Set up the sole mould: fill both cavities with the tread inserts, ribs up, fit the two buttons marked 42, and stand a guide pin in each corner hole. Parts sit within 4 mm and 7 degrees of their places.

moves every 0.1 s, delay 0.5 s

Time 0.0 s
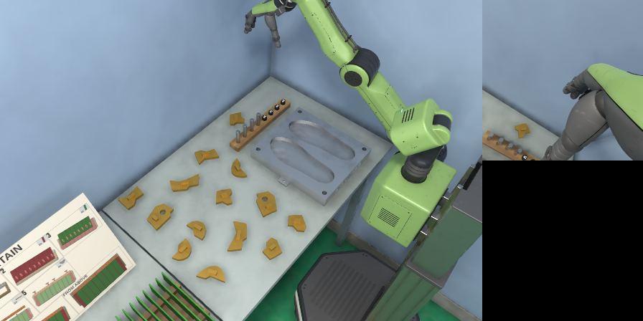C552 R516696520500600500423500564096t515488623i521606624m504606625r487607622e583697483

hold
Rm500498500
Ri498500500m500481499r500489501
Ri496500500m500456485r500458494
Ri495500500m502444462r502436467
Rm502457456r503448447
Ri498500500m502481468r502476456
Rr501496478
Rm500499494r500499493
Rm500500495r500500495
R500499500
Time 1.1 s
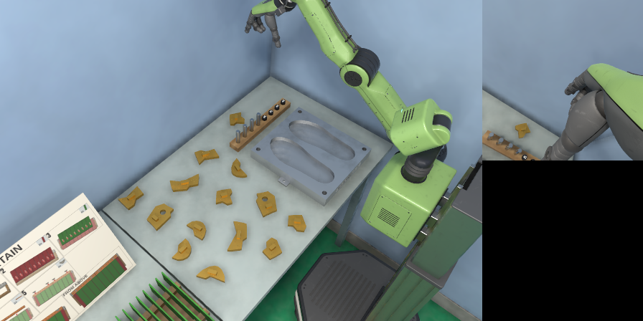C552 R516696520500600500423500564076t515488623i517605624m505553601r488551604e583697483

R500496500e500496500
R500492500e500493500
R500489500e500489500
R500486500e500486500
R500482500e500482500
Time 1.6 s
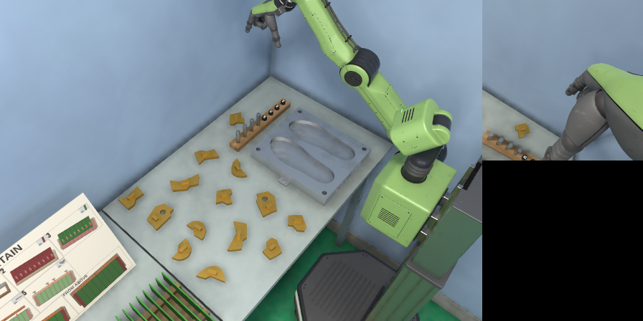C552 R516696520500600500423500564072t515488623i516605624m506543575r490540567e583697483

R500478500e501478499
R499475500e502475498
R499472500e503474498
R499473500e502475498
R499474500e501476499
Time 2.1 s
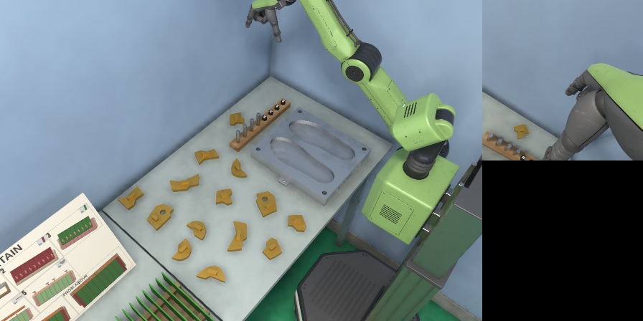C552 R516691520500600500423500564072t515488623i516605624m506544574r490540566e583693483

R499477500e500478500
R499476500e500478500
R499477501e500477500
R499476501e501477500
R499477500e500478500
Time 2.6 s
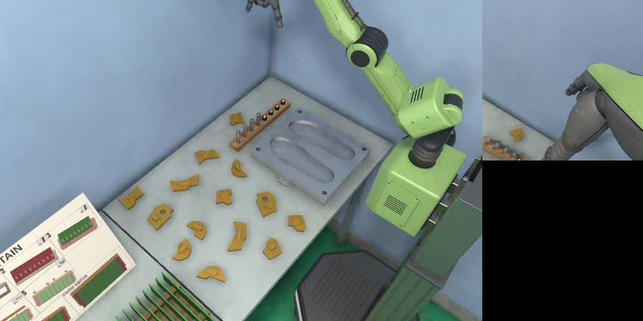C552 R516677520499600501423499564072t515488623i516605624m506544574r490540566e584680482

R499476500e500478500
R499476500e500477499
R499476500e501477499
R499476500e501477499
R499476500e501477500
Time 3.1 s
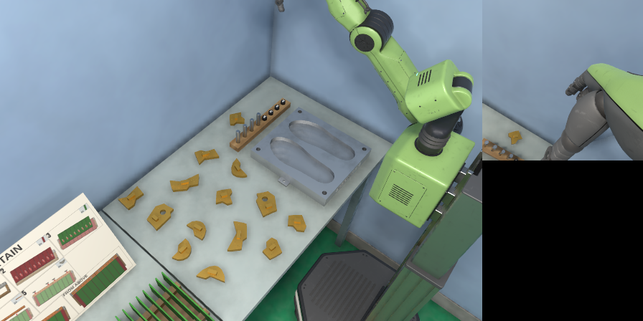C552 R516665520499600501423499564072t515488623i516605624m506544574r490540566e584667482

R499475501e501477500
R499475501e501477500
R499476501e500477500
R499476500e500478500
R499476500e500478500
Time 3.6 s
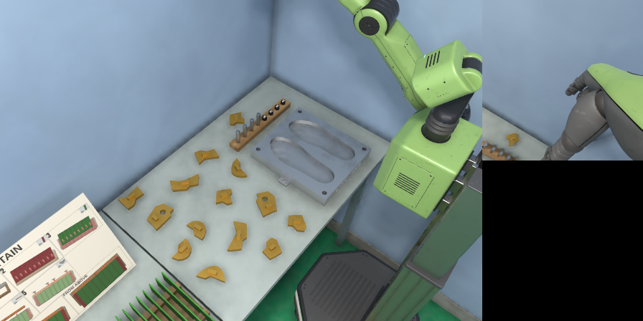C552 R516652519499600501423499564072t515488623i516605624m506544574r490540566e584655482

R499477500e500478500
R499477500e500478500
R499476500e500477500
R499476500e501477499
R499476500e501477500
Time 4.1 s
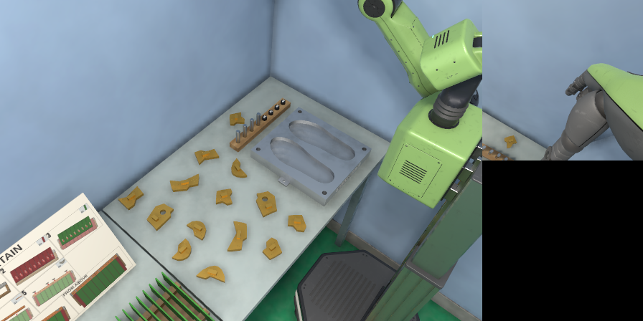C552 R516640520499600501423499564072t515488623i516605624m506544574r490540566e584642482

R499476500e500477500
R499476501e500477500
R499476501e500477500
R499476501e500478500
R499478500e500479500
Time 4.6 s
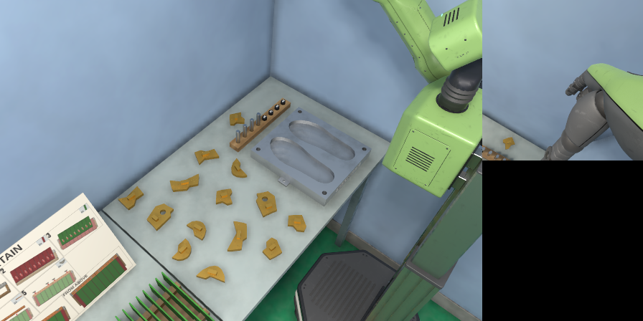C552 R516627520499600501423499564072t515488623i516605624m506544574r490540566e584630482

R499481500e498480501
R499484500e497485502
R499488500e498489501
R500493500e500493500
hold
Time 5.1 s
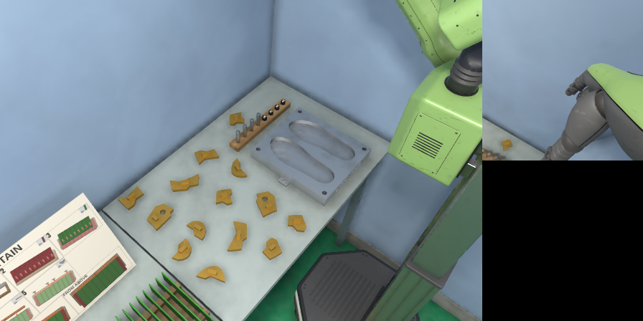C552 R516615520499600501423499564072t515488623i516605624m506544574r490540566e584617482

hold
hold
B500500503
R500499500 B500500508
B500500517
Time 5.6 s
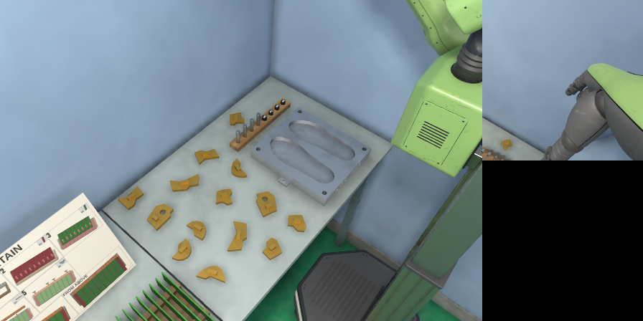C552 R515609520500600500423500564072t515488623i516605624m506544574r490540566e583610483

B500500525
R499500498 B500500533
B500500540
R499500498 B500500547
B500500553
B500500559
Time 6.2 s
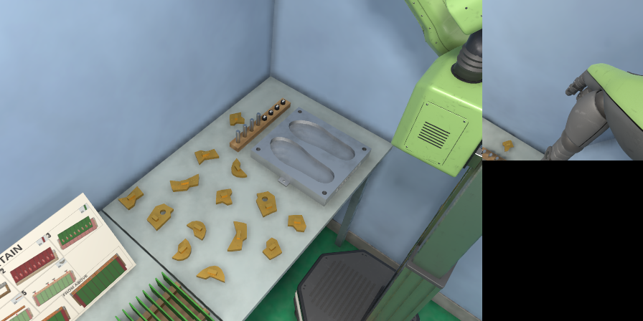C552 R513608517500600500422500562072t515488623i516605624m506544574r490540566e582609482

B500500565
B500500569
R499499498 B500500573
B500500577
B500500580
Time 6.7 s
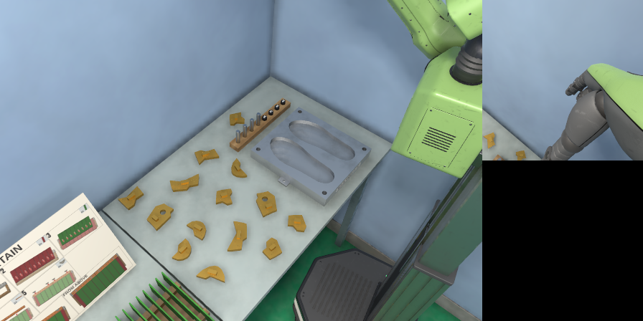C552 R497608498500600500413500549072t515488623i516605624m506544574r490540566e571610474

B500500582
B500500584
B500500585
B500500585
B500500584
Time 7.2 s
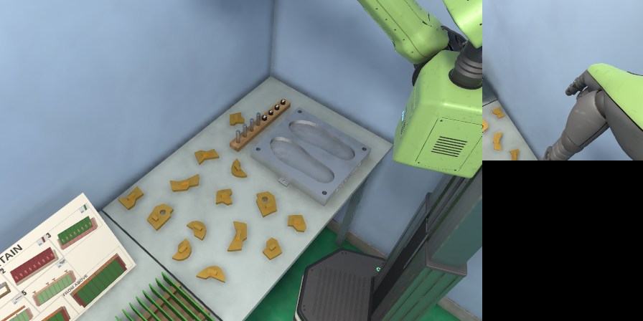C552 R479608461500600500403500525072t515488623i516605624m506544574r490540566e556609457

B500500582
B500500579
B500500576
B500500572
B500500567
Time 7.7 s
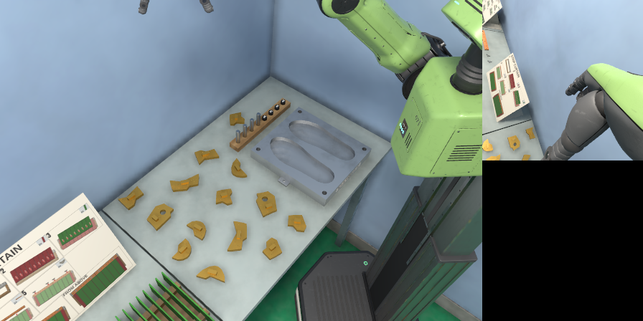C552 R470608413500600500400500494072t515488623i516605624m506544574r490540566e545609433

R500500501 B500500562
B500500556
B500500549
B500500543
B500500536
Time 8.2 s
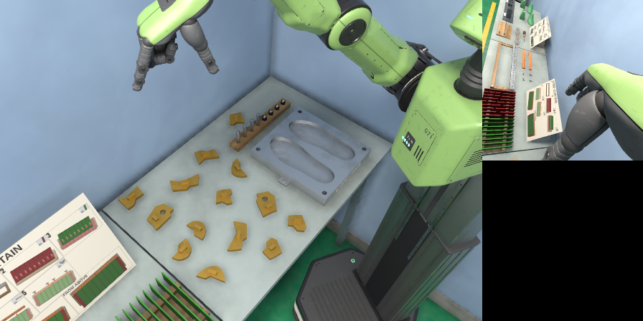C552 R476608367500600500406500465072t515488623i516605624m506544574r490540566e542609408

R500499501 B500500529
B500500521
R499500501 B500500513
R499500502 B501500506
B506500511
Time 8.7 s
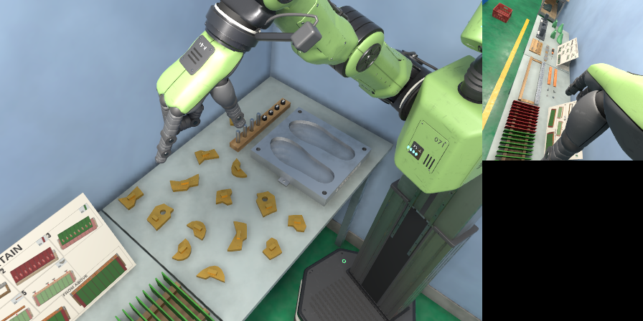C552 R487608338500600500415500447072t515488623i516605624m506544574r490540566e544609391

B515500527
B524501545
R497503491 B530502556
B532502558
B528501549
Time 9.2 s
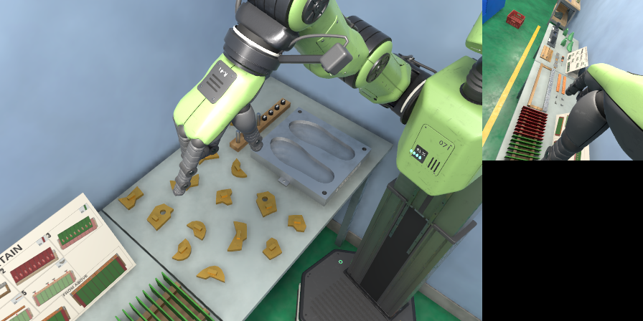C552 R493608328500600500419500441072t515488623i516605624m506544574r490540566e545609385

R503498503 B519501535
B509500517
R503495510
hold
hold
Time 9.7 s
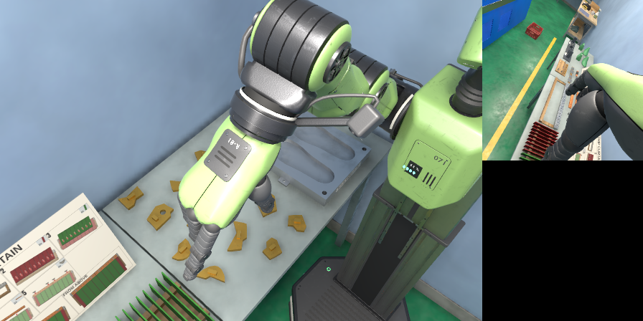C552 R497609299500600500430500429072t515488623i516605624m506544574r490540566e540609364

hold
hold
R500501498
hold
hold
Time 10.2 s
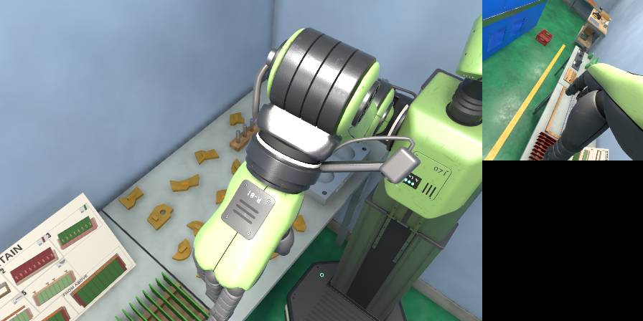C552 R501608289500600500435500424072t515488623i516605624m506544574r490540566e539609356

hold
R493509500502501498500t500503501i500497501
R486520501504502495500t500511501i499489501
R478531505506503492500t500511501
R472539508507504491500t500512500i500488498
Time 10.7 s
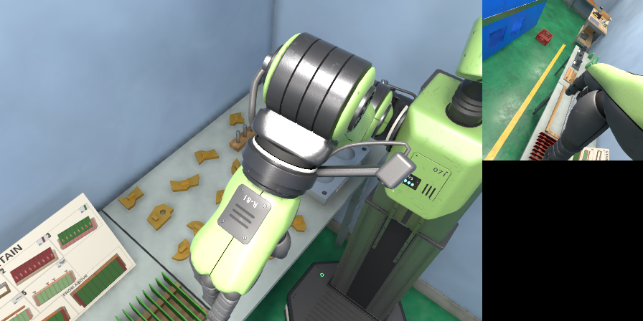C552 R501608288500600500435500424072t515488623i516605624m506544574r490540566e539609356

R470544510508505490500t500509496i500487489
R471544512508505490500t500511491i501485483
R473543514508504491500t501513483i501489485
R475543515508503492500i501490492
R476543517509502492500t500511490i501490498
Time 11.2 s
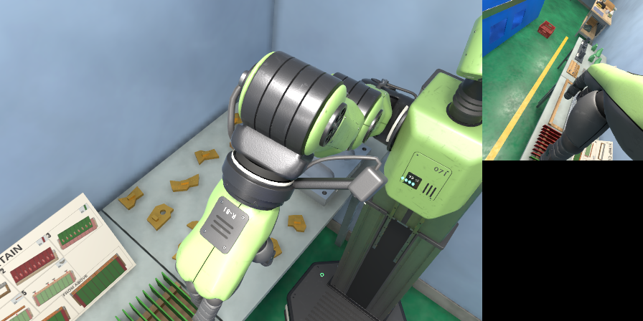C552 R496616290506600505433508426058t515497625i515596625m506544574r490540566e535613355

R476543518509501492500t501510497i501495500
R476542520508501492500t501511499i501495500
R478542521508500492500t500501499i500498499e484510509
R480542523508499492500t500505497i501490496m500500498r500500498e485507510
R481541524507498492500t500498500i500498500m501500500r500500499e485510510
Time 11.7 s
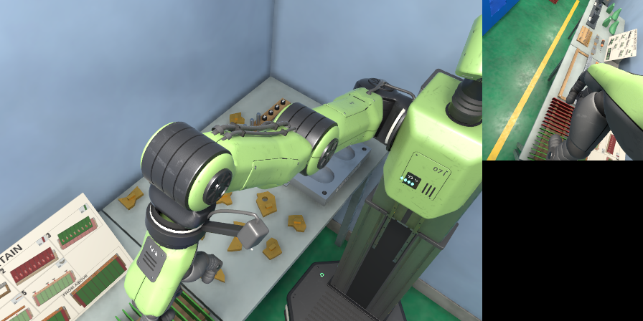C552 R482639297525595518431530435030t517515610i516576608m506544574r490540566e522627353

R481542525507497493500t501502501m500500501
R480540524505495494500t500500501i500500501m500500501r500500501
R476538518503494499500t501509497i502491496m500500498r500500499
R473533512499494504500t500502500i500500501m500501500r500500501
R474527505497496509500m500500501
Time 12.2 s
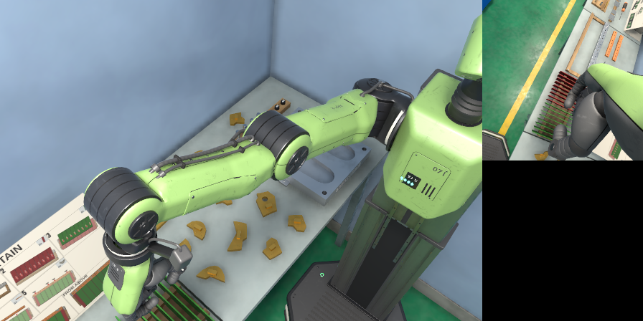C552 R470662309539586532437550441016t517524606i517567606m506544574r490540566e513633357

R476518501495498513500
R480515501494499516500
R484512502493499516500t500499500
R489510504493500516500
R494507506493500516500
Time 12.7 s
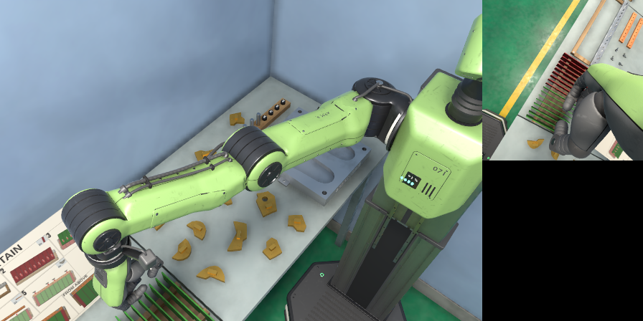C552 R458683321541582541445558440006t518531605i519560605m506544573r490540565e504648361

R500506509493500517500
R505506511493500517500
R511506514493500516500
R515506518493501515500
R520508522493502514500
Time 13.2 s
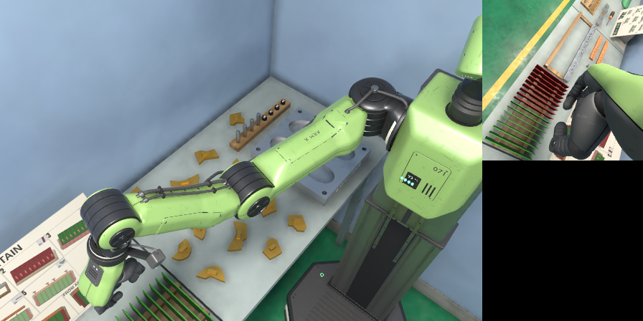C552 R446691321516593532434534433012t517528606i518566608m506543575r490540566e501675362

R522510525493503513500
R518518530494507509500
R511526534496511504500
R503533535499513499500
R496537534502514496500
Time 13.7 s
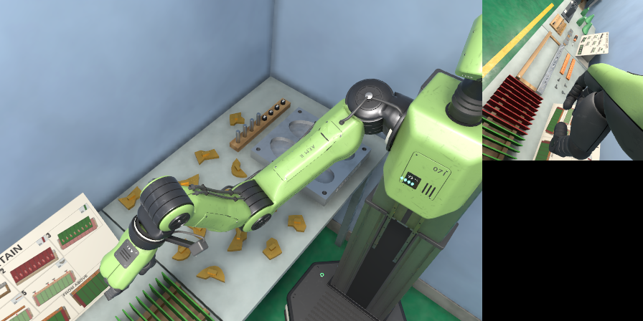C552 R449695328486597519427503431012t517528606i518566608m506543575r490540566e504701371

R493538533504513496500
R493538533505510498500
R494537533506505504500
R495537533506499509500
R498534531506494511500
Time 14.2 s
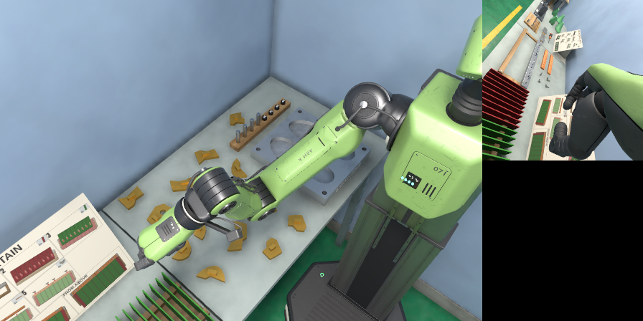C552 R457706344475596514419487443012t517528606i518566608m506543575r490540566e508721389

R500530528506491512500
R501528524506488512500
R502527522507486510500
R502528522508486508500
R502529523509486506500
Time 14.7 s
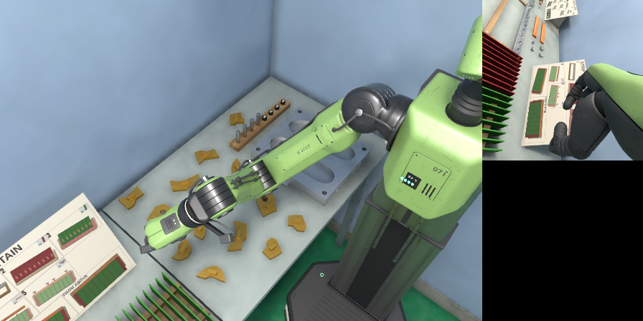C552 R453727362475593526412489453012t517528606i518566608m506543575r490540566e513729413

R502531524510485504500
R503533524510485503500
R503537526509485501500
R504539528508485499500
R505541530507486497500
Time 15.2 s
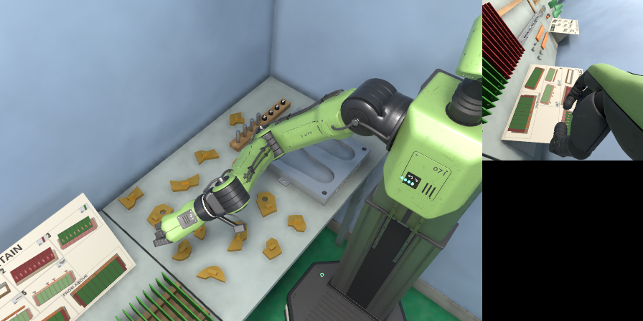C552 R453742376451582529428480434012t517528606i518566608m506543575r490540566e520727444

R505542531505489495500
R505542531502492494500
R505541531499495493500
R506542530497499492500
R507542529495502492500
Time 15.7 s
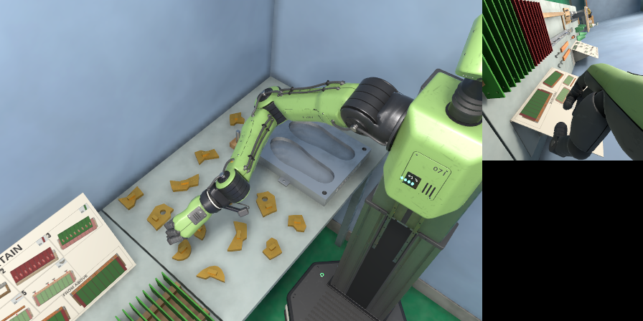C552 R454760389440575527450492414012t517528606i518566608m506543575r490540566e523713465

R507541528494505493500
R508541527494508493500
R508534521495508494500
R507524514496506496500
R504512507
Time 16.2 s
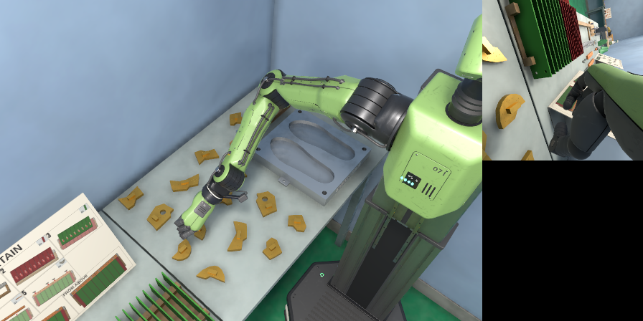C552 R457783406445581521461498408012t517528606i518566608m506543575r490540566e526708472

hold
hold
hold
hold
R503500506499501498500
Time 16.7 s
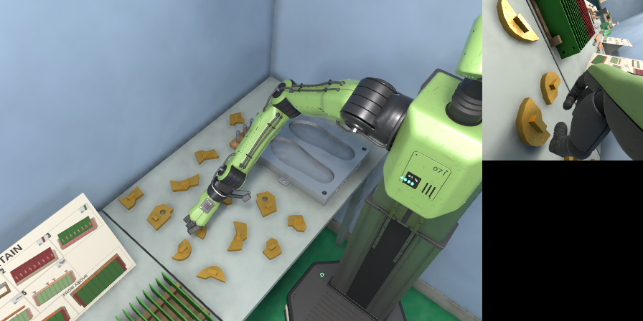C552 R461802418457588518451494413012t517528606i518566608m506543575r490540566e535716471

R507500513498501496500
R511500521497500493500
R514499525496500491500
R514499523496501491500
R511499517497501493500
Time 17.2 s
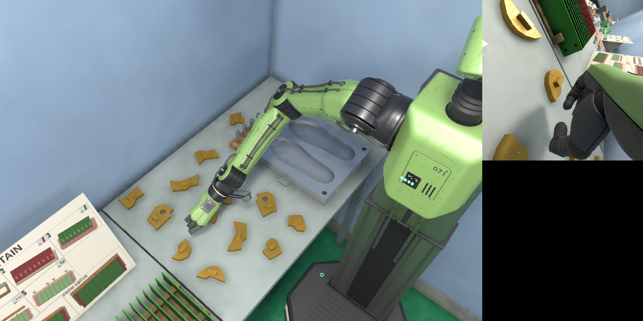C552 R462803418457589518450494413012t517528606i518566608m506543575r490540566e536717471

R506499509498501496500
hold
R501500501
hold
hold
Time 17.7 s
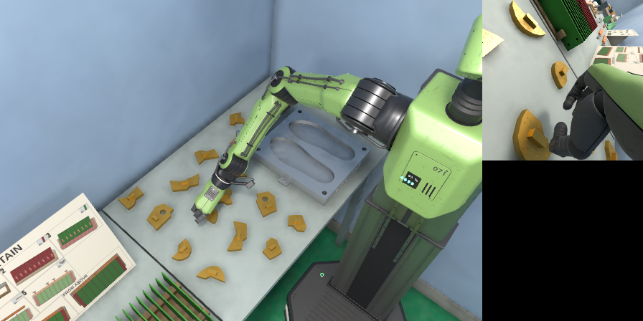C552 R468803428469594513448495415012t517528606i518566608m506543575r490540566e533707477

hold
R502500502500499499500
R503500505
R503500507499498498500
R504500506499498498500
R503500504
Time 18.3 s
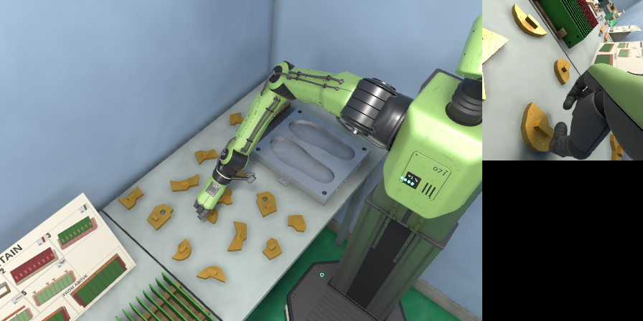C552 R469803431472595512448495415012t517528606i518566608m506543575r490540566e532704478

hold
hold
hold
R499505499500501502500
R498512499499503503500
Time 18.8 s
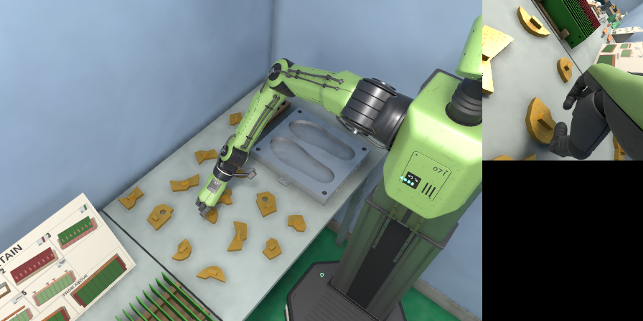C552 R471803433475596510450496414012t517528606i518566608m506543575r490540566e532702479

R499515499499503504500
R500515498500501504500
R500513498500500503500
R500509499500500502500
hold
R501502500
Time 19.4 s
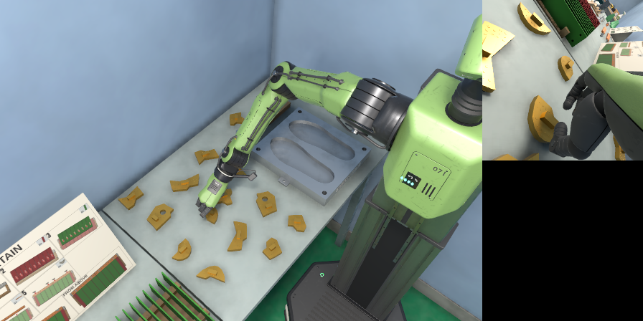C552 R471806433473596510448494415012t517528606i518566608m506543575r490540566e534706478

hold
R500500500t500505500i500495499
Ri500495500
Ri501495500
Ri500495500
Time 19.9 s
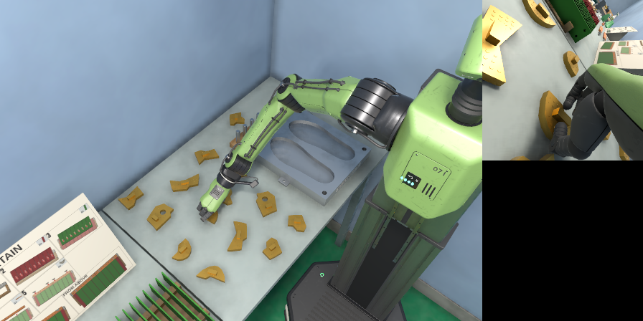C552 R471811433468594510447491415012t517528606i518566608m506543575r490540566e539714475

Ri501495500
Rt500496500i500495500
Rt500496500i500495500
Rt501504499i501496498m500500499r500500499
Rt502515494i503489492m500500497r500500497
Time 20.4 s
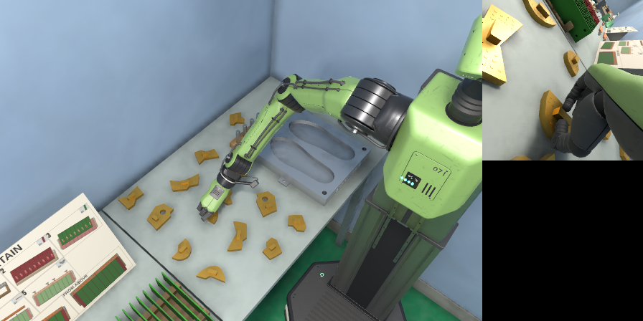C552 R471811433468594510447491415005t517532606i518561608m506543575r490540566e539714475

Rt503523488i504483486
Rt503523486i504480484m500500497r500500497
Rt503523486i502479484m500500497r500500497
R500497500t504523485i504478483m500500497
R499492500500500499500m500500497r500500497
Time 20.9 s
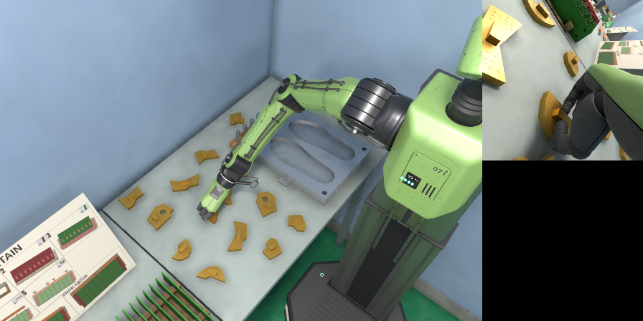C552 R471811433468594510447491415003t517531606i519555608m506543574r490540566e539714475

R498482500501499497500m500500497r500501497
R498471500503497494500
R501466498505496493500t504523484m500500497r500501497
R504469493507496493500
R513478484507494495500
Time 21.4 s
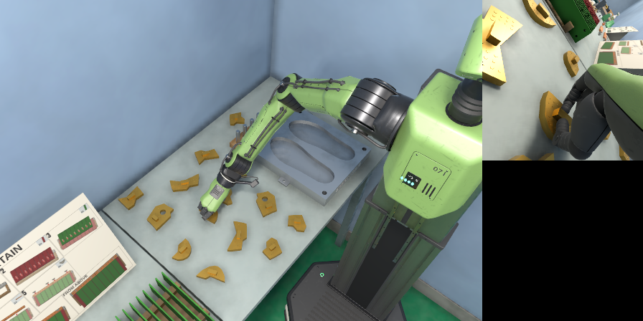C552 R471811433469594510448492415001t517534607i519556609m506543569r490540561e539713475

R525489474506491500500m500501498r500501499
R534495468503490504500
R536498465500492506500
R535498463497495506500
R533499461496497505500
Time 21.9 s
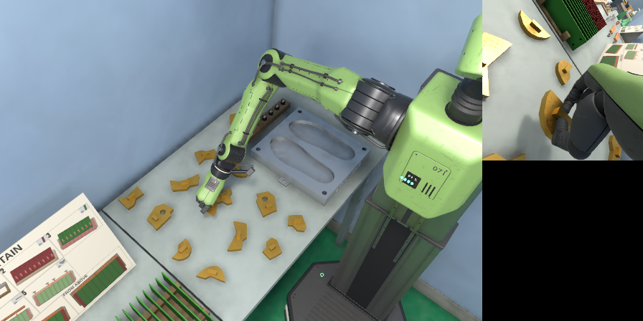C552 R471797432478596517452505412001t518534607i519556609m506543565r490541557e525694479

R532499460495499504500
R531499459495501503500
R530498459495503502500
R530498459495503501500
R529499458496503500500
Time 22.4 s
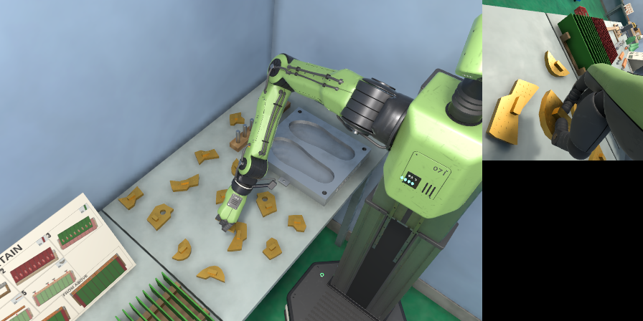C552 R488795413469594515464503407001t518534607i519556609m506544563r490542556e532699480

R528499457497503499500
R525498461498502498500
R521498468498501497500
R515498480
R508499491
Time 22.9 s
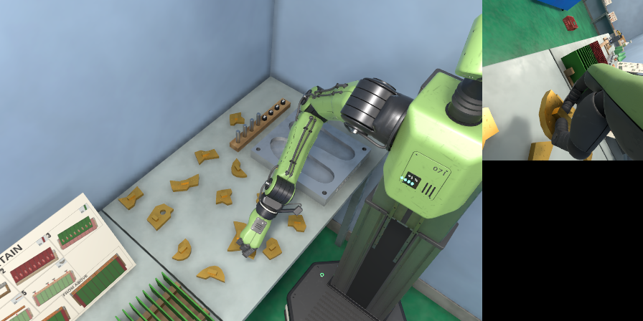C552 R504795391465593509461494408001t518534607i519556609m506544563r490542556e557724473

hold
hold
hold
hold
hold
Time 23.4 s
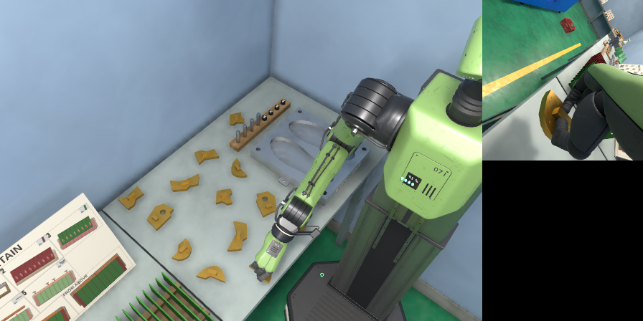C552 R514794374468594507458492409001t518534607i519556609m506544563r490542556e576739455

R502499500
hold
hold
hold
B500500498
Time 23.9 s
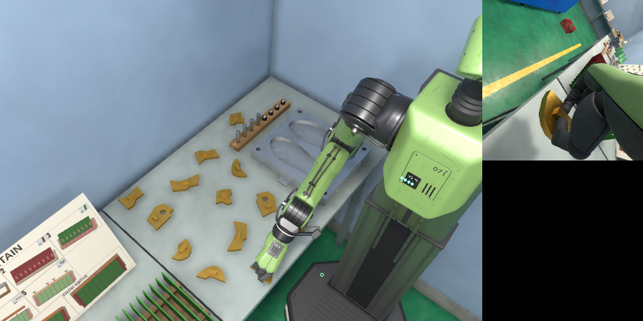C552 R514795374468594507459492409001t518534607i519556609m506544563r490542556e577739454

B501500492
B503500484
B504500475
R500499501 B505500467
B506500460
B507500453
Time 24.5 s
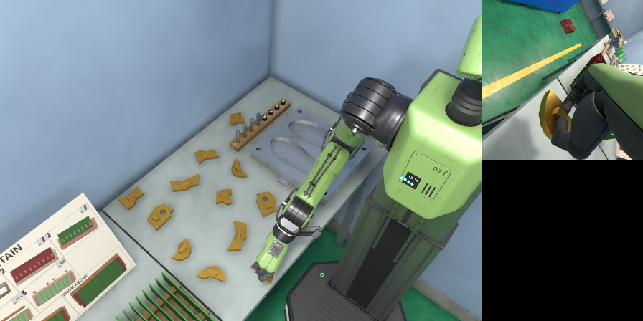C552 R514795374468594507458492409001t518534607i519556609m506544563r490542556e578739454

Rt502523483m500501499r500501499 B508500445
B509499439
B510499434
B511499429
B511499425
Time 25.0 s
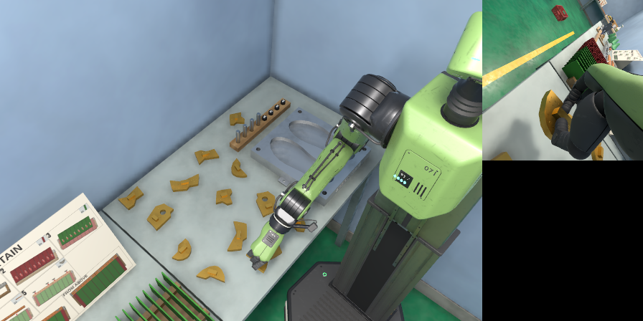C552 R510795384469595510448492415001t518534607i519556609m506544563r490542556e582739456

R500499501 B511499422
B512499419
B513499417
B512499417
B512499418
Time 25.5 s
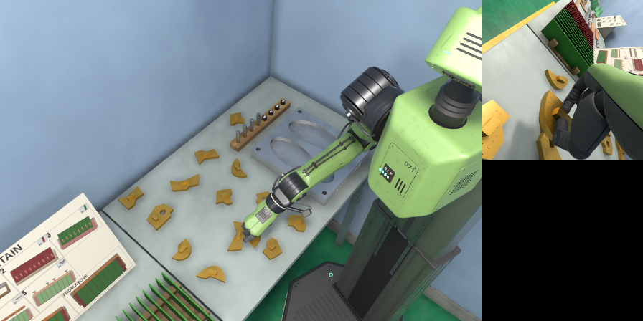C552 R506795406472594518429492430002t517534607i519556609m506545562r490543555e593739458

B512499418
B512499420
B511499423
B511499427
B510499431
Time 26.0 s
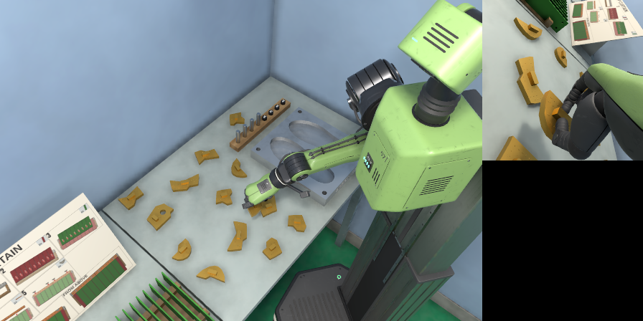C552 R509795434479595525411492455002t517534607i519556609m506545562r490543555e607739458

R500499499 B509499436
B508499442
B508499449
B507499456
B505499463
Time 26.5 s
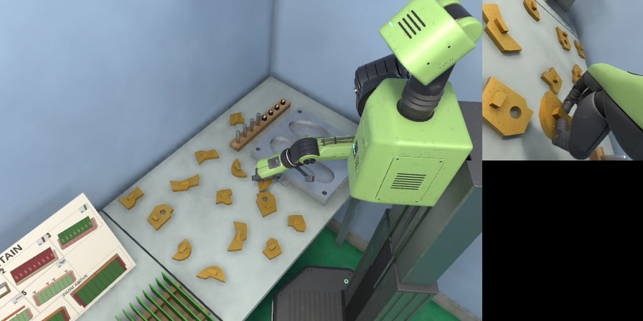C552 R519795458487594530402492483002t517534607i519556609m506545562r490543555e620739453

B504499471
R500499499 B503499479
B502499488
R499499499 B500499493
B499499489
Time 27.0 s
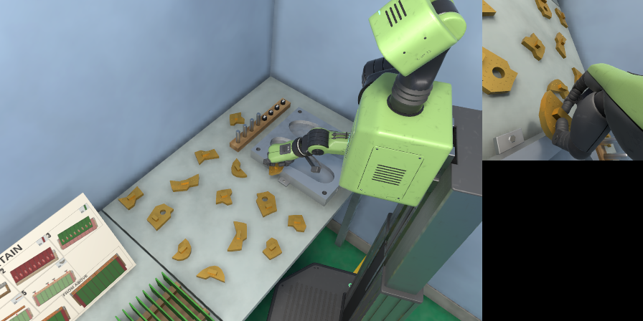C552 R530795472493595532400492502002t517534607i519556609m506545562r490543555e628739447

B499499477
B499499462
R501499500 B499500449
B498500438
R501499500 B497500431
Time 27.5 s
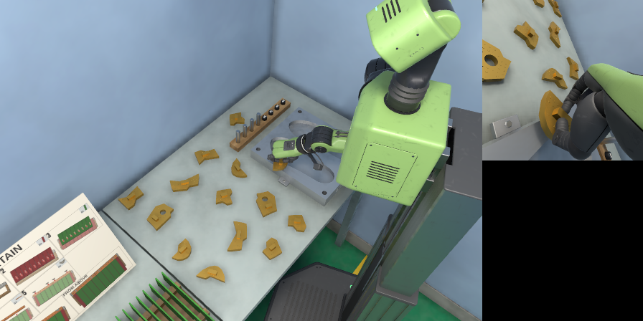C552 R533795476495595532401492508002t517534607i519556609m506545562r490543555e630739444

B497500427
R501499499 B497500426
B497500428
B498500433
B498500440
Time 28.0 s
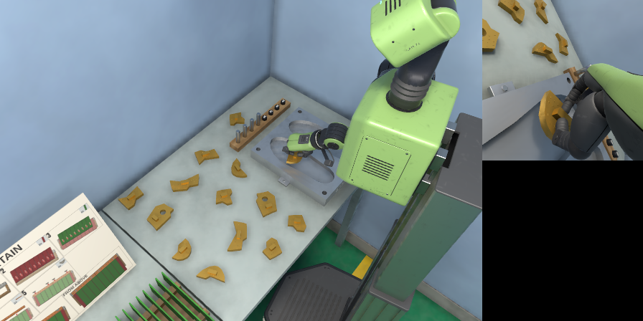C552 R550795484501595533403492525002t517534607i519556609m506545562r490543555e638739437

B498499451
B498499464
B499499479
R498499500
hold
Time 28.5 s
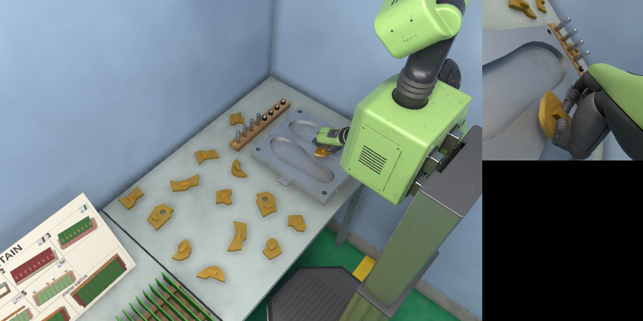C552 R577795491509594531413492549002t517534607i519556609m506545562r490543555e650739422

hold
hold
hold
R505501503498502499500 B500500500
R509504507496505497500
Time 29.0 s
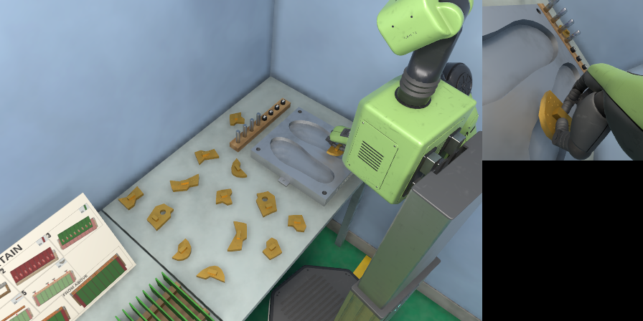C552 R586795491512594530418492557002t517534607i519556609m506545562r490543555e654739414

R511505509495505496500
R509504508496505497500
R506502505498503498500
hold
hold
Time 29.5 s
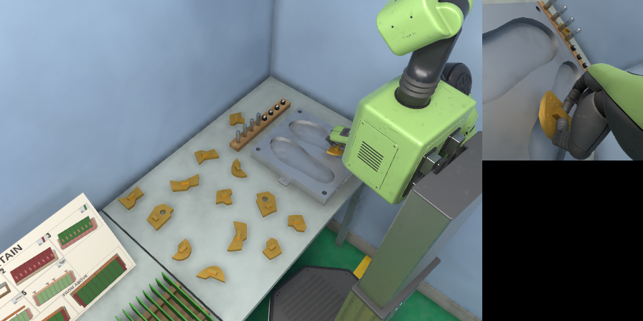C552 R587795492514595528419494559002t517534607i519556609m506545562r490543555e654739415

hold
hold
hold
hold
hold
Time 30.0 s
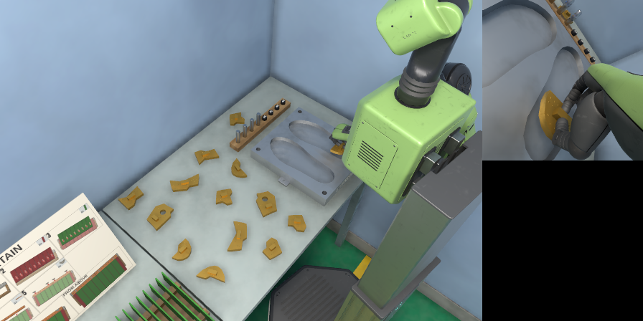C552 R591797495519595523423500564002t517534607i519556609m506545562r490543555e655739420

hold
R499499500500500501500
R500500501501500502500
R500502501501500502500
R500503500
R500504500
R499504500
R499505499
R500505499
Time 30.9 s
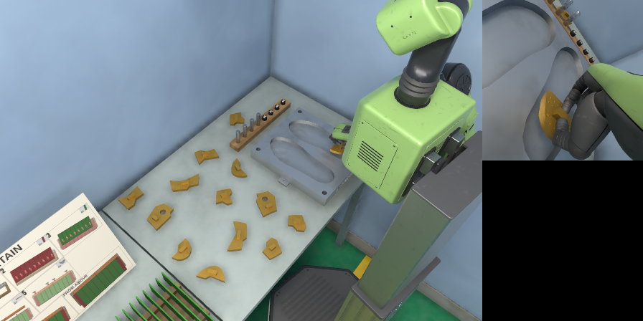C552 R591797495518595524423499564002t517534607i519556609m506545562r490543555e655739420

R500504499
R499504500
R499504500
R501504498
R503503497
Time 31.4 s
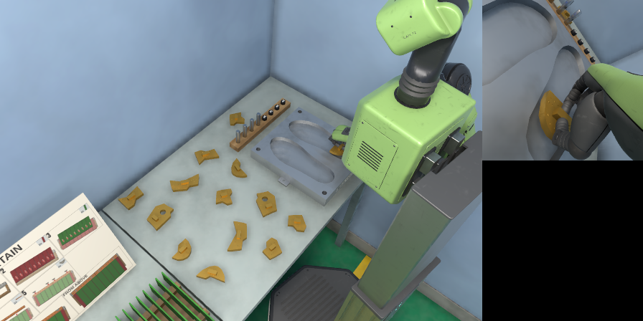C552 R591800495517596524423498564002t517534607i519556609m506545562r490543555e654740420

R504503496500500500500
R503503497
R503502496
R504501496500500500500
R504501496
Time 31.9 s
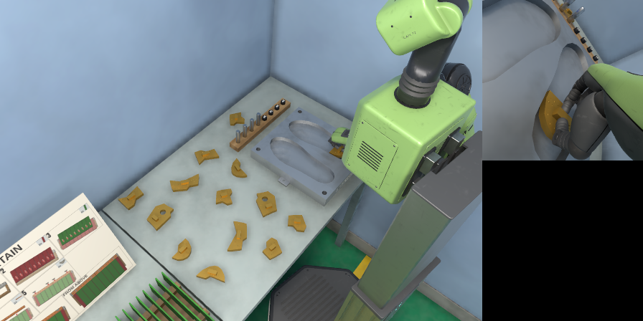C552 R591803495517596524423498563002t517534607i519556609m506545562r490543555e654740420

R504501496
R504500496500500500500
R504499496
R504499495
R504499495500500500500
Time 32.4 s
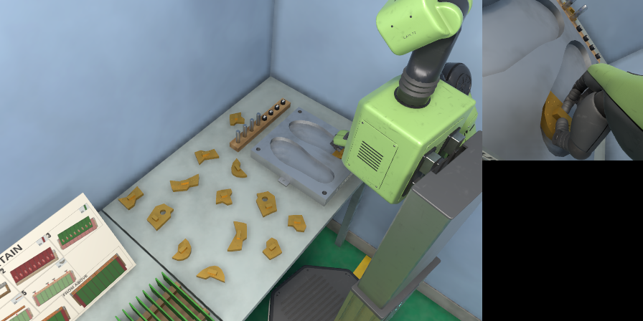C552 R593804494517596524423498563002t517534607i519556609m506545562r490543555e655739419

R504499496
R504499496500500500500
R503500496
R501500498
R500500499
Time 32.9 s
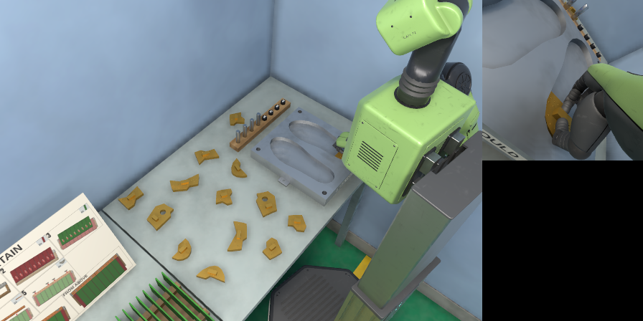C552 R595805492516596523422498563002t517534607i519556609m506545562r490543555e658737418

hold
hold
Rt501513492i502487492
R500500499t500499500i500499500
Ri499501500
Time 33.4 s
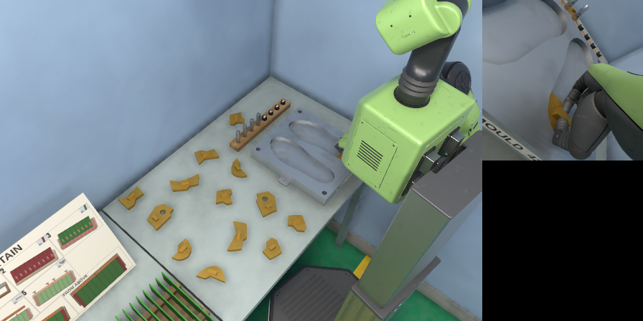C552 R596805490516596523422498563002t517534607i519556609m506545562r490543555e659736417

Rt499497500i497503500
Rt500496500i499504499
Rt500492501i499508499m500499503r500499503
Ri499506499m500498507r500499505
Rt500494500m500498507r500499505
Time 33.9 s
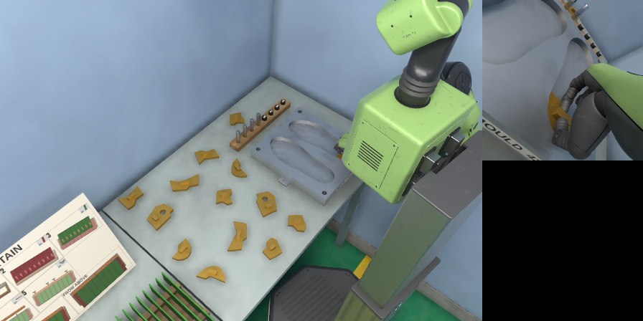C552 R596805491516596523422497563002t518534607i521556609m506545562r490543555e659736417

Rt501496500m500499507r500499505
Ri500499500m500500505r500499505
R501499500t501498500m500500504r500499504
R501494500r500499503
R501489501t500488500i499509499r500499502
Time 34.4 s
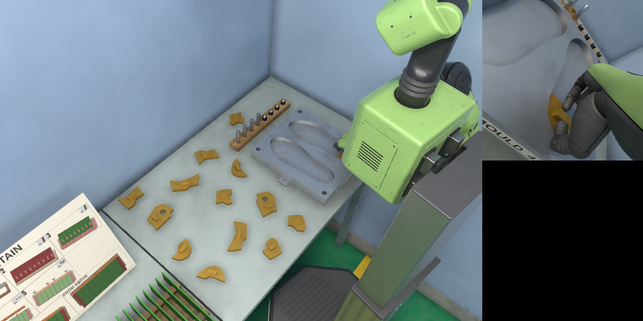C552 R596804490516596523422498563010t517529607i518564608m506544565r490542558e659736417

R500487501t499493500
R499489500t499496500
hold
hold
hold
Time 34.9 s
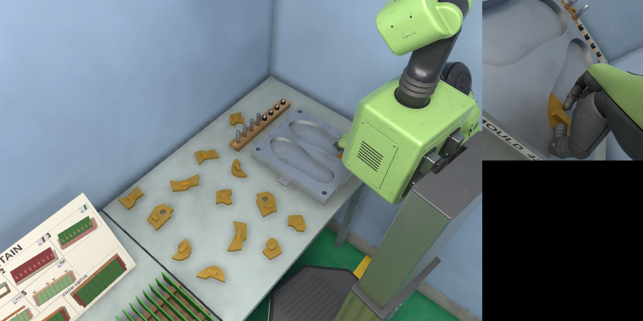C552 R596803490516596523422498563013t517526606i517564608m506543574r490541565e660736417

B500500502
B500500507
B500500514
B500500522
B500500530
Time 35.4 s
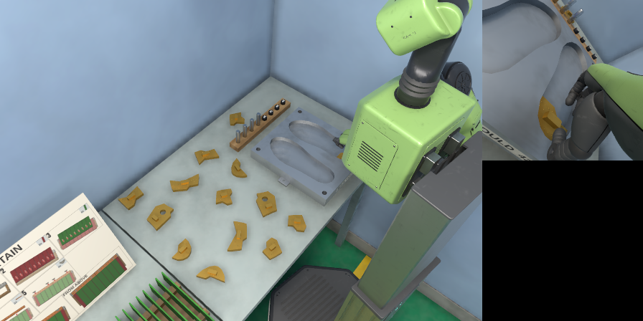C552 R596799490516596523422498563024t516520606i516574607m506543574r490540566e661735418

B500500538
B500500544
B500500550
R499500500 B500500556
B500500561
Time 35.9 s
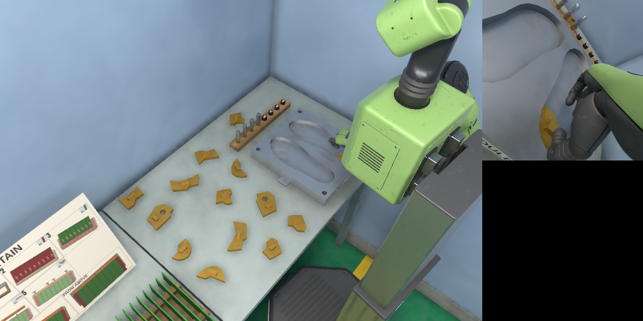C552 R592799490515596524419498559024t517520606i516574607m506543574r490540566e660735420

B500500566
B500500571
B500500576
B501500579
B501500581
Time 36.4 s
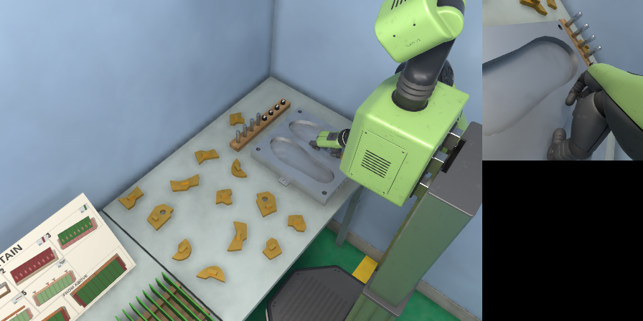C552 R573799489510596526410498543024t517520606i516574607m506543574r490540566e654735432

R499500499 B500500583
B500500584
B500500585
B500500584
B500500584
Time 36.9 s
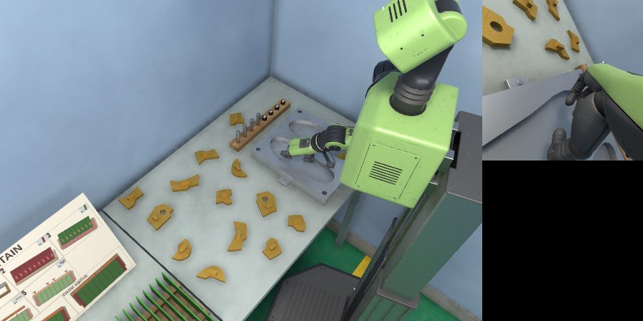C552 R546799480503596528401498517024t517520606i516574607m506543574r490540566e640735447

B500500582
B500500580
B500500577
B501500574
B501500570
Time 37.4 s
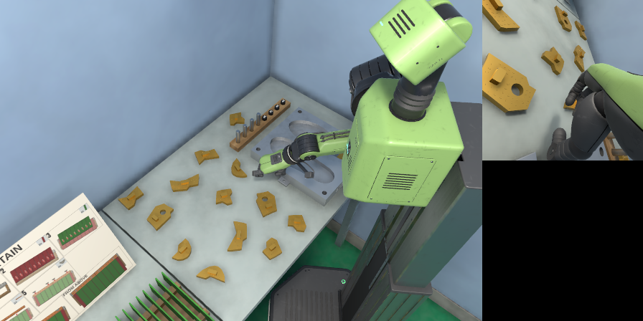C552 R521799461494596528401498486024t517520606i516574607m506543574r490540566e620735459

B500500564
B500500558
R501499501 B500500553
B500500547
B500500540
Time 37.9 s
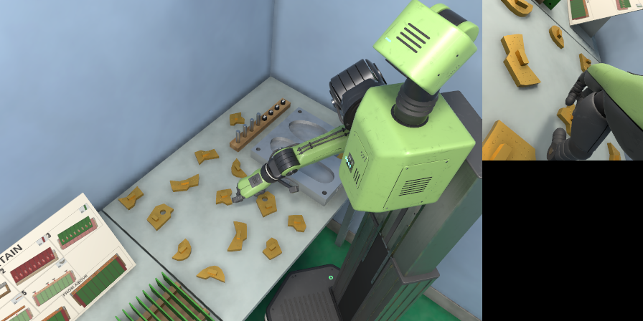C552 R503799438486596525409498458024t517520606i516574607m506543574r490540566e598735465

B500500533
B500500526
B500500519
B500500511
R500500501
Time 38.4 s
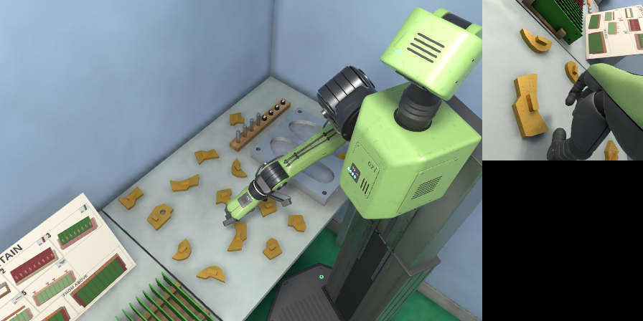C552 R495799419481596521420498440024t517520606i516574607m506543574r490540566e582735465

hold
hold
hold
R497501510501499501500
R493502523502498502500
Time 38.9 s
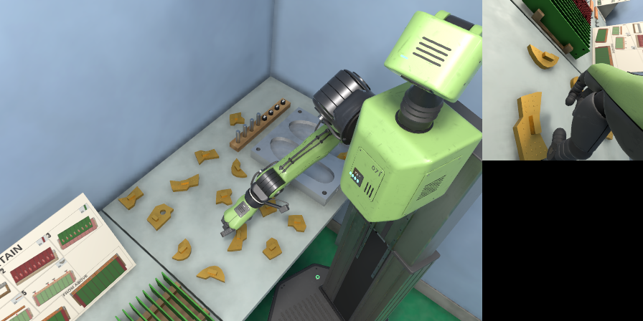C552 R493799412480596520425498434024t517520606i516574607m506543574r490540566e576735464

R489503537503497502500
R486503546504496502500
R484504550504496501500
R482503550504496501500
R482502549503496500500
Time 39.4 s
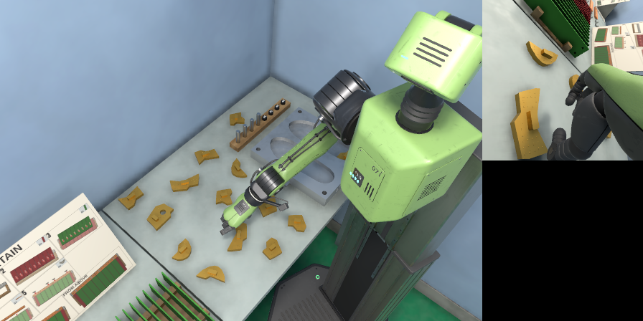C552 R492800415479595521425498434024t517520606i516574607m506543574r490540566e575734466

R482503549503497499500
R482503550502499498500
R482503550501502498500
R480502549499504498500
R480502549498507499500
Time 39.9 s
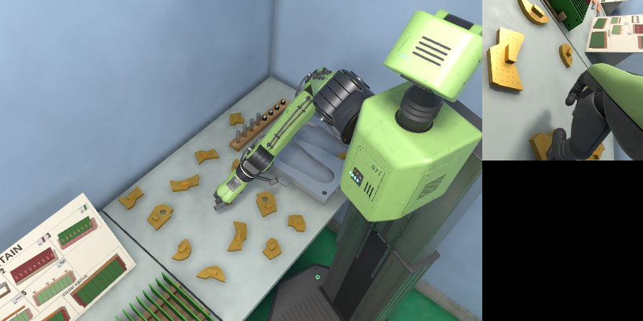C552 R484801441475593525430501428024t517520606i516574607m506543574r490540566e560717486

R480502550497510499500
R480502550496513500500
R480501548495515502500
R482501544495516502500
R487501533496514502500
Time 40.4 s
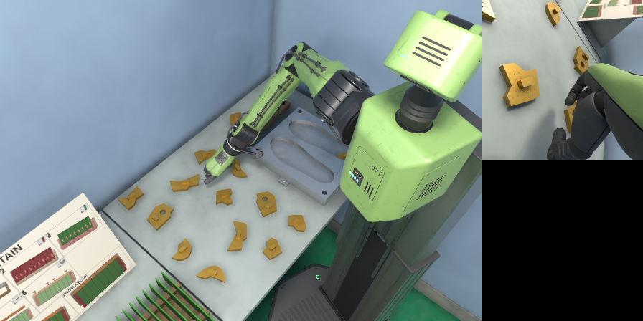C552 R475802468479594526429503430024t517520606i516574607m506543574r490540566e545701495

R492501522498510502500
R496501511499505501500
hold
hold
hold
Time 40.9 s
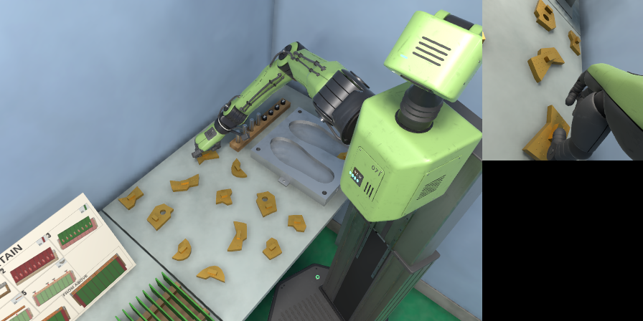C552 R466803493484596522413497450024t517520606i516574607m506543574r490540566e540700495

hold
R499507500502500502500
R499513500504500504500
R499516500504500504500
R499515499503500503500
R500513498502500502500
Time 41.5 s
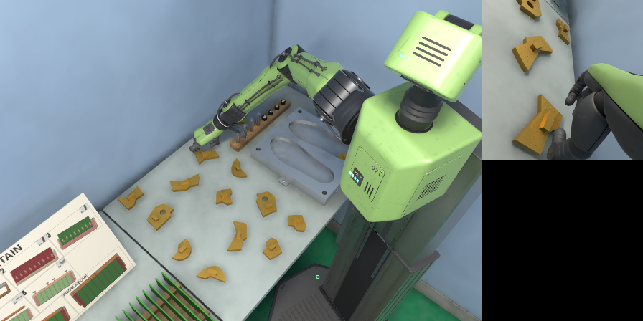C552 R464803497484596522410495456024t516520606i516574607m506543574r490540566e540702494

R500509498502500502500
R500505499
hold
R500501500500500500500
Rt501503501i500496501
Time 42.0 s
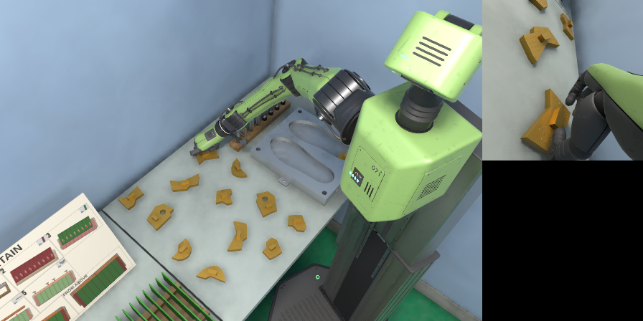C552 R464810498479594527411493456024t516520606i516574607m506543574r490540566e542711489

Rt501504501
Ri500495500
Rt502504500i501494499
Ri501494499
Ri501495500
Rt500498500i500495500
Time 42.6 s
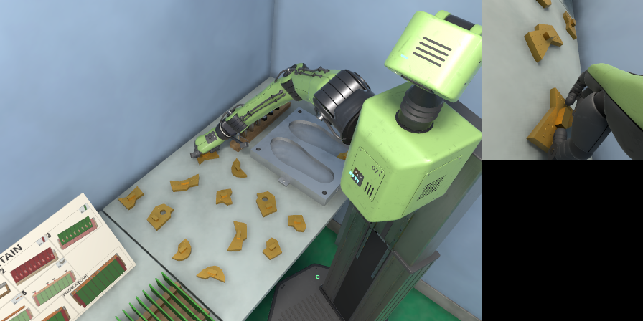C552 R464812497478593528411492455023t516520606i517573608m506543574r490540566e543714487

Rt501503499i501496498
Rt502513496i502488493m500500498r500500497
Rt503522492i504482489m500500497
R500500500t503523490i504479487m500500497r500500497
R499495501499500499500t503524489i505477486m500500497r500500497
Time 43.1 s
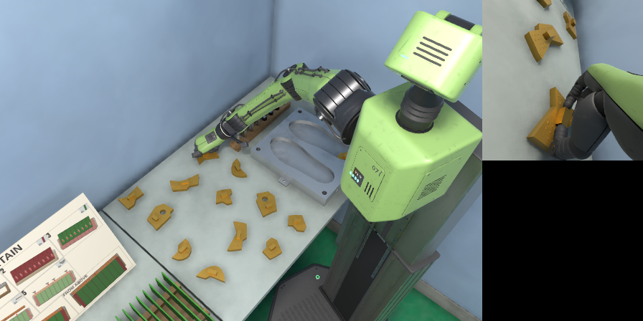C552 R464812497478593528411493455015t516524606i518565608m506543574r490540566e543714488

R498488501499499498500i505476485m500500497
R498476501500498496500t502522489i504478487m500500497r500500497
R499467501499498493500t502525486i504477485m500500497r500501497
R500465498499499491500i505477485m500500497
R501472496500501490500m500500497r500501497
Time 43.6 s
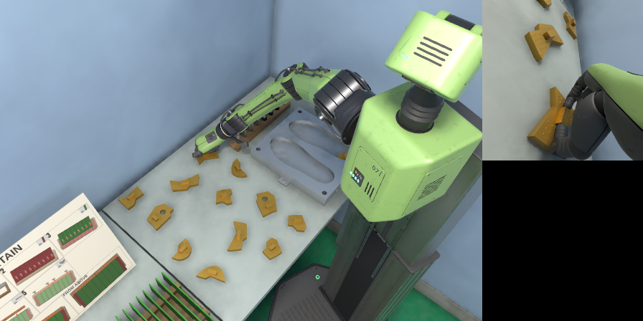C552 R464811497478594528411493455013t517526607i518565608m506543571r490540563e543714488

R504487494502507494500m500500497
R507499492504513498500
R512501492507515499500m500501498r500501499
R514498491510515499500e500498501
R517496489509516500500e499498501
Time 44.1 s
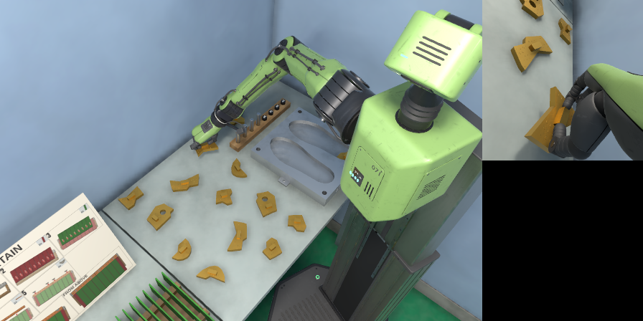C552 R464798498489596526411503454012t518526608i518564608m506543566r490541558e536696496

R520495487506517500500e502499501
R522495488503518501500e505501501
R521496490500518502500e507504501
R519497491499518503500e510508500
R517498492500518504500e513513499
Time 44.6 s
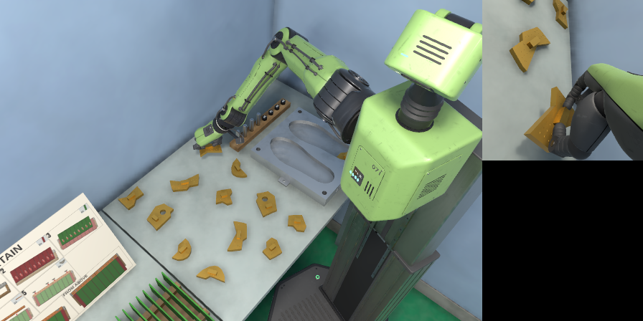C552 R470796494501592538403510477013t518527608i517564609m506544563r490542556e534690497

R515499491500518504500e514516498
R514499491499518504500
R514499491499518504500
R515499491499518504500
R515500491499518503500
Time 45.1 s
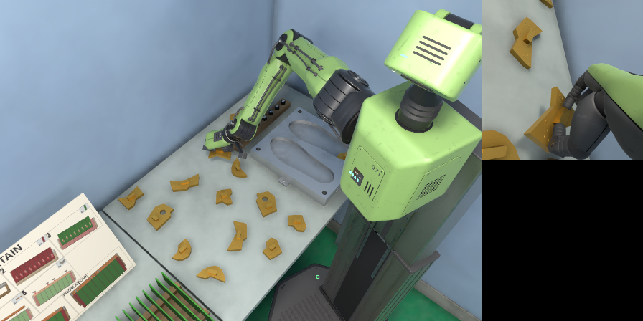C552 R480795488510591539401507511013t518527608i517564609m506544563r490542556e537692497

R515500491500518503500
R515499490500518503500
R515499490500518503500
R515500490500518503500
R516500489500518502500
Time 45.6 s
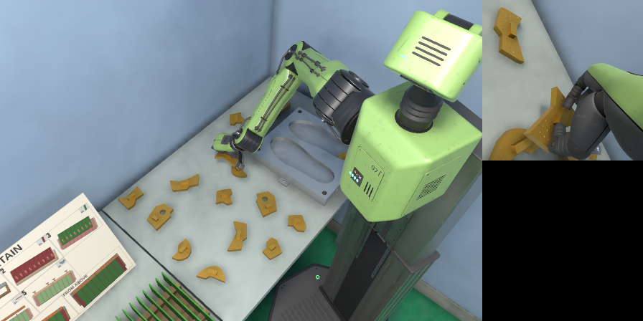C552 R488795484516593533410500543013t518527608i517564609m506544563r490542556e545700495

R516499489501518502500
R516499488501519502500
R516499487501519501500t500524485m500501500r500501499
R517500487501518501500
R518500487502518501500
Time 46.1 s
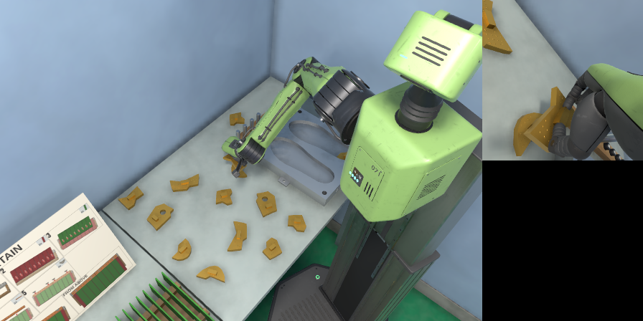C552 R496795478521594527430495571013t518527608i517564609m506544563r490542556e551711491

R518499487502518500500
R515499488502515500500
R512499491502511500500
R507500495501506500500
hold
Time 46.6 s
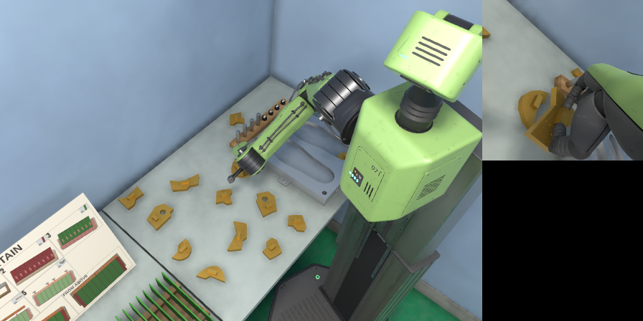C552 R505795472526594521458492590013t518527608i517564609m506545563r490543555e556721483

hold
R500499499
hold
B500500496
B501500487
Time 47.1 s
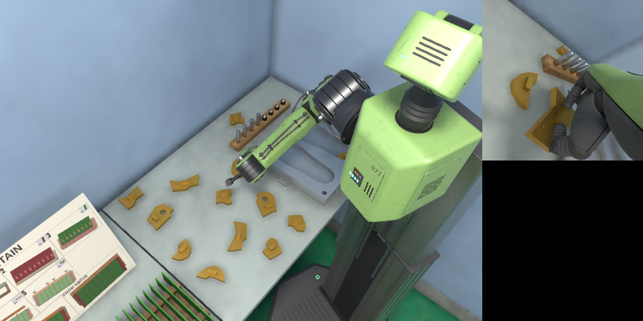C552 R511795467530594517478489597013t518527608i517564609m506545563r490543555e558728477

R501499500500501500500 B502500475
B503500464
B503500455
B504500447
R501499500 B504500440
B505500433
R501499499500500500500 B505500428
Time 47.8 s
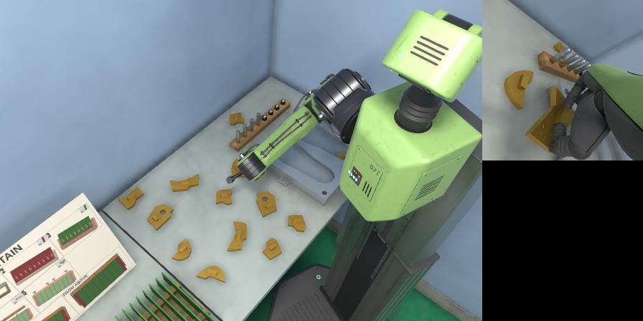C552 R514795470531594516481489598013t518527608i517564609m506545563r490543555e561728477

B506500424
B506500421
B506500419
Rt499524485i505476484 B506500418
B506500420
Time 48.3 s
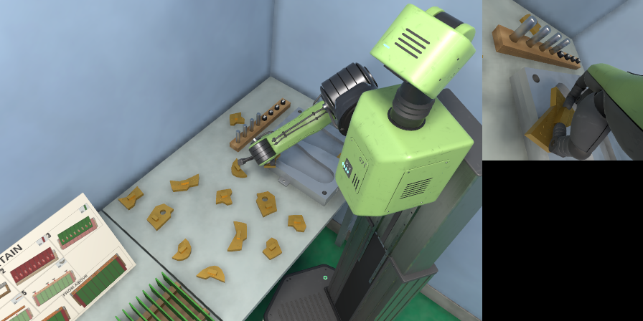C552 R530795483534594510502489599013t518527608i517564609m506545563r490543555e578728481

R500499500 B506500422
B506500426
B505500431
B505500437
B504500445
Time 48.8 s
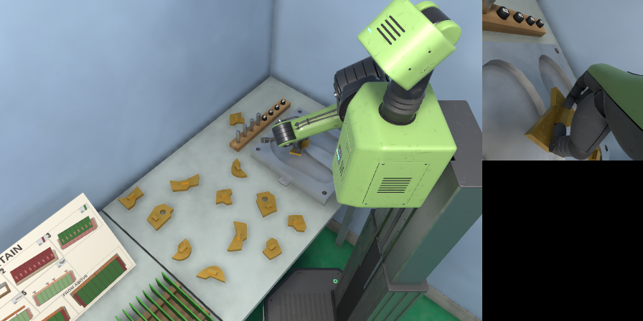C552 R557795496535594499531489594013t517527608i517565609m506545563r490543555e602728479

B504500453
B503500462
R498498499 B502500472
B501500483
B501500493
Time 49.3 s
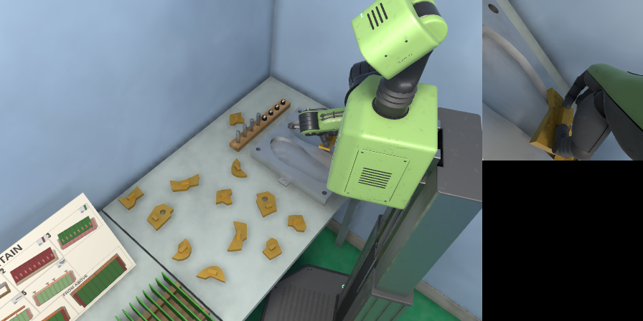C552 R584795500534594490555489583012t514528608i519565609m506545563r490543555e623728472

R499499500t504523485
hold
hold
hold
hold
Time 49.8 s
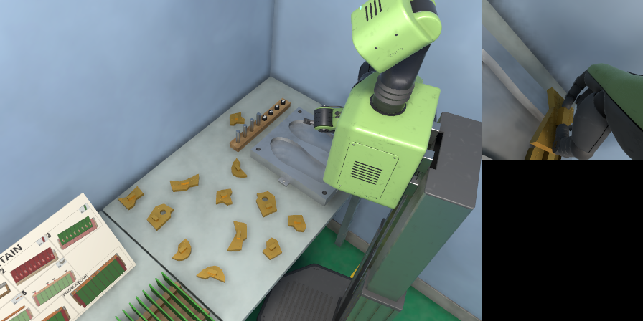C552 R597795500532594486565489575012t514528608i519565609m506545563r490543555e632728467

R494500501499500501500
R487502502498499502500
R479504503497498503500
R475505504496498503500
R478504503497498503500
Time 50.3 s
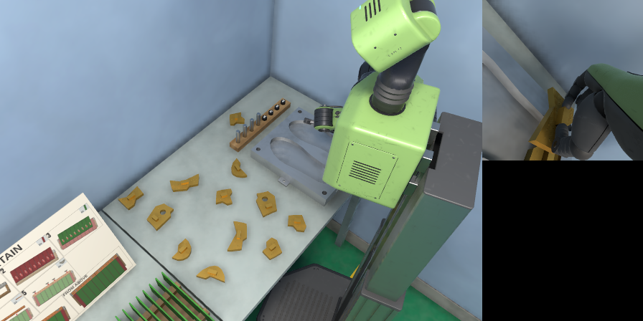C552 R597795500532594486565489575012t515528608i519565609m506545563r490543555e632728467

R484502502498499502500
R492501500
hold
R500499499
hold
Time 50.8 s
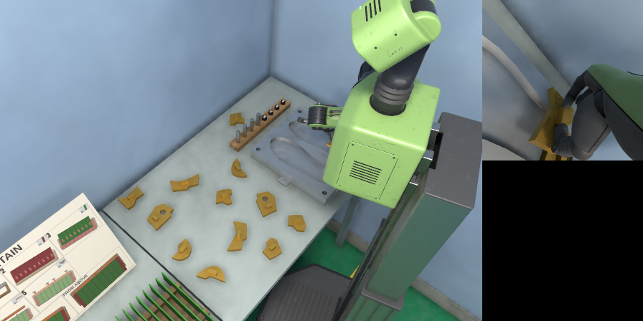C552 R589797501529594483564494577012t515528608i519565609m506545563r490543555e626732467

hold
R499499499501502501500t504523485i504476484
R500499499503504501500
R501499498503506501500
R501500498503506501500
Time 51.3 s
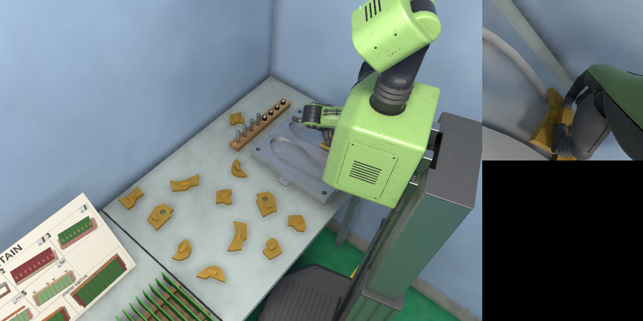C552 R585798502528594481564497577012t515528608i519565609m506545563r490543555e623734467

R500502499501504500500
R499503500
R499503500498500499500
R499504500498500499500
R499504500
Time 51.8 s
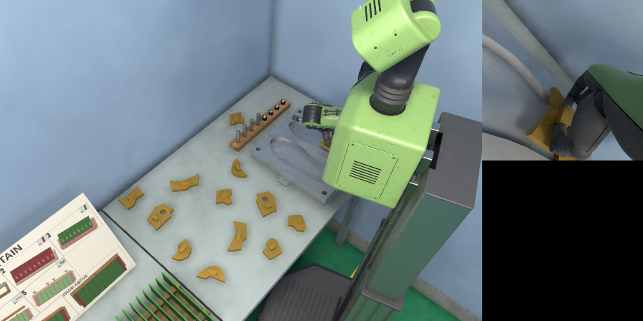C552 R585798502525595483568495573013t517527608i518565609m506545563r490543555e623734467

R500504500
R500504499499500500500
R500506499
R501506499
R502506498500500501500
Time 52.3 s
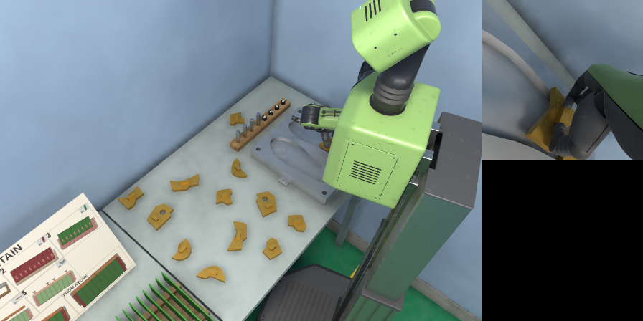C552 R585800502526595481570495571013t517527608i518565609m506545563r490543555e621735466

R504506497
R505507497
R505506497499501500500
R505505496
R505505495
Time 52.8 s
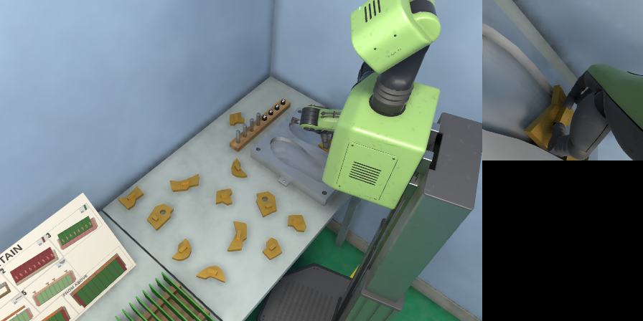C552 R585802501526594480570496571013t519527608i517564608m506545563r490543555e621736466

R504503495
R504501495
R505501495
R504501496
R504500496
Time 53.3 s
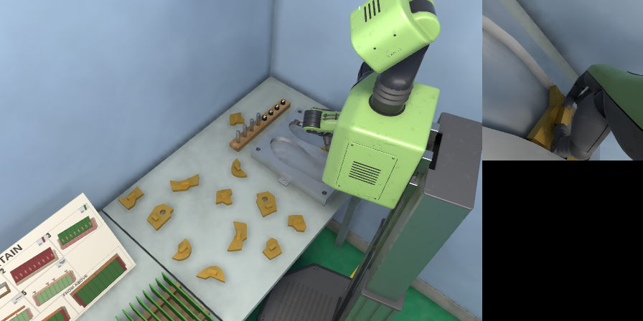C552 R587804500525595480570497571013t516527608i518565609m506545563r490543555e622735465

R504500496
R504500496
R504501496
R505501496
hold
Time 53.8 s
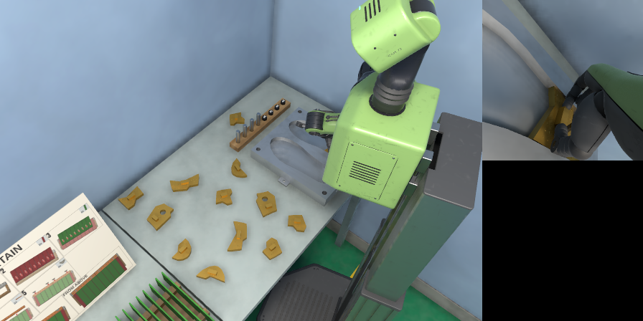C552 R589804498525595479570497571013t516527608i518565609m506545563r490543555e624735463

R501500499
R500500500
hold
hold
R500499500500500500500
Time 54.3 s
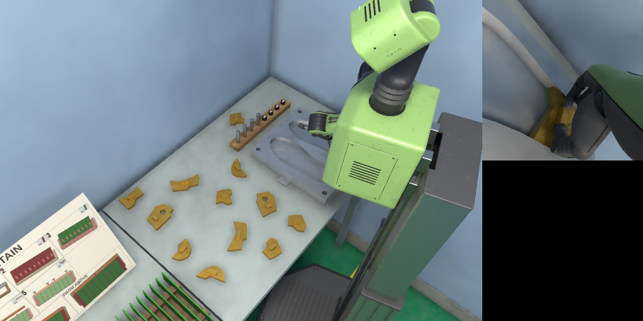C552 R591804496525595479570497571013t516527608i518565609m506545563r490543555e626734462

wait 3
R500500500t502518491i503483492
Rt501504498i501496498
Rt500499500i500501500
Rt499497500i499503500
Rt499496500i499504500
Rt499495499i499506500m500500501r500499501
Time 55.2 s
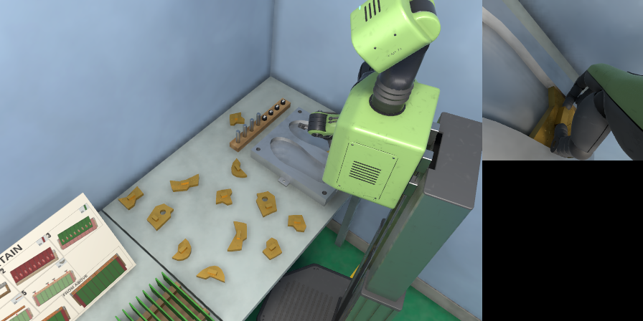C552 R591804496525594479570497571013t516527608i518565609m506545563r490543555e626734462

Rt500494500i499506499m500499505r500499505
Rt501498499i499504499m500500506r500498507
Rt501501499i499501499m500500506r500498508
Rm500500506r500499505
R500499500m500499505r500499504
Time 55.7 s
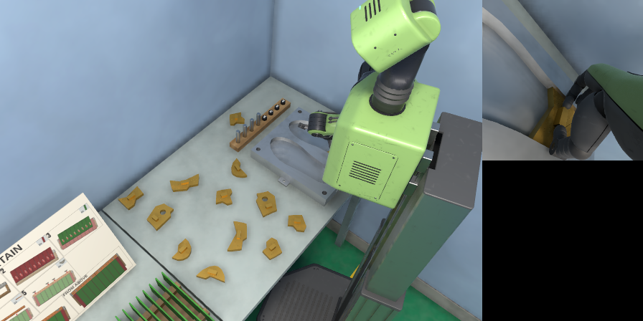C552 R591804496525594479570497571017t516524608i518567609m506545563r490543555e626734462

R500495500t500501499
R500491500501500499500t501505499i501494499m500499502
R500488500501499499500
R500488499501499499500i501495500
Rt500502500
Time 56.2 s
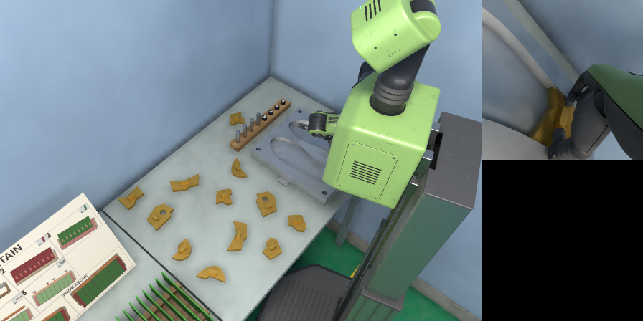C552 R591804496525594479570497571023t516521607i516572608m506545570r490541564e626734462

R500498500
Rt500498500i500498499
Rt500503499i500495498m500500498r500500498
Rt500500499i500499500m500501500r500501500 B499500501
Rt500501501i500502501r500500501 B495500508
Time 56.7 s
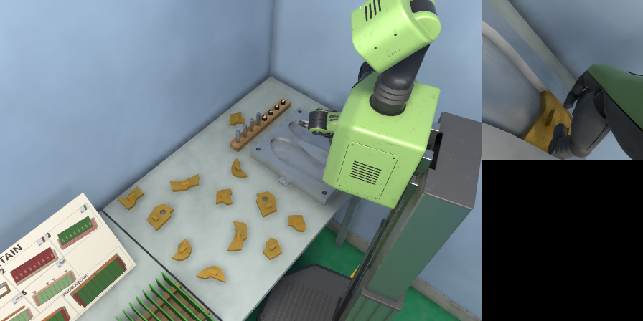C552 R591800496527594481570495572014t517526606i517567607m506543574r490540566e627733463

Rt500500501m500500501r500500501 B487500519
B479499531
B471499542
B464498551
B458498560
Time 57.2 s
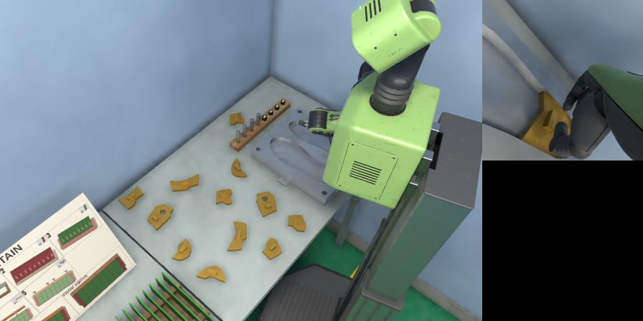C552 R591799496527594481569494572011t517528605i518564607m506544573r490540565e627733464

R500499500 B454497567
B450497573
B447496576
B445496578
B445496578
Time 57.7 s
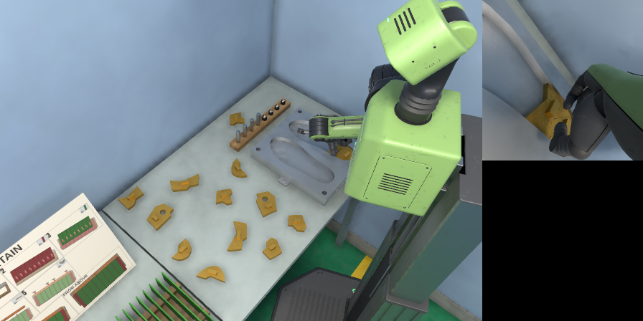C552 R589799491530594485558494581012t517528607i518566608m506543574r490540566e629733464

B446496576
B448496574
B453497567
R499501500 B458497560
B463498552
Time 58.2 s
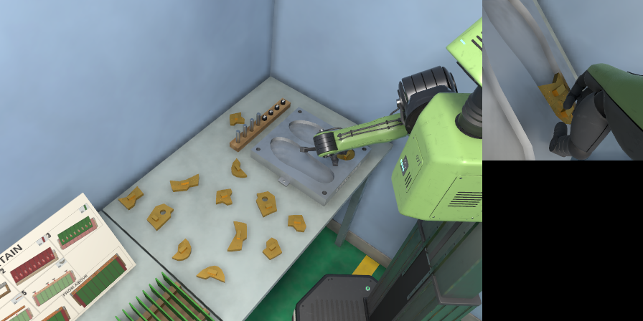C552 R587799481532594494533494594012t517528607i518567608m506543574r490540566e633733466

B469498543
R500500500 B477499532
B485499521
B493499510
R499501500 B499499509
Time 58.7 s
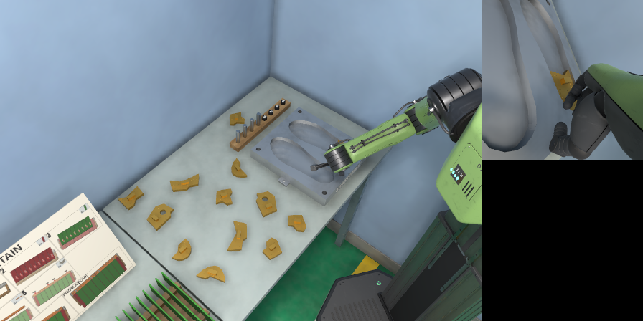C552 R588799472533594503508494600012t517528607i518567608m506543574r490540566e636733469

B501499518
R499500499 B500499534
B500499548
R500499499 B500499559
B500499568
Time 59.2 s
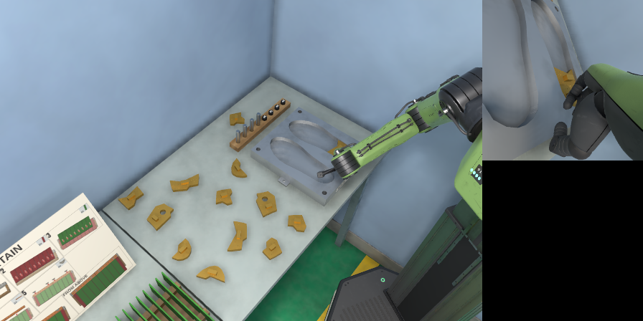C552 R589799469532594505499494600012t517528607i518567608m507543574r490540566e638733471

B500499572
B500499573
B500499571
B501499566
B501499557
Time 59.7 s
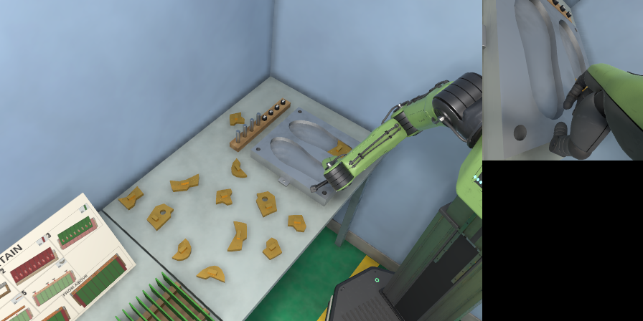C552 R577799457531594510484494598012t517528607i518567608m507543574r490540566e626733467

B501499546
B500499533
B500499518
R501500501
hold
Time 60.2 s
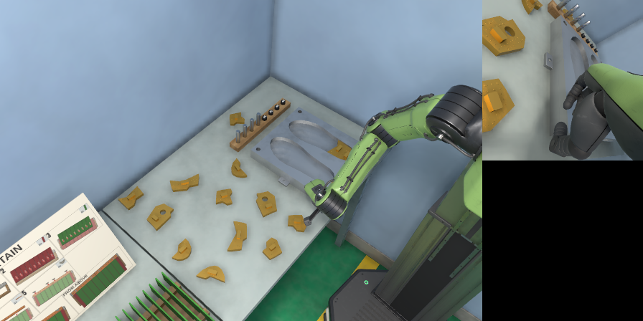C552 R561799434527594518459494591012t517528607i518567608m507543574r490540566e606733457

hold
R500500500
hold
hold
R492501503499501504500 B500500500
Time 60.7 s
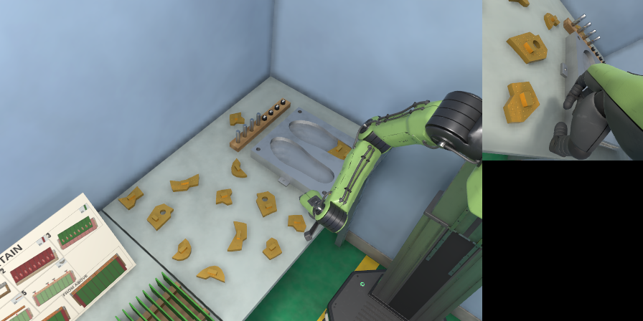C552 R557799426526594521451494587012t517528607i518567608m507543574r490540566e599733451

R483503507499502508500
R473504510497503513500
R465504513496503516500
R461505515495504517500
R461505516494504518500
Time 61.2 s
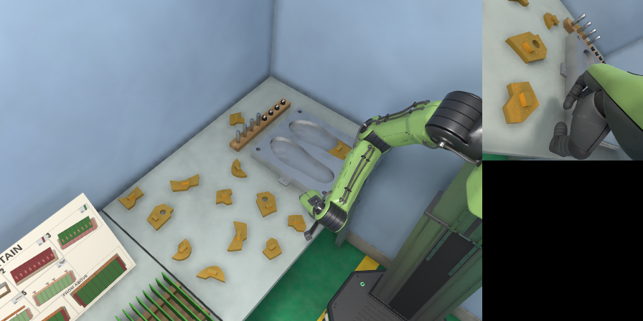C552 R557799426525595520451494587012t517528607i518567608m507543574r490540566e599733451

R461504516493504518500
R462504515492504516500
R469503512493503513500
R479501509495502509500
R489499505
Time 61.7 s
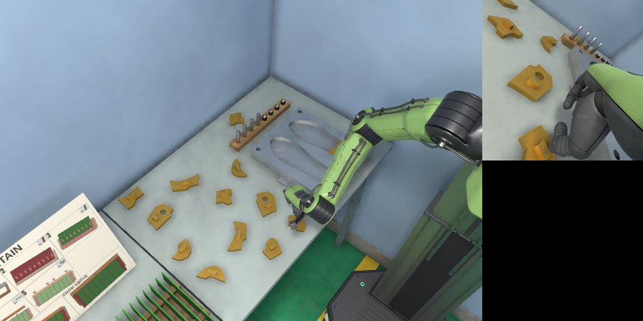C552 R539802432501599514460488591012t517528607i518567608m506543574r490540566e593728455

hold
hold
hold
R500506500500500498500
R500513500500500497500
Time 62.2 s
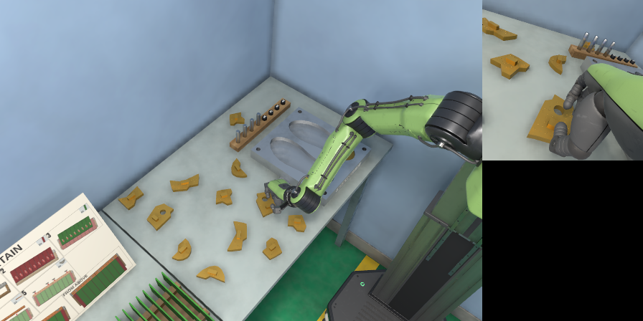C552 R522804439478597503468489594012t517528607i518567608m506543574r490540566e587723458

R500516499500500496500
R500515499500500496500
R501512499500500497500
R501508500500500498500
R500504500
hold
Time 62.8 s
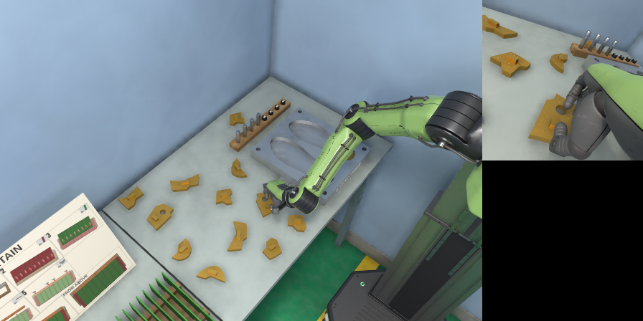C552 R522807439480598503467490594012t517528607i518567608m506543574r490540566e587724456

hold
Rt500503501i500496500
Rt500504501i500495500
Ri501495500
Ri501495500
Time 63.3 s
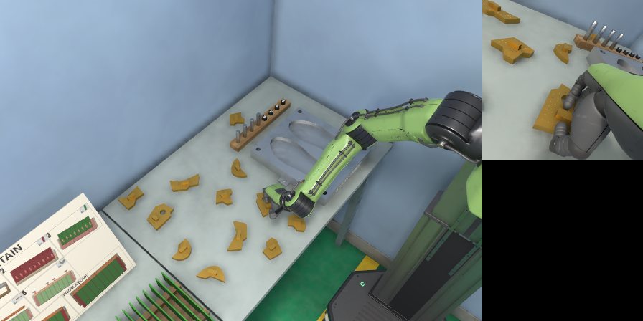C552 R523812438485599503467492594012t517528606i518567608m506543574r490540566e587728453

Ri501495500
Rt501502500i500500499
Rt500502500
Rt500503500
Rt500503501
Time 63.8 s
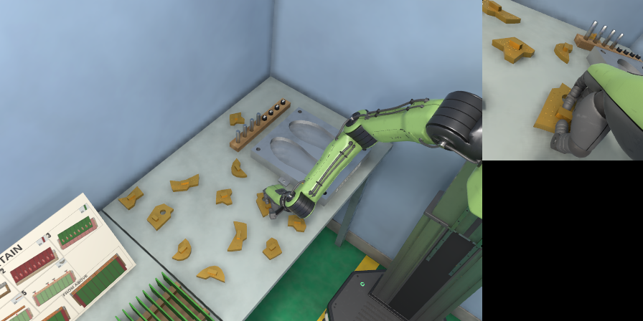C552 R523812438485599503467492594006t517532606i518562608m507543574r490540566e587728453

hold
Rt500499500
Rt501506496i501492496m500500499r500500499
Rt502515490i503484491m500500497r500500497
Rt503521486i504480487
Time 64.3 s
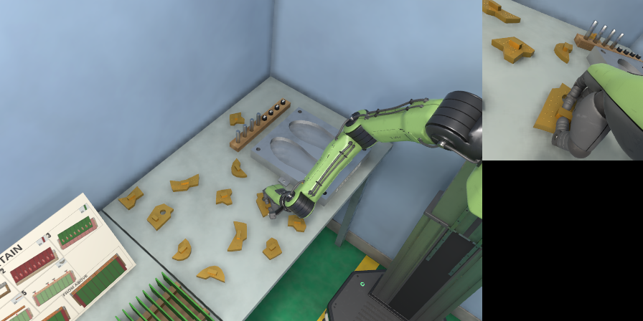C552 R523812438485599503467492594002t517536606i518562607m507543574r490540566e587728453

R500499500m500500497r500500497
R500496500t503522485i504480487m500500497r500500497
R500490500501500501500t502518489i503483490m500500497
R500481499502500502500t501514491i502487492m500500497r500500497
R500474499503499503500t502515490i502485490m500500497r500501497
R501470499504499503500t503518488i503483488m500500497
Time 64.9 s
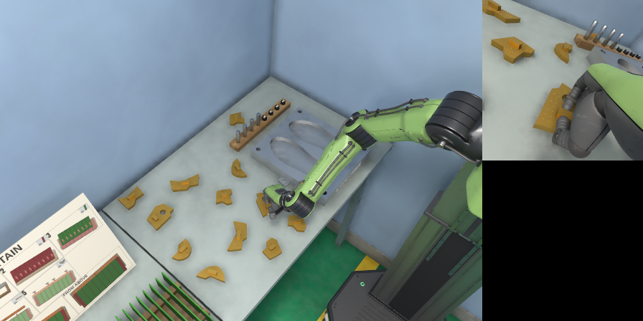C552 R523812438485599503467492594000t518536606i518560607m507543571r490540563e587728453

R501471499504499503500t504520486i504481486m500500497r500501497
R501476500503500503500t504522485i503479485m500500497r500501498
R501482500503500502500m500501498
R501489500i504479484r500501499
Rm500501499r500501499
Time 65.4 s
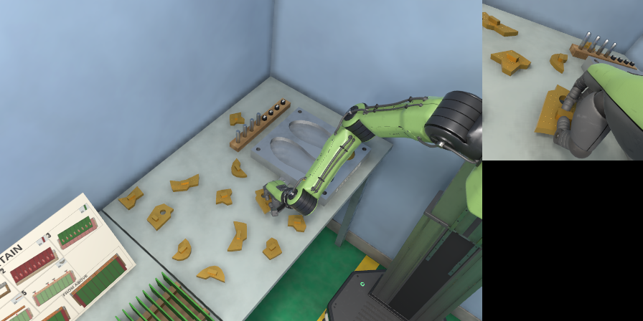C552 R522804439481598507466487593000t517537606i520559608m507544567r490541559e587725456

hold
hold
B500500498
B501500490
B503500478
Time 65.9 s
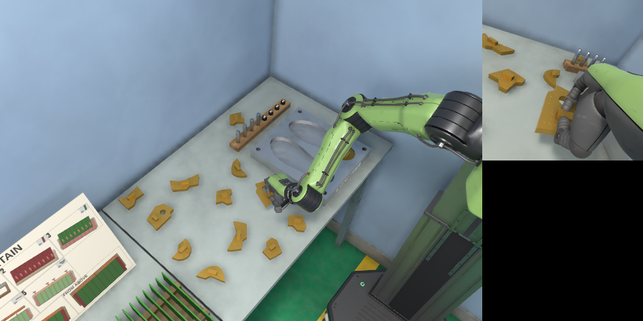C552 R523795439478597511466481592000t516537606i519559609m507544563r490542556e584720460

B504500467
B505500457
R501499501 B507500447
R502498501500500501500 B508500439
B509500433
R501498500 B509499427
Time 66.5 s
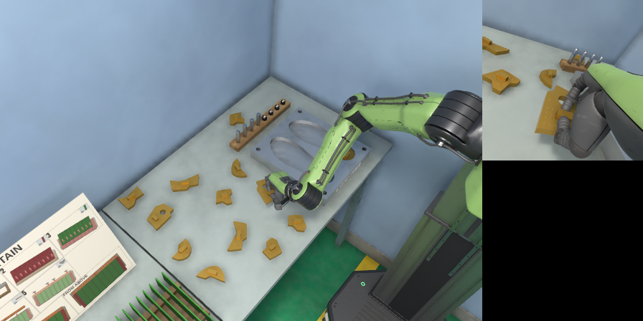C552 R524795442478597512469481593000t516537606i519559609m507545563r490543556e586720462

B510499423
B510499421
B510499422
B509499422
B509499425
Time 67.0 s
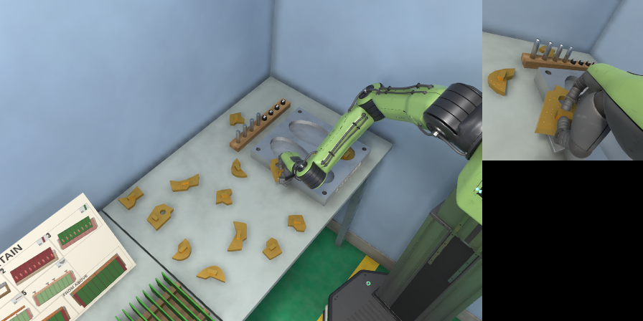C552 R535795466480597516489482598000t516537606i519559609m507545563r490543556e600719472

B509499429
B508499435
B507499443
B506499451
B505500461
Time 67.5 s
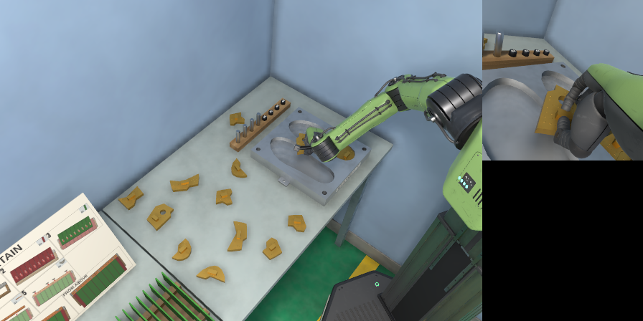C552 R560795494486597521518482597000t516537606i519559609m507545563r490543556e624719481

R499498499 B503500471
Rt506522485 B502500482
hold
R499497499
hold
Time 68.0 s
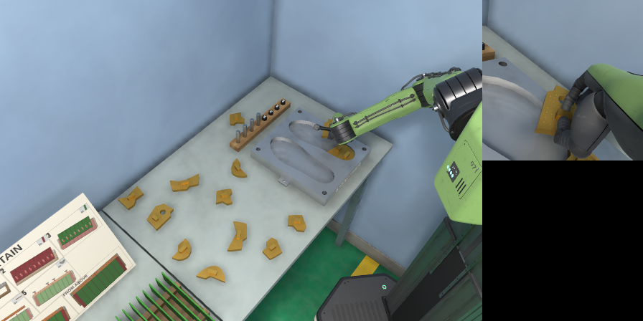C552 R585795511491597524540482590000t516537606i519559609m507545563r490543556e644719484

hold
hold
R493498497500503501500
R485498494500507501500
R475499490499511502500
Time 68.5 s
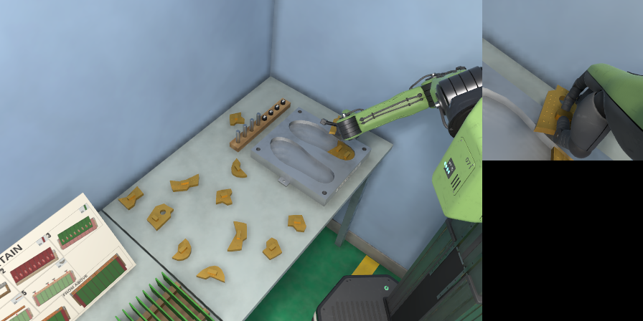C552 R591795514493597524545482587000t517537606i519559608m507545563r490543556e649719483

R468499486498514502500
R466499483496514501500
R468500483495512501500
R478503488496508501500
R489504494
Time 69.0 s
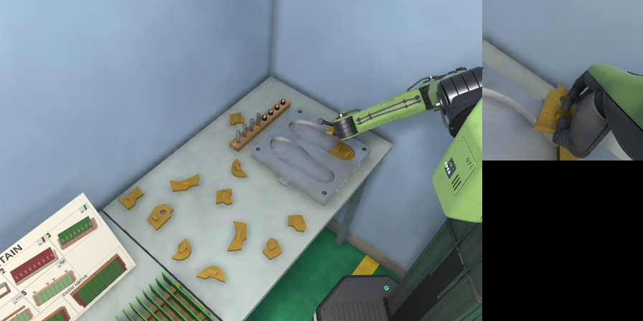C552 R588795513493597524549482585000t517537606i519559608m507545563r490543556e646722482

R498502498499501500500
R500499499
hold
hold
hold
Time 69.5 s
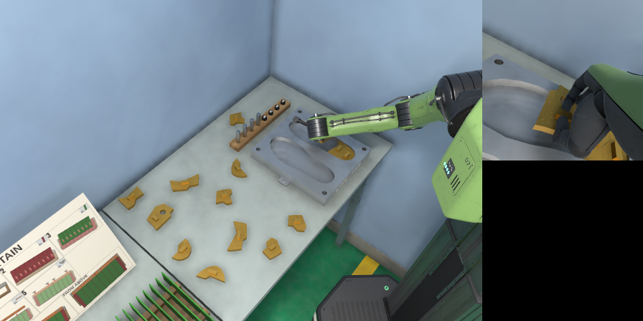C552 R572796506495598518567490573000t518537607i519559608m507545563r490543556e629734472

hold
hold
hold
R502498499
R503498499500499498500
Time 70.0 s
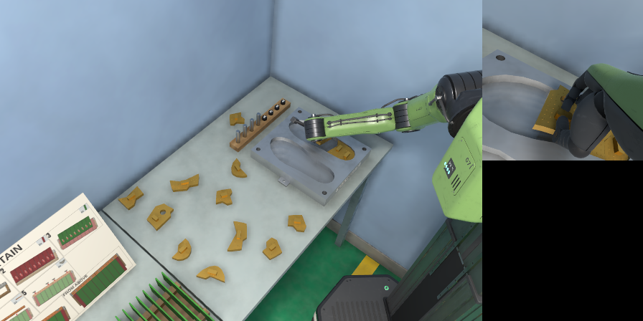C552 R571797505495598517568491573000t518537607i519559608m507545563r490543556e627735471

R502500499
R501502500500500499500
R500503500500500500500
R500504499500500500500
R501504499499500500500
R501503499
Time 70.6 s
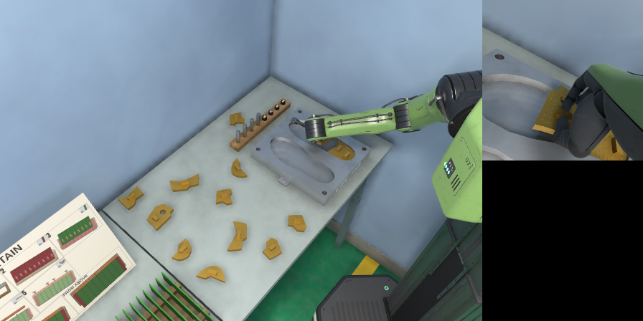C552 R572798505496598517567490573000t518537607i519559608m507545563r490543556e628735472

R500503500
R500503500
R500503500500500500500
R501503499500500500500
R502503497500500500500
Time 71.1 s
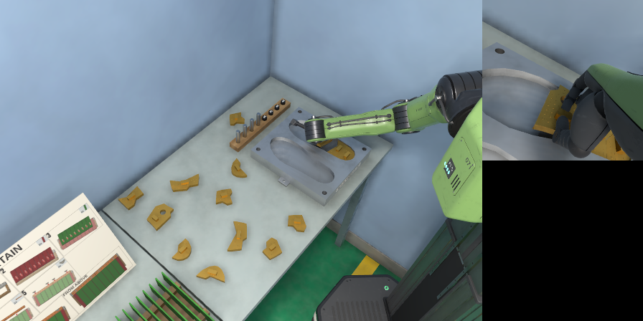C552 R572801505496599515567491573000t518537607i519559608m507545563r490543556e627735471

R504502496500500500500
R504502496500500500500
R504501496
R504501496
R504500496500500500500
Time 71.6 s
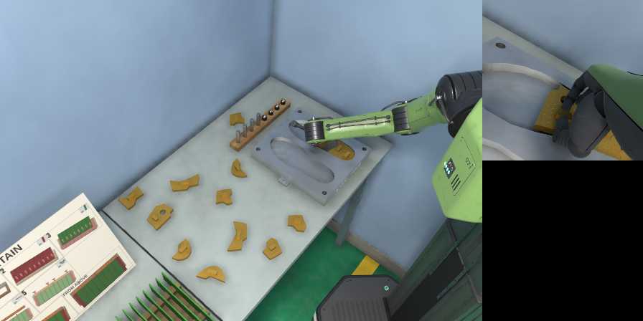C552 R572803505496599514567492573000t518537607i519559608m507545563r490543556e627736470

R504500496
R504500496
R505500496
R506500496500500499500t504521485
R506500495
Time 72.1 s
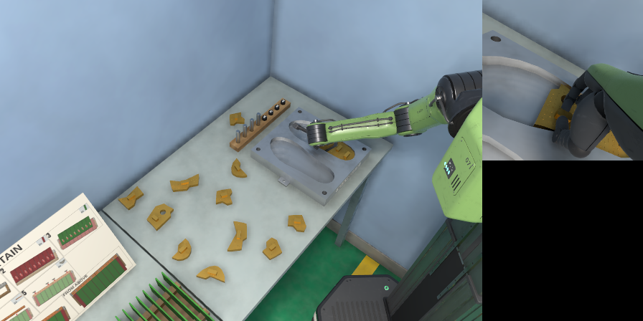C552 R574805503495599514568493573000t518537607i519559608m507545563r490543556e628736469

R507500495
R507500495
R506500496t501521487i504479483
hold
R502500500
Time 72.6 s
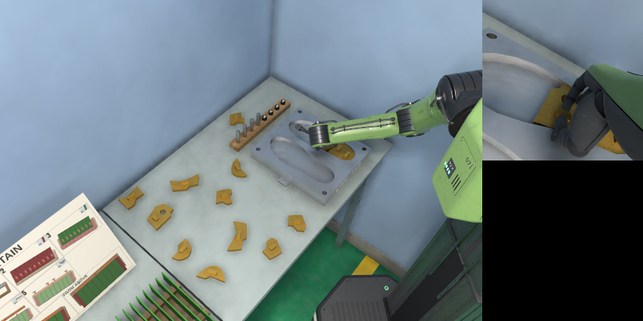C552 R575805502495599513568493573000t520537606i519559608m507545563r490543556e630736469

hold
hold
R500498499
hold
hold
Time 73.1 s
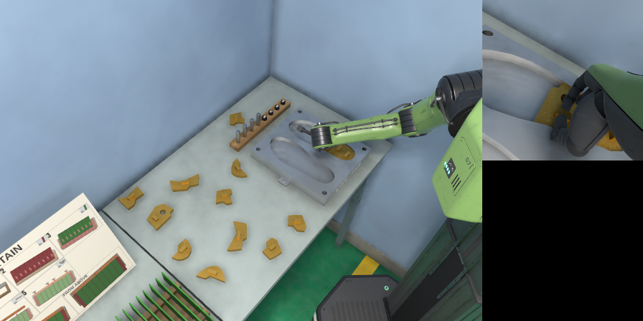C552 R577805500495599513567494574000t521537606i519560608m507545563r490543556e632736468

hold
R500500500500500500500t501513492i503484489
Rt500503498i500496498
Rt500499500i500501500
Rt500497500i500502500
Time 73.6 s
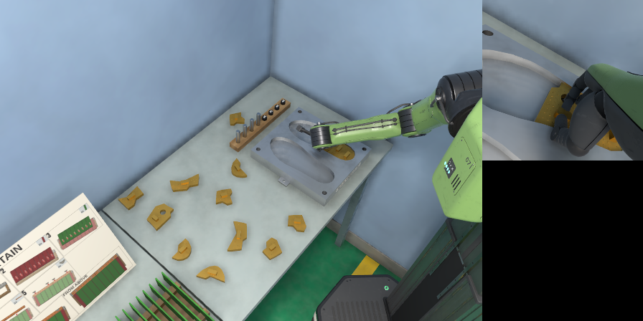C552 R576805500496599513568494573000t520538606i519560608m507545563r490543556e631737468

R501499500t500495501i500503500
Rt500492501i500503499m500500501r500500501
Rt498491502i500503499m500499505r500499505
Rt497491502i500501499m500499506
R500498501t497492502m500500506r500499505
R501493501501500499500t497494502i500499500m500500506r500499505
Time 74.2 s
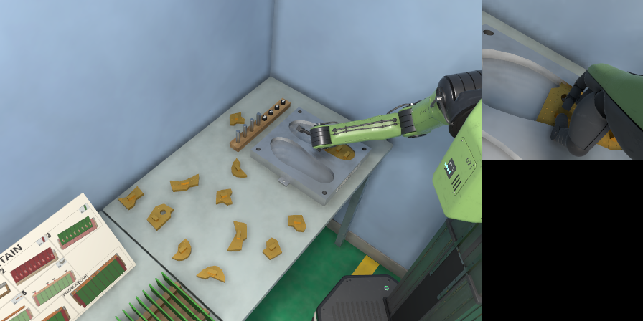C552 R576805500495599513568494574000t520538605i518562609m507545563r490543556e631737468

R502487504502498499500t496492502i499501500m500500505r500499505
R504484511504494500500t498496501m500500504r500499504
R506487519504490500500t500501500
R507493526504486500500
R507498530503483501500t501503499
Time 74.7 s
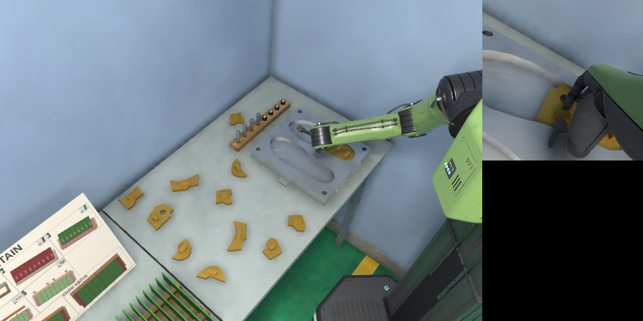C552 R576804500496599513568493573009t519530605i518565608m507544568r490542561e631736468

R507499529503482500500
R506499526502482500500
R504499520502485499500
R503498514501489499500
R502499508
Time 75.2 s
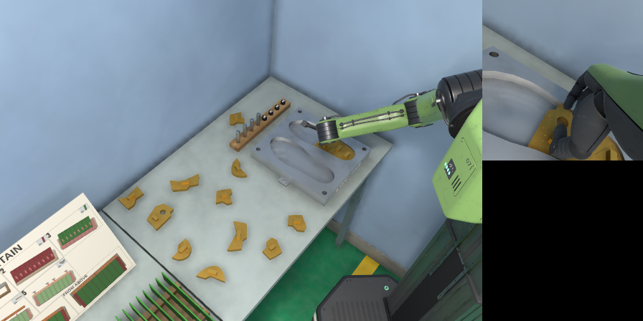C552 R579798508494598518557488582014t517526607i517566608m507544574r490540566e637731475

hold
R500499500
hold
B501500501
R500500500 B503500509
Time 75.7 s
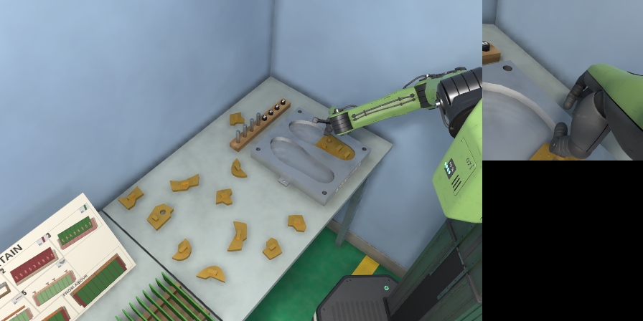C552 R581798520489598519531485594013t517527606i517566608m507544574r490540566e644720484

B507500522
R498500499 B512500536
B516501548
R497500499500499500500 B519501558
B522501566
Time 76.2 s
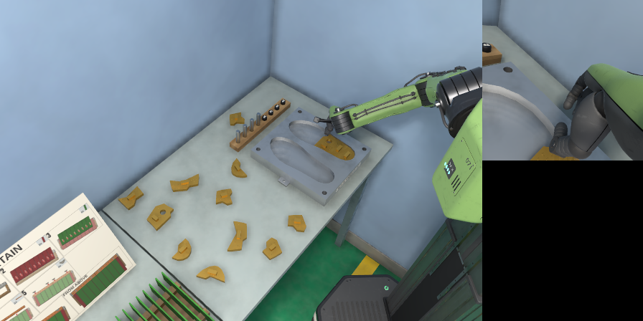C552 R581798521489597519530485594013t517527606i517566608m507544574r490540566e644720485

R500499499 B524502571
B525502575
B526502575
R499500499 B525502573
B524502569
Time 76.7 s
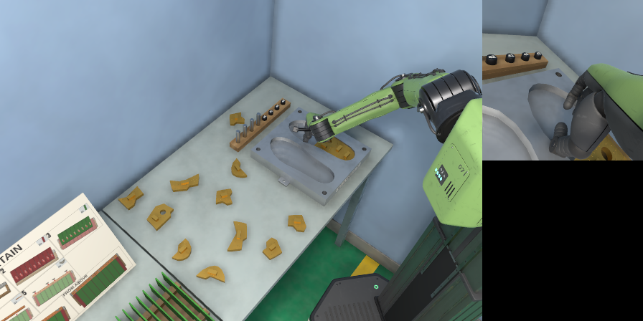C552 R555798510486597517516485598013t517527606i517566608m507544574r490540566e623719483

B521501562
B518501552
R502499501 B514501542
B510501531
B506500517
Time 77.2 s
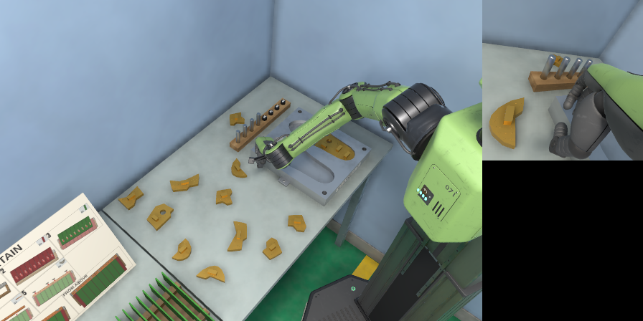C552 R509798478482598513488485598013t517527606i517566608m507544574r490540566e582719471

R502500502500501500500
hold
hold
hold
hold
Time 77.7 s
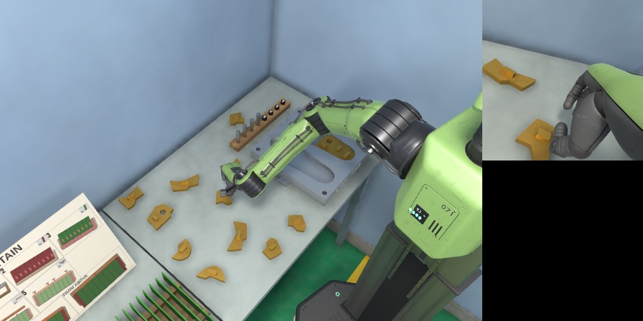C552 R484798451480598509470485594013t517527606i517566608m507544574r490540566e557719457

R500507500499500499500
R500514500498501498500
R500520500497501498500
R500523500496501498500
R500521500497501498500
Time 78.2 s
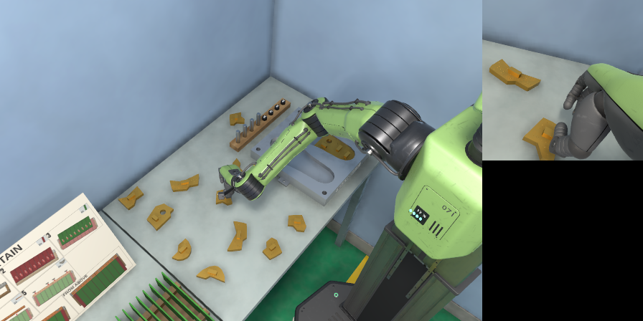C552 R484798450480597509470485594013t517527606i517566608m507544574r490540566e556720456

R500516500498500498500
R499511500499500498500
R500508500
hold
R501501500500500500500
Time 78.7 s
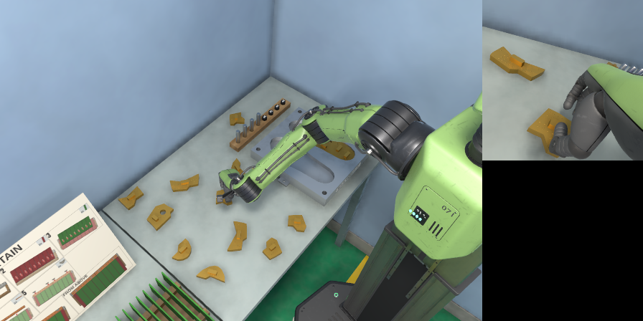C552 R484806450483598506471490595013t517527606i517566608m507544574r490540566e557724452

Rt501503501i501496500
Ri501495500
Rt500503501i500495500
Rt500503500i500495500
Ri500499500
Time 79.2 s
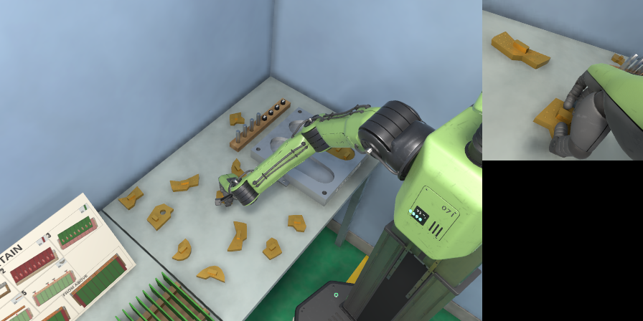C552 R484812450486599503471493595012t517528606i517566608m507544574r490540566e556728449

Rt500502500
Rt500503500
hold
Rt500503500
Rt500503500
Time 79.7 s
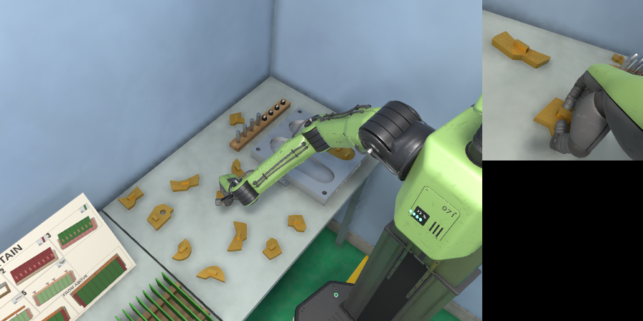C552 R484812450486599503471493595006t518532606i518561608m507544574r490540566e556728449

hold
Rt500500501
Rt501505496i502491495m500500499r500500499
Rt502514491i503483490m500500497r500500497
Rt503521485i505479485
R500495499i503480487m500500497r500500497
R500488499502500501500t503522485i503479486m500500497r500500497
R500477500503499502500m500500497
R500470499504499503500t503522484m500500497r500500497
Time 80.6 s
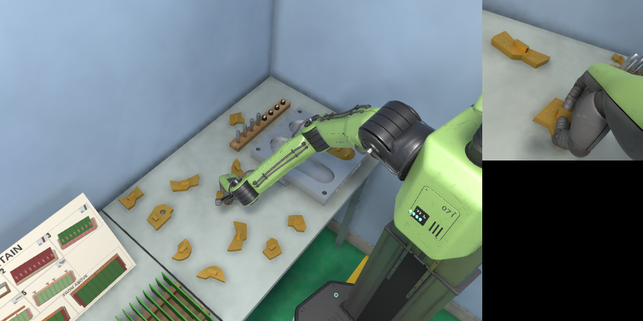C552 R484812450486599503471493595001t518536606i518560608m507544574r490540566e557728449

R500467498505500503500m500500497r500501497
R498470496505502503500
R492480492502508503500m500500497r500501497
R488491488500513502500
R488497485499513501500
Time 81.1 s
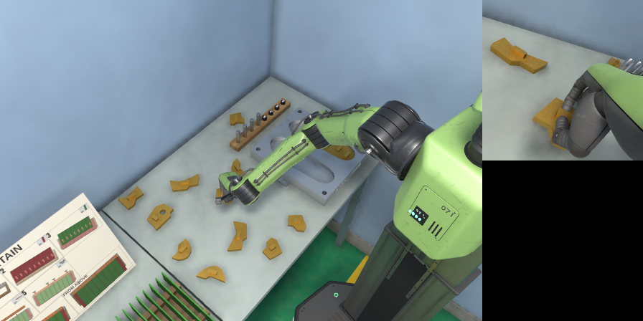C552 R484807450484599506471490595000t518536607i518559608m507544569r490541561e557725451

R491499487499510500500m500501498r500501499
R495499492499506500500
hold
hold
hold
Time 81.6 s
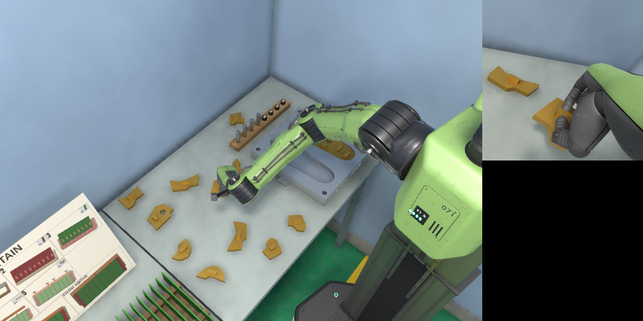C552 R481795447480597513482483597000t519536607i518559608m507544565r490542557e553723452

B500500499
B497500493
B493500482
B487500468
R503499502 B482501456
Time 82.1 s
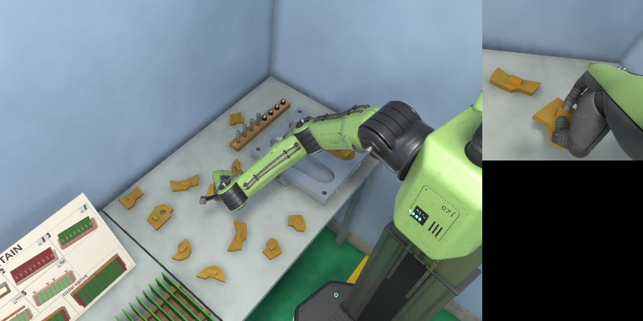C552 R478795444481597514491484598001t519536607i518559608m507545563r490543556e550727446

B478501445
R503499501 B474502437
B471502430
B469502426
R501498500 B469502424
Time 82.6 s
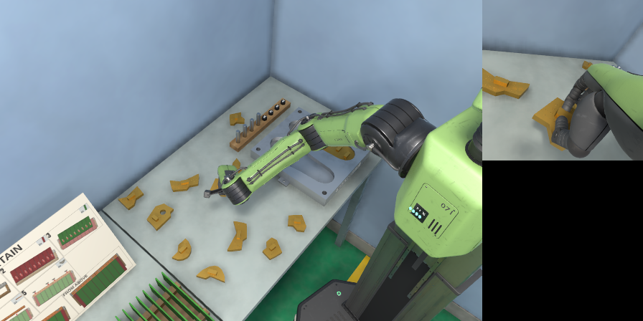C552 R484795452482597515496484599001t519536607i518559608m507545563r490543556e556727451

B469502424
B470502426
B472502431
B474502437
B478501447
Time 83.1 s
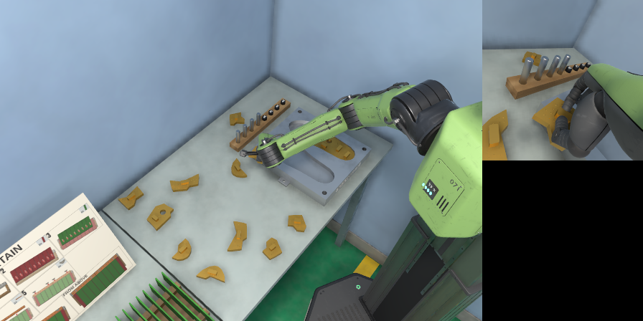C552 R520795488486597519519484597001t519536607i518559608m507545563r490543556e590727470

B482501459
R498499498 B487501470
B493501482
R497498498
hold
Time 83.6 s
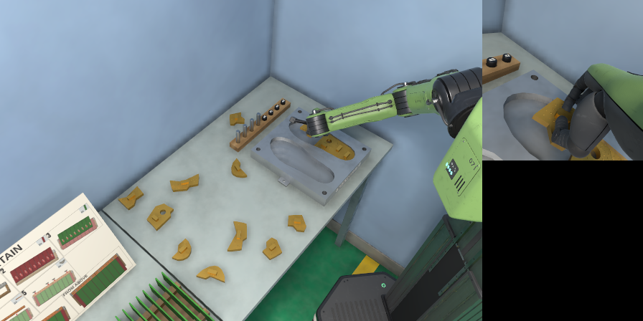C552 R569795518491597522544484588001t519536607i518559608m507545563r490543556e631727481

R498499499
Rt502522482
hold
hold
hold
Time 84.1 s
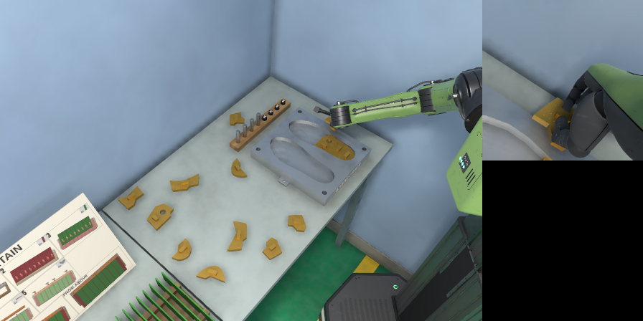C552 R588795524493597522553484583001t519536607i518559608m507545563r490543556e647727483

hold
R490499496499503501500
R479499492497507502500
R467501487495510503500
R463503485494511504500
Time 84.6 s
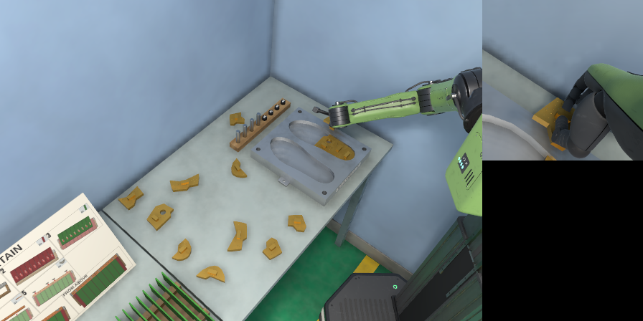C552 R588795524494597522553484583001t519536607i518559608m507545563r490543556e646727483

R473505488495507503500
R488507494497503502500
R498505498
hold
R500499500500500500500
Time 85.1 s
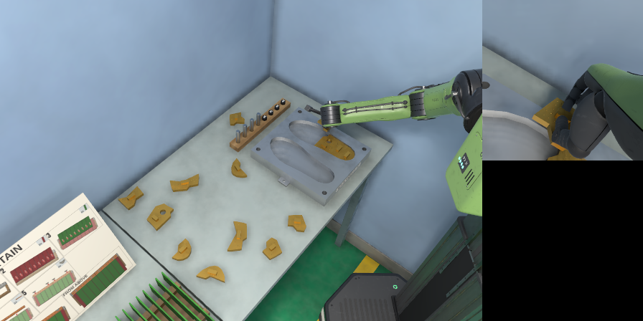C552 R580796521493598519561489579000t519536607i518559608m507545563r490543556e638731479

hold
hold
hold
hold
R500499499500499500500
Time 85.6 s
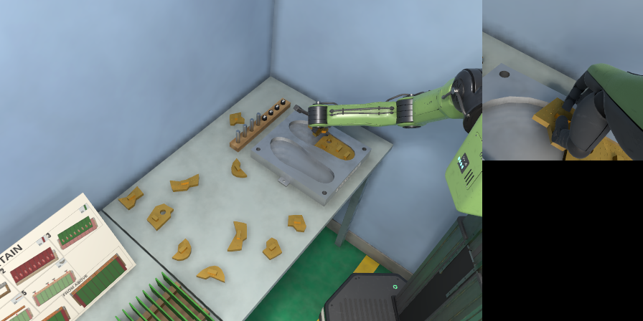C552 R572798518491599514566496575000t519536606i518559608m507545563r490543556e630734475

R500499499500496499500
R500499499499495499500
R501499499499494499500
R501500499
R501502499499498500500
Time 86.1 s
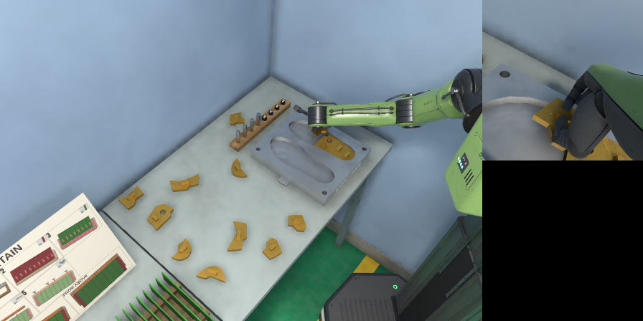C552 R572798518491599514566495575000t519536606i518559608m507545563r490543556e630734475

R500504499
R500505499
R499504499
R500504499499500501500
R500504500
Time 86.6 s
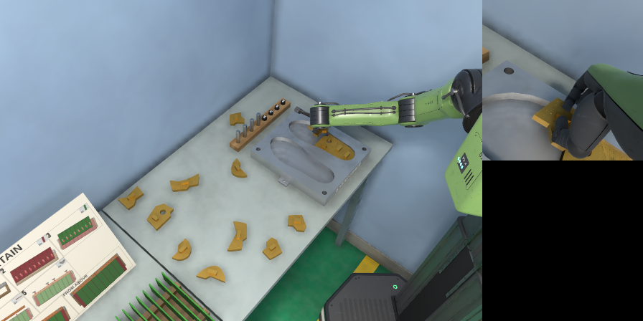C552 R573799518491599512560495580000t519536606i518559608m507545563r490543556e632734476

R500505500
R500504499
R502504498
R503503498500500500500t501522483
R504503498
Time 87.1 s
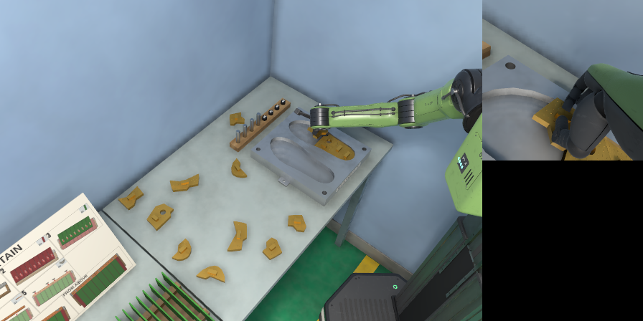C552 R572801518491599511559497580000t519536606i518559608m507545563r490543556e631734475

R504503498
R502502498500500500500
R502501499
R503502499
R504501499
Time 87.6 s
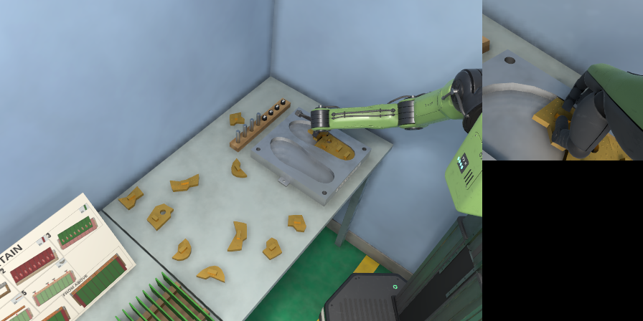C552 R573804518490599510559498580000t519536607i518559608m507545563r490543556e631735474

R502501500
R500501500
hold
hold
R500502500t500515491i503487492
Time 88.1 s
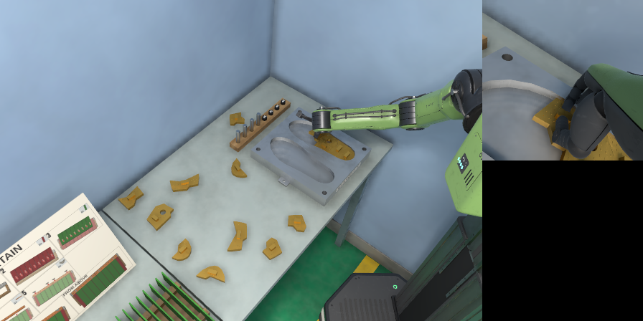C552 R574805517490599510559498580000t518536607i518559608m507545563r490543556e632735474

Rt500503499i501497499
Rt500499500i500501500
Rt500497500i500503500
Rt500497499i499505500
Rt500494500i499506500m500499502r500499502
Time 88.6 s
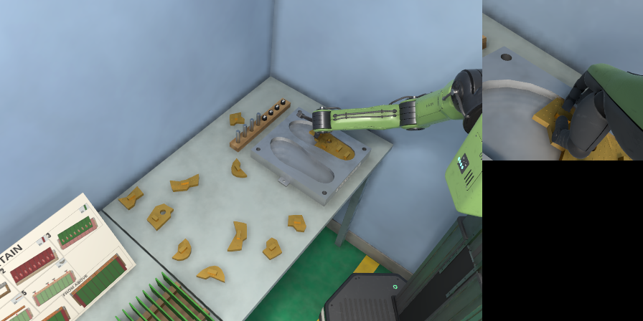C552 R574805517490599510560498580001t519536607i518559608m507545563r490543556e632735474

Ri499506500m500499505r500499505
Rt499497500i499505500m500498507r500497506
R500499500m500499507r500498506
R500495500i499503501m500500506r500499505
R499490500501500499500t499499500i499503501r500500504
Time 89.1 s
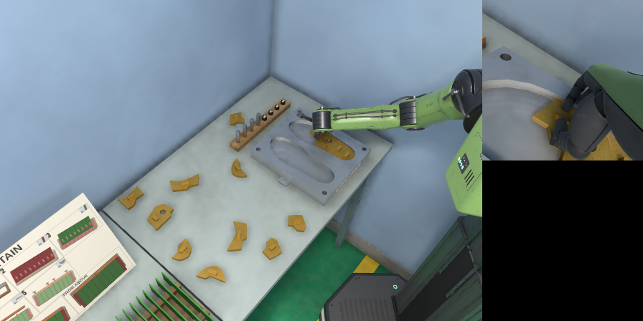C552 R575805517490599510560498580005t518533607i518561608m507545563r490543556e632735474

R499487499502500499500i500500501m499500503
R499488499t500499500i500499500
R500493500
hold
R500500500
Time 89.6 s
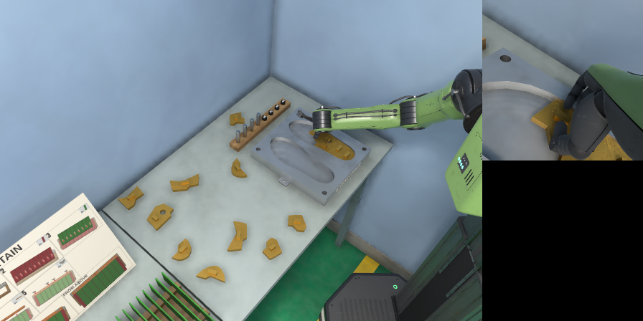C552 R575804517491599511560497580011t518529607i517567608m507543572r490540564e633735474

hold
hold
hold
R499500500
hold
hold
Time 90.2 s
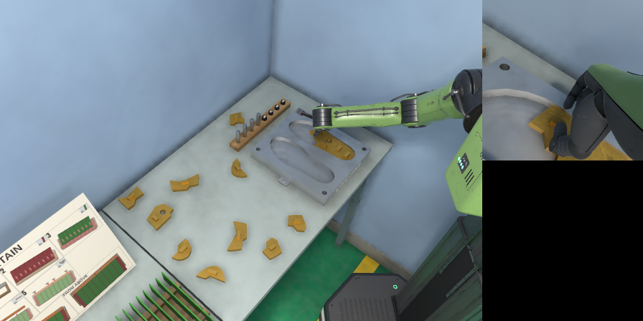C552 R574800517491599512559495580012t517528607i517567608m506543574r490540566e634734476

hold
R500500499 B500500502
B500500508
B499500518
R500500500 B498500530
R499500499 B498500541
B497500550
B496500558
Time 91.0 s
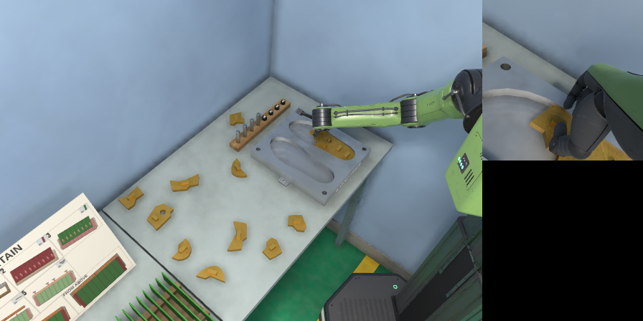C552 R574800517491599512559495580012t517528607i517567608m506543574r490540566e633734475

B496500566
B496500572
B495500576
R499499499 B494500580
B494500583
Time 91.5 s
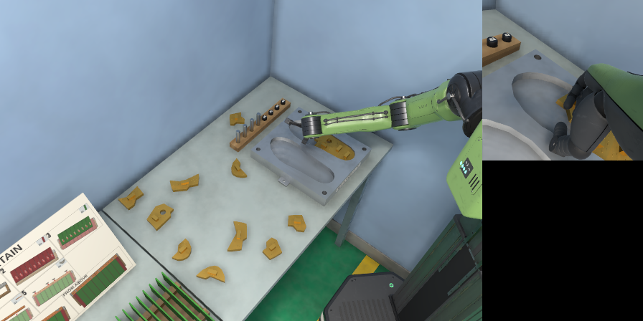C552 R559800507490599511550496587012t517528607i517567608m506543574r490540566e623734472

B494500583
B494500581
B494500579
B494500575
B495500569
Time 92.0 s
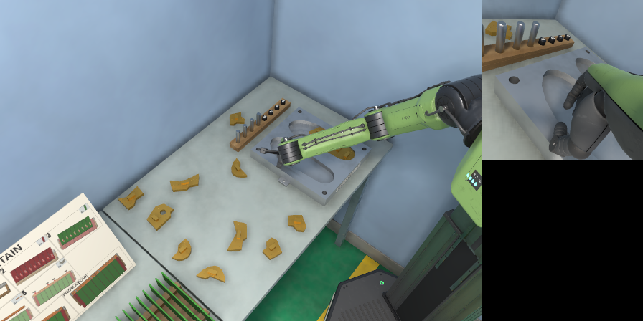C552 R532800479487599508525496597012t517528607i517567608m506543574r490540566e602734462

B495500561
R500501500 B496500552
B496500543
R501500501 B497501533
B498501522
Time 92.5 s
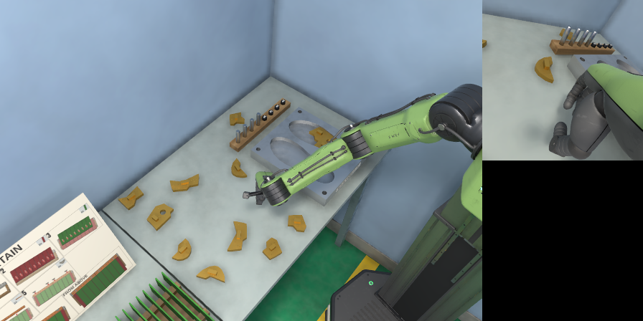C552 R511800440486599504496496600012t517528607i517567608m506543574r490540566e584734445

B499501510
R500501500
hold
R500500500
hold
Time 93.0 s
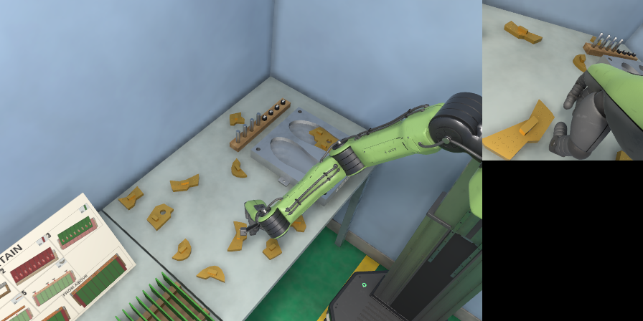C552 R505800414485599501478496598012t517528607i517567608m506543574r490540566e575734432

hold
R501500501500496499500 B500500500
R501501502501492499500
R502501504501488498500
R503501504502484497500
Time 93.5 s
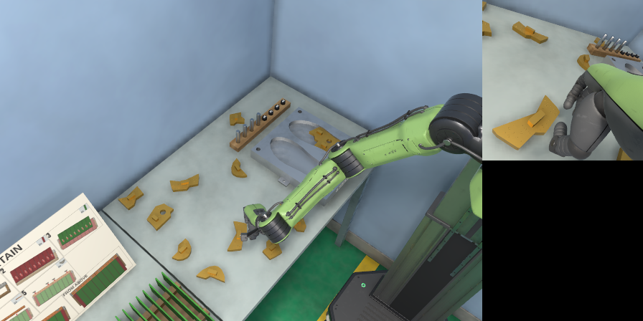C552 R505800412485599501476496597012t517528607i517567608m506543574r490540566e575734430

R504500504503482497500
R504500504503482497500
R504501504502483498500
R505501504502483498500
R505500504503482498500
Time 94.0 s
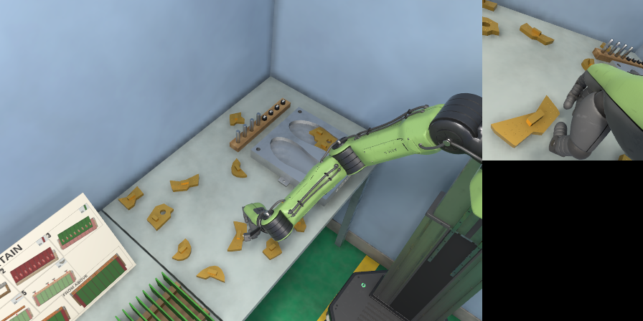C552 R505800413487599501466495594012t517528607i517567608m506543574r490540566e576733434

R505501503503482498500
R505501503503483498500
R505501502503482498500
R505501502503482498500
R505500502502482498500
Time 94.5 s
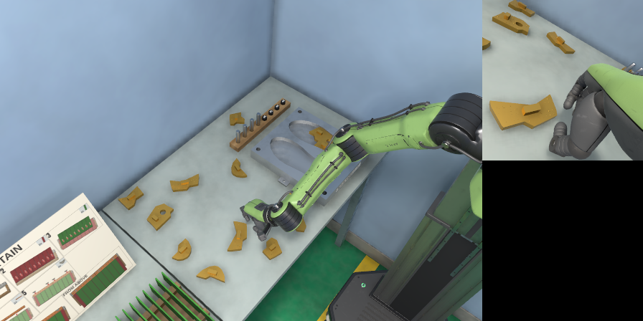C552 R507801415491600502437493578012t517528607i517567608m506543574r490540566e579729443

R505500502502483498500
R506501502503483498500
R506501502503483498500
R506501502503482498500
R506501502503482498500
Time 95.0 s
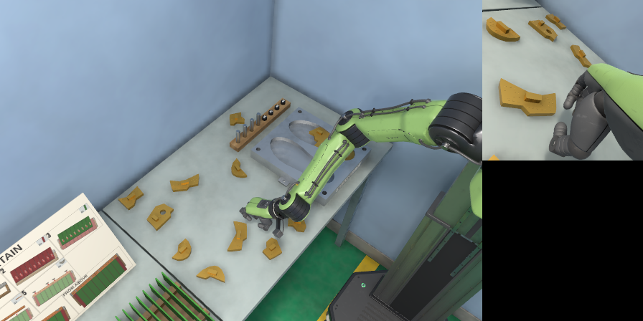C552 R510801417495600505415493552012t517528607i517567608m506543574r490540566e581724451

R507501502503482498500
R507500502502482498500
R508501502502483498500
R508501502503483498500
R508501502503482498500
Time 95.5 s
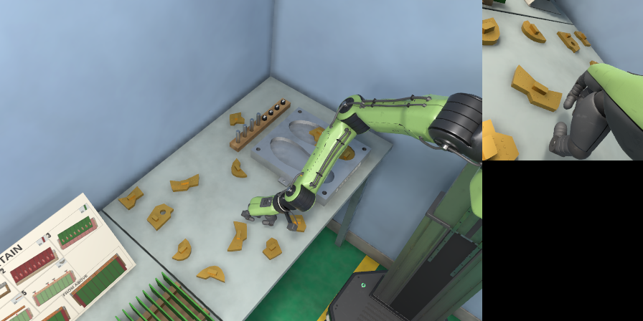C552 R513801418496600509402494521012t517528607i517567608m506543574r490540566e581717458

R508500501503482498500
R508501502502483498500
R508501502502483498500
R509501502502482498500
R509501502502482498500
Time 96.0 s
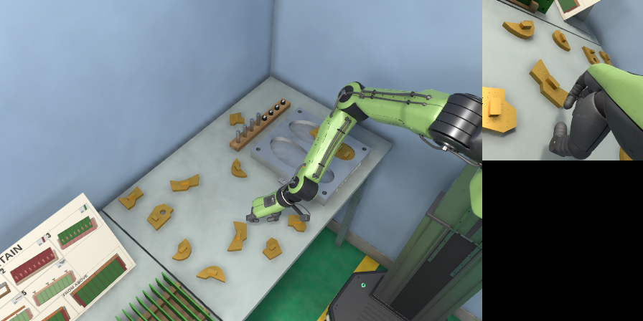C552 R517802419496599513401498488012t517528607i517567608m506543574r490540566e580710463

R510501502502482499500
R510500501501482499500
R511500502501482498500
R512500502500482499500
R512501502500482499500
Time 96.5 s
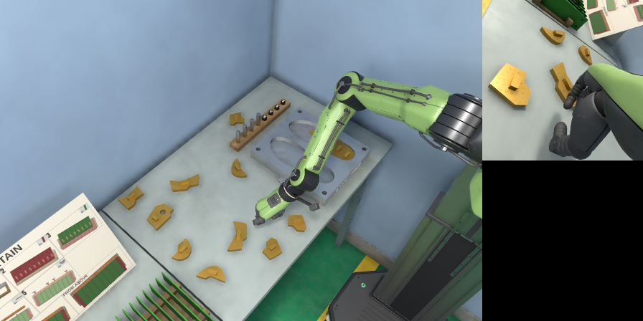C552 R521802420494599516410502456012t517528607i517567608m506543574r490540566e578703466

R512501503499482499500
R513500503499483499500
R514500503498483500500
R515500502497482500500
R517501503497482501500
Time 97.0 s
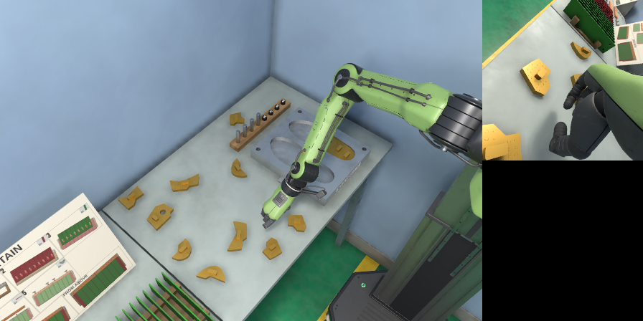C552 R526803421491598516430505428012t517528607i517567608m506543574r490540566e576698468

R518500503496483502500
R520501504495483502500
R520500504495484503500
R517500503496487503500
R513500502497491502500
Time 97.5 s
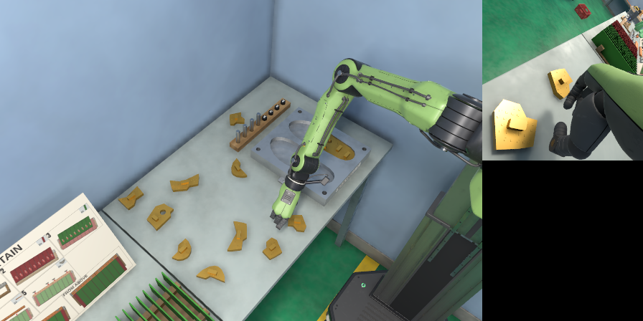C552 R533803422487599509458503409012t517528607i517567608m506543574r490540566e576694470

R507500501498496501500
hold
hold
hold
hold
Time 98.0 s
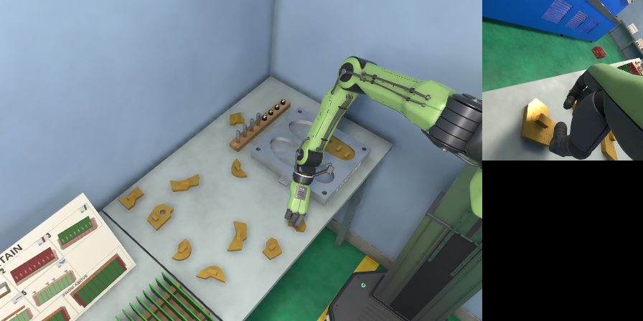C552 R543803423481598497487494401012t517528607i517567608m506543574r490540566e580694472

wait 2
R500499501
hold
R500500500
hold
R500501500500500501500
R500505499500500504500
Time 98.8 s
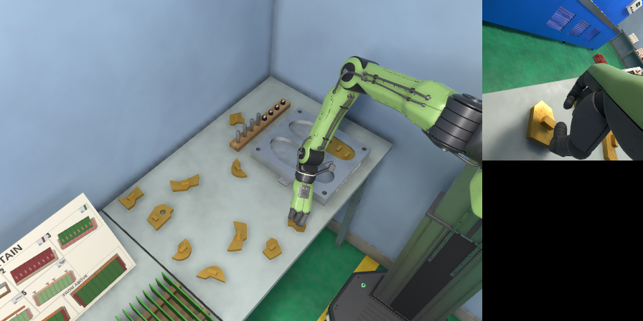C552 R544803423480598494490492401012t517528607i517567608m506543574r490540566e581695472

R499511498500501508500
R499515498501502510500
R500516499501502509500
R501513499501501507500
R501510499501501505500
R501506498
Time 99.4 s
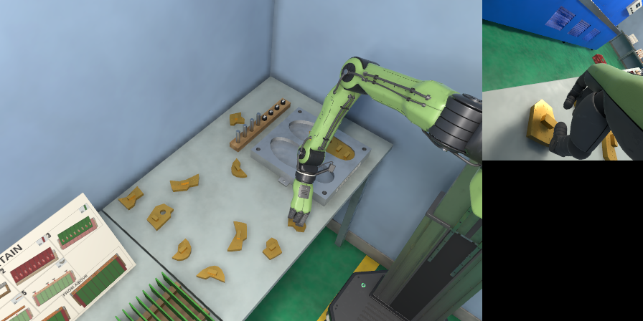C552 R544804424478597494490492401012t517528607i517567608m506543574r490540566e582696472

hold
R500501500t501504501i501495500
hold
Ri501494500
Ri500494500
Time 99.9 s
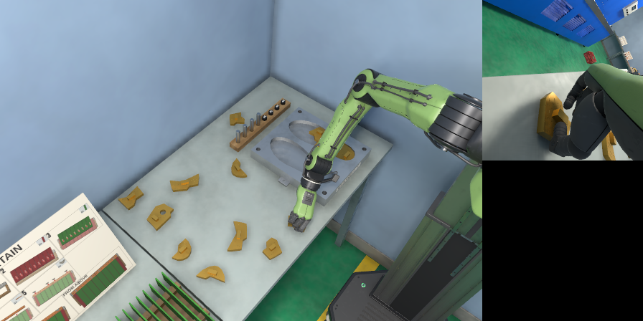C552 R544811423464593496489492401012t517528607i517567608m506543574r490540566e592706471

Ri500495500
Rt501501499i500496498
Rt502510495i502489493m500500498r500501498
Rt503518490i504483488m501500497r500500497
R500499499t504520489i504483488m501500497
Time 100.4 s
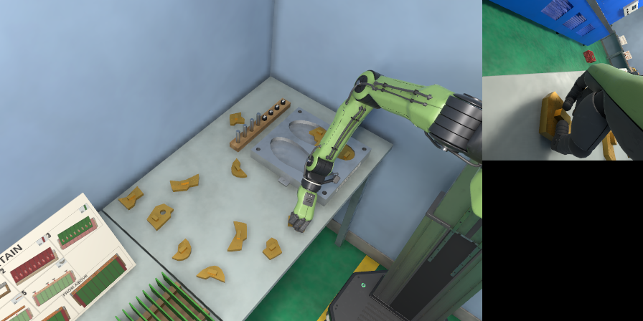C552 R544812423463593497489492401007t516531606i518563608m506543574r490540566e593706471

R499494500500499498500t503521488i504481487m500500497r500500497
R499488500500497496500i504481487m500500497r500500497
R499479500500493493500t502517490i503484490m500500497
R499472500499490490500t503519488i504482488m500500497r500500497
R499472501495489488500t503521486i504480486m500500497
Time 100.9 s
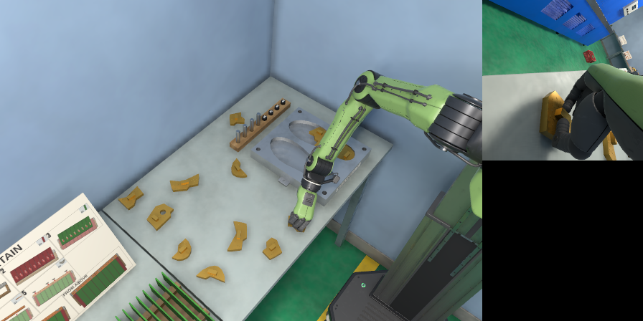C552 R544812423463593497489492401002t517533605i519557606m506543572r490541564e593707471

R498476501492491489500t503522485i504479484m500500497r500501497
R494481501491495491500i505479484m500500497
R490485502492500492500m500501498r500501498
R481492501499505494500m500501498r500501499
R473497500506509497500
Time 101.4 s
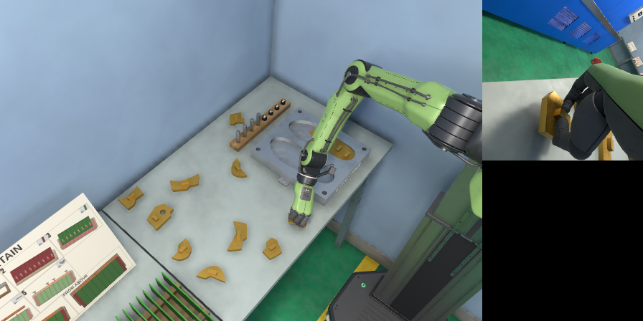C552 R544804423473596493497492400001t517534606i519557608m507543568r490540560e582696472

R470501499508513498500
R471502499508515498500m500501499r500501499
R476504499508516500500
R480506499509516502500
R485507498510515504500
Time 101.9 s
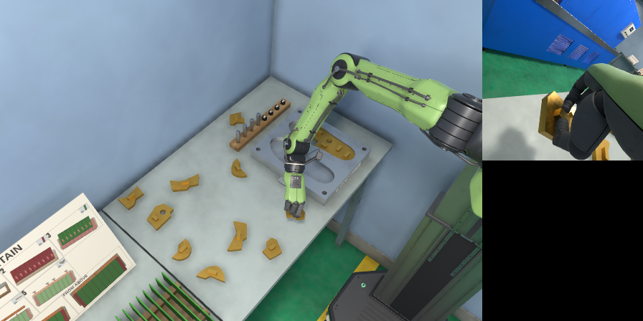C552 R539795424489598481500481402001t517534607i519557608m507544564r490542557e573689469

R488505498511513505500
R490503498512512506500
R492501498512512507500
R493498499511513507500
R493495500510514506500
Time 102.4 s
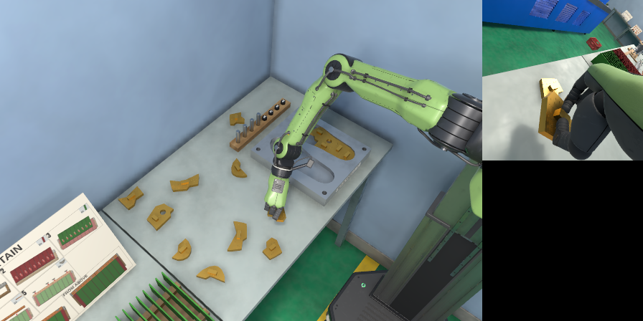C552 R525797424489599499473496404001t517534607i519557608m506545562r490543556e568688467

R492494501508515505500
R492494502505516505500
R491495502502517505500
R492495501500517505500
R494497501499517505500
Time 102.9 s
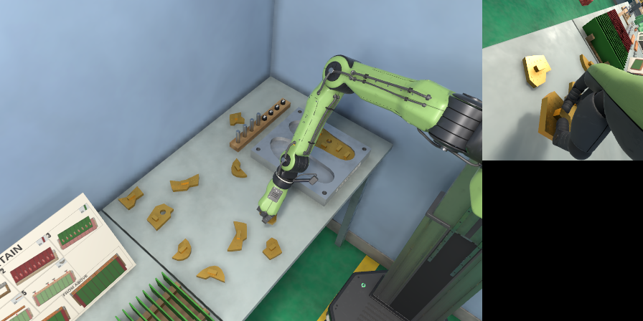C552 R520798425481595524450511414001t517534607i519557608m507545562r490543556e568689466

R495498500498518505500
R495499500499518505500
R495499500499517504500
R496499499499517504500
R496499499499518504500
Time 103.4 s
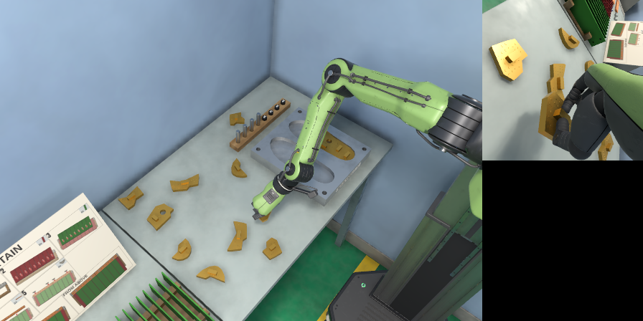C552 R515795427482591537426512434001t517534607i519557608m507545562r490543556e568692466

R497499499499518503500
R497499500499518503500
R496498500499518503500
R496498499500518502500
R497499498500518502500
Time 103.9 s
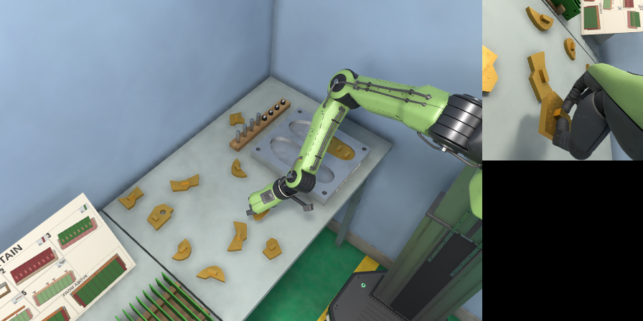C552 R513795427488591540408504462001t517534607i519557608m507545562r490543556e574702465

R497499498500518502500
R497499499500518501500
R498499499500518501500
R498499498500518501500
R498498498500518501500
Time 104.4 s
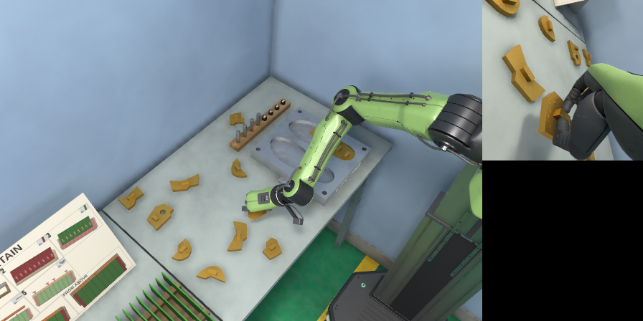C552 R511795427496591542400498495001t517534607i519557608m507545562r490543556e577713459

R498498497500518501500
R498499497500519500500
R499499497500519500500
R499499497500518500500
R499498496500518500500
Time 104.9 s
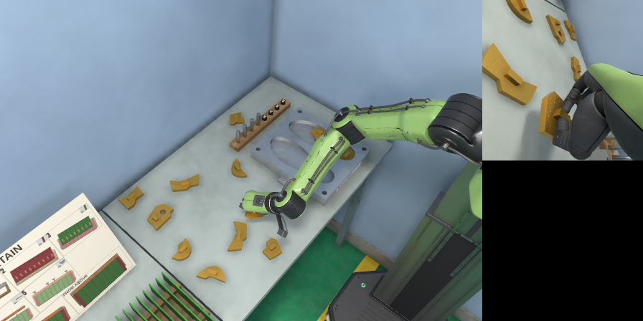C552 R510795427508591541404495529001t517534607i519557608m507545562r490543556e577723450

R499498496500518501500
R499498495500518501500
R500499495500518501500
R500498494500518501500
R501499493500518502500
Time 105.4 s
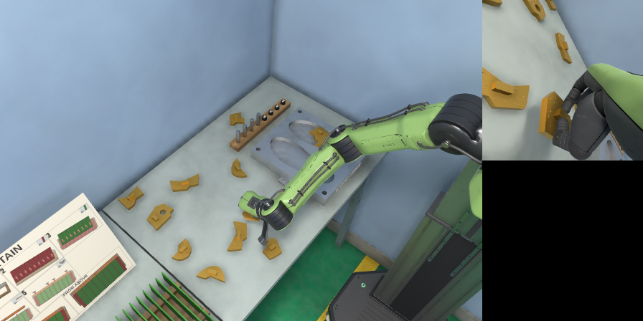C552 R510795425521591536420494560001t517534607i519557608m507545562r490543556e574729439

R501498491500518502500
R502498491501516502500
R501498494500510502500
hold
hold
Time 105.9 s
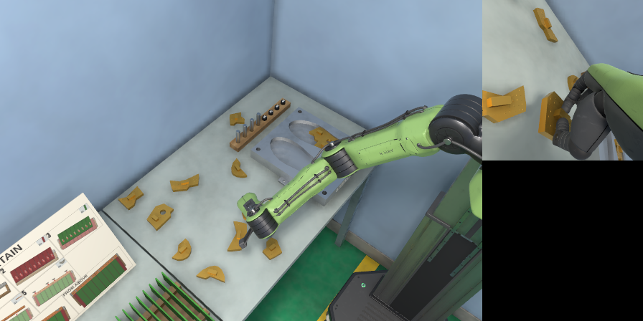C552 R509795422530591528445493583001t517534607i519557608m507545562r490543556e569732427

hold
hold
R501498496500505501500
R502497494500508502500
R501498495500506501500
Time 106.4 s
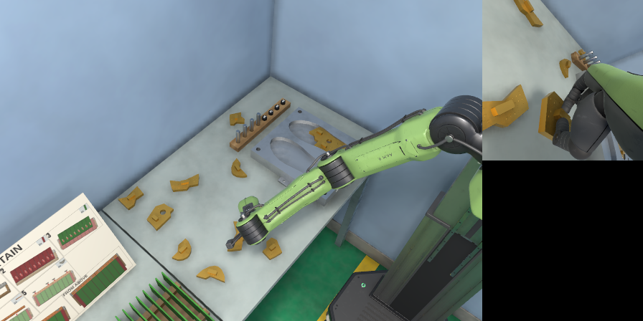C552 R510795418533592522466490593001t517534607i519557608m506545562r490543556e565732420

R501499498
hold
hold
hold
hold
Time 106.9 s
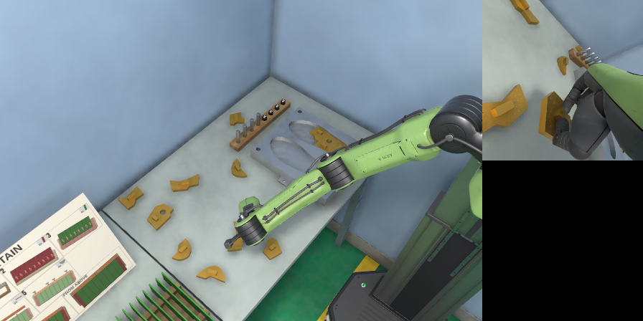C552 R510795417533592520471489595001t517534607i519557608m507545562r490543556e565732418

B501500498
B502500491
B505500481
B508500471
B511500462
R499499500 B513499453
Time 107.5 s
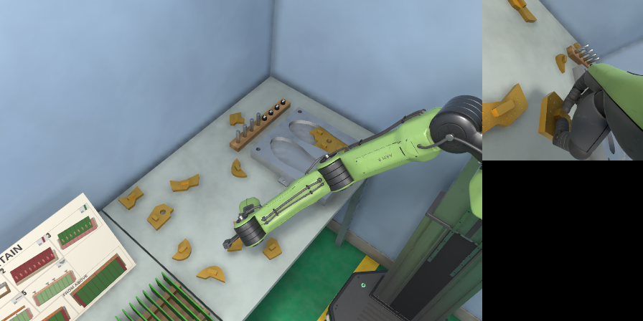C552 R510795417533592520473489596001t517534607i519557608m507545562r490543556e564732417

B515499445
R500499501500501501500 B517499439
B519499433
B520499427
B521498423
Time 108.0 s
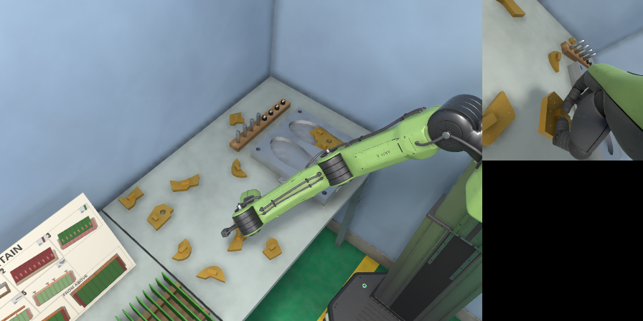C552 R511795426534592517481489598001t517534607i519557608m507545562r490543556e565732422

B522498419
B523498419
B523498419
B522498420
B522498422
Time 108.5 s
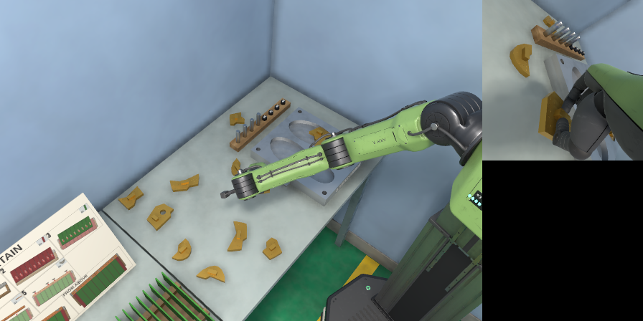C552 R518795453537592509505489599001t517534607i519557608m507545562r490543556e569732437

B521498426
B520498430
B518499435
B516499442
B514499449
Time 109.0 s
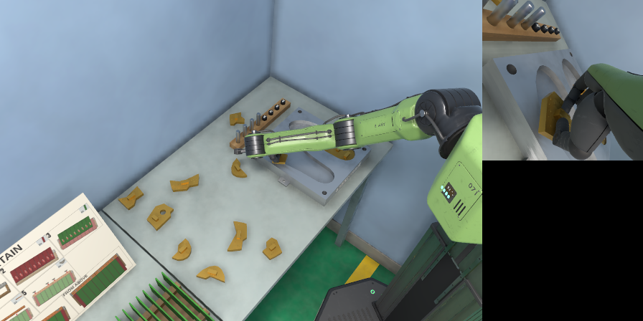C552 R536795485538592497535489593001t517534607i519557608m507545562r490543556e580732454

B512499457
B510499466
R500498499 B507499475
B504499485
R499498498
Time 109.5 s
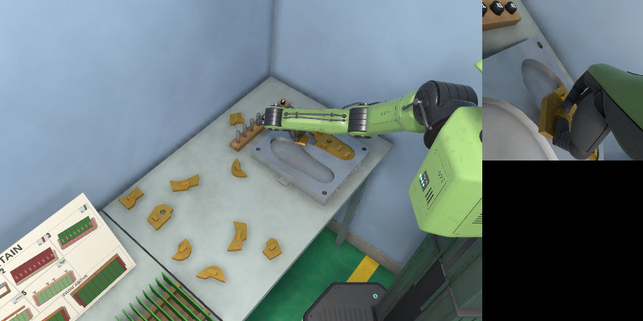C552 R558795506536592487557489581001t517534607i519557608m507545562r490543556e592732464

hold
R500499499
hold
hold
R499499499 B500500500
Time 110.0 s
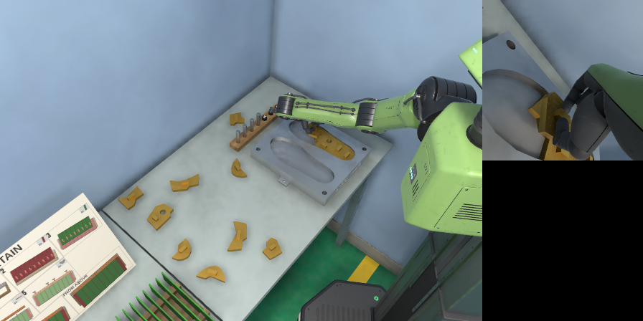C552 R569795513534592483566489574001t517534607i519557608m507545562r490543556e599732468

R495502497499499502500
R490505495499499503500
R489507494499499504500
R489506495499498504500
R493503497
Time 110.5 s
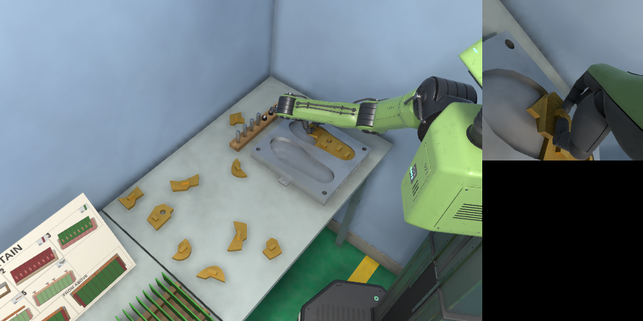C552 R569795513534593483566489574001t517534607i519557608m507545562r490543556e599732468

hold
hold
R500502499500501500500
R500505499500501501500
R500504499500501501500
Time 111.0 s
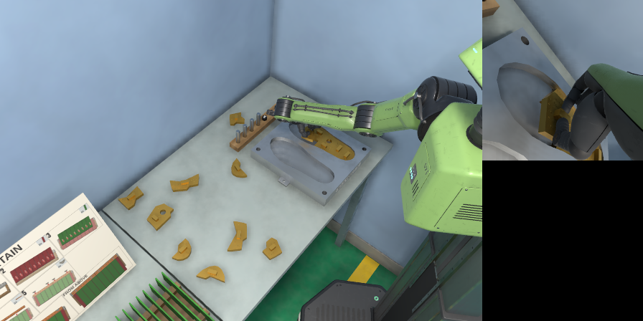C552 R564798511530594482565494576001t517534607i519557608m507545562r490543556e597733466

hold
hold
hold
R500499499
R500500499
hold
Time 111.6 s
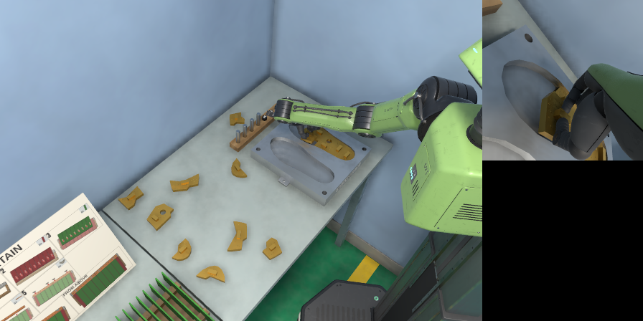C552 R564800511529594482566494575001t517534607i519557608m507545562r490543556e596733466

R500501499
R500502499500500501500
R500503500
R500504500
R499504500500500501500
R500504499
R502504498
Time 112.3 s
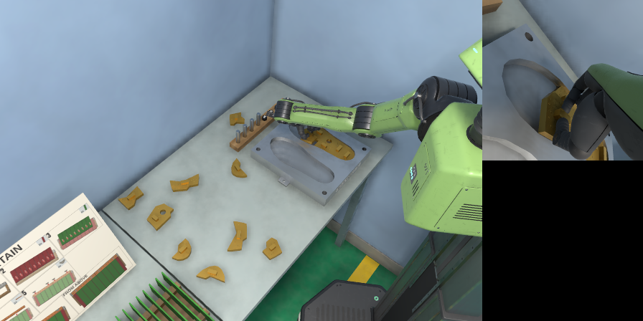C552 R564800510528594482566495575001t517534607i519557608m507545562r490543556e596734466

R503504497
R503503498
R502502498
R501501499
R501500499
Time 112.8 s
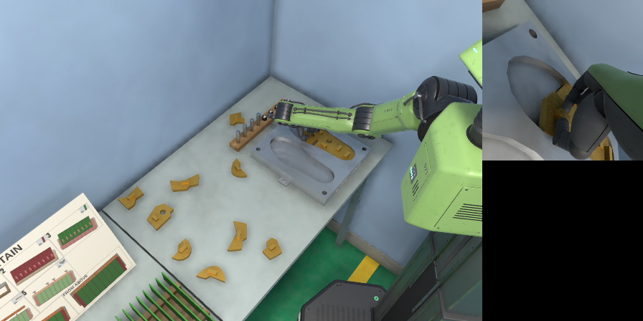C552 R564803510527595482566496575001t517534607i519557608m507545562r490543556e596734465

R503500498
R502500499
R501500500
R500500500
hold
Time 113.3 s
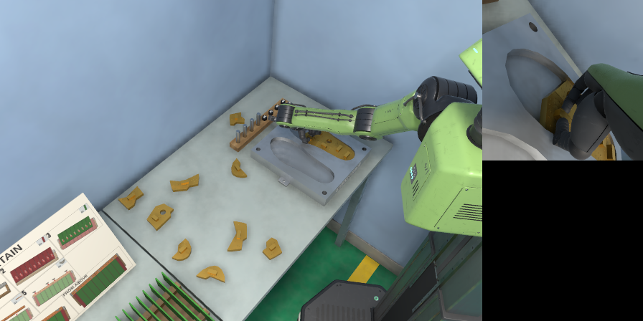C552 R565805509527595482566495575001t517534607i519557608m507545562r490543556e597735464

hold
Rt502514491i503486492
Rt500503499i500497499
Rt500499500i500501500
Rt500497500i500503500
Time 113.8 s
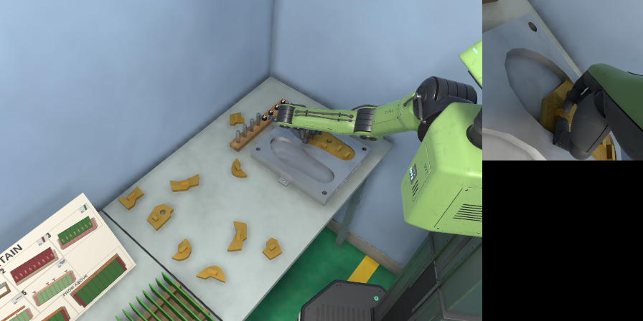C552 R566805509527595482566495575001t517534607i519557608m507545562r490543556e597735464

Rt500496501i500504500
Rt500494501i499507500m500499502r500499502
R500501499t501494502i499505500m500499506r500499505
Rt501494500r500499505
R500499498t502494500m500500506r500499505
R500492498501500499500m500500506r500499505
R502486501501498498500t502493501i500502500m500500505r500499505
R506484507501494498500t501499501m500500504
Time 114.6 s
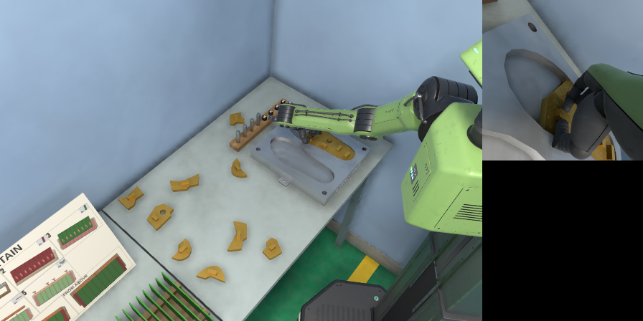C552 R566805510527595482566495575006t516532607i518561608m507545563r490543556e597735464

R509486511501490499500t500502500
R510492515501487500500
R511497517501484500500t499502500
R510500516501483500500t499501500
R509500515501483500500
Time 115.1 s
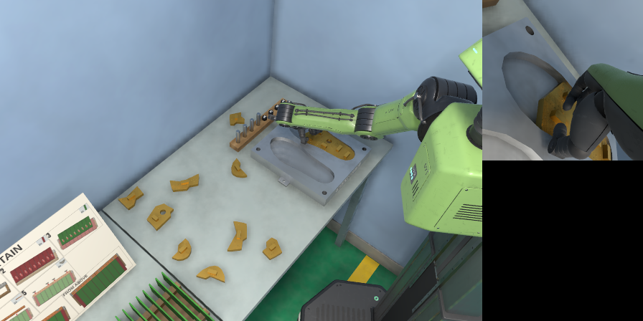C552 R565802510528594483565494576014t518525606i517565608m507544572r490541564e598734465

R508500513501482500500
R507499511501482500500
R507499510501483500500
R506500509501483501500
R505500508501483501500
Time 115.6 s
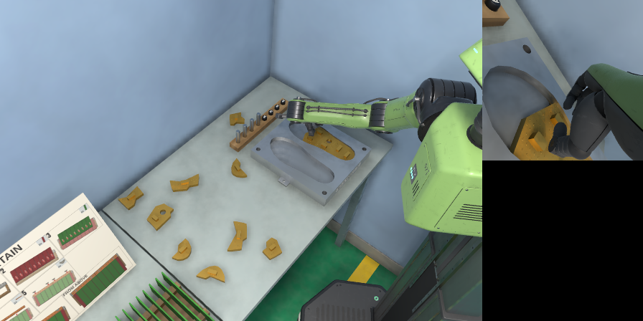C552 R571798518533594493544492589013t518527606i517566608m507544574r490540566e610732469

R505500507501483500500
R505500507501483500500
R504500507501483500500
R504500506500483499500
R504500505500483499500
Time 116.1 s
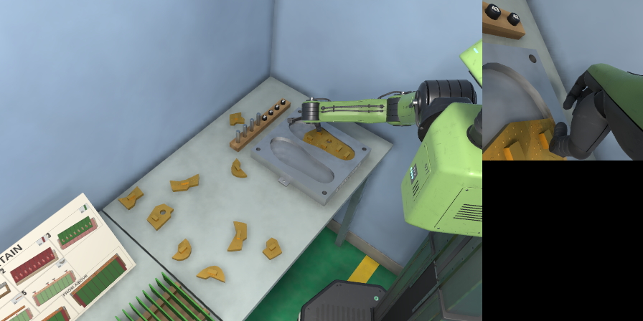C552 R575798524533594506513490599012t517528606i517566608m507544574r490540566e622728473

R504500505500482499500
R503500504500483499500
R503500503499487499500
R502500502499491500500
R501500501500495500500
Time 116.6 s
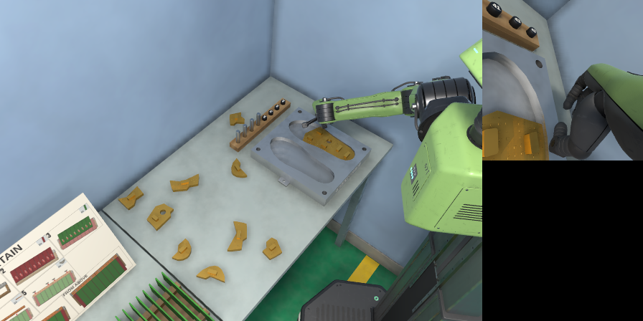C552 R577798529530594517481489597012t517528606i517566608m507544574r490540566e632722477

hold
R500500499500500500500
hold
hold
R500500500
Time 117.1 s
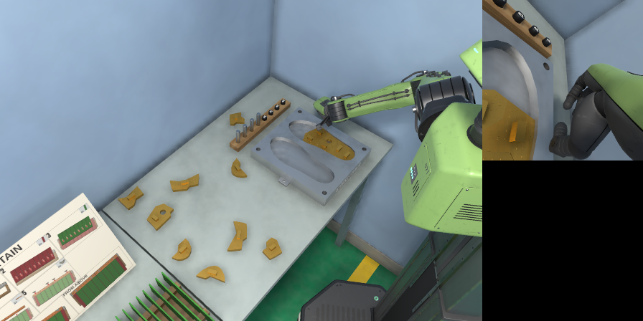C552 R579798531526594524455490589012t517528606i517566608m507544574r490540566e638714481

R500501500
hold
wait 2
B500500502
B501500510
B502500523
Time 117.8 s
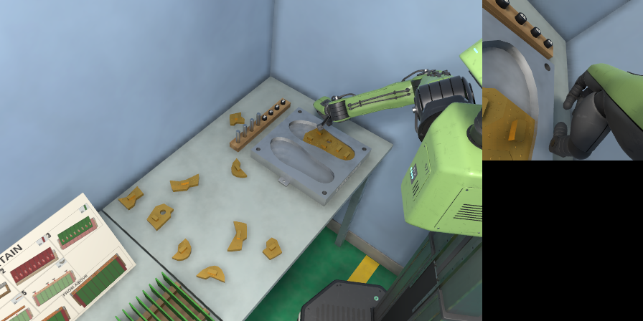C552 R579798531526594524454490588012t517528606i517566608m507544574r490540566e638714481

R498500499 B503500537
B504500549
R498500499 B505500559
B506500567
B506500573
R499500499 B506500576
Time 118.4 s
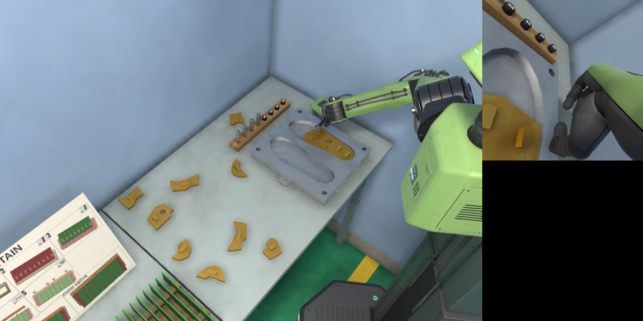C552 R574798530525594525451490587012t517528606i517566608m507544574r490540566e635714481

B507500576
B507500574
B506500570
B505500563
R501499500 B505500554
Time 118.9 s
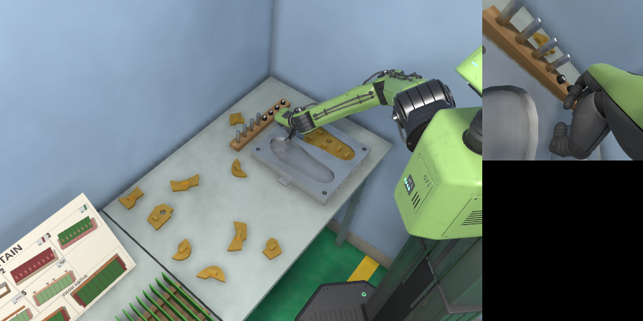C552 R537798515519594530433490574012t517528606i517566608m507544574r490540566e607714481

B504500542
R501499501 B503500529
R502500501 B501500515
R502500502
hold
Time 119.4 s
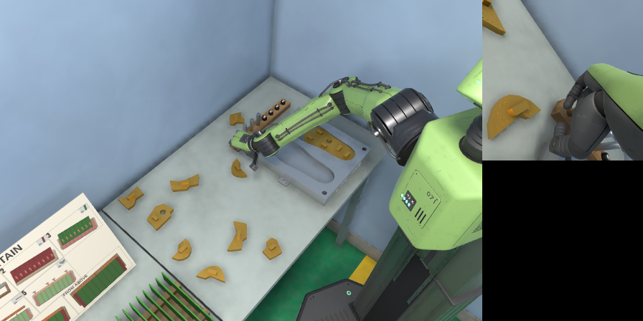C552 R498798487511594534416490554012t517528606i517566608m507544574r490540566e575715473

hold
hold
hold
R500500501500496499500
R501500502500492499500
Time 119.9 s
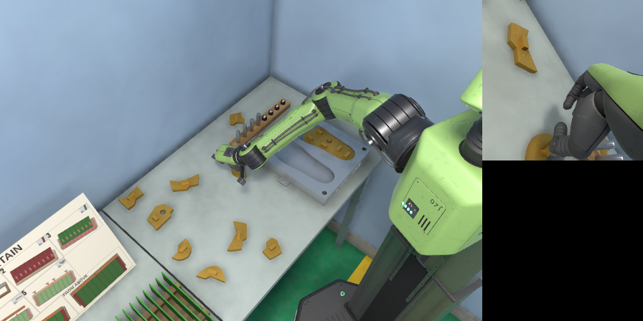C552 R487798475507594535411490545012t517528606i517566608m507544574r490540566e565714468

R501500504500488498500
R501500504501485497500
R501500504501483497500
R502500503500483497500
R503499503499483497500
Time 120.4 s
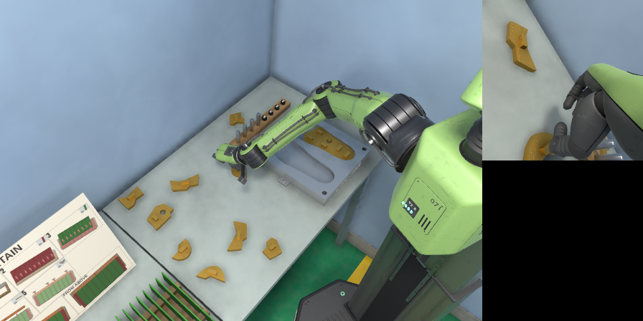C552 R487798475507593535410491544012t517528606i517566608m507544574r490540566e565714469

R503499503499483497500
R504500504499483496500
R504500504499483496500
R504500503498483496500
R505500503497483496500
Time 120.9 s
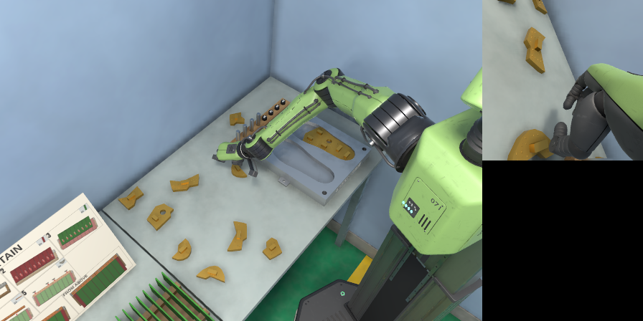C552 R488798478502593537402495518012t517528606i517566608m507544574r490540566e565706473

R505500503496484497500
R505499503495484497500
R507500503494484498500
R508500504494484499500
R508504504495488501500
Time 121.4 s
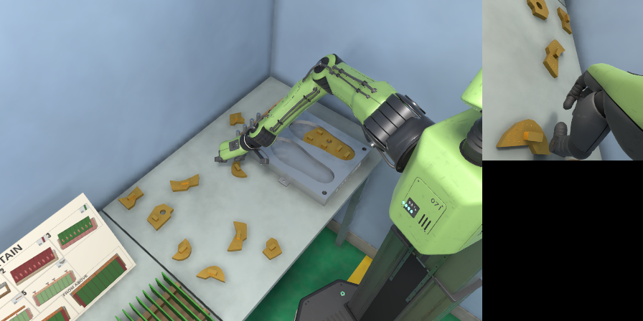C552 R489798479496594534401502485012t517528606i517566608m507544574r490540566e563697477

R507509503496492504500
R505512501498496505500
R502512499500499504500
R500507498501501502500
R500503499
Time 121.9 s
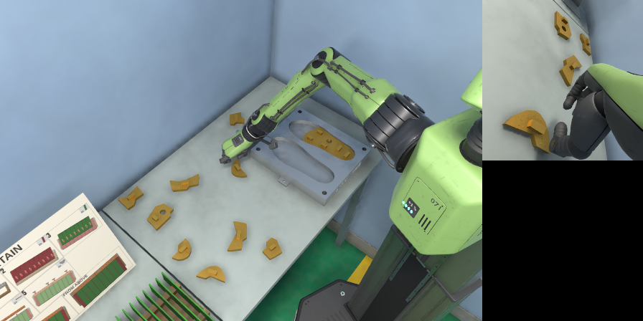C552 R492798481491597524410503456012t517528606i517566608m507544574r490540566e562693478

R500500499500500500500
R500500500
hold
R500501500
R500506499502500502500
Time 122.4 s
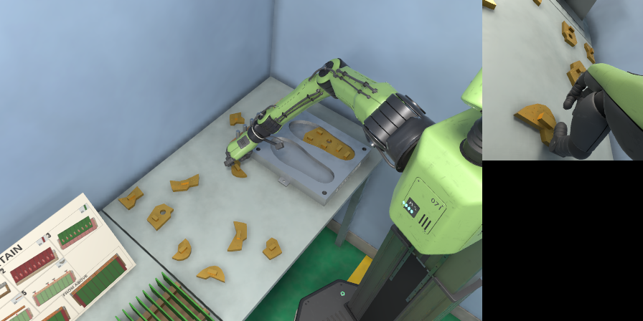C552 R494803481483597520414496450012t517528606i517566608m507544574r490540566e567701476

R499512500503500504500
R499515500503500504500
R500515499503500504500
R500512499503500503500
R500509499
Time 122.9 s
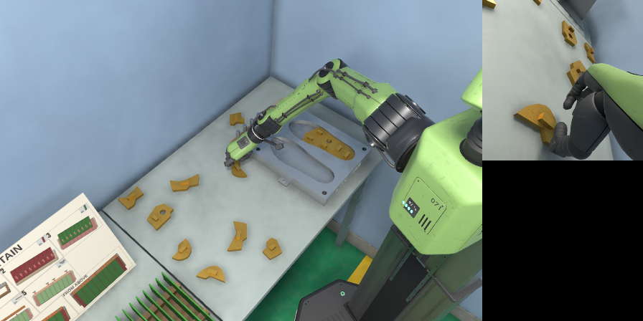C552 R494803481483596520414495450012t517528606i517566608m507544574r490540566e567702476

R500505499
hold
hold
R500500500500500500500t500504500i500495500
Rt500505500
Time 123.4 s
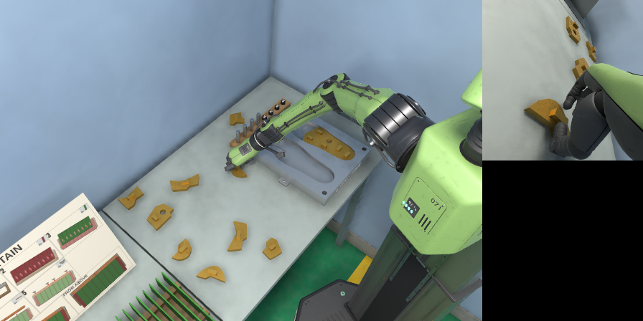C552 R494810481477594525414493450012t517528606i517566608m507544574r490540566e570711471

Ri500494500
Rt500498500i501494500
Ri501494500
Ri501494500
Rt501504498i501496497
Rt501514494i502489492m500500497r500500498
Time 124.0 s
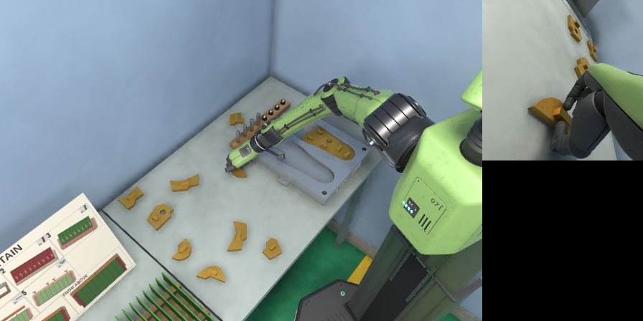C552 R494812481476594526414492450009t517530607i518563608m507544574r490540566e571713470

Rt503522489i504483486r500500497
Ri504483487m500500497
R500499500t502517492i504484490m500500497r500500497
R499494501500500499500t501512494i503487493m500500497r500500497
R499487501500499497500t501509495i502489494m500500497
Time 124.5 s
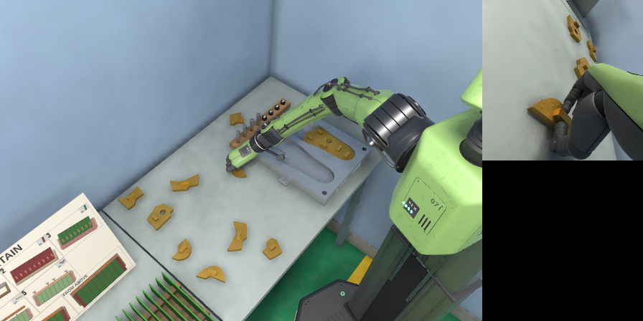C552 R494811481476594526414492450006t517529606i519556608m507544574r490540566e571713470

R499475501499497494500t501511493i503488492m500500497r500500497
R499466501497496491500t501513491i503486490m500500497
R498466500496497490500t501516490i504484489m500500497r500501497
R498473500496500489500t501518489i504482487m500500497
R498486503497507493500t502520487i505480485r500501498
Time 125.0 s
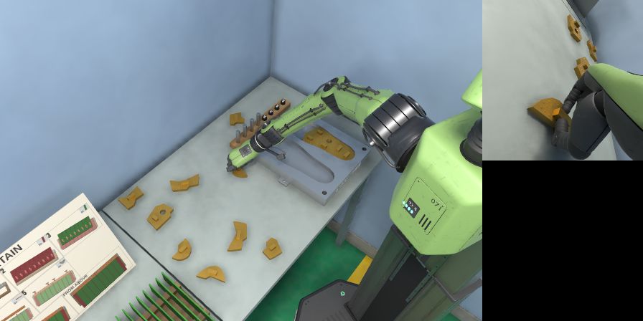C552 R494811481477594526414493450002t518533607i519556608m507544569r490541561e571712471

R498496506499514497500t502522485i505478483m500501498r500501499
R499502507502517500500r500501499
R499503507505518501500t502522484r500501499
R500502506508517502500
R500500504509516502500
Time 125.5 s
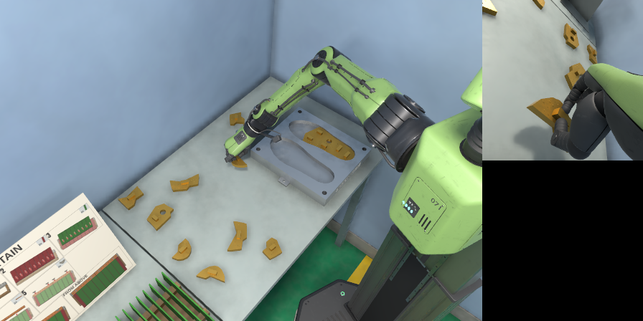C552 R494797482491597521416504446002t518533607i519556608m507544565r490541557e560690479

R501497504509516502500
R503495505508517502500
R504495507505517503500
R504496508503517504500
R504497508501518505500
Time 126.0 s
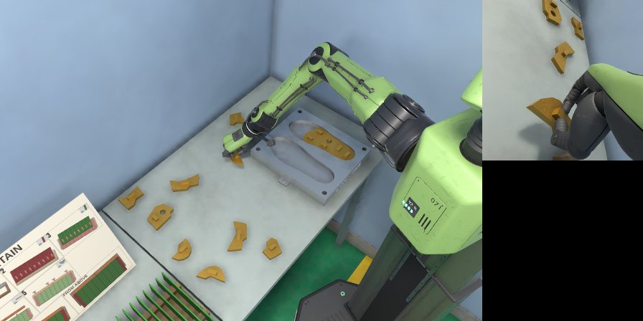C552 R493797486499596527404507474002t519534607i519556609m507545563r490543556e559689479

R504497507500518506500
R503498506500517506500
R503499506500517507500
R503499505500515506500
R502499503501511504500
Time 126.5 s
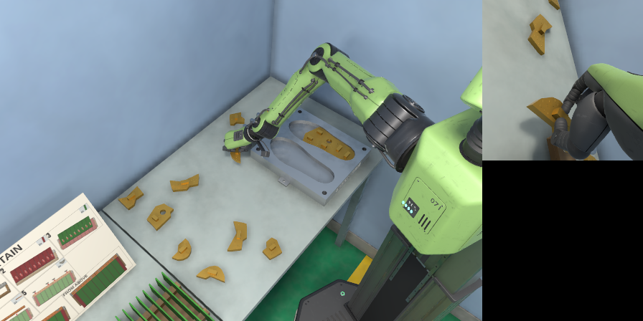C552 R495795489505593538400503506002t519534607i519556609m507545563r490543556e560690479

R502499501501506502500
R501499500500502501500
hold
hold
hold
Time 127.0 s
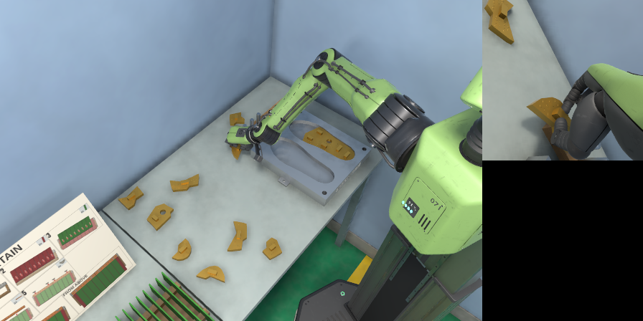C552 R497795493506593536407492537002t519534607i519556609m507545563r490543556e563694478

R500498499
hold
R500498499
hold
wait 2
B498500496
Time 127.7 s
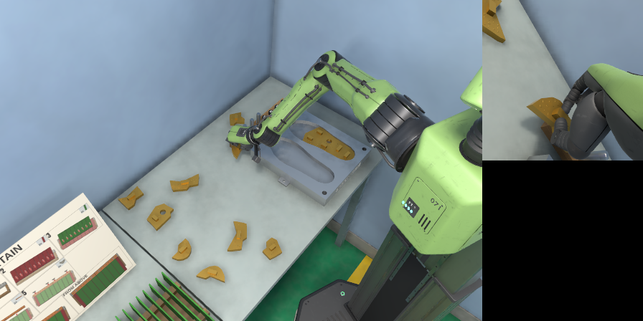C552 R497795493506593536410490542002t519534607i519556609m507545563r490543556e564695478

B494500482
B488500463
R503499502 B484501448
B482501442
R503498501 B483501446
B487501460
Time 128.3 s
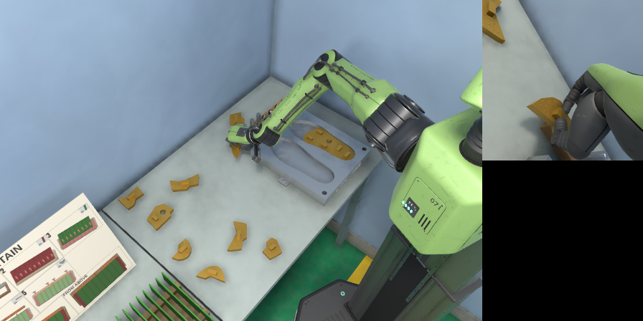C552 R497794494506593536410490542002t519534607i519556609m507545563r490543556e564695478

Rt500522484i505478482 B493500478
R496499497
R496500497
hold
hold
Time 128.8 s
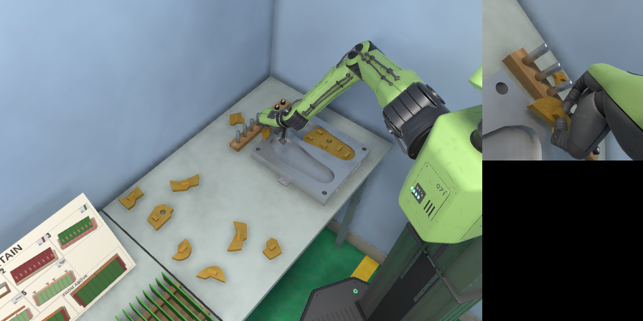C552 R529795516512593534418490557002t519534607i519556609m507545563r490543556e591695489

hold
hold
hold
R500499500
R506500502
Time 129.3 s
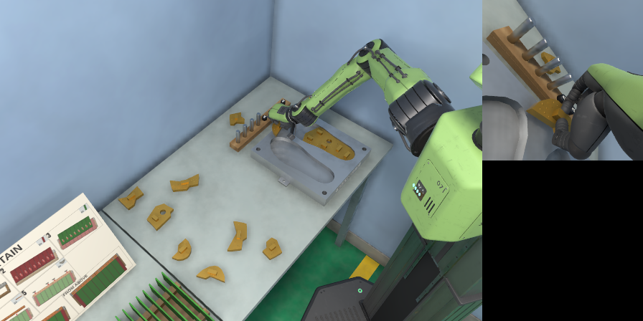C552 R535795520514593534421490560001t517534607i519556609m507545563r490543556e597695490

R513501505499501499500
R521502508498502499500
R527503511497502498500
R530504512497502497500
R528504511497502497500
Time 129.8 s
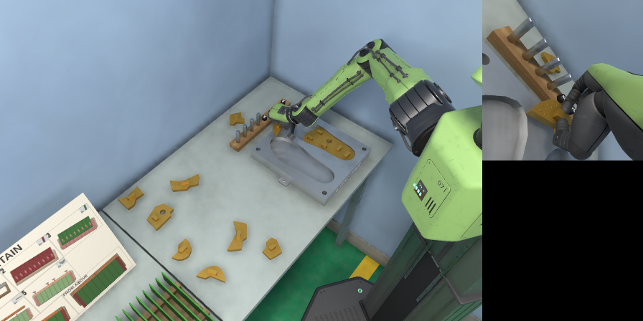C552 R535794520514593534421490560001t517534607i519556609m507545563r490543556e597695490

R523503509497502498500
R517501506498502498500
R509500502
hold
hold
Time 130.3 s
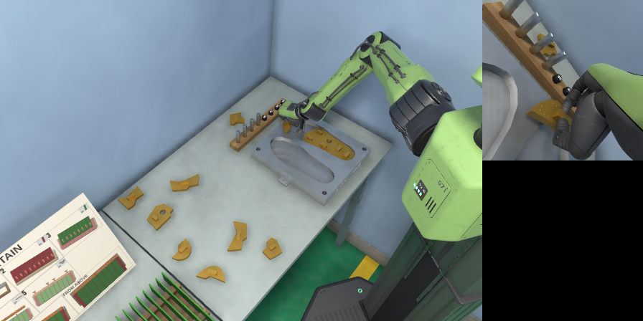C552 R547796524517594530422495562001t517534607i519556609m507545563r490543556e598690492

hold
R500499500500501500500
R500499500501503502500
R501499500501505503500
R500500499501506503500
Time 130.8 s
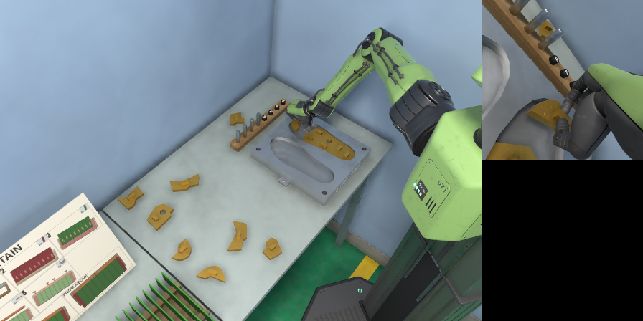C552 R554798527520594526423499564001t517534607i519556609m507545563r490543556e598687493

R500501500501505503500
R500503500
R500504500
R501504499
R500504499
R500504499
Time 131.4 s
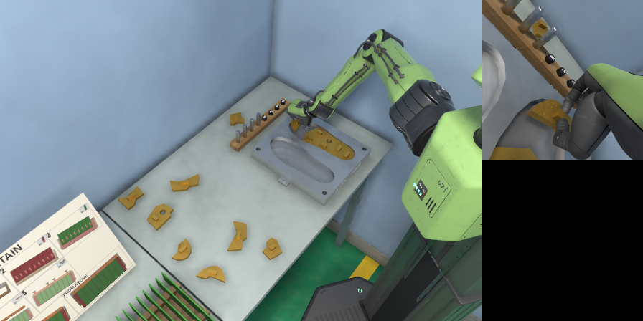C552 R554798527519595526428495569001t517534607i519556609m507545563r490543556e600689492

R500504499
R499504500499500500500
R499504500
R498504501500500500500
R498503502
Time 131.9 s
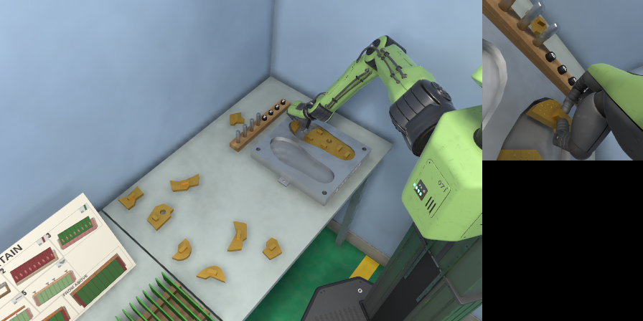C552 R554800527519595526429494571001t517534607i519556609m507545563r490543556e602693491

R497503502
R497502502
R498501501
R499501501500500500500
R498501502
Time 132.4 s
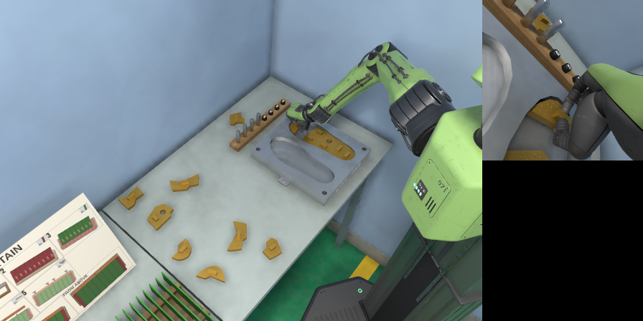C552 R554803528518595526429495571001t517534607i519556609m507545563r490543556e604698489

hold
hold
R499500501
hold
hold
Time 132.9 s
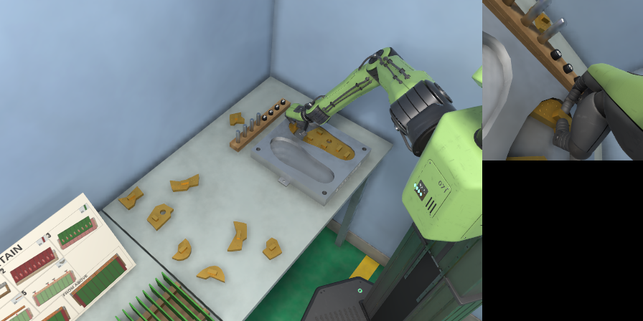C552 R553804528518595526429494570001t517534607i519556609m507545563r490543556e604701488

R499499500
hold
hold
hold
R499501501t503518490i504482486
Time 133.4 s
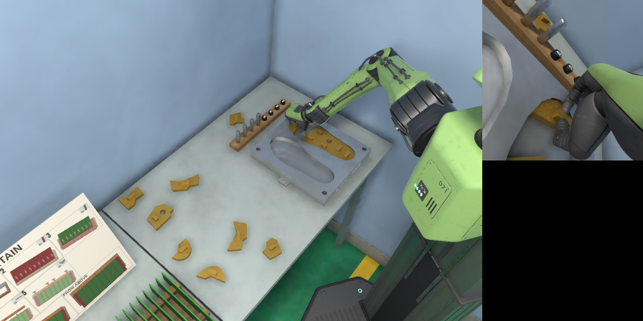C552 R553804529518595526429494570001t517534607i519556609m507545563r490543556e604701488

Rt501506497i501493496
Rt500499500i500501500
Rt500498500i500502500
R500500500t500497499i500504500
Rt500496500i499505500
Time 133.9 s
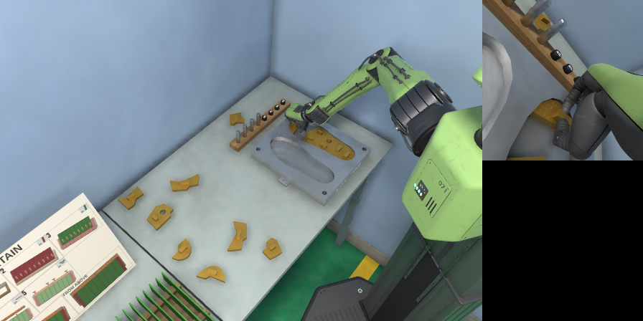C552 R553804528518595526429494570001t516534607i519556609m507545563r490543556e604700488

Rt500494499i499508500m500499505r500498504
Rt501496499i499507499m500498507r500497506
Rt501501499m500498508r500497507
Ri500503499m499500506r500499506
R500500500m499501504
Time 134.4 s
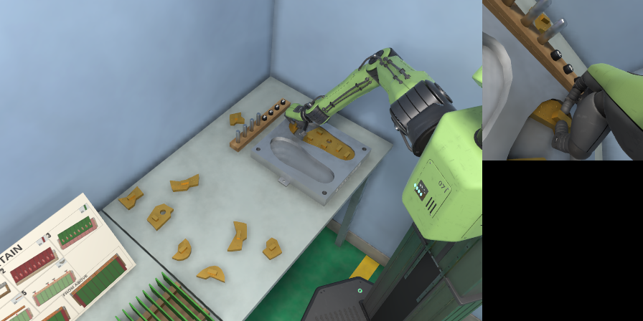C552 R552804529518595526429494570005t516531608i519558609m507545563r490543556e604701488

R500495501r500501503
R500490501500500501500t500496500i499508501m500500502
R500488500t499491501i498511500
R501488499t499491501i499507500
Rt499495500
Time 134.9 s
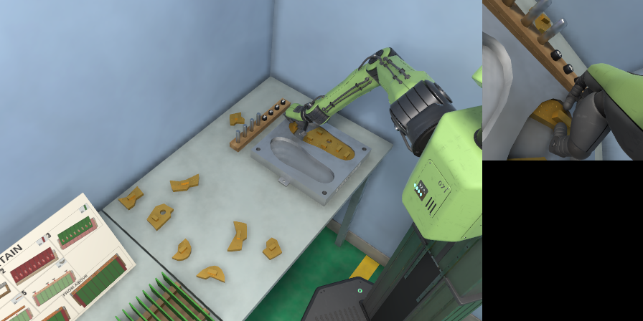C552 R552804529518595526429494570011t517528607i518565607m507543571r490539563e604701488

R500498499
hold
hold
hold
hold
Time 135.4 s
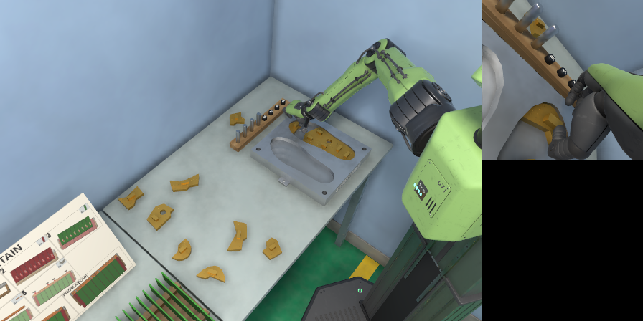C552 R552800529517595526429493570022t517522607i516575607m506543574r490540566e602694491

R501499500
hold
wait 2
R500500500 B500500502
B499500510
B498500522
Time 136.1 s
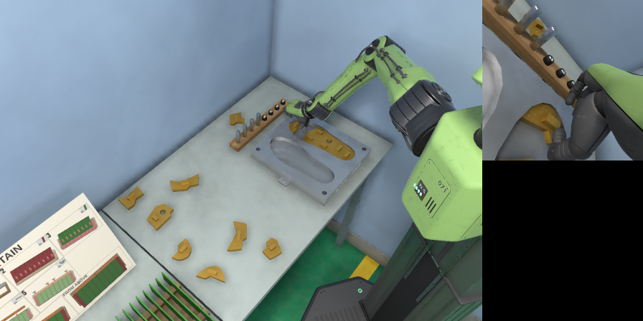C552 R552799529517595526429493570024t516520607i517574607m506543574r490540566e601693491

R499500499 B498500534
B497500545
B496500555
R499500499 B496500562
B496500568
R500499499 B495500574
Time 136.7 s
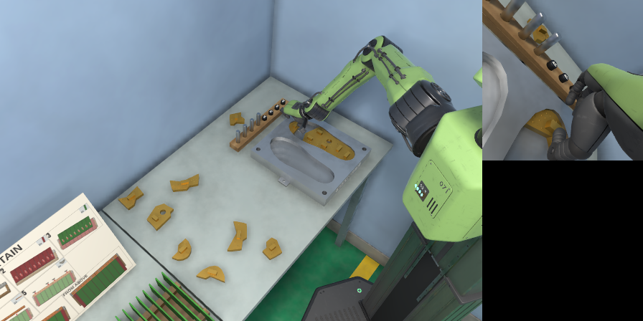C552 R548799527516595527427493568024t516520607i517574607m506543574r490540566e598693490

B495500578
R500500499500499500500 B495500579
R500500499 B495499579
B495500576
B495500572
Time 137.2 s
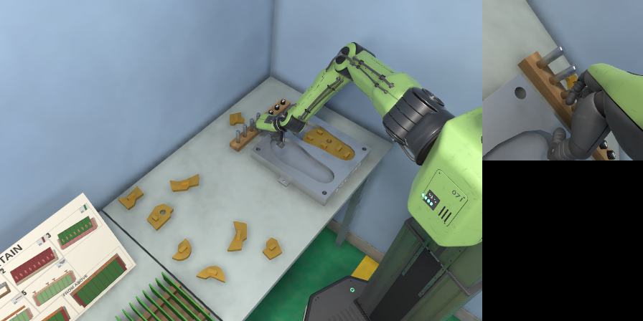C552 R520799508510595529415493552024t516520607i517574607m506543574r490540566e577693483

B496500567
B496500561
B497500552
R500500501 B497500543
B498500532
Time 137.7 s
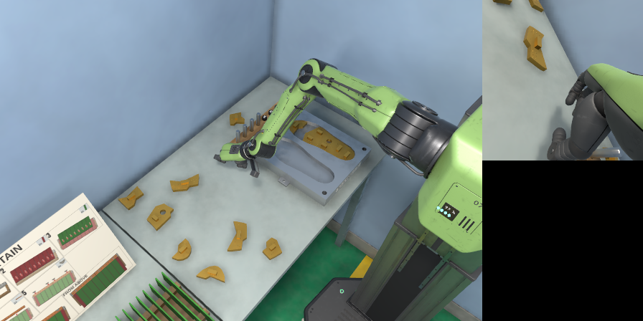C552 R488799472501595531403494524024t516520607i517574607m506543574r490540566e549693465

R501500501500500500500 B498500521
R501499501
hold
R500500501
hold
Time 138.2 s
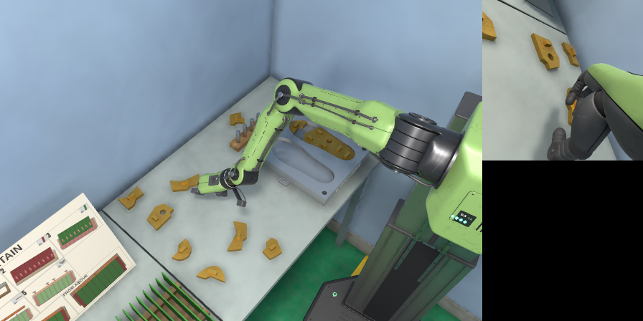C552 R472799442495595531400494503024t516520607i517574607m506543574r490540566e534693448

hold
hold
R502500498501497498500
R504500496502493497500
R505501494503489495500
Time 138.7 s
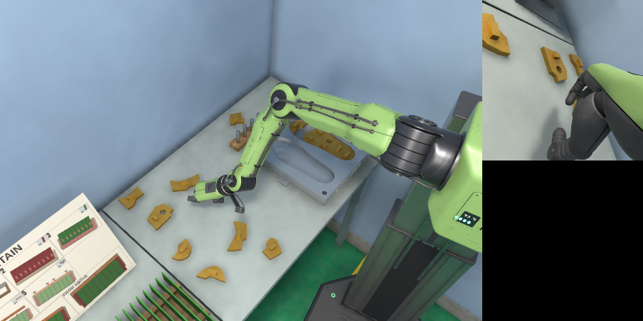C552 R470799437494595531400494499024t516520607i517574607m506543574r490540566e531693445

R507502492503485493500
R508502490504484493500
R509503489504484494500
R509504489503483494500
R509504489502483494500
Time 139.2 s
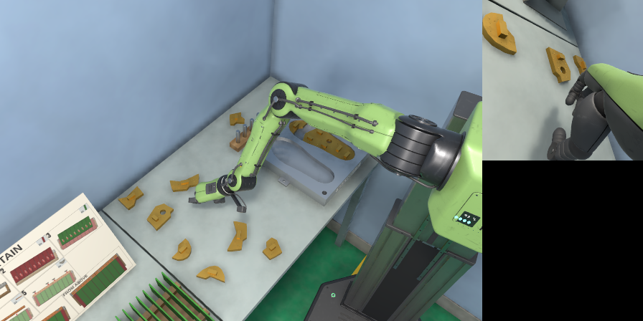C552 R471800436495595532400497492024t516520607i517574607m506543574r490540566e531692445

R508505490500484493500
R508505490497484493500
R507505491494485493500
R506504492492486493500
R506502493491486493500
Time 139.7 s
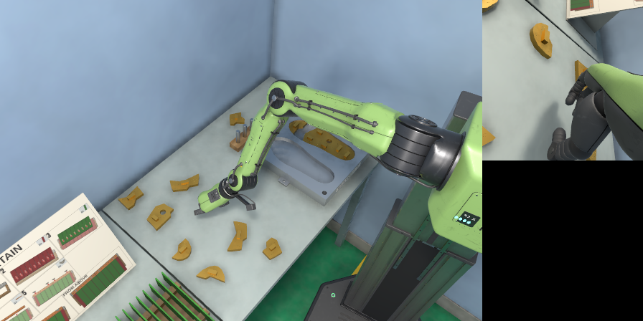C552 R475801431496593537408510463024t516520607i517574607m506543574r490540566e530690444

R507500494490486493500
R509498494490486493500
R511497494491486494500
R512497493493485496500
R513497492494484498500
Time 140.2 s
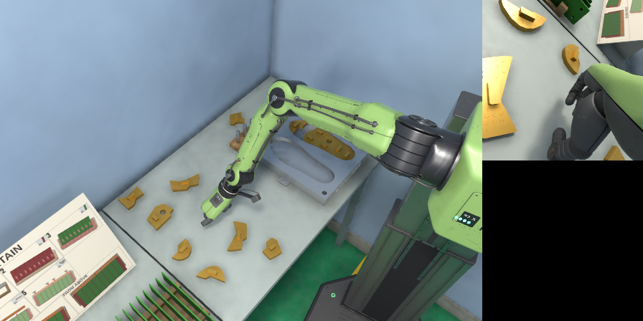C552 R479804425498596527424516437024t516520607i517574607m506543574r490540566e530690445

R514498490495483500500
R514499490496483502500
R514499489496483503500
R514500489496483504500
R515501489494484505500
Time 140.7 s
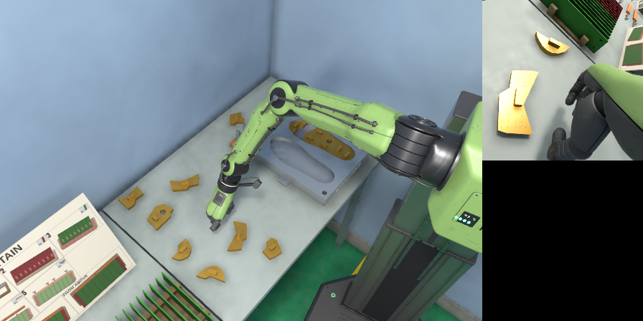C552 R484803421502599512446511417024t516520607i517574607m506543574r490540566e531690445

R515501489493485505500
R512501491494489504500
R508500494495493503500
R504500497497496502500
hold
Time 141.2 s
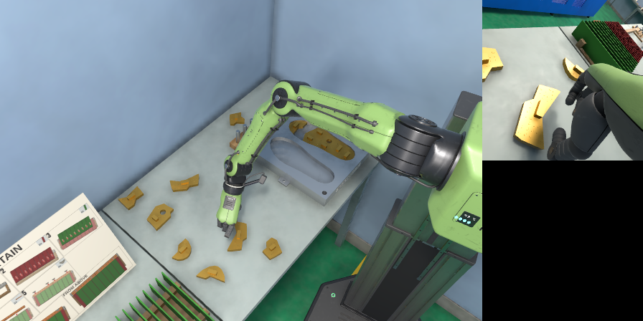C552 R491803415494600504475502403024t516520607i517574607m506543574r490540566e532692446

hold
hold
R500506499500501503500
R500512498500501507500
R500515498501501509500
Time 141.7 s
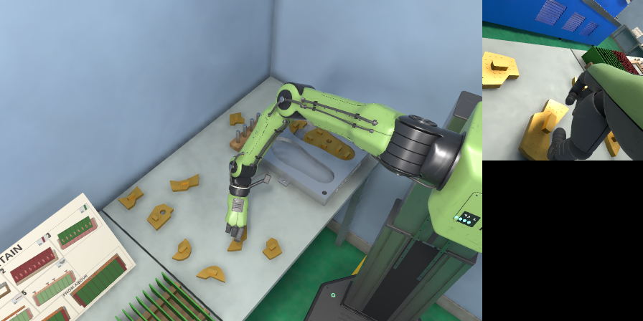C552 R496803411488599494490493401024t516520607i517574607m506543574r490540566e536695447

R500515499501501509500
R500513500501501507500
R501510500500501504500
R501505499500501502500
hold
Rt501499500
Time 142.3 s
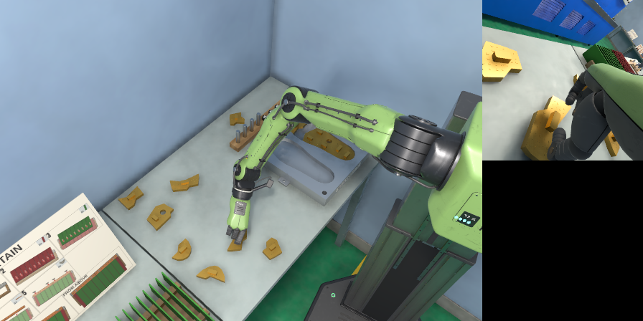C552 R495808411480598494490492401024t516520607i517574607m506543574r490540566e540700448

Rt501504500i500496500
Rt501505500i500495500
Rt501504500
Rt501503500i500495500
Ri501495500
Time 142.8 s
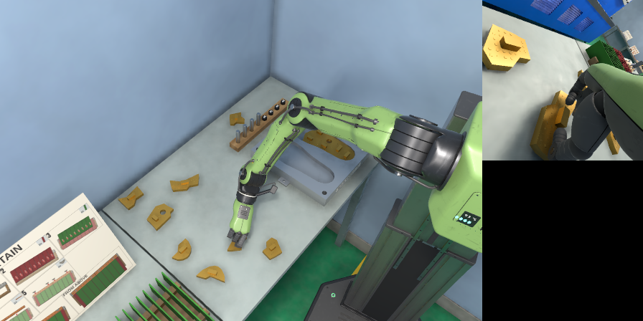C552 R495812411473596496489492401023t516520606i517574607m506543574r490540566e544705448

Rt501502500
Rt500497500i500495500
Rt501499500i499500500
Rt501508498i501492497m500500498r500500499
Rt502519494i503485491m500500497r500500497
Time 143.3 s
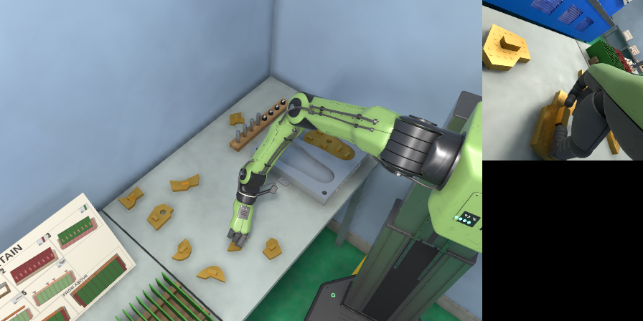C552 R495812411473596496489492401017t516524606i517569607m506543574r490540566e544705448

R500499500t503525490i505479487m500500497
R499495500500499498500m500500497r500500497
R498488500500497496500t503525488i505477486m500500497r500500497
R498477500499493492500m500500497
R498468500499491489500m500500497r500500497
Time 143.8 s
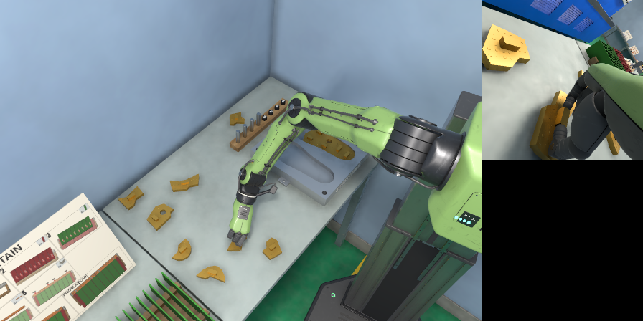C552 R495812411473596496489492401014t517525606i518564607m506543573r490540566e544705448

R497466499498491487500
R494470497497494487500t502525486m500500497r500501497
R486481495500502491500
R478491491503509496500m500500497r500501498
R474497489504514499500
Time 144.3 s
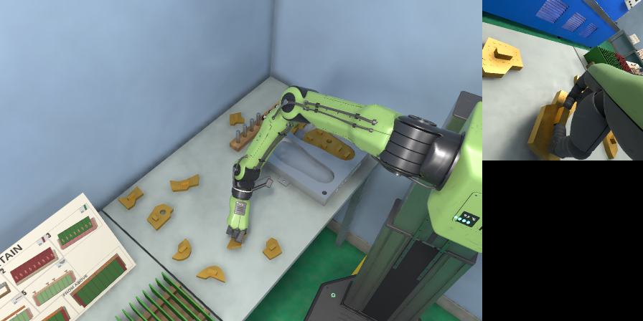C552 R495805411482598493495492400013t518526608i518564608m506543569r490540561e539699448

R474500490504517500500m500501498r500501498
R477502491504518500500
R479503491504518501500
R483505492505516503500
R486506493507515505500
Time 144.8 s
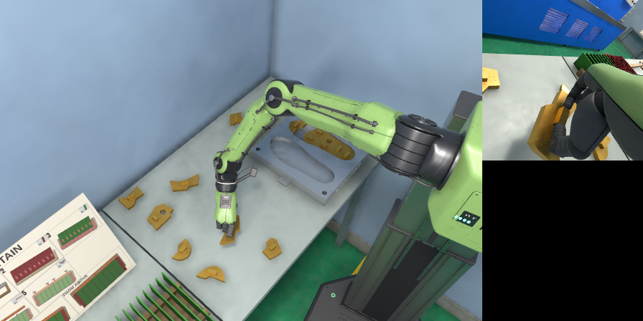C552 R488795408497600493491493401012t518527608i517564608m506543564r490542557e528688443

R489506493509514508500
R492503493510513509500
R495501494511512509500
R497498495511511509500
R497495496509512509500
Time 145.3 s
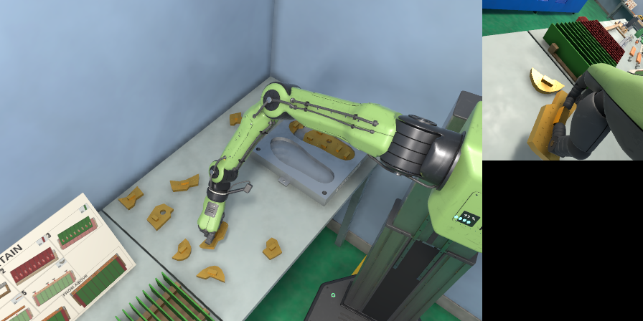C552 R477796404494600503460501408013t518527608i517564608m506544563r490542556e526689441

R496492496507514509500
R496493497504515508500t500524485m500501500r500501500
R496494497501516507500
R496496497499517506500
R496497496498517506500
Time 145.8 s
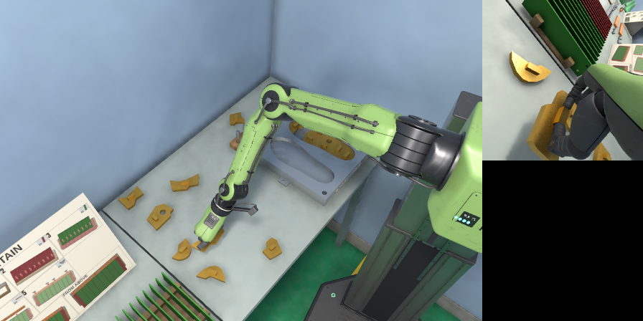C552 R473797402482595525439510421013t518527608i517564608m506544563r490542556e525689440

R497498496498517505500
R498499496498517505500
R498499496498518505500
R498498496498518504500
R498498496498518504500
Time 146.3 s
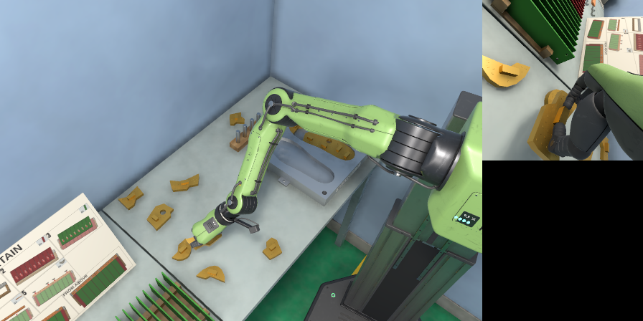C552 R470795401479591535418503443013t518527608i517565609m506545563r490543556e527694440

R498499496498518503500
R498499496498518503500
R498498496498517502500
R499498496499518502500
R500498495499518502500
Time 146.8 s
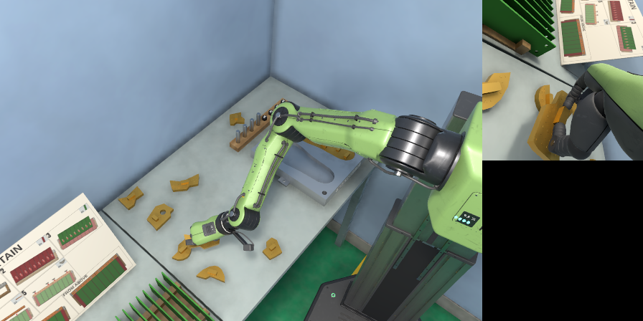C552 R469795400484591538404494473013t518527608i517565609m506545563r490543556e533706438

R500498495499518501500
R499498495499518501500
R499499495499518501500
R500498494499518501500
R500498494499518501500
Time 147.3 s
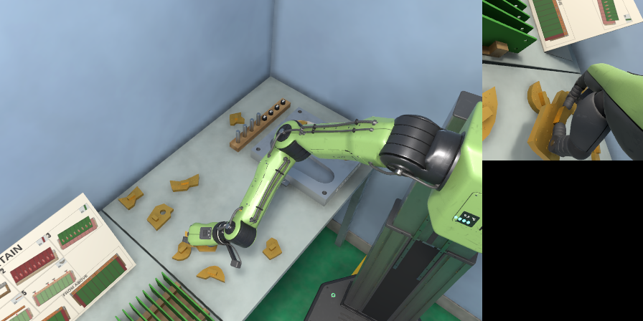C552 R468795398493592539401489507013t518527608i517565609m506545563r490543556e535717432

R501498494499518501500
R501498493499518500500
R501499492499518500500
R501498491498518501500
R502498491498518501500
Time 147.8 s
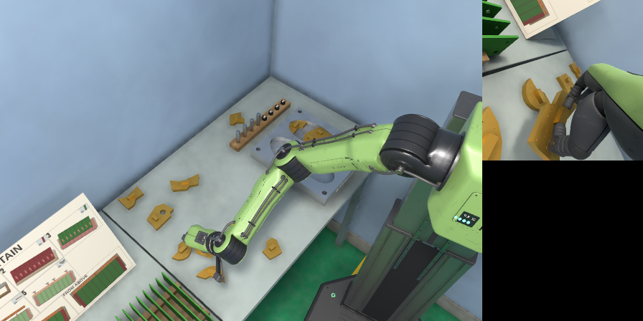C552 R468795395504592538409488540013t518527608i517565609m506545563r490543556e535725421

R503498490499518501500
R504498489498518501500
R505498487498518502500t500524484
R505497486498517503500
R505498486498514503500
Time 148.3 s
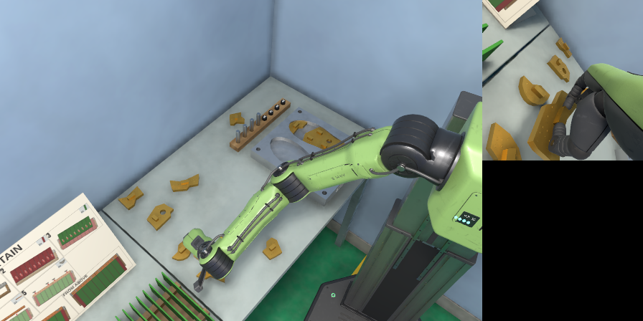C552 R469795391515594532428488569013t518527608i517565609m506545563r490543556e533729407

R504498489499511502500
R503498494499507501500
hold
hold
hold
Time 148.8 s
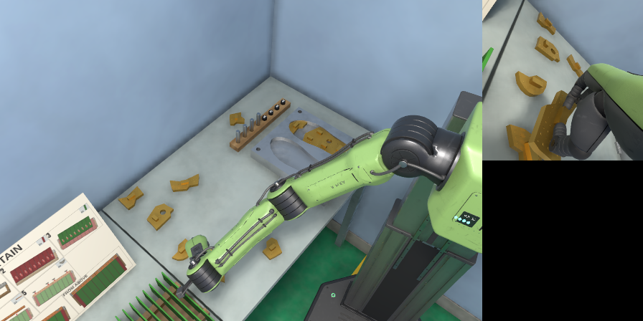C552 R471795384521595523455489588013t517527608i517565609m506545563r490543556e530730395

B500500498
B500500492
B500500483
B499500473
B499500464
R500499501 B499500456
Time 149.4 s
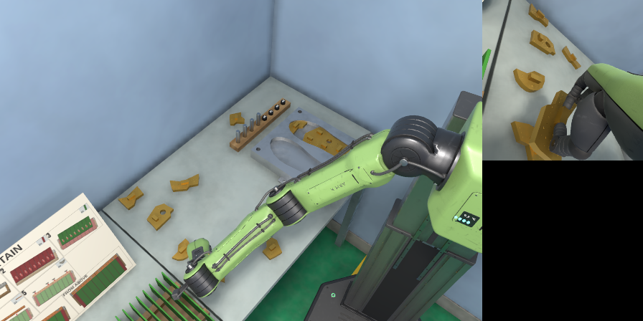C552 R472795382521595521462489592013t517528608i517565609m506545563r490543556e529730390

B499500448
B498500441
B498500435
R501498501 B499500430
B499500425
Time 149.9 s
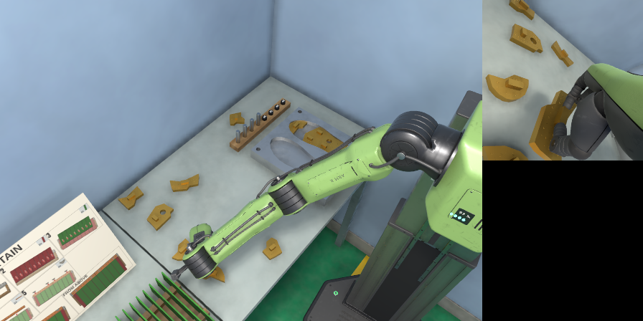C552 R473795397523595519471489595013t517528608i517565609m506545563r490543556e530730398

R501498500500500500500 B498500421
B498500419
B498500418
B498500418
B498500418
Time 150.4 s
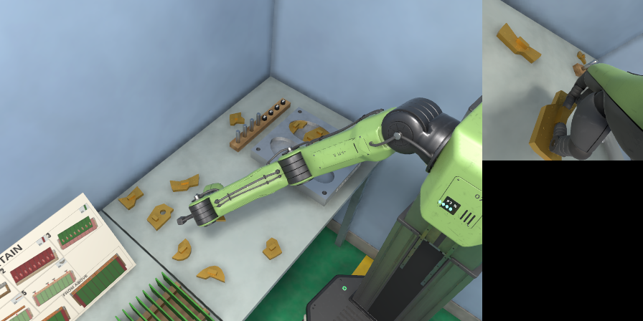C552 R482795434527595513494489599013t517528608i517565609m506545563r490543556e538730421

B498500420
B498500423
B498500426
R500498499 B499500431
B499500437
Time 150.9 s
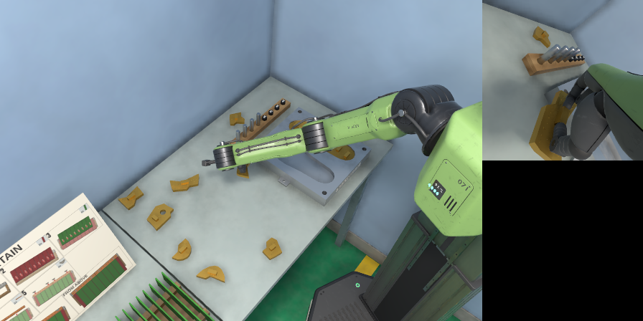C552 R506795477530595504524489596013t517528608i517565609m506545563r490543556e555730447

B499500444
B498500451
B499500458
R500498499 B499500467
R499498499 B499500476
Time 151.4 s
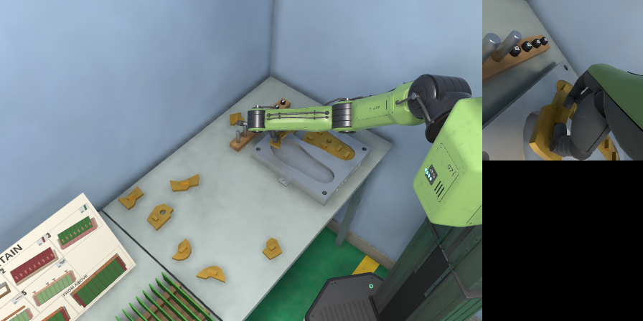C552 R539795508530595496550489586013t517528608i517565609m506545563r490543556e578730466

B499500485
R499498498
hold
hold
hold
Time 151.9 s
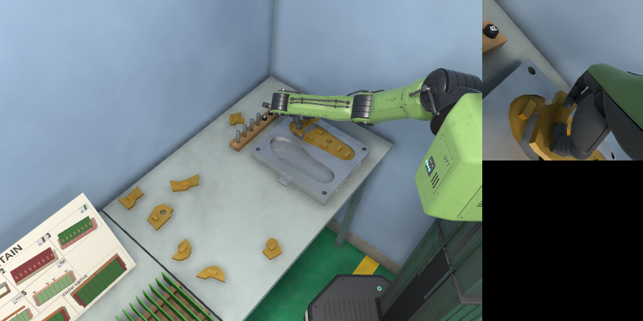C552 R561795522528595491563489577013t517528608i517565609m506545563r490543556e595730475

hold
hold
R497502498500500501500
R494505496499500502500
R493506495499500502500
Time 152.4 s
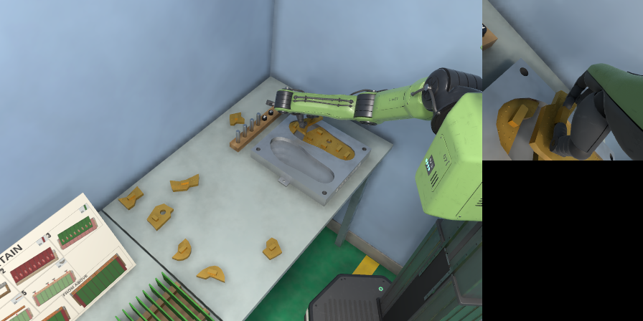C552 R564795523528595490564489576013t517528608i517565609m506545563r490543556e598730476

R494505496499500502500
R496502497
hold
hold
R500499499t500524483i505476485
hold
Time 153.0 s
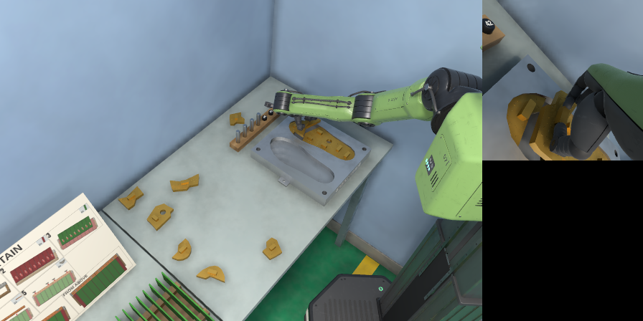C552 R561797521526596489564491576013t517528608i517565609m506545563r490543556e596730475

R500501499501501501500
R500503499502501502500
hold
hold
hold
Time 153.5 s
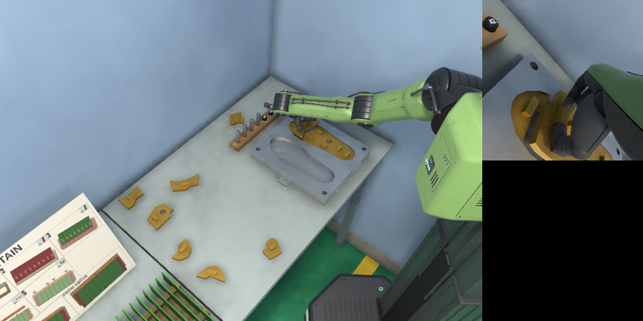C552 R561798521525596489564492576012t516528608i518565609m506545563r490543556e596731474

R499499499
hold
R499499499
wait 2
R499498499501502501500
R499498499502504501500
R499497500503506501500
R499497500502505501500
R499498500501503501500
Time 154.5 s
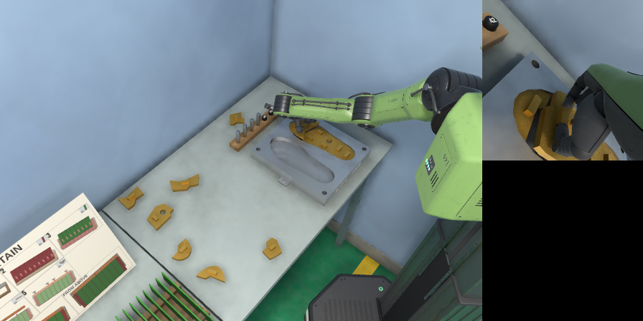C552 R561799520523597490565492575012t514528608i518566610m506545563r490543556e596731474

R500500500t504523484
hold
hold
hold
hold
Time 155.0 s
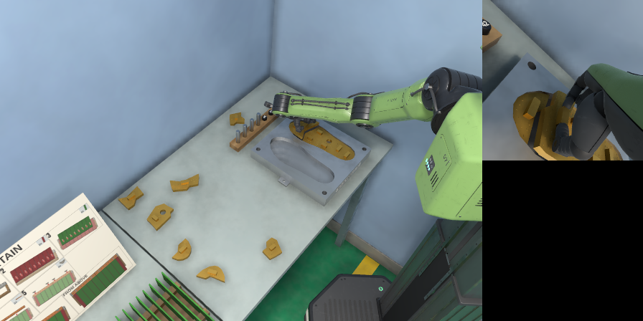C552 R560799521521597491570491570012t514528608i518566610m506545563r490543556e595731473

hold
R500498500
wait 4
R500499499500498500500
R501500499500497500500
hold
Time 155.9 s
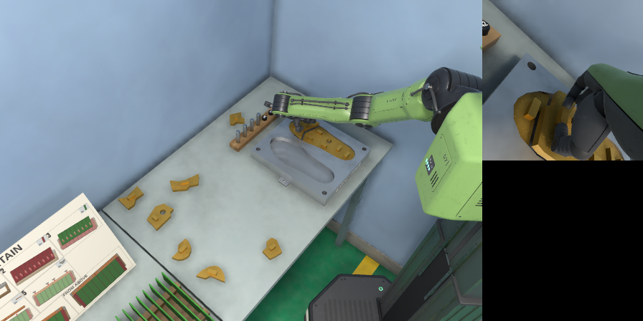C552 R560799521521597491571491570012t515528608i518566610m506545563r490543556e594731473

R500501500500499501500
R499503500500500501500
R500504499
R500503499
R500502500
R499502500500500501500
hold
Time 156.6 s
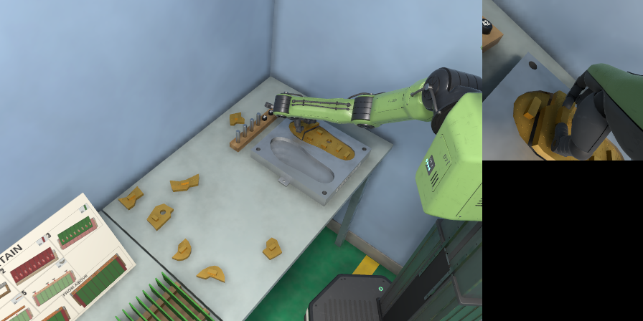C552 R561800521521598492569491572012t516528608i518566610m506545563r490543556e596731473

hold
hold
R500503500499500500500
R500506500498500500500
R500505500
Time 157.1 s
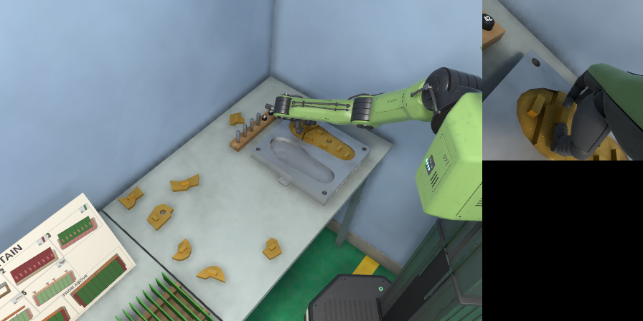C552 R561802521520598492569492572012t516528608i518566610m506545563r490543556e595731473

R500504500t502520489i503481489
Rt501507496i501493497
R500502499t500499500i500501500
Rt500498500i500502500
R500501499500500500500t500496500i500503500
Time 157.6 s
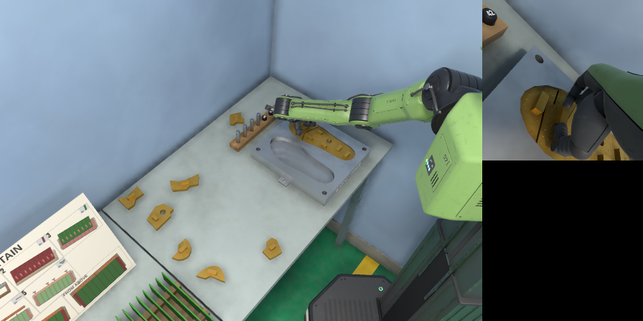C552 R561804521520598490569493572012t516528608i518566610m506545563r490543556e594731472

Rt500495500i500504500
Rt500493500i500507499m500499505r500498504
Rt500493499i499504498m500500506r500497506
R499500500m500500506r500498507
Rt501495499i500499499m500500506r500499506
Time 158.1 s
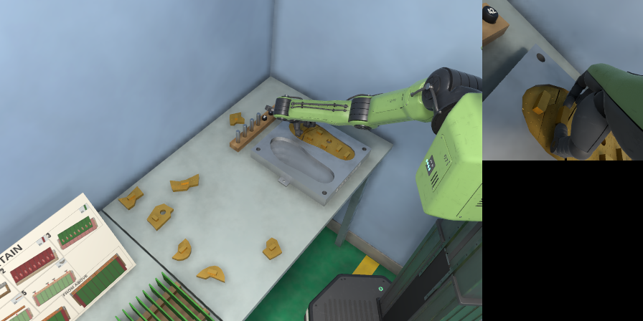C552 R561805521519598490569494572015t516527608i517568610m506545563r490543556e593731472

Rt503495500i500499500r500500504
Rt503496500m500499504r500500503
hold
Rt502497500
Rt502498500
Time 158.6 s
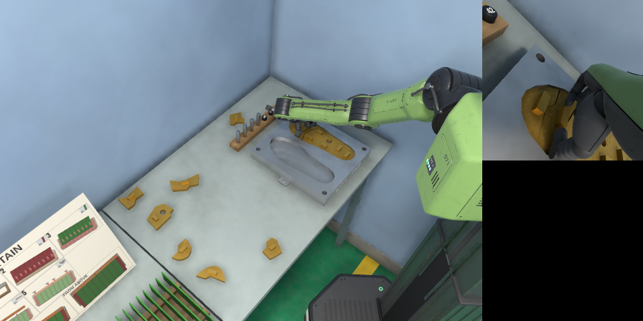C552 R561805521519598489569494572023t515521606i516573608m506545569r490541562e593731472

Rt503499500
hold
Rt503500500
Rt503500500
Rt503500500
R502500499t503501500
R502493500501500499500
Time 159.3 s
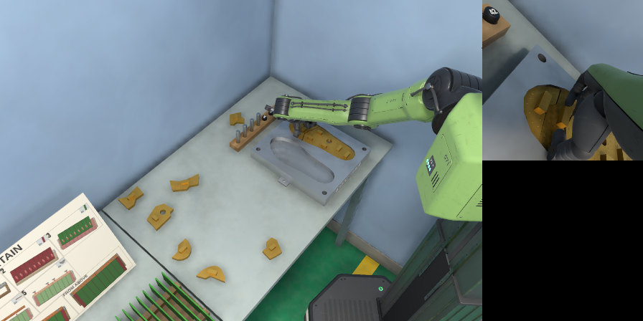C552 R560805521519598489569495572024t517519606i517572608m506544574r490541566e593731472

R501486501502499498500t501503500i500496500
R498480506503496500500t499504500i501495500
R495478510503492502500t498505500i501495500
R492481515504488504500
R489486518504485506500t499503500
R487488518504484506500
R486489517504483506500t500502500
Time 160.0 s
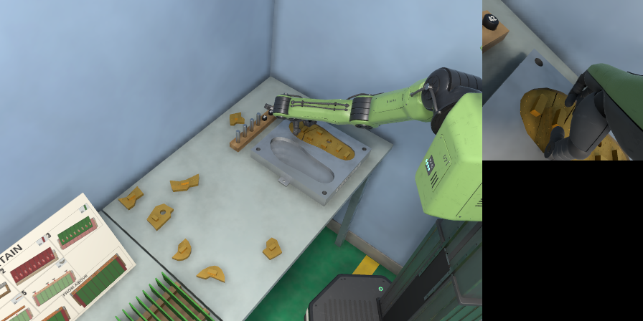C552 R560801521520598491568493573021t519521606i517570608m506544574r490541566e594731473

R486489516504483506500t500502499i500496498m500500499
R486489514505483506500t500501500i500499500m500500501
R486489512505483506500t500503499i500496499m500500499r500500499
R486490511504484505500t500500501i500502501m500500501r500499500
R488492509504486504500
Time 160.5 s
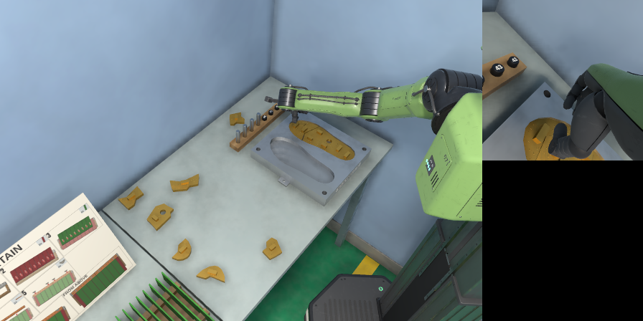C552 R554793530512599503549492587014t517526606i518567608m506544574r490541566e602729478

R491493506503489503500r500500501
R495496503502494502500
hold
hold
hold
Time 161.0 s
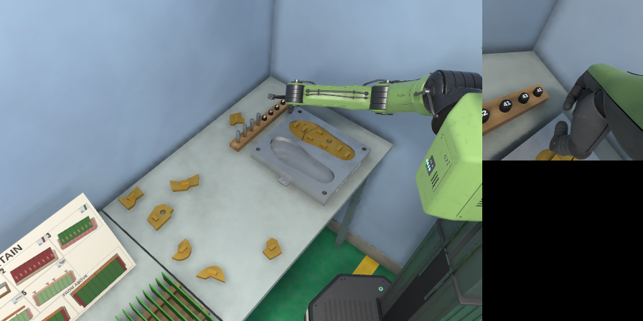C552 R546787538500599513521487597010t517529606i518565607m506544574r490540565e610727482

hold
hold
R501500500
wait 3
B500500502
B500500508
B500500519
B500500530
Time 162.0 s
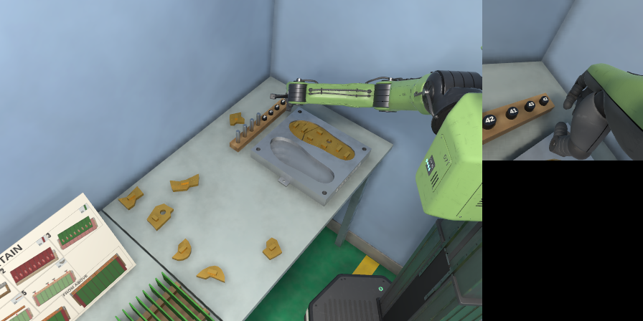C552 R545786539497599515513485598012t517528606i518566608m506544574r490540566e612725484

R498500499 B500500539
B500500547
R499500499500499499500 B500500555
R500499499 B500500563
R500499499500500500500 B500500569
B500500573
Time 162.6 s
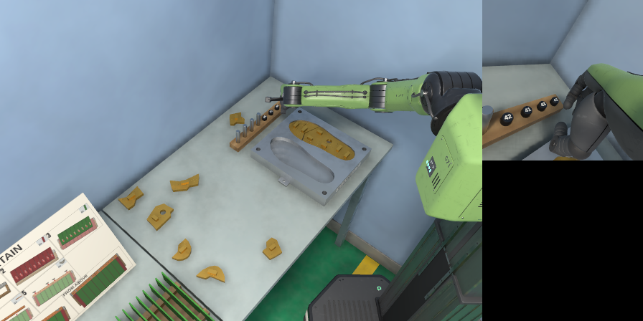C552 R537786535496599515509485599012t517528606i518566608m506544574r490540566e607725483

R500500499 B500500577
B500500580
B500500581
B500500581
B500500580
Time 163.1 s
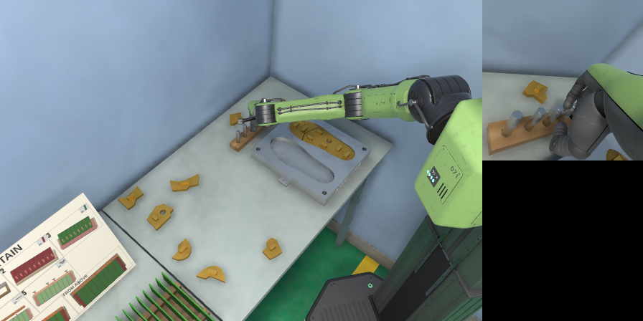C552 R506786510493599514487486598012t517528606i518566608m506544574r490540566e585725475

B500500577
B500500574
B500500569
B500500563
B500500556
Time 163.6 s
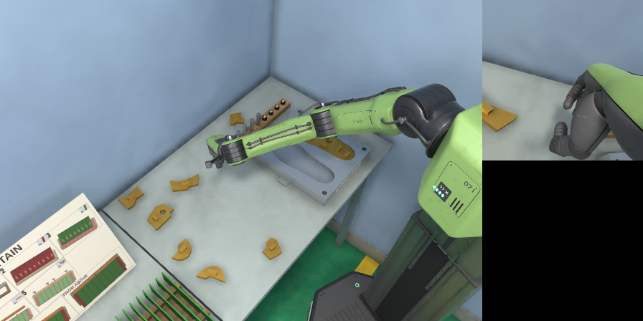C552 R473786467490599511459486590012t517528606i518566608m506544574r490540566e560726456

B500500548
B500500539
R500500501 B500500530
B500500520
R500500501 B500500510
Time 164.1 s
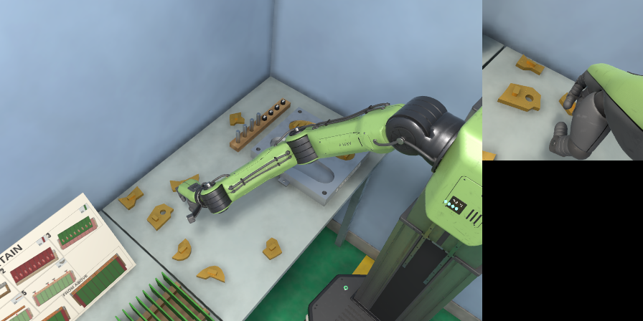C552 R456786421487599508436486576012t517528606i518566608m506544574r490540566e542726434

R501500502
hold
hold
hold
R500500500500500500500
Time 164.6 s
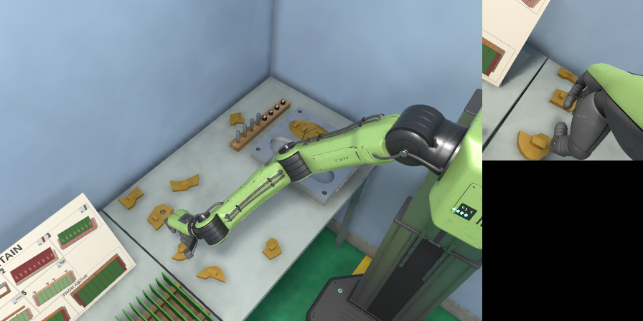C552 R452786396486599506426485566012t517528606i518566608m506544574r490540566e536725421

R500503500
R500510500e500509500
R501518499e500518500
R500523499e500523500
R500523499e500523499
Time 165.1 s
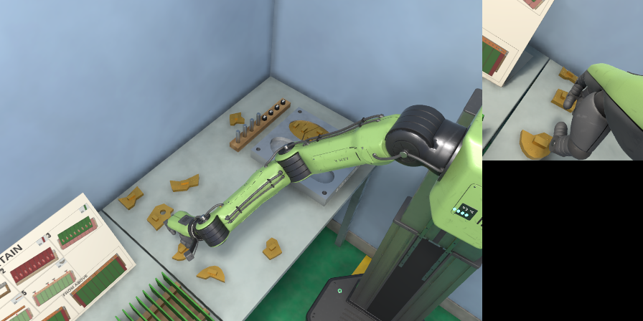C552 R452786396486599506426485566012t517528606i518566608m506544574r490540566e536725421

R500519499e500521500
R500511500e500514501
R500503500
hold
R501500500
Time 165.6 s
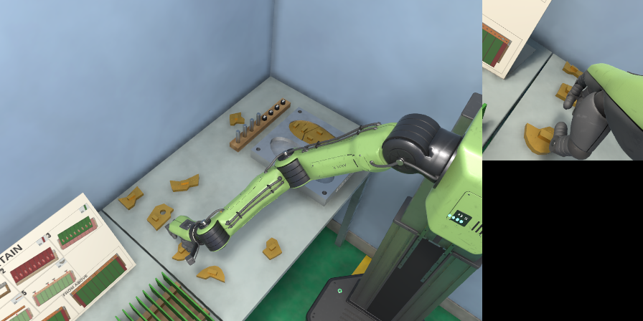C552 R452794396486599506426485566012t517528606i518566608m506544574r490540566e536732421

hold
hold
R500507502500500499500
R500514504500500497500
R500520505500500496500
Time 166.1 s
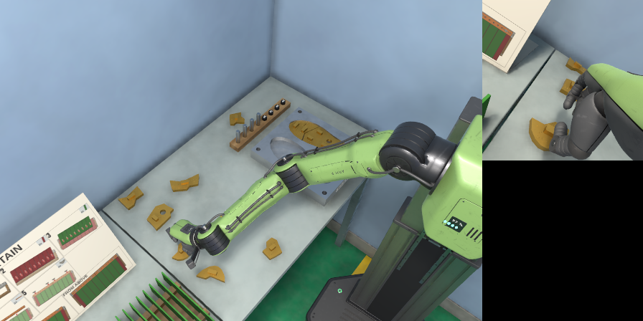C552 R452798396486599506426485566012t517528606i518566608m506544574r490540566e536738421

R501523506499500496500
R501521505499500497500
R500517503498500498500
R500512501
R500507501499500500500
R501503501
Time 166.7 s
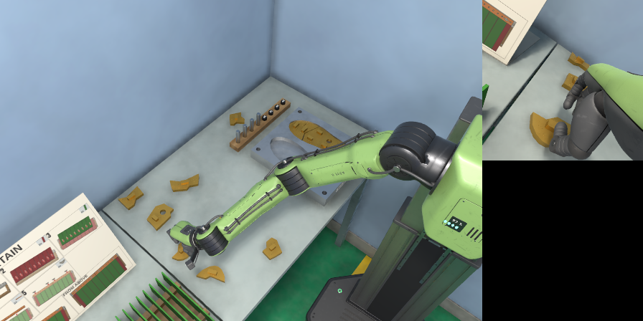C552 R452804397489599506426488566012t517528606i518566608m506544574r490540566e536739418

R501501500
R501501500500500500500t500504500i500496500
R500501500t500504500i500495500
R500501501i500495500
Ri501495500
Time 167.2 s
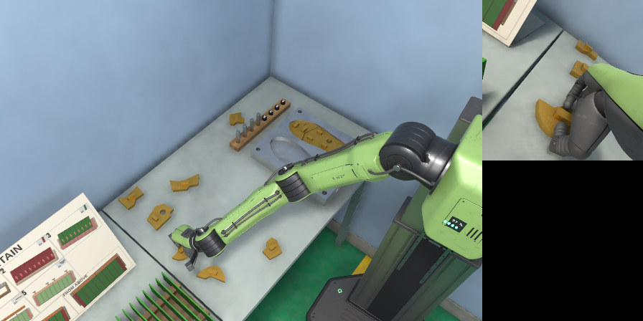C552 R452812399493600504425492566012t517528606i518566608m506544574r490540566e536741415

Ri501495500
Rt500501501i500495500
Rt500502501i499500500
Rt500503501
Rt500503500i500501499
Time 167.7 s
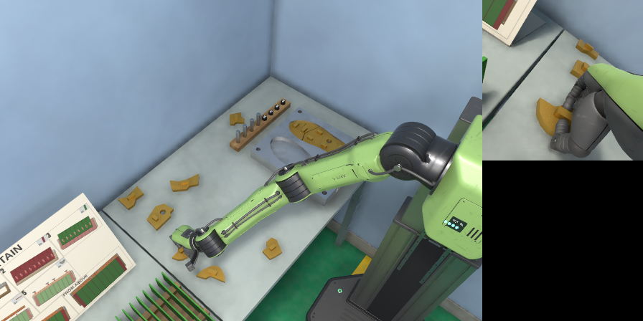C552 R453812398493600504425492566006t517532606i518562608m506544574r490540566e536741415

Rt500503500
Rt501502499i501495498
Rt502511494i503487493m500500497r500500497
Rt503518488i504480487
Rt503521486i504479485m500500497r500500497
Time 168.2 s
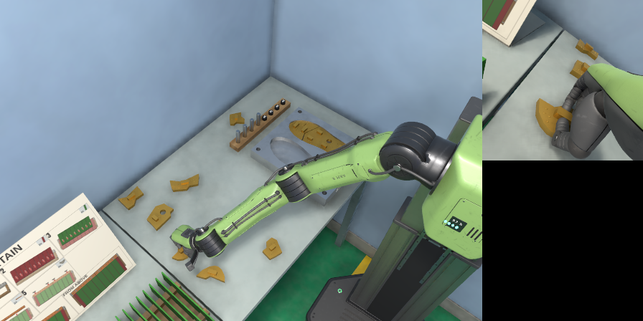C552 R452812399493600504425492566002t517534606i518560608m506544574r490540566e536741415

R500499500t502522486i503478485m500500497r500500497
R500495500m500500497r500500497
R500489500502500501500m500500497r500500497
R500476500503501502500t504522484m500500497r500500497
R500467499504501503500
R503465497505499503500i505478483m500500497r500501497
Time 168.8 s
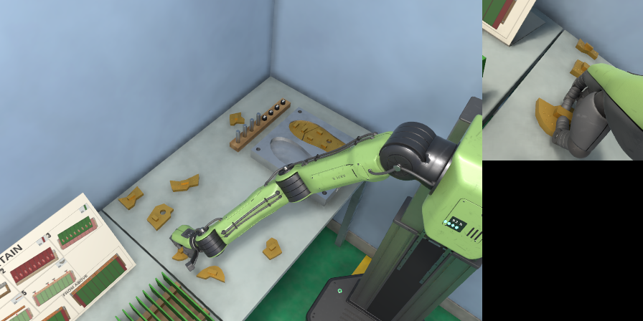C552 R452812399493600504425492566000t518536606i519559608m506544571r490540563e536741415

R506470495505497502500
R513482491505492499500m500500497
R519492488505487497500m500501498r500501499
R523498486505484496500
R525500485504483496500
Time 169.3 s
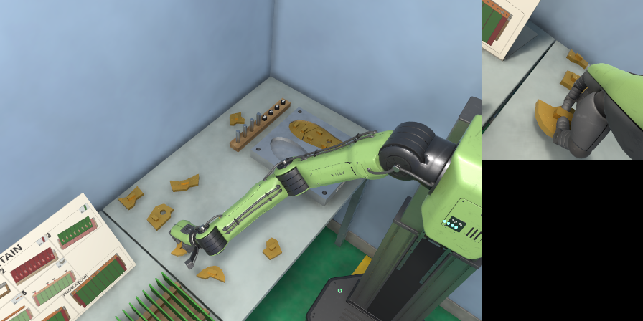C552 R453802399490599509426486566000t517536607i519558609m506544567r490541559e536739419

R526500485503482496500
R526500485503482497500
R527500485503482497500
R528501485503482496500
R528501485502482497500
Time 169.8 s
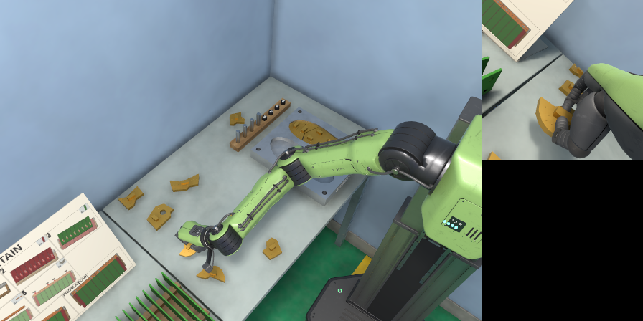C552 R461795394490598516414483548000t518536607i518558609m506545563r490542556e538737426

R529501486501483497500
R531501486501483497500
R532501486501482497500
R532500486501482497500
R534500486500482497500
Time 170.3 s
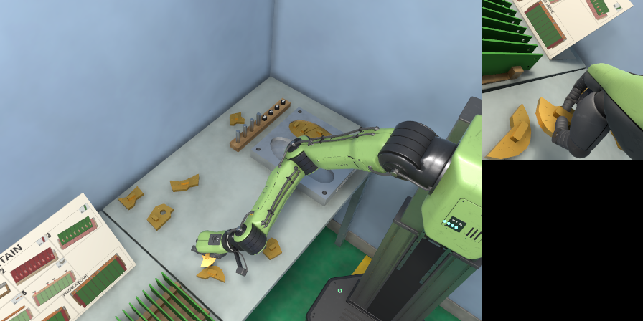C552 R475795386490598518402487516000t518536607i518558609m506545563r490542556e544736435

R536501486499482497500
R537501486499482497500
R539501486498482496500
R542501486497483496500
R544500485496483496500
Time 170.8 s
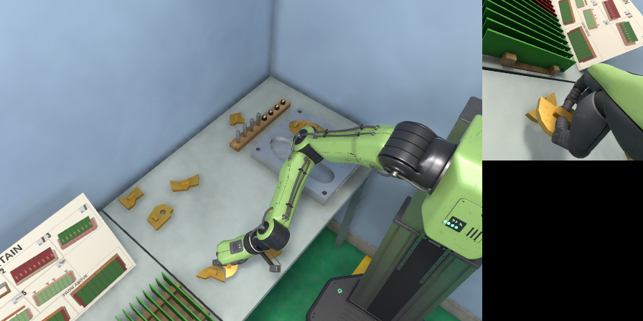C552 R491795379489598517402492483000t518536607i518558609m506545563r490542556e549734442

R546499485494483496500
R549499485493485496500
R549500486492487496500
R542499488492490497500
R533498492493493497500
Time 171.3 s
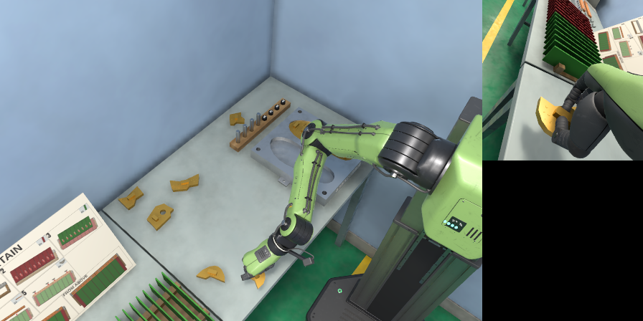C552 R511795371490599510413496451000t518536607i518558609m506545563r490542556e557733448

R519498496
R507499499498499499500
hold
hold
Rt502523482i505479484m500500499r500501499
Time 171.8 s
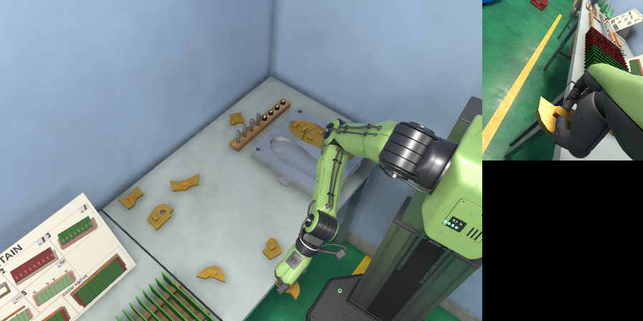C552 R534795362495600495427493432000t518536607i518558609m506545563r490542556e573736452

B501500497
B502500490
B504500482
B506500474
B508500467
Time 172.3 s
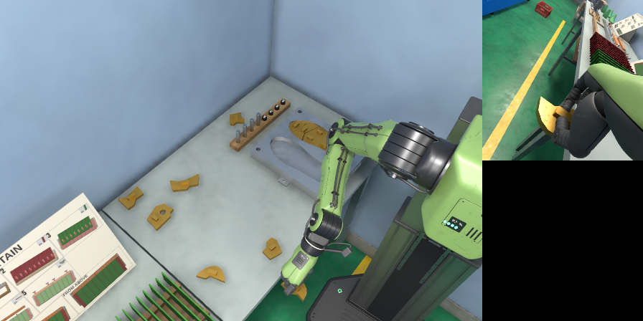C552 R537795361497600493428492431000t518536607i518558609m506545563r490542556e577736453

R500499500 B509500460
B511500454
R500499501 B512499448
B513499442
B515499437
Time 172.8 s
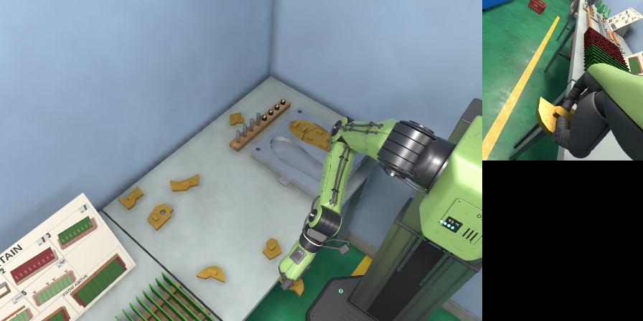C552 R535795366496600493424492436000t518536607i518559609m506545563r490543555e579736454

B516499433
B517499428
B517499424
B518499421
B519498418
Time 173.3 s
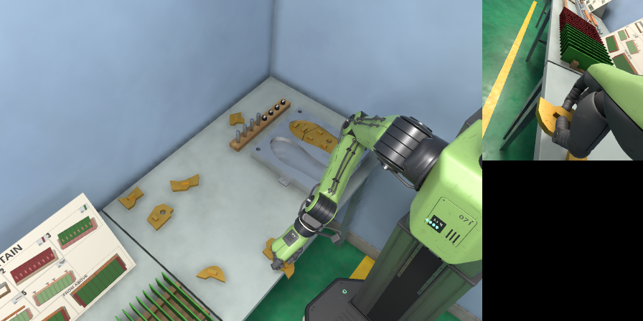C552 R530795380495600494413492451000t518536607i518559609m506545563r490543555e589736459

B520498417
B520498416
R500499500 B520498416
B520498416
B519498417
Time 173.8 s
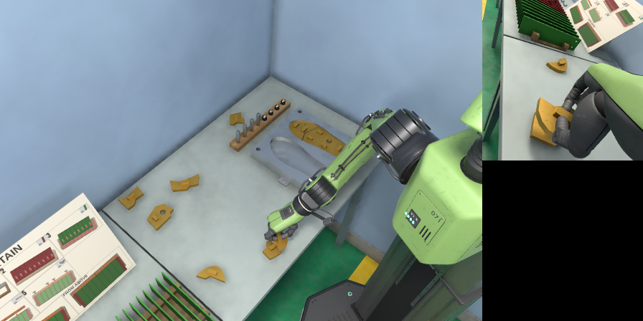C552 R528795402493600495403492477000t518536607i518559609m506545563r490543555e605736461

B519498418
B519498420
B518498423
B517498428
B516499431
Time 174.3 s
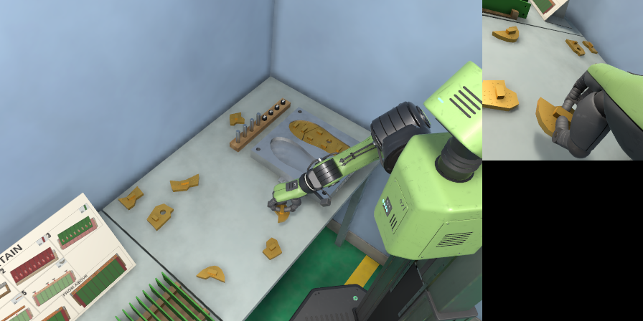C552 R532795427492600498401492509000t518536607i518559609m506545563r490543555e625736459

B515499436
B514499439
B513499445
B511499451
B509499457
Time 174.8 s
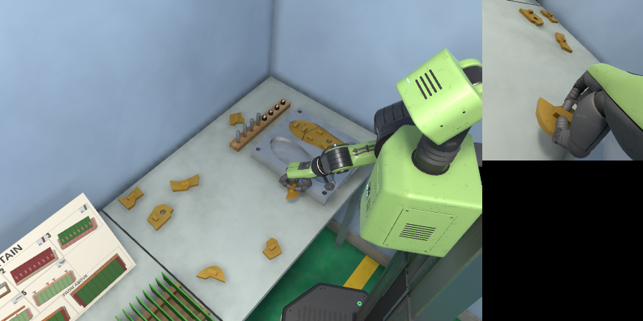C552 R543795448492600500407492537000t518536607i518559609m506545563r490543555e641736451

R500499499 B508499464
B507499471
R499499499 B505499478
B503499485
hold
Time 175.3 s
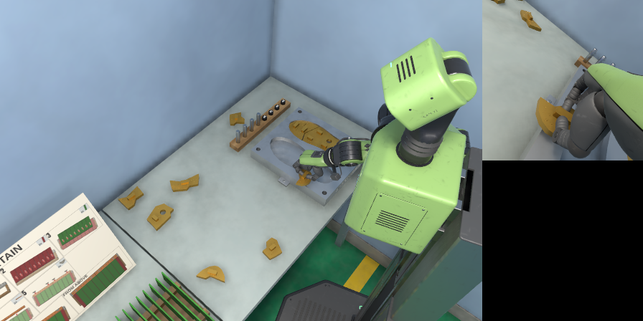C552 R555795460492600502417492556000t518536607i518559609m506545563r490543555e651736443

hold
hold
R505501502499501499500 B500500500
R511503506
R517505510498501498500
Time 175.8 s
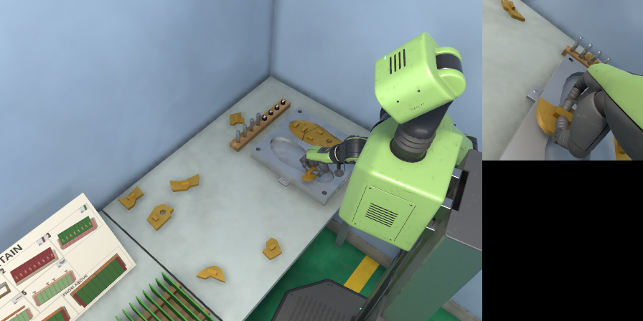C552 R560795464492600502422492563000t518536607i518559609m506545563r490543555e655736437

R521507512497502498500
R519506511497502498500
R513503508498502499500
R506501503499501499500
hold
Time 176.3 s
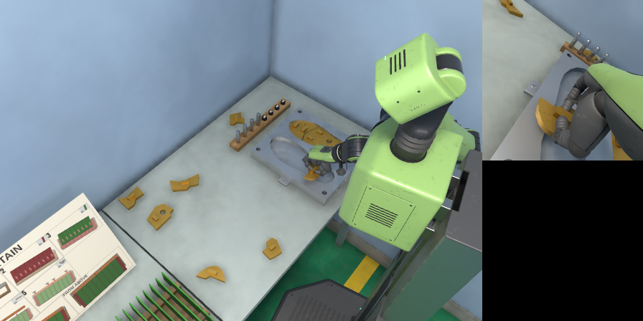C552 R563796466493600501423494563000t518536607i518559609m506545563r490543555e657733440

R500499499
hold
hold
hold
R499499500
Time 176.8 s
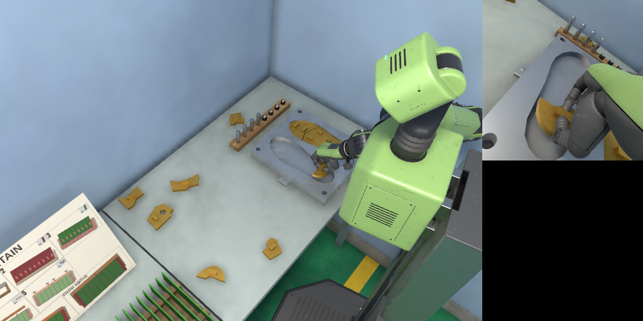C552 R570799470496600497424499565000t518536607i518559609m506545563r490543555e660723452

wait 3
R499499500500498501500
R499499501500497501500
R500500501501496501500
R500500501501496501500
R500501500
R500503500
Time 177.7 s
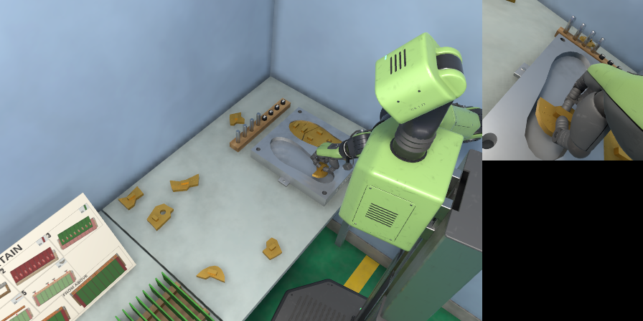C552 R570798470496600497424499565000t518536607i518559609m506545563r490543555e660723452

R500504500
R500504499500500501500
R499505499
R499505500501500500500
R500504500501500500500
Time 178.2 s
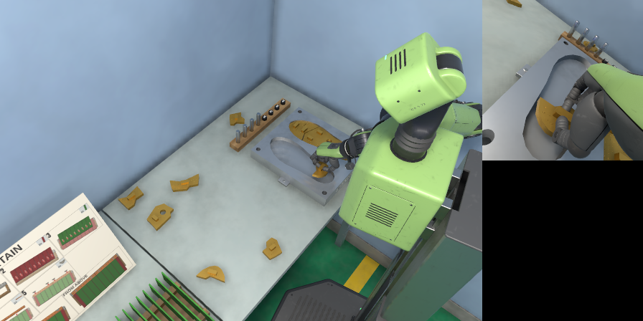C552 R570799470494600498421497561000t518536607i518559609m506545563r490543555e660721453

R500504499
R501504498
R502504498
R503503497
R503502496
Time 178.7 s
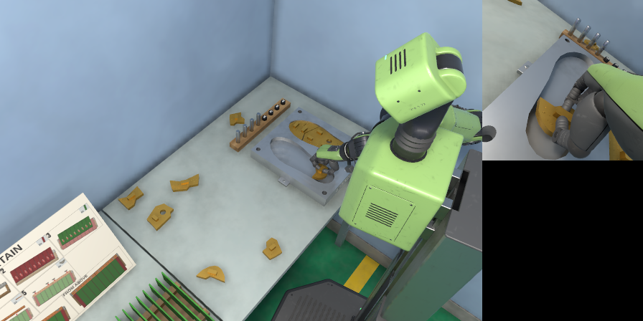C552 R570802470494600498421496561000t518536607i518559609m506545563r490543555e660724449

R503502496499500500500
R504501497
R504501497499500499500t501522482
R503500497
R503499496
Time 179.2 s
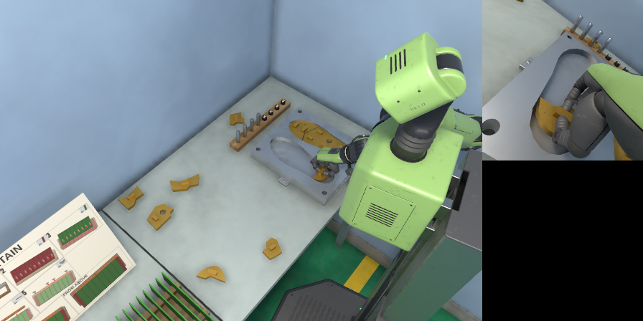C552 R571804469494600498421496561000t518536607i518559609m506545563r490543555e660726446

R504499496499500499500
R504499496
R504499496499500499500
R505500496
R505500496499500499500
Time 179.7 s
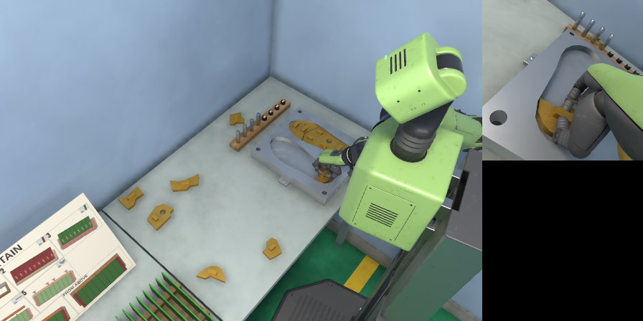C552 R573805468494600497421497561000t518536607i518558609m506545563r490543555e661726445

hold
hold
R501499499
hold
hold
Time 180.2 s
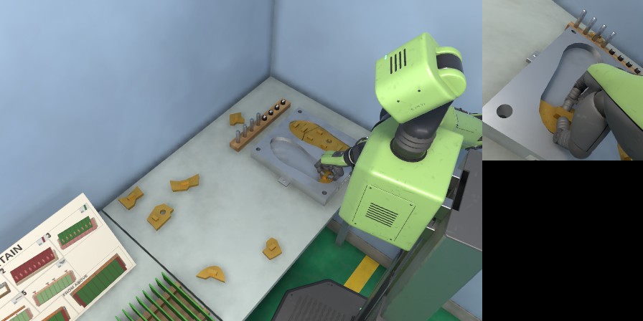C552 R575805466496600495421499561000t517536606i518559609m506545563r490543555e662724446

R501500499t501514491i503487492
Rt500501499i500498499
R500500499t500498500i499501500
R500500499t500497500i498502500
Rt500496500i499504500
Rt500493501i499506499m500499502r500499502
Rt500492502m500499506r500498506
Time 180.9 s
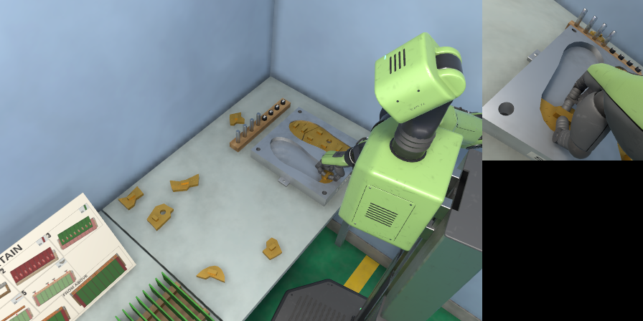C552 R575805466496600495421500561000t518536606i519559609m506545563r490543555e662723446

Rt500493501i500502499m500500507r500497507
R501498500t499495501m500500506r500498506
R500491501500499499500t499496501i500499500m500500506r500499505
R499481501500499498500t499496501i500501500
R498471501500500495500t500499500m500500503
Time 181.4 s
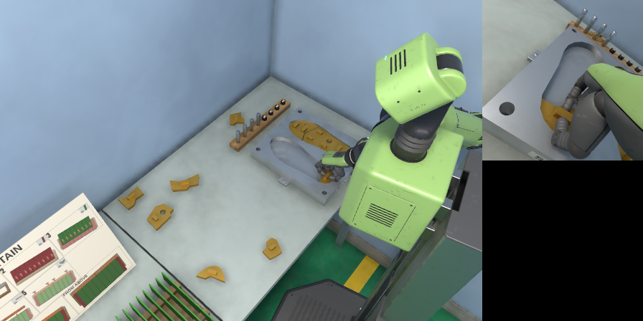C552 R575805465496600495421500561005t518533606i518563609m506544563r490543556e662723446

R498468500500500494500t500501500r500500501
R499471499501500494500m500500501
R500480499501501496500
R500491500501501498500
hold
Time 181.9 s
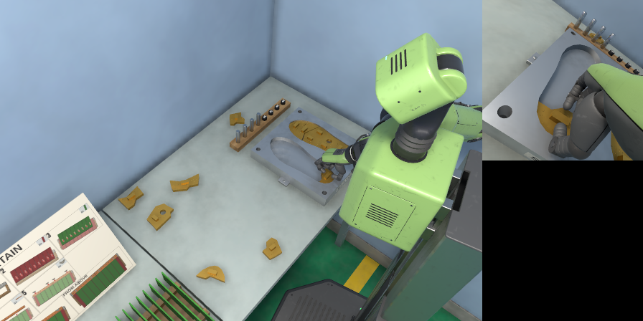C552 R575801466498600494420502560013t517526607i517565608m506543573r490540565e662719452

hold
R500500500
B500500502
B501500508
B501500518
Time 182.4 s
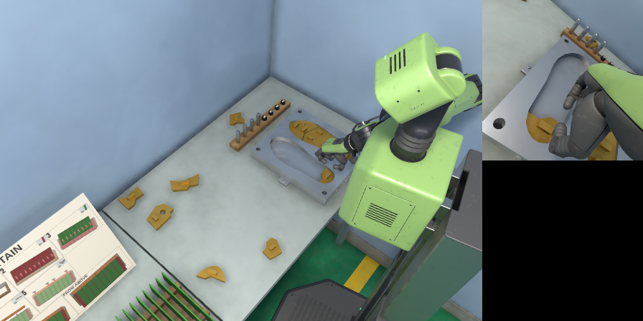C552 R575789466506600495421508561013t517527607i517567608m506543574r490540566e658707468

B501500529
B502500539
B503500547
B503500555
R499499499 B503500563
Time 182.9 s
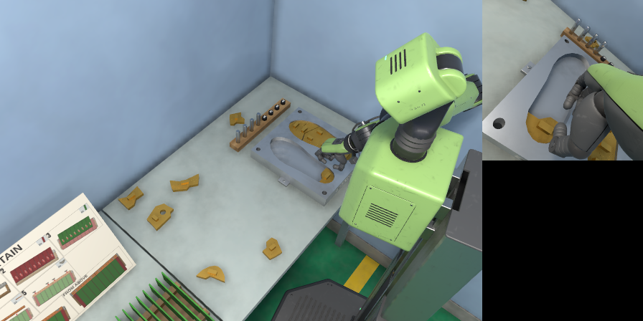C552 R574789466506600496421508561013t517527607i517567608m506543574r490540566e657707468

B504500569
B504500574
B505500577
B505500580
B505500582
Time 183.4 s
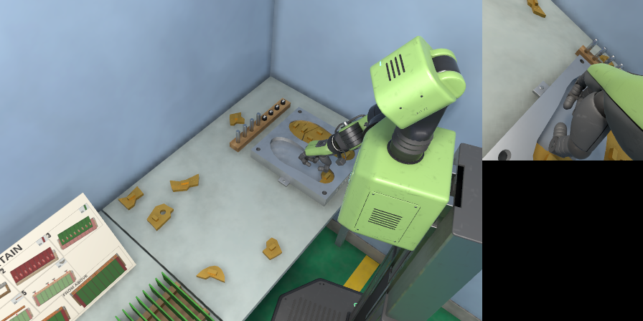C552 R559789463507600497413508548013t517527607i517567608m506543574r490540566e640707478

B504500582
B504500580
B504500577
B505500574
B504500568
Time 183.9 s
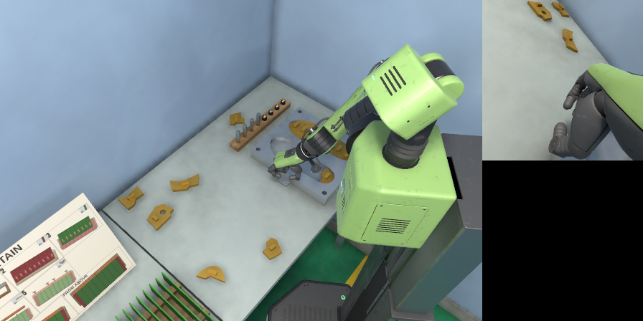C552 R533789451508600499403508522013t517527607i517567608m506543574r490540566e607707488

B504500562
R500500500 B503500554
B503500545
B502500536
B502500526
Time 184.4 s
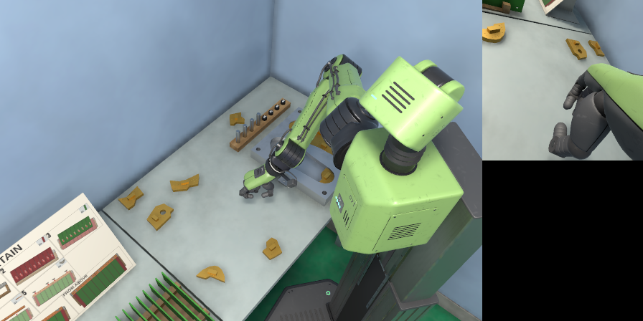C552 R510789432508600501401508493013t517527607i517567608m506543574r490540566e570707489

B501500517
hold
R501500500
hold
hold
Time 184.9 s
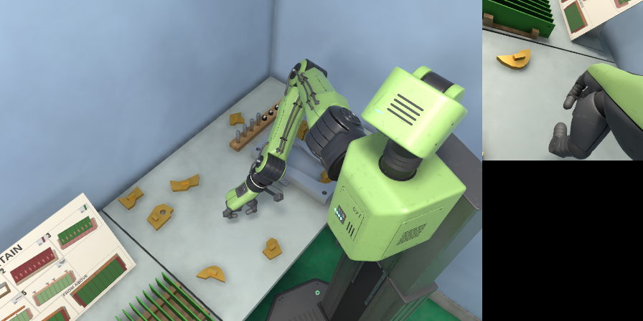C552 R498789416507600503404508474013t517527607i517567608m506543574r490540566e547707483

hold
hold
R490500503501502502500
R478500508503504504500
R464500513504506507500
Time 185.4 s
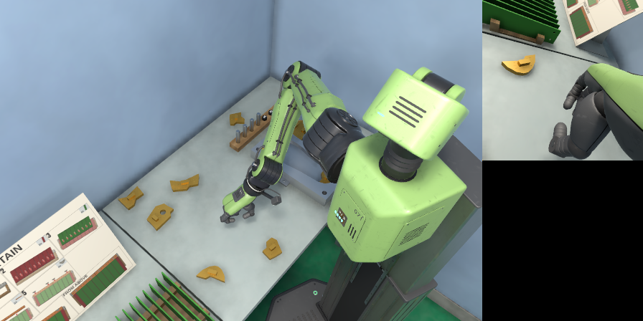C552 R497789413507600503405508471013t517527607i517567608m506543574r490540566e543707482

R455500516505509508500
R451500518504511509500
R451500518503512509500
R450500519501514509500
R449499519500515509500
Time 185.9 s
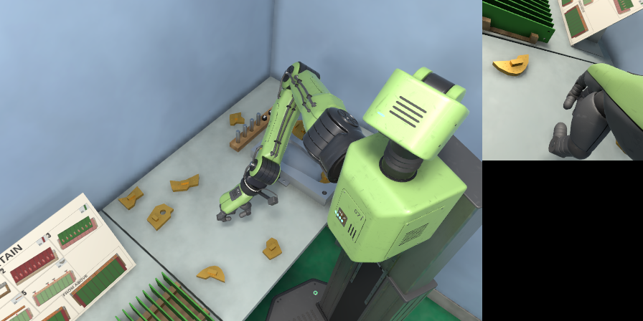C552 R493789415505600505404506474013t517527607i517567608m506543574r490540566e542708481

R449499519499516508500
R449499519498516508500
R450498519496517508500
R451497518495518507500
R452497518495518506500
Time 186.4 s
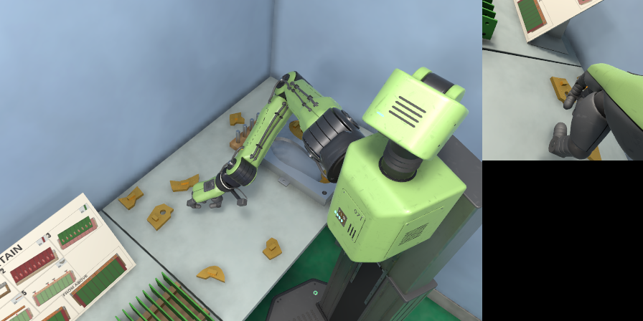C552 R467789426491599511400492495013t517527607i517567608m506543574r490540566e538715478

R453497517495518505500
R455497517494517505500
R457498516493517504500
R458498515492517503500
R459498514492517503500
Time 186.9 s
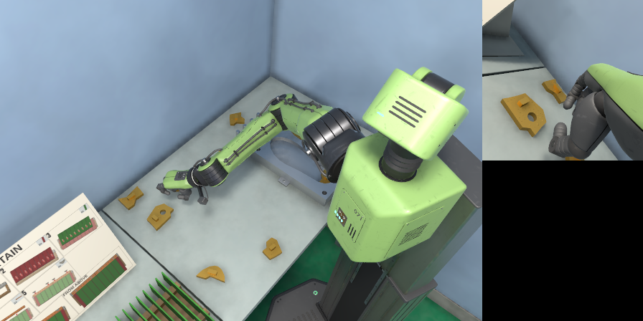C552 R441789437481598510406479526013t517527607i517567608m506543574r490540566e532729468

R461498512491516502500
R465501510491515502500
R476510506492510501500
R488519503494504500500
R497525502496500500500
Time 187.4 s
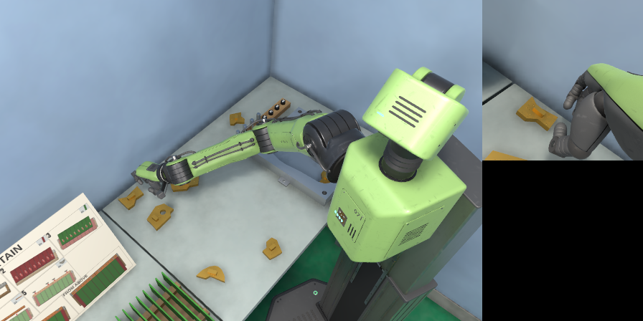C552 R418789445477597506421478557013t517527607i517567608m506543574r490540566e519739454

R500527501497499499500
R501522501498499499500
R500515500
R501508500
R501502500500500500500
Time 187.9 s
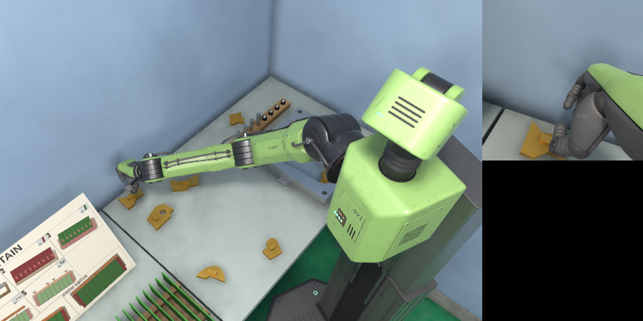C552 R402794449476597496435487575013t517527607i517567608m506543574r490540566e504740440

hold
hold
R500500500
hold
R500504500499500500500
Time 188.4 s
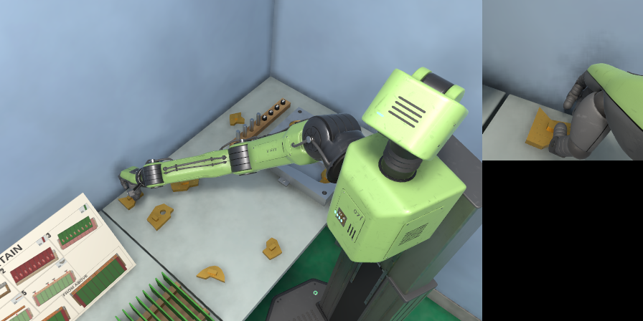C552 R402804449477597492434490574013t517527607i517567608m506543574r490540566e502741436

R500509500
R500514499498500500500
R499515499498499500500
R499514499498499500500
R500510499
R501505500
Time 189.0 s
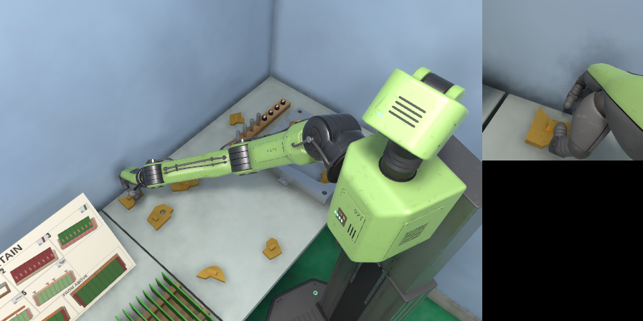C552 R402804449477597492434490574013t517527607i517567608m506543574r490540566e502741436

R501502501
hold
hold
Rt500504500i501495500
hold
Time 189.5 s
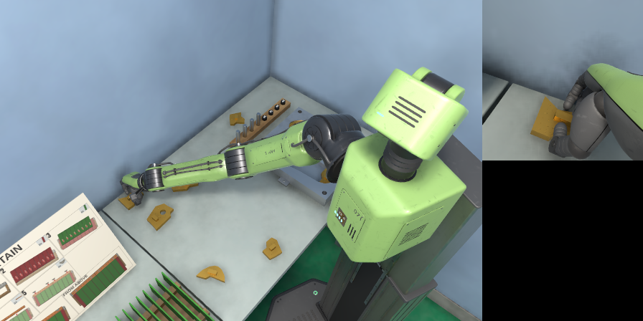C552 R402812448477597489433493574013t517527607i517567608m506543574r490540566e499740432

Ri500495500
Rt500503500i500495500
Ri500495500
Ri501495500
Rt499502500i500499499
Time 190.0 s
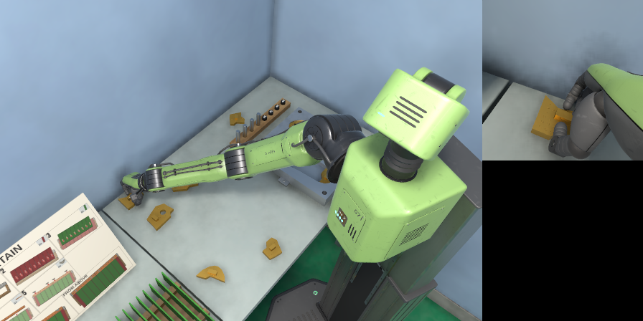C552 R402812448477597489433493574010t518528606i518564608m506543574r490540566e499740432

Rt499503500i500500499
Rt500504500
Rt500503499i501495498
Rt501511494i503486492m500500497r500501498
Rt503519488i505479486r500500497
R500497500t503521486i505478484m500500497
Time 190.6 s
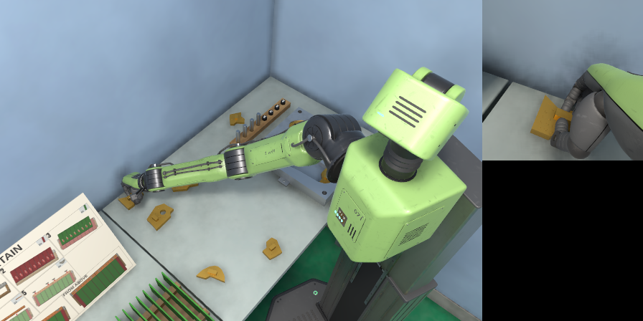C552 R402812449477597489433493574003t518533606i518558608m506543574r490540566e499740432

R500492500t503522485i505478484m500500497r500500497
R499482500501501501500t502519488i504481487m500500497r500500497
R499469500503501502500m500500497
R501461499503501502500t502521486i504480485m500500497r500500497
R501460498503502502500t503523484i505478483m500500497
R501462497503501502500m500500497r500501497
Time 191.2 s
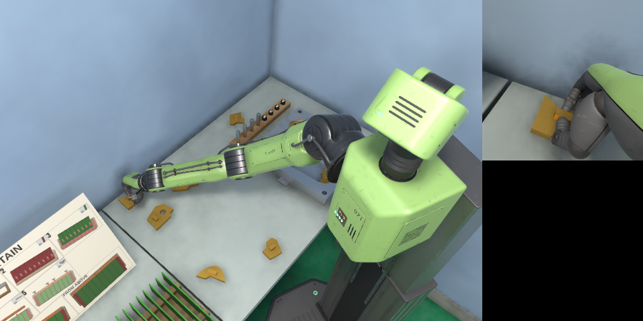C552 R402812448477597489433493574001t518535606i518557608m506544571r490540563e499741432

R503465495504500501500m500500497
R511474489505496501500r500501498
R523485480505490501500
R534495472506485500500t502523483m500501499r500501499
R538498469505482500500
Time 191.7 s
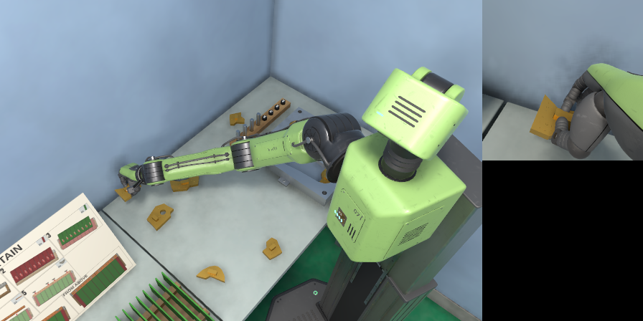C552 R402797449474596494435487575000t518535607i519557608m506544567r490540559e504740440

R541500467504482500500
R542502465503482499500
R543502466501482499500
R544502466500483499500
R545501467499484498500
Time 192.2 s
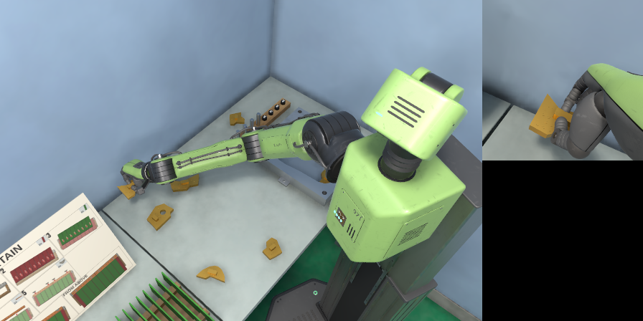C552 R411785441473596500427480565001t519535607i518557608m507544564r490542556e514740449

R545501467498485498500
R546502468496487498500
R547502469495488497500
R547502470494489497500
R547501471493490497500
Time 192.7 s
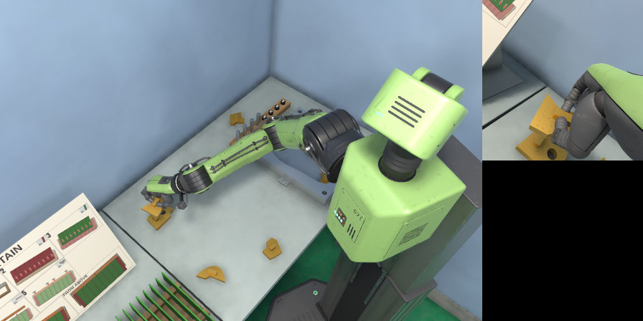C552 R433785424474597496410478537001t519535607i518557609m506545563r490542556e530739459

R543501474492493497500
R537500480493495497500
R525500487495497498500
R512500494
hold
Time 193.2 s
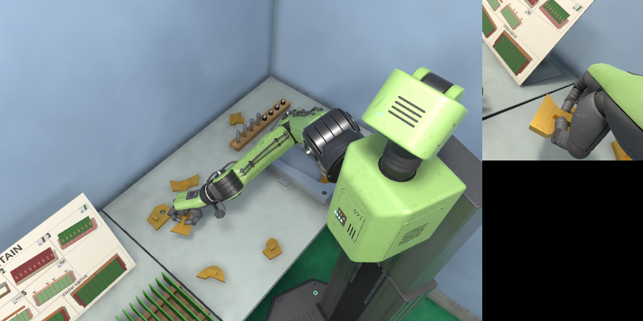C552 R456786407480597484403483516001t519535607i518557609m506545563r490542556e543737464

hold
hold
hold
hold
R502499500
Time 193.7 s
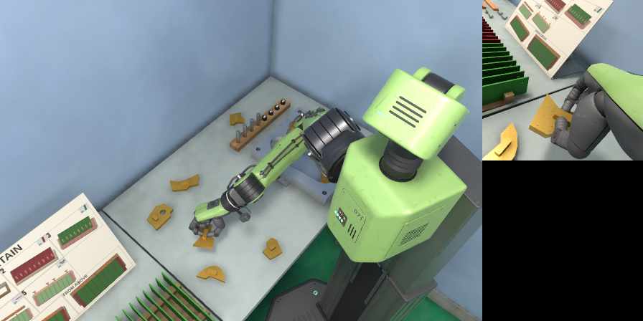C552 R472786397486595473401488509001t519535607i518557609m506545563r490542556e554738463

hold
R501499500500500500500
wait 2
B499500497
B495500488
B489500475
B483501461
B478501449
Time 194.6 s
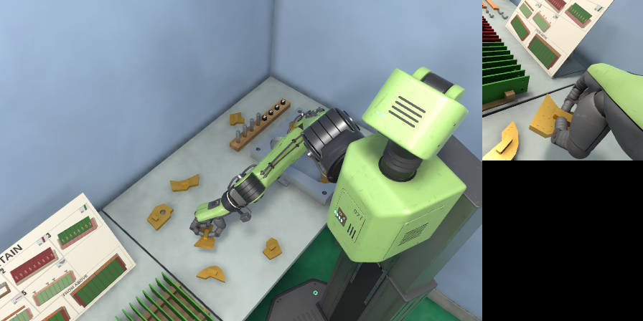C552 R472786397486595473401488509001t519535607i518557609m506545563r490542556e554738463

R503498502 B474501441
B470502433
B468502426
Rt501523482r500501499 B467502424
B467502424
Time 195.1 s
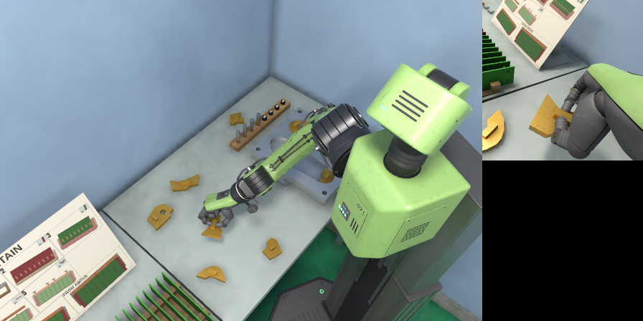C552 R480786409484595474402489518001t519535607i518557609m506545563r490542556e564738467

B467502425
B469502430
B472502437
B476502445
B481501457
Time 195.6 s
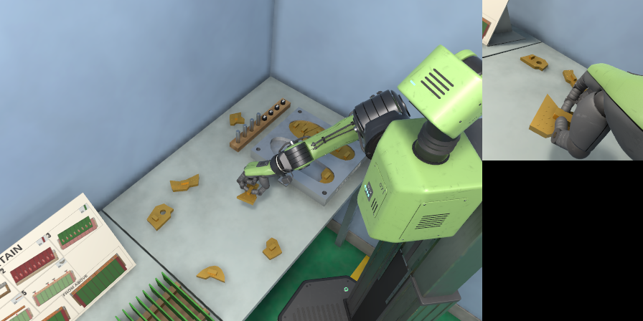C552 R509786440478595479410489542001t519535607i518557609m506545563r490543556e604737474

B486501470
R498499499 B492501483
hold
R498499499
hold
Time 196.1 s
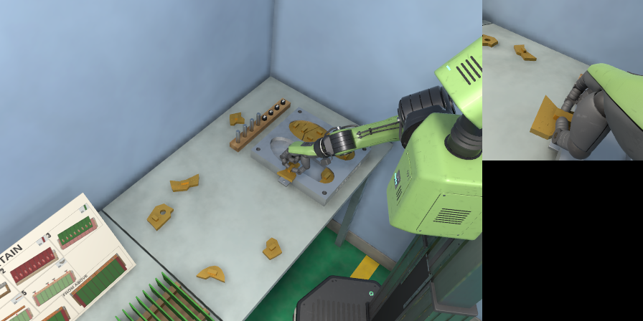C552 R542786460473595485423488562001t518535607i518557609m506545563r490543555e644737471

R500499499
hold
hold
hold
hold
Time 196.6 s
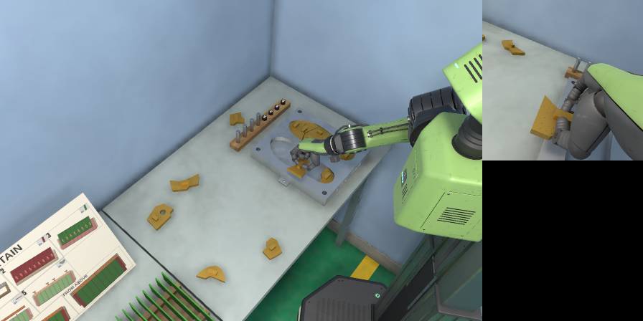C552 R548786463473595486426488566001t518535607i518557609m506545563r490543555e653737468

R504503504500500499500 B500500500
R509508508500500498500
R515514513499500497500
R518517517499501496500
R519519519499501496500
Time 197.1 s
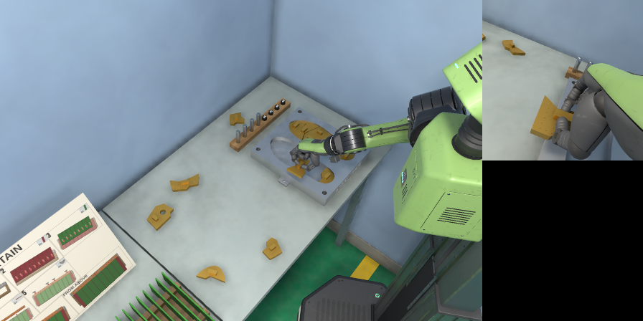C552 R548786463473595486425488566001t518535607i518557609m506545563r490543555e653738468

R518518518499501496500
R515514514500501497500
R511509509500500498500
R506504504500500499500
hold
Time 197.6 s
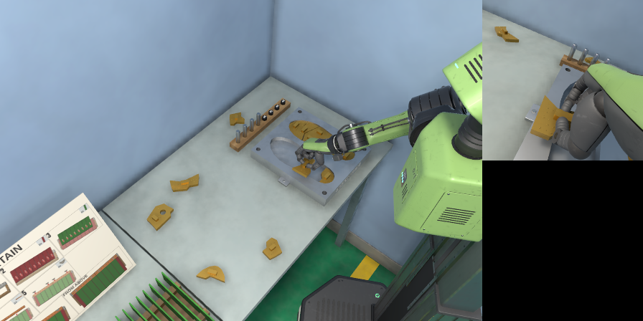C552 R555793469477596485426493566001t518535607i518557609m506545563r490543555e655731473

hold
hold
hold
hold
R499498500
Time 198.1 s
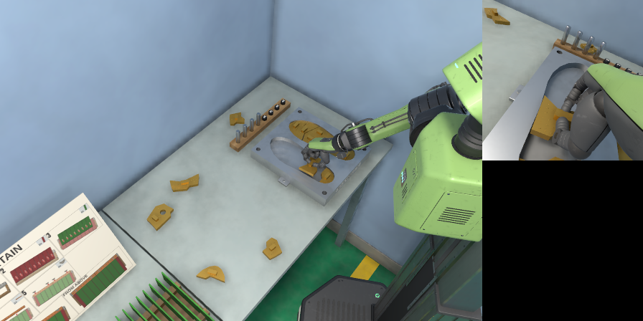C552 R561799475481597484426497567001t518535607i518557609m506545563r490543555e656725478

hold
hold
R500499500
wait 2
R501499500500501499500
R501500501500502499500
R500501501500502500500
R500503500
R500504499
R501504499
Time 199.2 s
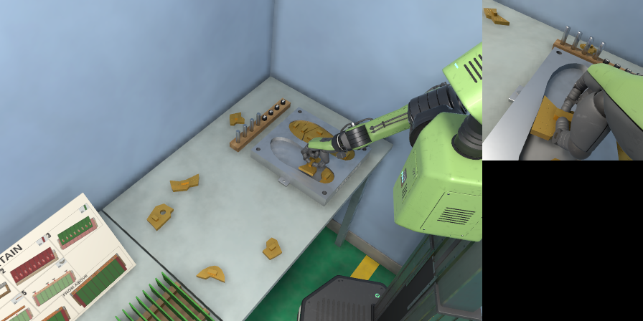C552 R561799475481597484426496567001t518535607i518557609m506545563r490543555e656725478

R500504500
R500504500
R500504499
R500504499
R501504499
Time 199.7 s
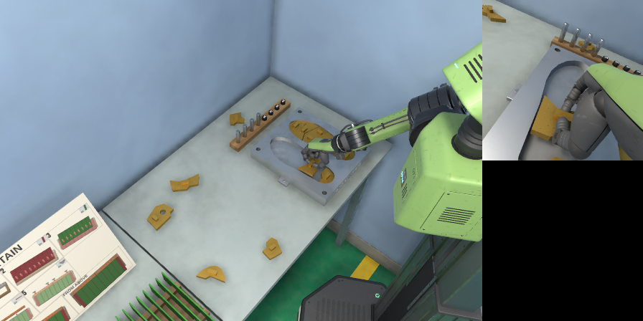C552 R561800475481597485427497569001t518535607i518557609m506545563r490543555e657727476

R503503498
R503503497499500500500
R503503497
R504502497
R504501497500500499500
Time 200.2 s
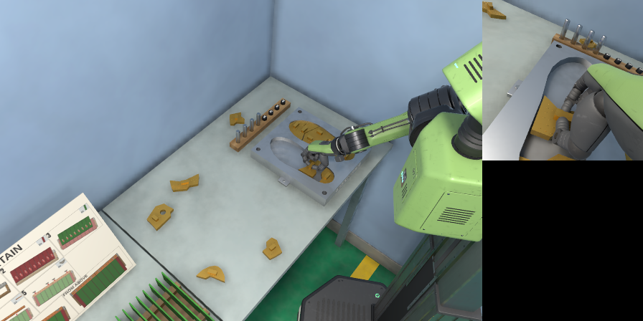C552 R561803475481597485427497569001t518535607i518557609m506545563r490543555e657730473

R504500496500500499500
R504500496
R504500497
hold
R502501499500500500500
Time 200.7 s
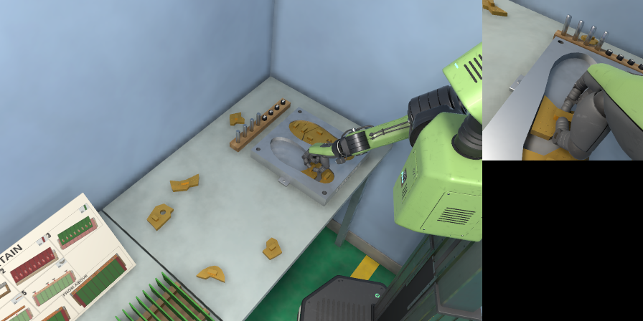C552 R562805474481597484427498569001t518535607i518557609m506545563r490543555e658731471

hold
hold
R500499500
hold
hold
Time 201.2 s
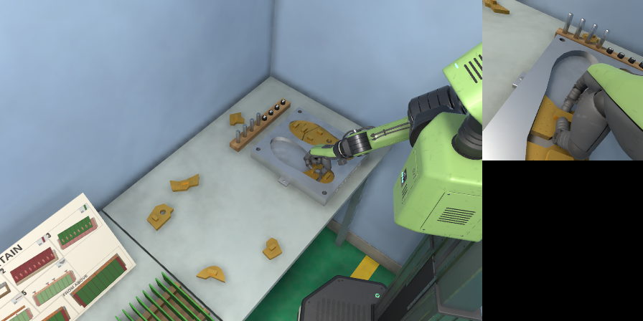C552 R564805473482597483427498568001t517535607i518557609m506545563r490543555e659731471

hold
R500499500
hold
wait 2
R500500499t502521486i504481487
Rt501509495i502491496
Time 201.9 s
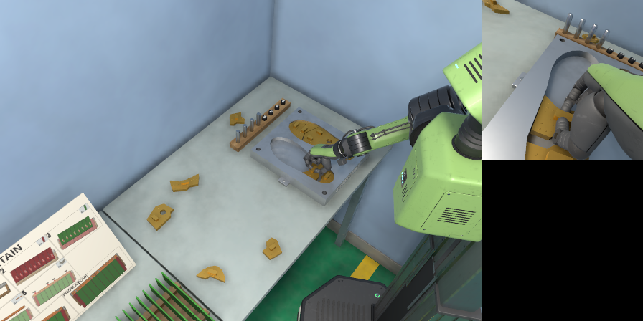C552 R563805473482597483427498568001t517535607i518557609m506545563r490543555e659731471

Rt500499500i500501500
R501500500t500498500i499502500
Rt500497500i499504500
Rt500496500i499504500
Rt500494500i499506499m500499504r500498504
Rt500497500m500500506r500497506
Ri500502499m500500506r500497507
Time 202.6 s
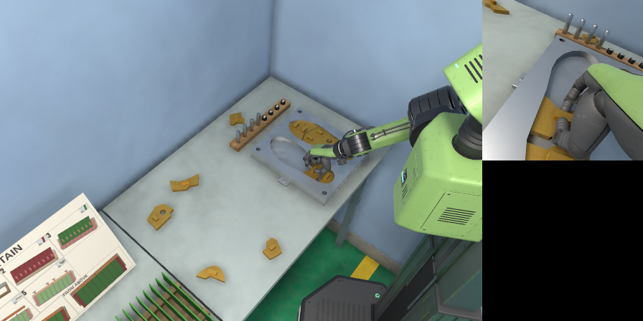C552 R563805473482597484427498568001t518535607i519557609m506545563r490543555e658731471

Rm500500506r500499506
Rm500499505r500500505
R499496499t500499500
R498490500t500497500i500502500m500500502
R492484501501500501500
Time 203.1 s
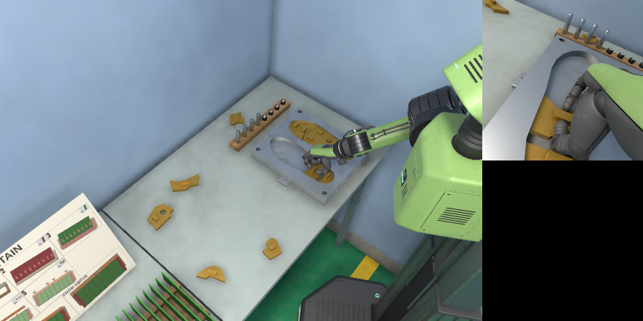C552 R563805473482597483427498568009t518530606i518564608m507544566r490541558e658731471

R485479502502501502500
R480477503502501503500
R478477504502500504500
R478478504502500505500
R478478504502501505500
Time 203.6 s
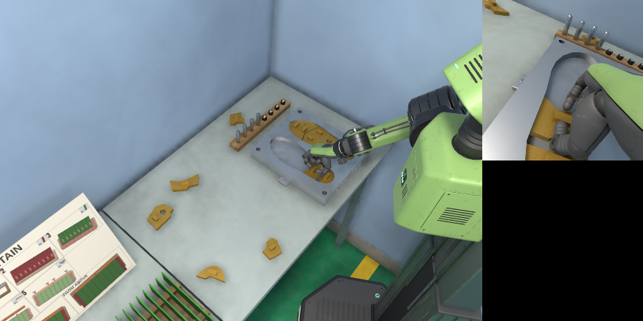C552 R563803473482597483427498568010t518529606i518565608m507543573r490540566e658729472

R481480503502501504500
R485484502502500503500
R491491501501500502500
hold
R499499500
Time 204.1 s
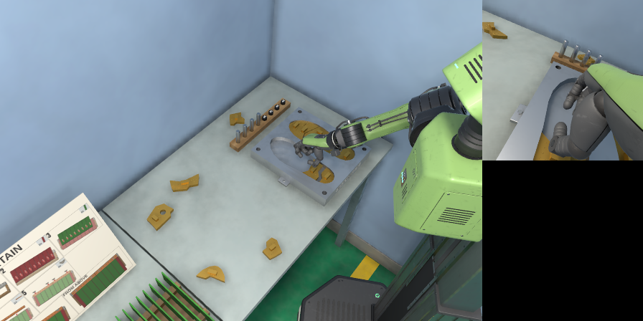C552 R553792475476596487428491569013t518527606i518566608m507544574r490540566e653727478

hold
hold
R499496500e500498499
R500489500e500490499
R500481499e500482500
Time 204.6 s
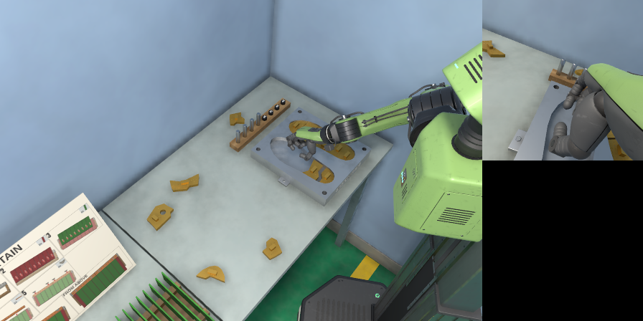C552 R547785476471595490429486569013t518527606i518566608m507544574r490540566e649728480

R500476499e499477502
R500476500e499477502
R500481500e500481497
R500489500e501490496
hold
hold
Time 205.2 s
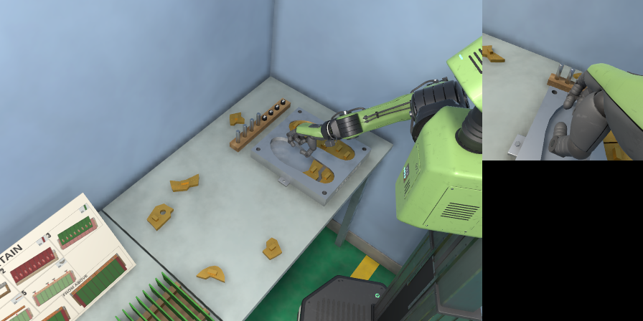C552 R546779476471595490429486569013t518527606i518566608m507544574r490540566e649723481

hold
hold
hold
B501500502
B503500508
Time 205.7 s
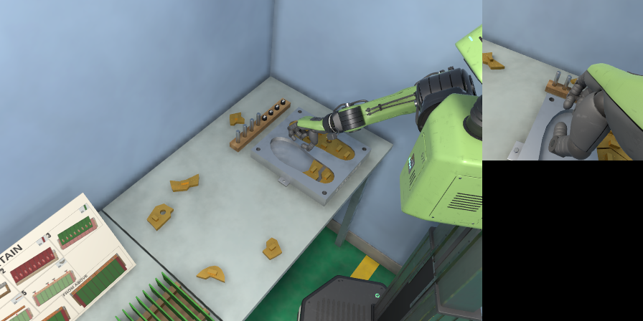C552 R547772476471595490429486569013t518527606i518566608m507544574r490540566e649715480

B506500518
B509500528
B512500537
R498500499 B515501545
B518501553
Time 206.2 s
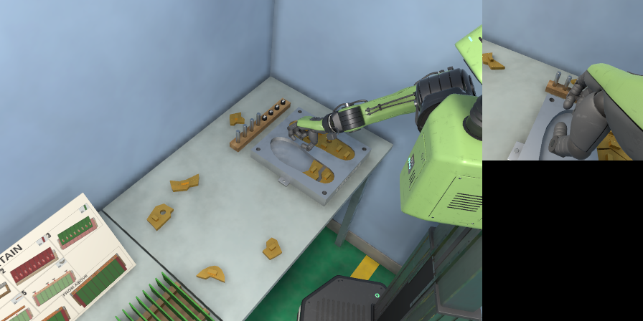C552 R546772476471595490429486569013t518527606i518566608m507544574r490540566e649715480

B521501559
B523501565
B524502571
R499500499 B526502576
B527502578
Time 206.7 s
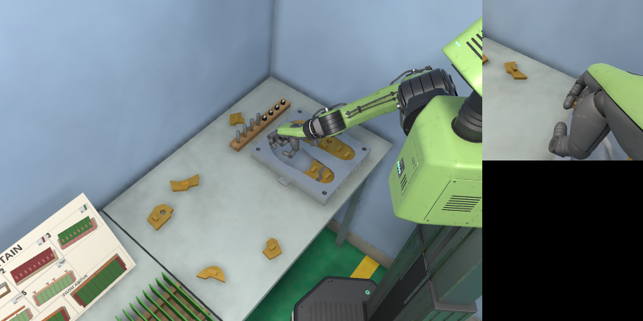C552 R527772466473595486421486559013t518527606i518566608m507544574r490540566e632715483

B528502579
B528502582
B528502582
B528502581
B528502579
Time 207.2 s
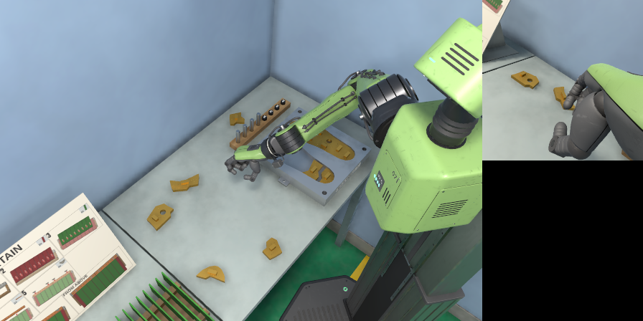C552 R494772439477595479408486537013t518527606i518566608m507544574r490540566e592716483

B526502575
B524502571
B522502565
B521501559
B518501551
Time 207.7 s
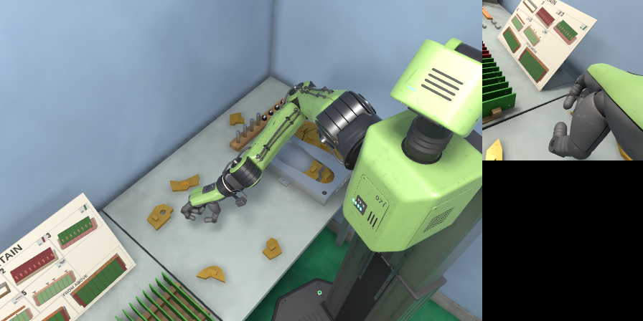C552 R466772398485595474401486507013t518527606i518566608m507544574r490540566e547716469

R500500500500500500500 B515501545
B512501537
R501499501 B510501528
B507501518
B503501509
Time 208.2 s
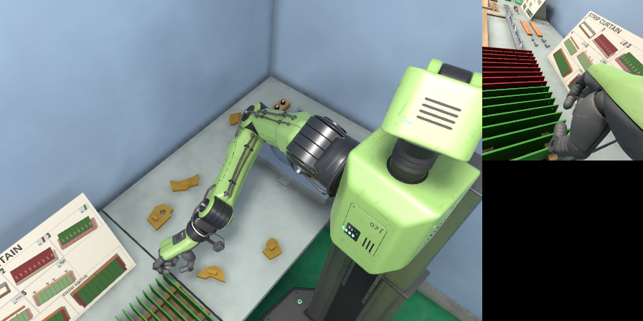C552 R453772359492595471403486483013t518527606i518566608m507544574r490540566e512716448

R500500501
hold
hold
hold
hold
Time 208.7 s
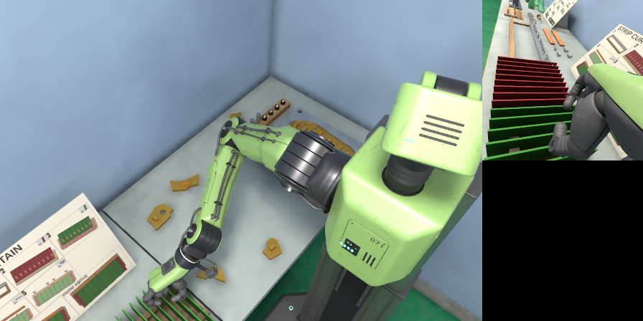C552 R451772342495595470405486472013t518527606i518566608m507544574r490540566e498715434

R498501504502497501500 B500500500
R497501509505494503500
R495502514508491504500
R493503517510488505500
R492503518511486504500
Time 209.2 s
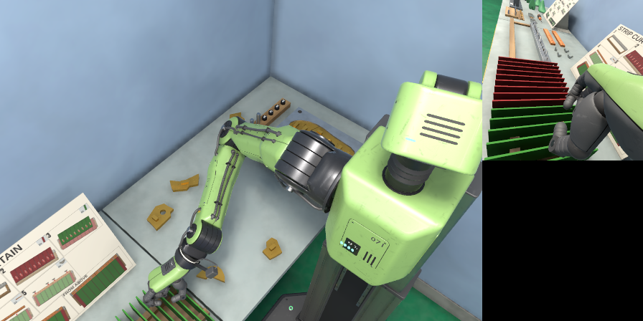C552 R451772342495595470405486472013t518527606i518566608m507544574r490540566e497715434

R492503519512487504500
R492504521514490504500
R491505523515493505500
R490506527516497505500
R488508529515500505500
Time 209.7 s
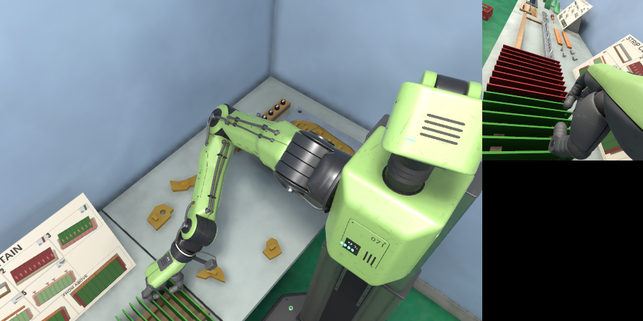C552 R448773349493598482412485456013t518527606i518566608m507544574r490540566e491706436

R485514525508499502500
R484519518501497498500
R486520510493495495500
R488517505489493493500
R491513503487492493500
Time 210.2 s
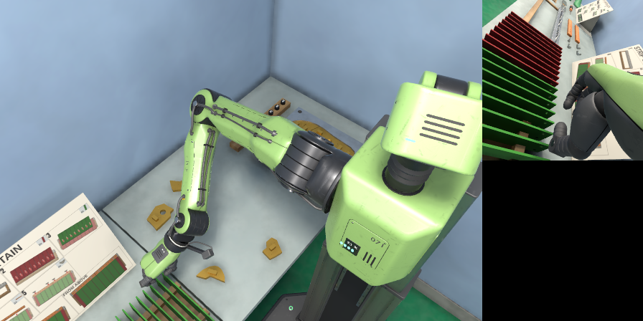C552 R443776362486599507420493441013t518527606i518566608m507544574r490540566e481692437

R493509503486493492500
R495505505485493492500
R497501508486492491500
R499498511486492491500
R500495514486492491500
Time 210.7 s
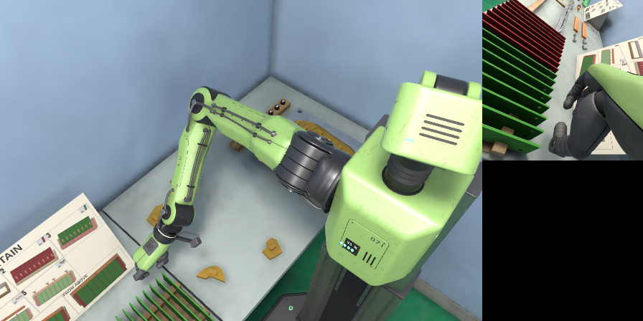C552 R436785369492600499425493434013t518527606i518566608m507544574r490540566e480690437

R501491517486492492500
R502488521487492492500
R501487528490493492500
R499488534492495493500
R495493540497498496500
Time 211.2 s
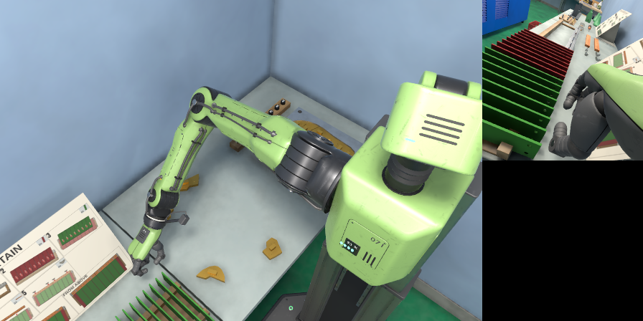C552 R434787373509596473433486427013t518527606i518566608m507544574r490540566e481690437

R491499545503500500500
R490503546507499506500
R490505546509497510500
R490505545512497511500
R490505542514497510500
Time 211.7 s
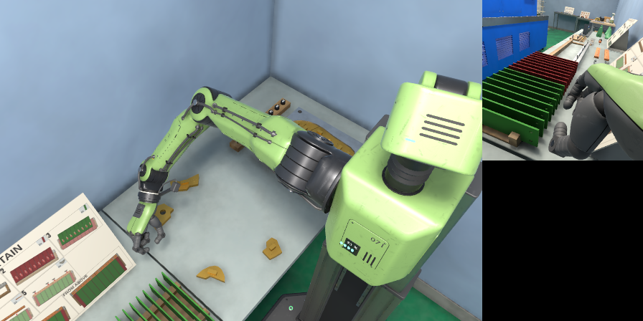C552 R435780387525587457439479423013t518527606i518566608m507544574r490540566e481691437

R490505538516496509500
R492506533516496508500
R494510524515498507500
R497515515513501507500
R499522507510503508500
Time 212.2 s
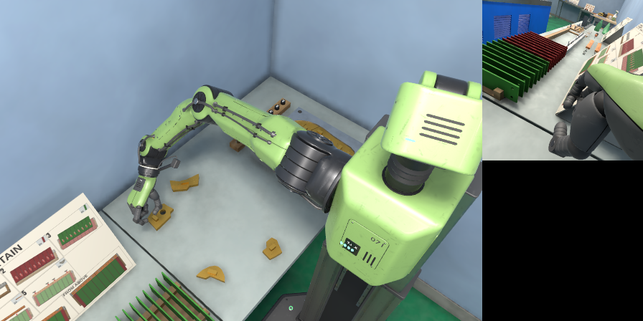C552 R429783413514595472444484418013t518527606i518566608m507544574r490540566e482690438

R501527502507505510500
R502528499505507511500
R502527499504507511500
R501523499503505509500
R501517499501503506500
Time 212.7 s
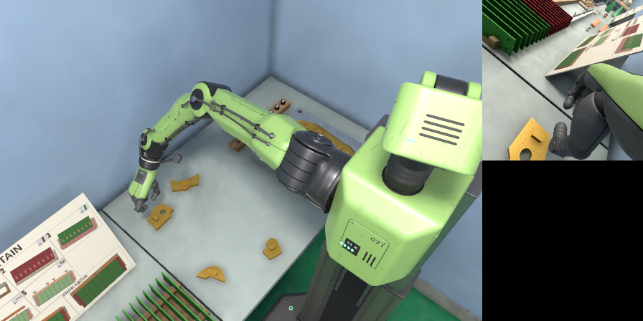C552 R426789427501600499448499415013t518527606i518566608m507544574r490540566e481687439

hold
R500503500
R499500500500500500500
hold
hold
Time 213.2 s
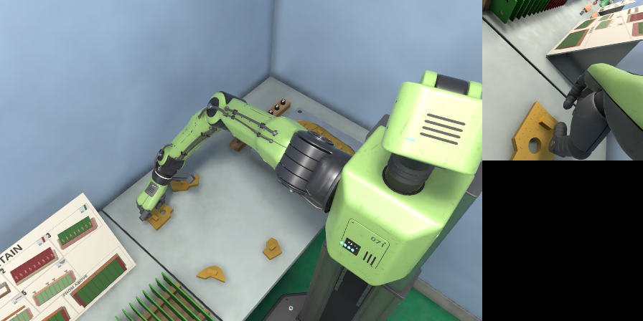C552 R426802427484598507440496420013t518527606i518566608m507544574r490540566e490698440

R501500499
R501503499501500502500
R499508498502501504500
R499513498502501506500
R500515499502501506500
R500514499502501505500
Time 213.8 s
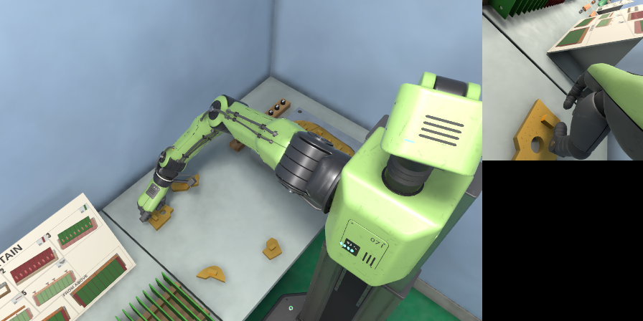C552 R426804428483598507439495421013t518527606i518566608m507544574r490540566e491701440

R500510499502501504500
R501507499501500503500
hold
hold
Rt500504501i500496500
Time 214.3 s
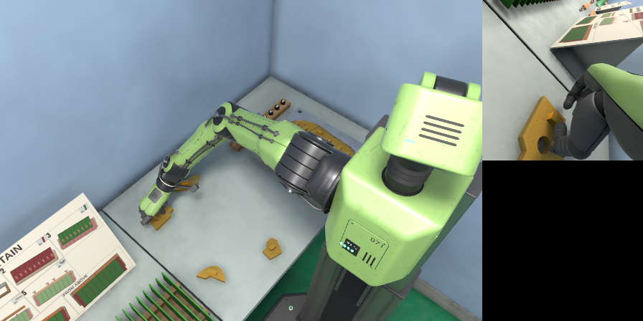C552 R425808427476597510439493421013t518527606i518566608m507544574r490540566e494707438

Ri500495500
Rt500504500i500495500
Rt501503500i501495500
Ri501495500
Ri501495500
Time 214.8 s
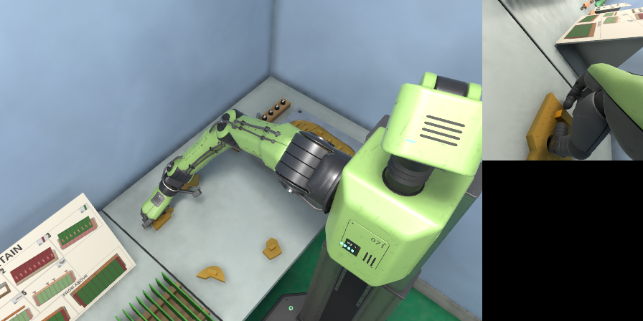C552 R425812427473595512439492421013t517528606i518566608m507544574r490540566e496711437

Rt500497500i500495500
Ri500495500
R500500500t501508496i501493495m500500499r500500499
Rt502518491i503486489m500500497r500500497
R501499501t503525486i505481484
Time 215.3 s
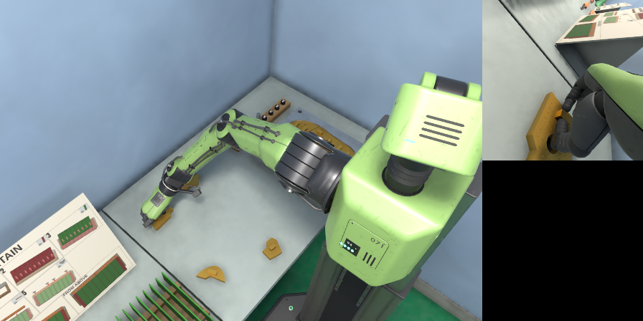C552 R425812427473595512439492421004t517532606i518559608m507544574r490540566e496711437

R500493501500500499500t503523487m500500497r500500497
R498486501500498497500t502520489i504481486m500500497r500500497
R498476500500496493500t502519489i504481487m500500497
R498467499499494490500t502521486i505480485m500500497r500500497
R498461499497493487500t502524484i505478483m500500497r500501497
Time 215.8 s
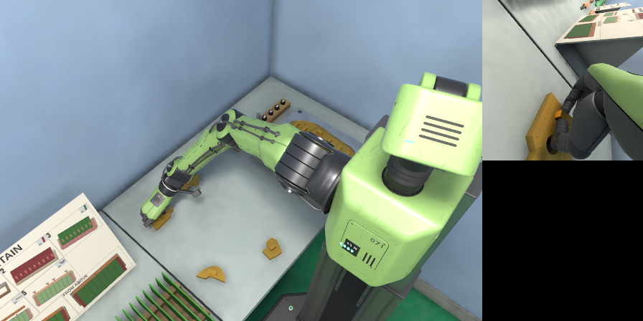C552 R425812427473595512439492421002t518532605i519556608m507544573r490540565e496711437

R499461499495492486500t502524483m500500497
R499463500493492486500m500500497r500501498
R498464501491492488500m500500497r500501498
R499468501491494491500
R500475501493495494500
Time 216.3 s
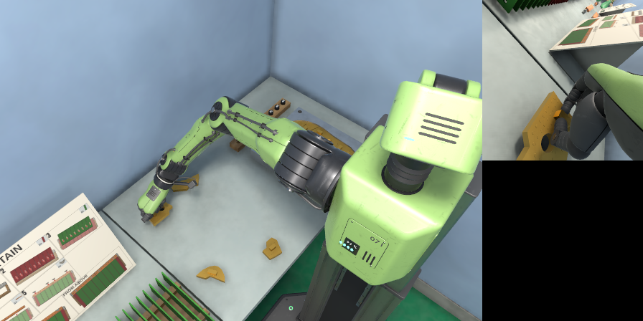C552 R425803427480598510442497418001t519533607i519556608m507544568r490540560e491700440

R501485501496497497500m500501499r500501499
hold
hold
hold
hold
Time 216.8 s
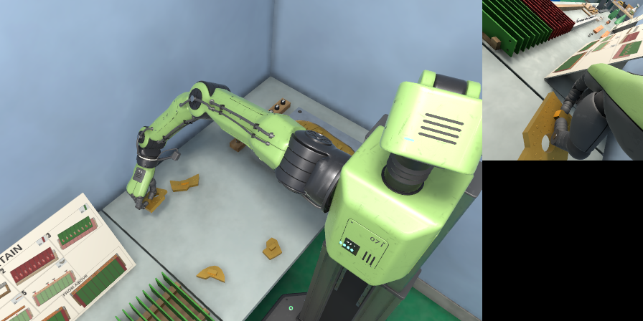C552 R424784427502600495454496411001t519534607i519556609m507544563r490542556e480686438

B500500499
B496500493
B488500480
B479501466
R504498505 B471501453
B464502444
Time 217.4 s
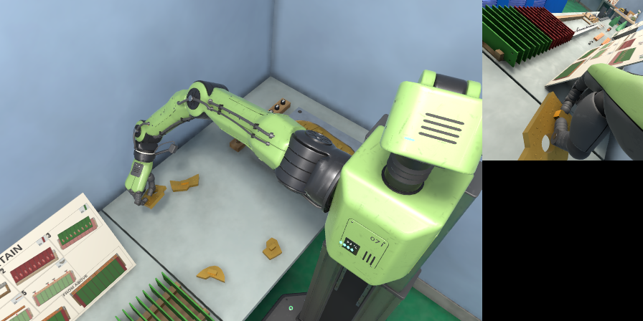C552 R425781427505600491456494410002t519534607i519556609m507545562r490543556e479685438

R503498503500501500500 B459502435
B456503429
B455503426
B455503427
B457503431
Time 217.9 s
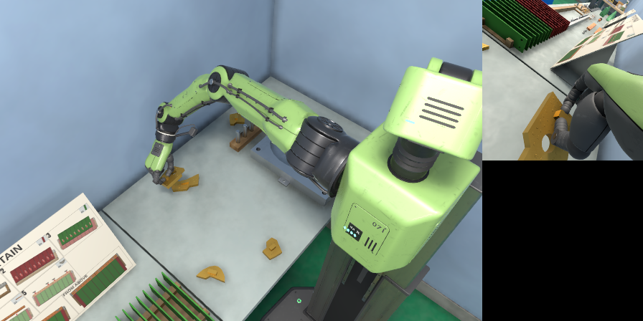C552 R440781451504600491446494416001t519534607i519556609m507545562r490543556e492685452

B460503435
B465502444
B472501456
R497498497 B480501468
R496498497 B488501480
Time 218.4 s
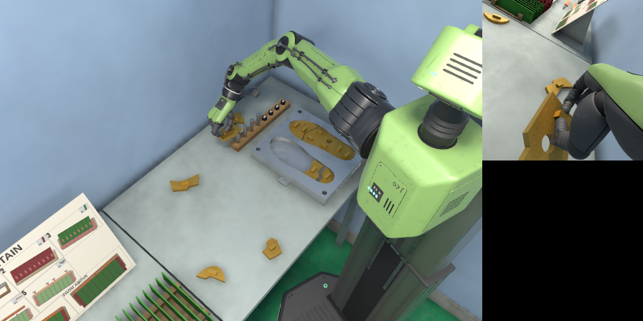C552 R488781500501599490425494434001t519534607i519556609m507545562r490543556e537685486

B496500495
R496498498501499499500 B500500508
Rt501524482 B501500521
B500500533
R500499498 B500500544
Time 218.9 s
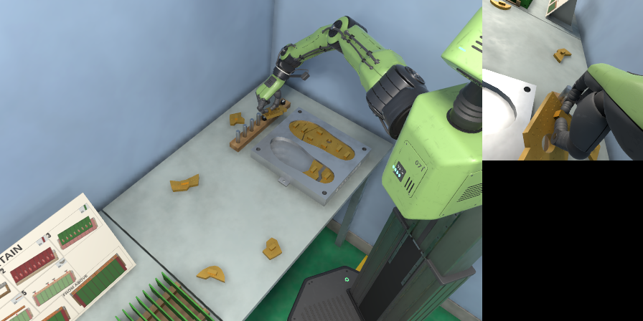C552 R525781524499599490415494448002t519534607i519556609m507545562r490543556e574685503

B500500554
B500500563
R498498499 B500500569
B500500575
R500498499 B500500577
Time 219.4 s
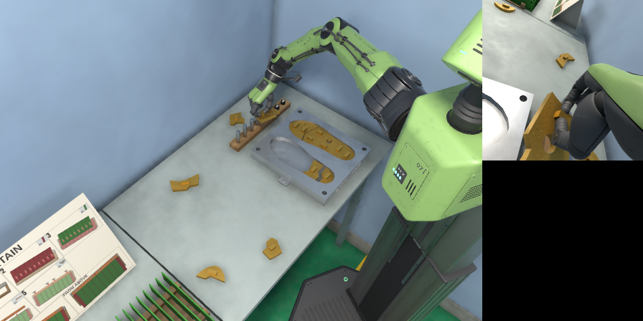C552 R515781517500600490419495442001t518534607i519556609m507545562r490543556e570685502

R501498499 B500500578
B500501576
B500501574
B500501568
B499501561
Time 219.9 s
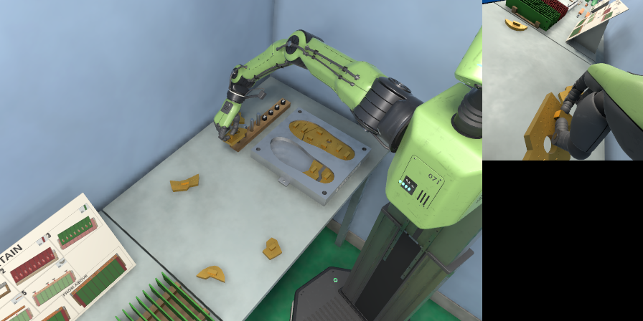C552 R485781488503600491436495423001t518534607i519556609m507545562r490543556e544685487

B499501551
B500501542
R501498502 B500501531
B500501518
R501499502 B501501506
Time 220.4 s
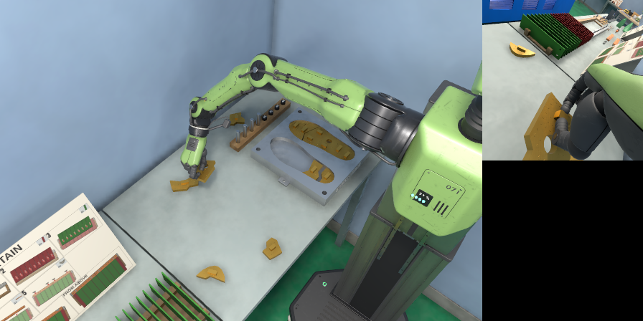C552 R463781448505600492459495409001t518534607i519556609m507545562r490543556e518685463

B509501500
B521501498
B535500496
B546500493
B555500494
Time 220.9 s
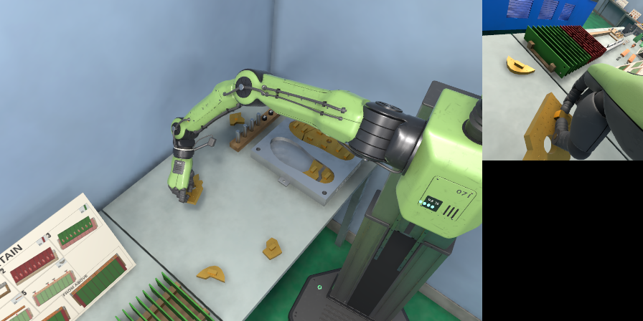C552 R456781429506600493471495405001t518534607i519556609m507545562r490543556e509685449

B560500495
B563499495
B562499495
B558499497
B551499498
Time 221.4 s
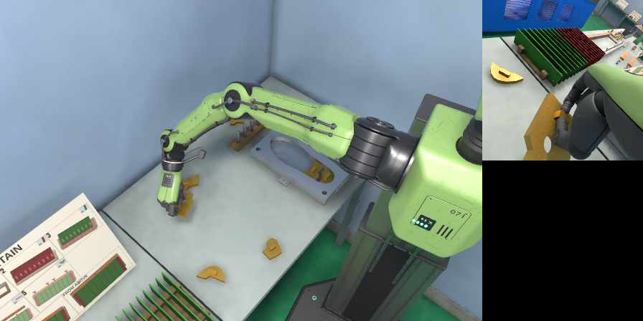C552 R448781415506600492471495404001t518534607i519556609m507545562r490543556e501685436

B541499499
B529499499
B516499500
B505499499
B499499495
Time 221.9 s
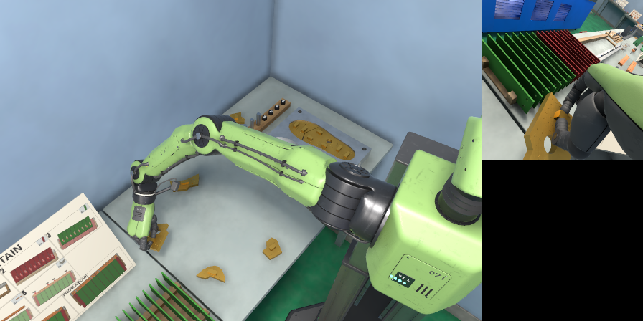C552 R431781388506600493471495405001t518534607i519556609m507545562r490543556e485685409

B499499487
B500499478
R499499500 B500499470
B500499463
B500499455
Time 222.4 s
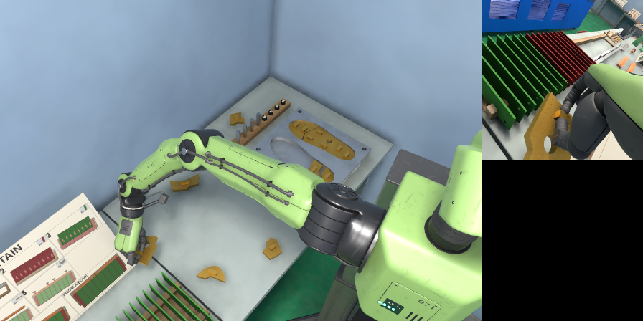C552 R426781380506600493470495405001t518534607i519556609m507545562r490543556e478685398

B499499448
R501498501 B499499442
R501498501500501500500 B500499437
B500499431
B499499427
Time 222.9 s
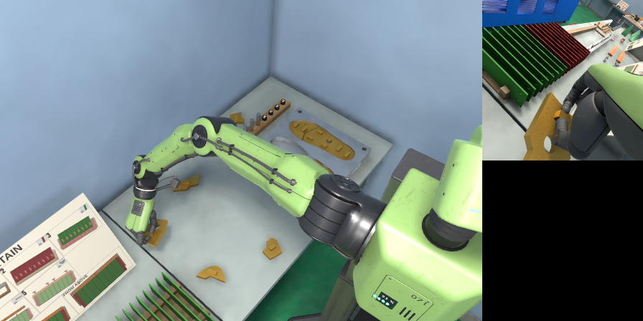C552 R432781397505600492460495409001t518534607i519556609m507545562r490543556e485685408

R501499500 B499499423
B499499420
B499499418
B499499417
B499499415
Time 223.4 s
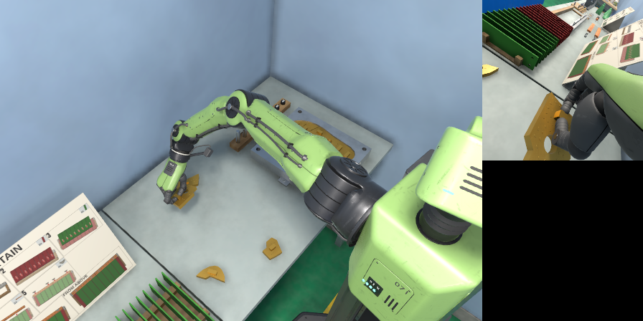C552 R451781431503600491439495421001t518534607i519556609m507545562r490543556e503685429

B499499416
B499499416
B499499418
B499499421
B499499424
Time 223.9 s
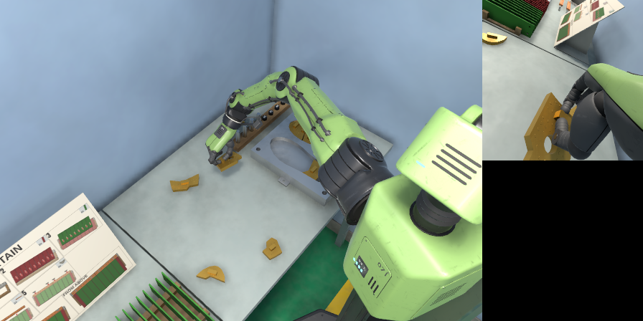C552 R486781468500600490418494443001t518534607i519556609m507545562r490543556e535685449

B499499427
B499499432
B499499438
B499499443
R499498499 B499499449
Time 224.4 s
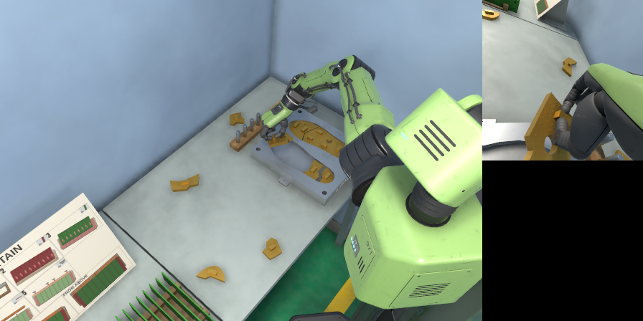C552 R531781492497600490405494470001t518534607i519556609m507545562r490543556e572685459

B499499456
B499499464
R499498500t502523481i505478483 B499499471
B499499478
R498498500 B499499486
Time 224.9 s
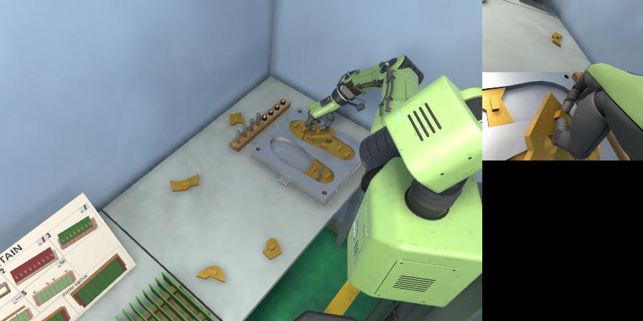C552 R569781500495600491400494494001t518534607i519556609m507545562r490543556e603685458

R498498499500499499500 B499499494
hold
hold
hold
R497498501499503501500 B500500500
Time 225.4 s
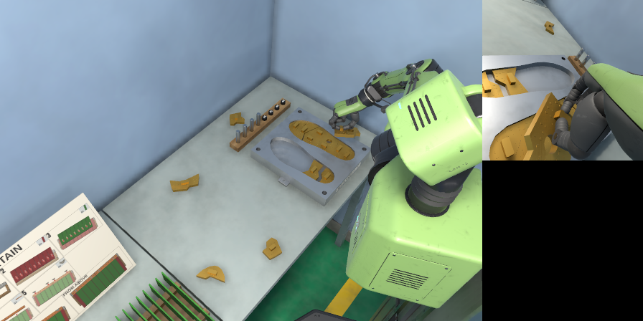C552 R588781501494600492400494505001t518534607i519556609m507545562r490543556e619685455

R494498503498507503500
R491498506497511506500
R487499508496515507500
R484499509495516505500
R482500509494516502500
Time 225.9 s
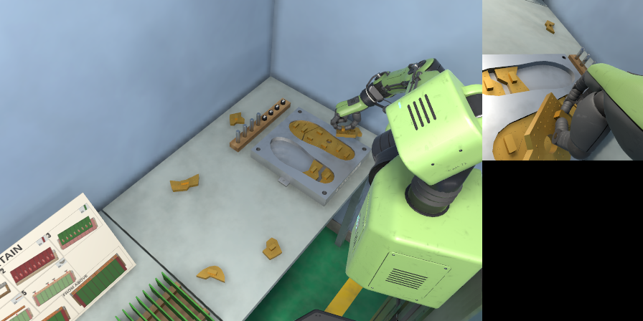C552 R589781501494600492400495505001t518534607i518556609m507545562r490543556e620685455

R481504508497516500500
R481509508500515497500
R484514508505513494500
R486516508510511491500
R488514507512510490500
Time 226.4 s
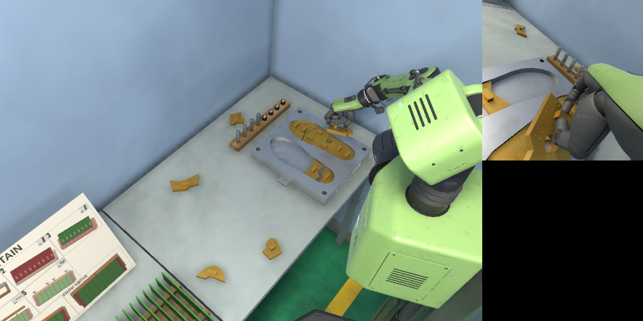C552 R582781505482598487405487529001t518534607i518556609m507545562r490543556e620690453

R490511505512509489500
R492508503513508489500
R494505501513508489500
R496501500512508489500
R497498498512508489500
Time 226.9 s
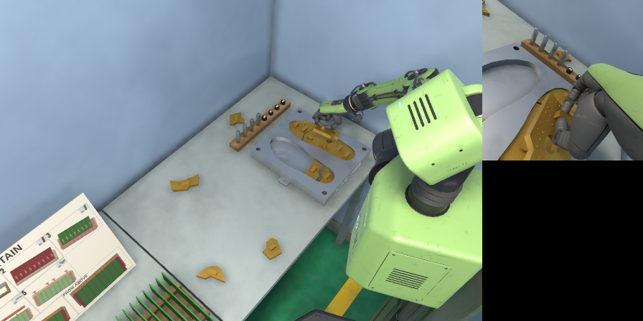C552 R573788509489599498415492551001t518535607i518556609m507545562r490543556e620690453

R498494496512508488500
R500491494512508488500
R502488492511508488500
R503486490511509489500
R503483488510510490500
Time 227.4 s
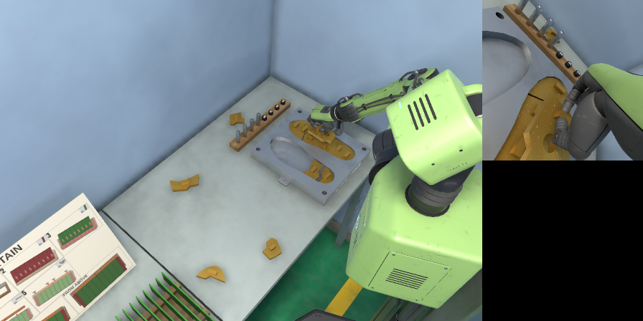C552 R571791512511597521422496563001t518534607i518556609m507545562r490543556e620690453

R502482486509511492500
R498486487506511499500
R493492489503512506500
R492496492502514509500
R494499495502515508500
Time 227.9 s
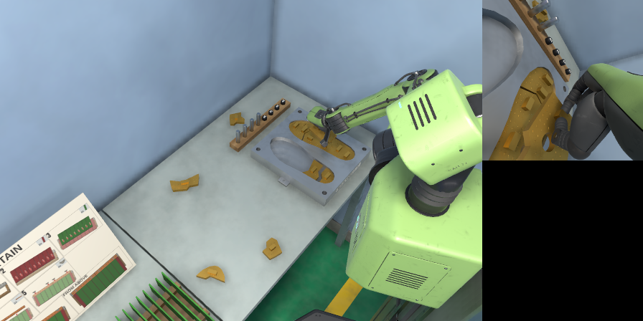C552 R572786509535586536433497574001t519534607i518556609m507545562r490543556e620691453

R495499496502516507500t500523480
R495499495502517506500
R494499494502517506500
R494499495501517505500
R494499495501517505500
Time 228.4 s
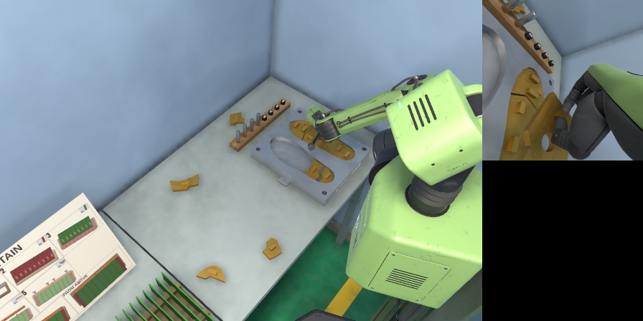C552 R570781504540585534452487587001t519534607i518556609m507545562r490543556e619695452

R494499494501518505500
R494498493501518504500
R493498492500517504500
R493499492500517504500
R493499491500518503500
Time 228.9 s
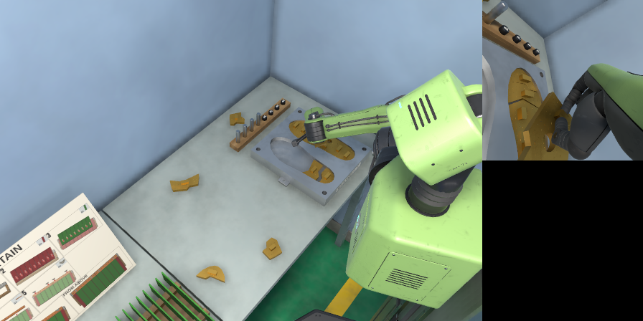C552 R567781502540588525483480597001t518535607i518556609m507545562r490543556e617707447

R492499490499518503500
R490498489499518503500
R490498488499518502500
R490499487499518502500
R489501485498518502500
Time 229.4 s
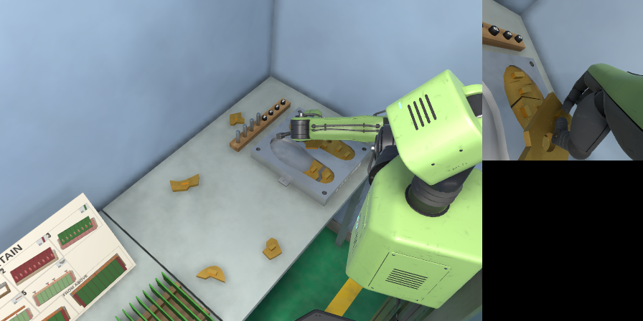C552 R564781498539591513517479596001t518535607i518556609m507545562r490543556e609718443

R489503486498516502500
R492511490497512502500
R496520495497508502500
R499526499497504503500
R500526500498501503500
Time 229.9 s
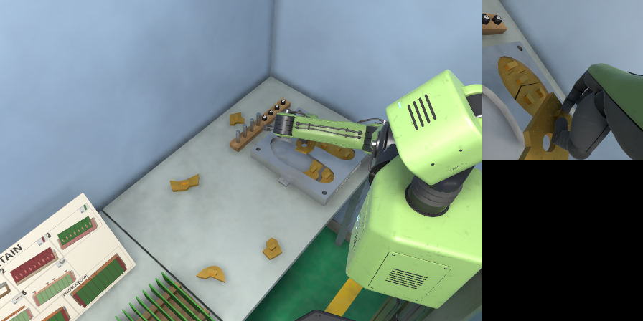C552 R559781491536593499549482585001t518535607i518556609m507545562r490543556e597726440

R500521499498500503500
R499514499
R498506500500500502500
R498501499
hold
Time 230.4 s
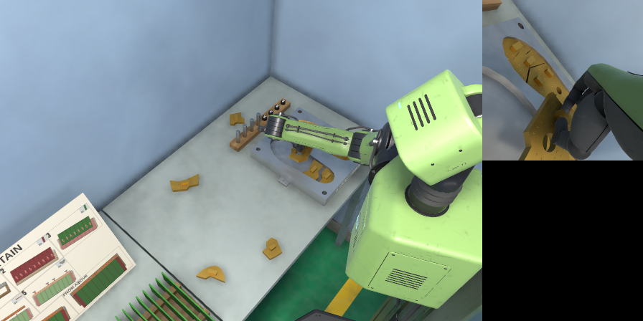C552 R557791488532594488564488576001t518535607i518556609m507545562r490543556e588730436

hold
hold
hold
R498499500
hold
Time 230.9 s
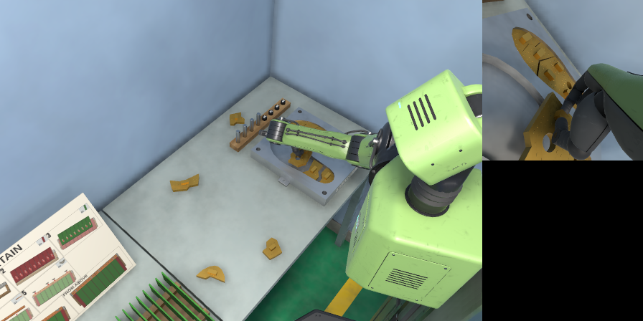C552 R557796488529595487564491576001t518535607i518556609m507545562r490543556e586732435

R498499499
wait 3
R498499500500499501500
R499500500500497501500
R499499499500496501500
R499499499500496501500
R499500499500497501500
R499503499499499501500
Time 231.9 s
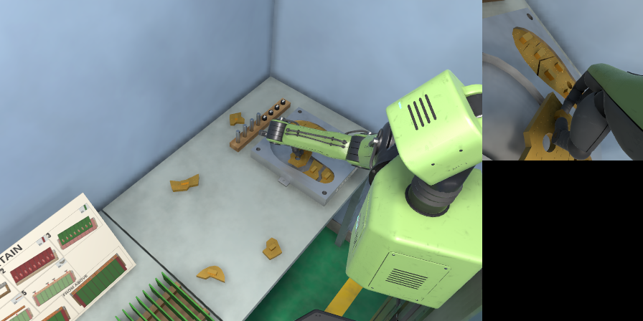C552 R557796487529595487564491576001t518535607i518556609m507545562r490543556e586732435

R498505500
R498505500499500501500
R498504499
R499504499500500502500t499523480
R499504499
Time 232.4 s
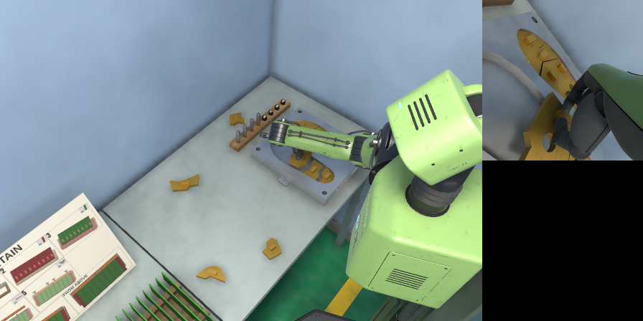C552 R557797488529595489559491580001t518535607i518556609m507545562r490543556e589732434

R500505499499500501500
R499505499
R498504499499500501500
R499503498t502521482i505476481
R501503497
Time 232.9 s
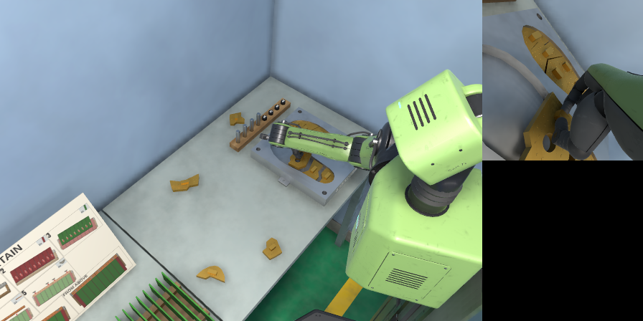C552 R556800488527595488559493580001t518535607i518556609m507545562r490543556e588732434

R503503496
R503502496
R504502496
R504502496
R505501495500500500500
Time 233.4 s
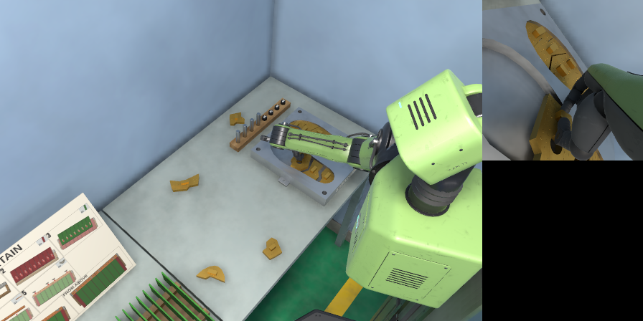C552 R557803488527596487559494580000t515536607i518557610m507545562r490543556e587733433

R505501495
R505501495
R505500495
R505500495500500500500i504477482e506502498
R504500495i505476481
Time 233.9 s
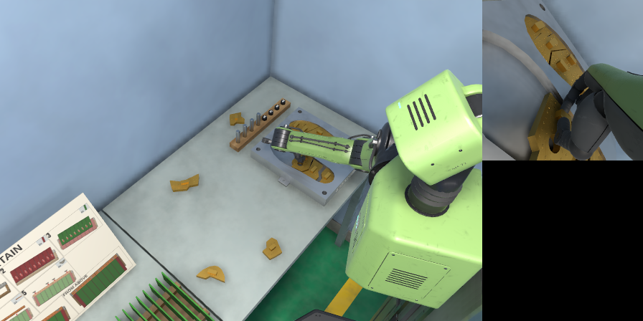C552 R558804486527596488559494580000t516536607i519557610m507545562r490543556e588733432

R504501496500499499500
R504500496i505477481
R504500497
R502500498
R500500499
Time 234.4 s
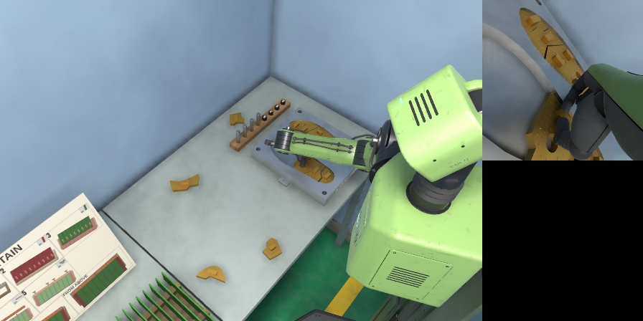C552 R560804484527596488560493580000t517536607i519557610m507545562r490543556e591733431

hold
hold
R501501499500500500500t500514490i503484490
Rt500503499i501497499
Rt500499500i500501500
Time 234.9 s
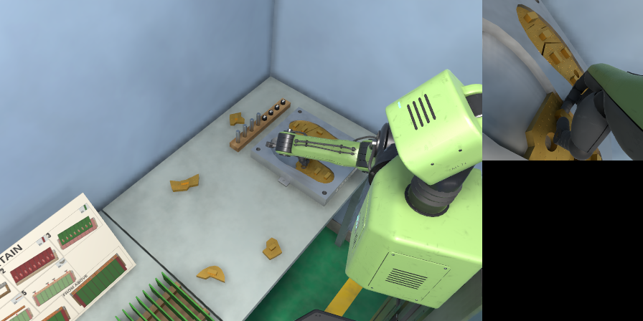C552 R562804483528595489559492580000t517536607i518557610m507545562r490543556e593734431

Rt499497500i499503500
Rt500496500i499504500
Rt500494499i499507499m500500502r500499502
R500501500i499509499m500499506r500499505
Rt501498500i499508498m500498507r500498507
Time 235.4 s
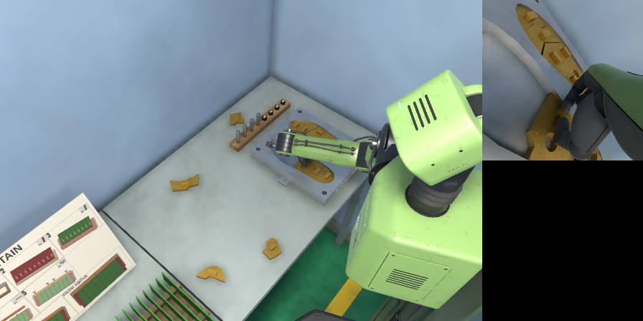C552 R562804483528595489559492580001t517535607i519557610m507545562r490543556e593734431

Rm500499507r500498506
Rm500500506r500499505
R500498501
R499491500501500499500r500500502
R499482500502500498500t500498500i499504501m499500501
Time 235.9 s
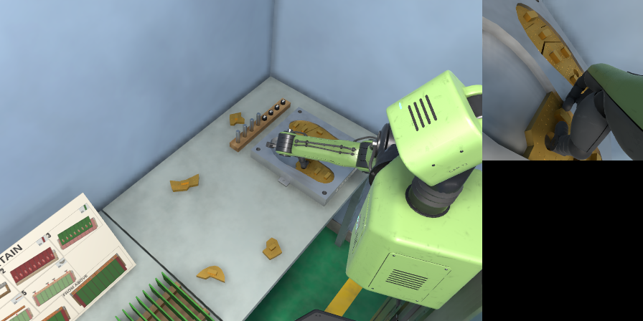C552 R562805483528595489559492580010t517529606i518564608m507544566r490542559e593734431

R499473500502500497500i500500501r500500501
R499469501503498496500t500499500i500498501
R497471503503496497500
R496476506503493499500i500498500
R493484509503488502500
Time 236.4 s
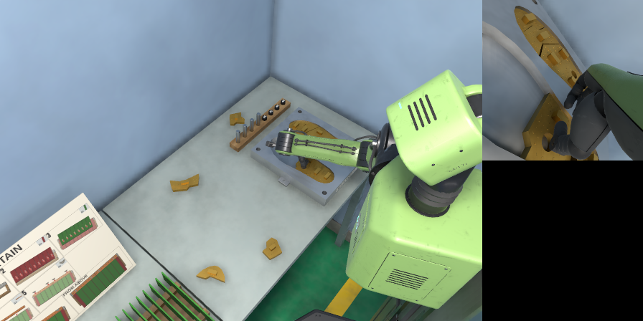C552 R562802483529595489559491580012t518529607i517568607m507544573r490540565e593733431

R490489511502485504500
R489491510502484504500
R487491508502483504500
R486491506502482504500
R486491503502482503500
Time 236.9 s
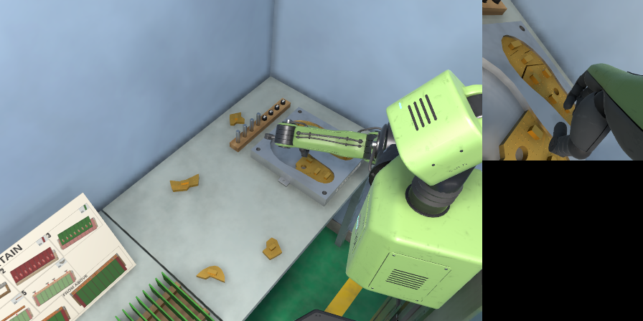C552 R560788485533595497552485584012t518528607i517567608m506543574r490540566e597729435

R485491501502483503500
R484491499501483503500
R483491497501483502500
R483491495501483502500
R483491493501482503500
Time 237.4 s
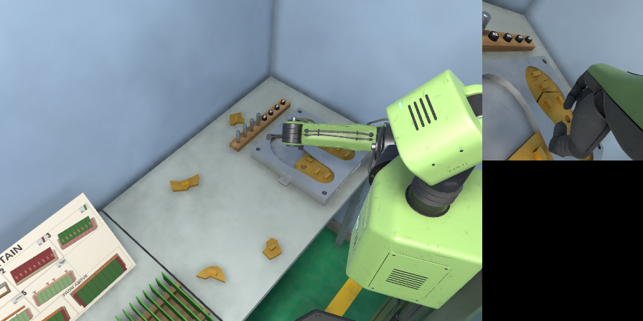C552 R554783490525596510524484596012t518528607i517567608m506543574r490540566e604724439

R483492490501482502500
R483492487500482502500
R484492485500483502500
R484492484500483502500
R484493482500482502500
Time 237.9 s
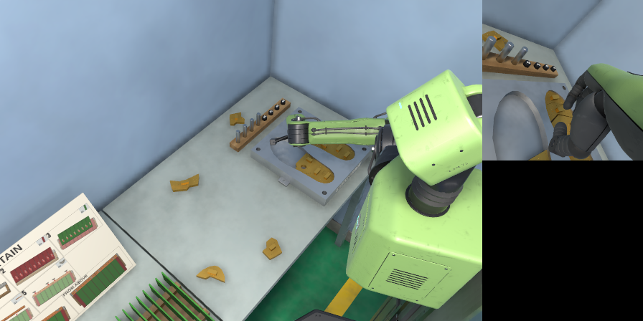C552 R545778490516597519493482598012t518528607i517567608m506543574r490540566e610719442

R485493480500482502500
R487494479499484502500
R489495481499487501500
R493497486500490501500
R496499493
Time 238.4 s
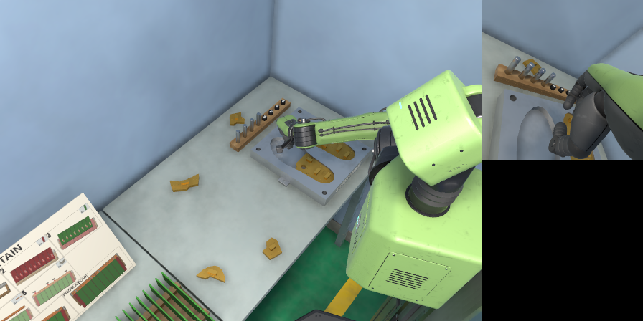C552 R535773483505597523462481590012t518528607i517567608m506543574r490540566e614713444

hold
R500501500500500500500
hold
B498500502
B489500511
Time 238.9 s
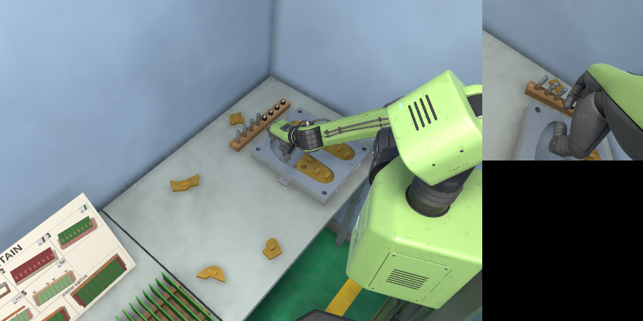C552 R529770474498597523441480578012t518528607i517567608m506543574r490540566e617708446

B475499525
R502498498 B462499538
B451498547
R503498498 B443497556
B440497560
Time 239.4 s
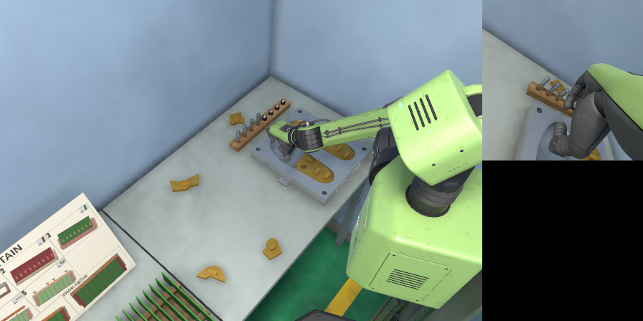C552 R529771474498597523441480578012t518528607i517567608m506543574r490540566e617708446

R499500500 B441497558
B445497554
B453498547
B465499534
R499501501 B479499521
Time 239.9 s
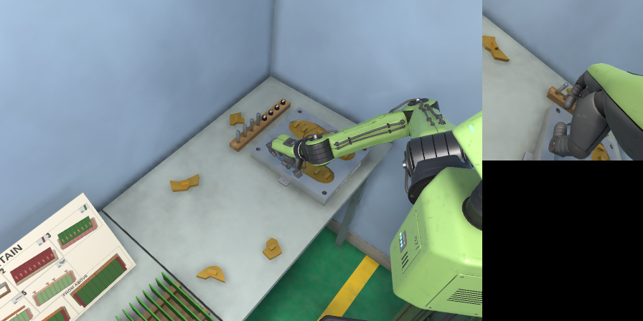C552 R530771456494597522428480567012t518528607i517567608m506543574r490540566e621708445

B492500507
R497502501 B499500494
B501500482
B501500472
R504499500 B500500461
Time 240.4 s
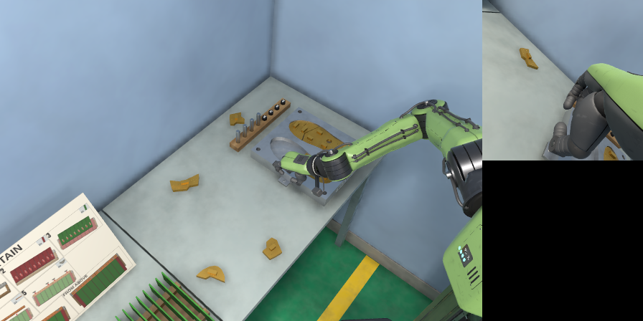C552 R535770440490597521418480554012t518528607i517567608m506543574r490540566e626709443

B500500452
R501500501 B500500443
B500500436
R500500500 B500500430
B500500425
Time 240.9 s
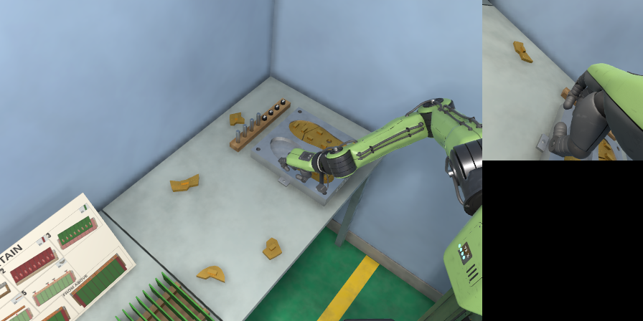C552 R541771445491597521421480558012t518528607i517567608m506543574r490540566e632708444

B500500422
R501499500 B500500420
B500500420
B500500422
B500500425
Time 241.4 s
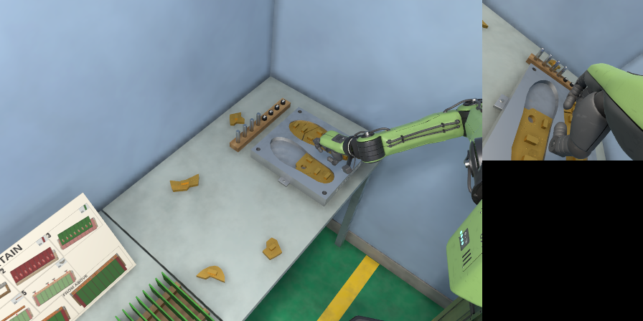C552 R571771464496597522437481575012t518528607i517567608m506543574r490540566e657707443

B500500429
B500500435
R499500500 B500500442
B500500450
R498500500 B500500460
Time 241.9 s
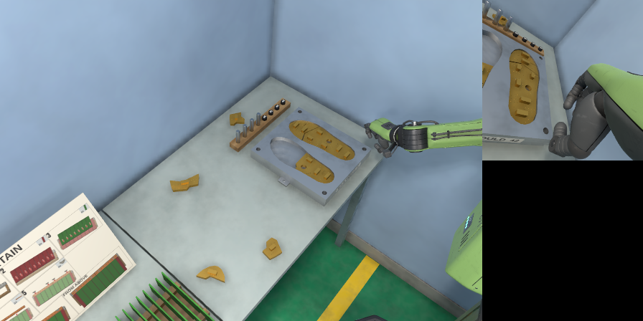C552 R614771477503597522461480590012t518528607i517567608m506543574r490540566e689707432

B500500471
B500499481
R499500500 B500499491
R498500500 B505499498
B514500501
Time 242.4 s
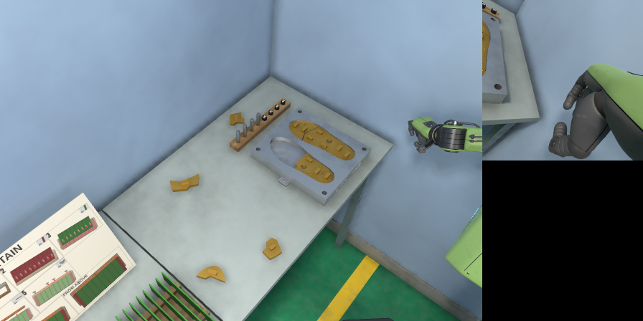C552 R647771479508597521482480596012t518528607i517567608m506543574r490540566e712707416

B526500502
B537500502
B547500502
B554500502
B560500501
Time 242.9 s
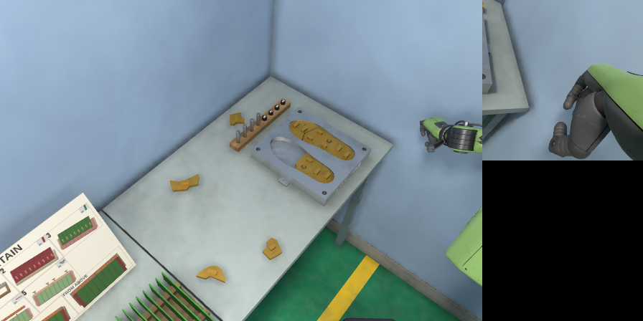C552 R653770479509597521487480597012t518528607i517567608m506543574r490540566e716708411

B564500501
B567500501
B567500501
B565500500
B560500500
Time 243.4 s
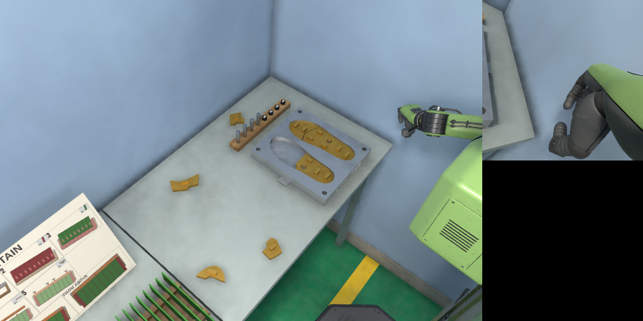C552 R636771496509597521487480597012t518528607i517567608m506543574r490540566e702708427

B554500500
B546500500
B538500500
B527500500
B515500500
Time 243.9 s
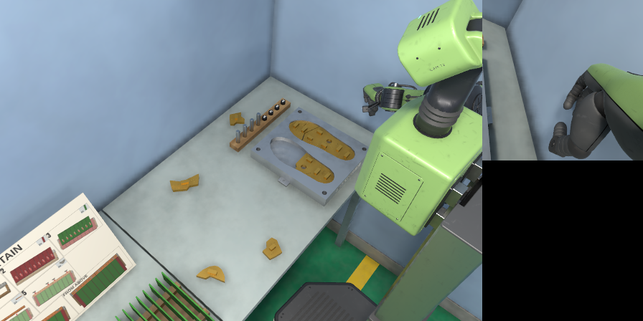C552 R611771522509597521486481597012t518528607i517567608m506543574r490540566e677708452

B505500501
B500500506
R502498498 B499500515
B500500526
R497501502 B500500537
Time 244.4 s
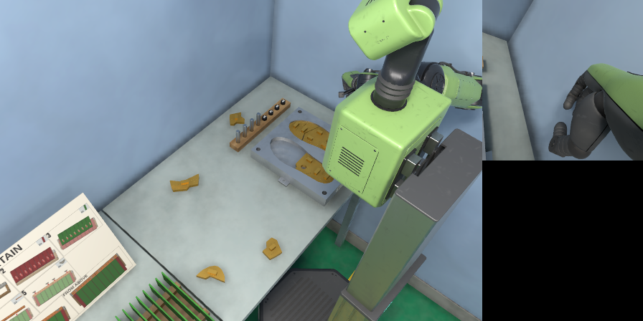C552 R596771537509597521486481597012t518528607i517567608m506543574r490540566e661708469

R497501501 B500500547
B500500555
R500499498 B500500562
R499499499 B500500568
B500500573
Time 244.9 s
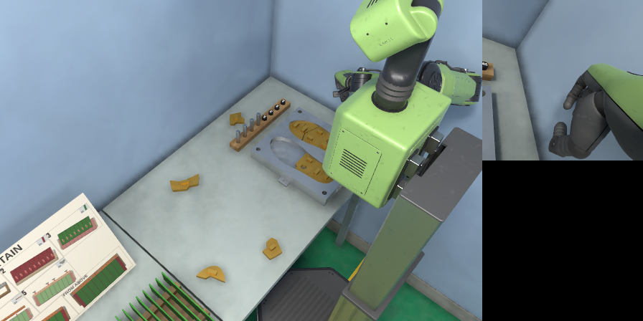C552 R588771537507597521481480596012t518528607i517567608m506543574r490540566e656708473

B500500577
B500500580
B500500581
R500500499 B500500581
B500500579
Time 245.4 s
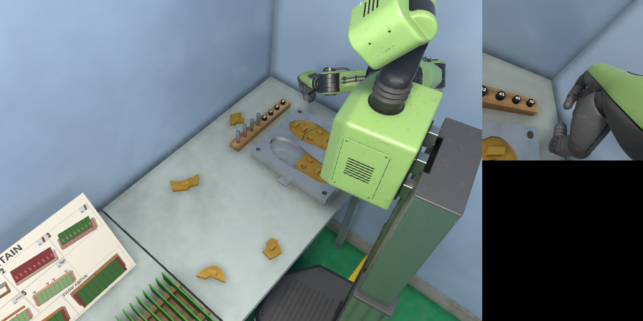C552 R554771535503597523460480589012t518528607i517567608m506543574r490540566e637709487

B500500577
B500500573
B500500568
B501500561
B501500554
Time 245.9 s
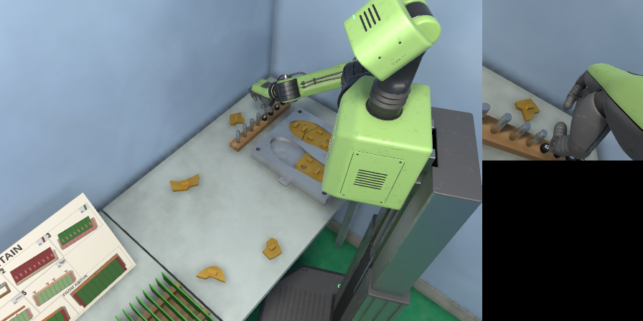C552 R512771521496597522435480573012t518528607i517567608m506543574r490540566e605709499

B500500546
B500500537
R501499501 B500500527
B500500516
R502500501 B500500506
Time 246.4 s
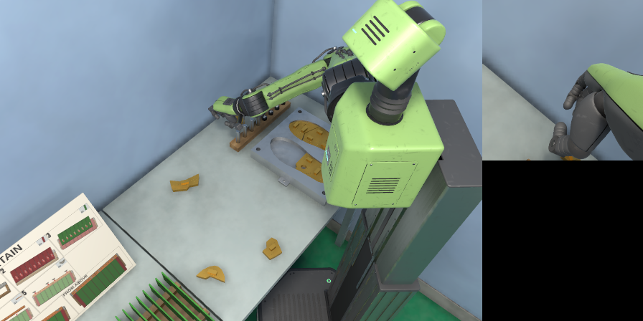C552 R480771499490597521419480555012t518528607i517567608m506543574r490540566e575709502

hold
hold
hold
hold
R503505508501498499500
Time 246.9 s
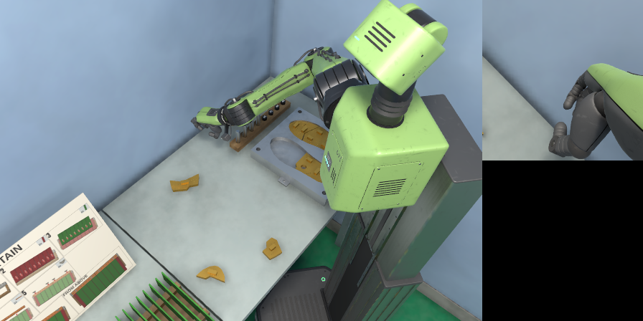C552 R469771488488597520413480546012t518528607i517567608m506543574r490540566e560709501

R506512519503496497500
R509519530504494495500
R512523538504492494500
R515524541504490493500
R517522542504490493500
R518518543504491493500
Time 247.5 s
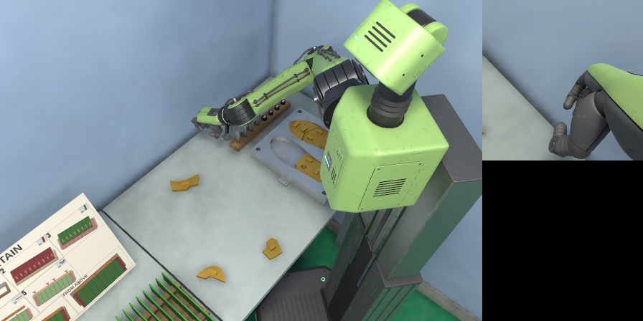C552 R470772490489597520413481545012t518528607i517567608m506543574r490540566e560707502

R520515544504491492500
R521511544504490492500
R522508545504490492500
R522504545503490491500
R522501543503490492500
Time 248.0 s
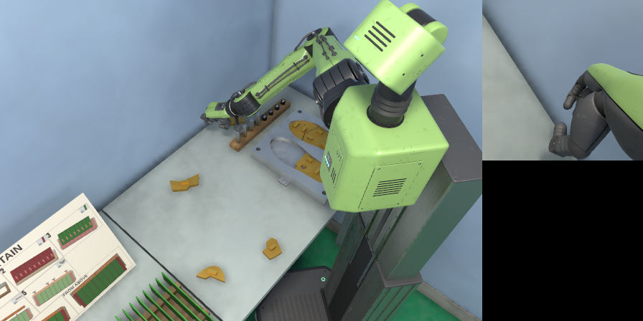C552 R477783510496597526405488529012t518528607i517567608m506543574r490540566e560695507

R519502537503491495500
R516505528502493499500
R511514516502497503500
R505523505503501507500
R501528499503501507500
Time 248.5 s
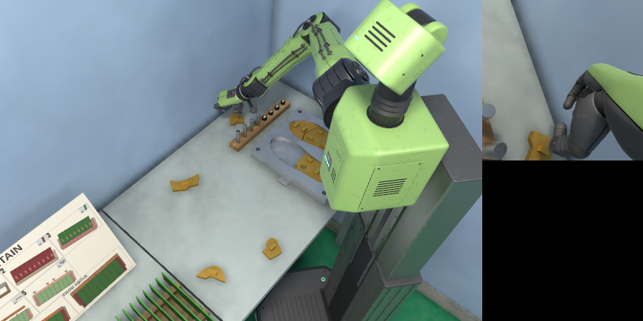C552 R489789534505595532401502511012t518528607i517567608m506543574r490540566e557685510

R497527498503501506500
R494518497503500504500
R492510497502500502500
hold
hold
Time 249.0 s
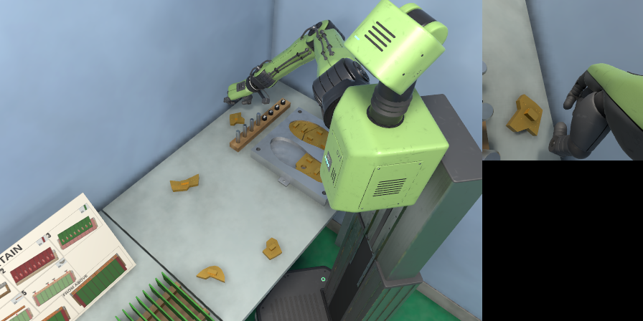C552 R496794547502593537400501502012t518528607i517567608m506543574r490540566e562694507

hold
hold
hold
R499499501
R500499501
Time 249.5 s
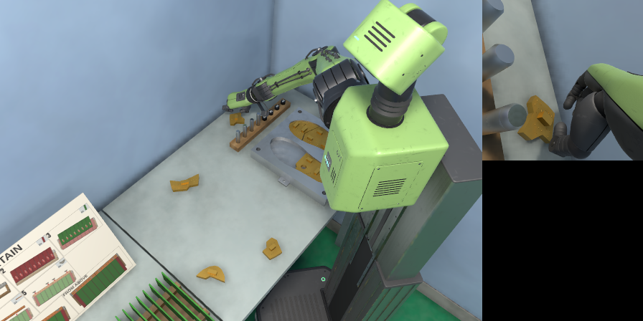C552 R494803546496591540400495502012t518528607i517567608m506543574r490540566e564708501

R500499501500500500500
hold
R500500500
R500501499
R500507499501500500500
R499513499503500500500
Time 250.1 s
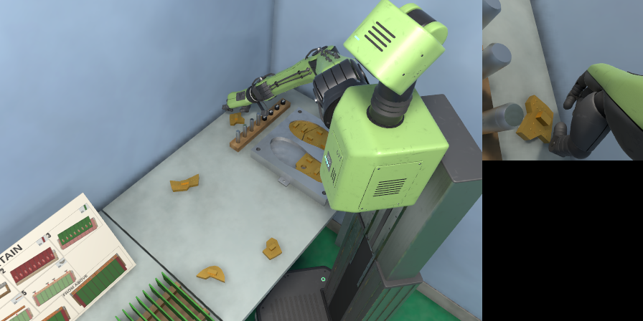C552 R494802546496591541400494502012t518528607i517567608m506543574r490540566e564708501

R499516499503500501500
R499516499502500501500
R499513499502500501500
R499509499
R500505500
hold
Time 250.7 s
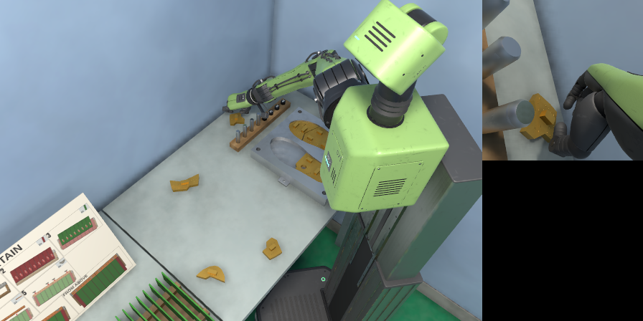C552 R494805546496590542400494502012t518528607i517567608m506543574r490540566e564711499

hold
Rt500503500i500495499
Rt500504500i501494499
hold
Ri501495500
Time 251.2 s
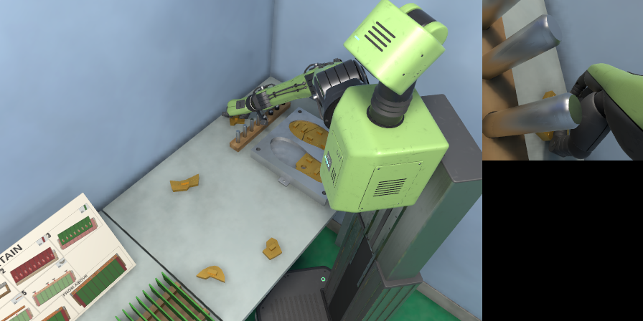C552 R493811546494589545400493502012t517528606i517567608m506543574r490540566e561718494

Rt500502500i500495500
Ri500495500
Rt500503500i500495500
Rt501503500i500501500
Rt501499500i500499499
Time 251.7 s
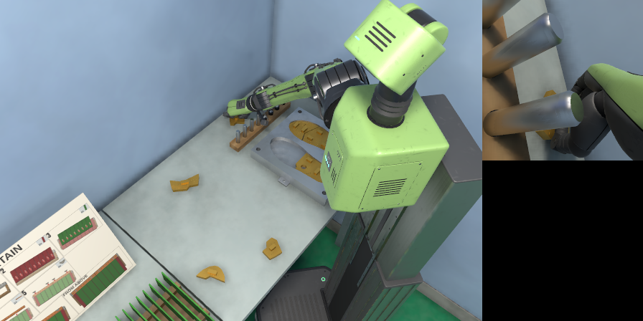C552 R494811546495589545400493502006t517531606i518562608m506543574r490540566e561718494

Rt502508496i502491495m500500499r500500499
Rt502516490i504482488m501500497r500500497
Rt502519488i504481487
R500499500t502517490i504483489m500500497r500500497
R500495500t501513493i502486492m500500497r500500497
R500488501499500499500t501510495i502488494m500500497
R499477501499499498500t501511493i502488492m500500497r500500497
R499469500498498497500t501514492i501486491m500500497r500501497
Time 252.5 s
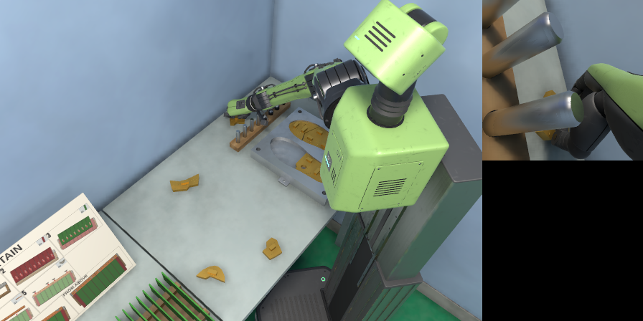C552 R493811546495589545400493502001t518534606i519557608m506543572r490540565e561718494

R500464499498498496500t502517490i503484489m500500497
R500465499498499495500t502518488i502482487m500500497r500501497
R499471498498500494500t503521487i503480485m500501498r500501498
R499478497499501495500t503523485i504478483m500501498
R499487497t503523484i505478483r500501499
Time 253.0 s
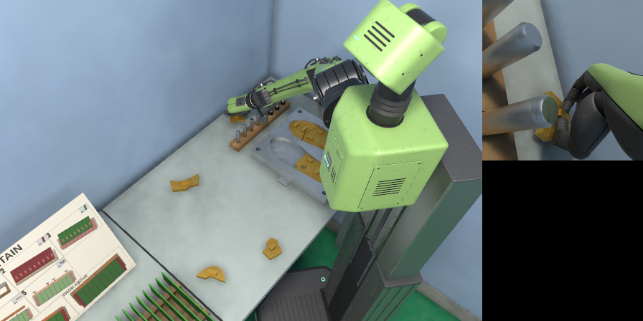C552 R493807547496590544400495502001t518534607i519557608m507543568r490541560e563713498

R500495499500500499500m500501499e496493502
Re498499501
hold
hold
hold
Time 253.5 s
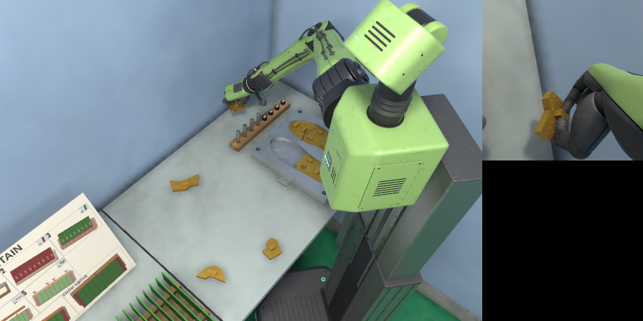C552 R493791546503591541400504501001t518535607i519557609m506544564r490542556e560691509

B496500501
B485500501
B470500501
B456500501
B447500501
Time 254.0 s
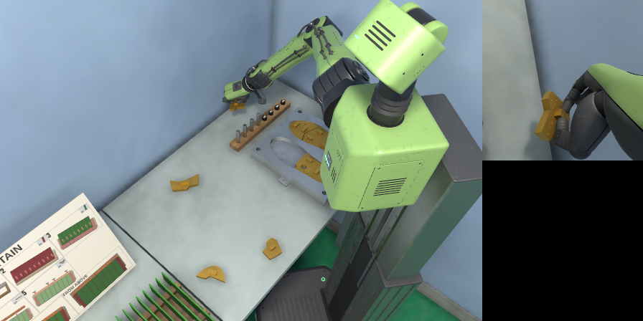C552 R493790546504591541400504501001t517535607i519557609m506545563r490543556e559689509

B444500501
B448500502
B457500502
B469500502
B485500501
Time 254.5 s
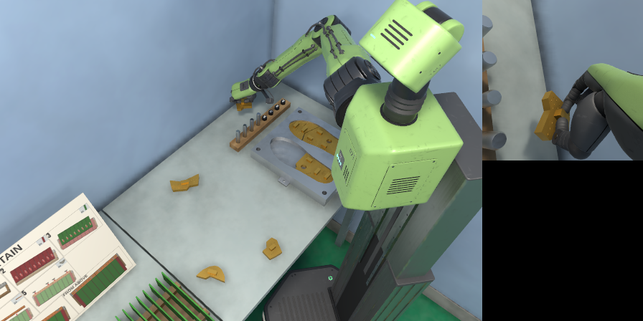C552 R503791547505591541400505500001t517535607i519557609m506545563r490543556e570689511

hold
hold
hold
hold
hold
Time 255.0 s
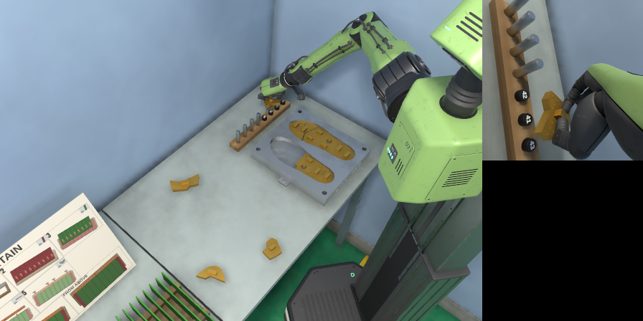C552 R528790551503591541400504500001t517535607i519557609m506545563r490543556e594689514

hold
hold
hold
R500500493499496499500
R502501485497492499500
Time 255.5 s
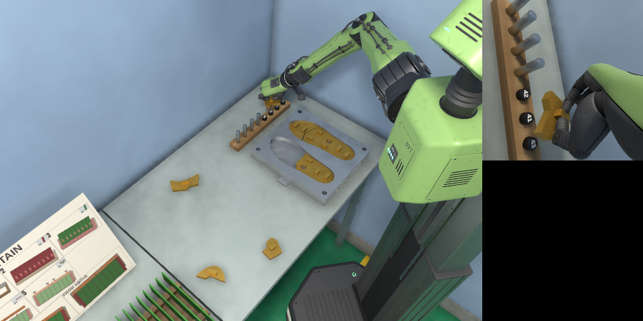C552 R528790550504591541400505500001t517535607i519557609m506545563r490543556e595689515

R502503477495488498500
R503504471494485498500
R503503470493484499500
R504501471491484500500
R505500471490485500500
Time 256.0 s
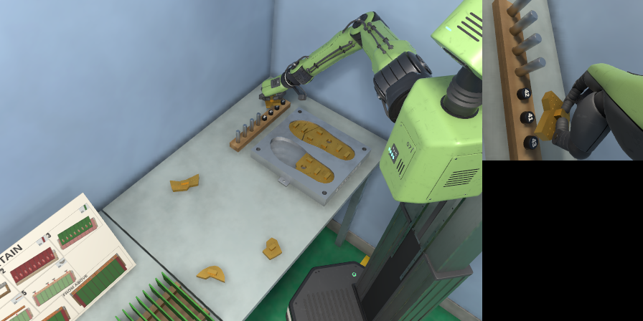C552 R528791550504591540400505497001t517535607i519557609m506545563r490543556e595689515

R507498470489485500500
R508497469487487501500
R509496467485489501500
R510496464484491501500
R511495462484492502500
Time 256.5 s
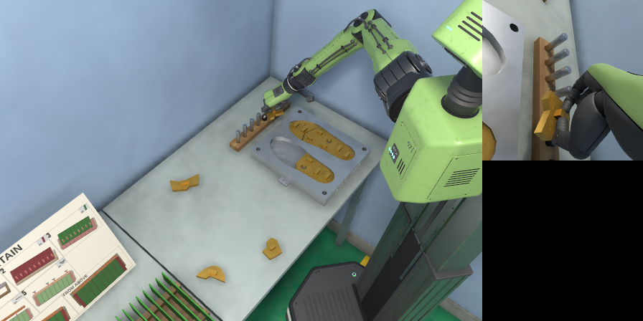C552 R529793535496596529405505470001t517535607i519557609m506545563r490543556e596687515

R512496459485492503500
R513497456489491504500
R511497460496488504500
R508497467502485504500
R506497474507485504500
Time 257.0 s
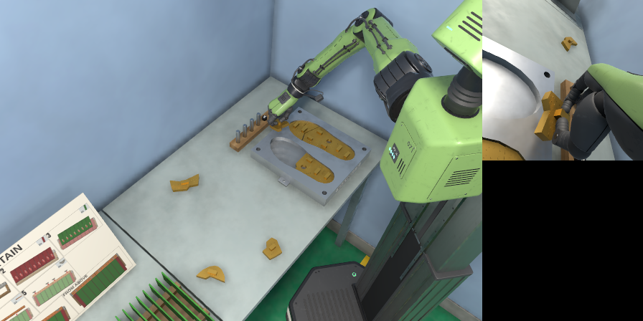C552 R533792517490599504414493450001t517535607i519557609m506545563r490543556e597687515

R506498479509485504500
R506499482510485503500
R506500483510487502500
R504503487512493501500
R502506492513500501500
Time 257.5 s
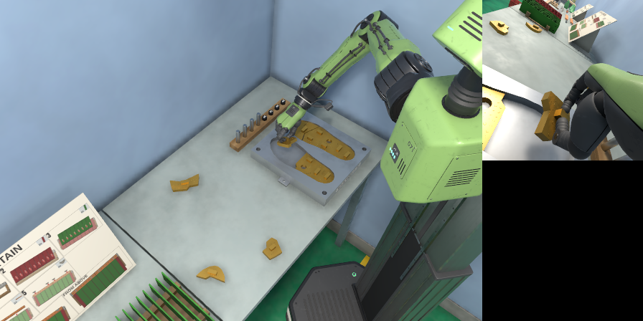C552 R539790495484598488427480435001t517535607i519557609m506545563r490543556e600688515

R502510495512505504500
R502513497510508507500
R502513499506507508500
R501511499503504507500
R500507498501502504500
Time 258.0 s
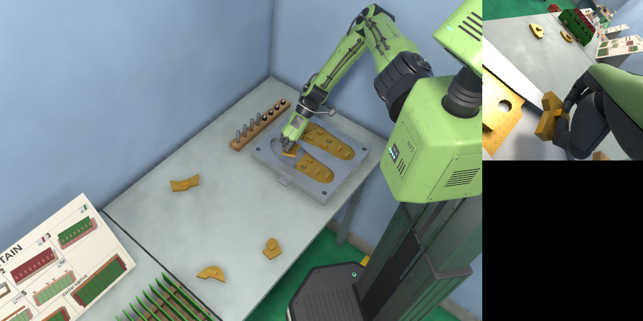C552 R541791486481598503445492417001t517535607i519557609m506545563r490543556e597683516

hold
hold
R500500500500500500500
hold
hold
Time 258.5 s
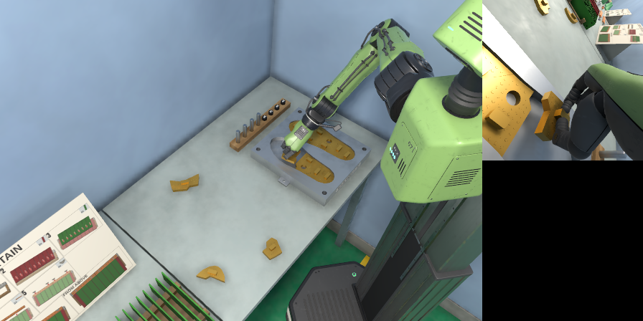C552 R542797486472594520437498423001t517535607i519557609m506545563r490543556e610694511

R500499499501501500500
R500500499501501499500
R501501499501501500500
R501503499500500502500
R501504500500500503500
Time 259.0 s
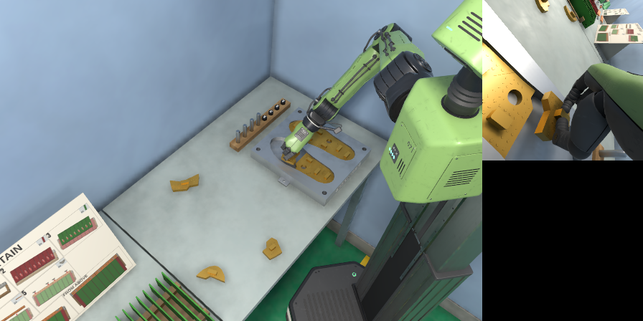C552 R542798486471593521436497423001t517535607i519557609m506545563r490543556e612696510

R500505499500500503500
R500505499500501502500
R500505499500501502500
R500505499501500503500
R501505499
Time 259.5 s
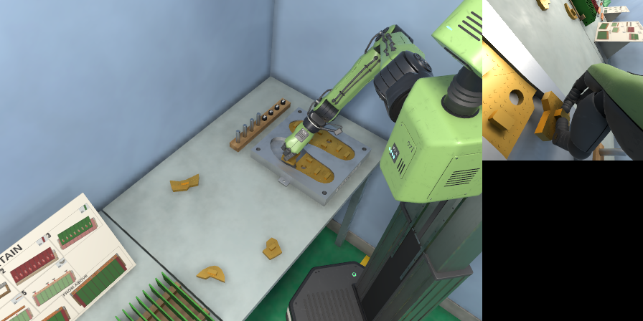C552 R542799486470593522435497424001t517535607i519557609m506545563r490543556e613697509

R502505498501500502500
R502505497500500502500
R502504496500500502500
R502503496
R501503497501500501500
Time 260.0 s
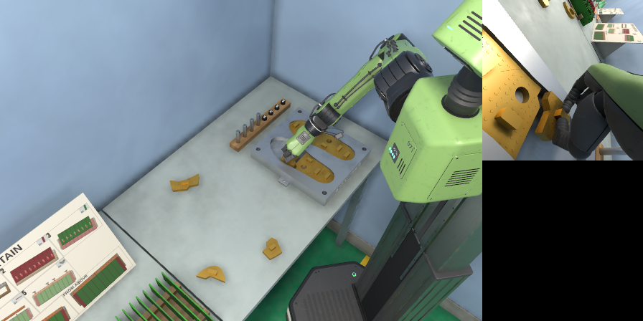C552 R542801486466591523435494424001t517535607i519557609m506545563r490543556e617702505

R500503497
R501501497
R502500497
R501500498500501500500
R501500499
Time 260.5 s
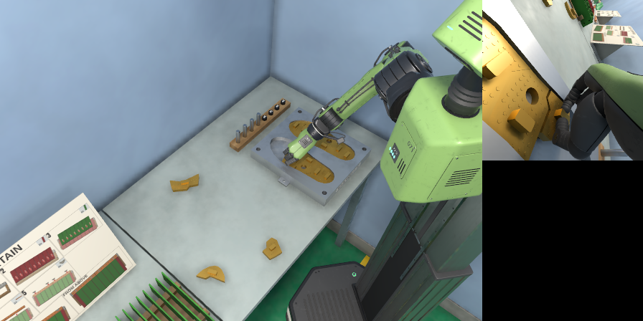C552 R543804485462589524435493425001t517535607i519557609m506545563r490543556e621706502

hold
R500500499
hold
hold
R500499499
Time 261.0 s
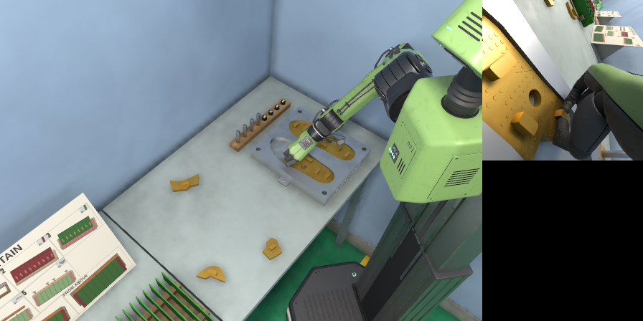C552 R543805484462589524435493425001t517534607i518557609m506545563r490543556e621707501

hold
hold
hold
hold
hold
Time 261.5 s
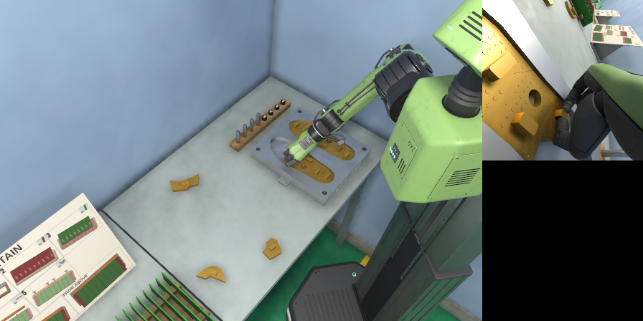C552 R543805484462589524434492425001t517534607i519557609m506545563r490543556e621707501

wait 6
Rt503521486i504480484
Rt501510495i502490494
Rt500499500i500501500
Rt500498500i500502500
Rt500497500i499504500
R500500500t500496501i499504500
Rt500494500i499507499m500499504r500499503
Rt500496499i499505499m500498507r500499505
Rt500499499m500498507r500499505
Rt501502499m500500506r500499506
Rt500502500m500500505r500499505
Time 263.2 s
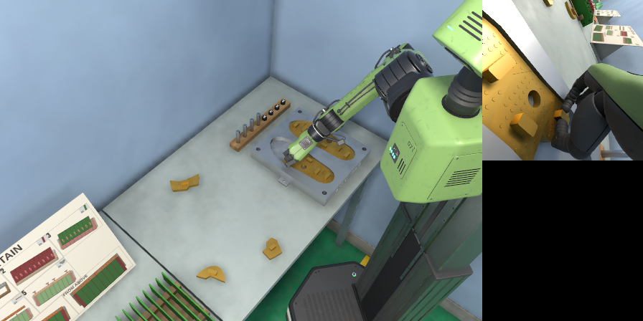C552 R543804484462589524435493425006t517532607i519559609m506545563r490543556e621707501

R500495500500499498500r500499504
R500488501499497496500t500499500i500501500
R502484502499498492500
R505484502499501488500r500500501
R507489500500506487500
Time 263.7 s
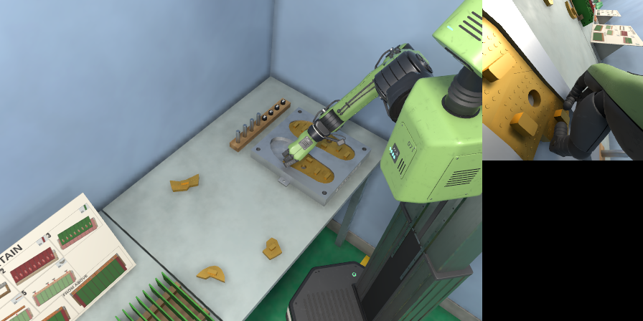C552 R543804484462589525434493425011t517528606i517565608m506543571r490541563e621707501

R510496501502511489500
R511500501503515491500
R511500501504516492500
R511500501504517493500
R511500502504517494500
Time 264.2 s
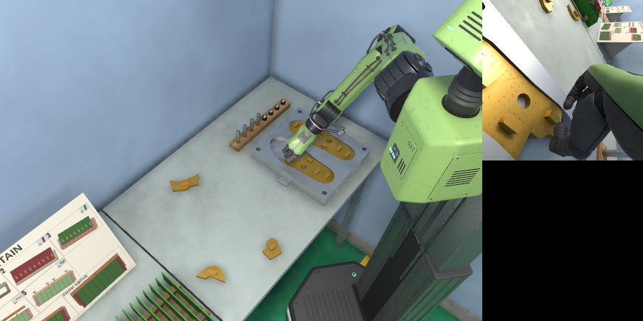C552 R545798485475594523434501424012t517528606i517566608m506543574r490540566e614696509

R511500502504517495500
R511499501503517495500
R512498501502517496500
R513499502502517496500
R514500502502517496500
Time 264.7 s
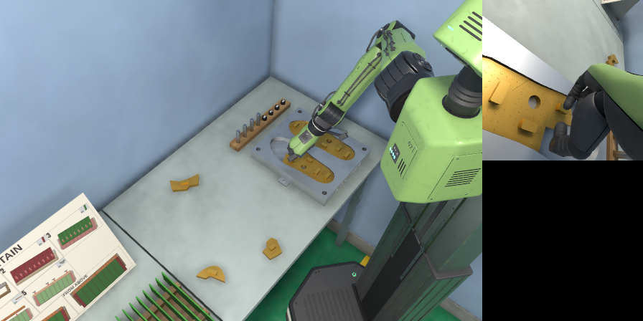C552 R551798486498595532417516447012t517528606i517566608m506543574r490540566e613694510

R513499501502518497500
R513499501501518497500
R514500502501518498500
R514500502501518498500
R514499501502518498500
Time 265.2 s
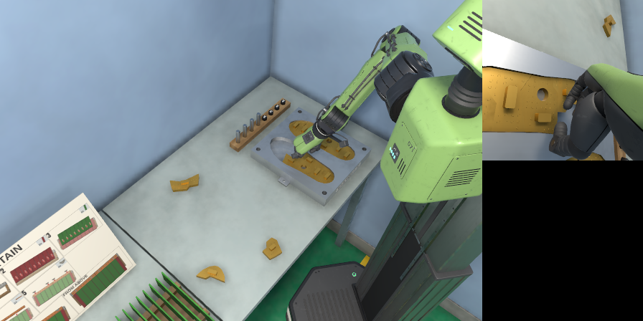C552 R559798487516593534406525476012t517528606i517566608m506543574r490540566e617696508

R514499501502518498500
R514500501501518499500
R514500501501518499500
R514500501502518499500
R514499501502518500500
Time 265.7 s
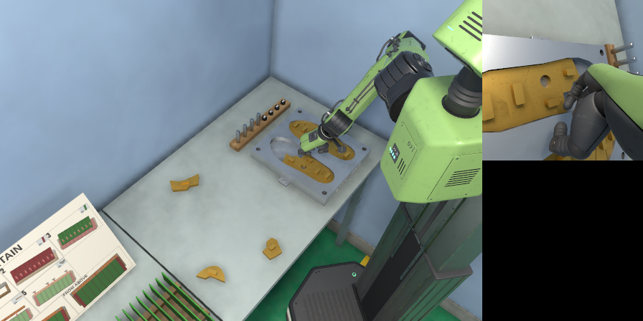C552 R566797487531591528405530509012t517528606i517566608m506543574r490540566e622699505

R515499501502518500500
R515500502503517500500
R515500501503517500500
R514500500503518500500
R515499500503518501500
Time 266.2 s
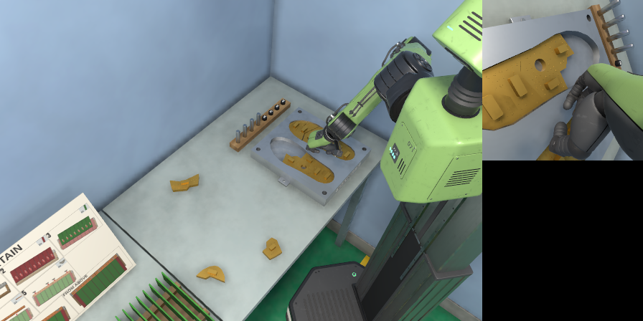C552 R574797487540590518414531541012t517528606i517566608m506543574r490540566e626702502

R515499500503518501500
R515500501504517501500
R514500500505517500500
R514499500505517500500
R514499500505517500500
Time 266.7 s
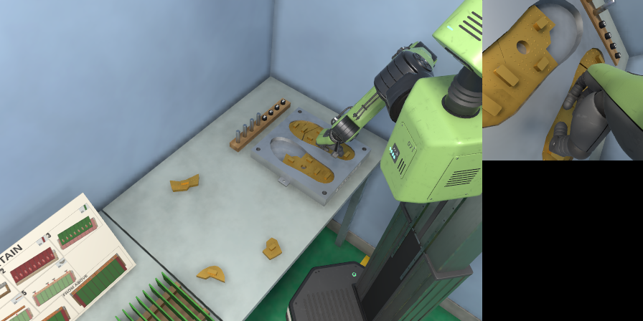C552 R582797487544589508433527569012t517528606i517566608m506543574r490540566e630704499

R514500500506517500500
R513500500506518500500
R513500500507517500500
R514499499507517500500
R514499499507517500500
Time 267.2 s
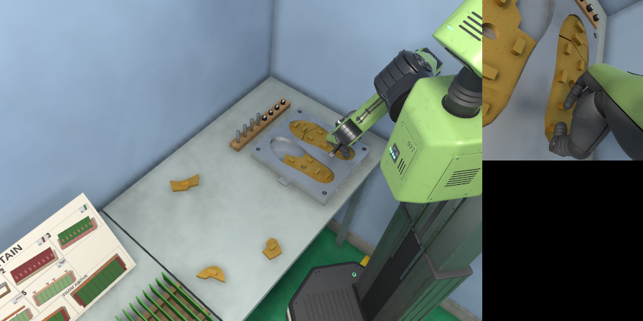C552 R590797487544590500458520589012t517528606i517566608m506543574r490540566e634706495

R514500499508516500500
R514500499508516499500
R514499498508516499500
R514499498509516500500
R513500498508514500500
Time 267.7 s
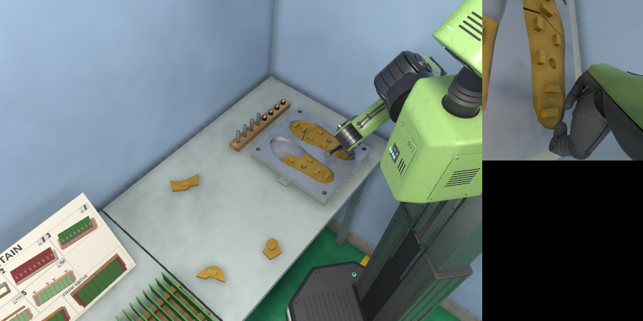C552 R598797487543590497489509599012t517528606i517566608m506543574r490540566e637710490

R511500498507511499500
R507499499504506499500
hold
R500500500
R500500500500500500500
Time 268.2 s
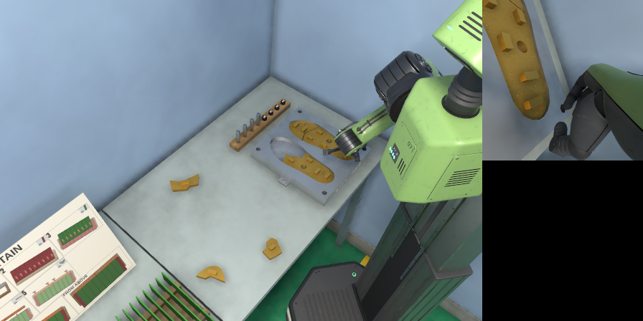C552 R605796486543590498519493598012t517528606i517566608m506543574r490540566e639715484

R500500500
B498500506
B494500520
B489500537
R500500500 B485499552
B482499562
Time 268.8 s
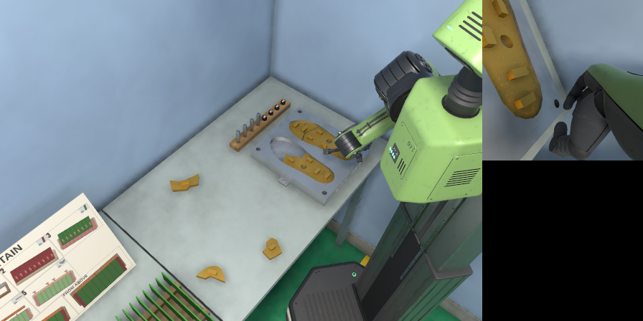C552 R608796486543590499527489596012t517528606i517566608m506543574r490540566e639716482

B480499566
B480499565
B482499560
B485499549
B490500533
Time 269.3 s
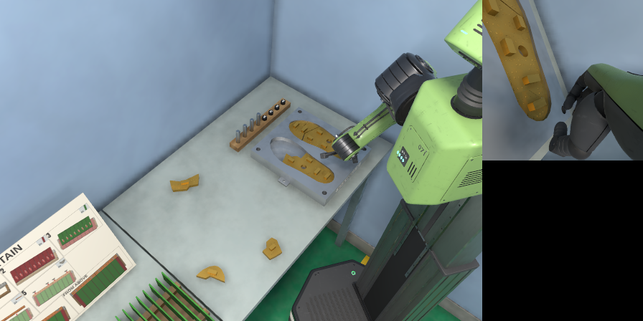C552 R601796485543590504515489598012t517528606i517566608m506543574r490540566e635716485

B495500516
B499500510
B501500520
B501500537
B500500552
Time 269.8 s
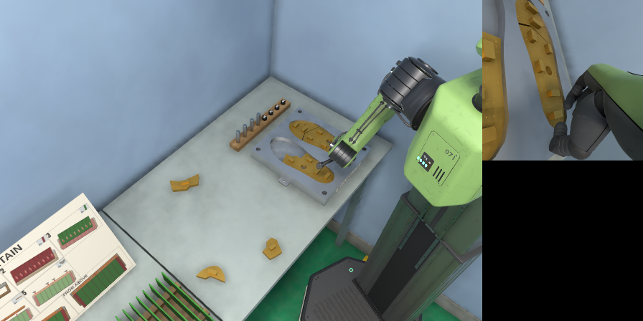C552 R592796482541590513493489599012t517528606i517566608m506543574r490540566e623716489

B499500563
B500500568
B500500567
B500500560
B500500549
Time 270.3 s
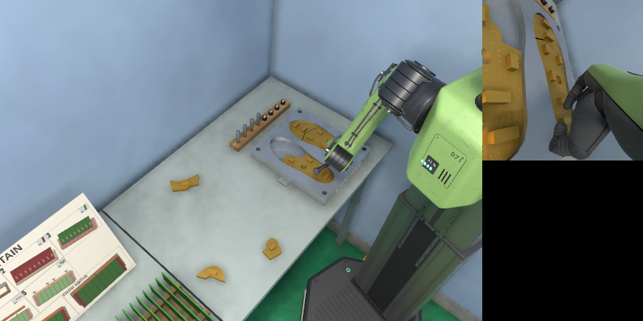C552 R584796478540590517484489598012t517528606i517566608m506543574r490540566e616716489

B500500534
B500500518
B505500510
R501500501 B517500518
R499500499 B532501534
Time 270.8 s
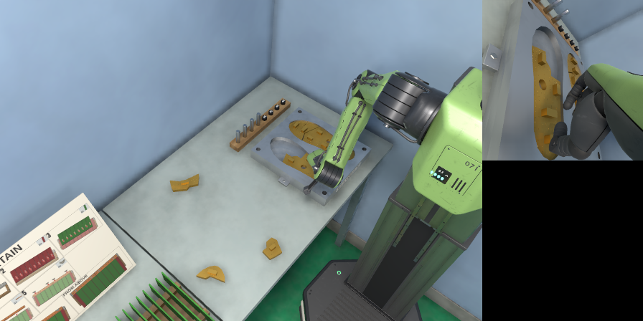C552 R567796465535590526462489592012t517528606i517566608m506543574r490540566e596716483

B545502549
B554503558
R498499496 B558503562
B557503561
B550502555
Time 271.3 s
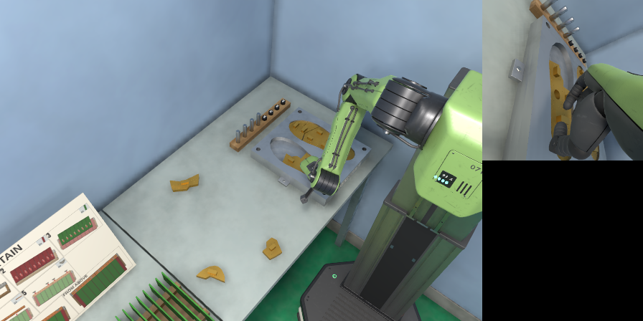C552 R560796458532590528454489588012t517528606i517566608m506543574r490540566e586716477

B540502544
B526501529
R502500503 B512500511
hold
hold
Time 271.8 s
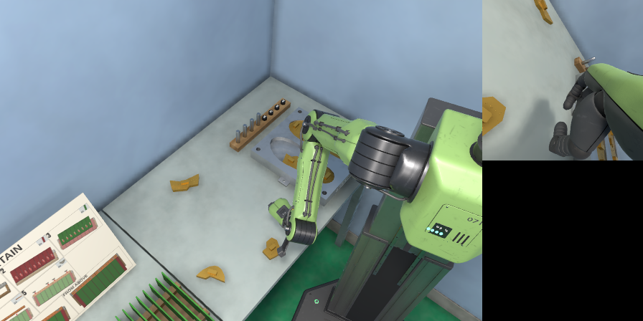C552 R531796415526590535436488576012t517528606i517566608m506543574r490540566e555716443

hold
hold
hold
R500507499501500499500
R500515501501501498500
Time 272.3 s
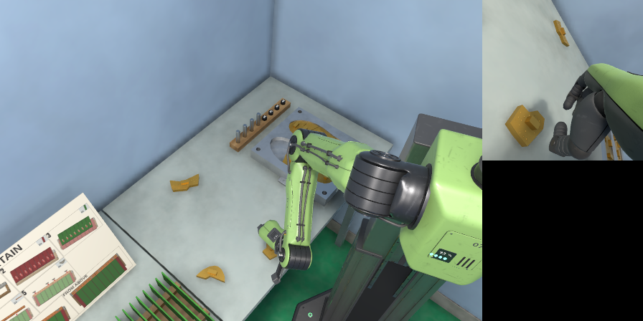C552 R525796401523590537431488571012t517528606i517566608m506543574r490540566e544716426

R500522500501501497500
R499525498501501496500
R499523498501501497500
R499518499500501498500
R500512500500501499500
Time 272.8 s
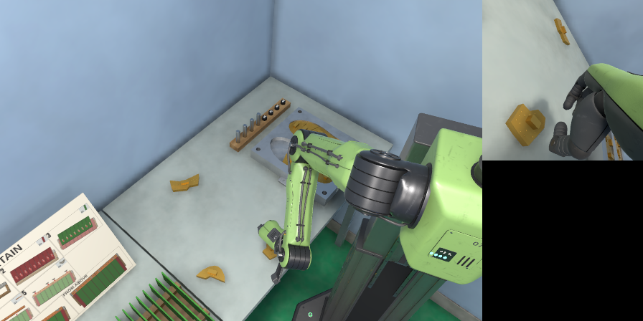C552 R525798401525589537431489572012t517528606i517566608m506543574r490540566e544717426

R501508500500500499500
R500504500
R500501500500500500500
hold
R500500500t500504500i500496500
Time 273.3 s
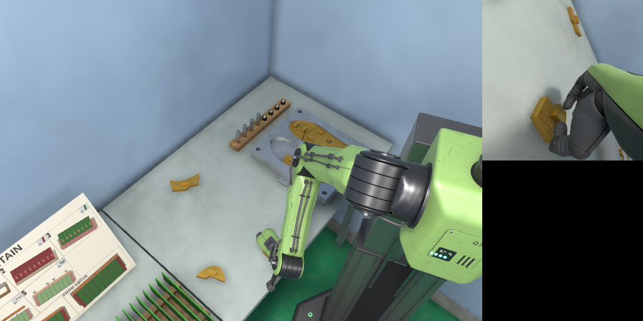C552 R525810401530587538432492573012t517528606i517566608m506543574r490540566e547724420

Rt500505500i500495500
Ri500495500
Ri501495500
Ri501495500
Rt500501500i501495500
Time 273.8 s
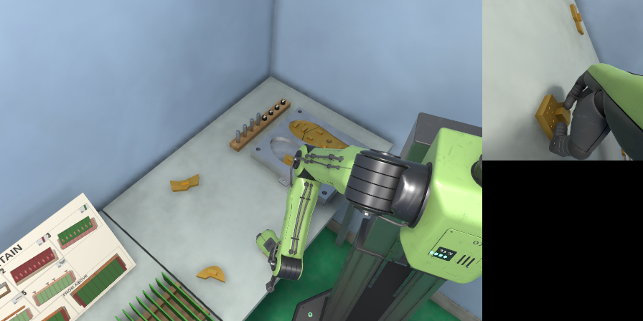C552 R525811401531587538432493573012t517528606i517566608m506543574r490540566e547725419

Rt500502500i500500499
Rt500503500
Rt501503498i501494497r500500499
Rt502512493i503485492m500500498r500500497
Rt503520487i505479486m500500497
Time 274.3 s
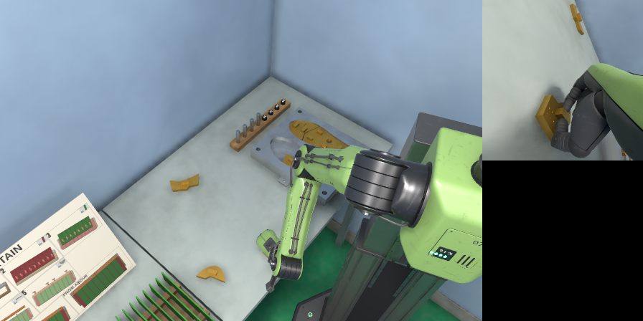C552 R525811401531587538432492573003t517533606i518559609m506543574r490540566e547725419

Rt502518489i504483489m500500497r500500497
R500499500t502514492i503487492m500500497r500500497
R500495500t501510494i502490494m500500497
R500488500501499501500m500500497r500500497
R500477500501498502500t501512493i503487493m500500497r500500497
R501467499502497503500i502488493m500500497
R500463499502497503500t501513493m500500497r500501497
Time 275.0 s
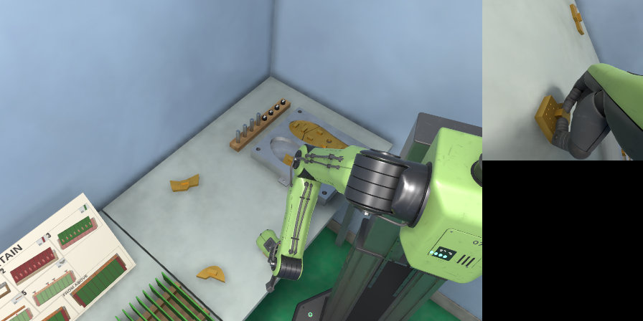C552 R525811401531587538432493573001t517534606i518557608m507543571r490540563e547725419

R499465498500495503500t501515491i502486490m500500497
R491475493498491501500t502518489i496486489m500501498
R483486487496487498500t504520487i497484487r500501499
R476494482496484497500t505521486i502480485m500501499
R473497479496483497500t506522485i504479483m500501499r500502499
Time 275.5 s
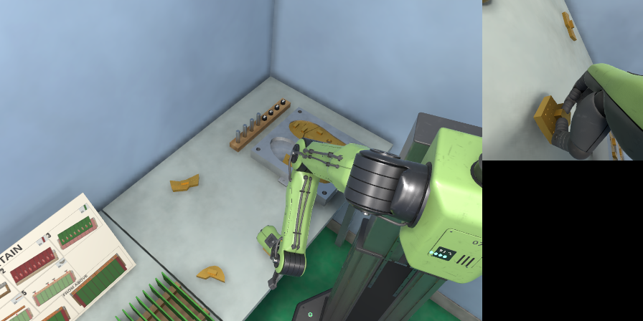C552 R525802401528587540431490571001t518534606i520557608m507543567r490541559e545721423

R473498477496482497500
R475497476496482497500
R476496476497482497500
R477495476497482497500
R477494476497482498500
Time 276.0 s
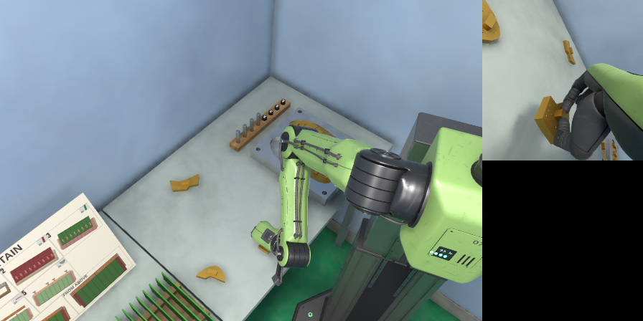C552 R518791396520589541418492557001t516535606i519557609m507544563r490542556e536713426

R478493476498481498500
R480492475499481498500
R481492475499482499500
R482491475499482499500
R483491475500481499500
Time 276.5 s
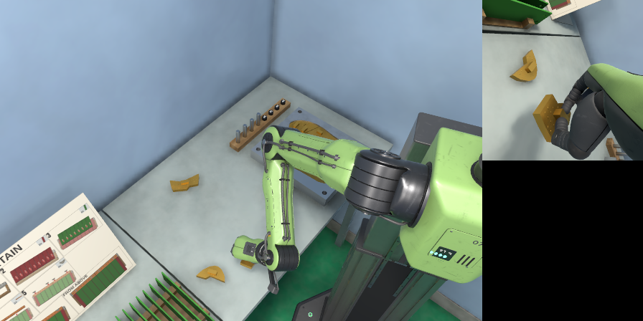C552 R503790384512591540404500527002t518534607i519557608m507545563r490544555e525710423

R485491475500481499500
R486490475500482500500
R487489475500482500500
R488489475501481500500
R489489475501481501500
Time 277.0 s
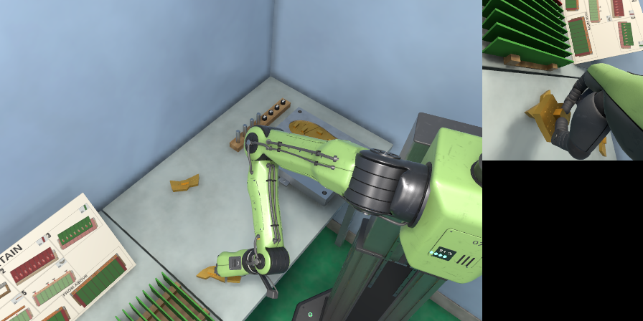C552 R491786371501591541400504493002t518534607i519557608m507545563r490544555e514705418

R490488475501481501500
R491488475502482501500
R492488475502482502500
R493487475502482502500
R494488477502482502500
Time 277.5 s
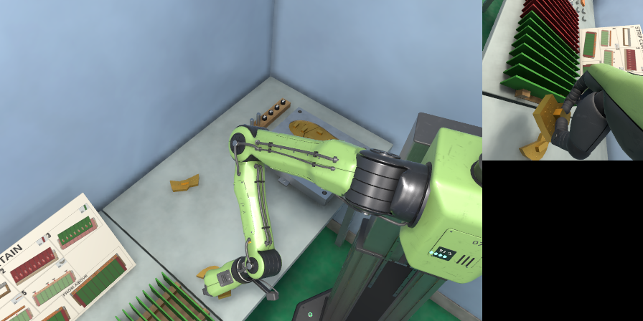C552 R483781357487591540409505459002t518534607i519557608m507545563r490544555e505699413

R495489480501484502500
R497491485501488501500
R499495492501494501500
R500498497500498500500
hold
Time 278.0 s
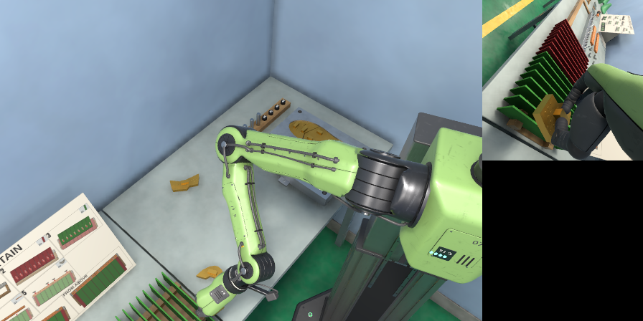C552 R477775344471589536428505431002t518534607i519557608m507545563r490544555e497693408

hold
hold
hold
hold
R502500501
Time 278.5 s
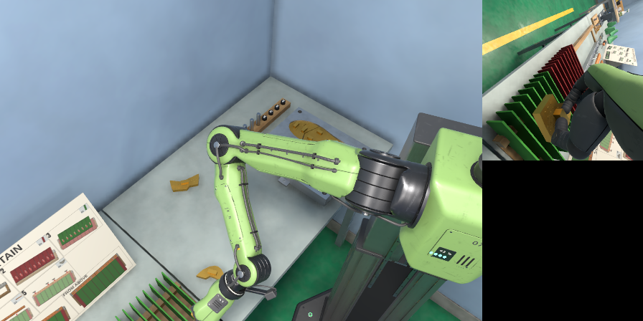C552 R475772337463588532442505419002t518534607i519557608m507545563r490544555e493689404

hold
Rt502522485
hold
hold
B499500497
B497500490
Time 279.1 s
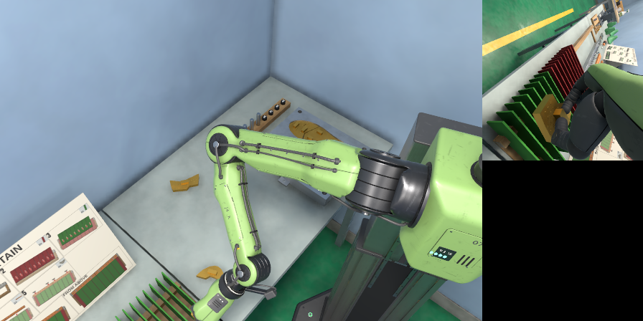C552 R475772337464588532442505419002t518534607i519557608m507545563r490544555e493688404

B494500480
B490500470
B487500460
R501498503 B484501450
B481501441
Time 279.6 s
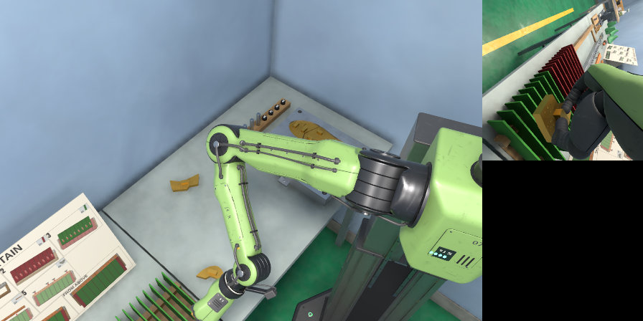C552 R475772338464588532441505419001t518534607i518557608m507545563r490544555e493688405

B478501436
B476502430
B475502424
R502499501 B474502420
B473502419
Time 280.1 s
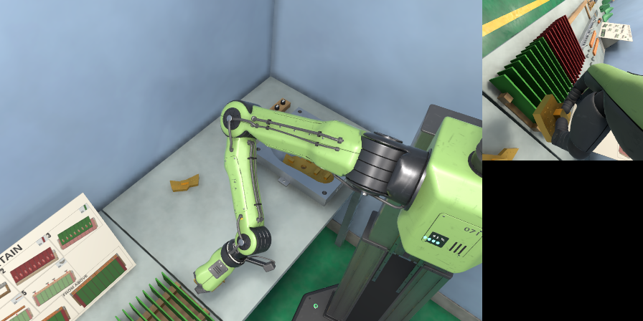C552 R476772363469588537431505428001t518534607i518557608m507545563r490544555e501688423

B473502417
B473502418
B473502419
B474502423
B476502427
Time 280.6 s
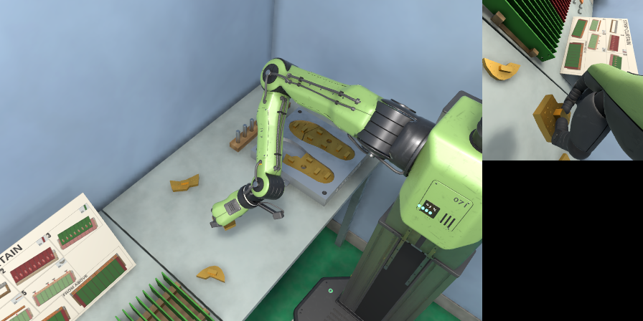C552 R487772410480588543414505449001t518534607i518557608m507545563r490544555e526687460

B478502433
R500499498 B480502440
B482502449
B485501458
R500499498 B489501468
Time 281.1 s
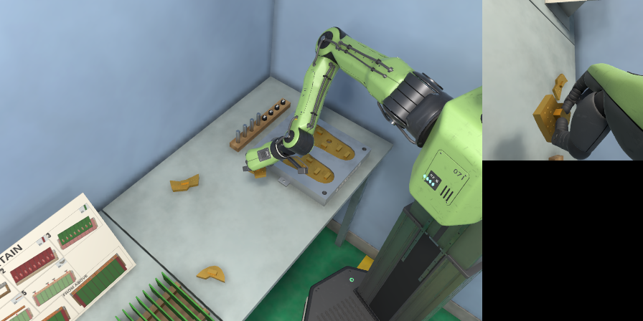C552 R514772456493588547403505477001t518534607i518557608m507545563r490544555e566687492

B492501477
B495501486
R499500498
R499500498t502522485i505478482
hold
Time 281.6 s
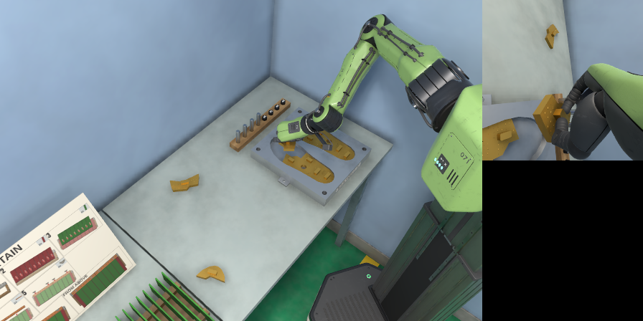C552 R539772482503588548400505496001t518534607i518557608m507545563r490544555e600687507

hold
hold
R498503500499496499500
R495508501498492499500
R493514501496488498500
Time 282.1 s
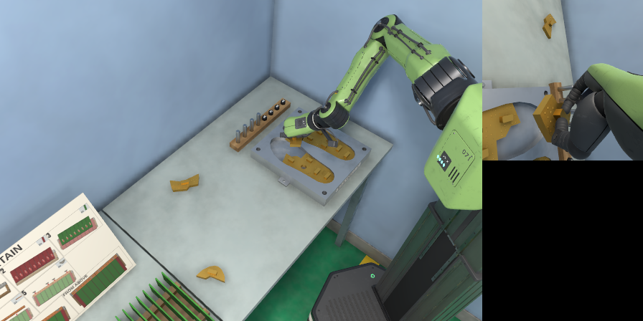C552 R544772485504588548400505500001t518534607i519557608m507545563r490544555e609688509

R492518502494485497500
R492518503494483497500
R494517503494483498500
R496515503494483498500
R498513504494482499500
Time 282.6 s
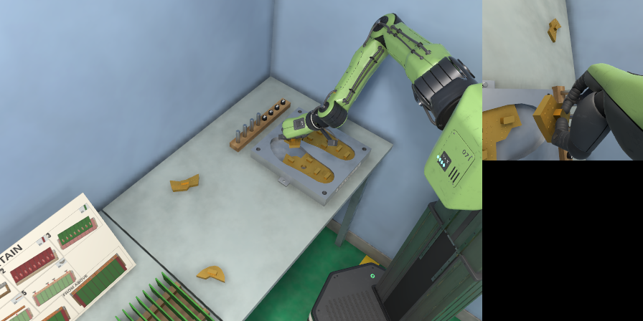C552 R542774485502589546401506492001t518534607i519556608m507545563r490544555e608687510

R499511505493482499500
R501509505493483499500
R503507506493483500500
R505505506493483500500
R507502507493483500500
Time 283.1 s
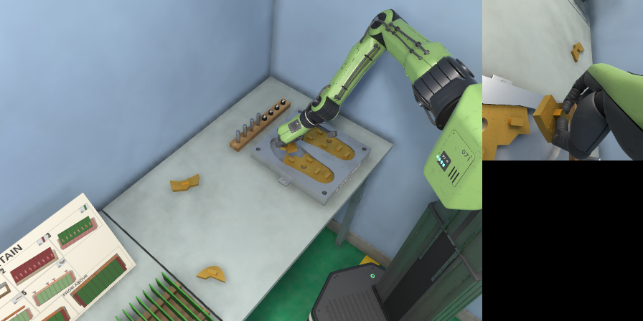C552 R539784487493593536408508461001t518534607i519556609m507545563r490544555e606685510

R508499508493483501500
R510496509493484501500
R512494509492484502500
R512493508493485502500
R512494507495487502500
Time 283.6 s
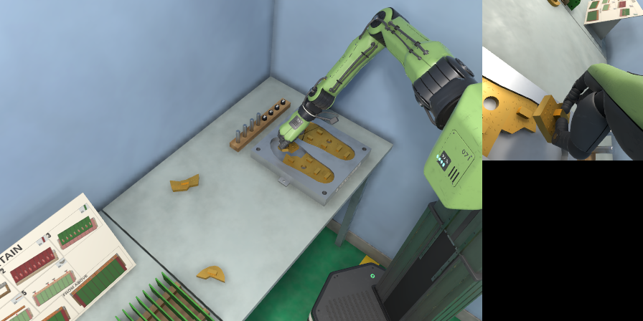C552 R540789490484597520426502433001t518534607i519556609m507545563r490544555e606683511

R509503504502495503500
R505514501508503504500
R502520498510508507500
R502522498510510509500
R502520499509510506500
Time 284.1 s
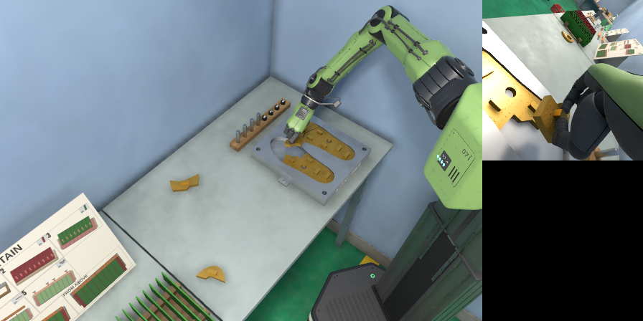C552 R545786494477597502449490415001t518534607i519556609m507545563r490544555e606682511

R501514500508508503500
R500505502507504499500
R499498502505502496500
R499497501503501496500
R500498499
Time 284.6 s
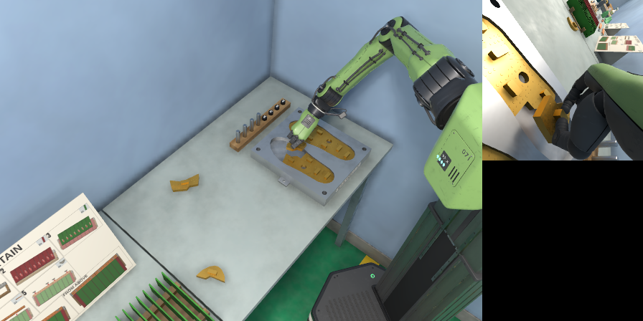C552 R547795495468593518442496418001t518534607i519556609m507545563r490544555e615690509

hold
hold
R500502499501500503500
R499505499502500505500
R499504499502500503500
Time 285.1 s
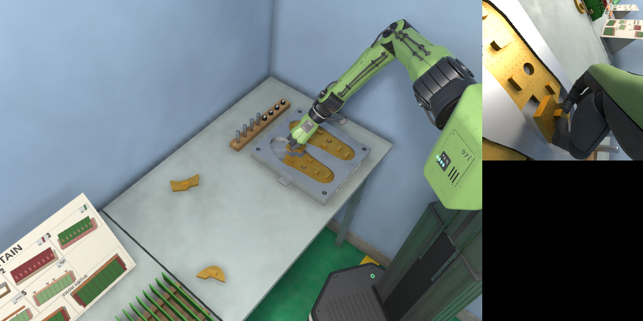C552 R547797497472592529437505422001t518534607i519557609m507545563r490544555e617692509

hold
hold
hold
hold
R499500499500499501500
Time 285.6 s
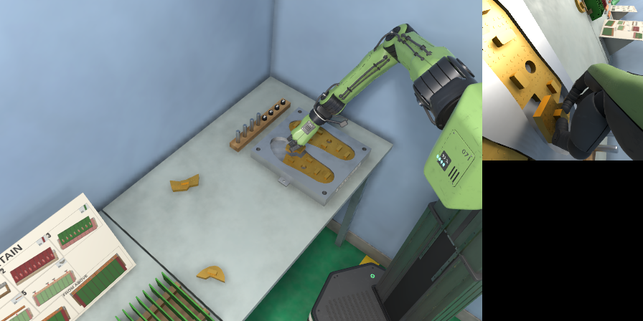C552 R547798497468590530437504422001t518534607i519557609m507545563r490544555e619694507

R499502499500499502500t502522486i505478481
R500504499500500502500
R500505499500500502500
R501505499501500503500
R500505500501500503500
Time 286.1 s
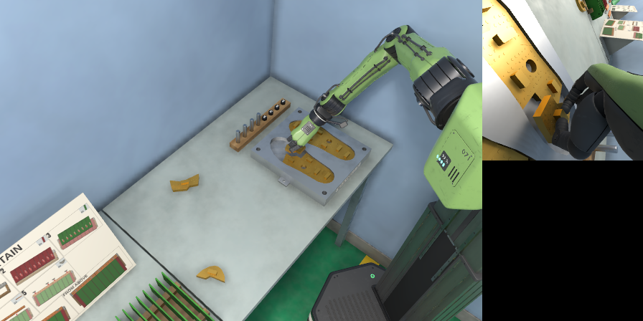C552 R547798497468589531437504422001t518534607i519557609m507545563r490544555e620695507

R501504499500500502500
R501505499500500502500
R501505498
R502504497500501501500
R503503496
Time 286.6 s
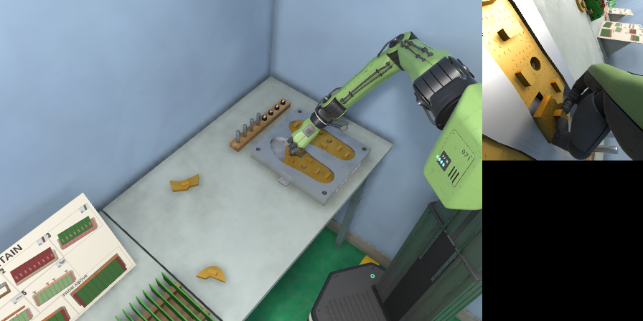C552 R547801497463587531437502422001t517534607i519557609m507545563r490544555e623700505

R504503496500501500500
R503502497
R501502498
R501501497
R502501497
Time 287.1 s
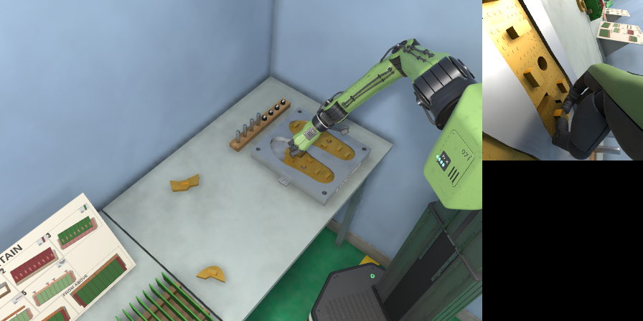C552 R547803496461586532437500423001t517534607i519557609m507545563r490544555e625704502

R501500498
R500500499
hold
hold
R500499499 B500500500
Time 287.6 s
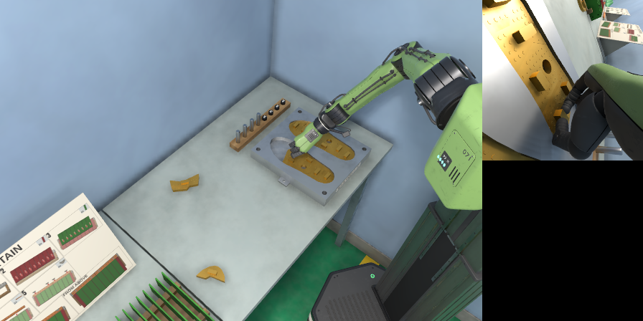C552 R549804495461586532436500423002t517534607i519556608m507545563r490544555e627705501

hold
hold
hold
R500499499
hold
hold
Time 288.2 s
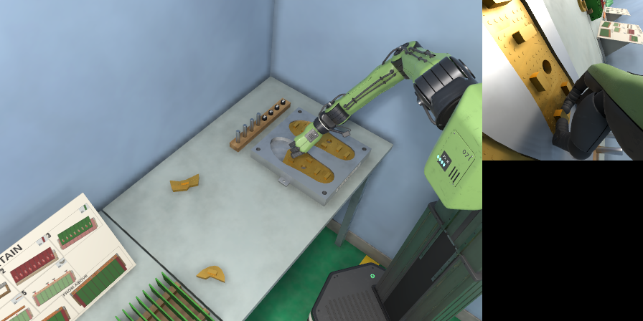C552 R549804495461586532436500423002t517534607i519556608m507545563r490544555e627705502

hold
R500500500t502517491i504483486
Rt500506497i501493496
Rt500499500i500501500
Rt500498500i500502500
Rt500496500i500504500
Rt500495501i499504500
Rt500495500i499507499m500499505r500498504
Rt500499499i499505499m500499506r500497506
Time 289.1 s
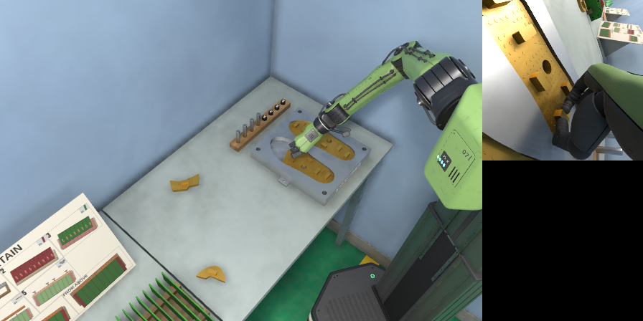C552 R549804495461586532436500423002t517534607i518556608m507545563r490544555e627705502

Rm500500506r500498507
Rm500500506r500499506
R500499500m500500505r500499505
R500495500500499498500m500499504
R500490500500498497500t500499500i500501500
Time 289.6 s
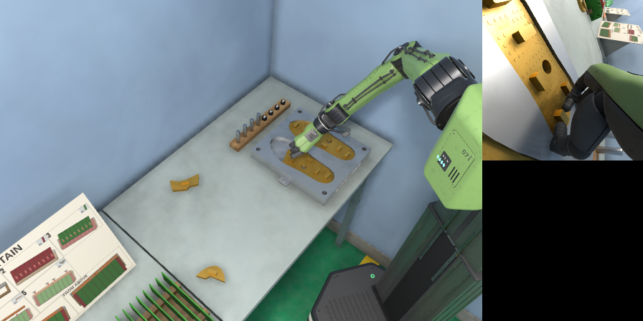C552 R548804495461586532436500423011t517528607i518563608m507544565r490542557e627705502

R499487501500498495500
R499488500499498495500i500501500
R500492499m500500501
hold
R501499500500500499500
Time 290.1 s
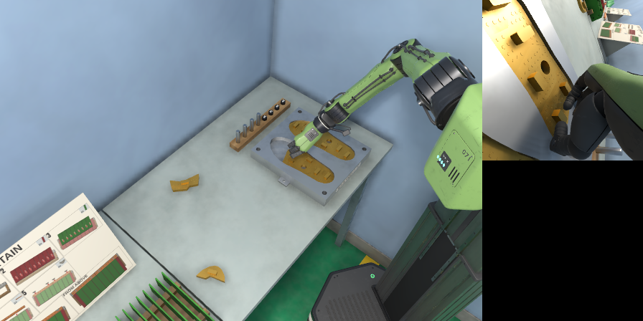C552 R549803495462587531437501422010t517529606i518565607m507543573r490540566e626704502

R500500500
hold
hold
hold
B501500503
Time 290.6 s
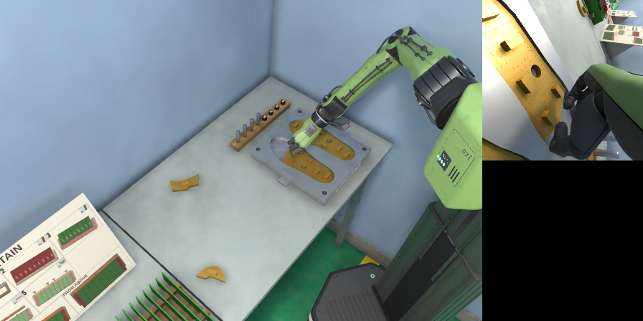C552 R549799495466589530439503421012t517528606i517566608m507543574r490540566e622696506

B504500511
B507500524
B511500536
R498500498 B514501546
B517501555
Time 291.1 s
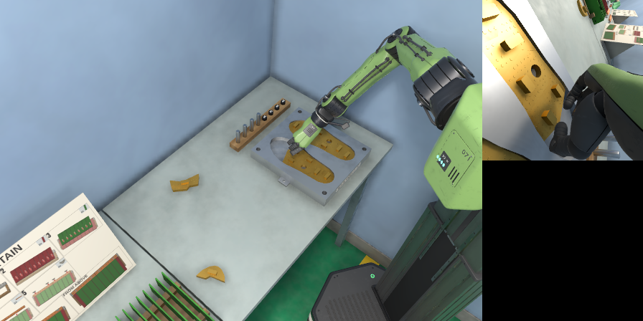C552 R548799495467589530439504421012t517528606i517566608m507543574r490540566e621696507

B520501562
B522501568
B522501572
R499500498 B523501575
R500499499 B523502577
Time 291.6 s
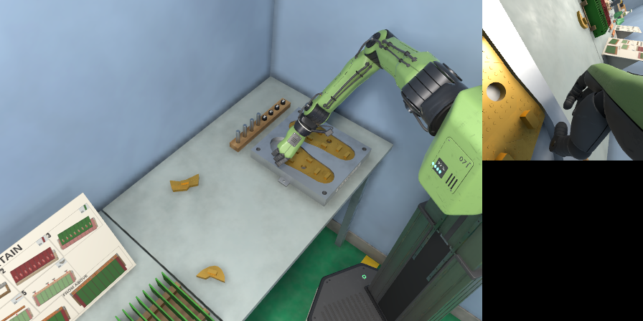C552 R531799480463589525450503414012t517528606i517566608m507543574r490540566e604696502

B522502574
B521501569
B519501562
B516501556
B513501547
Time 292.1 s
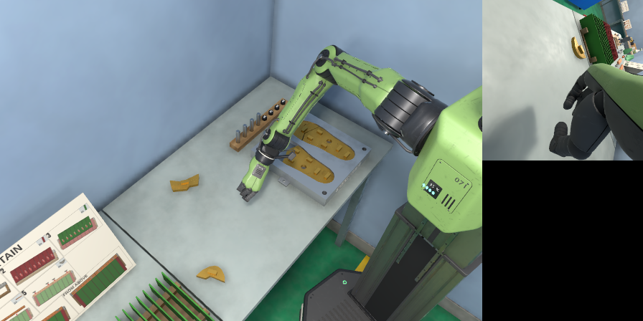C552 R499799442458589514475504403012t517528606i517566608m507543574r490540566e566696485

R501500501 B510501536
B506501523
B503500511
R501500502
hold
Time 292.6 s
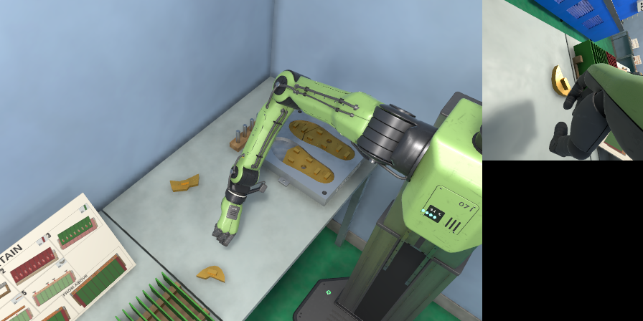C552 R481799404456590504498504400012t517528606i517566608m507543574r490540566e534696459

hold
hold
R498500499500504499500 B500500500
R496500500500508498500
R494500500500513497500
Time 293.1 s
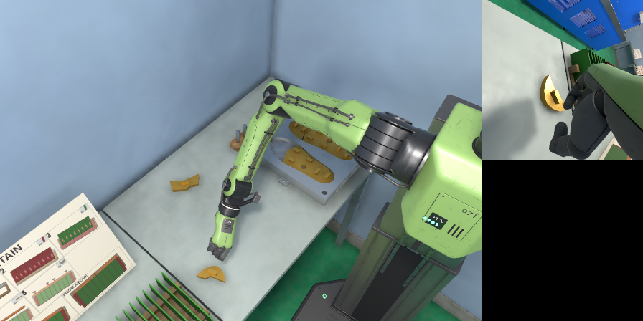C552 R479799395455590502504504400012t517528606i517566608m507543574r490540566e527696450

R492500499500516496500
R492501499499518496500
R493501499499519496500
R493501499499518497500
R493501499498518497500
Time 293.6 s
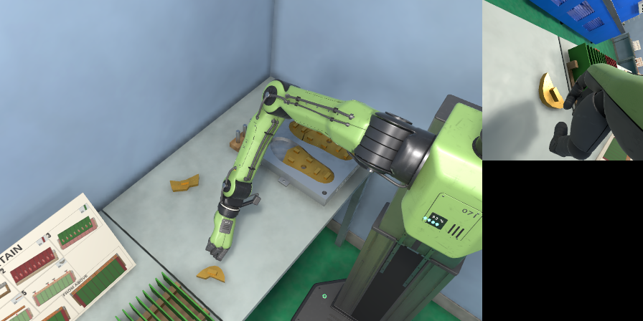C552 R478799395458591505496504400012t517528606i517566608m507543574r490540566e527696450

R494501499498518497500
R495501499498518498500
R495501499498519498500
R496501499497519498500
R496500499497518499500
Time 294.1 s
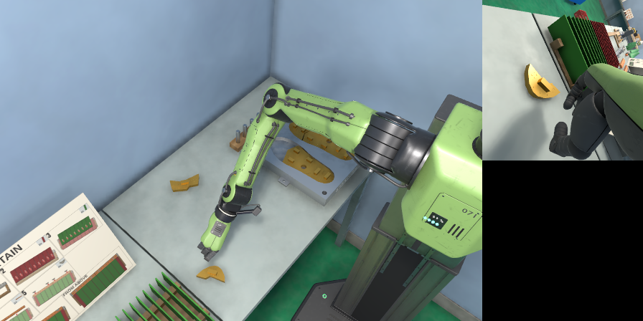C552 R474799395468593516463503407012t517528606i517566608m507543574r490540566e527698449

R496501499497518499500
R496501499497518499500
R497501499497518499500
R497501498497518499500
R497501499497518500500
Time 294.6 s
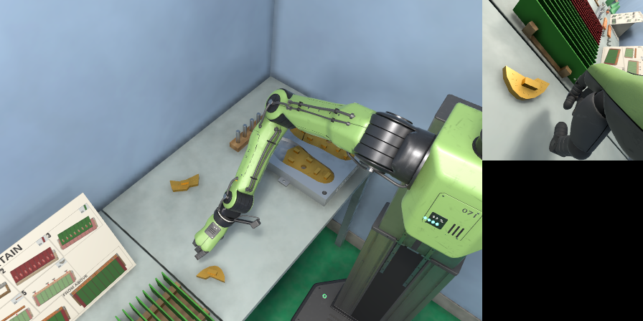C552 R472800395479595520434501425012t517528606i517566608m507543574r490540566e529703448

R497500498496518500500
R498500498496519500500
R498500498497519500500
R498501498497518500500
R499501498497518500500
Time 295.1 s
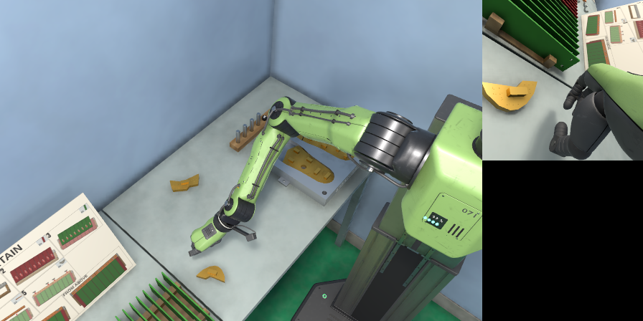C552 R470801395487597520412499452012t517528606i517566608m507543574r490540566e531708446

R499500499497518500500
R499500498497518500500
R499500498497518500500
R499500498497518501500
R500500498497519501500
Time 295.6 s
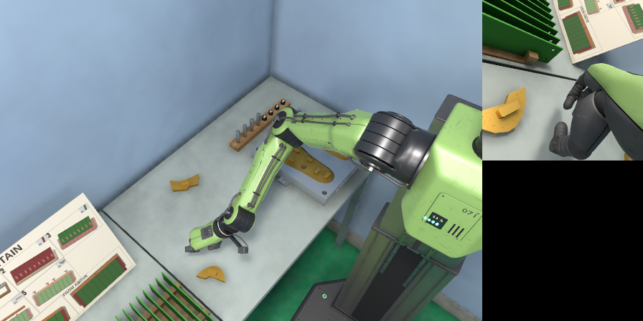C552 R470801394494598517401497485012t517528606i517566608m507543574r490540566e533715442

R500501498498519500500
R501501498498518500500
R501500497498518501500
R501500497498519501500
R500500497498519501500
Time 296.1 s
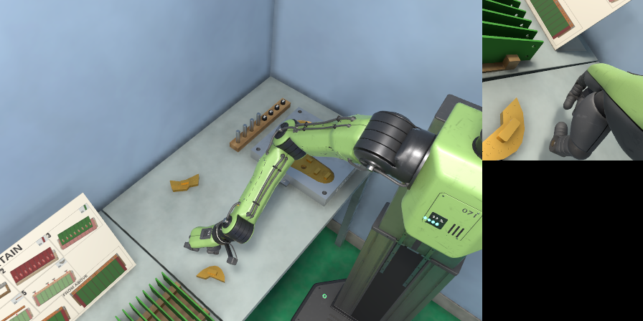C552 R469801393498599512402496519012t517528606i517566608m507543574r490540566e535721437

R501501497499518501500
R501500497499518501500
R502500497499519501500
R502500496499519501500
R502501496500518501500
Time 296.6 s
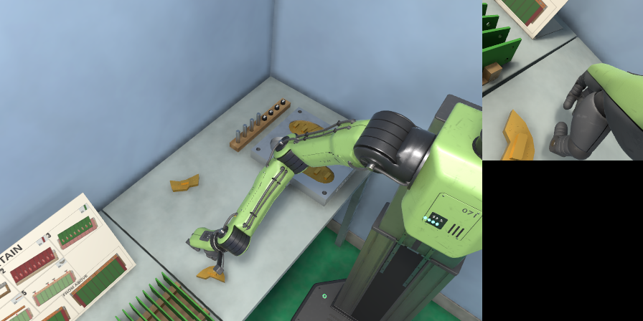C552 R470802391501600508415497552012t517528606i517566608m507543574r490540566e535727429

R502501496500518501500
R503501496500519501500
R503500495500519502500
R503500495500518502500
R504500495501518502500
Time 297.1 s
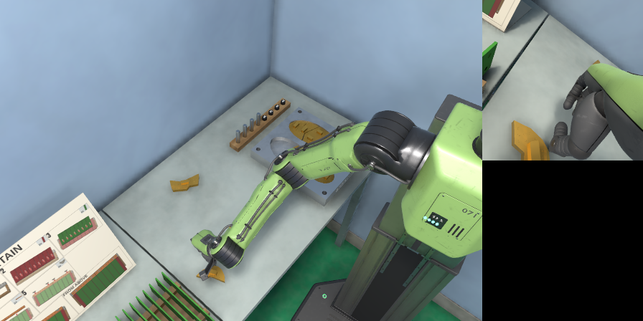C552 R471802389501600505438497578012t517528606i517566608m507543574r490540566e535732420

R504500494501519502500
R504501493501519502500
R504501493501518503500
R504501493502518504500
R506501493502518504500
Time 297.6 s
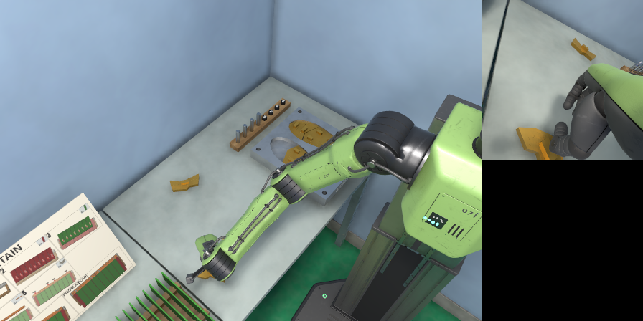C552 R472803386500600505468496595012t517528606i517566608m507543574r490540566e533736410

R506501492502518504500
R506501491502517504500
R505500492502514504500
R504500495502509503500
R502500497501504501500
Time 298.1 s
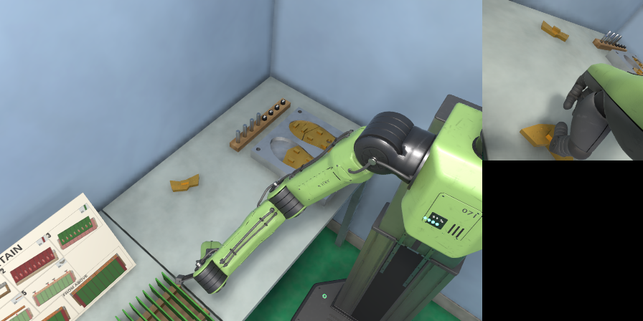C552 R474804383496600508503493600012t517528606i517566608m507543574r490540566e530737400

R501500499500501500500
hold
hold
R500507499499500499500
R500513499499500498500
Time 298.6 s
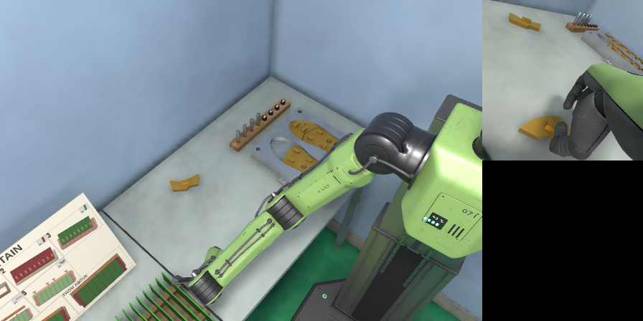C552 R477804379492599513528490596012t517528606i517566608m507543574r490540566e529738391

R500515499499500498500
R500515499499500498500
R501512500499500498500
R501508500
R500504500
hold
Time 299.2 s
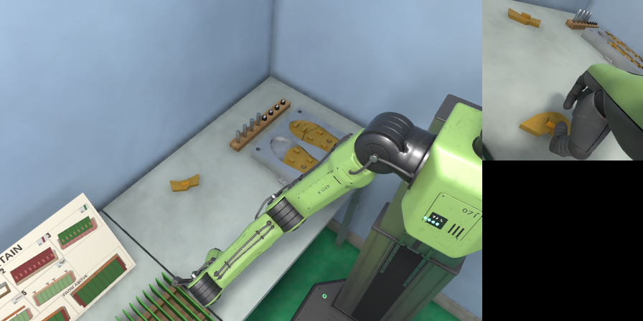C552 R477807379494599512528490595012t517528606i517566608m507543574r490540566e529738389

hold
Rt500504500i500496500
Rt500505500i500495500
hold
Ri501495500
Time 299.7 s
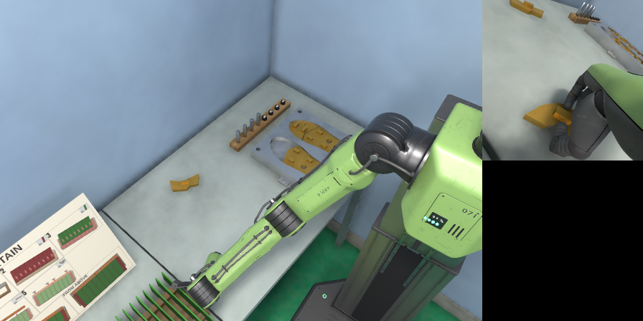C552 R477812379497599510528491596012t517528606i517566608m507543574r490540566e528737386

Ri500495500
Rt500501500
Rt500502500i500501500
Rt501503500i500501500
Rt500499500i500499499
Rt501507496i502490495m500500498r500501499
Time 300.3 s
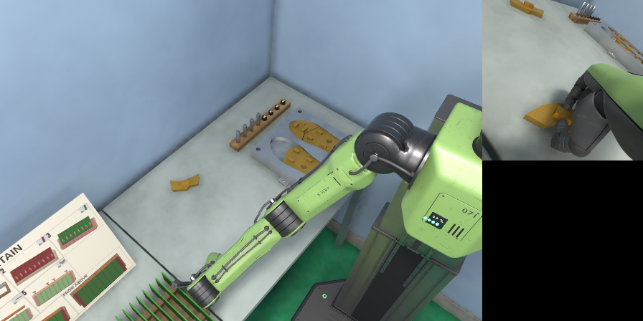C552 R477812379496599510528491596004t517533606i518561608m507543574r490540566e528737386

Rt502516490i504482489m500500497r500500497
Rt503522486i505478485m500500497
R500499499m500500497r500500497
R500495499t503523485m500500497r500500497
R500489499501500500500m500500497r500500497
R500478501502498502500m500500497r500500497
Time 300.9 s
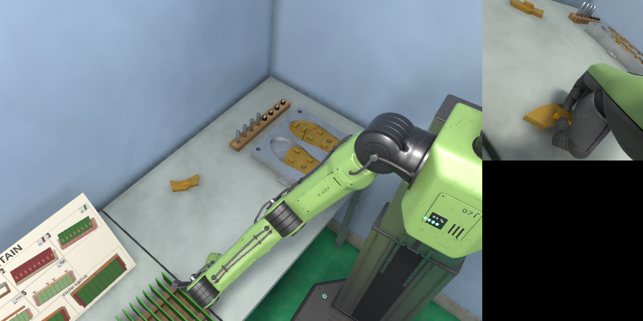C552 R477812379496599510528491596001t517535606i519558607m507543573r490540565e528737386

R501470501501495505500
R502470502498492508500m500500497r500501497
R501474503496490510500
R498482507496488509500t504523483i505478483m500500497r500501498
R493488510496485507500
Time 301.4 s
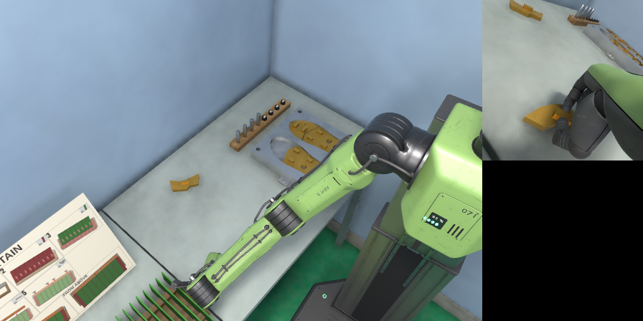C552 R477809378496599511528491596000t517535607i518557608m507543569r490540561e528737387

R490494514498483505500m500501498r500501499
R488497515499482503500
R489499514500481502500
R490499513501481501500
R490499512501482501500
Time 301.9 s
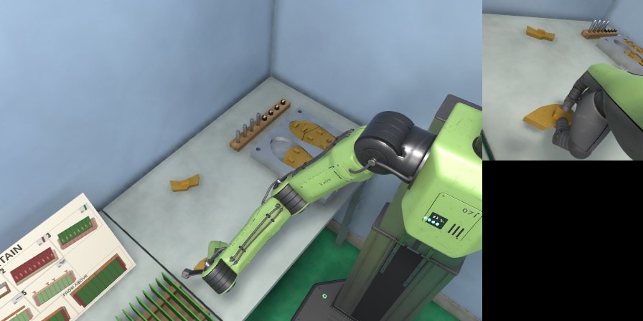C552 R476796381480598504511498599000t517535607i519557608m507543565r490541557e533738403

R490498511501482501500
R491498510501482501500m500501499r500501499
R492498510502481501500
R493498509502481501500
R493499508502482500500
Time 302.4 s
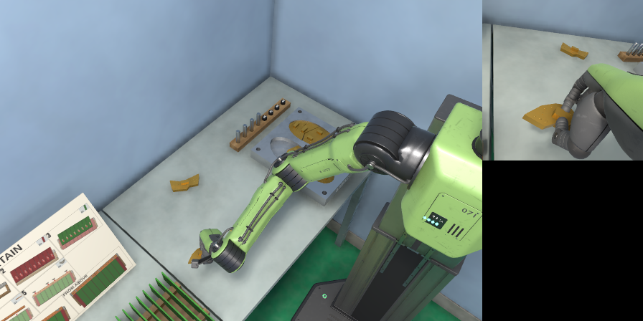C552 R470795388475597496477498597001t518535607i519557608m507544563r490542556e534733418

R494499507502482500500
R494498507503482500500
R494498507503482500500
R495499506503482499500
R496499506503482499500
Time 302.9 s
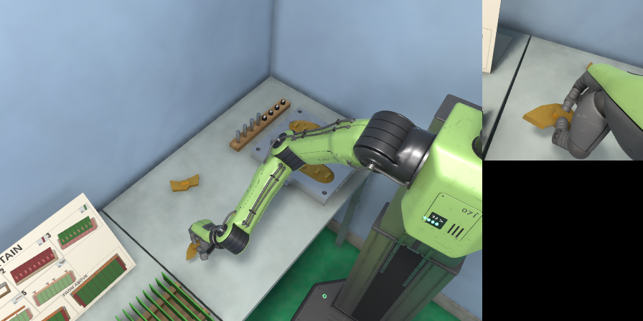C552 R465795393476597491445495583001t518535607i519557608m507545562r490543555e534725431

R496498505504482499500
R496498505504482499500
R497498504504482499500
R498498504504482499500
R498499504504482498500
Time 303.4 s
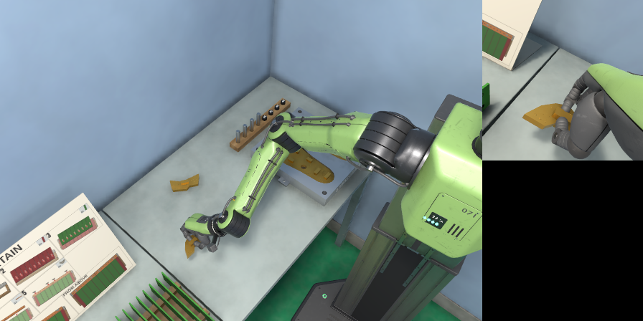C552 R462795397481598489420491560001t518535607i519557608m507545562r490543555e531716439

R499499504504482498500
R500498504504483498500
R500498503503485498500
R500498502502488499500
hold
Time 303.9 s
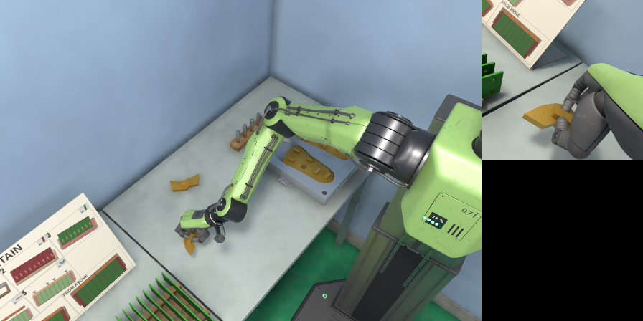C552 R460794399487599491405490529001t518535607i519557608m507545562r490543555e528707444

R501499500501498500500
hold
hold
hold
hold
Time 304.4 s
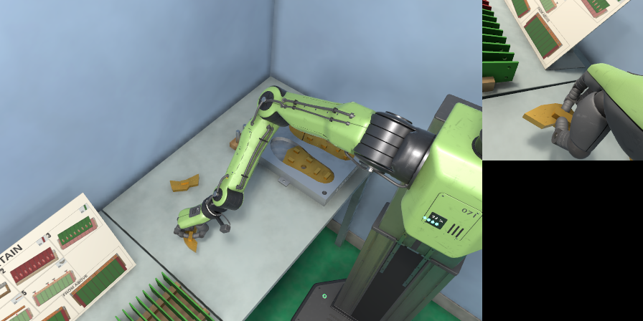C552 R460794401492599493400492501001t518535607i519557608m507545562r490543555e524699446

hold
R500498499
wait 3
B500500497
B500500487
B500500472
R501499501 B500500457
R501499502 B500500446
B500500436
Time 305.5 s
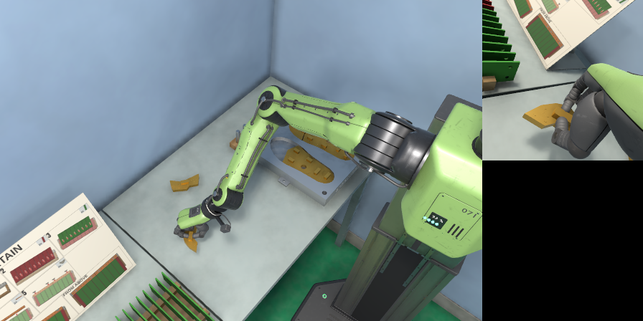C552 R460794401492599494400492501001t518535607i519557608m507545562r490543555e523699446

R500499501 B500500430
B500500426
B500500426
B500500429
B500500434
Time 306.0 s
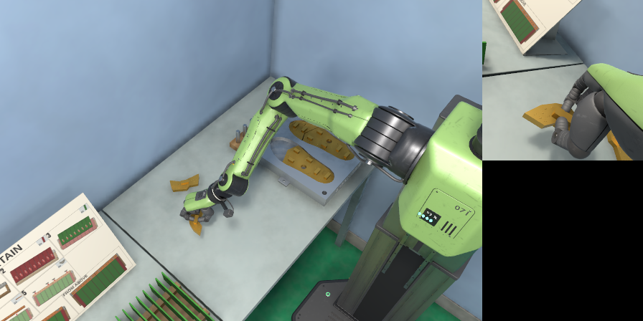C552 R464794419491600495401492512001t518535607i519557608m507545562r490543555e532698457

B500500442
B500500453
B500500466
R500499498 B500500481
B498500490
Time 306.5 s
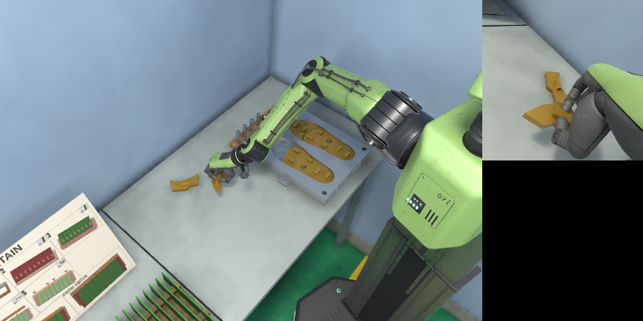C552 R482794459490600498408492538001t518535607i519557608m507545562r490543555e558698476

R499499498 B491500484
B481501467
R504498502 B473501453
B471501452
B477501462
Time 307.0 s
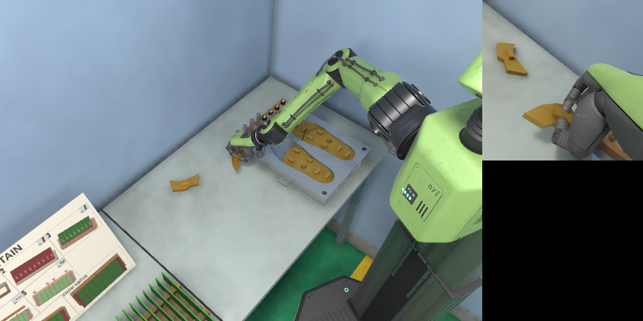C552 R497794479490599499415492552001t518535607i519557608m507545562r490543555e574698484

B488500480
R494499495
R492500495
hold
hold
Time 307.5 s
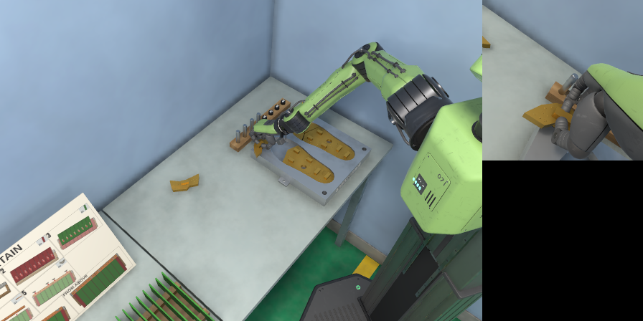C552 R520794496490599500422492562001t518535607i519557608m507545562r490543555e598698492

hold
hold
hold
hold
hold
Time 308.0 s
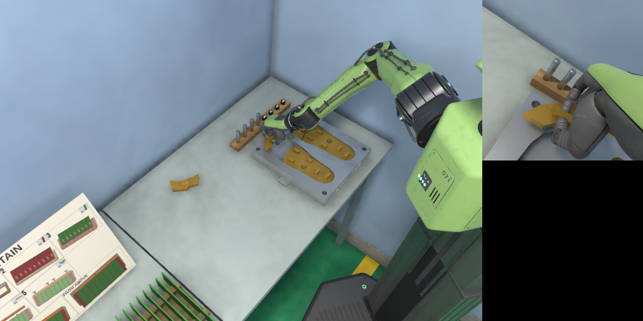C552 R525794500490600501424492565001t518535607i519557608m507545562r490543555e605699493

R505501502
R509503503499500499500
R512506504499501498500
R513508505499501498500t502523483i505479484
R512507505
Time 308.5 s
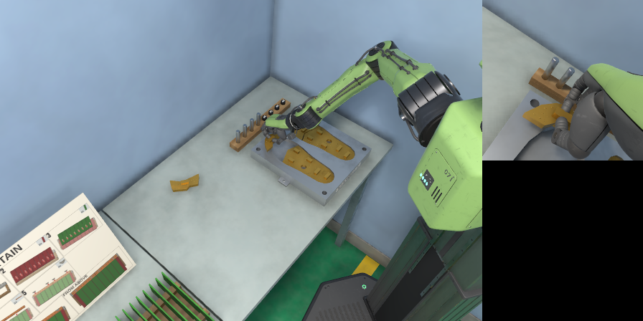C552 R526794500490599501424492565001t518535607i519557608m507545562r490543555e605699493

R509504504499500499500
R505501502
R502500500
hold
hold
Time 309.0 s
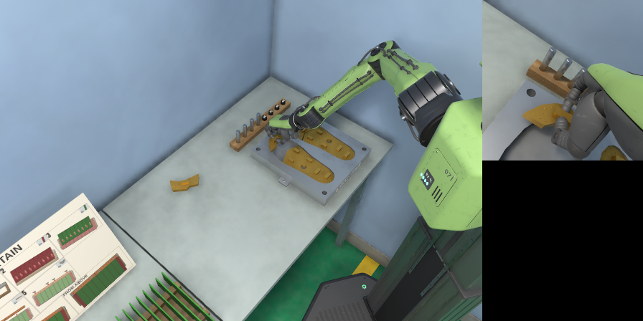C552 R531797502492600499425494566001t518535607i519557608m507545562r490543555e606699493

hold
R500499500500499500500
R500499500499497500500
R500499500499496500500
R500500500499496500500
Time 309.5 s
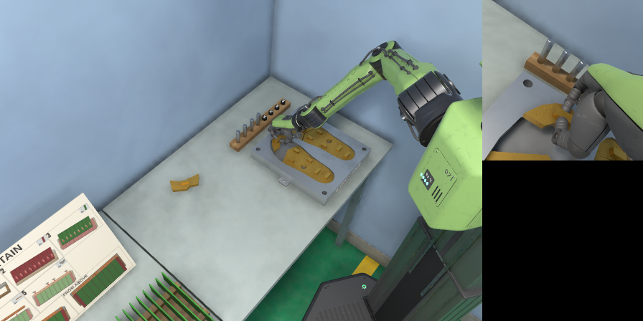C552 R534799503493600498425496566001t518535607i518557608m507545562r490543555e607699493

R500501499
R500502499
R500503499
R500504500
R499505500500500501500
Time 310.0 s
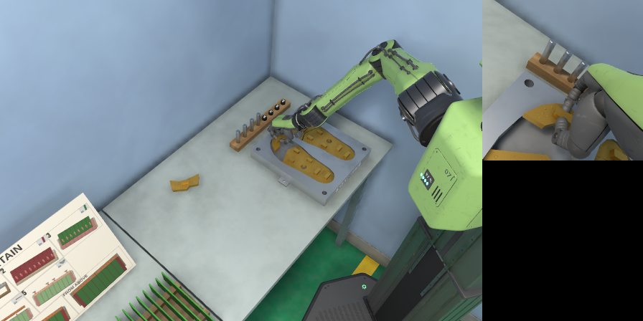C552 R534799503493600497423496563001t518535607i518557608m507545562r490543555e607698494

R499505500
R501504500
R500504499
R499504500
R498503501
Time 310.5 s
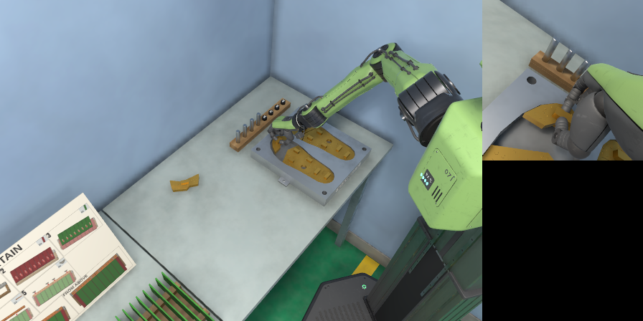C552 R534801503493600497421497562001t518535607i518557608m507545562r490543555e608701492

R497502502501500501500
R497503502
R498503502
R498501501
R498501501
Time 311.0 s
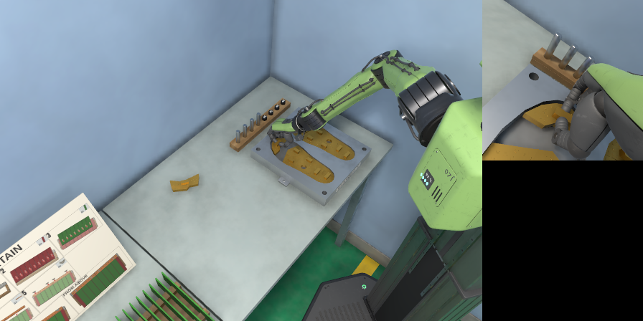C552 R533804503492600497421496562001t518535607i518557608m507545562r490543555e609705490

R498501502500500500500
hold
R500500500t501523482i505479484
hold
hold
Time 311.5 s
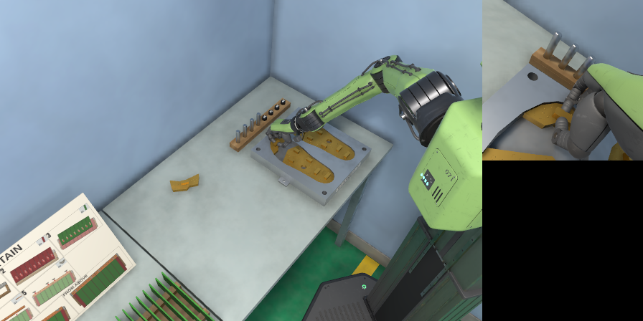C552 R532805504491600498421494562001t518535607i518557608m507545562r490543555e609708488

R500500500
hold
hold
hold
Rt501519488i504483489
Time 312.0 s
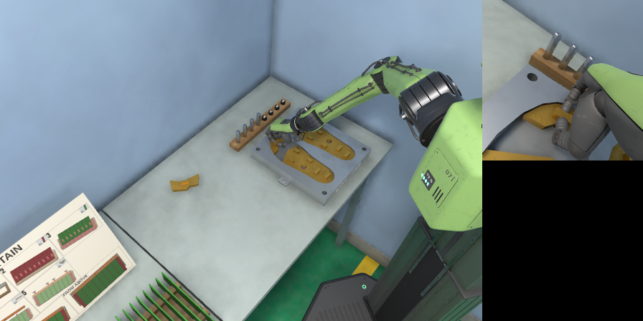C552 R532805504491600498421494562002t518535607i518557608m507545562r490543555e609708488

Rt500507497i501494497
Rt500499500i500501500
Rt500498500i500502500
Rt500496500i499504500
Rt500496499i499505500
Rt500494501i499508500m500499505r500498504
Rt500498500i499508500m500498507r500499505
Ri499507500m500499508r500499505
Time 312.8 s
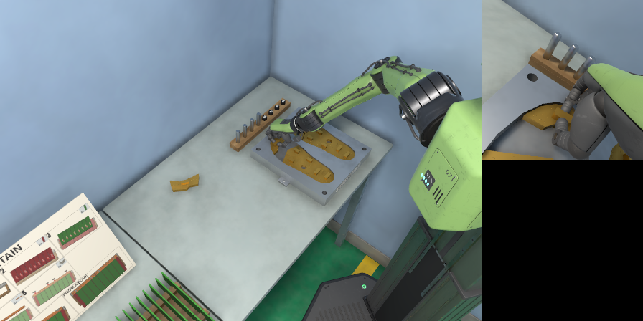C552 R532805504491600498422494562002t518534607i518557609m507545562r490543555e609708488

Rt500502499m499499507r500499506
R500500500r500499505
R500494501m500500503r500499504
R500488501500499499500t499495500i499508501r500500502
R501484504501498498500t499491500i499510500
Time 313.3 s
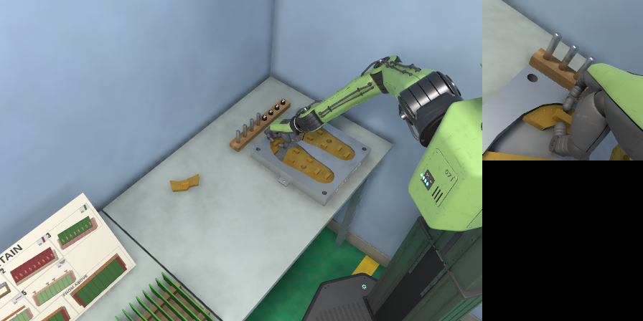C552 R531805504491600498421494562012t518527608i518564607m507544566r490542558e609708488

R502484507503496497500i499506500r500500501
R503489513506492496500i500502500
R504496519508489495500i500499500
R505499523508487495500
R505500523508488495500
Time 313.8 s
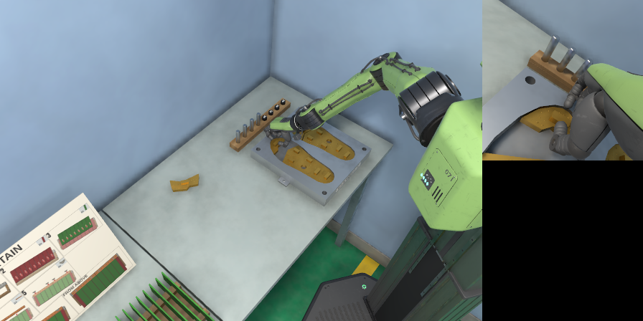C552 R532803505491600498421494561013t517528607i517569608m506543574r490540565e608705490

R504500521508490496500
R503499516506492497500
R502499509503495498500
hold
hold
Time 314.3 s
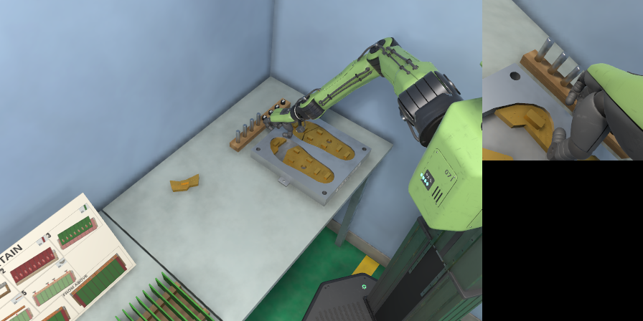C552 R534798513498600508412495547024t517520607i516574608m507543574r490540566e605696494

hold
hold
hold
hold
R501500500
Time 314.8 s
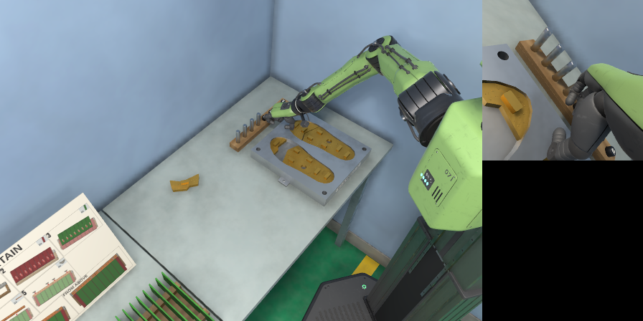C552 R535798521502599516407496536024t517520607i516574608m507543574r490540566e604696495

hold
R500500500
hold
B501500501
B505500508
B513500523
R498500498 B523501540
B532502556
R495500497 B538502565
B541503570
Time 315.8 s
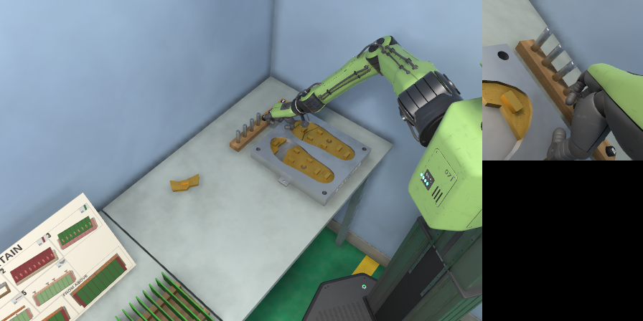C552 R535798520502599516407496536024t517520607i516574608m507543574r490540566e604696495

R500499498 B542503573
B541503571
B537503564
B531502553
R501500501 B523502538
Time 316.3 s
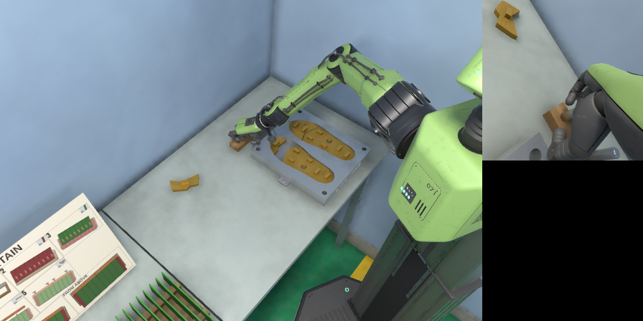C552 R497798497499599516402496519024t517520607i516574608m507543574r490540566e575696486

R503499503 B514501522
R503499503
R503500504
hold
R499500500
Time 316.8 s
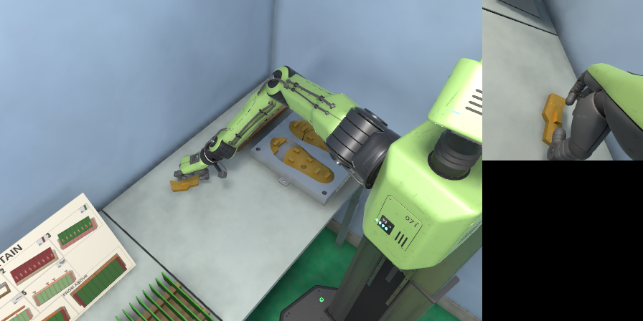C552 R455798456495599516400496496024t517520607i516574608m507543574r490540566e531696462

hold
hold
hold
hold
hold
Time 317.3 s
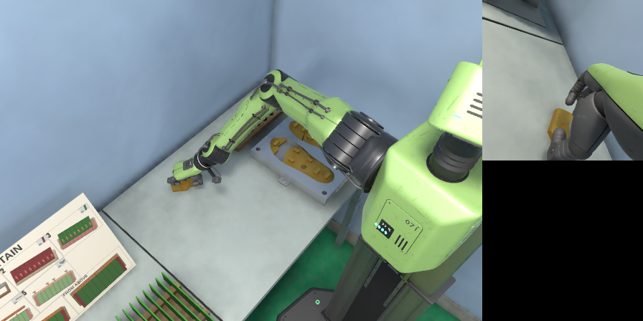C552 R452798453495599515400496494024t517520607i516574608m507543574r490540566e525696458

hold
R498500505502497500500
R496500511505494500500
R494499519508492501500
R492500524509490501500
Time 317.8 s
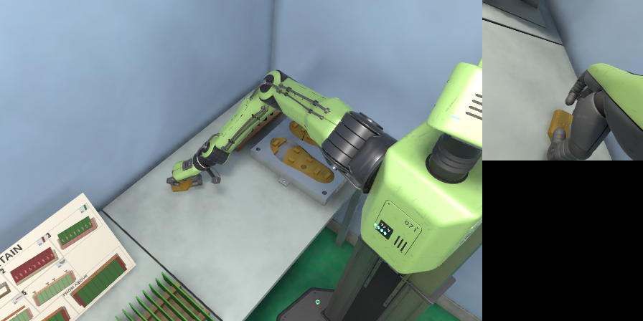C552 R451798453495599515400496494024t517520607i516574608m507543574r490540566e525696458

R493505522508491502500
R495511516506493503500
R498513508504496502500
R499511502502499502500
R500507499
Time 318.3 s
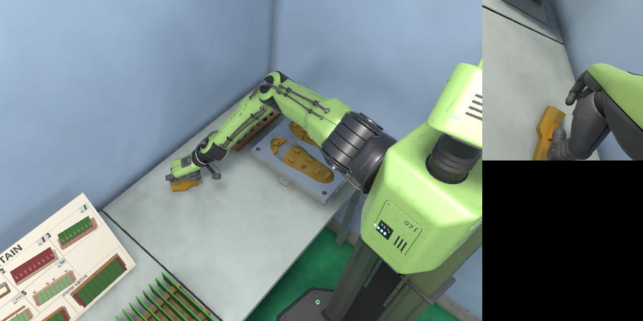C552 R449798459493597523401496484024t517520607i516574608m507543574r490540566e525696457

hold
hold
hold
hold
hold
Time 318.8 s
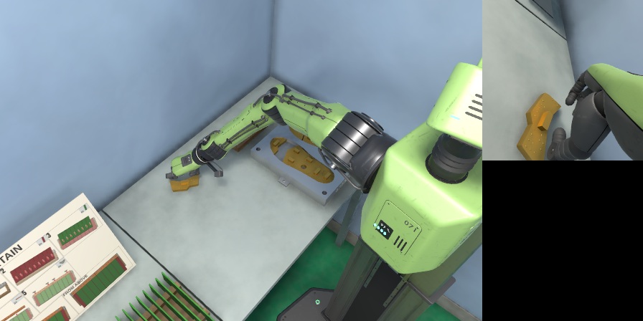C552 R448803465487595530403495475024t517520607i516574608m507543574r490540566e527705454

R499499500
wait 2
R500500499
hold
R500501500
R500506500500500501500
R500512500501500501500
R500515500502500502500
R499515499
R499512499
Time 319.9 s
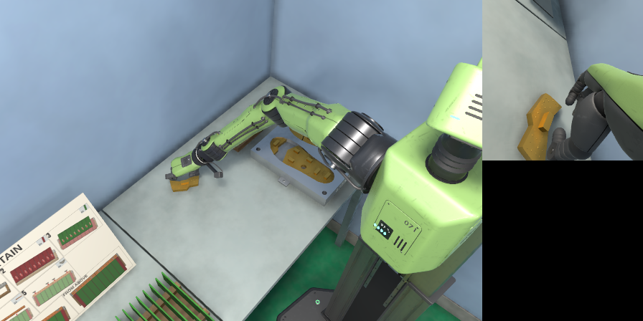C552 R447803465487594530403494475024t517520607i516574608m507543574r490540566e527706453

R500509500
R501505500
R500501500500500500500
hold
R499501500t501504500i501496500
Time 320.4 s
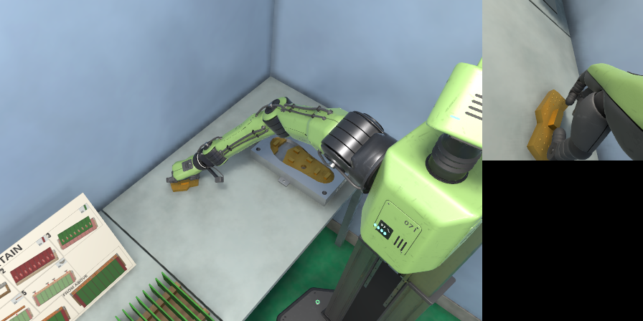C552 R447809465485594531403493475024t517520607i516574608m507543574r490540566e528713449

Rt501505500i501495500
hold
Ri500495500
Ri500495500
Rt500502500i500495500
Rt500497500i501495500
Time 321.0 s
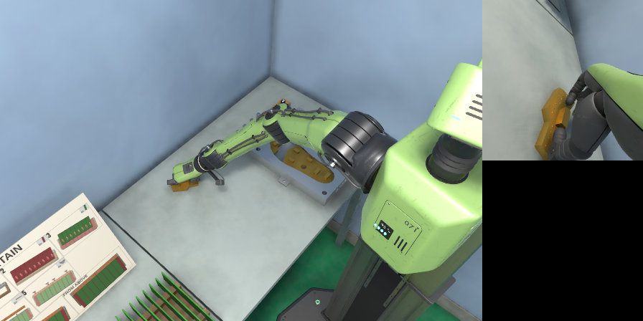C552 R447811465484594532403492475023t516521606i517573608m507543574r490540566e528716447

Rt501503499i501496498
Rt501513496i502488494m500500498r500500497
Rt503523491i504482488m500500497
R500499500t503523490i504479487m500500497r500500497
R499495501t503523489m500500497r500500497
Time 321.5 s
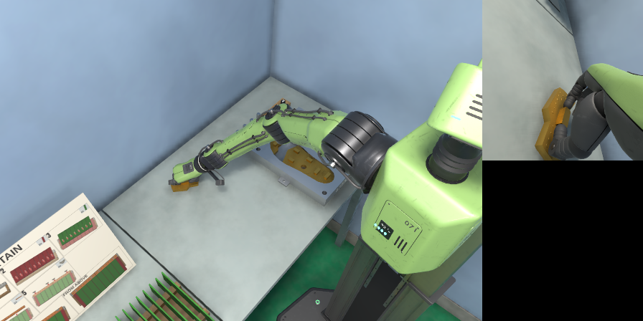C552 R447811465484594532403492475015t517525606i517566608m507543574r490540566e528716447

R498488502t503519492i504482490m500500497r500500497
R498476501500499499500t501514494i501486493m500500497
R499466500500498497500t501516492i501485492m500500497r500500497
R499464497500500496500t501518491i502483491m500500497
R499470495501504497500t501521489i504481489m500500497r500501497
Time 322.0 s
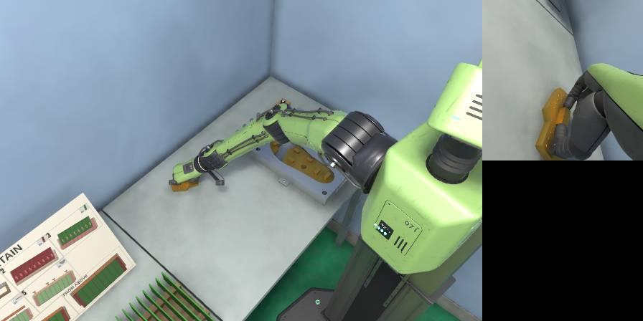C552 R448811465485594532403492475013t516526606i517565608m507544571r490541563e528716447

R498482492501509499500t501523487i504479487m500500497
R498493491501514502500t502525486i505477486r500501498
R499498491502517504500i504477485m500501498r500501499
R500499490502518505500
R501499490501518505500m500501499r499501499
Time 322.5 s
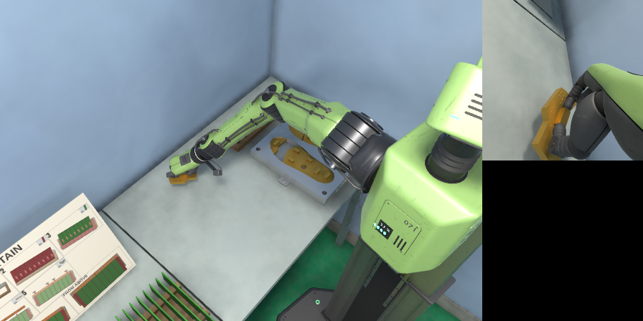C552 R447799465488594532403496474013t518526608i517564608m507544567r490541559e525701456

R501498490501518505500
R501498490501517504500
R502499490500517504500
R502499490500518504500
R503499489500518503500
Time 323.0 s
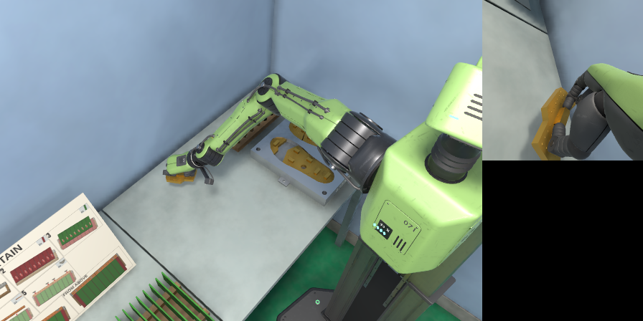C552 R446795461493593536400493500013t518527608i518564608m507544563r490542556e524699456

R503499488500518503500
R502499489499518502500
R502499489499518502500
R503499488499518501500
R504498487499519501500
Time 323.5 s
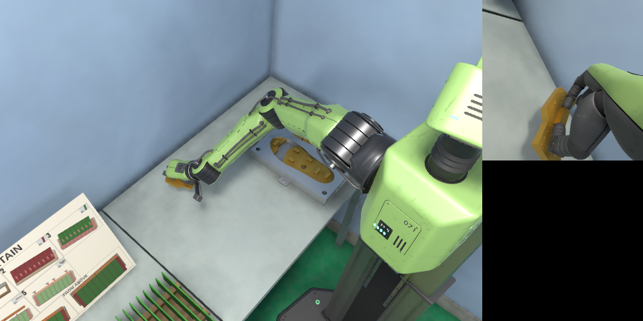C552 R447795456499592538407485532013t519527608i519564608m507545563r489543556e525708452

R504498487499519501500
R504498486499518500500
R504499485499518500500
R504499484499518499500
R504499483498518499500
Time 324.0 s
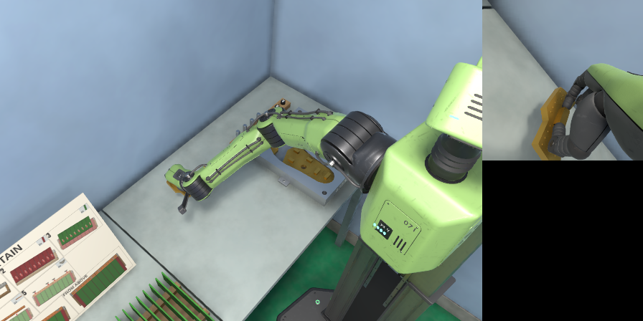C552 R448795450508593536423482562013t518527608i519564608m507545563r489543556e524718443

R504498481498518499500
R505498479498518499500
R506498476498519498500
R507498474498519498500
R507499470498518498500t501525485i504477486
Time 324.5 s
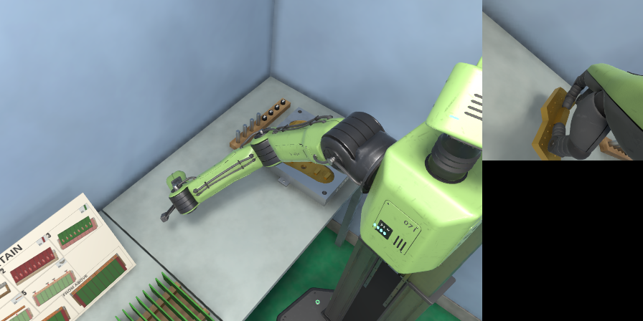C552 R451795443519594530449484585013t519527608i519564608m507545563r489543556e519725432

R507499467498517498500
R507498468499515498500
R506498473499512498500
R503498485
R501498495500502500500
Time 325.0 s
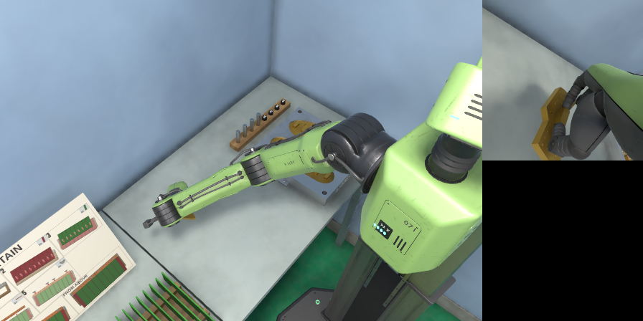C552 R454795430530594518481487597013t519527608i519564608m507545563r489543556e512729418

hold
hold
B500500499
B498500494
B495500483
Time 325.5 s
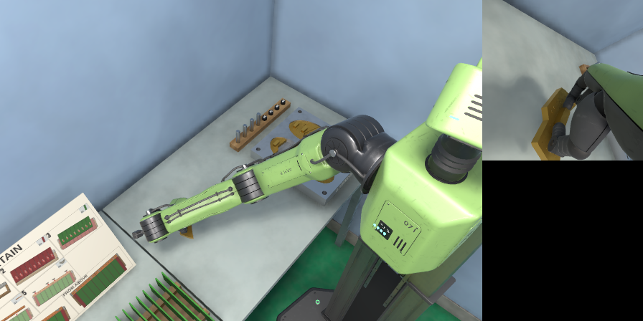C552 R457795416536593508504490599013t518527608i517565609m507545563r489543556e507731406

B492500470
R501499502 B489500459
R501499502 B486501450
B484501442
Rt500525484 B483501437
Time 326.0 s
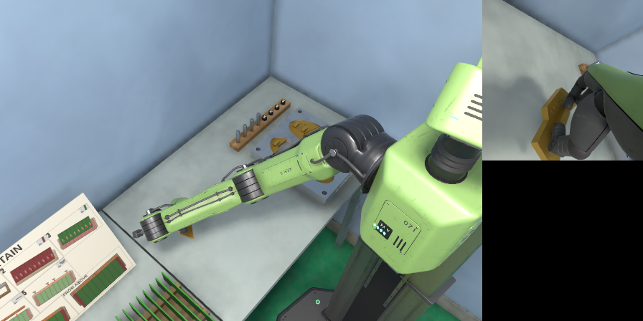C552 R457795417536593508505489599013t519527608i517565609m507545563r489543556e507731407

B481501431
B480501426
R501498500 B480501425
R501498500 B481501426
B482501429
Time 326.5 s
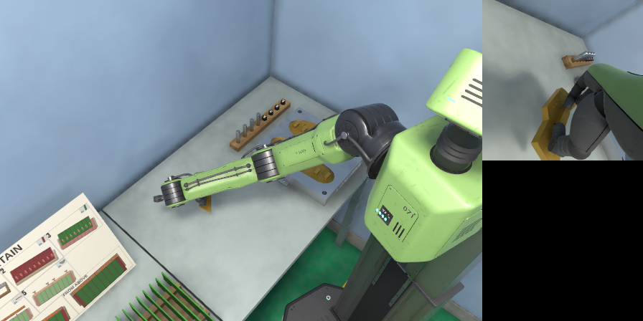C552 R474795444537593502522489597013t519527608i517565609m507545563r489543556e522731425

B484501434
B485501441
B487501450
B490501461
R499498499 B494501472
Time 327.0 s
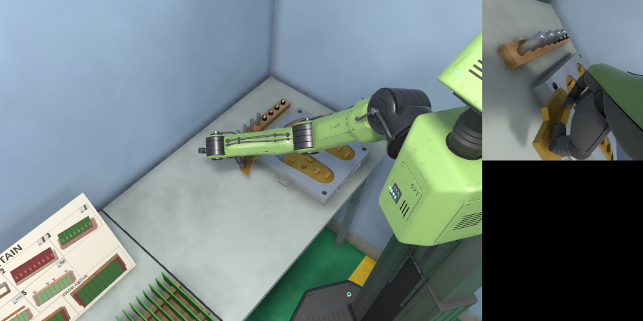C552 R511795480536593491548489587013t518527608i517565609m507545563r489543556e551731449

R498498498 B497501483
R497498498
hold
hold
hold
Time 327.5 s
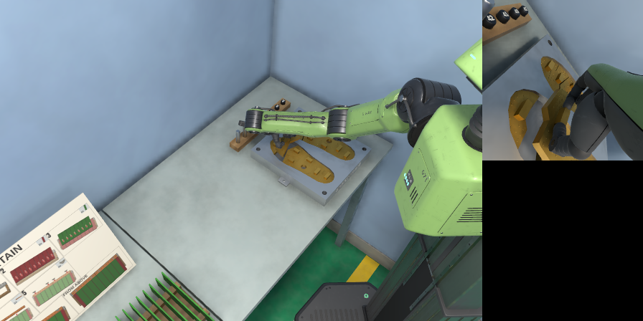C552 R543795499534593484565490576013t518527608i517565609m507545563r489543556e576731460

R494501496499498502500 B500500500
R487504493497496504500
R484505491497495504500
R485503493497496504500
R491501495
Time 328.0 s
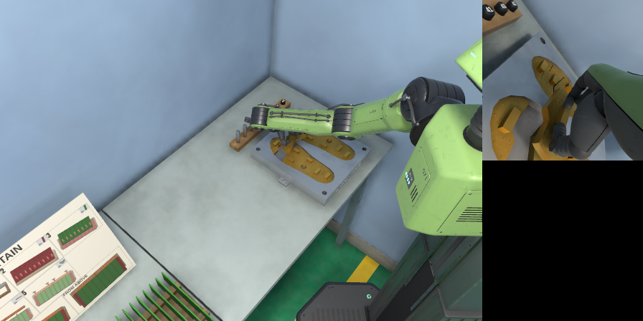C552 R546795500533593483567489574013t518527608i517565609m507545563r489543556e579731461

R497500498
hold
hold
R499502499500499501500
R499506499501499502500
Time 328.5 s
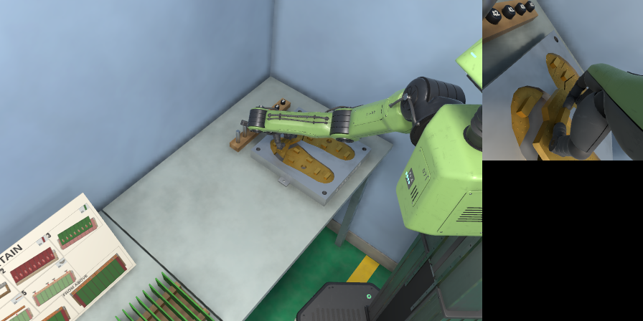C552 R541797497529594481562496578013t518527608i517565609m507545563r489543556e577731459

hold
R500500500500500501500
hold
hold
Rt500524484i505476485
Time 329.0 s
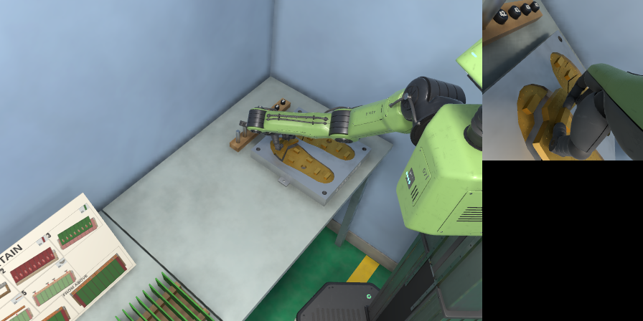C552 R540798497528594481562498579013t518527608i517565609m507545563r489543556e577731459

R499499499
R499500499500500501500
hold
R500500499
R500501500
R500503500
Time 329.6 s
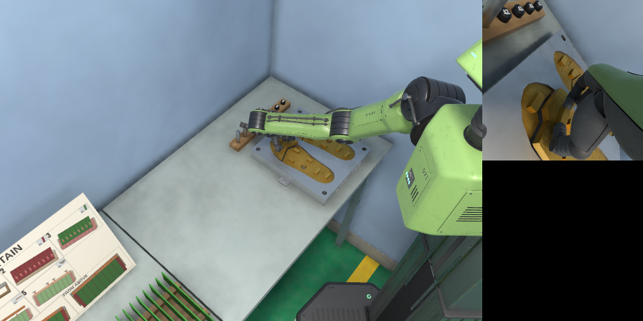C552 R540799497527595481561498579013t517527608i517565609m507545563r489543556e577732458

R500503500
R500503500500500501500
R500504500
R500499500500500500500
hold
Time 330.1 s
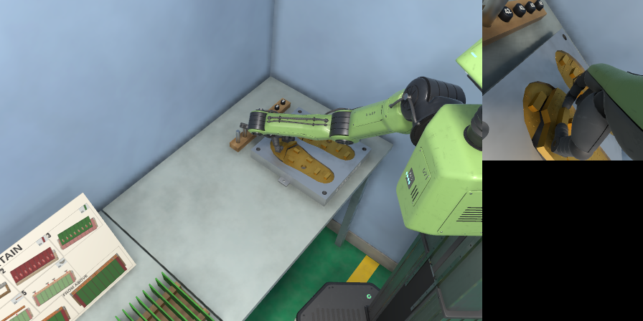C552 R539800497526595481561499579012t515528608i518565610m507545563r489543556e577732458

hold
hold
hold
hold
hold
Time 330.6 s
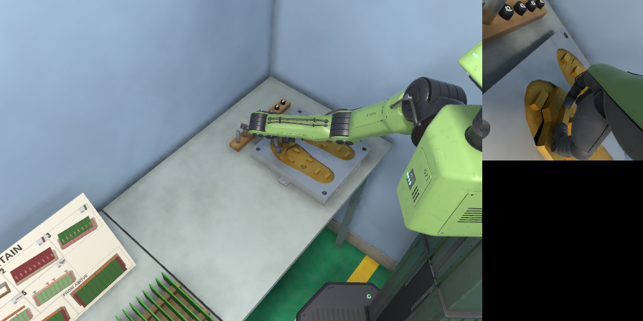C552 R539801497525595482562499579012t515528608i518565610m507545563r489543556e577732458

R500499501500502499500
R501499501500504498500
R502499501500506498500
R503498502500506497500
R503499501500505498500
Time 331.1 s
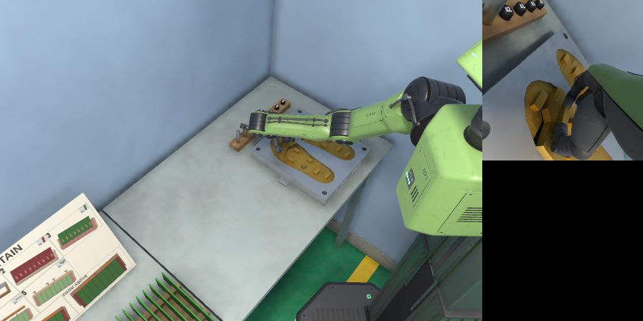C552 R539801497526595482562499579012t516528608i518565610m507545563r489543556e577732458

R503500501
R503502501
R502502501500499501500
R501503500
R501504500500499501500
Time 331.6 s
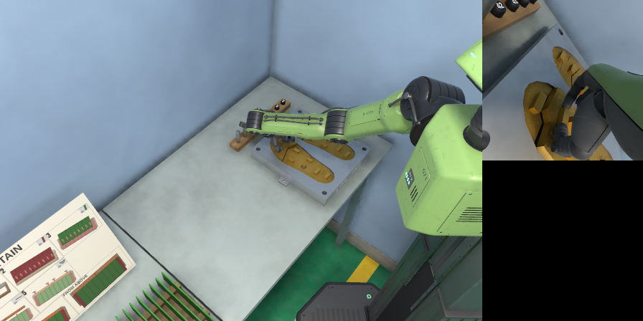C552 R540801497527594479568497573012t515528608i518565610m507545563r489543556e573731458

R501504501
Rt503523485i504476484
hold
hold
R501501500502500502500
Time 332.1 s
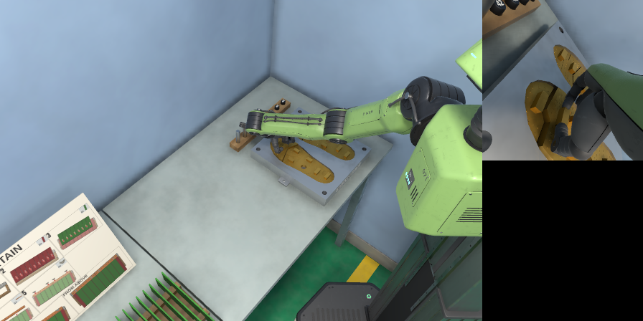C552 R540802497526594479568497573012t516528608i518565610m507545563r489543556e572730457

R501502500503500503500
R501503500503500503500
R501504500t502519489i503481489
Rt500507497i500493497
Rt500499500i501501501
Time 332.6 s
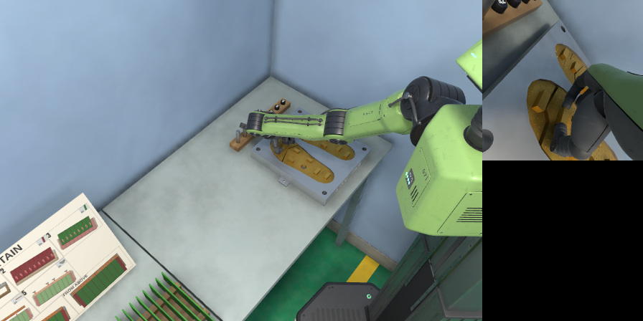C552 R540803497526594479568498573012t516528608i519565609m507545563r489543556e572731457

Rt500498499i501502500
Rt500496500i501504500
Rt499496500i500505500
Rt499494499i499506499m500499505r500498504
Rm500499506r501499505
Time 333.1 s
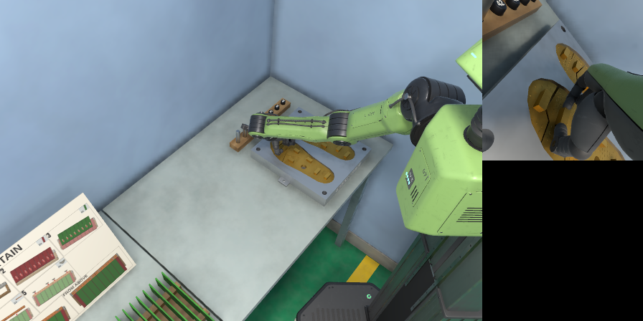C552 R540804497523596483568497573013t516527608i517565609m507545563r489543556e575732457

Rt501499499i499502499m500500506r500500507
Rt501502499i499500499m500500506r500499506
R499499500m500500505r500499505
R500493500m500499504
R502486503501499499500t500501500m500500503r500500502
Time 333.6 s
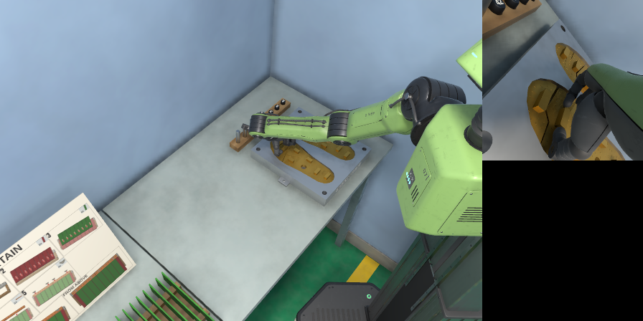C552 R540805497523596483568497573022t516521608i518572609m507544565r489542557e575732457

R510485512504497499500t500504499i501496499m500500501r501500500
R518487522506495499500t500502500i500498500r500500501
R526493532508492500500t501506498i501494498m500500499r500500499
R530498537509489502500t500500501i500501500m499500500r500500501
R529500536509486502500
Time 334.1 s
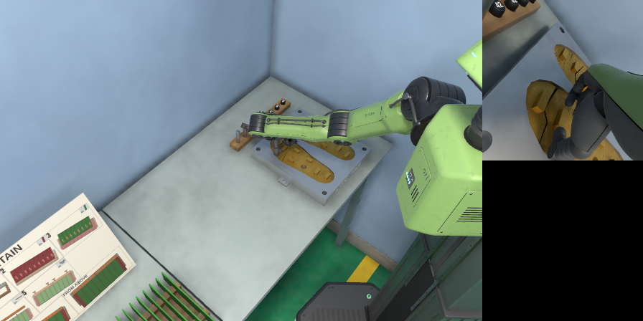C552 R540803497523596483568497574021t517521606i517572608m507543573r490541565e575732457

R526500532508484503500m500500501
R523499527507483503500t500499500
R521499524506482503500
R518500522505482503500
R516500520503482503500
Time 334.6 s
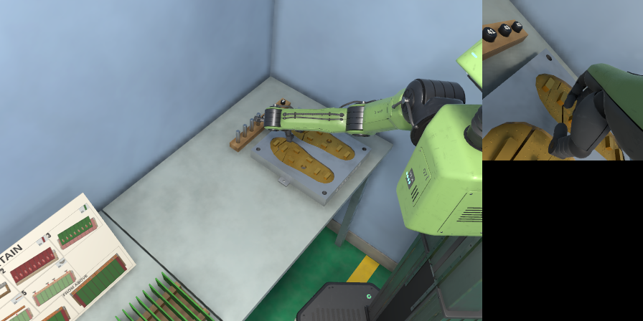C552 R552799512524597500556486581015t517526606i517569607m506544574r490541566e589731465

R515500518502482502500
R515499516501482502500
R514499516500481501500
R514500516499481501500
R513500515498482501500
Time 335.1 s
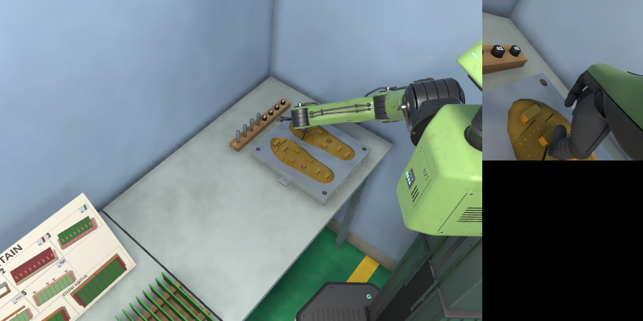C552 R563799527516597518528478593018t517524607i517571607m506544574r490541566e610725473

R514500514497482500500
R515500514496482500500
R515500515494482500500
R517500515493483500500
R519499514492485500500
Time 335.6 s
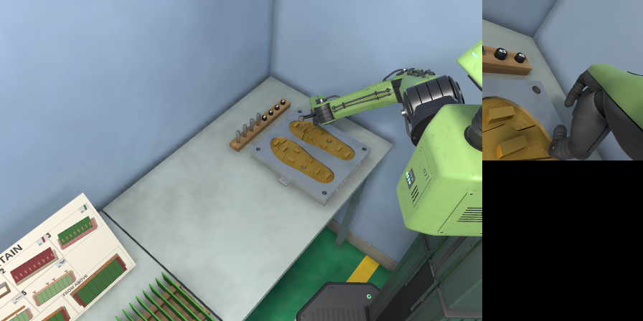C552 R571799536507597522495478597018t517524607i517571607m506544575r490541566e623713481

R519499511492488501500
R516498508493491501500
R510499504496495500500
hold
hold
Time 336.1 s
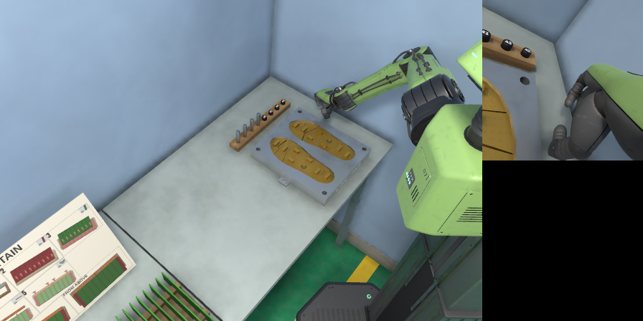C552 R579799543501599513463488592018t517524606i517571607m506544575r490541566e628699487

hold
hold
hold
hold
hold
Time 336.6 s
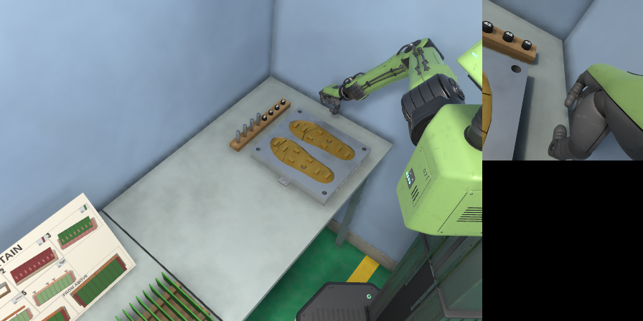C552 R585799546499600505453495588018t517524606i517571607m506544575r490541566e628694489

B504500501
B514500505
B529500509
R495500500500500500500 B543500513
B553501516
R496500499 B558501518
B558501517
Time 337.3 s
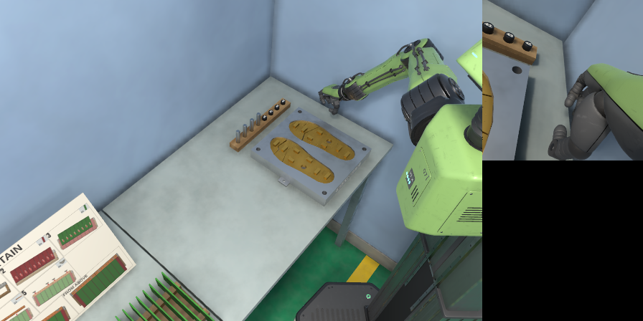C552 R583798546499600505453495588018t517524606i517571607m506544575r490541566e628694489

B554501516
B545501514
B533500510
B519500505
hold
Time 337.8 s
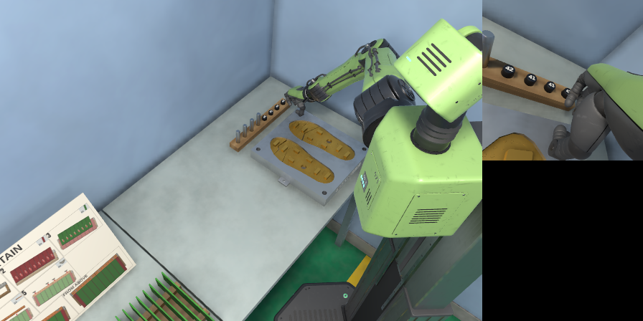C552 R547799543499600505448495586018t517524606i517571607m506544575r490541566e598694489

hold
hold
hold
hold
R498507500501500501500 B500500500
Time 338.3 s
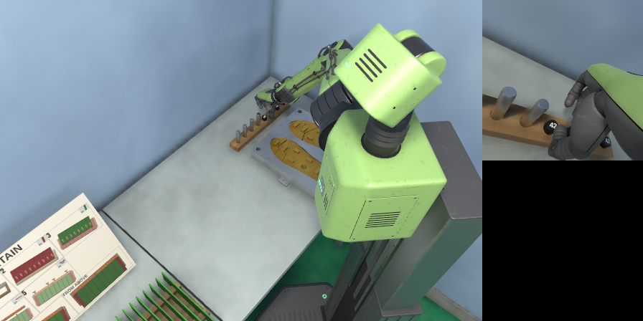C552 R522799540499600505445495583018t517524606i517571607m506544575r490541566e572694488

R500514501501500502500
R502518500501499502500
R500518500501499502500
R498515499
R498511499
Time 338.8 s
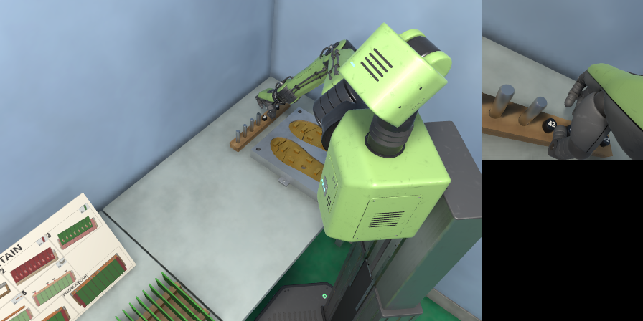C552 R522799540499600505445495583018t517524606i517571607m506544575r490541566e572694488

hold
hold
hold
R500500500t501505500i500496501
hold
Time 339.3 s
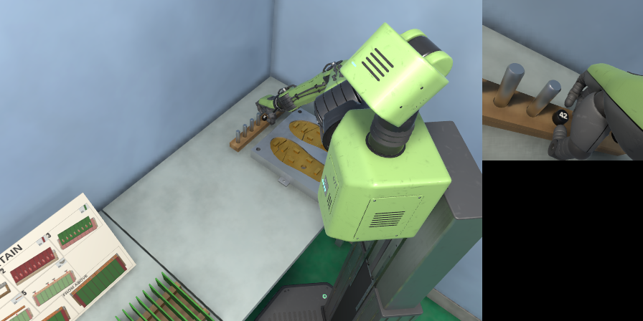C552 R523807540495600506445492583018t517524606i517571607m506544575r490541566e573706482

Ri500495500
Rt500502500i501495500
Ri501495500
Rt500501500i501495500
Rt500502500i500495500
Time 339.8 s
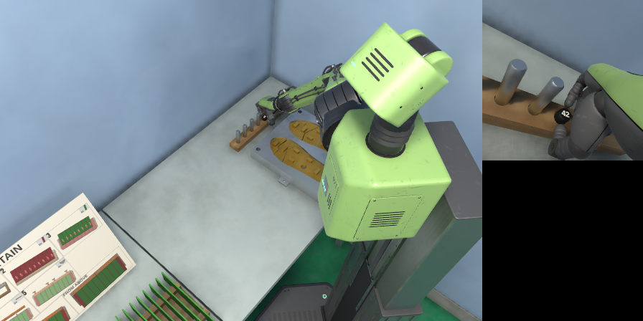C552 R523808540495600507445492583015t517526607i517569608m506544575r490541566e572708481

Rt500503500i499500500
Rt500499499i500499499
Rt500503498i501496497m500500498r500500498
Rt501506497i502491496m500500497r500500497
Rt501509497i502490496m500500497
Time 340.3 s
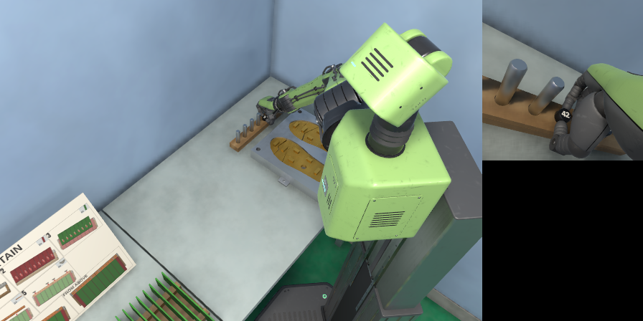C552 R523808540495600507445492583008t518530607i518562608m506544575r490541566e572708481

R500497500i501491496m500500497r500500497
R500492501t501509497i501490496m500500497r500500497
R500483501500500499500t501509496m500500497
R500472501499499498500m500500497r500500497
R499467500499500496500m500500497
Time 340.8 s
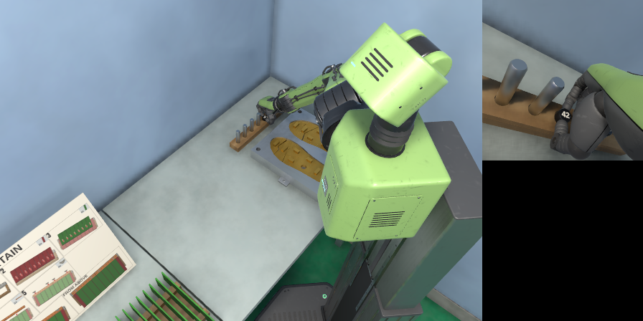C552 R523808540495600507445492583006t518531606i518561607m507544572r490541564e572708481

R499470499501502494500
R499477497506504493500m500500497r500501497
R499482496511506494500
R499485494514508496500
R500486492515508497500m500501498r500501499
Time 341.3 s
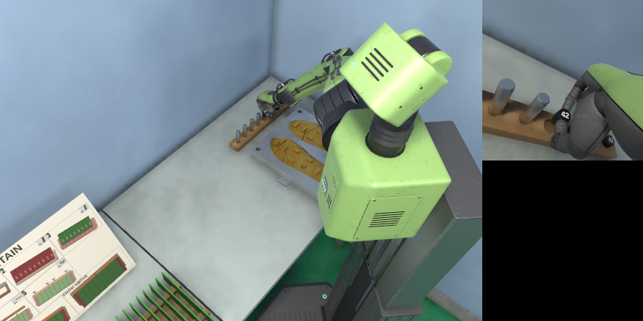C552 R523799541498600506444494583006t518531607i518561608m507544568r490541560e573699486

R500490483513507497500
R497495470509505497500
R495498463505501496500
R494499464501496493500
R495500469499491491500
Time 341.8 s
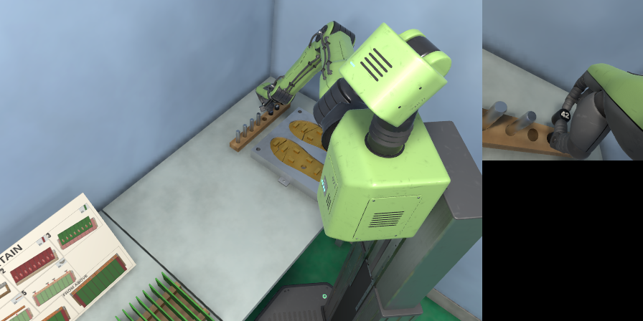C552 R522789540509597522452485587006t518531607i518561608m507544564r490542557e565682493

R495500475499488489500
R494501476499486489500
R493501473497485490500
R493501471497485491500
R492500468496484491500
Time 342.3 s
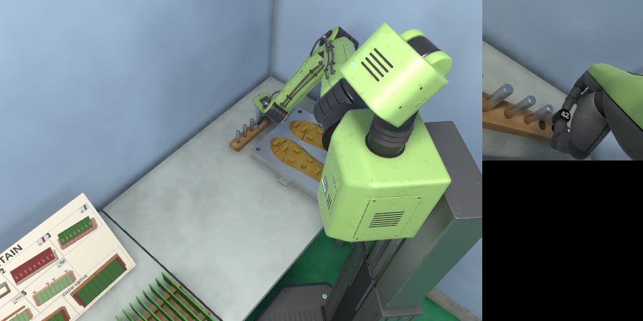C552 R520786524517593532452479585007t518531607i518561608m507545563r490542556e567686492

R491500466495484493500
R491500464494484494500
R489501461494484496500
R487501457493485498500
R486500454492486500500
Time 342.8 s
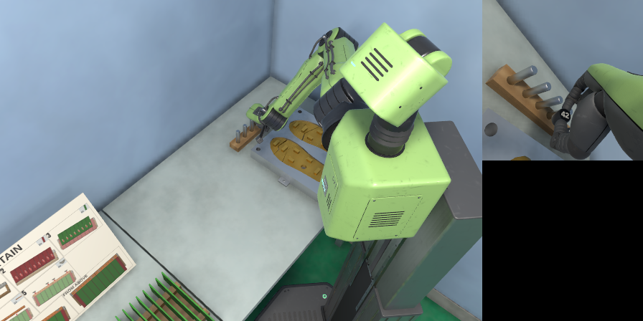C552 R516786510526590535428494569007t518531607i518561608m507545563r490542556e567687492

R484499452492487501500
R483499452492489503500
R482499453492491504500
R481499453492491505500
R480500453492492506500
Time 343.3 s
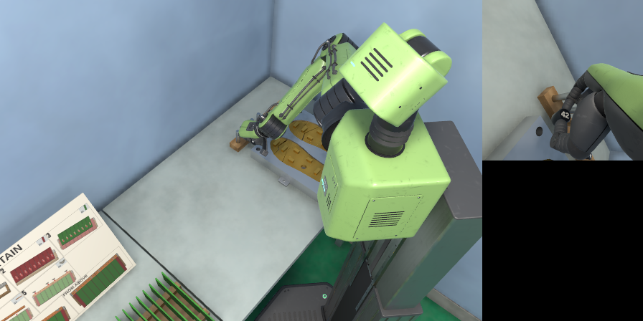C552 R510786489523592532411507545007t518531607i518561608m507545563r490542556e570690490

R480499454492493506500
R480499454493493506500
R479499454493494506500
R478500454493495506500
R478500454494494506500
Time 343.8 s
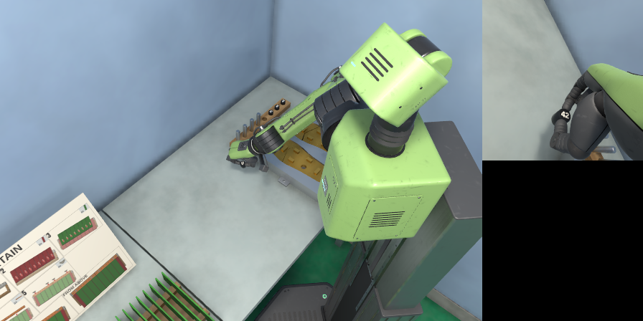C552 R499786463511597522404505526007t518531607i518561608m507545563r490542556e578708480

R478500454494494505500
R478500455495494504500t499509495i502490494r499501499
R478500454495494503500
R477500454496494503500
R477500454496493502500
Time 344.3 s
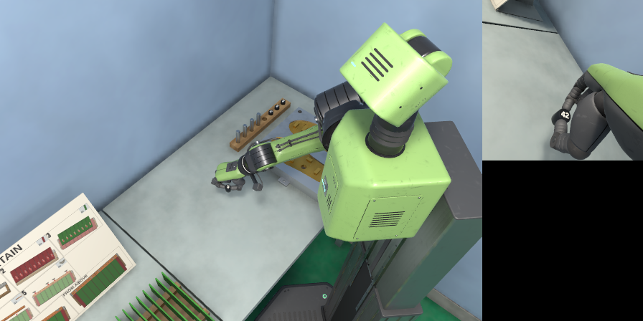C552 R487786439498599511401497515007t518531607i518561608m507545563r490542556e581730458

R479499457497492502500
R482499464499492501500
R488499476500494500500
R495500488500497500500
hold
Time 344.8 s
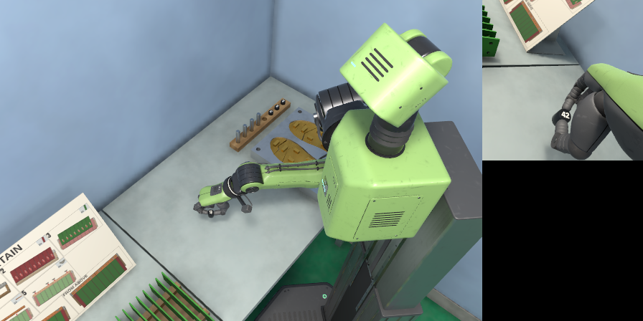C552 R474786415491600502400491504006t517531607i518561608m507545563r489543556e575745430

hold
hold
hold
hold
R501499500
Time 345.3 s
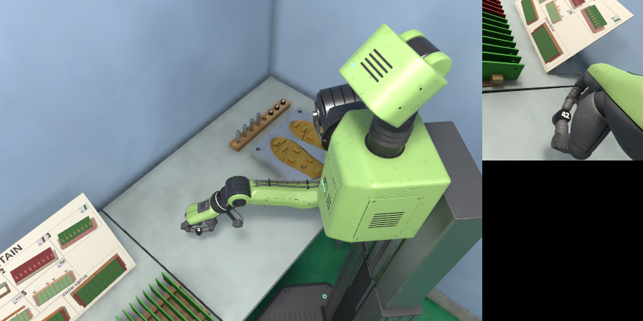C552 R466786401490600500401490494006t517531607i518561608m507545563r489543556e567749413

hold
hold
hold
hold
B500500495
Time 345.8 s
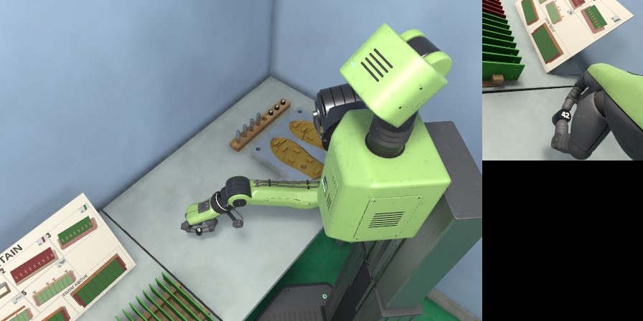C552 R467786401490600499401490494006t517531607i518561608m507545563r489543556e568749413

B499500487
B499500477
B498500467
R501500501 B498500458
B497500450
B497500443
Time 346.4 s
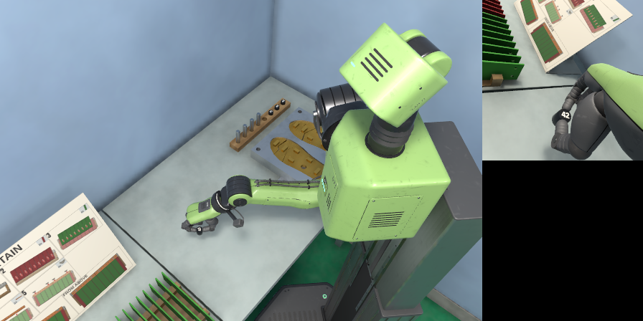C552 R467786402490600500401490495006t517531607i518561608m507545563r489543556e568749413

B496500437
B496500431
B496500426
B496500422
B495500420
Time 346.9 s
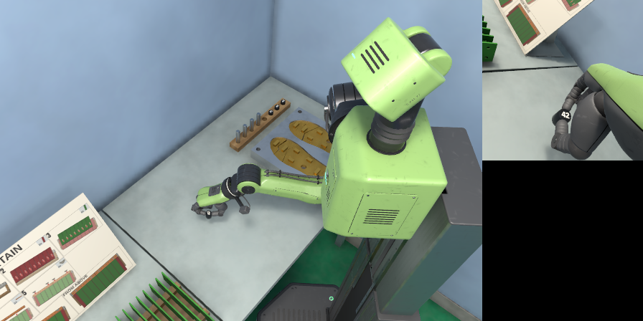C552 R474786418490600501401490509006t517531607i518561608m507545563r489543556e575749414

B495500419
R501499500 B495500418
B495500418
Rt501508496 B495500420
B496500423
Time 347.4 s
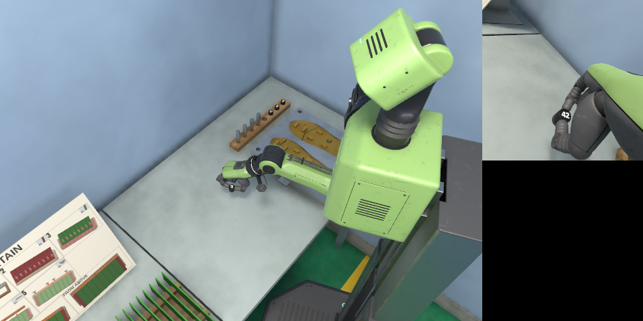C552 R493786443491600504407490536006t517531607i518561608m507545563r489543556e589749412

B496500427
B496500433
B496500440
R500500500 B497500446
B497500453
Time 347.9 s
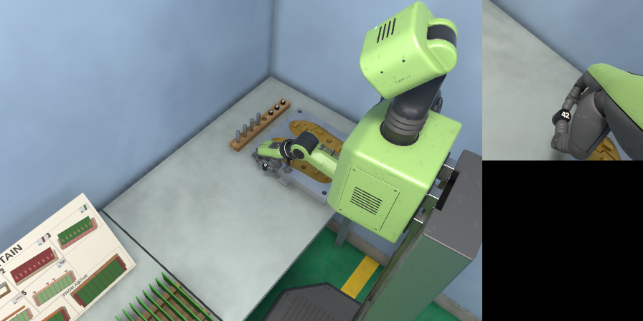C552 R522786464492600506422490562006t517531607i518561608m507545563r489543556e604749406

R499500500 B498500462
B498500472
B499500481
B499500490
R499500500
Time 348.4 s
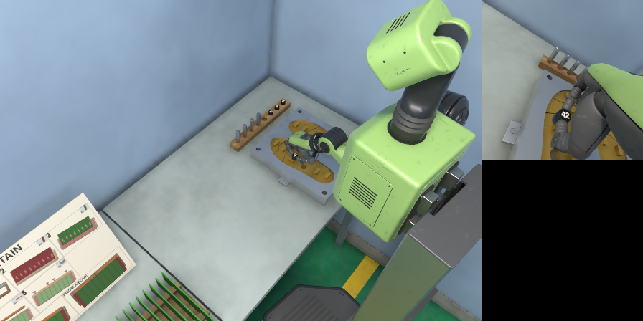C552 R547786474494599508438490578007t517531607i518561608m507545563r489543556e614749398

hold
hold
R500501500 B500500500
R500505501
R500511501499500499500
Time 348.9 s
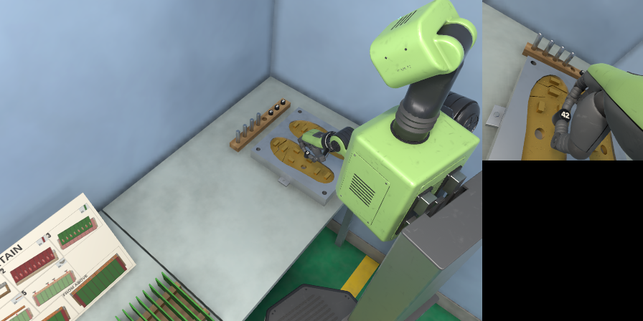C552 R556786476494599508445490583007t517531607i518561608m507545563r489543556e617749394

R499517502497501499500
R499522503497501498500
R499525504497500498500
R499524503497501498500
R500519502
R500512502499500499500
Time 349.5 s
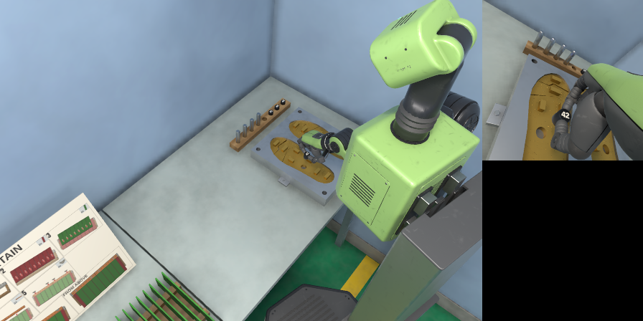C552 R556788476495600508445491583007t517531607i518561608m507545563r489543556e617749394

R500506501
hold
hold
hold
R500500499
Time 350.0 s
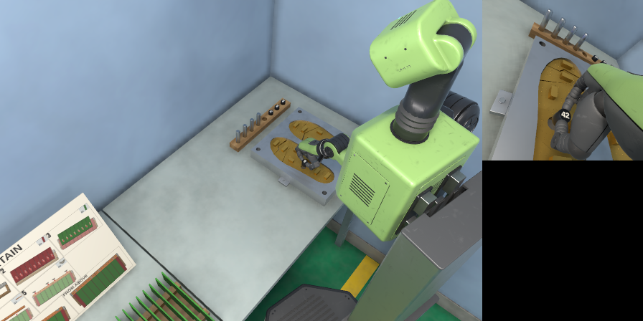C552 R556800477498600502446497584007t517531607i518561608m507545563r489543556e615749398

R499501500
R499502500
R499503500
R500505499
R500505500
R500506500
R499507500
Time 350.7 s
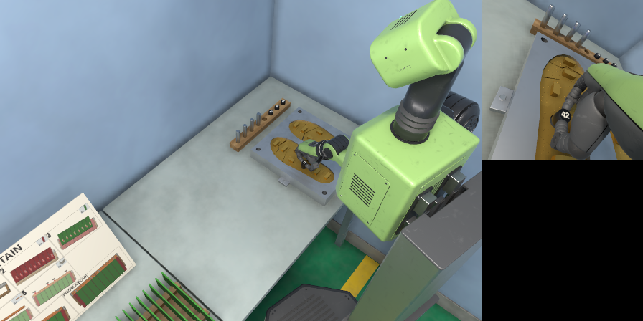C552 R556802477499600502445498584007t517531607i518561608m507545563r489543556e614749398

R499505500
R500502500
hold
hold
Rt501505498i501494497
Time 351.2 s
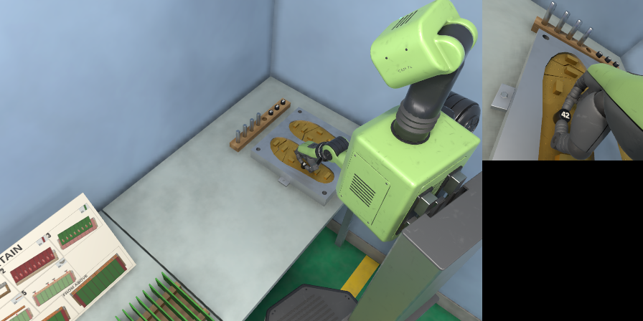C552 R556804477498600502445498584007t517531607i518561608m507545563r489543556e614749398

Rt500501500i500499500
Rt500499500i500501500
Rt500497501i500503500
Rt500496500i500504500
Rt499494500i499507500m500500502r500499502
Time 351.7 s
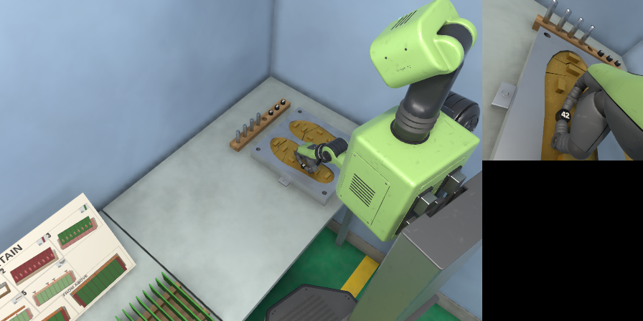C552 R555806477498600502445498584007t517531607i518561608m507545563r489543556e614749399

Rt499494500i499505500m500499506r500499505
Rt499495500i499503499
Rt499496500m500500506r501499505
Rm500500506r501499505
R500498499
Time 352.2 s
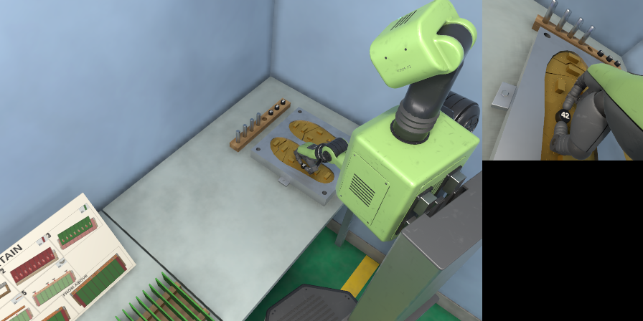C552 R555806477498600502445498584011t517528607i518564608m507545563r489543556e614749399

R500492499r500499504
R501485502500501500500t498496499i500502500
R505482509501502500500t499499499
R510484519501505500500t500501500
R516491531502507500500
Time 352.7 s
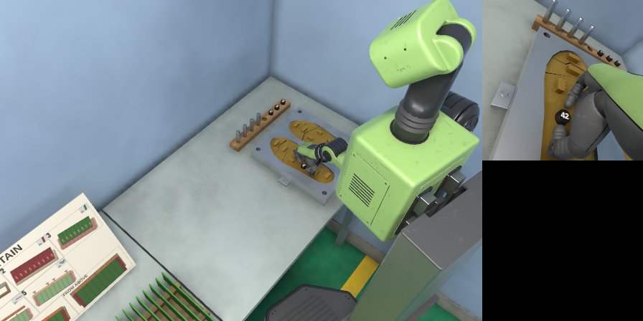C552 R555806478499600501446498584018t518524606i517568607m507544572r490541563e614749399

R519496537502508499500
R518499533502508499500
R513498524502506500500t500501500
R507499511501503500500
R503499503
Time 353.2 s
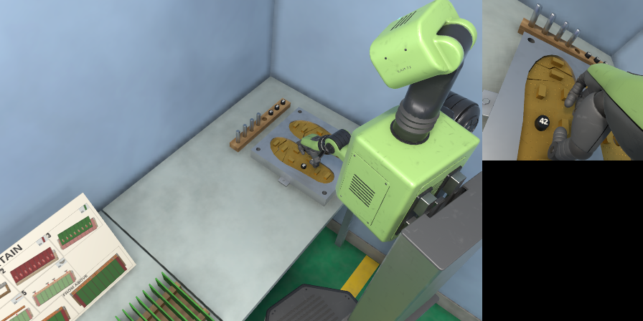C552 R559798483499600503450497587020t516522606i517570607m507544574r490541566e616749402

hold
hold
B499500497
B496500487
B491500470
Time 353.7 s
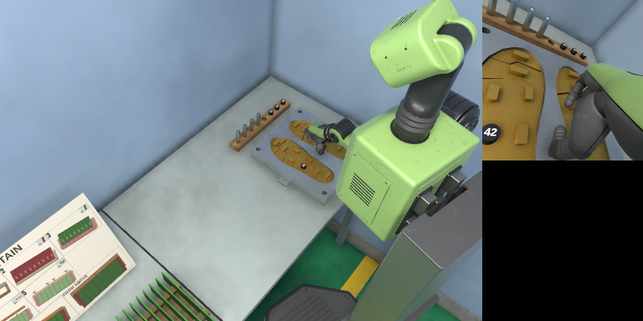C552 R566798495500600505459495591019t517524606i517570607m507544574r490541566e621748412

B486501453
R503499498 B483501440
B481501434
B480501433
B481501437
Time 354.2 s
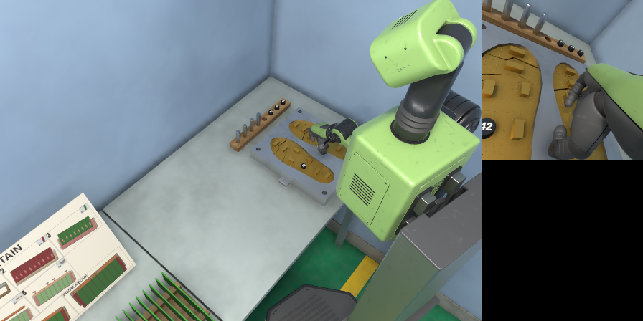C552 R569798495500600505461495592018t517524606i517570607m507544574r490541566e622748411

B484501447
B489501462
R499500502 B494500479
B501500496
R498501502 B512500508
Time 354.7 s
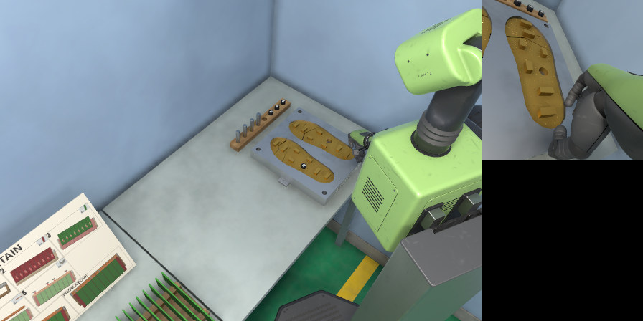C552 R604798486501600505483495598018t517524606i517570607m507544574r490541566e636748394

B525501517
B537501523
B548501528
R498501503 B556502532
B561502537
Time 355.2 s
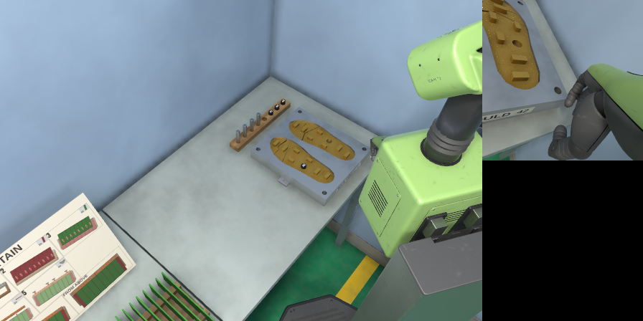C552 R617797480502600505493495600018t517524606i517570607m507544574r490541566e641748383

B563502537
B563502537
B560502536
B553502531
B544501526
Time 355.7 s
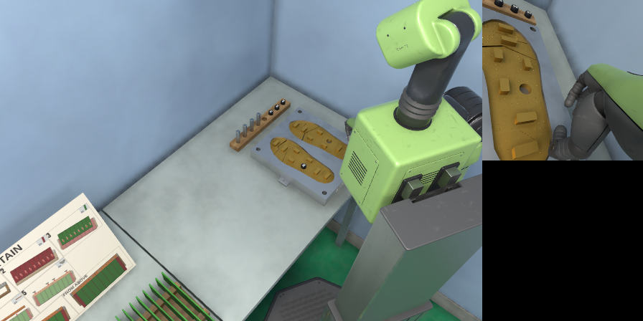C552 R597798506501600505482495598018t517524606i517570607m507544574r490541566e632748408

B533501519
R502498497 B521501512
B508501506
B501501512
R502499498 B499501529
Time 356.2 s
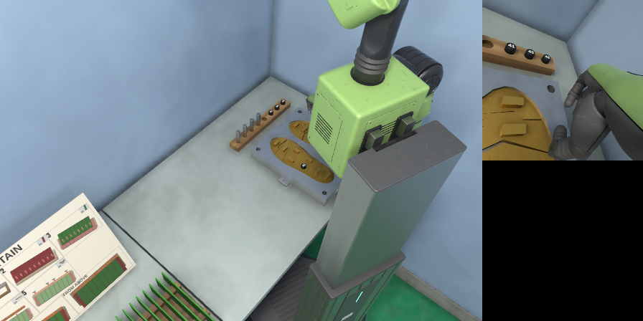C552 R566798536501600505470495595018t517524606i517570607m507544574r490541566e614748444

R499500500 B499501547
B500501557
R497500501 B500501558
B500501549
B500501534
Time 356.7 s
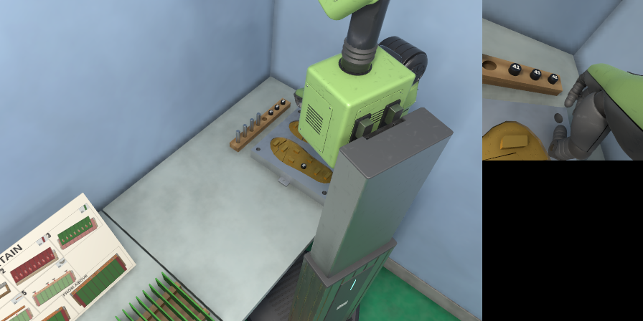C552 R557798541500600505465495593018t517524606i517570607m507544574r490541566e607748455

R502499499 B500501515
R502500500
hold
hold
hold
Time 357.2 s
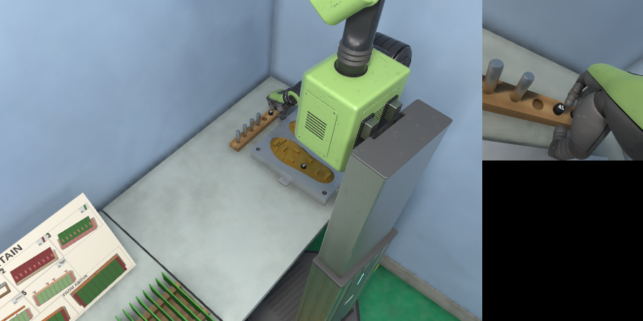C552 R531798538499600505448495585018t517524606i517570607m507544574r490541566e598748462

hold
R503499508500502500500 B500500500
R508499519501505500500
R513499530501508500500
R516498537502510501500
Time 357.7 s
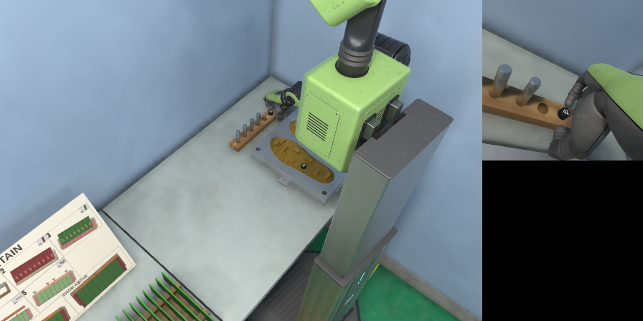C552 R530798537499600505447495584018t517524606i517570607m507544574r490541566e597748463

R517496541502511501500
R518497539502510501500
R515502531501508501500
R511508522500506501500
R507511512
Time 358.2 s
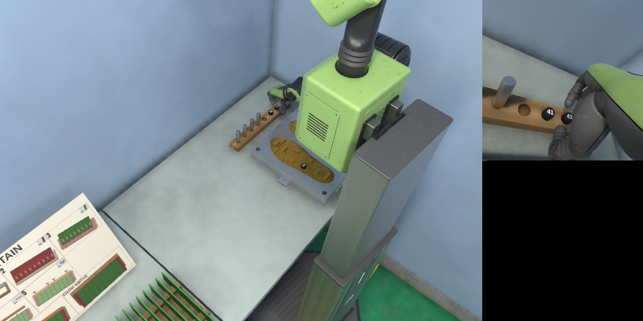C552 R534797546499600506454494589018t517524606i517570607m507544574r490541566e598747468

R503510504
R501506500
hold
hold
R501505500
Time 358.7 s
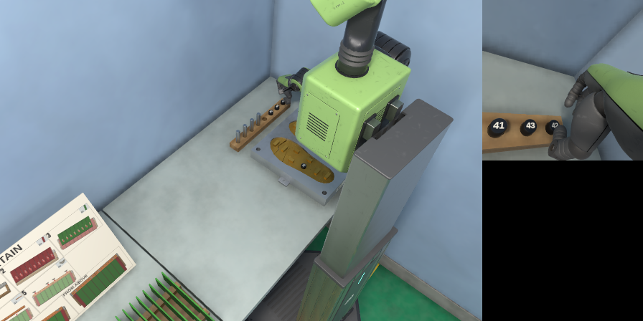C552 R542799562499600508468492594018t517524606i517570607m507544574r490541566e599744480

R502510500500500501500
R502513500
R502513499
R501510500
R500507500499500500500
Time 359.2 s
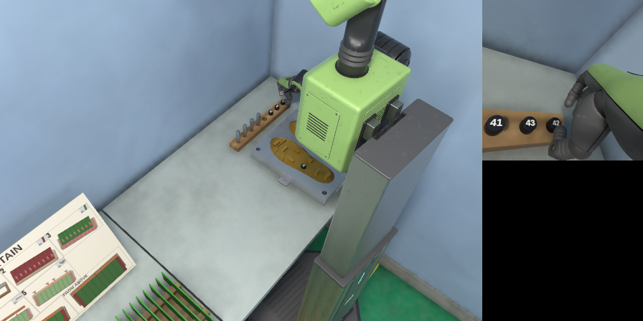C552 R542801563498600508468492594018t517524606i517570607m507544574r490541566e599744480

hold
R500501500500500500500
Rt501504500i500496500
Rt501505500i500495500
hold
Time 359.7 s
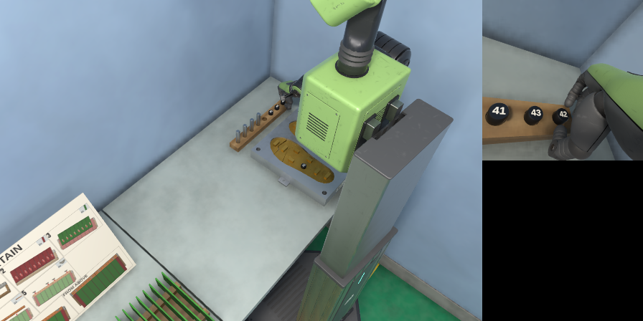C552 R543808563498600508468492594018t517524606i517570607m507544574r490541566e598744480

Ri500495500
Ri500495500
Rt500501500i501495500
Rt500503500i500498500
Rt500504500i500501500
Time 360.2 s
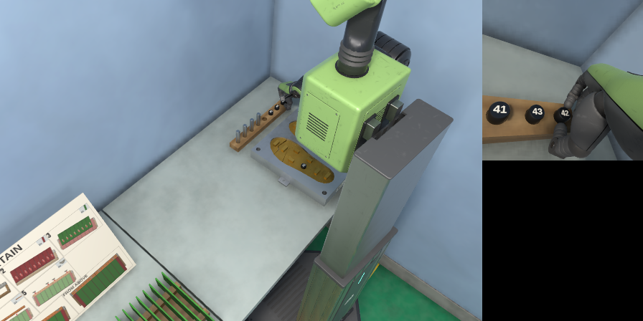C552 R543808562498600507468492594013t517527607i517567607m507544574r490541566e597744480

Rt500504500
Rt500501499i501496499r500500499
Rt500503498i501492497m500500497r500500497
Rt501506496i502489495
R500499500i501491496m500500497r500500497
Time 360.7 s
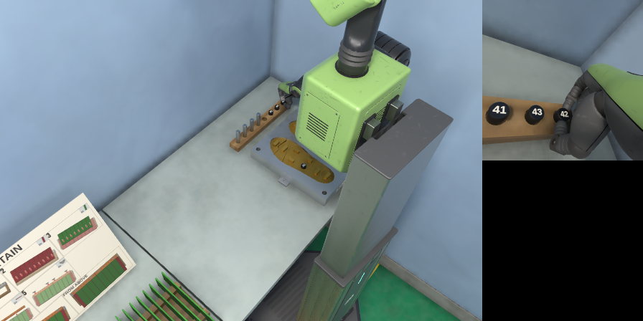C552 R543808563498600507468492594008t517530607i518562608m507544574r490541566e597744480

R500495499t501508496i502491496m500500497r500500497
R499489499t501509496m500500497
R499478499501500500500m500500497r500500497
R497470497502499500500m500500497r500500497
R487475487501496499500m500500497
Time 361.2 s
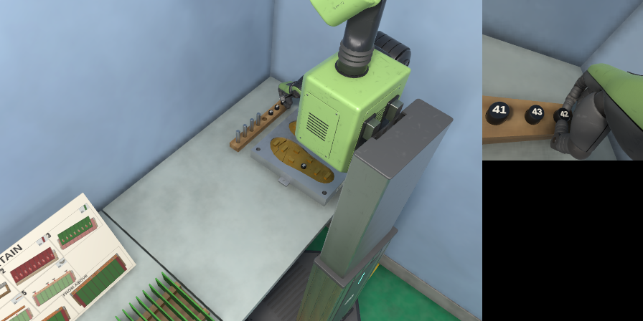C552 R543808563498600507468492594006t517531606i518561607m507544571r490541564e597744480

R475485476500491499500m500500497r500501497
R465494468499488499500m500500497
R462498464499487500500
R466500468499488500500m500501498r500501499
R474500475500490500500
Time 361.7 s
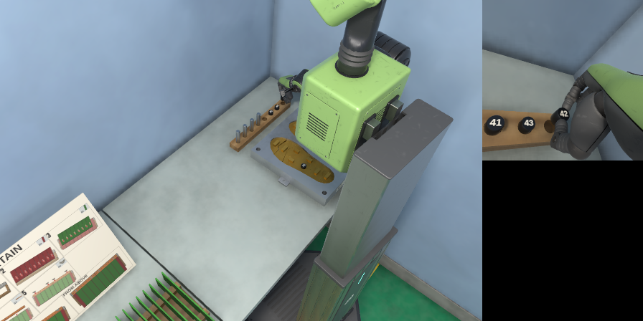C552 R542798562498600510467490594006t518532606i519561608m507544567r490541559e600744479

R485500486
R494501494
hold
R499500499
R499499499500500500500
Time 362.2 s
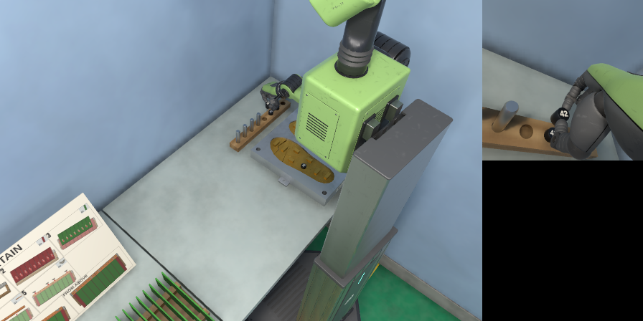C552 R525796546497600508448492585006t518532606i519561608m507544563r490542556e592748470

hold
R500500500 B498500497
B491500486
B482500470
R503498498 B473501456
R504498497 B466502445
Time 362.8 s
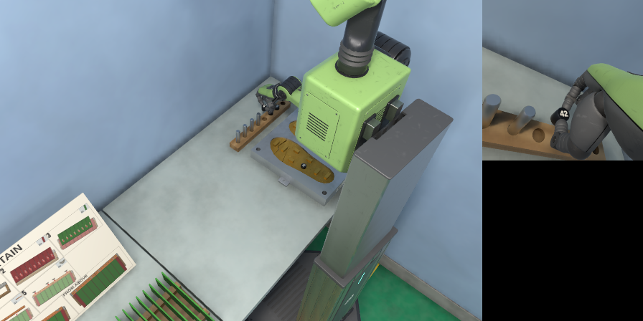C552 R522796543496600508446492583006t518532606i519561608m507545562r490542556e589748467

B460502437
R501499499 B457502432
B457503429
B459503431
B463502440
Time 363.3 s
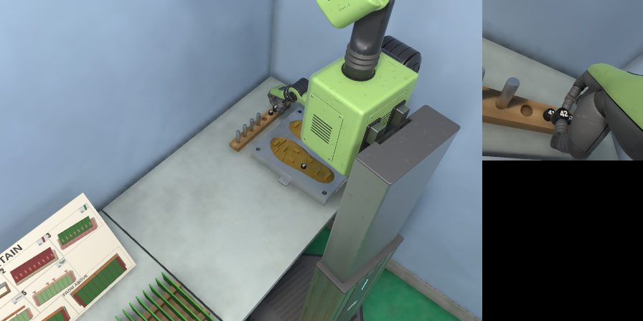C552 R537796542497600508453492588006t518532606i519561608m507545562r490542556e598748460

B469501451
R498500501 B477501462
B486501476
R498501502
R498501503
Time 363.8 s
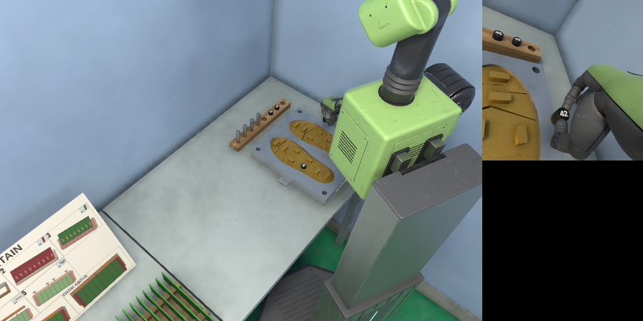C552 R585796526499600509477492597006t518532606i519561608m507545562r490542556e623748432

hold
hold
hold
R491499495500497500500 B500500500
R479500492499494500500
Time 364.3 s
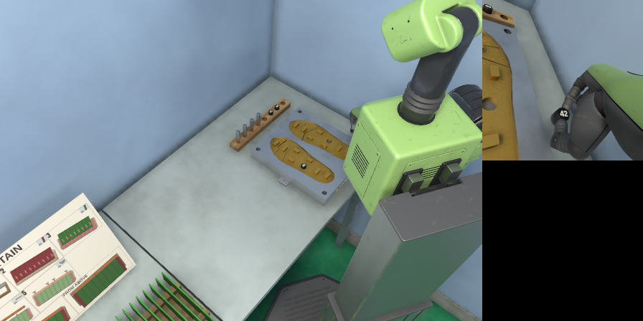C552 R605795514500600509488491599006t518532606i519561608m507545562r490542556e632748416

R466501488499492500500
R459501486499490501500
R462504486499490501500
R470508488499492501500
R483511493
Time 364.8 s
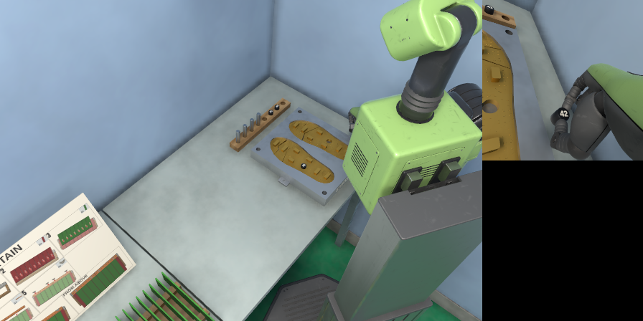C552 R603796514500600509486492599006t518532606i519561608m507545562r490542556e630748416

R493512498500498500500
R498507500
hold
hold
R500500499
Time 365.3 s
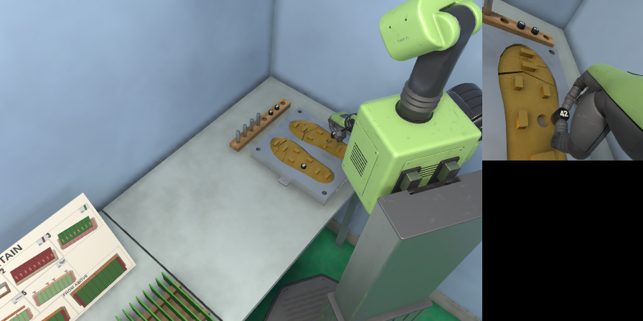C552 R585798508498600507470493595006t518532606i519561608m507545562r490542556e618749413

hold
hold
R500502501499501500500
R500503501
R499504501
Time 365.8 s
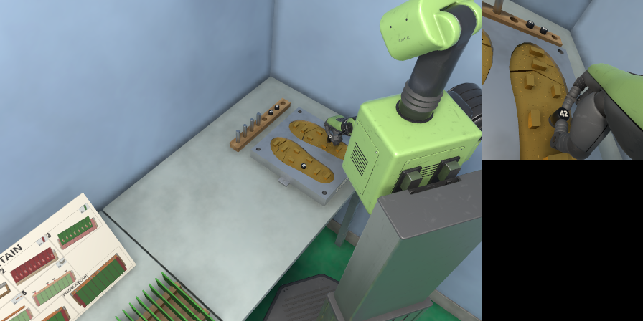C552 R583801507498600507469493595006t518532606i519561608m507545562r490542556e616749412

R500504500
R500505500
R500505500
R500507500500500500500
R500508499
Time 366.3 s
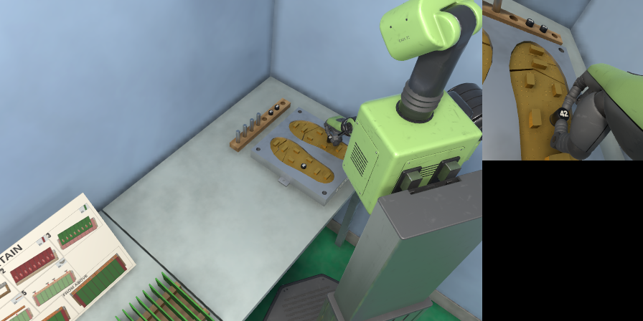C552 R583802507498600506469494595006t518532606i519561608m507545562r490542556e616749413

R500499500
hold
hold
hold
hold
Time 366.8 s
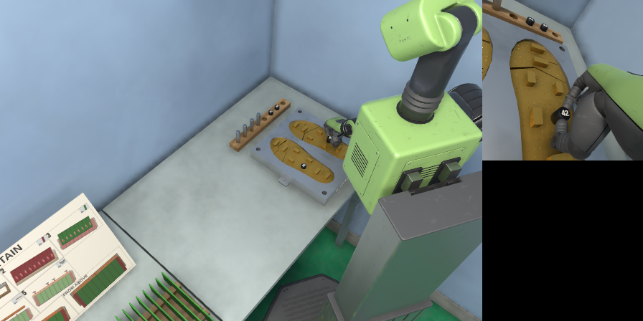C552 R583803508498600506470493595006t517532606i519562608m507545562r490542556e616749413

R500500500
R500498499
R500494499
R500493500
hold
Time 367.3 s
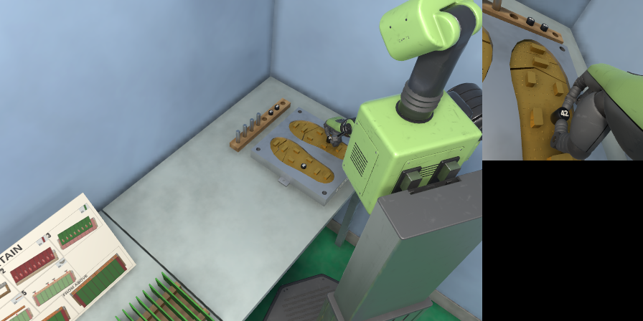C552 R583803508498600506469494595006t518532606i519561608m507545562r490542556e616749413

hold
Rt502509496r500501500
hold
R500501500500499499500
R500502500501498498500
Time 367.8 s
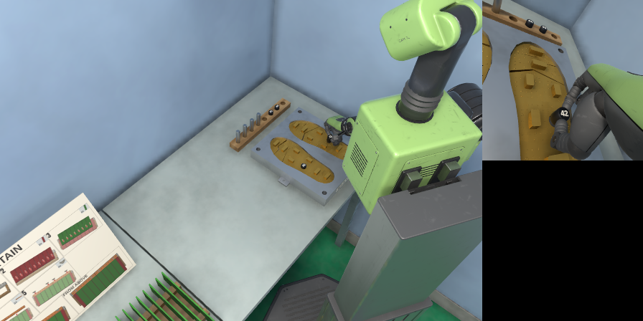C552 R583801507498600506469494595006t518532606i519561608m507545562r490542556e616749413

R500503500501498498500
R500504500
R499504500
R499504500500500500500
R500505500
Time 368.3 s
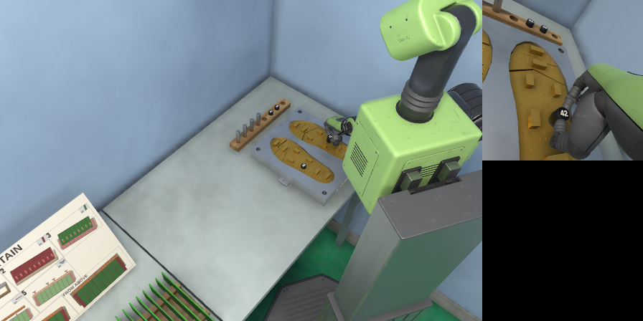C552 R583802508499600506468494595006t519532607i519561608m507545562r490543556e616749413

R500500500
hold
hold
hold
hold
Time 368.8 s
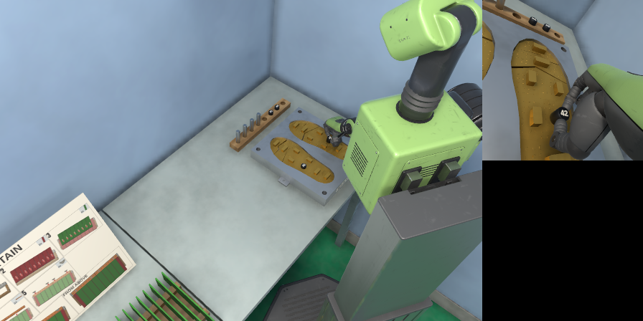C552 R583803508500600507467493594006t519532606i519561608m507545562r490543556e616749413

hold
R500497499
R500494499
R500495500
hold
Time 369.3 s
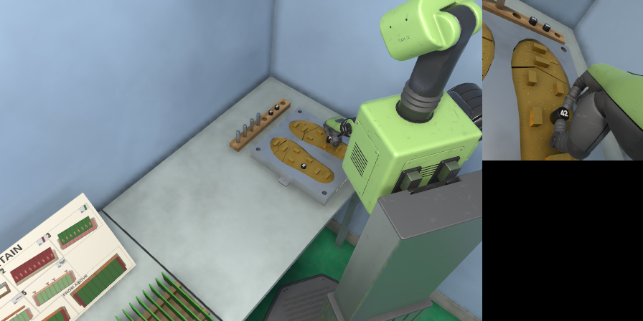C552 R583803508500600506467494594006t519532607i519561608m507545562r490543556e616749413

R500499500
hold
hold
R500501500501499499500
R501501501501498498500
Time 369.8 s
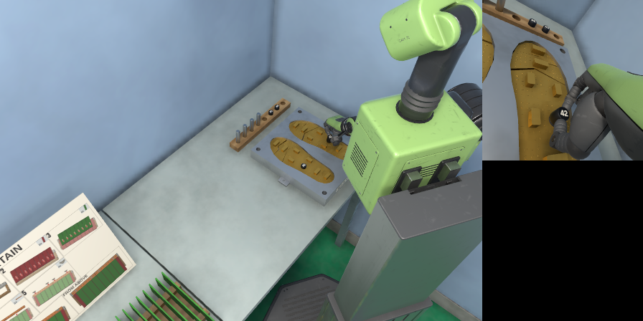C552 R583802508500600506467494594006t519532607i519561608m507545562r490543556e616749413

R501502501
R500503501500499499500
R500505500
R500505500
R500505500
R500506499
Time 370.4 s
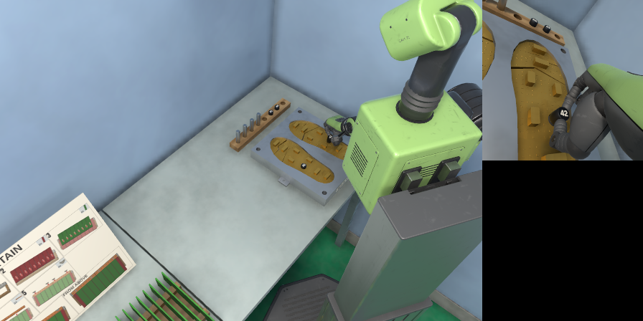C552 R584802508501600507465494593006t519532607i519561608m507545562r490543556e616749413

R500504499
hold
hold
Rt501508496i501492497
Rt500503499i500496499
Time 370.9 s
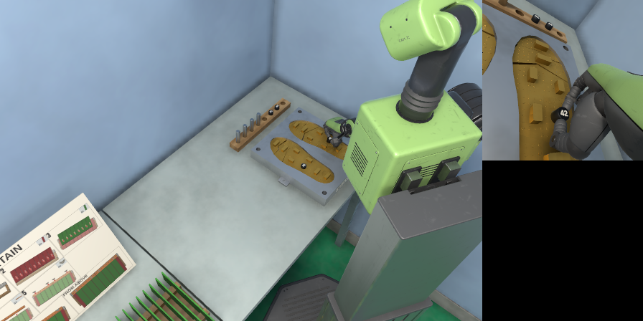C552 R584804508502600507464494593006t519532607i519561608m507545562r490543556e616749414

Rt500499500i500501500
Rt500498500i500502500
Rt500496501i500503499
R500500500t500495500i500503499
Rt499492502i499505500m500499504r500498504
Rt498492501i499504500m500499506r500499505
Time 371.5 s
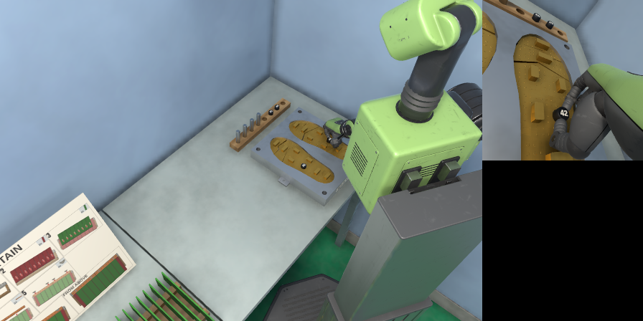C552 R584805508502600507464494593006t519532607i518561608m507545562r490543556e616749414

Rt497492500m500500507r500499505
Rm500500506r500499505
Rt497493500m500500506r500499504
R501495497t496492500r500499504
R501487497t496492501
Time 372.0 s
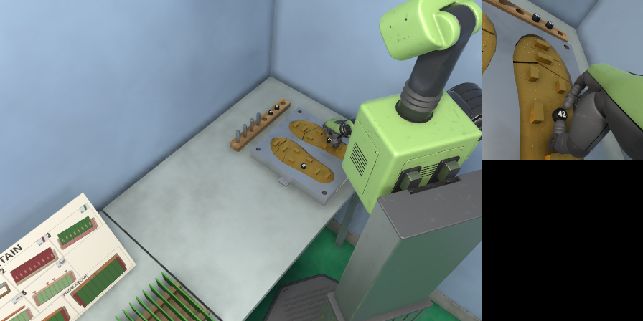C552 R584805508502600507464494593011t519529606i518566607m507545563r490543557e616749414

R501478500501500500500t496492501
R499472506502500501500t499500500
R497476522501502501500t502504500
R496484539501503501500t502505500
R497491543500504501500
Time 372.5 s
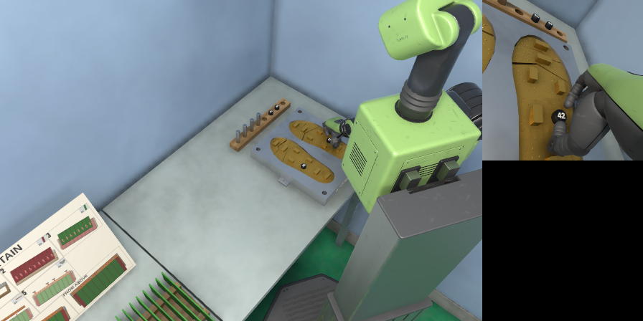C552 R583804509502600507465494593014t519527605i517568607m507544573r490541565e616749414

R498494536500503501500
R499496521
R500497507501501500500
hold
R501500499500500500500
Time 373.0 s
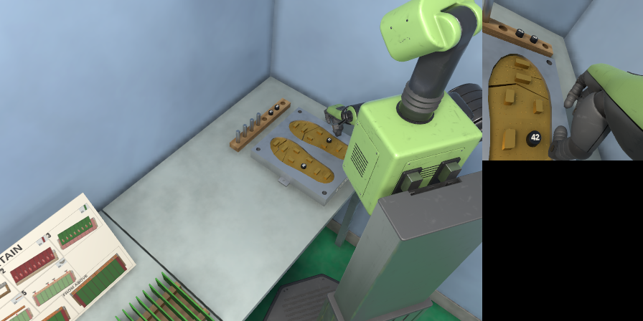C552 R583793517501600509467492594018t517524606i517568607m507544574r490541566e615748421

hold
hold
B497500492
B490500475
B483501458
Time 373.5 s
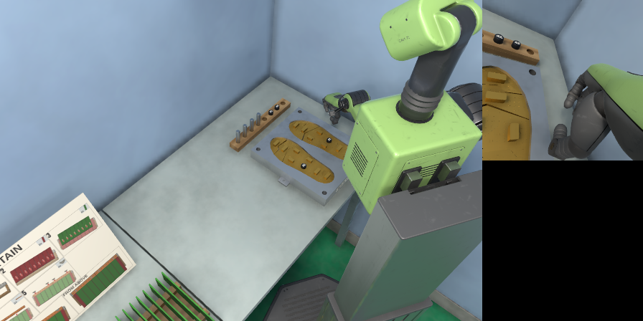C552 R583791527500600509470491595016t517525606i517568607m507544574r490541566e614746431

R502498497 B480501449
R502498497 B481501453
B486500466
B493500485
R497502503 B499500504
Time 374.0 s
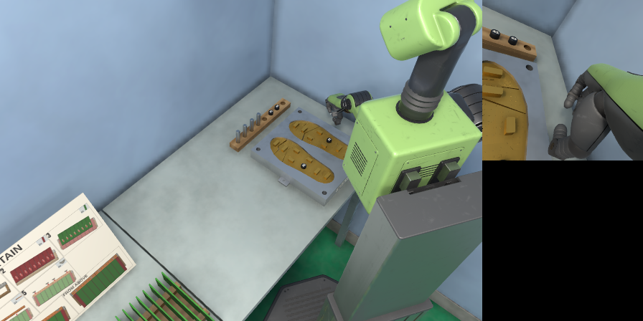C552 R588792526501600508473492596016t517525606i517568607m507544574r490541566e616746428

B501500518
B501500531
R500499500 B500500542
B500500552
R498500500 B500500560
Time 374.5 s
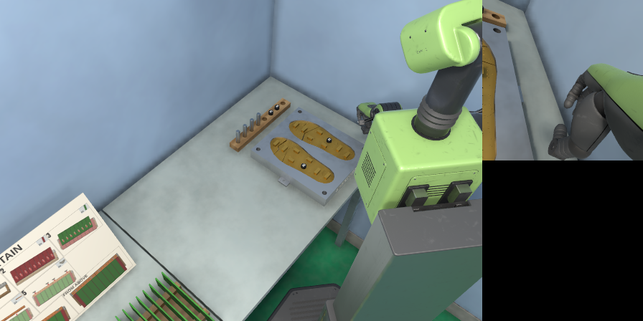C552 R611791515502600509487491599016t517525606i517568607m507544574r490541566e625746415

B500500567
B500500573
B500500577
R500499499 B500500578
B500500577
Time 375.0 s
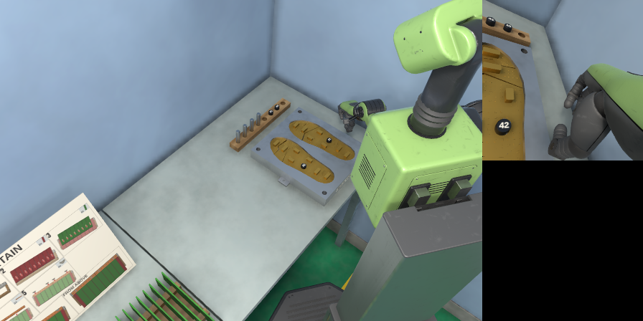C552 R592791518500600509475492596016t517525606i517568607m507544574r490541566e619746420

B500500575
B500500570
B500500563
B500500555
B500500546
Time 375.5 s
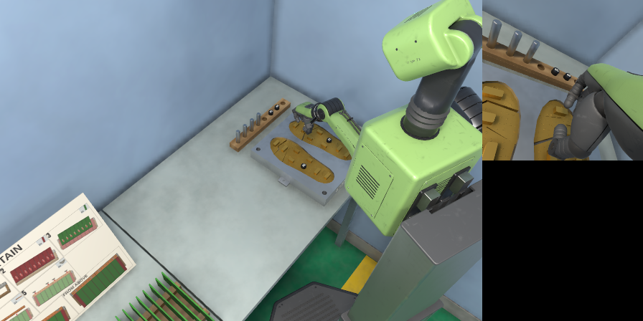C552 R551791513498600509450492586016t517525606i517568607m507544574r490541566e603746427

B500500535
R501500500 B500500522
B500500510
R501500501
hold
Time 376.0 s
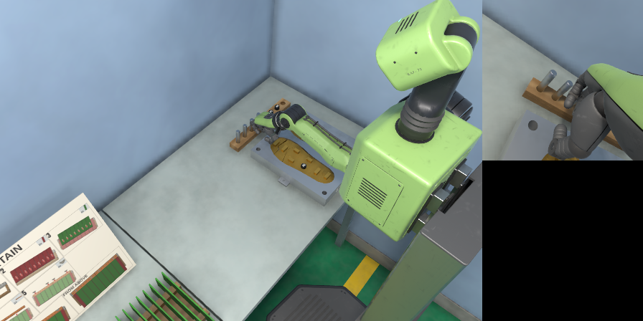C552 R516791500496600508430492571016t517525606i517568607m507544574r490541566e588746429

hold
hold
R493498509500501500500
R486495520499502500500
R478492532499504501500
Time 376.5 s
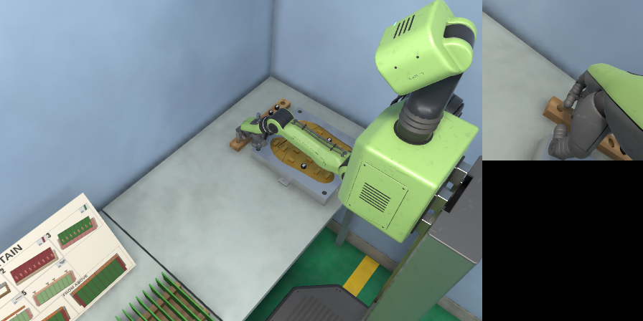C552 R506791494496600508425492565016t517525606i517568607m507544574r490541566e583746429

R475492537498505501500
R481496528
R490501514500502500500
R498502504
hold
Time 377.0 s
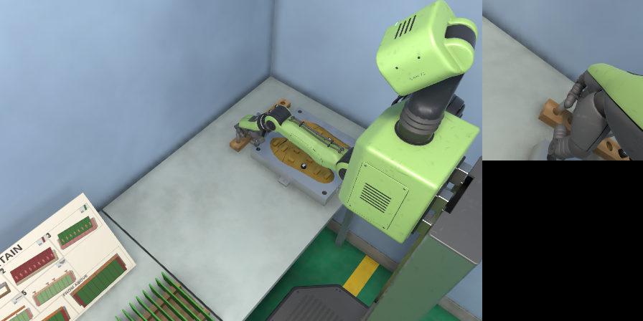C552 R504790499496600507426492567016t517525606i517568607m507544574r490541566e580744433

R501500500
R500501500500500500500
R499502500
R500506500
R501512501500501500500
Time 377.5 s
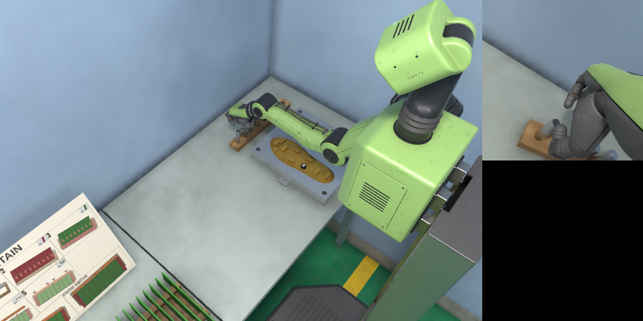C552 R496789510495600505429493571016t517525606i517568607m507544574r490541566e571737443

R502515502
R502515502
R501512501
R500508500
R500504499
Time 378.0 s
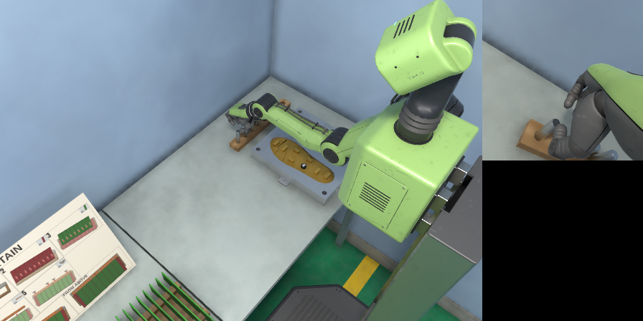C552 R496790510495600506429493571016t517525606i517568607m507544574r490541566e571737443

hold
hold
Rt500502500i500496500
Rt500503500i500495500
hold
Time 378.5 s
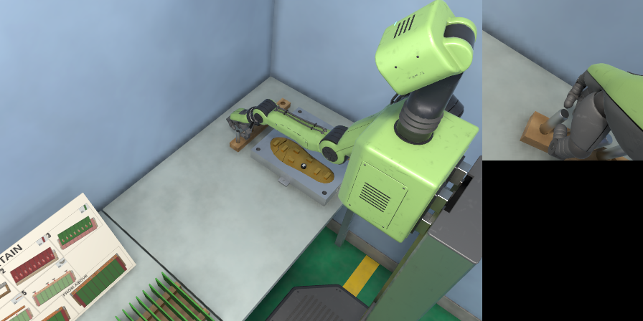C552 R496797511495600505430493571016t517525606i517568607m507544574r490541566e570736444

Rt501503500i501495500
Rt501503500i501495500
hold
Rt500503500i500495500
Rt500503500i500495500
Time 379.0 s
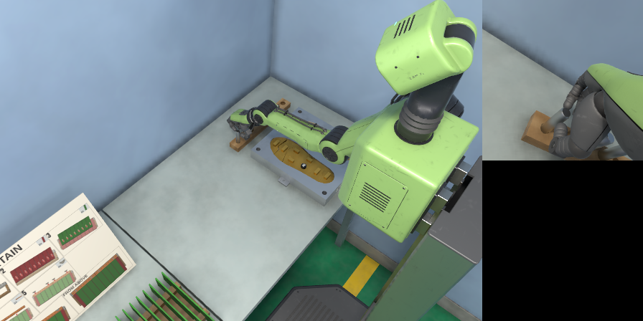C552 R496798511495600506430493571012t517527606i518565608m507544574r490541566e570736444

Rt499500500i499500500
Rt500503498i501497497m499500499r500500499
Rt501507496i502493495m500500497r500500497
Rt501510495i502490494
R500499500m500500497r500500497
R500495500t501510495i502488494m500500497r500500497
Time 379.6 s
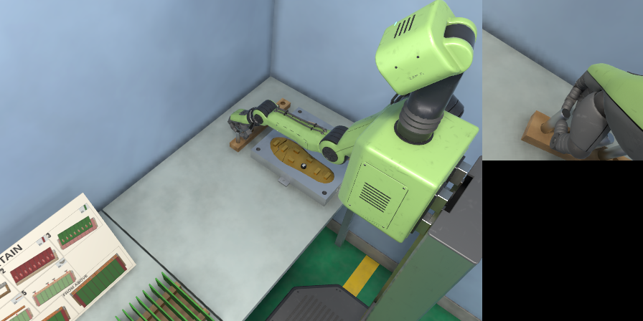C552 R496797511495600506430493571005t518531607i518558608m507544574r490541566e570736444

R500489500t501511495m500500497
R500477500i502487494m500500497r500500497
R503469498t501511494i501487493m500500497r500501497
R514474490501501501500m500500497
R526485481502501502500m500500497r500501497
R537495473503501503500m500500497
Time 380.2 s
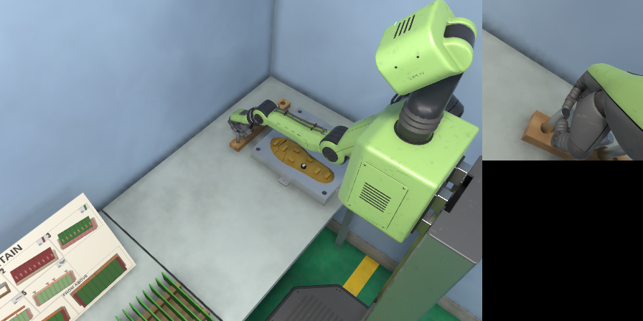C552 R496797511495600505430493571003t518533606i518559607m506544570r490541562e570736444

R542498469504501503500
R544500467504500503500m500501498r500501499
R544500467504500503500
R543501466503500502500
R542500466502500502500
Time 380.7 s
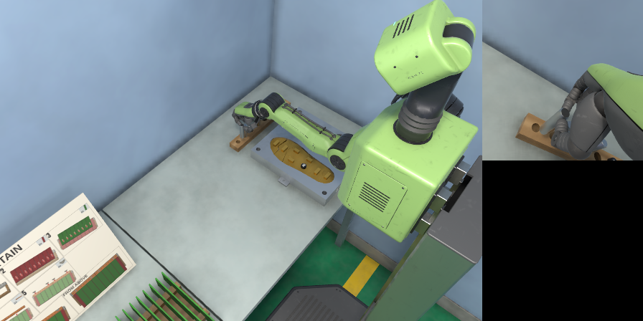C552 R502785507494600507431490572003t518533607i518558608m507544565r490542558e578741439

R542500466501499501500
R541500465
R540500465499499499500
R540500465499498498500
R540500464498498498500
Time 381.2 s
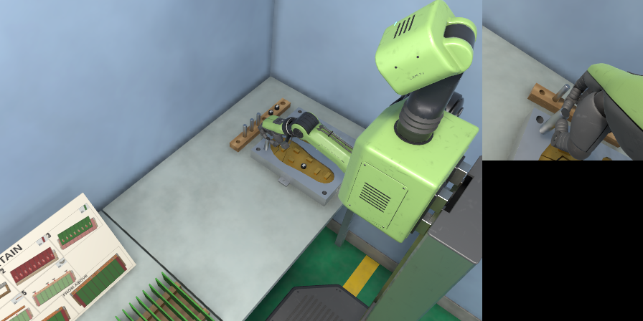C552 R525785490488598514432482571004t518533607i518558608m507545562r490543556e605749420

R539500463497499497500
R538500463496499497500
R537500464495499496500
R532500469496499496500
R524499476496499497500
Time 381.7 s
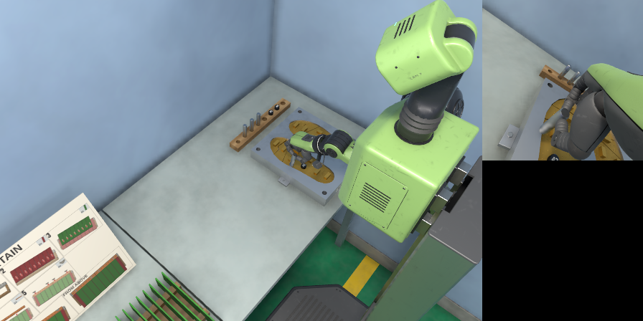C552 R547785471488598515430481569004t518533607i518558608m507545562r490543556e630745405

R513499486
hold
hold
hold
R500505500499501499500
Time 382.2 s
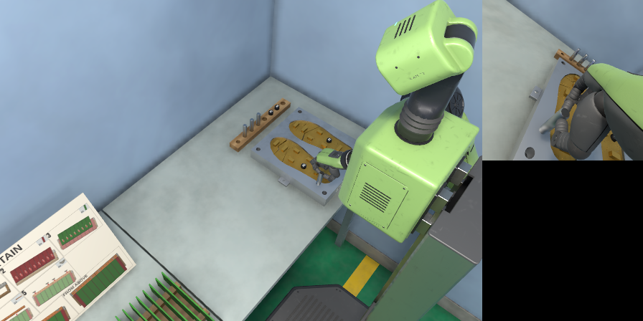C552 R567784452493599508428490569004t518533607i518558608m507545562r490543556e650733393

R501510500
R502511501498502499500
R501509501
R501506500499501500500
R500502500
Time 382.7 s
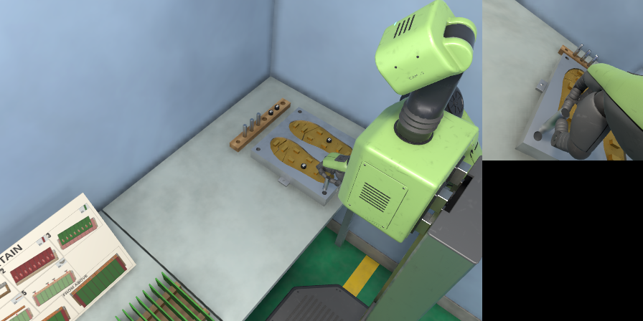C552 R570784448495600505428492569004t518533607i518558608m507545562r490543556e653730391

hold
hold
hold
R500500501
R500502501
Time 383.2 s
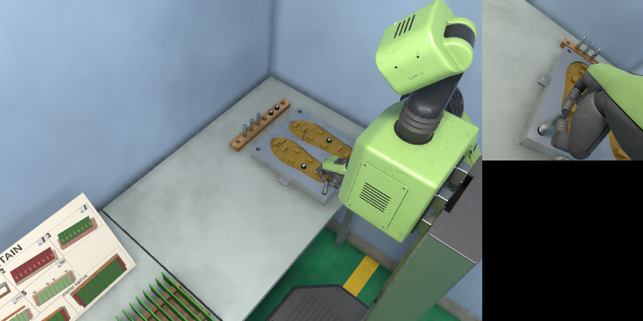C552 R571789448496600503429495571004t518533607i518558608m507545562r490543556e652731391

R500503501
R499504500
R499504500
R500505500
R500505500
R500505500
R500505500
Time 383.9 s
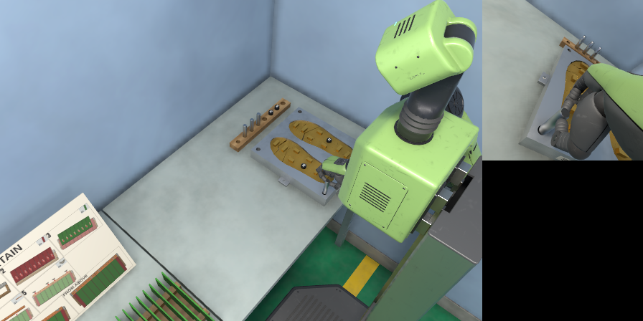C552 R571790449496600503430495571004t518533607i518558608m507545562r490543556e652731391

R500505500500500501500
R500505500
R500506500
R500506500
R500505500
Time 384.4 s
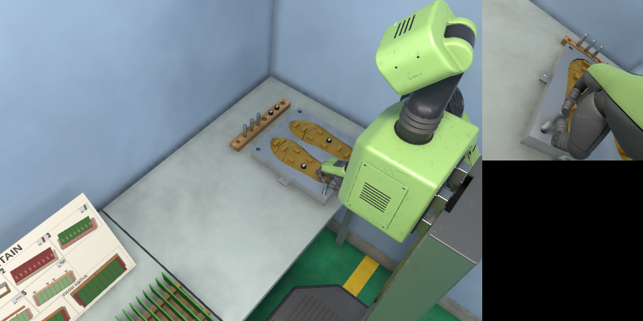C552 R571793449496600503430495571004t518533607i518558608m507545562r490543556e651732391

R500505500
R500505500
R500504500
R500503500
hold
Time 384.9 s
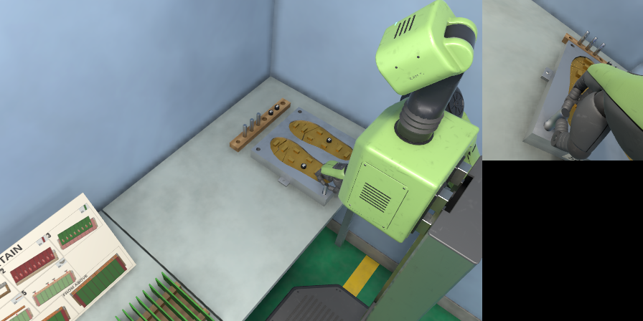C552 R571796449495600503430494571004t518533607i518558608m507545562r490543556e650732390

hold
R500501500t501509496i502490495
Rt500503498i501496498
Rt500499500i500501500
Rt500497500i500502500
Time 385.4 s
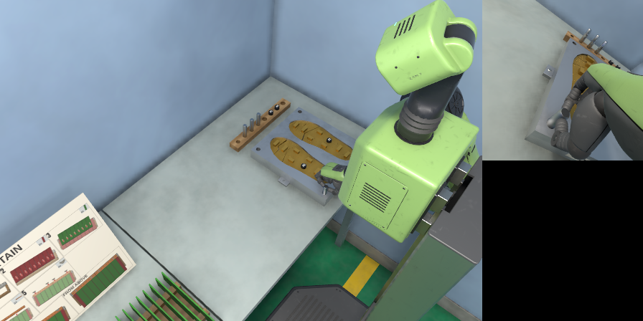C552 R571798449495600503430494571004t518533607i518558608m507545562r490543556e649732390

Rt500495502i499503500
Rt500495501i499504500
Rt500496500i499507500m500499505r500498504
Rt500499499m500498507r500497506
Ri500503499m500499508r500498508
Rm500500506
R500498500m500500505r500500504
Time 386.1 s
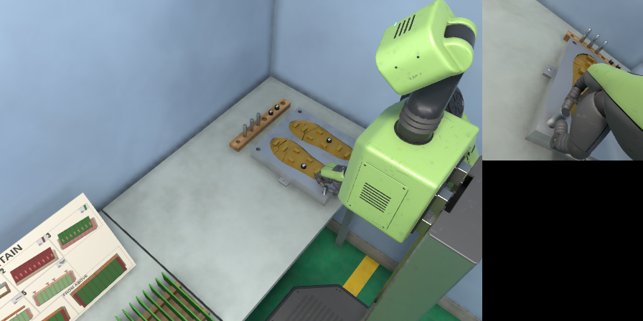C552 R571799449495600503430494571007t518530607i518560608m507545562r490543556e649732390

R500492500
R499485500t499498499i499502500
R496479504501500500500r500500501
R492477509502500501500
R481485520503500502500
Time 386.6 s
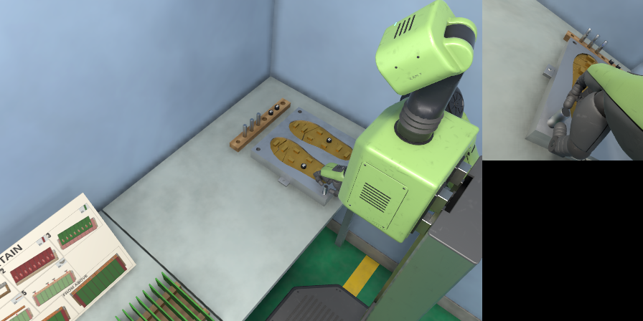C552 R571799449495600503430494571013t518527607i517567608m507543571r490540564e649732390

R472494531505500503500t500500501
R466499537505501503500
R465500538504501502500
R464500537504501502500
R464500537503502502500
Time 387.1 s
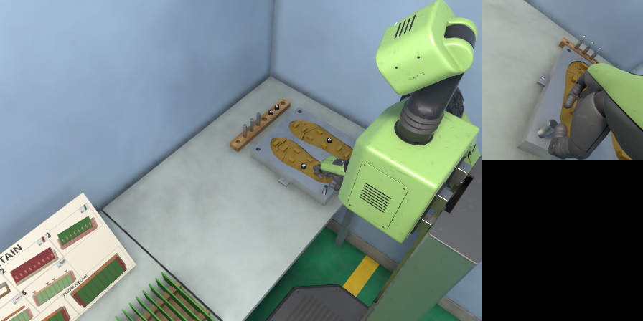C552 R569790451494600505430493571015t517526606i517568608m507543574r490540566e650732392

R465500537502502502500
R464500537501502501500
R463500536500502500500
R463499536
R463499536499502499500
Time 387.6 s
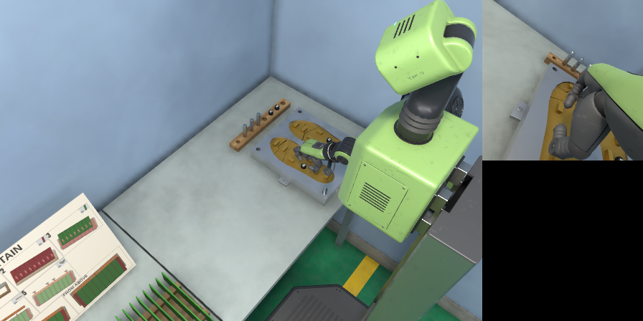C552 R552789470490599513431484571015t517525607i517568608m507543574r490540566e634743404

R463500536498502499500
R462499535498501498500
R461499535497501497500
R461499535496501497500
R462500533497501498500
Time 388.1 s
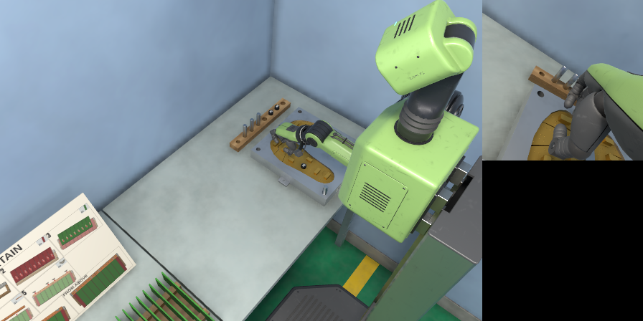C552 R532789490490598515434482573015t517525607i517568608m507543574r490540566e612749420

R469501526498500499500
R479501518498500499500
R490500509
hold
hold
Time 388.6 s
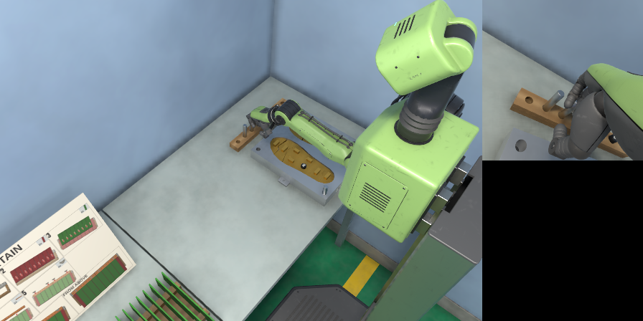C552 R512789509494599509435490576015t517525607i517568608m507543574r490540566e586744438

hold
hold
R502506502500501500500
R503512503
R503514503
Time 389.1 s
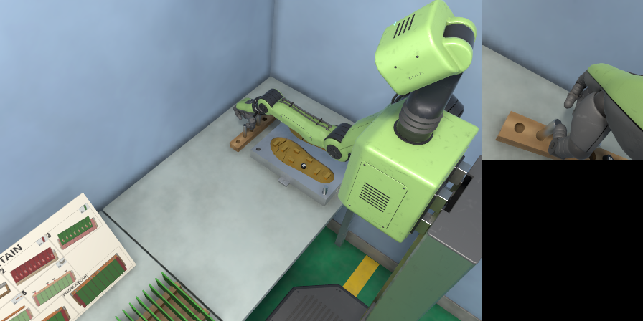C552 R502790517496600506435493576015t517525607i517568608m507543574r490540566e574736447

R502513502
R501511501
R500509500
hold
hold
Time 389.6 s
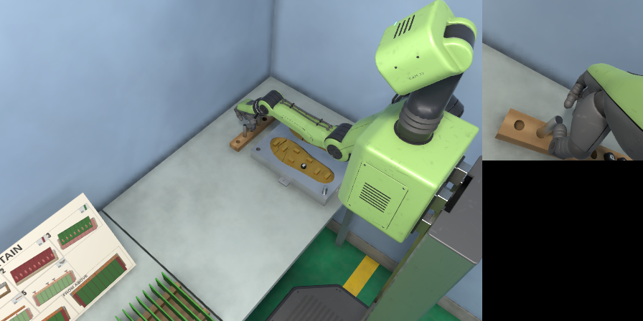C552 R503792518496600506436493577015t517525607i517568608m507543574r490540566e574736447

hold
Rt501505499i501495500
hold
hold
Rt500502500i500495500
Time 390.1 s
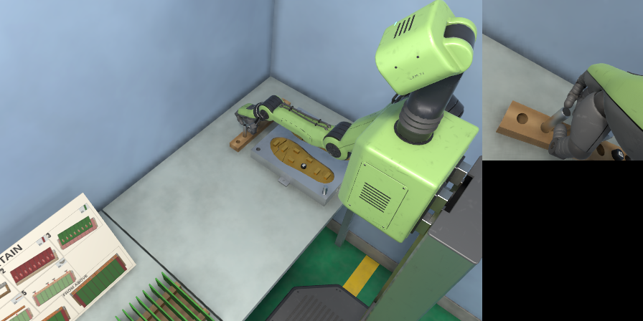C552 R503798518496600506436493577015t517525607i517568608m507543574r490540566e573736448

Ri500495500
Rt500501500
Rt500503500i501495500
Rt500504500i500499500
Rt500501499i500498499
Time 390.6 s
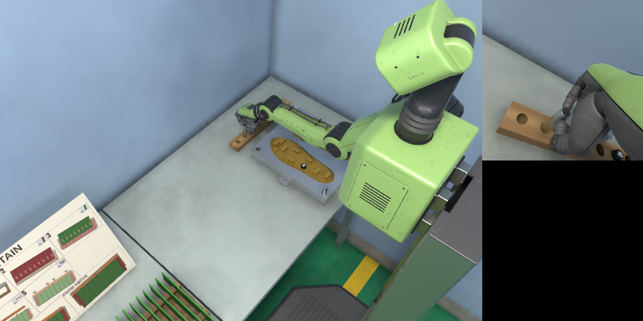C552 R503797518496600506436493577008t518530606i518564608m507543574r490540566e573736448

Rt500506497i501494496m500500498r500500498
Rt501510495i502489494m500500497r500500497
Rt501511495i502489494m500500497
R500497500t501512495i502488494m500500497r500500497
R500493500t501512494m500500497r500500497
R500483500m500500497
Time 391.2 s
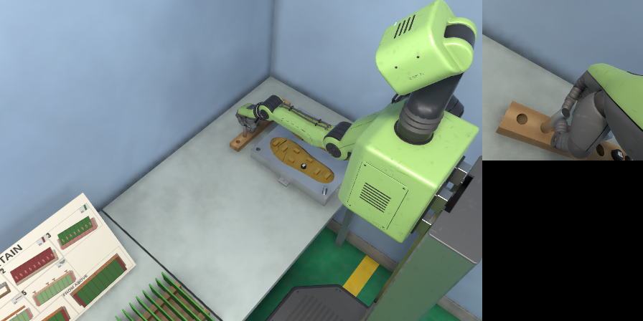C552 R503797518496600506436493577004t518532607i518560608m507543574r490540566e573736448

R501471498i503488493m500500497r500500497
R504470494
R509479489500500500500m500500497r500501497
R510490489
R505497494
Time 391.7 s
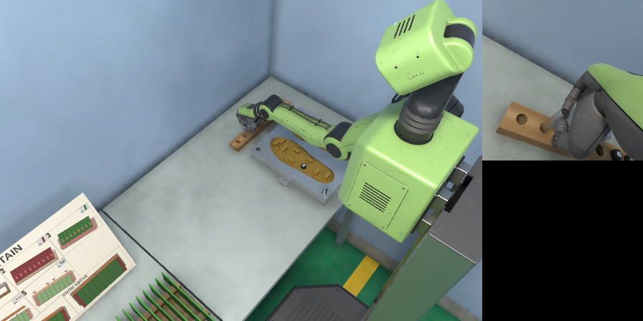C552 R503796518496600506436493577003t518533606i518558608m507543569r490540562e574736448

Rt503512493i496488492m500501498r500501498
hold
R499499500
B498500497
B493500487
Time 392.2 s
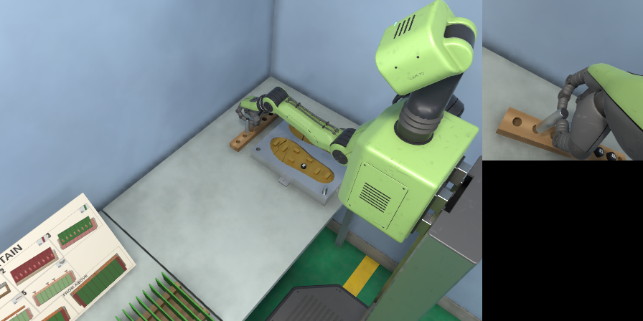C552 R506785515496600507436492577002t516533607i525558608m507543565r490541558e579739444

R501499499 B485500472
Rt502512494m500501499r500501500 B477501457
R504498498 B470501444
R504498498 B465502435
B462502429
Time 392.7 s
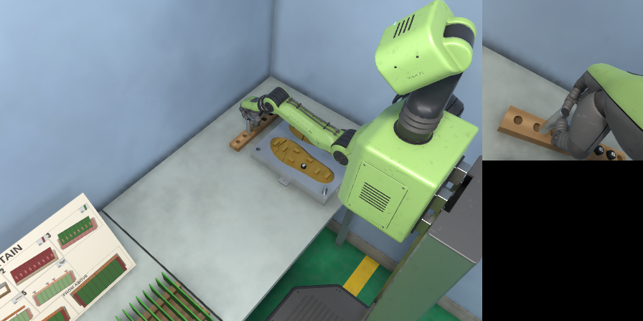C552 R507785514496600506437493577003t518533606i518558608m507544563r490542556e579739444

R500499499 B461503427
R499499500 B461503427
B463503431
B466502439
R499500500500500500500 B471502449
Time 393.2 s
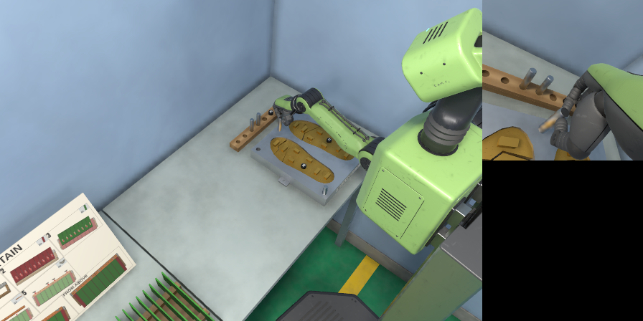C552 R542785516497600507450493586003t519533606i518558608m507545562r490543556e601740434

B478501460
R498500501 B486501474
B494500489
R498501502
R498501502
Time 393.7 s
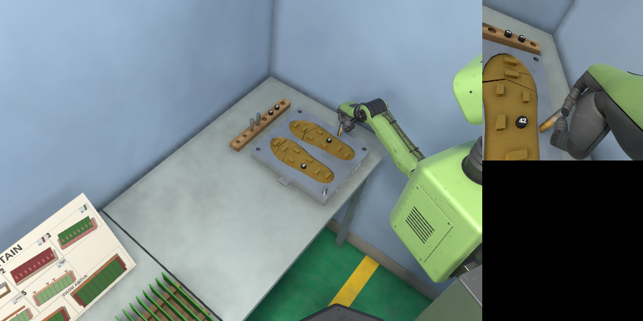C552 R596785507499600508475492596004t519533606i518558608m507545562r490543556e632740413

hold
hold
hold
R503500495500499498500
R506501492499497496500
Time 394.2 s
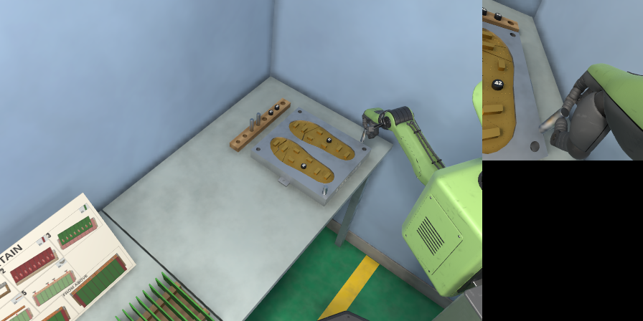C552 R612785501500600508483492598004t519533606i518558608m507545562r490543556e640740404

R507505490499496496500
R507507490499497496500
R505508493
R502507497500499499500
R500505499
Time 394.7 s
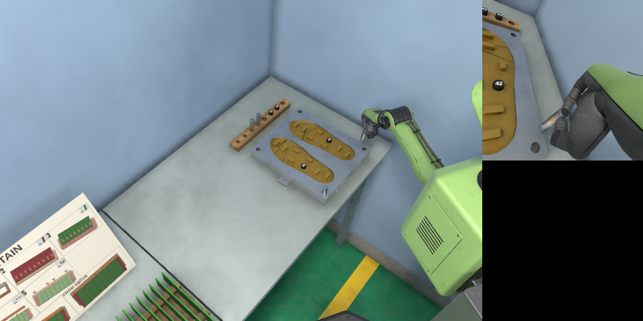C552 R612785501500600507482493598004t519533606i518558608m507545562r490543556e640740404

R499502499
hold
hold
hold
hold
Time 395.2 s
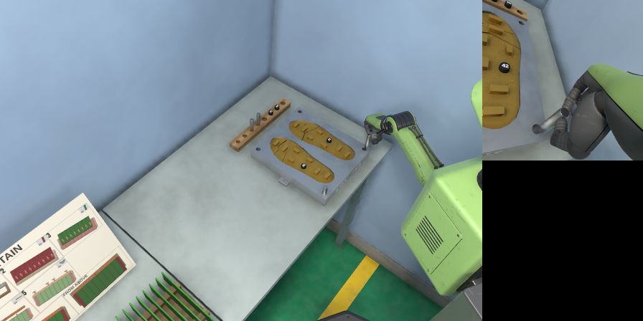C552 R615788497506600506477495597004t519533606i518558608m507545562r490543556e642741401

R499500500500502502500
R499501500499504503500
R499501500499505504500
R500500501500505504500t500512493
R500500500500503503500
hold
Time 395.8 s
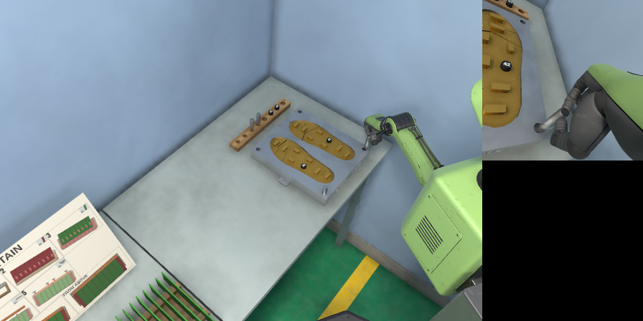C552 R615789497506600506477495597004t519533606i518558608m507545562r490543556e642742401

hold
R500499500500500500500
hold
R500500500
R500501500500501501500
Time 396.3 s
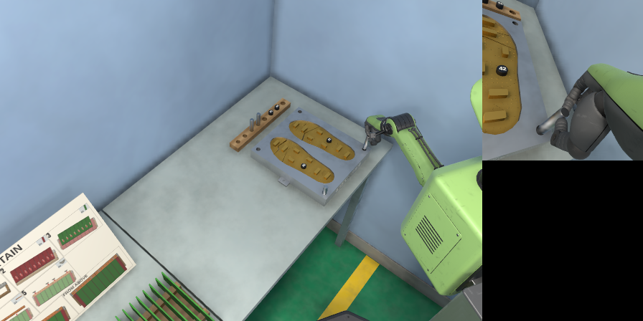C552 R615789497500600505485495599004t518533606i518558608m507545562r490543556e642742401

R499502499
R499504499
R500505500
R500505500
R500505500
R500505500501499500500
R500505500
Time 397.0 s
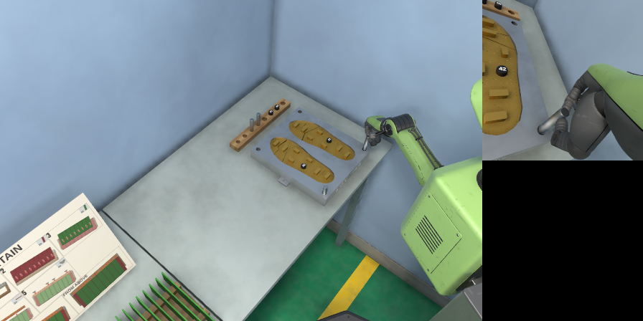C552 R615790497499600505486495599003t518533606i518558608m507545562r490543556e642742401

R500505499
R500505500
R500505500
R499505500
R500505500
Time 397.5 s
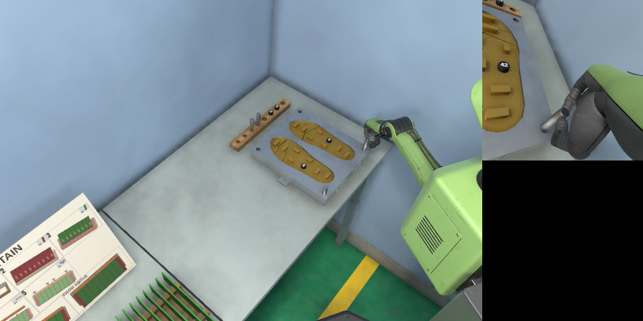C552 R615793497499600506485494599003t518533606i518558608m507545562r490543556e642742400

R500505500
R500505500
R500504500
R500503500
hold
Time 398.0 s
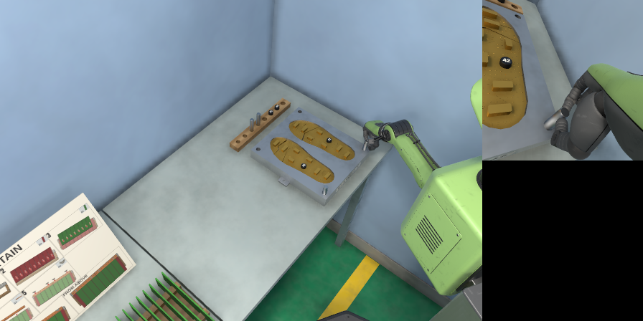C552 R614796497499600506485494599003t518533606i518558608m507545562r490543556e642742400

hold
hold
hold
Rt500506497i501493497
Rt500500499i500499500
Rt500498500i500501500
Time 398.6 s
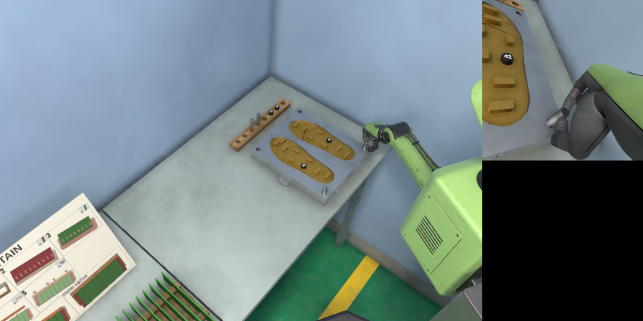C552 R615798497499600506485494599004t518533606i518559608m507545562r490543556e642741401

R500501500t500497500i500503500
Rt500496501i500504500
Rt500494500i499507499m500499503r500499502
Rt499497500m500498507r500499505
Ri499503500m500498508r500499505
Rm500499507r500499505
Rm500500505r500499505
R500496500r500499505
R500488500m499500502
R503482507500501499500t500498500i500502500
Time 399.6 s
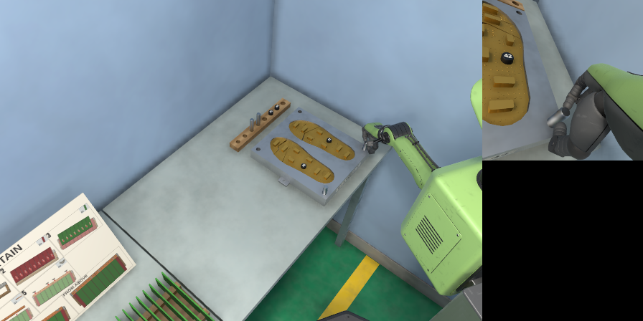C552 R615799497499600506485494599013t518527606i517566607m507544565r490542558e641742401

R507479518500503499500
R510481527501504500500
R512487530501504500500
R511493523501503500500
R506497511
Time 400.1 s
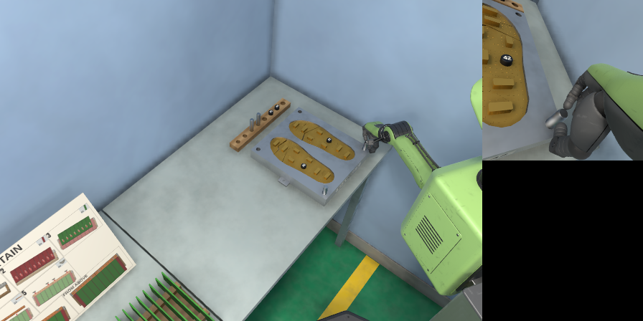C552 R615796497499600506485494599013t517527606i517566608m507543573r490541566e642742400

hold
R501499499500500500500
hold
hold
B502500504
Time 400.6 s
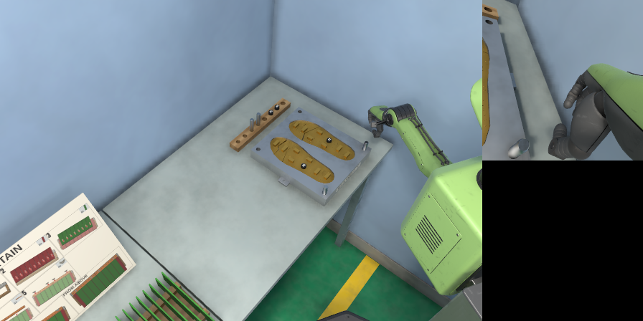C552 R620789509500600507491493599015t517525606i517568608m506543574r490541566e642736411

B507500514
B515500528
R497501502 B522501543
R496502503 B529501555
B534502564
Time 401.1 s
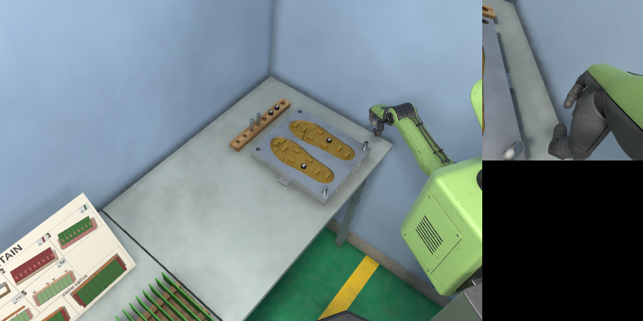C552 R620788509500600507492493599015t517525606i517568608m506543574r490541566e643736411

B537502571
R498500500 B538503574
B539503573
R499499499 B537503569
B534502562
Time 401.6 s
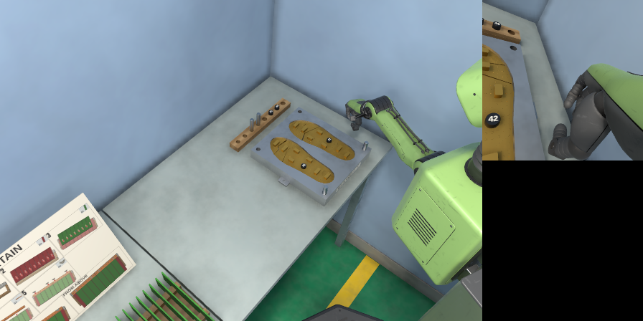C552 R596788518499600507480493598015t517525606i517568608m506543574r490541566e630736423

B529502553
R502499499 B523501543
B515501529
R502498499 B508501514
R503498499
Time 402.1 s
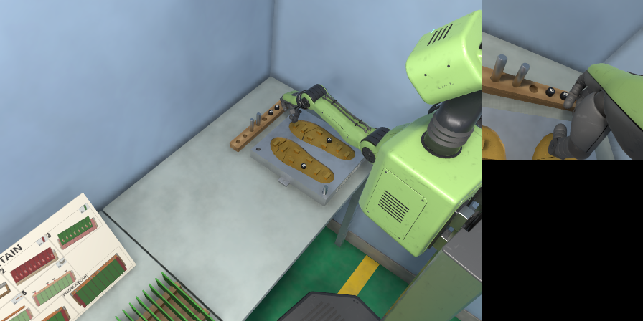C552 R538788526497600507454493589015t517525606i517568608m506543574r490541566e596735444

hold
hold
hold
hold
R501507502 B500500500
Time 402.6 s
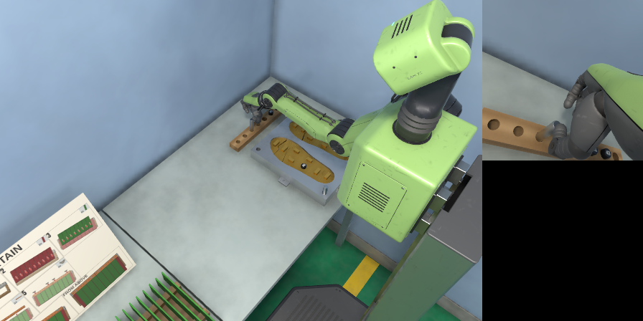C552 R508789525497600506442493581015t517525606i517568608m506543574r490541566e577735451

R503514503500501500500
R503517502
R502516502
R500513501500500500500
R500509500
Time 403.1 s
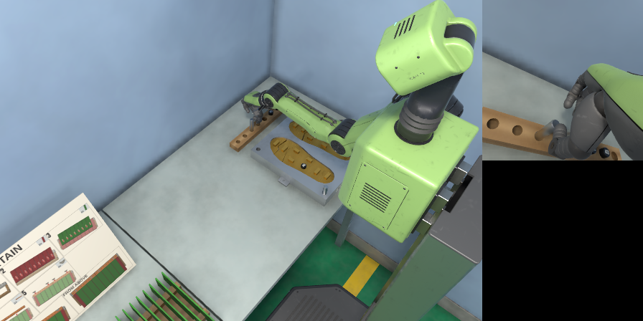C552 R509788525497600506443493582015t517525606i517568608m506543574r490541566e577736451

R500504499
hold
R500500500
Rt500505500i500494500
hold
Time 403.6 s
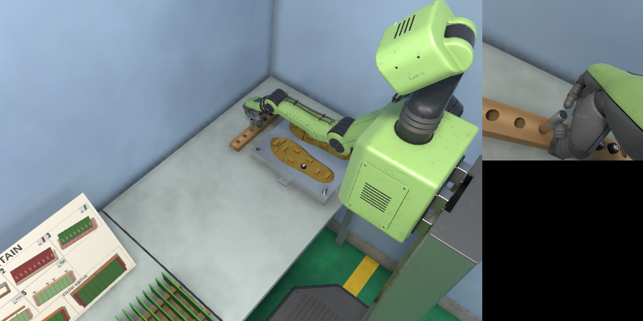C552 R510796526497600506443493582015t517525606i517568608m506543574r490541566e576735452

hold
Ri501494499
Rt500501500i501494499
Rt500502500
Rt500503500i500495500
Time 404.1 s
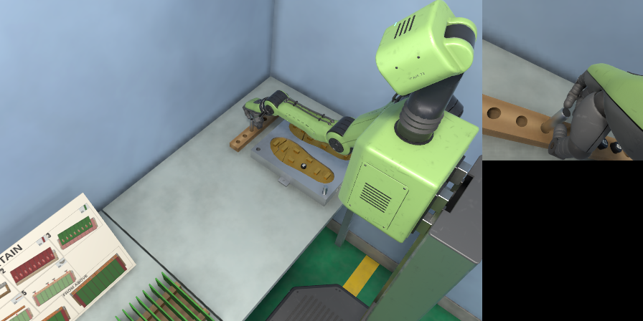C552 R510797526496600506443493582014t517526606i517567608m506543574r490541566e576734452

Rt500501499i500498499
Rt501505497i501494496m500501498r500500498
Rt501510494i502490493m501500497r500500497
R500498500t501511495i502489494m501500497
R500494500t501512495i502488494m500500497r500500497
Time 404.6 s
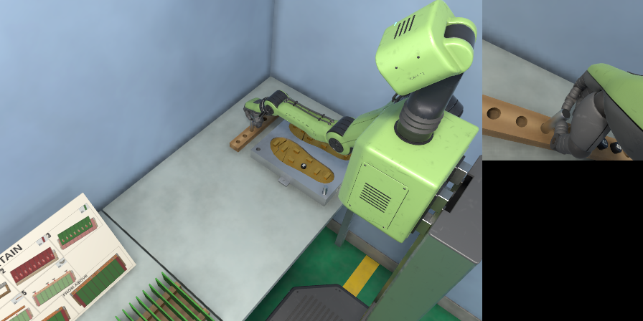C552 R510797526496600506443493582005t517531607i518559608m506543574r490541566e576734452

R500486500m500500497r500500497
R499476500m500500497
R500472495i503487493m500500497r500500497
R501476487501498500500
R503485476501496499500m500500497r500501497
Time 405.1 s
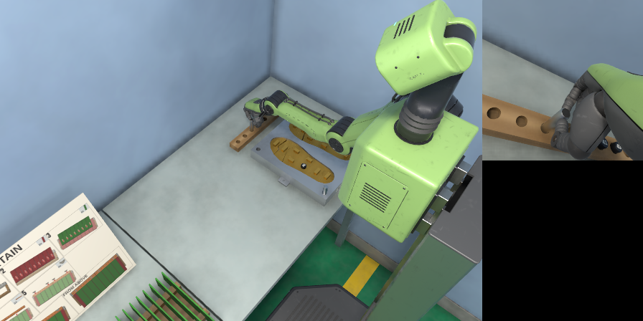C552 R510797526497600506443493582003t518533606i518558607m507543571r490541563e576735452

R505493465500494499500
R506498457500494500500
R507500455499494501500t501512493m500501498r500501498
R507500459499494500500
R506500466499495500500
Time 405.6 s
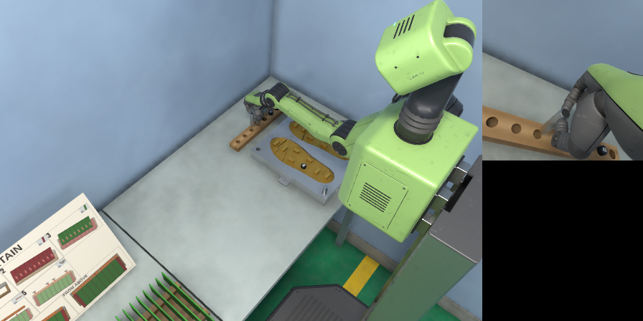C552 R510786523497600507443492582003t518533607i518558608m506543566r490541559e579737450

R504499478
R501500490
R499500497
hold
R500500500500500500500
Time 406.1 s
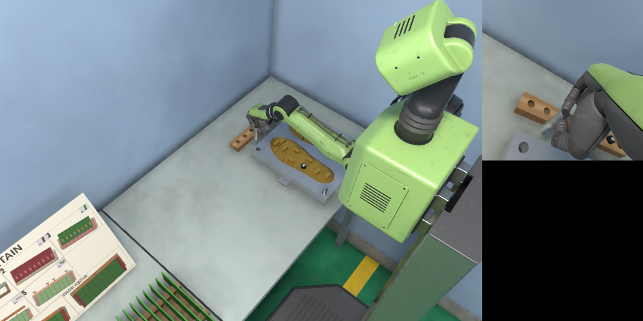C552 R513785503496600507434492575003t518533607i518558608m507544563r490542556e588745435

R500502500
R501506501499501500500
R502510501
R502510502499501500500
R502508501
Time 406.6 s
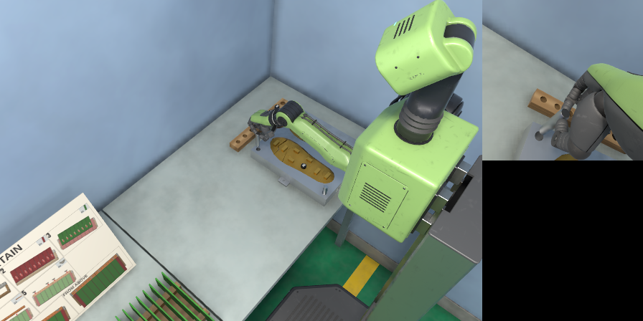C552 R514785497495600506432493573003t518533607i518558608m507544563r490542556e590747430

hold
R500500500
R500499500500500500500
hold
R500500500
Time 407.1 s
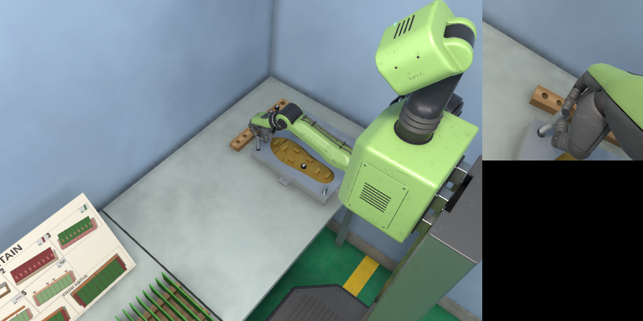C552 R515788497496600504433494574003t518533607i518558608m507544563r490542556e590747431

R500501501500501501500
R500502501
R500503500
R500504499
R500505499
R500505500
R500505500
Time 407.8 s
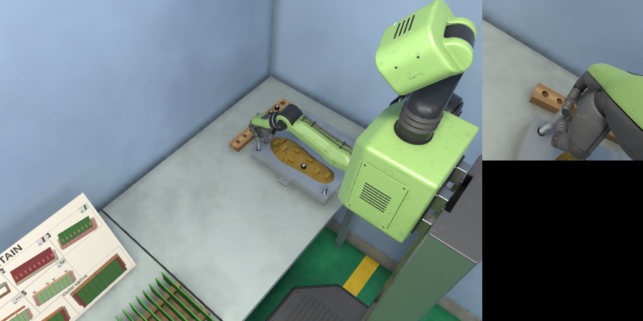C552 R515789498495600504434494575003t518533607i518558608m507544563r490542556e590747431

R500505500
R500505500
R500505499
R500505499
R500506500
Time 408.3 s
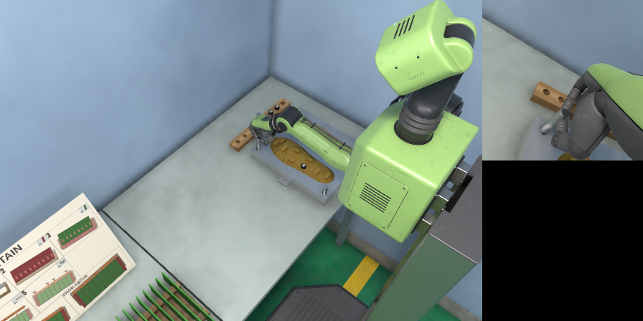C552 R515792498495600504434493575003t518533607i518558608m507544563r490542556e591747431

R500505500
R500505500
R500505499500500500500
R500504500
R500503500
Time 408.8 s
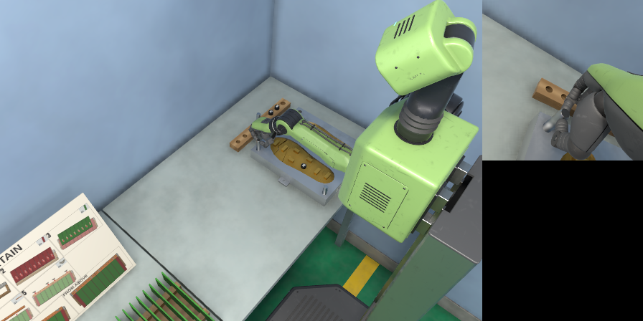C552 R515795498495600504434494575003t518533607i518558608m507544563r490542556e590747430

R500502500
hold
hold
R500501500t500506497i501493496
Rt500500499i500499500
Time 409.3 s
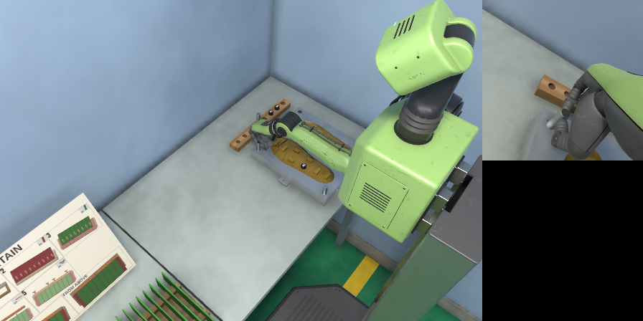C552 R515798498495600504434494575003t518533607i518558608m507544563r490542556e590747430

Rt500498500i500501500
Rt500497501i500503500
Rt500495502i500504500
Rt500493501i499508499m500499503r500499502
Rt500496499i499506499m500500506r500499505
Rt500500498m500499508r500497506
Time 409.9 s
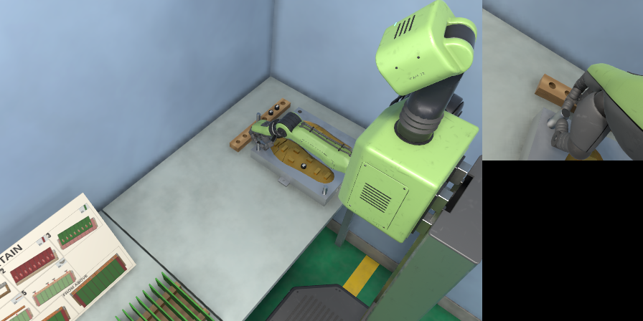C552 R515798498495600504434493575004t517533607i518559609m507544563r490542556e590747431

Rt500502499m500500506r500498506
Rm500500505r500499505
R500496500i500499500m500500503r500501504
R500489500
R499483506501501500500t500498500i500501500m500500501
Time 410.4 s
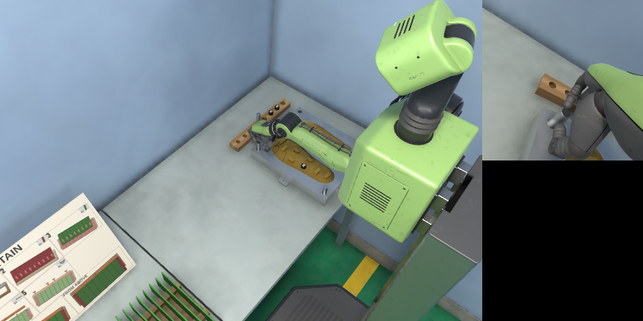C552 R515799498495600504434493575015t517525607i517567608m507544567r490541559e590747431

R498481517501502500500
R497485530501504499500
R497491542501506498500i500501500
R498495550501508499500
R500496552501508499500
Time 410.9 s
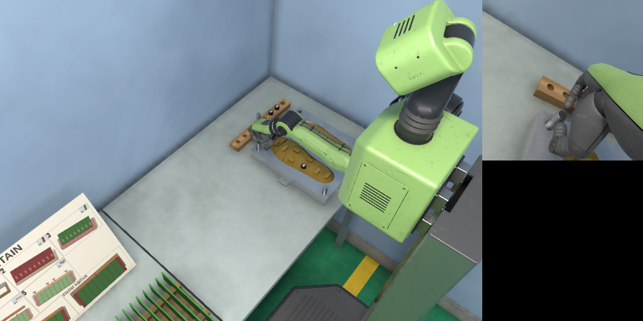C552 R515796498495600504434493575012t517527607i517566608m507543573r490540566e590747431

R501496547500508500500
R502496539500507500500
R502497526500505501500
R502498512
hold
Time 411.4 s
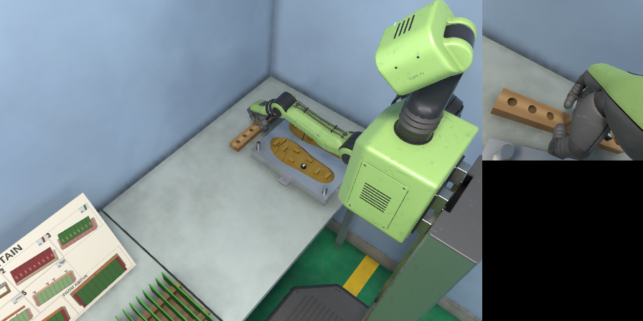C552 R514790518497600506442493581015t517525607i517568608m507543574r490541566e585741443

hold
R501499500
hold
R501501500500500500500
R502507501
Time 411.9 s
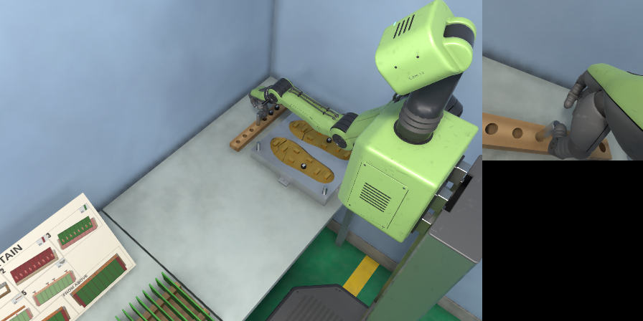C552 R515789532497600506450493586015t517525607i517568608m507543574r490541566e579734455

R503513502500501500500
R503515502
R502515502
R501513501500500500500
R500509499
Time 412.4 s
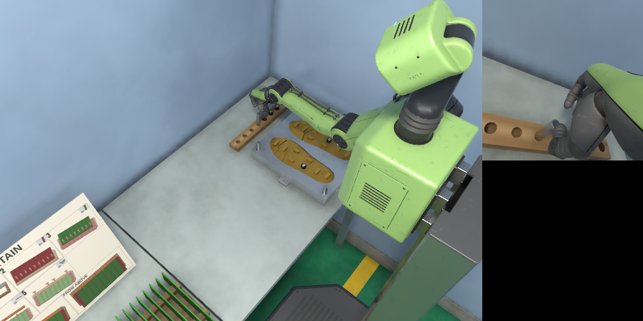C552 R515789532497600507450493586015t517525607i517568608m507543574r490541566e580734455

R500504499
hold
R500500500
Rt500504500i500496500
Rt500505500i500495500
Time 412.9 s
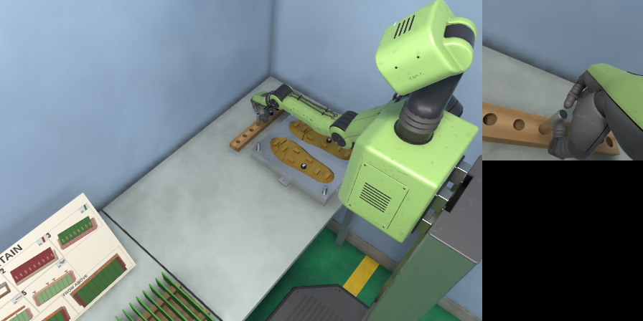C552 R517797533497600506450493587015t517525607i517568608m507543574r490541566e578733456

Ri501495500
Ri501495500
Ri501495500
Rt500502500i500495500
Rt500503500i500495500
Ri500499500
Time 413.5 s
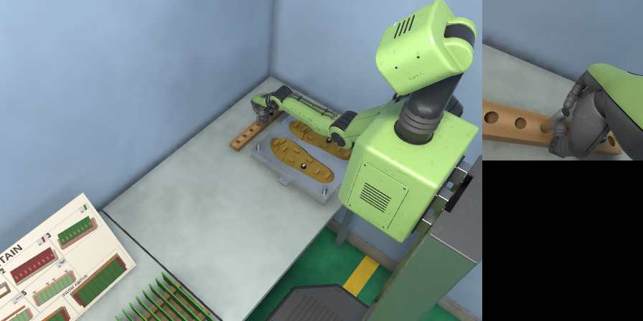C552 R517797533497600506450493587011t517528607i517565608m507543574r490541566e578733456

Rt501503498i501496498r500500499
Rt501507496i502492495m500500497r500500497
R500500500t501511494i502488493
R500496500m500500497r500500497
R500490500t501512494i502487493m500500497r500500497
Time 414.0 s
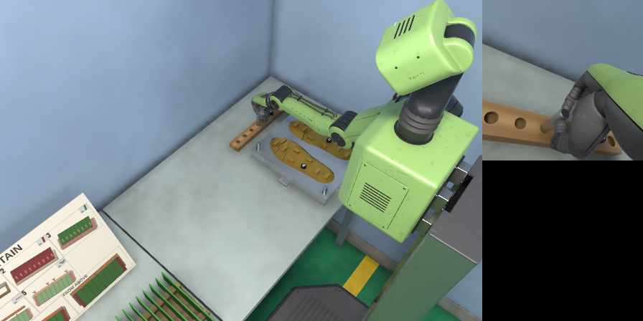C552 R517797533497600506450493587005t517531607i518559608m507543574r490541566e578733456

R500480500m500500497
R502472500501501500500m500500497r500500497
R510474503501503500500m500500497r500501497
R521482507500506499500
R532491511499510499500t504512493m500500497r500501497
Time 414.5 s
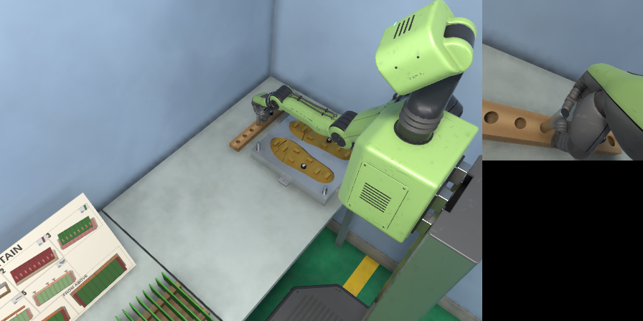C552 R517797533497600506450493587003t518533606i518558608m507543571r490541563e578733456

R540496514499512500500
R545499515500513500500
R546499514501512499500t505512493i495487491m500501498r500501499
R546499514501512499500
R544499513501513500500
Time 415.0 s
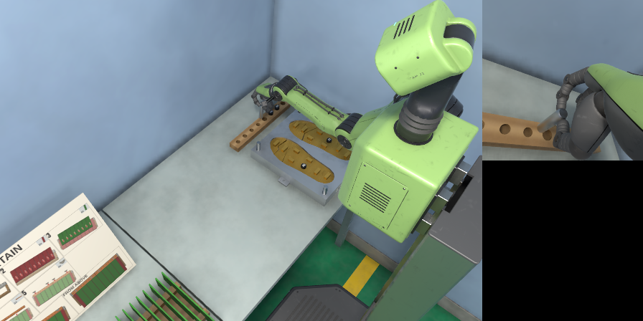C552 R521785535498600508455493589002t515533607i526557608m507544566r490541558e584735456

R538499512501511500500
R530498509501508499500t503512493i501487492m500501500
R517499505500505499500
hold
R500499500500500500500i503488493
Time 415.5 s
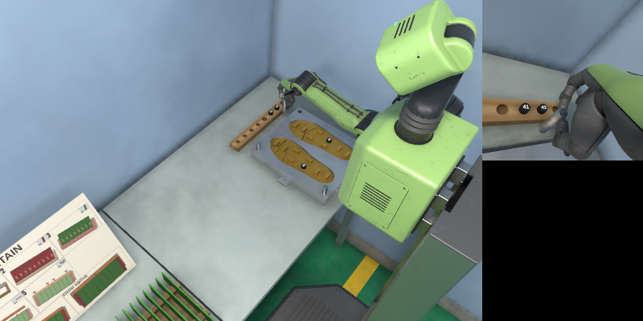C552 R545785542501600508476493597003t517533607i522558609m507544563r490543556e599735458

hold
R500500499
R502504500500501502500t500513493i496486490
R504509500500503503500
R506510500500503503500
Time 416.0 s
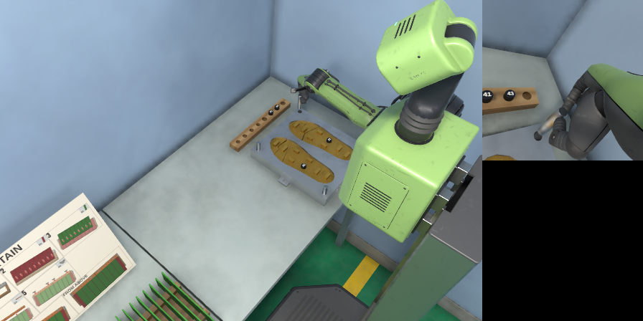C552 R558784546502600508489492599003t521533607i518558608m507545563r490543556e607734460

R505509500500503503500
hold
hold
hold
hold
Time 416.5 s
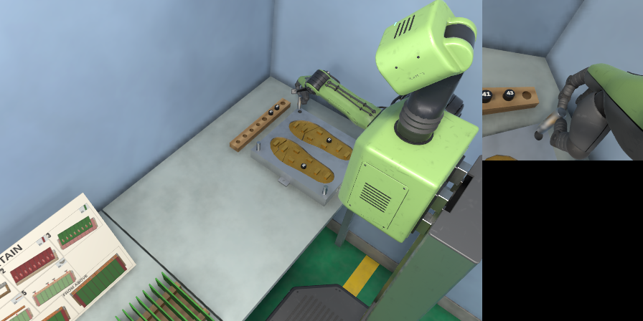C552 R558786546500600509491491599004t519533607i523558609m507545563r490543556e608734460

R500500500500500501500
R500501500500502502500
R501501500499504502500
R500501500498506503500
R500501500498506503500
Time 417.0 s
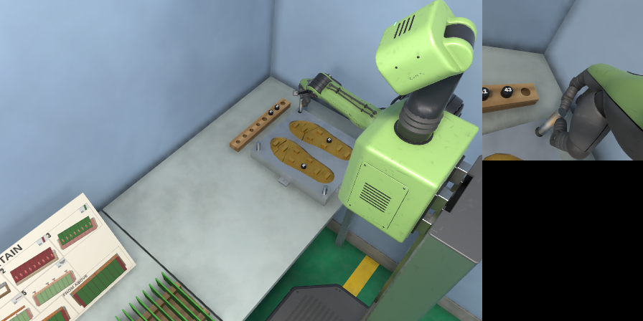C552 R560789546498600509494491599004t519533607i521558609m507545563r490543556e609734459

R500502500
R500504500t503512493i500487491
R499505499500499500500
R499505499
R500505499500499500500t501512494i502488493
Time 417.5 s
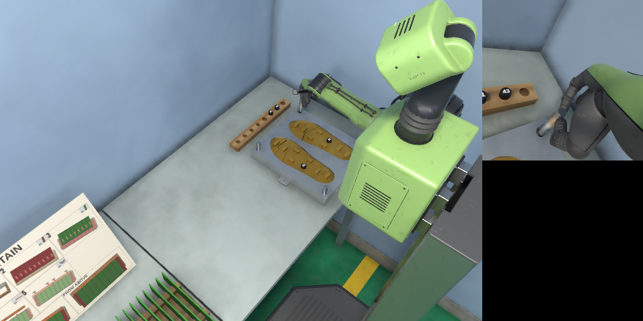C552 R560789546494600507501493600004t519533607i521558609m507545563r490543556e608734459

R500505500
R500506499500499500500
R500505499
R500505499500499500500
R500505500
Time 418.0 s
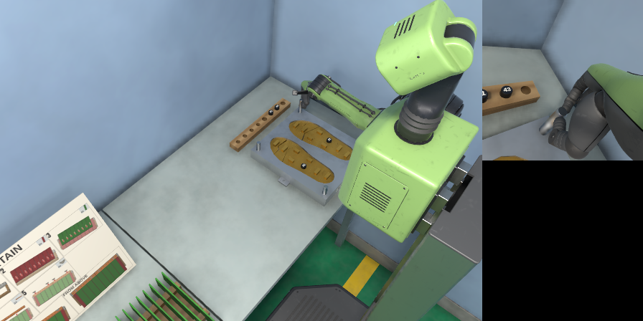C552 R560792546493600507501493600003t521533606i518558608m507545563r490543556e607734459

R499505500500499500500
R499505499
R500505499500499500500
R500505499
R499504500500499500500
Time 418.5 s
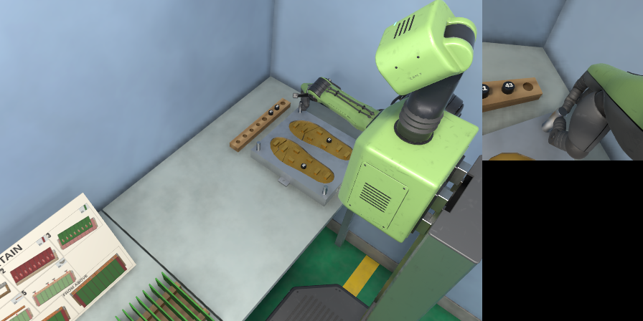C552 R560795546493600507500493600003t521533606i518558608m507545563r490543556e607735459

R500504500
R500502499t500512494
R500499500
hold
hold
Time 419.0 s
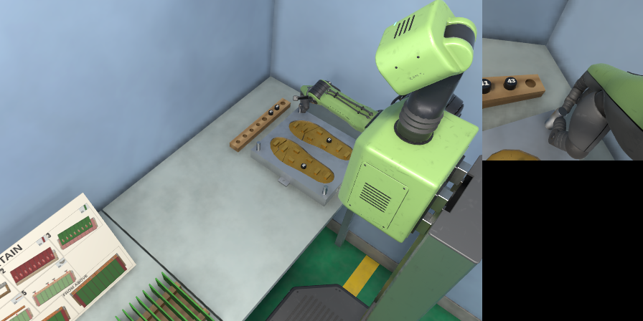C552 R560798546493600507498493600003t521533606i518558608m507545563r490543556e606735459

hold
R500500500
Rt499512494i503487492
Rt499509496i502490494
Rt500504499i501496498
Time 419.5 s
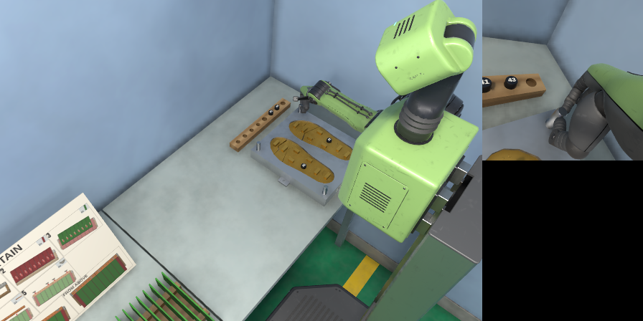C552 R560798546493600506498493600003t521533607i518558608m507545563r490543556e605735459

Rt501499500i500501500
Rt501498500i500502500
R500500499t501496501i500504500
Rt500495501i499504500
Rt498494500i499507499m500499505r500498504
Rt497497499m500499506r500499505
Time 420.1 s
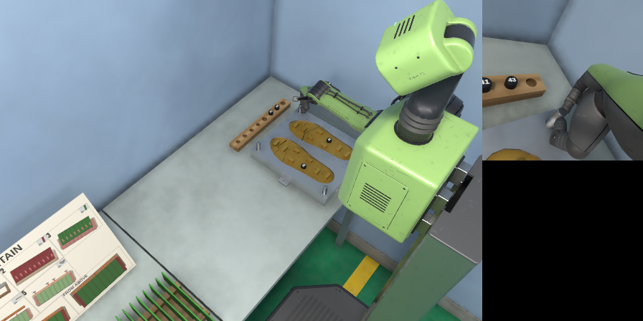C552 R560798546493600507498493600004t520533607i518558608m507545563r490543556e605735459

Rt498500499m500500506r500500506
Rt499502499i500501500m500500506r500499506
R500499500m500499505r500499505
R500494500t499501500
R500487500501500499500m500499502
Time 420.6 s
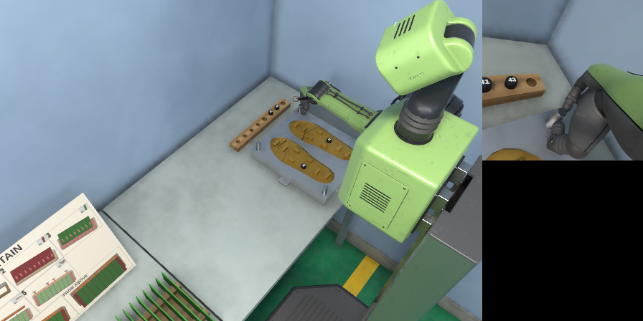C552 R560798546493600507498493600012t520527608i518563608m507545564r490542556e606735459

R500479500501501499500r500500501
R500472500501501499500
R499469500502501499500
R499469499502501499500
R500470499502501498500
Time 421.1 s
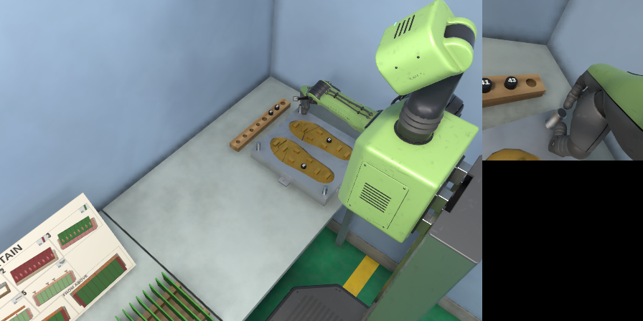C552 R560797546493600507498493600012t518528606i517567608m507544573r490541565e606735459

R500470499502501498500
R499475499
R499481500501501499500
R500489500
hold
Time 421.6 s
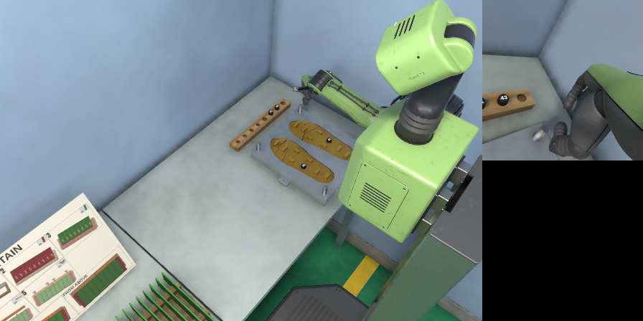C552 R560783546495599510499490599012t517528607i517567608m507543574r490541566e611734460

hold
R499500500
hold
hold
hold
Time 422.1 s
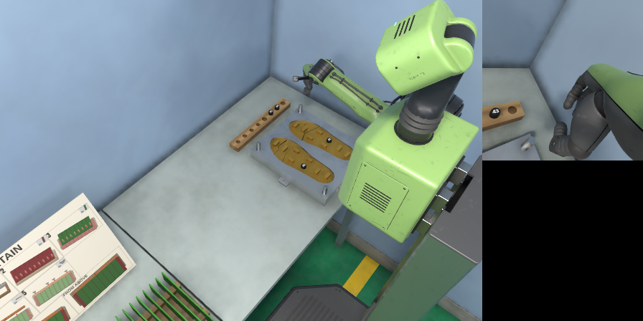C552 R560771546497599513501487599012t517528606i517567608m507543574r490541566e613732461

hold
hold
hold
hold
hold
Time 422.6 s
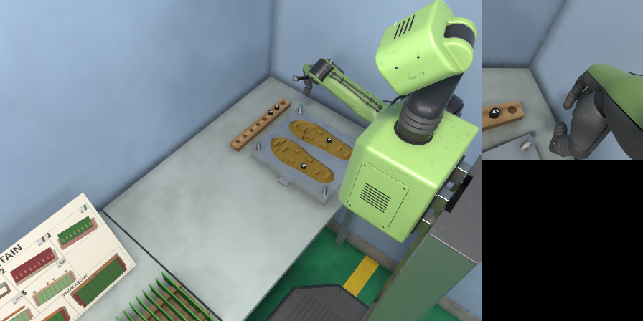C552 R560771546498599512501488599012t517528607i517567608m507543574r490541566e612732461

hold
hold
hold
hold
hold
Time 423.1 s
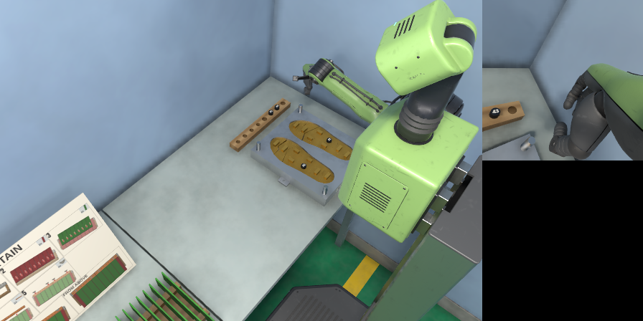C552 R560771546498599512501488599012t517528606i517567608m507543574r490541566e612732461

done
